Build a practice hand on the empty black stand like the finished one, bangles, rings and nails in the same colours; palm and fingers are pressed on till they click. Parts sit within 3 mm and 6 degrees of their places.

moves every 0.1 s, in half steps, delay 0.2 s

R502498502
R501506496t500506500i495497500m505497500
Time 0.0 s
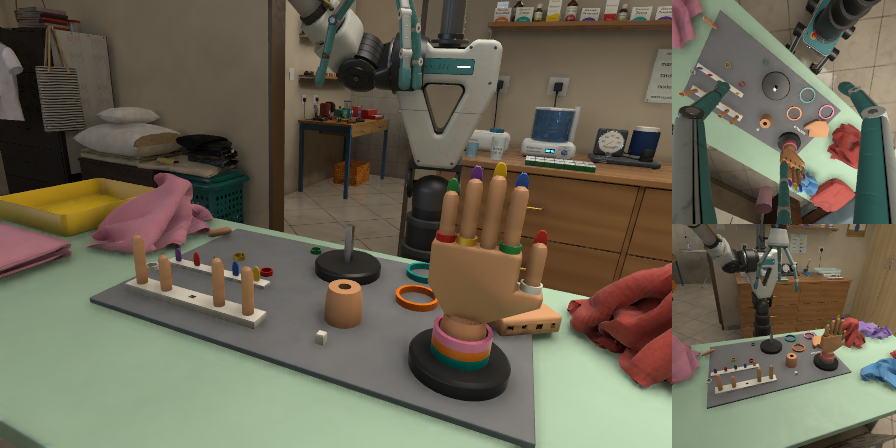C519 R517500418500600500597500474175t500404700i583548700m417548700e451428478

R499518486t500512500i490494500m510494500
R497534474t500512500i490494500m510494500
R494546462t500511500i491495500m509495500
R491556457t500511500i490495500m510495500
R490560453t500511500i490495500m510495500
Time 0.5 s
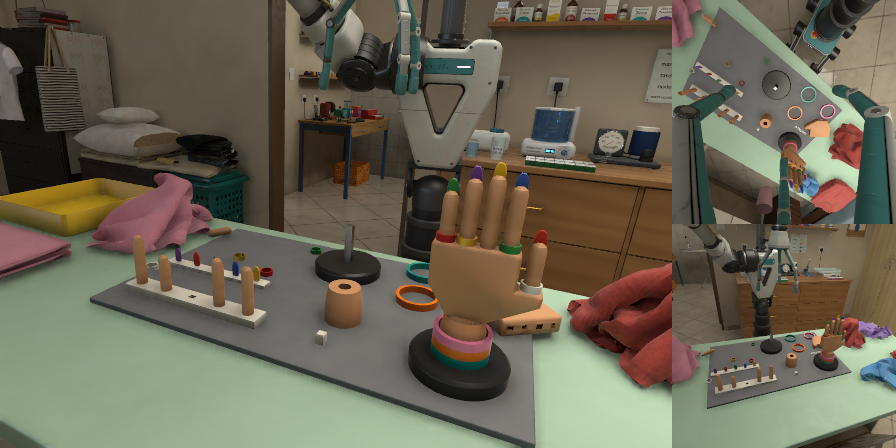C519 R516503416500600500597500474157t500415700i574542700m426542700e451429477

R490562453t500511500i491495500m509495500
R490562453t500511500i491494500m509494500
R492562453t500511500i491494500m509494500
R491562455t500511500i490494500m510494500
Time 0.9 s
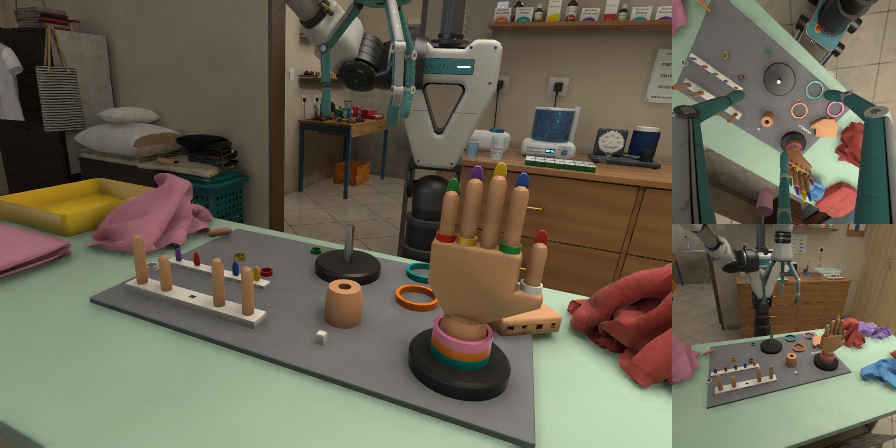C519 R514513409500600501597500474131t500429700i562536700m438536700e451434471

R491562455t500511500i490494500m510494500
R491562455t500511500i490494500m510494500
R491564455t500511500i490494500m510494500e508528468
R493564455t500512500i490494500m510494500e509530465
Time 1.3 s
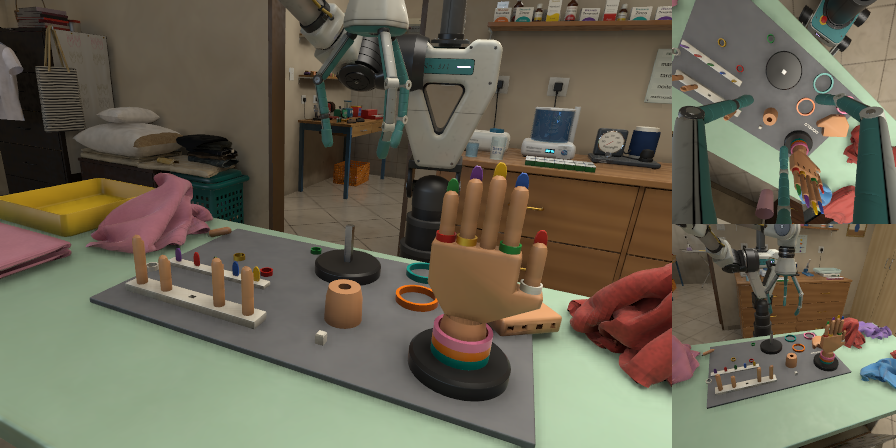C519 R513523401500600501597500474103t500443700i551529700m449529700e452439465

R493564455t500505499i494497499m506497499
R491564457t500519496i476486495m524486495
R491566457t500502500i497499500m503499500
R492566459t500514498i484491497m516491497
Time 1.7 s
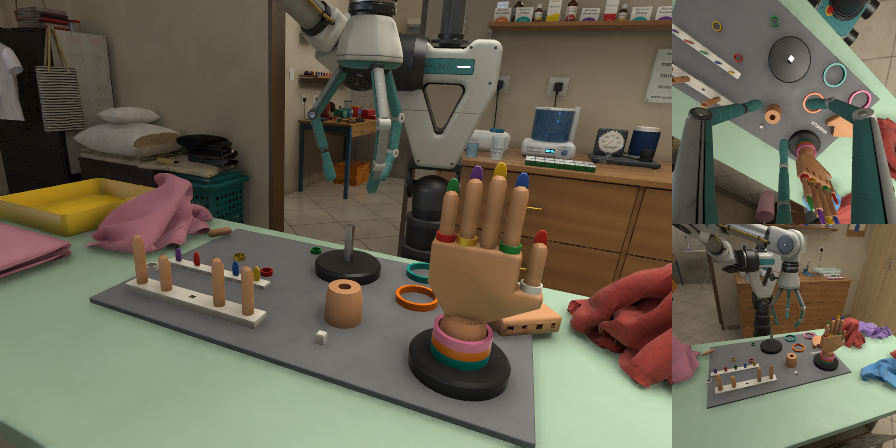C519 R511534393500600501597500474076t500457700i539522700m461522700e454443459

R492566461t500492502i510506502m490506502
R492566461i507504501m493504501
R492568463
R493570465
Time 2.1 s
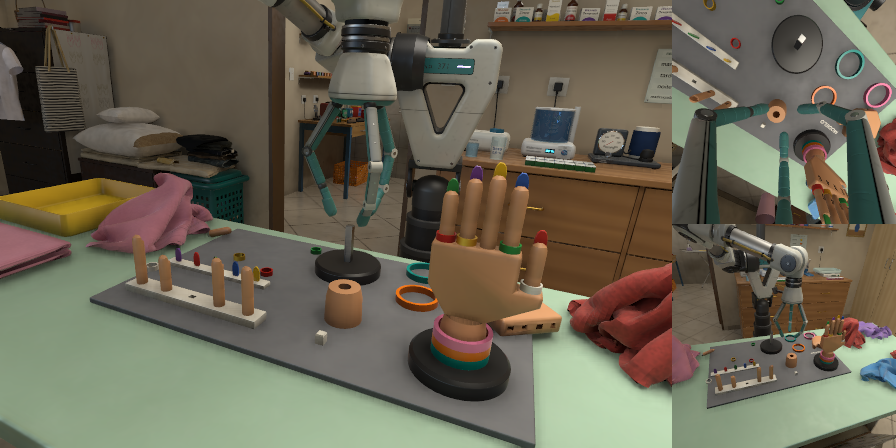C519 R509545386501600501597500474048t500468698i525515697m475515697e455450453

R496566472
R498558482
R500540490
hold
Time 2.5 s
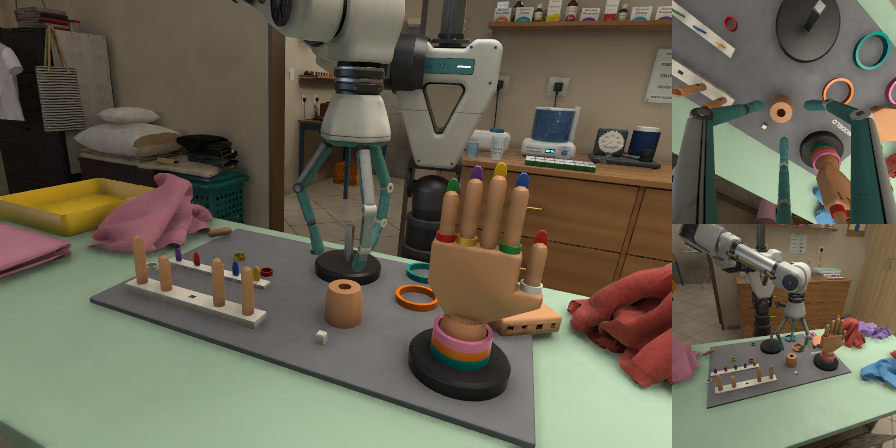C519 R508555381500600501597500474070t500459699i536521699m464521699e457457448

hold
R502500502
hold
hold
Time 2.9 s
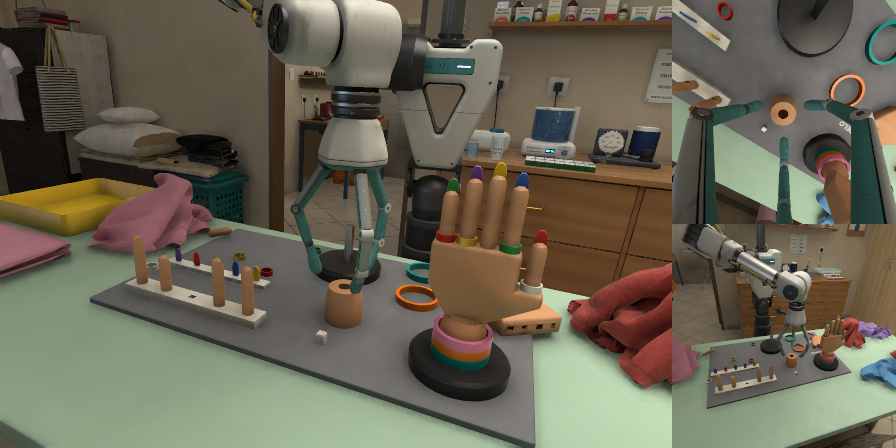C519 R507562378500600500597500474070t500459699i536521699m464521699e458460447

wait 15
R504496501
R505496503
hold
hold
hold
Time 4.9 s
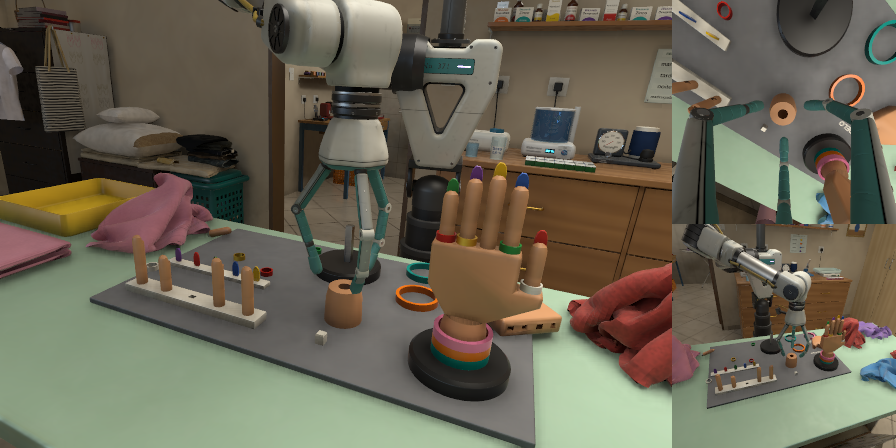C519 R507562378500600500597500474070t500459699i536521699m464521699e458460447

hold
R500510500498500502500
R500522500
R500536500
R502542500
R502542500e494544489
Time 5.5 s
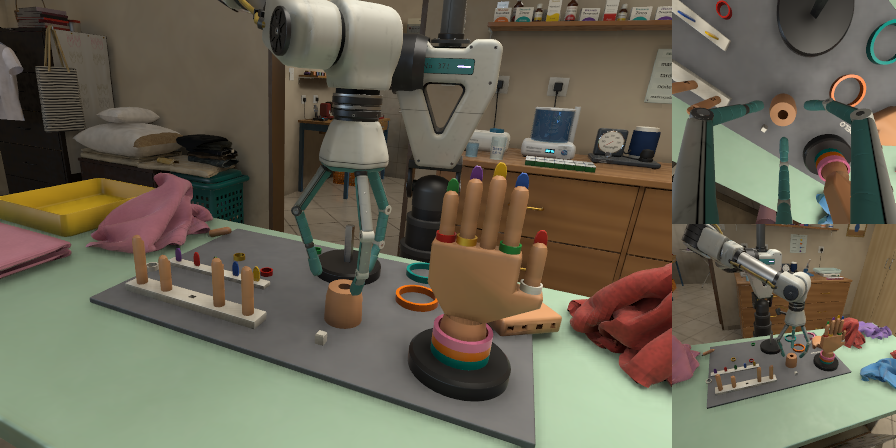C519 R507563378500600500597500474070t500459699i536521699m464521699e458460446

R502538502
R502526502
hold
hold
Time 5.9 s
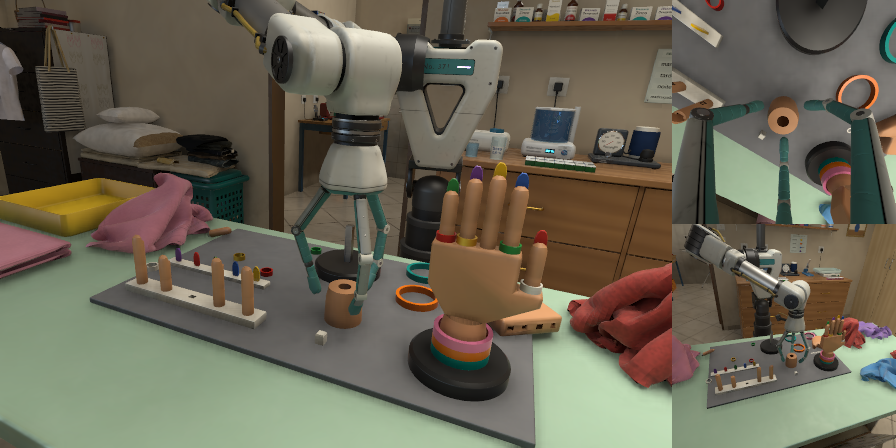C519 R507571378499600500597501474070t500459699i536521699m464521699e457465445

Rt500503500i498499500m502499500
Rt500508500i493496500m507496500
Rt500512500i490494500m510494500
Rt500512500i490494500m510494500
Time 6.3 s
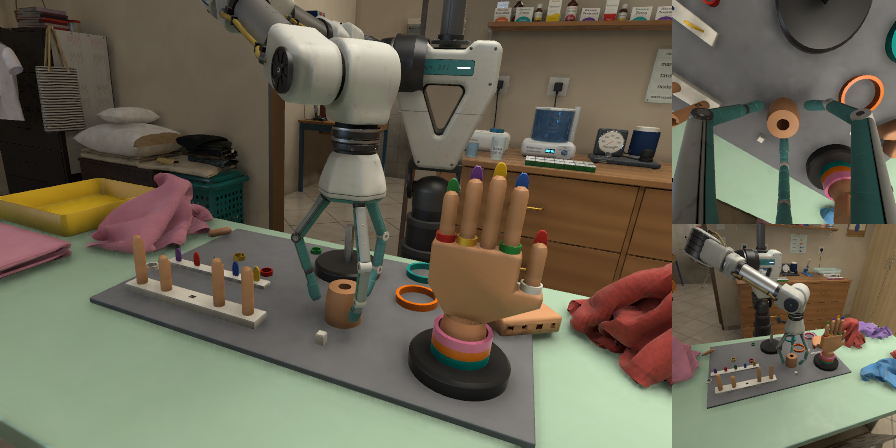C519 R507572378500600500597500474069t500459699i536521699m464521699e457467445

Rt500501500i499499500m501499500
Rt500505499i494496499m506496499
Rt500511497i486492496m514492496
Rt500518495i478487493m522487493
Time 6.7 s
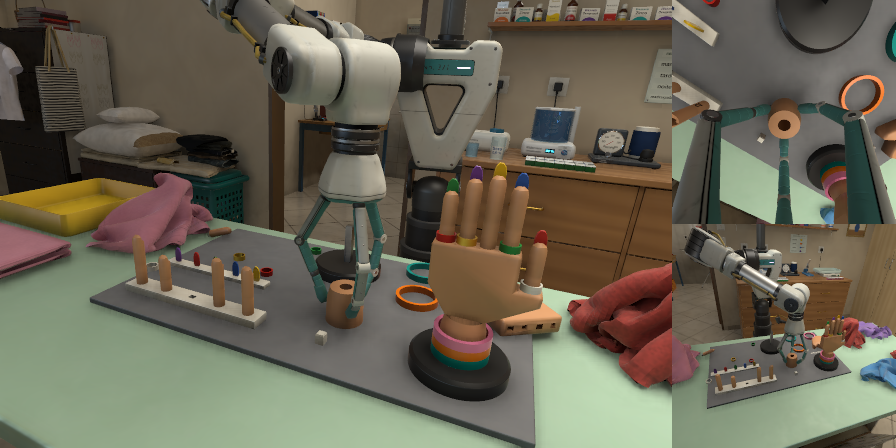C519 R507572378500600500597500474050t500469700i527516699m473516700e457467445

hold
hold
R502482502
R501464504
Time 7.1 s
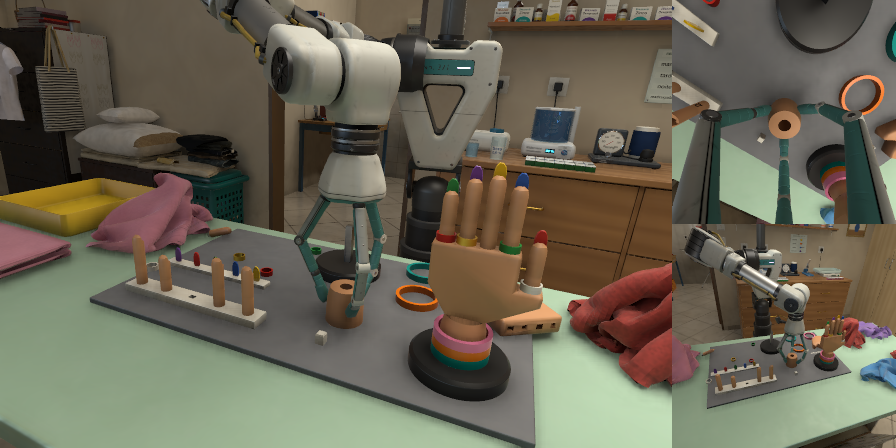C519 R507572378500600500597500474044t500472698i525515699m475515699e457467445

R502436512
R505414525
R508400549
R511394573
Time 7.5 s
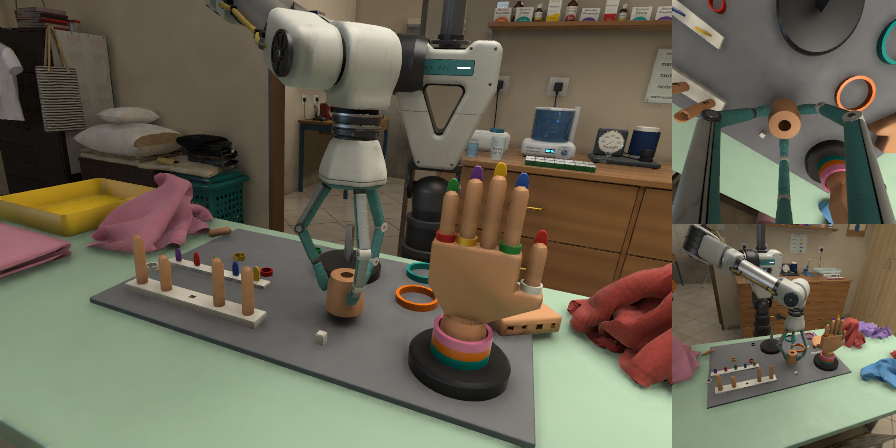C519 R507567379499600499597500474044t500473698i525515699m475515699e457464446

R514406597
R515422611
R514448620e460460565
R516470615
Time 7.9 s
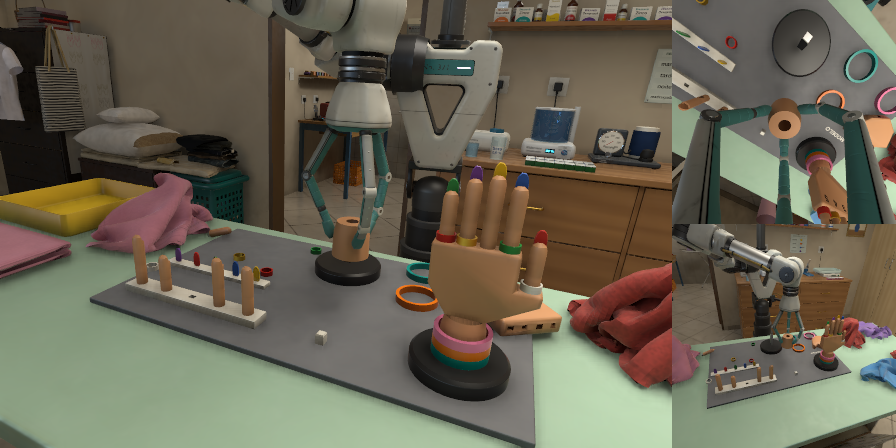C519 R508551391499600499597500474044t500473698i525515699m475515699e452455454

R513494593
R512510567
R507512535
R504508518
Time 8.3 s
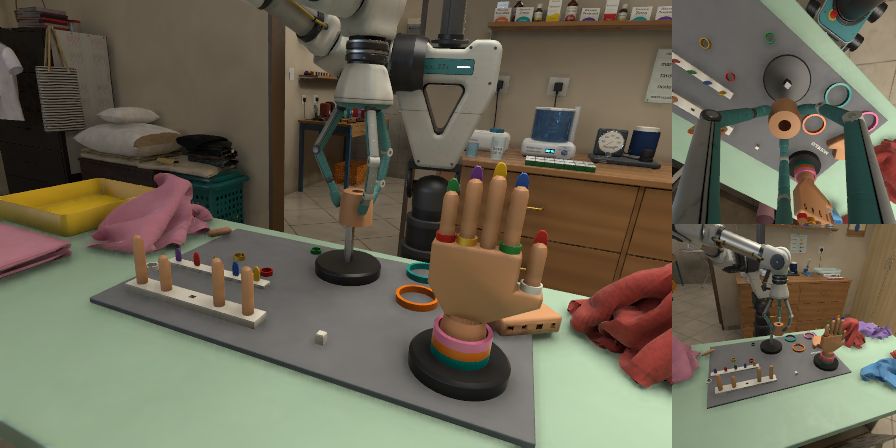C519 R510546408499600499597500474044t500473698i525515699m475515699e446449464

hold
hold
hold
hold
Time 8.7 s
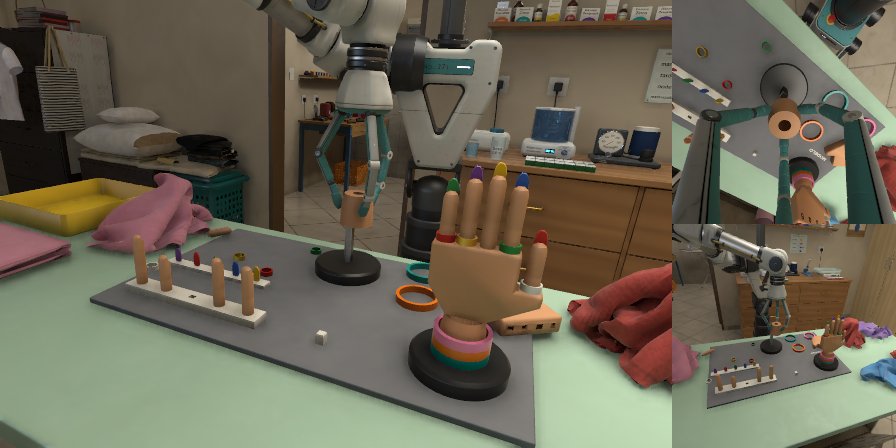C519 R511548411499600499597500474044t500473698i525515699m475515699e445449465

Rt500514497m521488494
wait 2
R499498513
R495500526498500500500
R491504537
R492508538498500498500
R493512528
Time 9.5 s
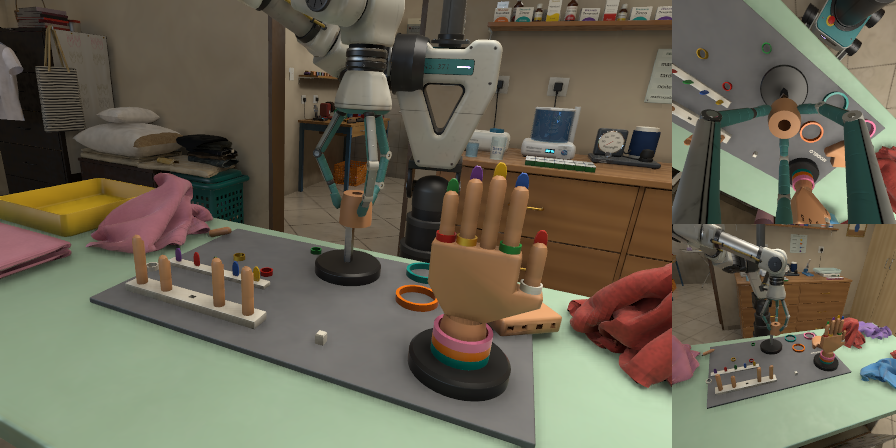C519 R510548413499600499597500474044t500472699i525514699m475515699e444449466

R497514517
R501514506
R503512504
R502508502
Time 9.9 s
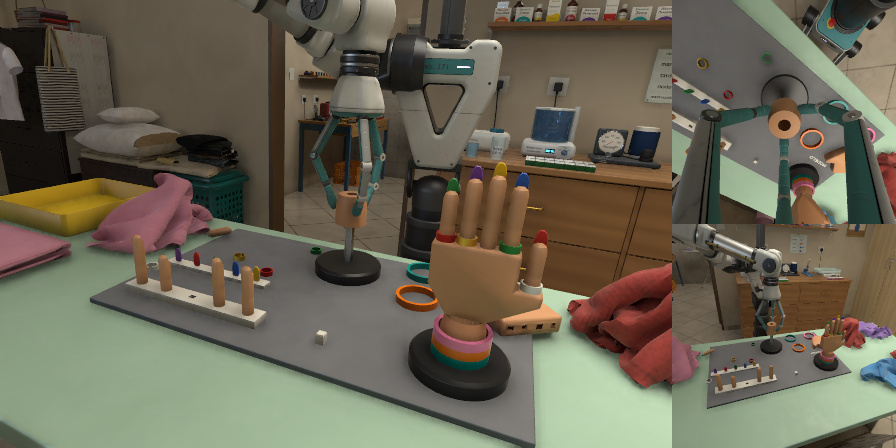C519 R508550417500600498597499474044t500472699i525514699m475515699e441450469

hold
hold
hold
R504506501
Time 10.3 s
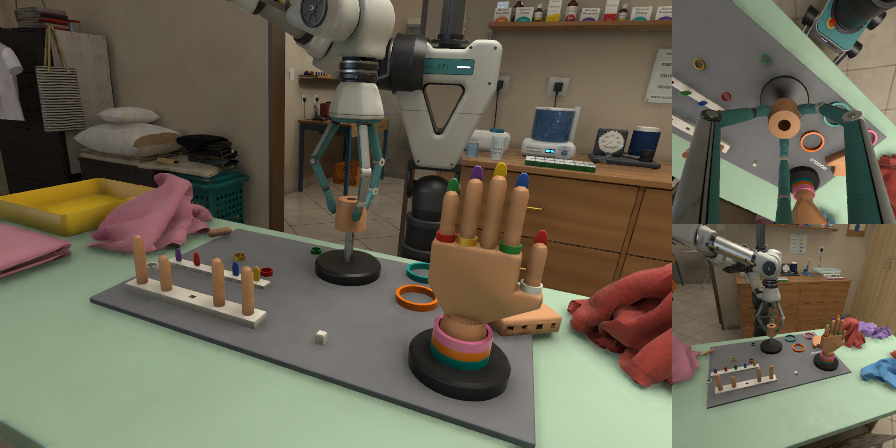C519 R508552418500600498597499474044t500472699i525514699m475515699e441451469

R504516501
R502524502
R502528502
R502534502
R502540502e501518487
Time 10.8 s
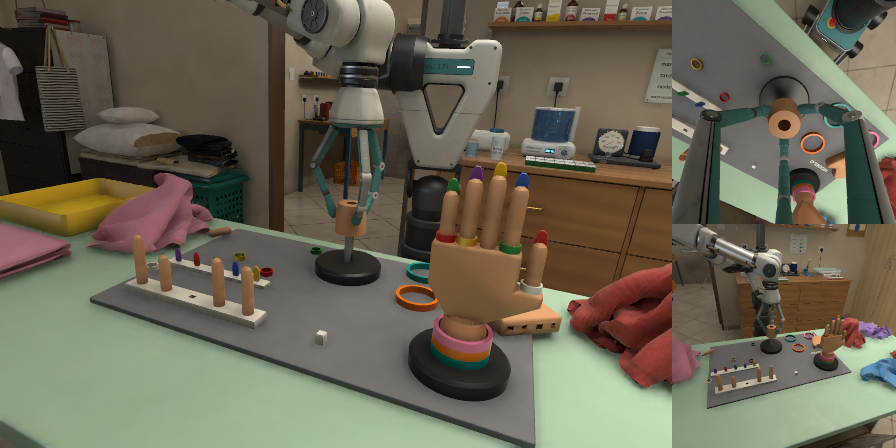C519 R509554418500600499597499474044t500472699i525514699m475515699e441452468

R502548502i479489493m521488493e503518485
R502548502
R502542502
R502530502
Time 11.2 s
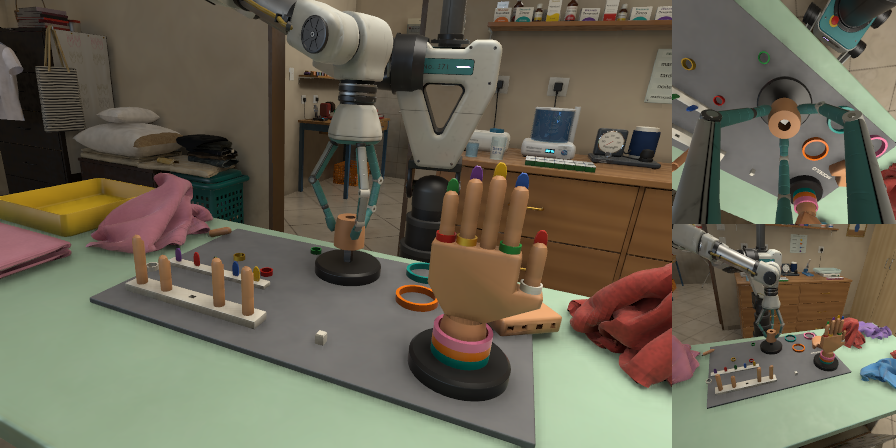C519 R508561418500600499597499474044t500472699i525514699m475515699e441455466

hold
R502506502
R502500502
hold
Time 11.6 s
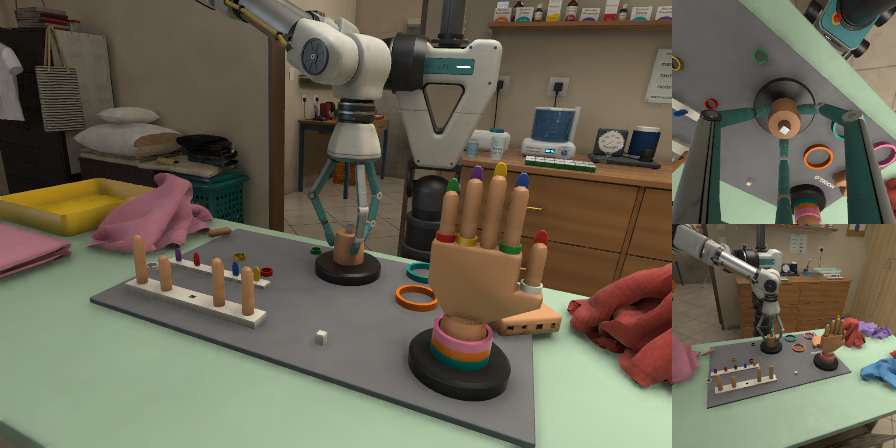C519 R509567418500600499597499474044t500472699i525515699m475515699e442457464

hold
Rt500511498i484491496m516491496
Rt500504499i495497499m505497499
Rt500499500i501500500m499500500
Rt500499500i501501500m499501500
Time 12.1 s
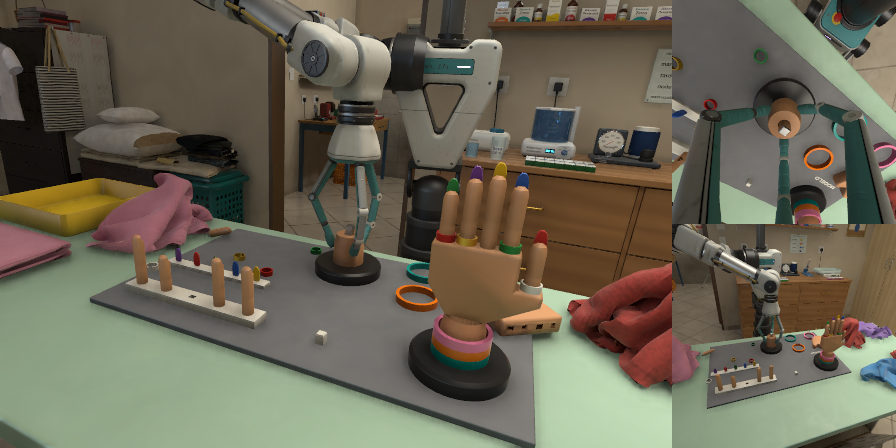C519 R509567418500600498597499474045t500472699i525515699m475515699e442457464

Rt500498500i501501500m499501500
Rt500498500i502501500m499501500
Rt500494500i505503500m495503500
Rt500491500i507504500m493504500
Ri506503500
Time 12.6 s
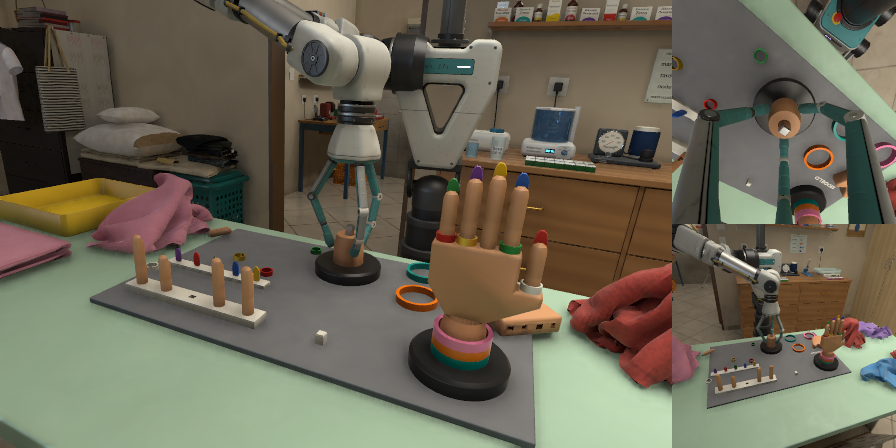C519 R509567418500600498597499474051t500469699i527516699m472516699e442457464

Ri504502500
hold
hold
Rm499500500
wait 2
R502482502t500494500i505503500m495503500
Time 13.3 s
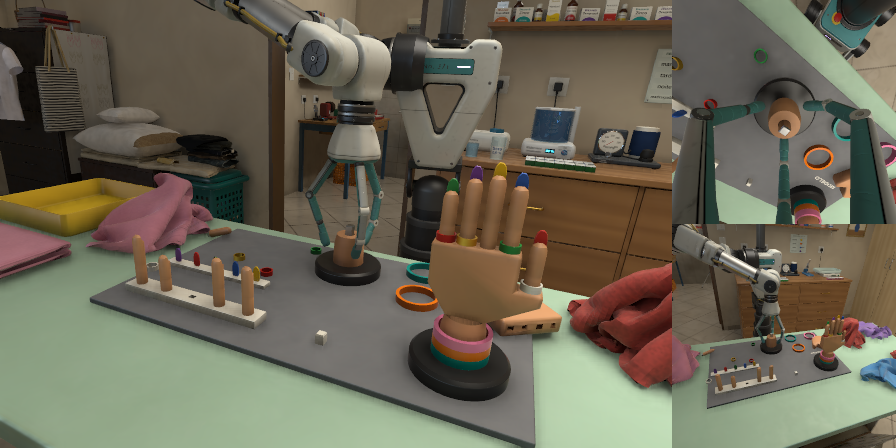C519 R509567418500600498597499474067t500461699i534520699m465520699e442457464

R504462501t500493500i506503500
R513432501500498500500
R525412501500496500500m498501500
R549410500500490502500m499501500
R575426499500484502500e544456475
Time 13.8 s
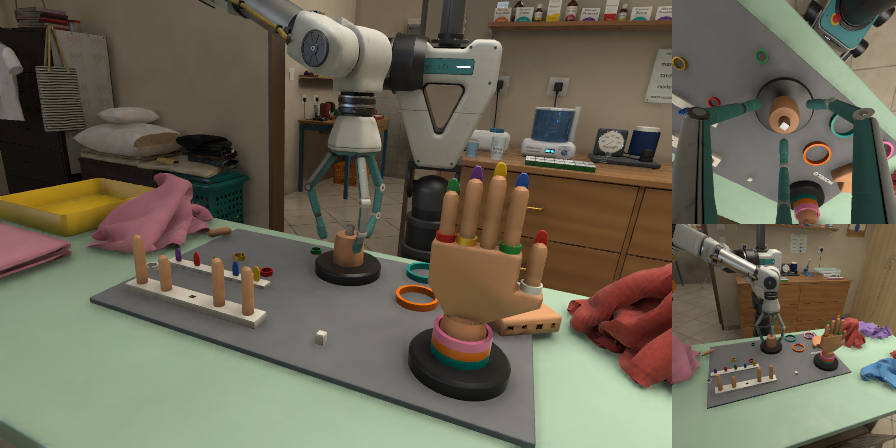C519 R509563418500600498597499474078t500454699i540523699m461522699e441455465

R604460499502478502500
R622494497502476502500
R626534499502474500500
R618564500500476500500
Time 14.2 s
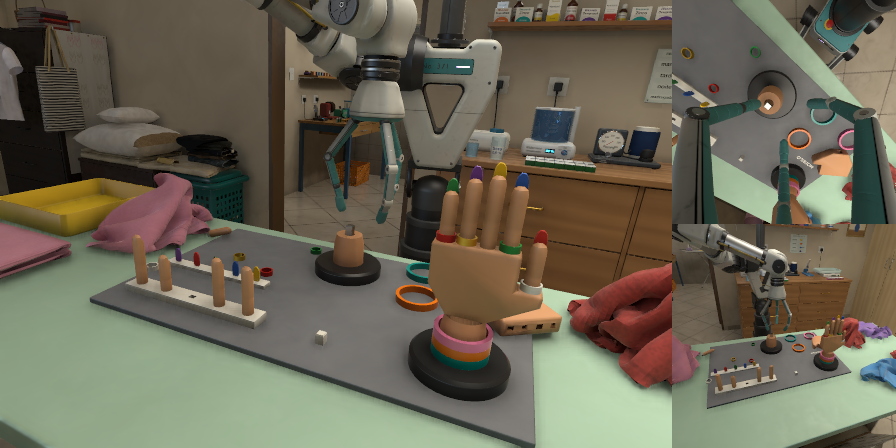C519 R516551417500600498598500480080t500454699i540523699m460523699e448448462

R594586501500480500500
R570594502500486500500
R543584501500492498500
R523568501
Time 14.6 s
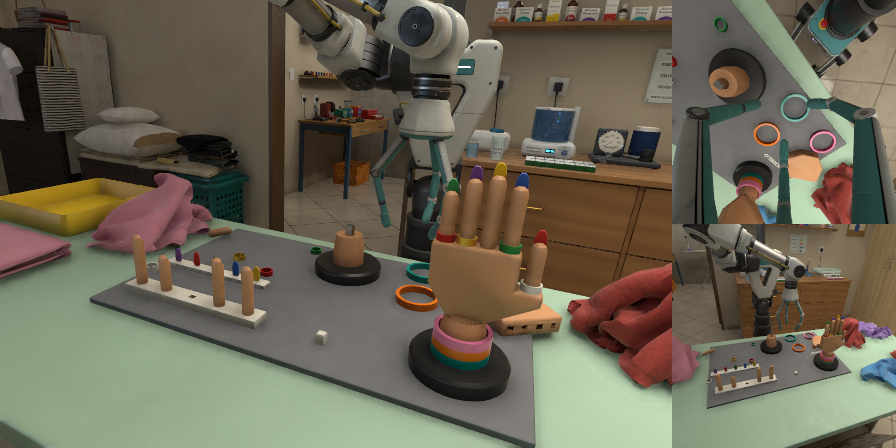C519 R538558417499600500600501495080t500454699i540523699m460523699e463450447

R511540502
hold
R502504502
hold
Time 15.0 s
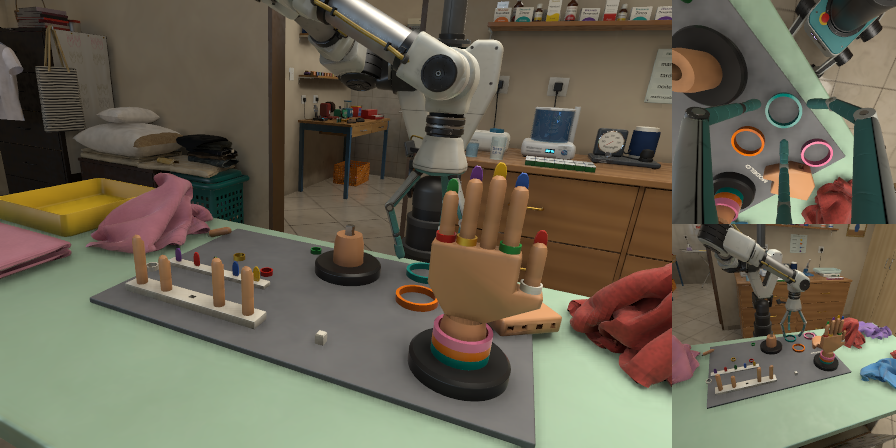C519 R543571417500600500600500499080t500454699i540523699m460523699e468457441

hold
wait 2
R502510502
R500520502
R500532502
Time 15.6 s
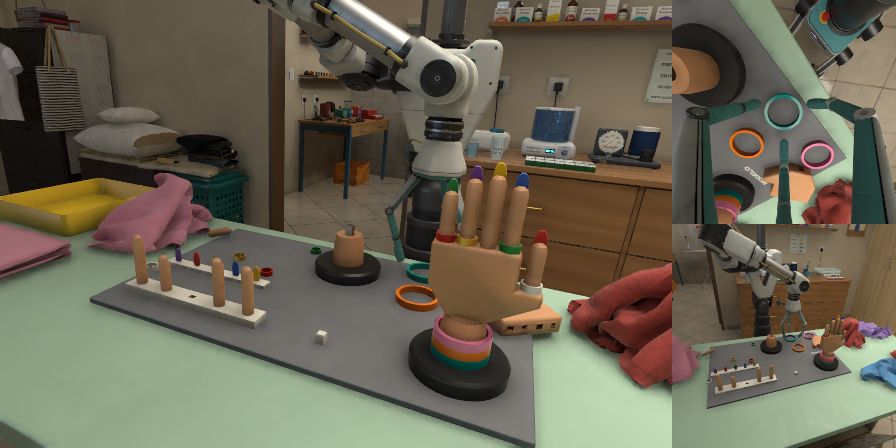C519 R543572417500600499600500499080t500454699i540523699m460523699e468457441

R500532502e508518490
R502522502e507510494
R502510502500498500500
R502504502
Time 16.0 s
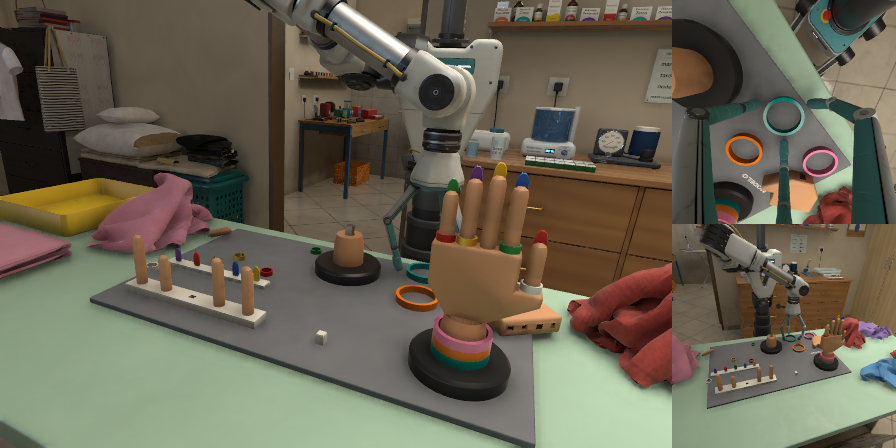C519 R543576417500600500600500499080t500454699i540523699m460523699e469460439

Rt500503500i498499500m502499500
Rt500508500i493496500m507496500
Rt500501500i499500500m501499500
Rt500505500i493496500m507496500
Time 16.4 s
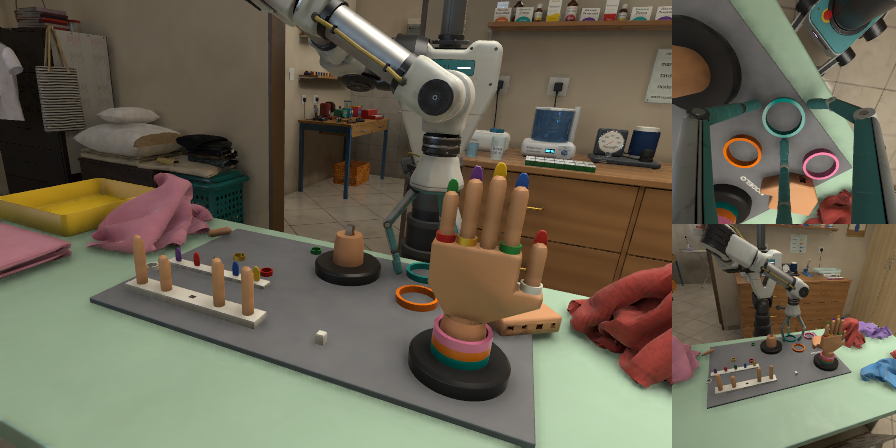C519 R543577417500600500600500500077t500455699i539523699m461523699e469460439

Rt500502500i498499500m501499500
Rt500505500i496498500m504497500
Rt500504500i496498500m504498500
Rt500504500
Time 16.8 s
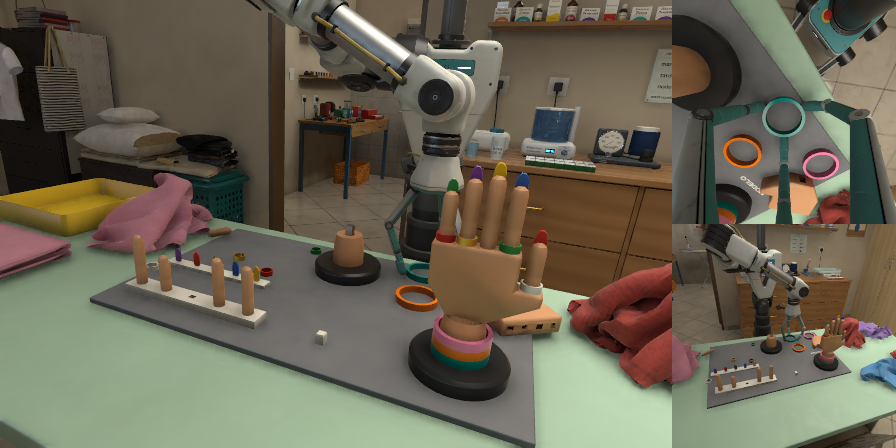C519 R543577417500600500600500500064t500461699i533519699m467519699e469460439

Rt500503500i496497500m504497500
Rt500508499i489494498m511493498
Rt500513498i483490496m517489496
Rt500514497i482490495m518490495
Rt500513497i483490496
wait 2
R502486502m517490496
R500472502
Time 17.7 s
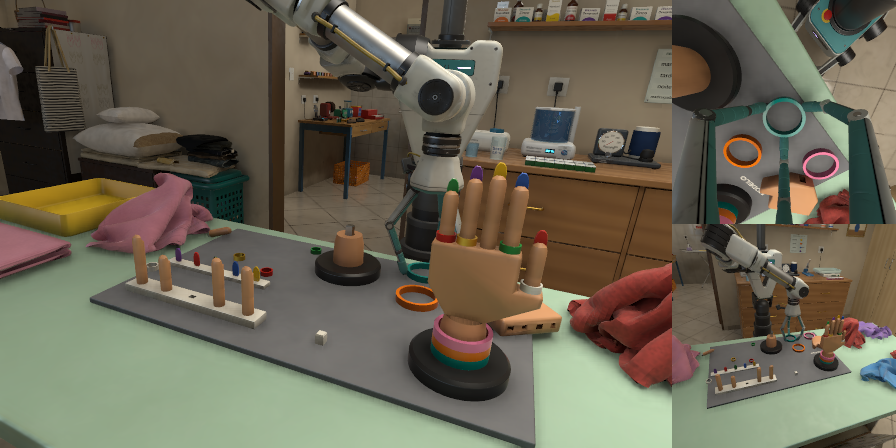C519 R543577417500600500600500500060t500464699i532518699m469518699e469460439

R494448501
R484432501
R464416503
R441410502
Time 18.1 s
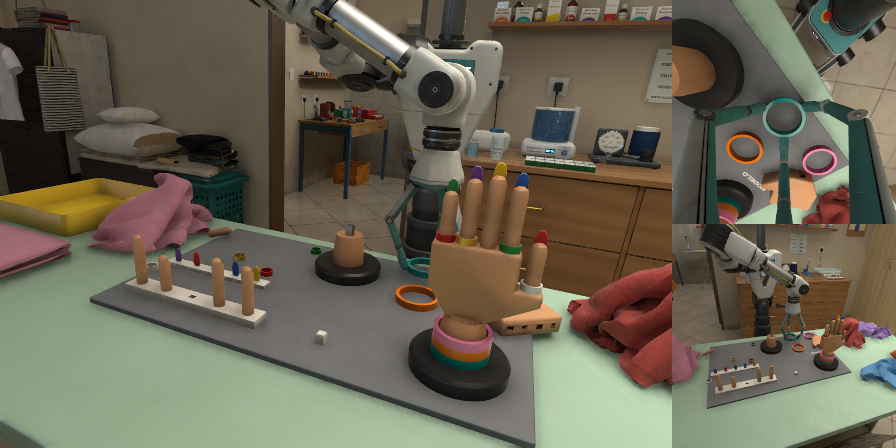C519 R543574417500600500600500500060t500464699i532518699m469518699e468458440

R421412504
R409420504
R399432504
R396444503e423494583
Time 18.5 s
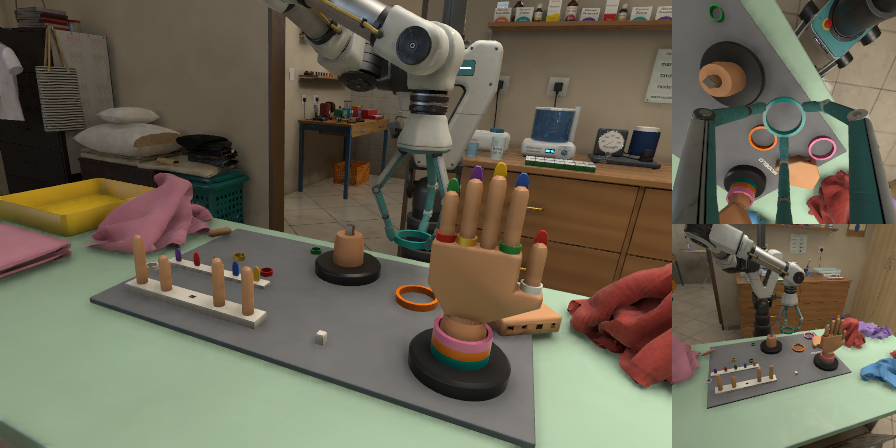C519 R534560417500600499600500500060t500464699i532518699m469518699e459452449

R400466502e432504575
R414486501e445506562
R439510502e461518539
R464522501
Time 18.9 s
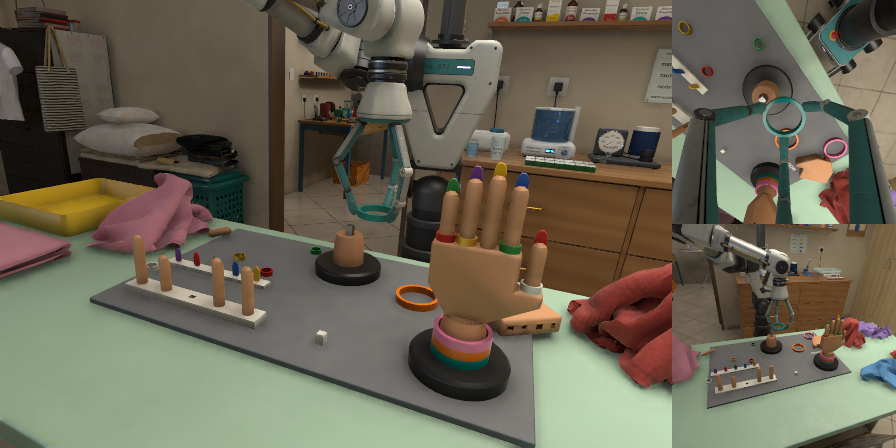C519 R520551417501600499600499500060t500464699i532518699m469518699e446450463

R484520501
R496512503t500512498i482491496
R502502502500502502500
hold
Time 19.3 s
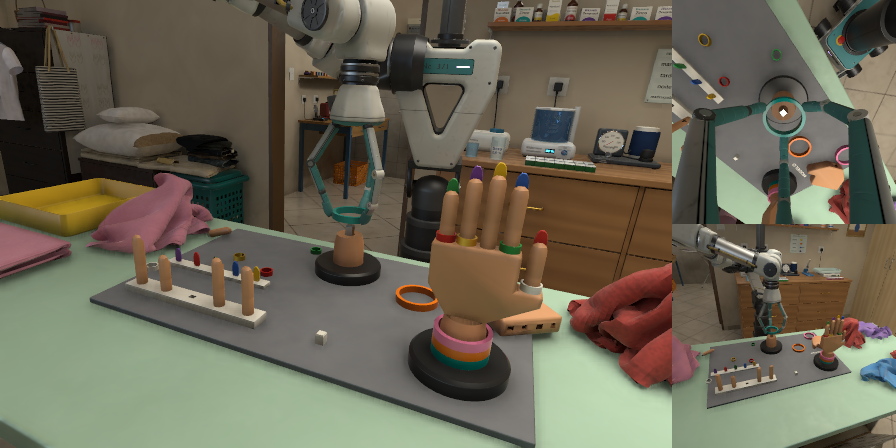C519 R509553418500600500600500500060t500464699i532518699m469518699e441453468

hold
hold
hold
R502506502500500498500
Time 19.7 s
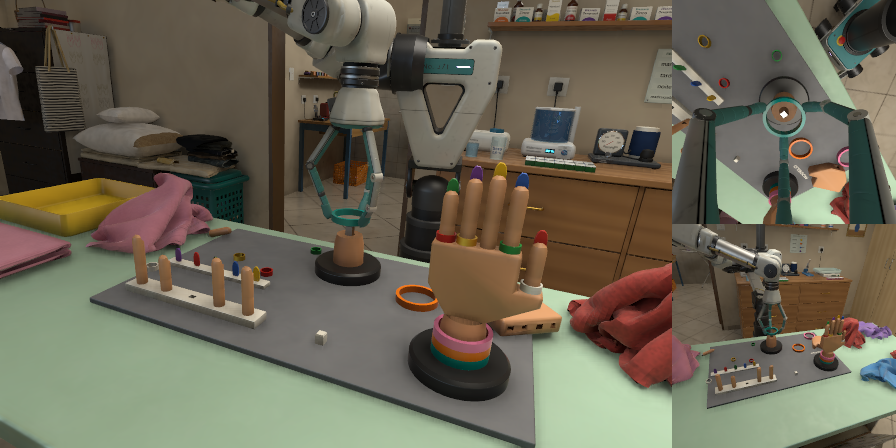C519 R509554418500600500600500499060t500464699i532519699m469518699e441453467

R500516502499498496500
R500532502
R500544502
R502556502
R504562501
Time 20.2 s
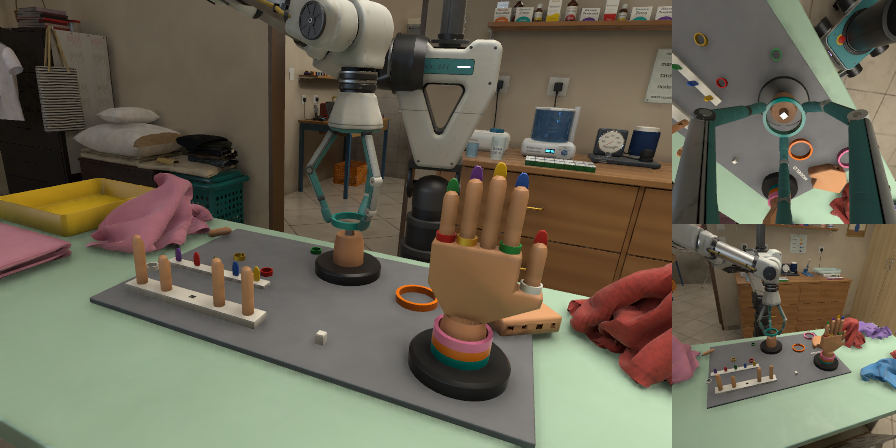C519 R509556418501600500600499500060t500464699i532519699m469518699e440454467

R502562502
R502556502
R502542502
R502530500e499512494
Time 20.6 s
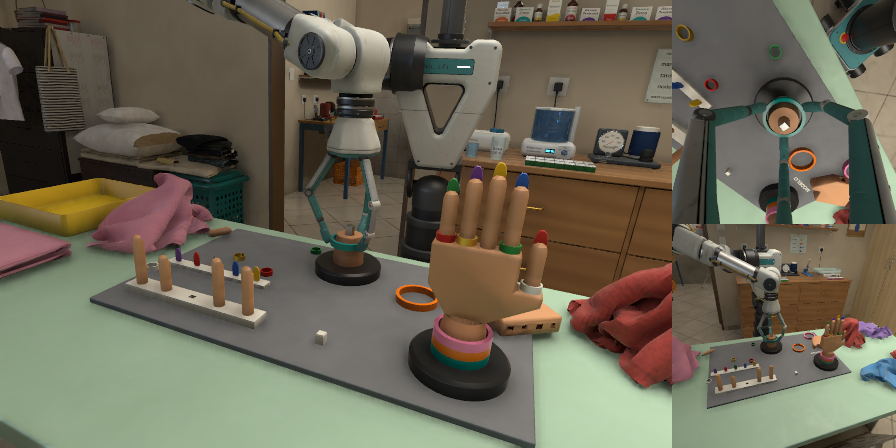C519 R509566418501600500600499500060t500464699i532519699m469518699e440459464

hold
R502506502
hold
Rm518491496
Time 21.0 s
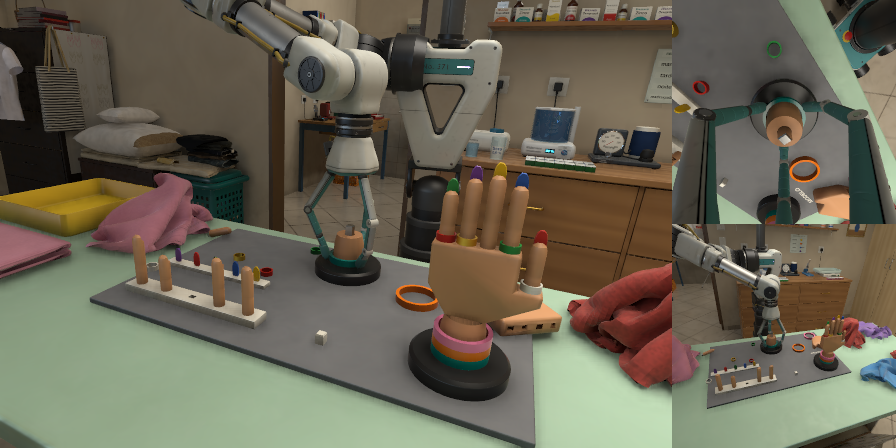C519 R509572418502600500600498500060t500464699i532519699m469518699e441462462

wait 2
Rt500506499i491495498m509495498
Rt500499500i499500500m500499500
Ri501500500m499500500
Rt500498500i501501500m499501500
Rt500498500i502501500m499501500
Rt500497500i502501500m498501500
Rt500494500i505503500m494503500
hold
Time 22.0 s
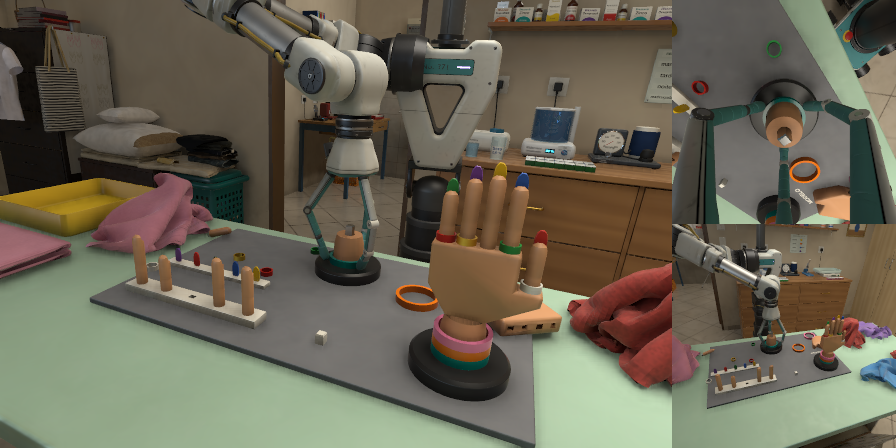C519 R509572418502600500600498500065t500461699i534520699m466519699e441461462

Rt500496501i504502500
hold
hold
hold
R502482502t500498500i501501500m499501500
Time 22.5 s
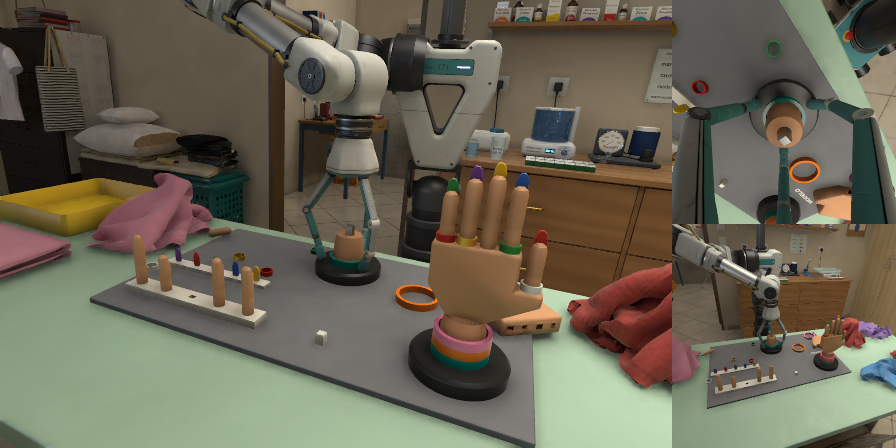C519 R509572418501600500600499500077t500455700i539523699m461522699e441461462

R502460502
R504428499t500499500
R509406496
R525402483
R544414464e531460483
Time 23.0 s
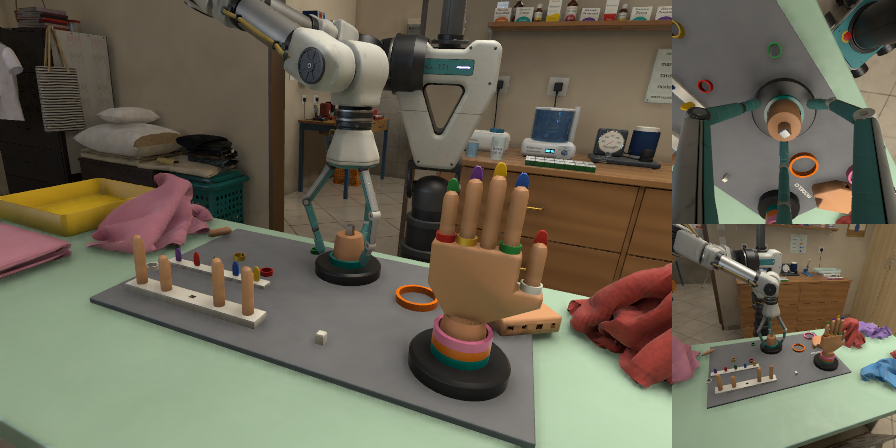C519 R509568417502600500600498500080t500453700i540523699m460523699e441459464

R568448443
R587484427500500502500
R596524419
R598552419
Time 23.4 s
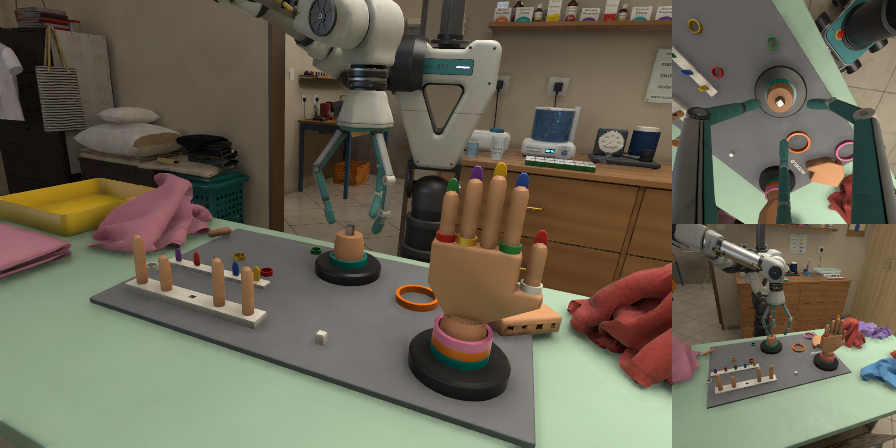C519 R514554413502600500600498500080t500453700i540523699m460523699e445453462

R586572429
R571582440
R549576461498500500500
R530562477
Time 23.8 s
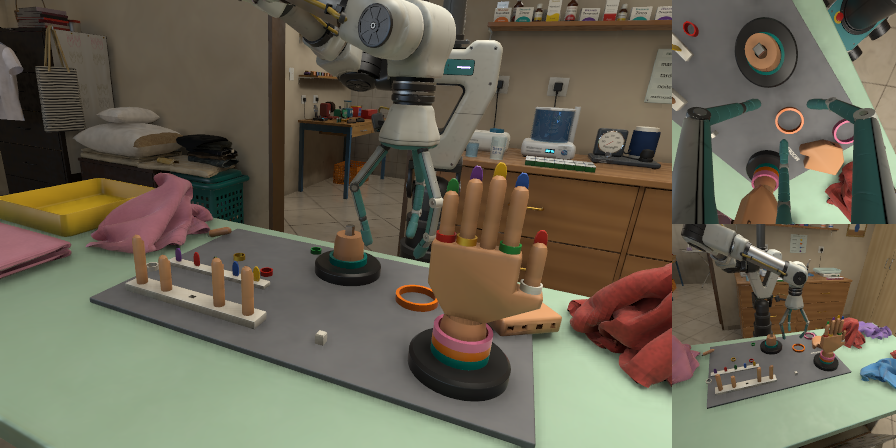C519 R529560400500600501600500500080t500453700i540523699m460523699e460456446

R514538491
hold
hold
hold
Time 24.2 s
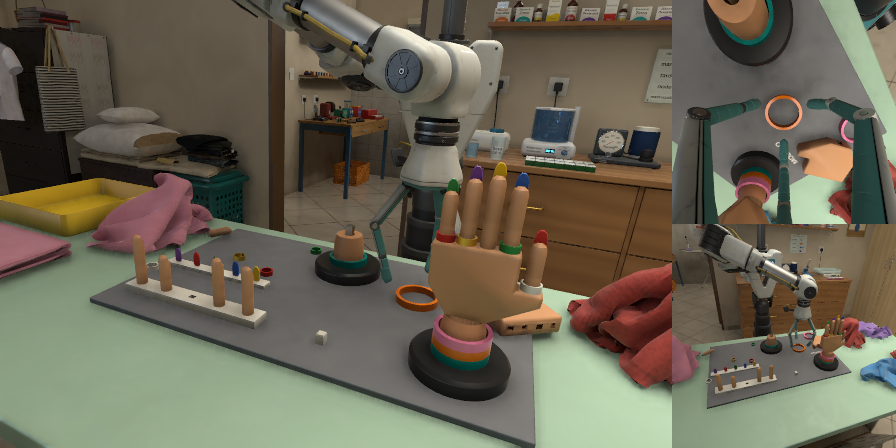C519 R535571394500600500600500500080t500454700i540523699m460523699e467463439

R502498502
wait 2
R502508500
R502520500500502502500
R502530500
R502530500
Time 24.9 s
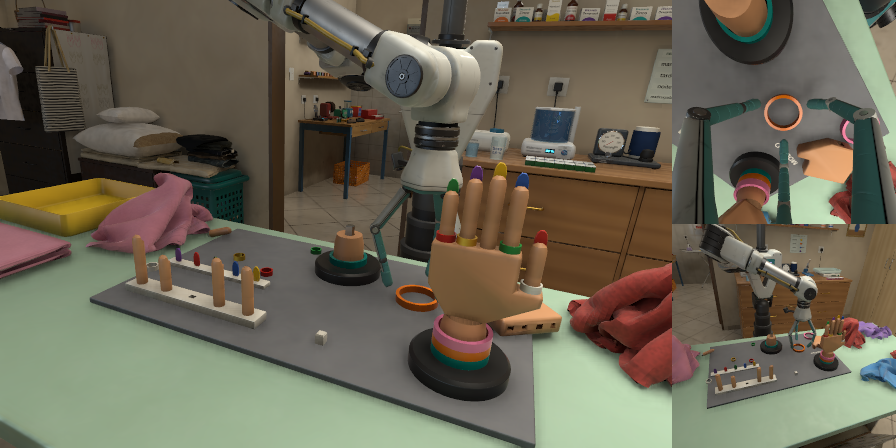C519 R536572394500600500600500500080t500454700i540523699m460523699e467463439

R502520500
R502510502
hold
Rt500503500i498498500m502499500
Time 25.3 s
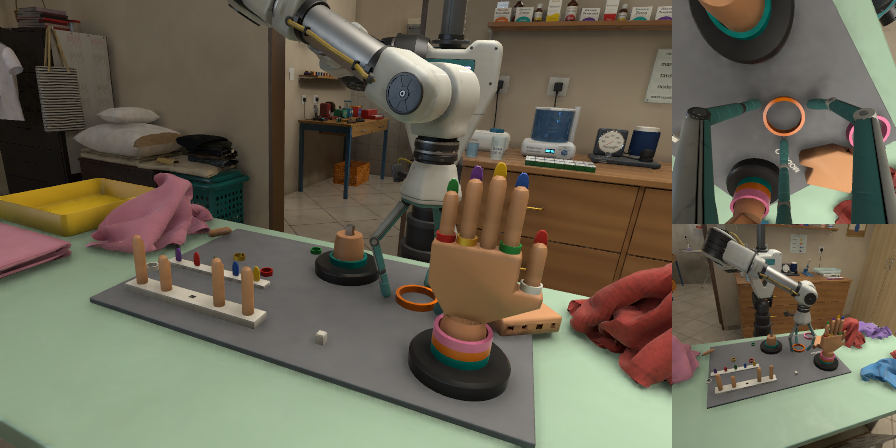C519 R535577394500600500600500499080t500454700i540523699m460523699e468466438

Rt500508500i493496500m507496500
Rt500501500i499499500m501499500
Rt500505499i493496499m508496499
Rt500510498i487492498m514492498
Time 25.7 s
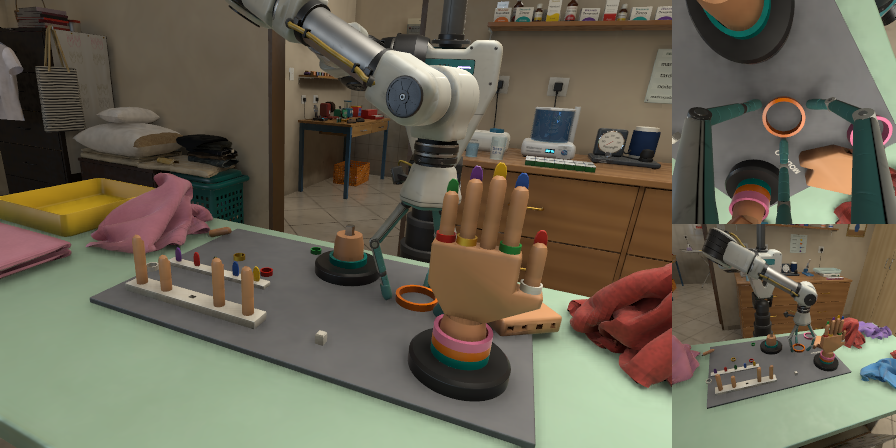C519 R536577394500600500600500499075t500457700i538522699m461522699e468466437

Rt500517497i481489496m520489496
Rt500514498i484491497m516490497
Rt500515498i483490497m517490497
Rt500514498
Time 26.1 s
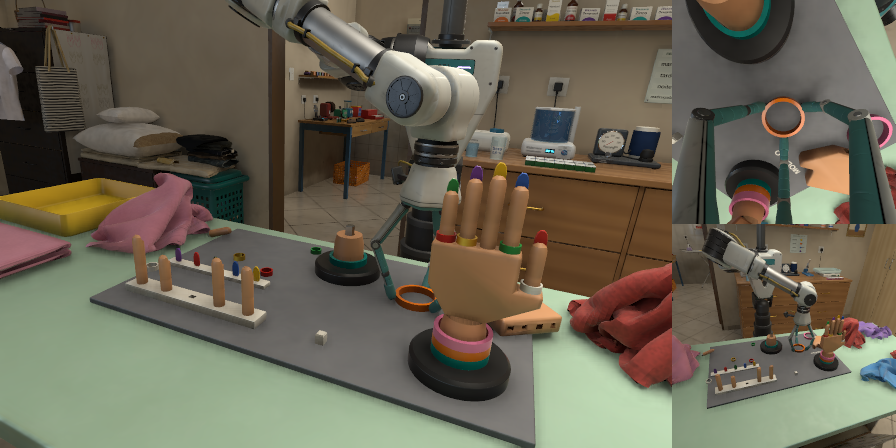C519 R536577394500600500600500499060t500463699i531518699m469519699e468466437

Rm517489496
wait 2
R502486502
R502472502e496480509
R499446504
R494428509
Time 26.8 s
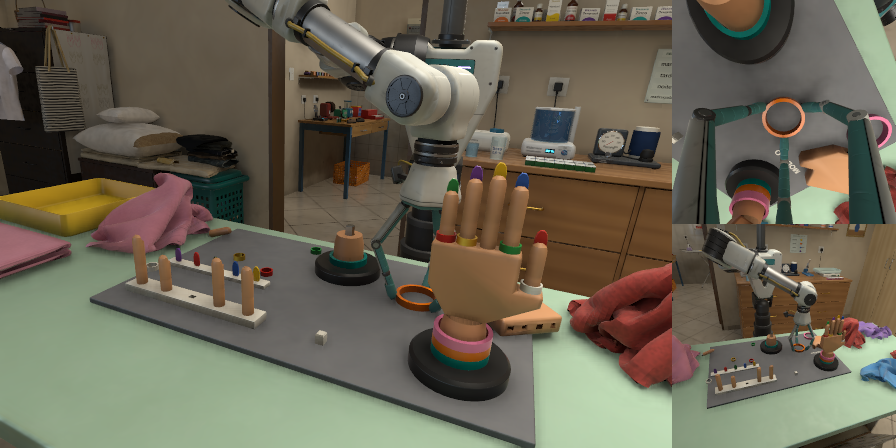C519 R536577394500600500600500499060t500463699i531518699m469519699e468466438

R482410520
R466402535
R447408550
R434420565
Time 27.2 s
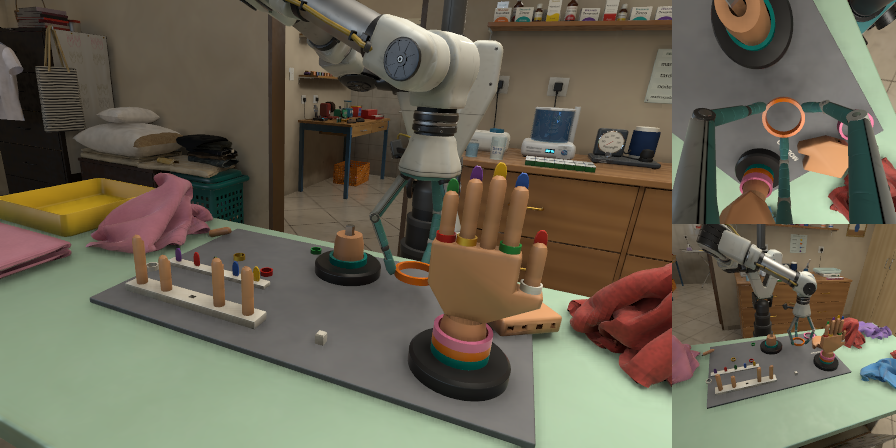C519 R534565395500600500600500499060t500463699i531518699m469519699e467460441

R423440573
R418456578
R420476578
R429492572e432498577
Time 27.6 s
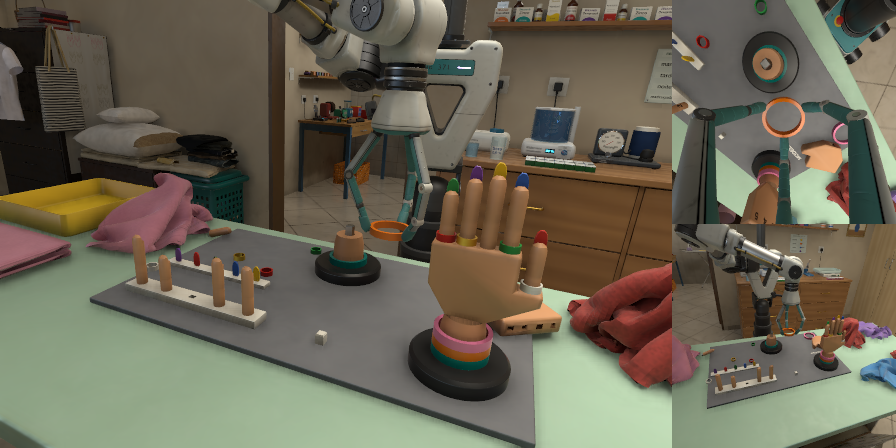C519 R523553405500600499600500499060t500463699i531518699m469519699e455452452

R446508554
R465516536
R484516520
hold
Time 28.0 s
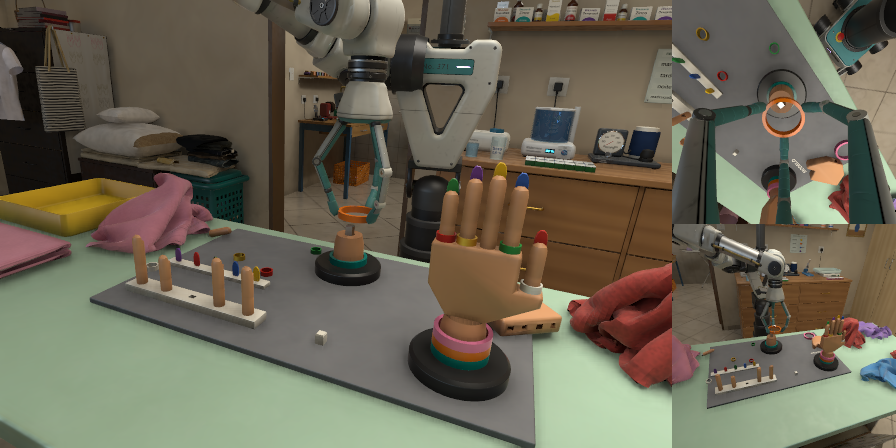C519 R511552416500600499600500499060t500463699i531518699m469519699e443451465

hold
R502498502500500502500
hold
hold
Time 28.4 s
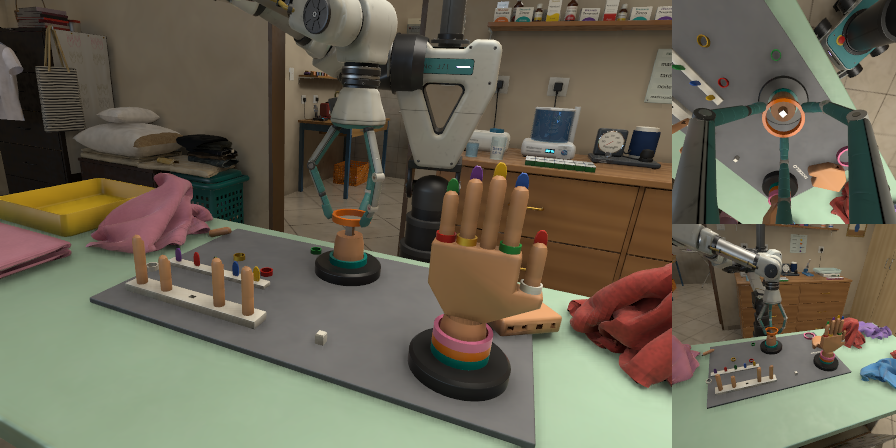C519 R509554418500600500600500499060t500463699i531518699m469519699e442452467

hold
R500508502500500498500
R499518504
R499538504t500513498i483490496m518489496
R500552502
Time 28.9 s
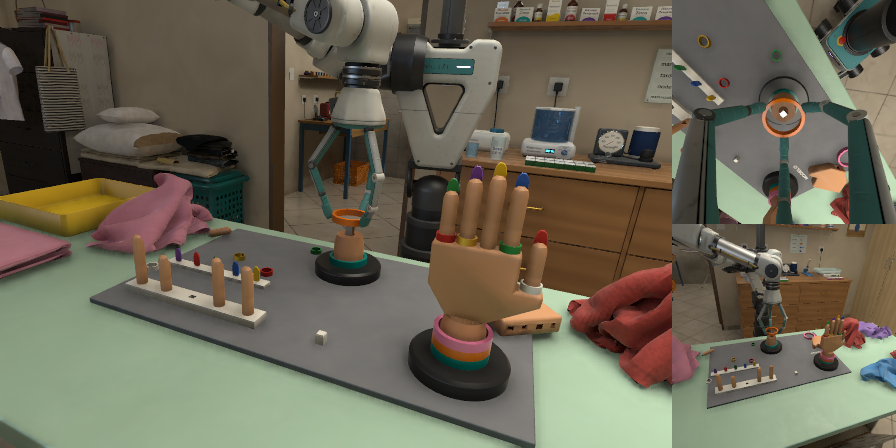C519 R509554418499600500600501499060t500463699i531518699m469519699e442452467

R502564502
R502564502
R502552502
R502536502
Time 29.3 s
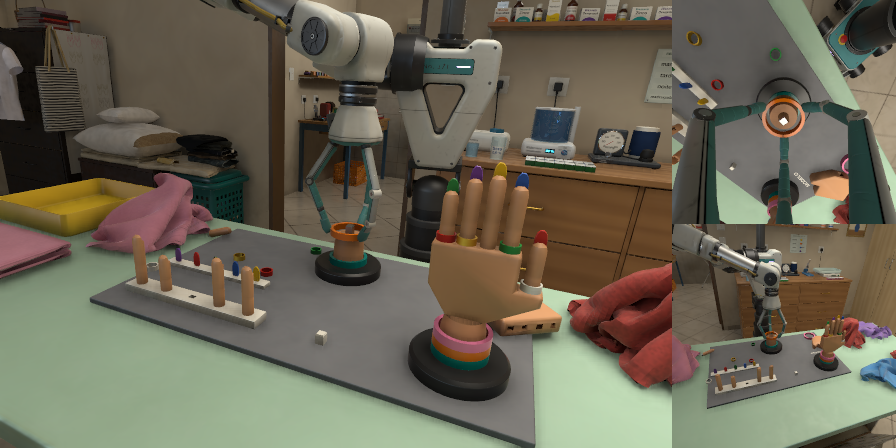C519 R509562418500600500600500499060t500463699i531518699m469519699e441456465

R502520502
R502508502
hold
hold
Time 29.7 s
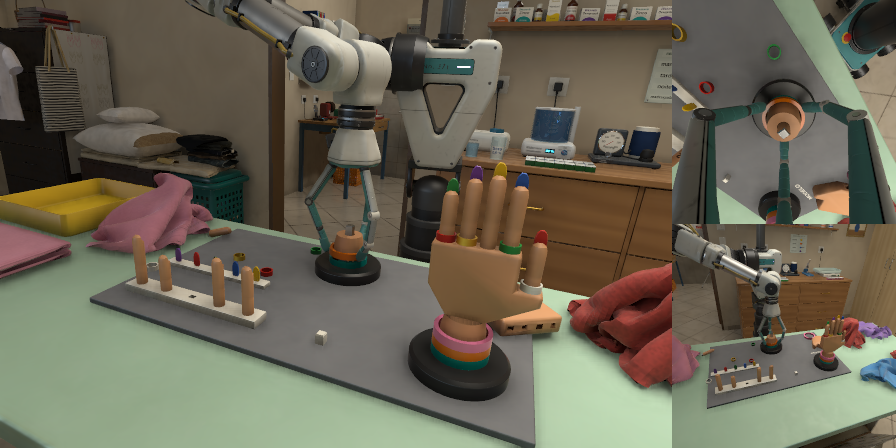C519 R509569418500600500600500499060t500463699i531518699m469519699e441460463

Rt500510499i487493497m513492497
Rt500503499i496498499m504497499
Rt500499500i501500500m499500500
Rt500499500i501501500m499501500
Rt500498500i502501500m499501500
Rt500498500i502501500m498501500
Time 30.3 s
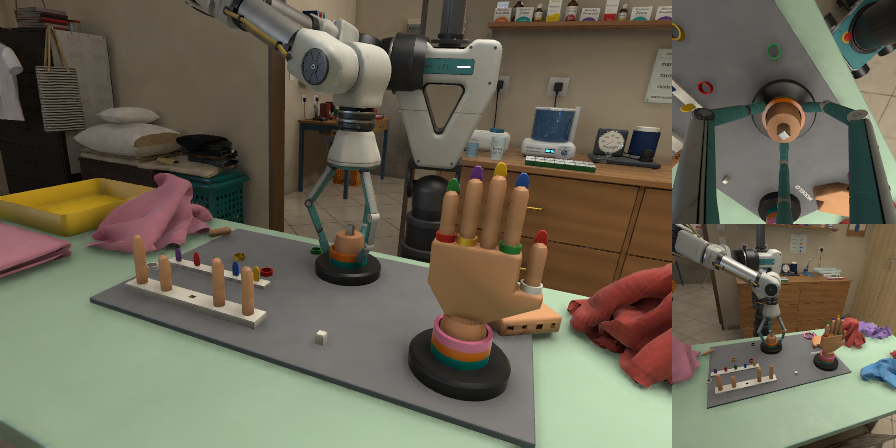C519 R509570418500600500600500499063t500462699i532519699m467519699e441460463

Rt500494500i506503500m495503500
Ri506503500m494503500
hold
hold
hold
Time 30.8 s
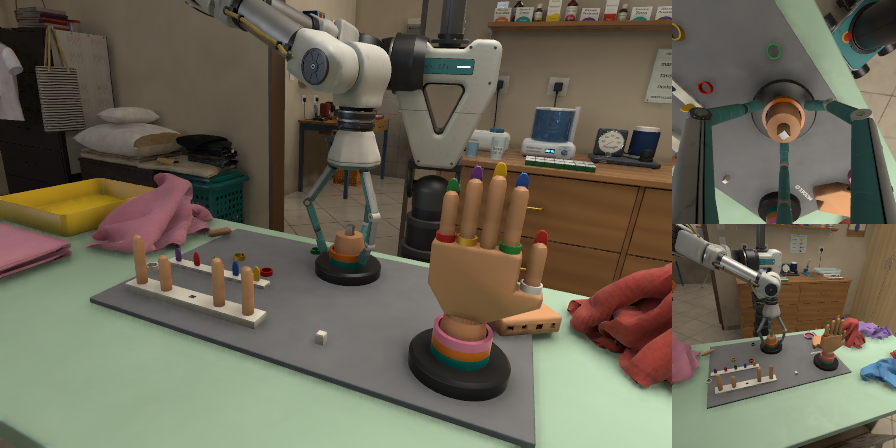C519 R509570418500600500600500499074t500456699i537522699m463522699e441460463

hold
R502484502t500498500i502501500m499500500
R502466502
R502438502e493472524
R504420501e495468526
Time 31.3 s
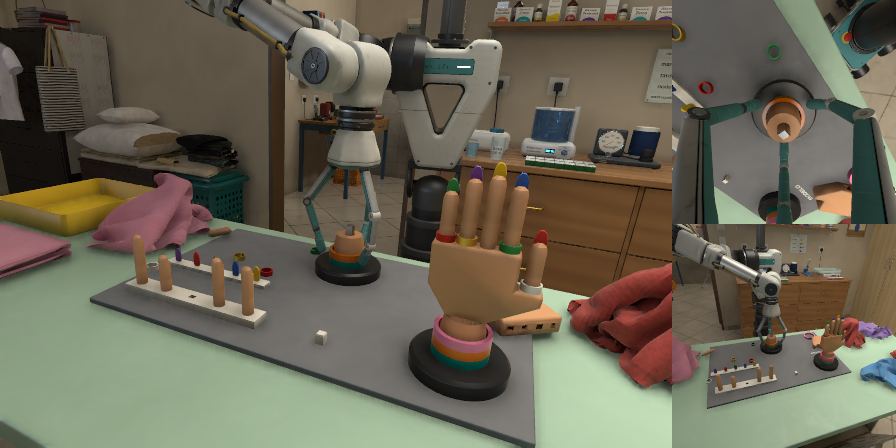C519 R509569418500600500600500499079t500454699i539523699m461523699e441460463

R516416499500498500500e504464518
R534426495e515468501
R563446487500494500500e535472472
R592466481500492500500e558478445
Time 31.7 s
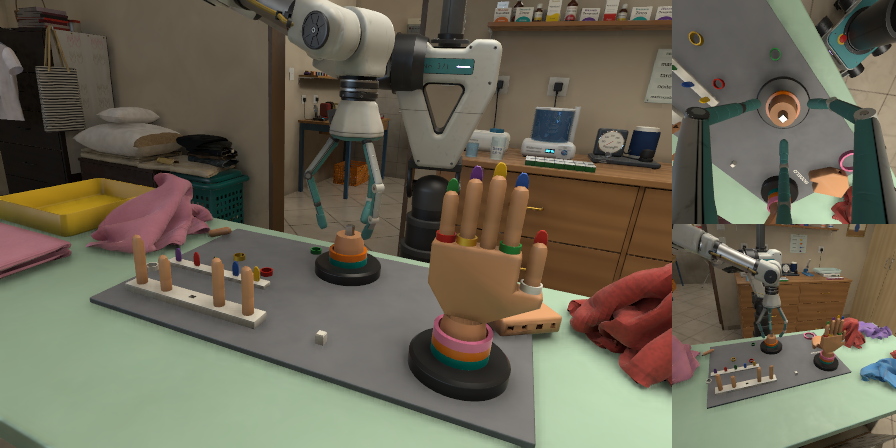C519 R510557418500600500600500499080t500453699i540524699m460523699e441455466

R614486477500488500500e574488425
R626502476500488500500e589494416
R630514475500488500500e593502416
R630524475500488500500e598506419
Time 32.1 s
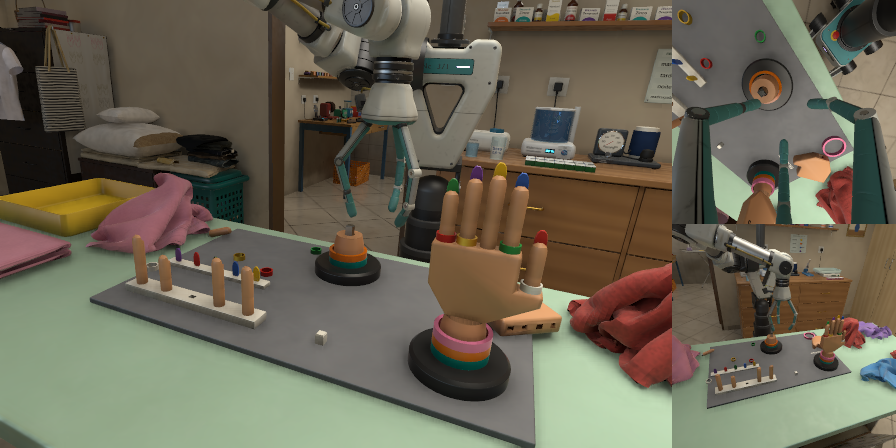C519 R524552415500600500600500504080t500453699i540524699m460523699e450450459

R628532476500488500500
R624538477498488498500
R622544477498488498500
R618548478498488498500
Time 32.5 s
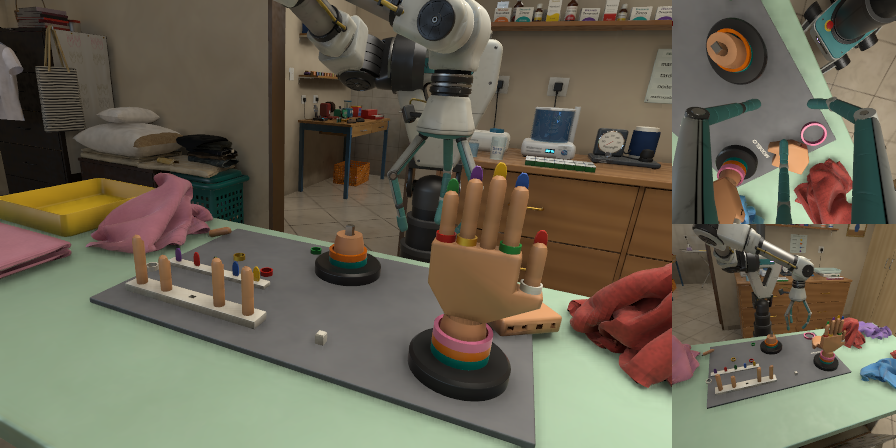C519 R544556410500600501599500511080t500453699i540524699m460523699e467450445

R608554480500490500500
R592558483500490500500
R567554486
R542546493498496498500
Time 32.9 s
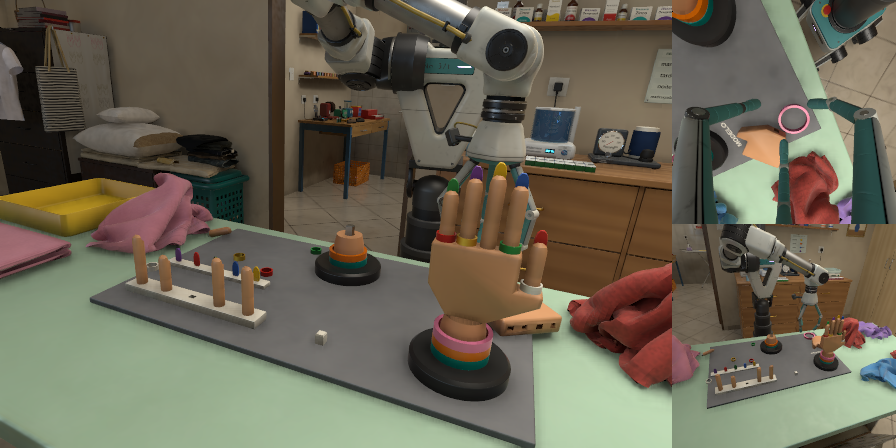C519 R563564407500600501599500517080t500453699i540524699m460523699e484456434

R520530498
hold
hold
R502500502
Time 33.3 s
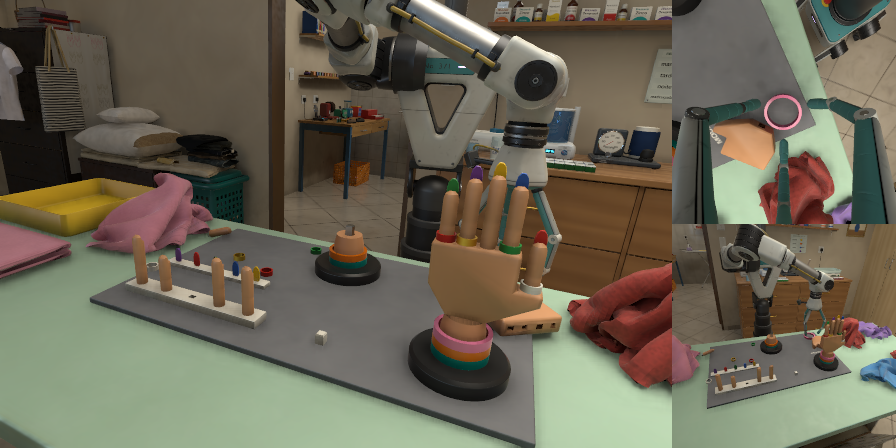C519 R570571405500600500598500519080t500453699i540524699m460523699e493461430

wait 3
R502510500
R502520498
R500530498
R500530500
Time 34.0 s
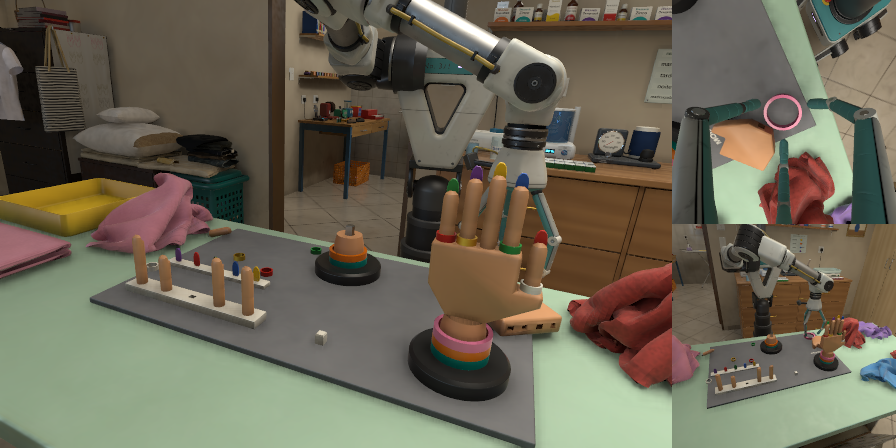C519 R570572405500600500598500520080t500453699i540524699m460523699e493462429

R502522502
R502512502
hold
Rt500503500i498498500m502499500
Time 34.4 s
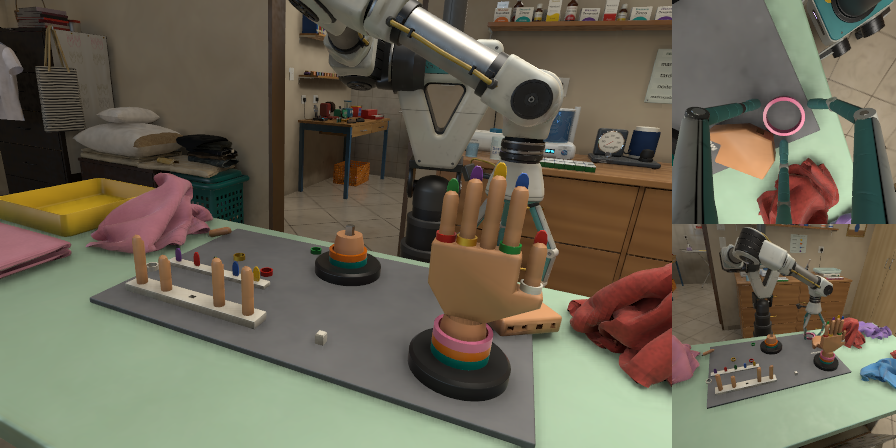C519 R570577405500600500598500519080t500453699i540524699m460523699e493465428

Rt500508500i493496500m507496500
Rt500512500i490494500m510494500
Rt500503500i495497500m506497500
Rt500502500i491495499m506497499
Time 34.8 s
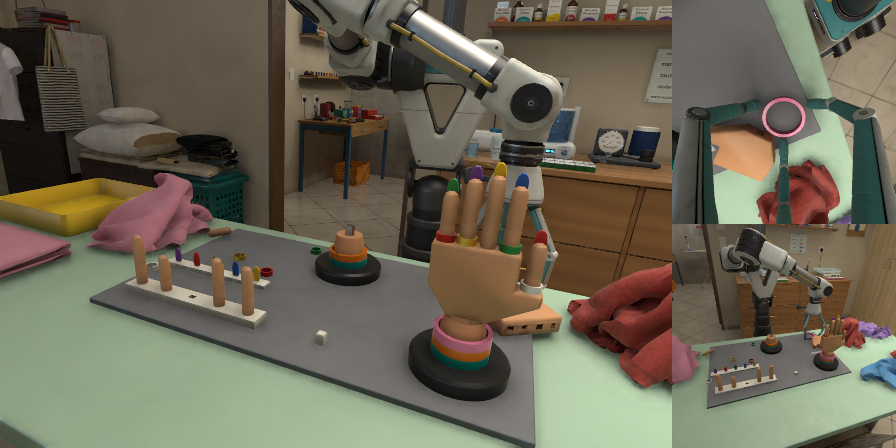C519 R570578405500600500598500519075t500457699i539522699m462522699e493465428

hold
hold
hold
hold
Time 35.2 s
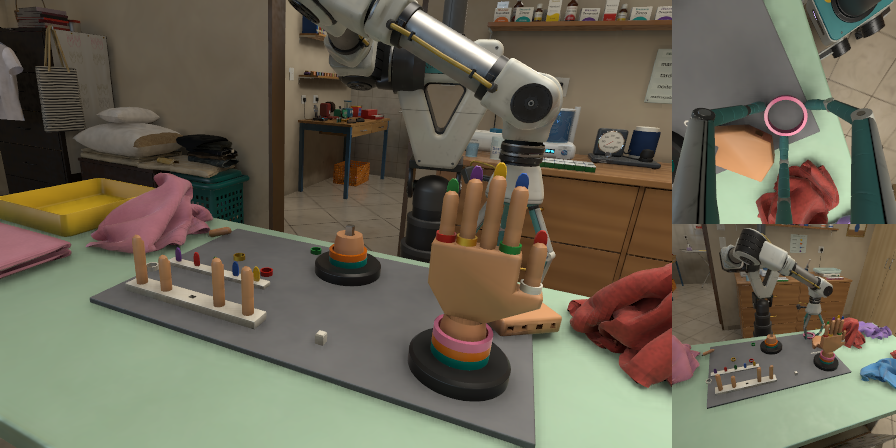C519 R570578405500600500598500520064t500462699i537521699m470517699e493465428

hold
R500484498
R496466499
R482438504t500508499i489494499m508496499
R466418511t500509498i489494498m510495498
R436408515t500510498i487493498m512494498
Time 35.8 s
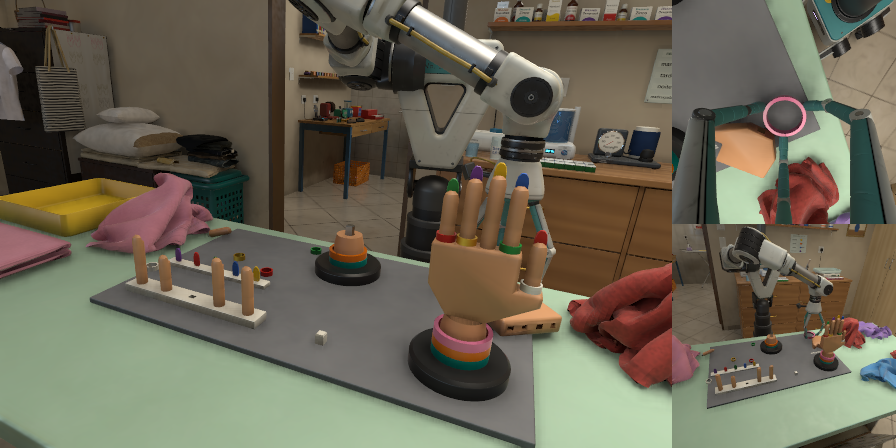C519 R569575405500600500598500520062t500462699i534520699m469517699e493464429

R410412521t500510498i485491497m514493497
R388424523t500510498i484490497m515492497
R377438527t500512498i483489496m516492496e388464570
R371452529i481488496m517491496
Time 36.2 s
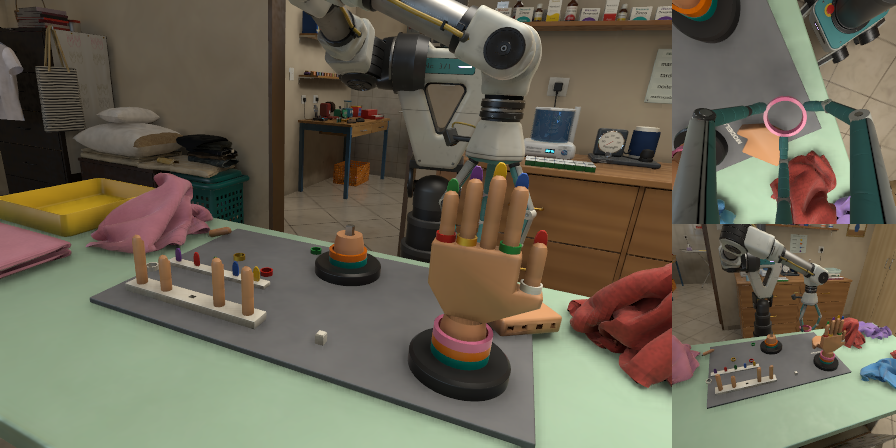C519 R559561407501600499598500520060t500464699i534520699m470517699e483456434

R367462529
R365470528
R365480528
R371490529
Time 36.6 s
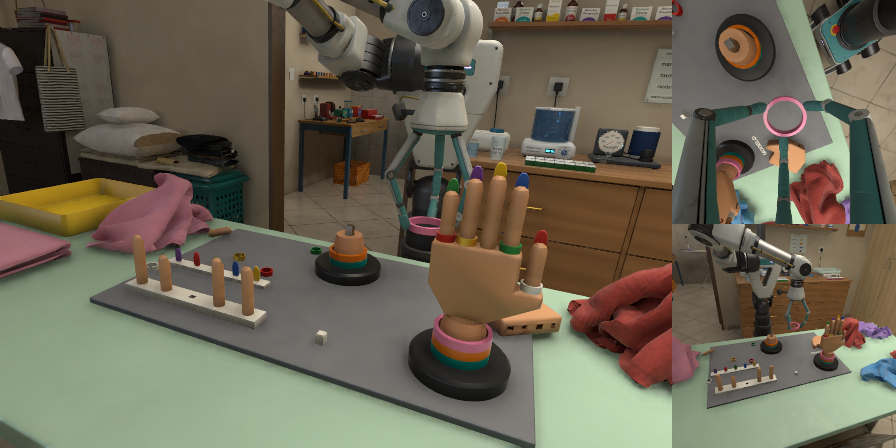C519 R537553411501600499598499520060t500464699i534520699m470517699e463451447

R381498527
R404508522e436518566
R433514514
R465512509
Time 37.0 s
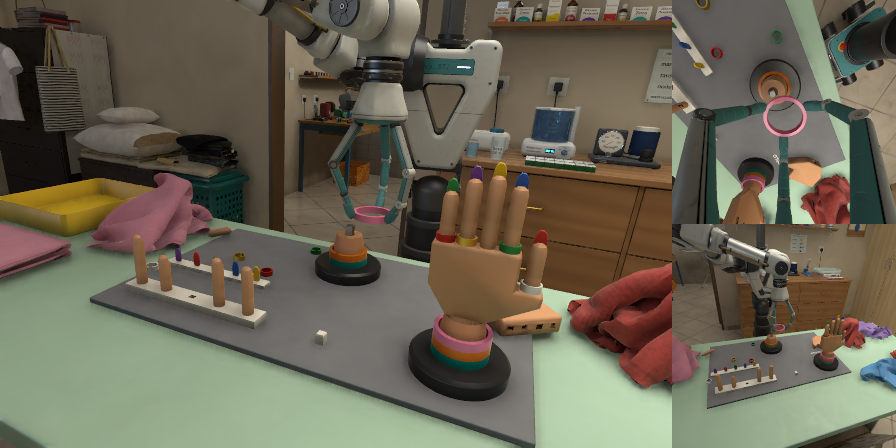C519 R515552415501600499598499519060t500464699i534519699m470517699e446453461

hold
R498502502
R502500502500500502500
Ri481490496
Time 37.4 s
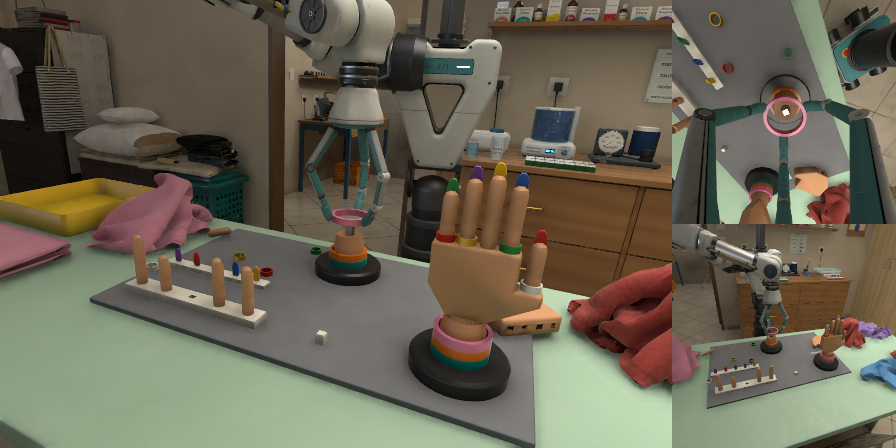C519 R509554416501600500598499520060t500464699i534519699m470517699e440454467

hold
hold
R503504504
R503514505500500498500
R503530505
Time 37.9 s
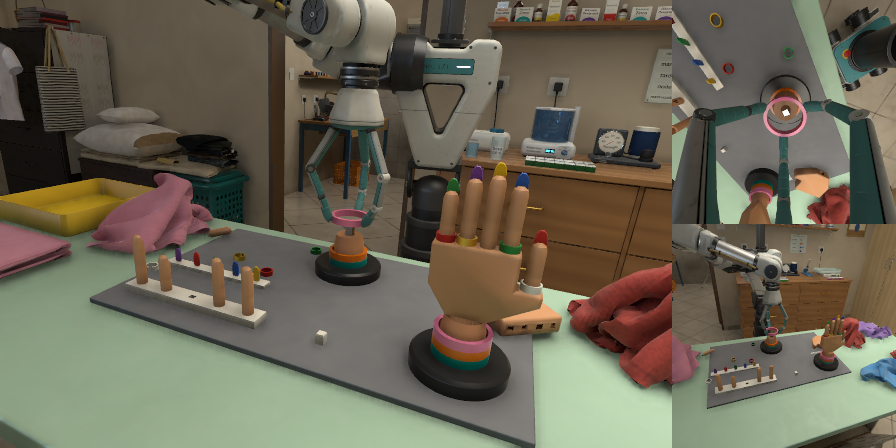C519 R509554416500600500598500520060t500464699i533520699m470517699e441454467

R501544504
R500552502
R502552502
R502542502
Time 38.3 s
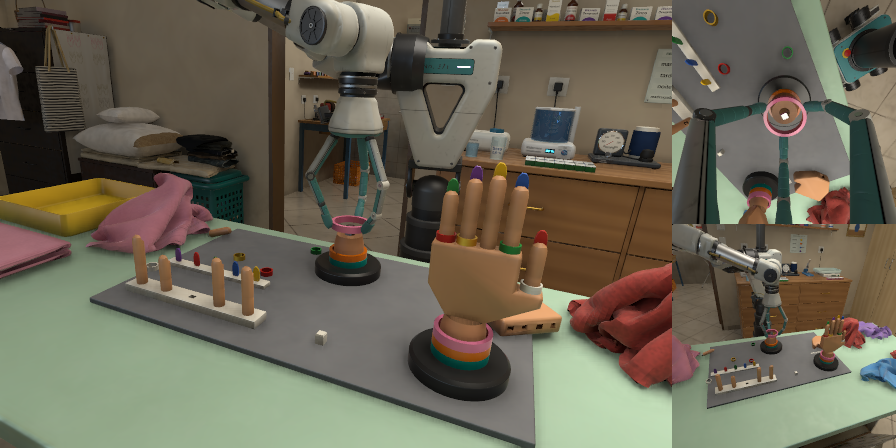C519 R509557417501600500598499520060t500464699i533520699m470517699e440457466

R502530502
R502516502t499512498i481489496m518492496
hold
hold
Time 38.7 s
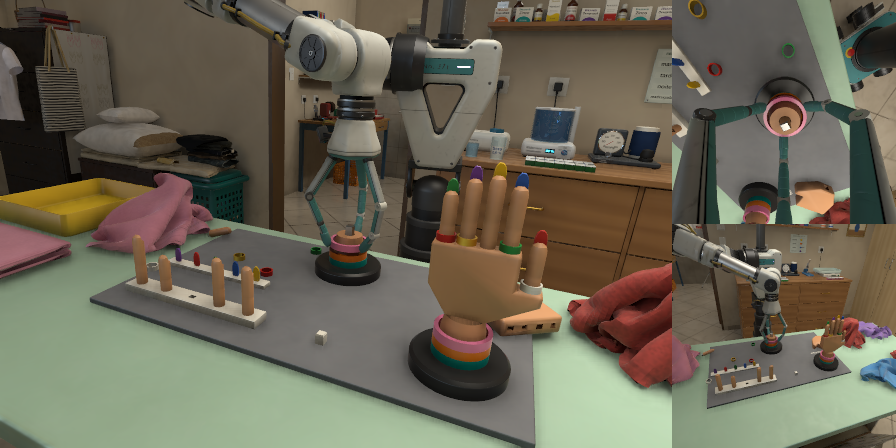C519 R509566417501600500598499520060t500464699i533520699m470517699e440460464

hold
Rt499509498i486491497m513494497
Rt500503499i495497499m505498499
Rt500499500i500501500m499500500
Rt500499500i501501500m499501500
Rt500498500i501501500m498501500
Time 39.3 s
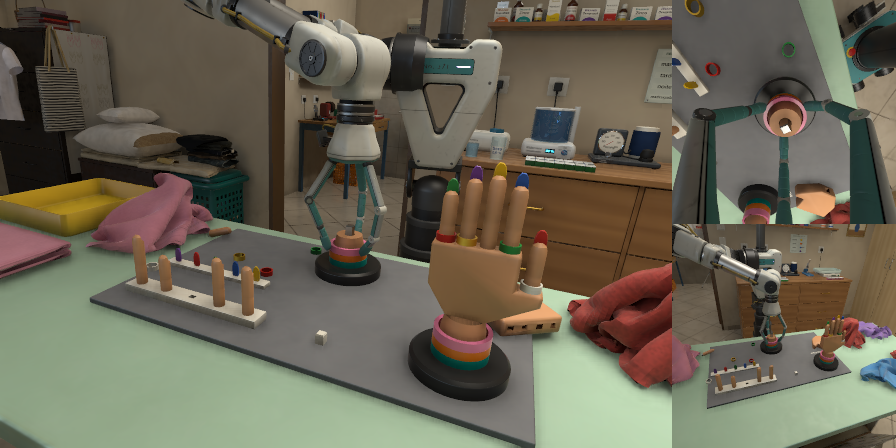C519 R509567417501600500598499520061t500464698i534520699m470517699e440461464

Rt500498500i502501500m498501500
Rt500494500i505502500m494504500
Rt500494501m493504501
Rt500495501i502501500
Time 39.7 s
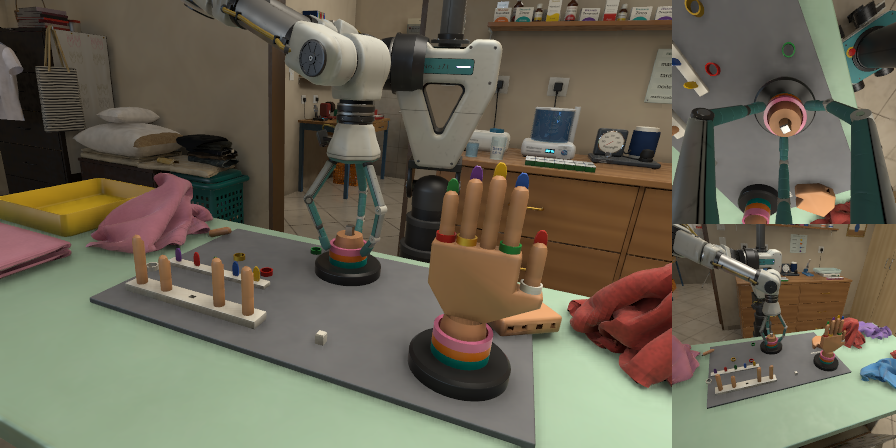C519 R509567417501600500598499520065t500462698i536522699m468518699e440461464

hold
Rt500499500
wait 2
R504482499500498500500t500494500i505502500m495503500
R509466496500494500500t500489500i509505500m490506500
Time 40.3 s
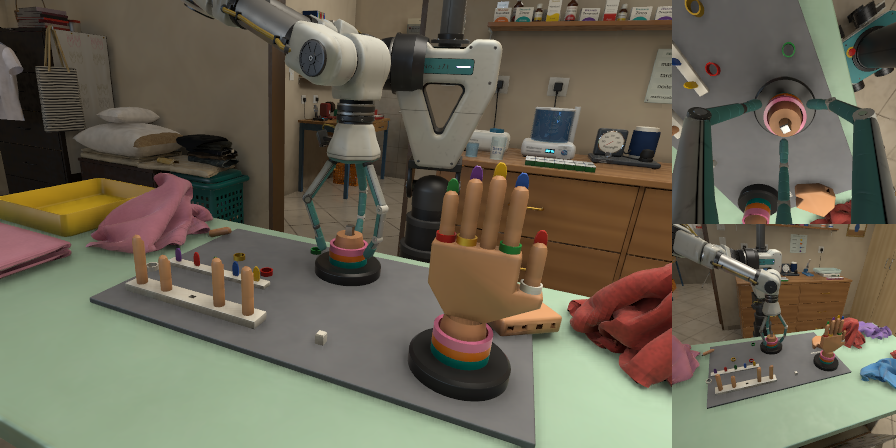C519 R509567417501600500598499520078t500455699i539523699m461522700e440461464

R525442485500484500500t500484500i514508500m486508500e515474495
R543428471500470502500t500483500i515509500m485509500
R568424451500454502500
R587430437500440500500
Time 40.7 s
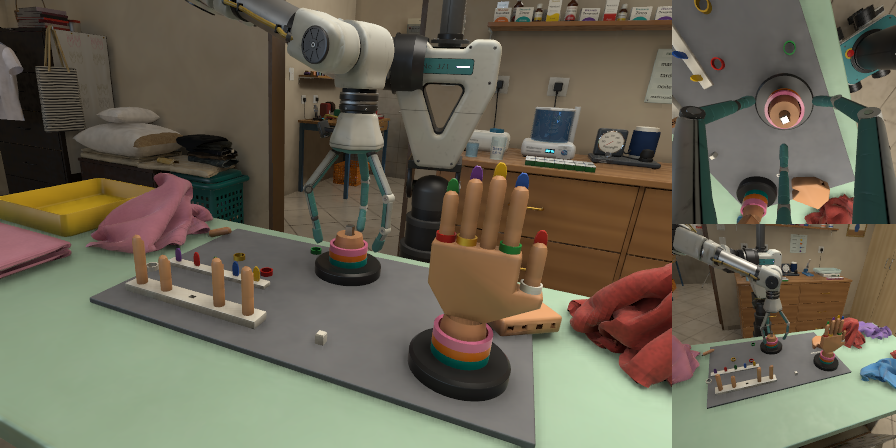C519 R510561416501600500597499524104t500441699i550529700m450529700e441459464

R602442428500430500500
R607454423500424500500
R612466420500422500500
R612476420500422500500
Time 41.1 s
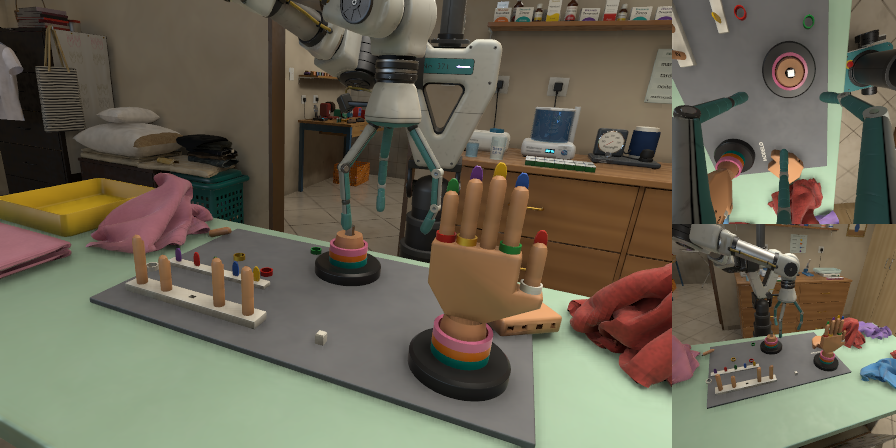C519 R524550405501600501584499555122t500433699i558534700m442534700e451455455

R614484419498420500500e601520426
R614490417498420500500e604524432
R614496417498420498500e611526436
R614504417498420498500e614538440
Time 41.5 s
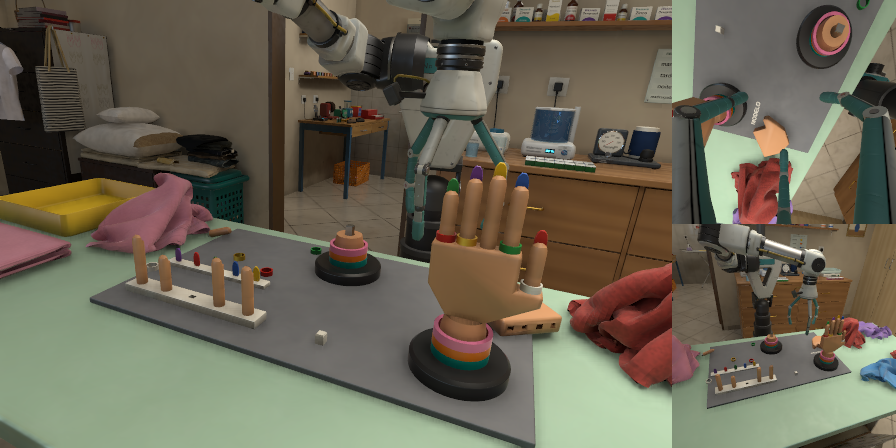C519 R542547392500600501551499586122t500433699i558534700m442534700e467457441

R612516420498420498500e617544445
R607524423498424500500
R593538434498434500500
R575550448498446500500
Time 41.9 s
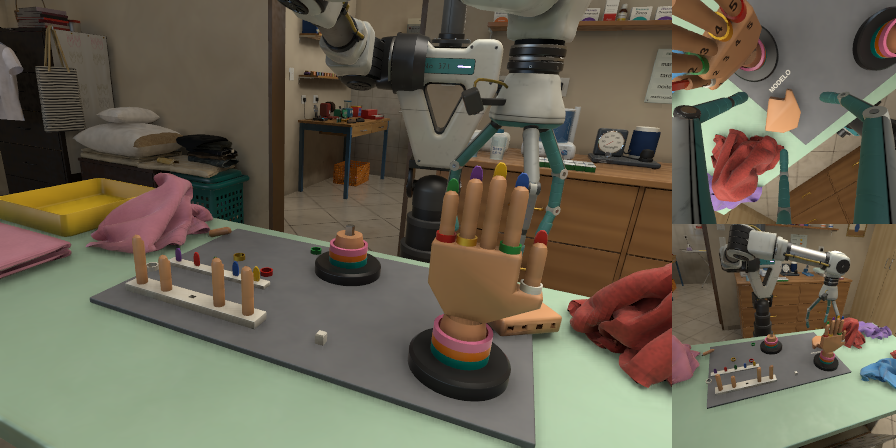C519 R560548378500600501508499600122t500433699i558534700m442534700e487462431

R548570468498466498500
R525582483498482498500
R509578496
R502564502498498500500
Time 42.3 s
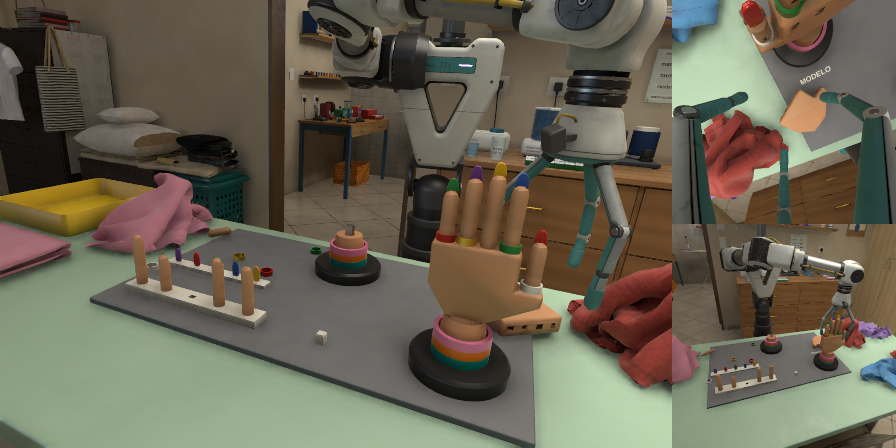C519 R572557370500600501480499598122t500433699i558534700m442534700e503470426

R500538502
hold
R502504502
hold
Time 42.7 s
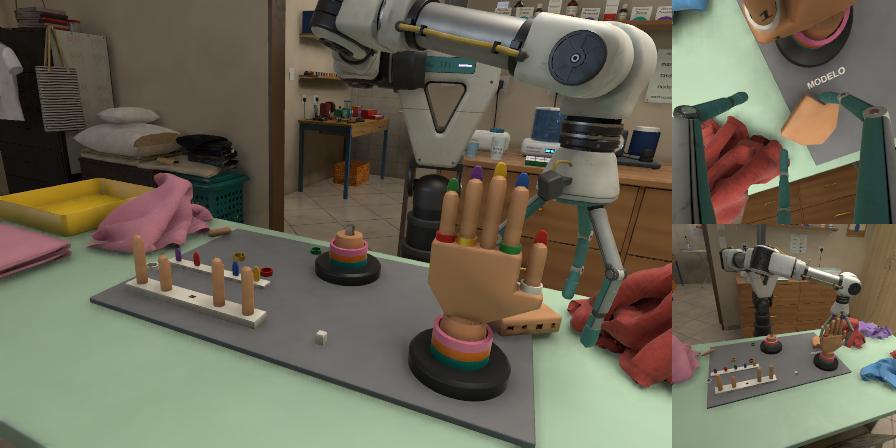C519 R572567369500600501478499598122t500433699i558534700m442534700e504477424

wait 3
R500508502
R500518502500502500500
R500530502
R500536502
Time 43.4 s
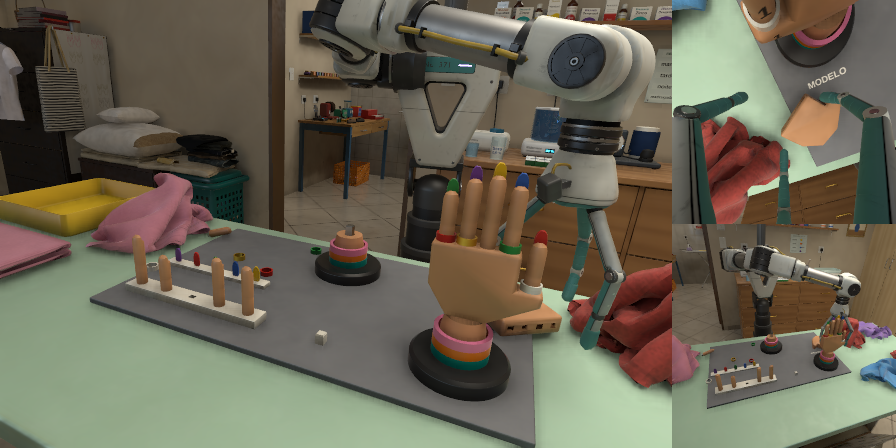C519 R572568369500600500478500598122t500433699i558534700m442534700e504477424

R500536502
R502532502
R502520502
hold
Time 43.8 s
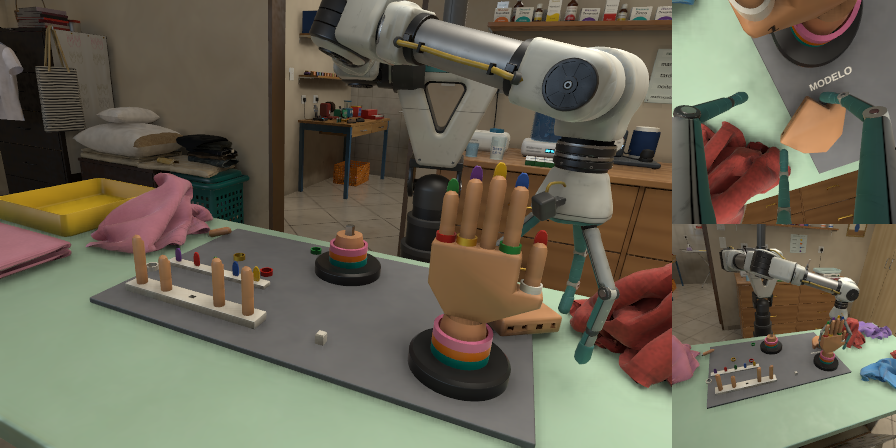C519 R572573369500600501479499598122t500433699i558534700m442534700e504480424

hold
Rt500503500i498498500m502499500
Rt500509500i493496500m507496500
Rt500512500i490494500m510494500
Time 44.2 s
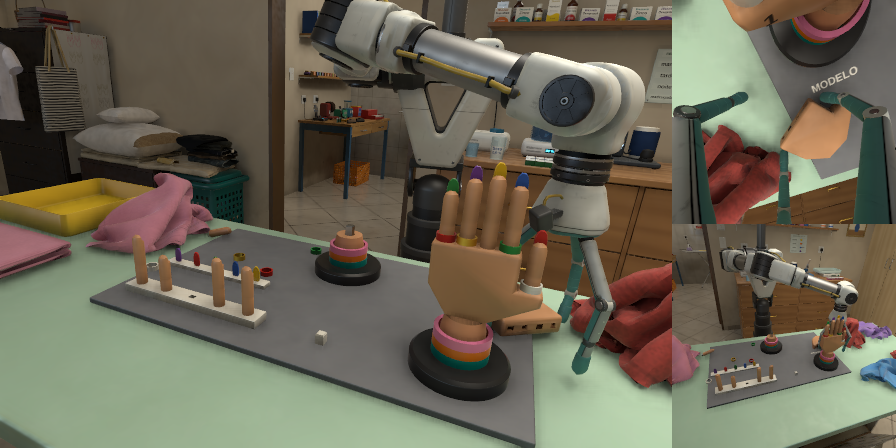C519 R572576369500600500479499598122t500433699i558534700m442534700e505482424

Rt500512500i490494500m510494500
Rt500503500i496498500m503498500
Rt500499500
hold
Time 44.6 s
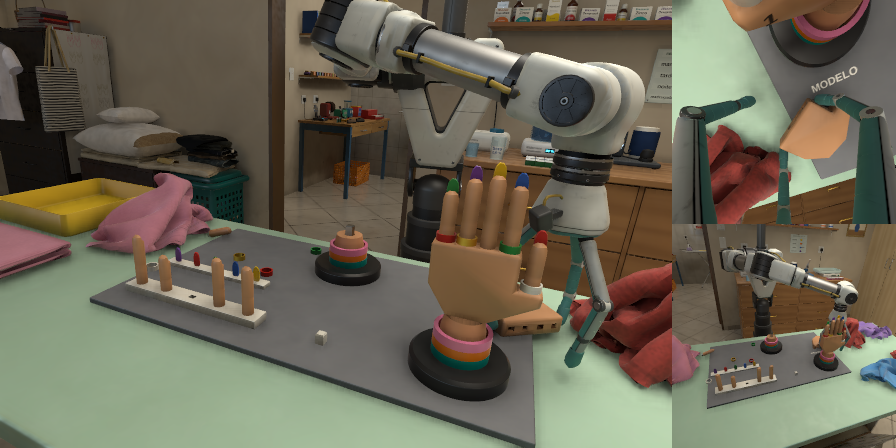C519 R572576369500600500479500598101t500446699i551528699m449528700e505482424

Rm502500500
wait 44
R501484506
R499468513
R497452523
R494446532
R494448540
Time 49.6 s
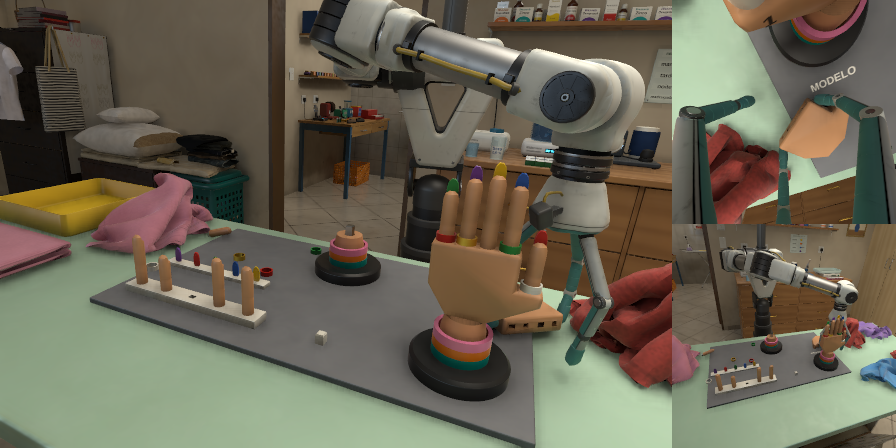C519 R572575370500600500479500598103t500444699i551528700m449528700e504481424

R494452548
R493460555500500500500
R492468559
R490476561
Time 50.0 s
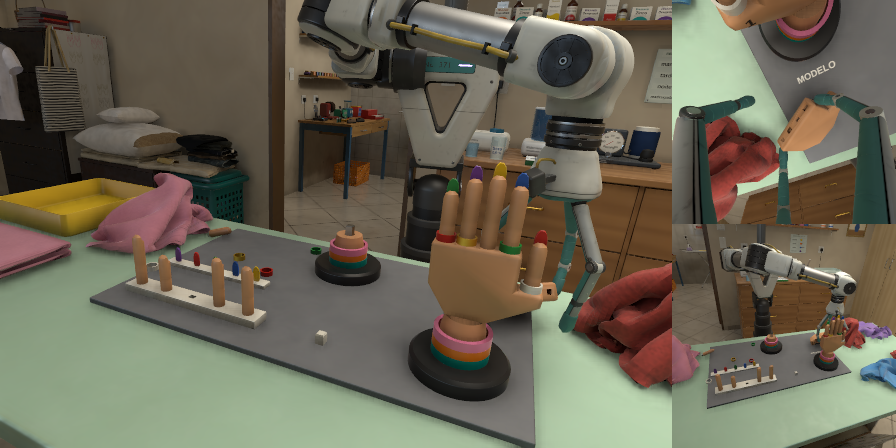C519 R571567374500600500479500598103t500444699i551528700m449528700e499475425

R489484564
R490490561i498500500
R491496555
R496498538
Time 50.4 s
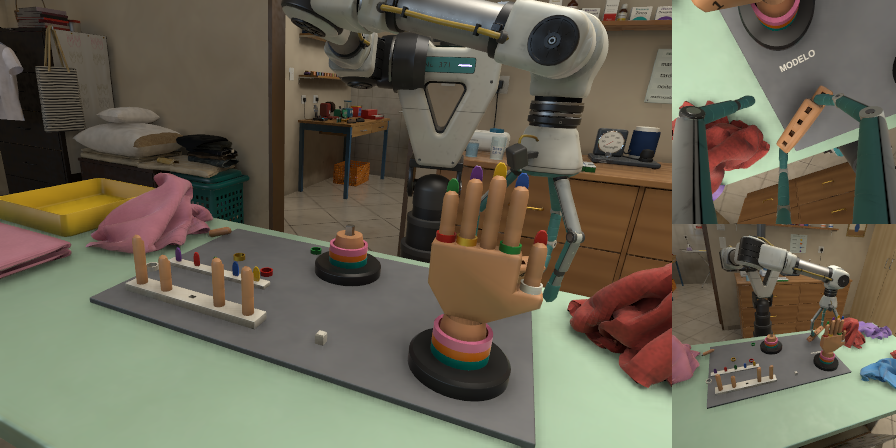C519 R569562385500600500479500598103t500444699i551528699m449528700e492470428

hold
hold
hold
R502498502
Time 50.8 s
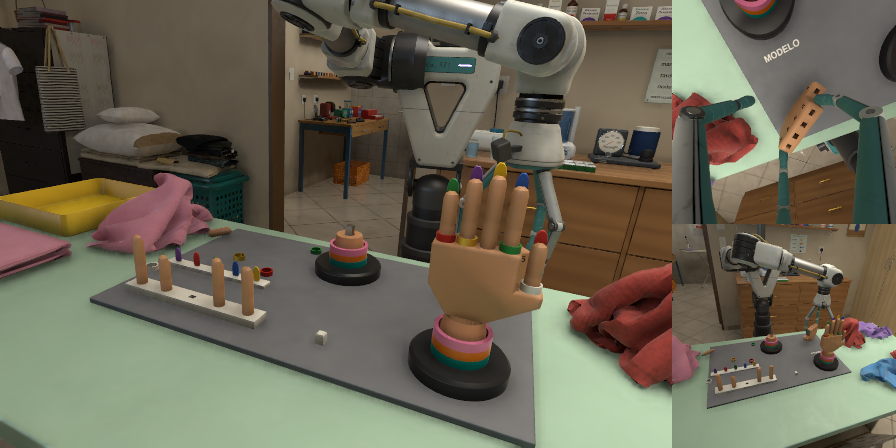C519 R567562392500600500479500598103t500444699i551528699m449529700e489468429

hold
hold
hold
hold
R502484502500502500500e498490502
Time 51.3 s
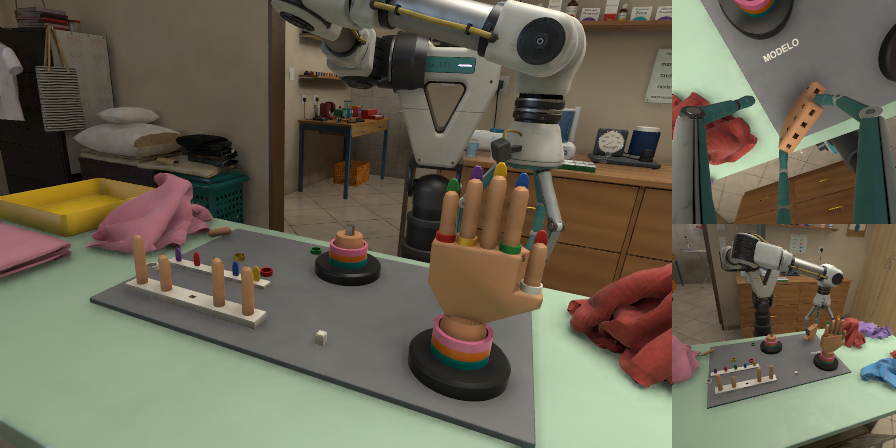C519 R567562392500600500479500598103t500444699i551528699m449529700e489468429

R498470502500504500500t500504500i492497500m507497500e495482505
R486452509500516500500t500508500i488494500m512494500e480468514
R471438516500530500500i488494500
R454436524500546502500t500508499i485493499m515493499
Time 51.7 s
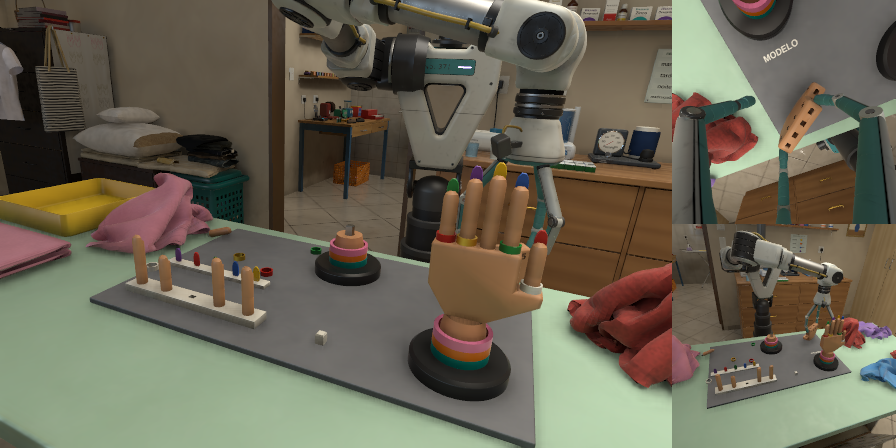C519 R567559392500600500481500598100t500446699i550528700m449528700e489467429

R444442528500556502500t500497500i495501500m505501500
R439452529500562502500m506502499
R439458529500562502500i494503500m507503500
R439460531500562502500i492501499m509501499
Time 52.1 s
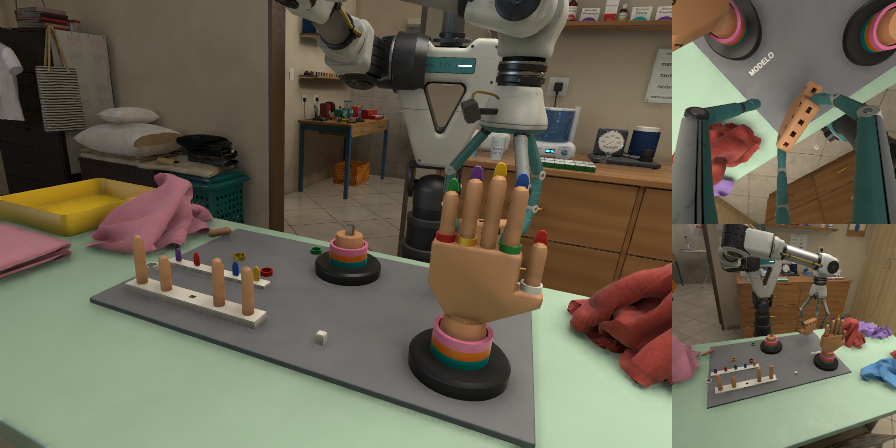C519 R559550396500600500506500600095t500451699i550525700m449525700e482460433

R439464531500562502500i491500499
R437466529500564502500i490499499m510499499
R437470531500564502500i489499500m511498500
R439472531500562500500i489499500m512498500e448472547
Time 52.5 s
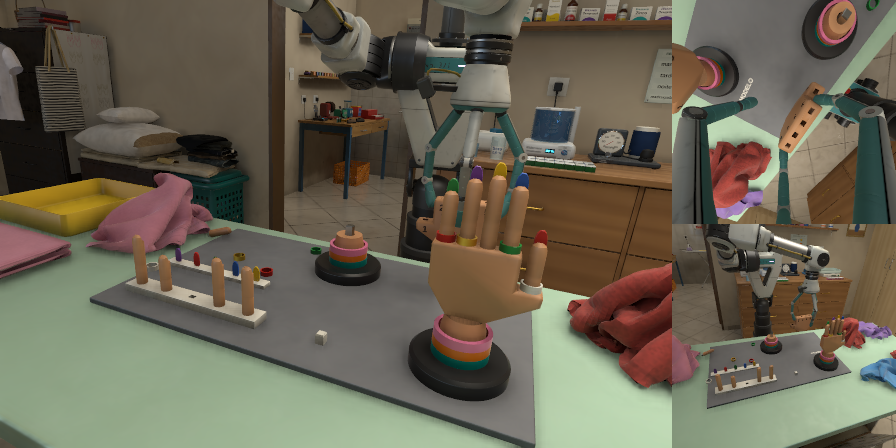C519 R549544400499600500540501592099t500448699i550528699m450528699e473454440

R439474531500562500500i488498500m513497500
R439474529500562502500i487498500m514497500
R439474529500564502500i486497500m514497500
R439476531500562502500i484497499m515497499
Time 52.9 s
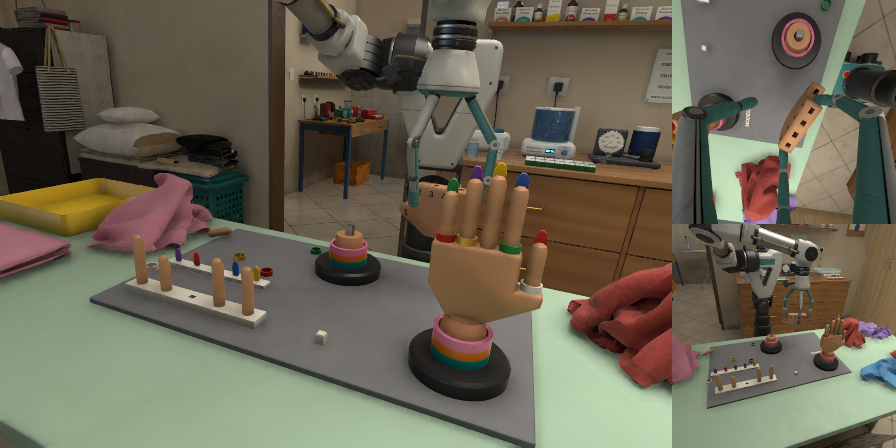C519 R538540405499600500570501572098t500448699i550528699m450528699e464449447

R439480531500562502500i483496499m516497499
R437482531500562502500i483496499
R439482531500562502500i482496499m517496499
R439484529500564502500i481496499m518496499e456486556
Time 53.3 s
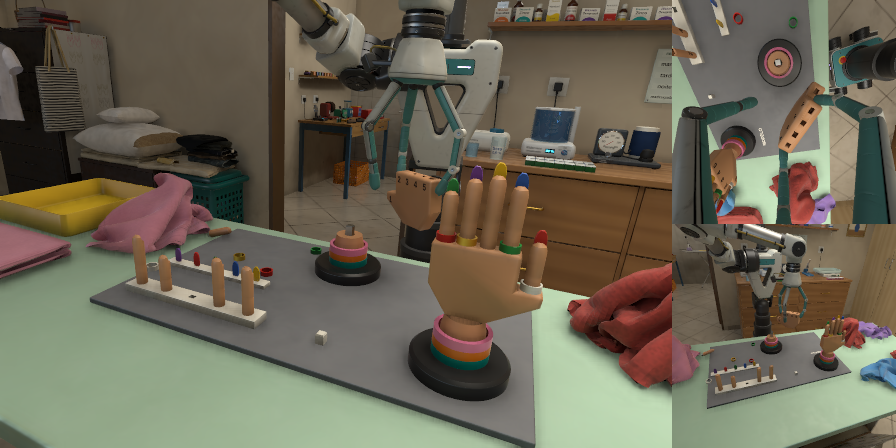C519 R529537409498600500589502547098t500448699i550528699m451527699e456445456

R439486531500562500500i480495499m519496499e459488557
R439490529498562500500i479495499
R439492531498562502500m520496499
R439498529498562502500i478495498m521495499
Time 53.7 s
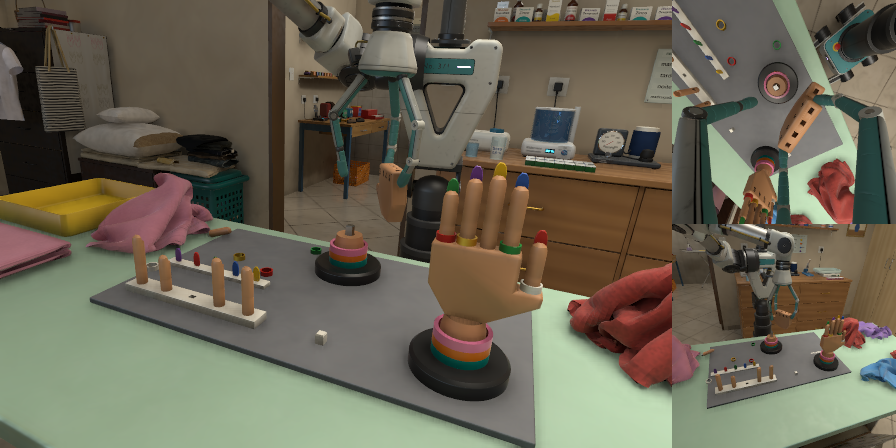C519 R517534414498600501600502508098t500448699i550528700m451527699e449443464

R441506531500560502500i477495498m522495499
R452516524500550502500i476495498m523495498
R463522520500538502500m524495498
R482518510500522502500i475494498
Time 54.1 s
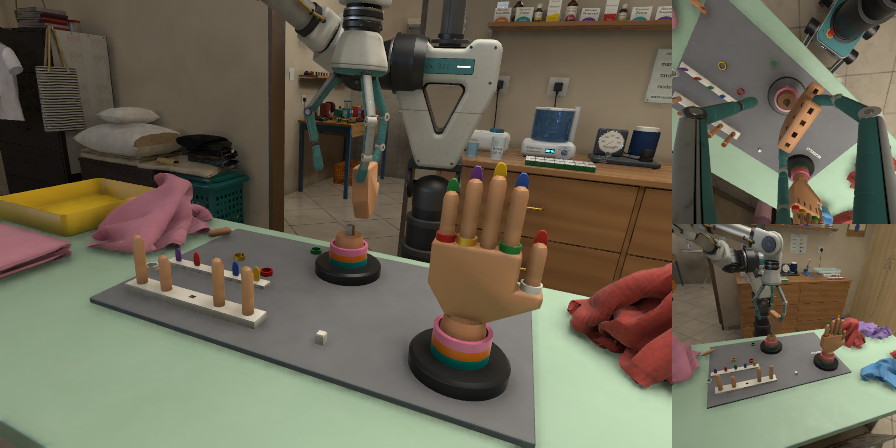C519 R506535419497600501596503473097t500448699i549527699m450527700e443442474

Ri474494498m525495498
R500502502500504500500m526495498
Ri473494497m527495498
Ri472494497m528495497
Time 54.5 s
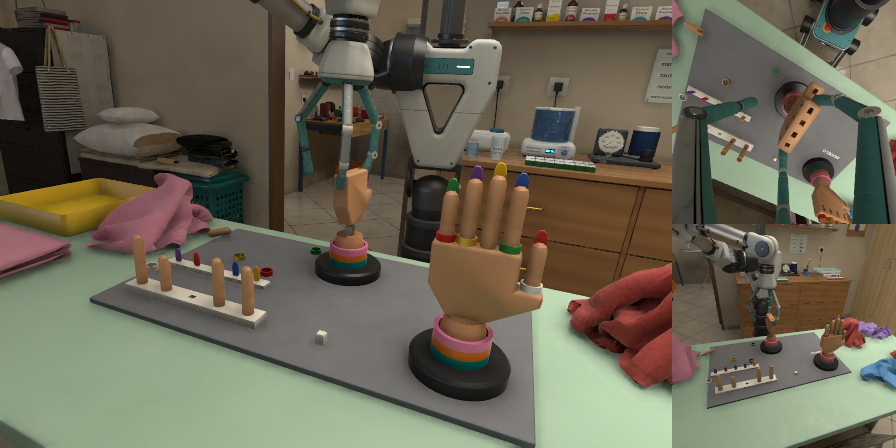C519 R502538421497600501592504461097t500448699i549527700m450527700e440443477

hold
Ri471494497m529495497
Ri470494497m530495497
Rm531495497
Ri469494496
Ri468494496m532494496
Rm533494496
R504496501502500502500i467494496m534494496
R508494498507500503500m535494496
R509494496511500504500i466494495
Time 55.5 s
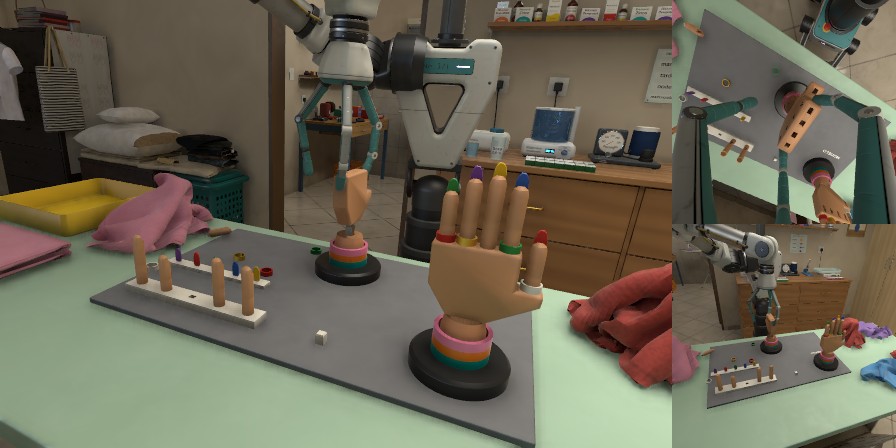C519 R502538421497600501592503460097t500448699i549527699m451527699e440444477

R509496496i465494495m536494495
Rm537494495
Ri464493495
Ri463493495m538493495
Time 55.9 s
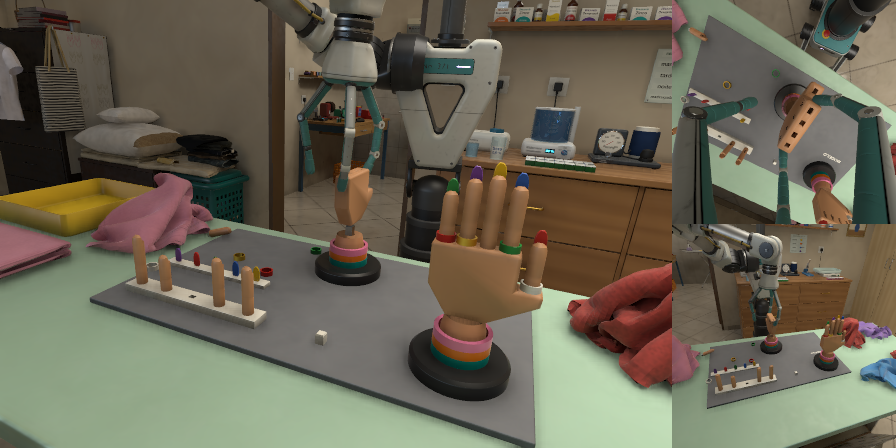C519 R503538420495600506592507461097t500448699i549527699m451527699e443443474

Rm539493495
Ri462493494m540493494
R502496502
Ri461493494m541493494
Ri460493494m542493494
Rm542493493
Ri459493494m543493493
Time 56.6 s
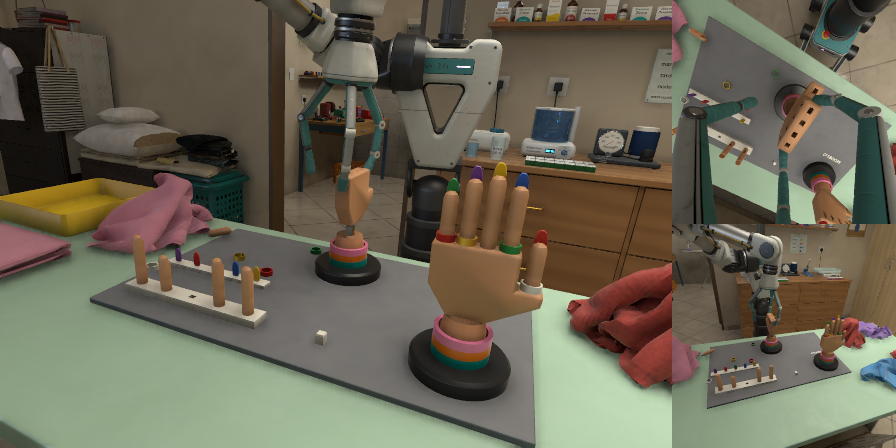C519 R503537420495600506592507461096t500448699i549527699m451527699e443443473

Ri458493493
R502502502m544493493
R502506502i457493493
R502510502m545493493
R502510502i456493493
R504512501m546493493
R504512501
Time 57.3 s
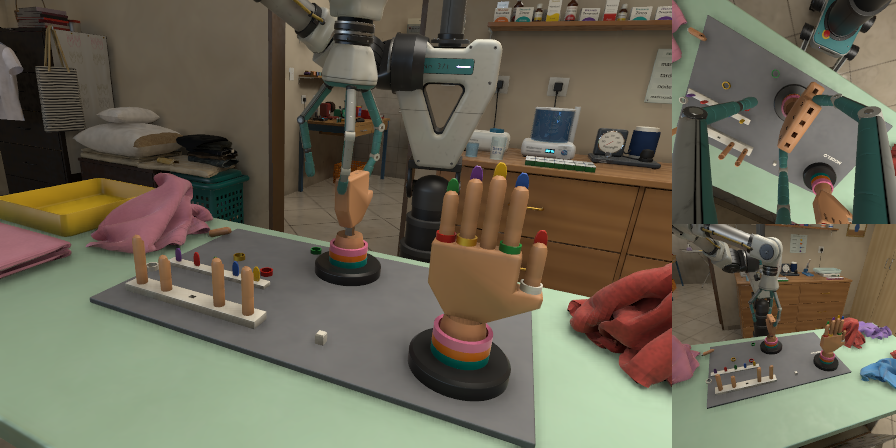C519 R503539420495600506592507461096t500448699i549527699m451527699e443443473

R502514502i455493493m547493493
R502514502
R503510504i454493492m547493492
hold
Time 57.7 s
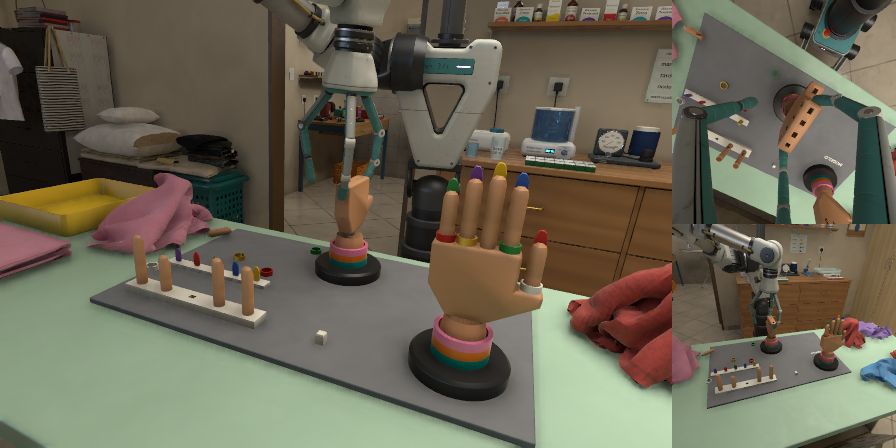C519 R503541420495600506592507461096t500448699i549527699m451527700e443444472

R502500502
Ri453493492
R502498502m548494492
hold
Rt500493500i459497494m542498494
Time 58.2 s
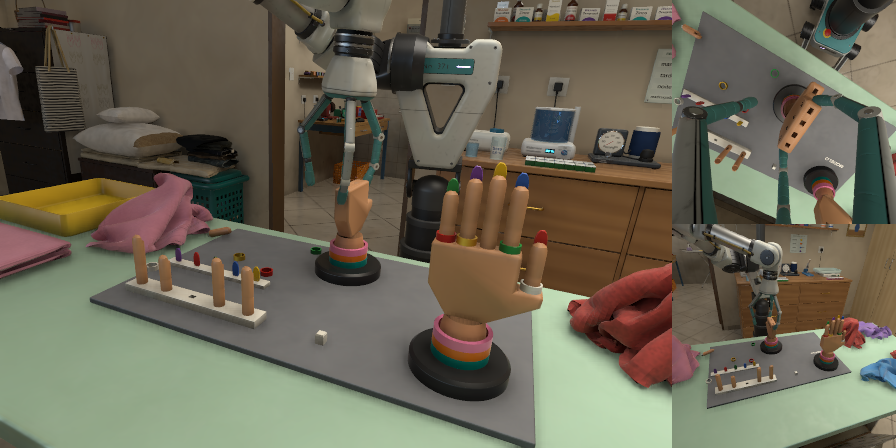C519 R503543420495600506592507461096t500448699i549527699m451527700e443445472

Rt500489500i463500496m538500496
Ri464501496m537500496
Ri465501497m536500497
Ri466501497m535499497
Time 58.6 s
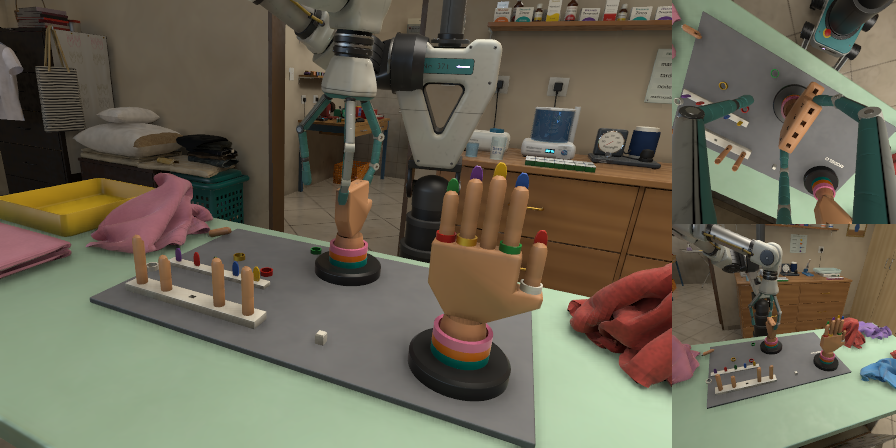C519 R503543420495600506592507461103t500439700i549528700m451529700e443445472

Ri467501497m534499497
Ri468500497m533499497
Ri469500497m532499497
Ri470500498m531499497
Ri472501498m530499497
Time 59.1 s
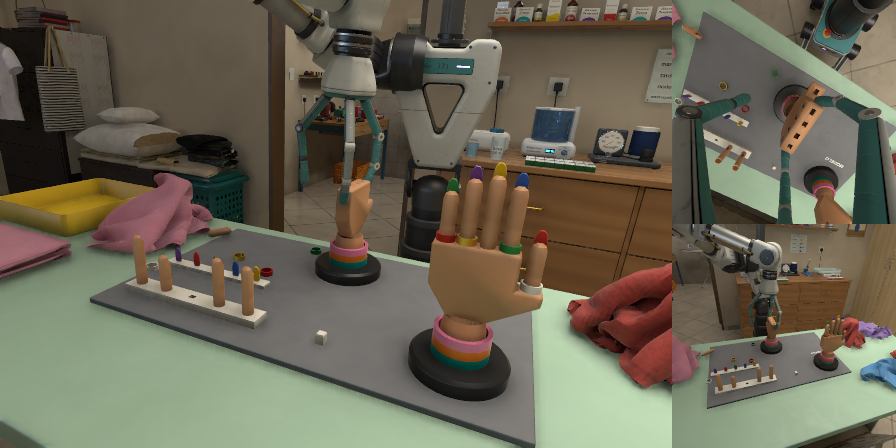C519 R503542420495600506592507461107t500437699i549530700m451531700e442445472

Ri473501498m528499497
Ri473501498m527499497
Ri475501498m526499498
Ri476501498m525499498
Ri477501498m524499498
Ri478501498m523499498
Ri479501498m522499498
Ri480501498m521499498
Ri481501499m520499499
Ri482501499m518499499
Ri483501499m517499499
Ri484501499m516499499
Ri485501499m515499500
Ri486501500m514499500
Ri487501500m513499500
Ri488502500m513499500
Ri489502500m512499500
Ri490502500m511500500
Ri491502500m510500500
Rm509500501
Ri492502500m508500501
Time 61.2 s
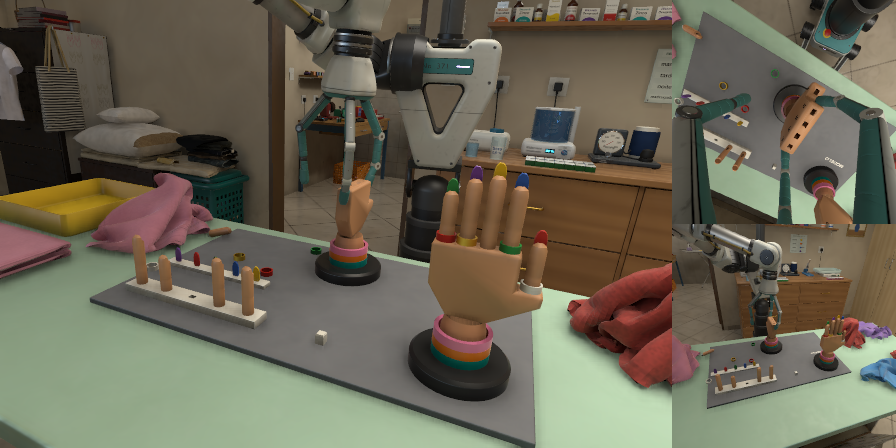C519 R503542420495600506592507461108t500437699i550531700m450531700e443445472

Ri493502500m507500501
Ri494502500m506500500
Ri495502500m505500500
R504494501i496502500
R504484501i497502500m504500500
R504474501i498502500m503501500
R504466501i499502500m502501500
R502470502498500500500t500506500i500498500m500499500e499488515
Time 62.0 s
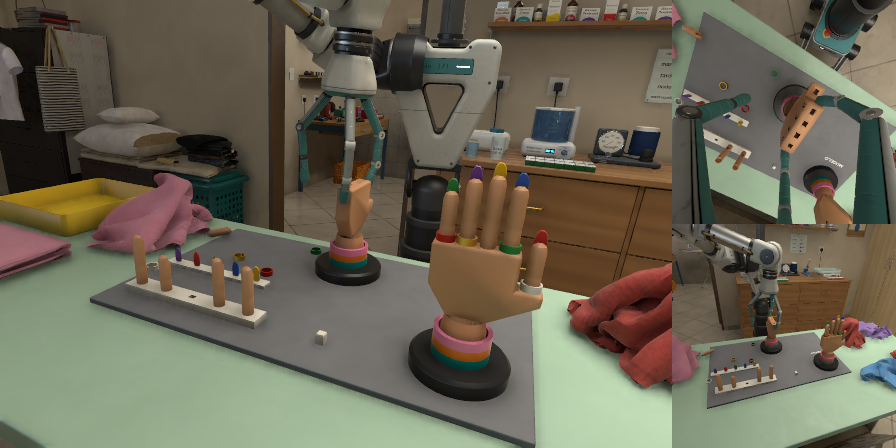C519 R503542420495600506592507461109t500437699i551532700m449531700e443445472

R502480502t500511500i502497500m498499500
R504490501496500499500t500512500i502498500m498499499
R504496501495500497500t500512500
Rt500512500
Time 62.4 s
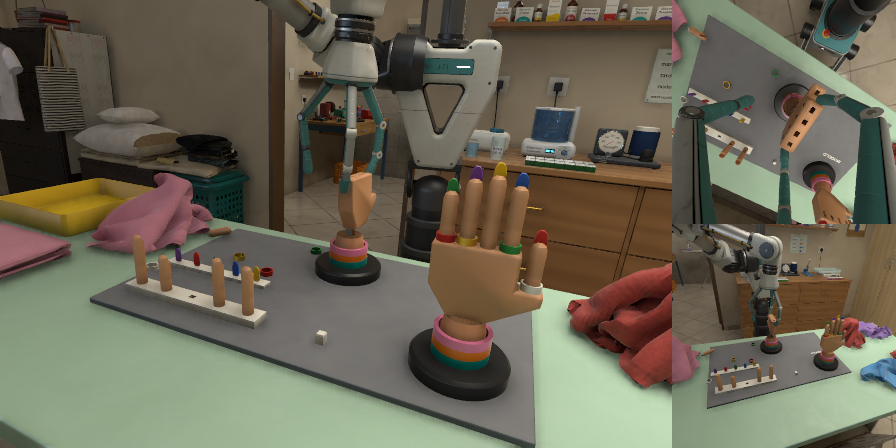C519 R503537420495600505592507461105t500445699i553531700m448531700e443442473

R502498502497500496500t500504500i494496500m506496500
R504498501497500496500t500516497i475485497m526485498
R504500501497500496500t500503500i497498500m504497500
R504500501495498497500i499500500m502499500
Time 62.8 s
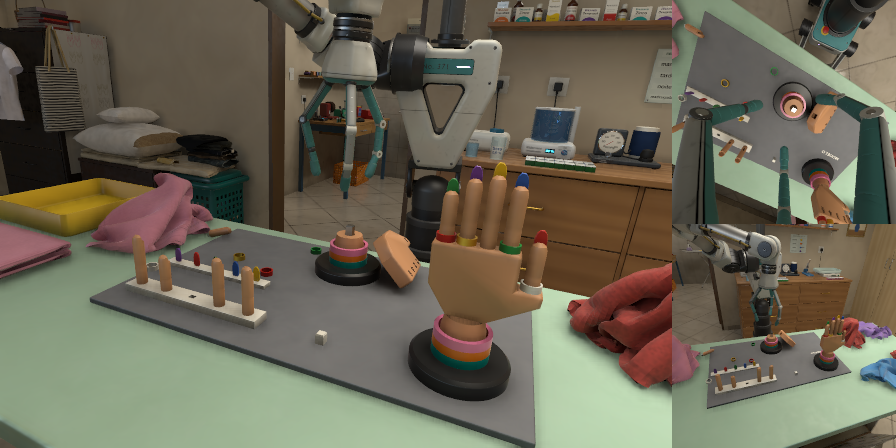C519 R503537420497600503592504461093t500456699i550529700m450529699e442443475

Ri503502501m498501501
R504498501495500497500i494496500
R504498501495500497500i490494500
R504502501i496497500m504497500
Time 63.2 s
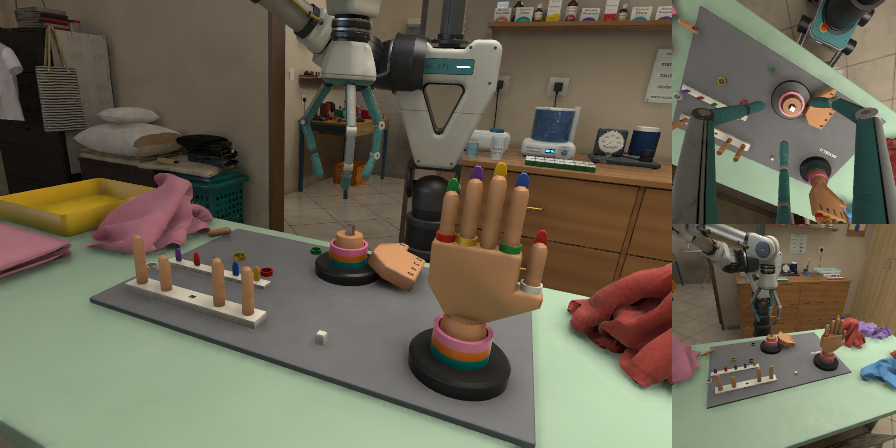C519 R504538420499600502592502461080t500460699i544526700m458525699e441443476

R502506502t500502500i498499500m502499500
R504512501t500517497i481489496m521488496
R502516502t500500501i498499500m502499500
R502518502t500496500
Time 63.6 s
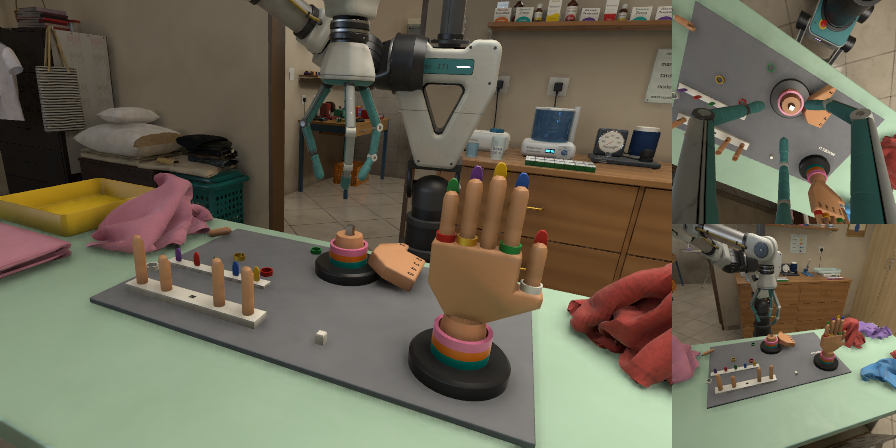C519 R504538420500600500592500461070t500460699i536521700m463521700e440444477

R502518502
R502516502t500497500
R502516502
R502514502
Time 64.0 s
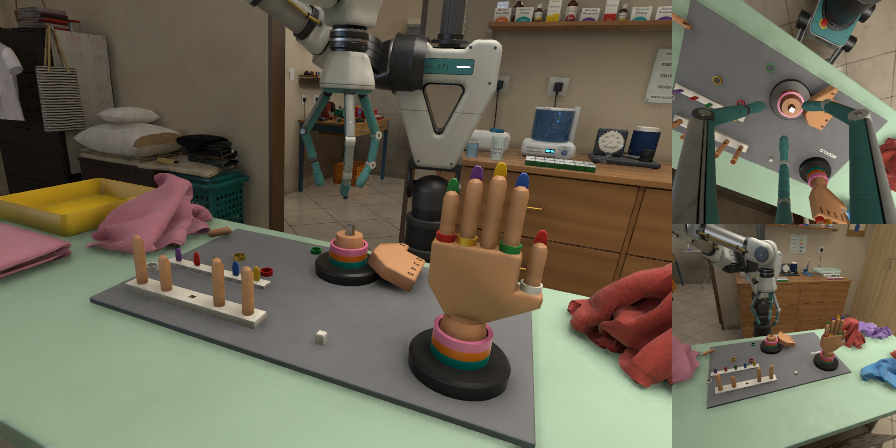C519 R504542420500600500592500461065t500461699i534519700m466520699e439445476

hold
hold
hold
hold
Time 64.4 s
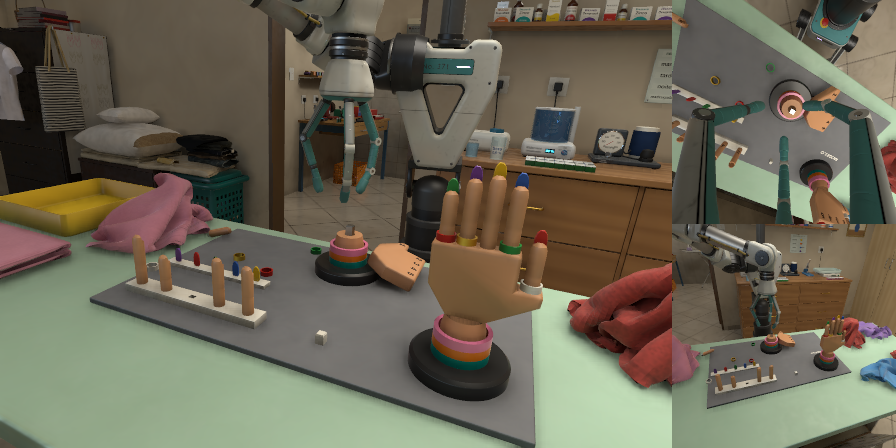C519 R504544420500600500592500461066t500460700i534519700m466520700e439446475

R502486502
R502474502
R504462501
R504462501
R502470502
hold
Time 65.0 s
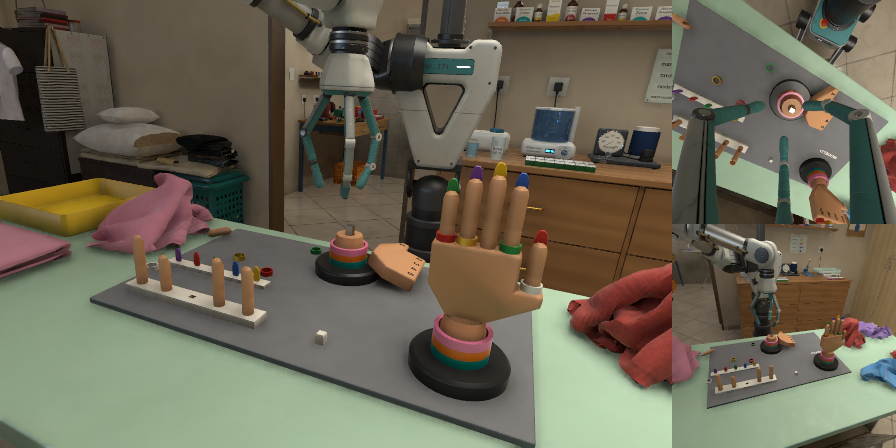C519 R504541420500600500592500461066t500460700i534519700m466520700e439445476

hold
hold
hold
R514504497500492500500t500495500i505503500m495503500
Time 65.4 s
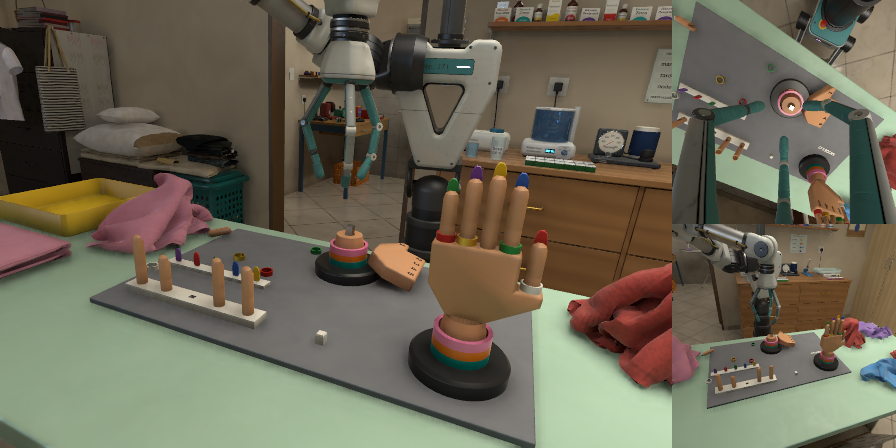C519 R504538420500600500592500461066t500460700i534519700m466520700e439444477

R527510494500480500500t500489500i510506500m491506500
R551520488500464500500t500484500i514508500m486508500
R568530482500450500500t500483500i515509500m485509500e537508439
R585538476500436500500t500483500i515509500m484509500e548510425
R594546472500428500500
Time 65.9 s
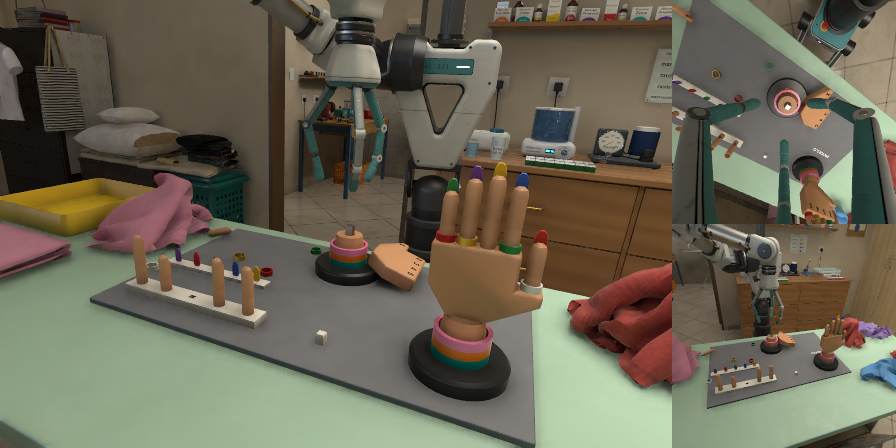C519 R507539419500600500595500470087t500450700i543525700m457525700e441445474

R598552472500424500500
R599556474500424500500
R597560474498426500500
R593564477500428498500
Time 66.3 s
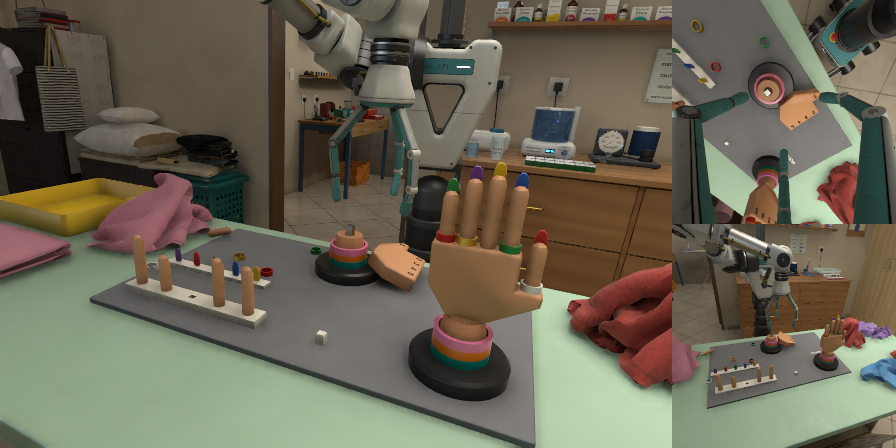C519 R521546415500600500600500507121t500433700i558533700m442534700e451447460

R583568479500436498500
R570568482500446498500
R551562488498462500500
R531550494498476500500
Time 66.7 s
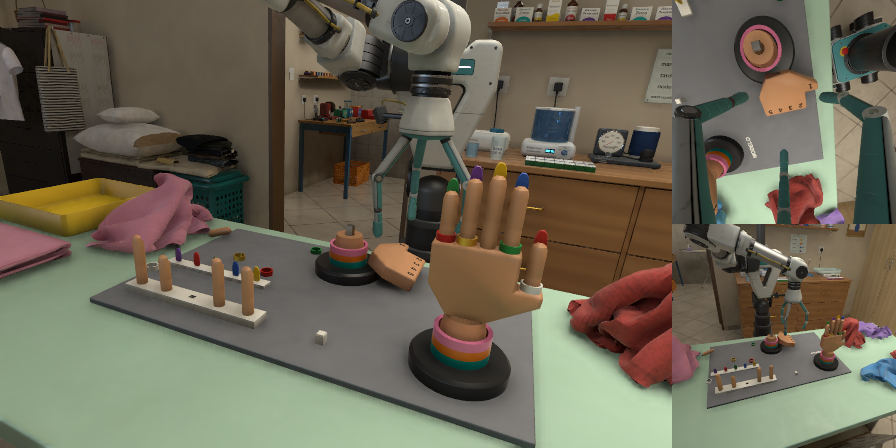C519 R536557410500600501588500547121t500433700i558533700m442534700e462454446

R516532497
hold
hold
hold
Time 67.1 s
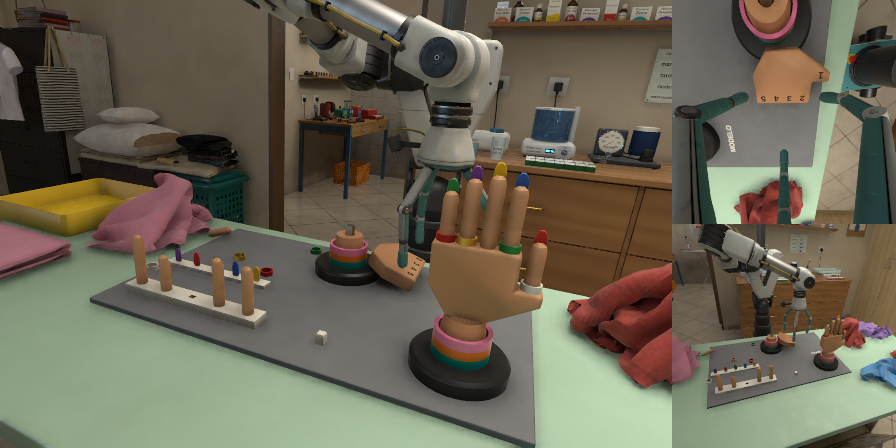C519 R543566408500600500579500562121t500433700i558533700m442534700e468459440

hold
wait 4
R500508502
R500520502
R500532502e501514494
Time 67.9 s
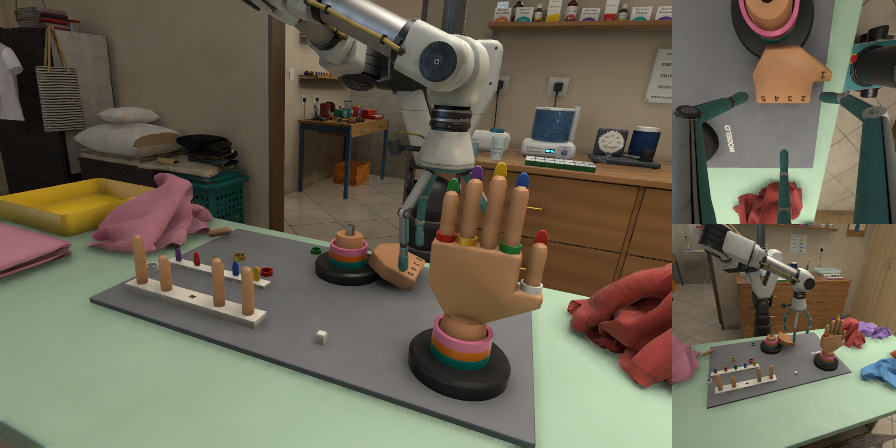C519 R543567408500600500579500562121t500433700i558533700m442534700e467460440

R502536502500498500500
R502534502
R502530502
R502520502
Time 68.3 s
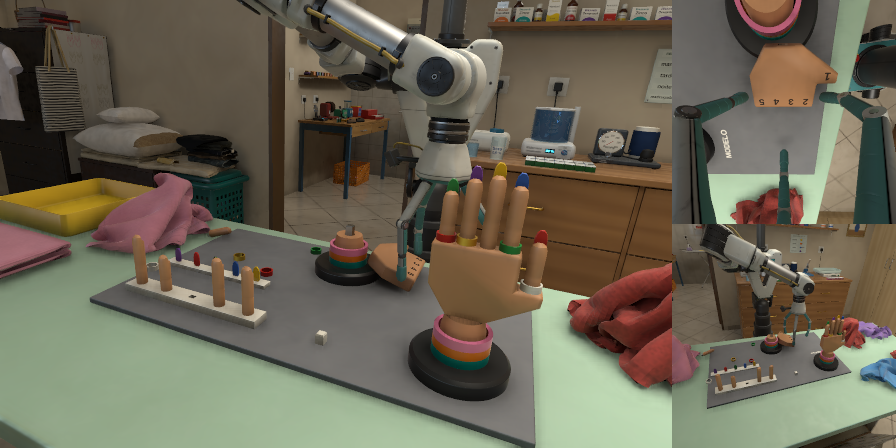C519 R543572408500600500578500562121t500433700i558533700m442534700e468462439

hold
hold
Rt500502500i498499500m502499500
Rt500508500i493496500m507496500
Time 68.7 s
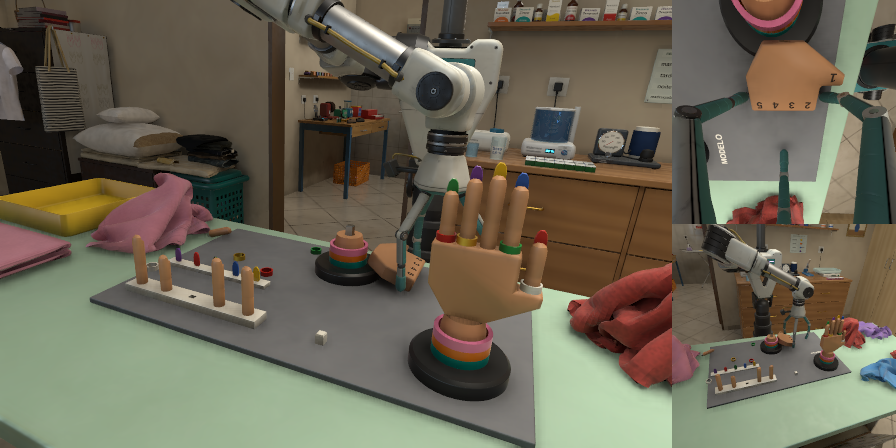C519 R543575408500600500578500562121t500433700i558533700m442534700e469464438

Rt500511500i490494500m510494500
Rt500511500i490494500m510494500
Rt500501500i498499500m502499500
hold
Ri500498500m498501500
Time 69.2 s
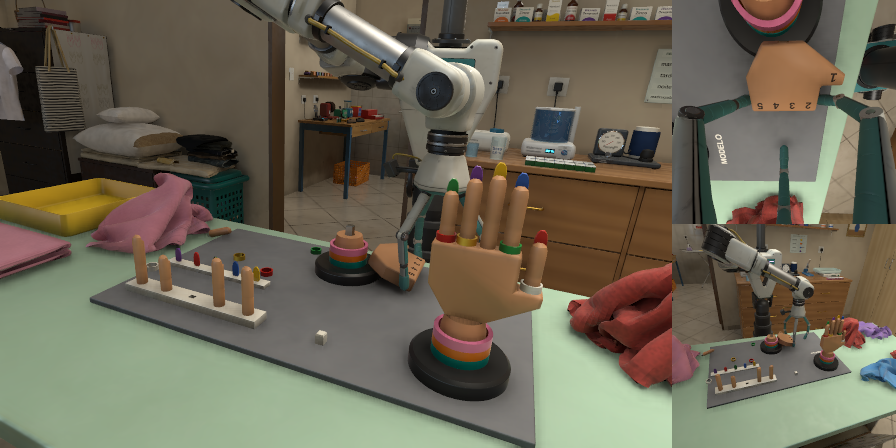C519 R543576408500600500578500563103t500442700i551530700m451529700e469464438

Rt500504500i497496500m502499500
hold
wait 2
R516498497
R531496490
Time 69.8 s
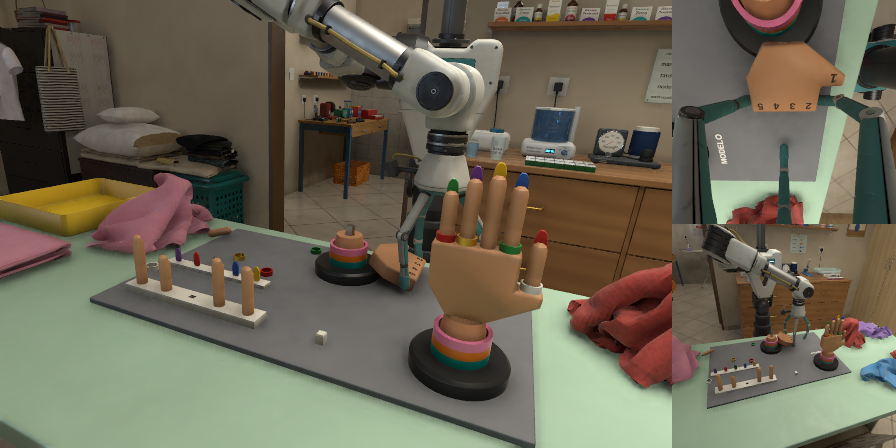C519 R543575408500600500578500562102t500442700i550530700m452528700e469464438

R546494484
R549488482
R538472486
R523454491
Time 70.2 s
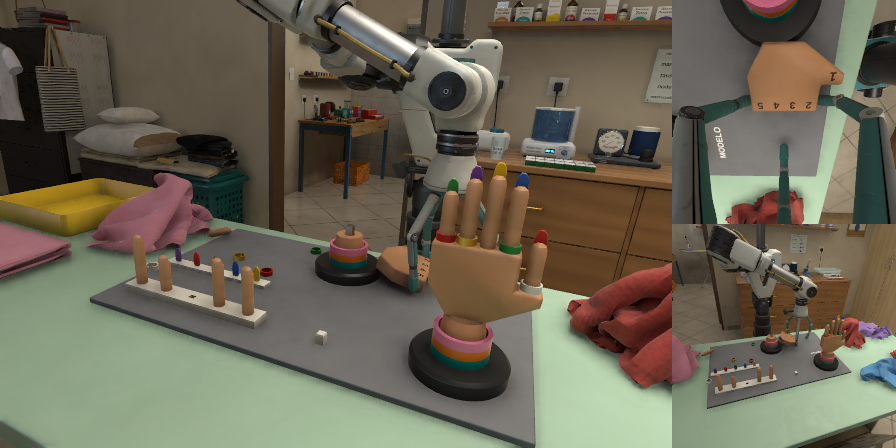C519 R547575407500600500578500563102t500442700i551530700m452528700e472464436

R508440498
R495438505
R478448513
R463462518
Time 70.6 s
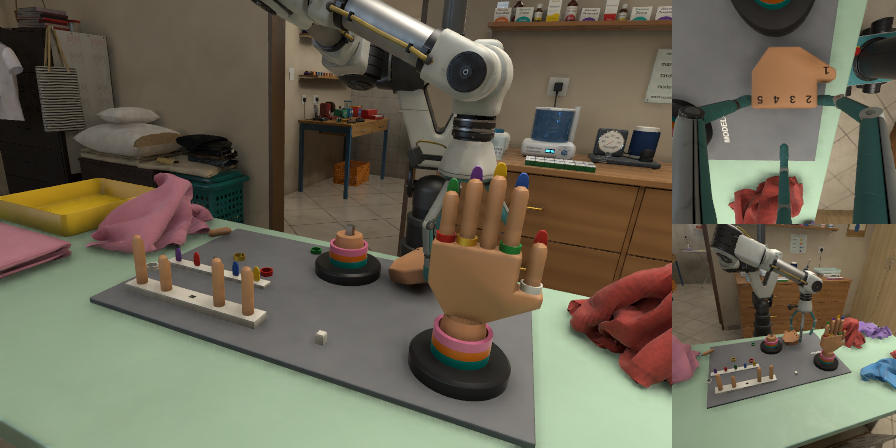C519 R551568405500600500578500562102t500442700i551530700m452528700e475462436

R451474522
R446482525e450488535
R446490523e448492535
R453496522e455492532
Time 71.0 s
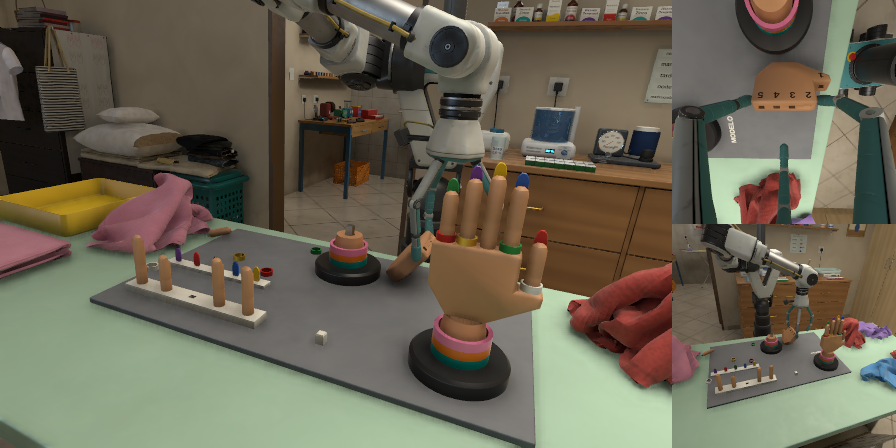C519 R546563407500600500578500563102t500442700i550530700m452528700e469458440

R468500515e471498520
Re484504510
hold
hold
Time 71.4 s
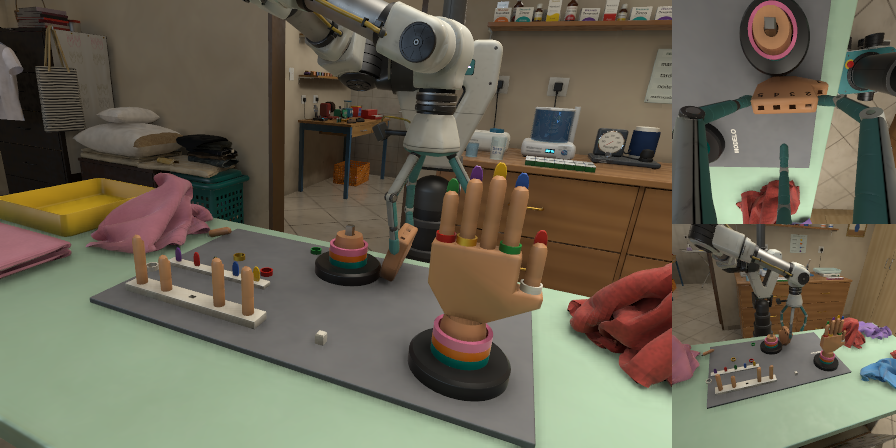C519 R537561411500600500578500563102t500443700i550530700m452528700e462456445

hold
R493498506
R484498510
R474498513
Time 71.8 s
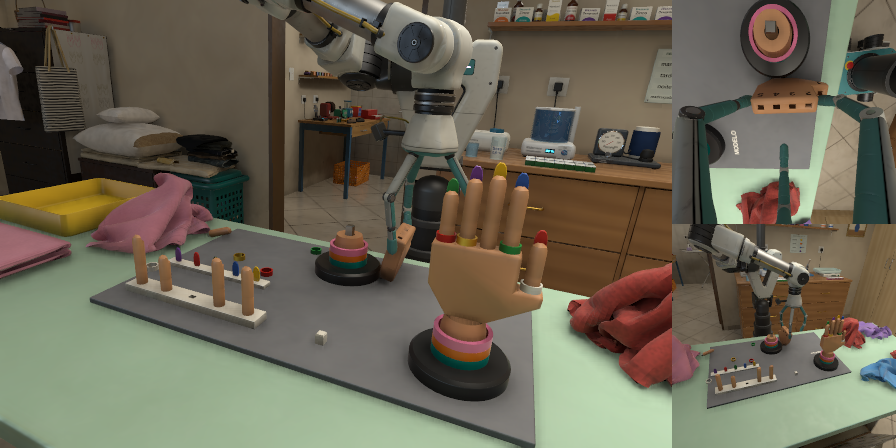C519 R537562411500600500578500563102t500443700i550530700m452528700e462457445

R474500513
R482500510
hold
hold
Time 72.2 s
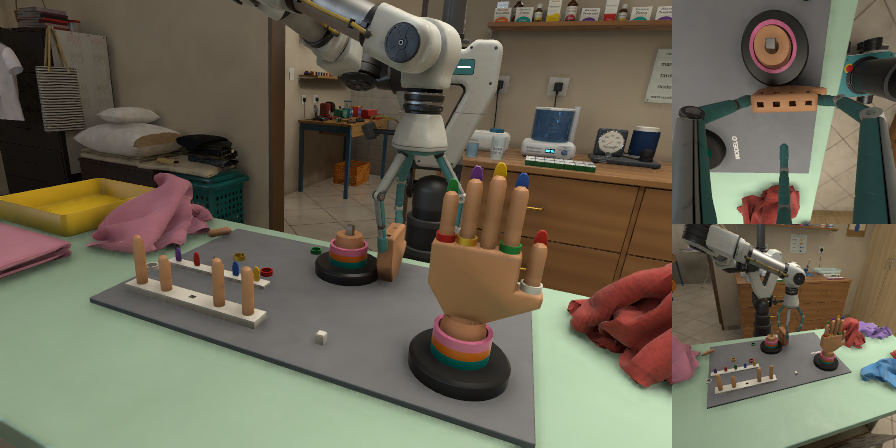C519 R533562412500600500578500563102t500442700i550530700m452528700e458457448

hold
hold
R502486502t500506500i492492500m506497500
R502472502t500510499i487489499m510494499
R500448502m510494499
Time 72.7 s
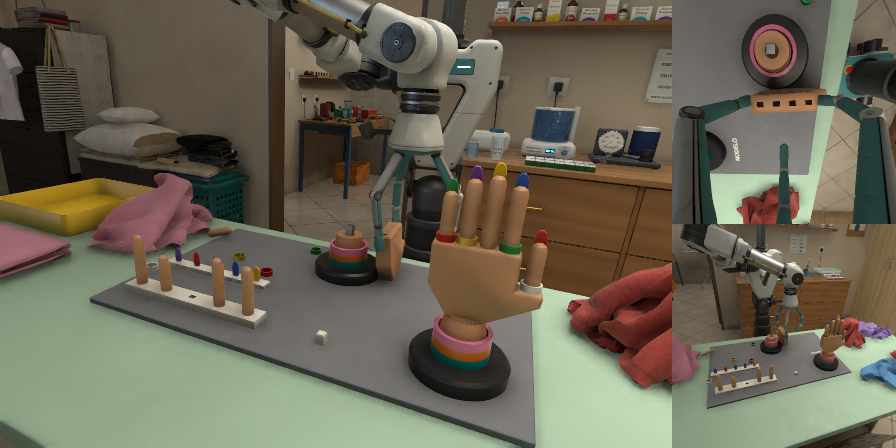C519 R532562413500600500578500563102t500442700i550530700m452528700e457457448

R496428503500502500500t500513499i486487499m508495499
R484406503t500512500i488486499e479460539
R468392504502504500500
R449390509502506500500t500509500i492487500m497501501
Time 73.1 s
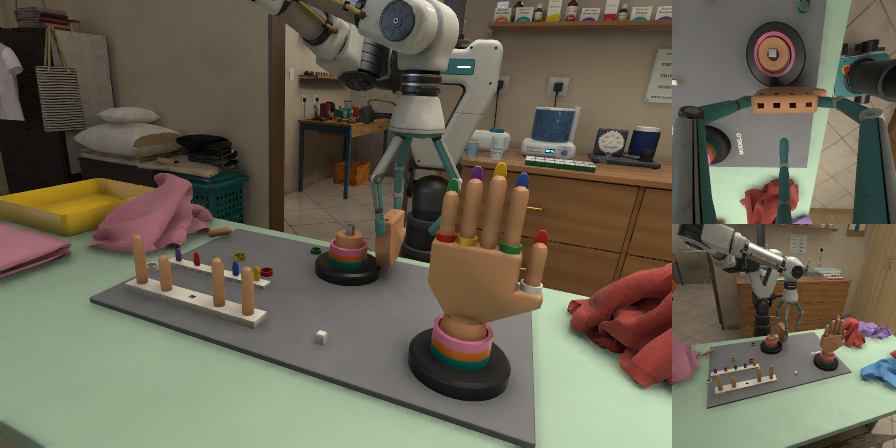C519 R531554413500600500578500562090t500444699i548531699m464521699e456454450

R435402511502506500500t500507500i494489500m494503501
R431432512502506500500t500505500i496490500m493504501
R437464509502506500500t500507500i493490500m497502500
R455498507t500510500i487486499m504498500
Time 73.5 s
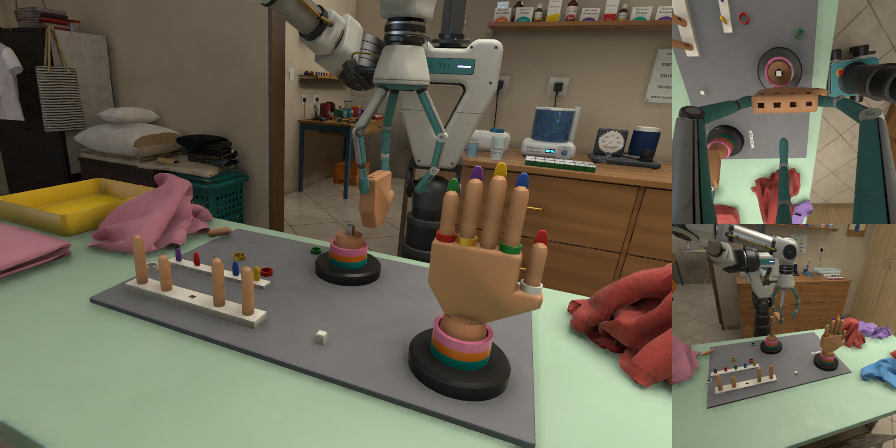C519 R524539414501600501580499560092t500444699i549531700m462522699e450448460

R472520504t500511500i486486499m506497499
R488522502m506497499
R498512502t500512500i487486499
hold
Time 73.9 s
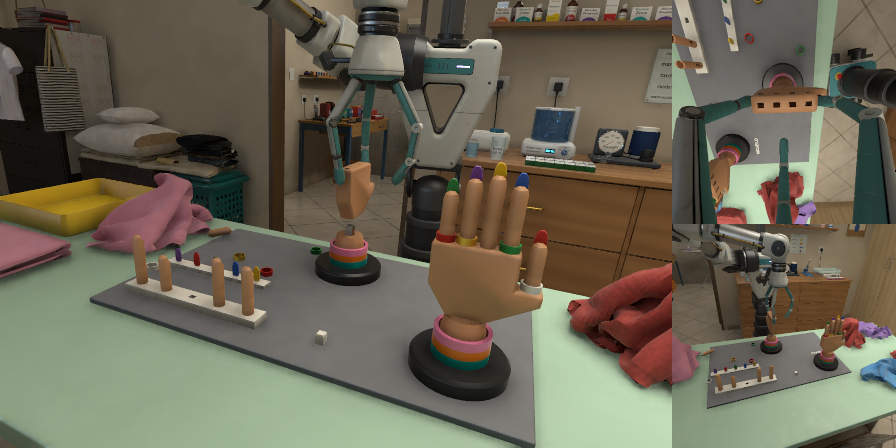C519 R515537415501600501581498558091t500444699i549530700m463521699e444449466

Rt500511499i489486499m499500500
Rt500509499i490487499m497501500
Rt500508500i491488500m496502501
Rt500507500i493489499m496503501
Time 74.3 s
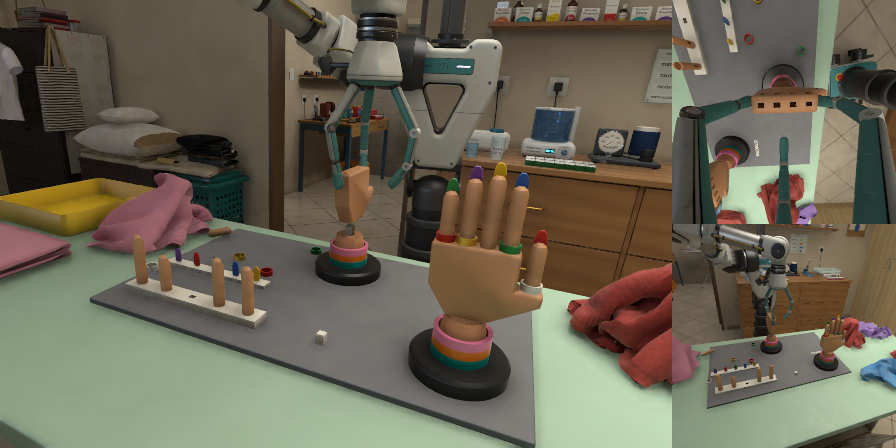C519 R515538415501600501581498558090t500444699i549531700m465520699e444450466

Rt500508500i492488499
Rt500512500i488486499m503499500
Ri487485499
Rm504497499
hold
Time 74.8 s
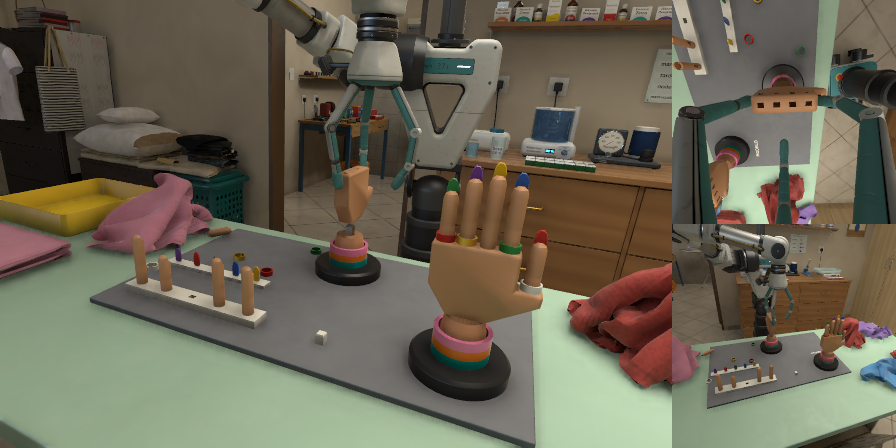C519 R515538415501600501581498558093t500444699i549530700m461523699e444450466

R502500502t500511500i488486499m500499500
R504506501t500509499i490487499m498501500
R504512501t500508500i491488500m496502501
R504514501i492489500
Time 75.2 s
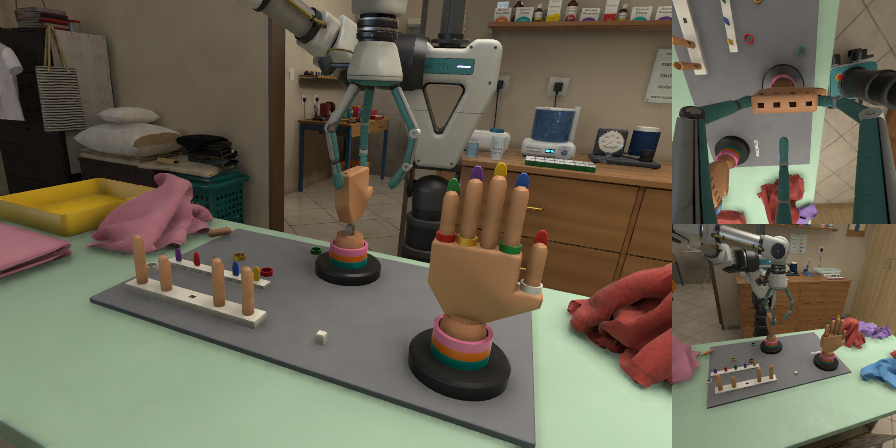C519 R515538415501600501581498558090t500444699i549530700m464520699e444450466

R502514502i491488499
R502512502t500512500i488486499m503499500
R502514502i487485498m504498499e502504498
R502516502i487485499
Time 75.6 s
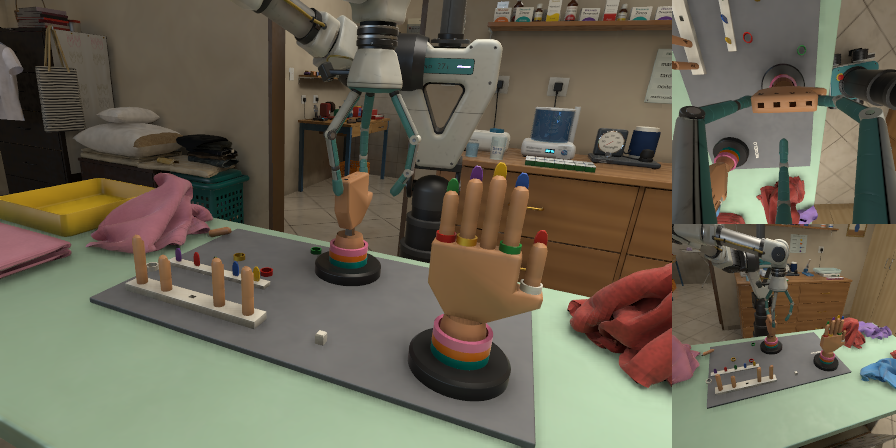C519 R515541415501600501581498558093t500444699i549530700m461522700e444451465

R502514502
Rt500510499i489486499m499501500
Rt500509499i491487499m497502500
Rt500508500i492488500m496502501
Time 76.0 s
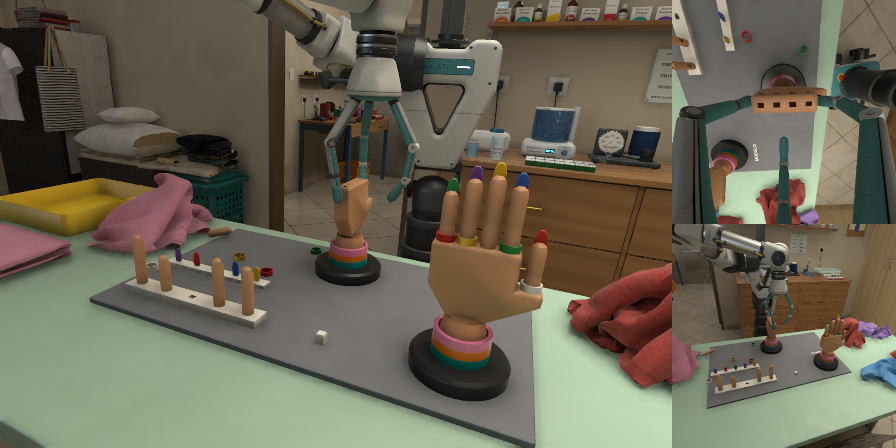C519 R515543415501600501581498558090t500444700i549530699m465520699e444451465

Ri492489499m496502500
Rt500509500i490488499m499500500
R502498502t500508500i491490500m502499500
Rt500503500i497497500m501499500
Rt500499500i501500500m500501500
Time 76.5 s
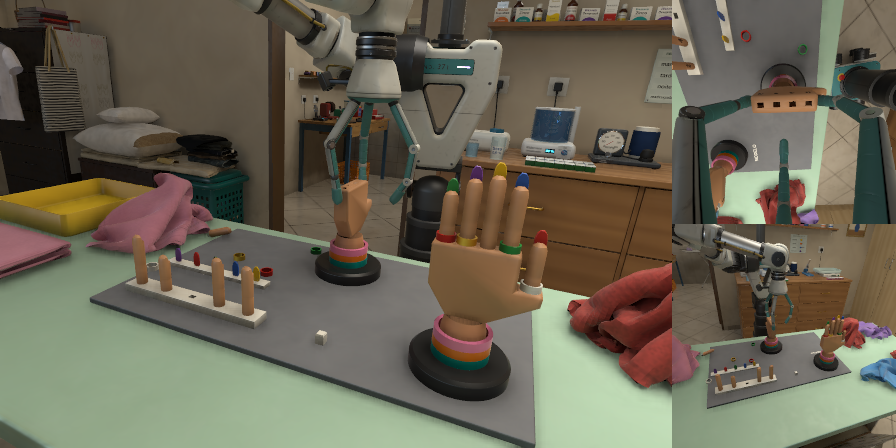C519 R515544415501600501581498558093t500443699i549530699m461522699e444451465

Rt500498500i501500500m498501500
Rt500498500i502500500m497502500
Rt500498500i503501500m497502500
Rt500494500i506502500m493504500
Rt500492500i508503500m486508500
Rt500494500i505502500m486508500
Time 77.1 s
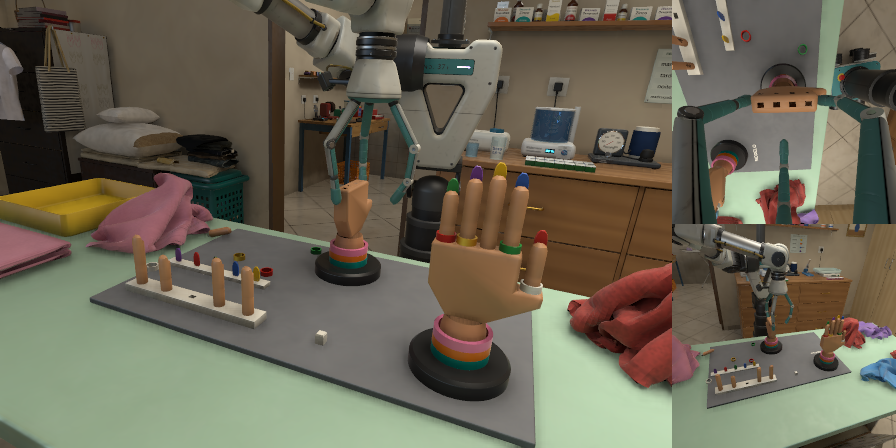C519 R515544415501600501581498558098t500441699i552531700m460523699e444452465

Rt500499500i501500500
Rt500502500i498498500m496502500
hold
hold
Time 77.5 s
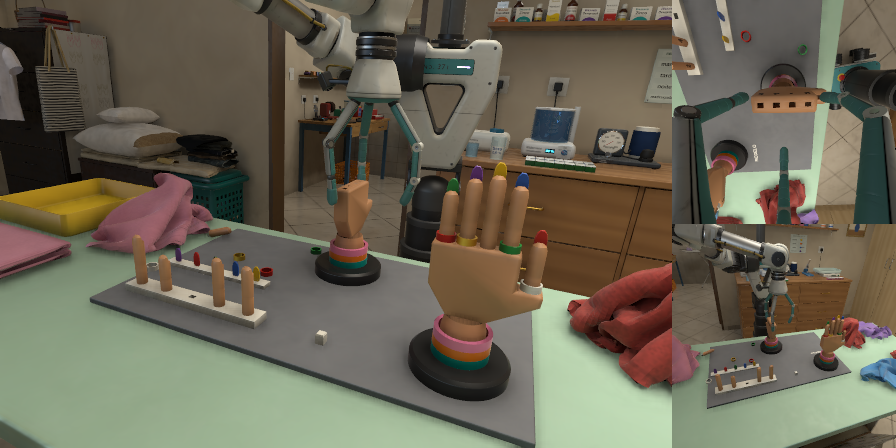C519 R515544415501600501581498558118t500434699i558534700m445532699e444451465

Ri499500500
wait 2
R502486502
R502472502
R504460501
R504460501t500503500i498499500m503498500
R502470502t500509500i493496500m508496500
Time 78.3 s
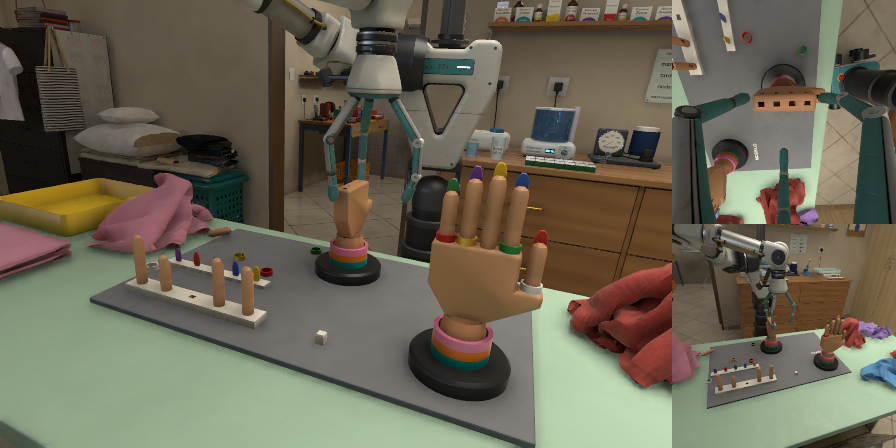C519 R515541415501600501581498558116t500436699i556532700m444532699e444451465

Rt500512500i490494500m511494500
R500494502t500512500i490494500m511494500
R501498504t500512500i490494500m511494500
R501500504498498502500t500512500i490494500m510494500
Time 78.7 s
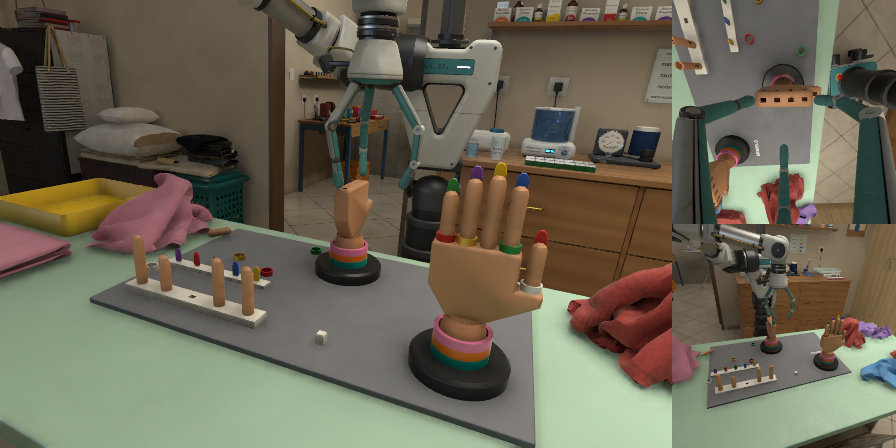C519 R515537415501600501581498558097t500446699i548528699m453527699e444449466

R501500504t500505500i490494500m504497500
Rt500505500i496497500m504497500
R500500502t500502500m502499500
R498500502t500512498i488493498m514492498
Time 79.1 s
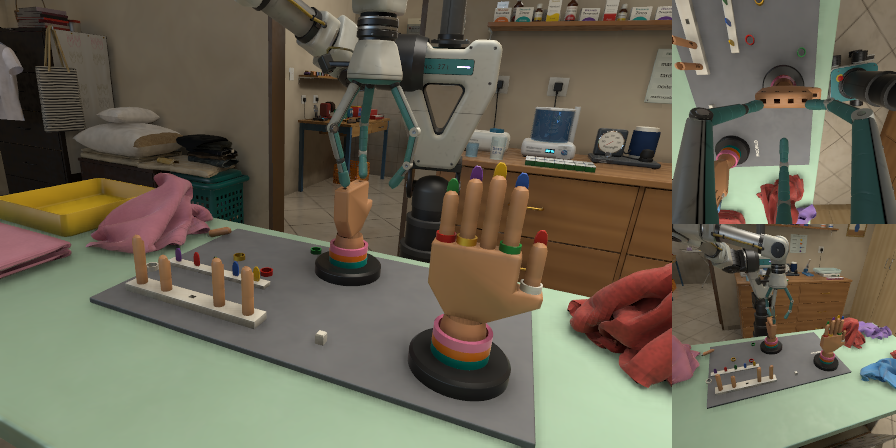C519 R514537415500600501581499559072t500457699i536521700m463521699e444449466

Rt500501500i498499500m501499500
R501500504500498500500
R501500504
hold
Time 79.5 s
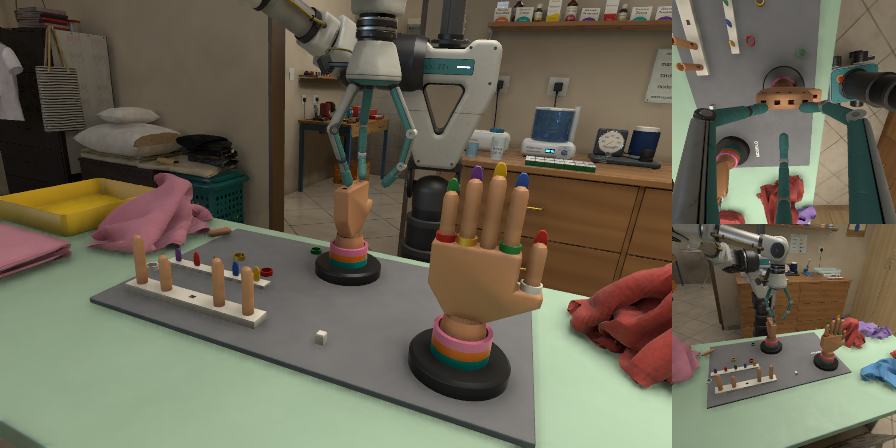C519 R514538415500600501581499559058t500464699i530517699m470517699e444449467

R501498504i501501500m500501500
R501498504498498500500
hold
R500498502
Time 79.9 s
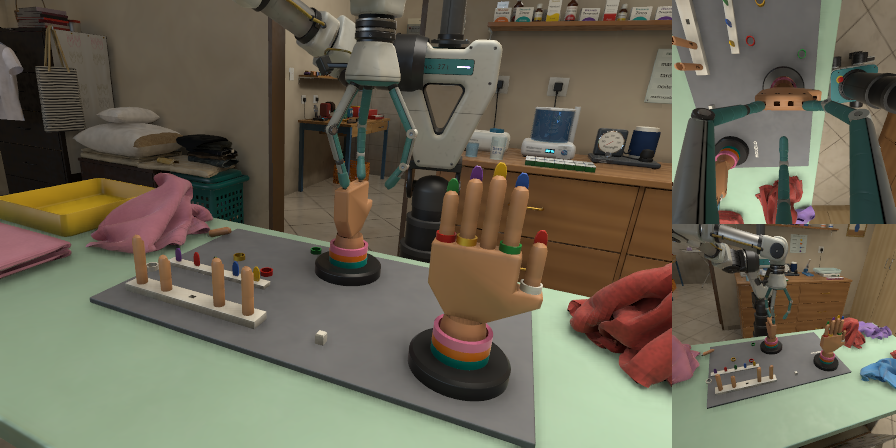C519 R514538416500600501580499560066t500460699i534519699m466520699e443450467

hold
hold
R502504502
R502510502
R502516502
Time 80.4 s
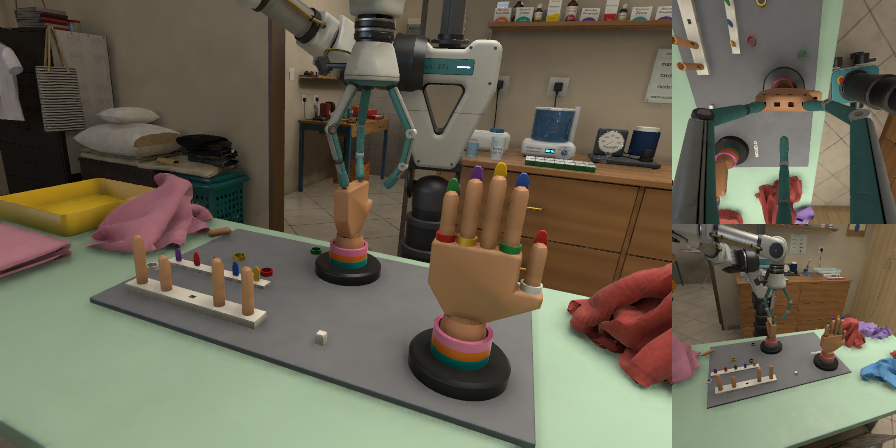C519 R513538416500600500580500560066t500460699i534520699m466520699e443450467

R502520502
R502524502
R502530502
R502534502i500501502
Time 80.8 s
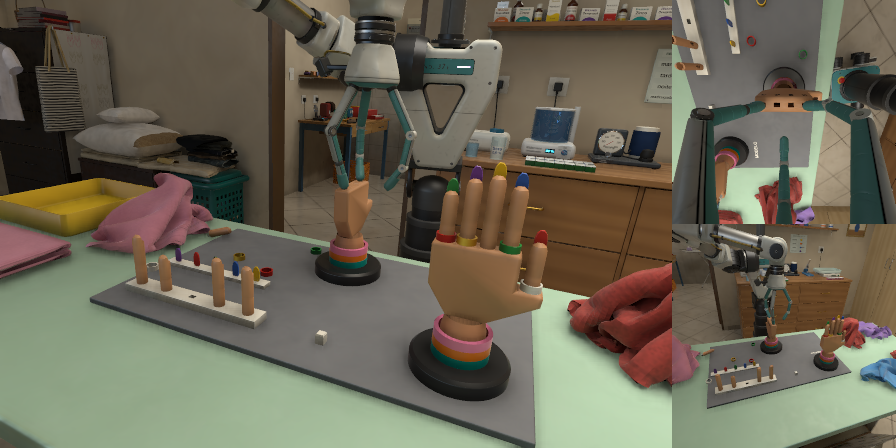C519 R513539416500600500580500560067t500460699i534519699m466520699e443450467

R500538502
R500538500t500504500i495498501m506496499
Rt500512499i486494499m514491497
R500538500t500519497i477488496m523487494
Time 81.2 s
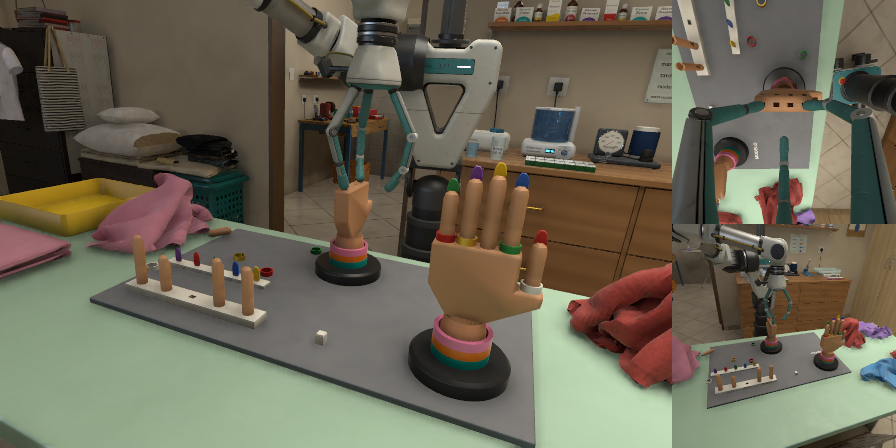C519 R514539416499600500580501560067t500459699i535519698m466520699e444450466

R500538502501500496500t500520497i475487496m519489495
R503536504t500515499i483490498m507496499
Rt500506501i490494501m494503503
R504524501t500502502i495496502m488507504
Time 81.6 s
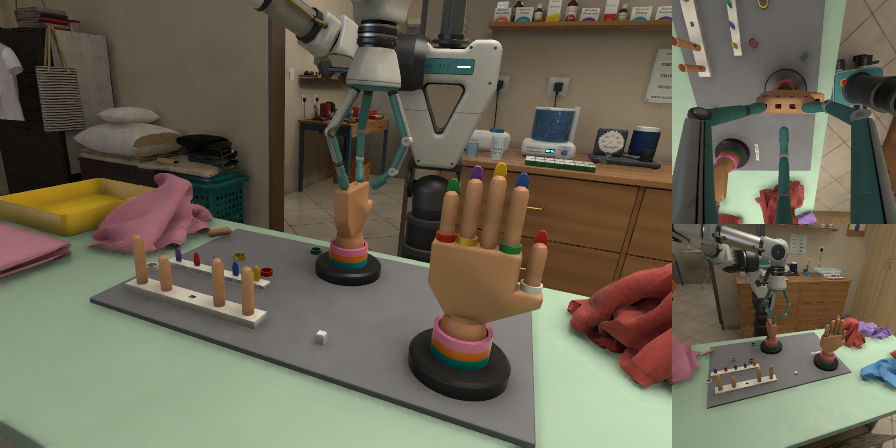C519 R513540416497600500580502560043t500467696i529518695m487508694e444450466

R504514501t500500502i497498502m488507503
R504502501t500499502i498499503m491505502
R502490502t500498501i500500502m494504501e489498517
R502484502t500498501m496503501
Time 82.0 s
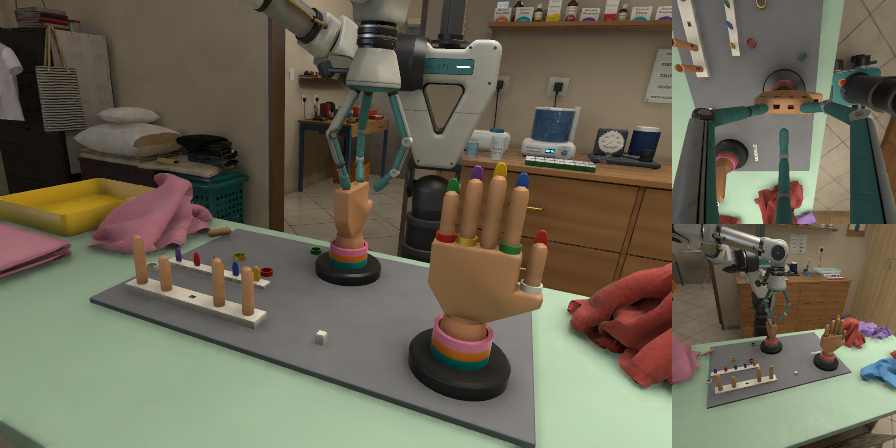C519 R513540416498600500580502560049t500466697i530517697m478513698e444450465

Rt500498501i501501501m497502501
Rt500498501m497501501
Rt500496501i504503501m494503501
Rm495503500
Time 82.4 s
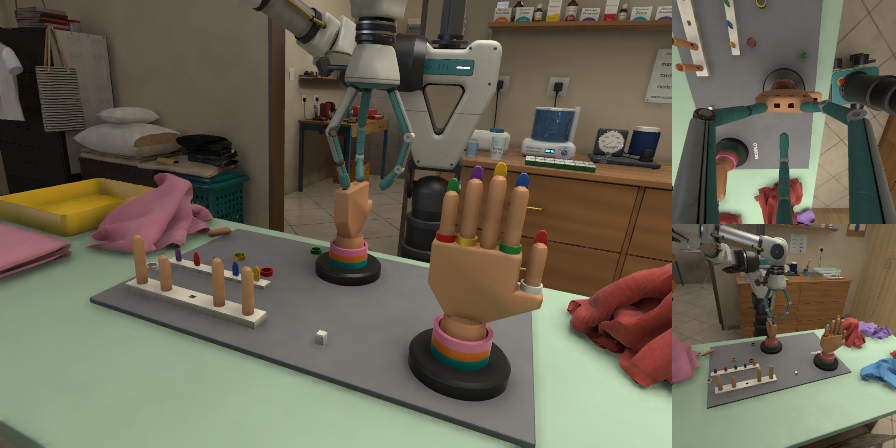C519 R513538416499600500580500560056t500464699i530517699m472517699e444449467

hold
R502496500t500504500i497498500m504498500
R499486496500502500500t500510500i491495500m509494500
R494474489500504500500t500512500i489494500m510494500
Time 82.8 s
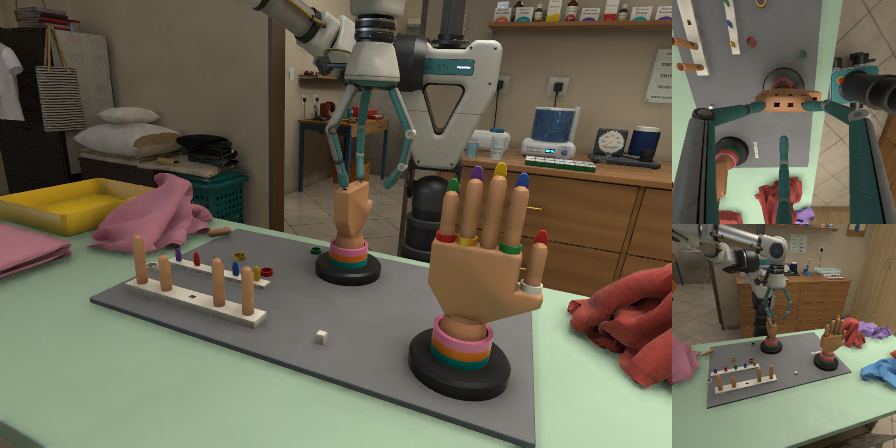C519 R513538416500600500580500560065t500461700i533520700m466519700e443449467

R476468472500510500500t500513500i489494500m511494500
R458470454500516500500t500504499i495497499m505497499
R437482431500524500500t500517495i479487493m522487493
R424498418500530500500t500504500i497498500m503498500
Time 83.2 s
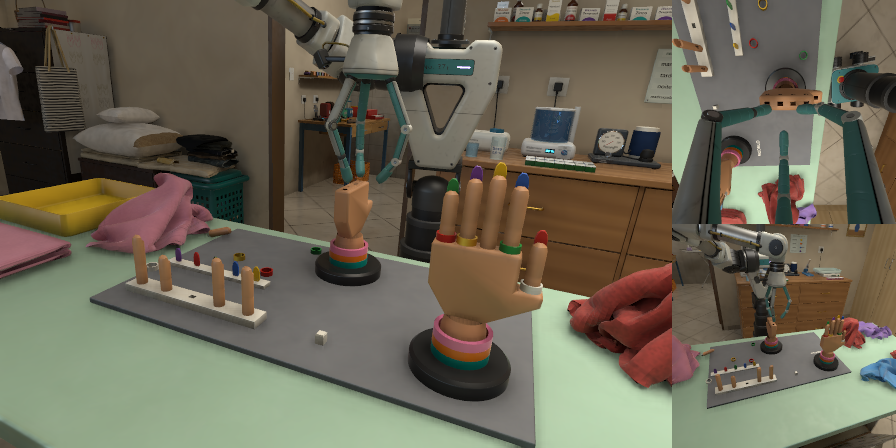C519 R512535414500600500581500559041t500473700i523514700m476514700e443448468

R418514411498532500500t500510497i488493496m512493496
R416526409498532502500t500495503i508505504m492505504e500524482
R418534409498532502500i505503502e503526477
R418542411498532502500e510526469
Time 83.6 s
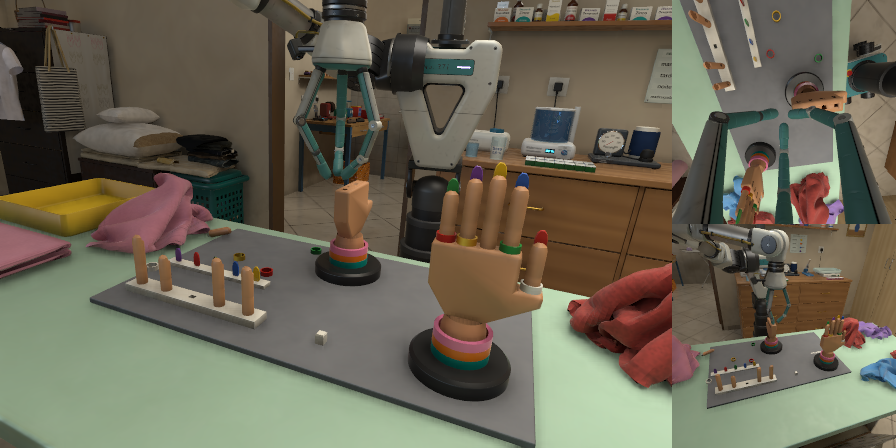C519 R502533404501600501588499548016t500483698i512507697m488507697e442451468

R423550412498532500500
R424556418498530500500
R432560426498526500500
R442562438498522502500
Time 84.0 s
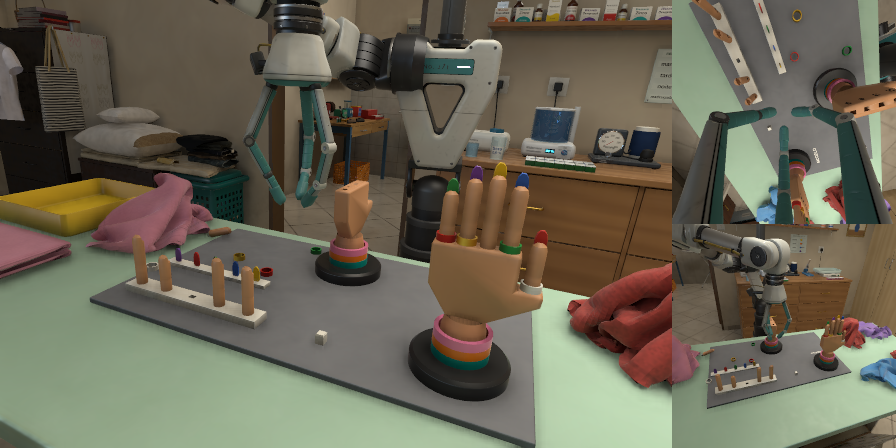C519 R488539388500600501595500531027t500480700i517510699m483510700e443455463

R461556457498516502500
R478546474498510502500
R492528489
hold
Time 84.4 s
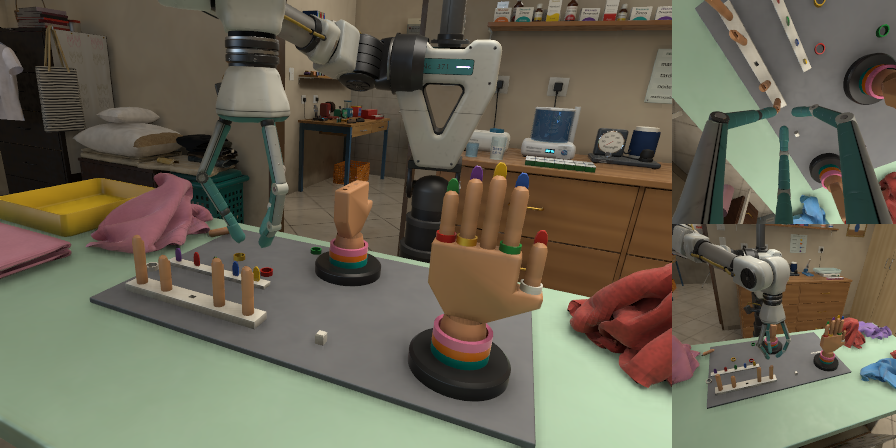C519 R476551375500600501599500516027t500480700i517510699m483510700e445462457

hold
hold
hold
R502498502
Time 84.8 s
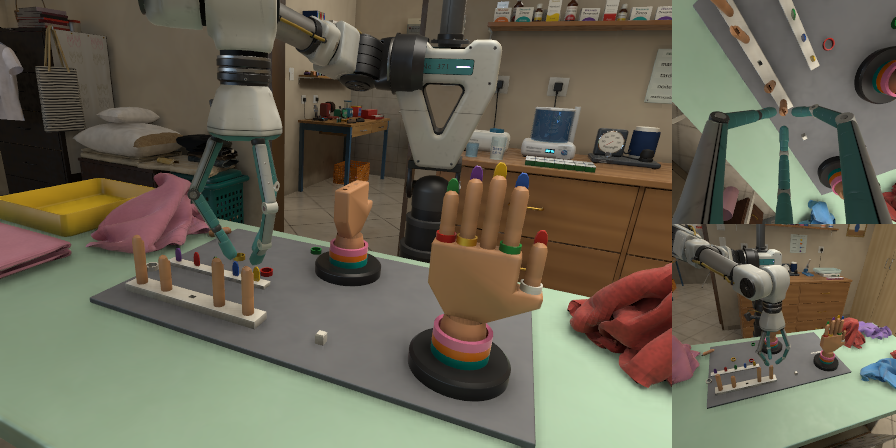C519 R475554374500600500599500514027t500480700i517510699m483510700e445464456

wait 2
R502512502
R502524502
R502538502500502500500
R502544500
R502544500
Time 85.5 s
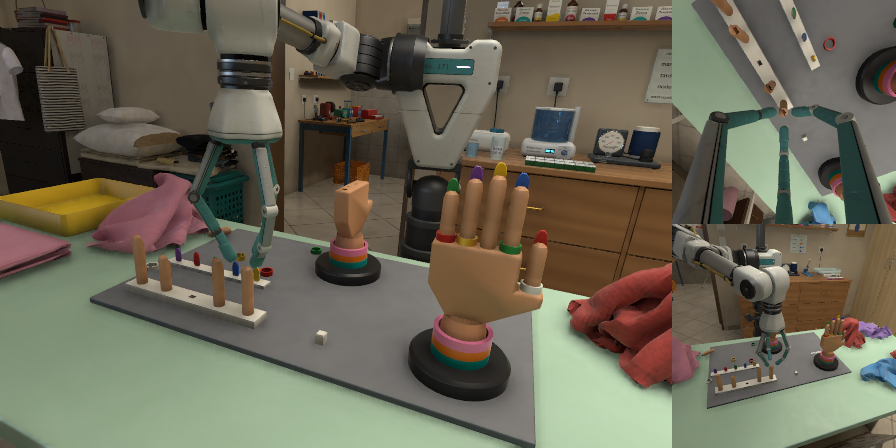C519 R475556374500600500599500514027t500480700i517510699m483510700e445465456

R502538502
R502526502
hold
hold
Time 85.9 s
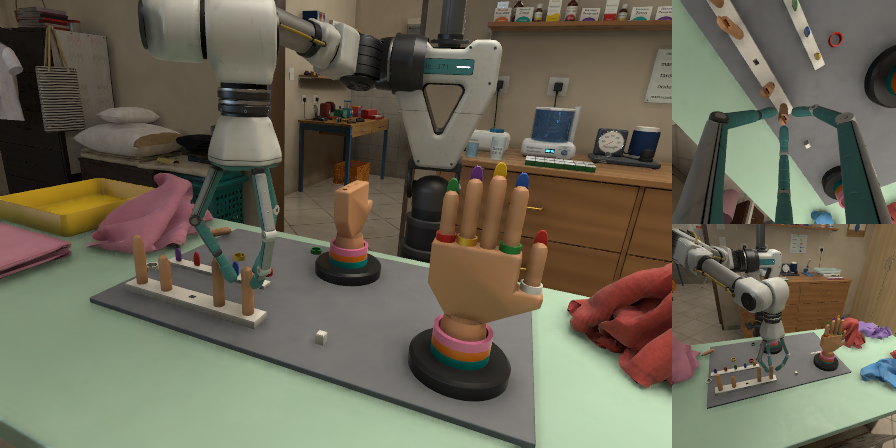C519 R475564373500600500599500513027t500480700i517510699m483510700e445468455

Rt500503500i498499500m503498500
Rt500506500i493496500m505497500
Ri491495500
Rt500506500i496497500m505497500
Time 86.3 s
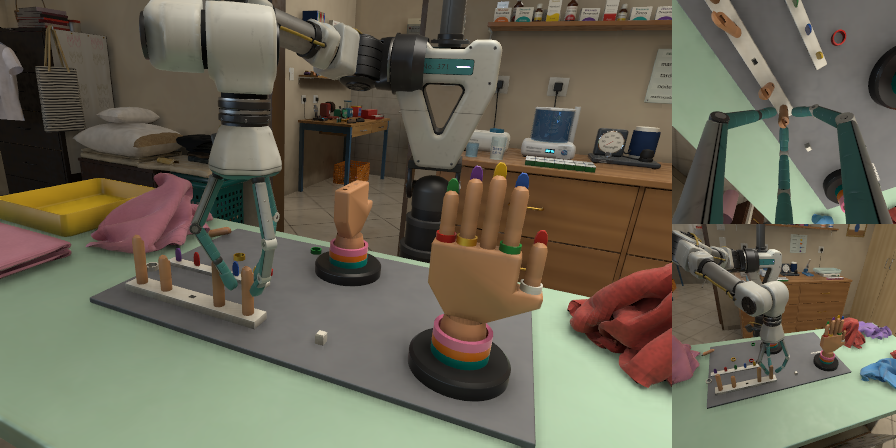C519 R475565373500600500599500513027t500481700i517510699m483510700e445469455

Rt500505500i496498500m505497500
Rt500504498i496497498m505497498
Ri494496497
Rt500504498i493495497m505497497
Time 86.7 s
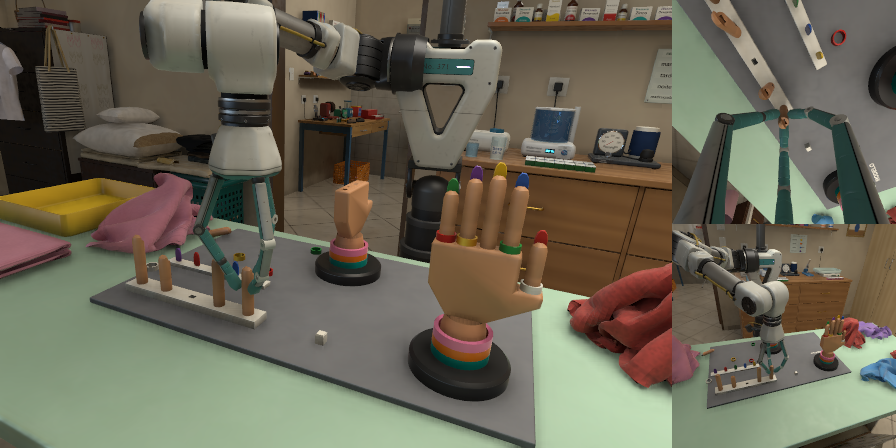C519 R475565373500600500599500513014t500487700i511507700m489507700e445469455

Ri494496498
hold
hold
R502486502
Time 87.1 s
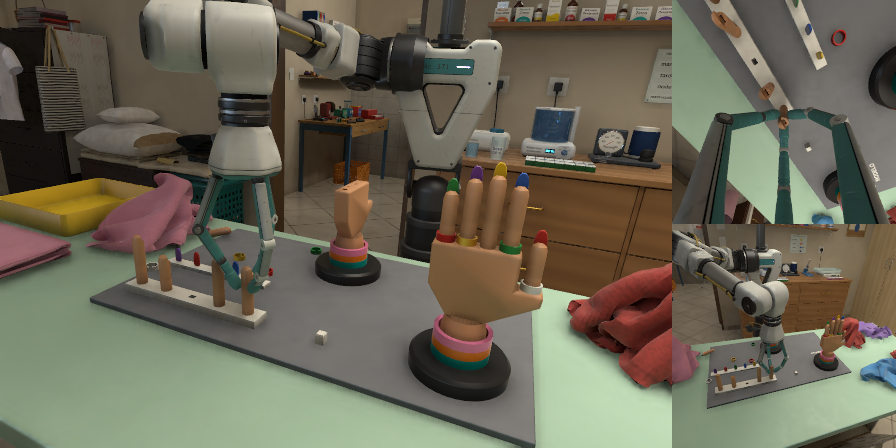C519 R475565373500600500599500513012t500487699i510506699m489506699e445469455

R502472502
R502456502
R505442505500496500500
R513422514500488500500
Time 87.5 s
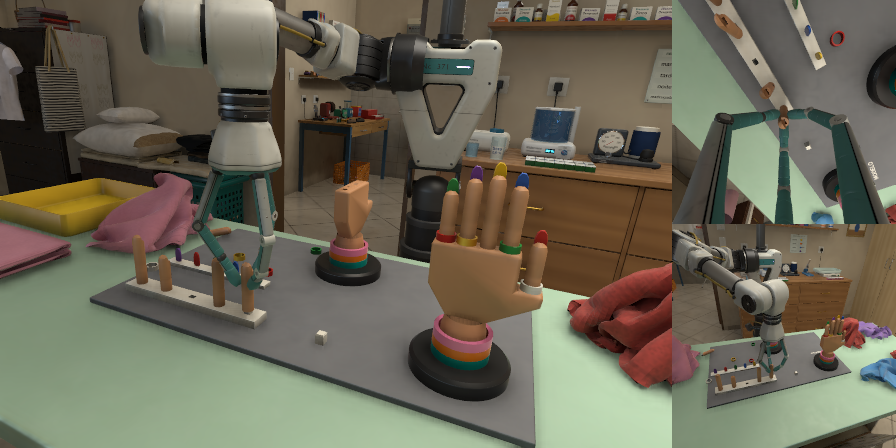C519 R475563373500600500599500513012t500487699i510506699m489506699e445469455

R522406528500476500500e493456526
R536394548500460500500e489450535
R548394566500446500500e485448544
R559400580500434500500
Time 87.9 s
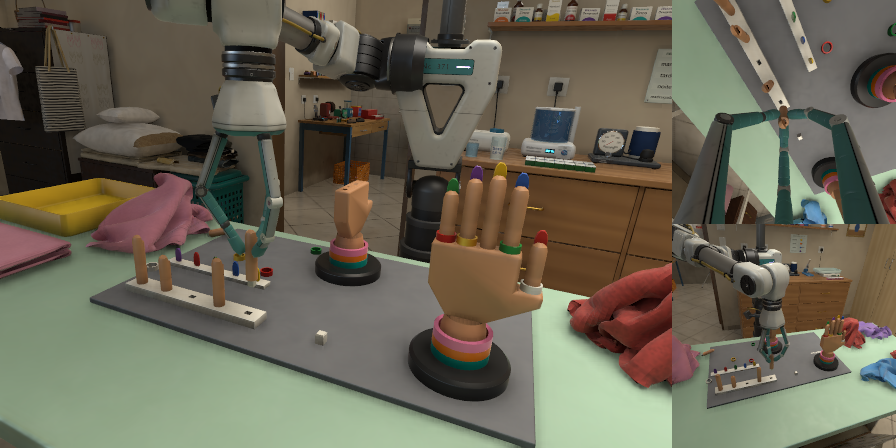C519 R476551376500600500598500521012t500487699i510506699m489506699e444464457

R565408589500424500500
R571418596502418500500
R574426601502414500500
R577434605502412500500
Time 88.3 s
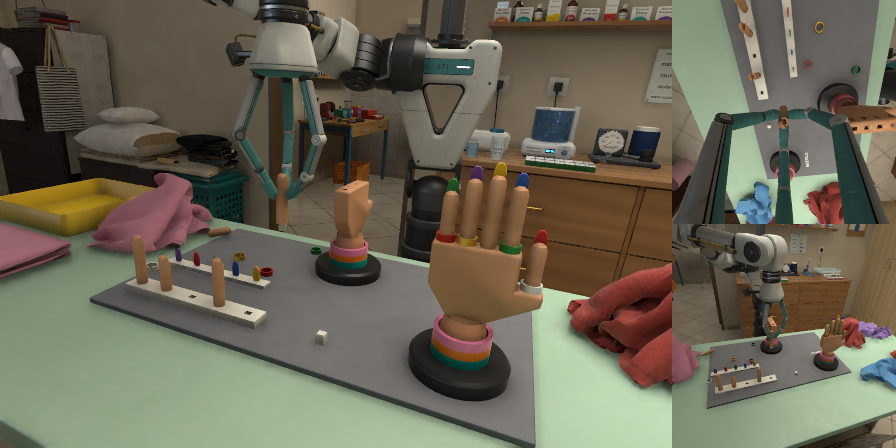C519 R484537386500600499587500550012t500487699i510506699m489506699e442455465

R579442606502410500500t500505498i494495497m505498498e487480535
R579450608502408500500t500506498i493494497m506497498e490482531
R579460608502408500500i492494497m507497498
R576474601502414500500t500504499i494496498m504498499
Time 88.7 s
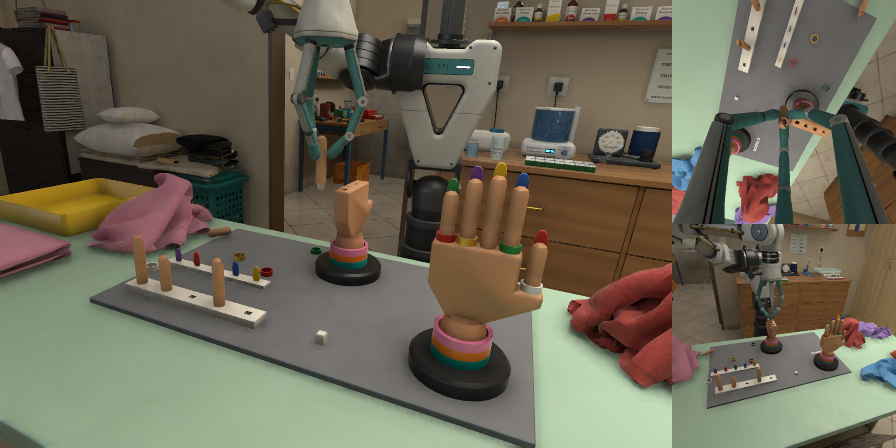C519 R496526403500600499552501585012t500487699i510506699m489506699e439451472

R565490589502424500500
R548508566502444500500
R534520544502462500500
R519518525
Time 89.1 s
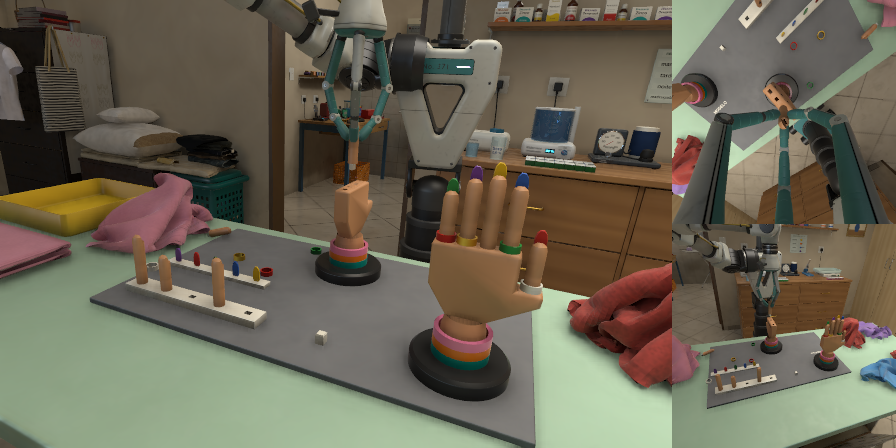C519 R509521421500600500500500600012t500487699i510506699m489507699e438449475

hold
R505502503500498498500
R502500502
hold
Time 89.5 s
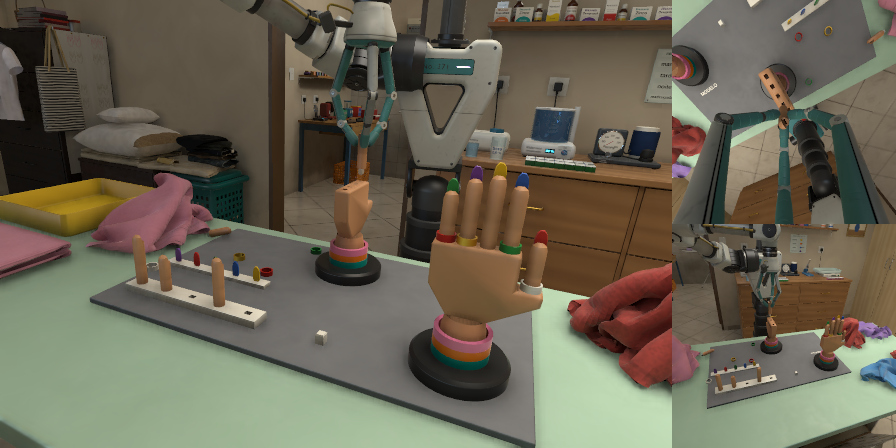C519 R512524426500600500488500599012t500487699i510506699m489507699e438450474

R502498502500500500500
hold
hold
hold
R502504500500502502500
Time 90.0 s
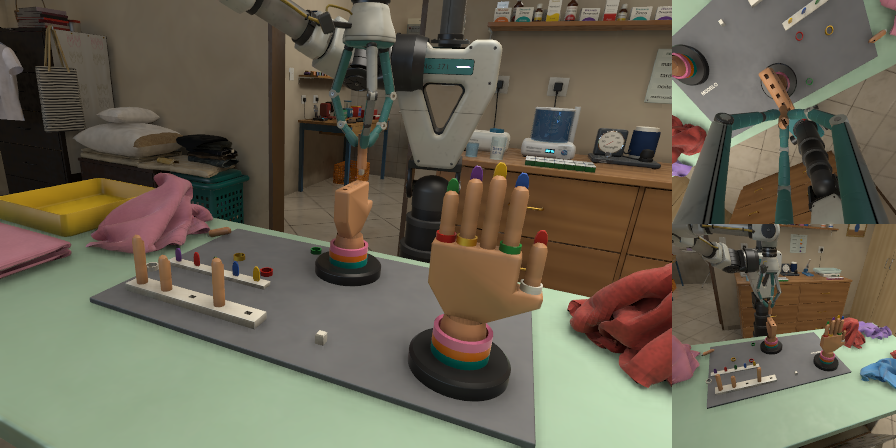C519 R512524426501600500488500599012t500487699i510506699m489507699e438450474

R502510500501502504500
R502516500
R504516499
R502516502
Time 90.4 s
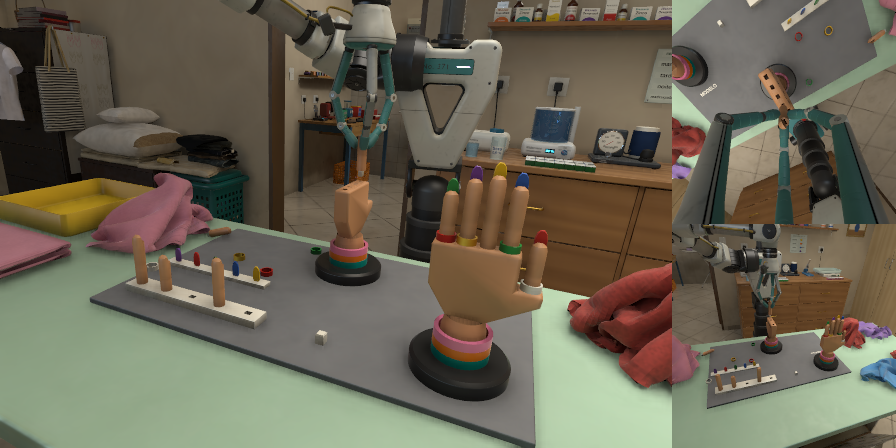C519 R512525425500600500489500599012t500487699i510506699m489507699e438450474

R502514502e496504503
R502510502
hold
hold
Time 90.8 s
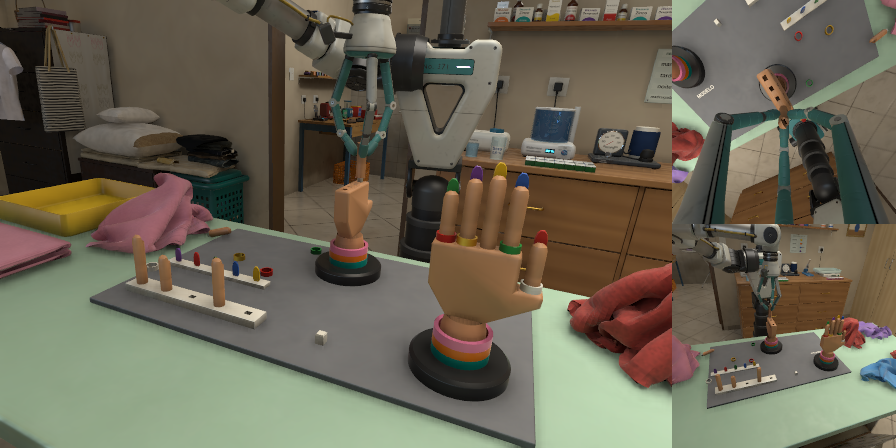C519 R512528425499600501489499599012t500487699i510506699m489507699e438451473

hold
R504500501t500506498i491494496m506496497
R504504501t500512496i484489493m514492494
R504508501t500519493i476485488m523487490
R504512501i476485488m523487490
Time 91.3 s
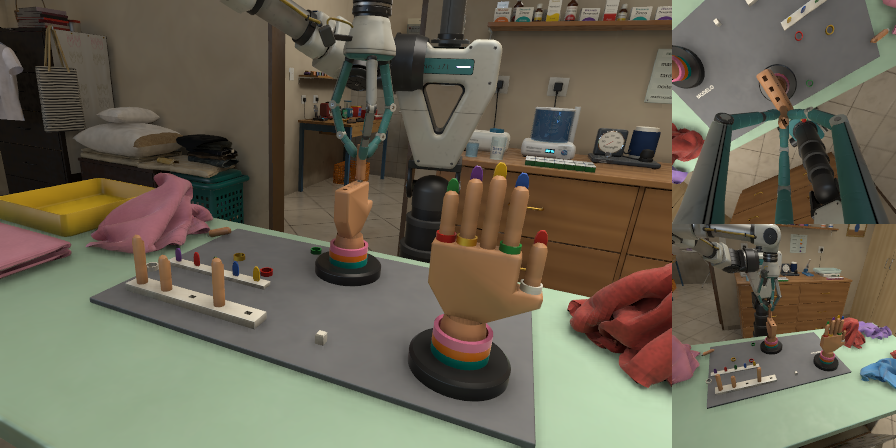C519 R512528425499600501489499599012t500487699i510506699m489507699e438451473

R504516501
R504520501
R502528502t501521492i473482486m525485488
R500532502t501524490i470481483m529483485
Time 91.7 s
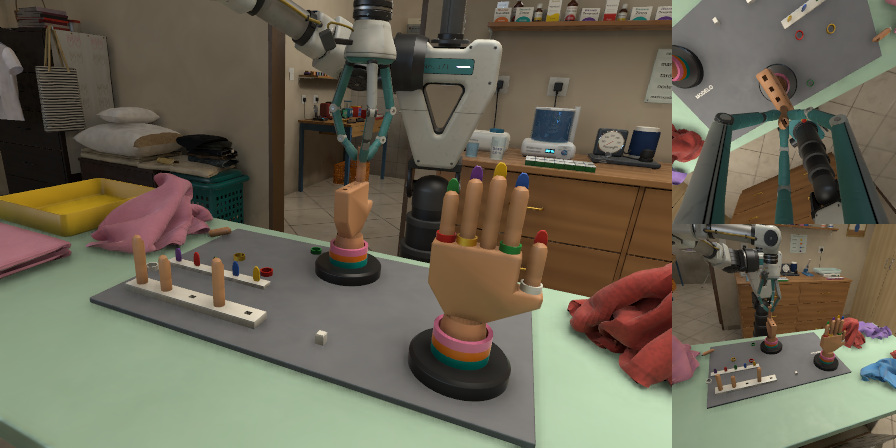C519 R512530425499600501489499599010t500488699i509506699m491506698e438451472

R500532502t500527488i467480482m532481482
Rt500526489
Ri467480483
Rm531481484
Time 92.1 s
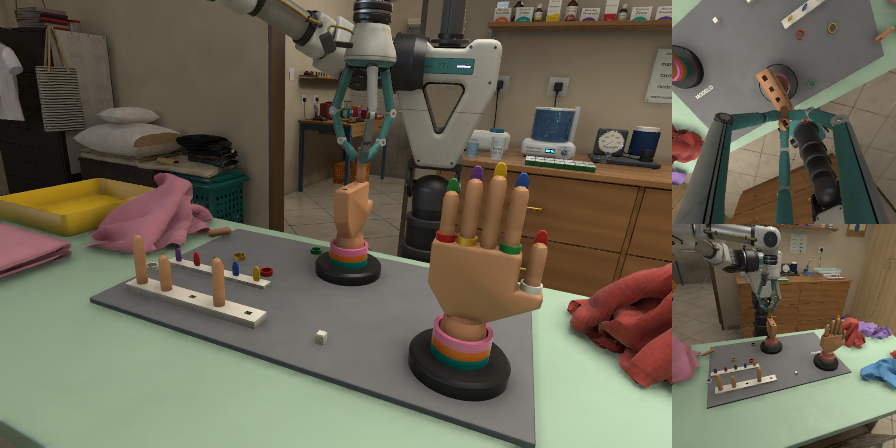C519 R512531425500600500489500599009t500489697i509506697m491506697e438452472

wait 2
R502518502
R502510502
R502500502
R502494502
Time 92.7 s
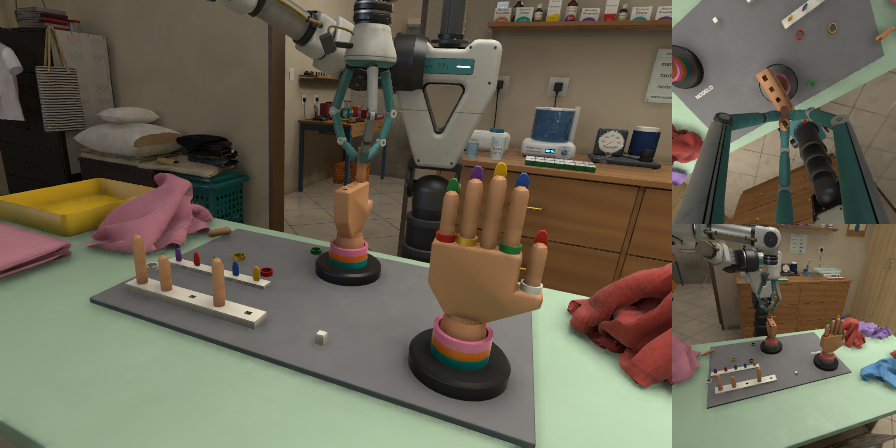C519 R512531425499600500489500599009t500489697i509507697m492506697e438452472

R503494504
hold
R503496504t500522491i471481485m529482485
Rt500518494i477485490m522486490
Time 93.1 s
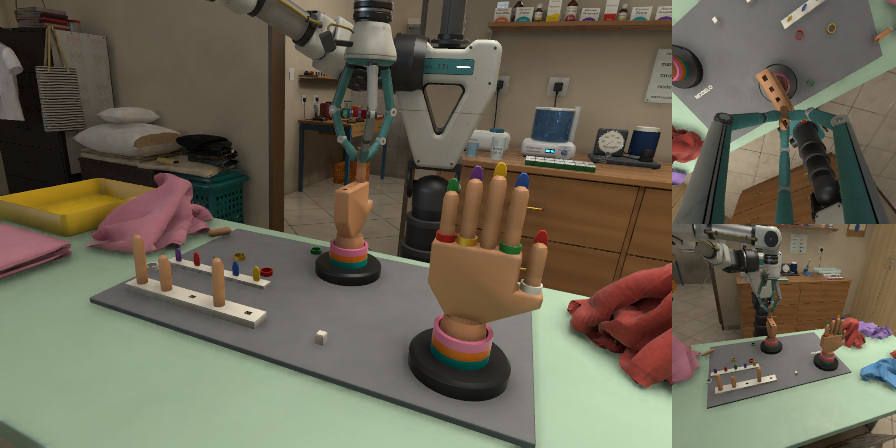C519 R512530425499600501489499599009t500489697i509507698m491506698e438452472

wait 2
R502496502
R502494502
hold
Rt500520492i475485488m525486488
Rt500523491i472483486m528484486
Rt500526489i468481483m531482483
Rt500527488i467480482m533481482
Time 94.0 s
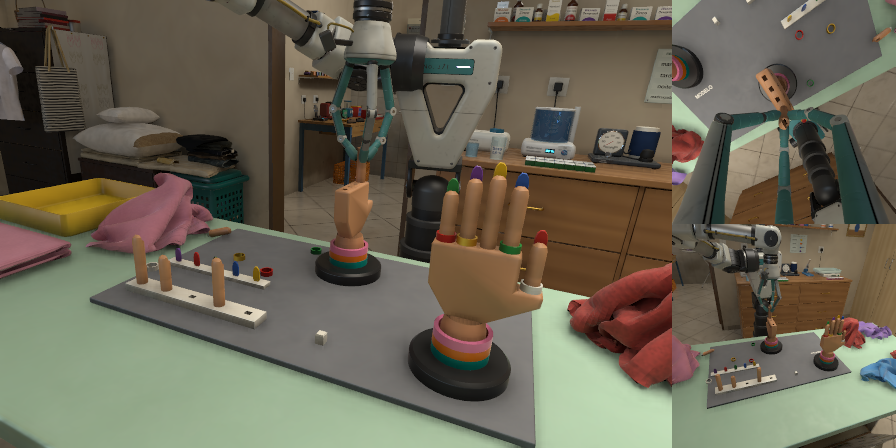C519 R512530425499600501489499599010t500488698i509507699m491506698e438452472

hold
Rt500536482i456473472m543475472
R502496502t500538481i454472469m546473470
R502498502t500520492i475485488m525485488
Rt500499500i500500501m500500501
Ri501500500m499501500
Rt500498500i501501500m499501500
Rt500499500i501501499m499501499
Rt500498500i502501500m498501500
Rt500494501i506503500m494503500
Rt500494501i506502501
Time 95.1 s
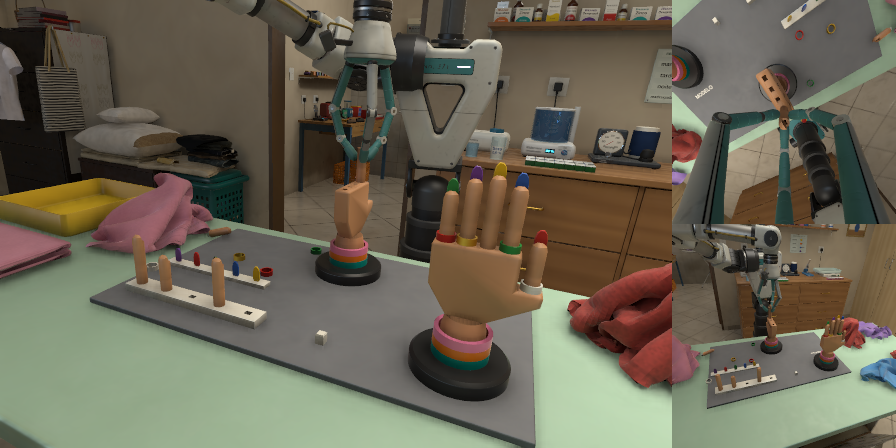C519 R512530425499600501489499599015t500486698i511508699m488508698e438452472

Rm496502501
Rm498500501
Rt500499501i501500500
Ri501500500
Rt500499500
hold
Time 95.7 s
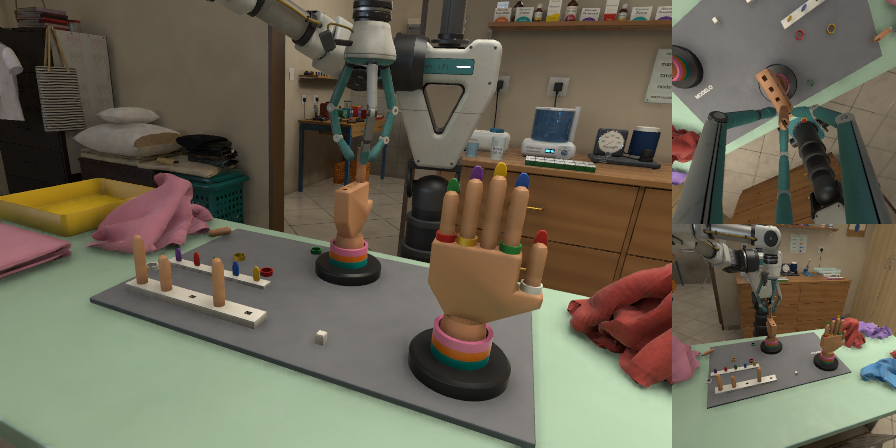C519 R512530425499600501489499599029t500479699i518510700m482510700e438452472

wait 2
R502480502
R503462504500502500500
R497434507500506500500e499476523
R492422510500510500500t500502500i499499500m501499500e496472531
R479432517500518500500t500505499i493496498m508496498
R468462523500528500500t500501500i499499500m501500500
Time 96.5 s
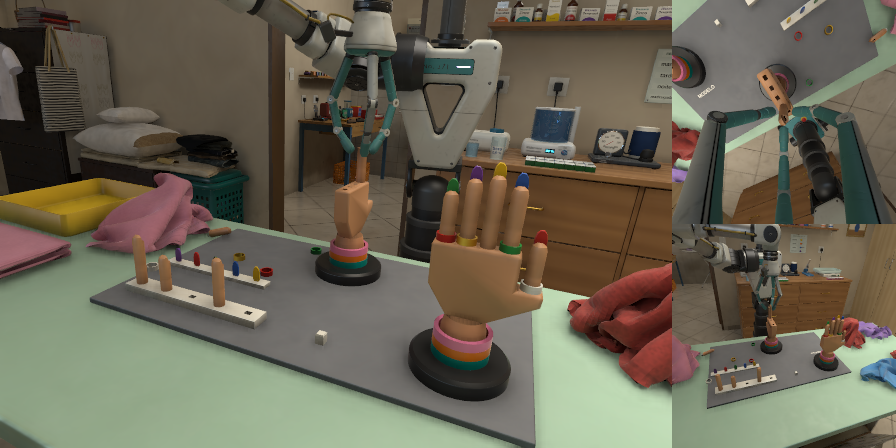C519 R512527425499600501489499599029t500479699i518510700m482510700e438450473

R457512529500536500500
R454556534500540500500
R454592534500540502500
R456616534500538502500e459556539
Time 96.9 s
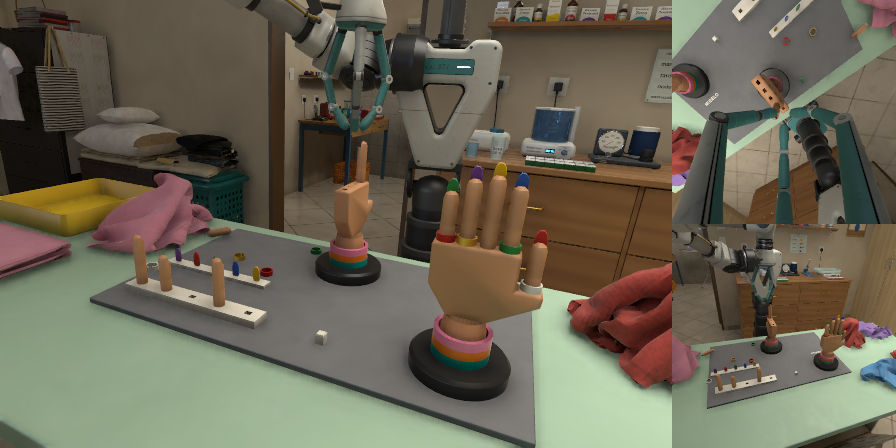C519 R507518428500600500503500600024t500481699i515509699m485509699e436448480

R461628528500532500500e464558534
R466634525498528500500
R474636522498524500500
R479636519498520500500
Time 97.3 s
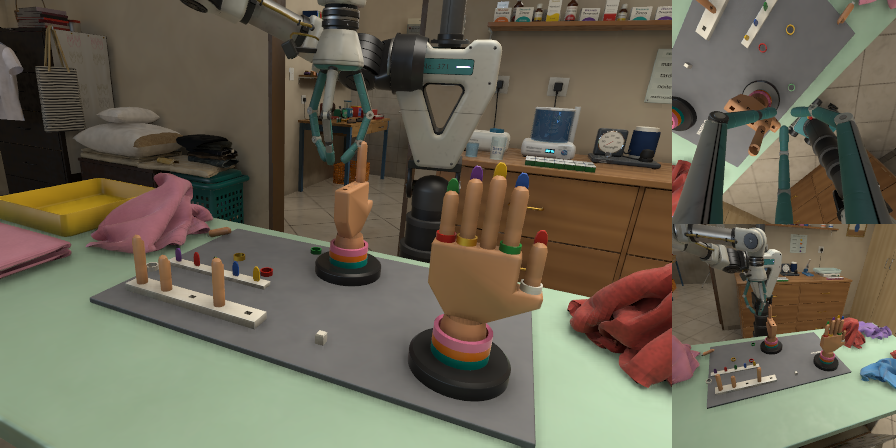C519 R499535433500600501525499597026t500480699i516509699m483510699e429456486

R485630515500516500500e484556501
R488620513500512500500e487548499
R493598507
R499574504
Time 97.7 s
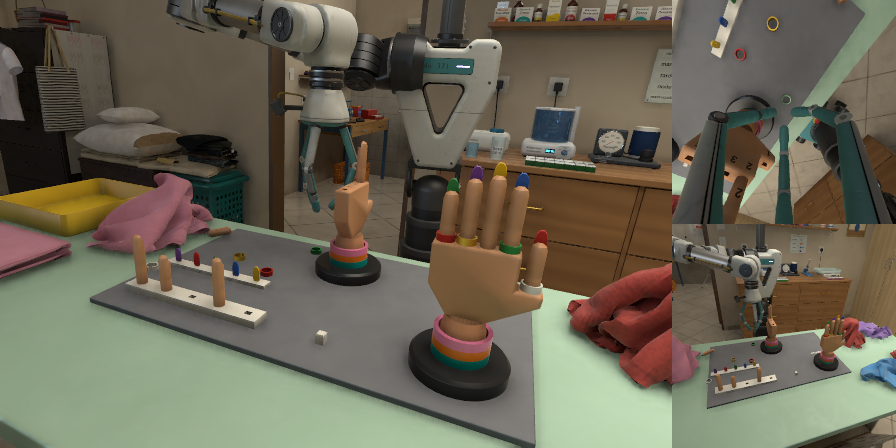C519 R495558436500600500537500593026t500480699i516509699m483510699e426466487

R500542502
R502518502
hold
hold
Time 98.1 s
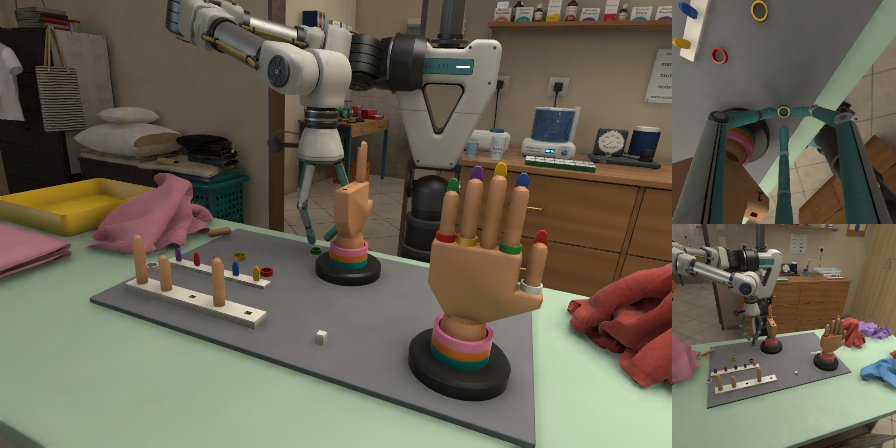C519 R494572437500600500539500592026t500480699i516509699m483510699e425471485

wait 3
R502508502
R502518502
R500526502
R500526500
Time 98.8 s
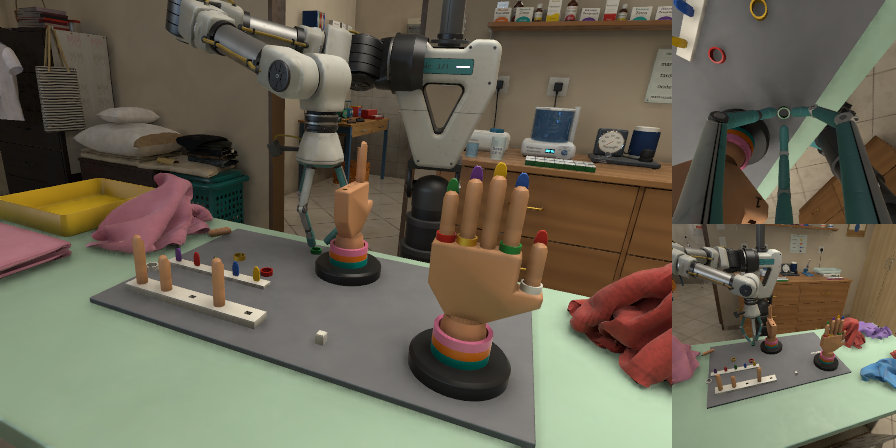C519 R494573437500600500539500592026t500480699i516509699m483510699e425472485

R502518502
hold
hold
R502500502t500502500i498499500m502499500
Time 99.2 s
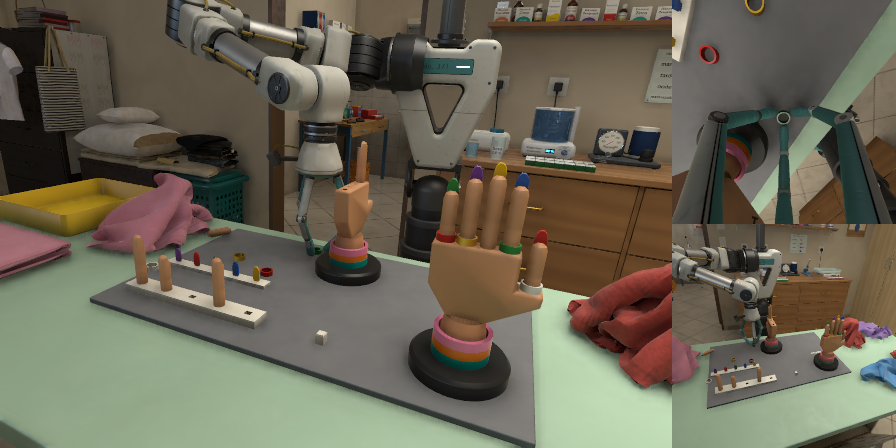C519 R494577437500600500540500592026t500480699i517509699m484510699e425474484

Rt500504500i496498500m504498500
hold
Rt500501500i497499499m502499499
Rt500505498i490495497m507496497
Rt500511497i484491495m513492495
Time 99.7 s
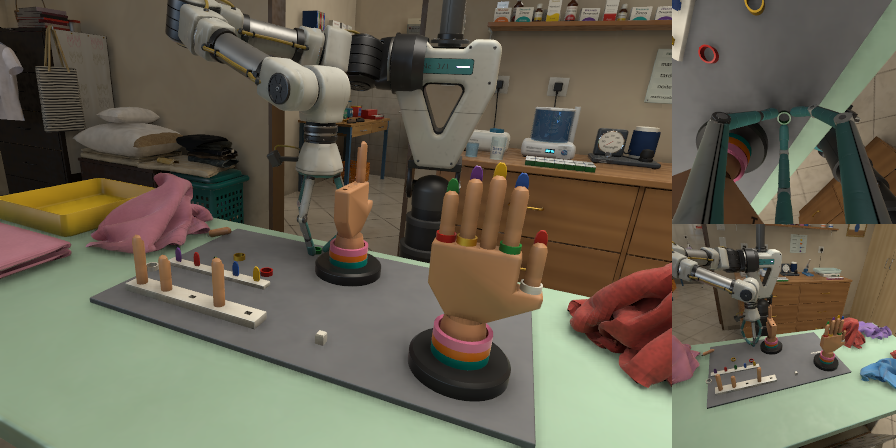C519 R494577437500600500539500592021t500484699i516509700m486508699e425474484

Rt500513496i482490494m517490494
Ri482490493m515491494
hold
hold
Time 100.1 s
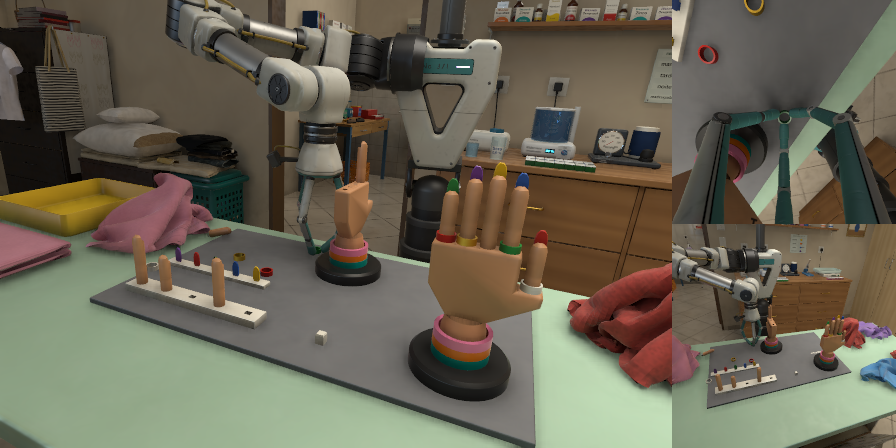C519 R493578437500600500539500592016t500486699i514508699m489507698e425474484

R504484499
R502468500
R502438502
R502414502e494466532
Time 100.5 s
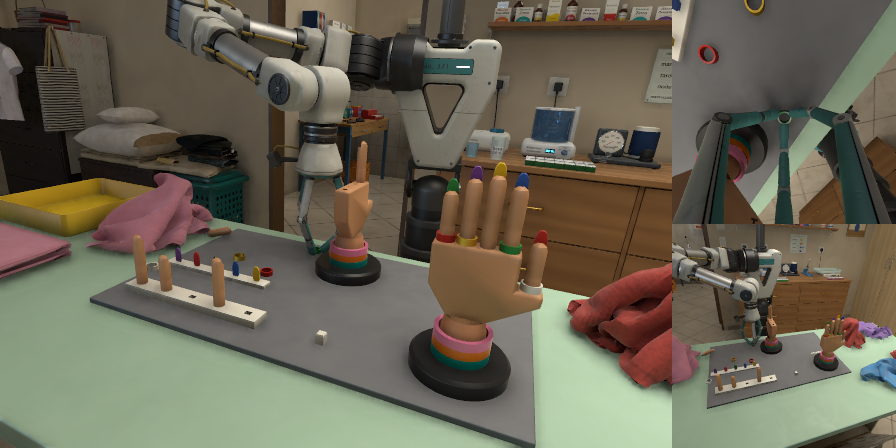C519 R494577437500600500539500592016t500486699i513508699m489507698e425474484

R503388504
R504372501
R504364501
R502360502i483489493m515493494e501458535
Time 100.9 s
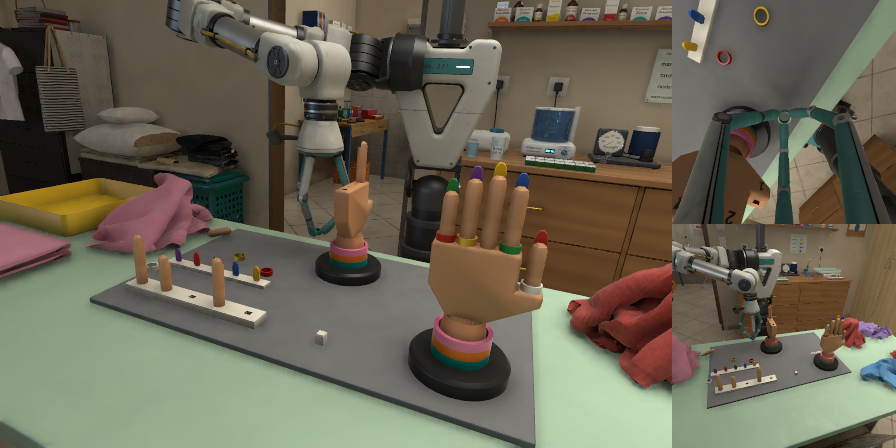C519 R493565437500600500540500592016t500486699i513508699m488506698e425469488

R502360502e506454529
R506360499
R522364489
R538372478
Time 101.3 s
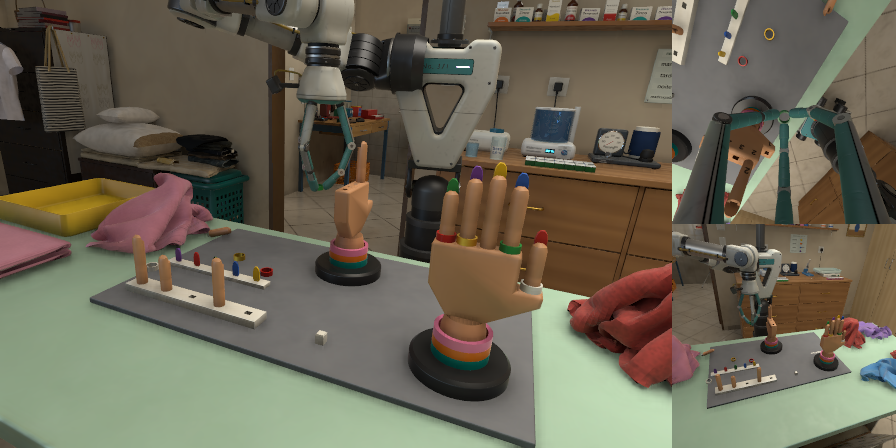C519 R493543437500600500539500592016t500486699i514507699m489507698e425461493

R562390463e543436452
R578410453
R584444450
R578476453
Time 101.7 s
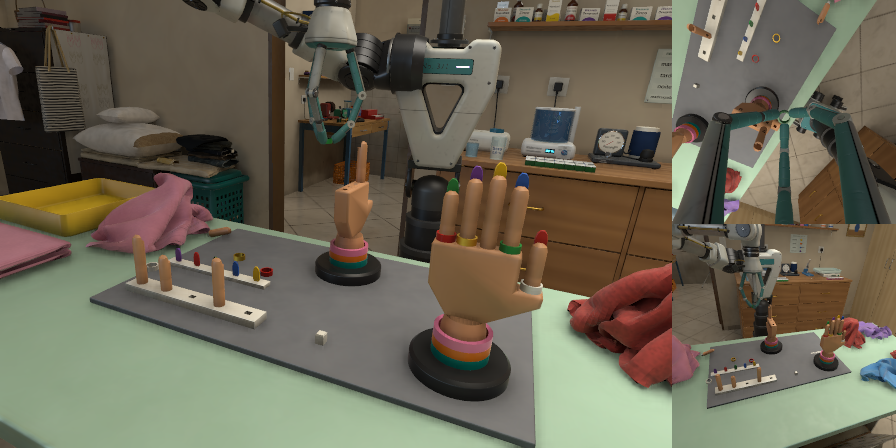C519 R498522434500600500539500592016t500486699i514507699m489507698e430452490

R557510468
R535526481m514491494
R517524492
R506514499
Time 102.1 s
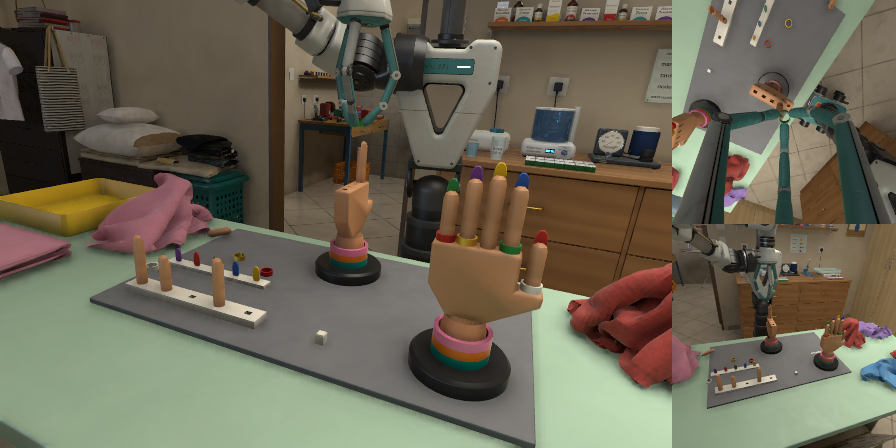C519 R510516426499600501539500592016t500486699i514507699m489507698e439444478

hold
hold
hold
hold
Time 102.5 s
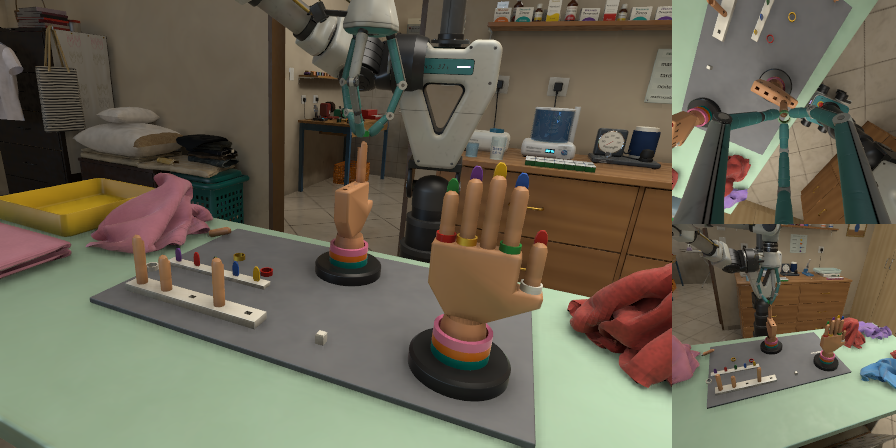C519 R512519425500600500539500592016t500486699i514507699m489507698e440445476

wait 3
R504506501499500504500
R506514501500500508500
R506522501
R506524501
R502526502e498506498
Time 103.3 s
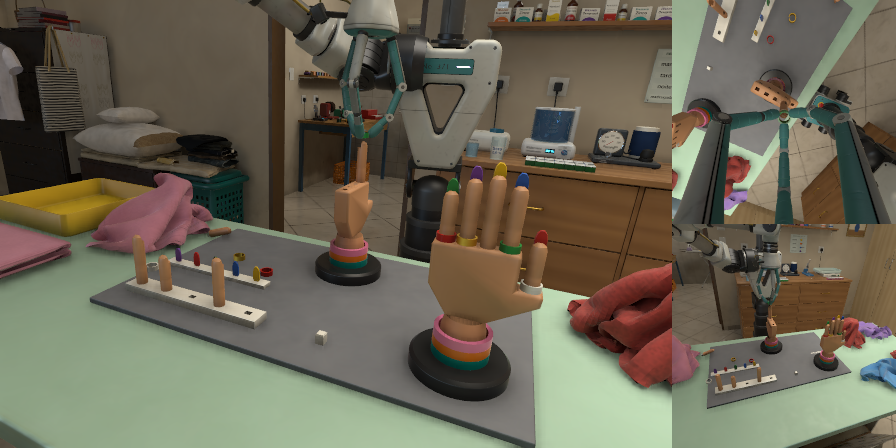C519 R512520425498600500539501592016t500486699i514507699m489507698e440445475

R502524502
R502516502
hold
R502502502
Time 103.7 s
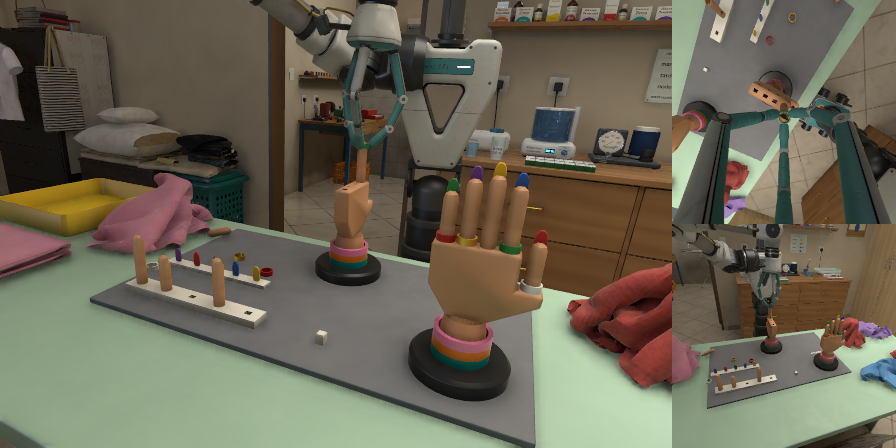C519 R512525425496600500539501592016t500486699i514507699m489507698e441445473

hold
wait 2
R504506501
R504516501
R504532501
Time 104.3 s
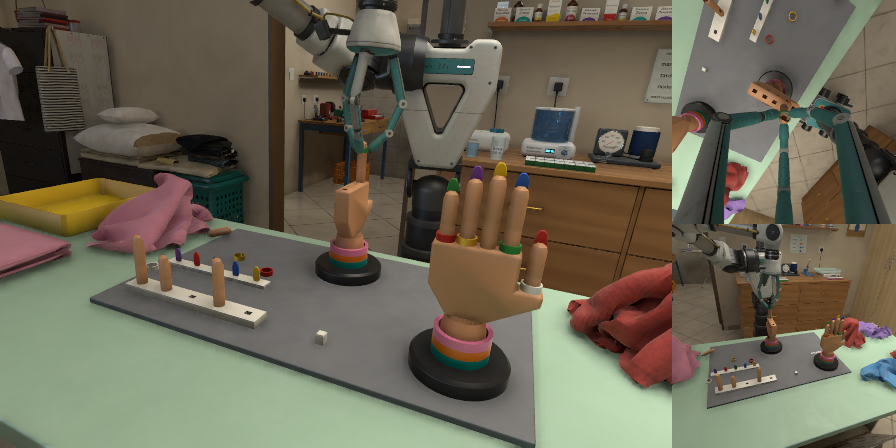C519 R512526425496600500539501592016t500486699i514507699m489507698e441445473

R504542501
R502550502
R502550502
R502542502
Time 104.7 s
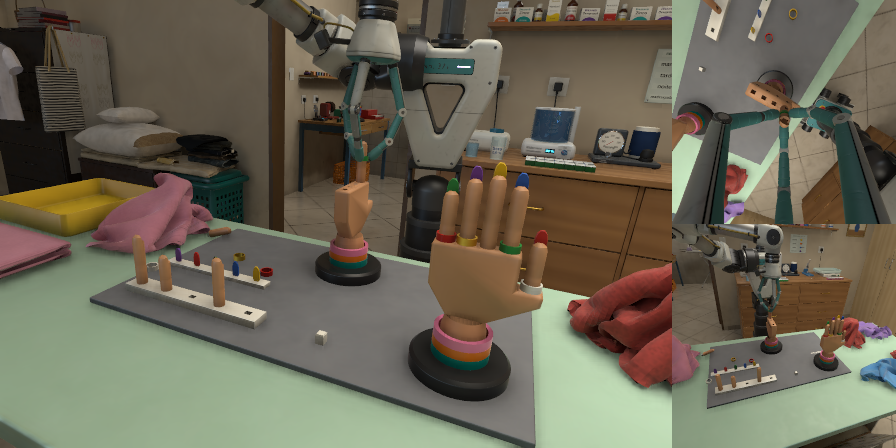C519 R513530425496600500540501592016t500486699i514507699m489507698e441447472

R502528502i483489493m514493495
R504516501
hold
hold
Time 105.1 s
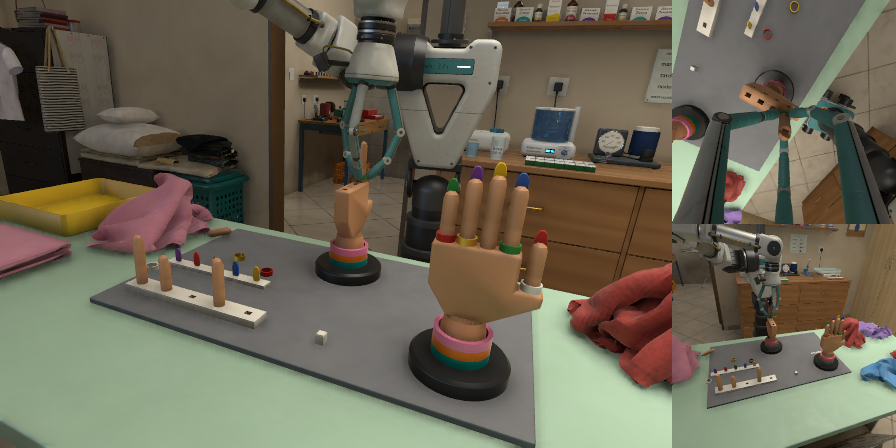C519 R513538425496600500539501592016t500486699i514507699m489507698e441450470

hold
Rt500506498i491495497m507496498
Rt500501500i499500500m500500501
Rt500499500i501500500m499500500
Rt500498500i501501500m498501500
Rt500498500i501501500m497501500
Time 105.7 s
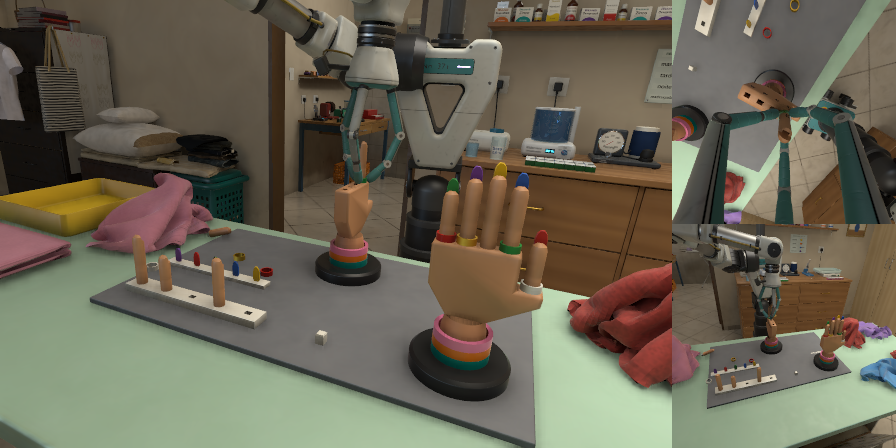C519 R513539425496600500539501592018t500485699i515508699m489507699e441451470

Rt500498500i502502500m497502500
Rt500497500i503502500m497502500
Ri503502500m497502500
Ri503502500
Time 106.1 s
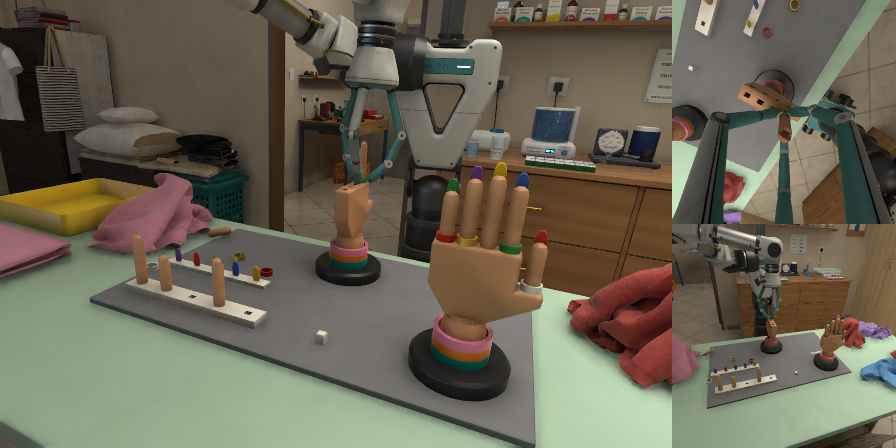C519 R513539425496600500539501592021t500483699i516508699m487508698e441451470

Rt500498500i501501500
Ri499500500m501500500
Ri499499500m501500500
hold
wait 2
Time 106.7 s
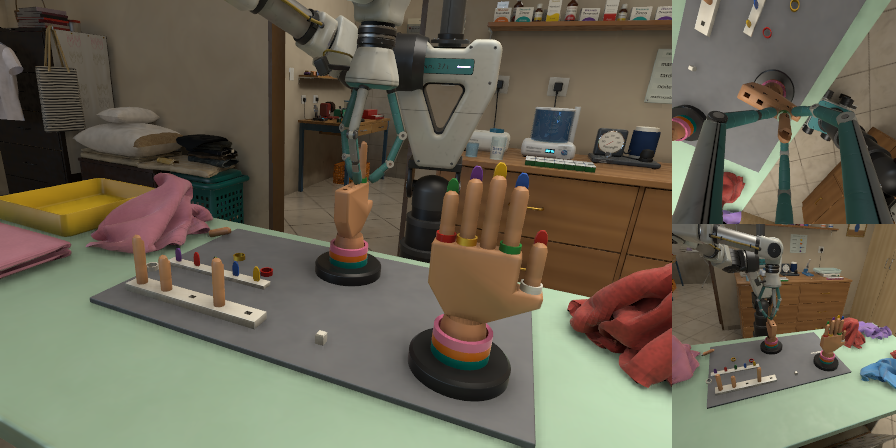C519 R513539425496600500539501592026t500480699i518509699m485510698e441451470

hold
hold
hold
hold
Rt500500501
hold
hold
hold
hold
hold
Rt500500499
Rt500501499
hold
hold
hold
hold
R502498502
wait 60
R502496502
R502482502
R502460502m499500500
R502428502t500498501i500501501m498500501e501472522
R502404502m497501501
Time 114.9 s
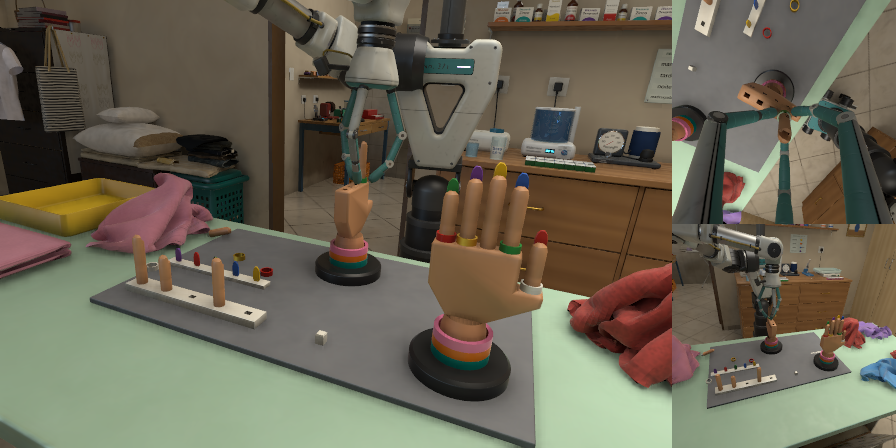C519 R513539425496600500539501592025t500481698i518509699m485510698e441451470

R500392500500502500500t500498501
R496396499500504500500
R473422489500510500500
R448454478500516500500
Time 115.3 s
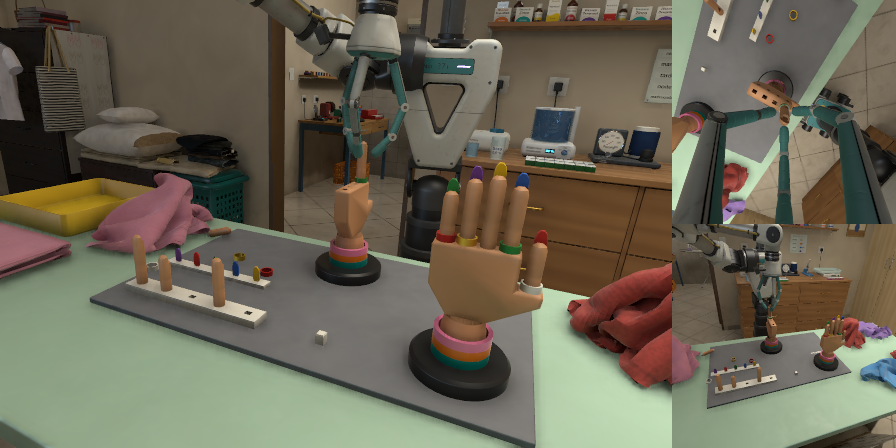C519 R512525425496600500540501592028t500479699i518510700m483510699e441445473

R417492466500524500500
R397524456500530498500e459536539
R388548454500534498500
R388566454498534498500
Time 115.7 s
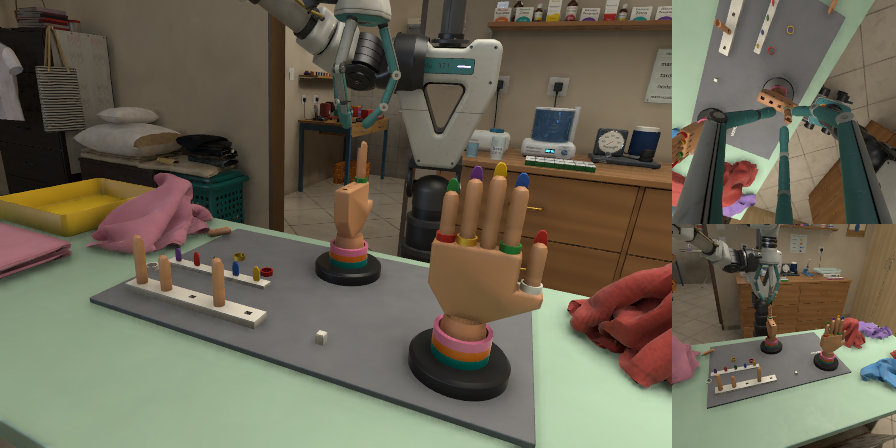C519 R506516422497600500546501589029t500479699i518510700m482511699e439444478

R393578457498532500500
R399586457498530500500
R406596460500528500500
R415602462500526500500e479548506
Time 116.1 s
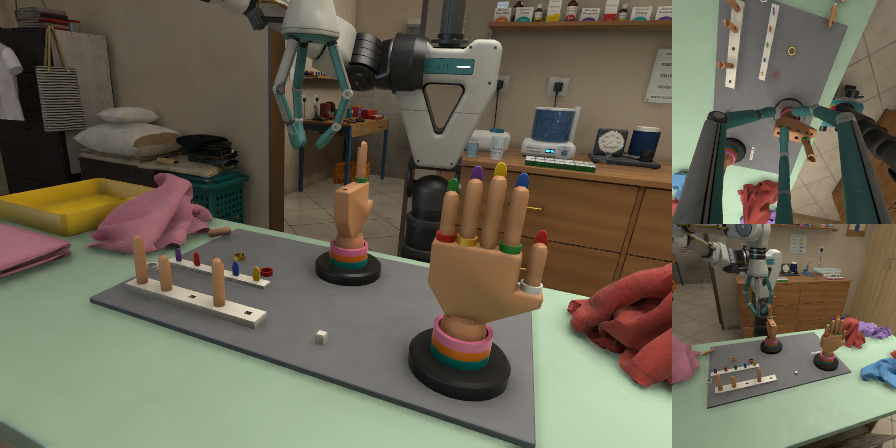C519 R487525414499600500562500578029t500479699i518510700m482511699e433452483

R424612469498524500500
R435616473498520500500
R449618480498516500500
R462614485498512500500t500502500i497498499m501499500
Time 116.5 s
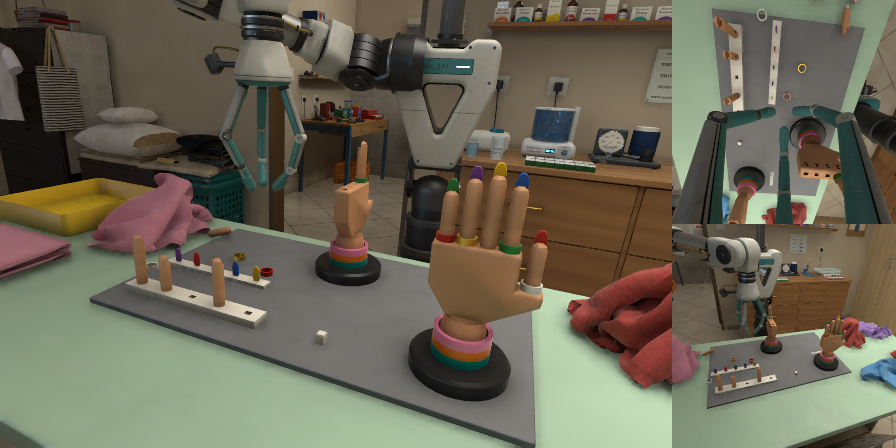C519 R472542407499600501574500568029t500479699i518510700m482511699e429460484

R478596490t500504500i495497499m503498500
R491572496498504500500t500504500i495498500
R498540500t500504500i497499500m503498500
R502518502t500504499i496498499m504498499
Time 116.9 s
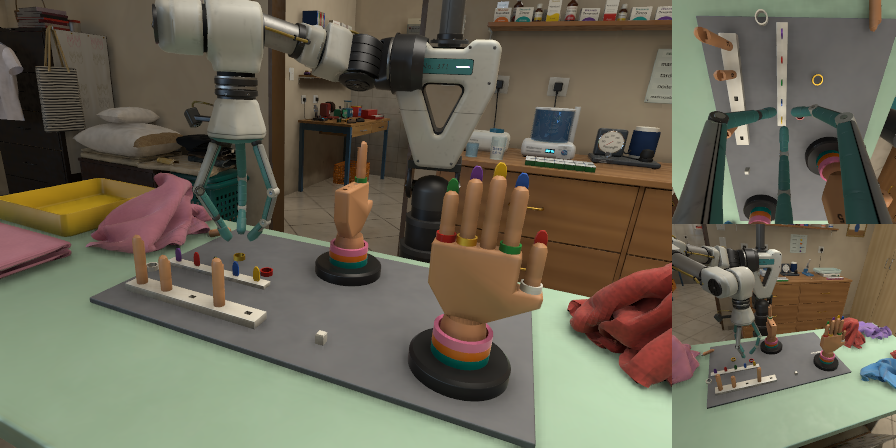C519 R465559404500600501578500562027t500480699i517509699m483510699e427468482

R502504502t500515495i481489492m519489493
Rt500501500i498499500m502499500
Rt500510497i488493496m512493496
Rt500493503i508505504m493505504
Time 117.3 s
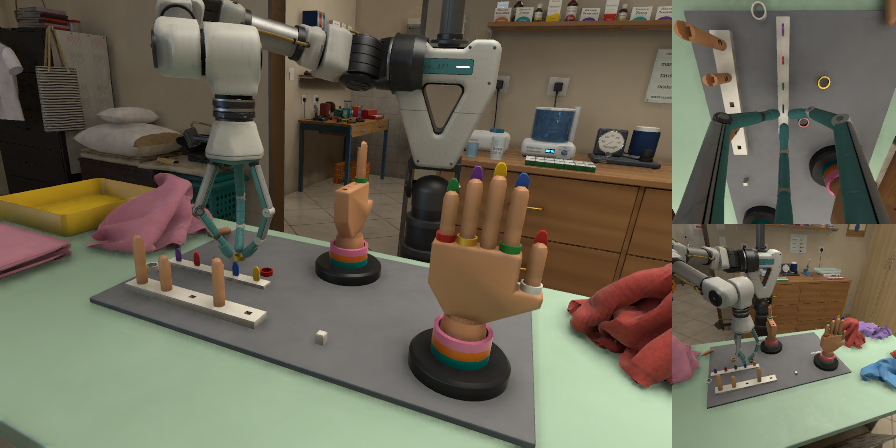C519 R464567404500600500579500561009t500489698i508505697m490506697e427471481

hold
Rm493504503
hold
hold
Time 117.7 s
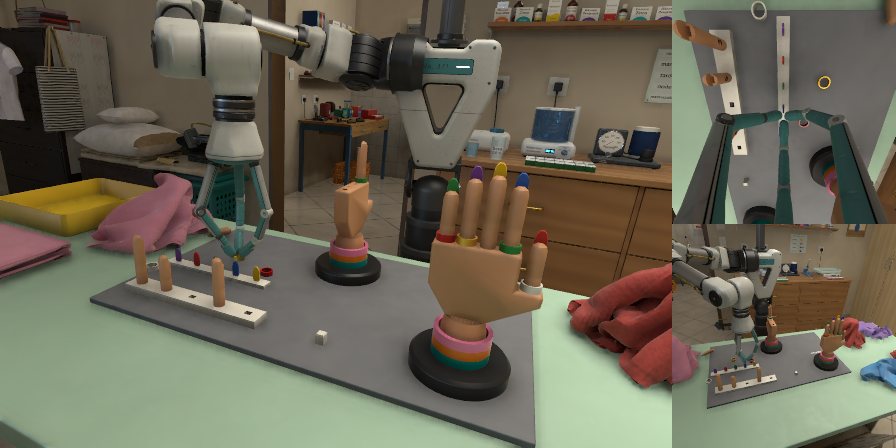C519 R464567404500600500579500561010t500488699i509505699m490506699e427471481

R502508502500502500500e502500498
R500520502500504500500
R500528502
R500530502
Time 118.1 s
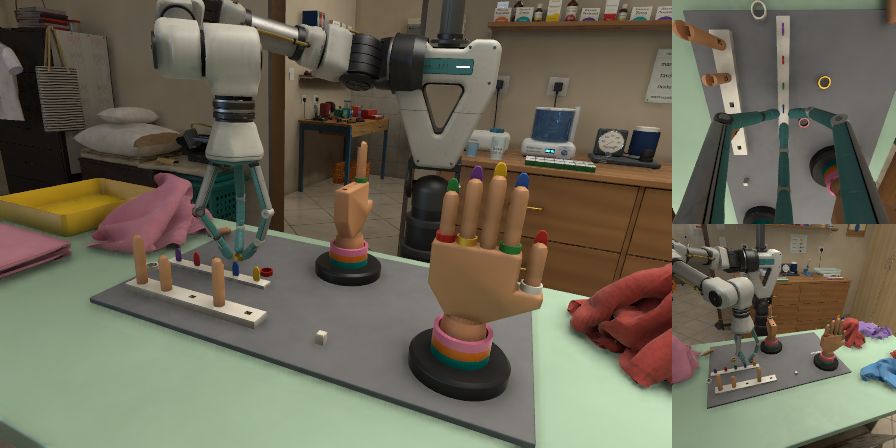C519 R464568404500600500579500561016t500485700i512507700m487507700e427471481

R502522502500502500500
R502512502
hold
Rt500503500i497498500m503498500
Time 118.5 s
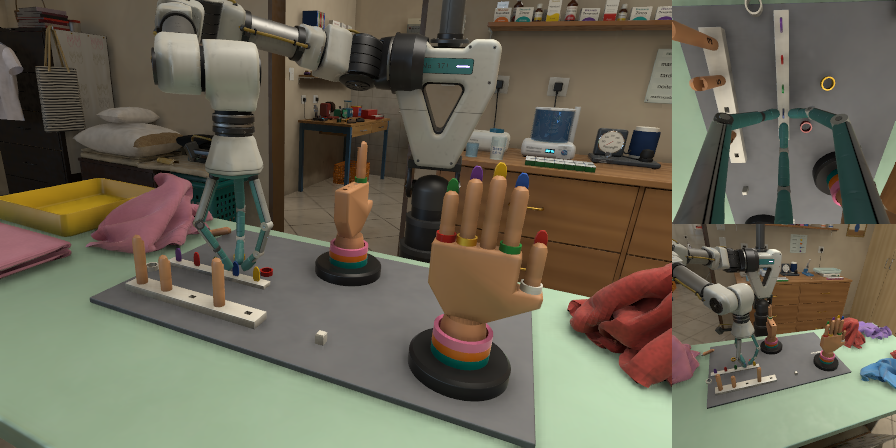C519 R464572404500600500580500559016t500485700i512507700m487507700e427472480

Rt500505500i495497500m505497500
Rt500505500m505497500
Rt500505500i495497500m505497500
Rt500505500i495497500m505497500
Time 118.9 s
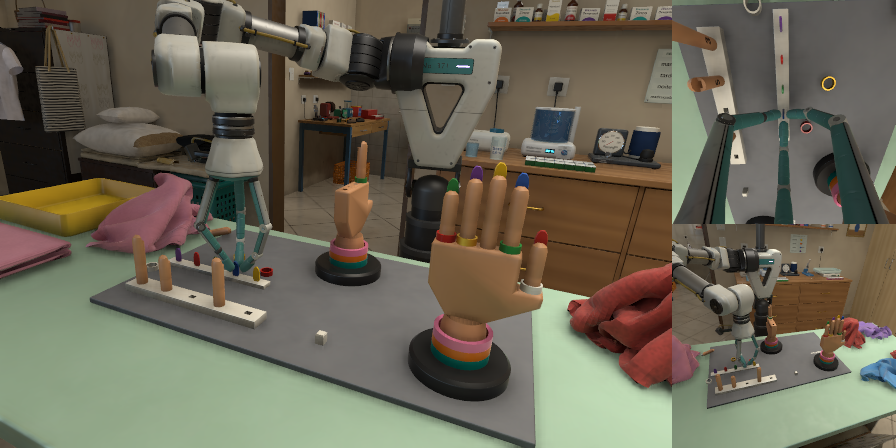C519 R464573404500600500581500559008t500489700i509505700m491505700e427472480

Rt500505500i495497500m505497500
Rt500503499i495497498m504498498
Rt500505497i492495496m508496496
Ri492495495
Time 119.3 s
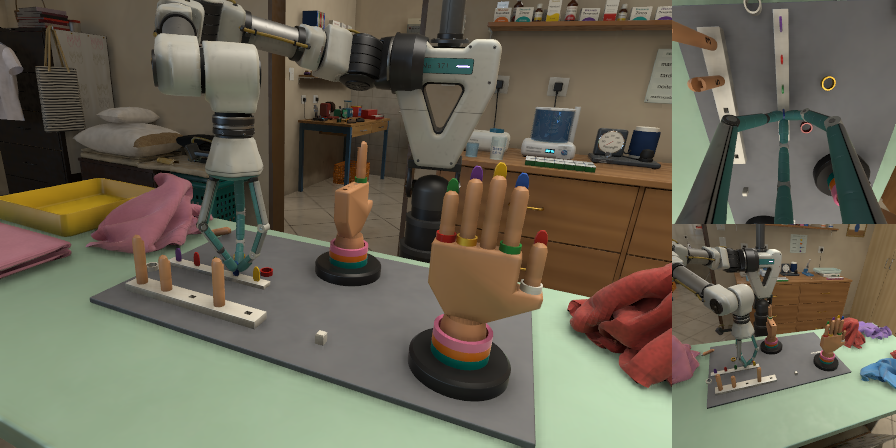C519 R464573404500600500581500559001t500493700i506504701m494503701e427472480

Rm507497497
Rm506497497
hold
hold
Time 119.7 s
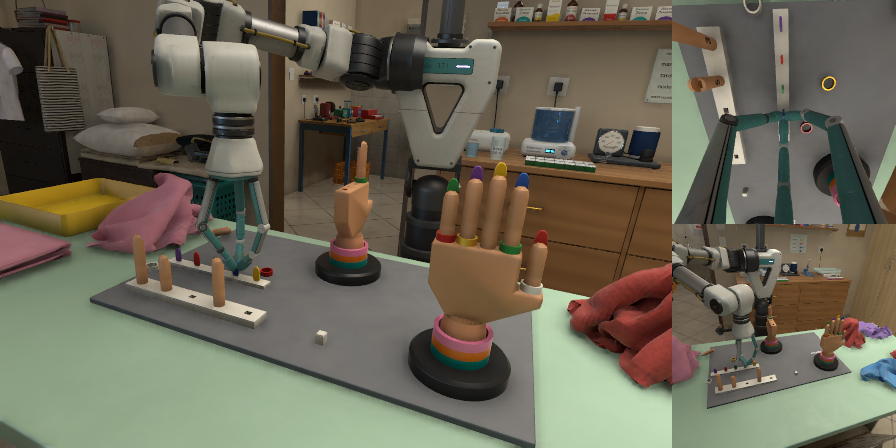C519 R464573404500600500581500559000t500493699i505503699m495503699e427472480

R502486502
R502472502
R507454503500496500500
R514440507500488500500
R529422512500474500500
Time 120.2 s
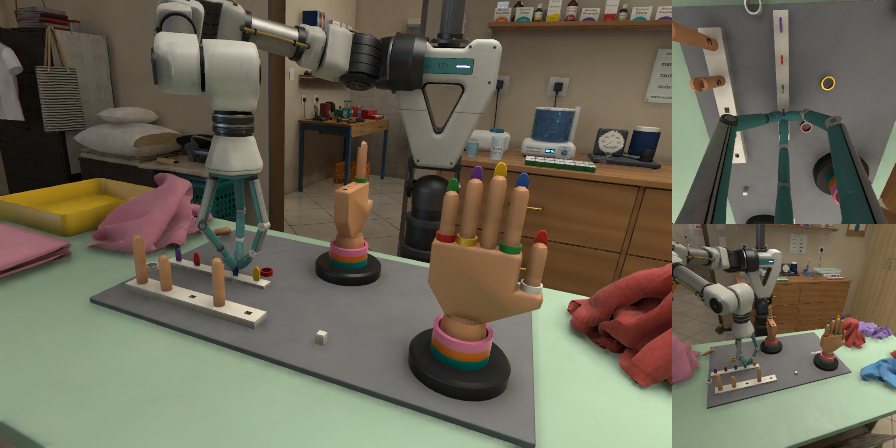C519 R464571404500600500581500559000t500493699i505503699m495503699e427472480

R545408519500462502500i494495498
R561396528500448502500e506458511
R570392533500438502500
R577392537502430502500
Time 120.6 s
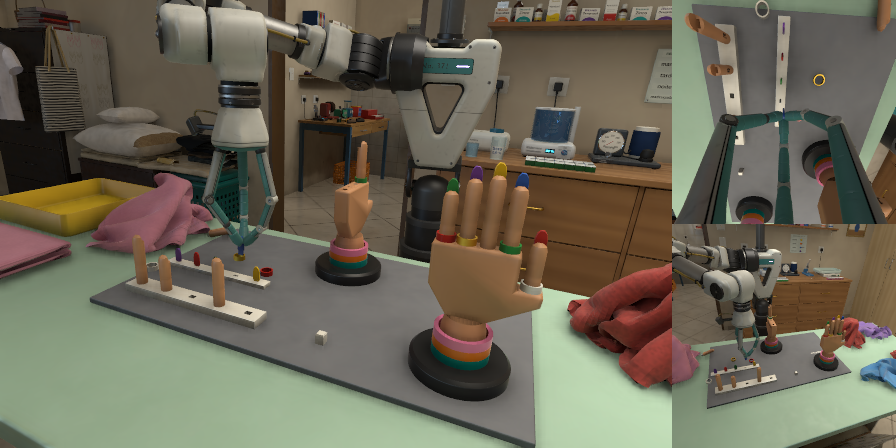C519 R467560405500600500573500568000t500493699i505503699m495503699e427468482

R581394538502426502500
R586396540502422502500
R588400539502420500500
R590402543504418499500e520458490
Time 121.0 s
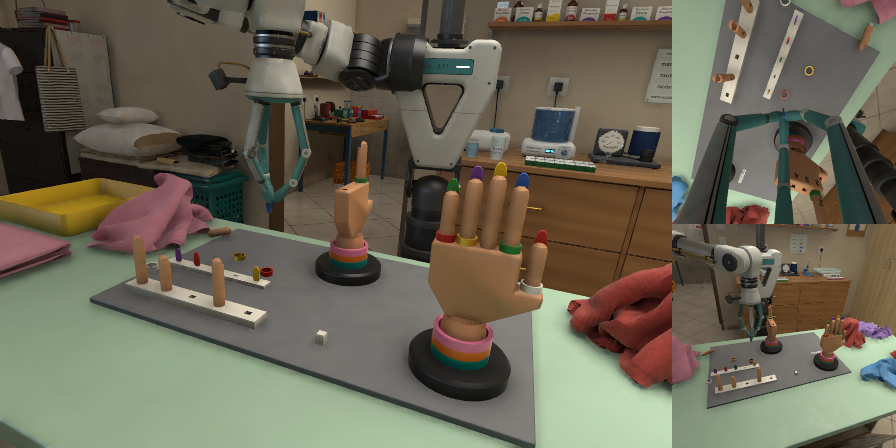C519 R479543411499600500544501590000t500493699i506503700m495503699e429460483

R590406543504418499500i493495496m505496498
R593410544502416502500
R595416544502414502500
R588432541502420502500
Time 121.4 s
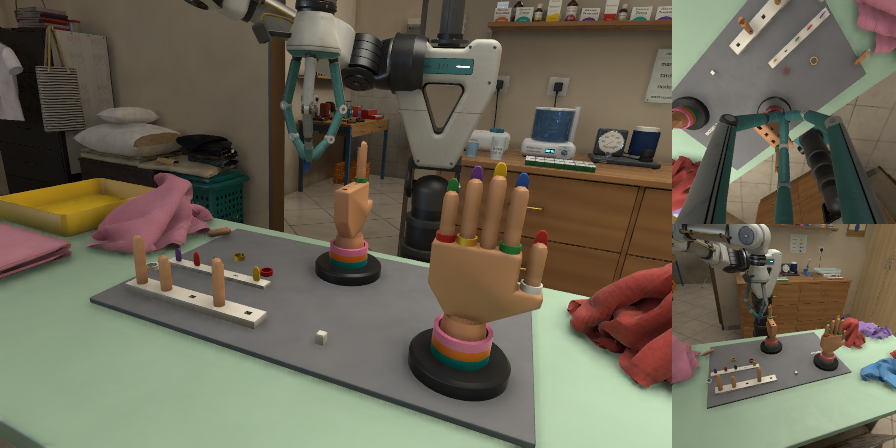C519 R491529416498600500505500600000t500493699i506503700m495503699e433453481

R579448537504430499500e526474478
R559476529502446500500
R541496520502462500500
R523506512
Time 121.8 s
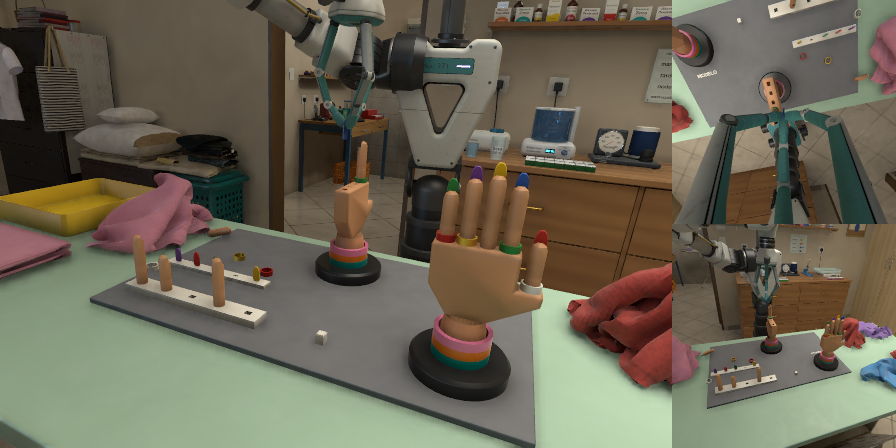C519 R507515424497600501455498589000t500493699i505503699m495502699e438447476

R511506506
hold
hold
hold
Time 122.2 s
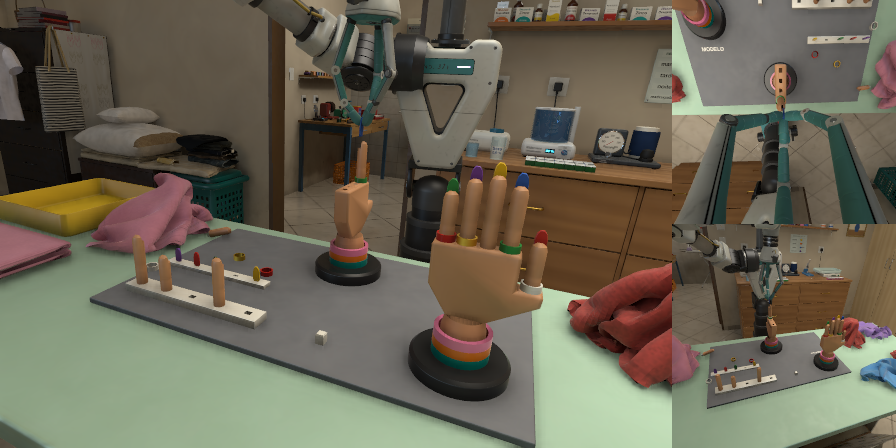C519 R512515426497600501441498580000t500493699i505503699m495502699e440446474

hold
Ri494494497m506498498
hold
hold
R502502498505498497500
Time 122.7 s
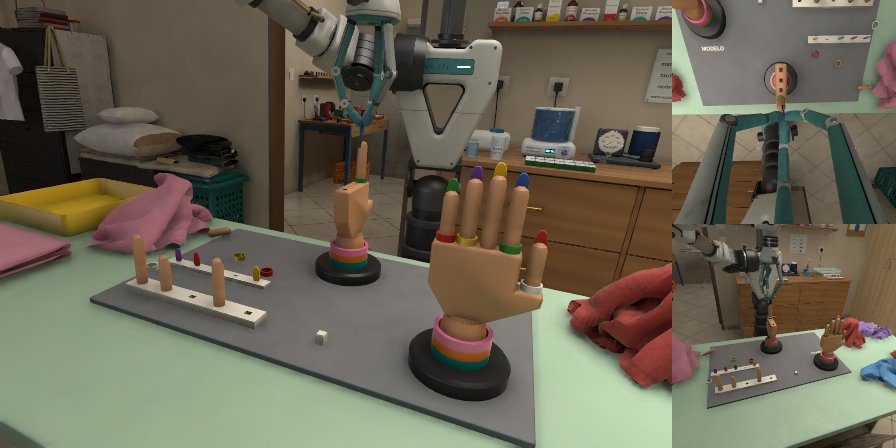C519 R512515426497600501441498580000t500492699i506503699m495502699e440446474

R501506494511498494500
R501510494
R503514495507500496500
R506512499
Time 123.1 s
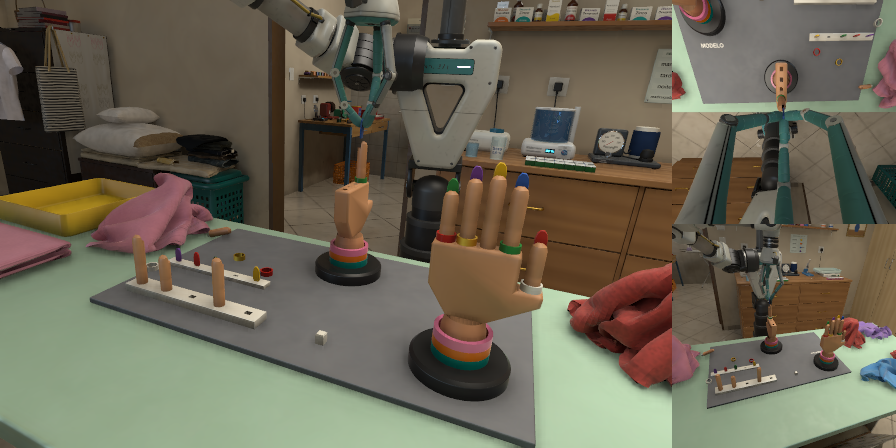C519 R512516426499600504440496580000t500492699i506503699m495503699e440447474

R507510503
R507508503t500506498m505497498
R505508503
R503508504
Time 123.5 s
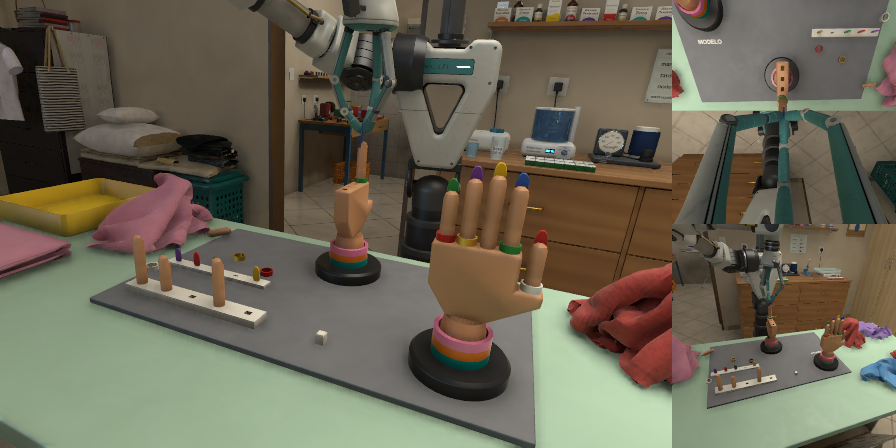C519 R512518426500600507440495580000t500492699i506503699m495503699e440449472

R503508504
hold
R502502502
hold
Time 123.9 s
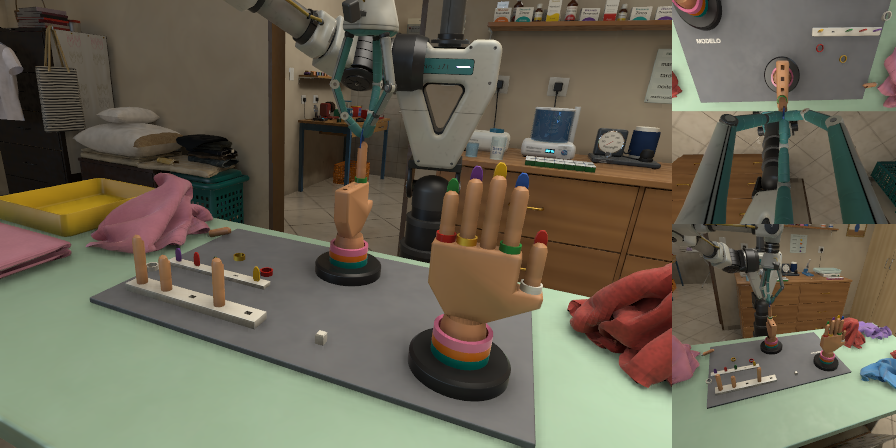C519 R512520426500600507440495580000t500493699i506503699m495503699e440449472

hold
R502502502
R502504502
hold
hold
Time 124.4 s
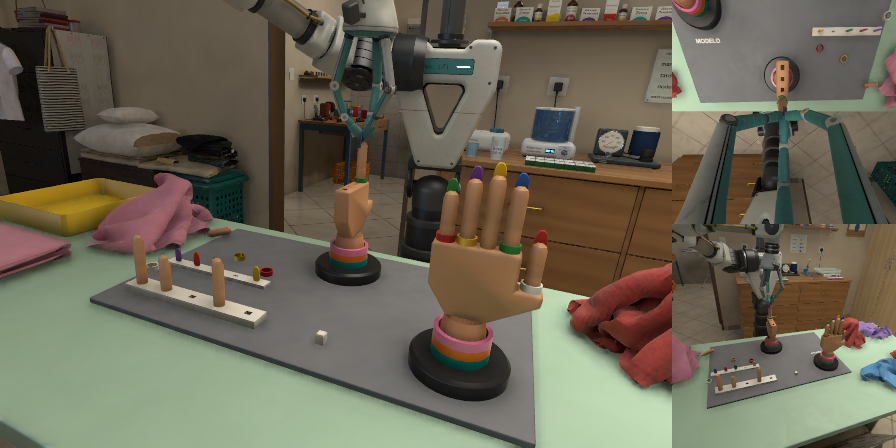C519 R512520426500600507440495580000t500493699i506503699m495503699e440450472

hold
Ri494495497m504496498
hold
hold
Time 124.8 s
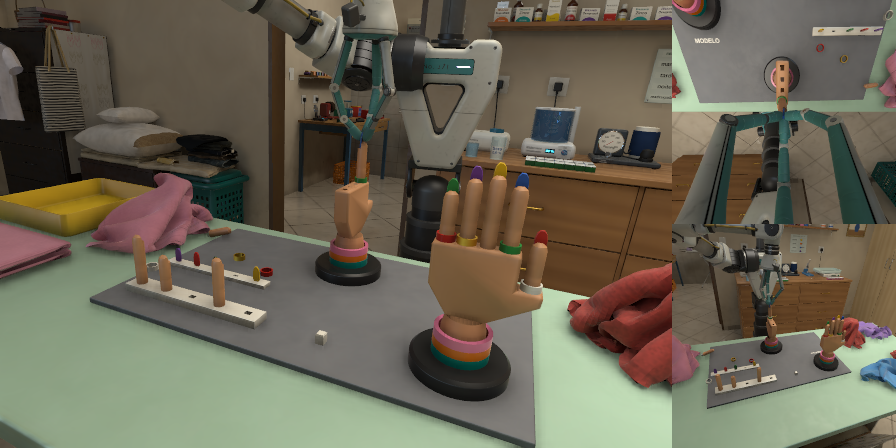C519 R512521426500600507440495580000t500493699i506503699m495503699e439450472

Rt500503499i497497499m502499499
Rt500499500i500499500m500501500
Ri501500500m499501500
Rt500498500i501501500m499501500
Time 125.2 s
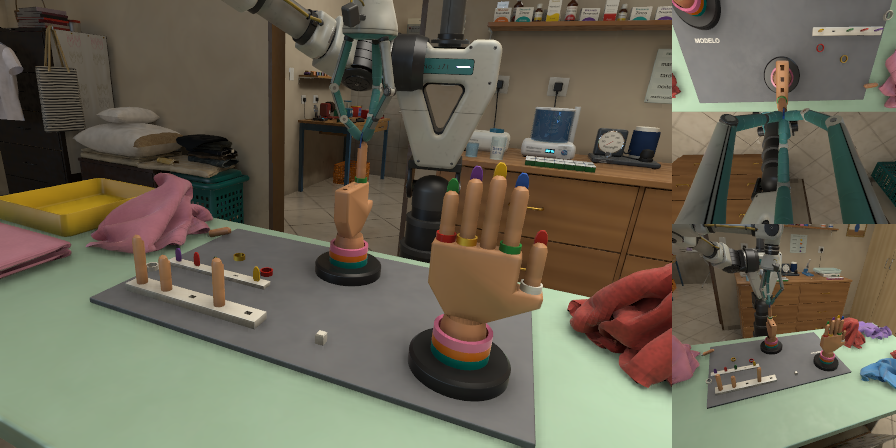C519 R512521426500600507440495580001t500492699i506503699m494502699e439450472

Rt500498500i502501500m498501500
Rt500497500i502501500m497501500
Rt500497500i504502500m495503500
Ri504502500
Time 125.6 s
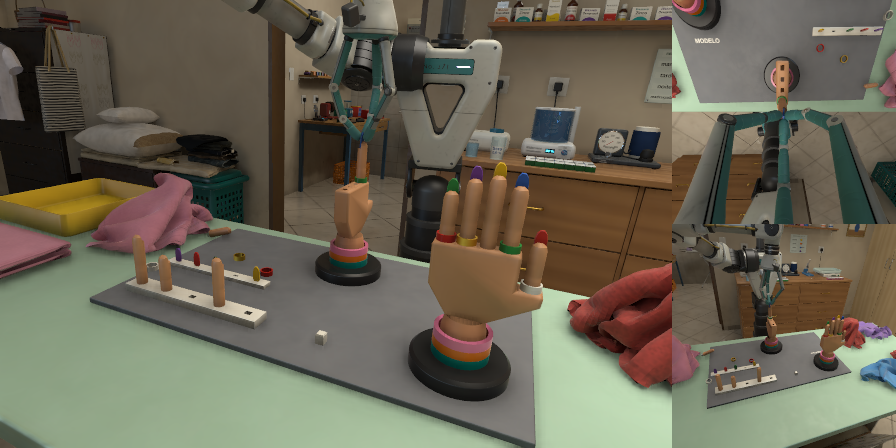C519 R512521426500600507440495580005t500490699i508504699m493504699e439450472

Rt500498500i503502500
Rm499501500
hold
hold
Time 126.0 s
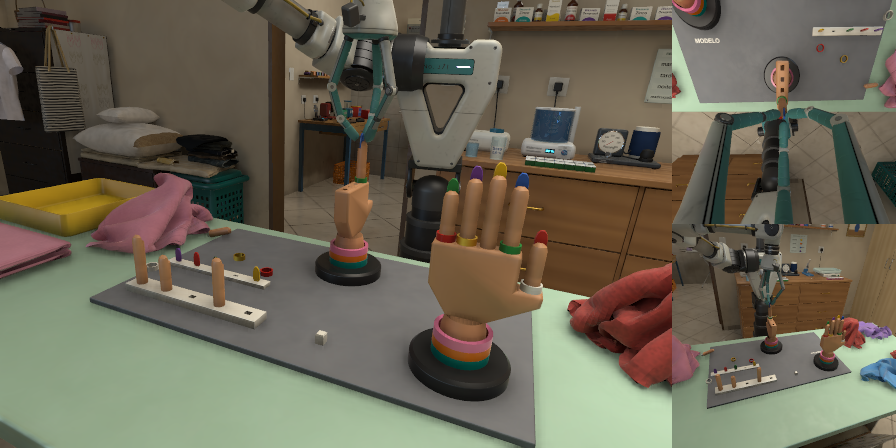C519 R512521426500600507440495580014t500487699i512506700m488506699e439450472

R502482502t500497500i502502500m498502500
R500466500t500493500i506504500m494504500
R484456493498504500500t500494500
R464458485498508500500
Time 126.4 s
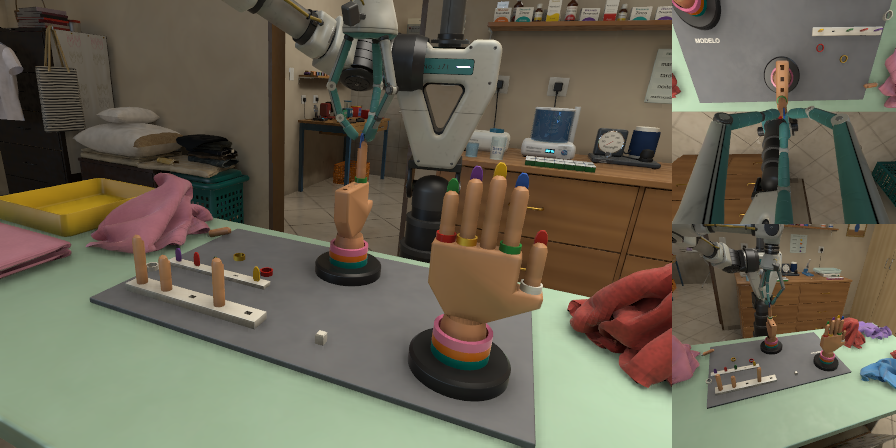C519 R512520426500600507440495580017t500484699i513508700m487507699e439450472

R431476473498512500500
R404494462498516502500e466520542
R387514456498520502500e462528545
R380526453496522503500e466530542
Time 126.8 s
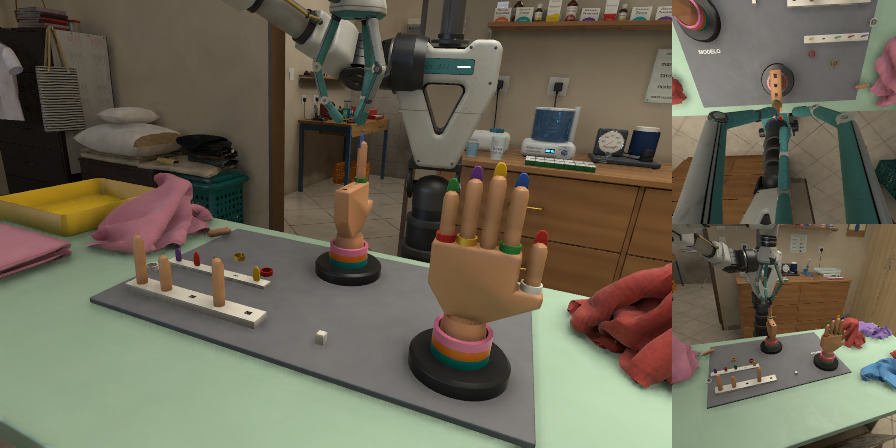C519 R505514423501600506444496582028t500480699i518511700m482510699e438449475

R380536451496522503500
R380542451496522503500
R380546453496522503500
R380548453496522503500
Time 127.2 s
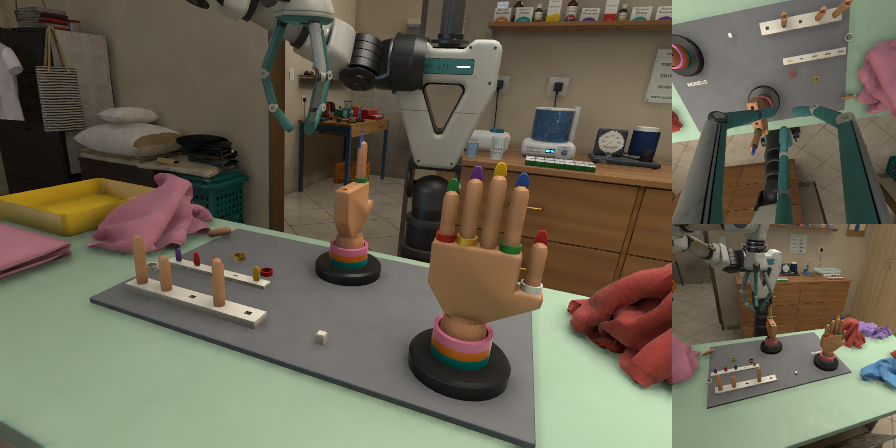C519 R485519415501600504454496589028t500480699i518511700m482510699e432454481

R382550455496522503500
R382554455496520503500
R386558454496520503500e487530509
R386562454496520503500e492528500
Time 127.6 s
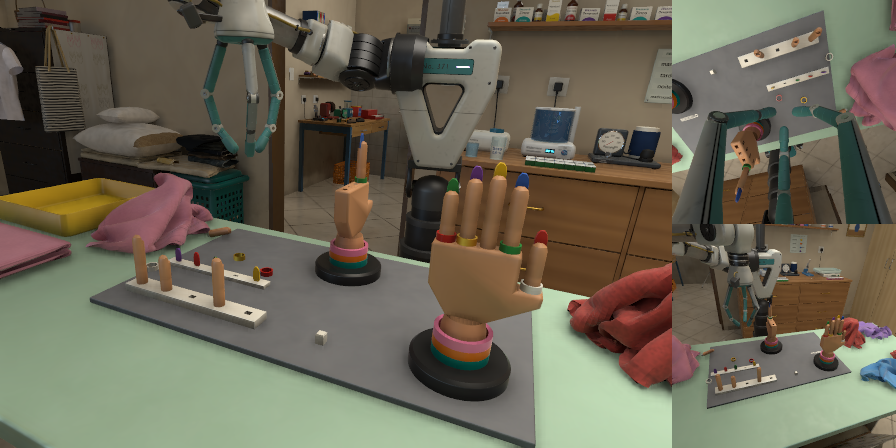C519 R468526408501600503464497593028t500480699i518511700m482510699e428460485

R389564456496520501500
R391568457496520501500
R400570461496518501500
R411570465496516503500
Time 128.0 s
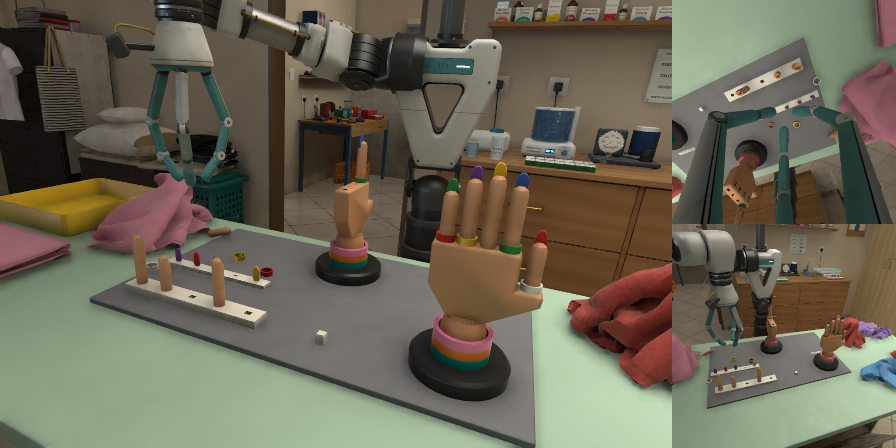C519 R446538399501600502476498597028t500480699i518511700m482510699e427465485

R436562474496512503500
R460550484
R482530493
hold
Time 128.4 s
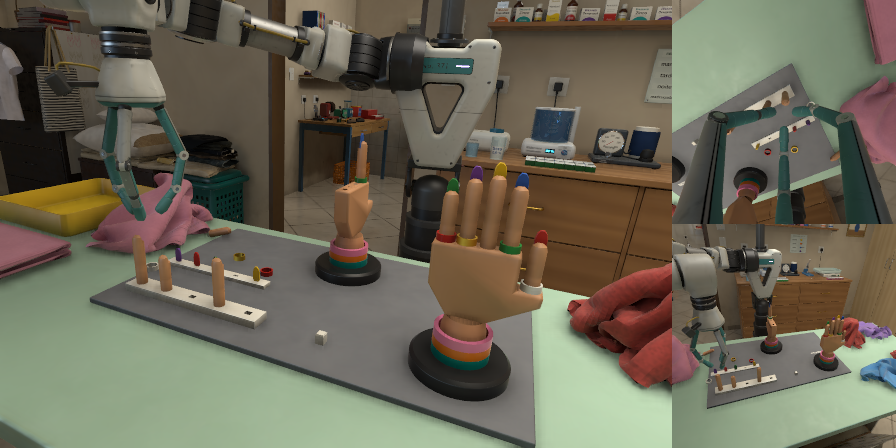C519 R432549393501600501485499599028t500480699i518511700m482510699e427471482

hold
R502498502
hold
hold
hold
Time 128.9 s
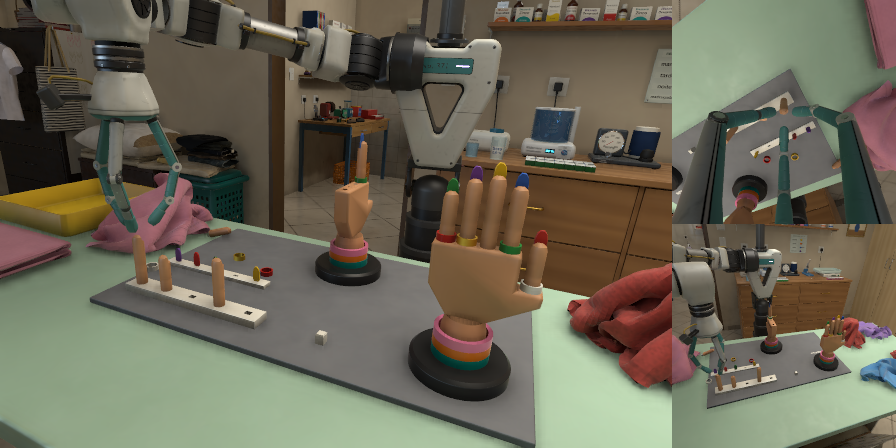C519 R430552392500600500486500599028t500480699i518511700m482510699e427472482

R502510502
R502524502
R500538502
R500542502
R502542502
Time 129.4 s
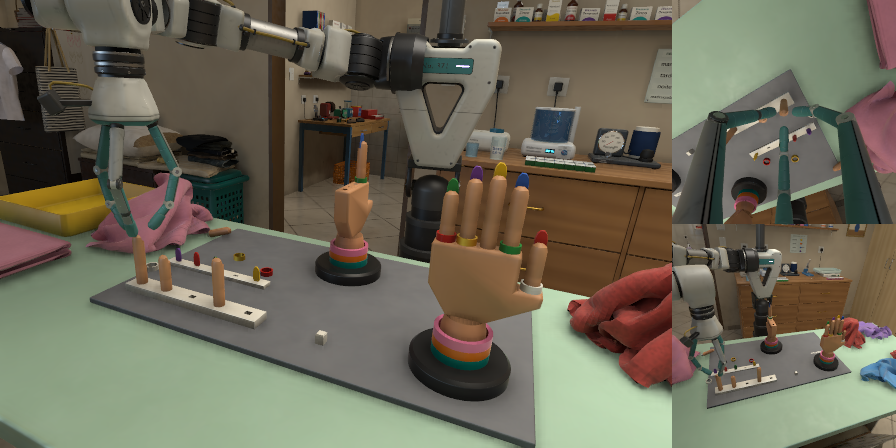C519 R430555392500600500486500599028t500480699i518511700m482510699e427473481

R502538502
R502526502
hold
hold
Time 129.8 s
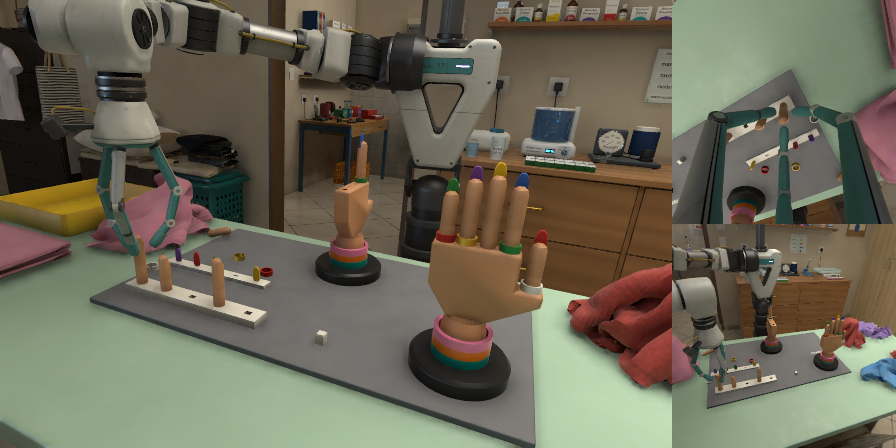C519 R430562392500600500486500599028t500480699i518511700m482510699e426476481

Rt500502500i497498500m502499500
Rt500508500i493496500m507496500
Rt500501500i498499500m501499500
Rt500505499i493496498m507496498
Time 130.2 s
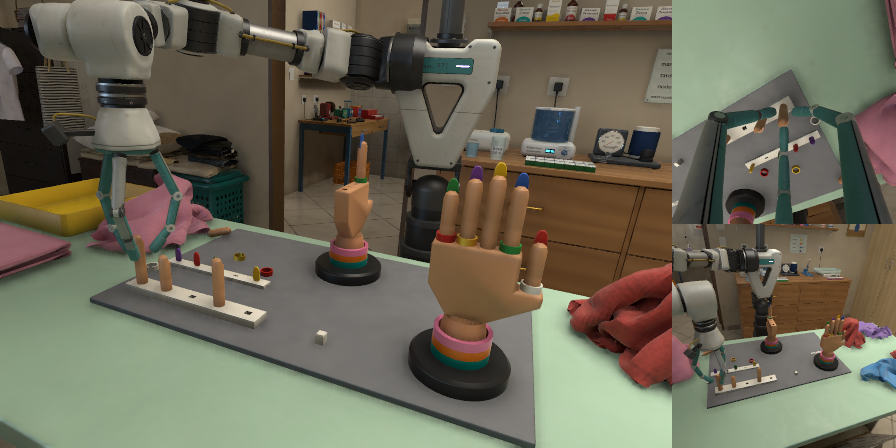C519 R430563392500600500486500599026t500481699i517510700m483510699e426477481

Rt500502500i498499500m501499500
Ri496498500m503498500
Rt500499501i501500501m498501501
Rt500502499i495497498m504498499
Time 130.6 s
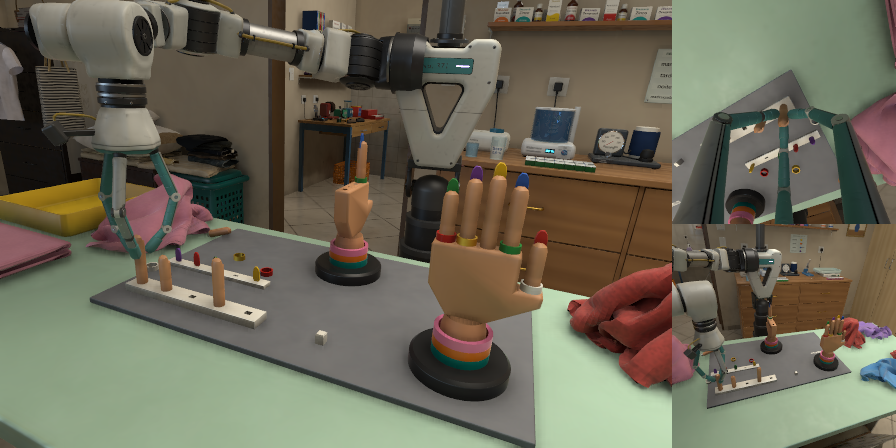C519 R430563392500600500486500599015t500486699i511507699m488507699e426477481

Rt500506497i492495496m507496497
Rt500505498i494496498m506496498
hold
hold
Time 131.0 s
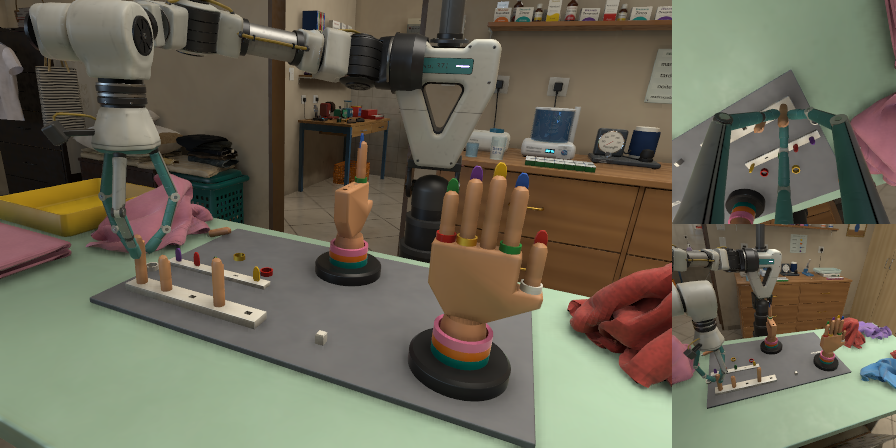C519 R430563392500600500486500599012t500487698i510506698m489506699e426477481

hold
hold
Rt500505499i494496498m506497498
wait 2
R502486502
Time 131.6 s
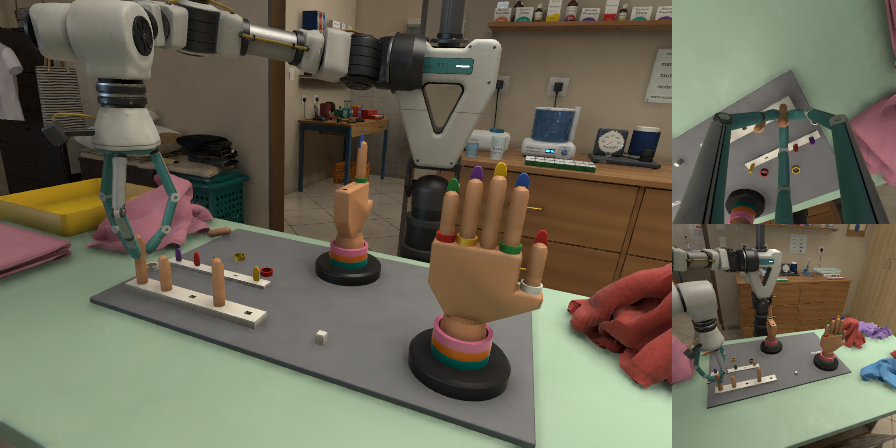C519 R430563392500600500486500599012t500487699i510506699m489506699e426477481

R502472502m506496498e502488500
R504458501
R507446503m507496498
R513428505500494500500i493495497
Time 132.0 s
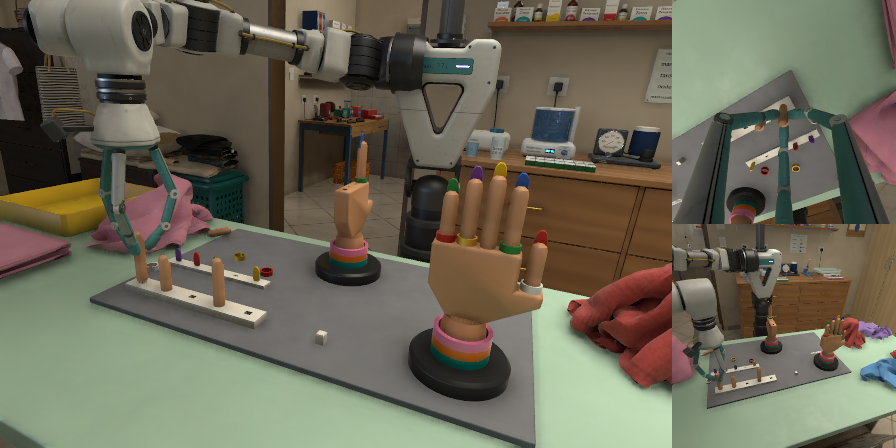C519 R430562392500600500486500599012t500487699i510506699m489506699e426476481

R526412509500488500500t500506498
R549400519500474500500
R573400526502462502500i492495497
R593408534502450500500
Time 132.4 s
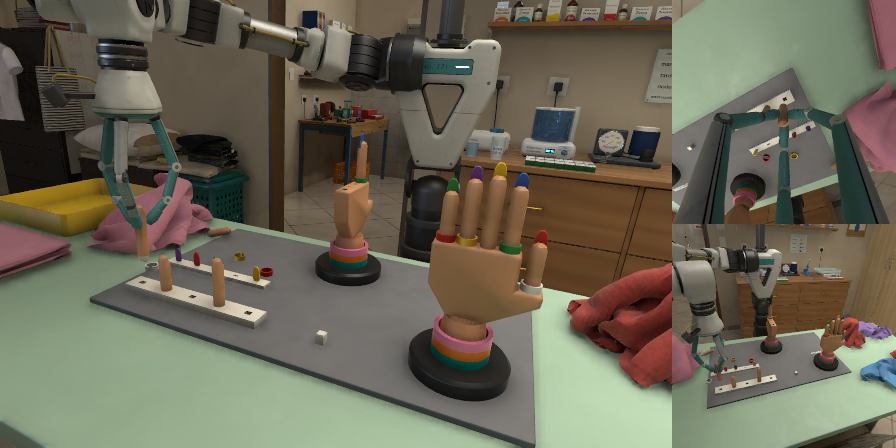C519 R432550393500600500482500598012t500487699i510506699m489506699e426472482

R606418537502444500500e504466511
R612428540502440500500
R617434541500438500500
R621440542502436500500
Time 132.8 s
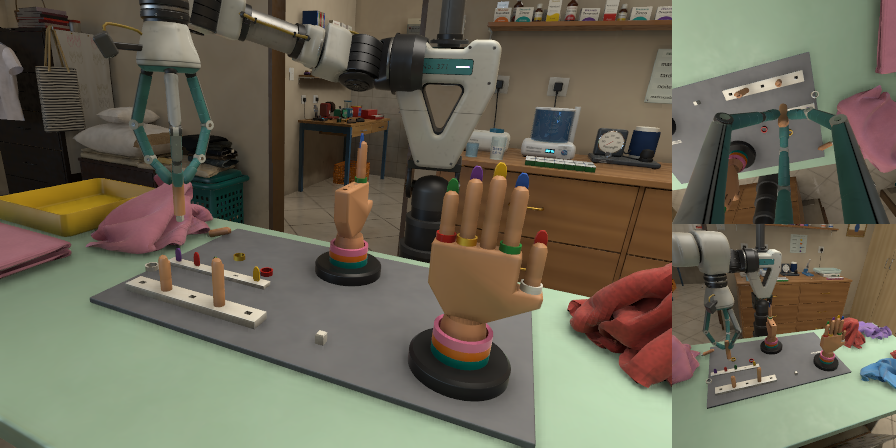C519 R447535398500600500456500590012t500487699i510506699m489506699e427466485

R621446542502434500500
R623452544502432500500
R625456544502432498500e513478485
R628462545502432498500e516476480
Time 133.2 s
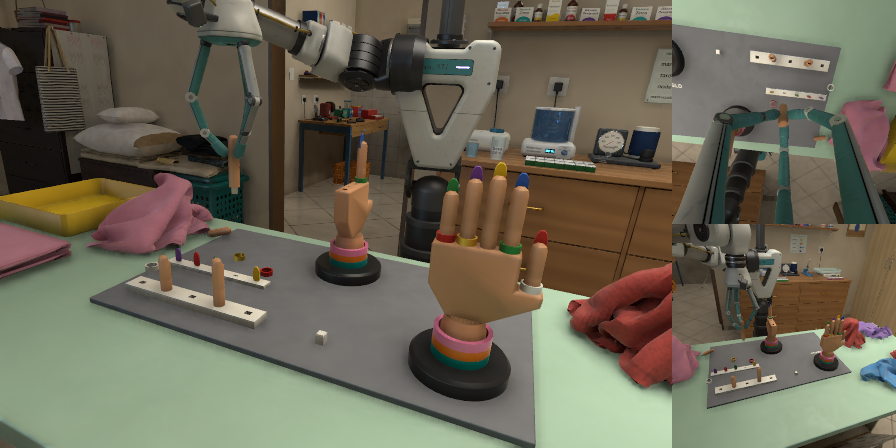C519 R466526405499600500426499568012t500487699i510506699m489506699e428461485

R626466546502432498500m507495497e519476476
R628472545502430498500e522480469
R628478545502430498500e525482464
R621490542500434498500e527486462
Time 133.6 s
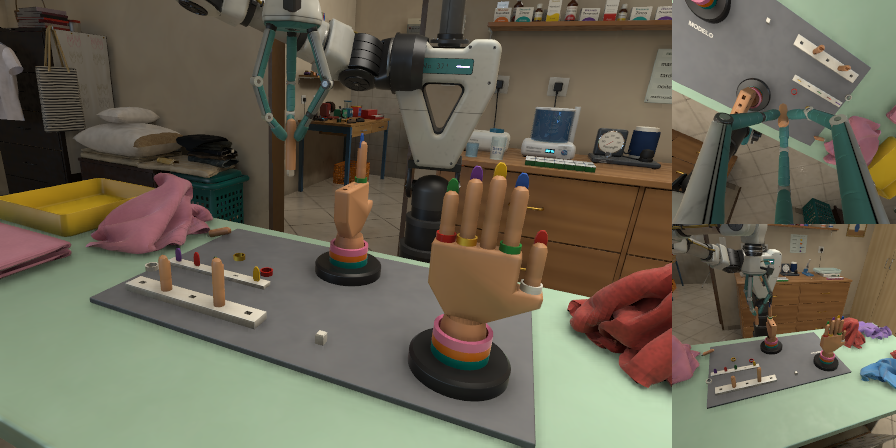C519 R486520412500600500406500535012t500487699i510506699m489506699e431457481

R606500539500442500500
R579514529500458500500
R553522520502472500500
R529518510
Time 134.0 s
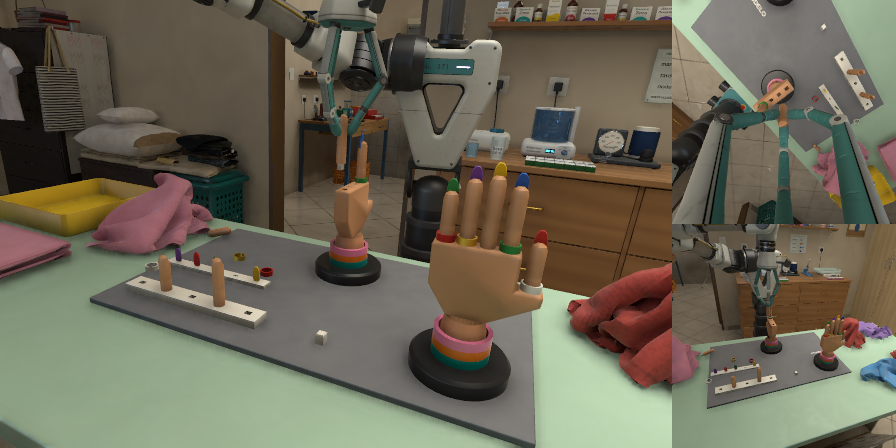C519 R505519418500600500400500499012t500487699i510506699m489506699e436453475

R513510505500494498500
R505502503500498498500
hold
hold
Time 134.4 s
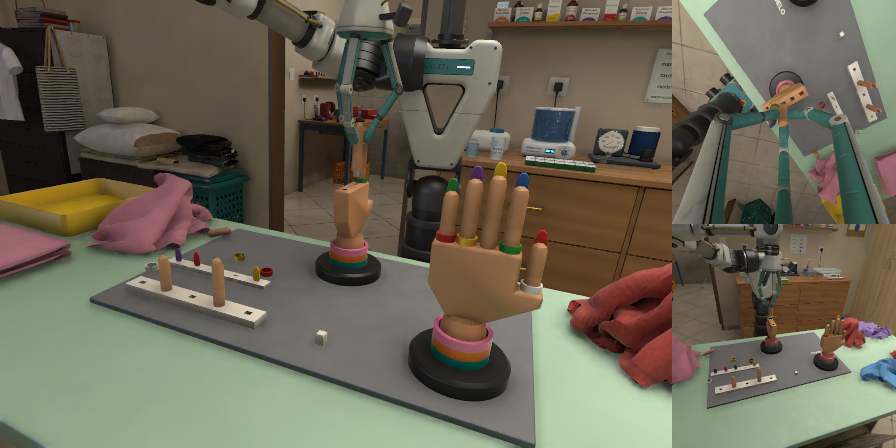C519 R510522420500600501401500490012t500487699i510506699m489506699e438454471

hold
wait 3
R504504499500500502500
R504510499499502504500
R504514499
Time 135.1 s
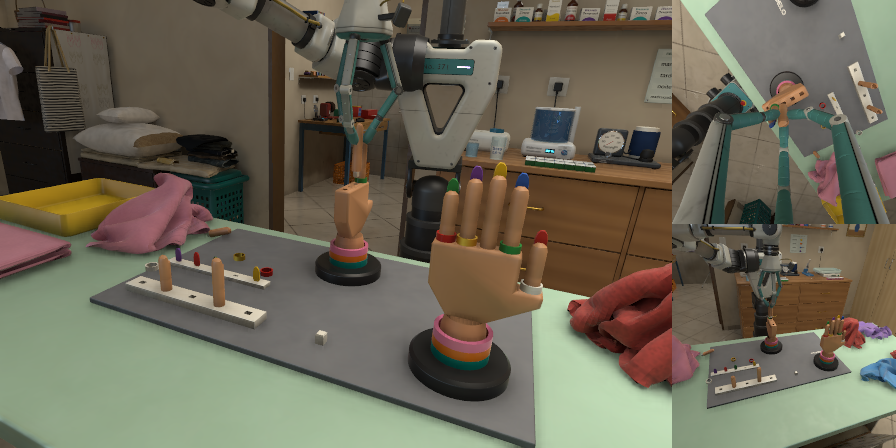C519 R510522420500600501401500489012t500487699i510506699m489506699e438454471

R504514501
R504514501500500500500
R504514501
R502510502
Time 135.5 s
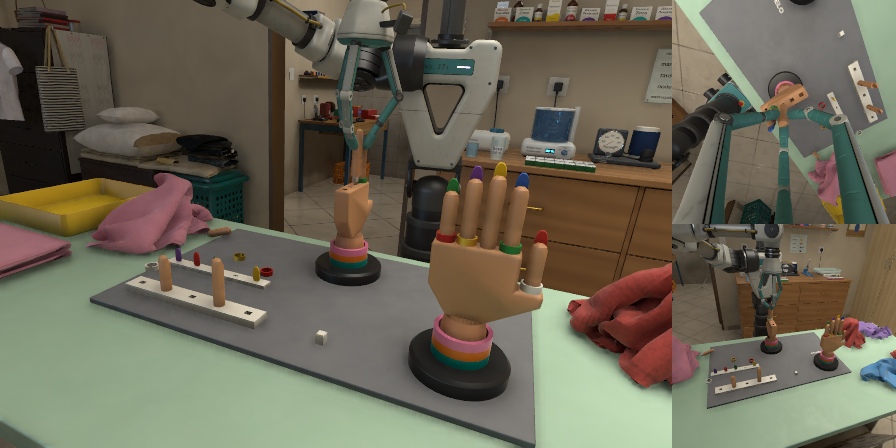C519 R510524420499600500400499490012t500487699i510506699m489506699e438455470

hold
hold
hold
hold
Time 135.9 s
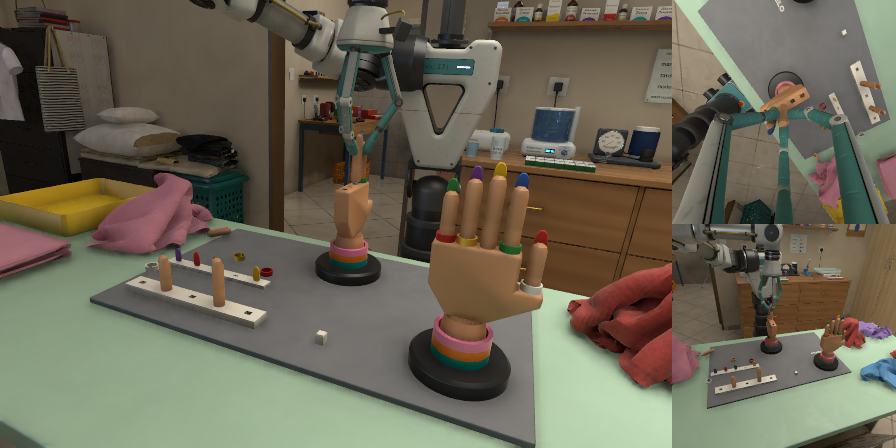C519 R510526420499600501400499490012t500487699i510506699m489506699e438456470

R504500501t500512496i484490493m516491493
R505504503t500521492i473483486m527484486
R505508503t500527489i467480482m534481482
R505512503i467480482m533481482
R503516504
R503520504i467480481
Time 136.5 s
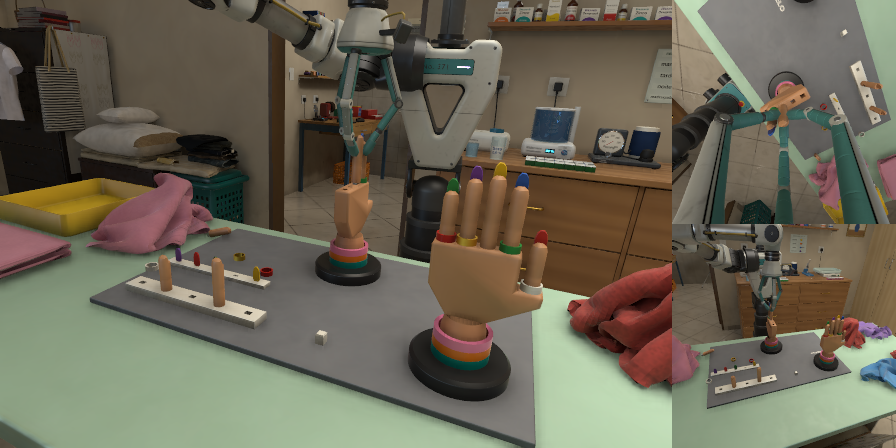C519 R510527420499600501400499490010t500488698i509505699m491505698e438456470

R502528502
R502532502
R500532502
hold
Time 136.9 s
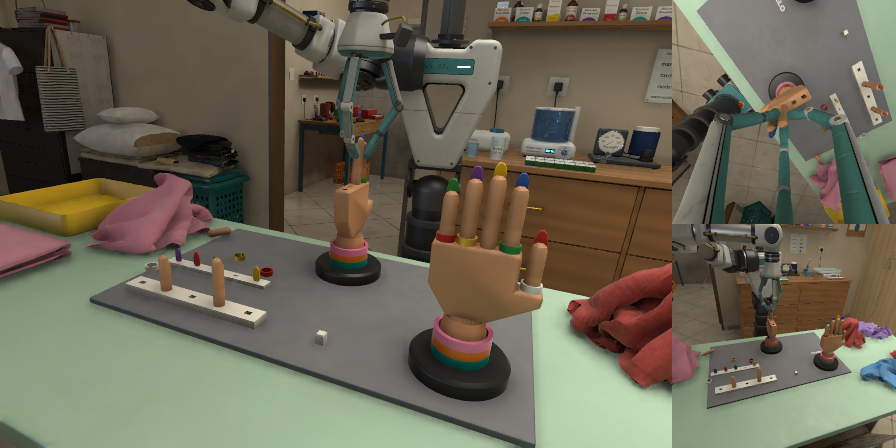C519 R510528420499600500400499490009t500488698i509506698m491506698e438457470

Rt500525490i467480483m532480484
hold
hold
R500520502e498502502
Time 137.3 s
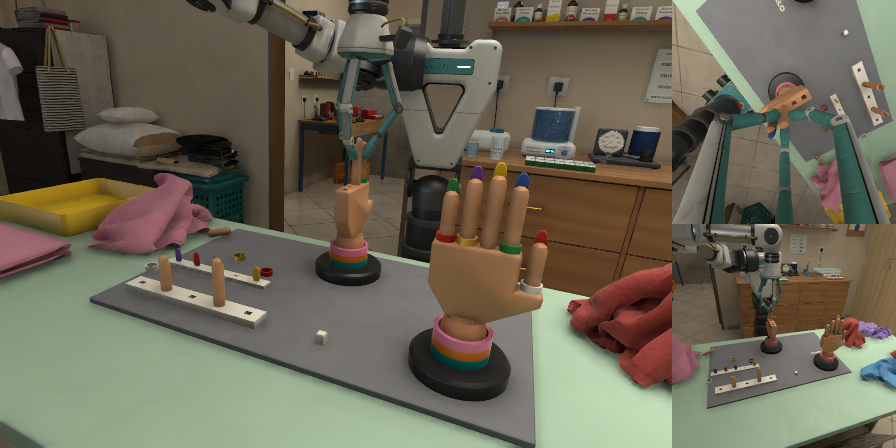C519 R510529420499600500400499490009t500490697i509507697m491507697e438457470

R500510502
R500500502
R502494502
R502494502
hold
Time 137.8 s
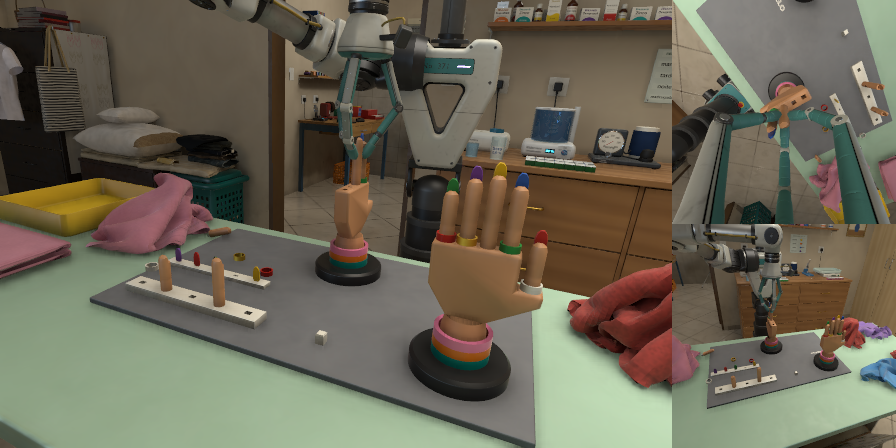C519 R510528420499600500400499490009t500489697i509507698m491507698e438456470

R503496504
hold
hold
hold
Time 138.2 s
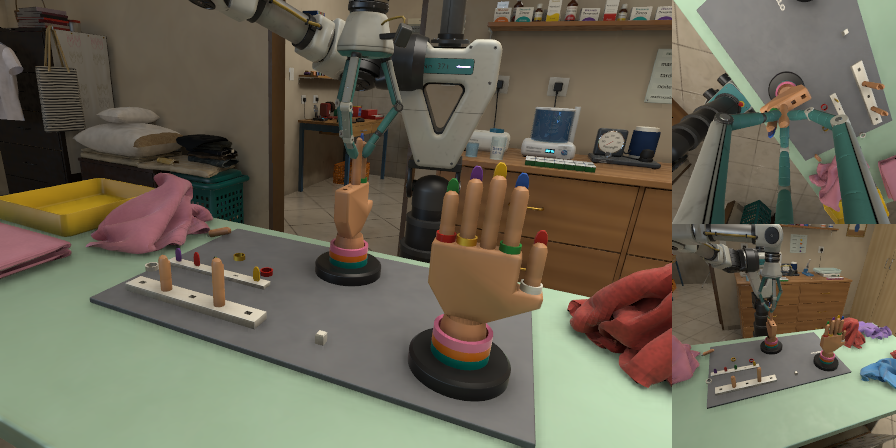C519 R510528420499600501400499490009t500489697i509507698m491506698e438456470

R502494502
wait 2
R502496502t500535483i456474473m543475473
R502498502t500528487i465479480m535479480
Rt500510497i487492495m512493495
Rt500499500i501500500m499500500
Rt500498500i501501500m499501500
Rt500498500i502501500m499501500
Rt500498500m499501500
Rt500495500i505503500m494503500
Rt500493501i506503501
Rt500495501m494502501
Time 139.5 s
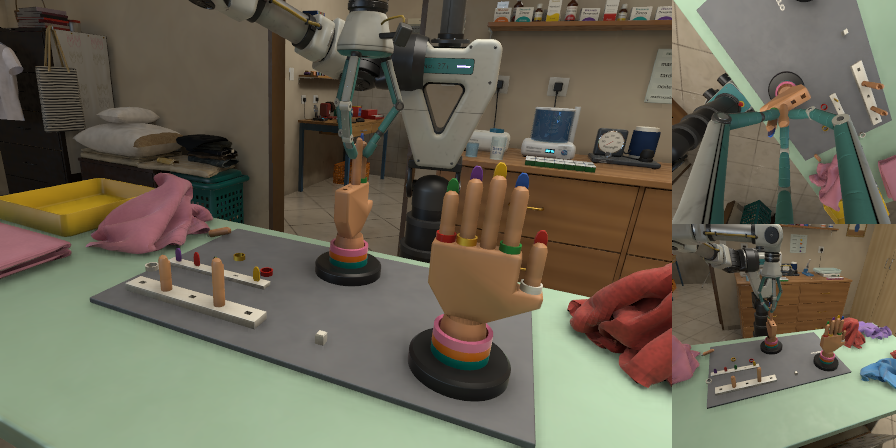C519 R510528420499600501400499490015t500486698i512508699m489508699e438456470

Ri503501501m497501501
Rt500499501i502500500
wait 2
R502482502
R502464502
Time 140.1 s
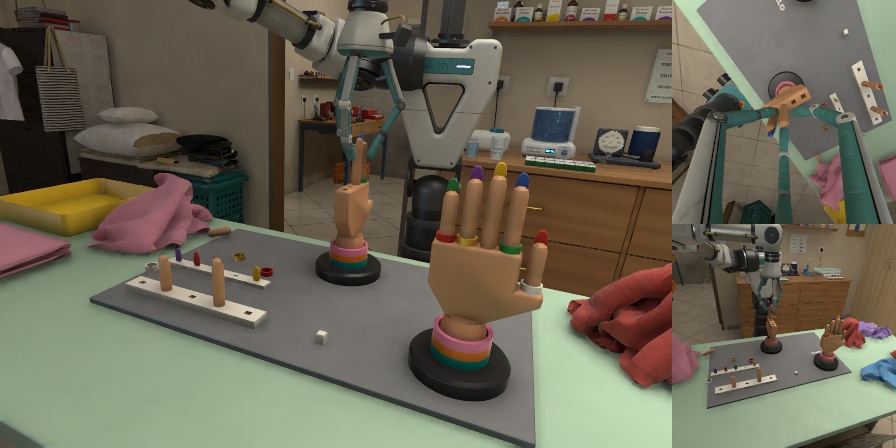C519 R510528420499600501400499490030t500479700i518511699m482511699e438456470

R500438500500498500500
R493422497500496500500t500503500i498499500m502499500
R480424490500490500500t500506500i496498500m504498500
R463446481500484500500
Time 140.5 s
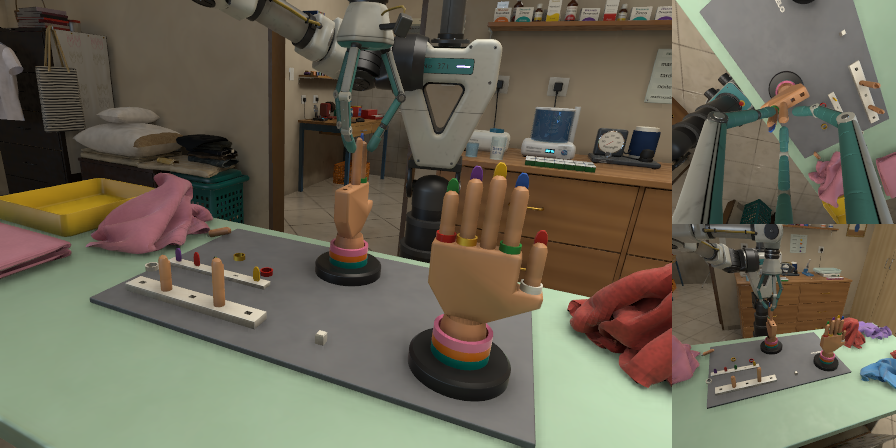C519 R510523420499600501401499490030t500478700i519511699m482511699e438454471

R445486472500476500500t500504500i496498500m504498500e480514522
R430524465500470500500t500509497i489494496m511494496e474528524
R423560463500468500500t500501500i499499500m501499500
R421582461498466500500i501500501
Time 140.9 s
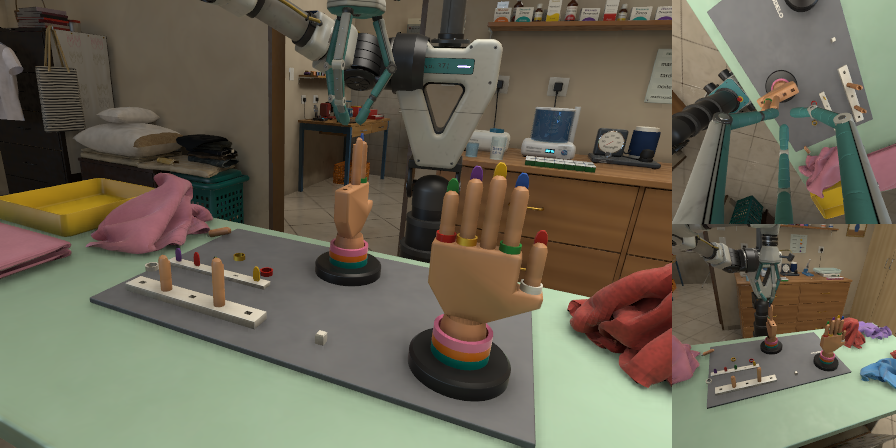C519 R505514417499600500402500482020t500484700i515508699m486508699e437453473

R423598463498468500500
R428604466498468500500
R432608467500470500500
R436610468500472500500e478554513
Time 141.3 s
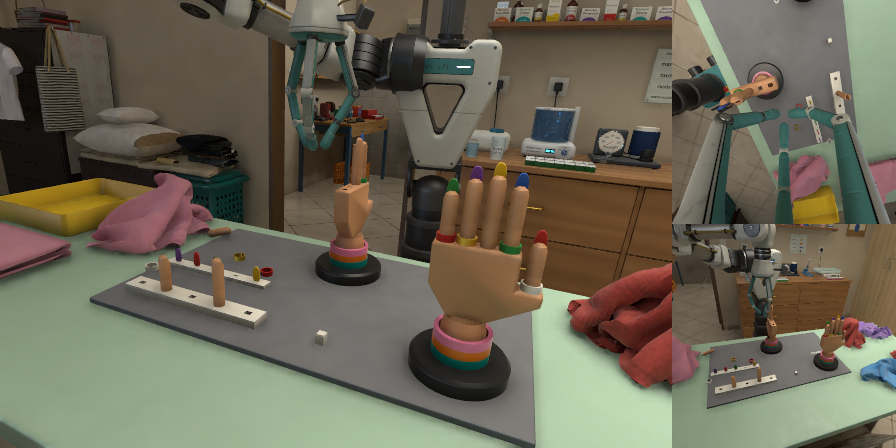C519 R491526411500600500407500464016t500486700i513507699m487507699e432461476

R439614472498474500500e484552510
R443614473498476500500e486548509
R450612478498478500500
R459604480498482500500
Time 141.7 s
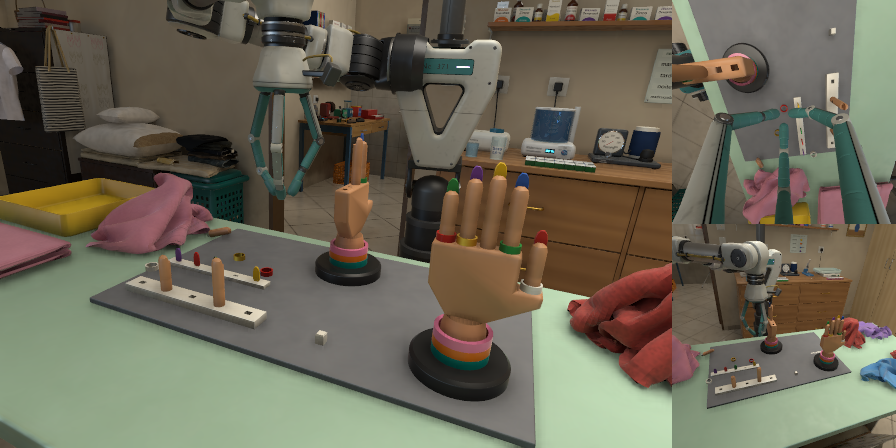C519 R480544405500600501414501450017t500486700i513507700m487507699e429470477

R473586487498488500500
R482562491498492502500
R493536497
hold
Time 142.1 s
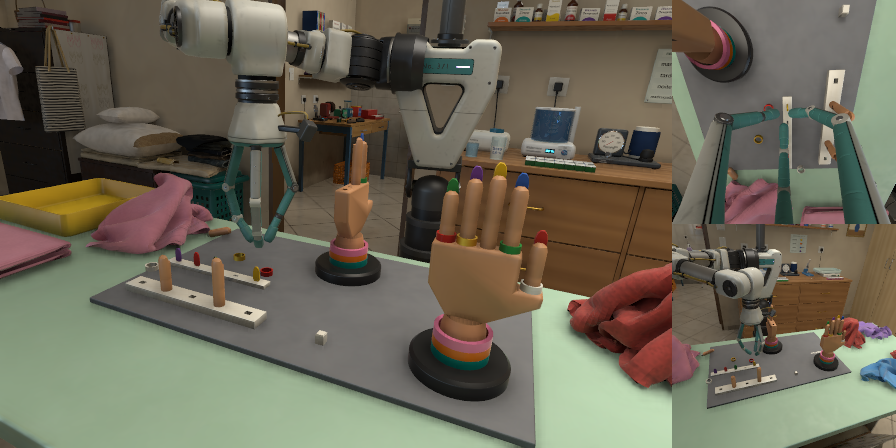C519 R473562401500600500420500440017t500486700i513507700m487507699e428477477

hold
hold
hold
hold
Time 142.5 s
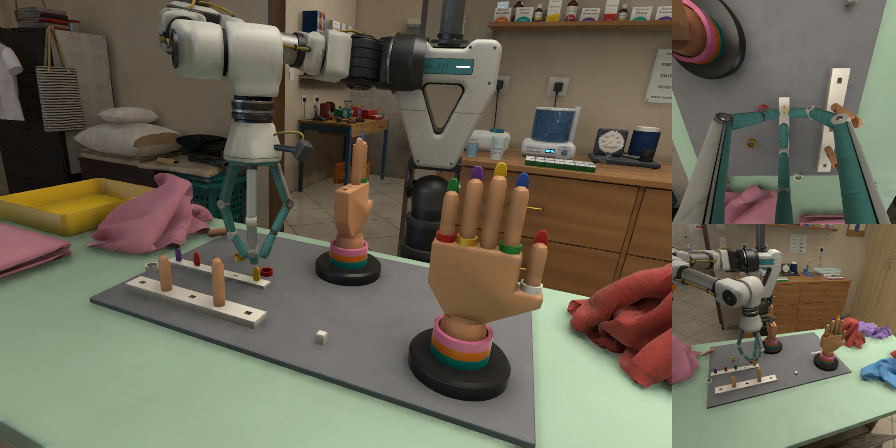C519 R471567401500600500421500439017t500486700i513507700m487507699e428479477

hold
R500508502
R500520502500500498500
R498530502
R500530500
R500522502
hold
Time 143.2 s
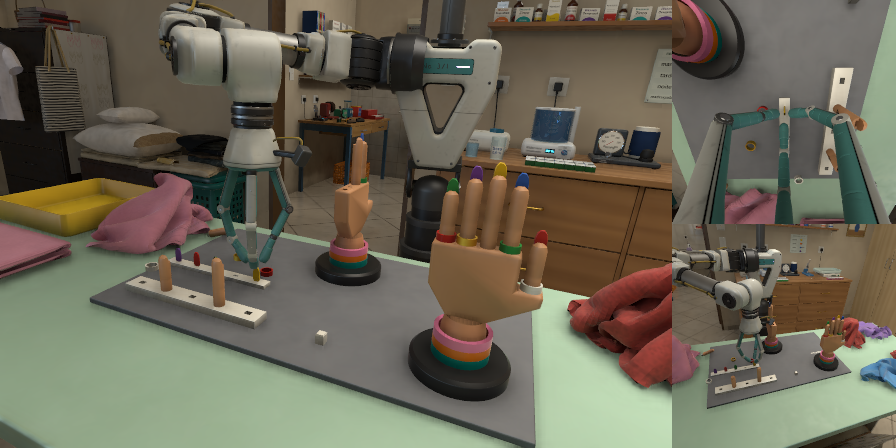C519 R471569401500600500421500439017t500486700i513507700m487507699e427481477

R502502502
Rt500503500i497499500m502499500
Rt500505500i495498500m504498500
Rt500506500
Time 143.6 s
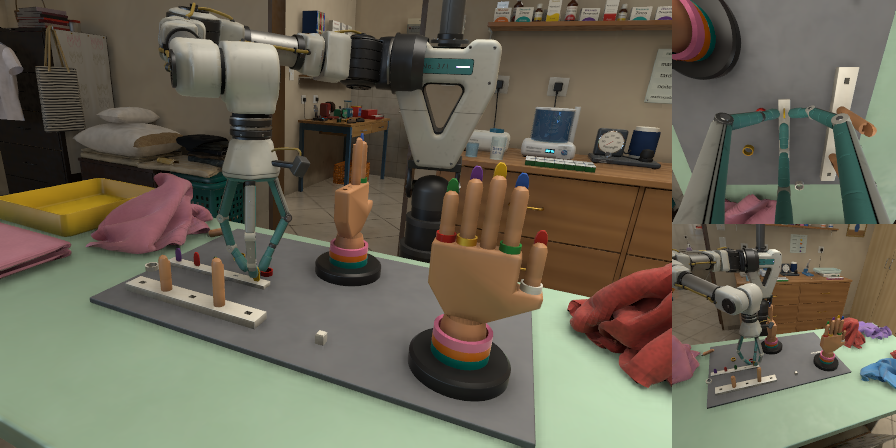C519 R471573401500600500421500439017t500486700i513507700m487507699e427482477

Rt500506500i495497500m504498500
Rt500505500i496497500m504498500
Rt500506500i496497500m504498500
Rt500500499i500499499m504498500
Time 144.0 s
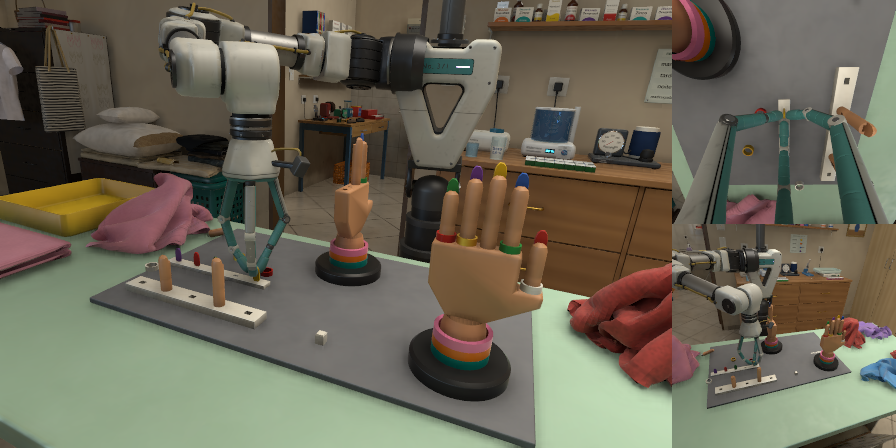C519 R471573401500600500421500439006t500492700i508505700m491505699e427482477

Rt500500499m504497500
Rt500505498i495496498m502498499
Rt500509498i491495498m504497498
Rt500508498i492496498m503499498
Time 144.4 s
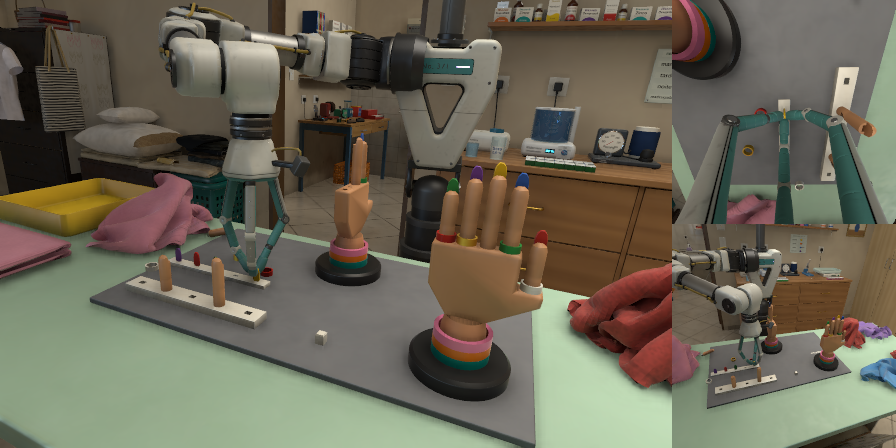C519 R471573401501600500421500439002t500493700i508505700m495503700e427482477

Rt500506498i493495497m504498498
Ri493494497m504497498
hold
hold
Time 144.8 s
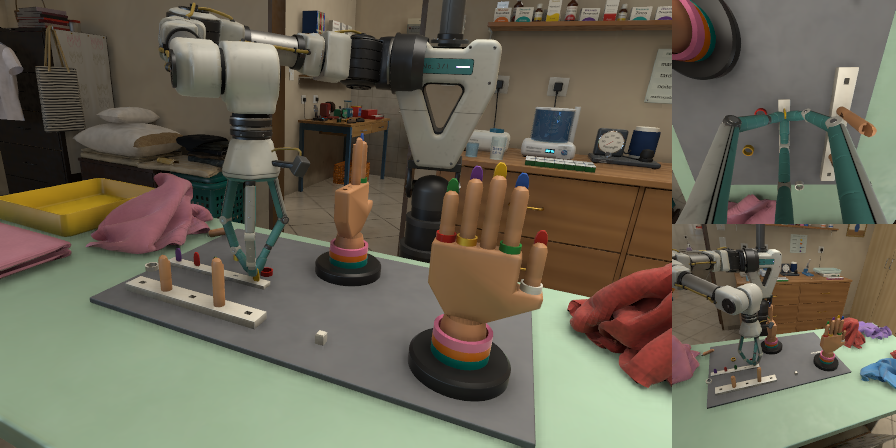C519 R471573401501600500421500439000t500495700i506505700m495504699e427482477

R502486502
R502472502
R507452503500496500500
R511436506500488502500
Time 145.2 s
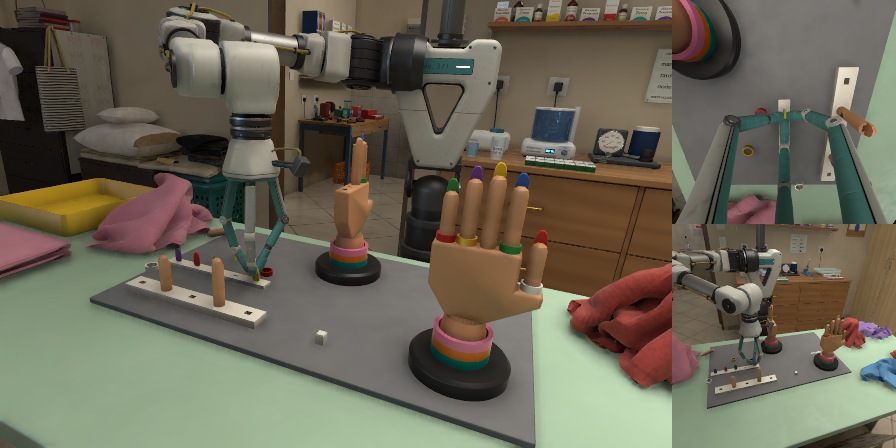C519 R471572401500600500421500439000t500495700i506505700m495504699e427482477

R525414511500474502500e503464504
R537396519500460502500
R550382524502448502500
R557376529502438502500
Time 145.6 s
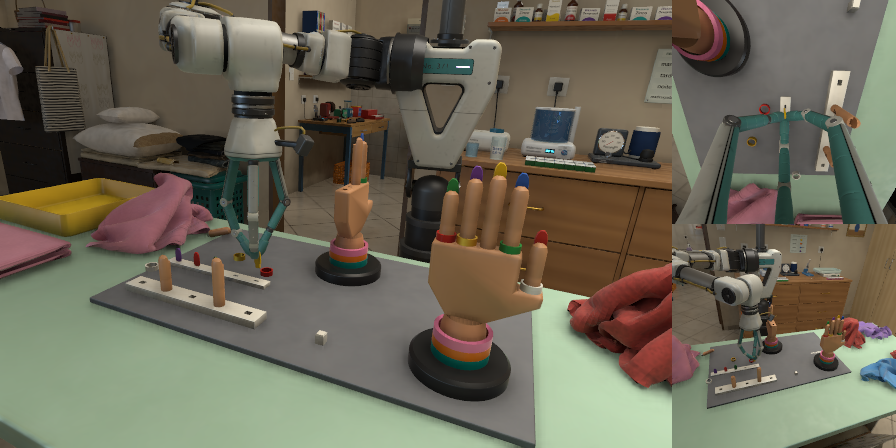C519 R472564401500600500424500435000t500495700i506505700m495504699e427479478

R563376530502430502500
R566376531502426500500e513452495
R570380535502422500500
R573380536502418502500
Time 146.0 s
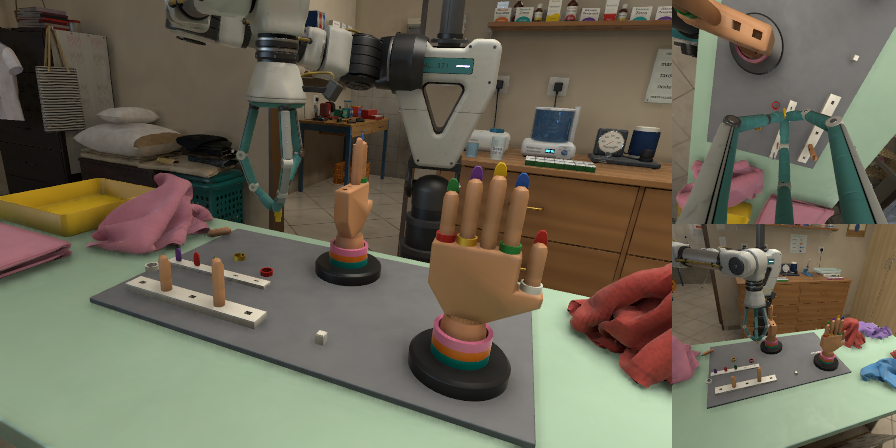C519 R480544405499600500449500414000t500495700i506505700m495504699e429471477

R577384537502414502500
R579388539502412502500
R579400539502410502500e530458476
R577416537502412502500e528464476
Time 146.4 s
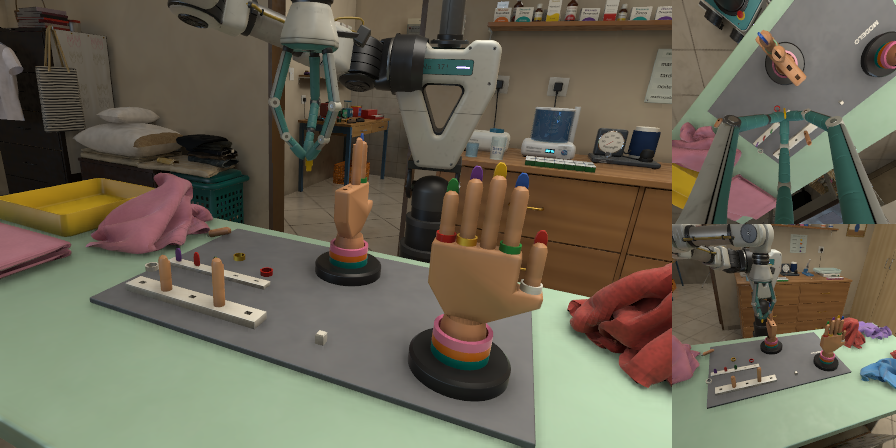C519 R491525411499600500493500400000t500495700i506505700m495504699e432463475

R568444533502422502500e524472479
R559472529504436501500
R541504520504456499500i494493497
R527524513502472500500
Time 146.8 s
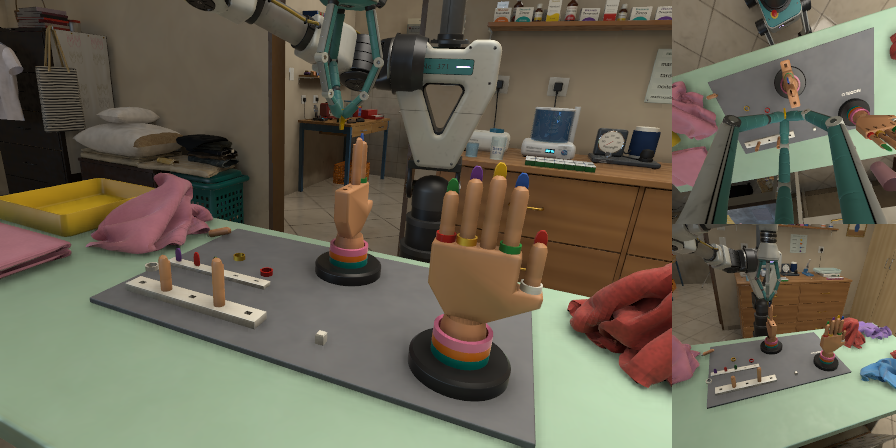C519 R504510417498600500541501409000t500495700i506505700m495504699e438456471

R514526507
hold
hold
hold
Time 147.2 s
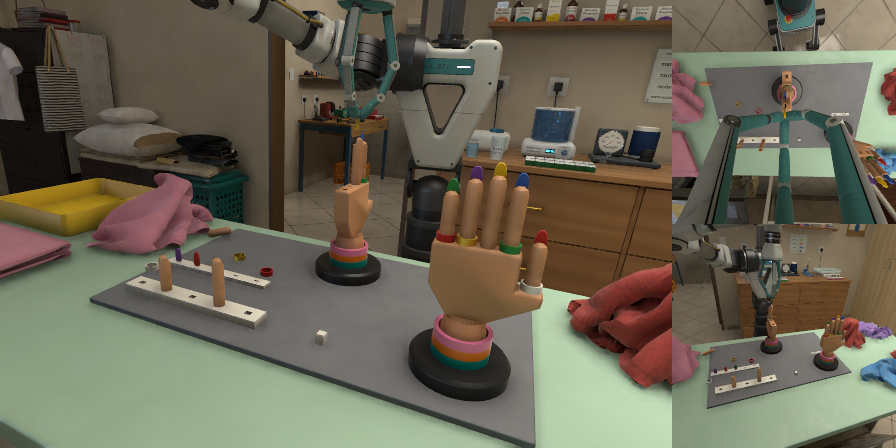C519 R509512419497600501559502419000t500495700i506505700m495504699e439456468

hold
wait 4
R501502504495498497500
R499506506491498494500
R501510506491498494500
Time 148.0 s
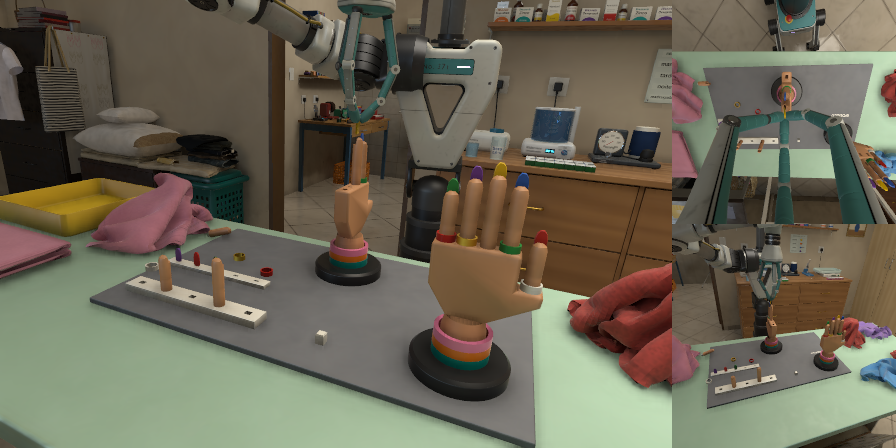C519 R509513420498600501559502420000t500495700i506505700m495504699e439457468

R503512504
R504512499
R505512497
R504510499
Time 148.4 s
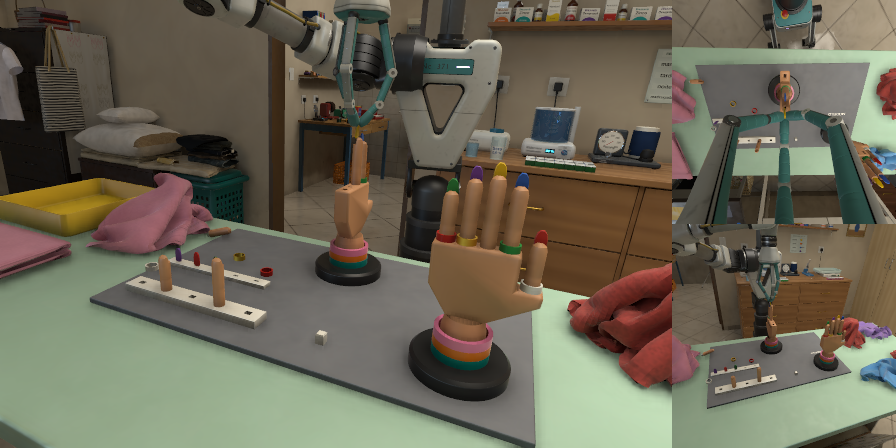C519 R509515420501600496560497420000t500495700i506505700m495504699e436459471

R504508499
R502508502
R502506502
R502504502
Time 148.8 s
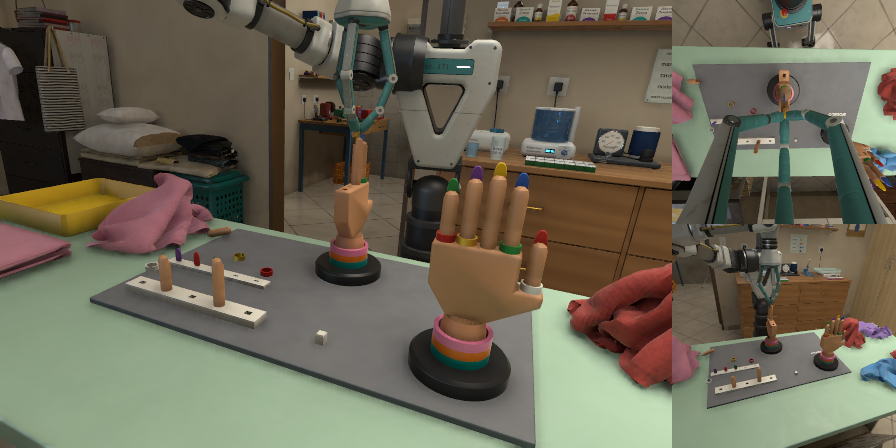C519 R509517419501600497560497420000t500495700i506505700m495504699e436460470

hold
hold
R502498502
hold
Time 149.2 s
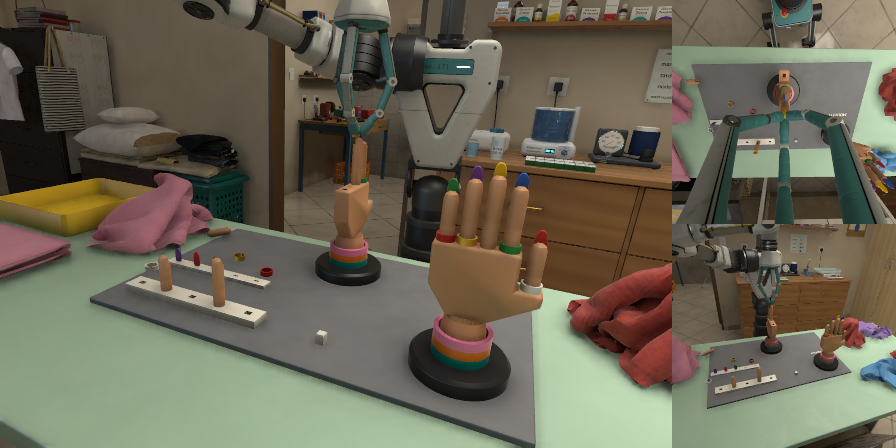C519 R509518419501600497560497420000t500495700i506505700m495504699e436460470

hold
R502502502
R502504502
hold
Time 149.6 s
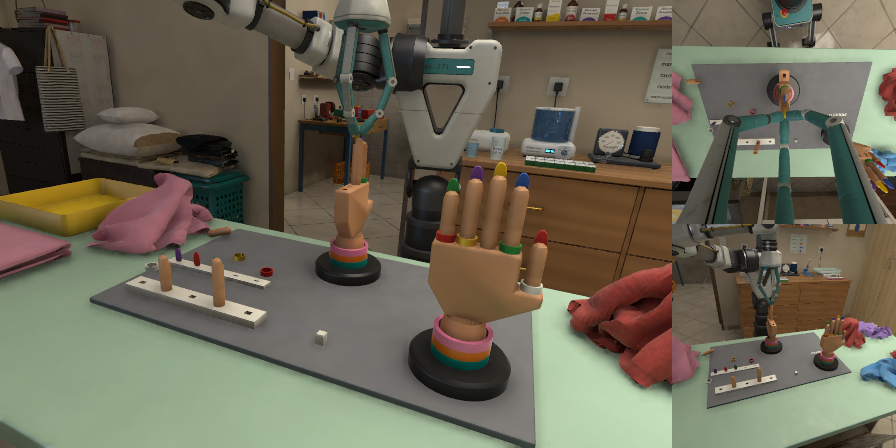C519 R509518419501600497560497420000t500495700i506505700m495504699e436460470

R502502502
hold
hold
hold
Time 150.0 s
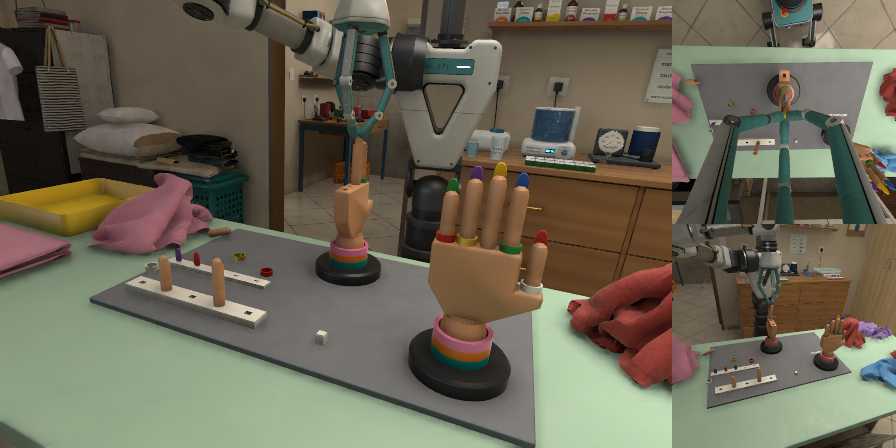C519 R509519419501600497560497420000t500495700i506505700m495504699e436461470

Rt500504499i495495497m503498498
Rt500501499i498498499m501499499
Rt500499500i501500500m499500500
Rt500499500i501501500m499501500
Rt500498500i502501500m498502500
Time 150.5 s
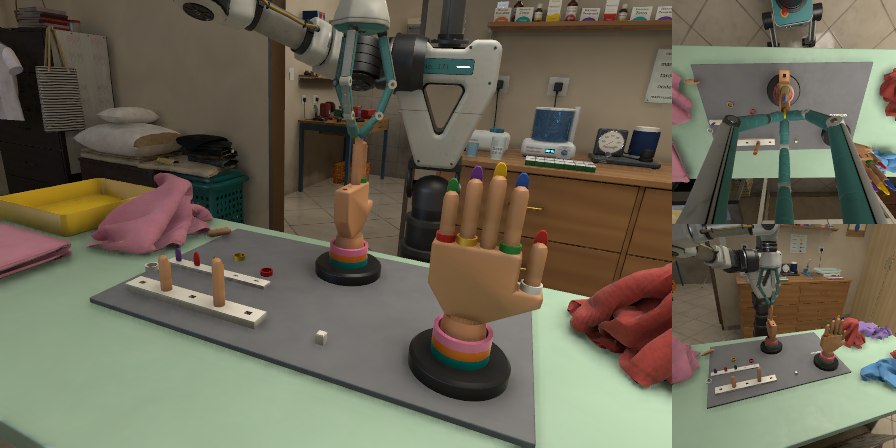C519 R509519419501600497560497420001t500494700i507505700m495504699e436461470

Rt500498500i502501500m497502500
Rt500494500i504502500m495503501
Rt500494500
Ri503501499m497501500
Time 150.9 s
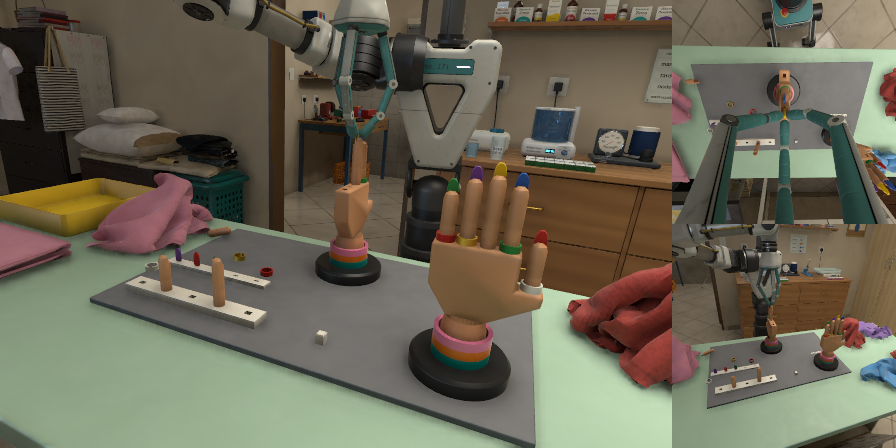C519 R509519419501600497560497420006t500492700i509506700m492505699e436461470

Rm498500500
hold
hold
Ri500499500
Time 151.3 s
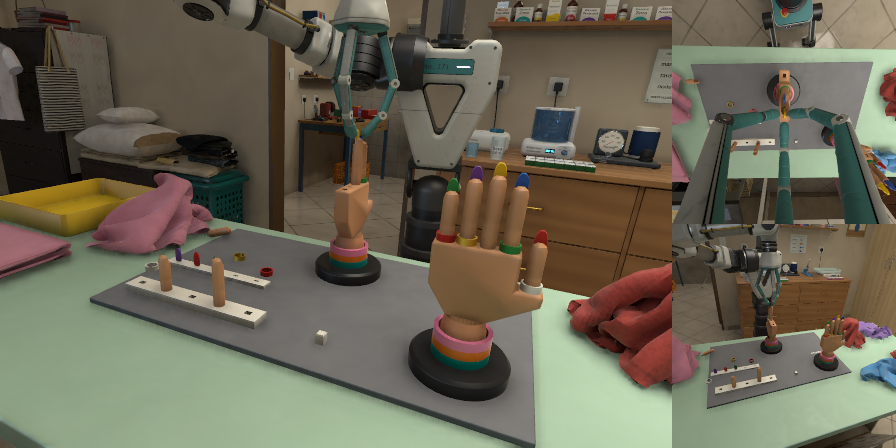C519 R509519419501600497560497420015t500486700i512508699m488507699e436461470

hold
R502492502500502500500t500496500i503502500m496502500
R502478500500506500500t500493500i505503500m494503500
R497466496500516500500m495503500
R489460488500532500500e500478512
R480464482500550498500
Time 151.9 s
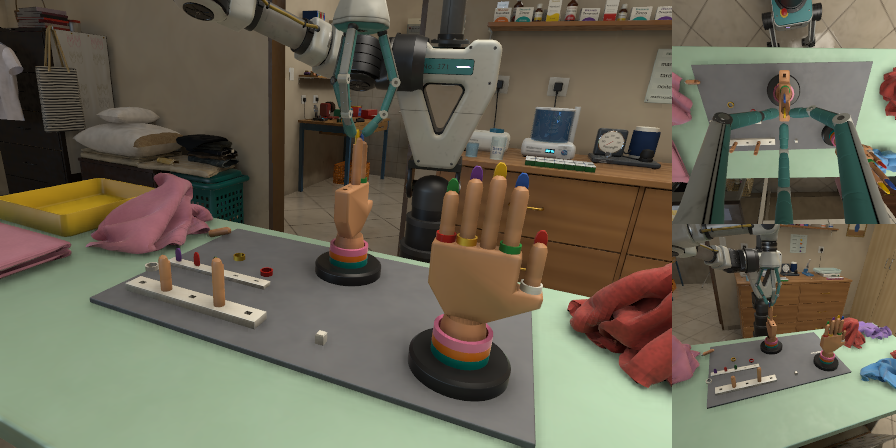C519 R509518419501600497559497420022t500482700i515509699m485508700e436461470

R472474475502568498500
R467486470502582498500
R465498466502588498500
R462506465502592498500e494498511
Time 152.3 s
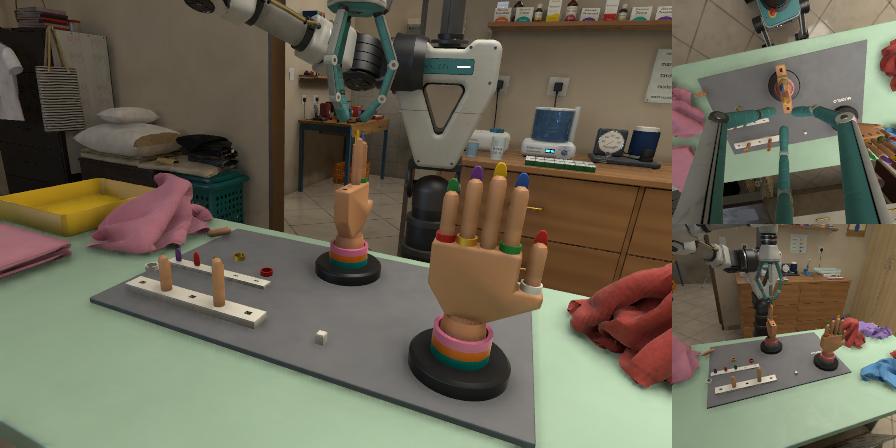C519 R506513417501600497539497408028t500479700i517510699m483510700e436457472

R462512465500592498500
R462516465500594498500
R462520465500594498500
R462524465502594498500
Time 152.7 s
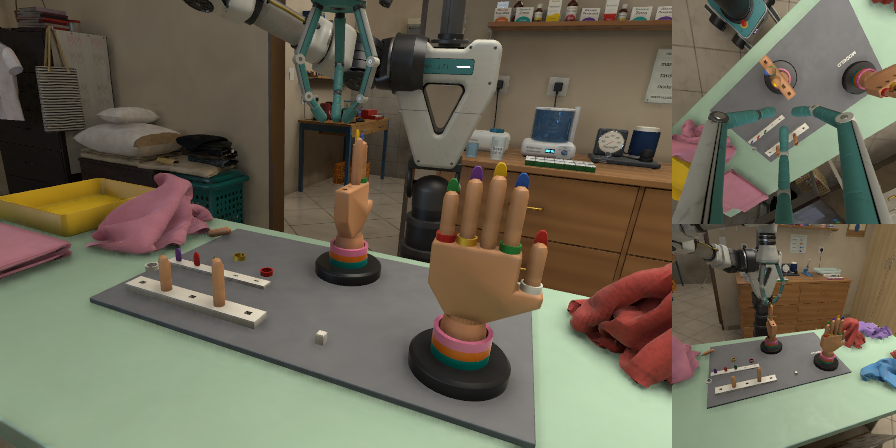C519 R499513411501600498489498401028t500479700i517510699m483510700e436457473

R463526467502592500500e495508503
R463526467502592500500e496504503
R463528467500592500500e496504503
R462530465500594500500e496508501
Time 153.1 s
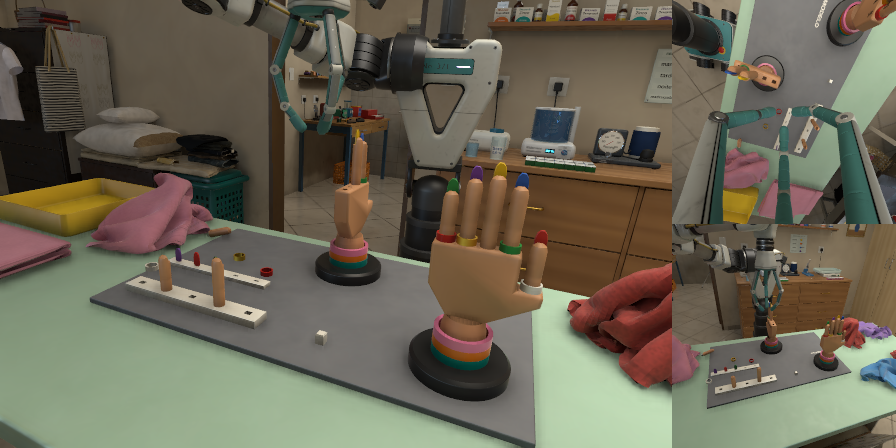C519 R493517405501600498440499420028t500479700i517510699m483510700e435458473

R462534465500594500500e498508498
R462536465500594500500
R464536465500594500500
R464536465500594500500
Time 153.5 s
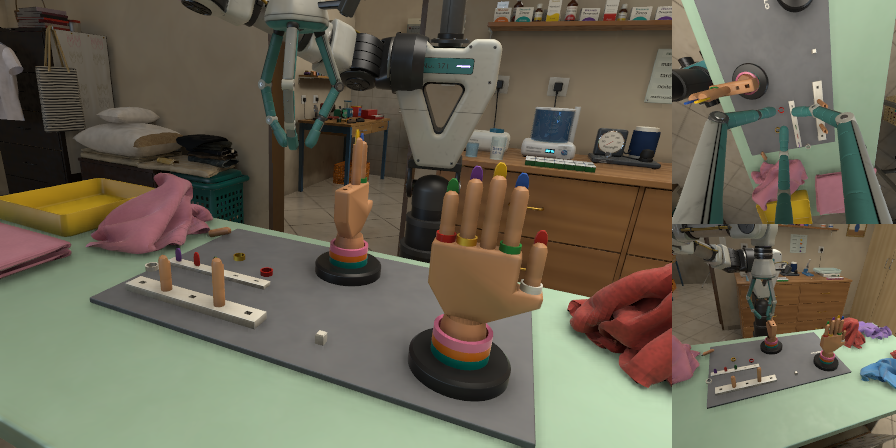C519 R486523399501600499408500461028t500479700i517510699m483510700e435458473

R462540465500592500500
R462542465500592500500
R463542467500592500500e502514489
R463544467500594500500e503514487
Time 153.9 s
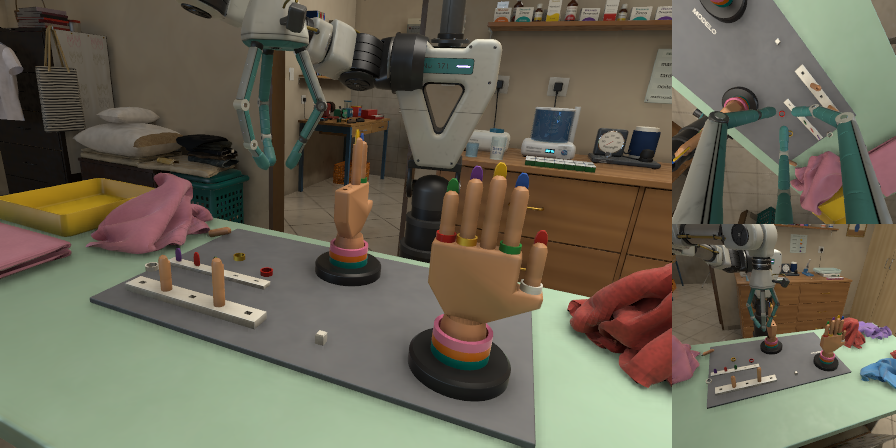C519 R480529393500600499401500514028t500479700i517510699m483510700e436460471

R463546467500594500500e505514485
R462550465500594500500e505520483
R462552465500592500500e503522485
R465556466500590500500e506522480
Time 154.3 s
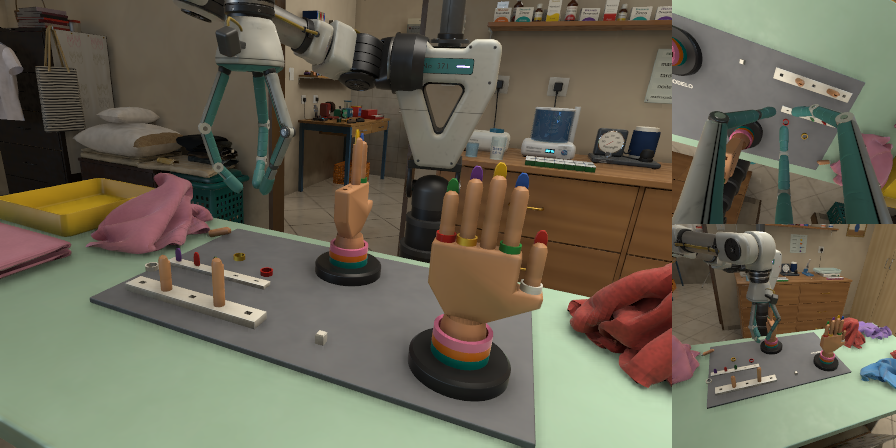C519 R473537387500600500421500562028t500479700i517510699m483510700e436462469

R467558470500582502500
R472556475500570502500
R480550482498552502500
R487540488498534500500
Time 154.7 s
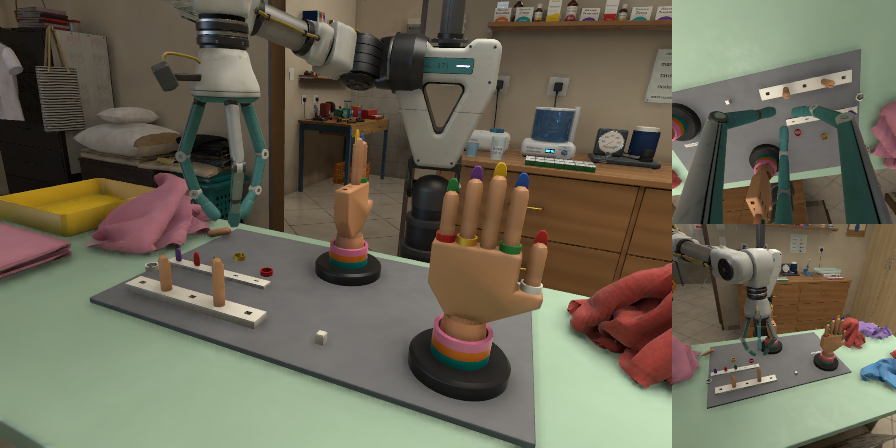C519 R467546381501600500462500592028t500479700i517510699m483510700e438465465

R495524495498518500500
hold
hold
hold
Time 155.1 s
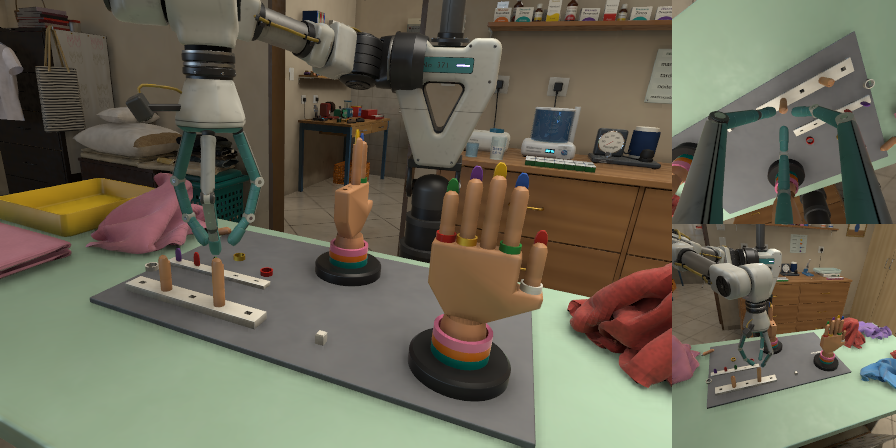C519 R464554379500600500485500599028t500479700i517510699m483510700e438468463

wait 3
R502508502
R502522502
R502538502
R502544502
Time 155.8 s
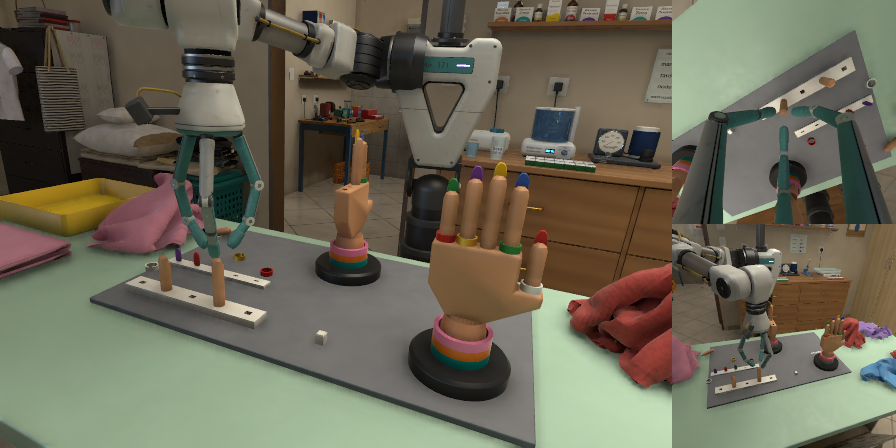C519 R464555378500600500486500599028t500479700i517510699m483510700e438468463

R502542502
R503536504
R502524502
hold
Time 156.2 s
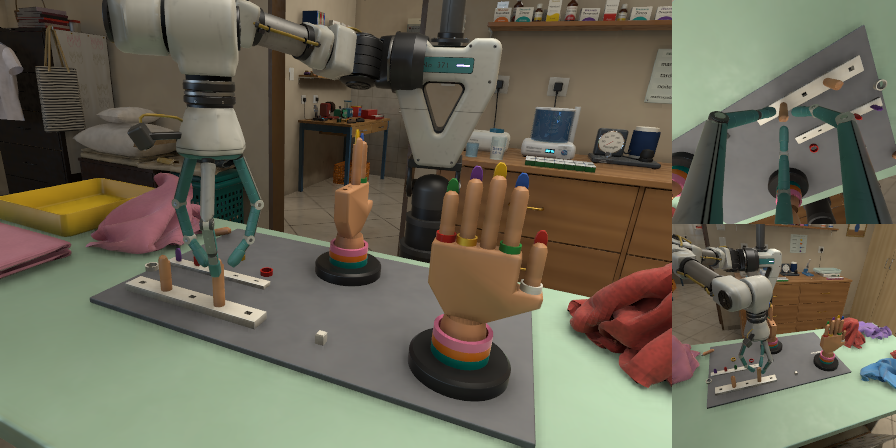C519 R463562378500600500486500599028t500479700i517510699m483510700e438472463

R502502502
Rt500504500i498499500m503498500
Rt500509500i493496500m508496500
Rt500502499i498499499m503499499
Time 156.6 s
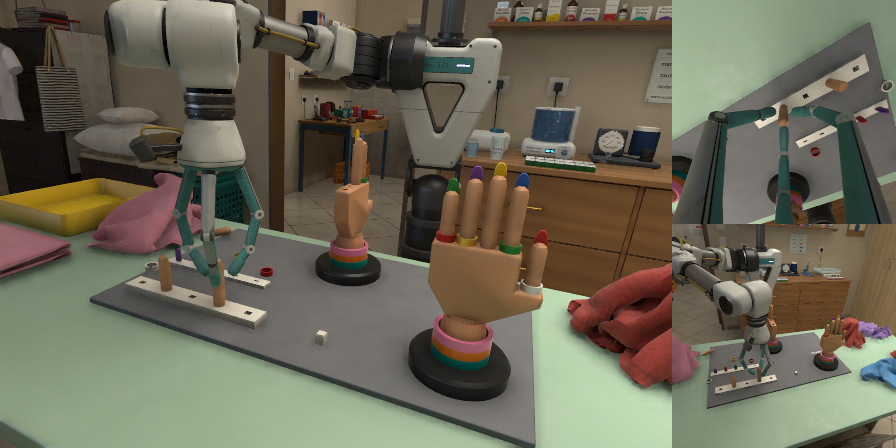C519 R464564378500600500486500599028t500479700i517510699m483510700e438473462

Rt500506498i492495498m508495498
Rt500504500i498499500m503498500
Rt500503501
Rt500499500i499500500m501499500
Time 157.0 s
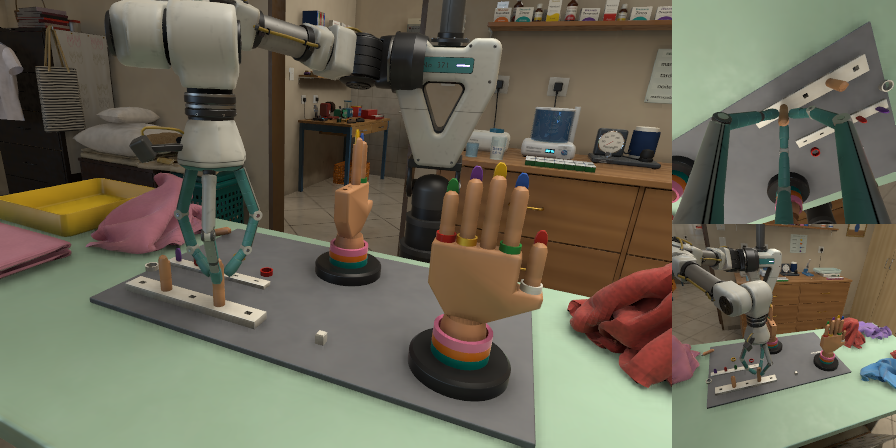C519 R464565378500600500486500599014t500486699i512507698m489506699e438473462

Rt500503498i493495497m507496497
Rt500503498i495497498m505497498
Rt500505498i494497498m505497498
Rt500505499
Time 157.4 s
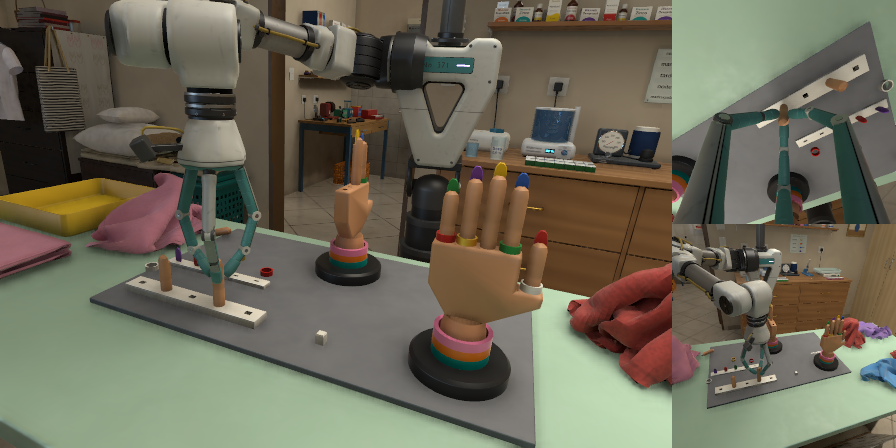C519 R464564378500600500486500599013t500486699i511506699m490506699e438473462

hold
Rm505497498
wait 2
R502486502
R502472502
R502454502500498500500
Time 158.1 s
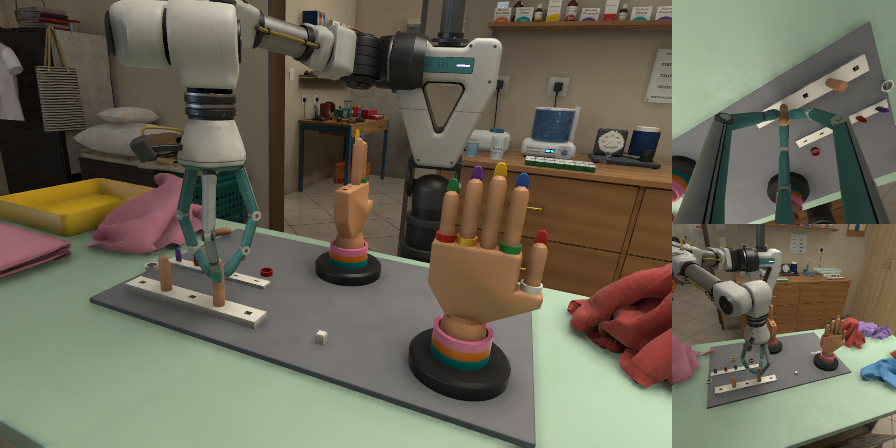C519 R464564378500600500486500599012t500487699i511507699m490506699e438473462

R505440503500496500500
R515418511500488500500
R527400521500476502500
R544384536500460502500e502448518
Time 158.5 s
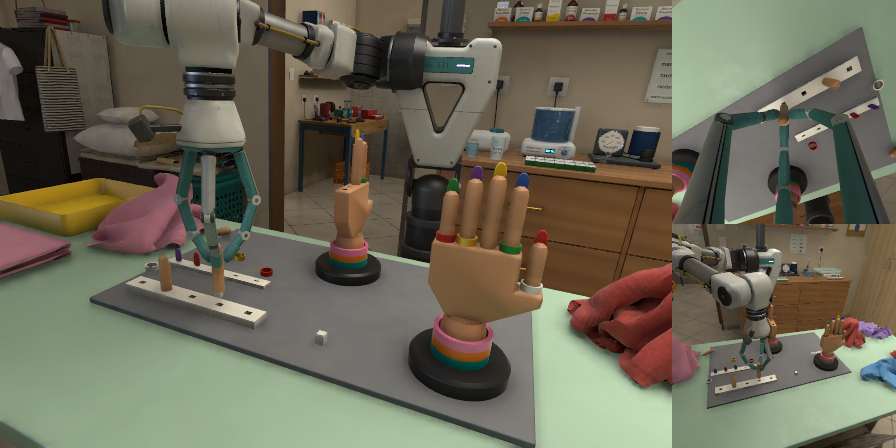C519 R464558379500600500485500599012t500487699i511507699m490506699e438471463

R559382547502444502500e499450525
R571388559502432500500e497454527
R581394565502422500500i495496498e496460529
R586402572502416500500e499462525
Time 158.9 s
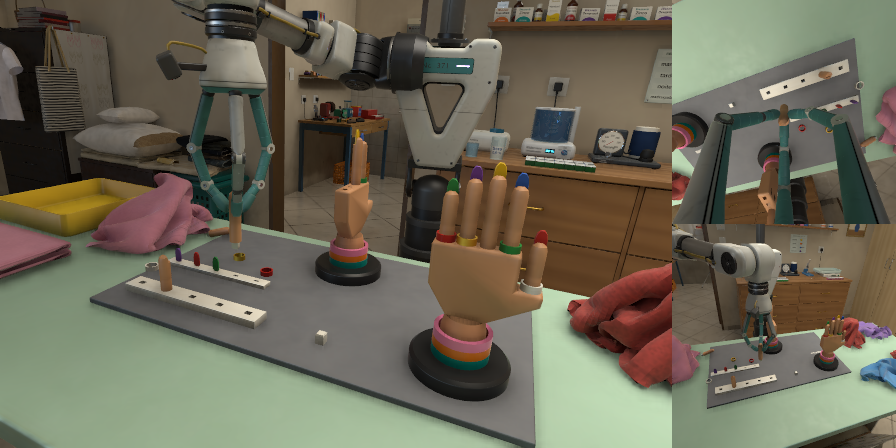C519 R470540384500600500463500593012t500487699i511507699m490506699e437463466

R593410577502410500500e502464520
R596422578502408500500
R598432580502404500500i494496498m506496498
R596448580502404500500
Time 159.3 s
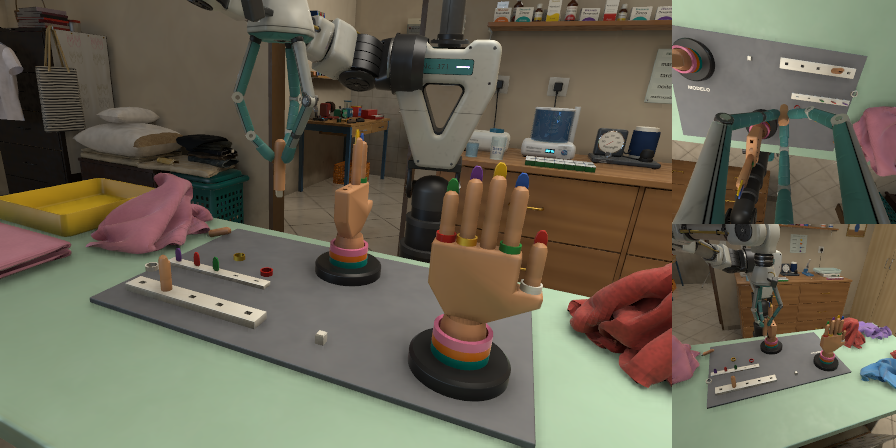C519 R484524396500600500424500565012t500487699i511506699m490506699e437456471

R594464579502408500500t500505498
R586490570502418498500
R573514558502430498500e501506494
R551534541502452498500i493496498
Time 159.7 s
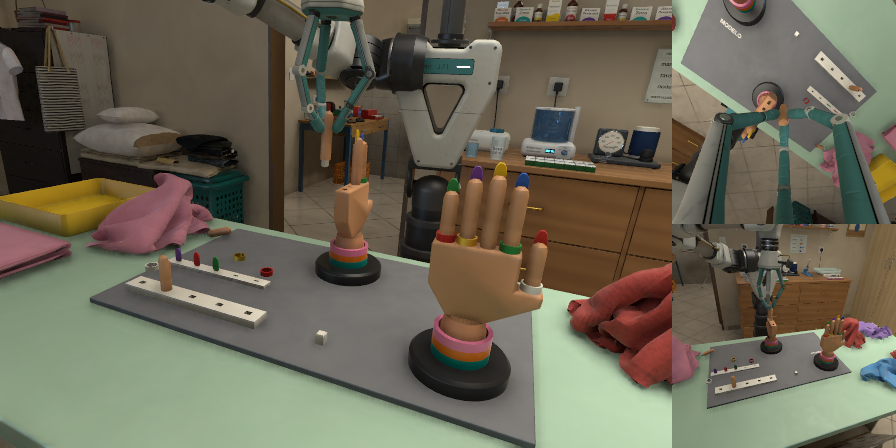C519 R499516408499600500401499517012t500487699i511506699m491506699e438452472

R530540525502472500500
R515532513502488500500t500506498m507496497
hold
Ri493495497m507495497
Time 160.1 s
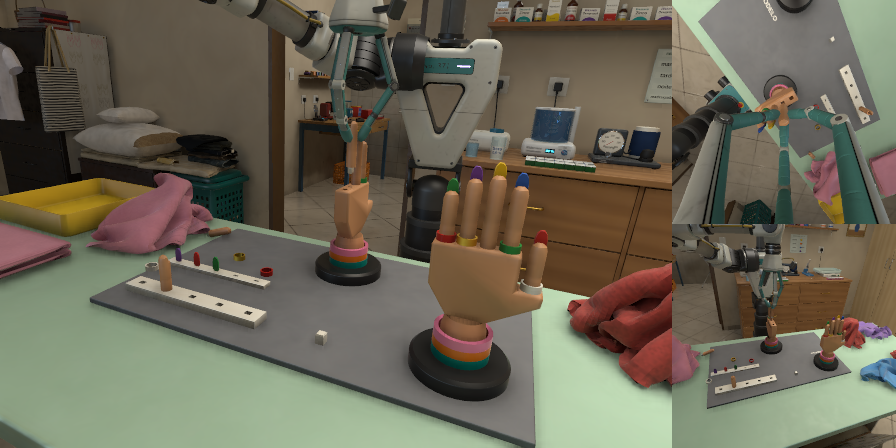C519 R507521415500600500401500490012t500487699i511506699m491506699e439453470

Ri492495497
hold
hold
hold
hold
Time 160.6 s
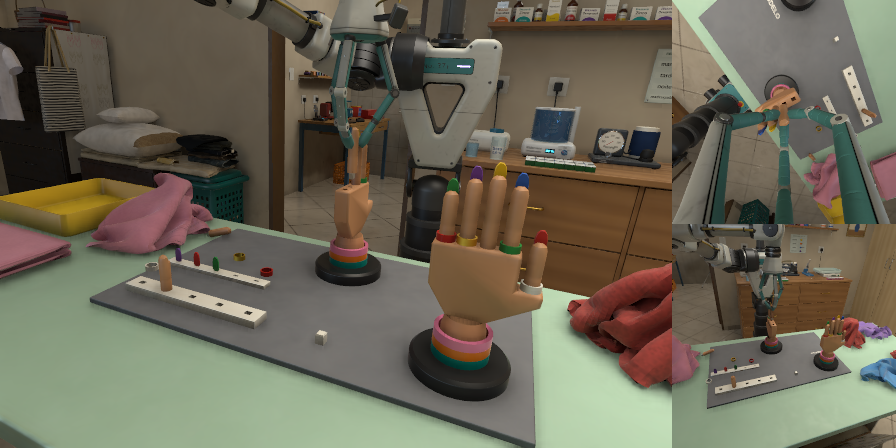C519 R508523415500600501401500489012t500487699i511506699m491506699e438454470

hold
R502504500496498503500
R502510500495498503500
R502514502
R502516502
R502516502
R502516502
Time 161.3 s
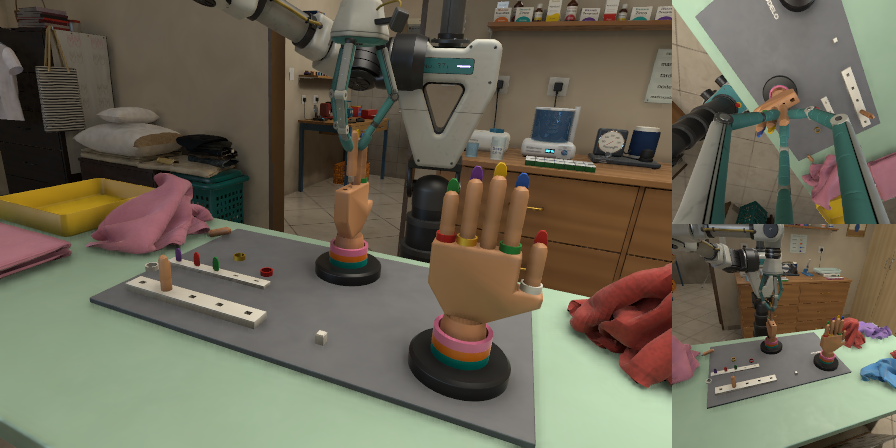C519 R507524415499600499401499488012t500487699i511506699m491506699e438455470

hold
R502504502
hold
hold
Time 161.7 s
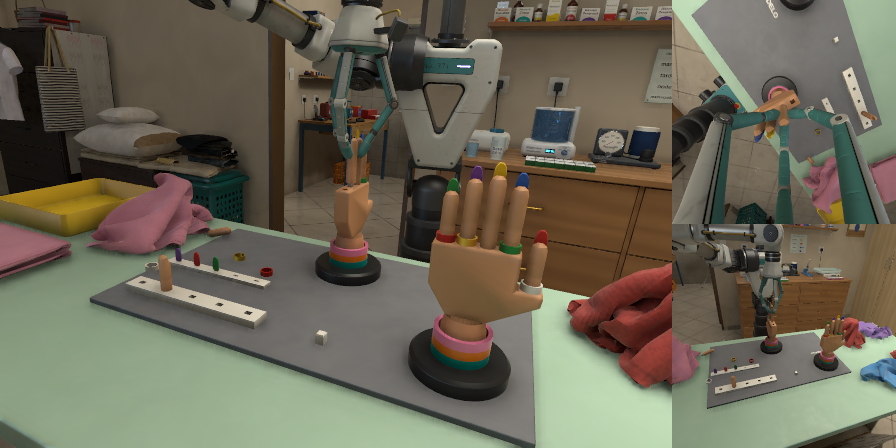C519 R507527415499600499401499488012t500487699i511506699m491506699e438456470

R504500501t500508498i489493496m510493496
R504504501t500516494i478487490m520488490
R504508501t500526489i467481482m532481483
R504512501t500527488i467480481m532481482
R504516501i466480481m533481482
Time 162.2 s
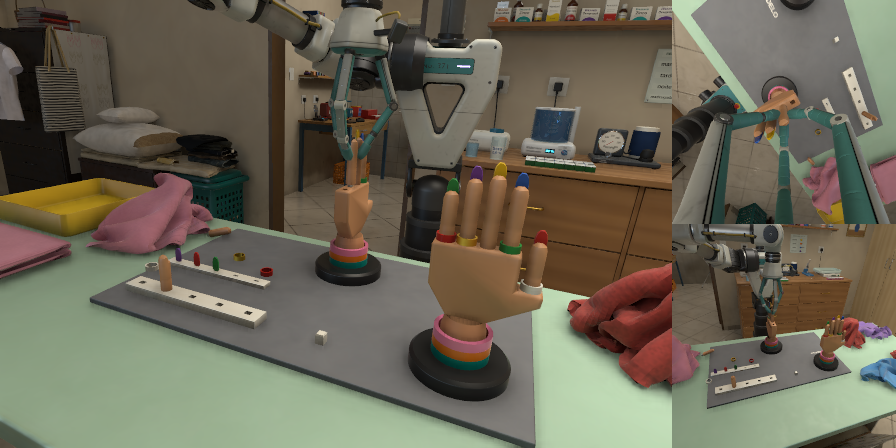C519 R508528415499600499401499488011t500487699i510506699m491505699e438456470

R504520501i467479481
R502526502t500525490m532480482
R502532502
R502532500t500525489i467480482m533480482
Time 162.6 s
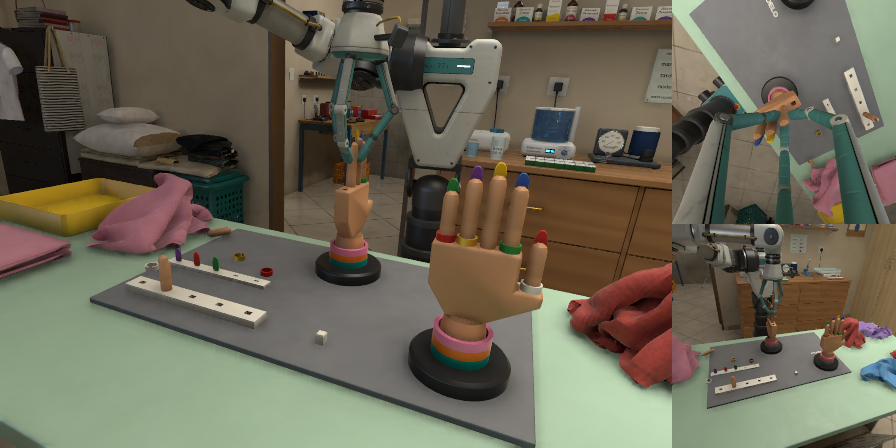C519 R508529415499600498401499488009t500489698i510506698m492506698e438457469

hold
hold
R502528500502498502500
hold
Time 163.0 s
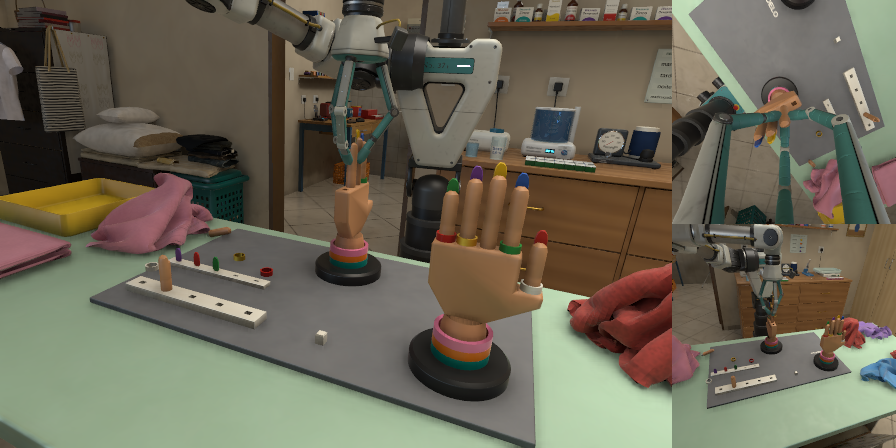C519 R508530415499600498401499488009t500490697i510507697m492506697e438458469

hold
R500518500
R500510500
R500500500
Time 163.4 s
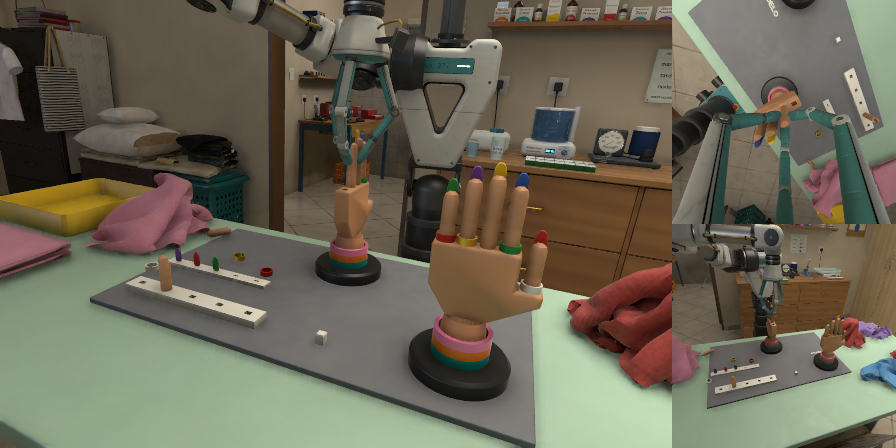C519 R508530415498600498401498488009t500490696i509507697m492507697e438457469

R502494500e496494509
R502494502
R502494502
hold
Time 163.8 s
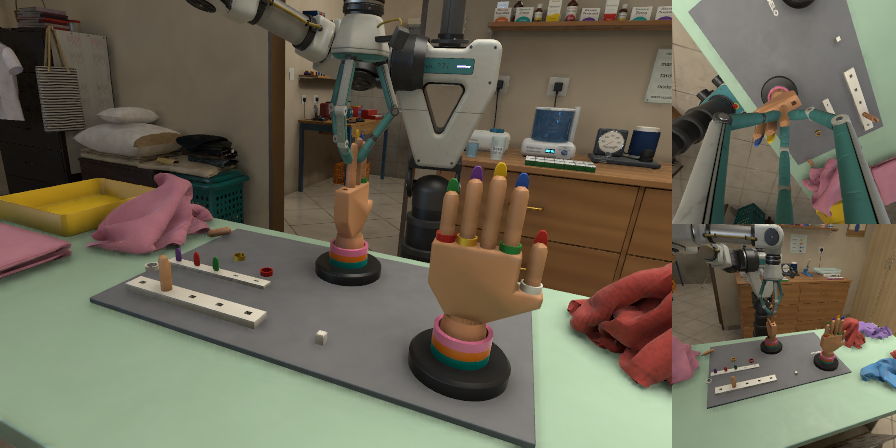C519 R508529415498600499401498487009t500489697i509507697m492506698e438457469

hold
hold
Rt500531487i462477479m538477478
R502498500t500527489i466480482m534480482
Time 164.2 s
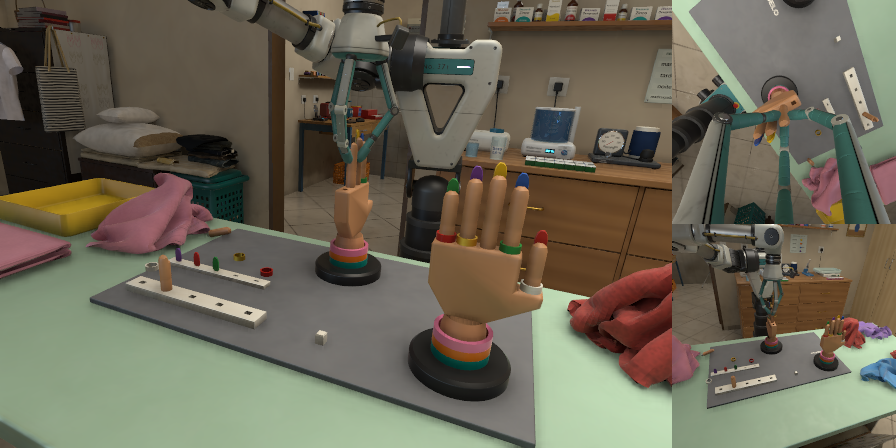C519 R508529415498600499401498487009t500489697i510507698m492506698e438456469

Rt500509497i488493495m512493495
Rt500499500i501500500m499500500
Rt500499500i501501500m499501500
Rt500499500i502501500m499501500
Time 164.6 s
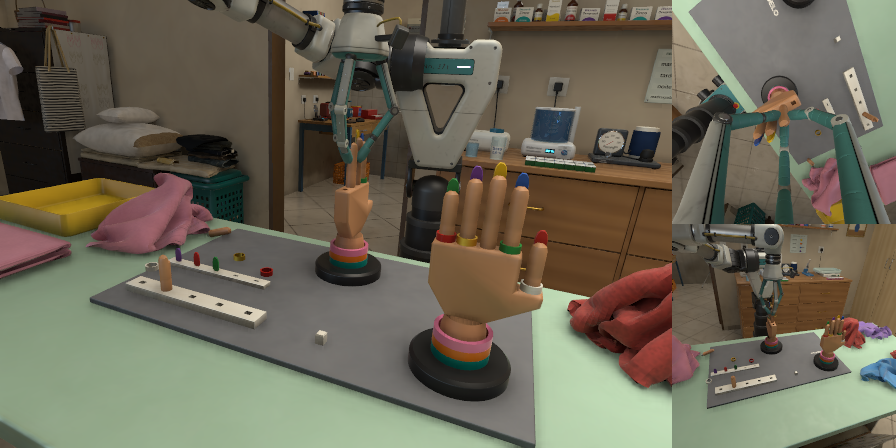C519 R508529415498600499401498487010t500488697i510507698m491506698e438456469

Rt500499500i502501500m499501500
Rt500495500i505503500m494504500
Rt500491501i506503501m492505501
Ri506503501m493504501
R505498503t500497501
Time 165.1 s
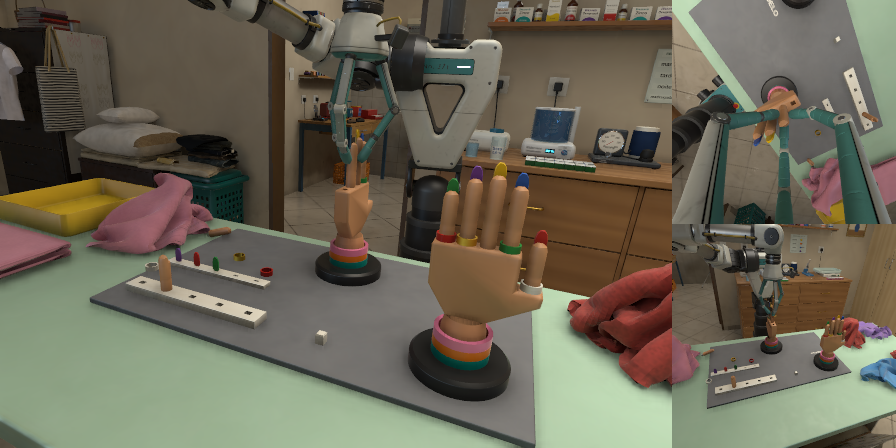C519 R508529415498600499401498488018t500485698i513509698m488508698e438456469

Rt500500501
hold
hold
hold
R502482502
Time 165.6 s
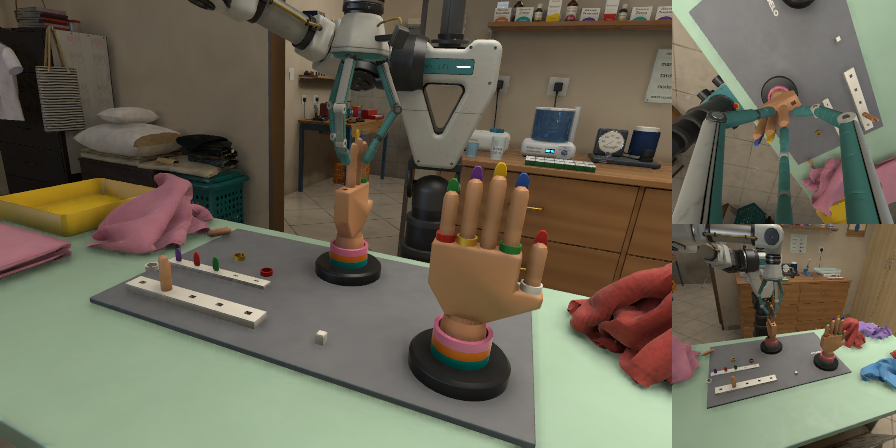C519 R508529415498600499401498487031t500478699i519511699m481512699e438456469

R502462502
R502432502t500499500
R500412502t500503500i499499500m502498500
R491410504t500505499i495497499m506496499
R475424507t500518494i479488492m521487492
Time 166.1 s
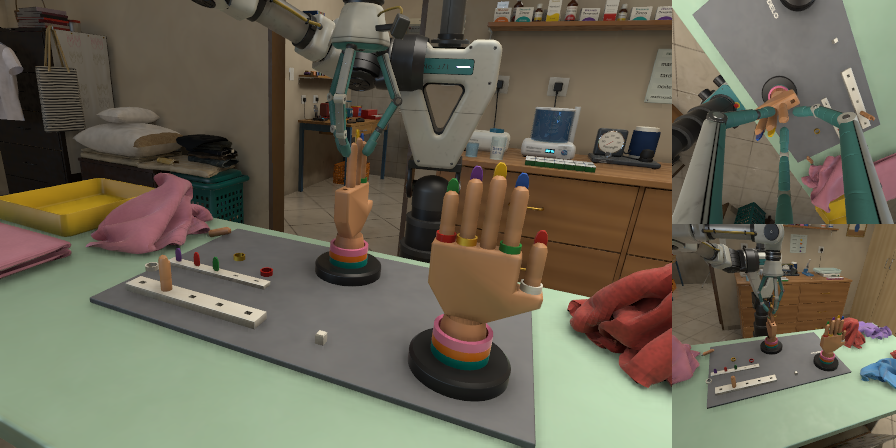C519 R508524415498600499401498488032t500478699i519511699m481512699e439455470

R451462512t500502499i498498499m503498499e472500544
R430500516500502500500t500496502i505502502m495503502e458520556
R412542520e446542566
R405570524e443558569
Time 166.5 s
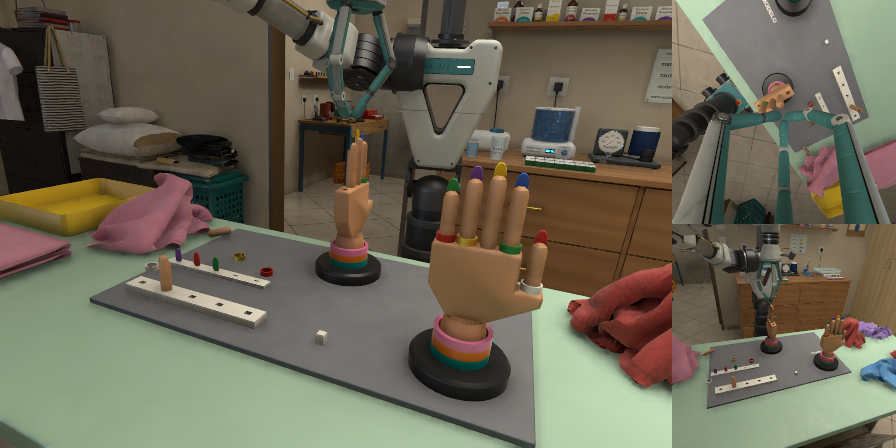C519 R504512416498600498401498487002t500490696i506503695m495503695e438451473

R402590522502500500500e445564571
R406598521
R412604520
R419608521
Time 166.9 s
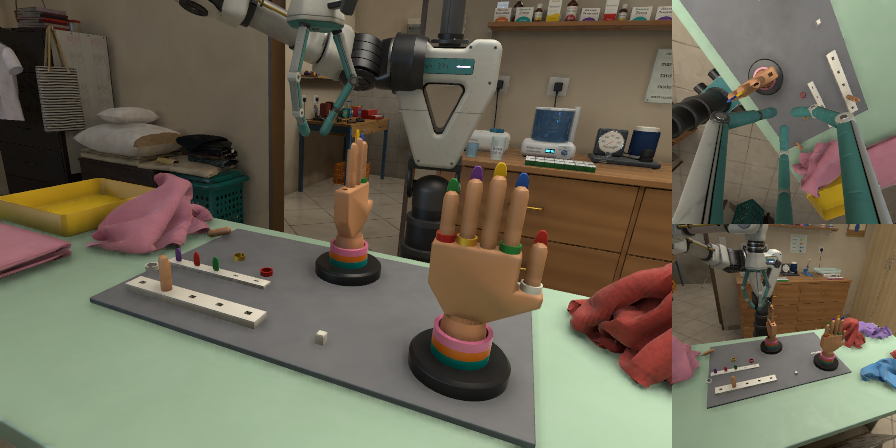C519 R489521419499600499401499488025t500481700i517509699m484509700e429459484

R422610520500500500500
R426614519
R430618518
R438620515e483548544
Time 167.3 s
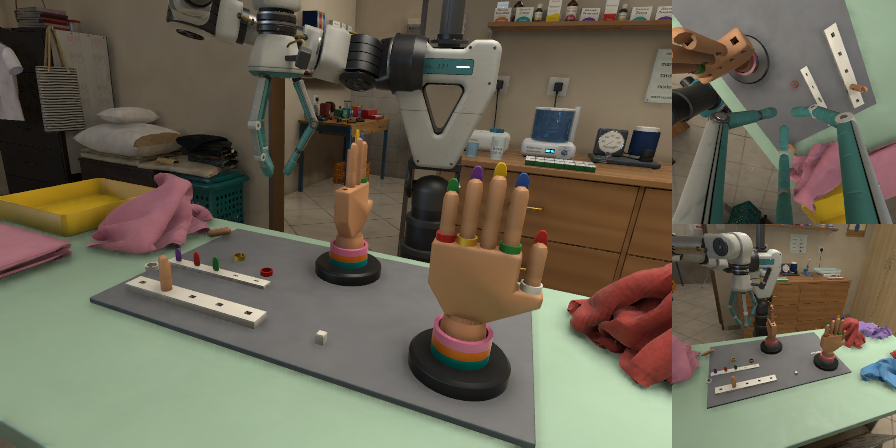C519 R474539422500600499401499488025t500481700i517509699m484509700e423469494

R448616513e487540537
R457610511500500500500
R473592508
R485570505
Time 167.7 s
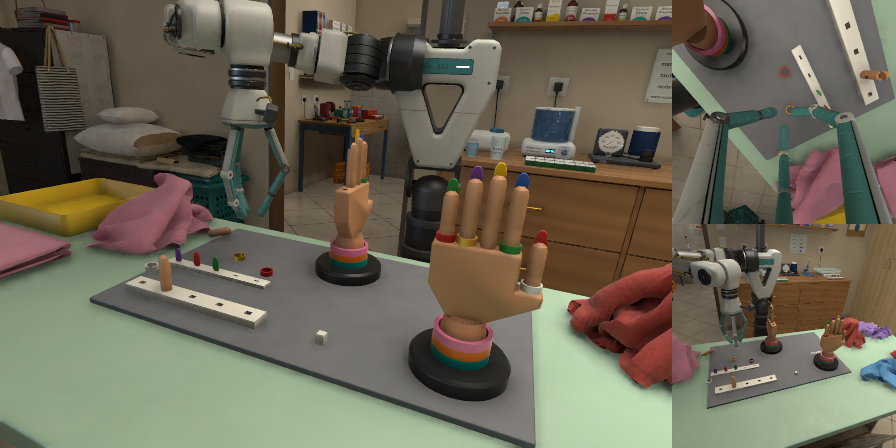C519 R463559424500600500401500488025t500481700i517509699m484510700e420478501

R495540503
R500516502
hold
hold
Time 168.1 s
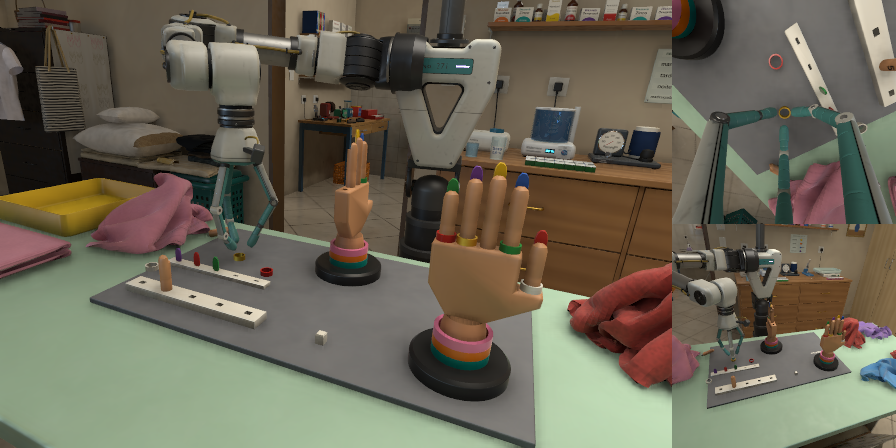C519 R459572425500600500401500488025t500481700i517509699m484510700e419482502

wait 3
R502506502
R502516502500502500500
R500526502
R500528502
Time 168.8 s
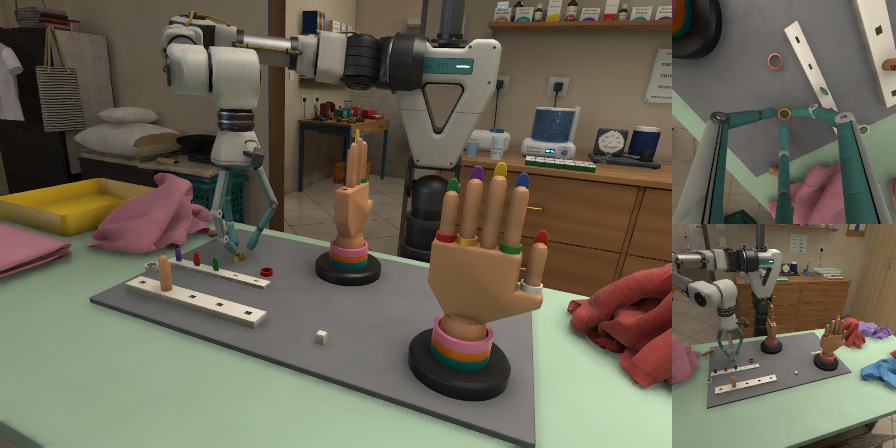C519 R459573425500600500401500488025t500481700i517509699m484510700e419482502

hold
R502508502
hold
Rt500503500i498499500m502498500
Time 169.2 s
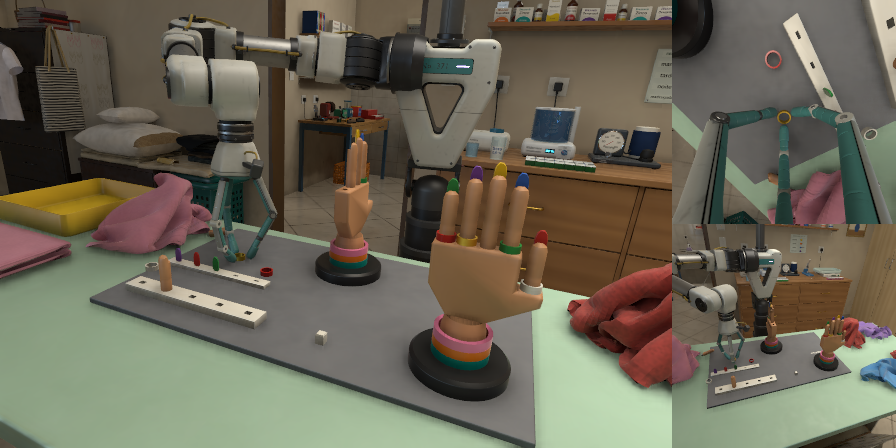C519 R459577425500600500401500489025t500481700i517509699m484510700e419483502

Rt500504500i496498500m504498500
hold
Rt500504499i496498499m504498499
Rt500510497i490495497m510494496
Rt500514495i484491494m517490493
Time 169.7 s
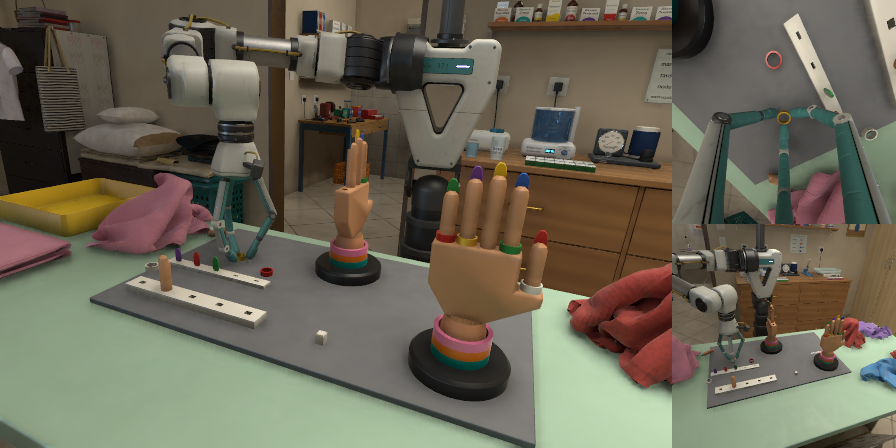C519 R459577425500600500401500489020t500483700i514508699m486508700e419484502

Rt500514495i484490493m517490493
Rm517490493
Rt500512496
Ri486491494m517491494
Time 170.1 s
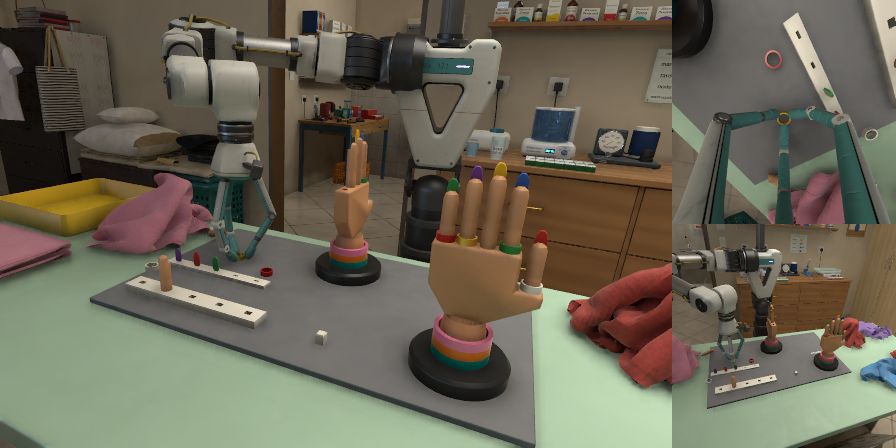C519 R459578425500600500401500489016t500486699i512507699m487508699e419484502

hold
hold
R502484500
R502468500
R504442499
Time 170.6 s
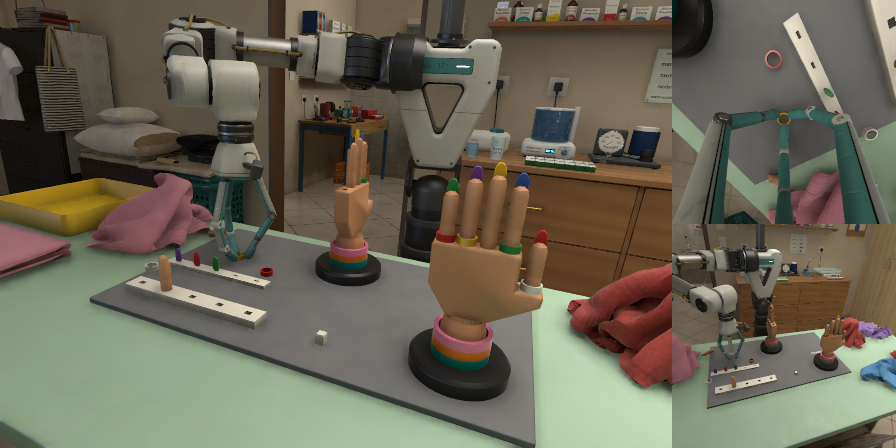C519 R459578425500600500401500489016t500486699i512507698m487508699e419484502

R506418501m516489493e500476510
R520398498
R536386495
R555384491
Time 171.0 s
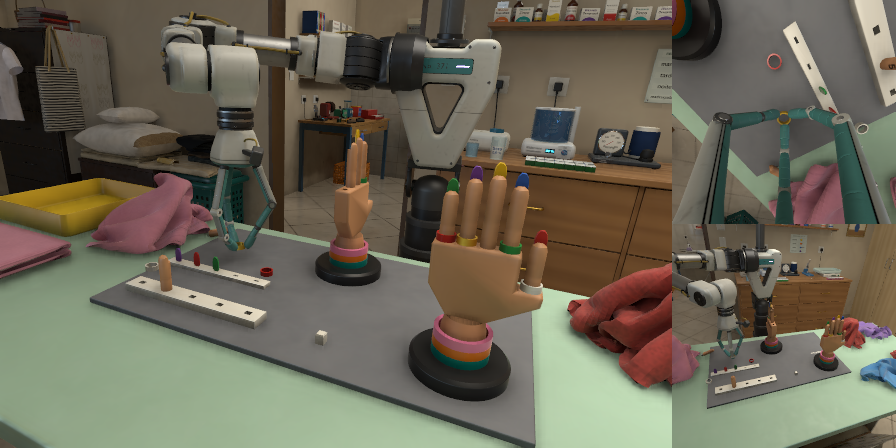C519 R459570425500600500401500489016t500486699i512507698m488508699e419482503

R567384488
R575388487e517454456
R579390486e522448450
R583392485e526444448
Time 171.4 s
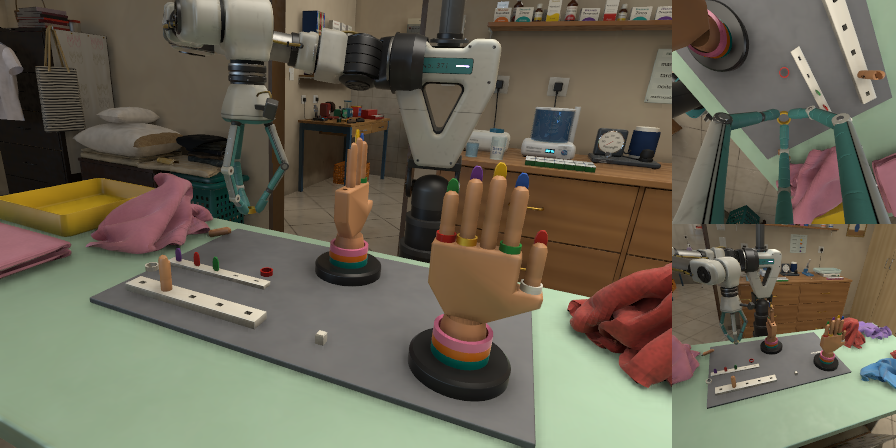C519 R465555424500600499401500489016t500486699i512507698m487508699e420476500

R587396484i485492494
R591398483
R592402483
R594404483
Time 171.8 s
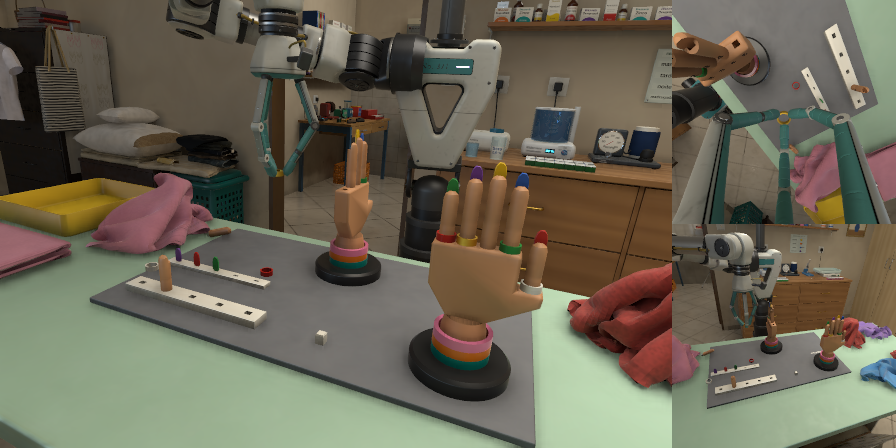C519 R479535421500600500401500489016t500486699i512507698m487508699e424466491

R596410482e551442439
R594424483
R589442484
R571476487
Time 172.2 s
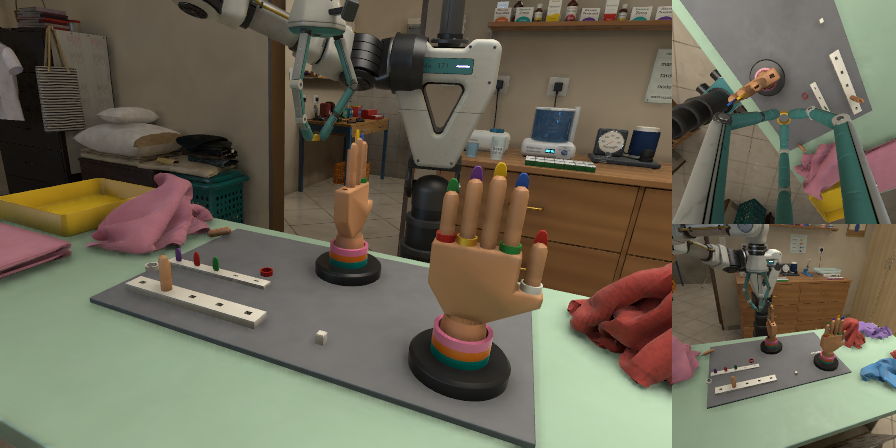C519 R494519418500600500401500489016t500486699i512507698m487508699e432457480

R549510492
R528534496
R512540500
R507530503
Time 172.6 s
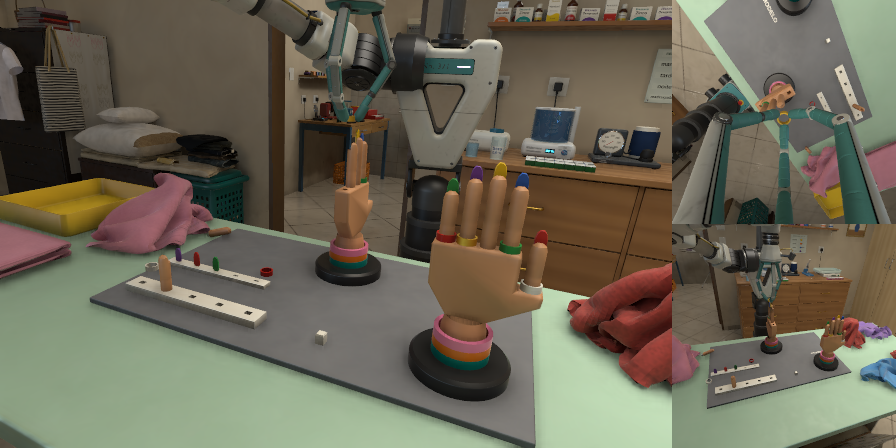C519 R506513415500600500401500489016t500486699i512507698m487508699e439451472

hold
hold
hold
hold
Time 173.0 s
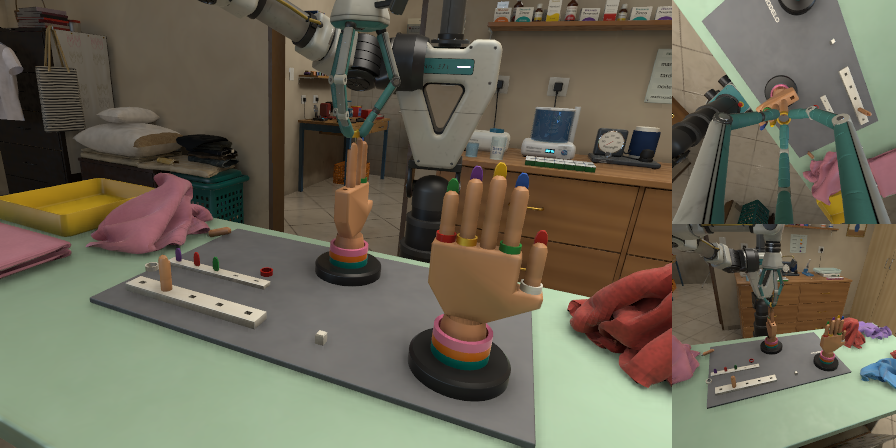C519 R508519415500600500401500489016t500486699i512507698m487508699e439454470

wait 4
R502504500
R502512500
R502520500
R502524500e498506500
R502524502e496506503
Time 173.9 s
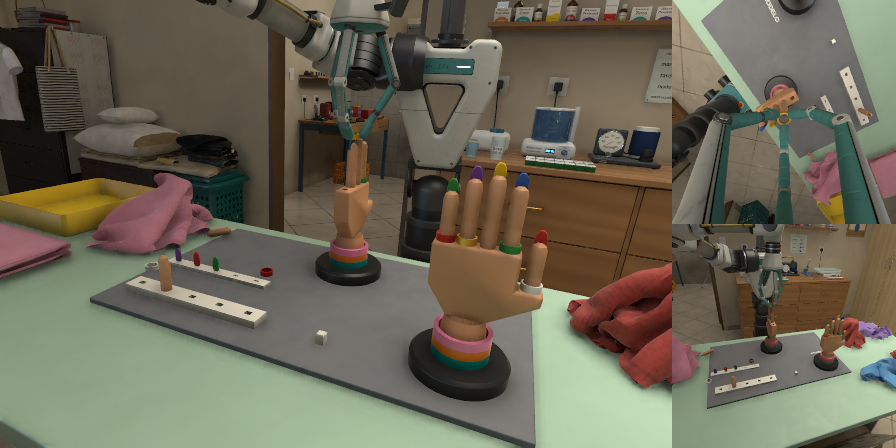C519 R508520415500600500401500489016t500486699i512507698m487508699e438454470

R502522502500500502500e494510501
R502516502e498508498
hold
R502502502500500500500
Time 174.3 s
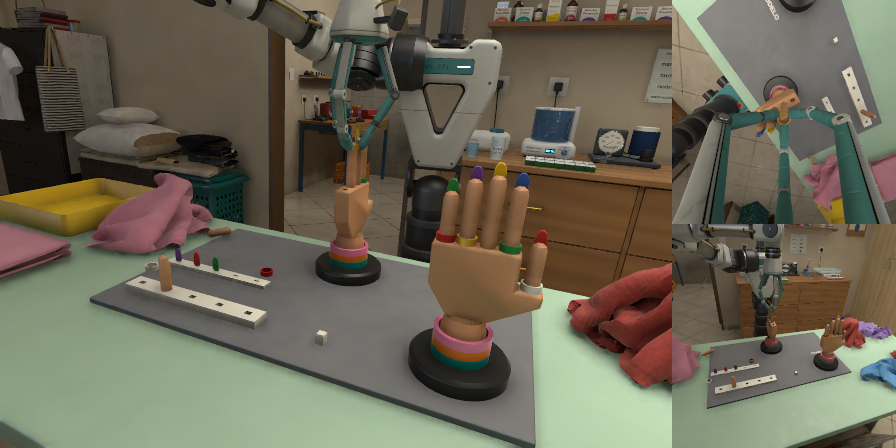C519 R508524415500600500401500489016t500486699i512507698m487508699e438455470

hold
Rm517490493
hold
R502502502
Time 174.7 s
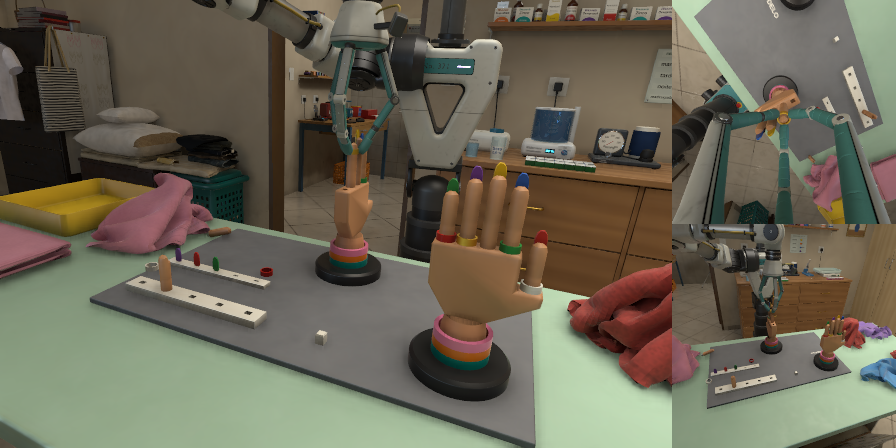C519 R508525415500600500401500489016t500486699i512507698m487508699e438455470

R504512501
R504524501
R504538501
R502548502
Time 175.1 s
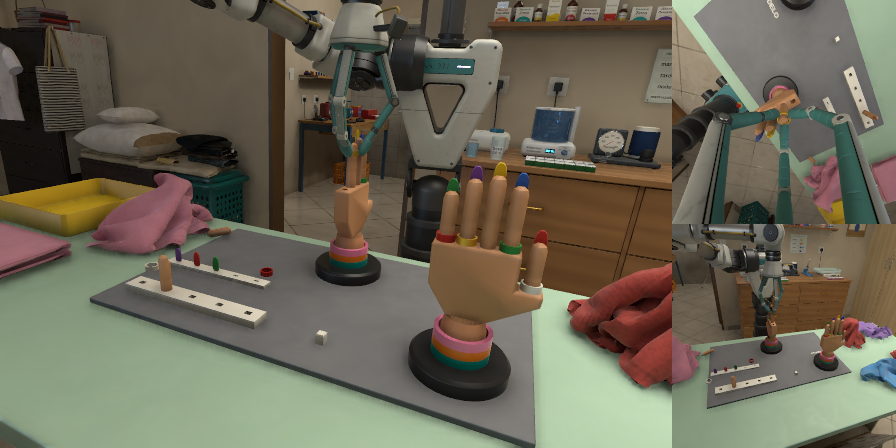C519 R508527415500600500401500489016t500486699i512507698m487508699e438456470

R502552502
R502548502
R502538502
R502524502
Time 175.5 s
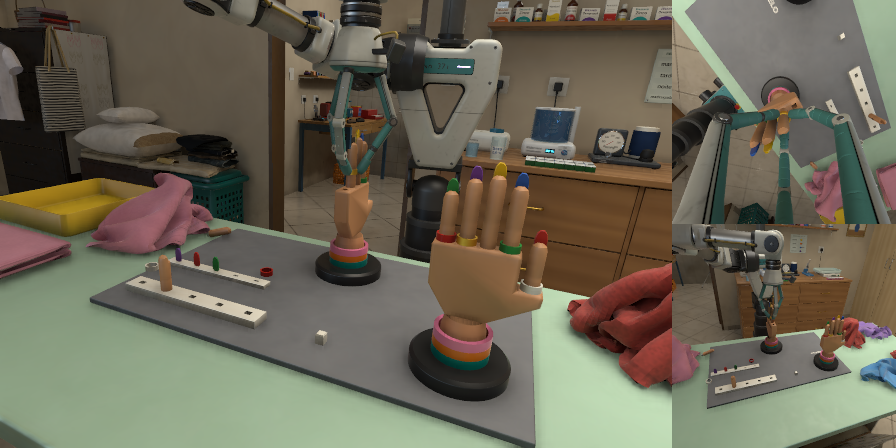C519 R508534415500600500401500489016t500486699i512507698m487508699e438459468

hold
hold
hold
Rt500509498i488494496m513493495
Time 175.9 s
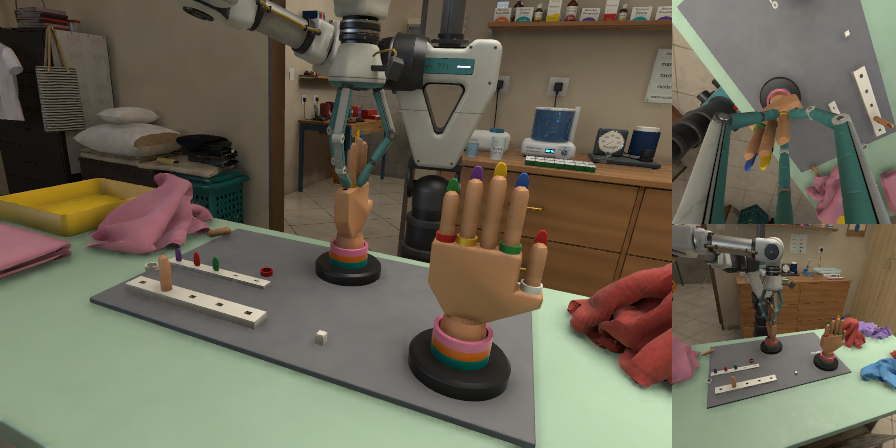C519 R508539415500600500401500489016t500486699i512507698m487508699e437461468

Rt500503500i496498499m504497499
Rt500499500i501500500m499500500
Ri501500500m499500500
Rt500498500i501501500m499501500
Rt500498500i502501500m498501500
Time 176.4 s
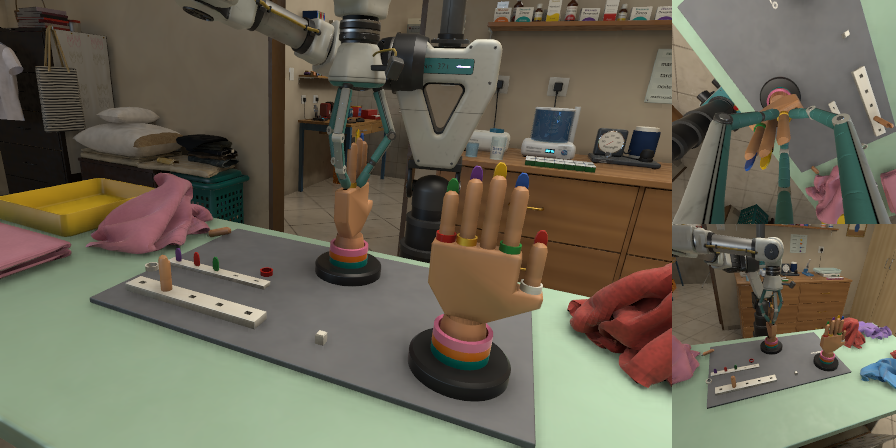C519 R508539415500600500401500489019t500485699i513508699m486509699e437461468

Rt500496500i503502500m497502500
Rm496502500
Rt500498500m498501500
hold
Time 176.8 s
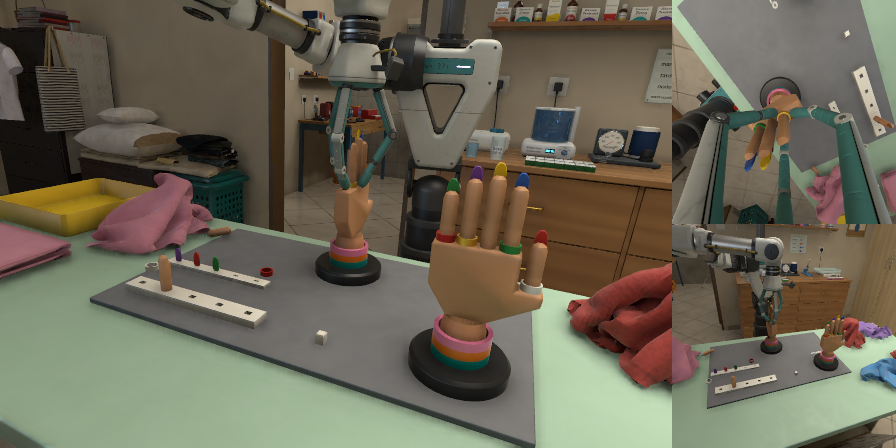C519 R508539415500600500401500489023t500482699i515509699m485509699e437461468

Ri501501500
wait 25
R502482502
R502464502
R504434501e504470511
R504410501t500499500i501500500
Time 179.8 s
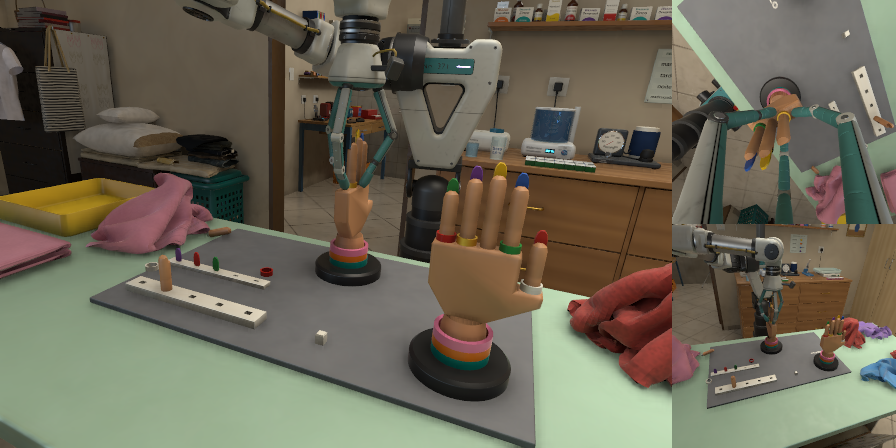C519 R508538415500600500401500489027t500480699i517510699m482511699e437461468

R502392500m499500500
R496386501500498500500t500502500i499499500m502499500
R478402502500494500500t500504500i497498500m503498500
R456428503500490500500t500504500
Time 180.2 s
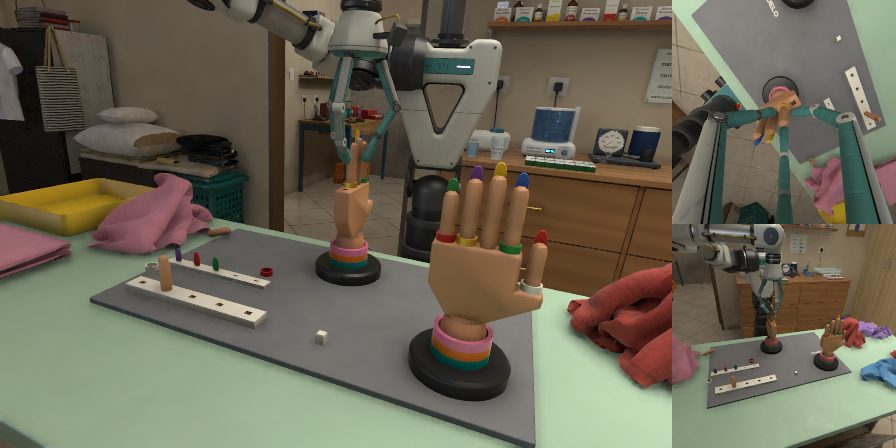C519 R508526415500600500401500489028t500479699i517510699m482511699e438456469

R425466503500484502500t500504500i497498500m503498500e467510548
R401496504500478502500t500504499i496498499m505497499e457526558
R384522503500476500500t500516494i481489492m520488492e450542565
R378542505500474500500t500502500i498499500m502499500e449552568
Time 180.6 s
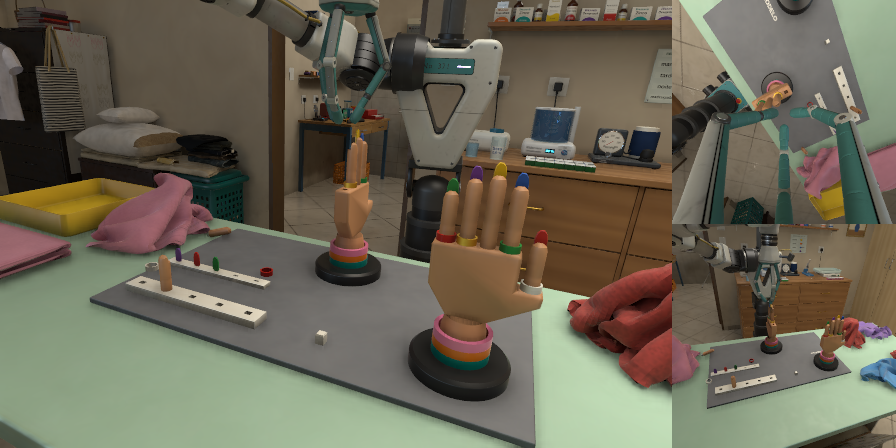C519 R502513415500600500401500484020t500484699i514508699m485509699e437453474

R380556504500474500500t500511497i487493496m513492495e452558565
R385562505500474502500t500492503i507505504m492505503e458556562
R389568505500474502500m493504503e465554556
R391572504500476502500m492505503e469552555
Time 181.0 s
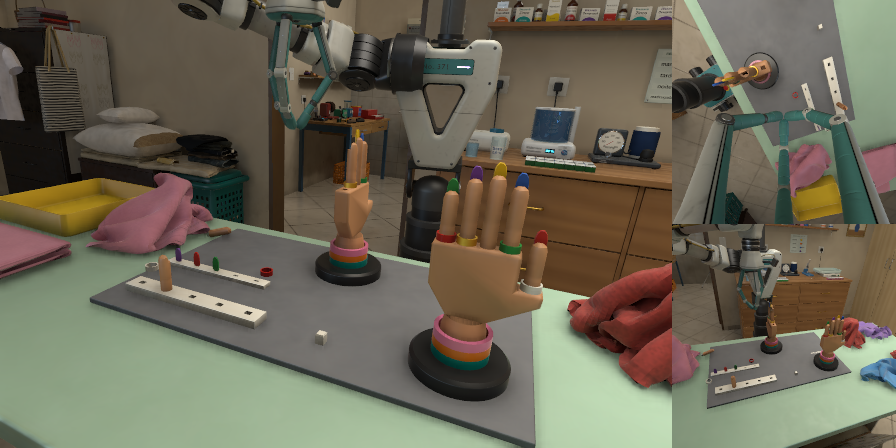C519 R482518415500600500405500470002t500492697i506504697m494503697e429460485

R393580504500476502500e472552553
R395582505498478502500e476548552
R399586504498478500500i501500500e479544549
R403590504498478500500
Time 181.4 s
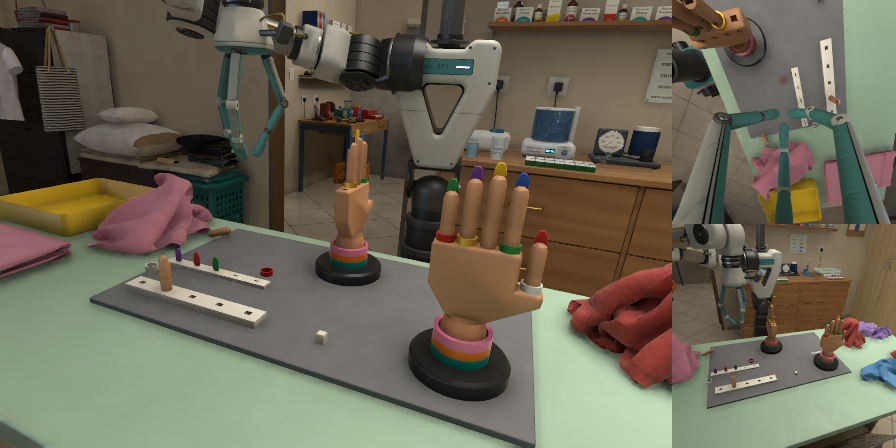C519 R463531415500600500410500457016t500485699i512507699m487507700e423468494

R409596502500480500500
R415600503500482502500
R427600503500484502500
R442594504498486502500
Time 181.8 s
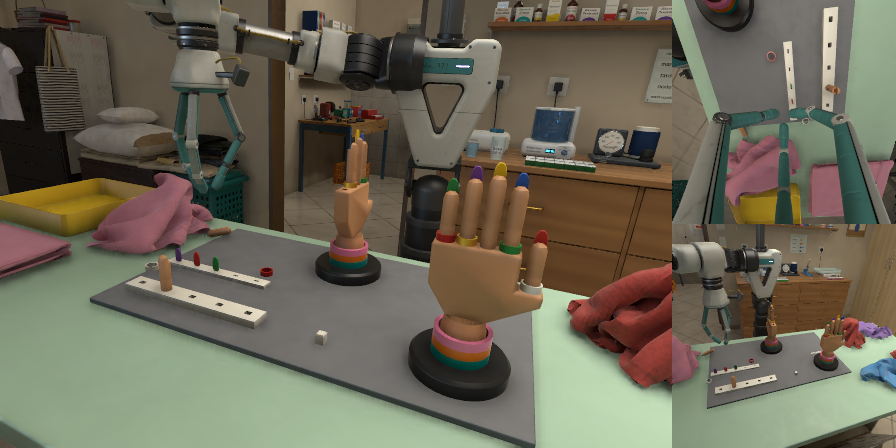C519 R447546416501600500416500446017t500485699i513507699m487507700e420475501

R462580504
R478562502
R492536502
R500516502500498500500
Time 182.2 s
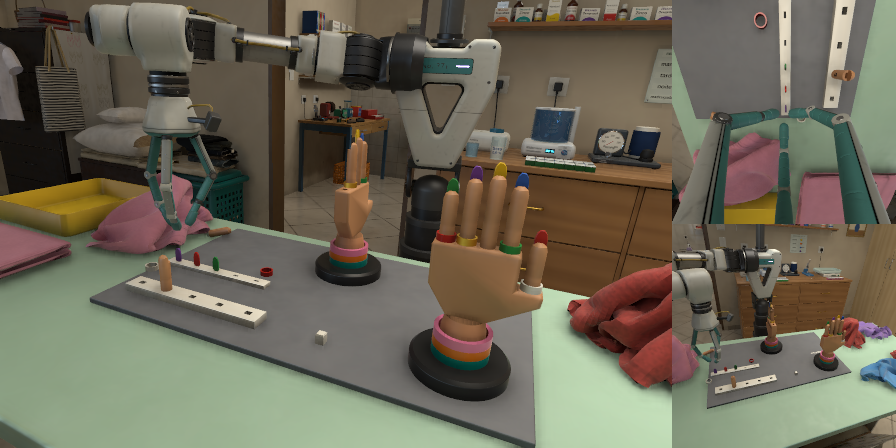C519 R436562416500600500420500439017t500485699i513507699m487507700e419481503

R502502502
hold
hold
hold
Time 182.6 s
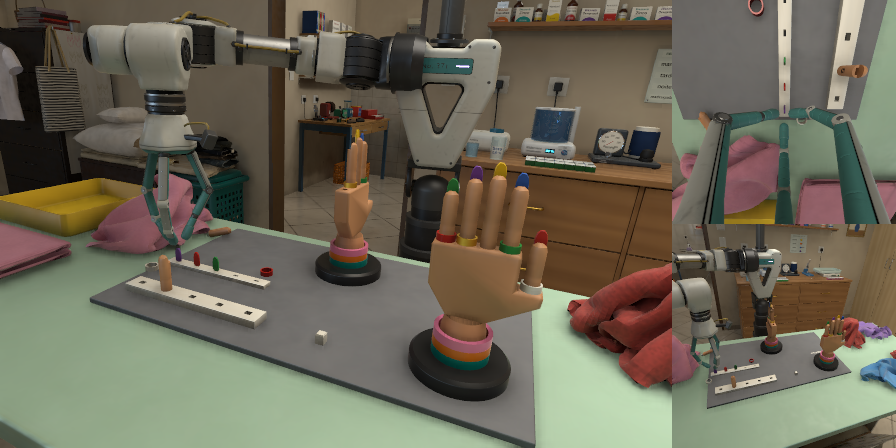C519 R434567416500600500421500439017t500485699i513507699m487507700e419483503

hold
R502508500498502500500
R502520500
R500530502
R500530502500502500500
R502522502
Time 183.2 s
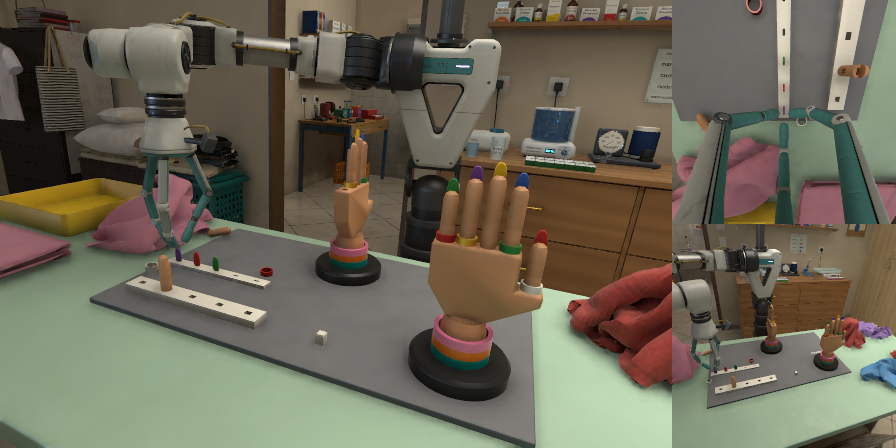C519 R434569416500600499421500439017t500485699i513507699m487507700e419483503

hold
hold
Rt500502500i498499500m503499500
Rt500504500i496498500m504497500
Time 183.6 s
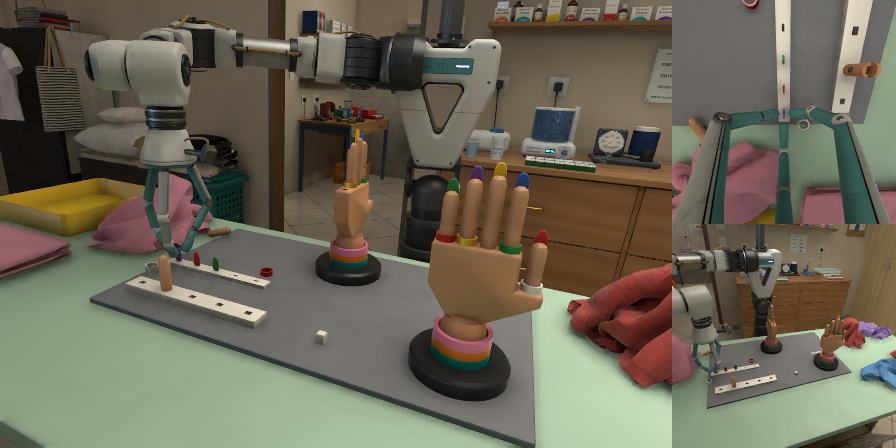C519 R434572416500600500420500440017t500485699i513507699m487507700e419484503

Rt500504500m504497500
Rt500504500i496498500m504497500
Rt500504500i496497500m505498500
Rt500504500i496497500m505498500
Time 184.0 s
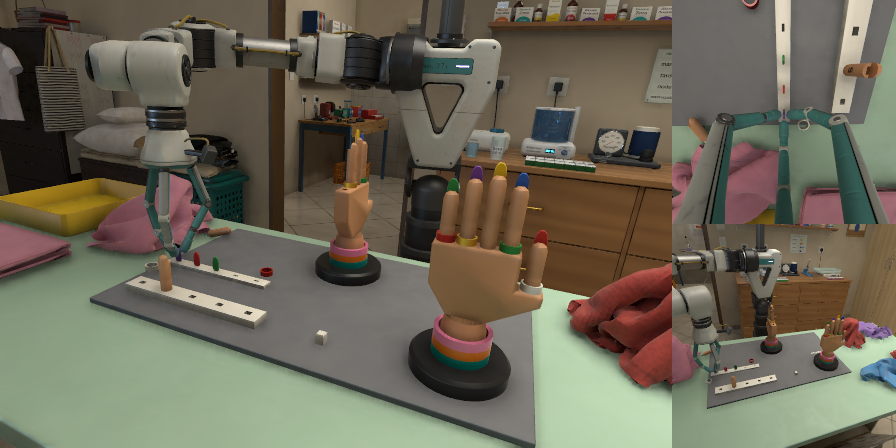C519 R434573416500600500420500440009t500489699i509506699m491505700e419484503

Rt500504500i496497500m505498500
Rt500501500i498499499m502499499
Rt500504498i493496497m507496497
Rt500505498i492496496m507495496
Rt500506498m508495497
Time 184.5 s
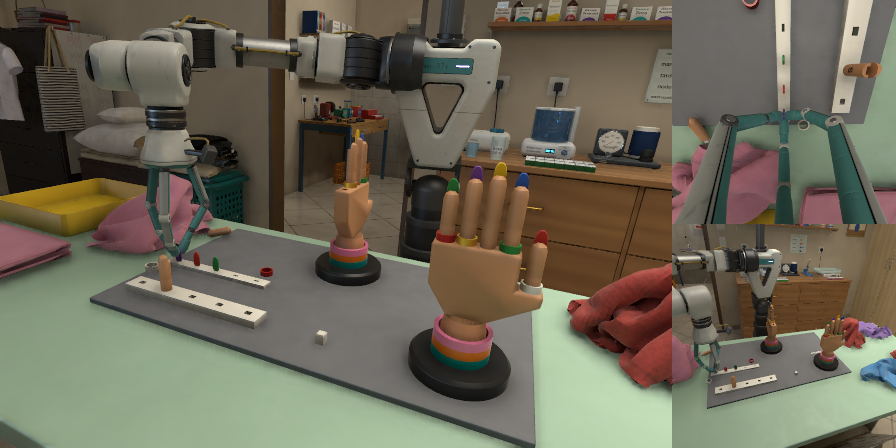C519 R434572416500600500420500440002t500492700i507504700m495503700e419484503

Ri493496497m507496497
hold
Ri493495497
hold
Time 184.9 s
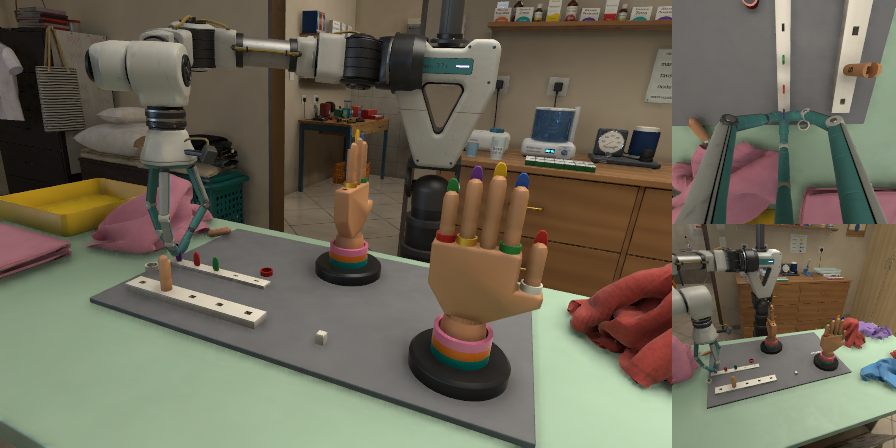C519 R434573416500600500420500440000t500493699i506504699m496503699e419484503

hold
R502486502
R504472501
R510456500500496500500e500484502
R519442502500490500500
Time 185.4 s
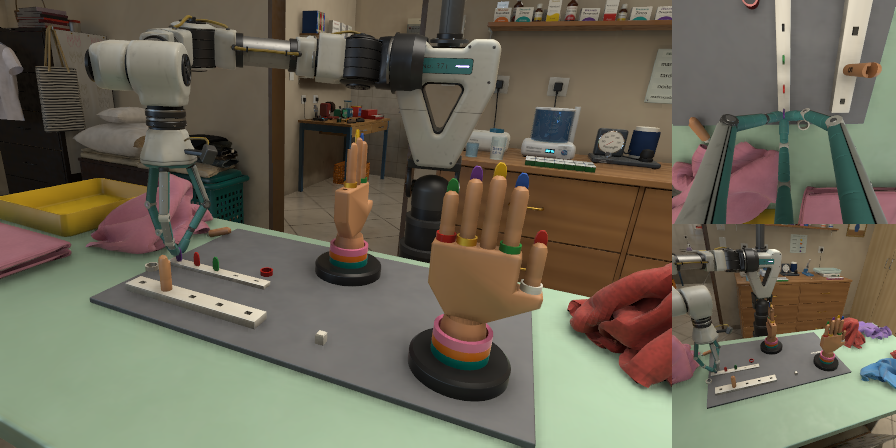C519 R434572416500600500420500440000t500493699i506503699m496503699e419484503

R539428500500476502500
R561416500500464502500
R582408500500452502500
R594406499502444500500
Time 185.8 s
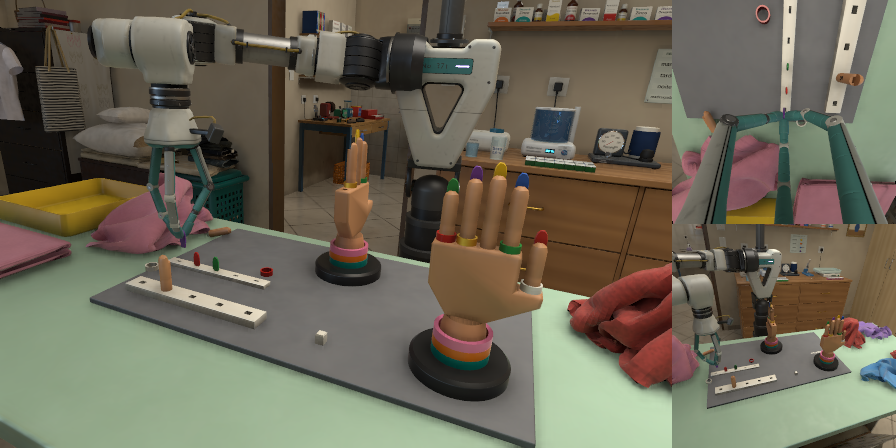C519 R437563416500600499425499434000t500493699i506503699m496503699e419481503

R602408499502440500500
R606410499502436500500e515462462
R608414498500434500500
R610416500500434500500
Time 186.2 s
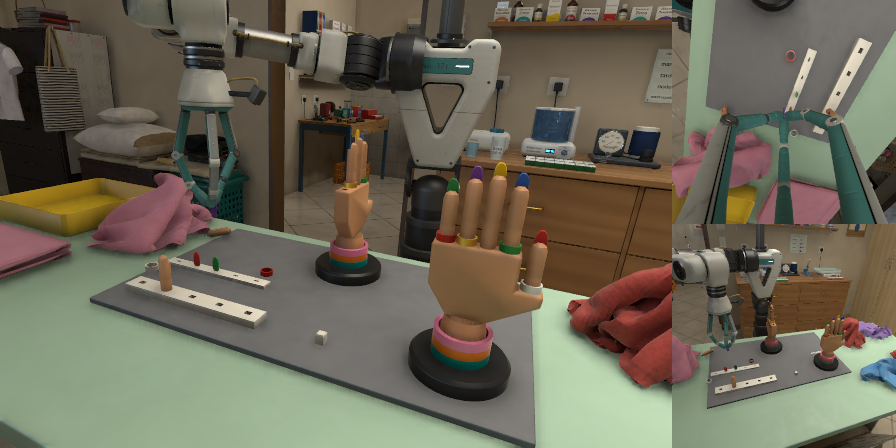C519 R452548415499600500449499414000t500493699i506503699m496503699e420477499

R612418499502434502500
R614420499502432502500
R616422499502430502500e531458441
R616424501502430500500e533458442
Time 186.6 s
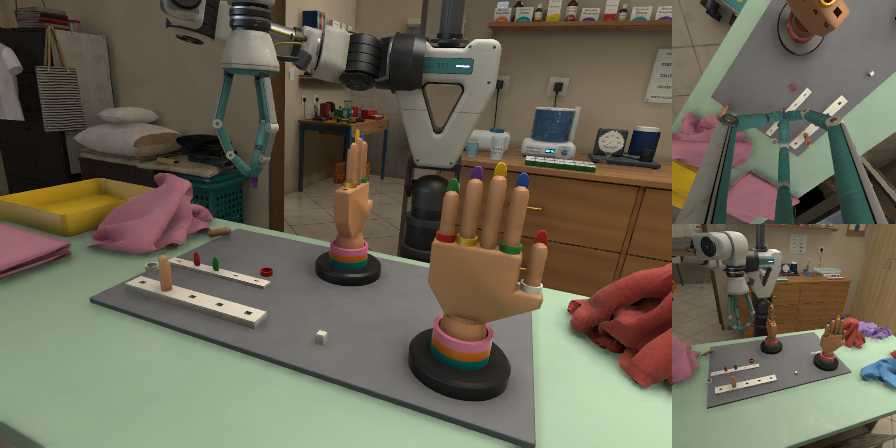C519 R470535415499600499484499401000t500493699i506503699m496503699e423470492

R618426500502430500500e538456439
R618430500502430500500e544458436
R612440499502434500500
R600450500502440500500
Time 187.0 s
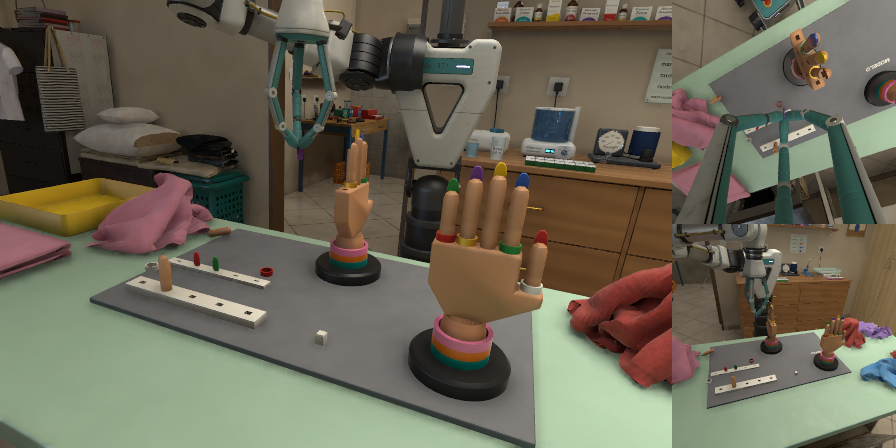C519 R488522415499600500524500403000t500493699i506503699m496503699e429463481

R580468500502452500500
R557482500500466500500
R535494501500480500500
Ri494494498
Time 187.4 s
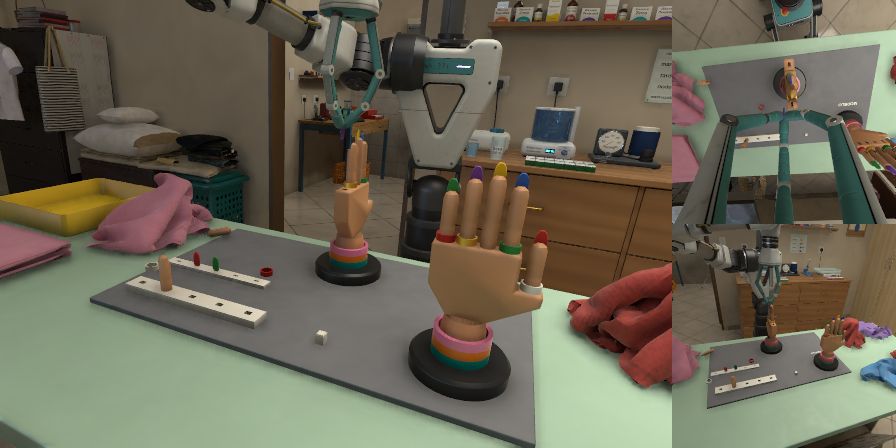C519 R504515415498600500554501416000t500493699i506503699m496503699e437457470

hold
hold
hold
hold
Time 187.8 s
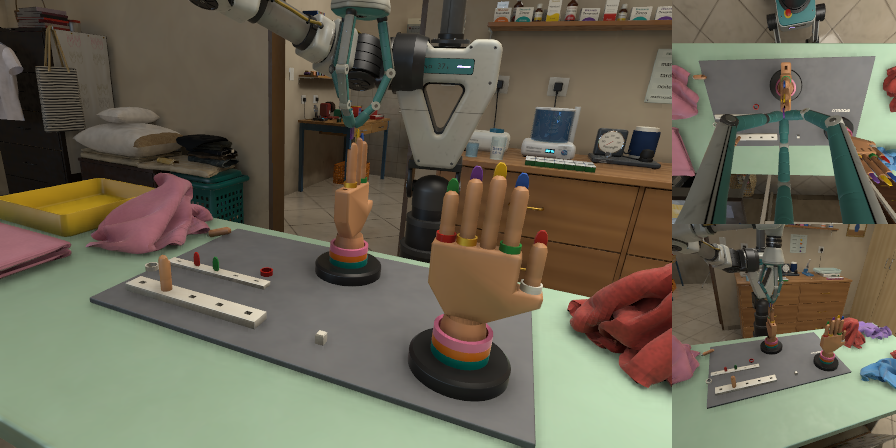C519 R507515415498600500559501420000t500493699i506503700m496502699e439456468

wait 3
R503502504498498498500
R503506504495496497500t500506498i493495497m506497498
R503512504
R504512501
R506512499498500498500
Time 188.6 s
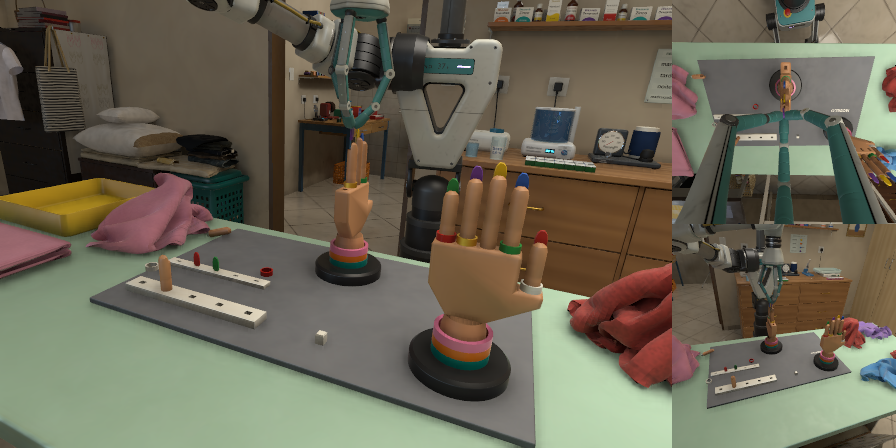C519 R507515415499600500560501420000t500493699i506503700m496502699e438457468

R506510499
R504508499
R502506500
R502506500
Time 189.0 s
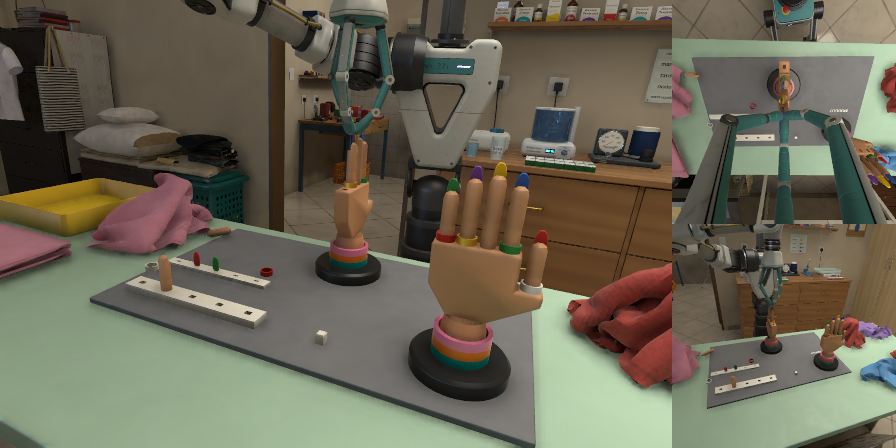C519 R507518414500600498561498420000t500493699i506503700m496503699e438458469

R502506500
R502504502
R502502502
hold
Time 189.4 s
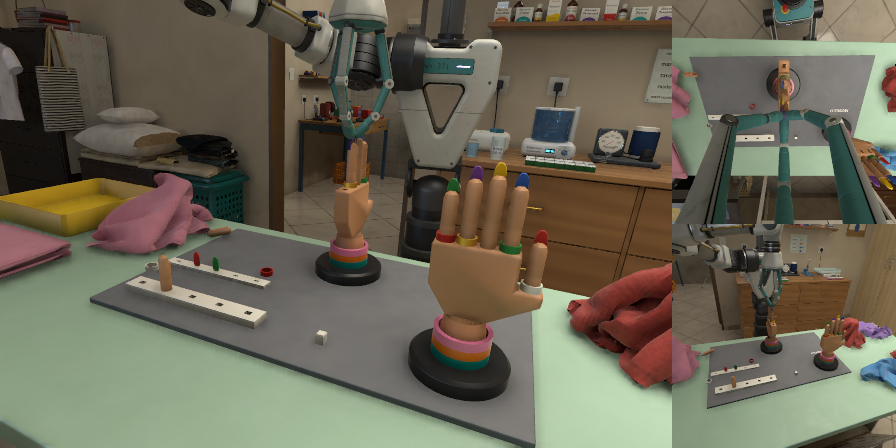C519 R507519414500600498561498420000t500493699i506503700m496503699e437459469

hold
hold
R502502502i492495496m505496498
R502504502
hold
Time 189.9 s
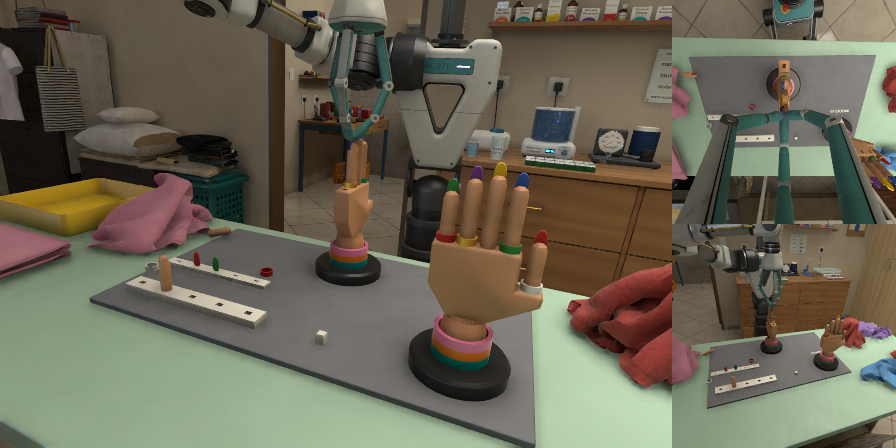C519 R507520414500600498560498420000t500493699i506503700m496503699e437459469

hold
R505500503
hold
hold
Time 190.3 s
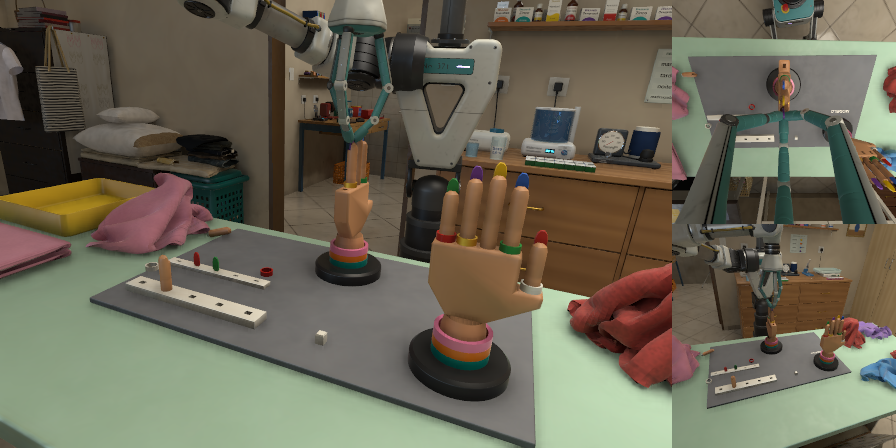C519 R507520414500600498560498420000t500493699i506503699m495502700e437460469

hold
Rt500503499i497497499m503499499
Rt500501500i500500501m500500501
Rt500499500i501501500m499500500
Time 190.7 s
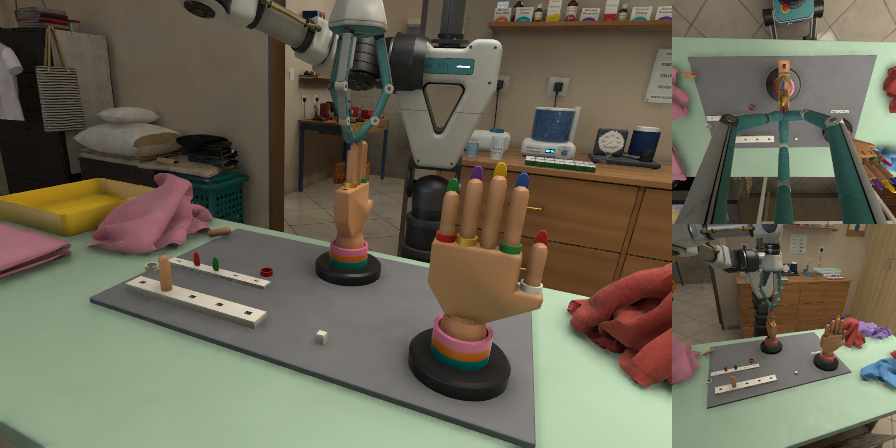C519 R507521414500600498560498420000t500493699i506503699m495502700e437460469

Rt500498500i501501500m498501500
Rt500498500i502501499m498501499
Rt500497500m497502500
Rt500495500i504502500m494503500
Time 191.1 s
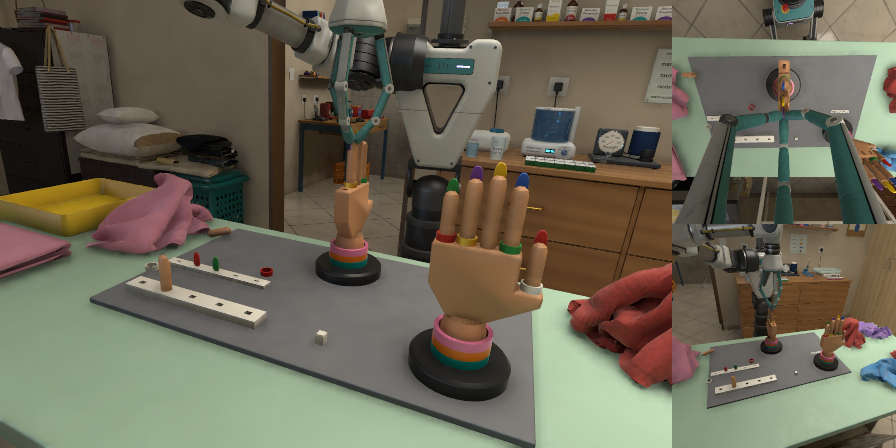C519 R507521414500600498560498420003t500491700i507504700m494503700e437460469

Rt500496500i504502500m495503500
Rt500498500
hold
hold
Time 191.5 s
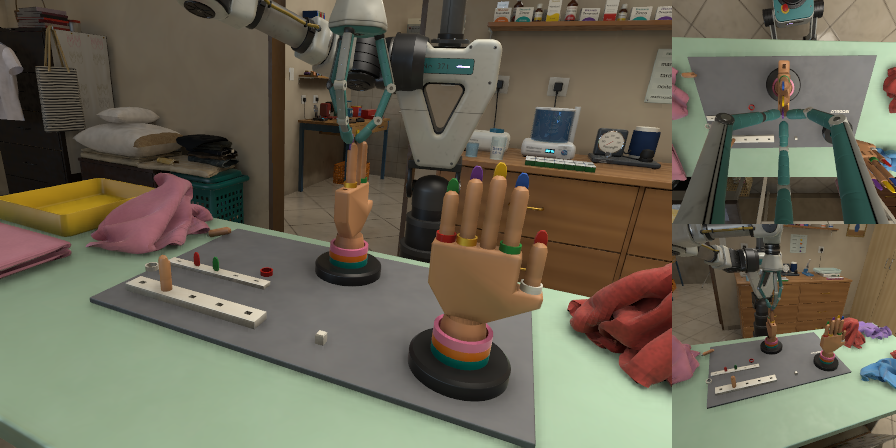C519 R507521414500600498560498420013t500486700i511506700m489506700e437460469

hold
hold
hold
R500482500500504500500t500499500i502501500m499501500e501490506
R496466499500512500500t500494500i506504500m495504500
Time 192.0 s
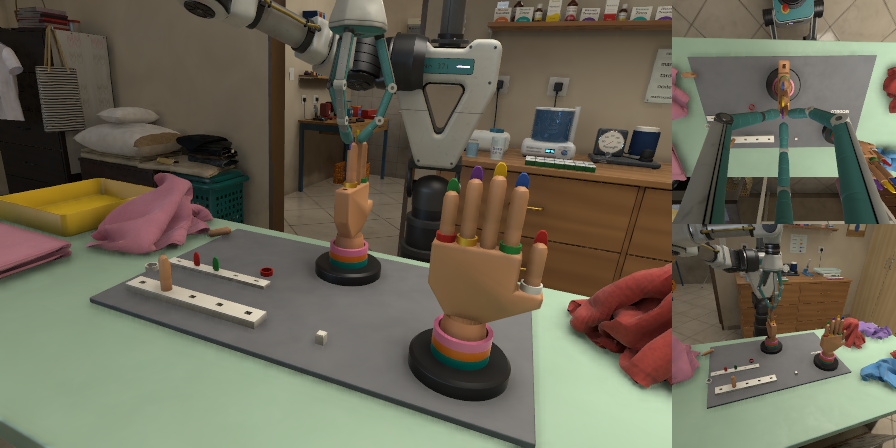C519 R507521414500600498560498420015t500486700i512507699m488507700e437460469

R484456493500528500500
R473458489500546500500
R460468484500566500500
R451478481500580500500m499500500e487490527
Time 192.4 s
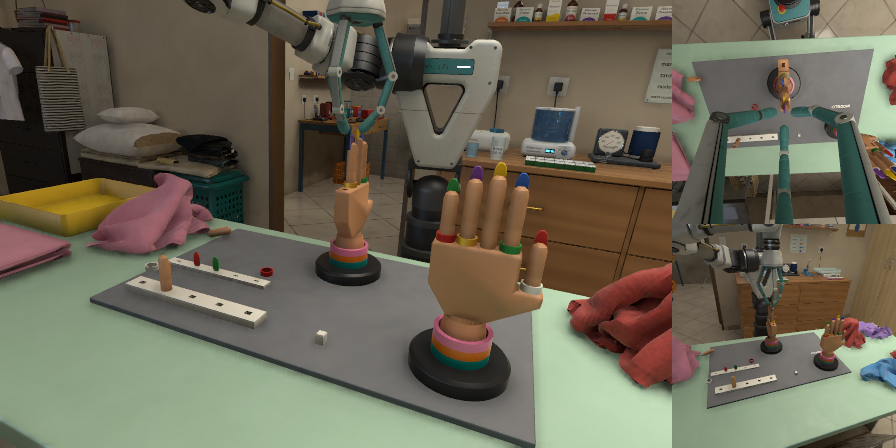C519 R506516413500600498553498415027t500480700i517510699m483510700e437458470

R447490480500590498500
R445498479500594498500
R443506479500594498500
R442510477500594498500e486506521
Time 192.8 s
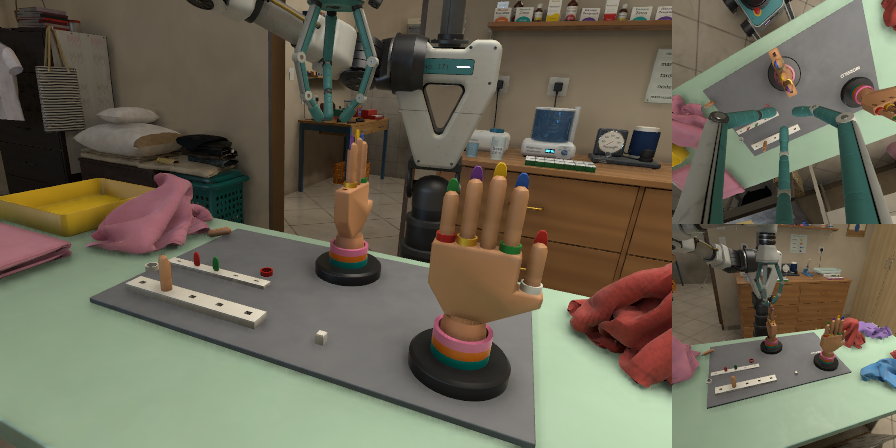C519 R498513410500600498511498401028t500480700i518511700m482510700e436456473

R444514477500594500500e488504519
R444518477500596500500e488502521
R445522479500596500500
R443526479500596500500
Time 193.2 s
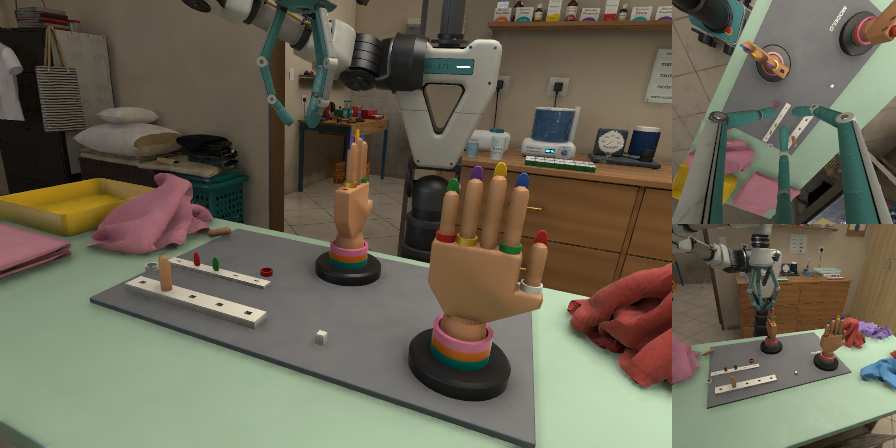C519 R488515406500600498459498409028t500480700i518511700m482510700e434456476

R443526479500594498500
R442528477500594498500
R444530477500594500500
R444534477500594500500e493512506
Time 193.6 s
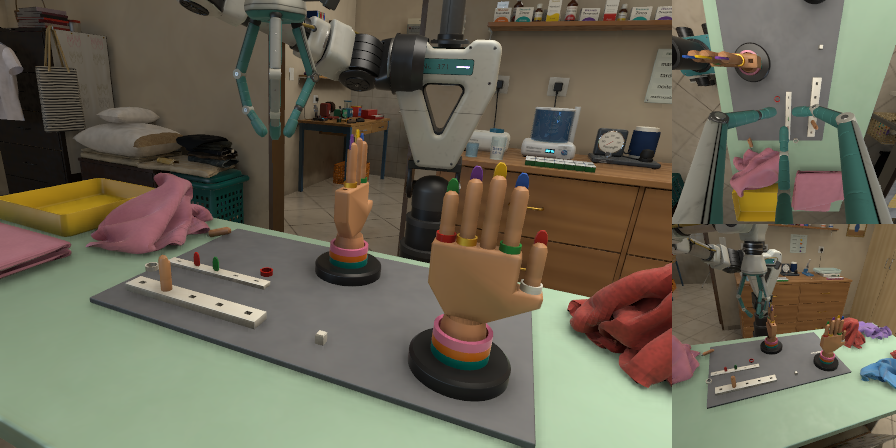C519 R478519402500600499418499443028t500480700i518511700m482510700e432457478

R445536479500596500500e493508507
R445536479500596500500
R443538479500596500500
R442542477500594500500
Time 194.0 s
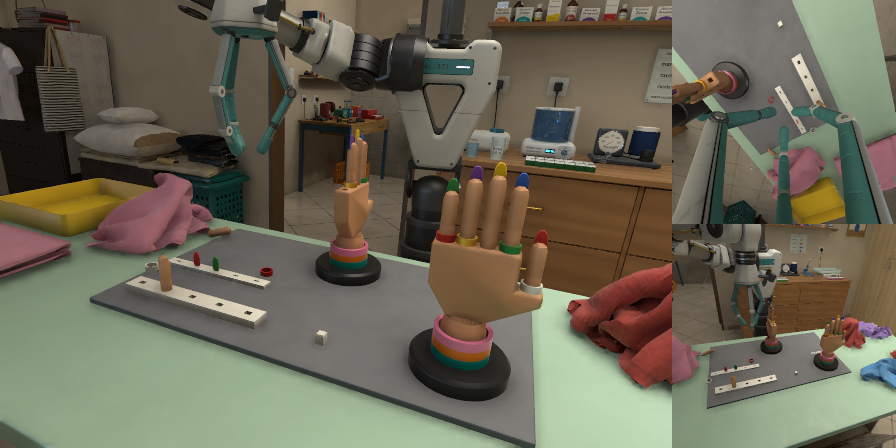C519 R468525398500600499400500494028t500480700i518511700m482510700e431459479

R442546477500594500500
R443548479500594500500
R445552479500596500500e497520495
R445556479500594502500e498518492
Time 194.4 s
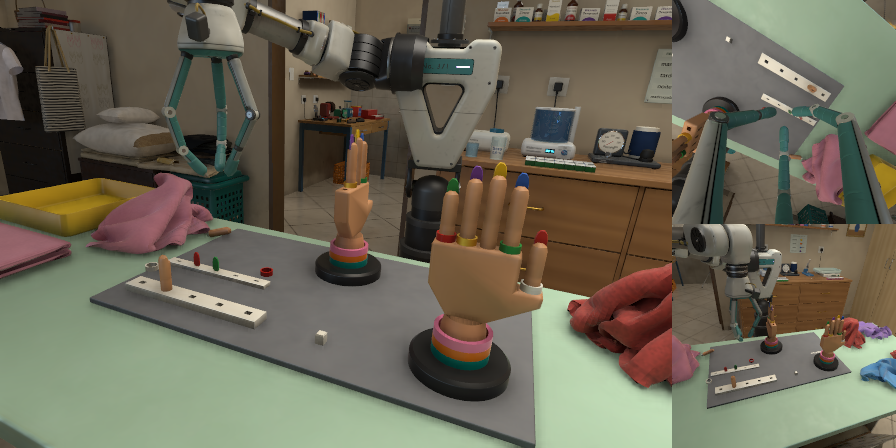C519 R458533394500600500411500546028t500480700i518511700m482510700e430462479

R445562479500594502500e500522488
R447566478500590502500e501526484
R451572481498582502500e499530486
R460574484498570500500
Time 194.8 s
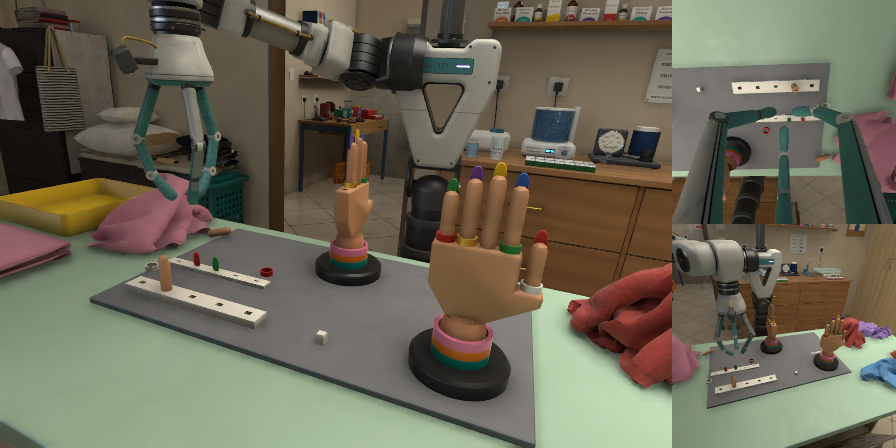C519 R449542391500600500447500585028t500480700i518511700m482510700e430465478

R473566489498550500500
R485554495498530500500
R493534497500514502500
hold
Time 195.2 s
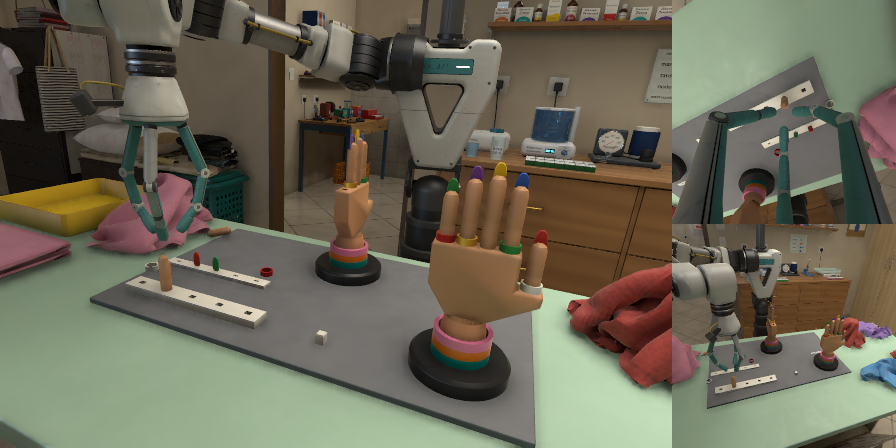C519 R442554388500600500482500598028t500480700i518511700m482510700e430469476

R502502502500502500500
hold
hold
R502498502
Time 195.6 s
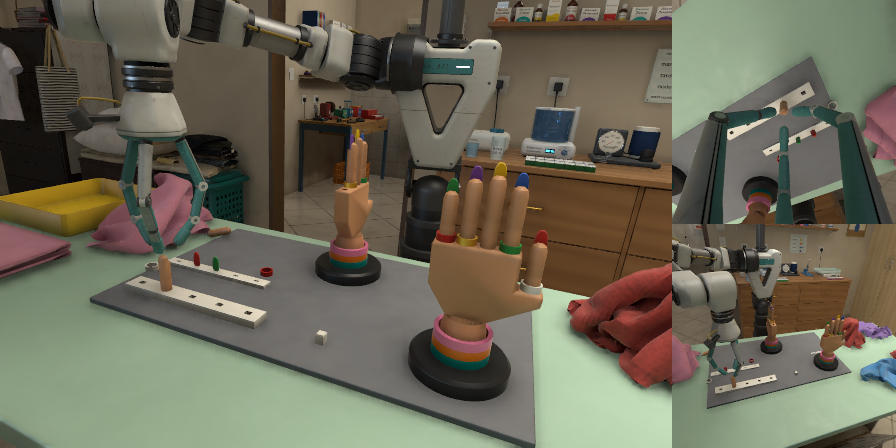C519 R441558387500600500486500599028t500480700i518511700m482510700e430471475

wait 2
R502510502
R502524502
R502538502498500502500
R502542502
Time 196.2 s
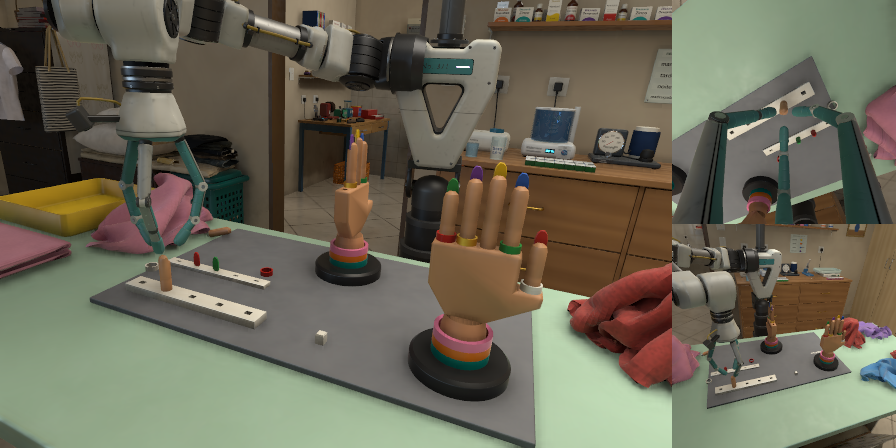C519 R441558387500600500486500599028t500480700i518511700m482510700e430472475

R502542502
R503538504500500500500
R502526502
hold
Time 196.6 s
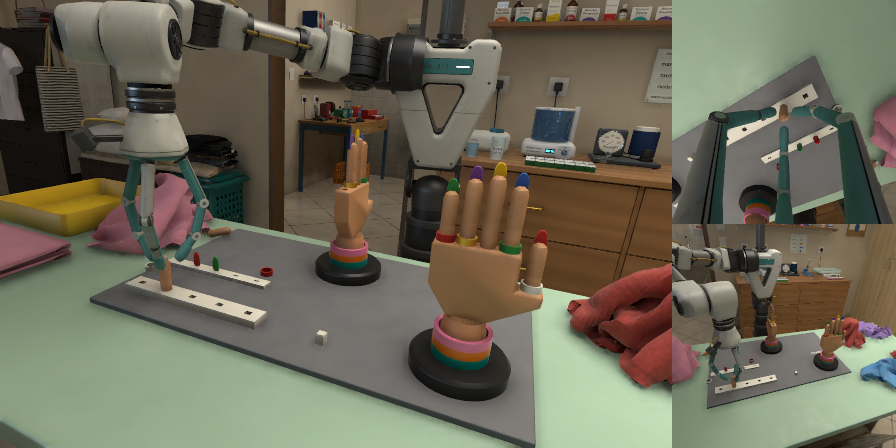C519 R441565387499600500486500599028t500480700i518511700m482510700e430474475

hold
Rt500503500i498498500m503498500
Rt500509500i493496500m508495500
Rt500502499i498499499m503498499
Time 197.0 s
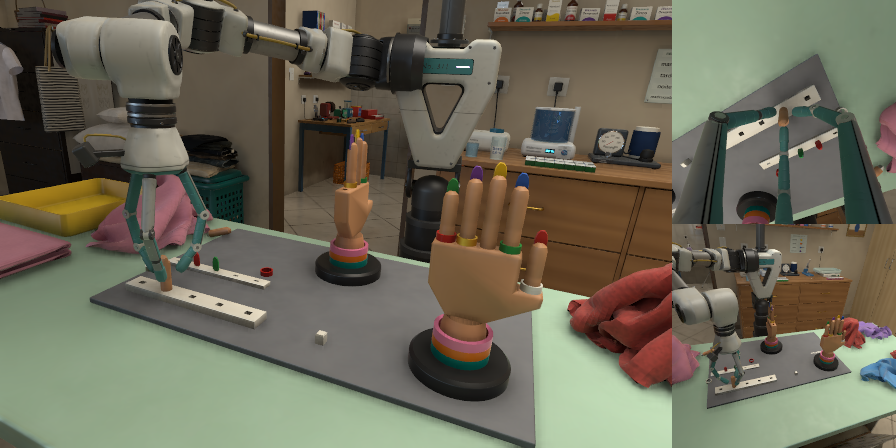C519 R441569387500600500486500599028t500480700i518511700m482510700e430476474

Rt500506498i492495497m508495497
Rt500503500i497498500m503498500
Rt500503501i498499501
Rt500499500m501500500
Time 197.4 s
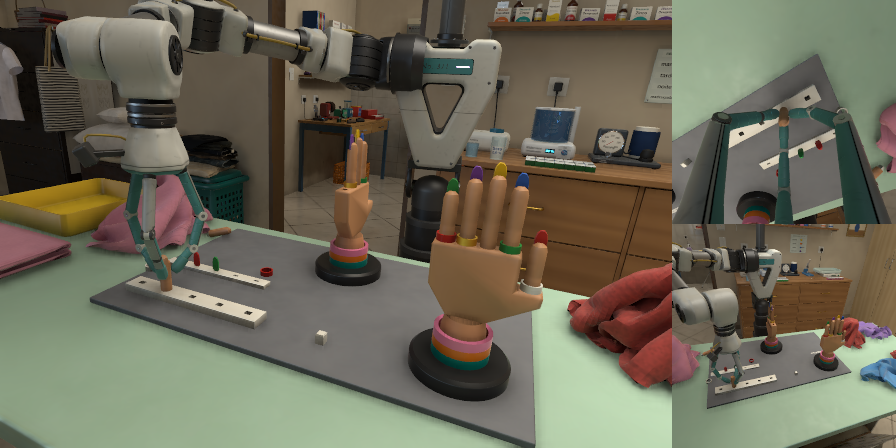C519 R441569387500600500486500599014t500486698i512507698m489506698e430476474

Rt500503498i494496497m506497497
Rt500504497i493496496m507496496
Rt500505499i494497498m505497498
Ri495498499
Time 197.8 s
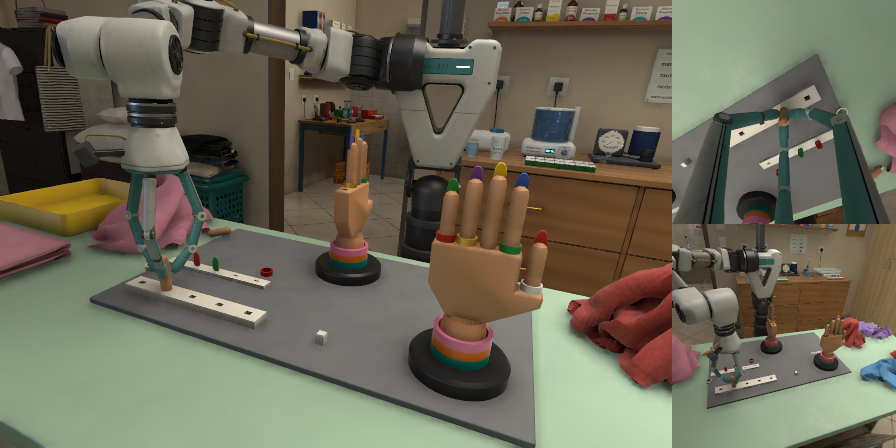C519 R441569387500600500486500599013t500486699i511506699m490506699e430476474

hold
Ri495497498
hold
hold
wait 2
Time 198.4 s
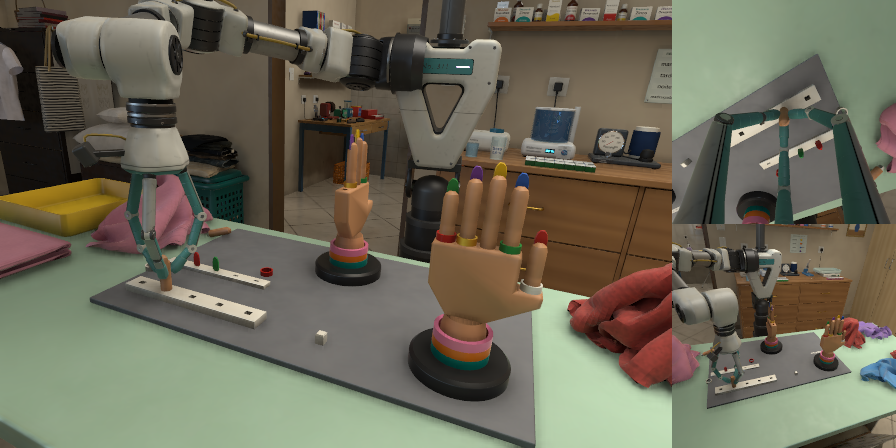C519 R441569387500600500486500599012t500487699i511507699m490506699e430476474

hold
R502486502
R502474502
R505458503500498500500
R509448506500494500500
R524432509500484500500e500472510
R540416514500474500500e500466512
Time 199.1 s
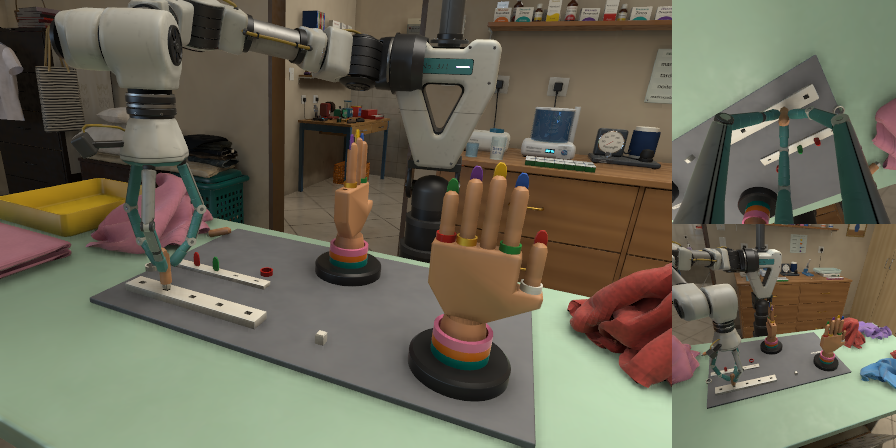C519 R441565388500600500486500599012t500487699i511507699m490506699e430475475

R559402520500462500500e501458516
R573396526500452500500
R584394530500444500500i494496498
R588398533502440500500m505496499
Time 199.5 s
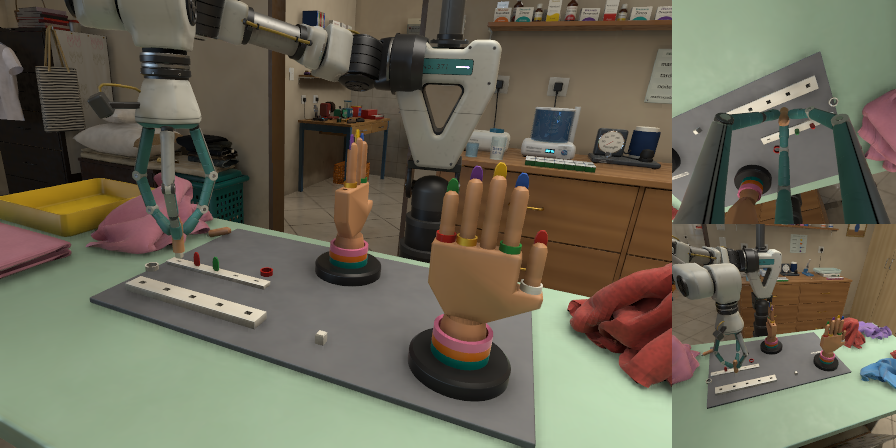C519 R448552390500600500471500596012t500487699i511507699m490506699e430469477

R592400532502438500500
R595402534502436500500t500505498m506496498
R599404535500434500500i494496498e514462499
R601408536500432500500e517462494
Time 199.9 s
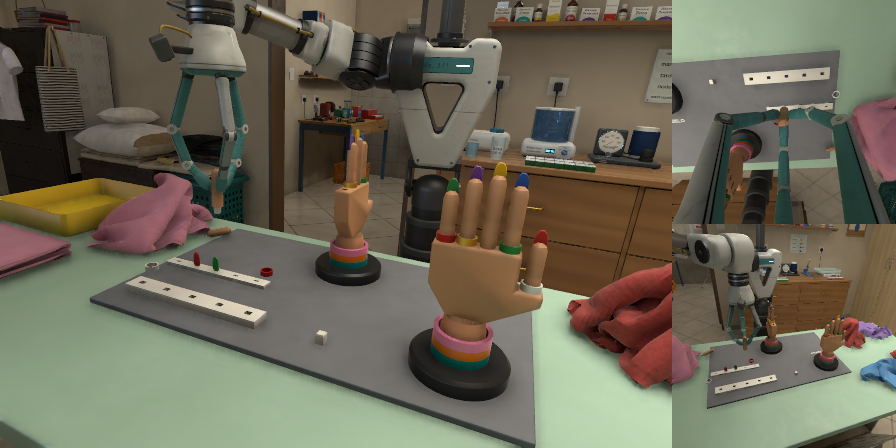C519 R462535395500600499441500581012t500487699i511506699m490505699e430463479

R604414538500430500500i493495498e521460492
R606418539502428500500
R610424539502426500500
R612432540502424500500
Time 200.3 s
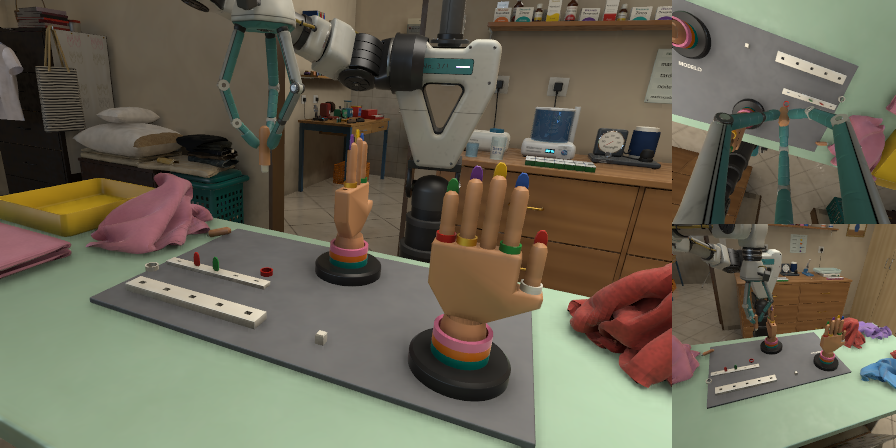C519 R478521400500600499415500552012t500487699i511506699m490505699e433456478

R610448539500426500500
R601470536500432500500i493495497m507496498
R582502530500444500500
R562534522502458498500m507496497e508510480
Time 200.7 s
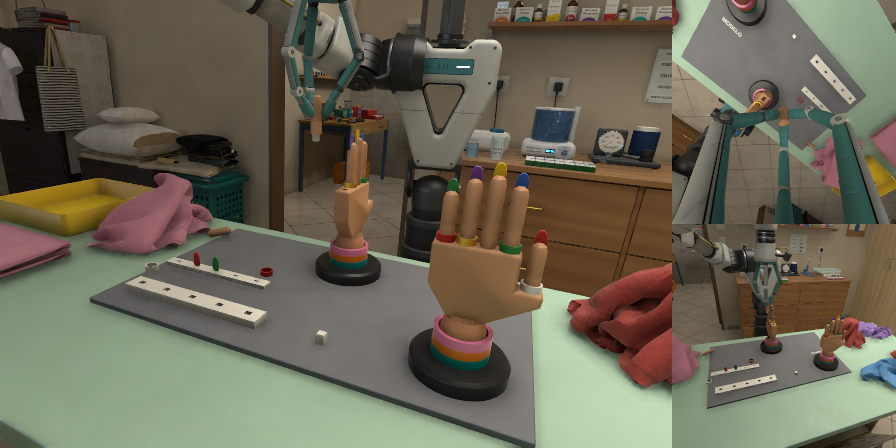C519 R496510407500600499401500512012t500487699i511506699m490505699e438450474

R537566513502476498500t500506499i492495497
R518584509
R507580505500496500500
R503564504
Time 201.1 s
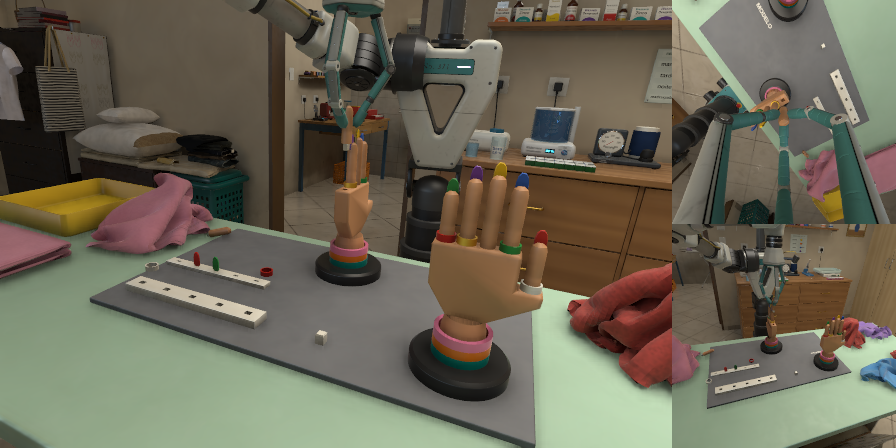C519 R505515410500600500401500490012t500487699i511506699m490505699e440450470

R502538502
hold
R502504502
hold
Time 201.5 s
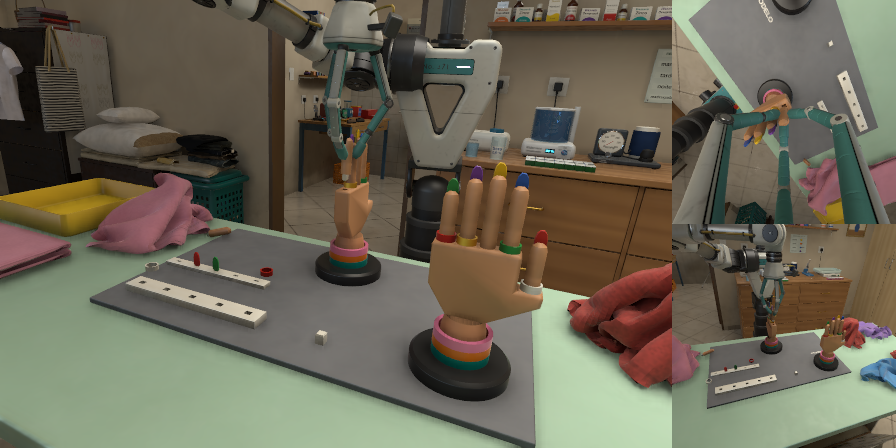C519 R505527410500600500401500488012t500487699i511506699m490505699e439455469

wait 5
R502504502500506498500
R502510500499512496500
R502514500
R502516500
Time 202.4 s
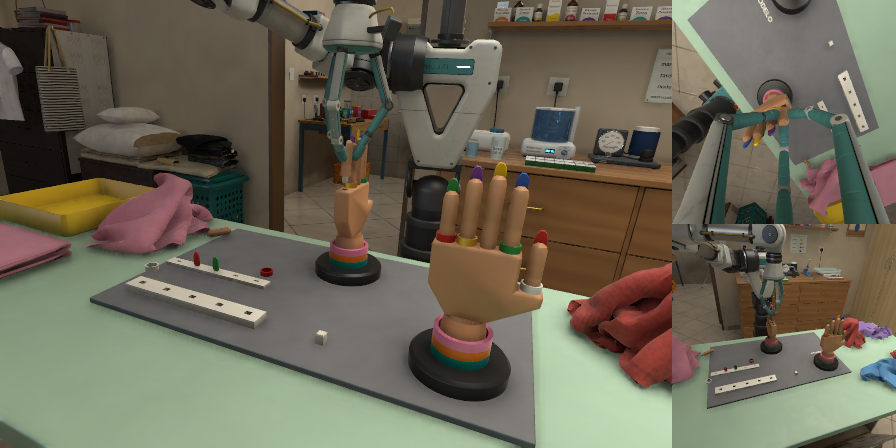C519 R505527410500600500401500489012t500487699i511506699m490505699e439456469

R502514502500502498500
R503514504
hold
R502504502
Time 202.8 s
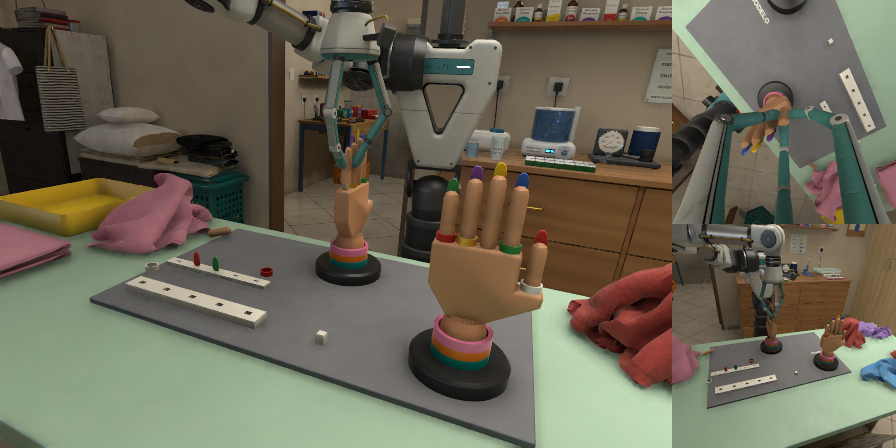C519 R505530410502600500400502493012t500487699i511506699m490505699e438457469

Rt500506498m506495498
hold
hold
R504500501t500509497i489493495m510494496
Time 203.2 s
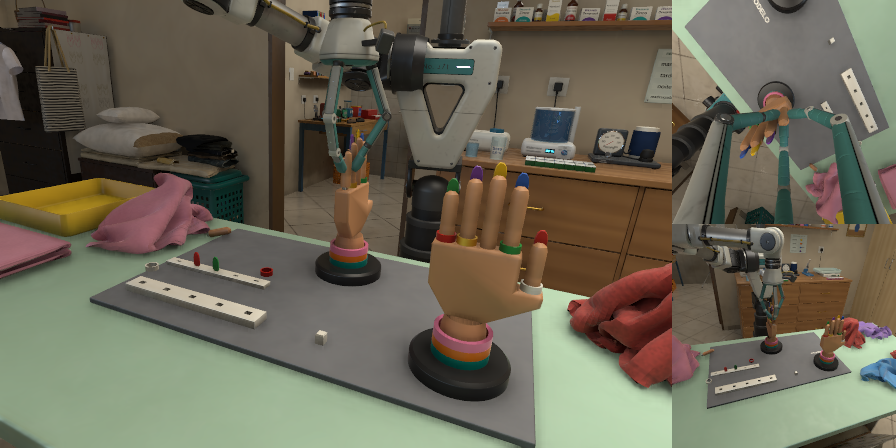C519 R505531410503600500400503494012t500487699i511506699m490505699e437458469

R504504501t500517493i478487489m521488490
R504508501t500527488i467481481m532481482e500502500
R504512501i467480481m533481482e500502500
R504516501
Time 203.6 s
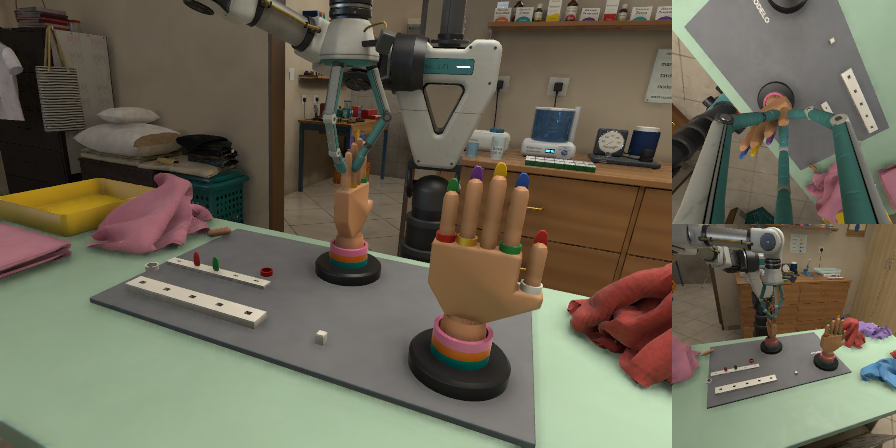C519 R505532410503600500400503494011t500488699i510506699m490505699e437458469

R504520501i468479482
R502528502m532480482
R502534502
R500534502i468480483m533481483
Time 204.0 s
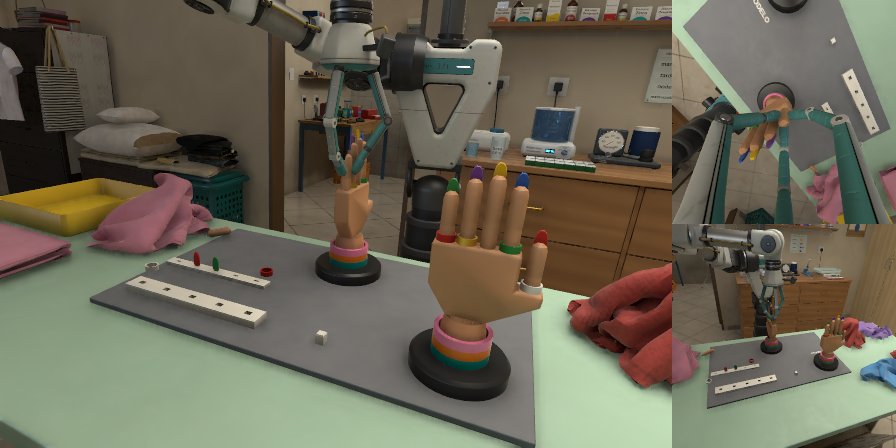C519 R506533410503600499400503494009t500489698i509507698m491505698e438458469

hold
hold
R502520500
R502510502
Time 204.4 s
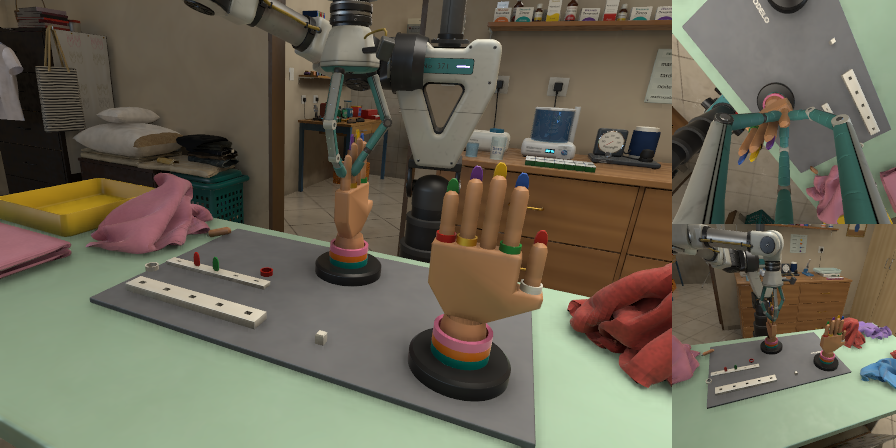C519 R506534410503600498400503494009t500490697i510507697m491506697e437459469

R502502502
R502494502
R502494502
R502494502
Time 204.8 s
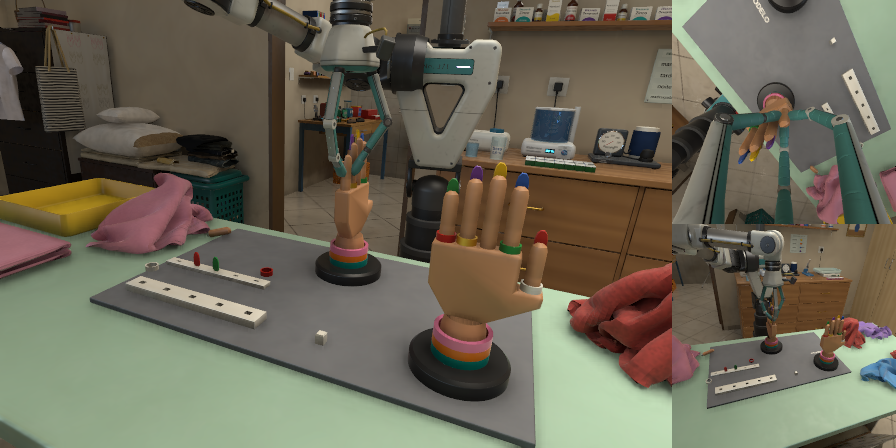C519 R506533410503600499400503494009t500490697i509507697m491506698e437459469

hold
hold
Rt500534483i457474473m544475472
R502498502t500528488i465479481m535480480
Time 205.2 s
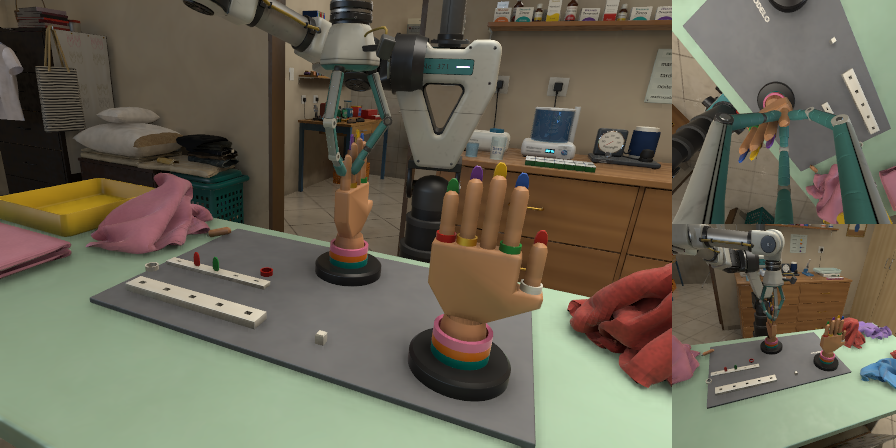C519 R506533410502600500400502493009t500489697i509507698m491505698e438459469

Rt500510497i488492495m513493495
Rt500499500i501500500m499500500
Rt500498500i501501500m499501500
Rt500498500i501501500m498501500
Rt500498500i502501500
Rt500495500i505502500m494503500
Rt500493501i506502501m494504501
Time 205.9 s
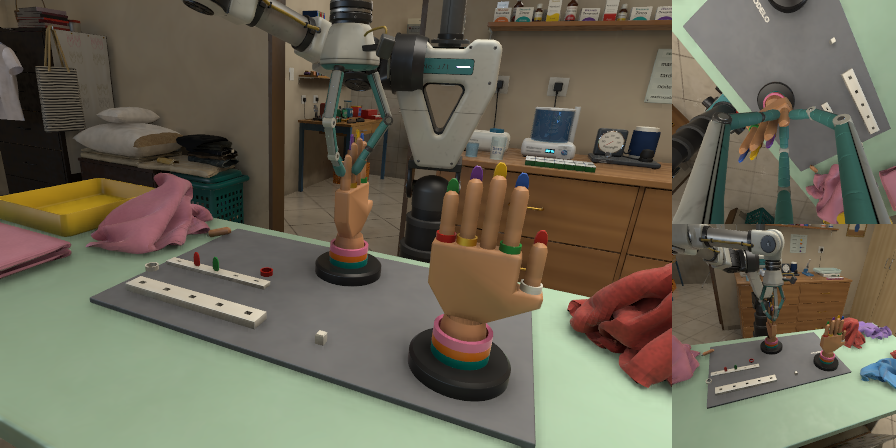C519 R506533410503600499400503494015t500486698i512508698m488507699e437458469

Rm494503501
Ri503501501
hold
Rt500499500
hold
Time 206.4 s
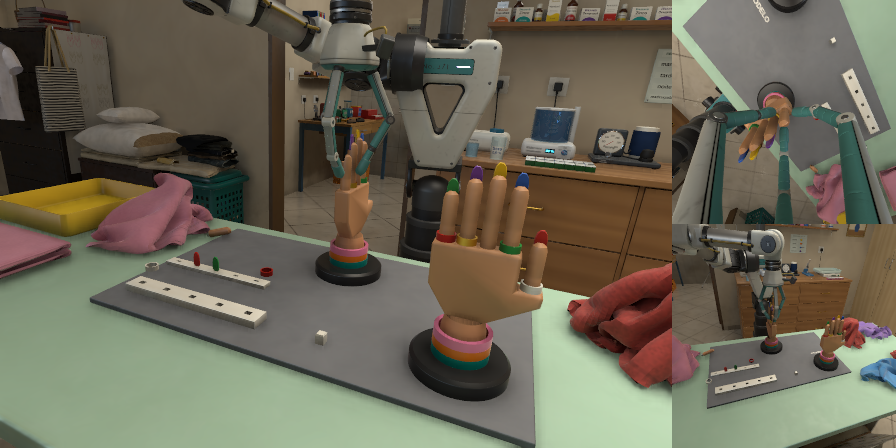C519 R506533410503600500400503494030t500479699i518511699m482510699e437459469

hold
R502482502
R502460502
R504428501e506472509
R504408501t500501500i499499500m501499500e509462513
R498404502t500503499i495497498m506497498
R486418503t500515496i481489493m520489493
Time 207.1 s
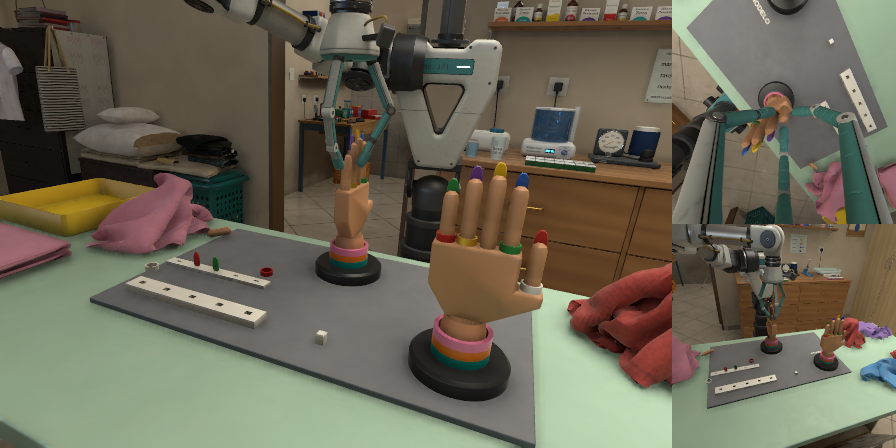C519 R505528410503600500400503494030t500479699i518511699m482510699e438457470

R466458503500500502500t500501500i498499499m502499499
R445500503t500511497i487492496m513493496
R427550503t500492503i511506504m489507504
R419582502500500502500
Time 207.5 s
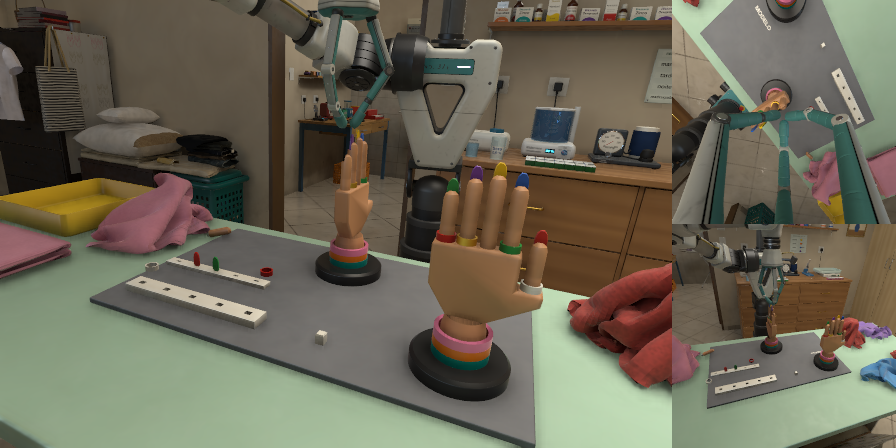C519 R503515410503600499400502493004t500488697i506504695m495503695e438451472

R419606502e457554541
R425616503e463558536
R433622504500500502500e466556534
R442626504
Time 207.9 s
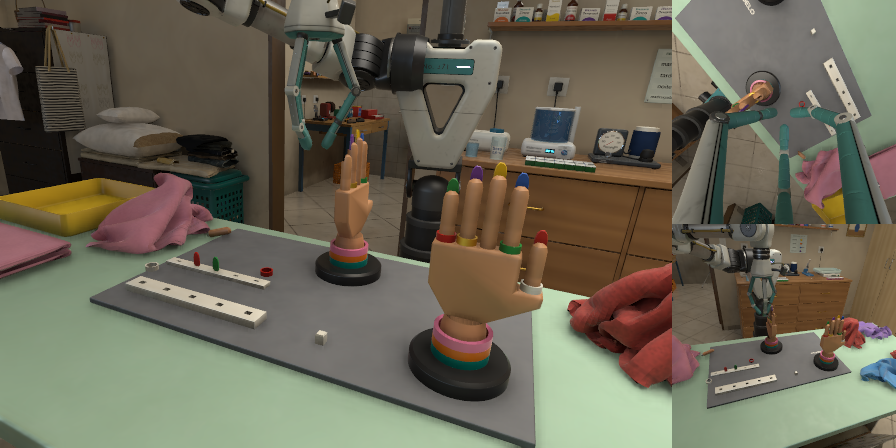C519 R491526410502600500400502494024t500481699i516509699m485509699e432459478

R449630502
R458632503498500502500
R468630503
R478622502e492548500
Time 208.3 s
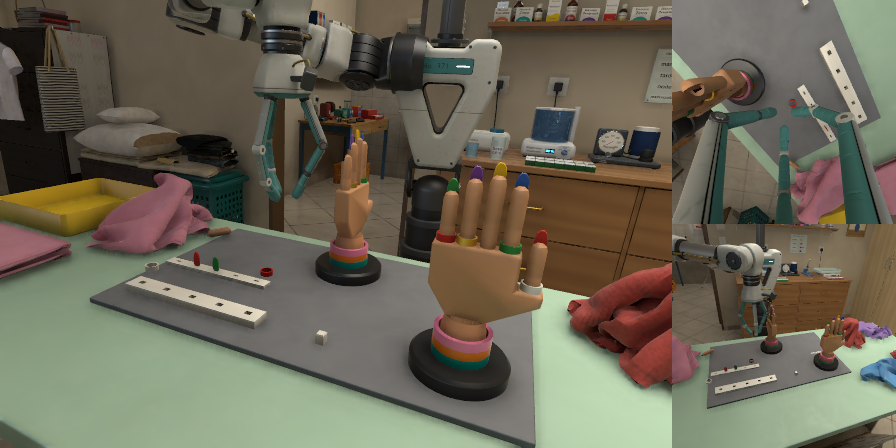C519 R481544410501600500400501494026t500481699i517509699m484510699e427468482

R488598502e496532499
R495574503e499522496
R498540502e500514498
R503520504e500510498
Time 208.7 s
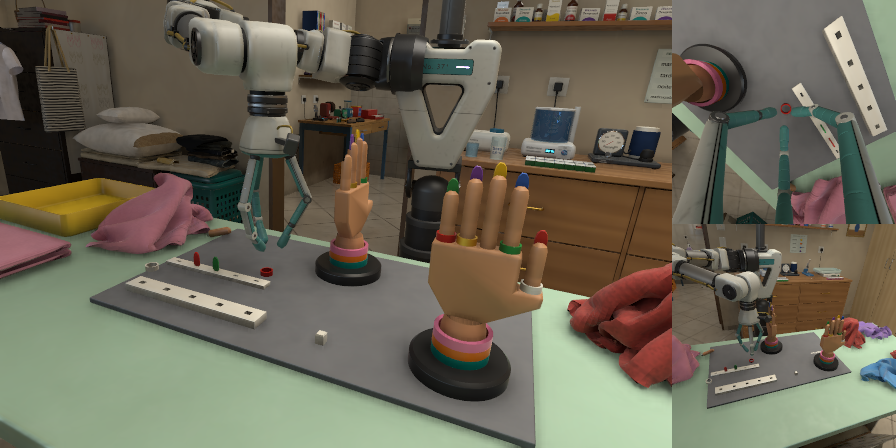C519 R475567411501600500400501494026t500481699i517510699m484510699e426476482

Re498510500
hold
hold
hold
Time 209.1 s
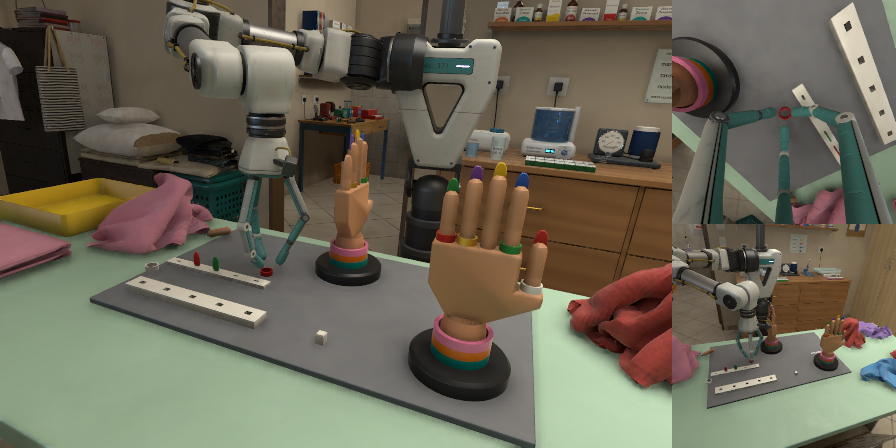C519 R475573411500600500400500494026t500481699i517510699m484510699e426477482

hold
hold
R500508502
R500516502500502502500
R498524502
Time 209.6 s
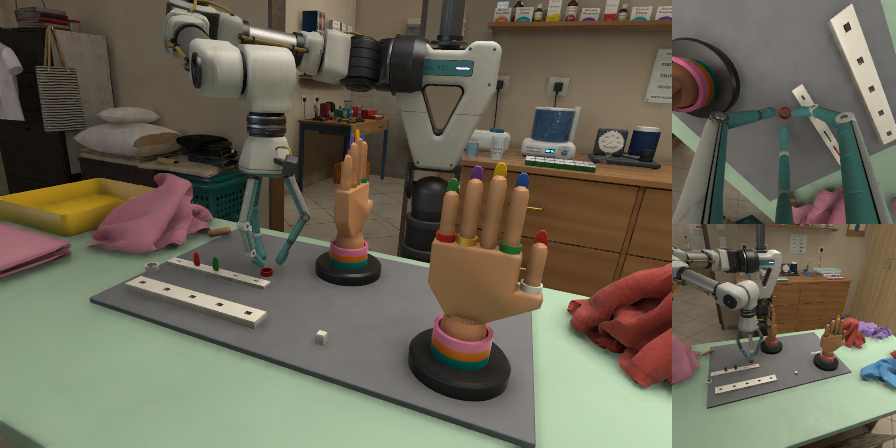C519 R475573411500600500400500494026t500481699i517510699m484510699e426478482

R500524502
R500518502500500500500
R502508502
hold
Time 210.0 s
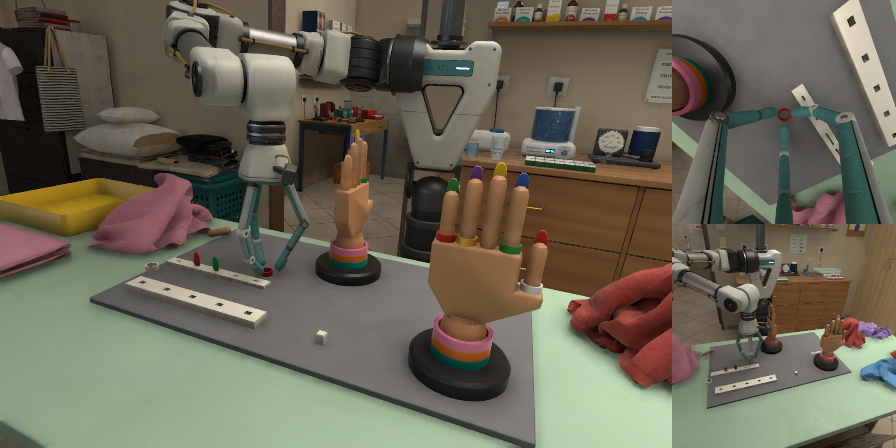C519 R474576411500600500400500494026t500481699i517510699m484510699e426479481

Rt500503500i499499500m501499500
Rt500505500i497498500m503498500
hold
Ri497498500m503498500
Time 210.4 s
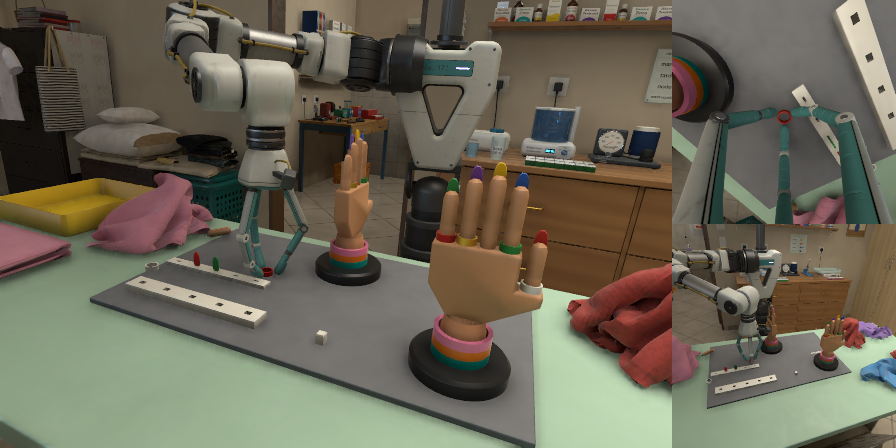C519 R474577411500600500400500494024t500482699i517509699m484510699e426480481

Rt500505498i495498498m504497498
Rt500510497i489494496m511494496
Rt500514495i483491493m516491493
Ri484490494
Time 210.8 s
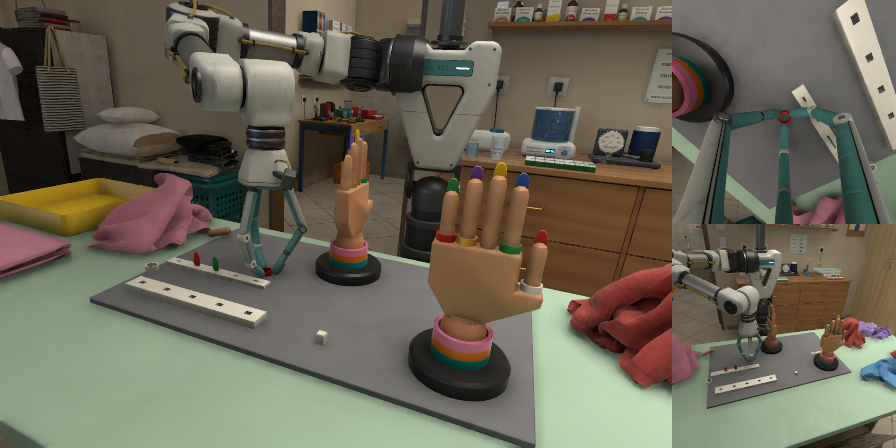C519 R474577411500600500400500494018t500485699i514508699m487508699e426480481

hold
Rt500507498i490492496m509494497
hold
Rm509495497
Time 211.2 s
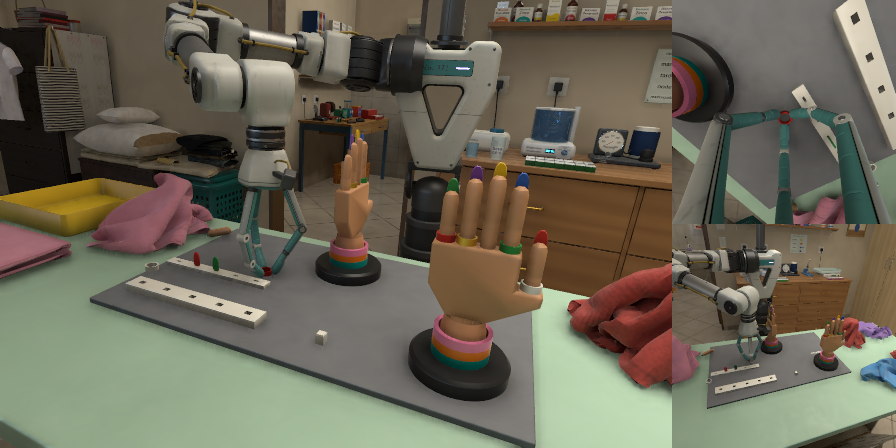C519 R474577411500600500400500494016t500487699i513509699m488507698e426480481

hold
R502490502
R502478502
R504454501
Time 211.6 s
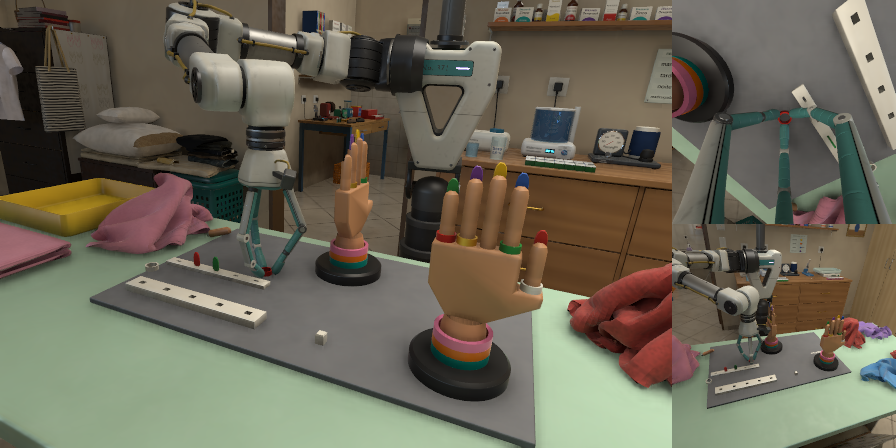C519 R474577411500600500400500494017t500486699i514508699m488508698e426480481

R506430501
R512406500e502468508
R520388500e503456505
R531376502502498500500
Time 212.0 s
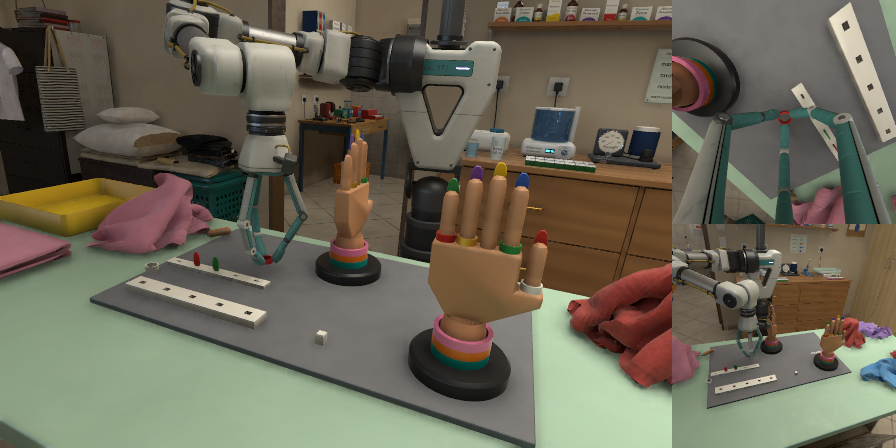C519 R474570411500600500400500494017t500486699i514508699m488508698e425478482

R539372502
R547372502
R551374500500498502500
R557374500e521448483
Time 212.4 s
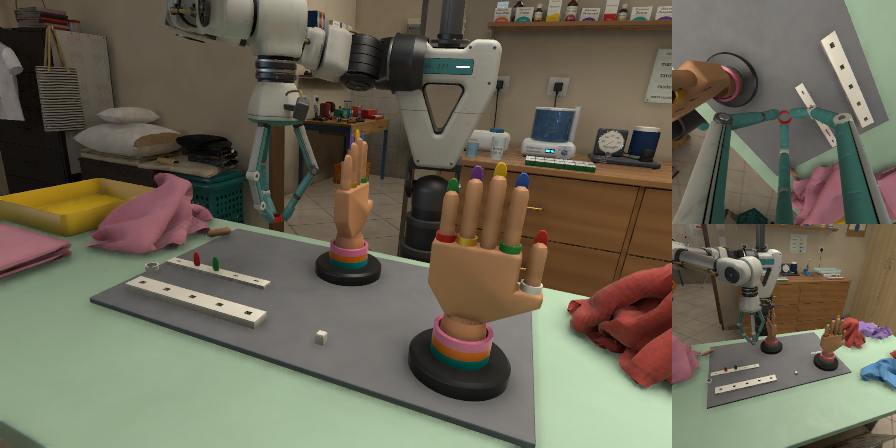C519 R479551411500600500400500493017t500486699i514508699m488508698e427470482

R562376502500496500500e529440480
R566380501
R570382502500496500500
R574392501500496500500
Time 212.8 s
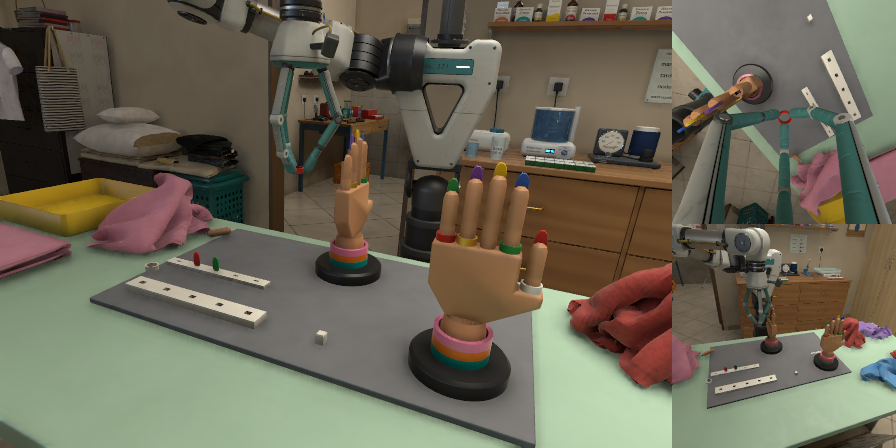C519 R488531411500600500400500492017t500486699i514508699m488508698e431461479

R572404502
R566432501
R555468501500498500500
R539510502
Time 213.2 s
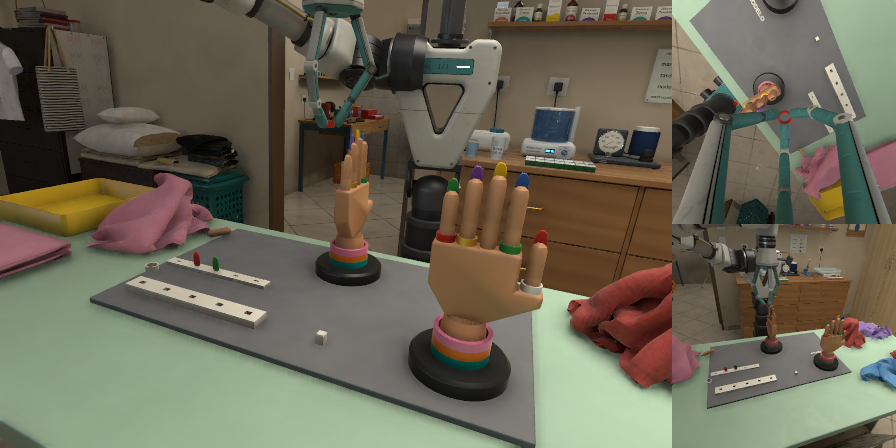C519 R499513411500600500400500490017t500486699i514508699m488508698e437452474

R523548501500498500500e500514490
R511566502
R504566501
R502548502
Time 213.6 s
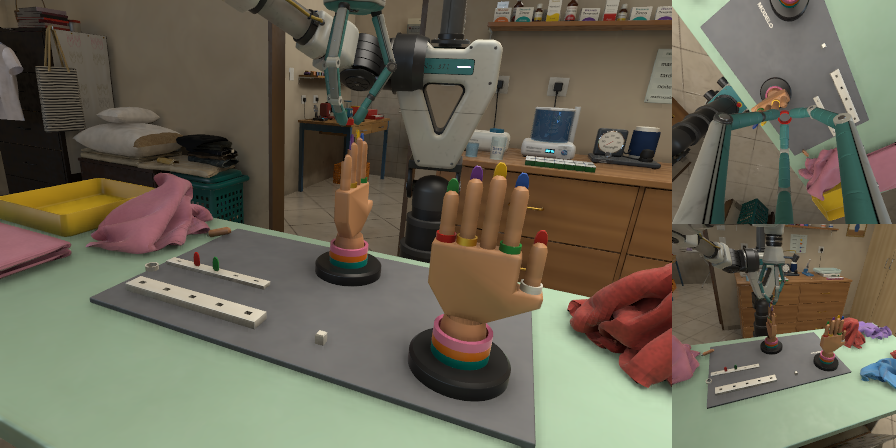C519 R505515411500600500401500489017t500486699i514508699m488508698e440450470

R502526502
hold
hold
hold
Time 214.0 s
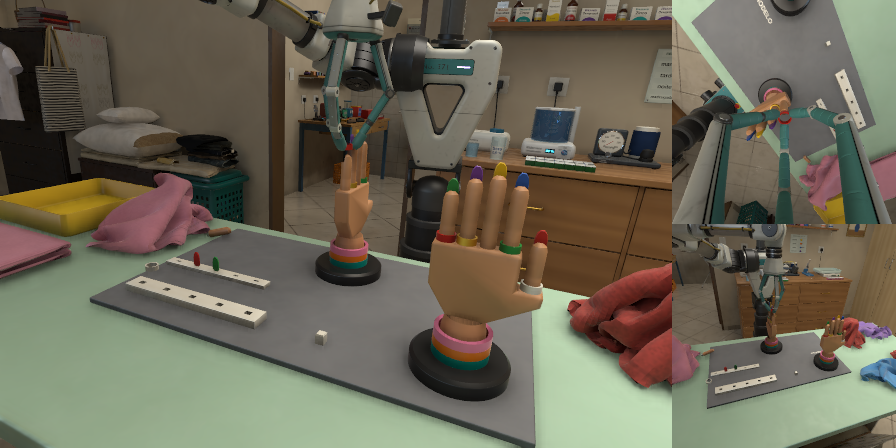C519 R505523411500600500401500489017t500486699i514508699m488508698e439454469

hold
R502498502
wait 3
R504504501498500498500
R504512501496500499500
R504520501
R502522502498500498500
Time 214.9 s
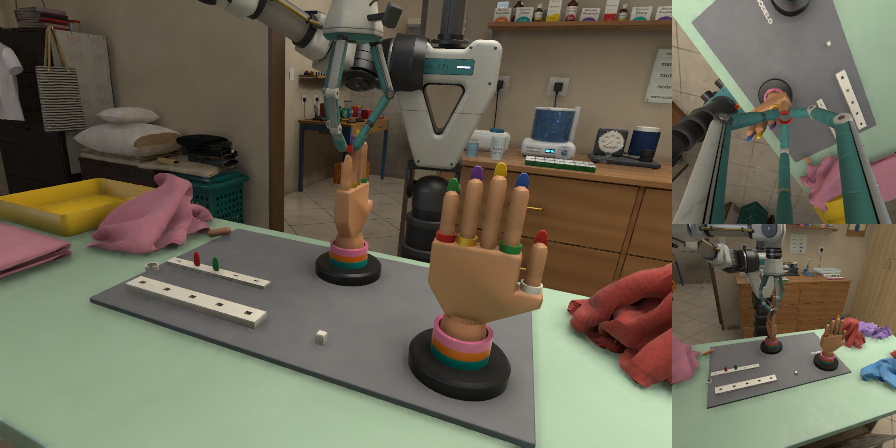C519 R505524411500600499401500489017t500486699i514508699m488508698e439454470

R502524502
R502522502
R502516502
Ri489492495
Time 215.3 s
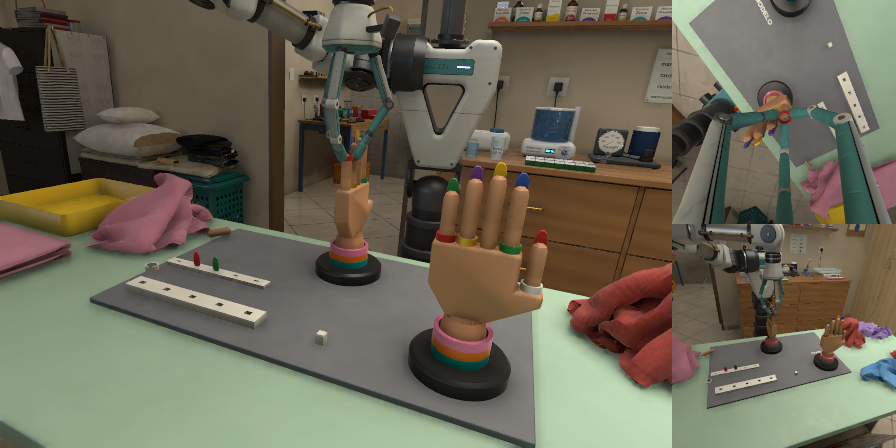C519 R506528410501600498401501489017t500486699i514508699m488508698e438456470

hold
hold
Rt500509497i488492496m510494497
hold
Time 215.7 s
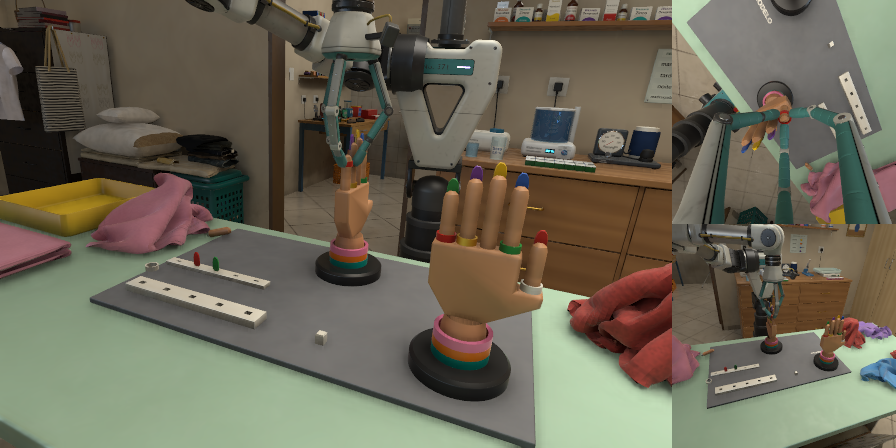C519 R506529410501600498401501489017t500486699i514507698m488508698e438457470

R502504502i487491495m510494496
R504512501t500510497m511493496
R504528501
R504540501
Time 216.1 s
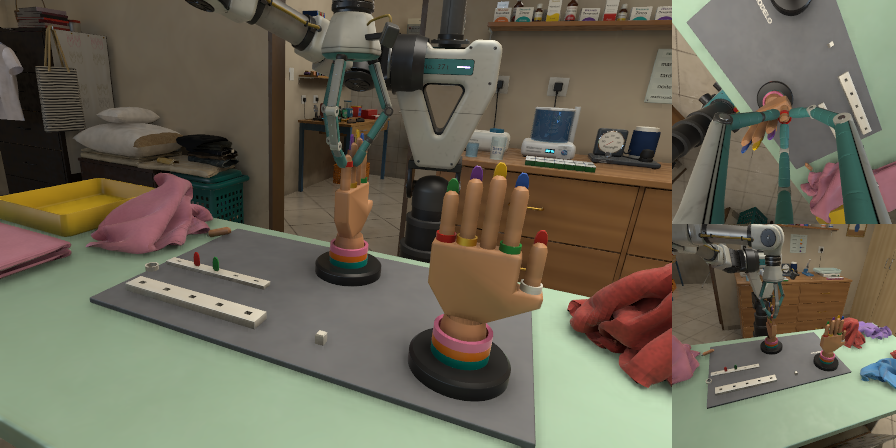C519 R506530410501600498401501489016t500486699i514507699m488508699e438457470

R504544501e497514496
R502538502e496514499
R502526502
hold
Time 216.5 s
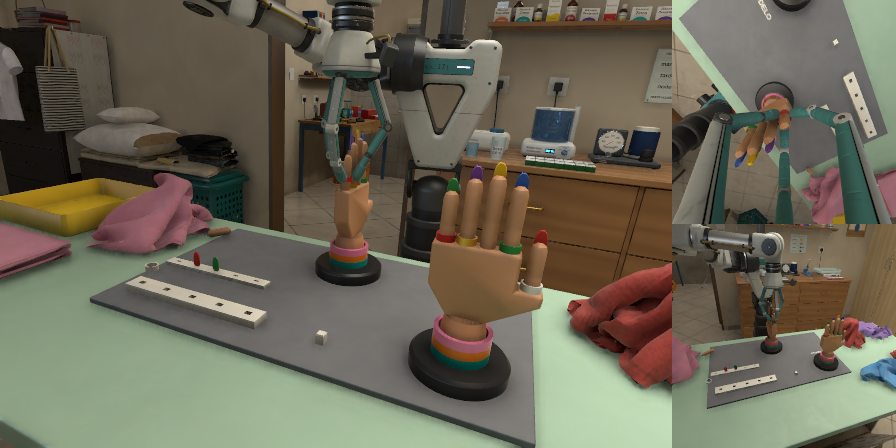C519 R506536410501600498401501489016t500486699i514507699m488507699e437459469

hold
hold
Rt500508497i489493496m508495497
Rt500503499i496498499m503498499
Rt500499500i501500500m499500500
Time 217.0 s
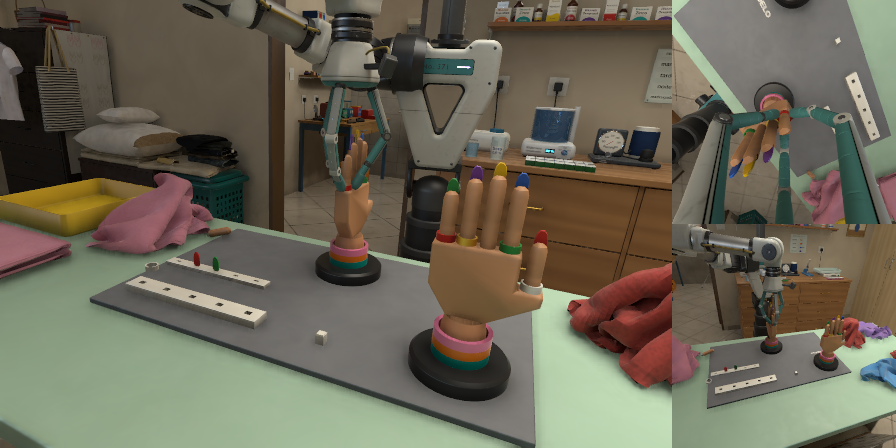C519 R506539410501600498401501489016t500486699i514507699m488508699e437460469

Rt500499500i501501500m499501500
Rt500498500i501501500m498501500
Rt500498500i502501500m497501500
Rt500496500i503501500m496502500
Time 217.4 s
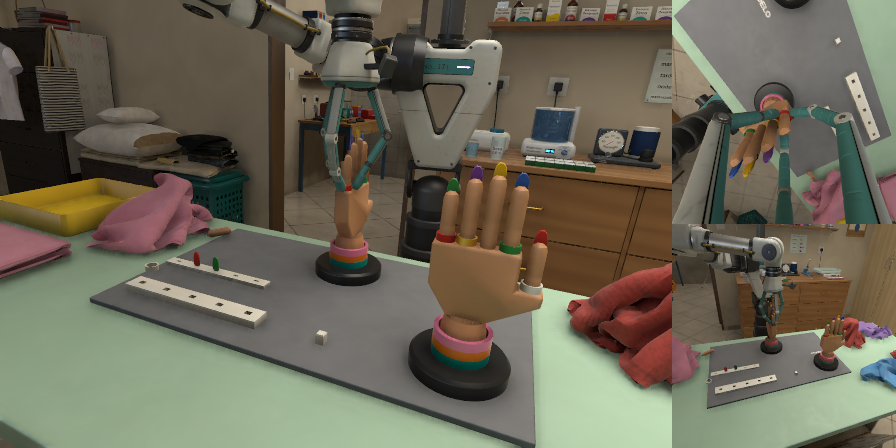C519 R506539410501600498401501489019t500485699i516508699m488508699e437460469

Rt500497500i502501500
Ri500500499m496502501
Rt500499500i499500500
Rt500499500
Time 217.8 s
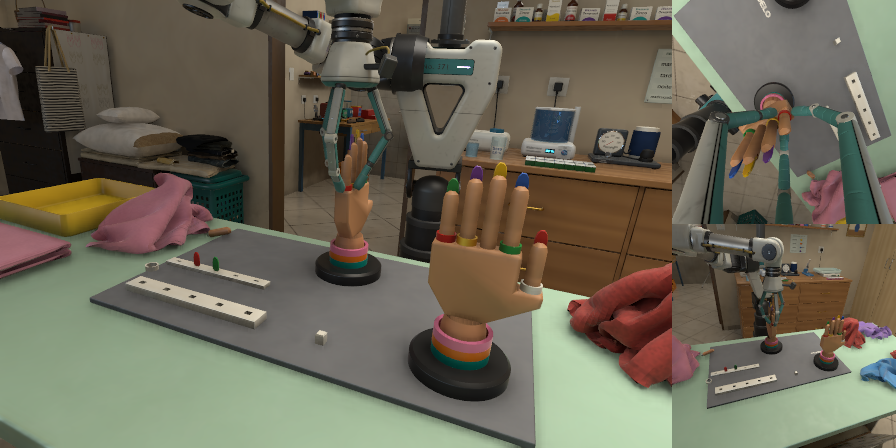C519 R506539410501600498401501489026t500481699i518510699m485509698e437460469

Ri501501501
Rt500499500
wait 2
R502480502
R502460502
R502426502i500501500
R502400502
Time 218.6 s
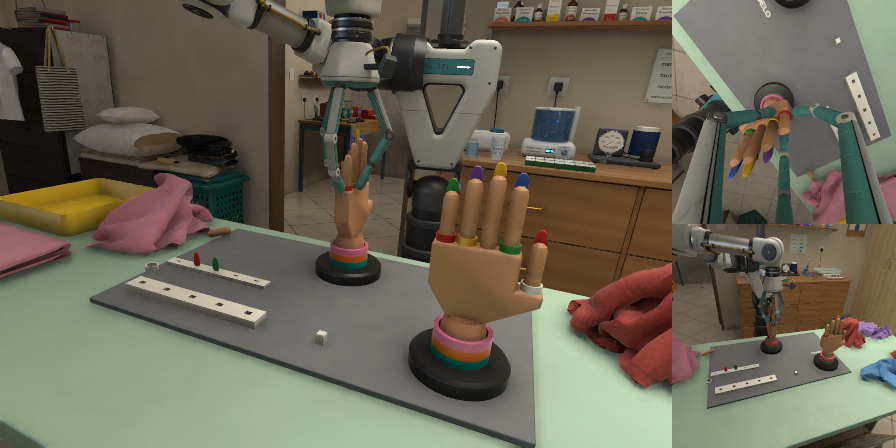C519 R506539410501600498401501489029t500479699i518510699m482511699e437460469

R504386501e511454514
R502388502t500502500i498499500m501499500
R490418502500496502500t500504500i496497500m503498500
R472454502500490502500
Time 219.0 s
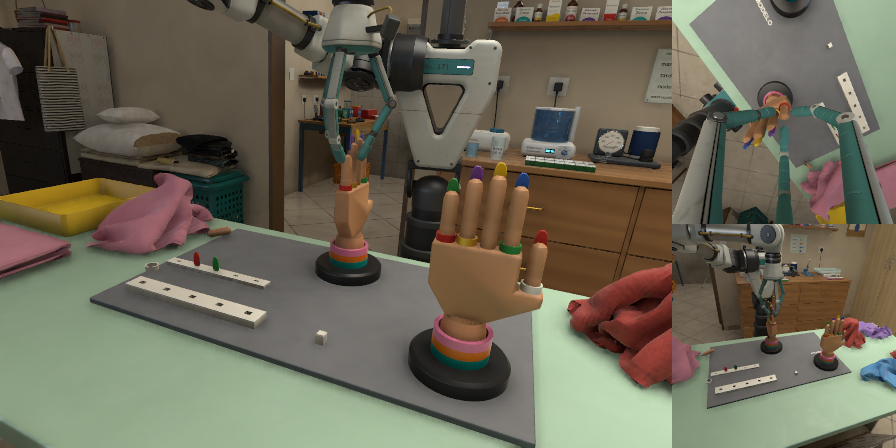C519 R506525410501600498401501489029t500479699i518511699m482511699e438455470

R443502500500482502500t500504500i496498500m503498500
R420538498500476500500t500504499i494497498m505497498
R404568499502472502500t500517494i479488491m521488491
R396584499502468502500t500501500i498498500m502499500
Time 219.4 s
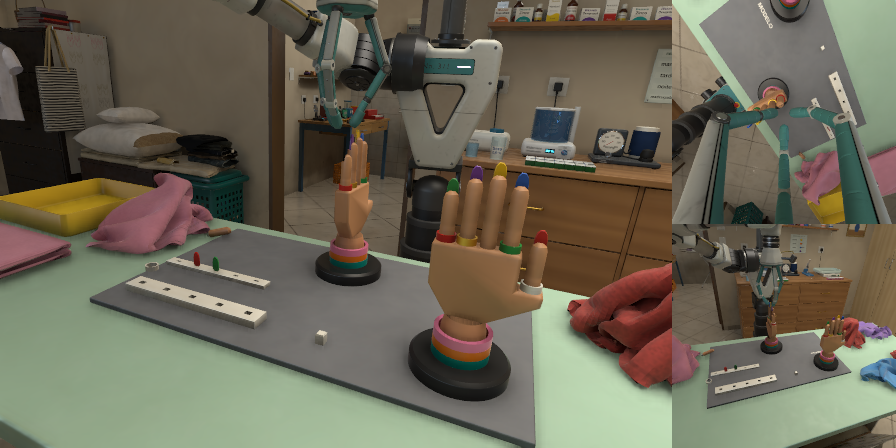C519 R502515410501600498401501485021t500483699i514508699m485509699e438452473

R396592499500468502500t500511497i487492495m513492496e457556550
R395594497500468502500t500493503i508505504m492505504e459554551
R398598499500468502500
R400600498500468502500
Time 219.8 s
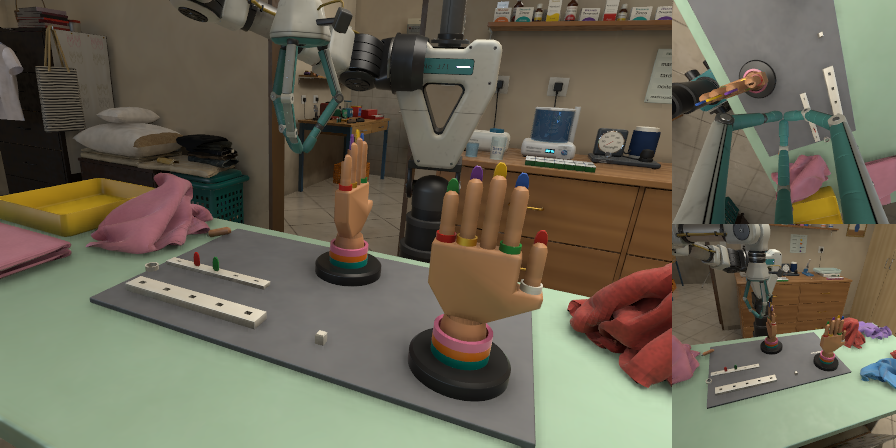C519 R485528410501600499405501468002t500491697i505502697m494503697e430462480

R404604499500470502500m497502501
R406604499500472502500i501501500
R416604499500474502500
R426602499500478502500
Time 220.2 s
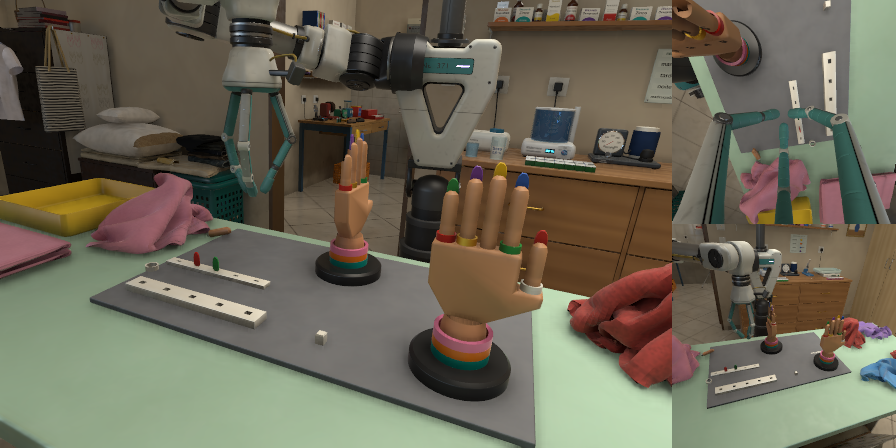C519 R468544409501600500412501452016t500486699i512507700m487507699e425470487

R449586500498484502500
R469566500498490502500e494524509
R486538501e497512505
Re500502500
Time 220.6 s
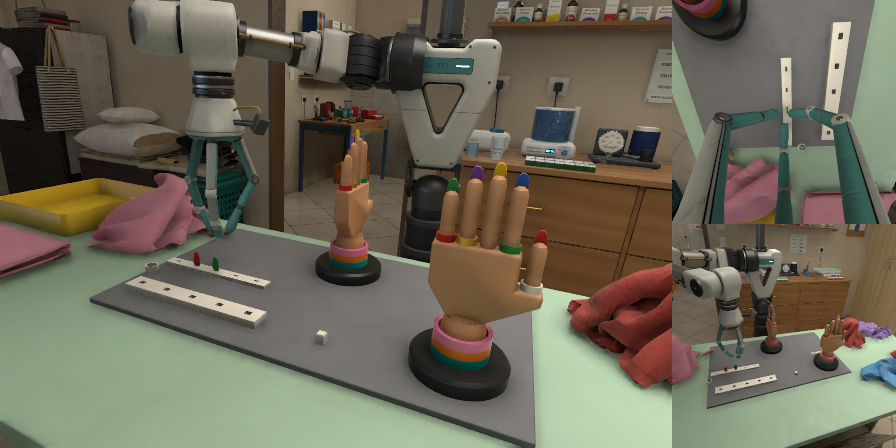C519 R455561409500600501420501441016t500486699i513507700m487507699e422478490

hold
hold
hold
hold
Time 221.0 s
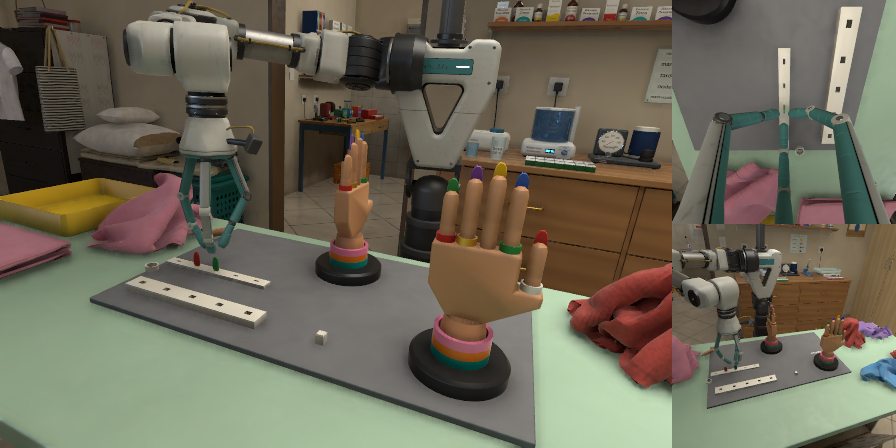C519 R453566408500600500421500439016t500486699i513507700m487507699e422479491

hold
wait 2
R502508502
R502520502500500498500
R502530502
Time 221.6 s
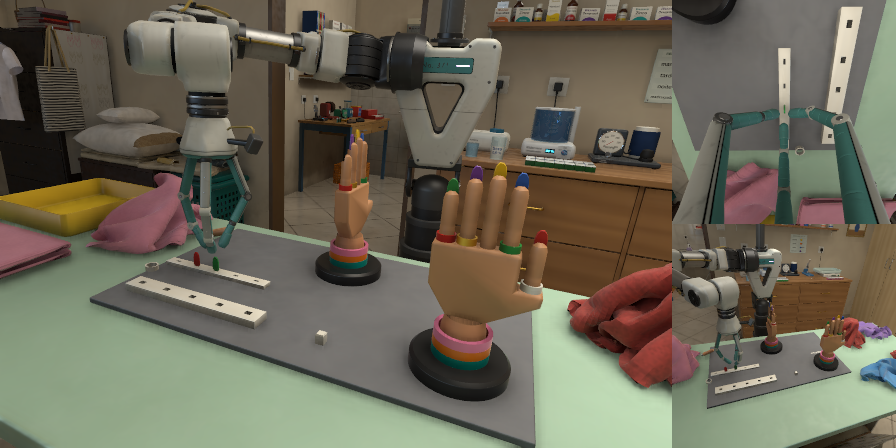C519 R453566408500600500421500439016t500486699i513507699m487507699e422479491

R500532502
R502522502500502500500
R502512502
hold
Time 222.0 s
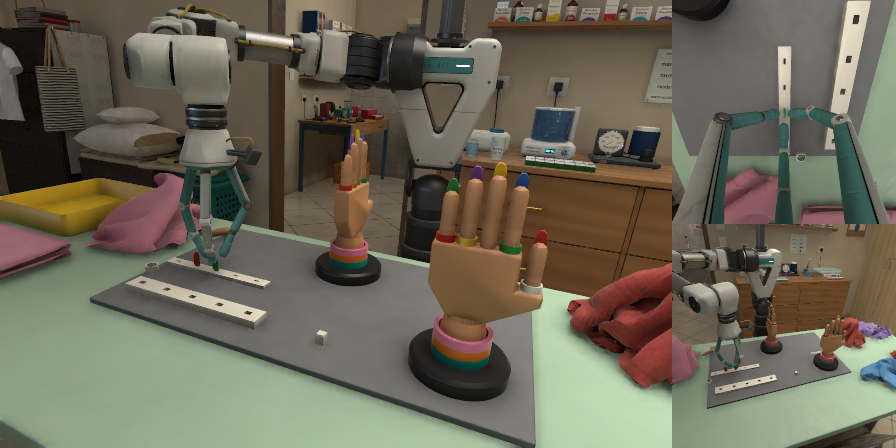C519 R453571408501600500421500439016t500486699i513507699m487507699e422480490

Rt500502500i498499500m502499500
Rt500504500i496498500m504498500
Ri496498500
Rt500504500i496498500m504498500
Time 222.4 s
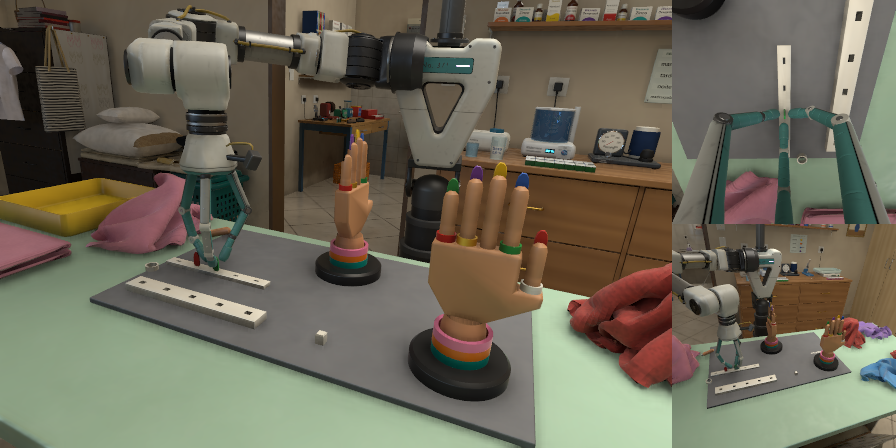C519 R453573408500600500420500440015t500487699i512507699m488507699e422481490

Rt500504500i496497500m504498500
Rt500504500i496497500m504498500
Rt500504500i496497500m504498500
Rt500499500i500500499m504497500
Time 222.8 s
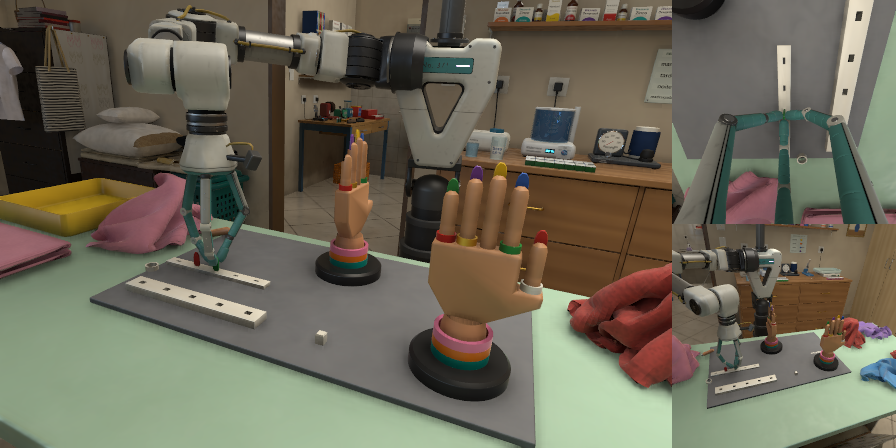C519 R453573408500600500420500440004t500492699i507504700m493504699e422481490

Rt500503499i494497498m504497498
Rt500506497i492495496m506496496
Rt500505498i494496498m503499498
hold
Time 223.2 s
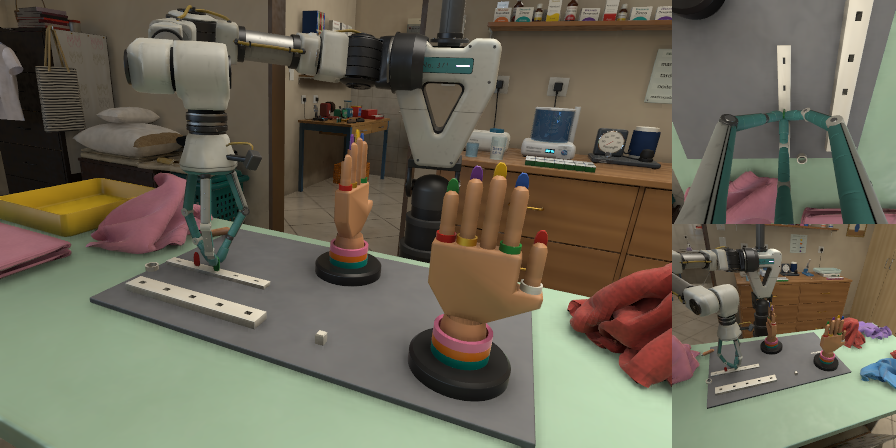C519 R453572408500600500420500440001t500492700i506504700m495502699e422481490

hold
R502486502
R502474502500498500500m503498499
R506456501500496500500
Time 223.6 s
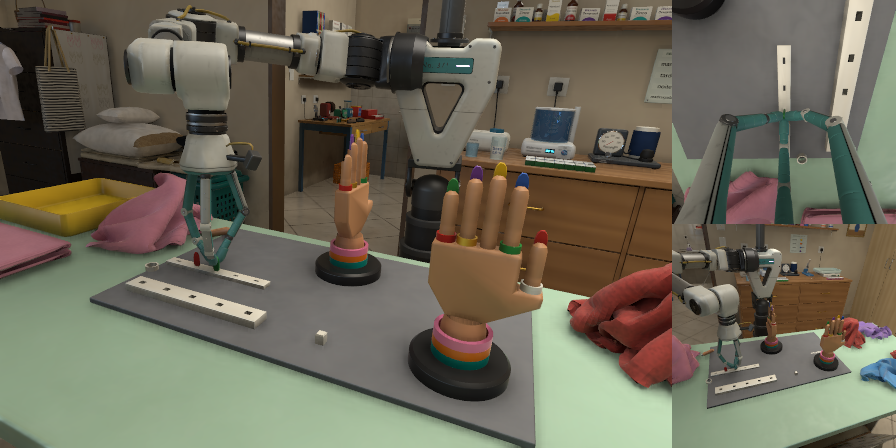C519 R453573408500600500420500440000t500493699i506504700m495503699e422481490

R515444501500490500500
R531426502500478500500i496495498m504498499
R547410501500464500500
R564400503502448502500i495494498e509464484
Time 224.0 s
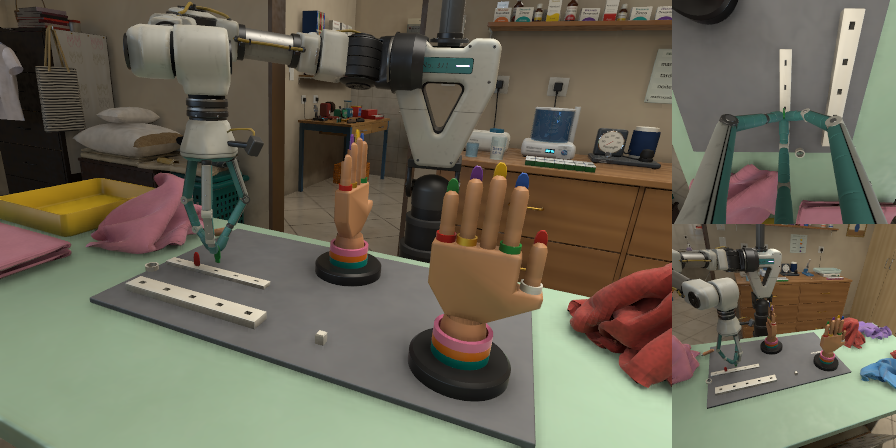C519 R453567408500600500422500438000t500493699i506504700m495503699e422480491

R574394501502438502500e515458474
R584396503502430502500i495495497e518454470
R588398502502426500500t500505498m504498498
R593402505502422500500
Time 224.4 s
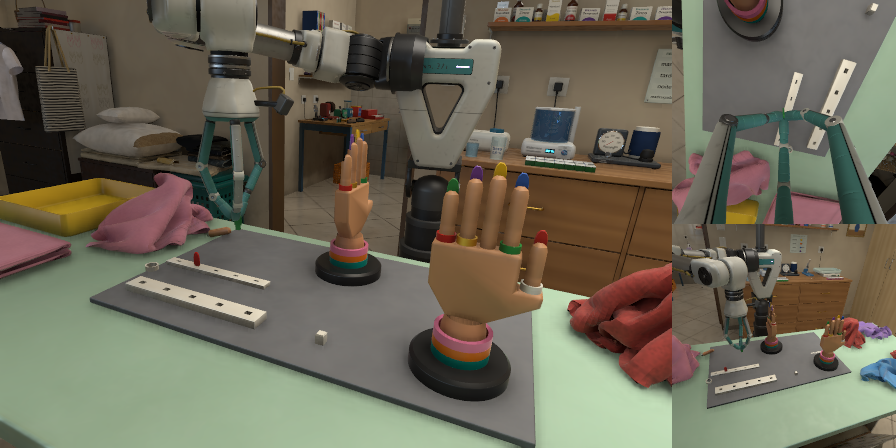C519 R463550408500600500443500418000t500493699i506503700m495503699e424474488

R595404503502420500500
R597408503502418500500t500505499i494494498
R601410504502416500500
R603416503502416500500e537460452
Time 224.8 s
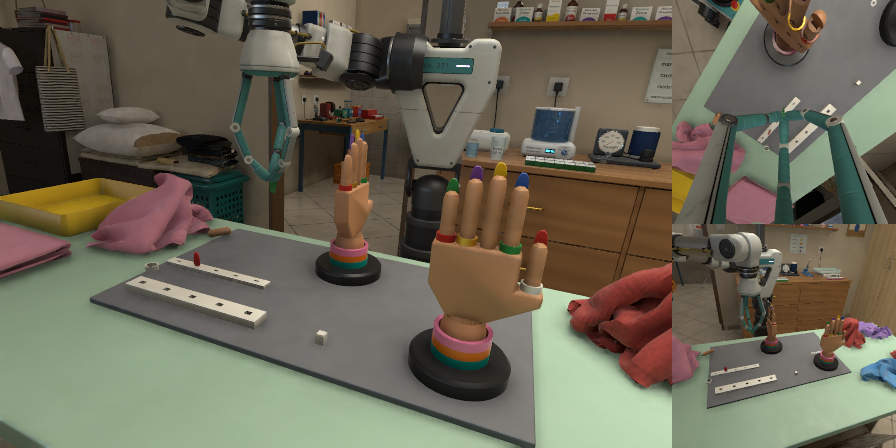C519 R478535409500600501484501401000t500493699i506503699m496502699e428467482

R603422503502416500500e543456450
R595438503502422500500e541464453
R582454503502432500500e536480456
R562480504502448500500e523504463
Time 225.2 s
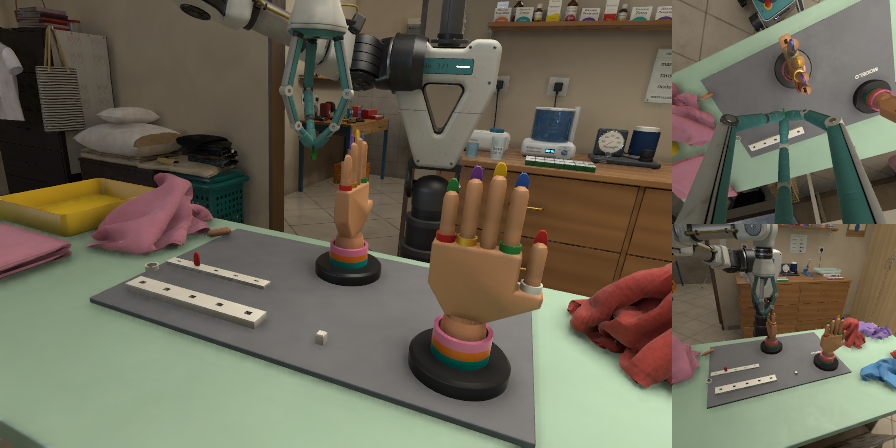C519 R494521409499600502531502405000t500493699i506503700m496502699e434460473

R542500504502464500500e508530470
R523508501
R511506502
hold
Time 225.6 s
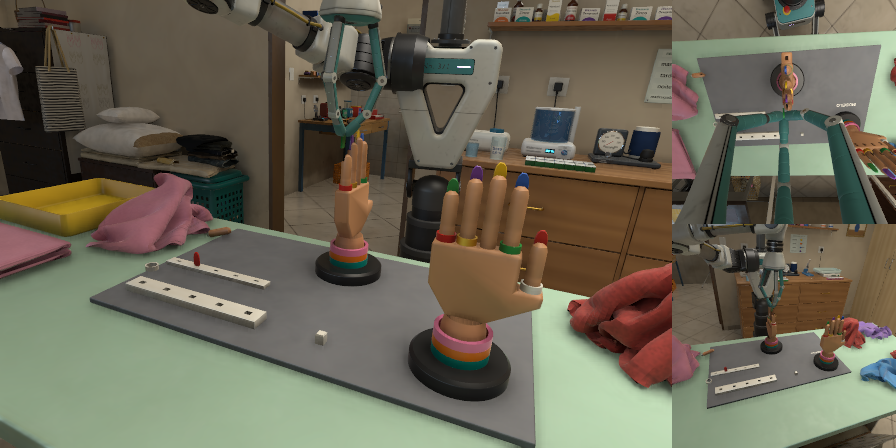C519 R504518410498600502558503418000t500493699i506503700m496502699e439458466

hold
hold
Rt500506498i494493497m503498499
hold
R502498502
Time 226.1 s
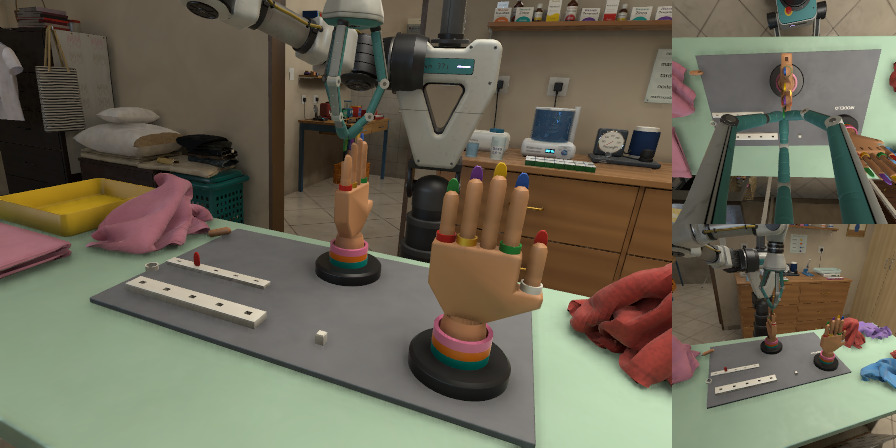C519 R505519410498600502559503419000t500493699i506503700m496502699e439461465

hold
hold
R502504502497500496500
R504508501495498495500e487520509
R504512501e485528507
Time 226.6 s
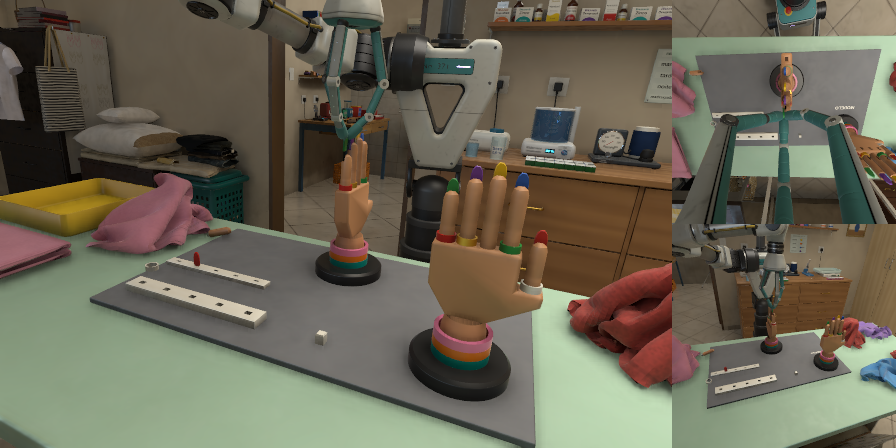C519 R504519410499600502559503419000t500493699i506503700m495502699e439461465

R504512501e490524502
R506512499500500498500e496512501
R506510499e495508503
R504508499
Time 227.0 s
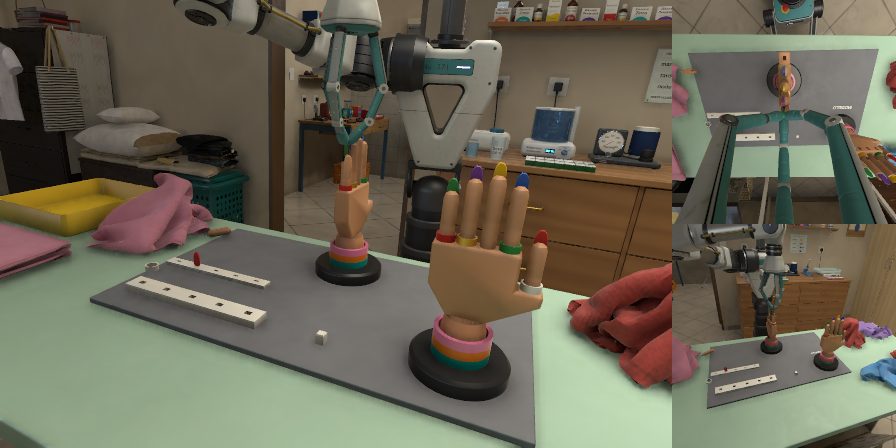C519 R505521409501600500560500420000t500493699i506503700m495502699e438464466

R502508500
R502508500
R502506500
R502504502t500505498m502499499
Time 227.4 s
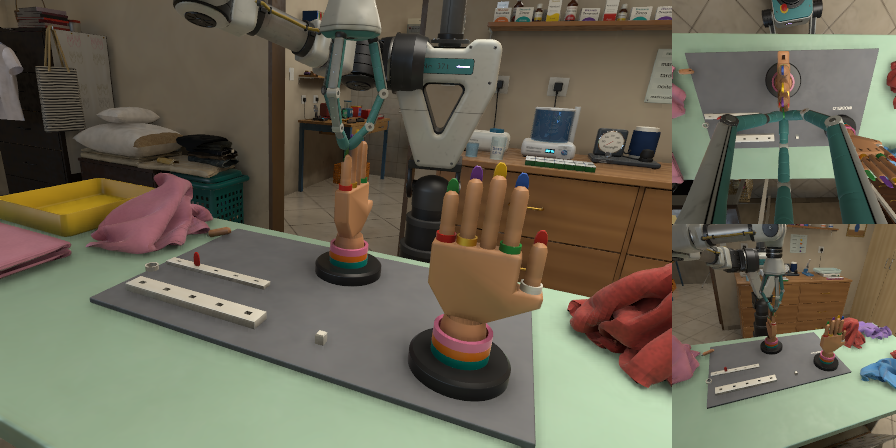C519 R505523409502600500559499420000t500493699i506503700m495502699e438464466

hold
hold
hold
R502502502
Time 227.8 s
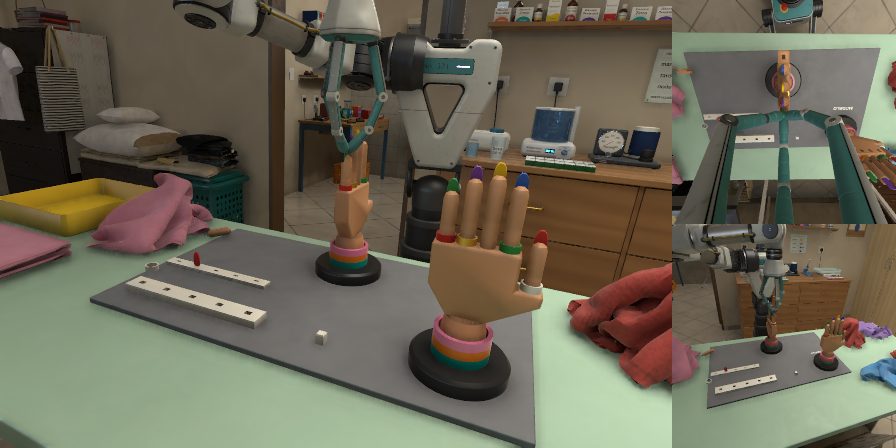C519 R505524409502600500559499420000t500493699i506503700m495502699e437465466

R502504502
R502504502
hold
hold
hold
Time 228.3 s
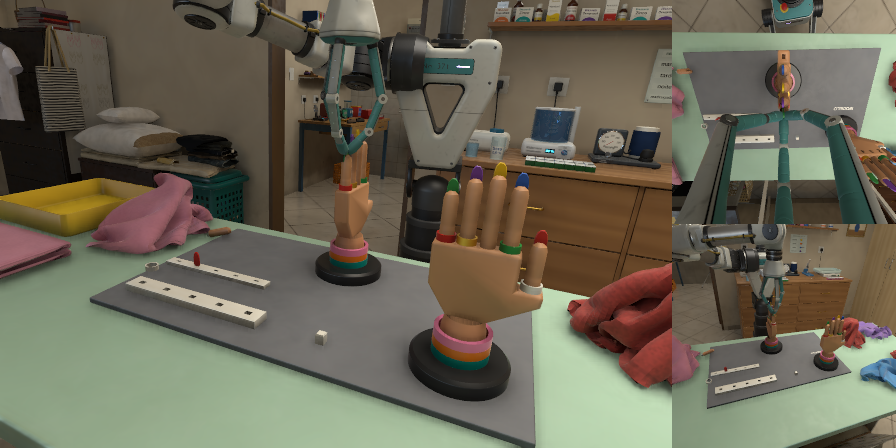C519 R505525409502600500559499420000t500493699i506503700m495502699e437465466

Rt500503499i497497498m501499500
Rt500499500i500500501m501500500
Ri501500500m499501500
Rt500498500i502501500m498501500
Rt500498500i502501499
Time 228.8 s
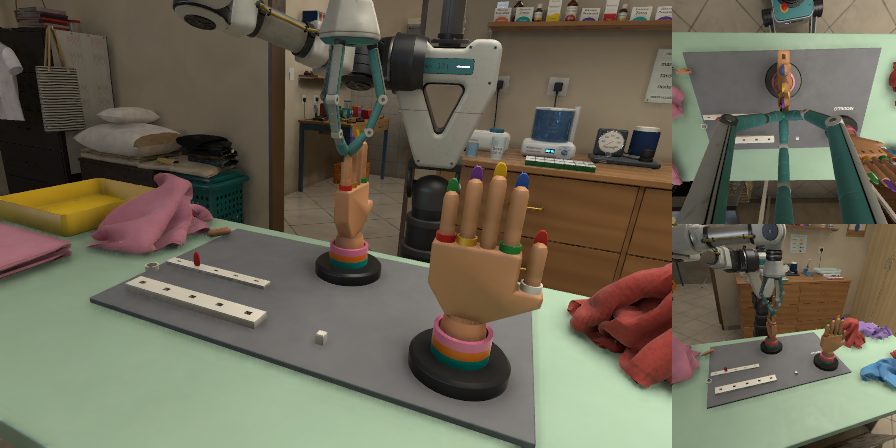C519 R505525409502600500559499420001t500492699i506503700m495503699e437465466

Rt500497500i503501500m497502500
Rt500496500i505503500m495503500
hold
hold
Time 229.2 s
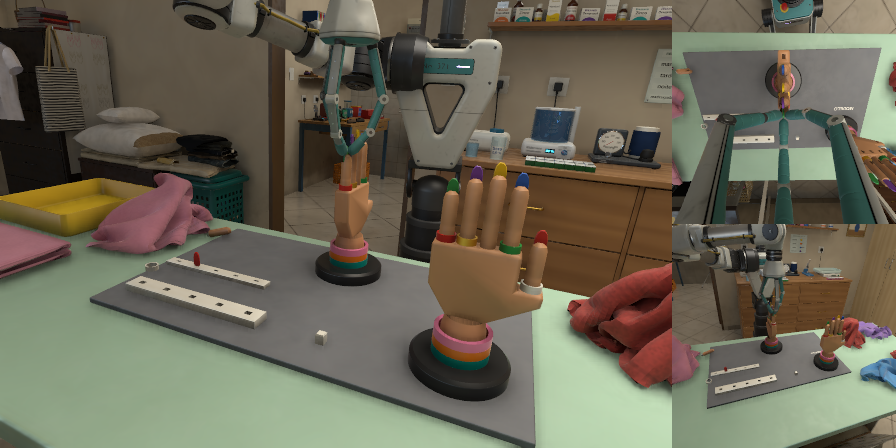C519 R505525409502600500559499420006t500489699i509504700m493504699e437465466

hold
hold
hold
hold
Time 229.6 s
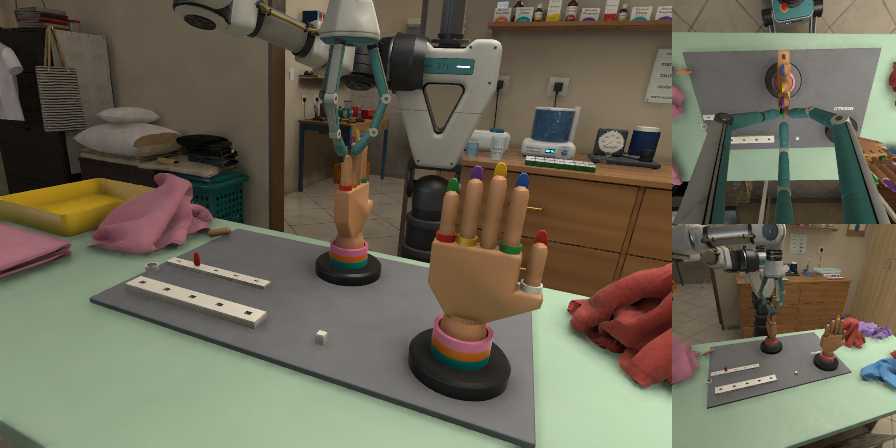C519 R505525409502600500559499420015t500486699i513507700m488506699e437465466

R503482504500502502500t500496500i502502499m497502500
R499466504500508502500t500493500i505503499m494504500
R492446510500522502500t500494500i505503500
R483440518501538504500
R471448526501556506500
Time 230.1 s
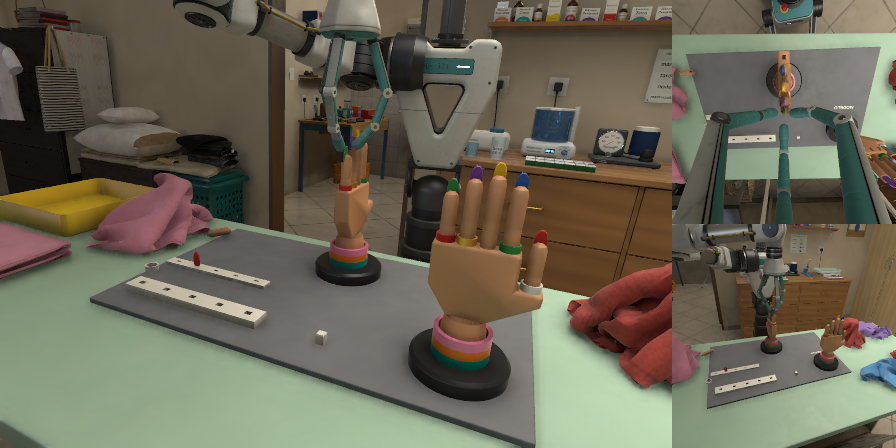C519 R505522409501600501557500418024t500481699i516509699m484509699e438464466

R462466534502572508500e482478541
R455484538500584510500
R451500541500590510500
R451510541498592511500
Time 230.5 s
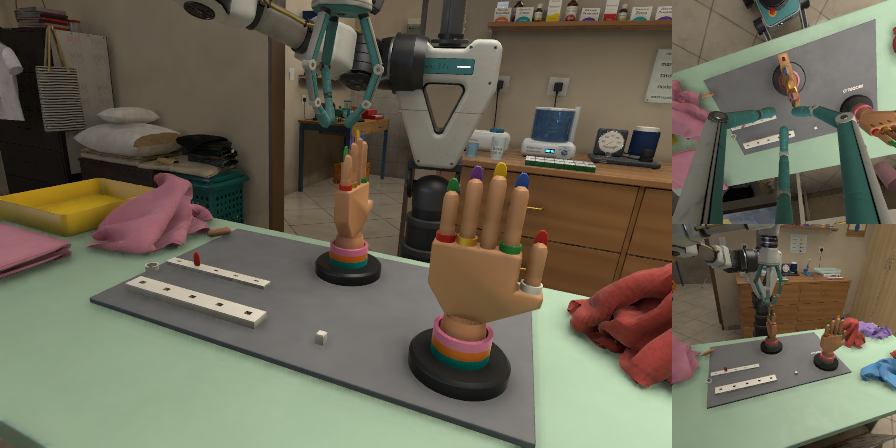C519 R499514413498600501529502404028t500479699i518510700m482510699e436460469

R450520543498594511500e472504551
R449526541498594511500e474504550
R452532543496594511500
R451536541494594511500
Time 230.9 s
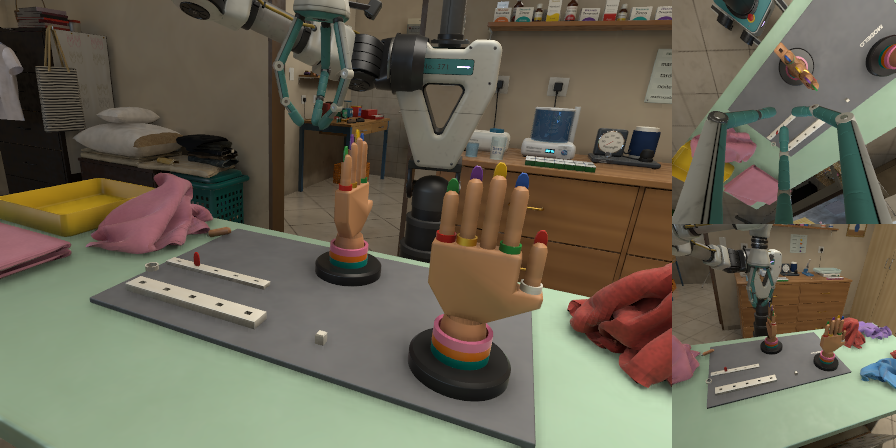C519 R490516420493600503477501403028t500479699i518510700m482510699e432460477

R451540541495594513500
R449542541493594514500
R452544543493592514500
R452546543491592514500e474522554
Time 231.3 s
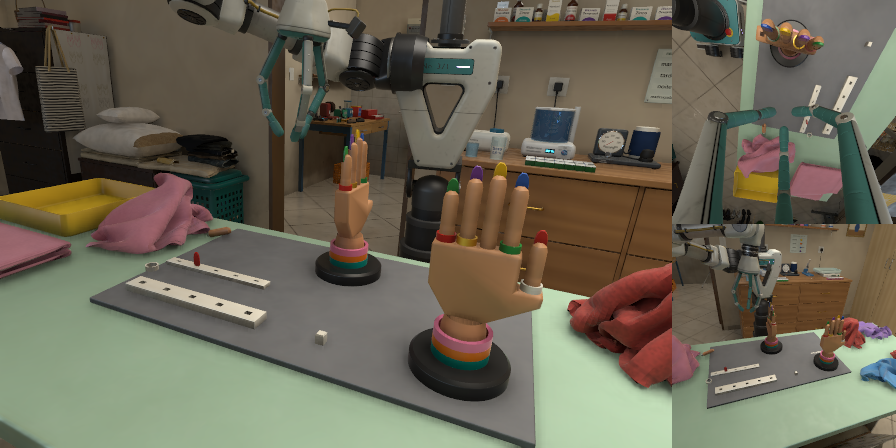C519 R481523426489599505431496428028t500479699i518510700m482510699e428461485

R452548543489592515500e476524554
R449550541489594515500e478524553
R449554541487594515500
R449556541487592515500
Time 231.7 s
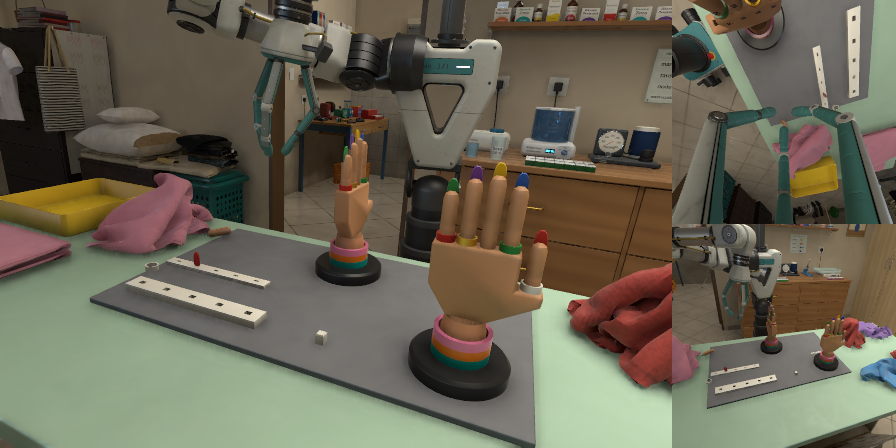C519 R472531433484599506405486472028t500479699i518510700m482510699e424465492

R452558543485592515500
R452560543483592516500
R452562543483592516500
R451566541481592516500e489536553
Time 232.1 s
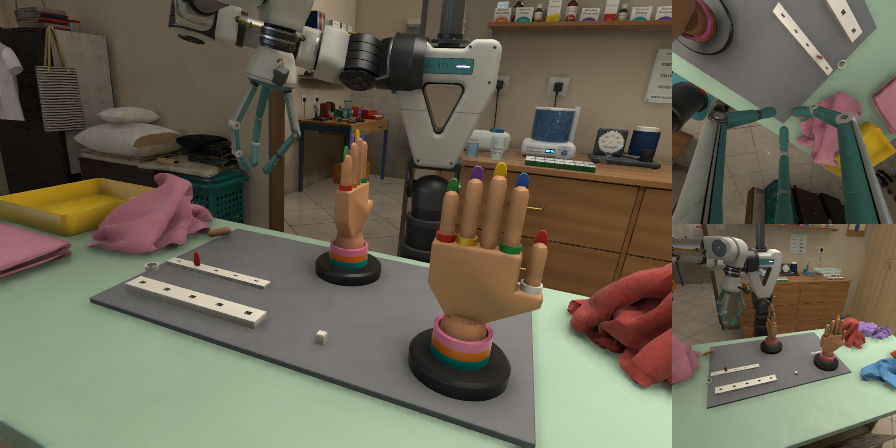C519 R463540440480598508406479525028t500479699i518510700m482510699e421470500

R451568541481590516500e489534555
R451572541479590519500
R451574541479588519500
R455576538481582516500
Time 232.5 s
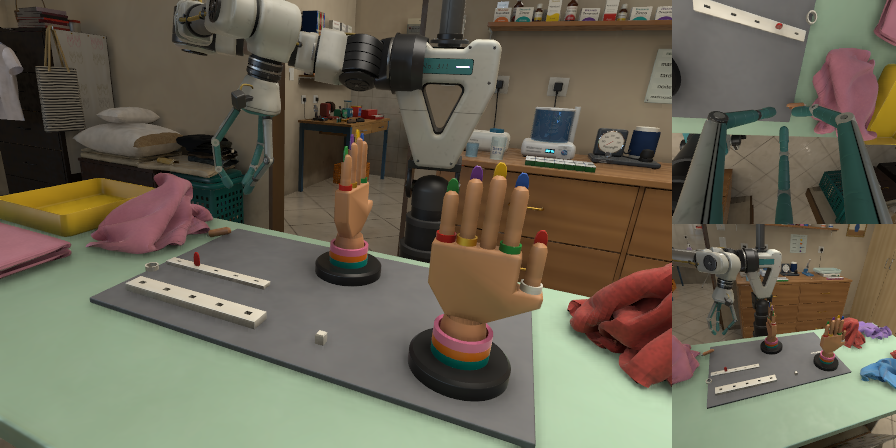C519 R456550446476597509429476566028t500479699i518510700m482510699e419475509

R460572533482572514500
R471564526486554511500
R481550518489536508500
R492532510493520506500
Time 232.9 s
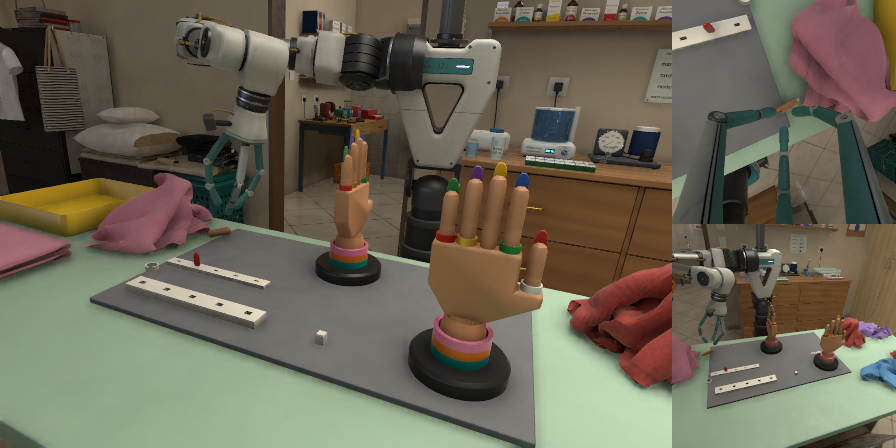C519 R446564452472595512473481594028t500479699i518510700m482510699e418481516

hold
hold
hold
hold
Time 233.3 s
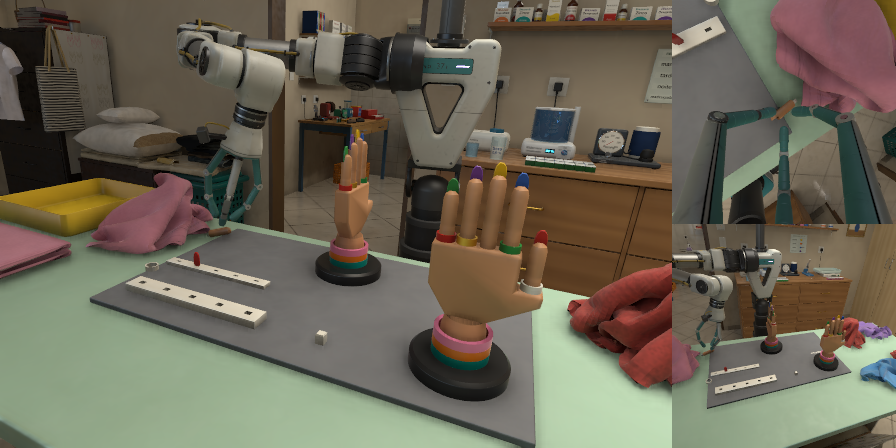C519 R444570454471595511486484598028t500479699i518510700m482510699e417484518

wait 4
R496510503
R491522504
R487534507
R489534504
R493524504
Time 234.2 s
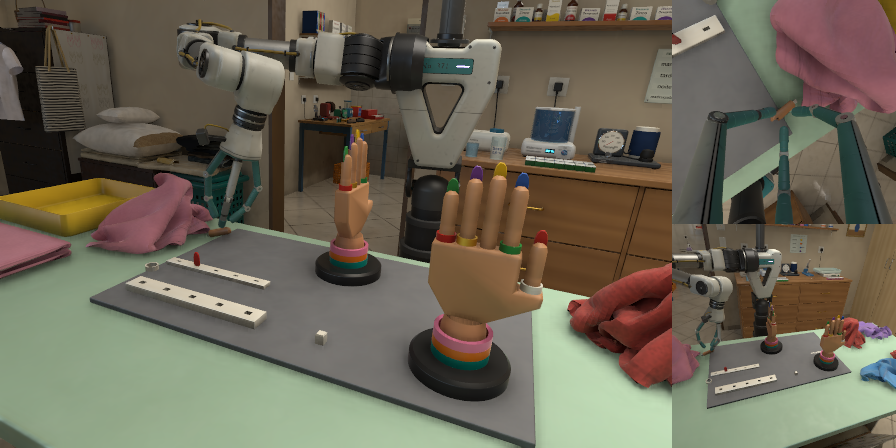C519 R444571454471595511486484598028t500479699i518510700m482510699e417484519

R498512502
hold
Rt500502500i498499500m502499500
Rt500505500i496497500m504498500
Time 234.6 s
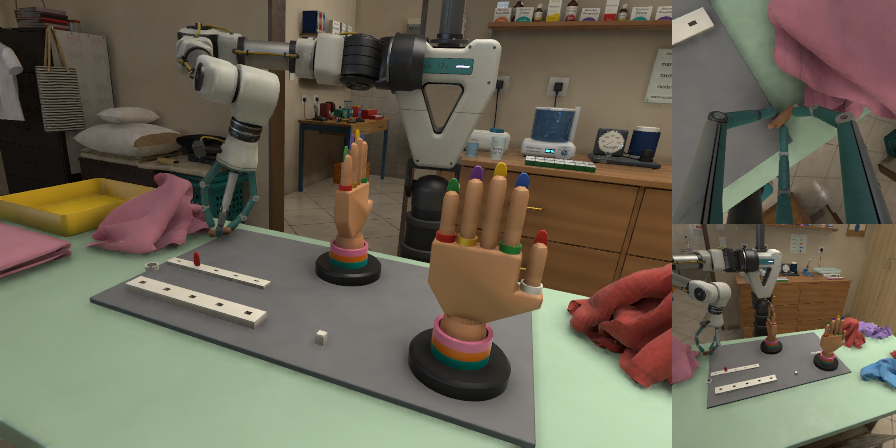C519 R442576455471595511486484598028t500479699i518510700m482510699e417486519

Ri496497500
Rt500504500i496497500m504498500
Rt500504500i496498500m504498500
Rt500504499i495497498m505497498
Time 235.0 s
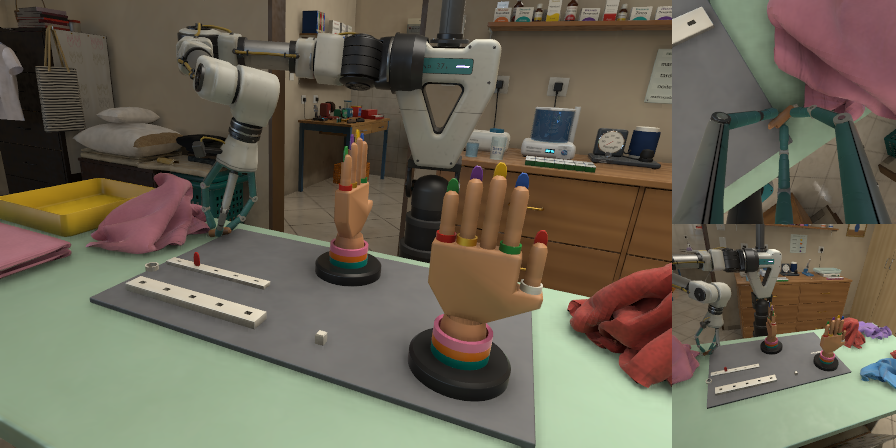C519 R442576455471595511486484598020t500484699i514508700m485509699e417486520

Rt500508497i490495496m510494496
Rt500510496i487493494m513491494
Ri489494496
Ri492495497
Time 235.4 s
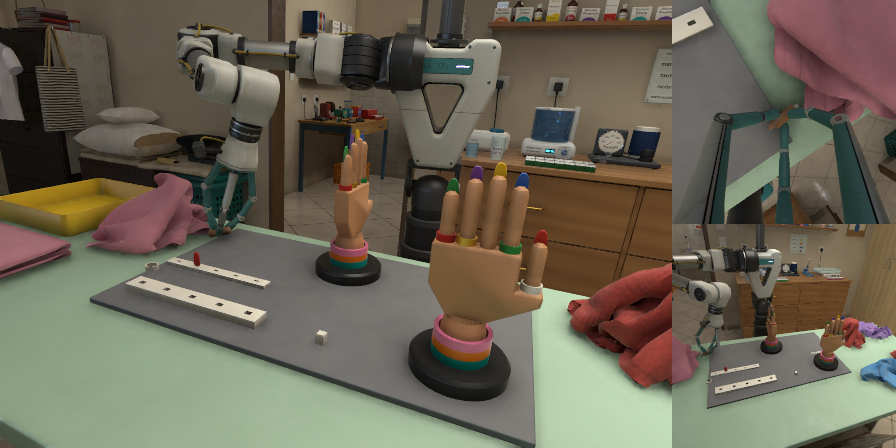C519 R442576455471595511486484598014t500486699i511506699m488508699e417486520

Rt500505498i499499500m507493497
R502500502500498500500t500504499i500500501m505493498
hold
hold
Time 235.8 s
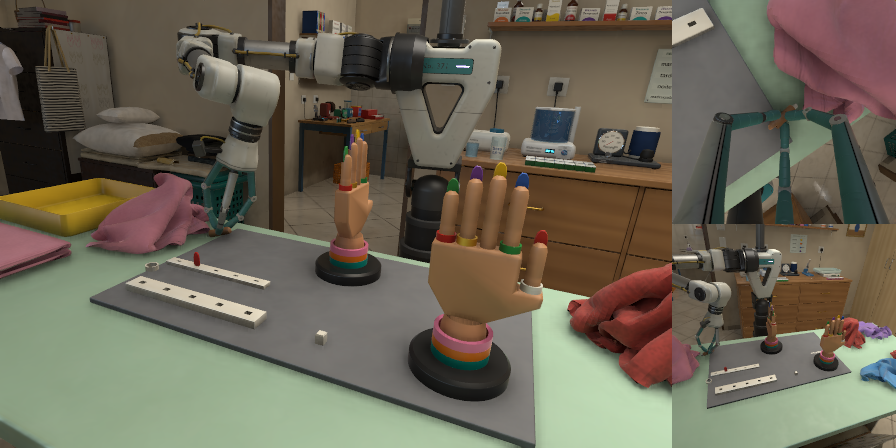C519 R442576455471595511486484598010t500488698i507504697m489508698e417486519

hold
R502488500
R502474498
R503456483494502493500t500506498i500501501m505492497
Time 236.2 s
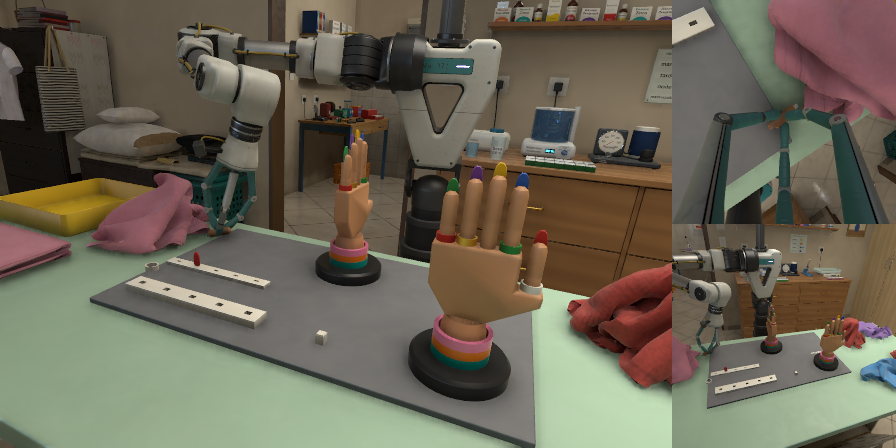C519 R442576455471595511485484598011t500487699i508504697m489508699e417486520

R503442467491504487500t500507498i495497498m507491497
R505440444485506477500
R505444425482506471500i496498498
R505452413479508466500i499500500e499492506
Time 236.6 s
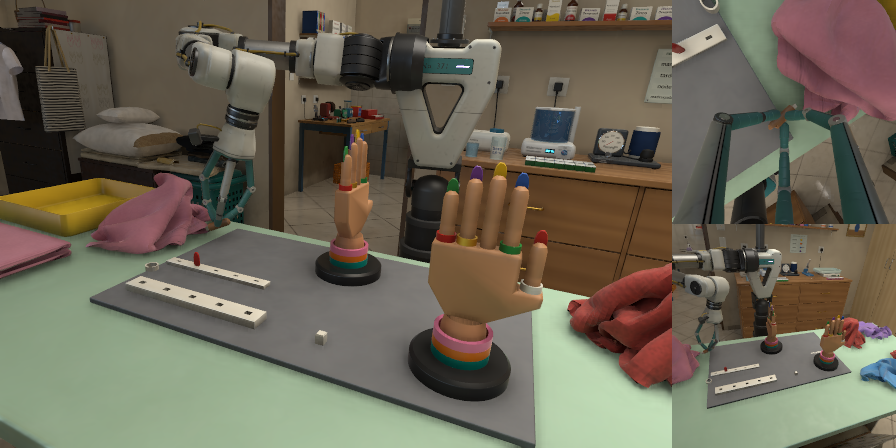C519 R442569451475596509486487598009t500487699i506503697m489507699e417485521

R506460409476508464500e498492500
R505466407476508462500t500508498i499500500m508490496e501494496
R505472407476508462500i498499500m509490496
R503478407478508462500t500509497i497498499m510489495
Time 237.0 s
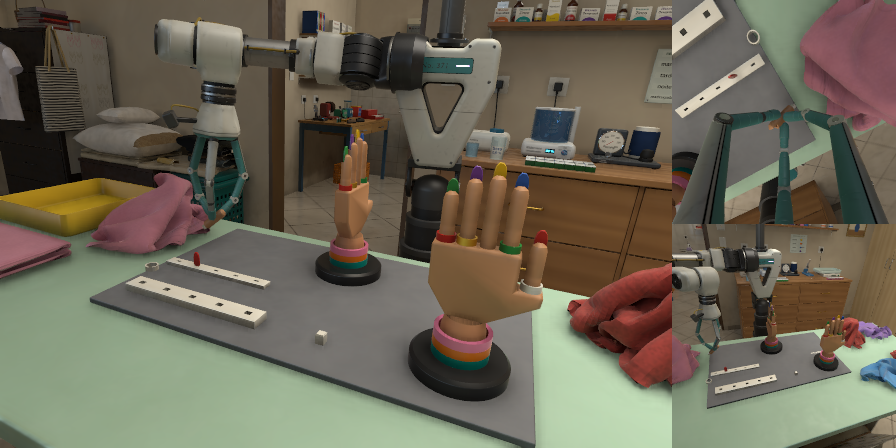C519 R444562437494600498489501599008t500487699i505503697m489507699e417483521

R503482407478508462500t500510497i496498499m511488495
R505486407478508462500i495497498m511488494
R505490407477508460500i496498498
R505494407479508459500t500510496m511487494
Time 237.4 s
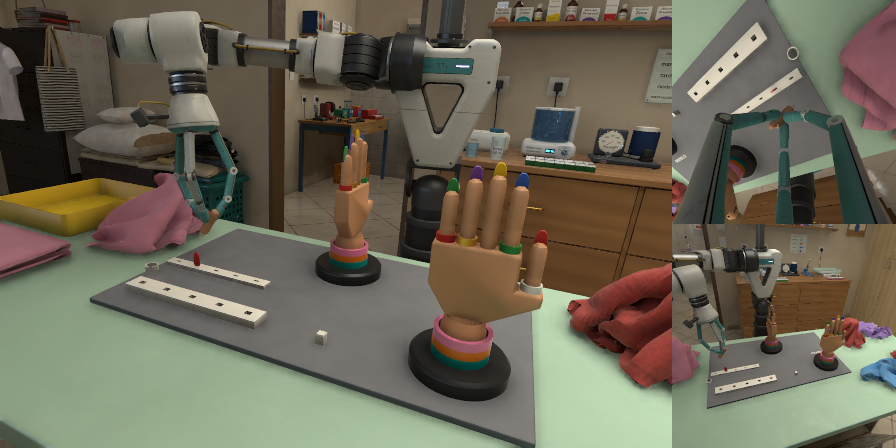C519 R446559420516598486495514599007t500488699i504502697m489507699e417483518

R505498407479508459500
R505502407480506461500e503514454
R507506407480508461500i498499499
R506514409480508463500
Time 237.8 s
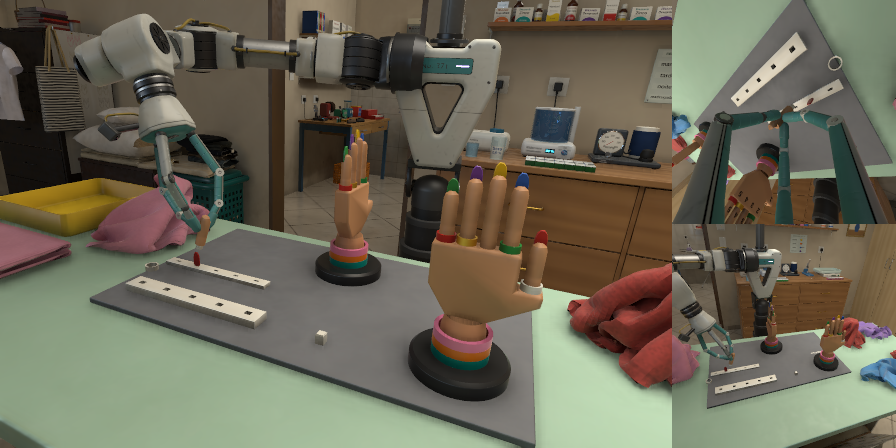C519 R448558404537590475504525597007t500488698i503502696m489507699e418485512

R505524415482508463500
R505532434486506472500
R503534456490504480500i499499500
R504524479t499509497i501500501m509489495
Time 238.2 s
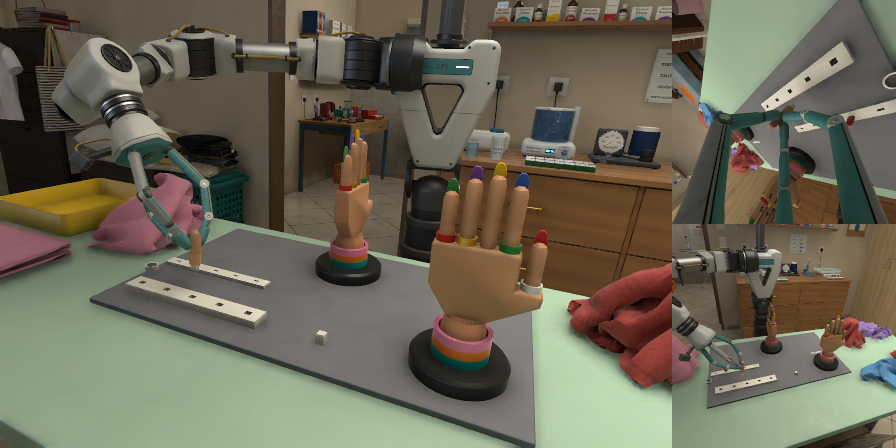C519 R450560388554577465514533594007t500488698i503502696m489507699e419488503

Rt499507498i503501502m507491496
hold
Rm508490496
hold
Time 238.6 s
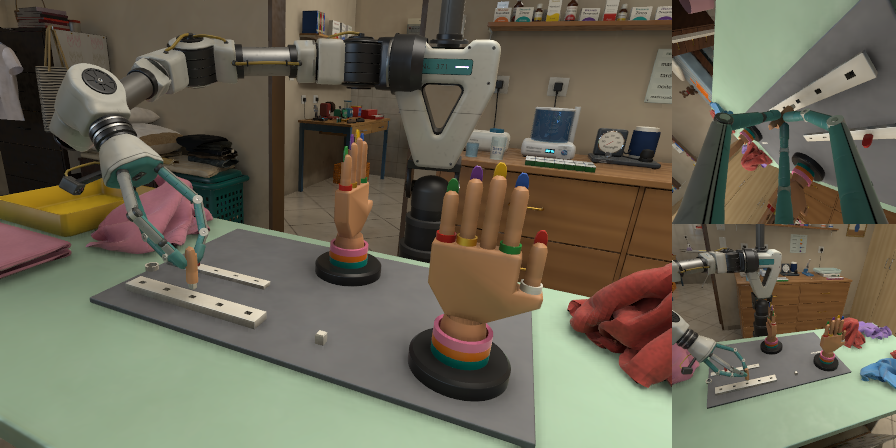C519 R450564384558572462517535592008t500488698i505503697m489507699e419493499

hold
Ri500500499
hold
Ri496498498m509491496
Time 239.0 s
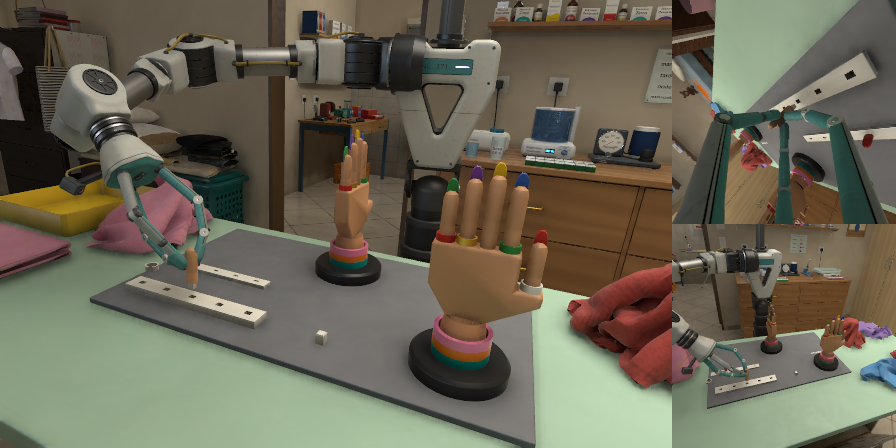C519 R450564384558572462517535592009t500488698i506503698m489507699e419493499

hold
hold
R500504502497498495500i501501500m508490496
R498510500496496491500
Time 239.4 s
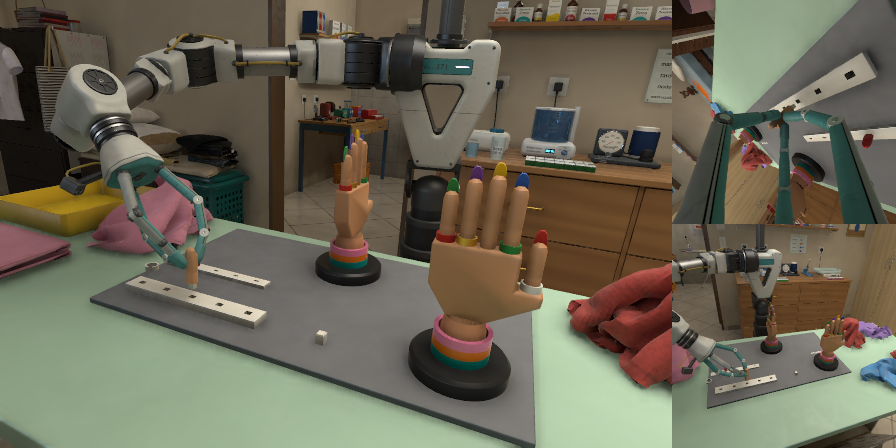C519 R450564384558572462517535592007t500488698i504502697m489507699e419493499

R496518501496494489500
R498518500i497498499m509491496
R500518502
R502514502i500500501m508490496
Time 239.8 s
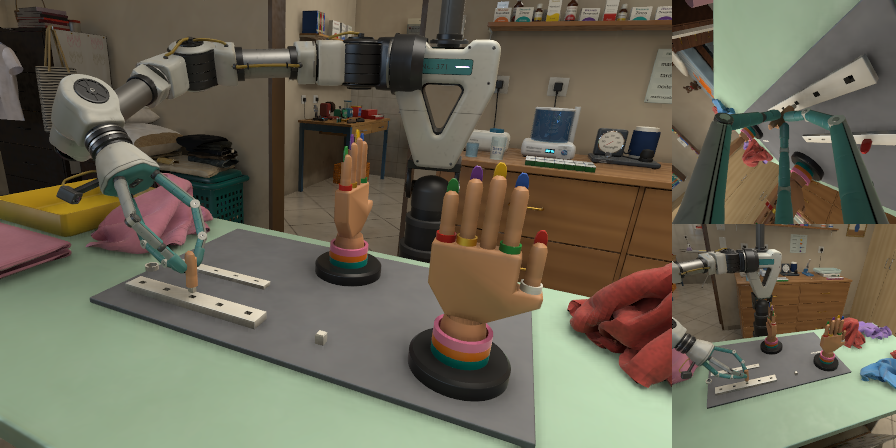C519 R450566384562569462517535592008t500488698i505503697m489507699e420495499

R502510502
hold
Rt500509497i495498498m511490495
Rt500510497i494496497m512490495
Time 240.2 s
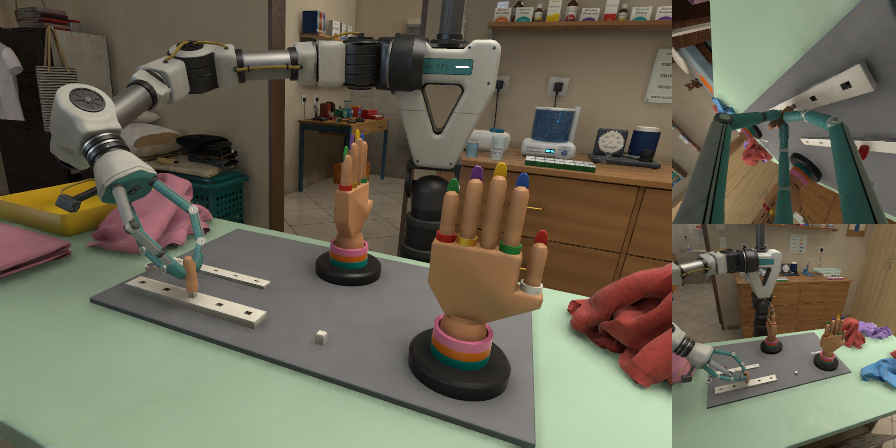C519 R450568384563568462517536592008t500487699i505503697m489506699e420496498

Ri493496497m513490495
Rt499510497i497498499m512490495
R504498501t499510497i498499499
R504488501t499510497
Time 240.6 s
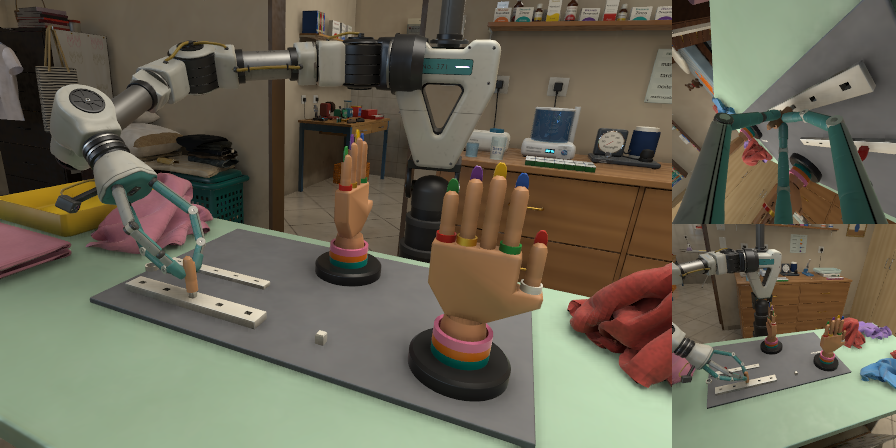C519 R450568384563568462517536592006t500487698i502501696m488505699e420497498

R506478501
R504470501
R504470501t499506498i503501501m508491496
R503480504
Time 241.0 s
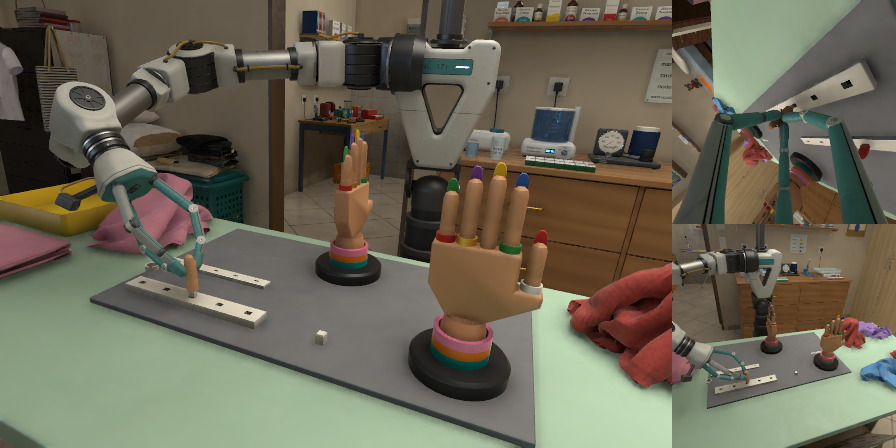C519 R450567384563568462516536592006t500488698i503502696m489507699e420496498

hold
Rt500505499i500501500m507493497
Rt500503499i501501500m505495498
hold
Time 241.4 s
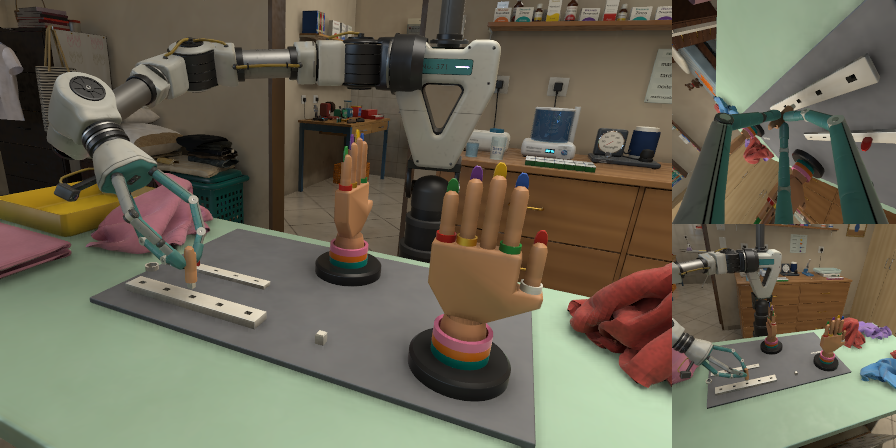C519 R450564384563568462516536592008t500488698i505502697m489507699e420495499

Rt500504499
hold
hold
R502504502503506495500
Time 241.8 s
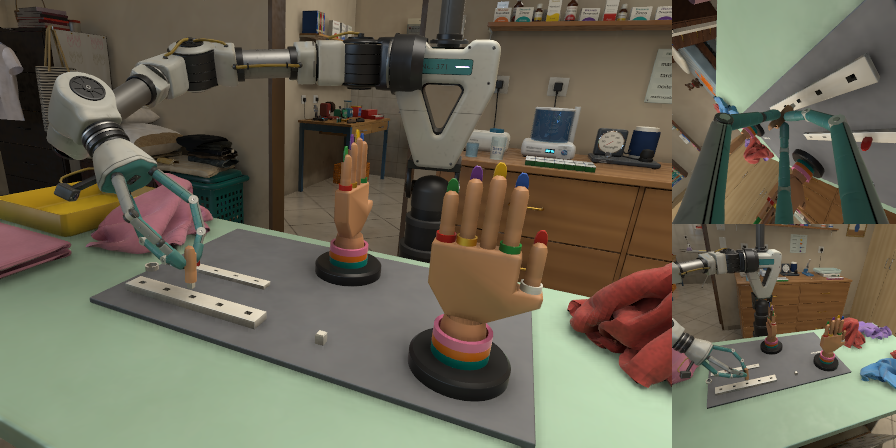C519 R450564384563568462516536592009t500487699i506503697m489507699e420495499

R503512504505512493500
R501518504507512493500
R503520504503510495500
R502518502
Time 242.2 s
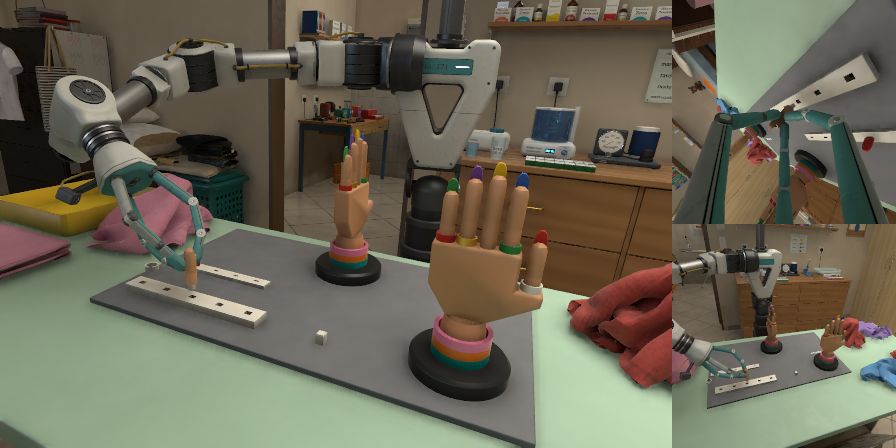C519 R450565384563567461521534592009t500487699i506503697m489507699e420495499

R504516501
R502510502
R502504502
hold
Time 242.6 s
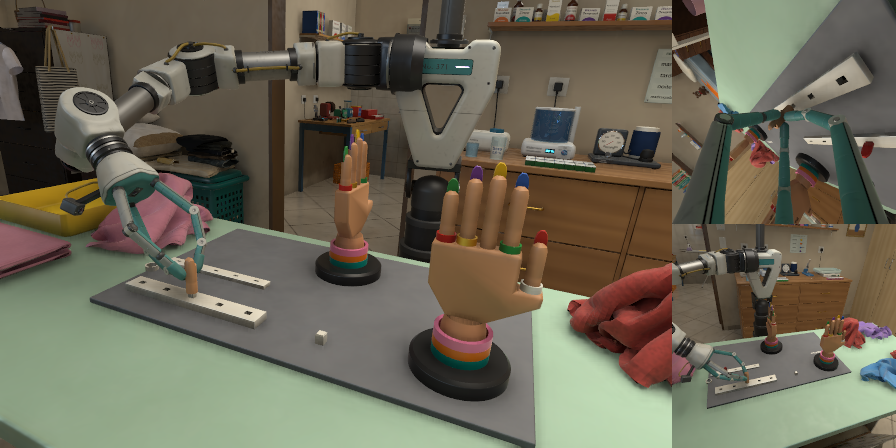C519 R450568384563566460524532591009t500487699i506503697m489507699e420497500

hold
hold
R502502502
R502506502
hold
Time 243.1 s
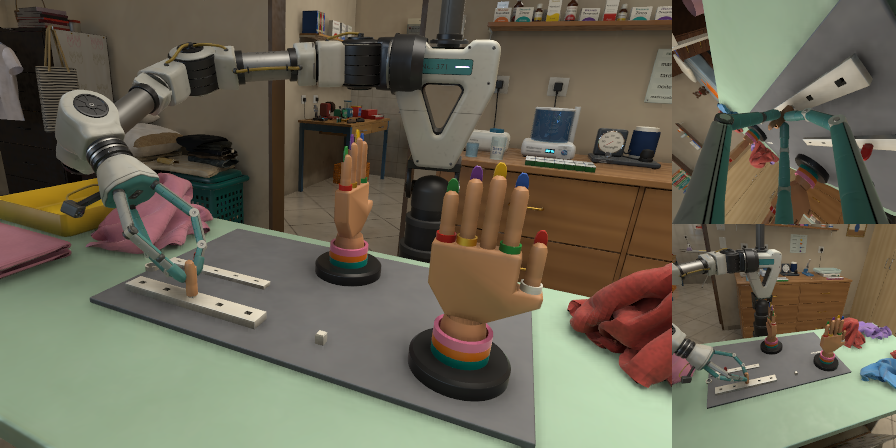C519 R450569384563566460524532591009t500487699i506503697m489507699e420497500

hold
hold
hold
Rt500502499m502497499
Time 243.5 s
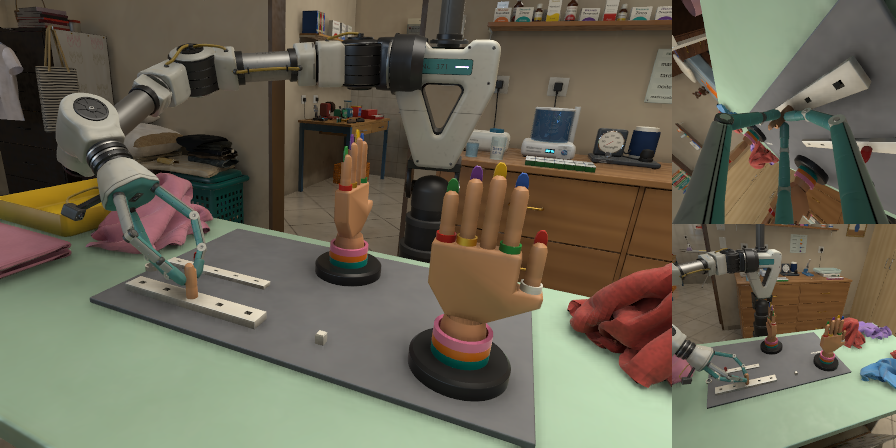C519 R450570384563566460524532591009t500487699i506503697m489507699e420498499

Rt500499500m500500501
Ri501501500m499500500
Rt500498500i502501500m499501500
Rt500498500i503502500m498501499
Rt500497500i503502500m498501500
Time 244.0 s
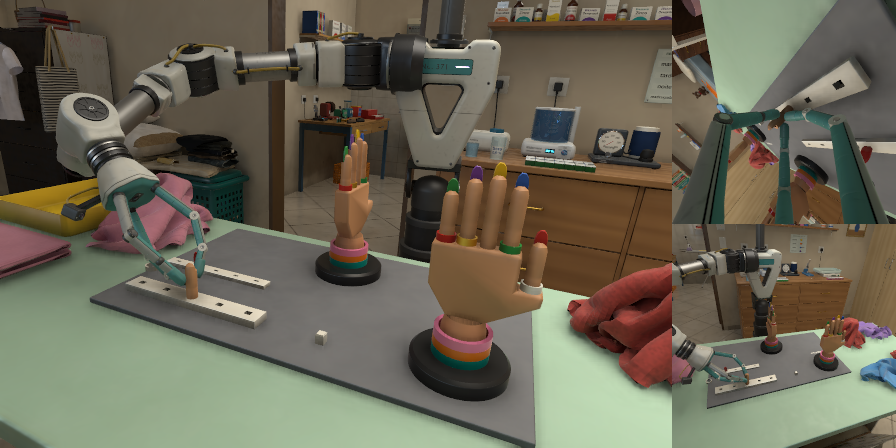C519 R450570384563566460524532591011t500486699i506504697m488508699e420498499

Rt500496500i507504501m496502500
Ri507504502
Rt500497500i507504502m497501500
hold
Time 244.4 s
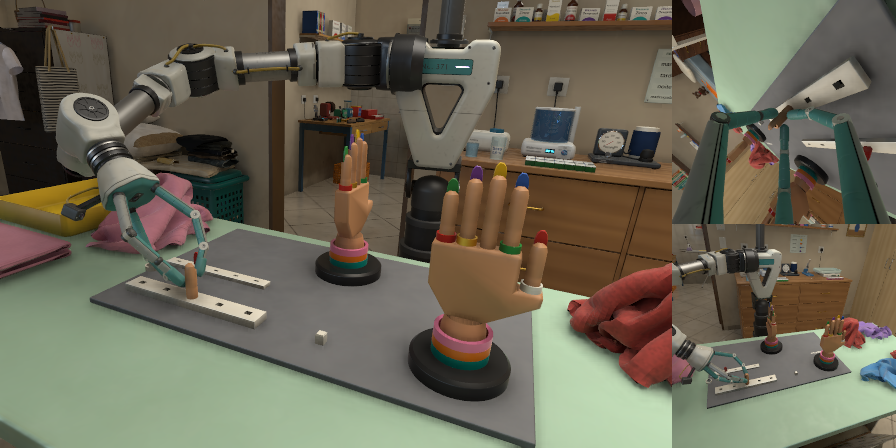C519 R450570384563566460524532591020t500482699i512507697m485510699e420498499

hold
hold
R502480502
R502462502500498502500e500484498
R504446501500494508500e499474496
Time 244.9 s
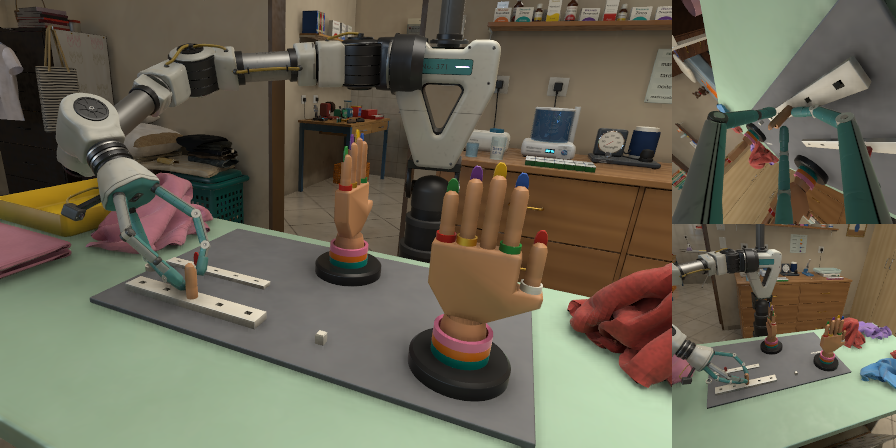C519 R450570384563566460524532591027t500480699i517510699m483510699e420498499

R506442501497488517500m499500501e499470494
R508450498493480528500e501470485
R507462496491470537500e504470481
R511472496490462543500e507470472
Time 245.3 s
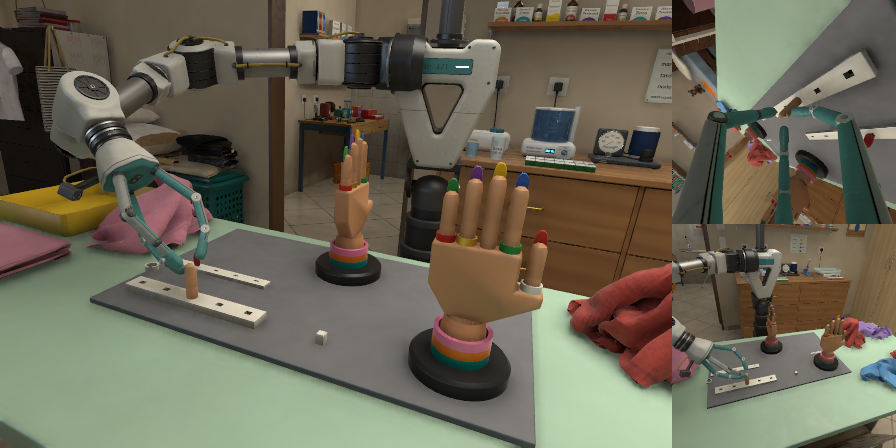C519 R450564384562569461521534592027t500480699i517510699m483510699e419494500

R511478496491458547500e509468463
R513482495492454549500e510470461
R513482493494452548500e514464458
R513486495496450548500
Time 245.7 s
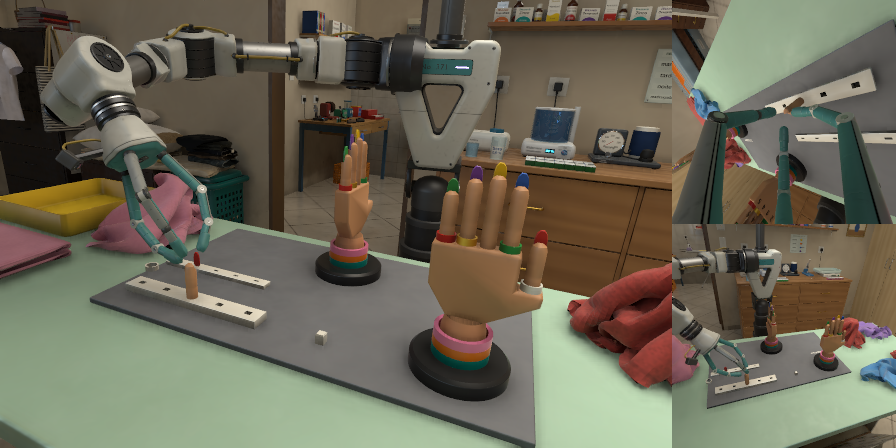C519 R451560384552579468495540591028t500480699i517510699m482510700e420489496

R513490493497448546500
R513492495501446545500
R513492495503446542500
R513492495507444542500
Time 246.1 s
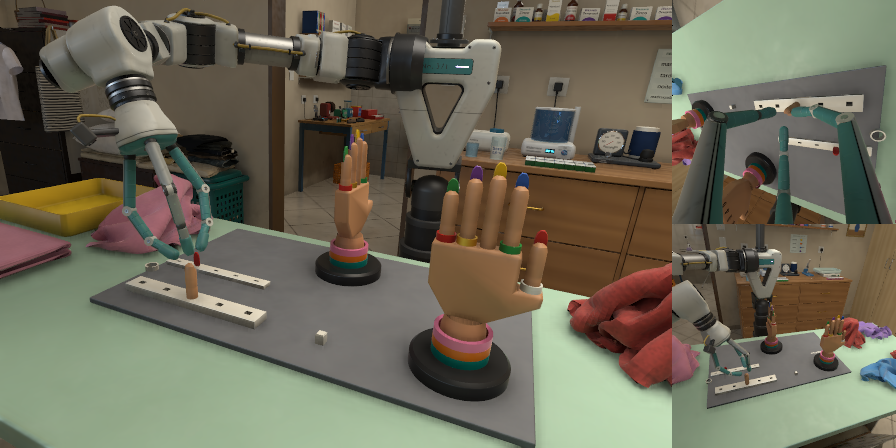C519 R451559383535591478455536582028t500480699i517510699m482510700e422483489

R513494495508444539500
R513494493510444537500
R513496495511448534500
R511496496512452530500
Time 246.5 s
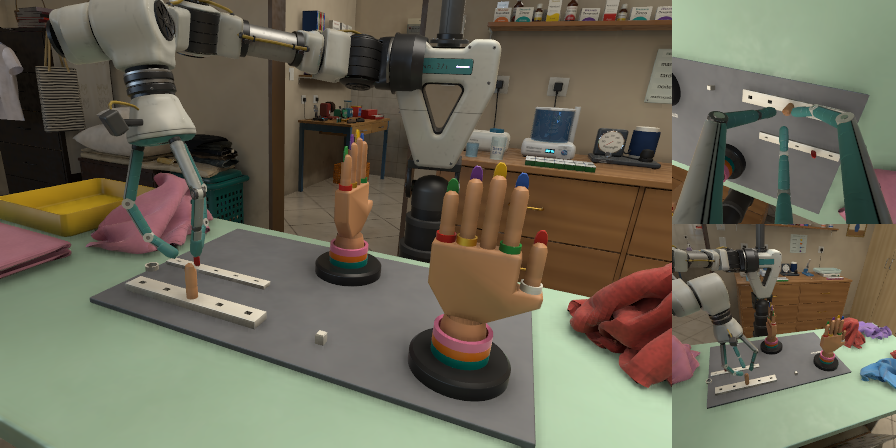C519 R452558383518598490425520563028t500480699i517510699m482510700e426478480

R512496498512458526500e531476453
R508496498508472517500
R504496499504486509500
R502496502
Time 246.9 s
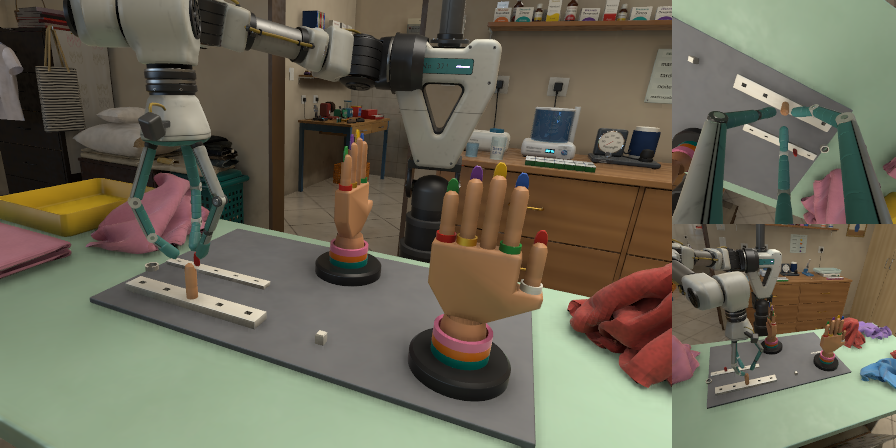C519 R452558383503600499409503542028t500480699i517510699m482510700e432474471

hold
hold
hold
hold
R502498502
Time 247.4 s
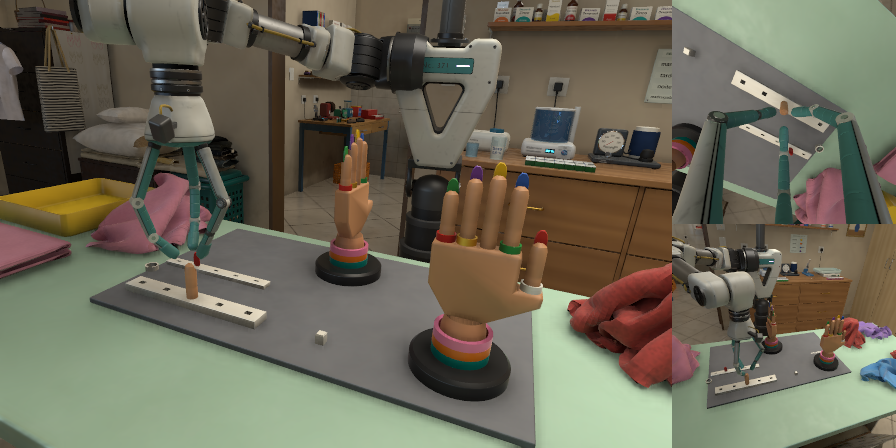C519 R452558383500600500408500538028t500480699i517510699m482510700e433472469

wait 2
R502510502500498502500
R502524502500496502500
R502538502
R502544502
R500544502500498500500
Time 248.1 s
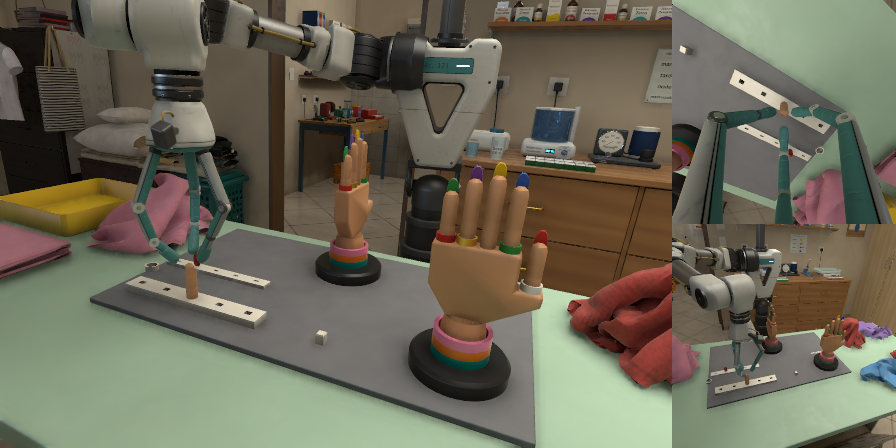C519 R452561383500600500407500537028t500480699i517510699m482510700e433473469

R502540502
R502526502
hold
hold
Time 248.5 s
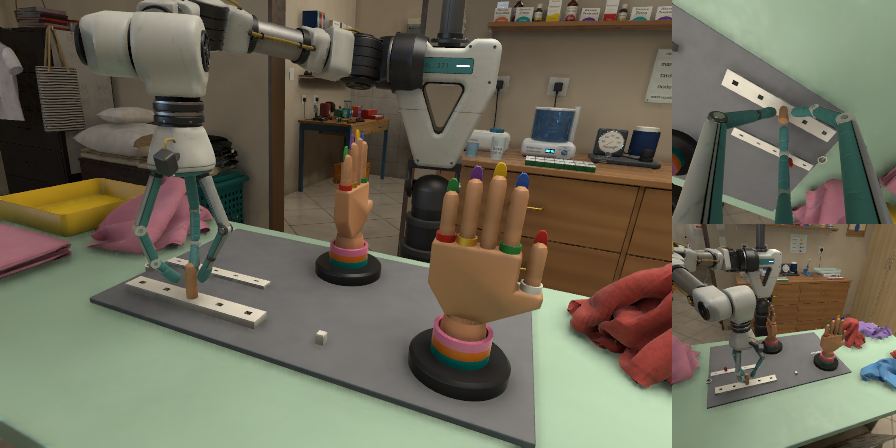C519 R452568383500600500407500536028t500480699i517510699m482510700e433476468

Rt500502501i499499501m503498500
R502498502t500507501i494496501m508495500
Rt500503500i499499500m502499499
Rt500506498i492496497m508496497
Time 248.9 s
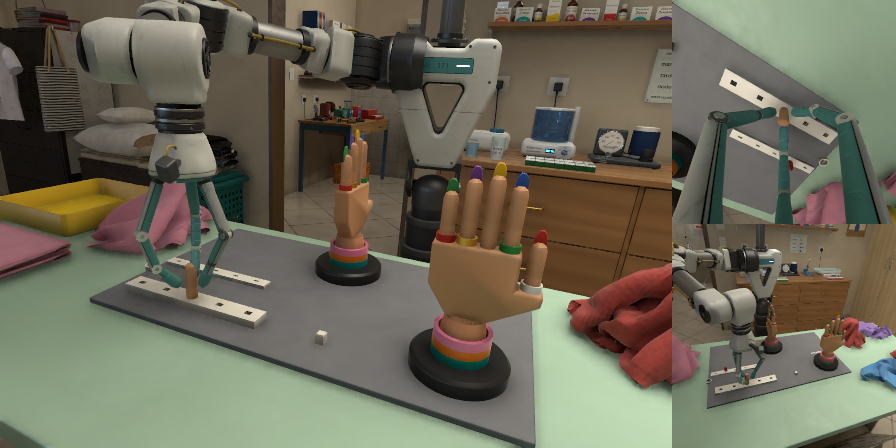C519 R452569383500600500407500536026t500481700i517510700m483509700e433477468

Rt500503500i497499500m503499500
Rt500504501i497498501
Rt500499500i500499500m499500500
Rt500504498i494496497m505497497
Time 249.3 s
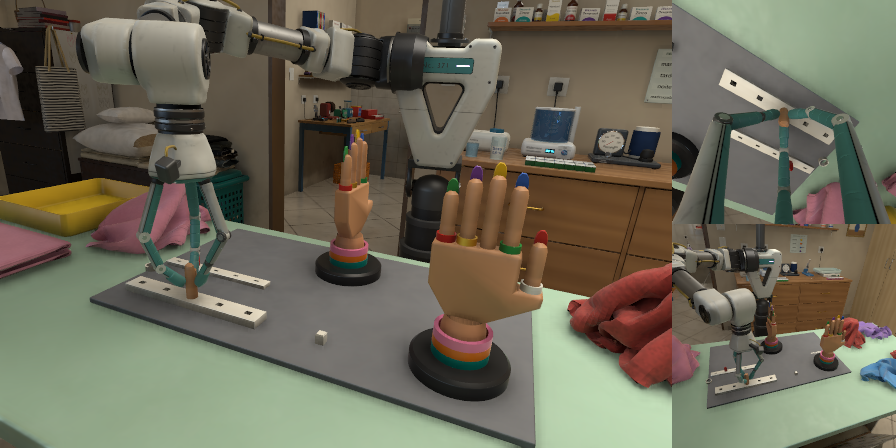C519 R452569383500600500407500536014t500486699i512507699m489506699e433477468

Rt500505497i493496496m507496496
Rt500507497i492496497m508496497
Rt500507498m507496498
Ri493495498
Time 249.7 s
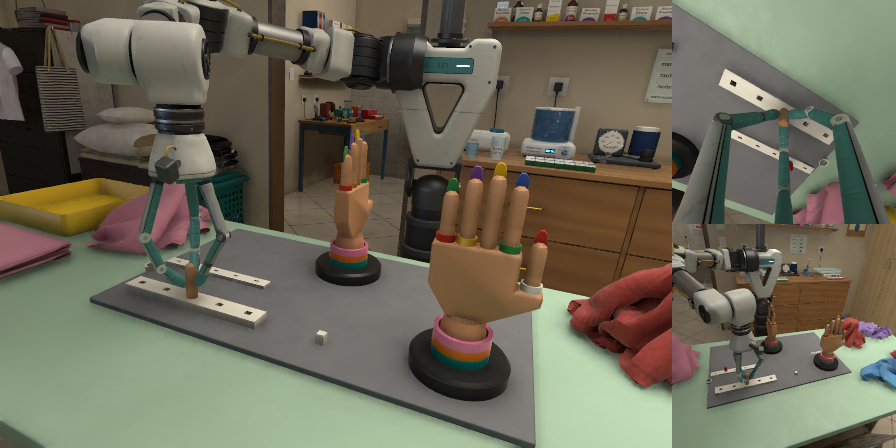C519 R452570383500600500407500536012t500487699i511506698m490506698e433477468

Rt500505499
hold
hold
hold
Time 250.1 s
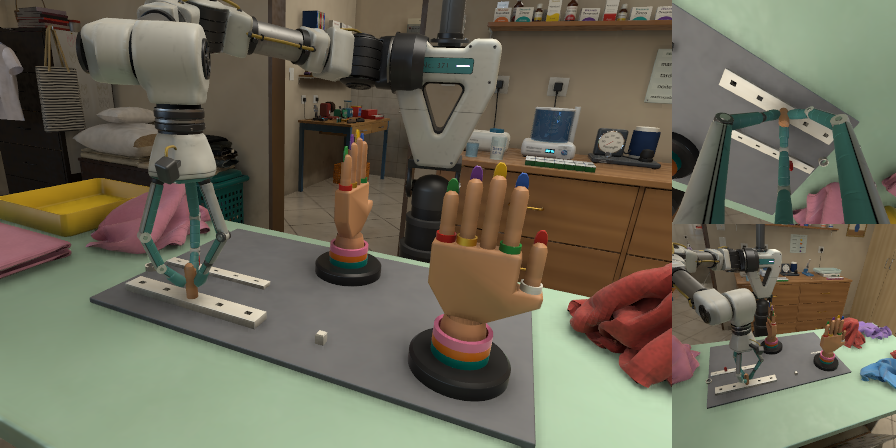C519 R452569383500600500407500536012t500487699i511506699m490506698e433477468

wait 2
R502484502
R502472502
R505456503500498500500
R510446508500494500500
R524430518500486500500
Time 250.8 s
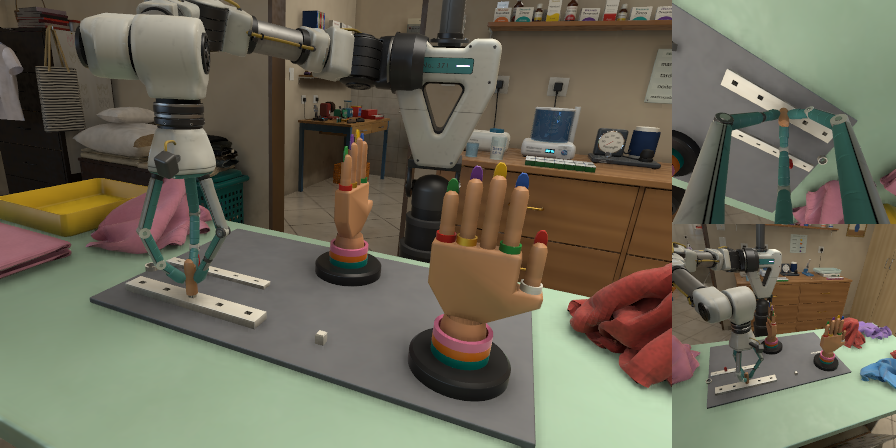C519 R452567383500600500407500536012t500487699i511506699m490506698e433476468

R539414529500476502500
R556398542500464502500e495454527
R565392550500456502500
R573390556502450500500
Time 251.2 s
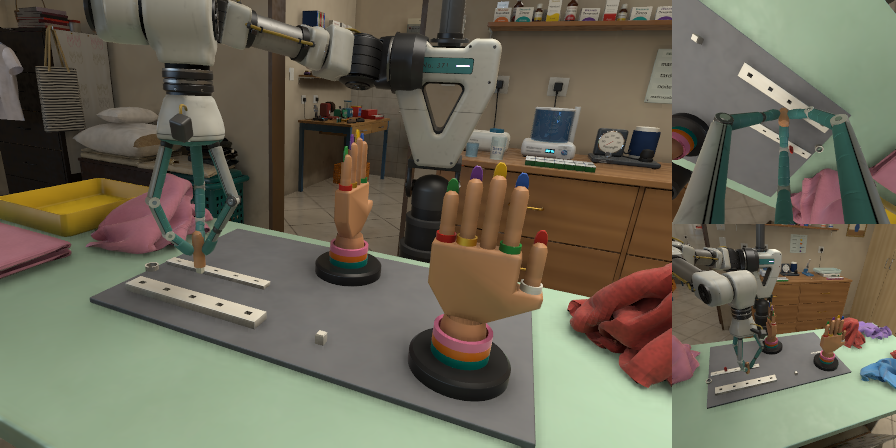C519 R455558385500600500405500530012t500487699i511506699m490506698e432472470

R577392558502448500500
R580394561502446500500
R582398563502444500500
R582400563502444500500e504460520
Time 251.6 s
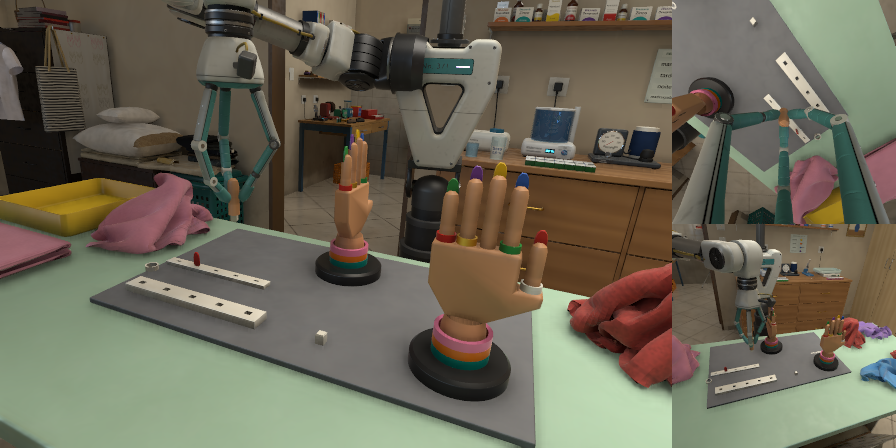C519 R467539394499600500400499500012t500487699i511506699m490506698e432464475

R585402564502442500500
R585404566502440500500
R587406568502440500500
R589410567502438500500
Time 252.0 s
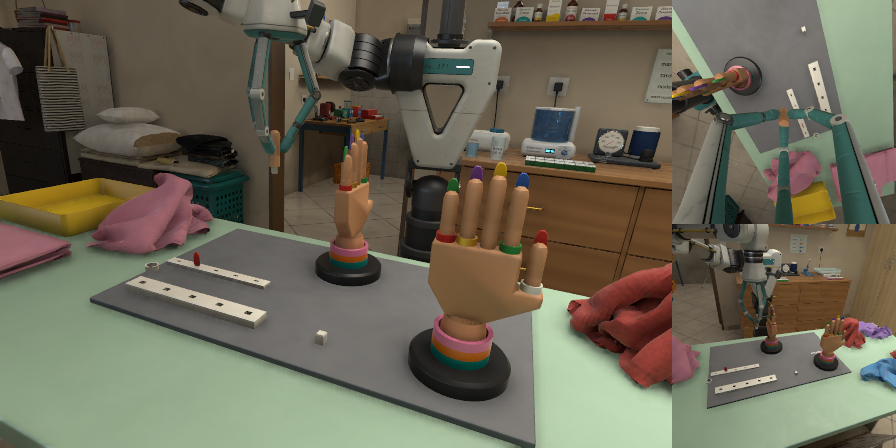C519 R480523404499600500405499468012t500487699i511506699m490506698e432457478

R592412569502438500500
R594418570502436500500e520460498
R595424572502434500500
R593438573502436502500
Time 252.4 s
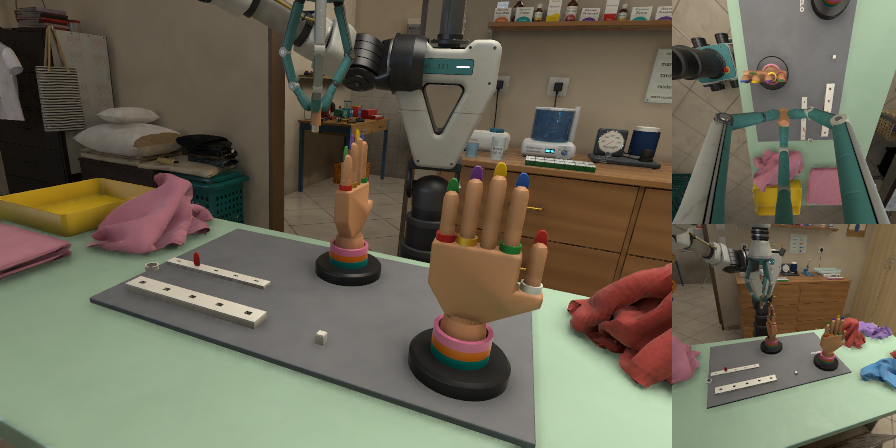C519 R495508415499600500422499438012t500487699i511506699m490506698e435451479

R589456567502438502500
R575490556502450500500
R556522542502462500500
R534564526502478500500e492522491
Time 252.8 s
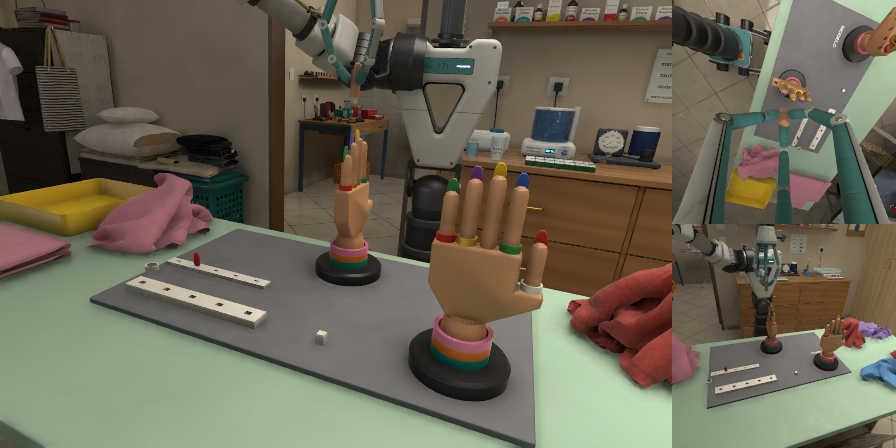C519 R509498427498600500449499414012t500487699i511506699m490506698e439445477

R517596513
R507620505i492495497
R503630504
R502630502500500498500e480556490
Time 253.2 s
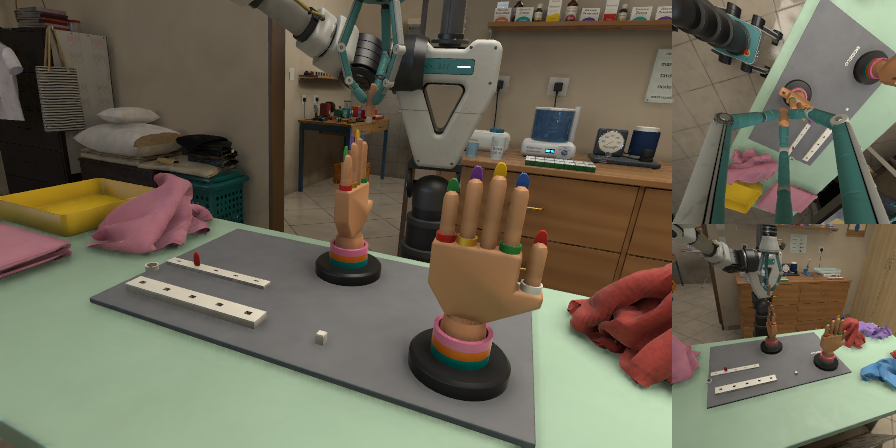C519 R515509431498600500461500408012t500487699i511506699m490506698e440446474

R503620504
R503598504
R503572504
R502540502
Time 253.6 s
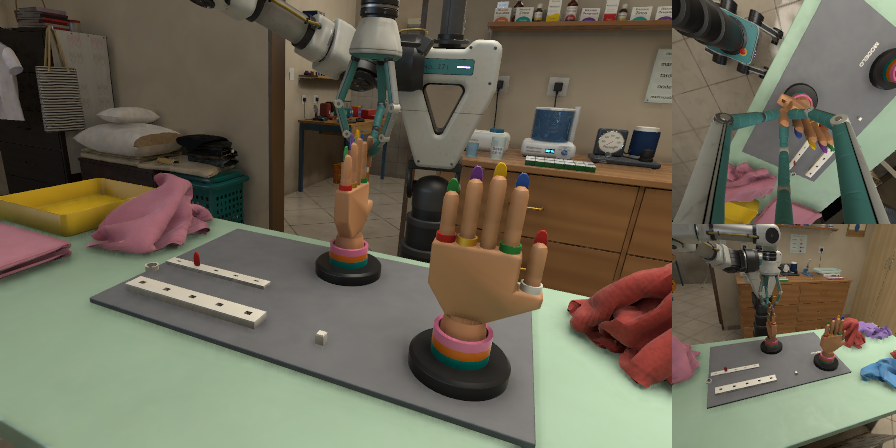C519 R515528431499600501461500408012t500487699i510506699m490506699e437455471

hold
R502504502
hold
hold
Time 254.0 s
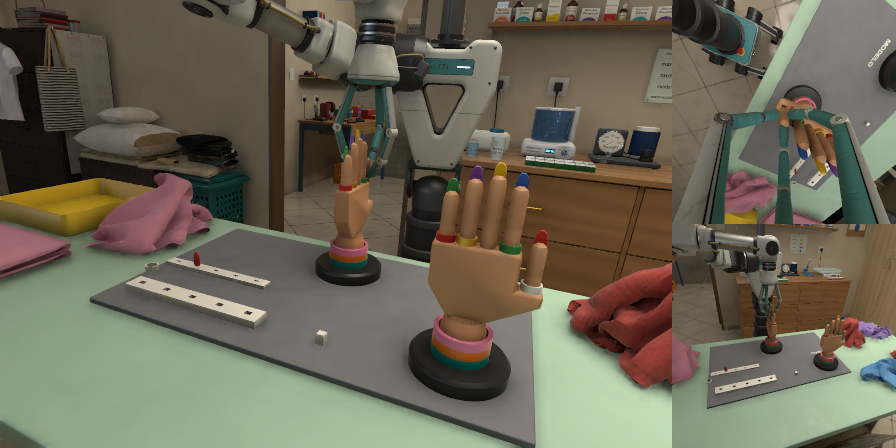C519 R515537431499600500461500408012t500487699i510506699m490506699e436459470

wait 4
R502504502498494498500
R505510503495490497500
R503514504
R503516504
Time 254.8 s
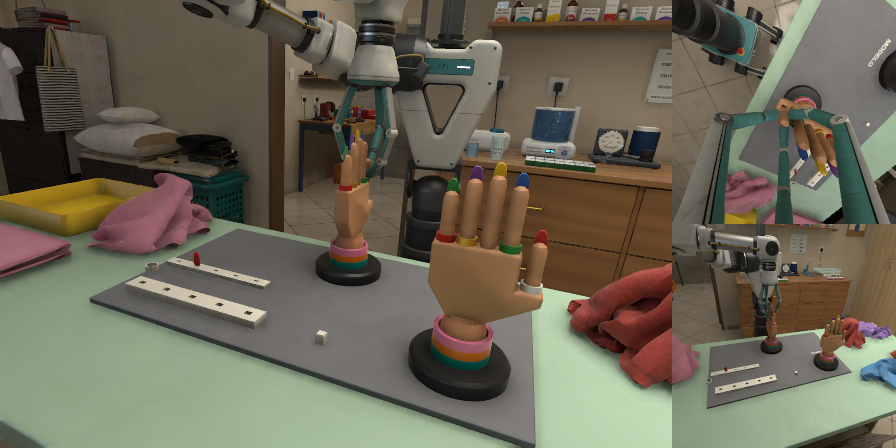C519 R515538431499600500461500408012t500487699i510506699m490506699e436460470

R502516502
R502516502
hold
hold
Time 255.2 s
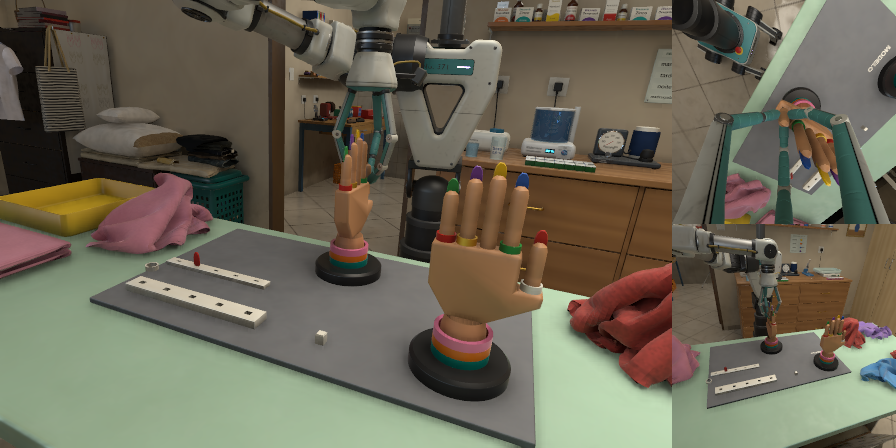C519 R515541431501600498465499406012t500487699i510506699m490506699e435462471

hold
hold
R504502501i492494497m507498498
R504504501t500512496i484489492m516493494
R505508503t500522491i473483485m527487487
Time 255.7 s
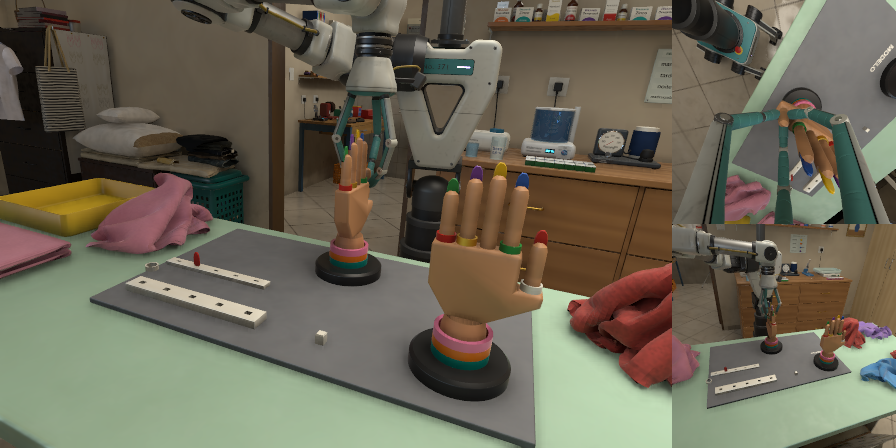C519 R515542431501600498465499406012t500487699i510506699m490505698e435462471

R503512504t500527489i467480481m533483483
R503516504t500527489
R502522502t500526489i468479481
R502528502m533482483e498508500
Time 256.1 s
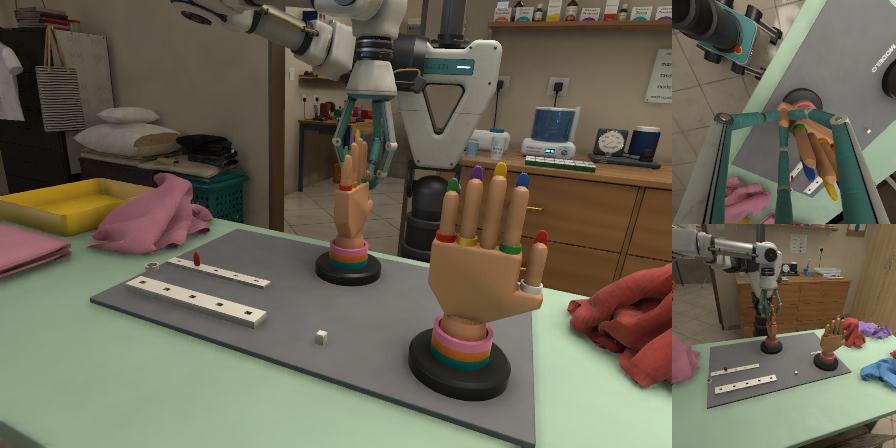C519 R515543431501600498465499406010t500488698i509506698m491505698e435463470

R502532502t500525490e494512501
R502532502t500526489i468481483m532481483
R502530502
hold
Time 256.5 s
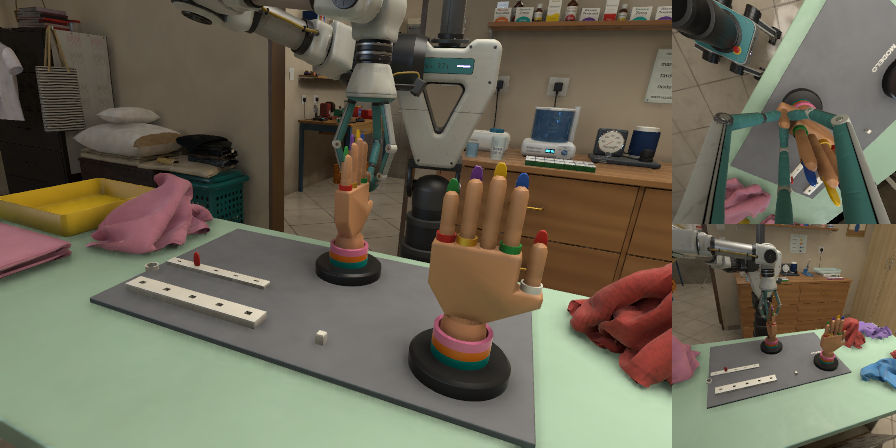C519 R515544431501600497465498406009t500489697i509507697m491505697e435463470

hold
R502518502
R502510502
R502500502
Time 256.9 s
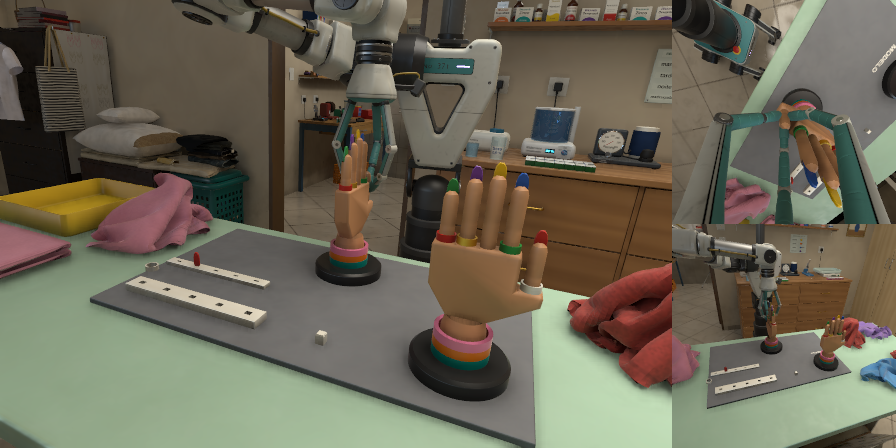C519 R515545431501600497465498406009t500490697i509507697m491506697e435463470

R502494502
R502494502
hold
hold
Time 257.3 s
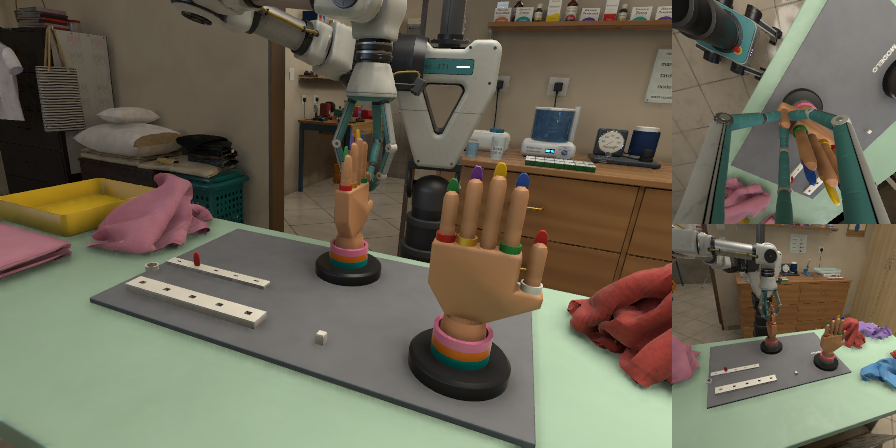C519 R515544431501600498465499406009t500490697i509507697m491506697e435463470

Rt500530487i462477479m538478479
Rt500526489i467479482m534480482
Rt500509497i488493496m512493496
Rt500499500i501500500m499500500
Rt500499500i501501500m499501500
Rt500498500i501501500m499501500
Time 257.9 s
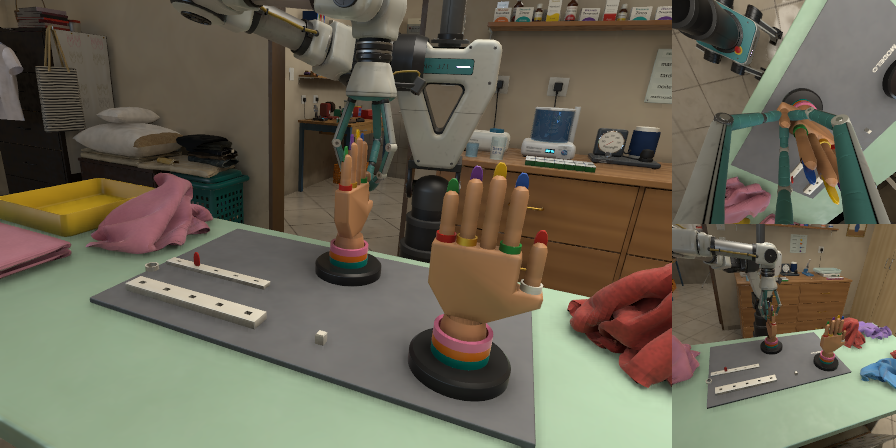C519 R515544431501600498465499406010t500489697i510507698m490506698e435463470

Rt500498500i501501500m498501500
Rt500494500i505503500m495503500
Rt500493501i508503501m492505501
Rt500494501i509504501m492505501
Rt500496501i505502501m493505501
Rt500498501i501500501m496502501
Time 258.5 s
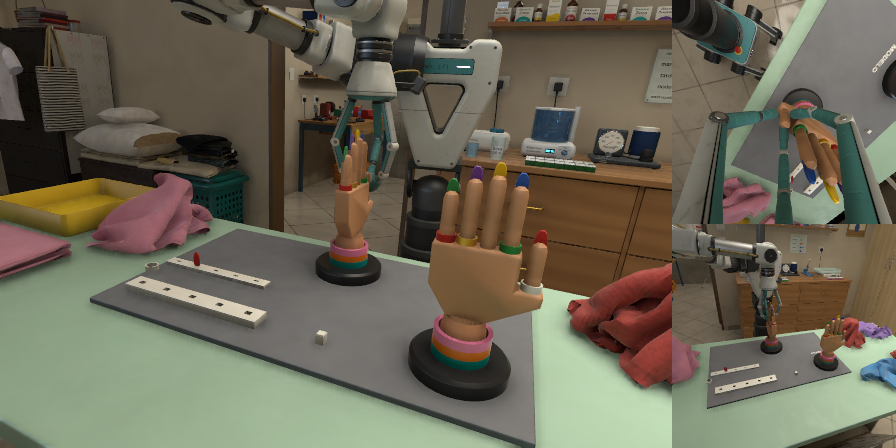C519 R515544432501600498465499406020t500483698i514509698m486508698e435463470

Rm500500501
Ri499499500m502499500
hold
hold
R502484502
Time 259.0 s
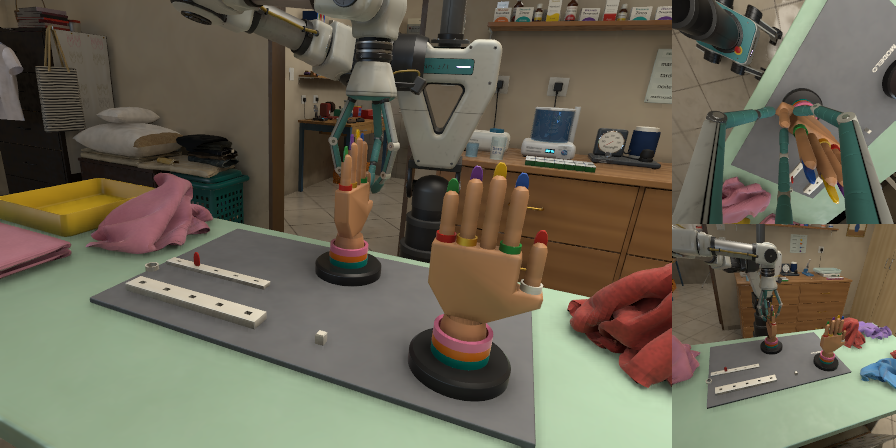C519 R515544431501600498465499406033t500478699i519511700m480512700e435463470

R502464502
R502432502
R504406501t500503500i498499500m502499500e502462520
R502382502t500505498i494496498m506496498e505452524
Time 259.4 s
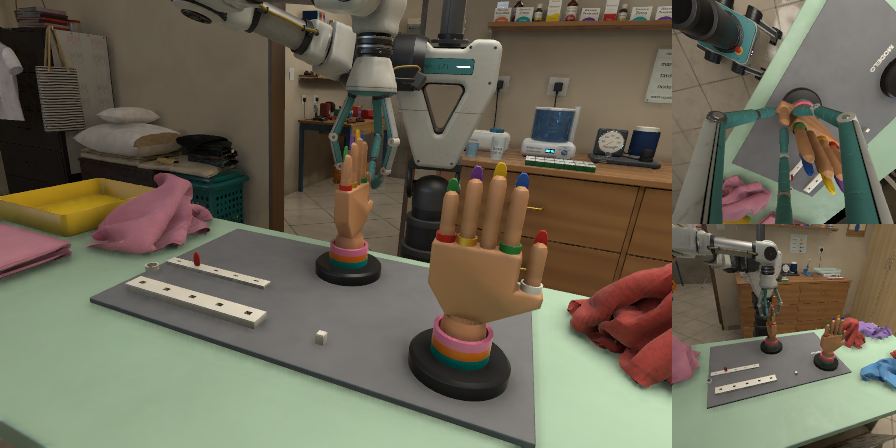C519 R515541431501600498465499406032t500478699i519511699m480512699e435462471

R502370500t500517494i478487492m521487492e507448525
R492374500500504500500t500502500i497498500m502498500e506456527
R479390496500512500500t500511498i487493496m513493496e498468531
R453420491502524500500t500490504i512507505m490507505e484486542
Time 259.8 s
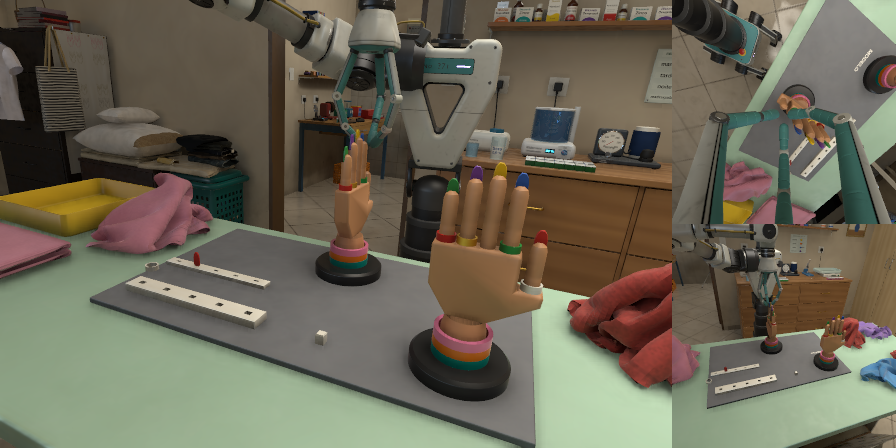C519 R515522431501600498465498406005t500489696i506503695m493504695e436455474

R429450484502536500500t500493502i509505503
R404488479502546500500
R386516474500552502500
R380540474500556502500i501501500e455548560
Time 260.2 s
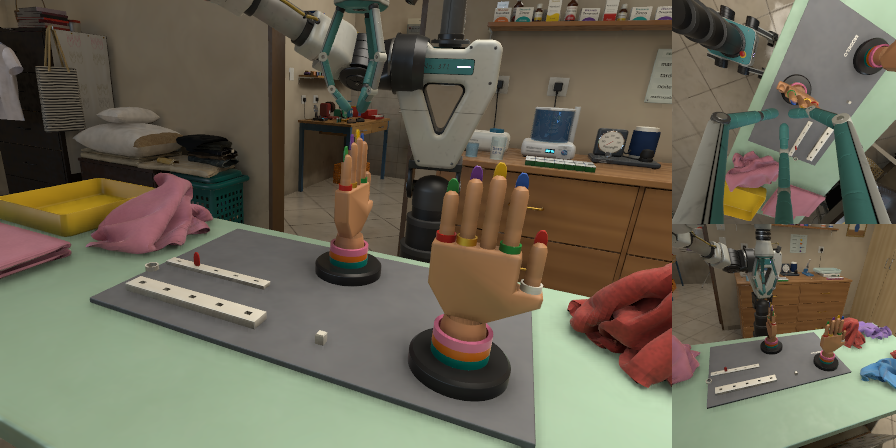C519 R507510429501600499452499412022t500482699i515508699m485509699e435451479

R380556474500556502500e461544559
R384564473500556502500
R386570474500554502500
R390574474500554502500
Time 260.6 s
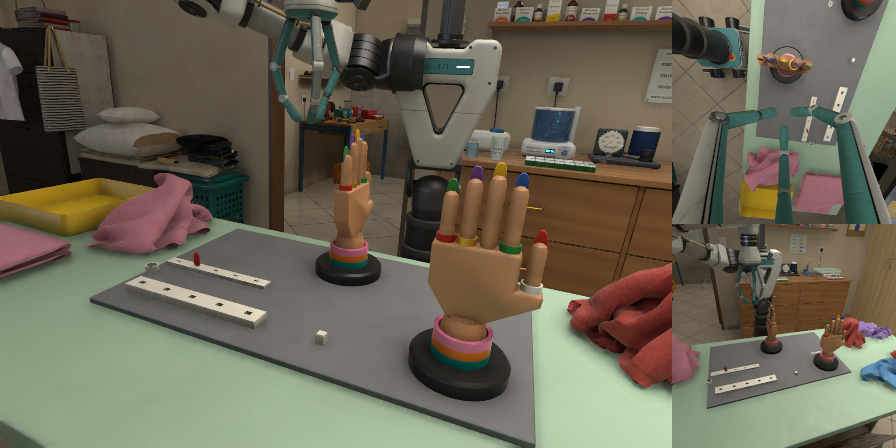C519 R487516425501600499428500431025t500481699i517510700m484510700e428457489

R393578475500552502500
R395580477500552502500
R395582477498550502500
R398584478498550502500
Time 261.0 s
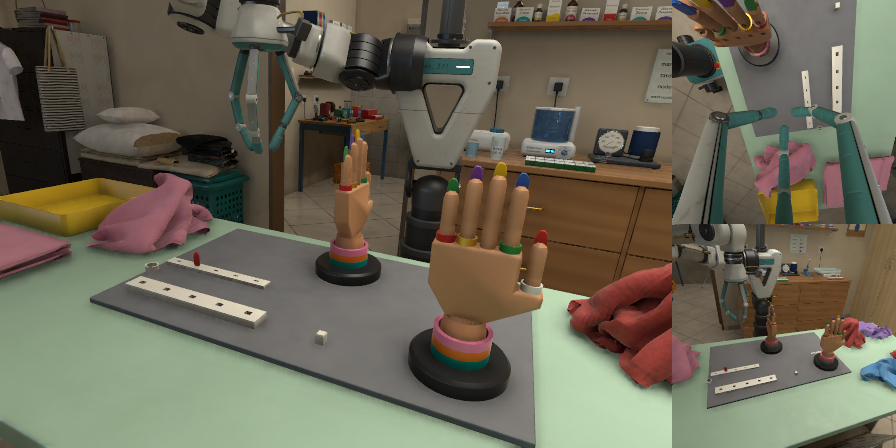C519 R468529420500600500410500456026t500481699i517510700m484510700e424465495

R399588478498548502500e488534523
R401590477500548502500
R403592477500546500500
R406592479500544500500
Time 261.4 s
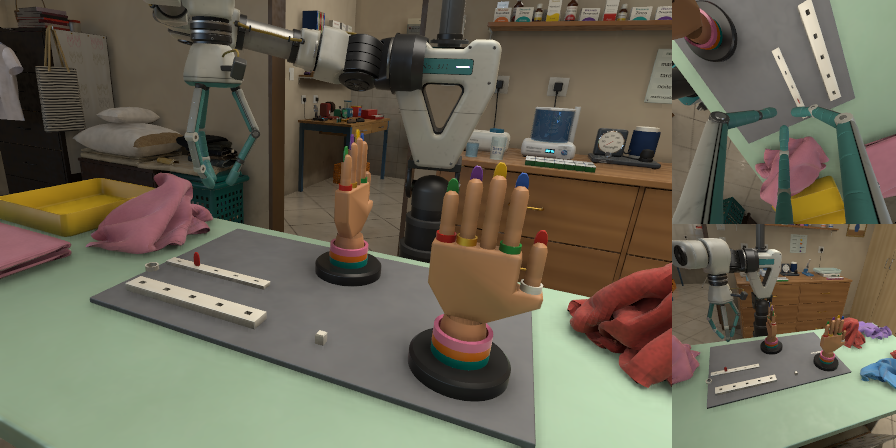C519 R451543416500600500401500483026t500481699i517510700m484510700e421472499

R408594480498544502500
R417594482498540502500
R429590484498534502500
R449574488498524502500e501520485
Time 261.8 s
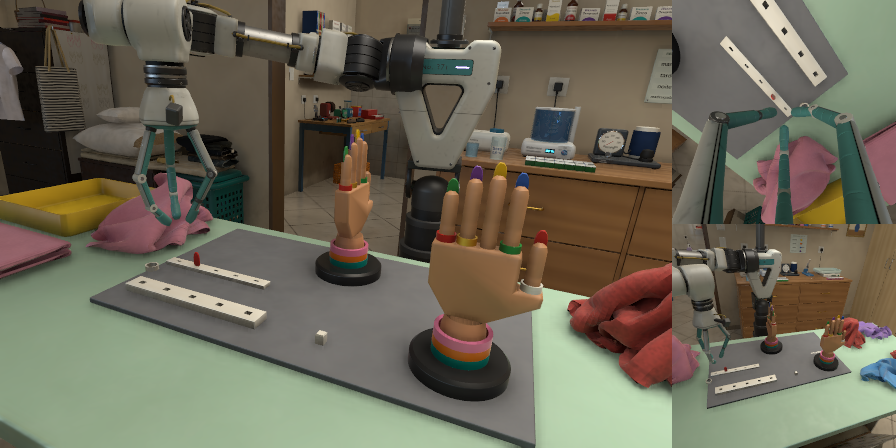C519 R435559412500600501400500508026t500481699i517510700m484510700e420477499

R468556494498516502500
R485532497
hold
hold
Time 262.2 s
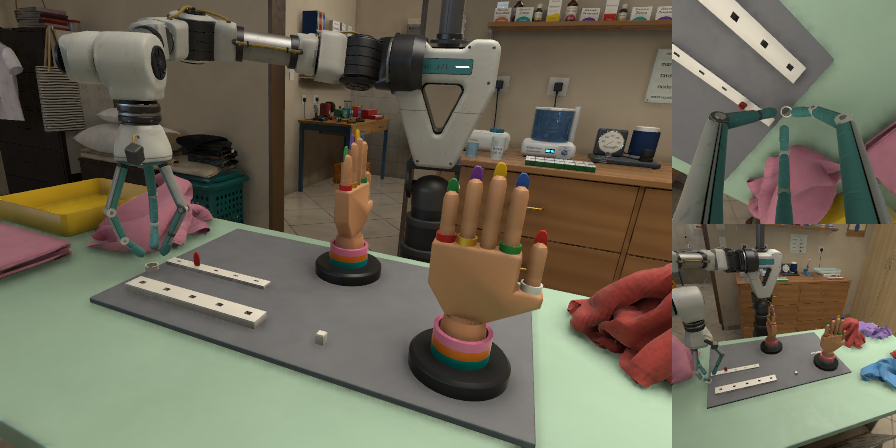C519 R426571410500600501403500522026t500481699i517510700m484510700e420480497

R502498502
hold
hold
hold
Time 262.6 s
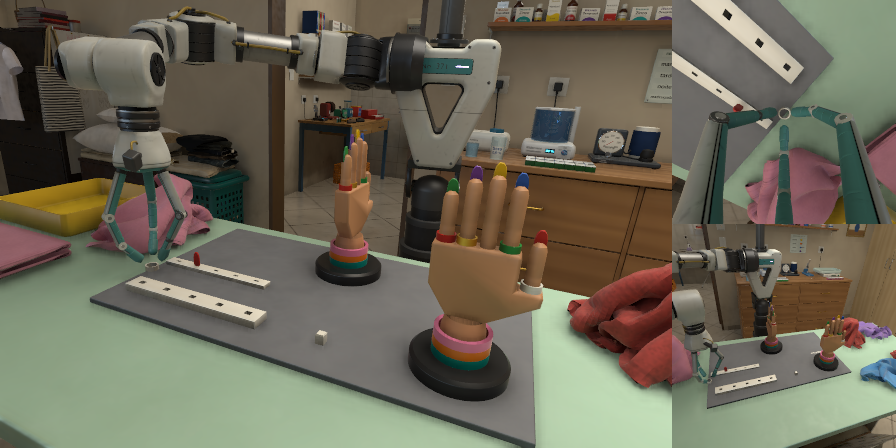C519 R426573410499600500403499523026t500481699i517510700m484510700e420481497

R502506502
R502516502500502498500
R500524502
R500526502
R502518502
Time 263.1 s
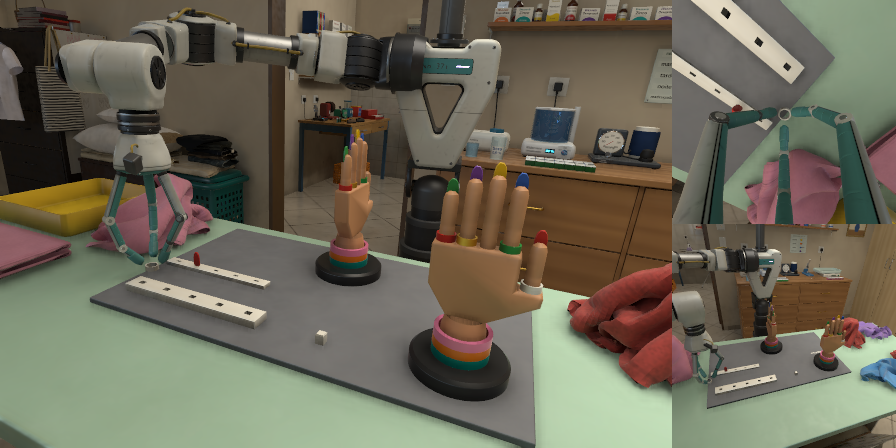C519 R426574410500600500403500523026t500481699i517510700m484510700e420481497

hold
hold
Rt500502500i498498500m503498500
Rm503498499
Rt500506498i492495497m509495497
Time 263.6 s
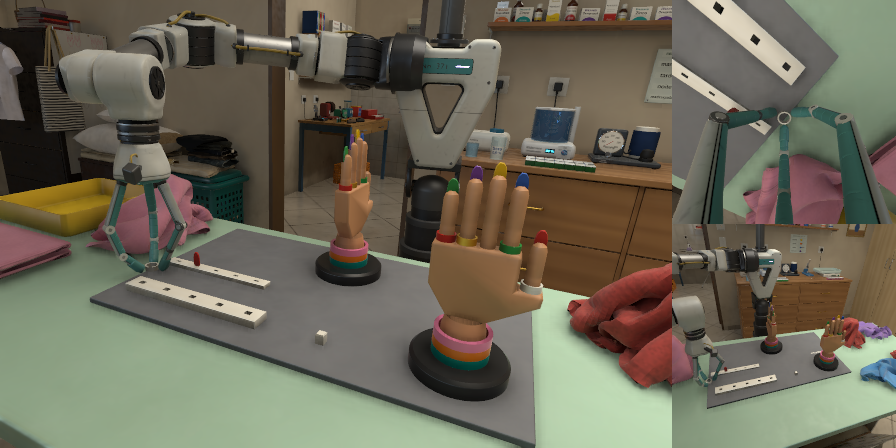C519 R426577410500600500403500524025t500481699i516510699m484510700e420482497

Rt500511496i485491494m514491494
Rt500513495i483490493m516490493
Rt500512496m515491494
hold
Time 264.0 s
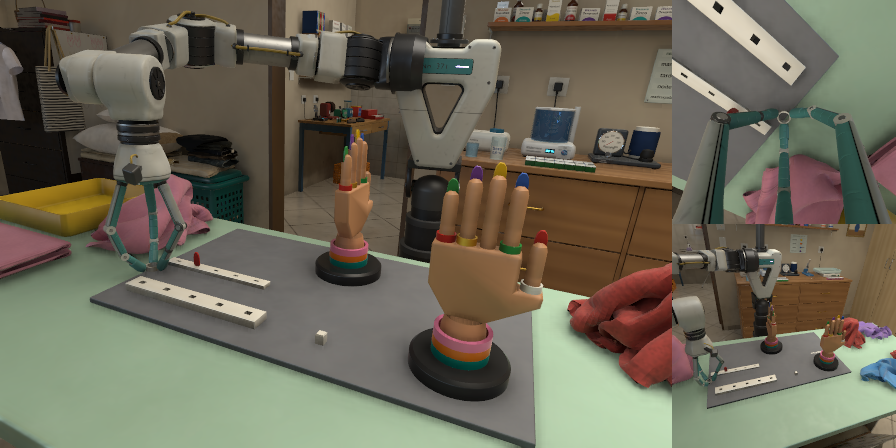C519 R426578410500600500403500524017t500484698i513508698m488507698e420483497

Rt500511497
Ri485490495m514492495
hold
hold
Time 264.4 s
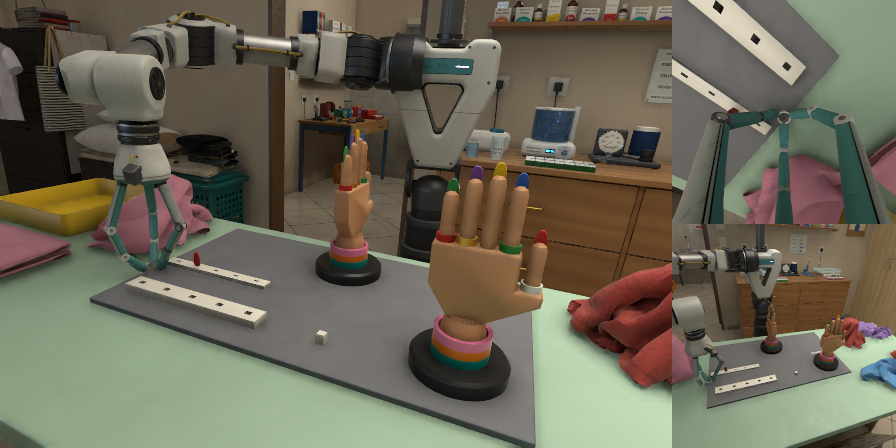C519 R426578410500600500403500524016t500485698i513508698m489506698e420483497

R505482503500502500500
R509466502500506500500
R524440505500518500500
R539422510500532500500
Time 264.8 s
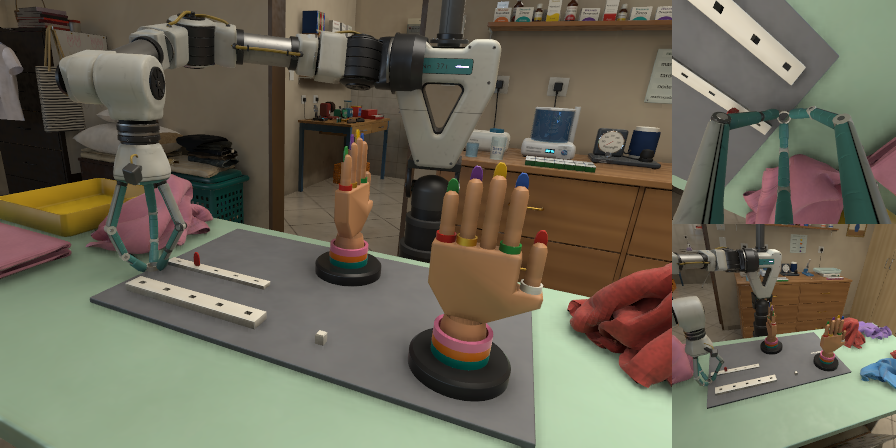C519 R426577410500600500403500524016t500485698i513508699m489506698e420482497

R558404515500550500500
R573394518500564500500i485489493m515493494e499466515
R586388519500574500500e504464509
R592388522500580500500e505460505
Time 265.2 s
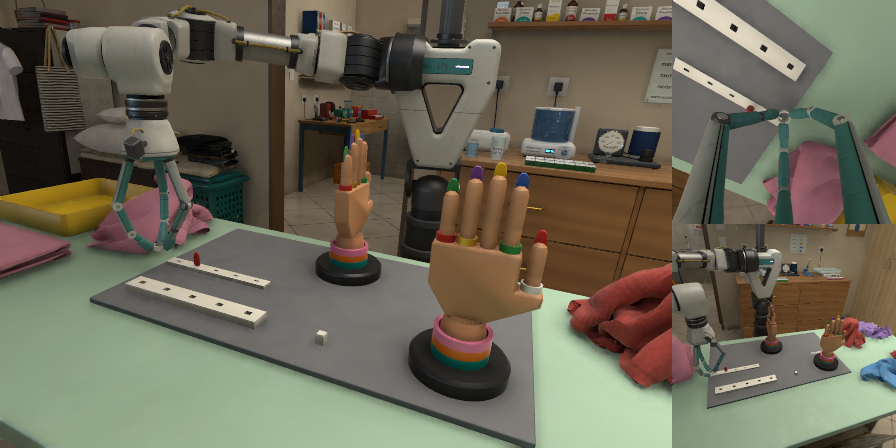C519 R431567411500600500408500538016t500485698i513508699m489506698e420480499

R595392523500582500500
R597392523500584500500
R599394525502586500500
R599396525502590500500
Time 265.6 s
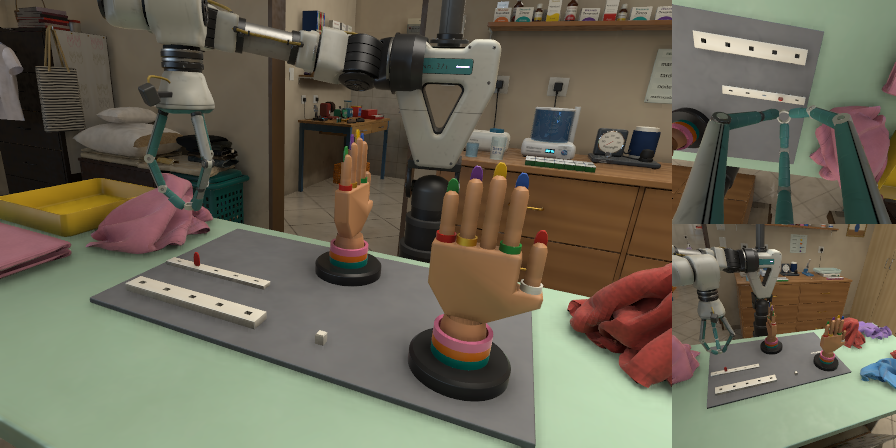C519 R445549414500600499432501573016t500485698i513507699m490507698e420473501

R601398524502590500500e513454485
R601400524500592500500m514491495e519446482
R603400526500592500500
R605402525500594500500
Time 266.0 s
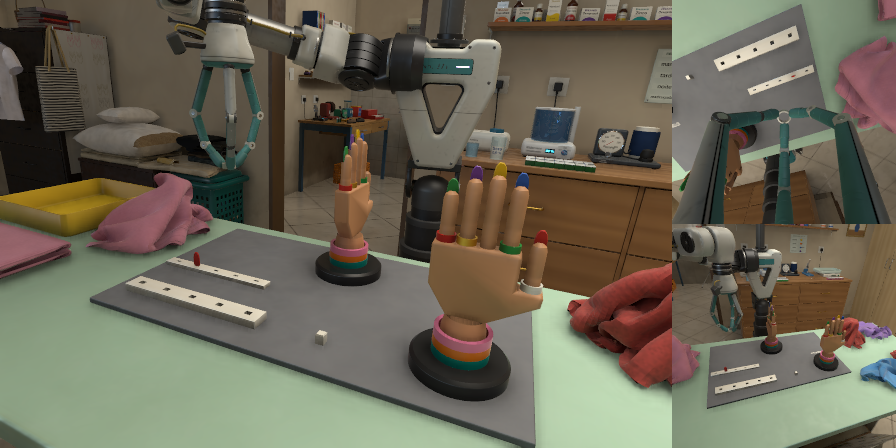C519 R460532418500600499475500597016t500485698i513507699m490507698e422466498

R608404527502596498500
R610408526500596498500
R608410527500596498500e538432476
R608416527500596500500e543426479
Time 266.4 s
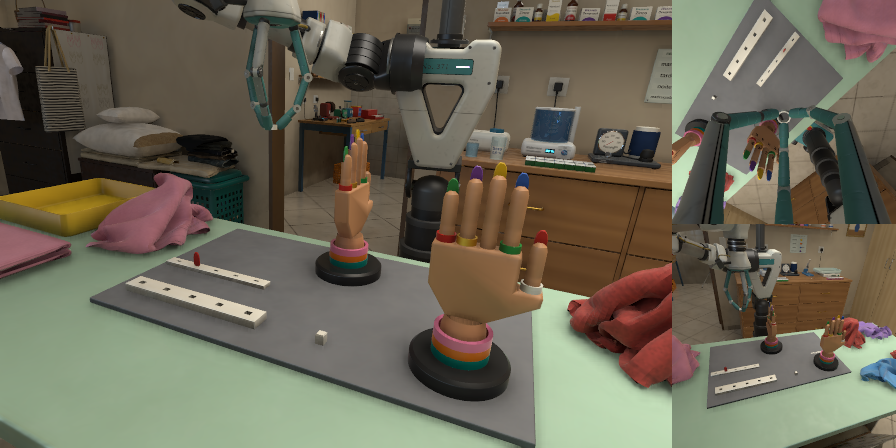C519 R477516422499600499527501596016t500485698i513507699m489506699e427456494

R610420526502596500500e549422480
R610428526502596500500e549426482
R603442524500592498500e550432486
R597458523500586498500
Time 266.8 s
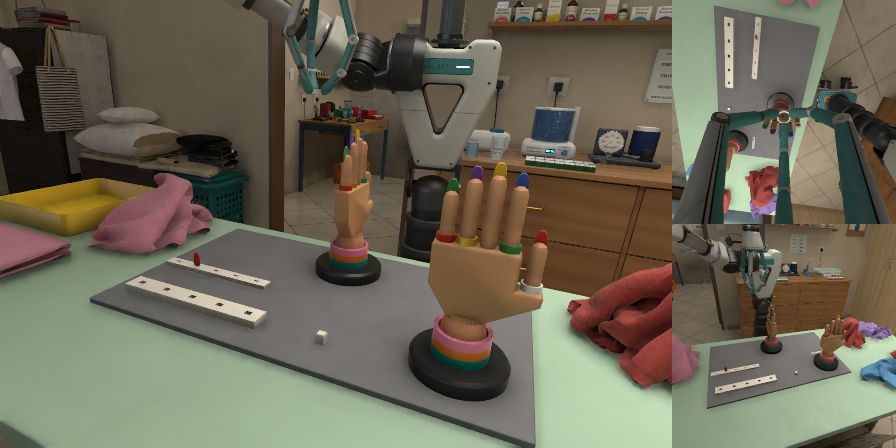C519 R494502426499600499573501569016t500485698i513507699m489506699e434443489

R580488520500572498500
R560518516500556500500
R539558510500536500500
R520590506
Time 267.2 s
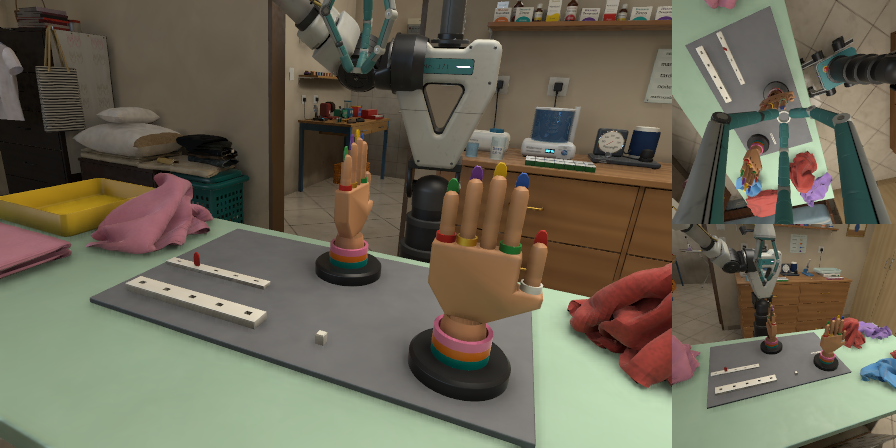C519 R510495430499600500596501526016t500485698i513507699m489506699e443432487

R509618504e479538480
R502630502e479544476
R502630502e481542475
R503622504e485540475
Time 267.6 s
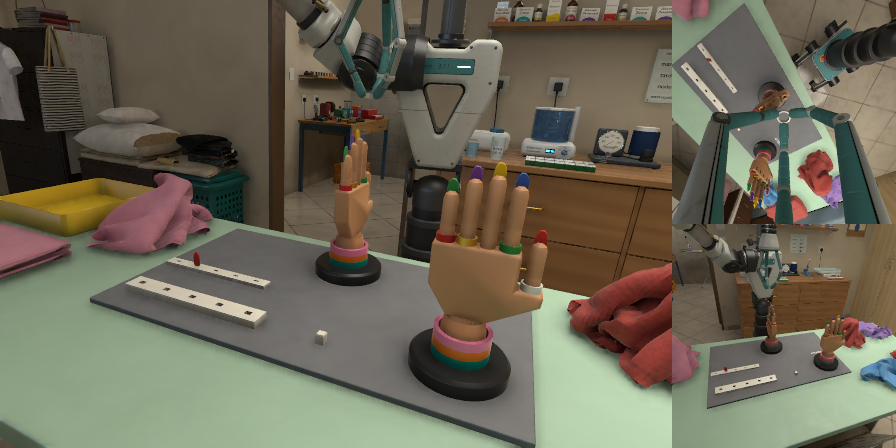C519 R515507431499600500599501511016t500485698i513507699m489506699e444433483

R503598504
R503574504
R502542502
hold
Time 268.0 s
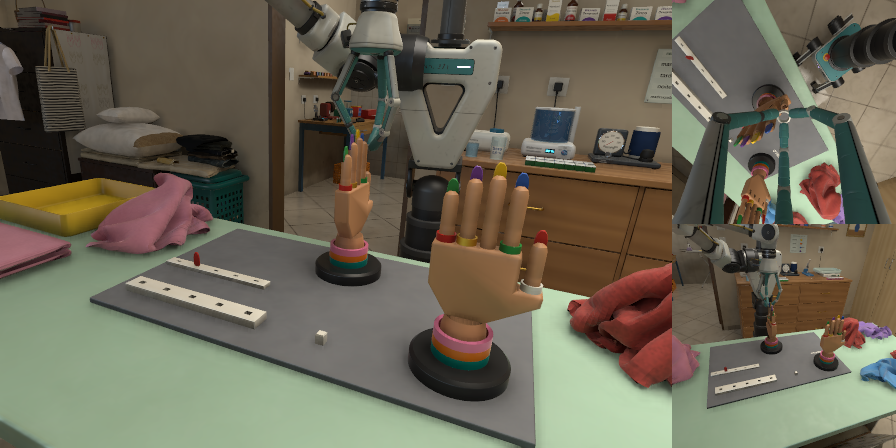C519 R515528431499600500599501511016t500485698i513507699m489506699e442439478

hold
hold
hold
hold
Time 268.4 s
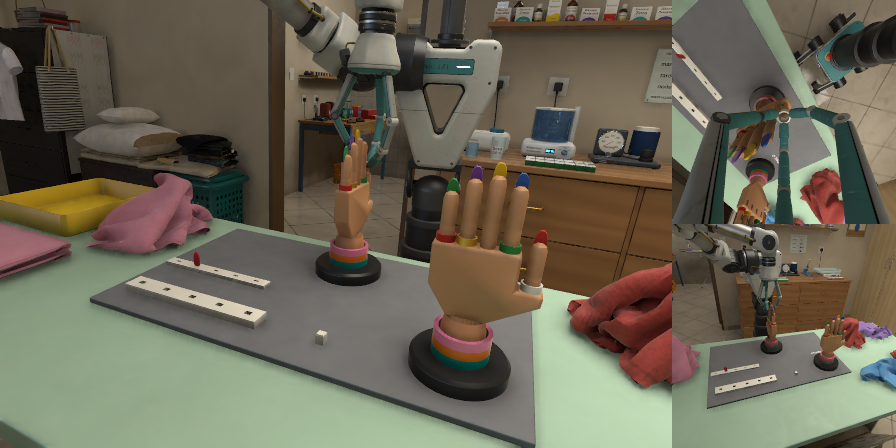C519 R515533431499600500599501511016t500485698i513507699m489506699e442441477

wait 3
R504504501500500498500
R506512499499500496500
R506520499
R504524499
R502526502
R502524502
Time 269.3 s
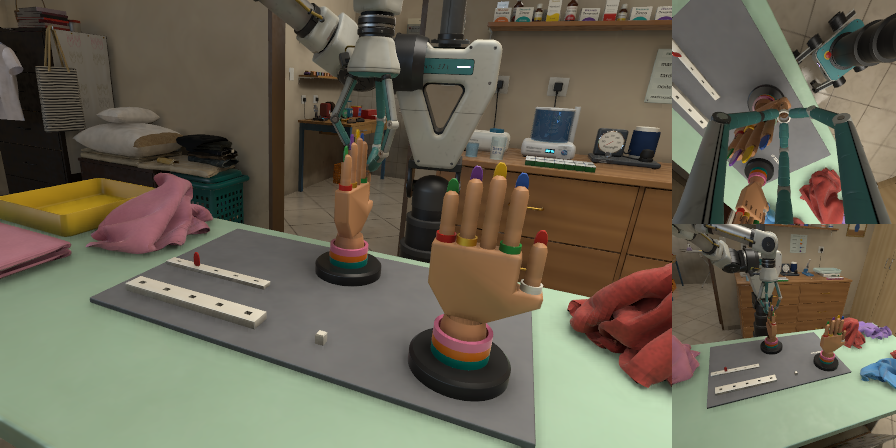C519 R515535431501600500599499511016t500485698i513507699m489506699e441442476

R502516502
R502508502t500511497i484491494m514491494
hold
hold
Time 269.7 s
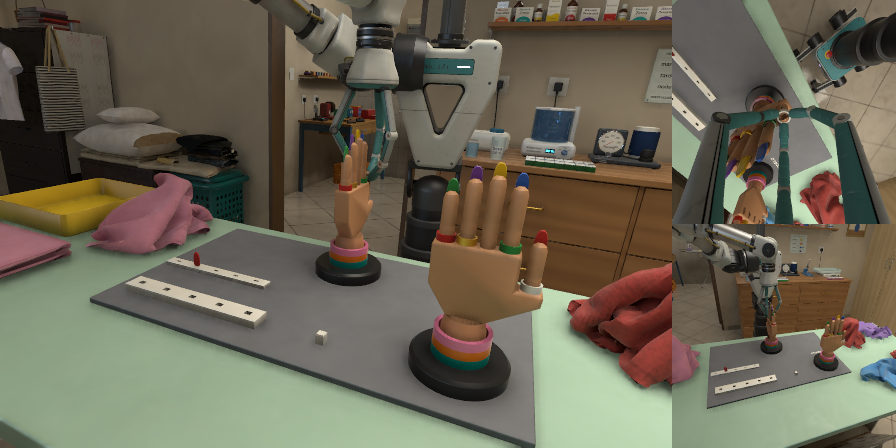C519 R515539431501600500599499511016t500485698i513507699m489506699e441444475

hold
R504506501
R504518501
R504534501
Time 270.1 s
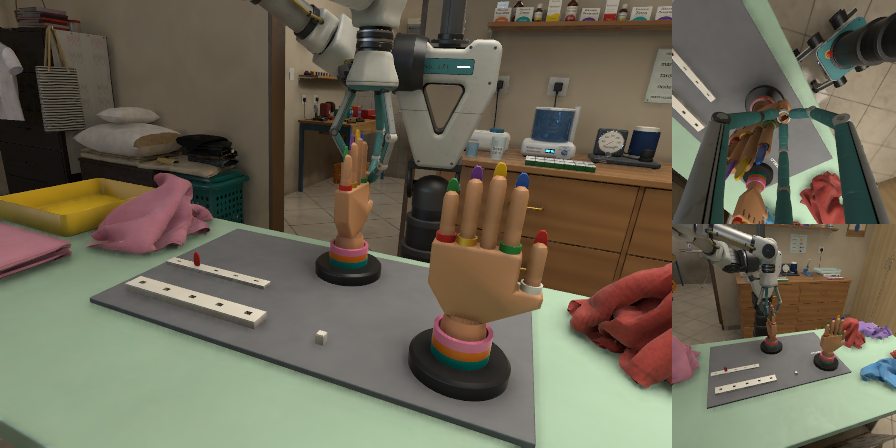C519 R515540431501600500599499511016t500484699i513508699m489505699e441444475

R504542499i486489494
R504542499m516493493
R504532499
R502520500
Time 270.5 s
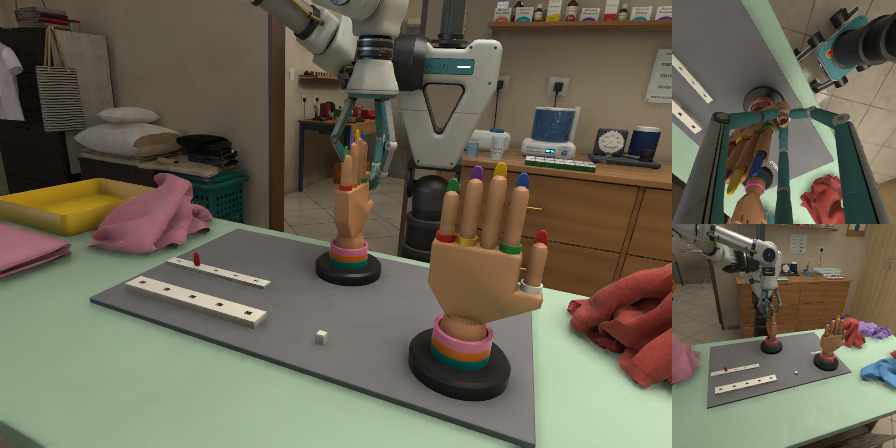C519 R515544431501600500599499511016t500485699i513508699m489506699e441446473

R502510500i484491494m514492494
hold
hold
hold
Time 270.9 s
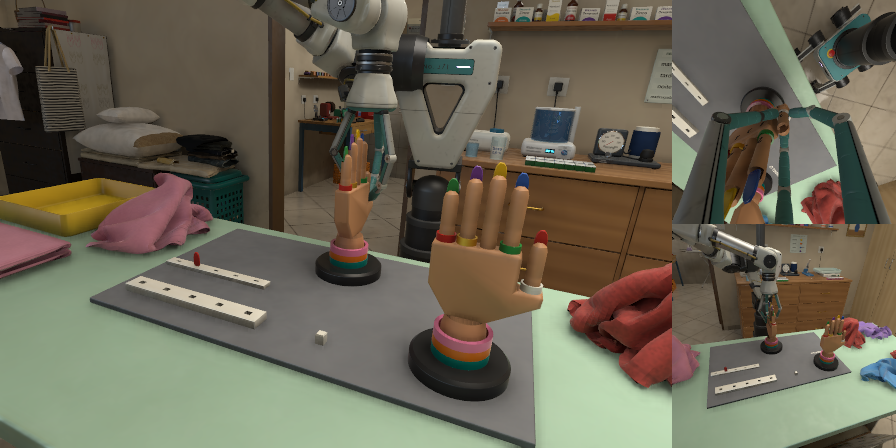C519 R515548431501600500599499511016t500484699i514507699m490506698e441448472

Rt500508498i488492496m510494496
Rt500503499i496497499m504498499
Rt500499500i501500500m499500500
Rt500499500i501501500m499501500
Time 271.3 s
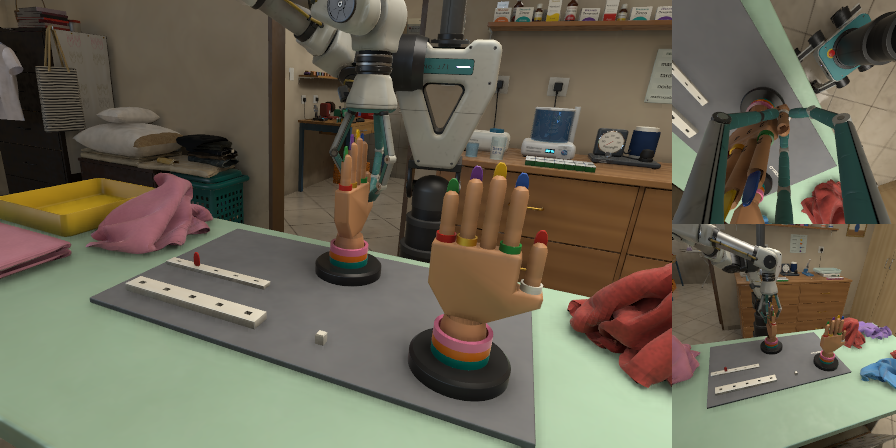C519 R515548431501600499599499511016t500485699i513507699m490506698e441448472

Rt500498500i501501500m499501500
Rt500497500i502501500m499501500
Rt500496500m498501499
Rt500496501
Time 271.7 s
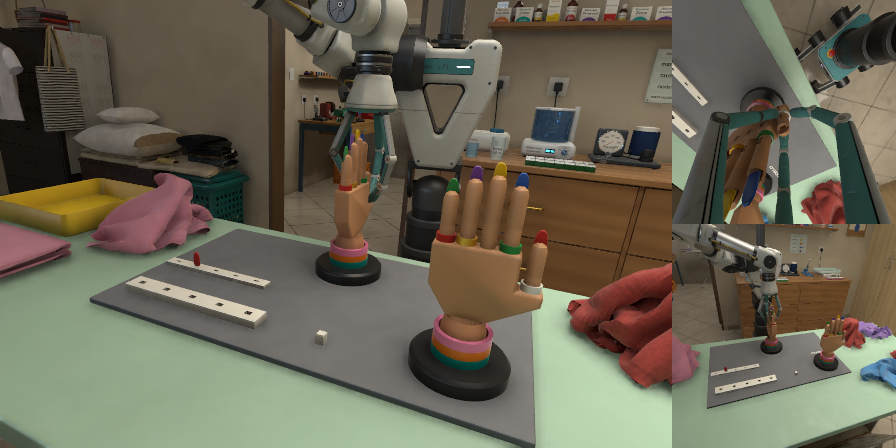C519 R515548431501600500599499511019t500484699i515508699m488507699e441448471

Rt500496501m499501500
R502498500t500495501
hold
hold
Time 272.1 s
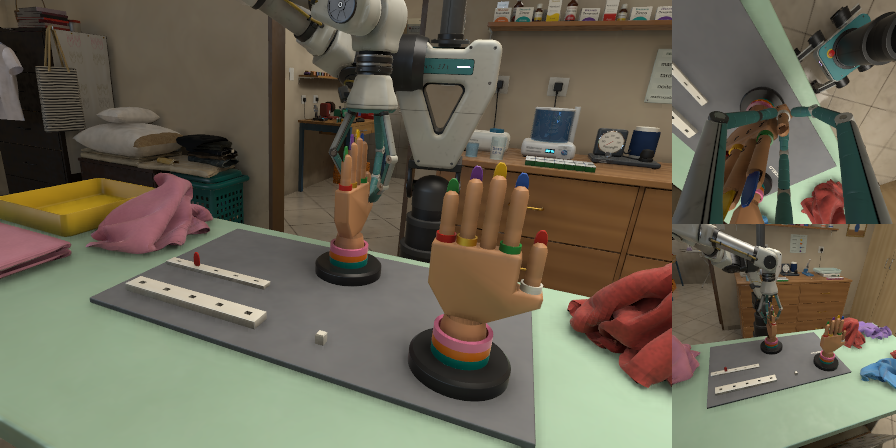C519 R516549431501600500599499511023t500482698i517509699m486508698e441448471

R502482500t500496501
R502464500e496484519
R502432500500500500500
R502406500
R502384502t500502500
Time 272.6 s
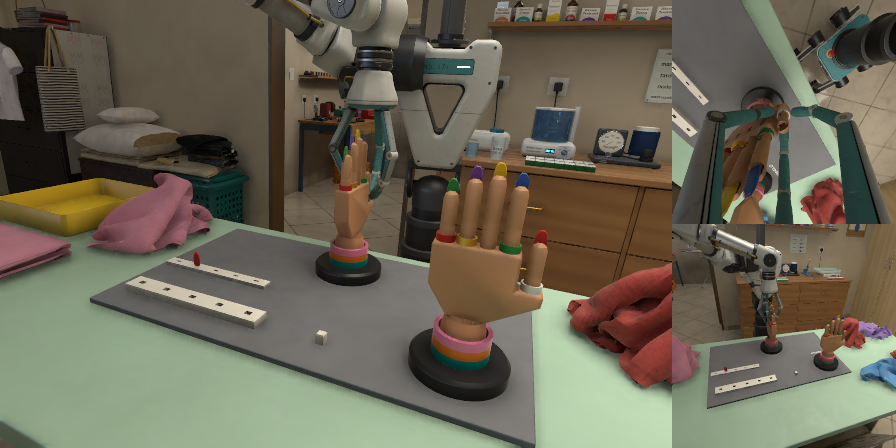C519 R515546431501600500599499511027t500476699i517509699m486509698e441447472

R502372502
R502368502t500503500i501501500m497501501e502462540
R498374500i498499500m500500501e504464538
R485398497500496500500t500505500i496498500m502499501
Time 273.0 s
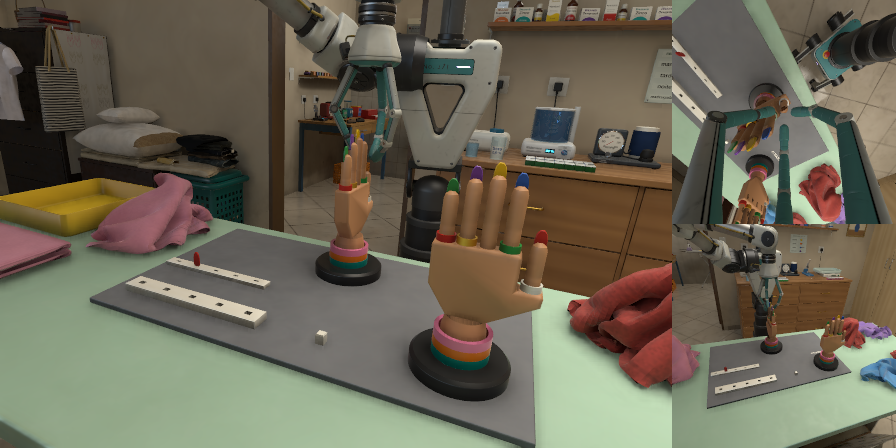C519 R515528431501600499599499511026t500478699i517509699m486509698e441441478

R466428493500492500500t500505500
R438468484500484500500t500505500
R414502477500480502500t500508497i489494496m511493496
R396532472500476502500t500501500i499500500m500499500
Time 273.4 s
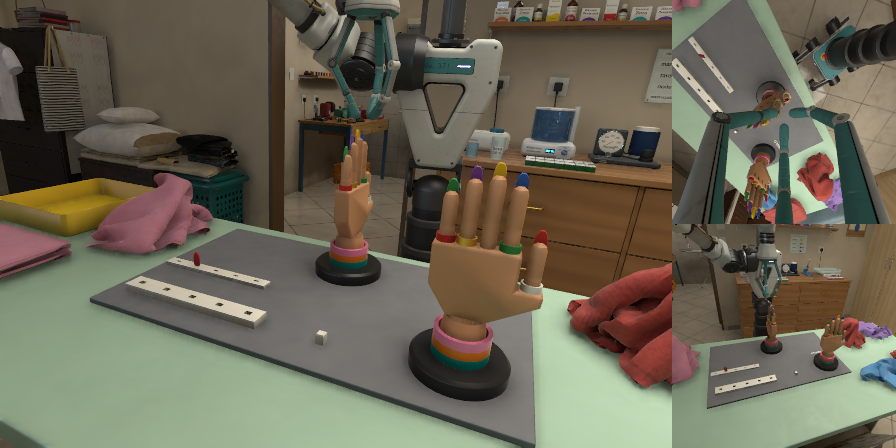C519 R512512430502600499599498513019t500483699i513508699m487508700e441437484

R390552472500474502500i502501501
R390564472500474502500e454564534
R392572471500476502500m498502501e460560533
R396578472500476502500
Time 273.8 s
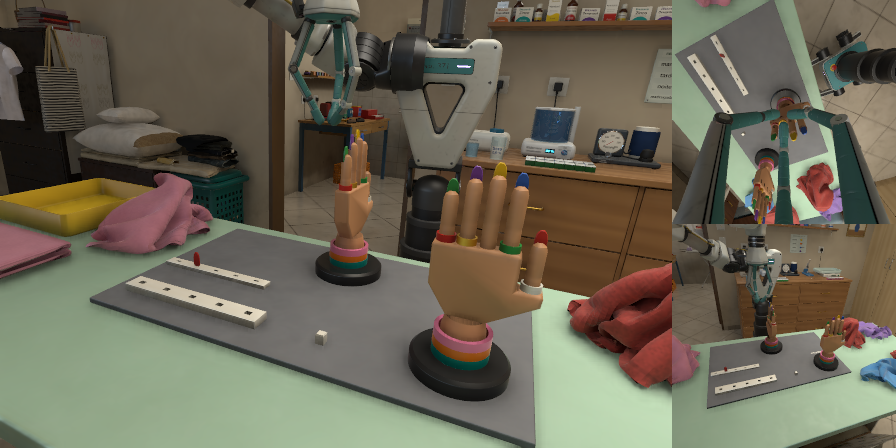C519 R495517425502600500596498527015t500486699i512507699m488506699e434445489

R399580474498476502500
R401584473498476502500
R403586475498478502500
R405588475498478502500
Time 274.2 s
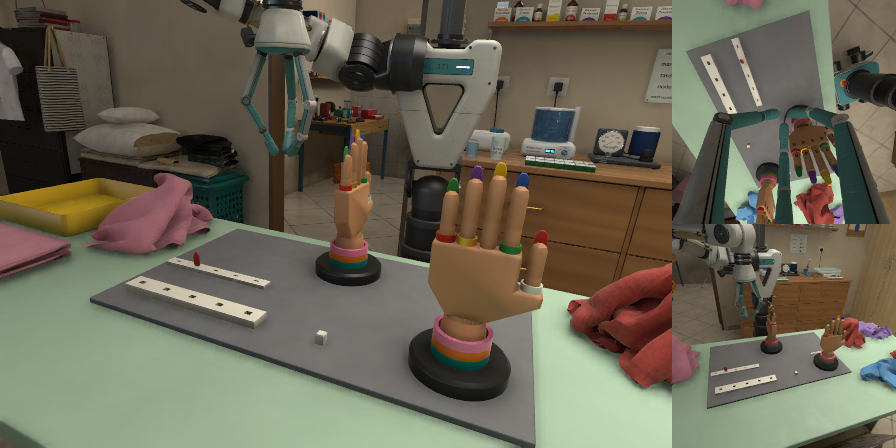C519 R480528421502600501592498538017t500485699i513507700m487508700e428454493

R407590474498480502500e482546514
R409594476498480502500e484550510
R412596477500480502500e484560503
R422594479500482502500e486558501
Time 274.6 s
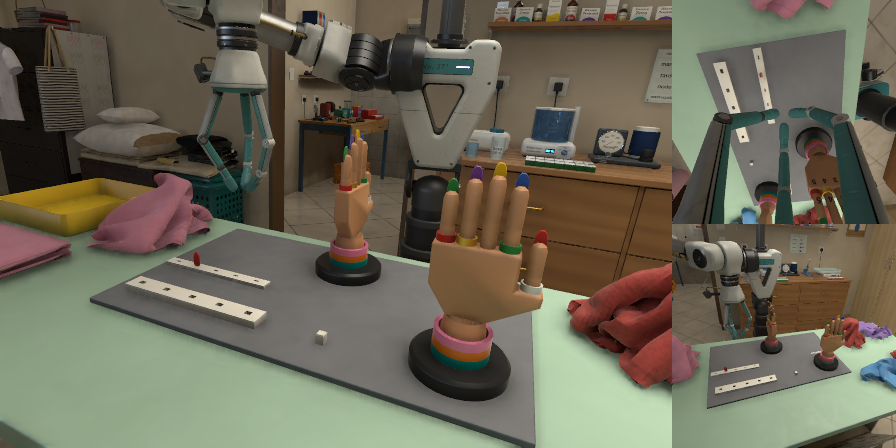C519 R462545416501600500586499551017t500485699i513507700m487508700e424463496

R431590484498484502500e490548500
R453576489498488500500
R472558493498492500500
R487534497
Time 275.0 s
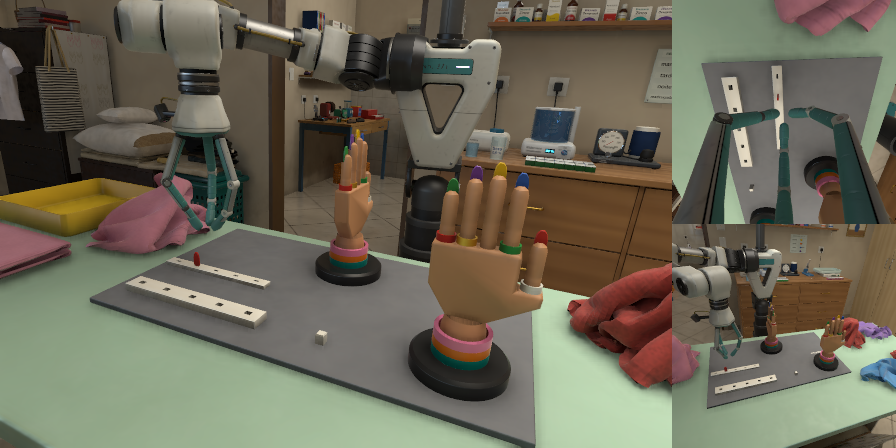C519 R448561412501600501581499559017t500485699i513507700m487508700e422471495

hold
hold
hold
hold
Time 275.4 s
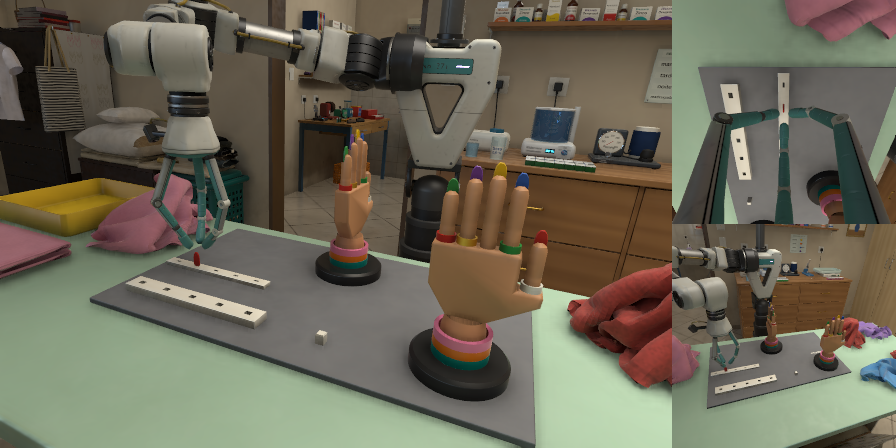C519 R445567411501600500579499561017t500485699i513507700m487508700e422474495

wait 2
R502508502
R500520502500500502500
R500530502
R500530502
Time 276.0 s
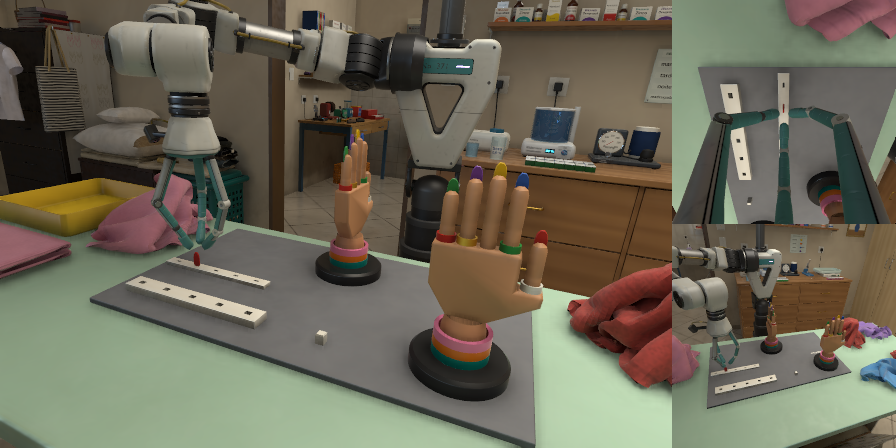C519 R445567411501600500579499561017t500485699i513507700m487508700e422474495

R502522502
hold
hold
Rt500502500i497499500m503498500
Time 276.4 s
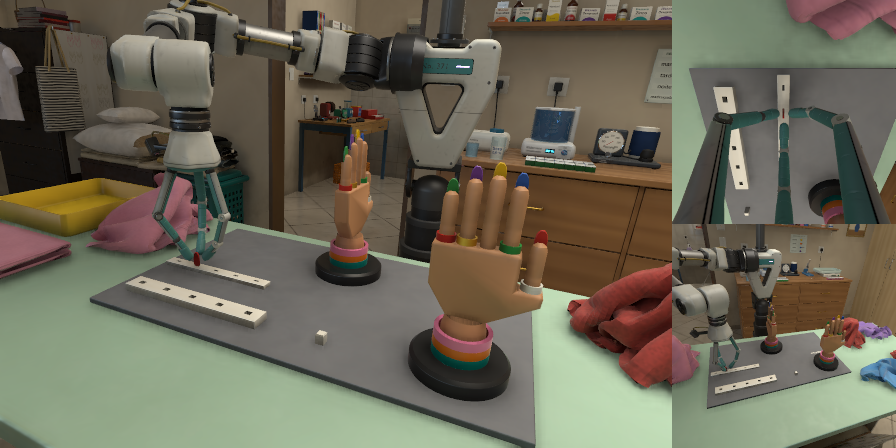C519 R445572411500600501579500561017t500485699i513507700m487508700e422476494

Rt500505500i495497500m505497500
hold
Rt500505500i495497500m505497500
Rt500505500i495497500m505497500
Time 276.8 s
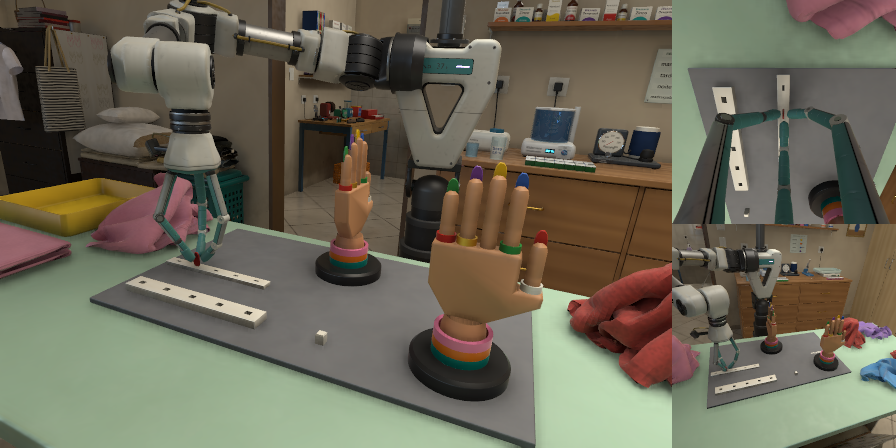C519 R445573411500600500579500561010t500489699i510506700m491506700e422476494

Rt500505500i495497500m505497500
Rt500501500i498499499m502499499
Rt500505497i493496496m507496496
Ri492495496
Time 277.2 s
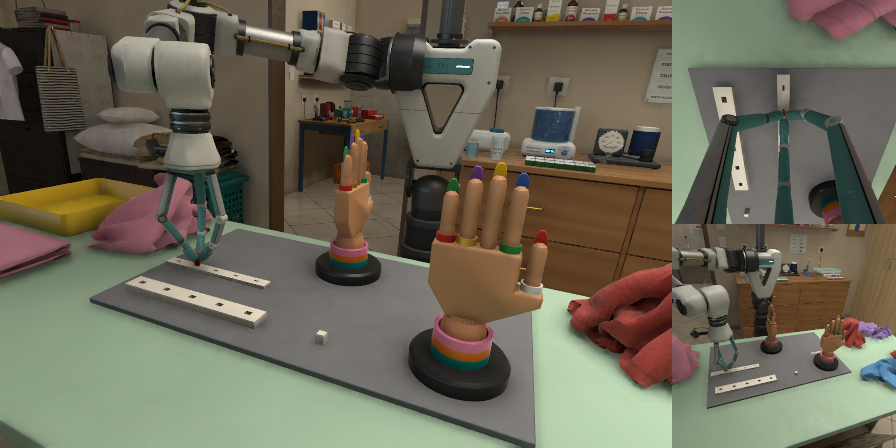C519 R445573411500600500579500561002t500492700i506504701m494504701e422476494

Rt500506498i492495497m508495497
Rm507496498
hold
Rt500506498i492495497
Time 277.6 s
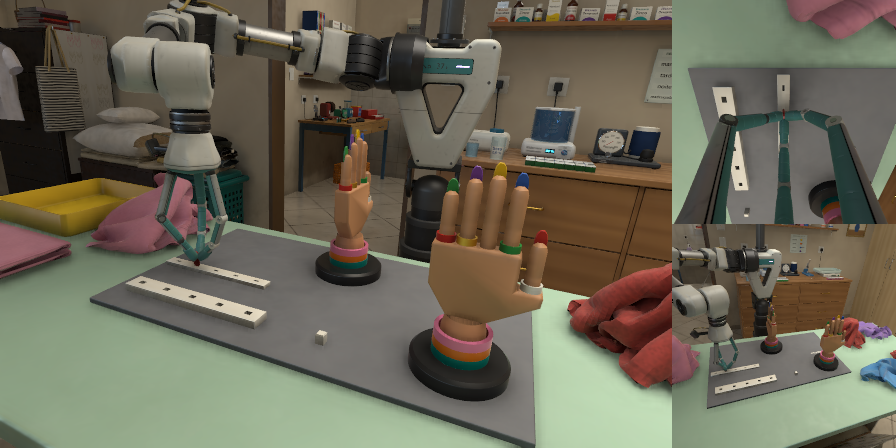C519 R445573411500600500579500561000t500493699i506503699m495503699e422476494

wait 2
R502486502
R502472502
R509456502498496500500
R518442507500490500500
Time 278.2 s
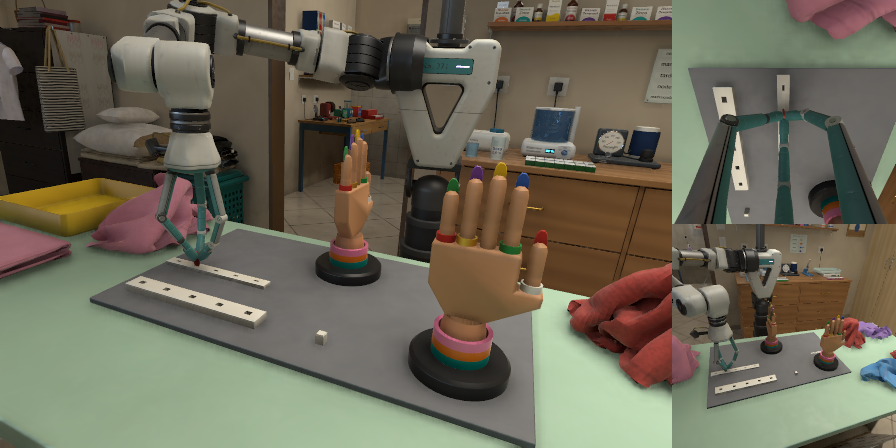C519 R445573411500600500579500561000t500493699i506503700m495503700e422476494

R537428513500478500500
R557414519500468500500e502470512
R575406525500456500500
R586402529502448500500
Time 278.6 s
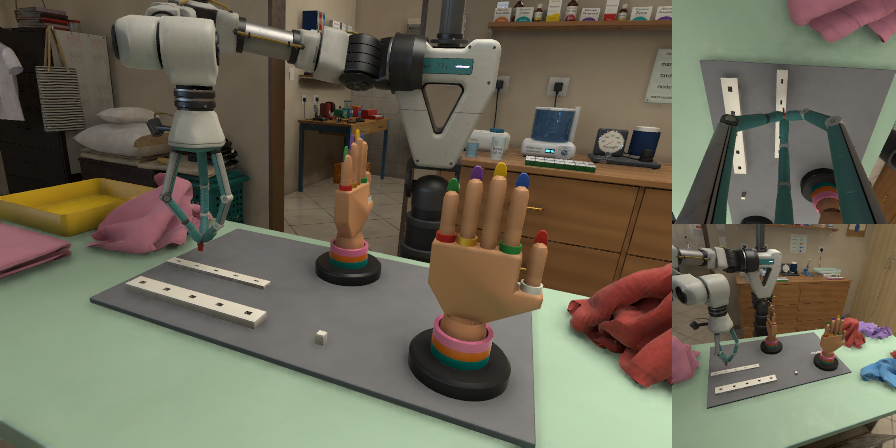C519 R448563412500600500574500567000t500493699i506503700m496503700e421474496

R594404532502442500500
R598408531502440500500
R601410532502438500500
R603412534502436500500
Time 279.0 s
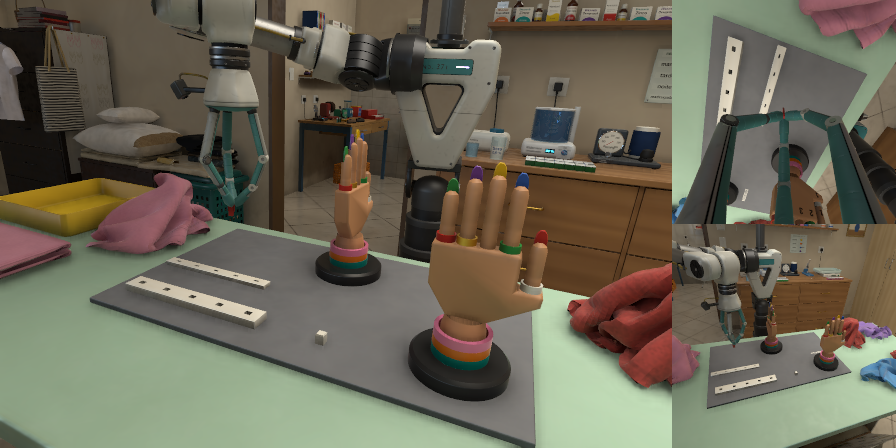C519 R462547417500600500552500585000t500493699i506503700m496503700e422468496

R603416536502434500500e517458482
R605418535502434498500
R607420535500434498500
R610424537500432498500i493494496
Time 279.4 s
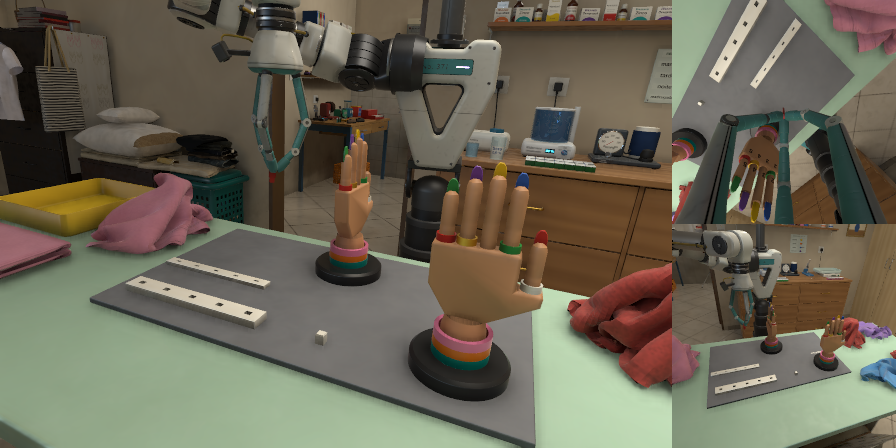C519 R478534422500600500518500598000t500493699i506503700m496503700e425462493

R612428536500430500500
R614434538502430500500
R612442536502432500500e534460456
R605456535502436498500e534466458
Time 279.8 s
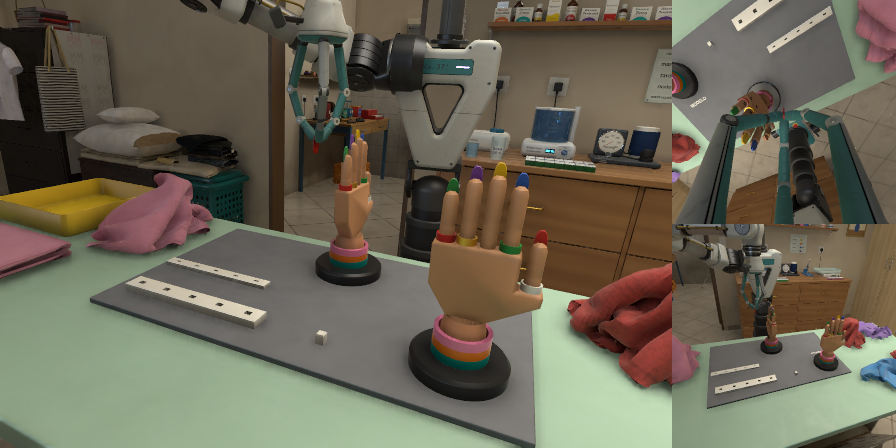C519 R496521428500600500480500598000t500493699i506503699m496503700e429455488

R586480529502446498500e526478466
R566506523502460498500
R540538514502476498500
R522562508
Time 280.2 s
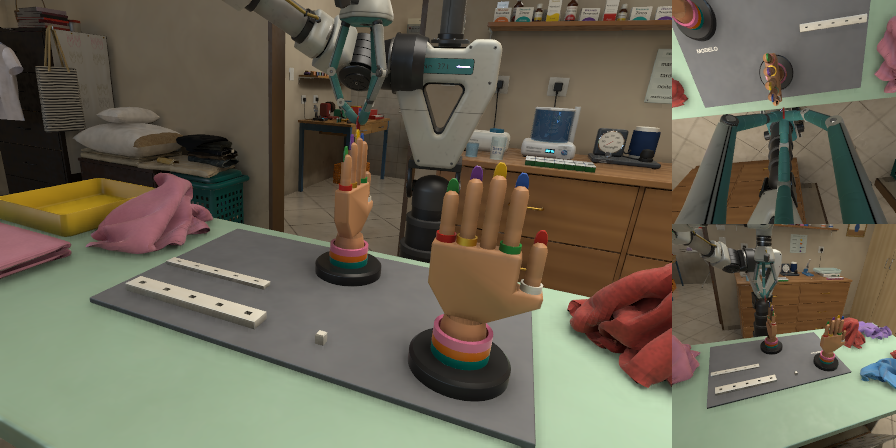C519 R512515433500600501447499585000t500493699i506503699m496503700e436448480

R509568502
R503560504
R502536502498500500500
hold
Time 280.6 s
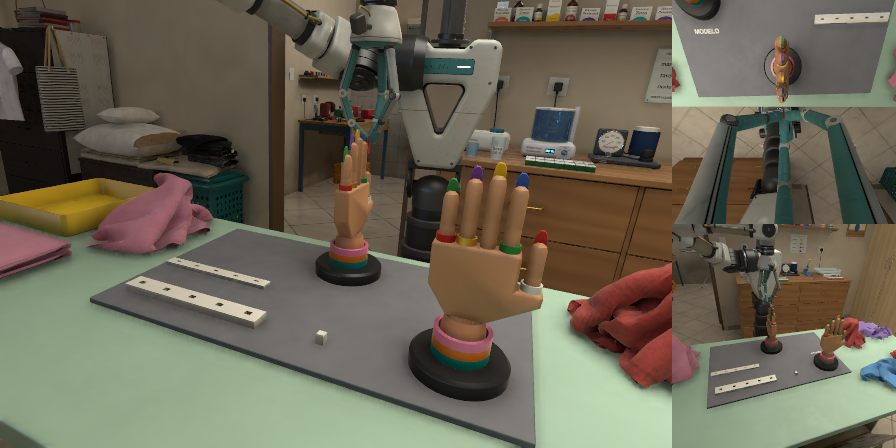C519 R515525434501600501441499581000t500493699i506503699m496503700e437450476

R502504502
hold
hold
hold
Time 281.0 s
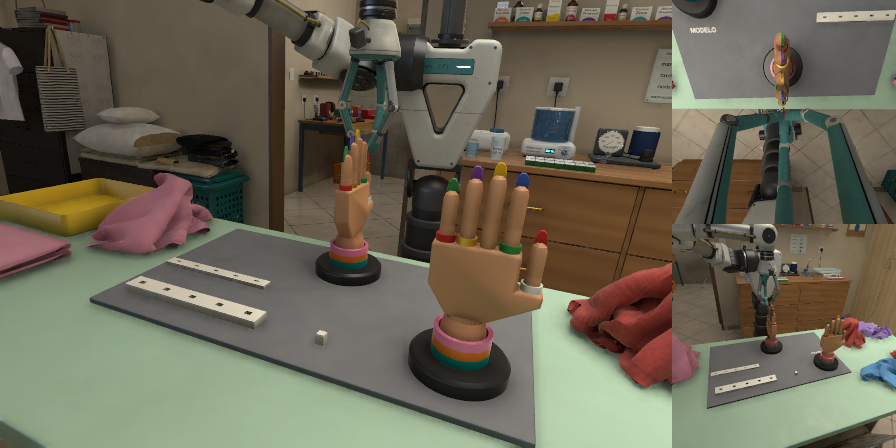C519 R515528435501600501441500581000t500493699i506503699m496503700e437452475

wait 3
R501502494506500501500
R499506486510500500500
R499512484510500500500
R499514486506500501500e500508492
R501514494e501506496
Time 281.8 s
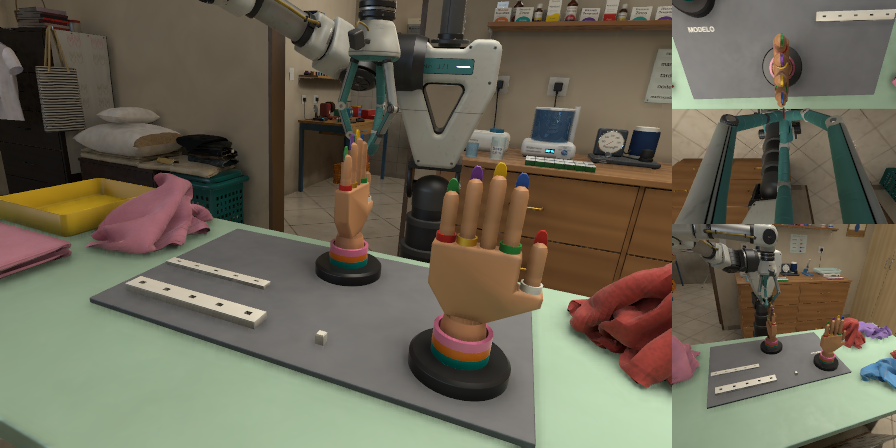C519 R515529434501600503441498581000t500493699i506503699m496503700e437453474

R504510497e498502500
R506510499500500500500
R506508501
R505508503
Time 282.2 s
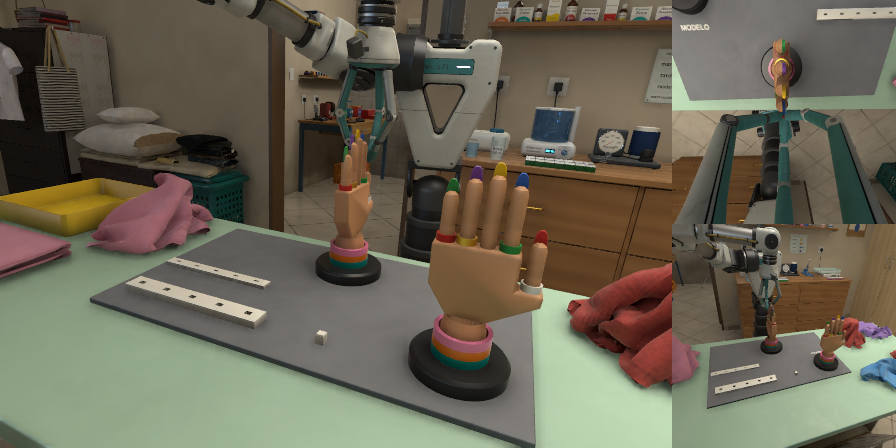C519 R515531432500600506441495581000t500493699i506503699m496503700e438454472

R505506505
R503506504
R503506504
hold
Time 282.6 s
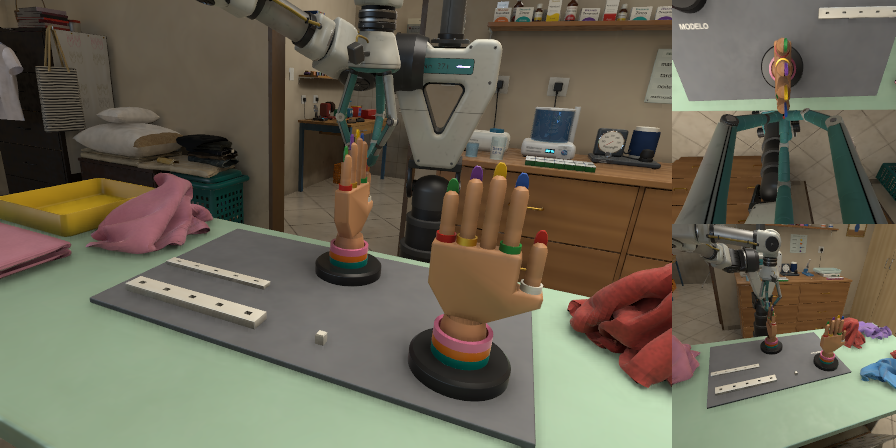C519 R515533432501600506441495580000t500493699i506503699m496503700e438454471

hold
hold
hold
R502502502
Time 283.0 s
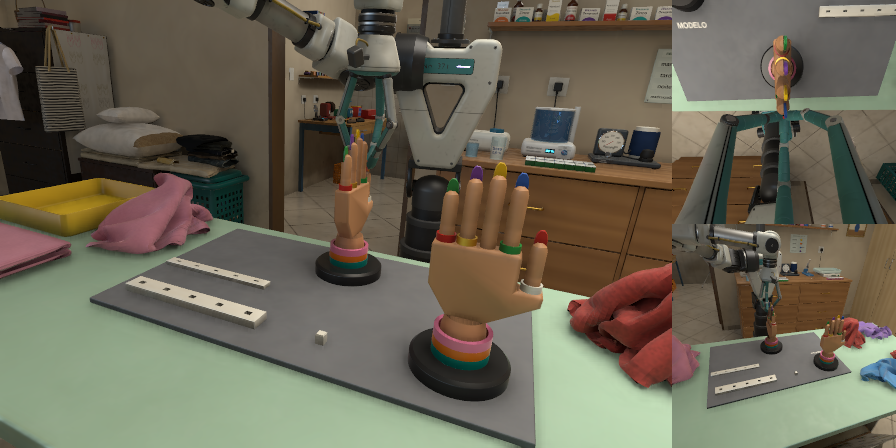C519 R515534432501600506441495581000t500493699i506503699m496503700e438454471

R502506502
Ri493495498m506496498
hold
hold
hold
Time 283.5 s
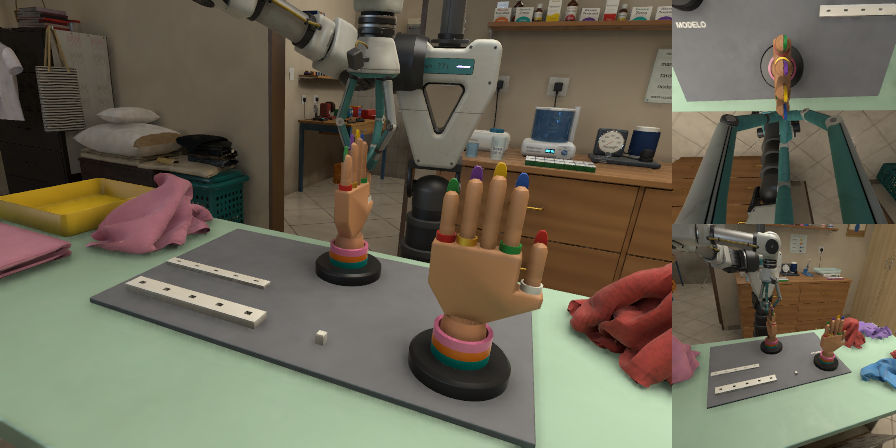C519 R515535432501600506441495581000t500493699i506503699m496503700e438455471

Rt500505499i494496498m504497498
Rt500502499i498499499m501499499
Rt500499500i501500500m499500500
Rt500499500i501501500m499501500
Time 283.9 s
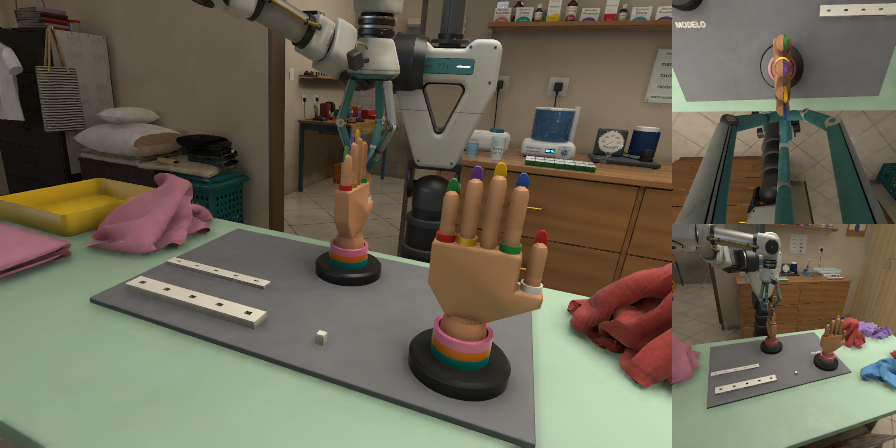C519 R515535432501600506441495581000t500493699i506503700m496503700e438455471

Rt500498500i502501500m499501500
Rt500498500i502501500m498501500
Rt500494500i505503500m494503500
Rt500496500m494503500
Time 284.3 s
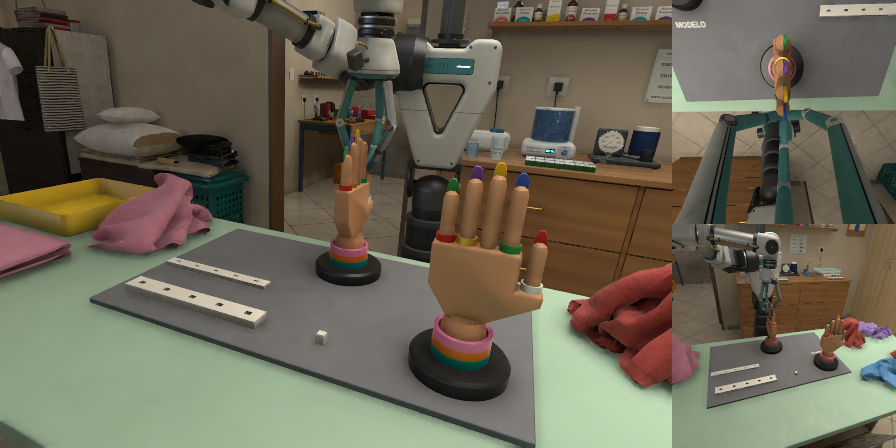C519 R515535432501600506441495581004t500491700i507505700m494504700e438455471

hold
hold
Ri500500499
hold
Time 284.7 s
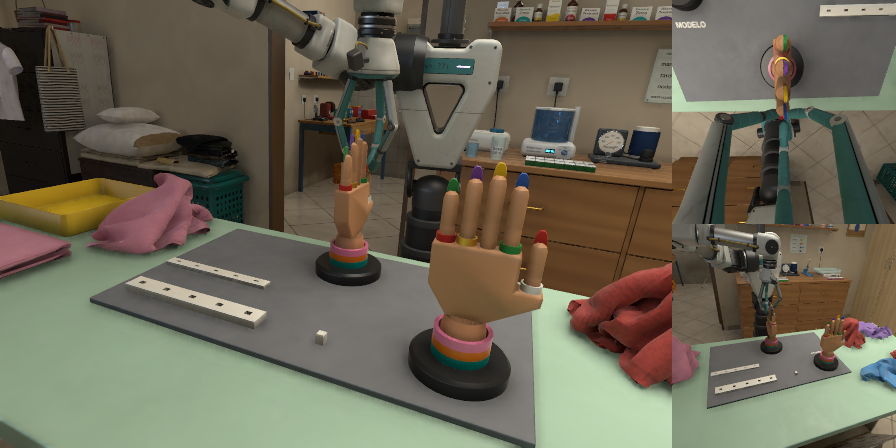C519 R515535432501600506441495581015t500486699i512507700m488507700e438455471

hold
R502482502t500495500i504502500m496503499
R502464502t500489500i509505500m491505499
R506436501t500484500i513508500m487508500
R510416500t500483500i515509500m485509500
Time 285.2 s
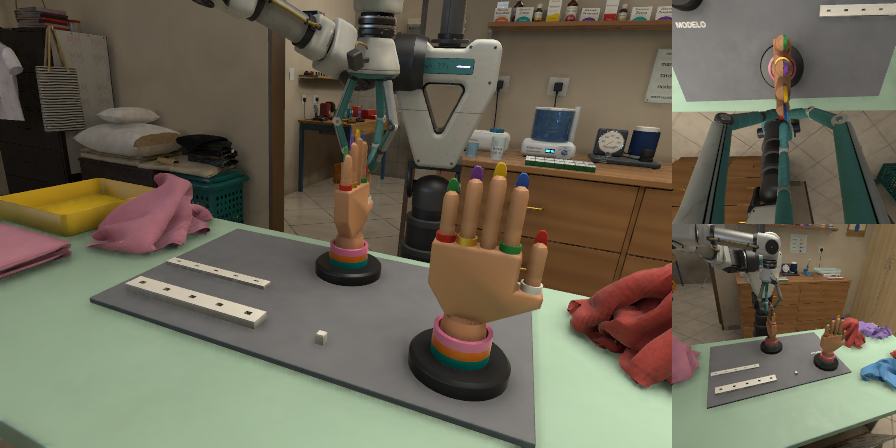C519 R515534432501600506441495581016t500485699i513507699m487507700e438455471

R520406498t500483500i516509500m484509500e516460507
R532404496498500500500e525454501
R547412492e535450491
R562422491496500501500
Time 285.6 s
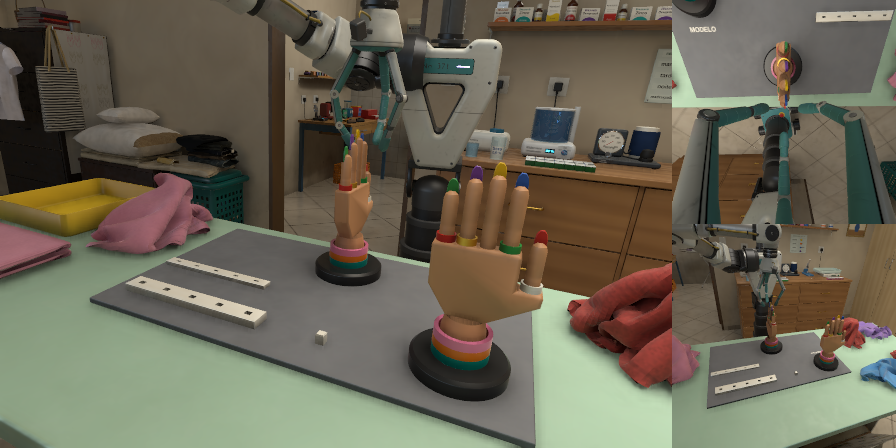C519 R516523432501600506441496581057t500465700i529517699m470517699e439450472

R573434489496500501500
R583446487494500501500
R589458486
R589468484494500501500
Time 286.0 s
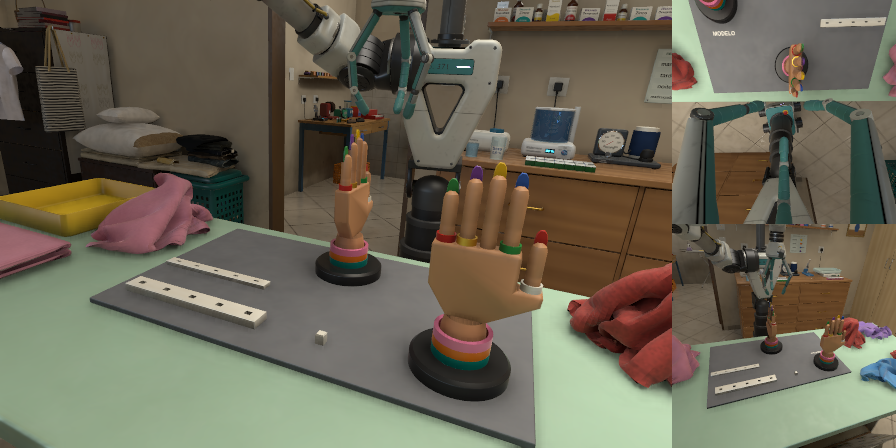C519 R524510430500600504441497581069t500459700i535521699m464521699e446442469

R579480488
R563488491496500499500
R540494496
Re508494498
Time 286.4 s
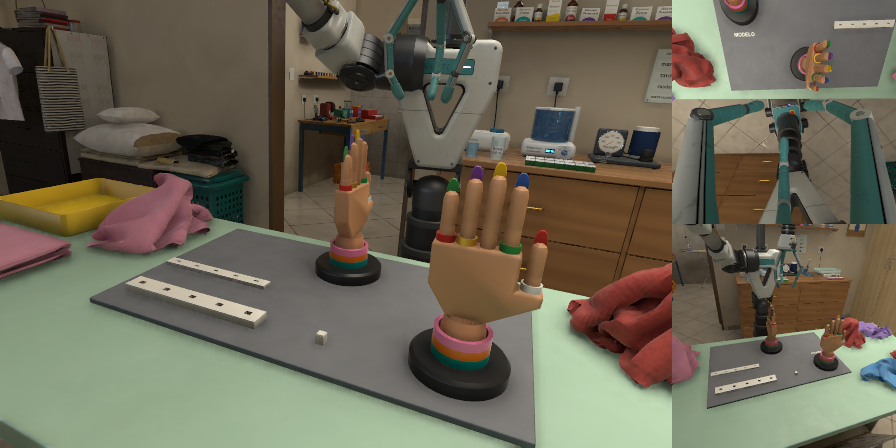C519 R538504428500600502441498581069t500459700i535521699m464521699e457436462

R506498501
hold
hold
hold
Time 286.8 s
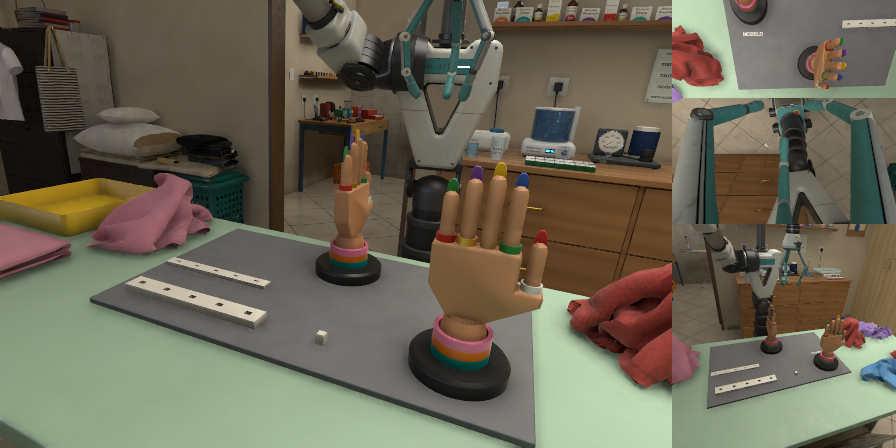C519 R543503427500600501441500581069t500459700i535521699m464521699e461434461

hold
hold
hold
hold
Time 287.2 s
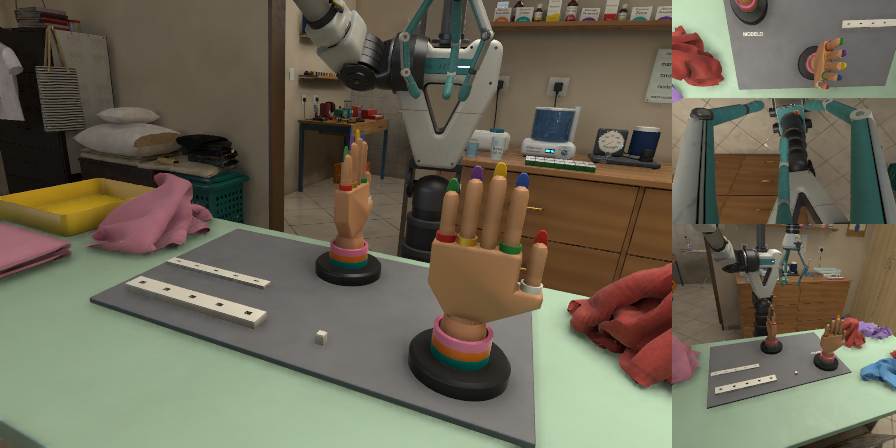C519 R543503427500600500441500581069t500459700i535521699m464521699e461434461

hold
hold
hold
hold
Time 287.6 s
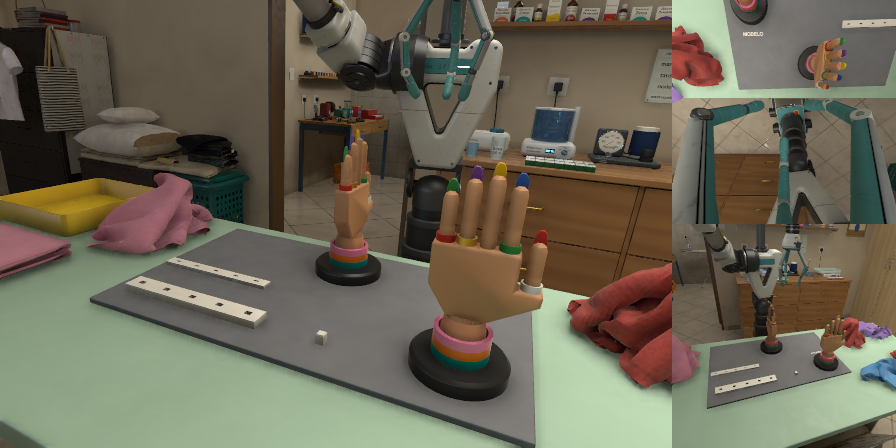C519 R543503427500600500441500581069t500459700i535521699m464521699e461434461

done
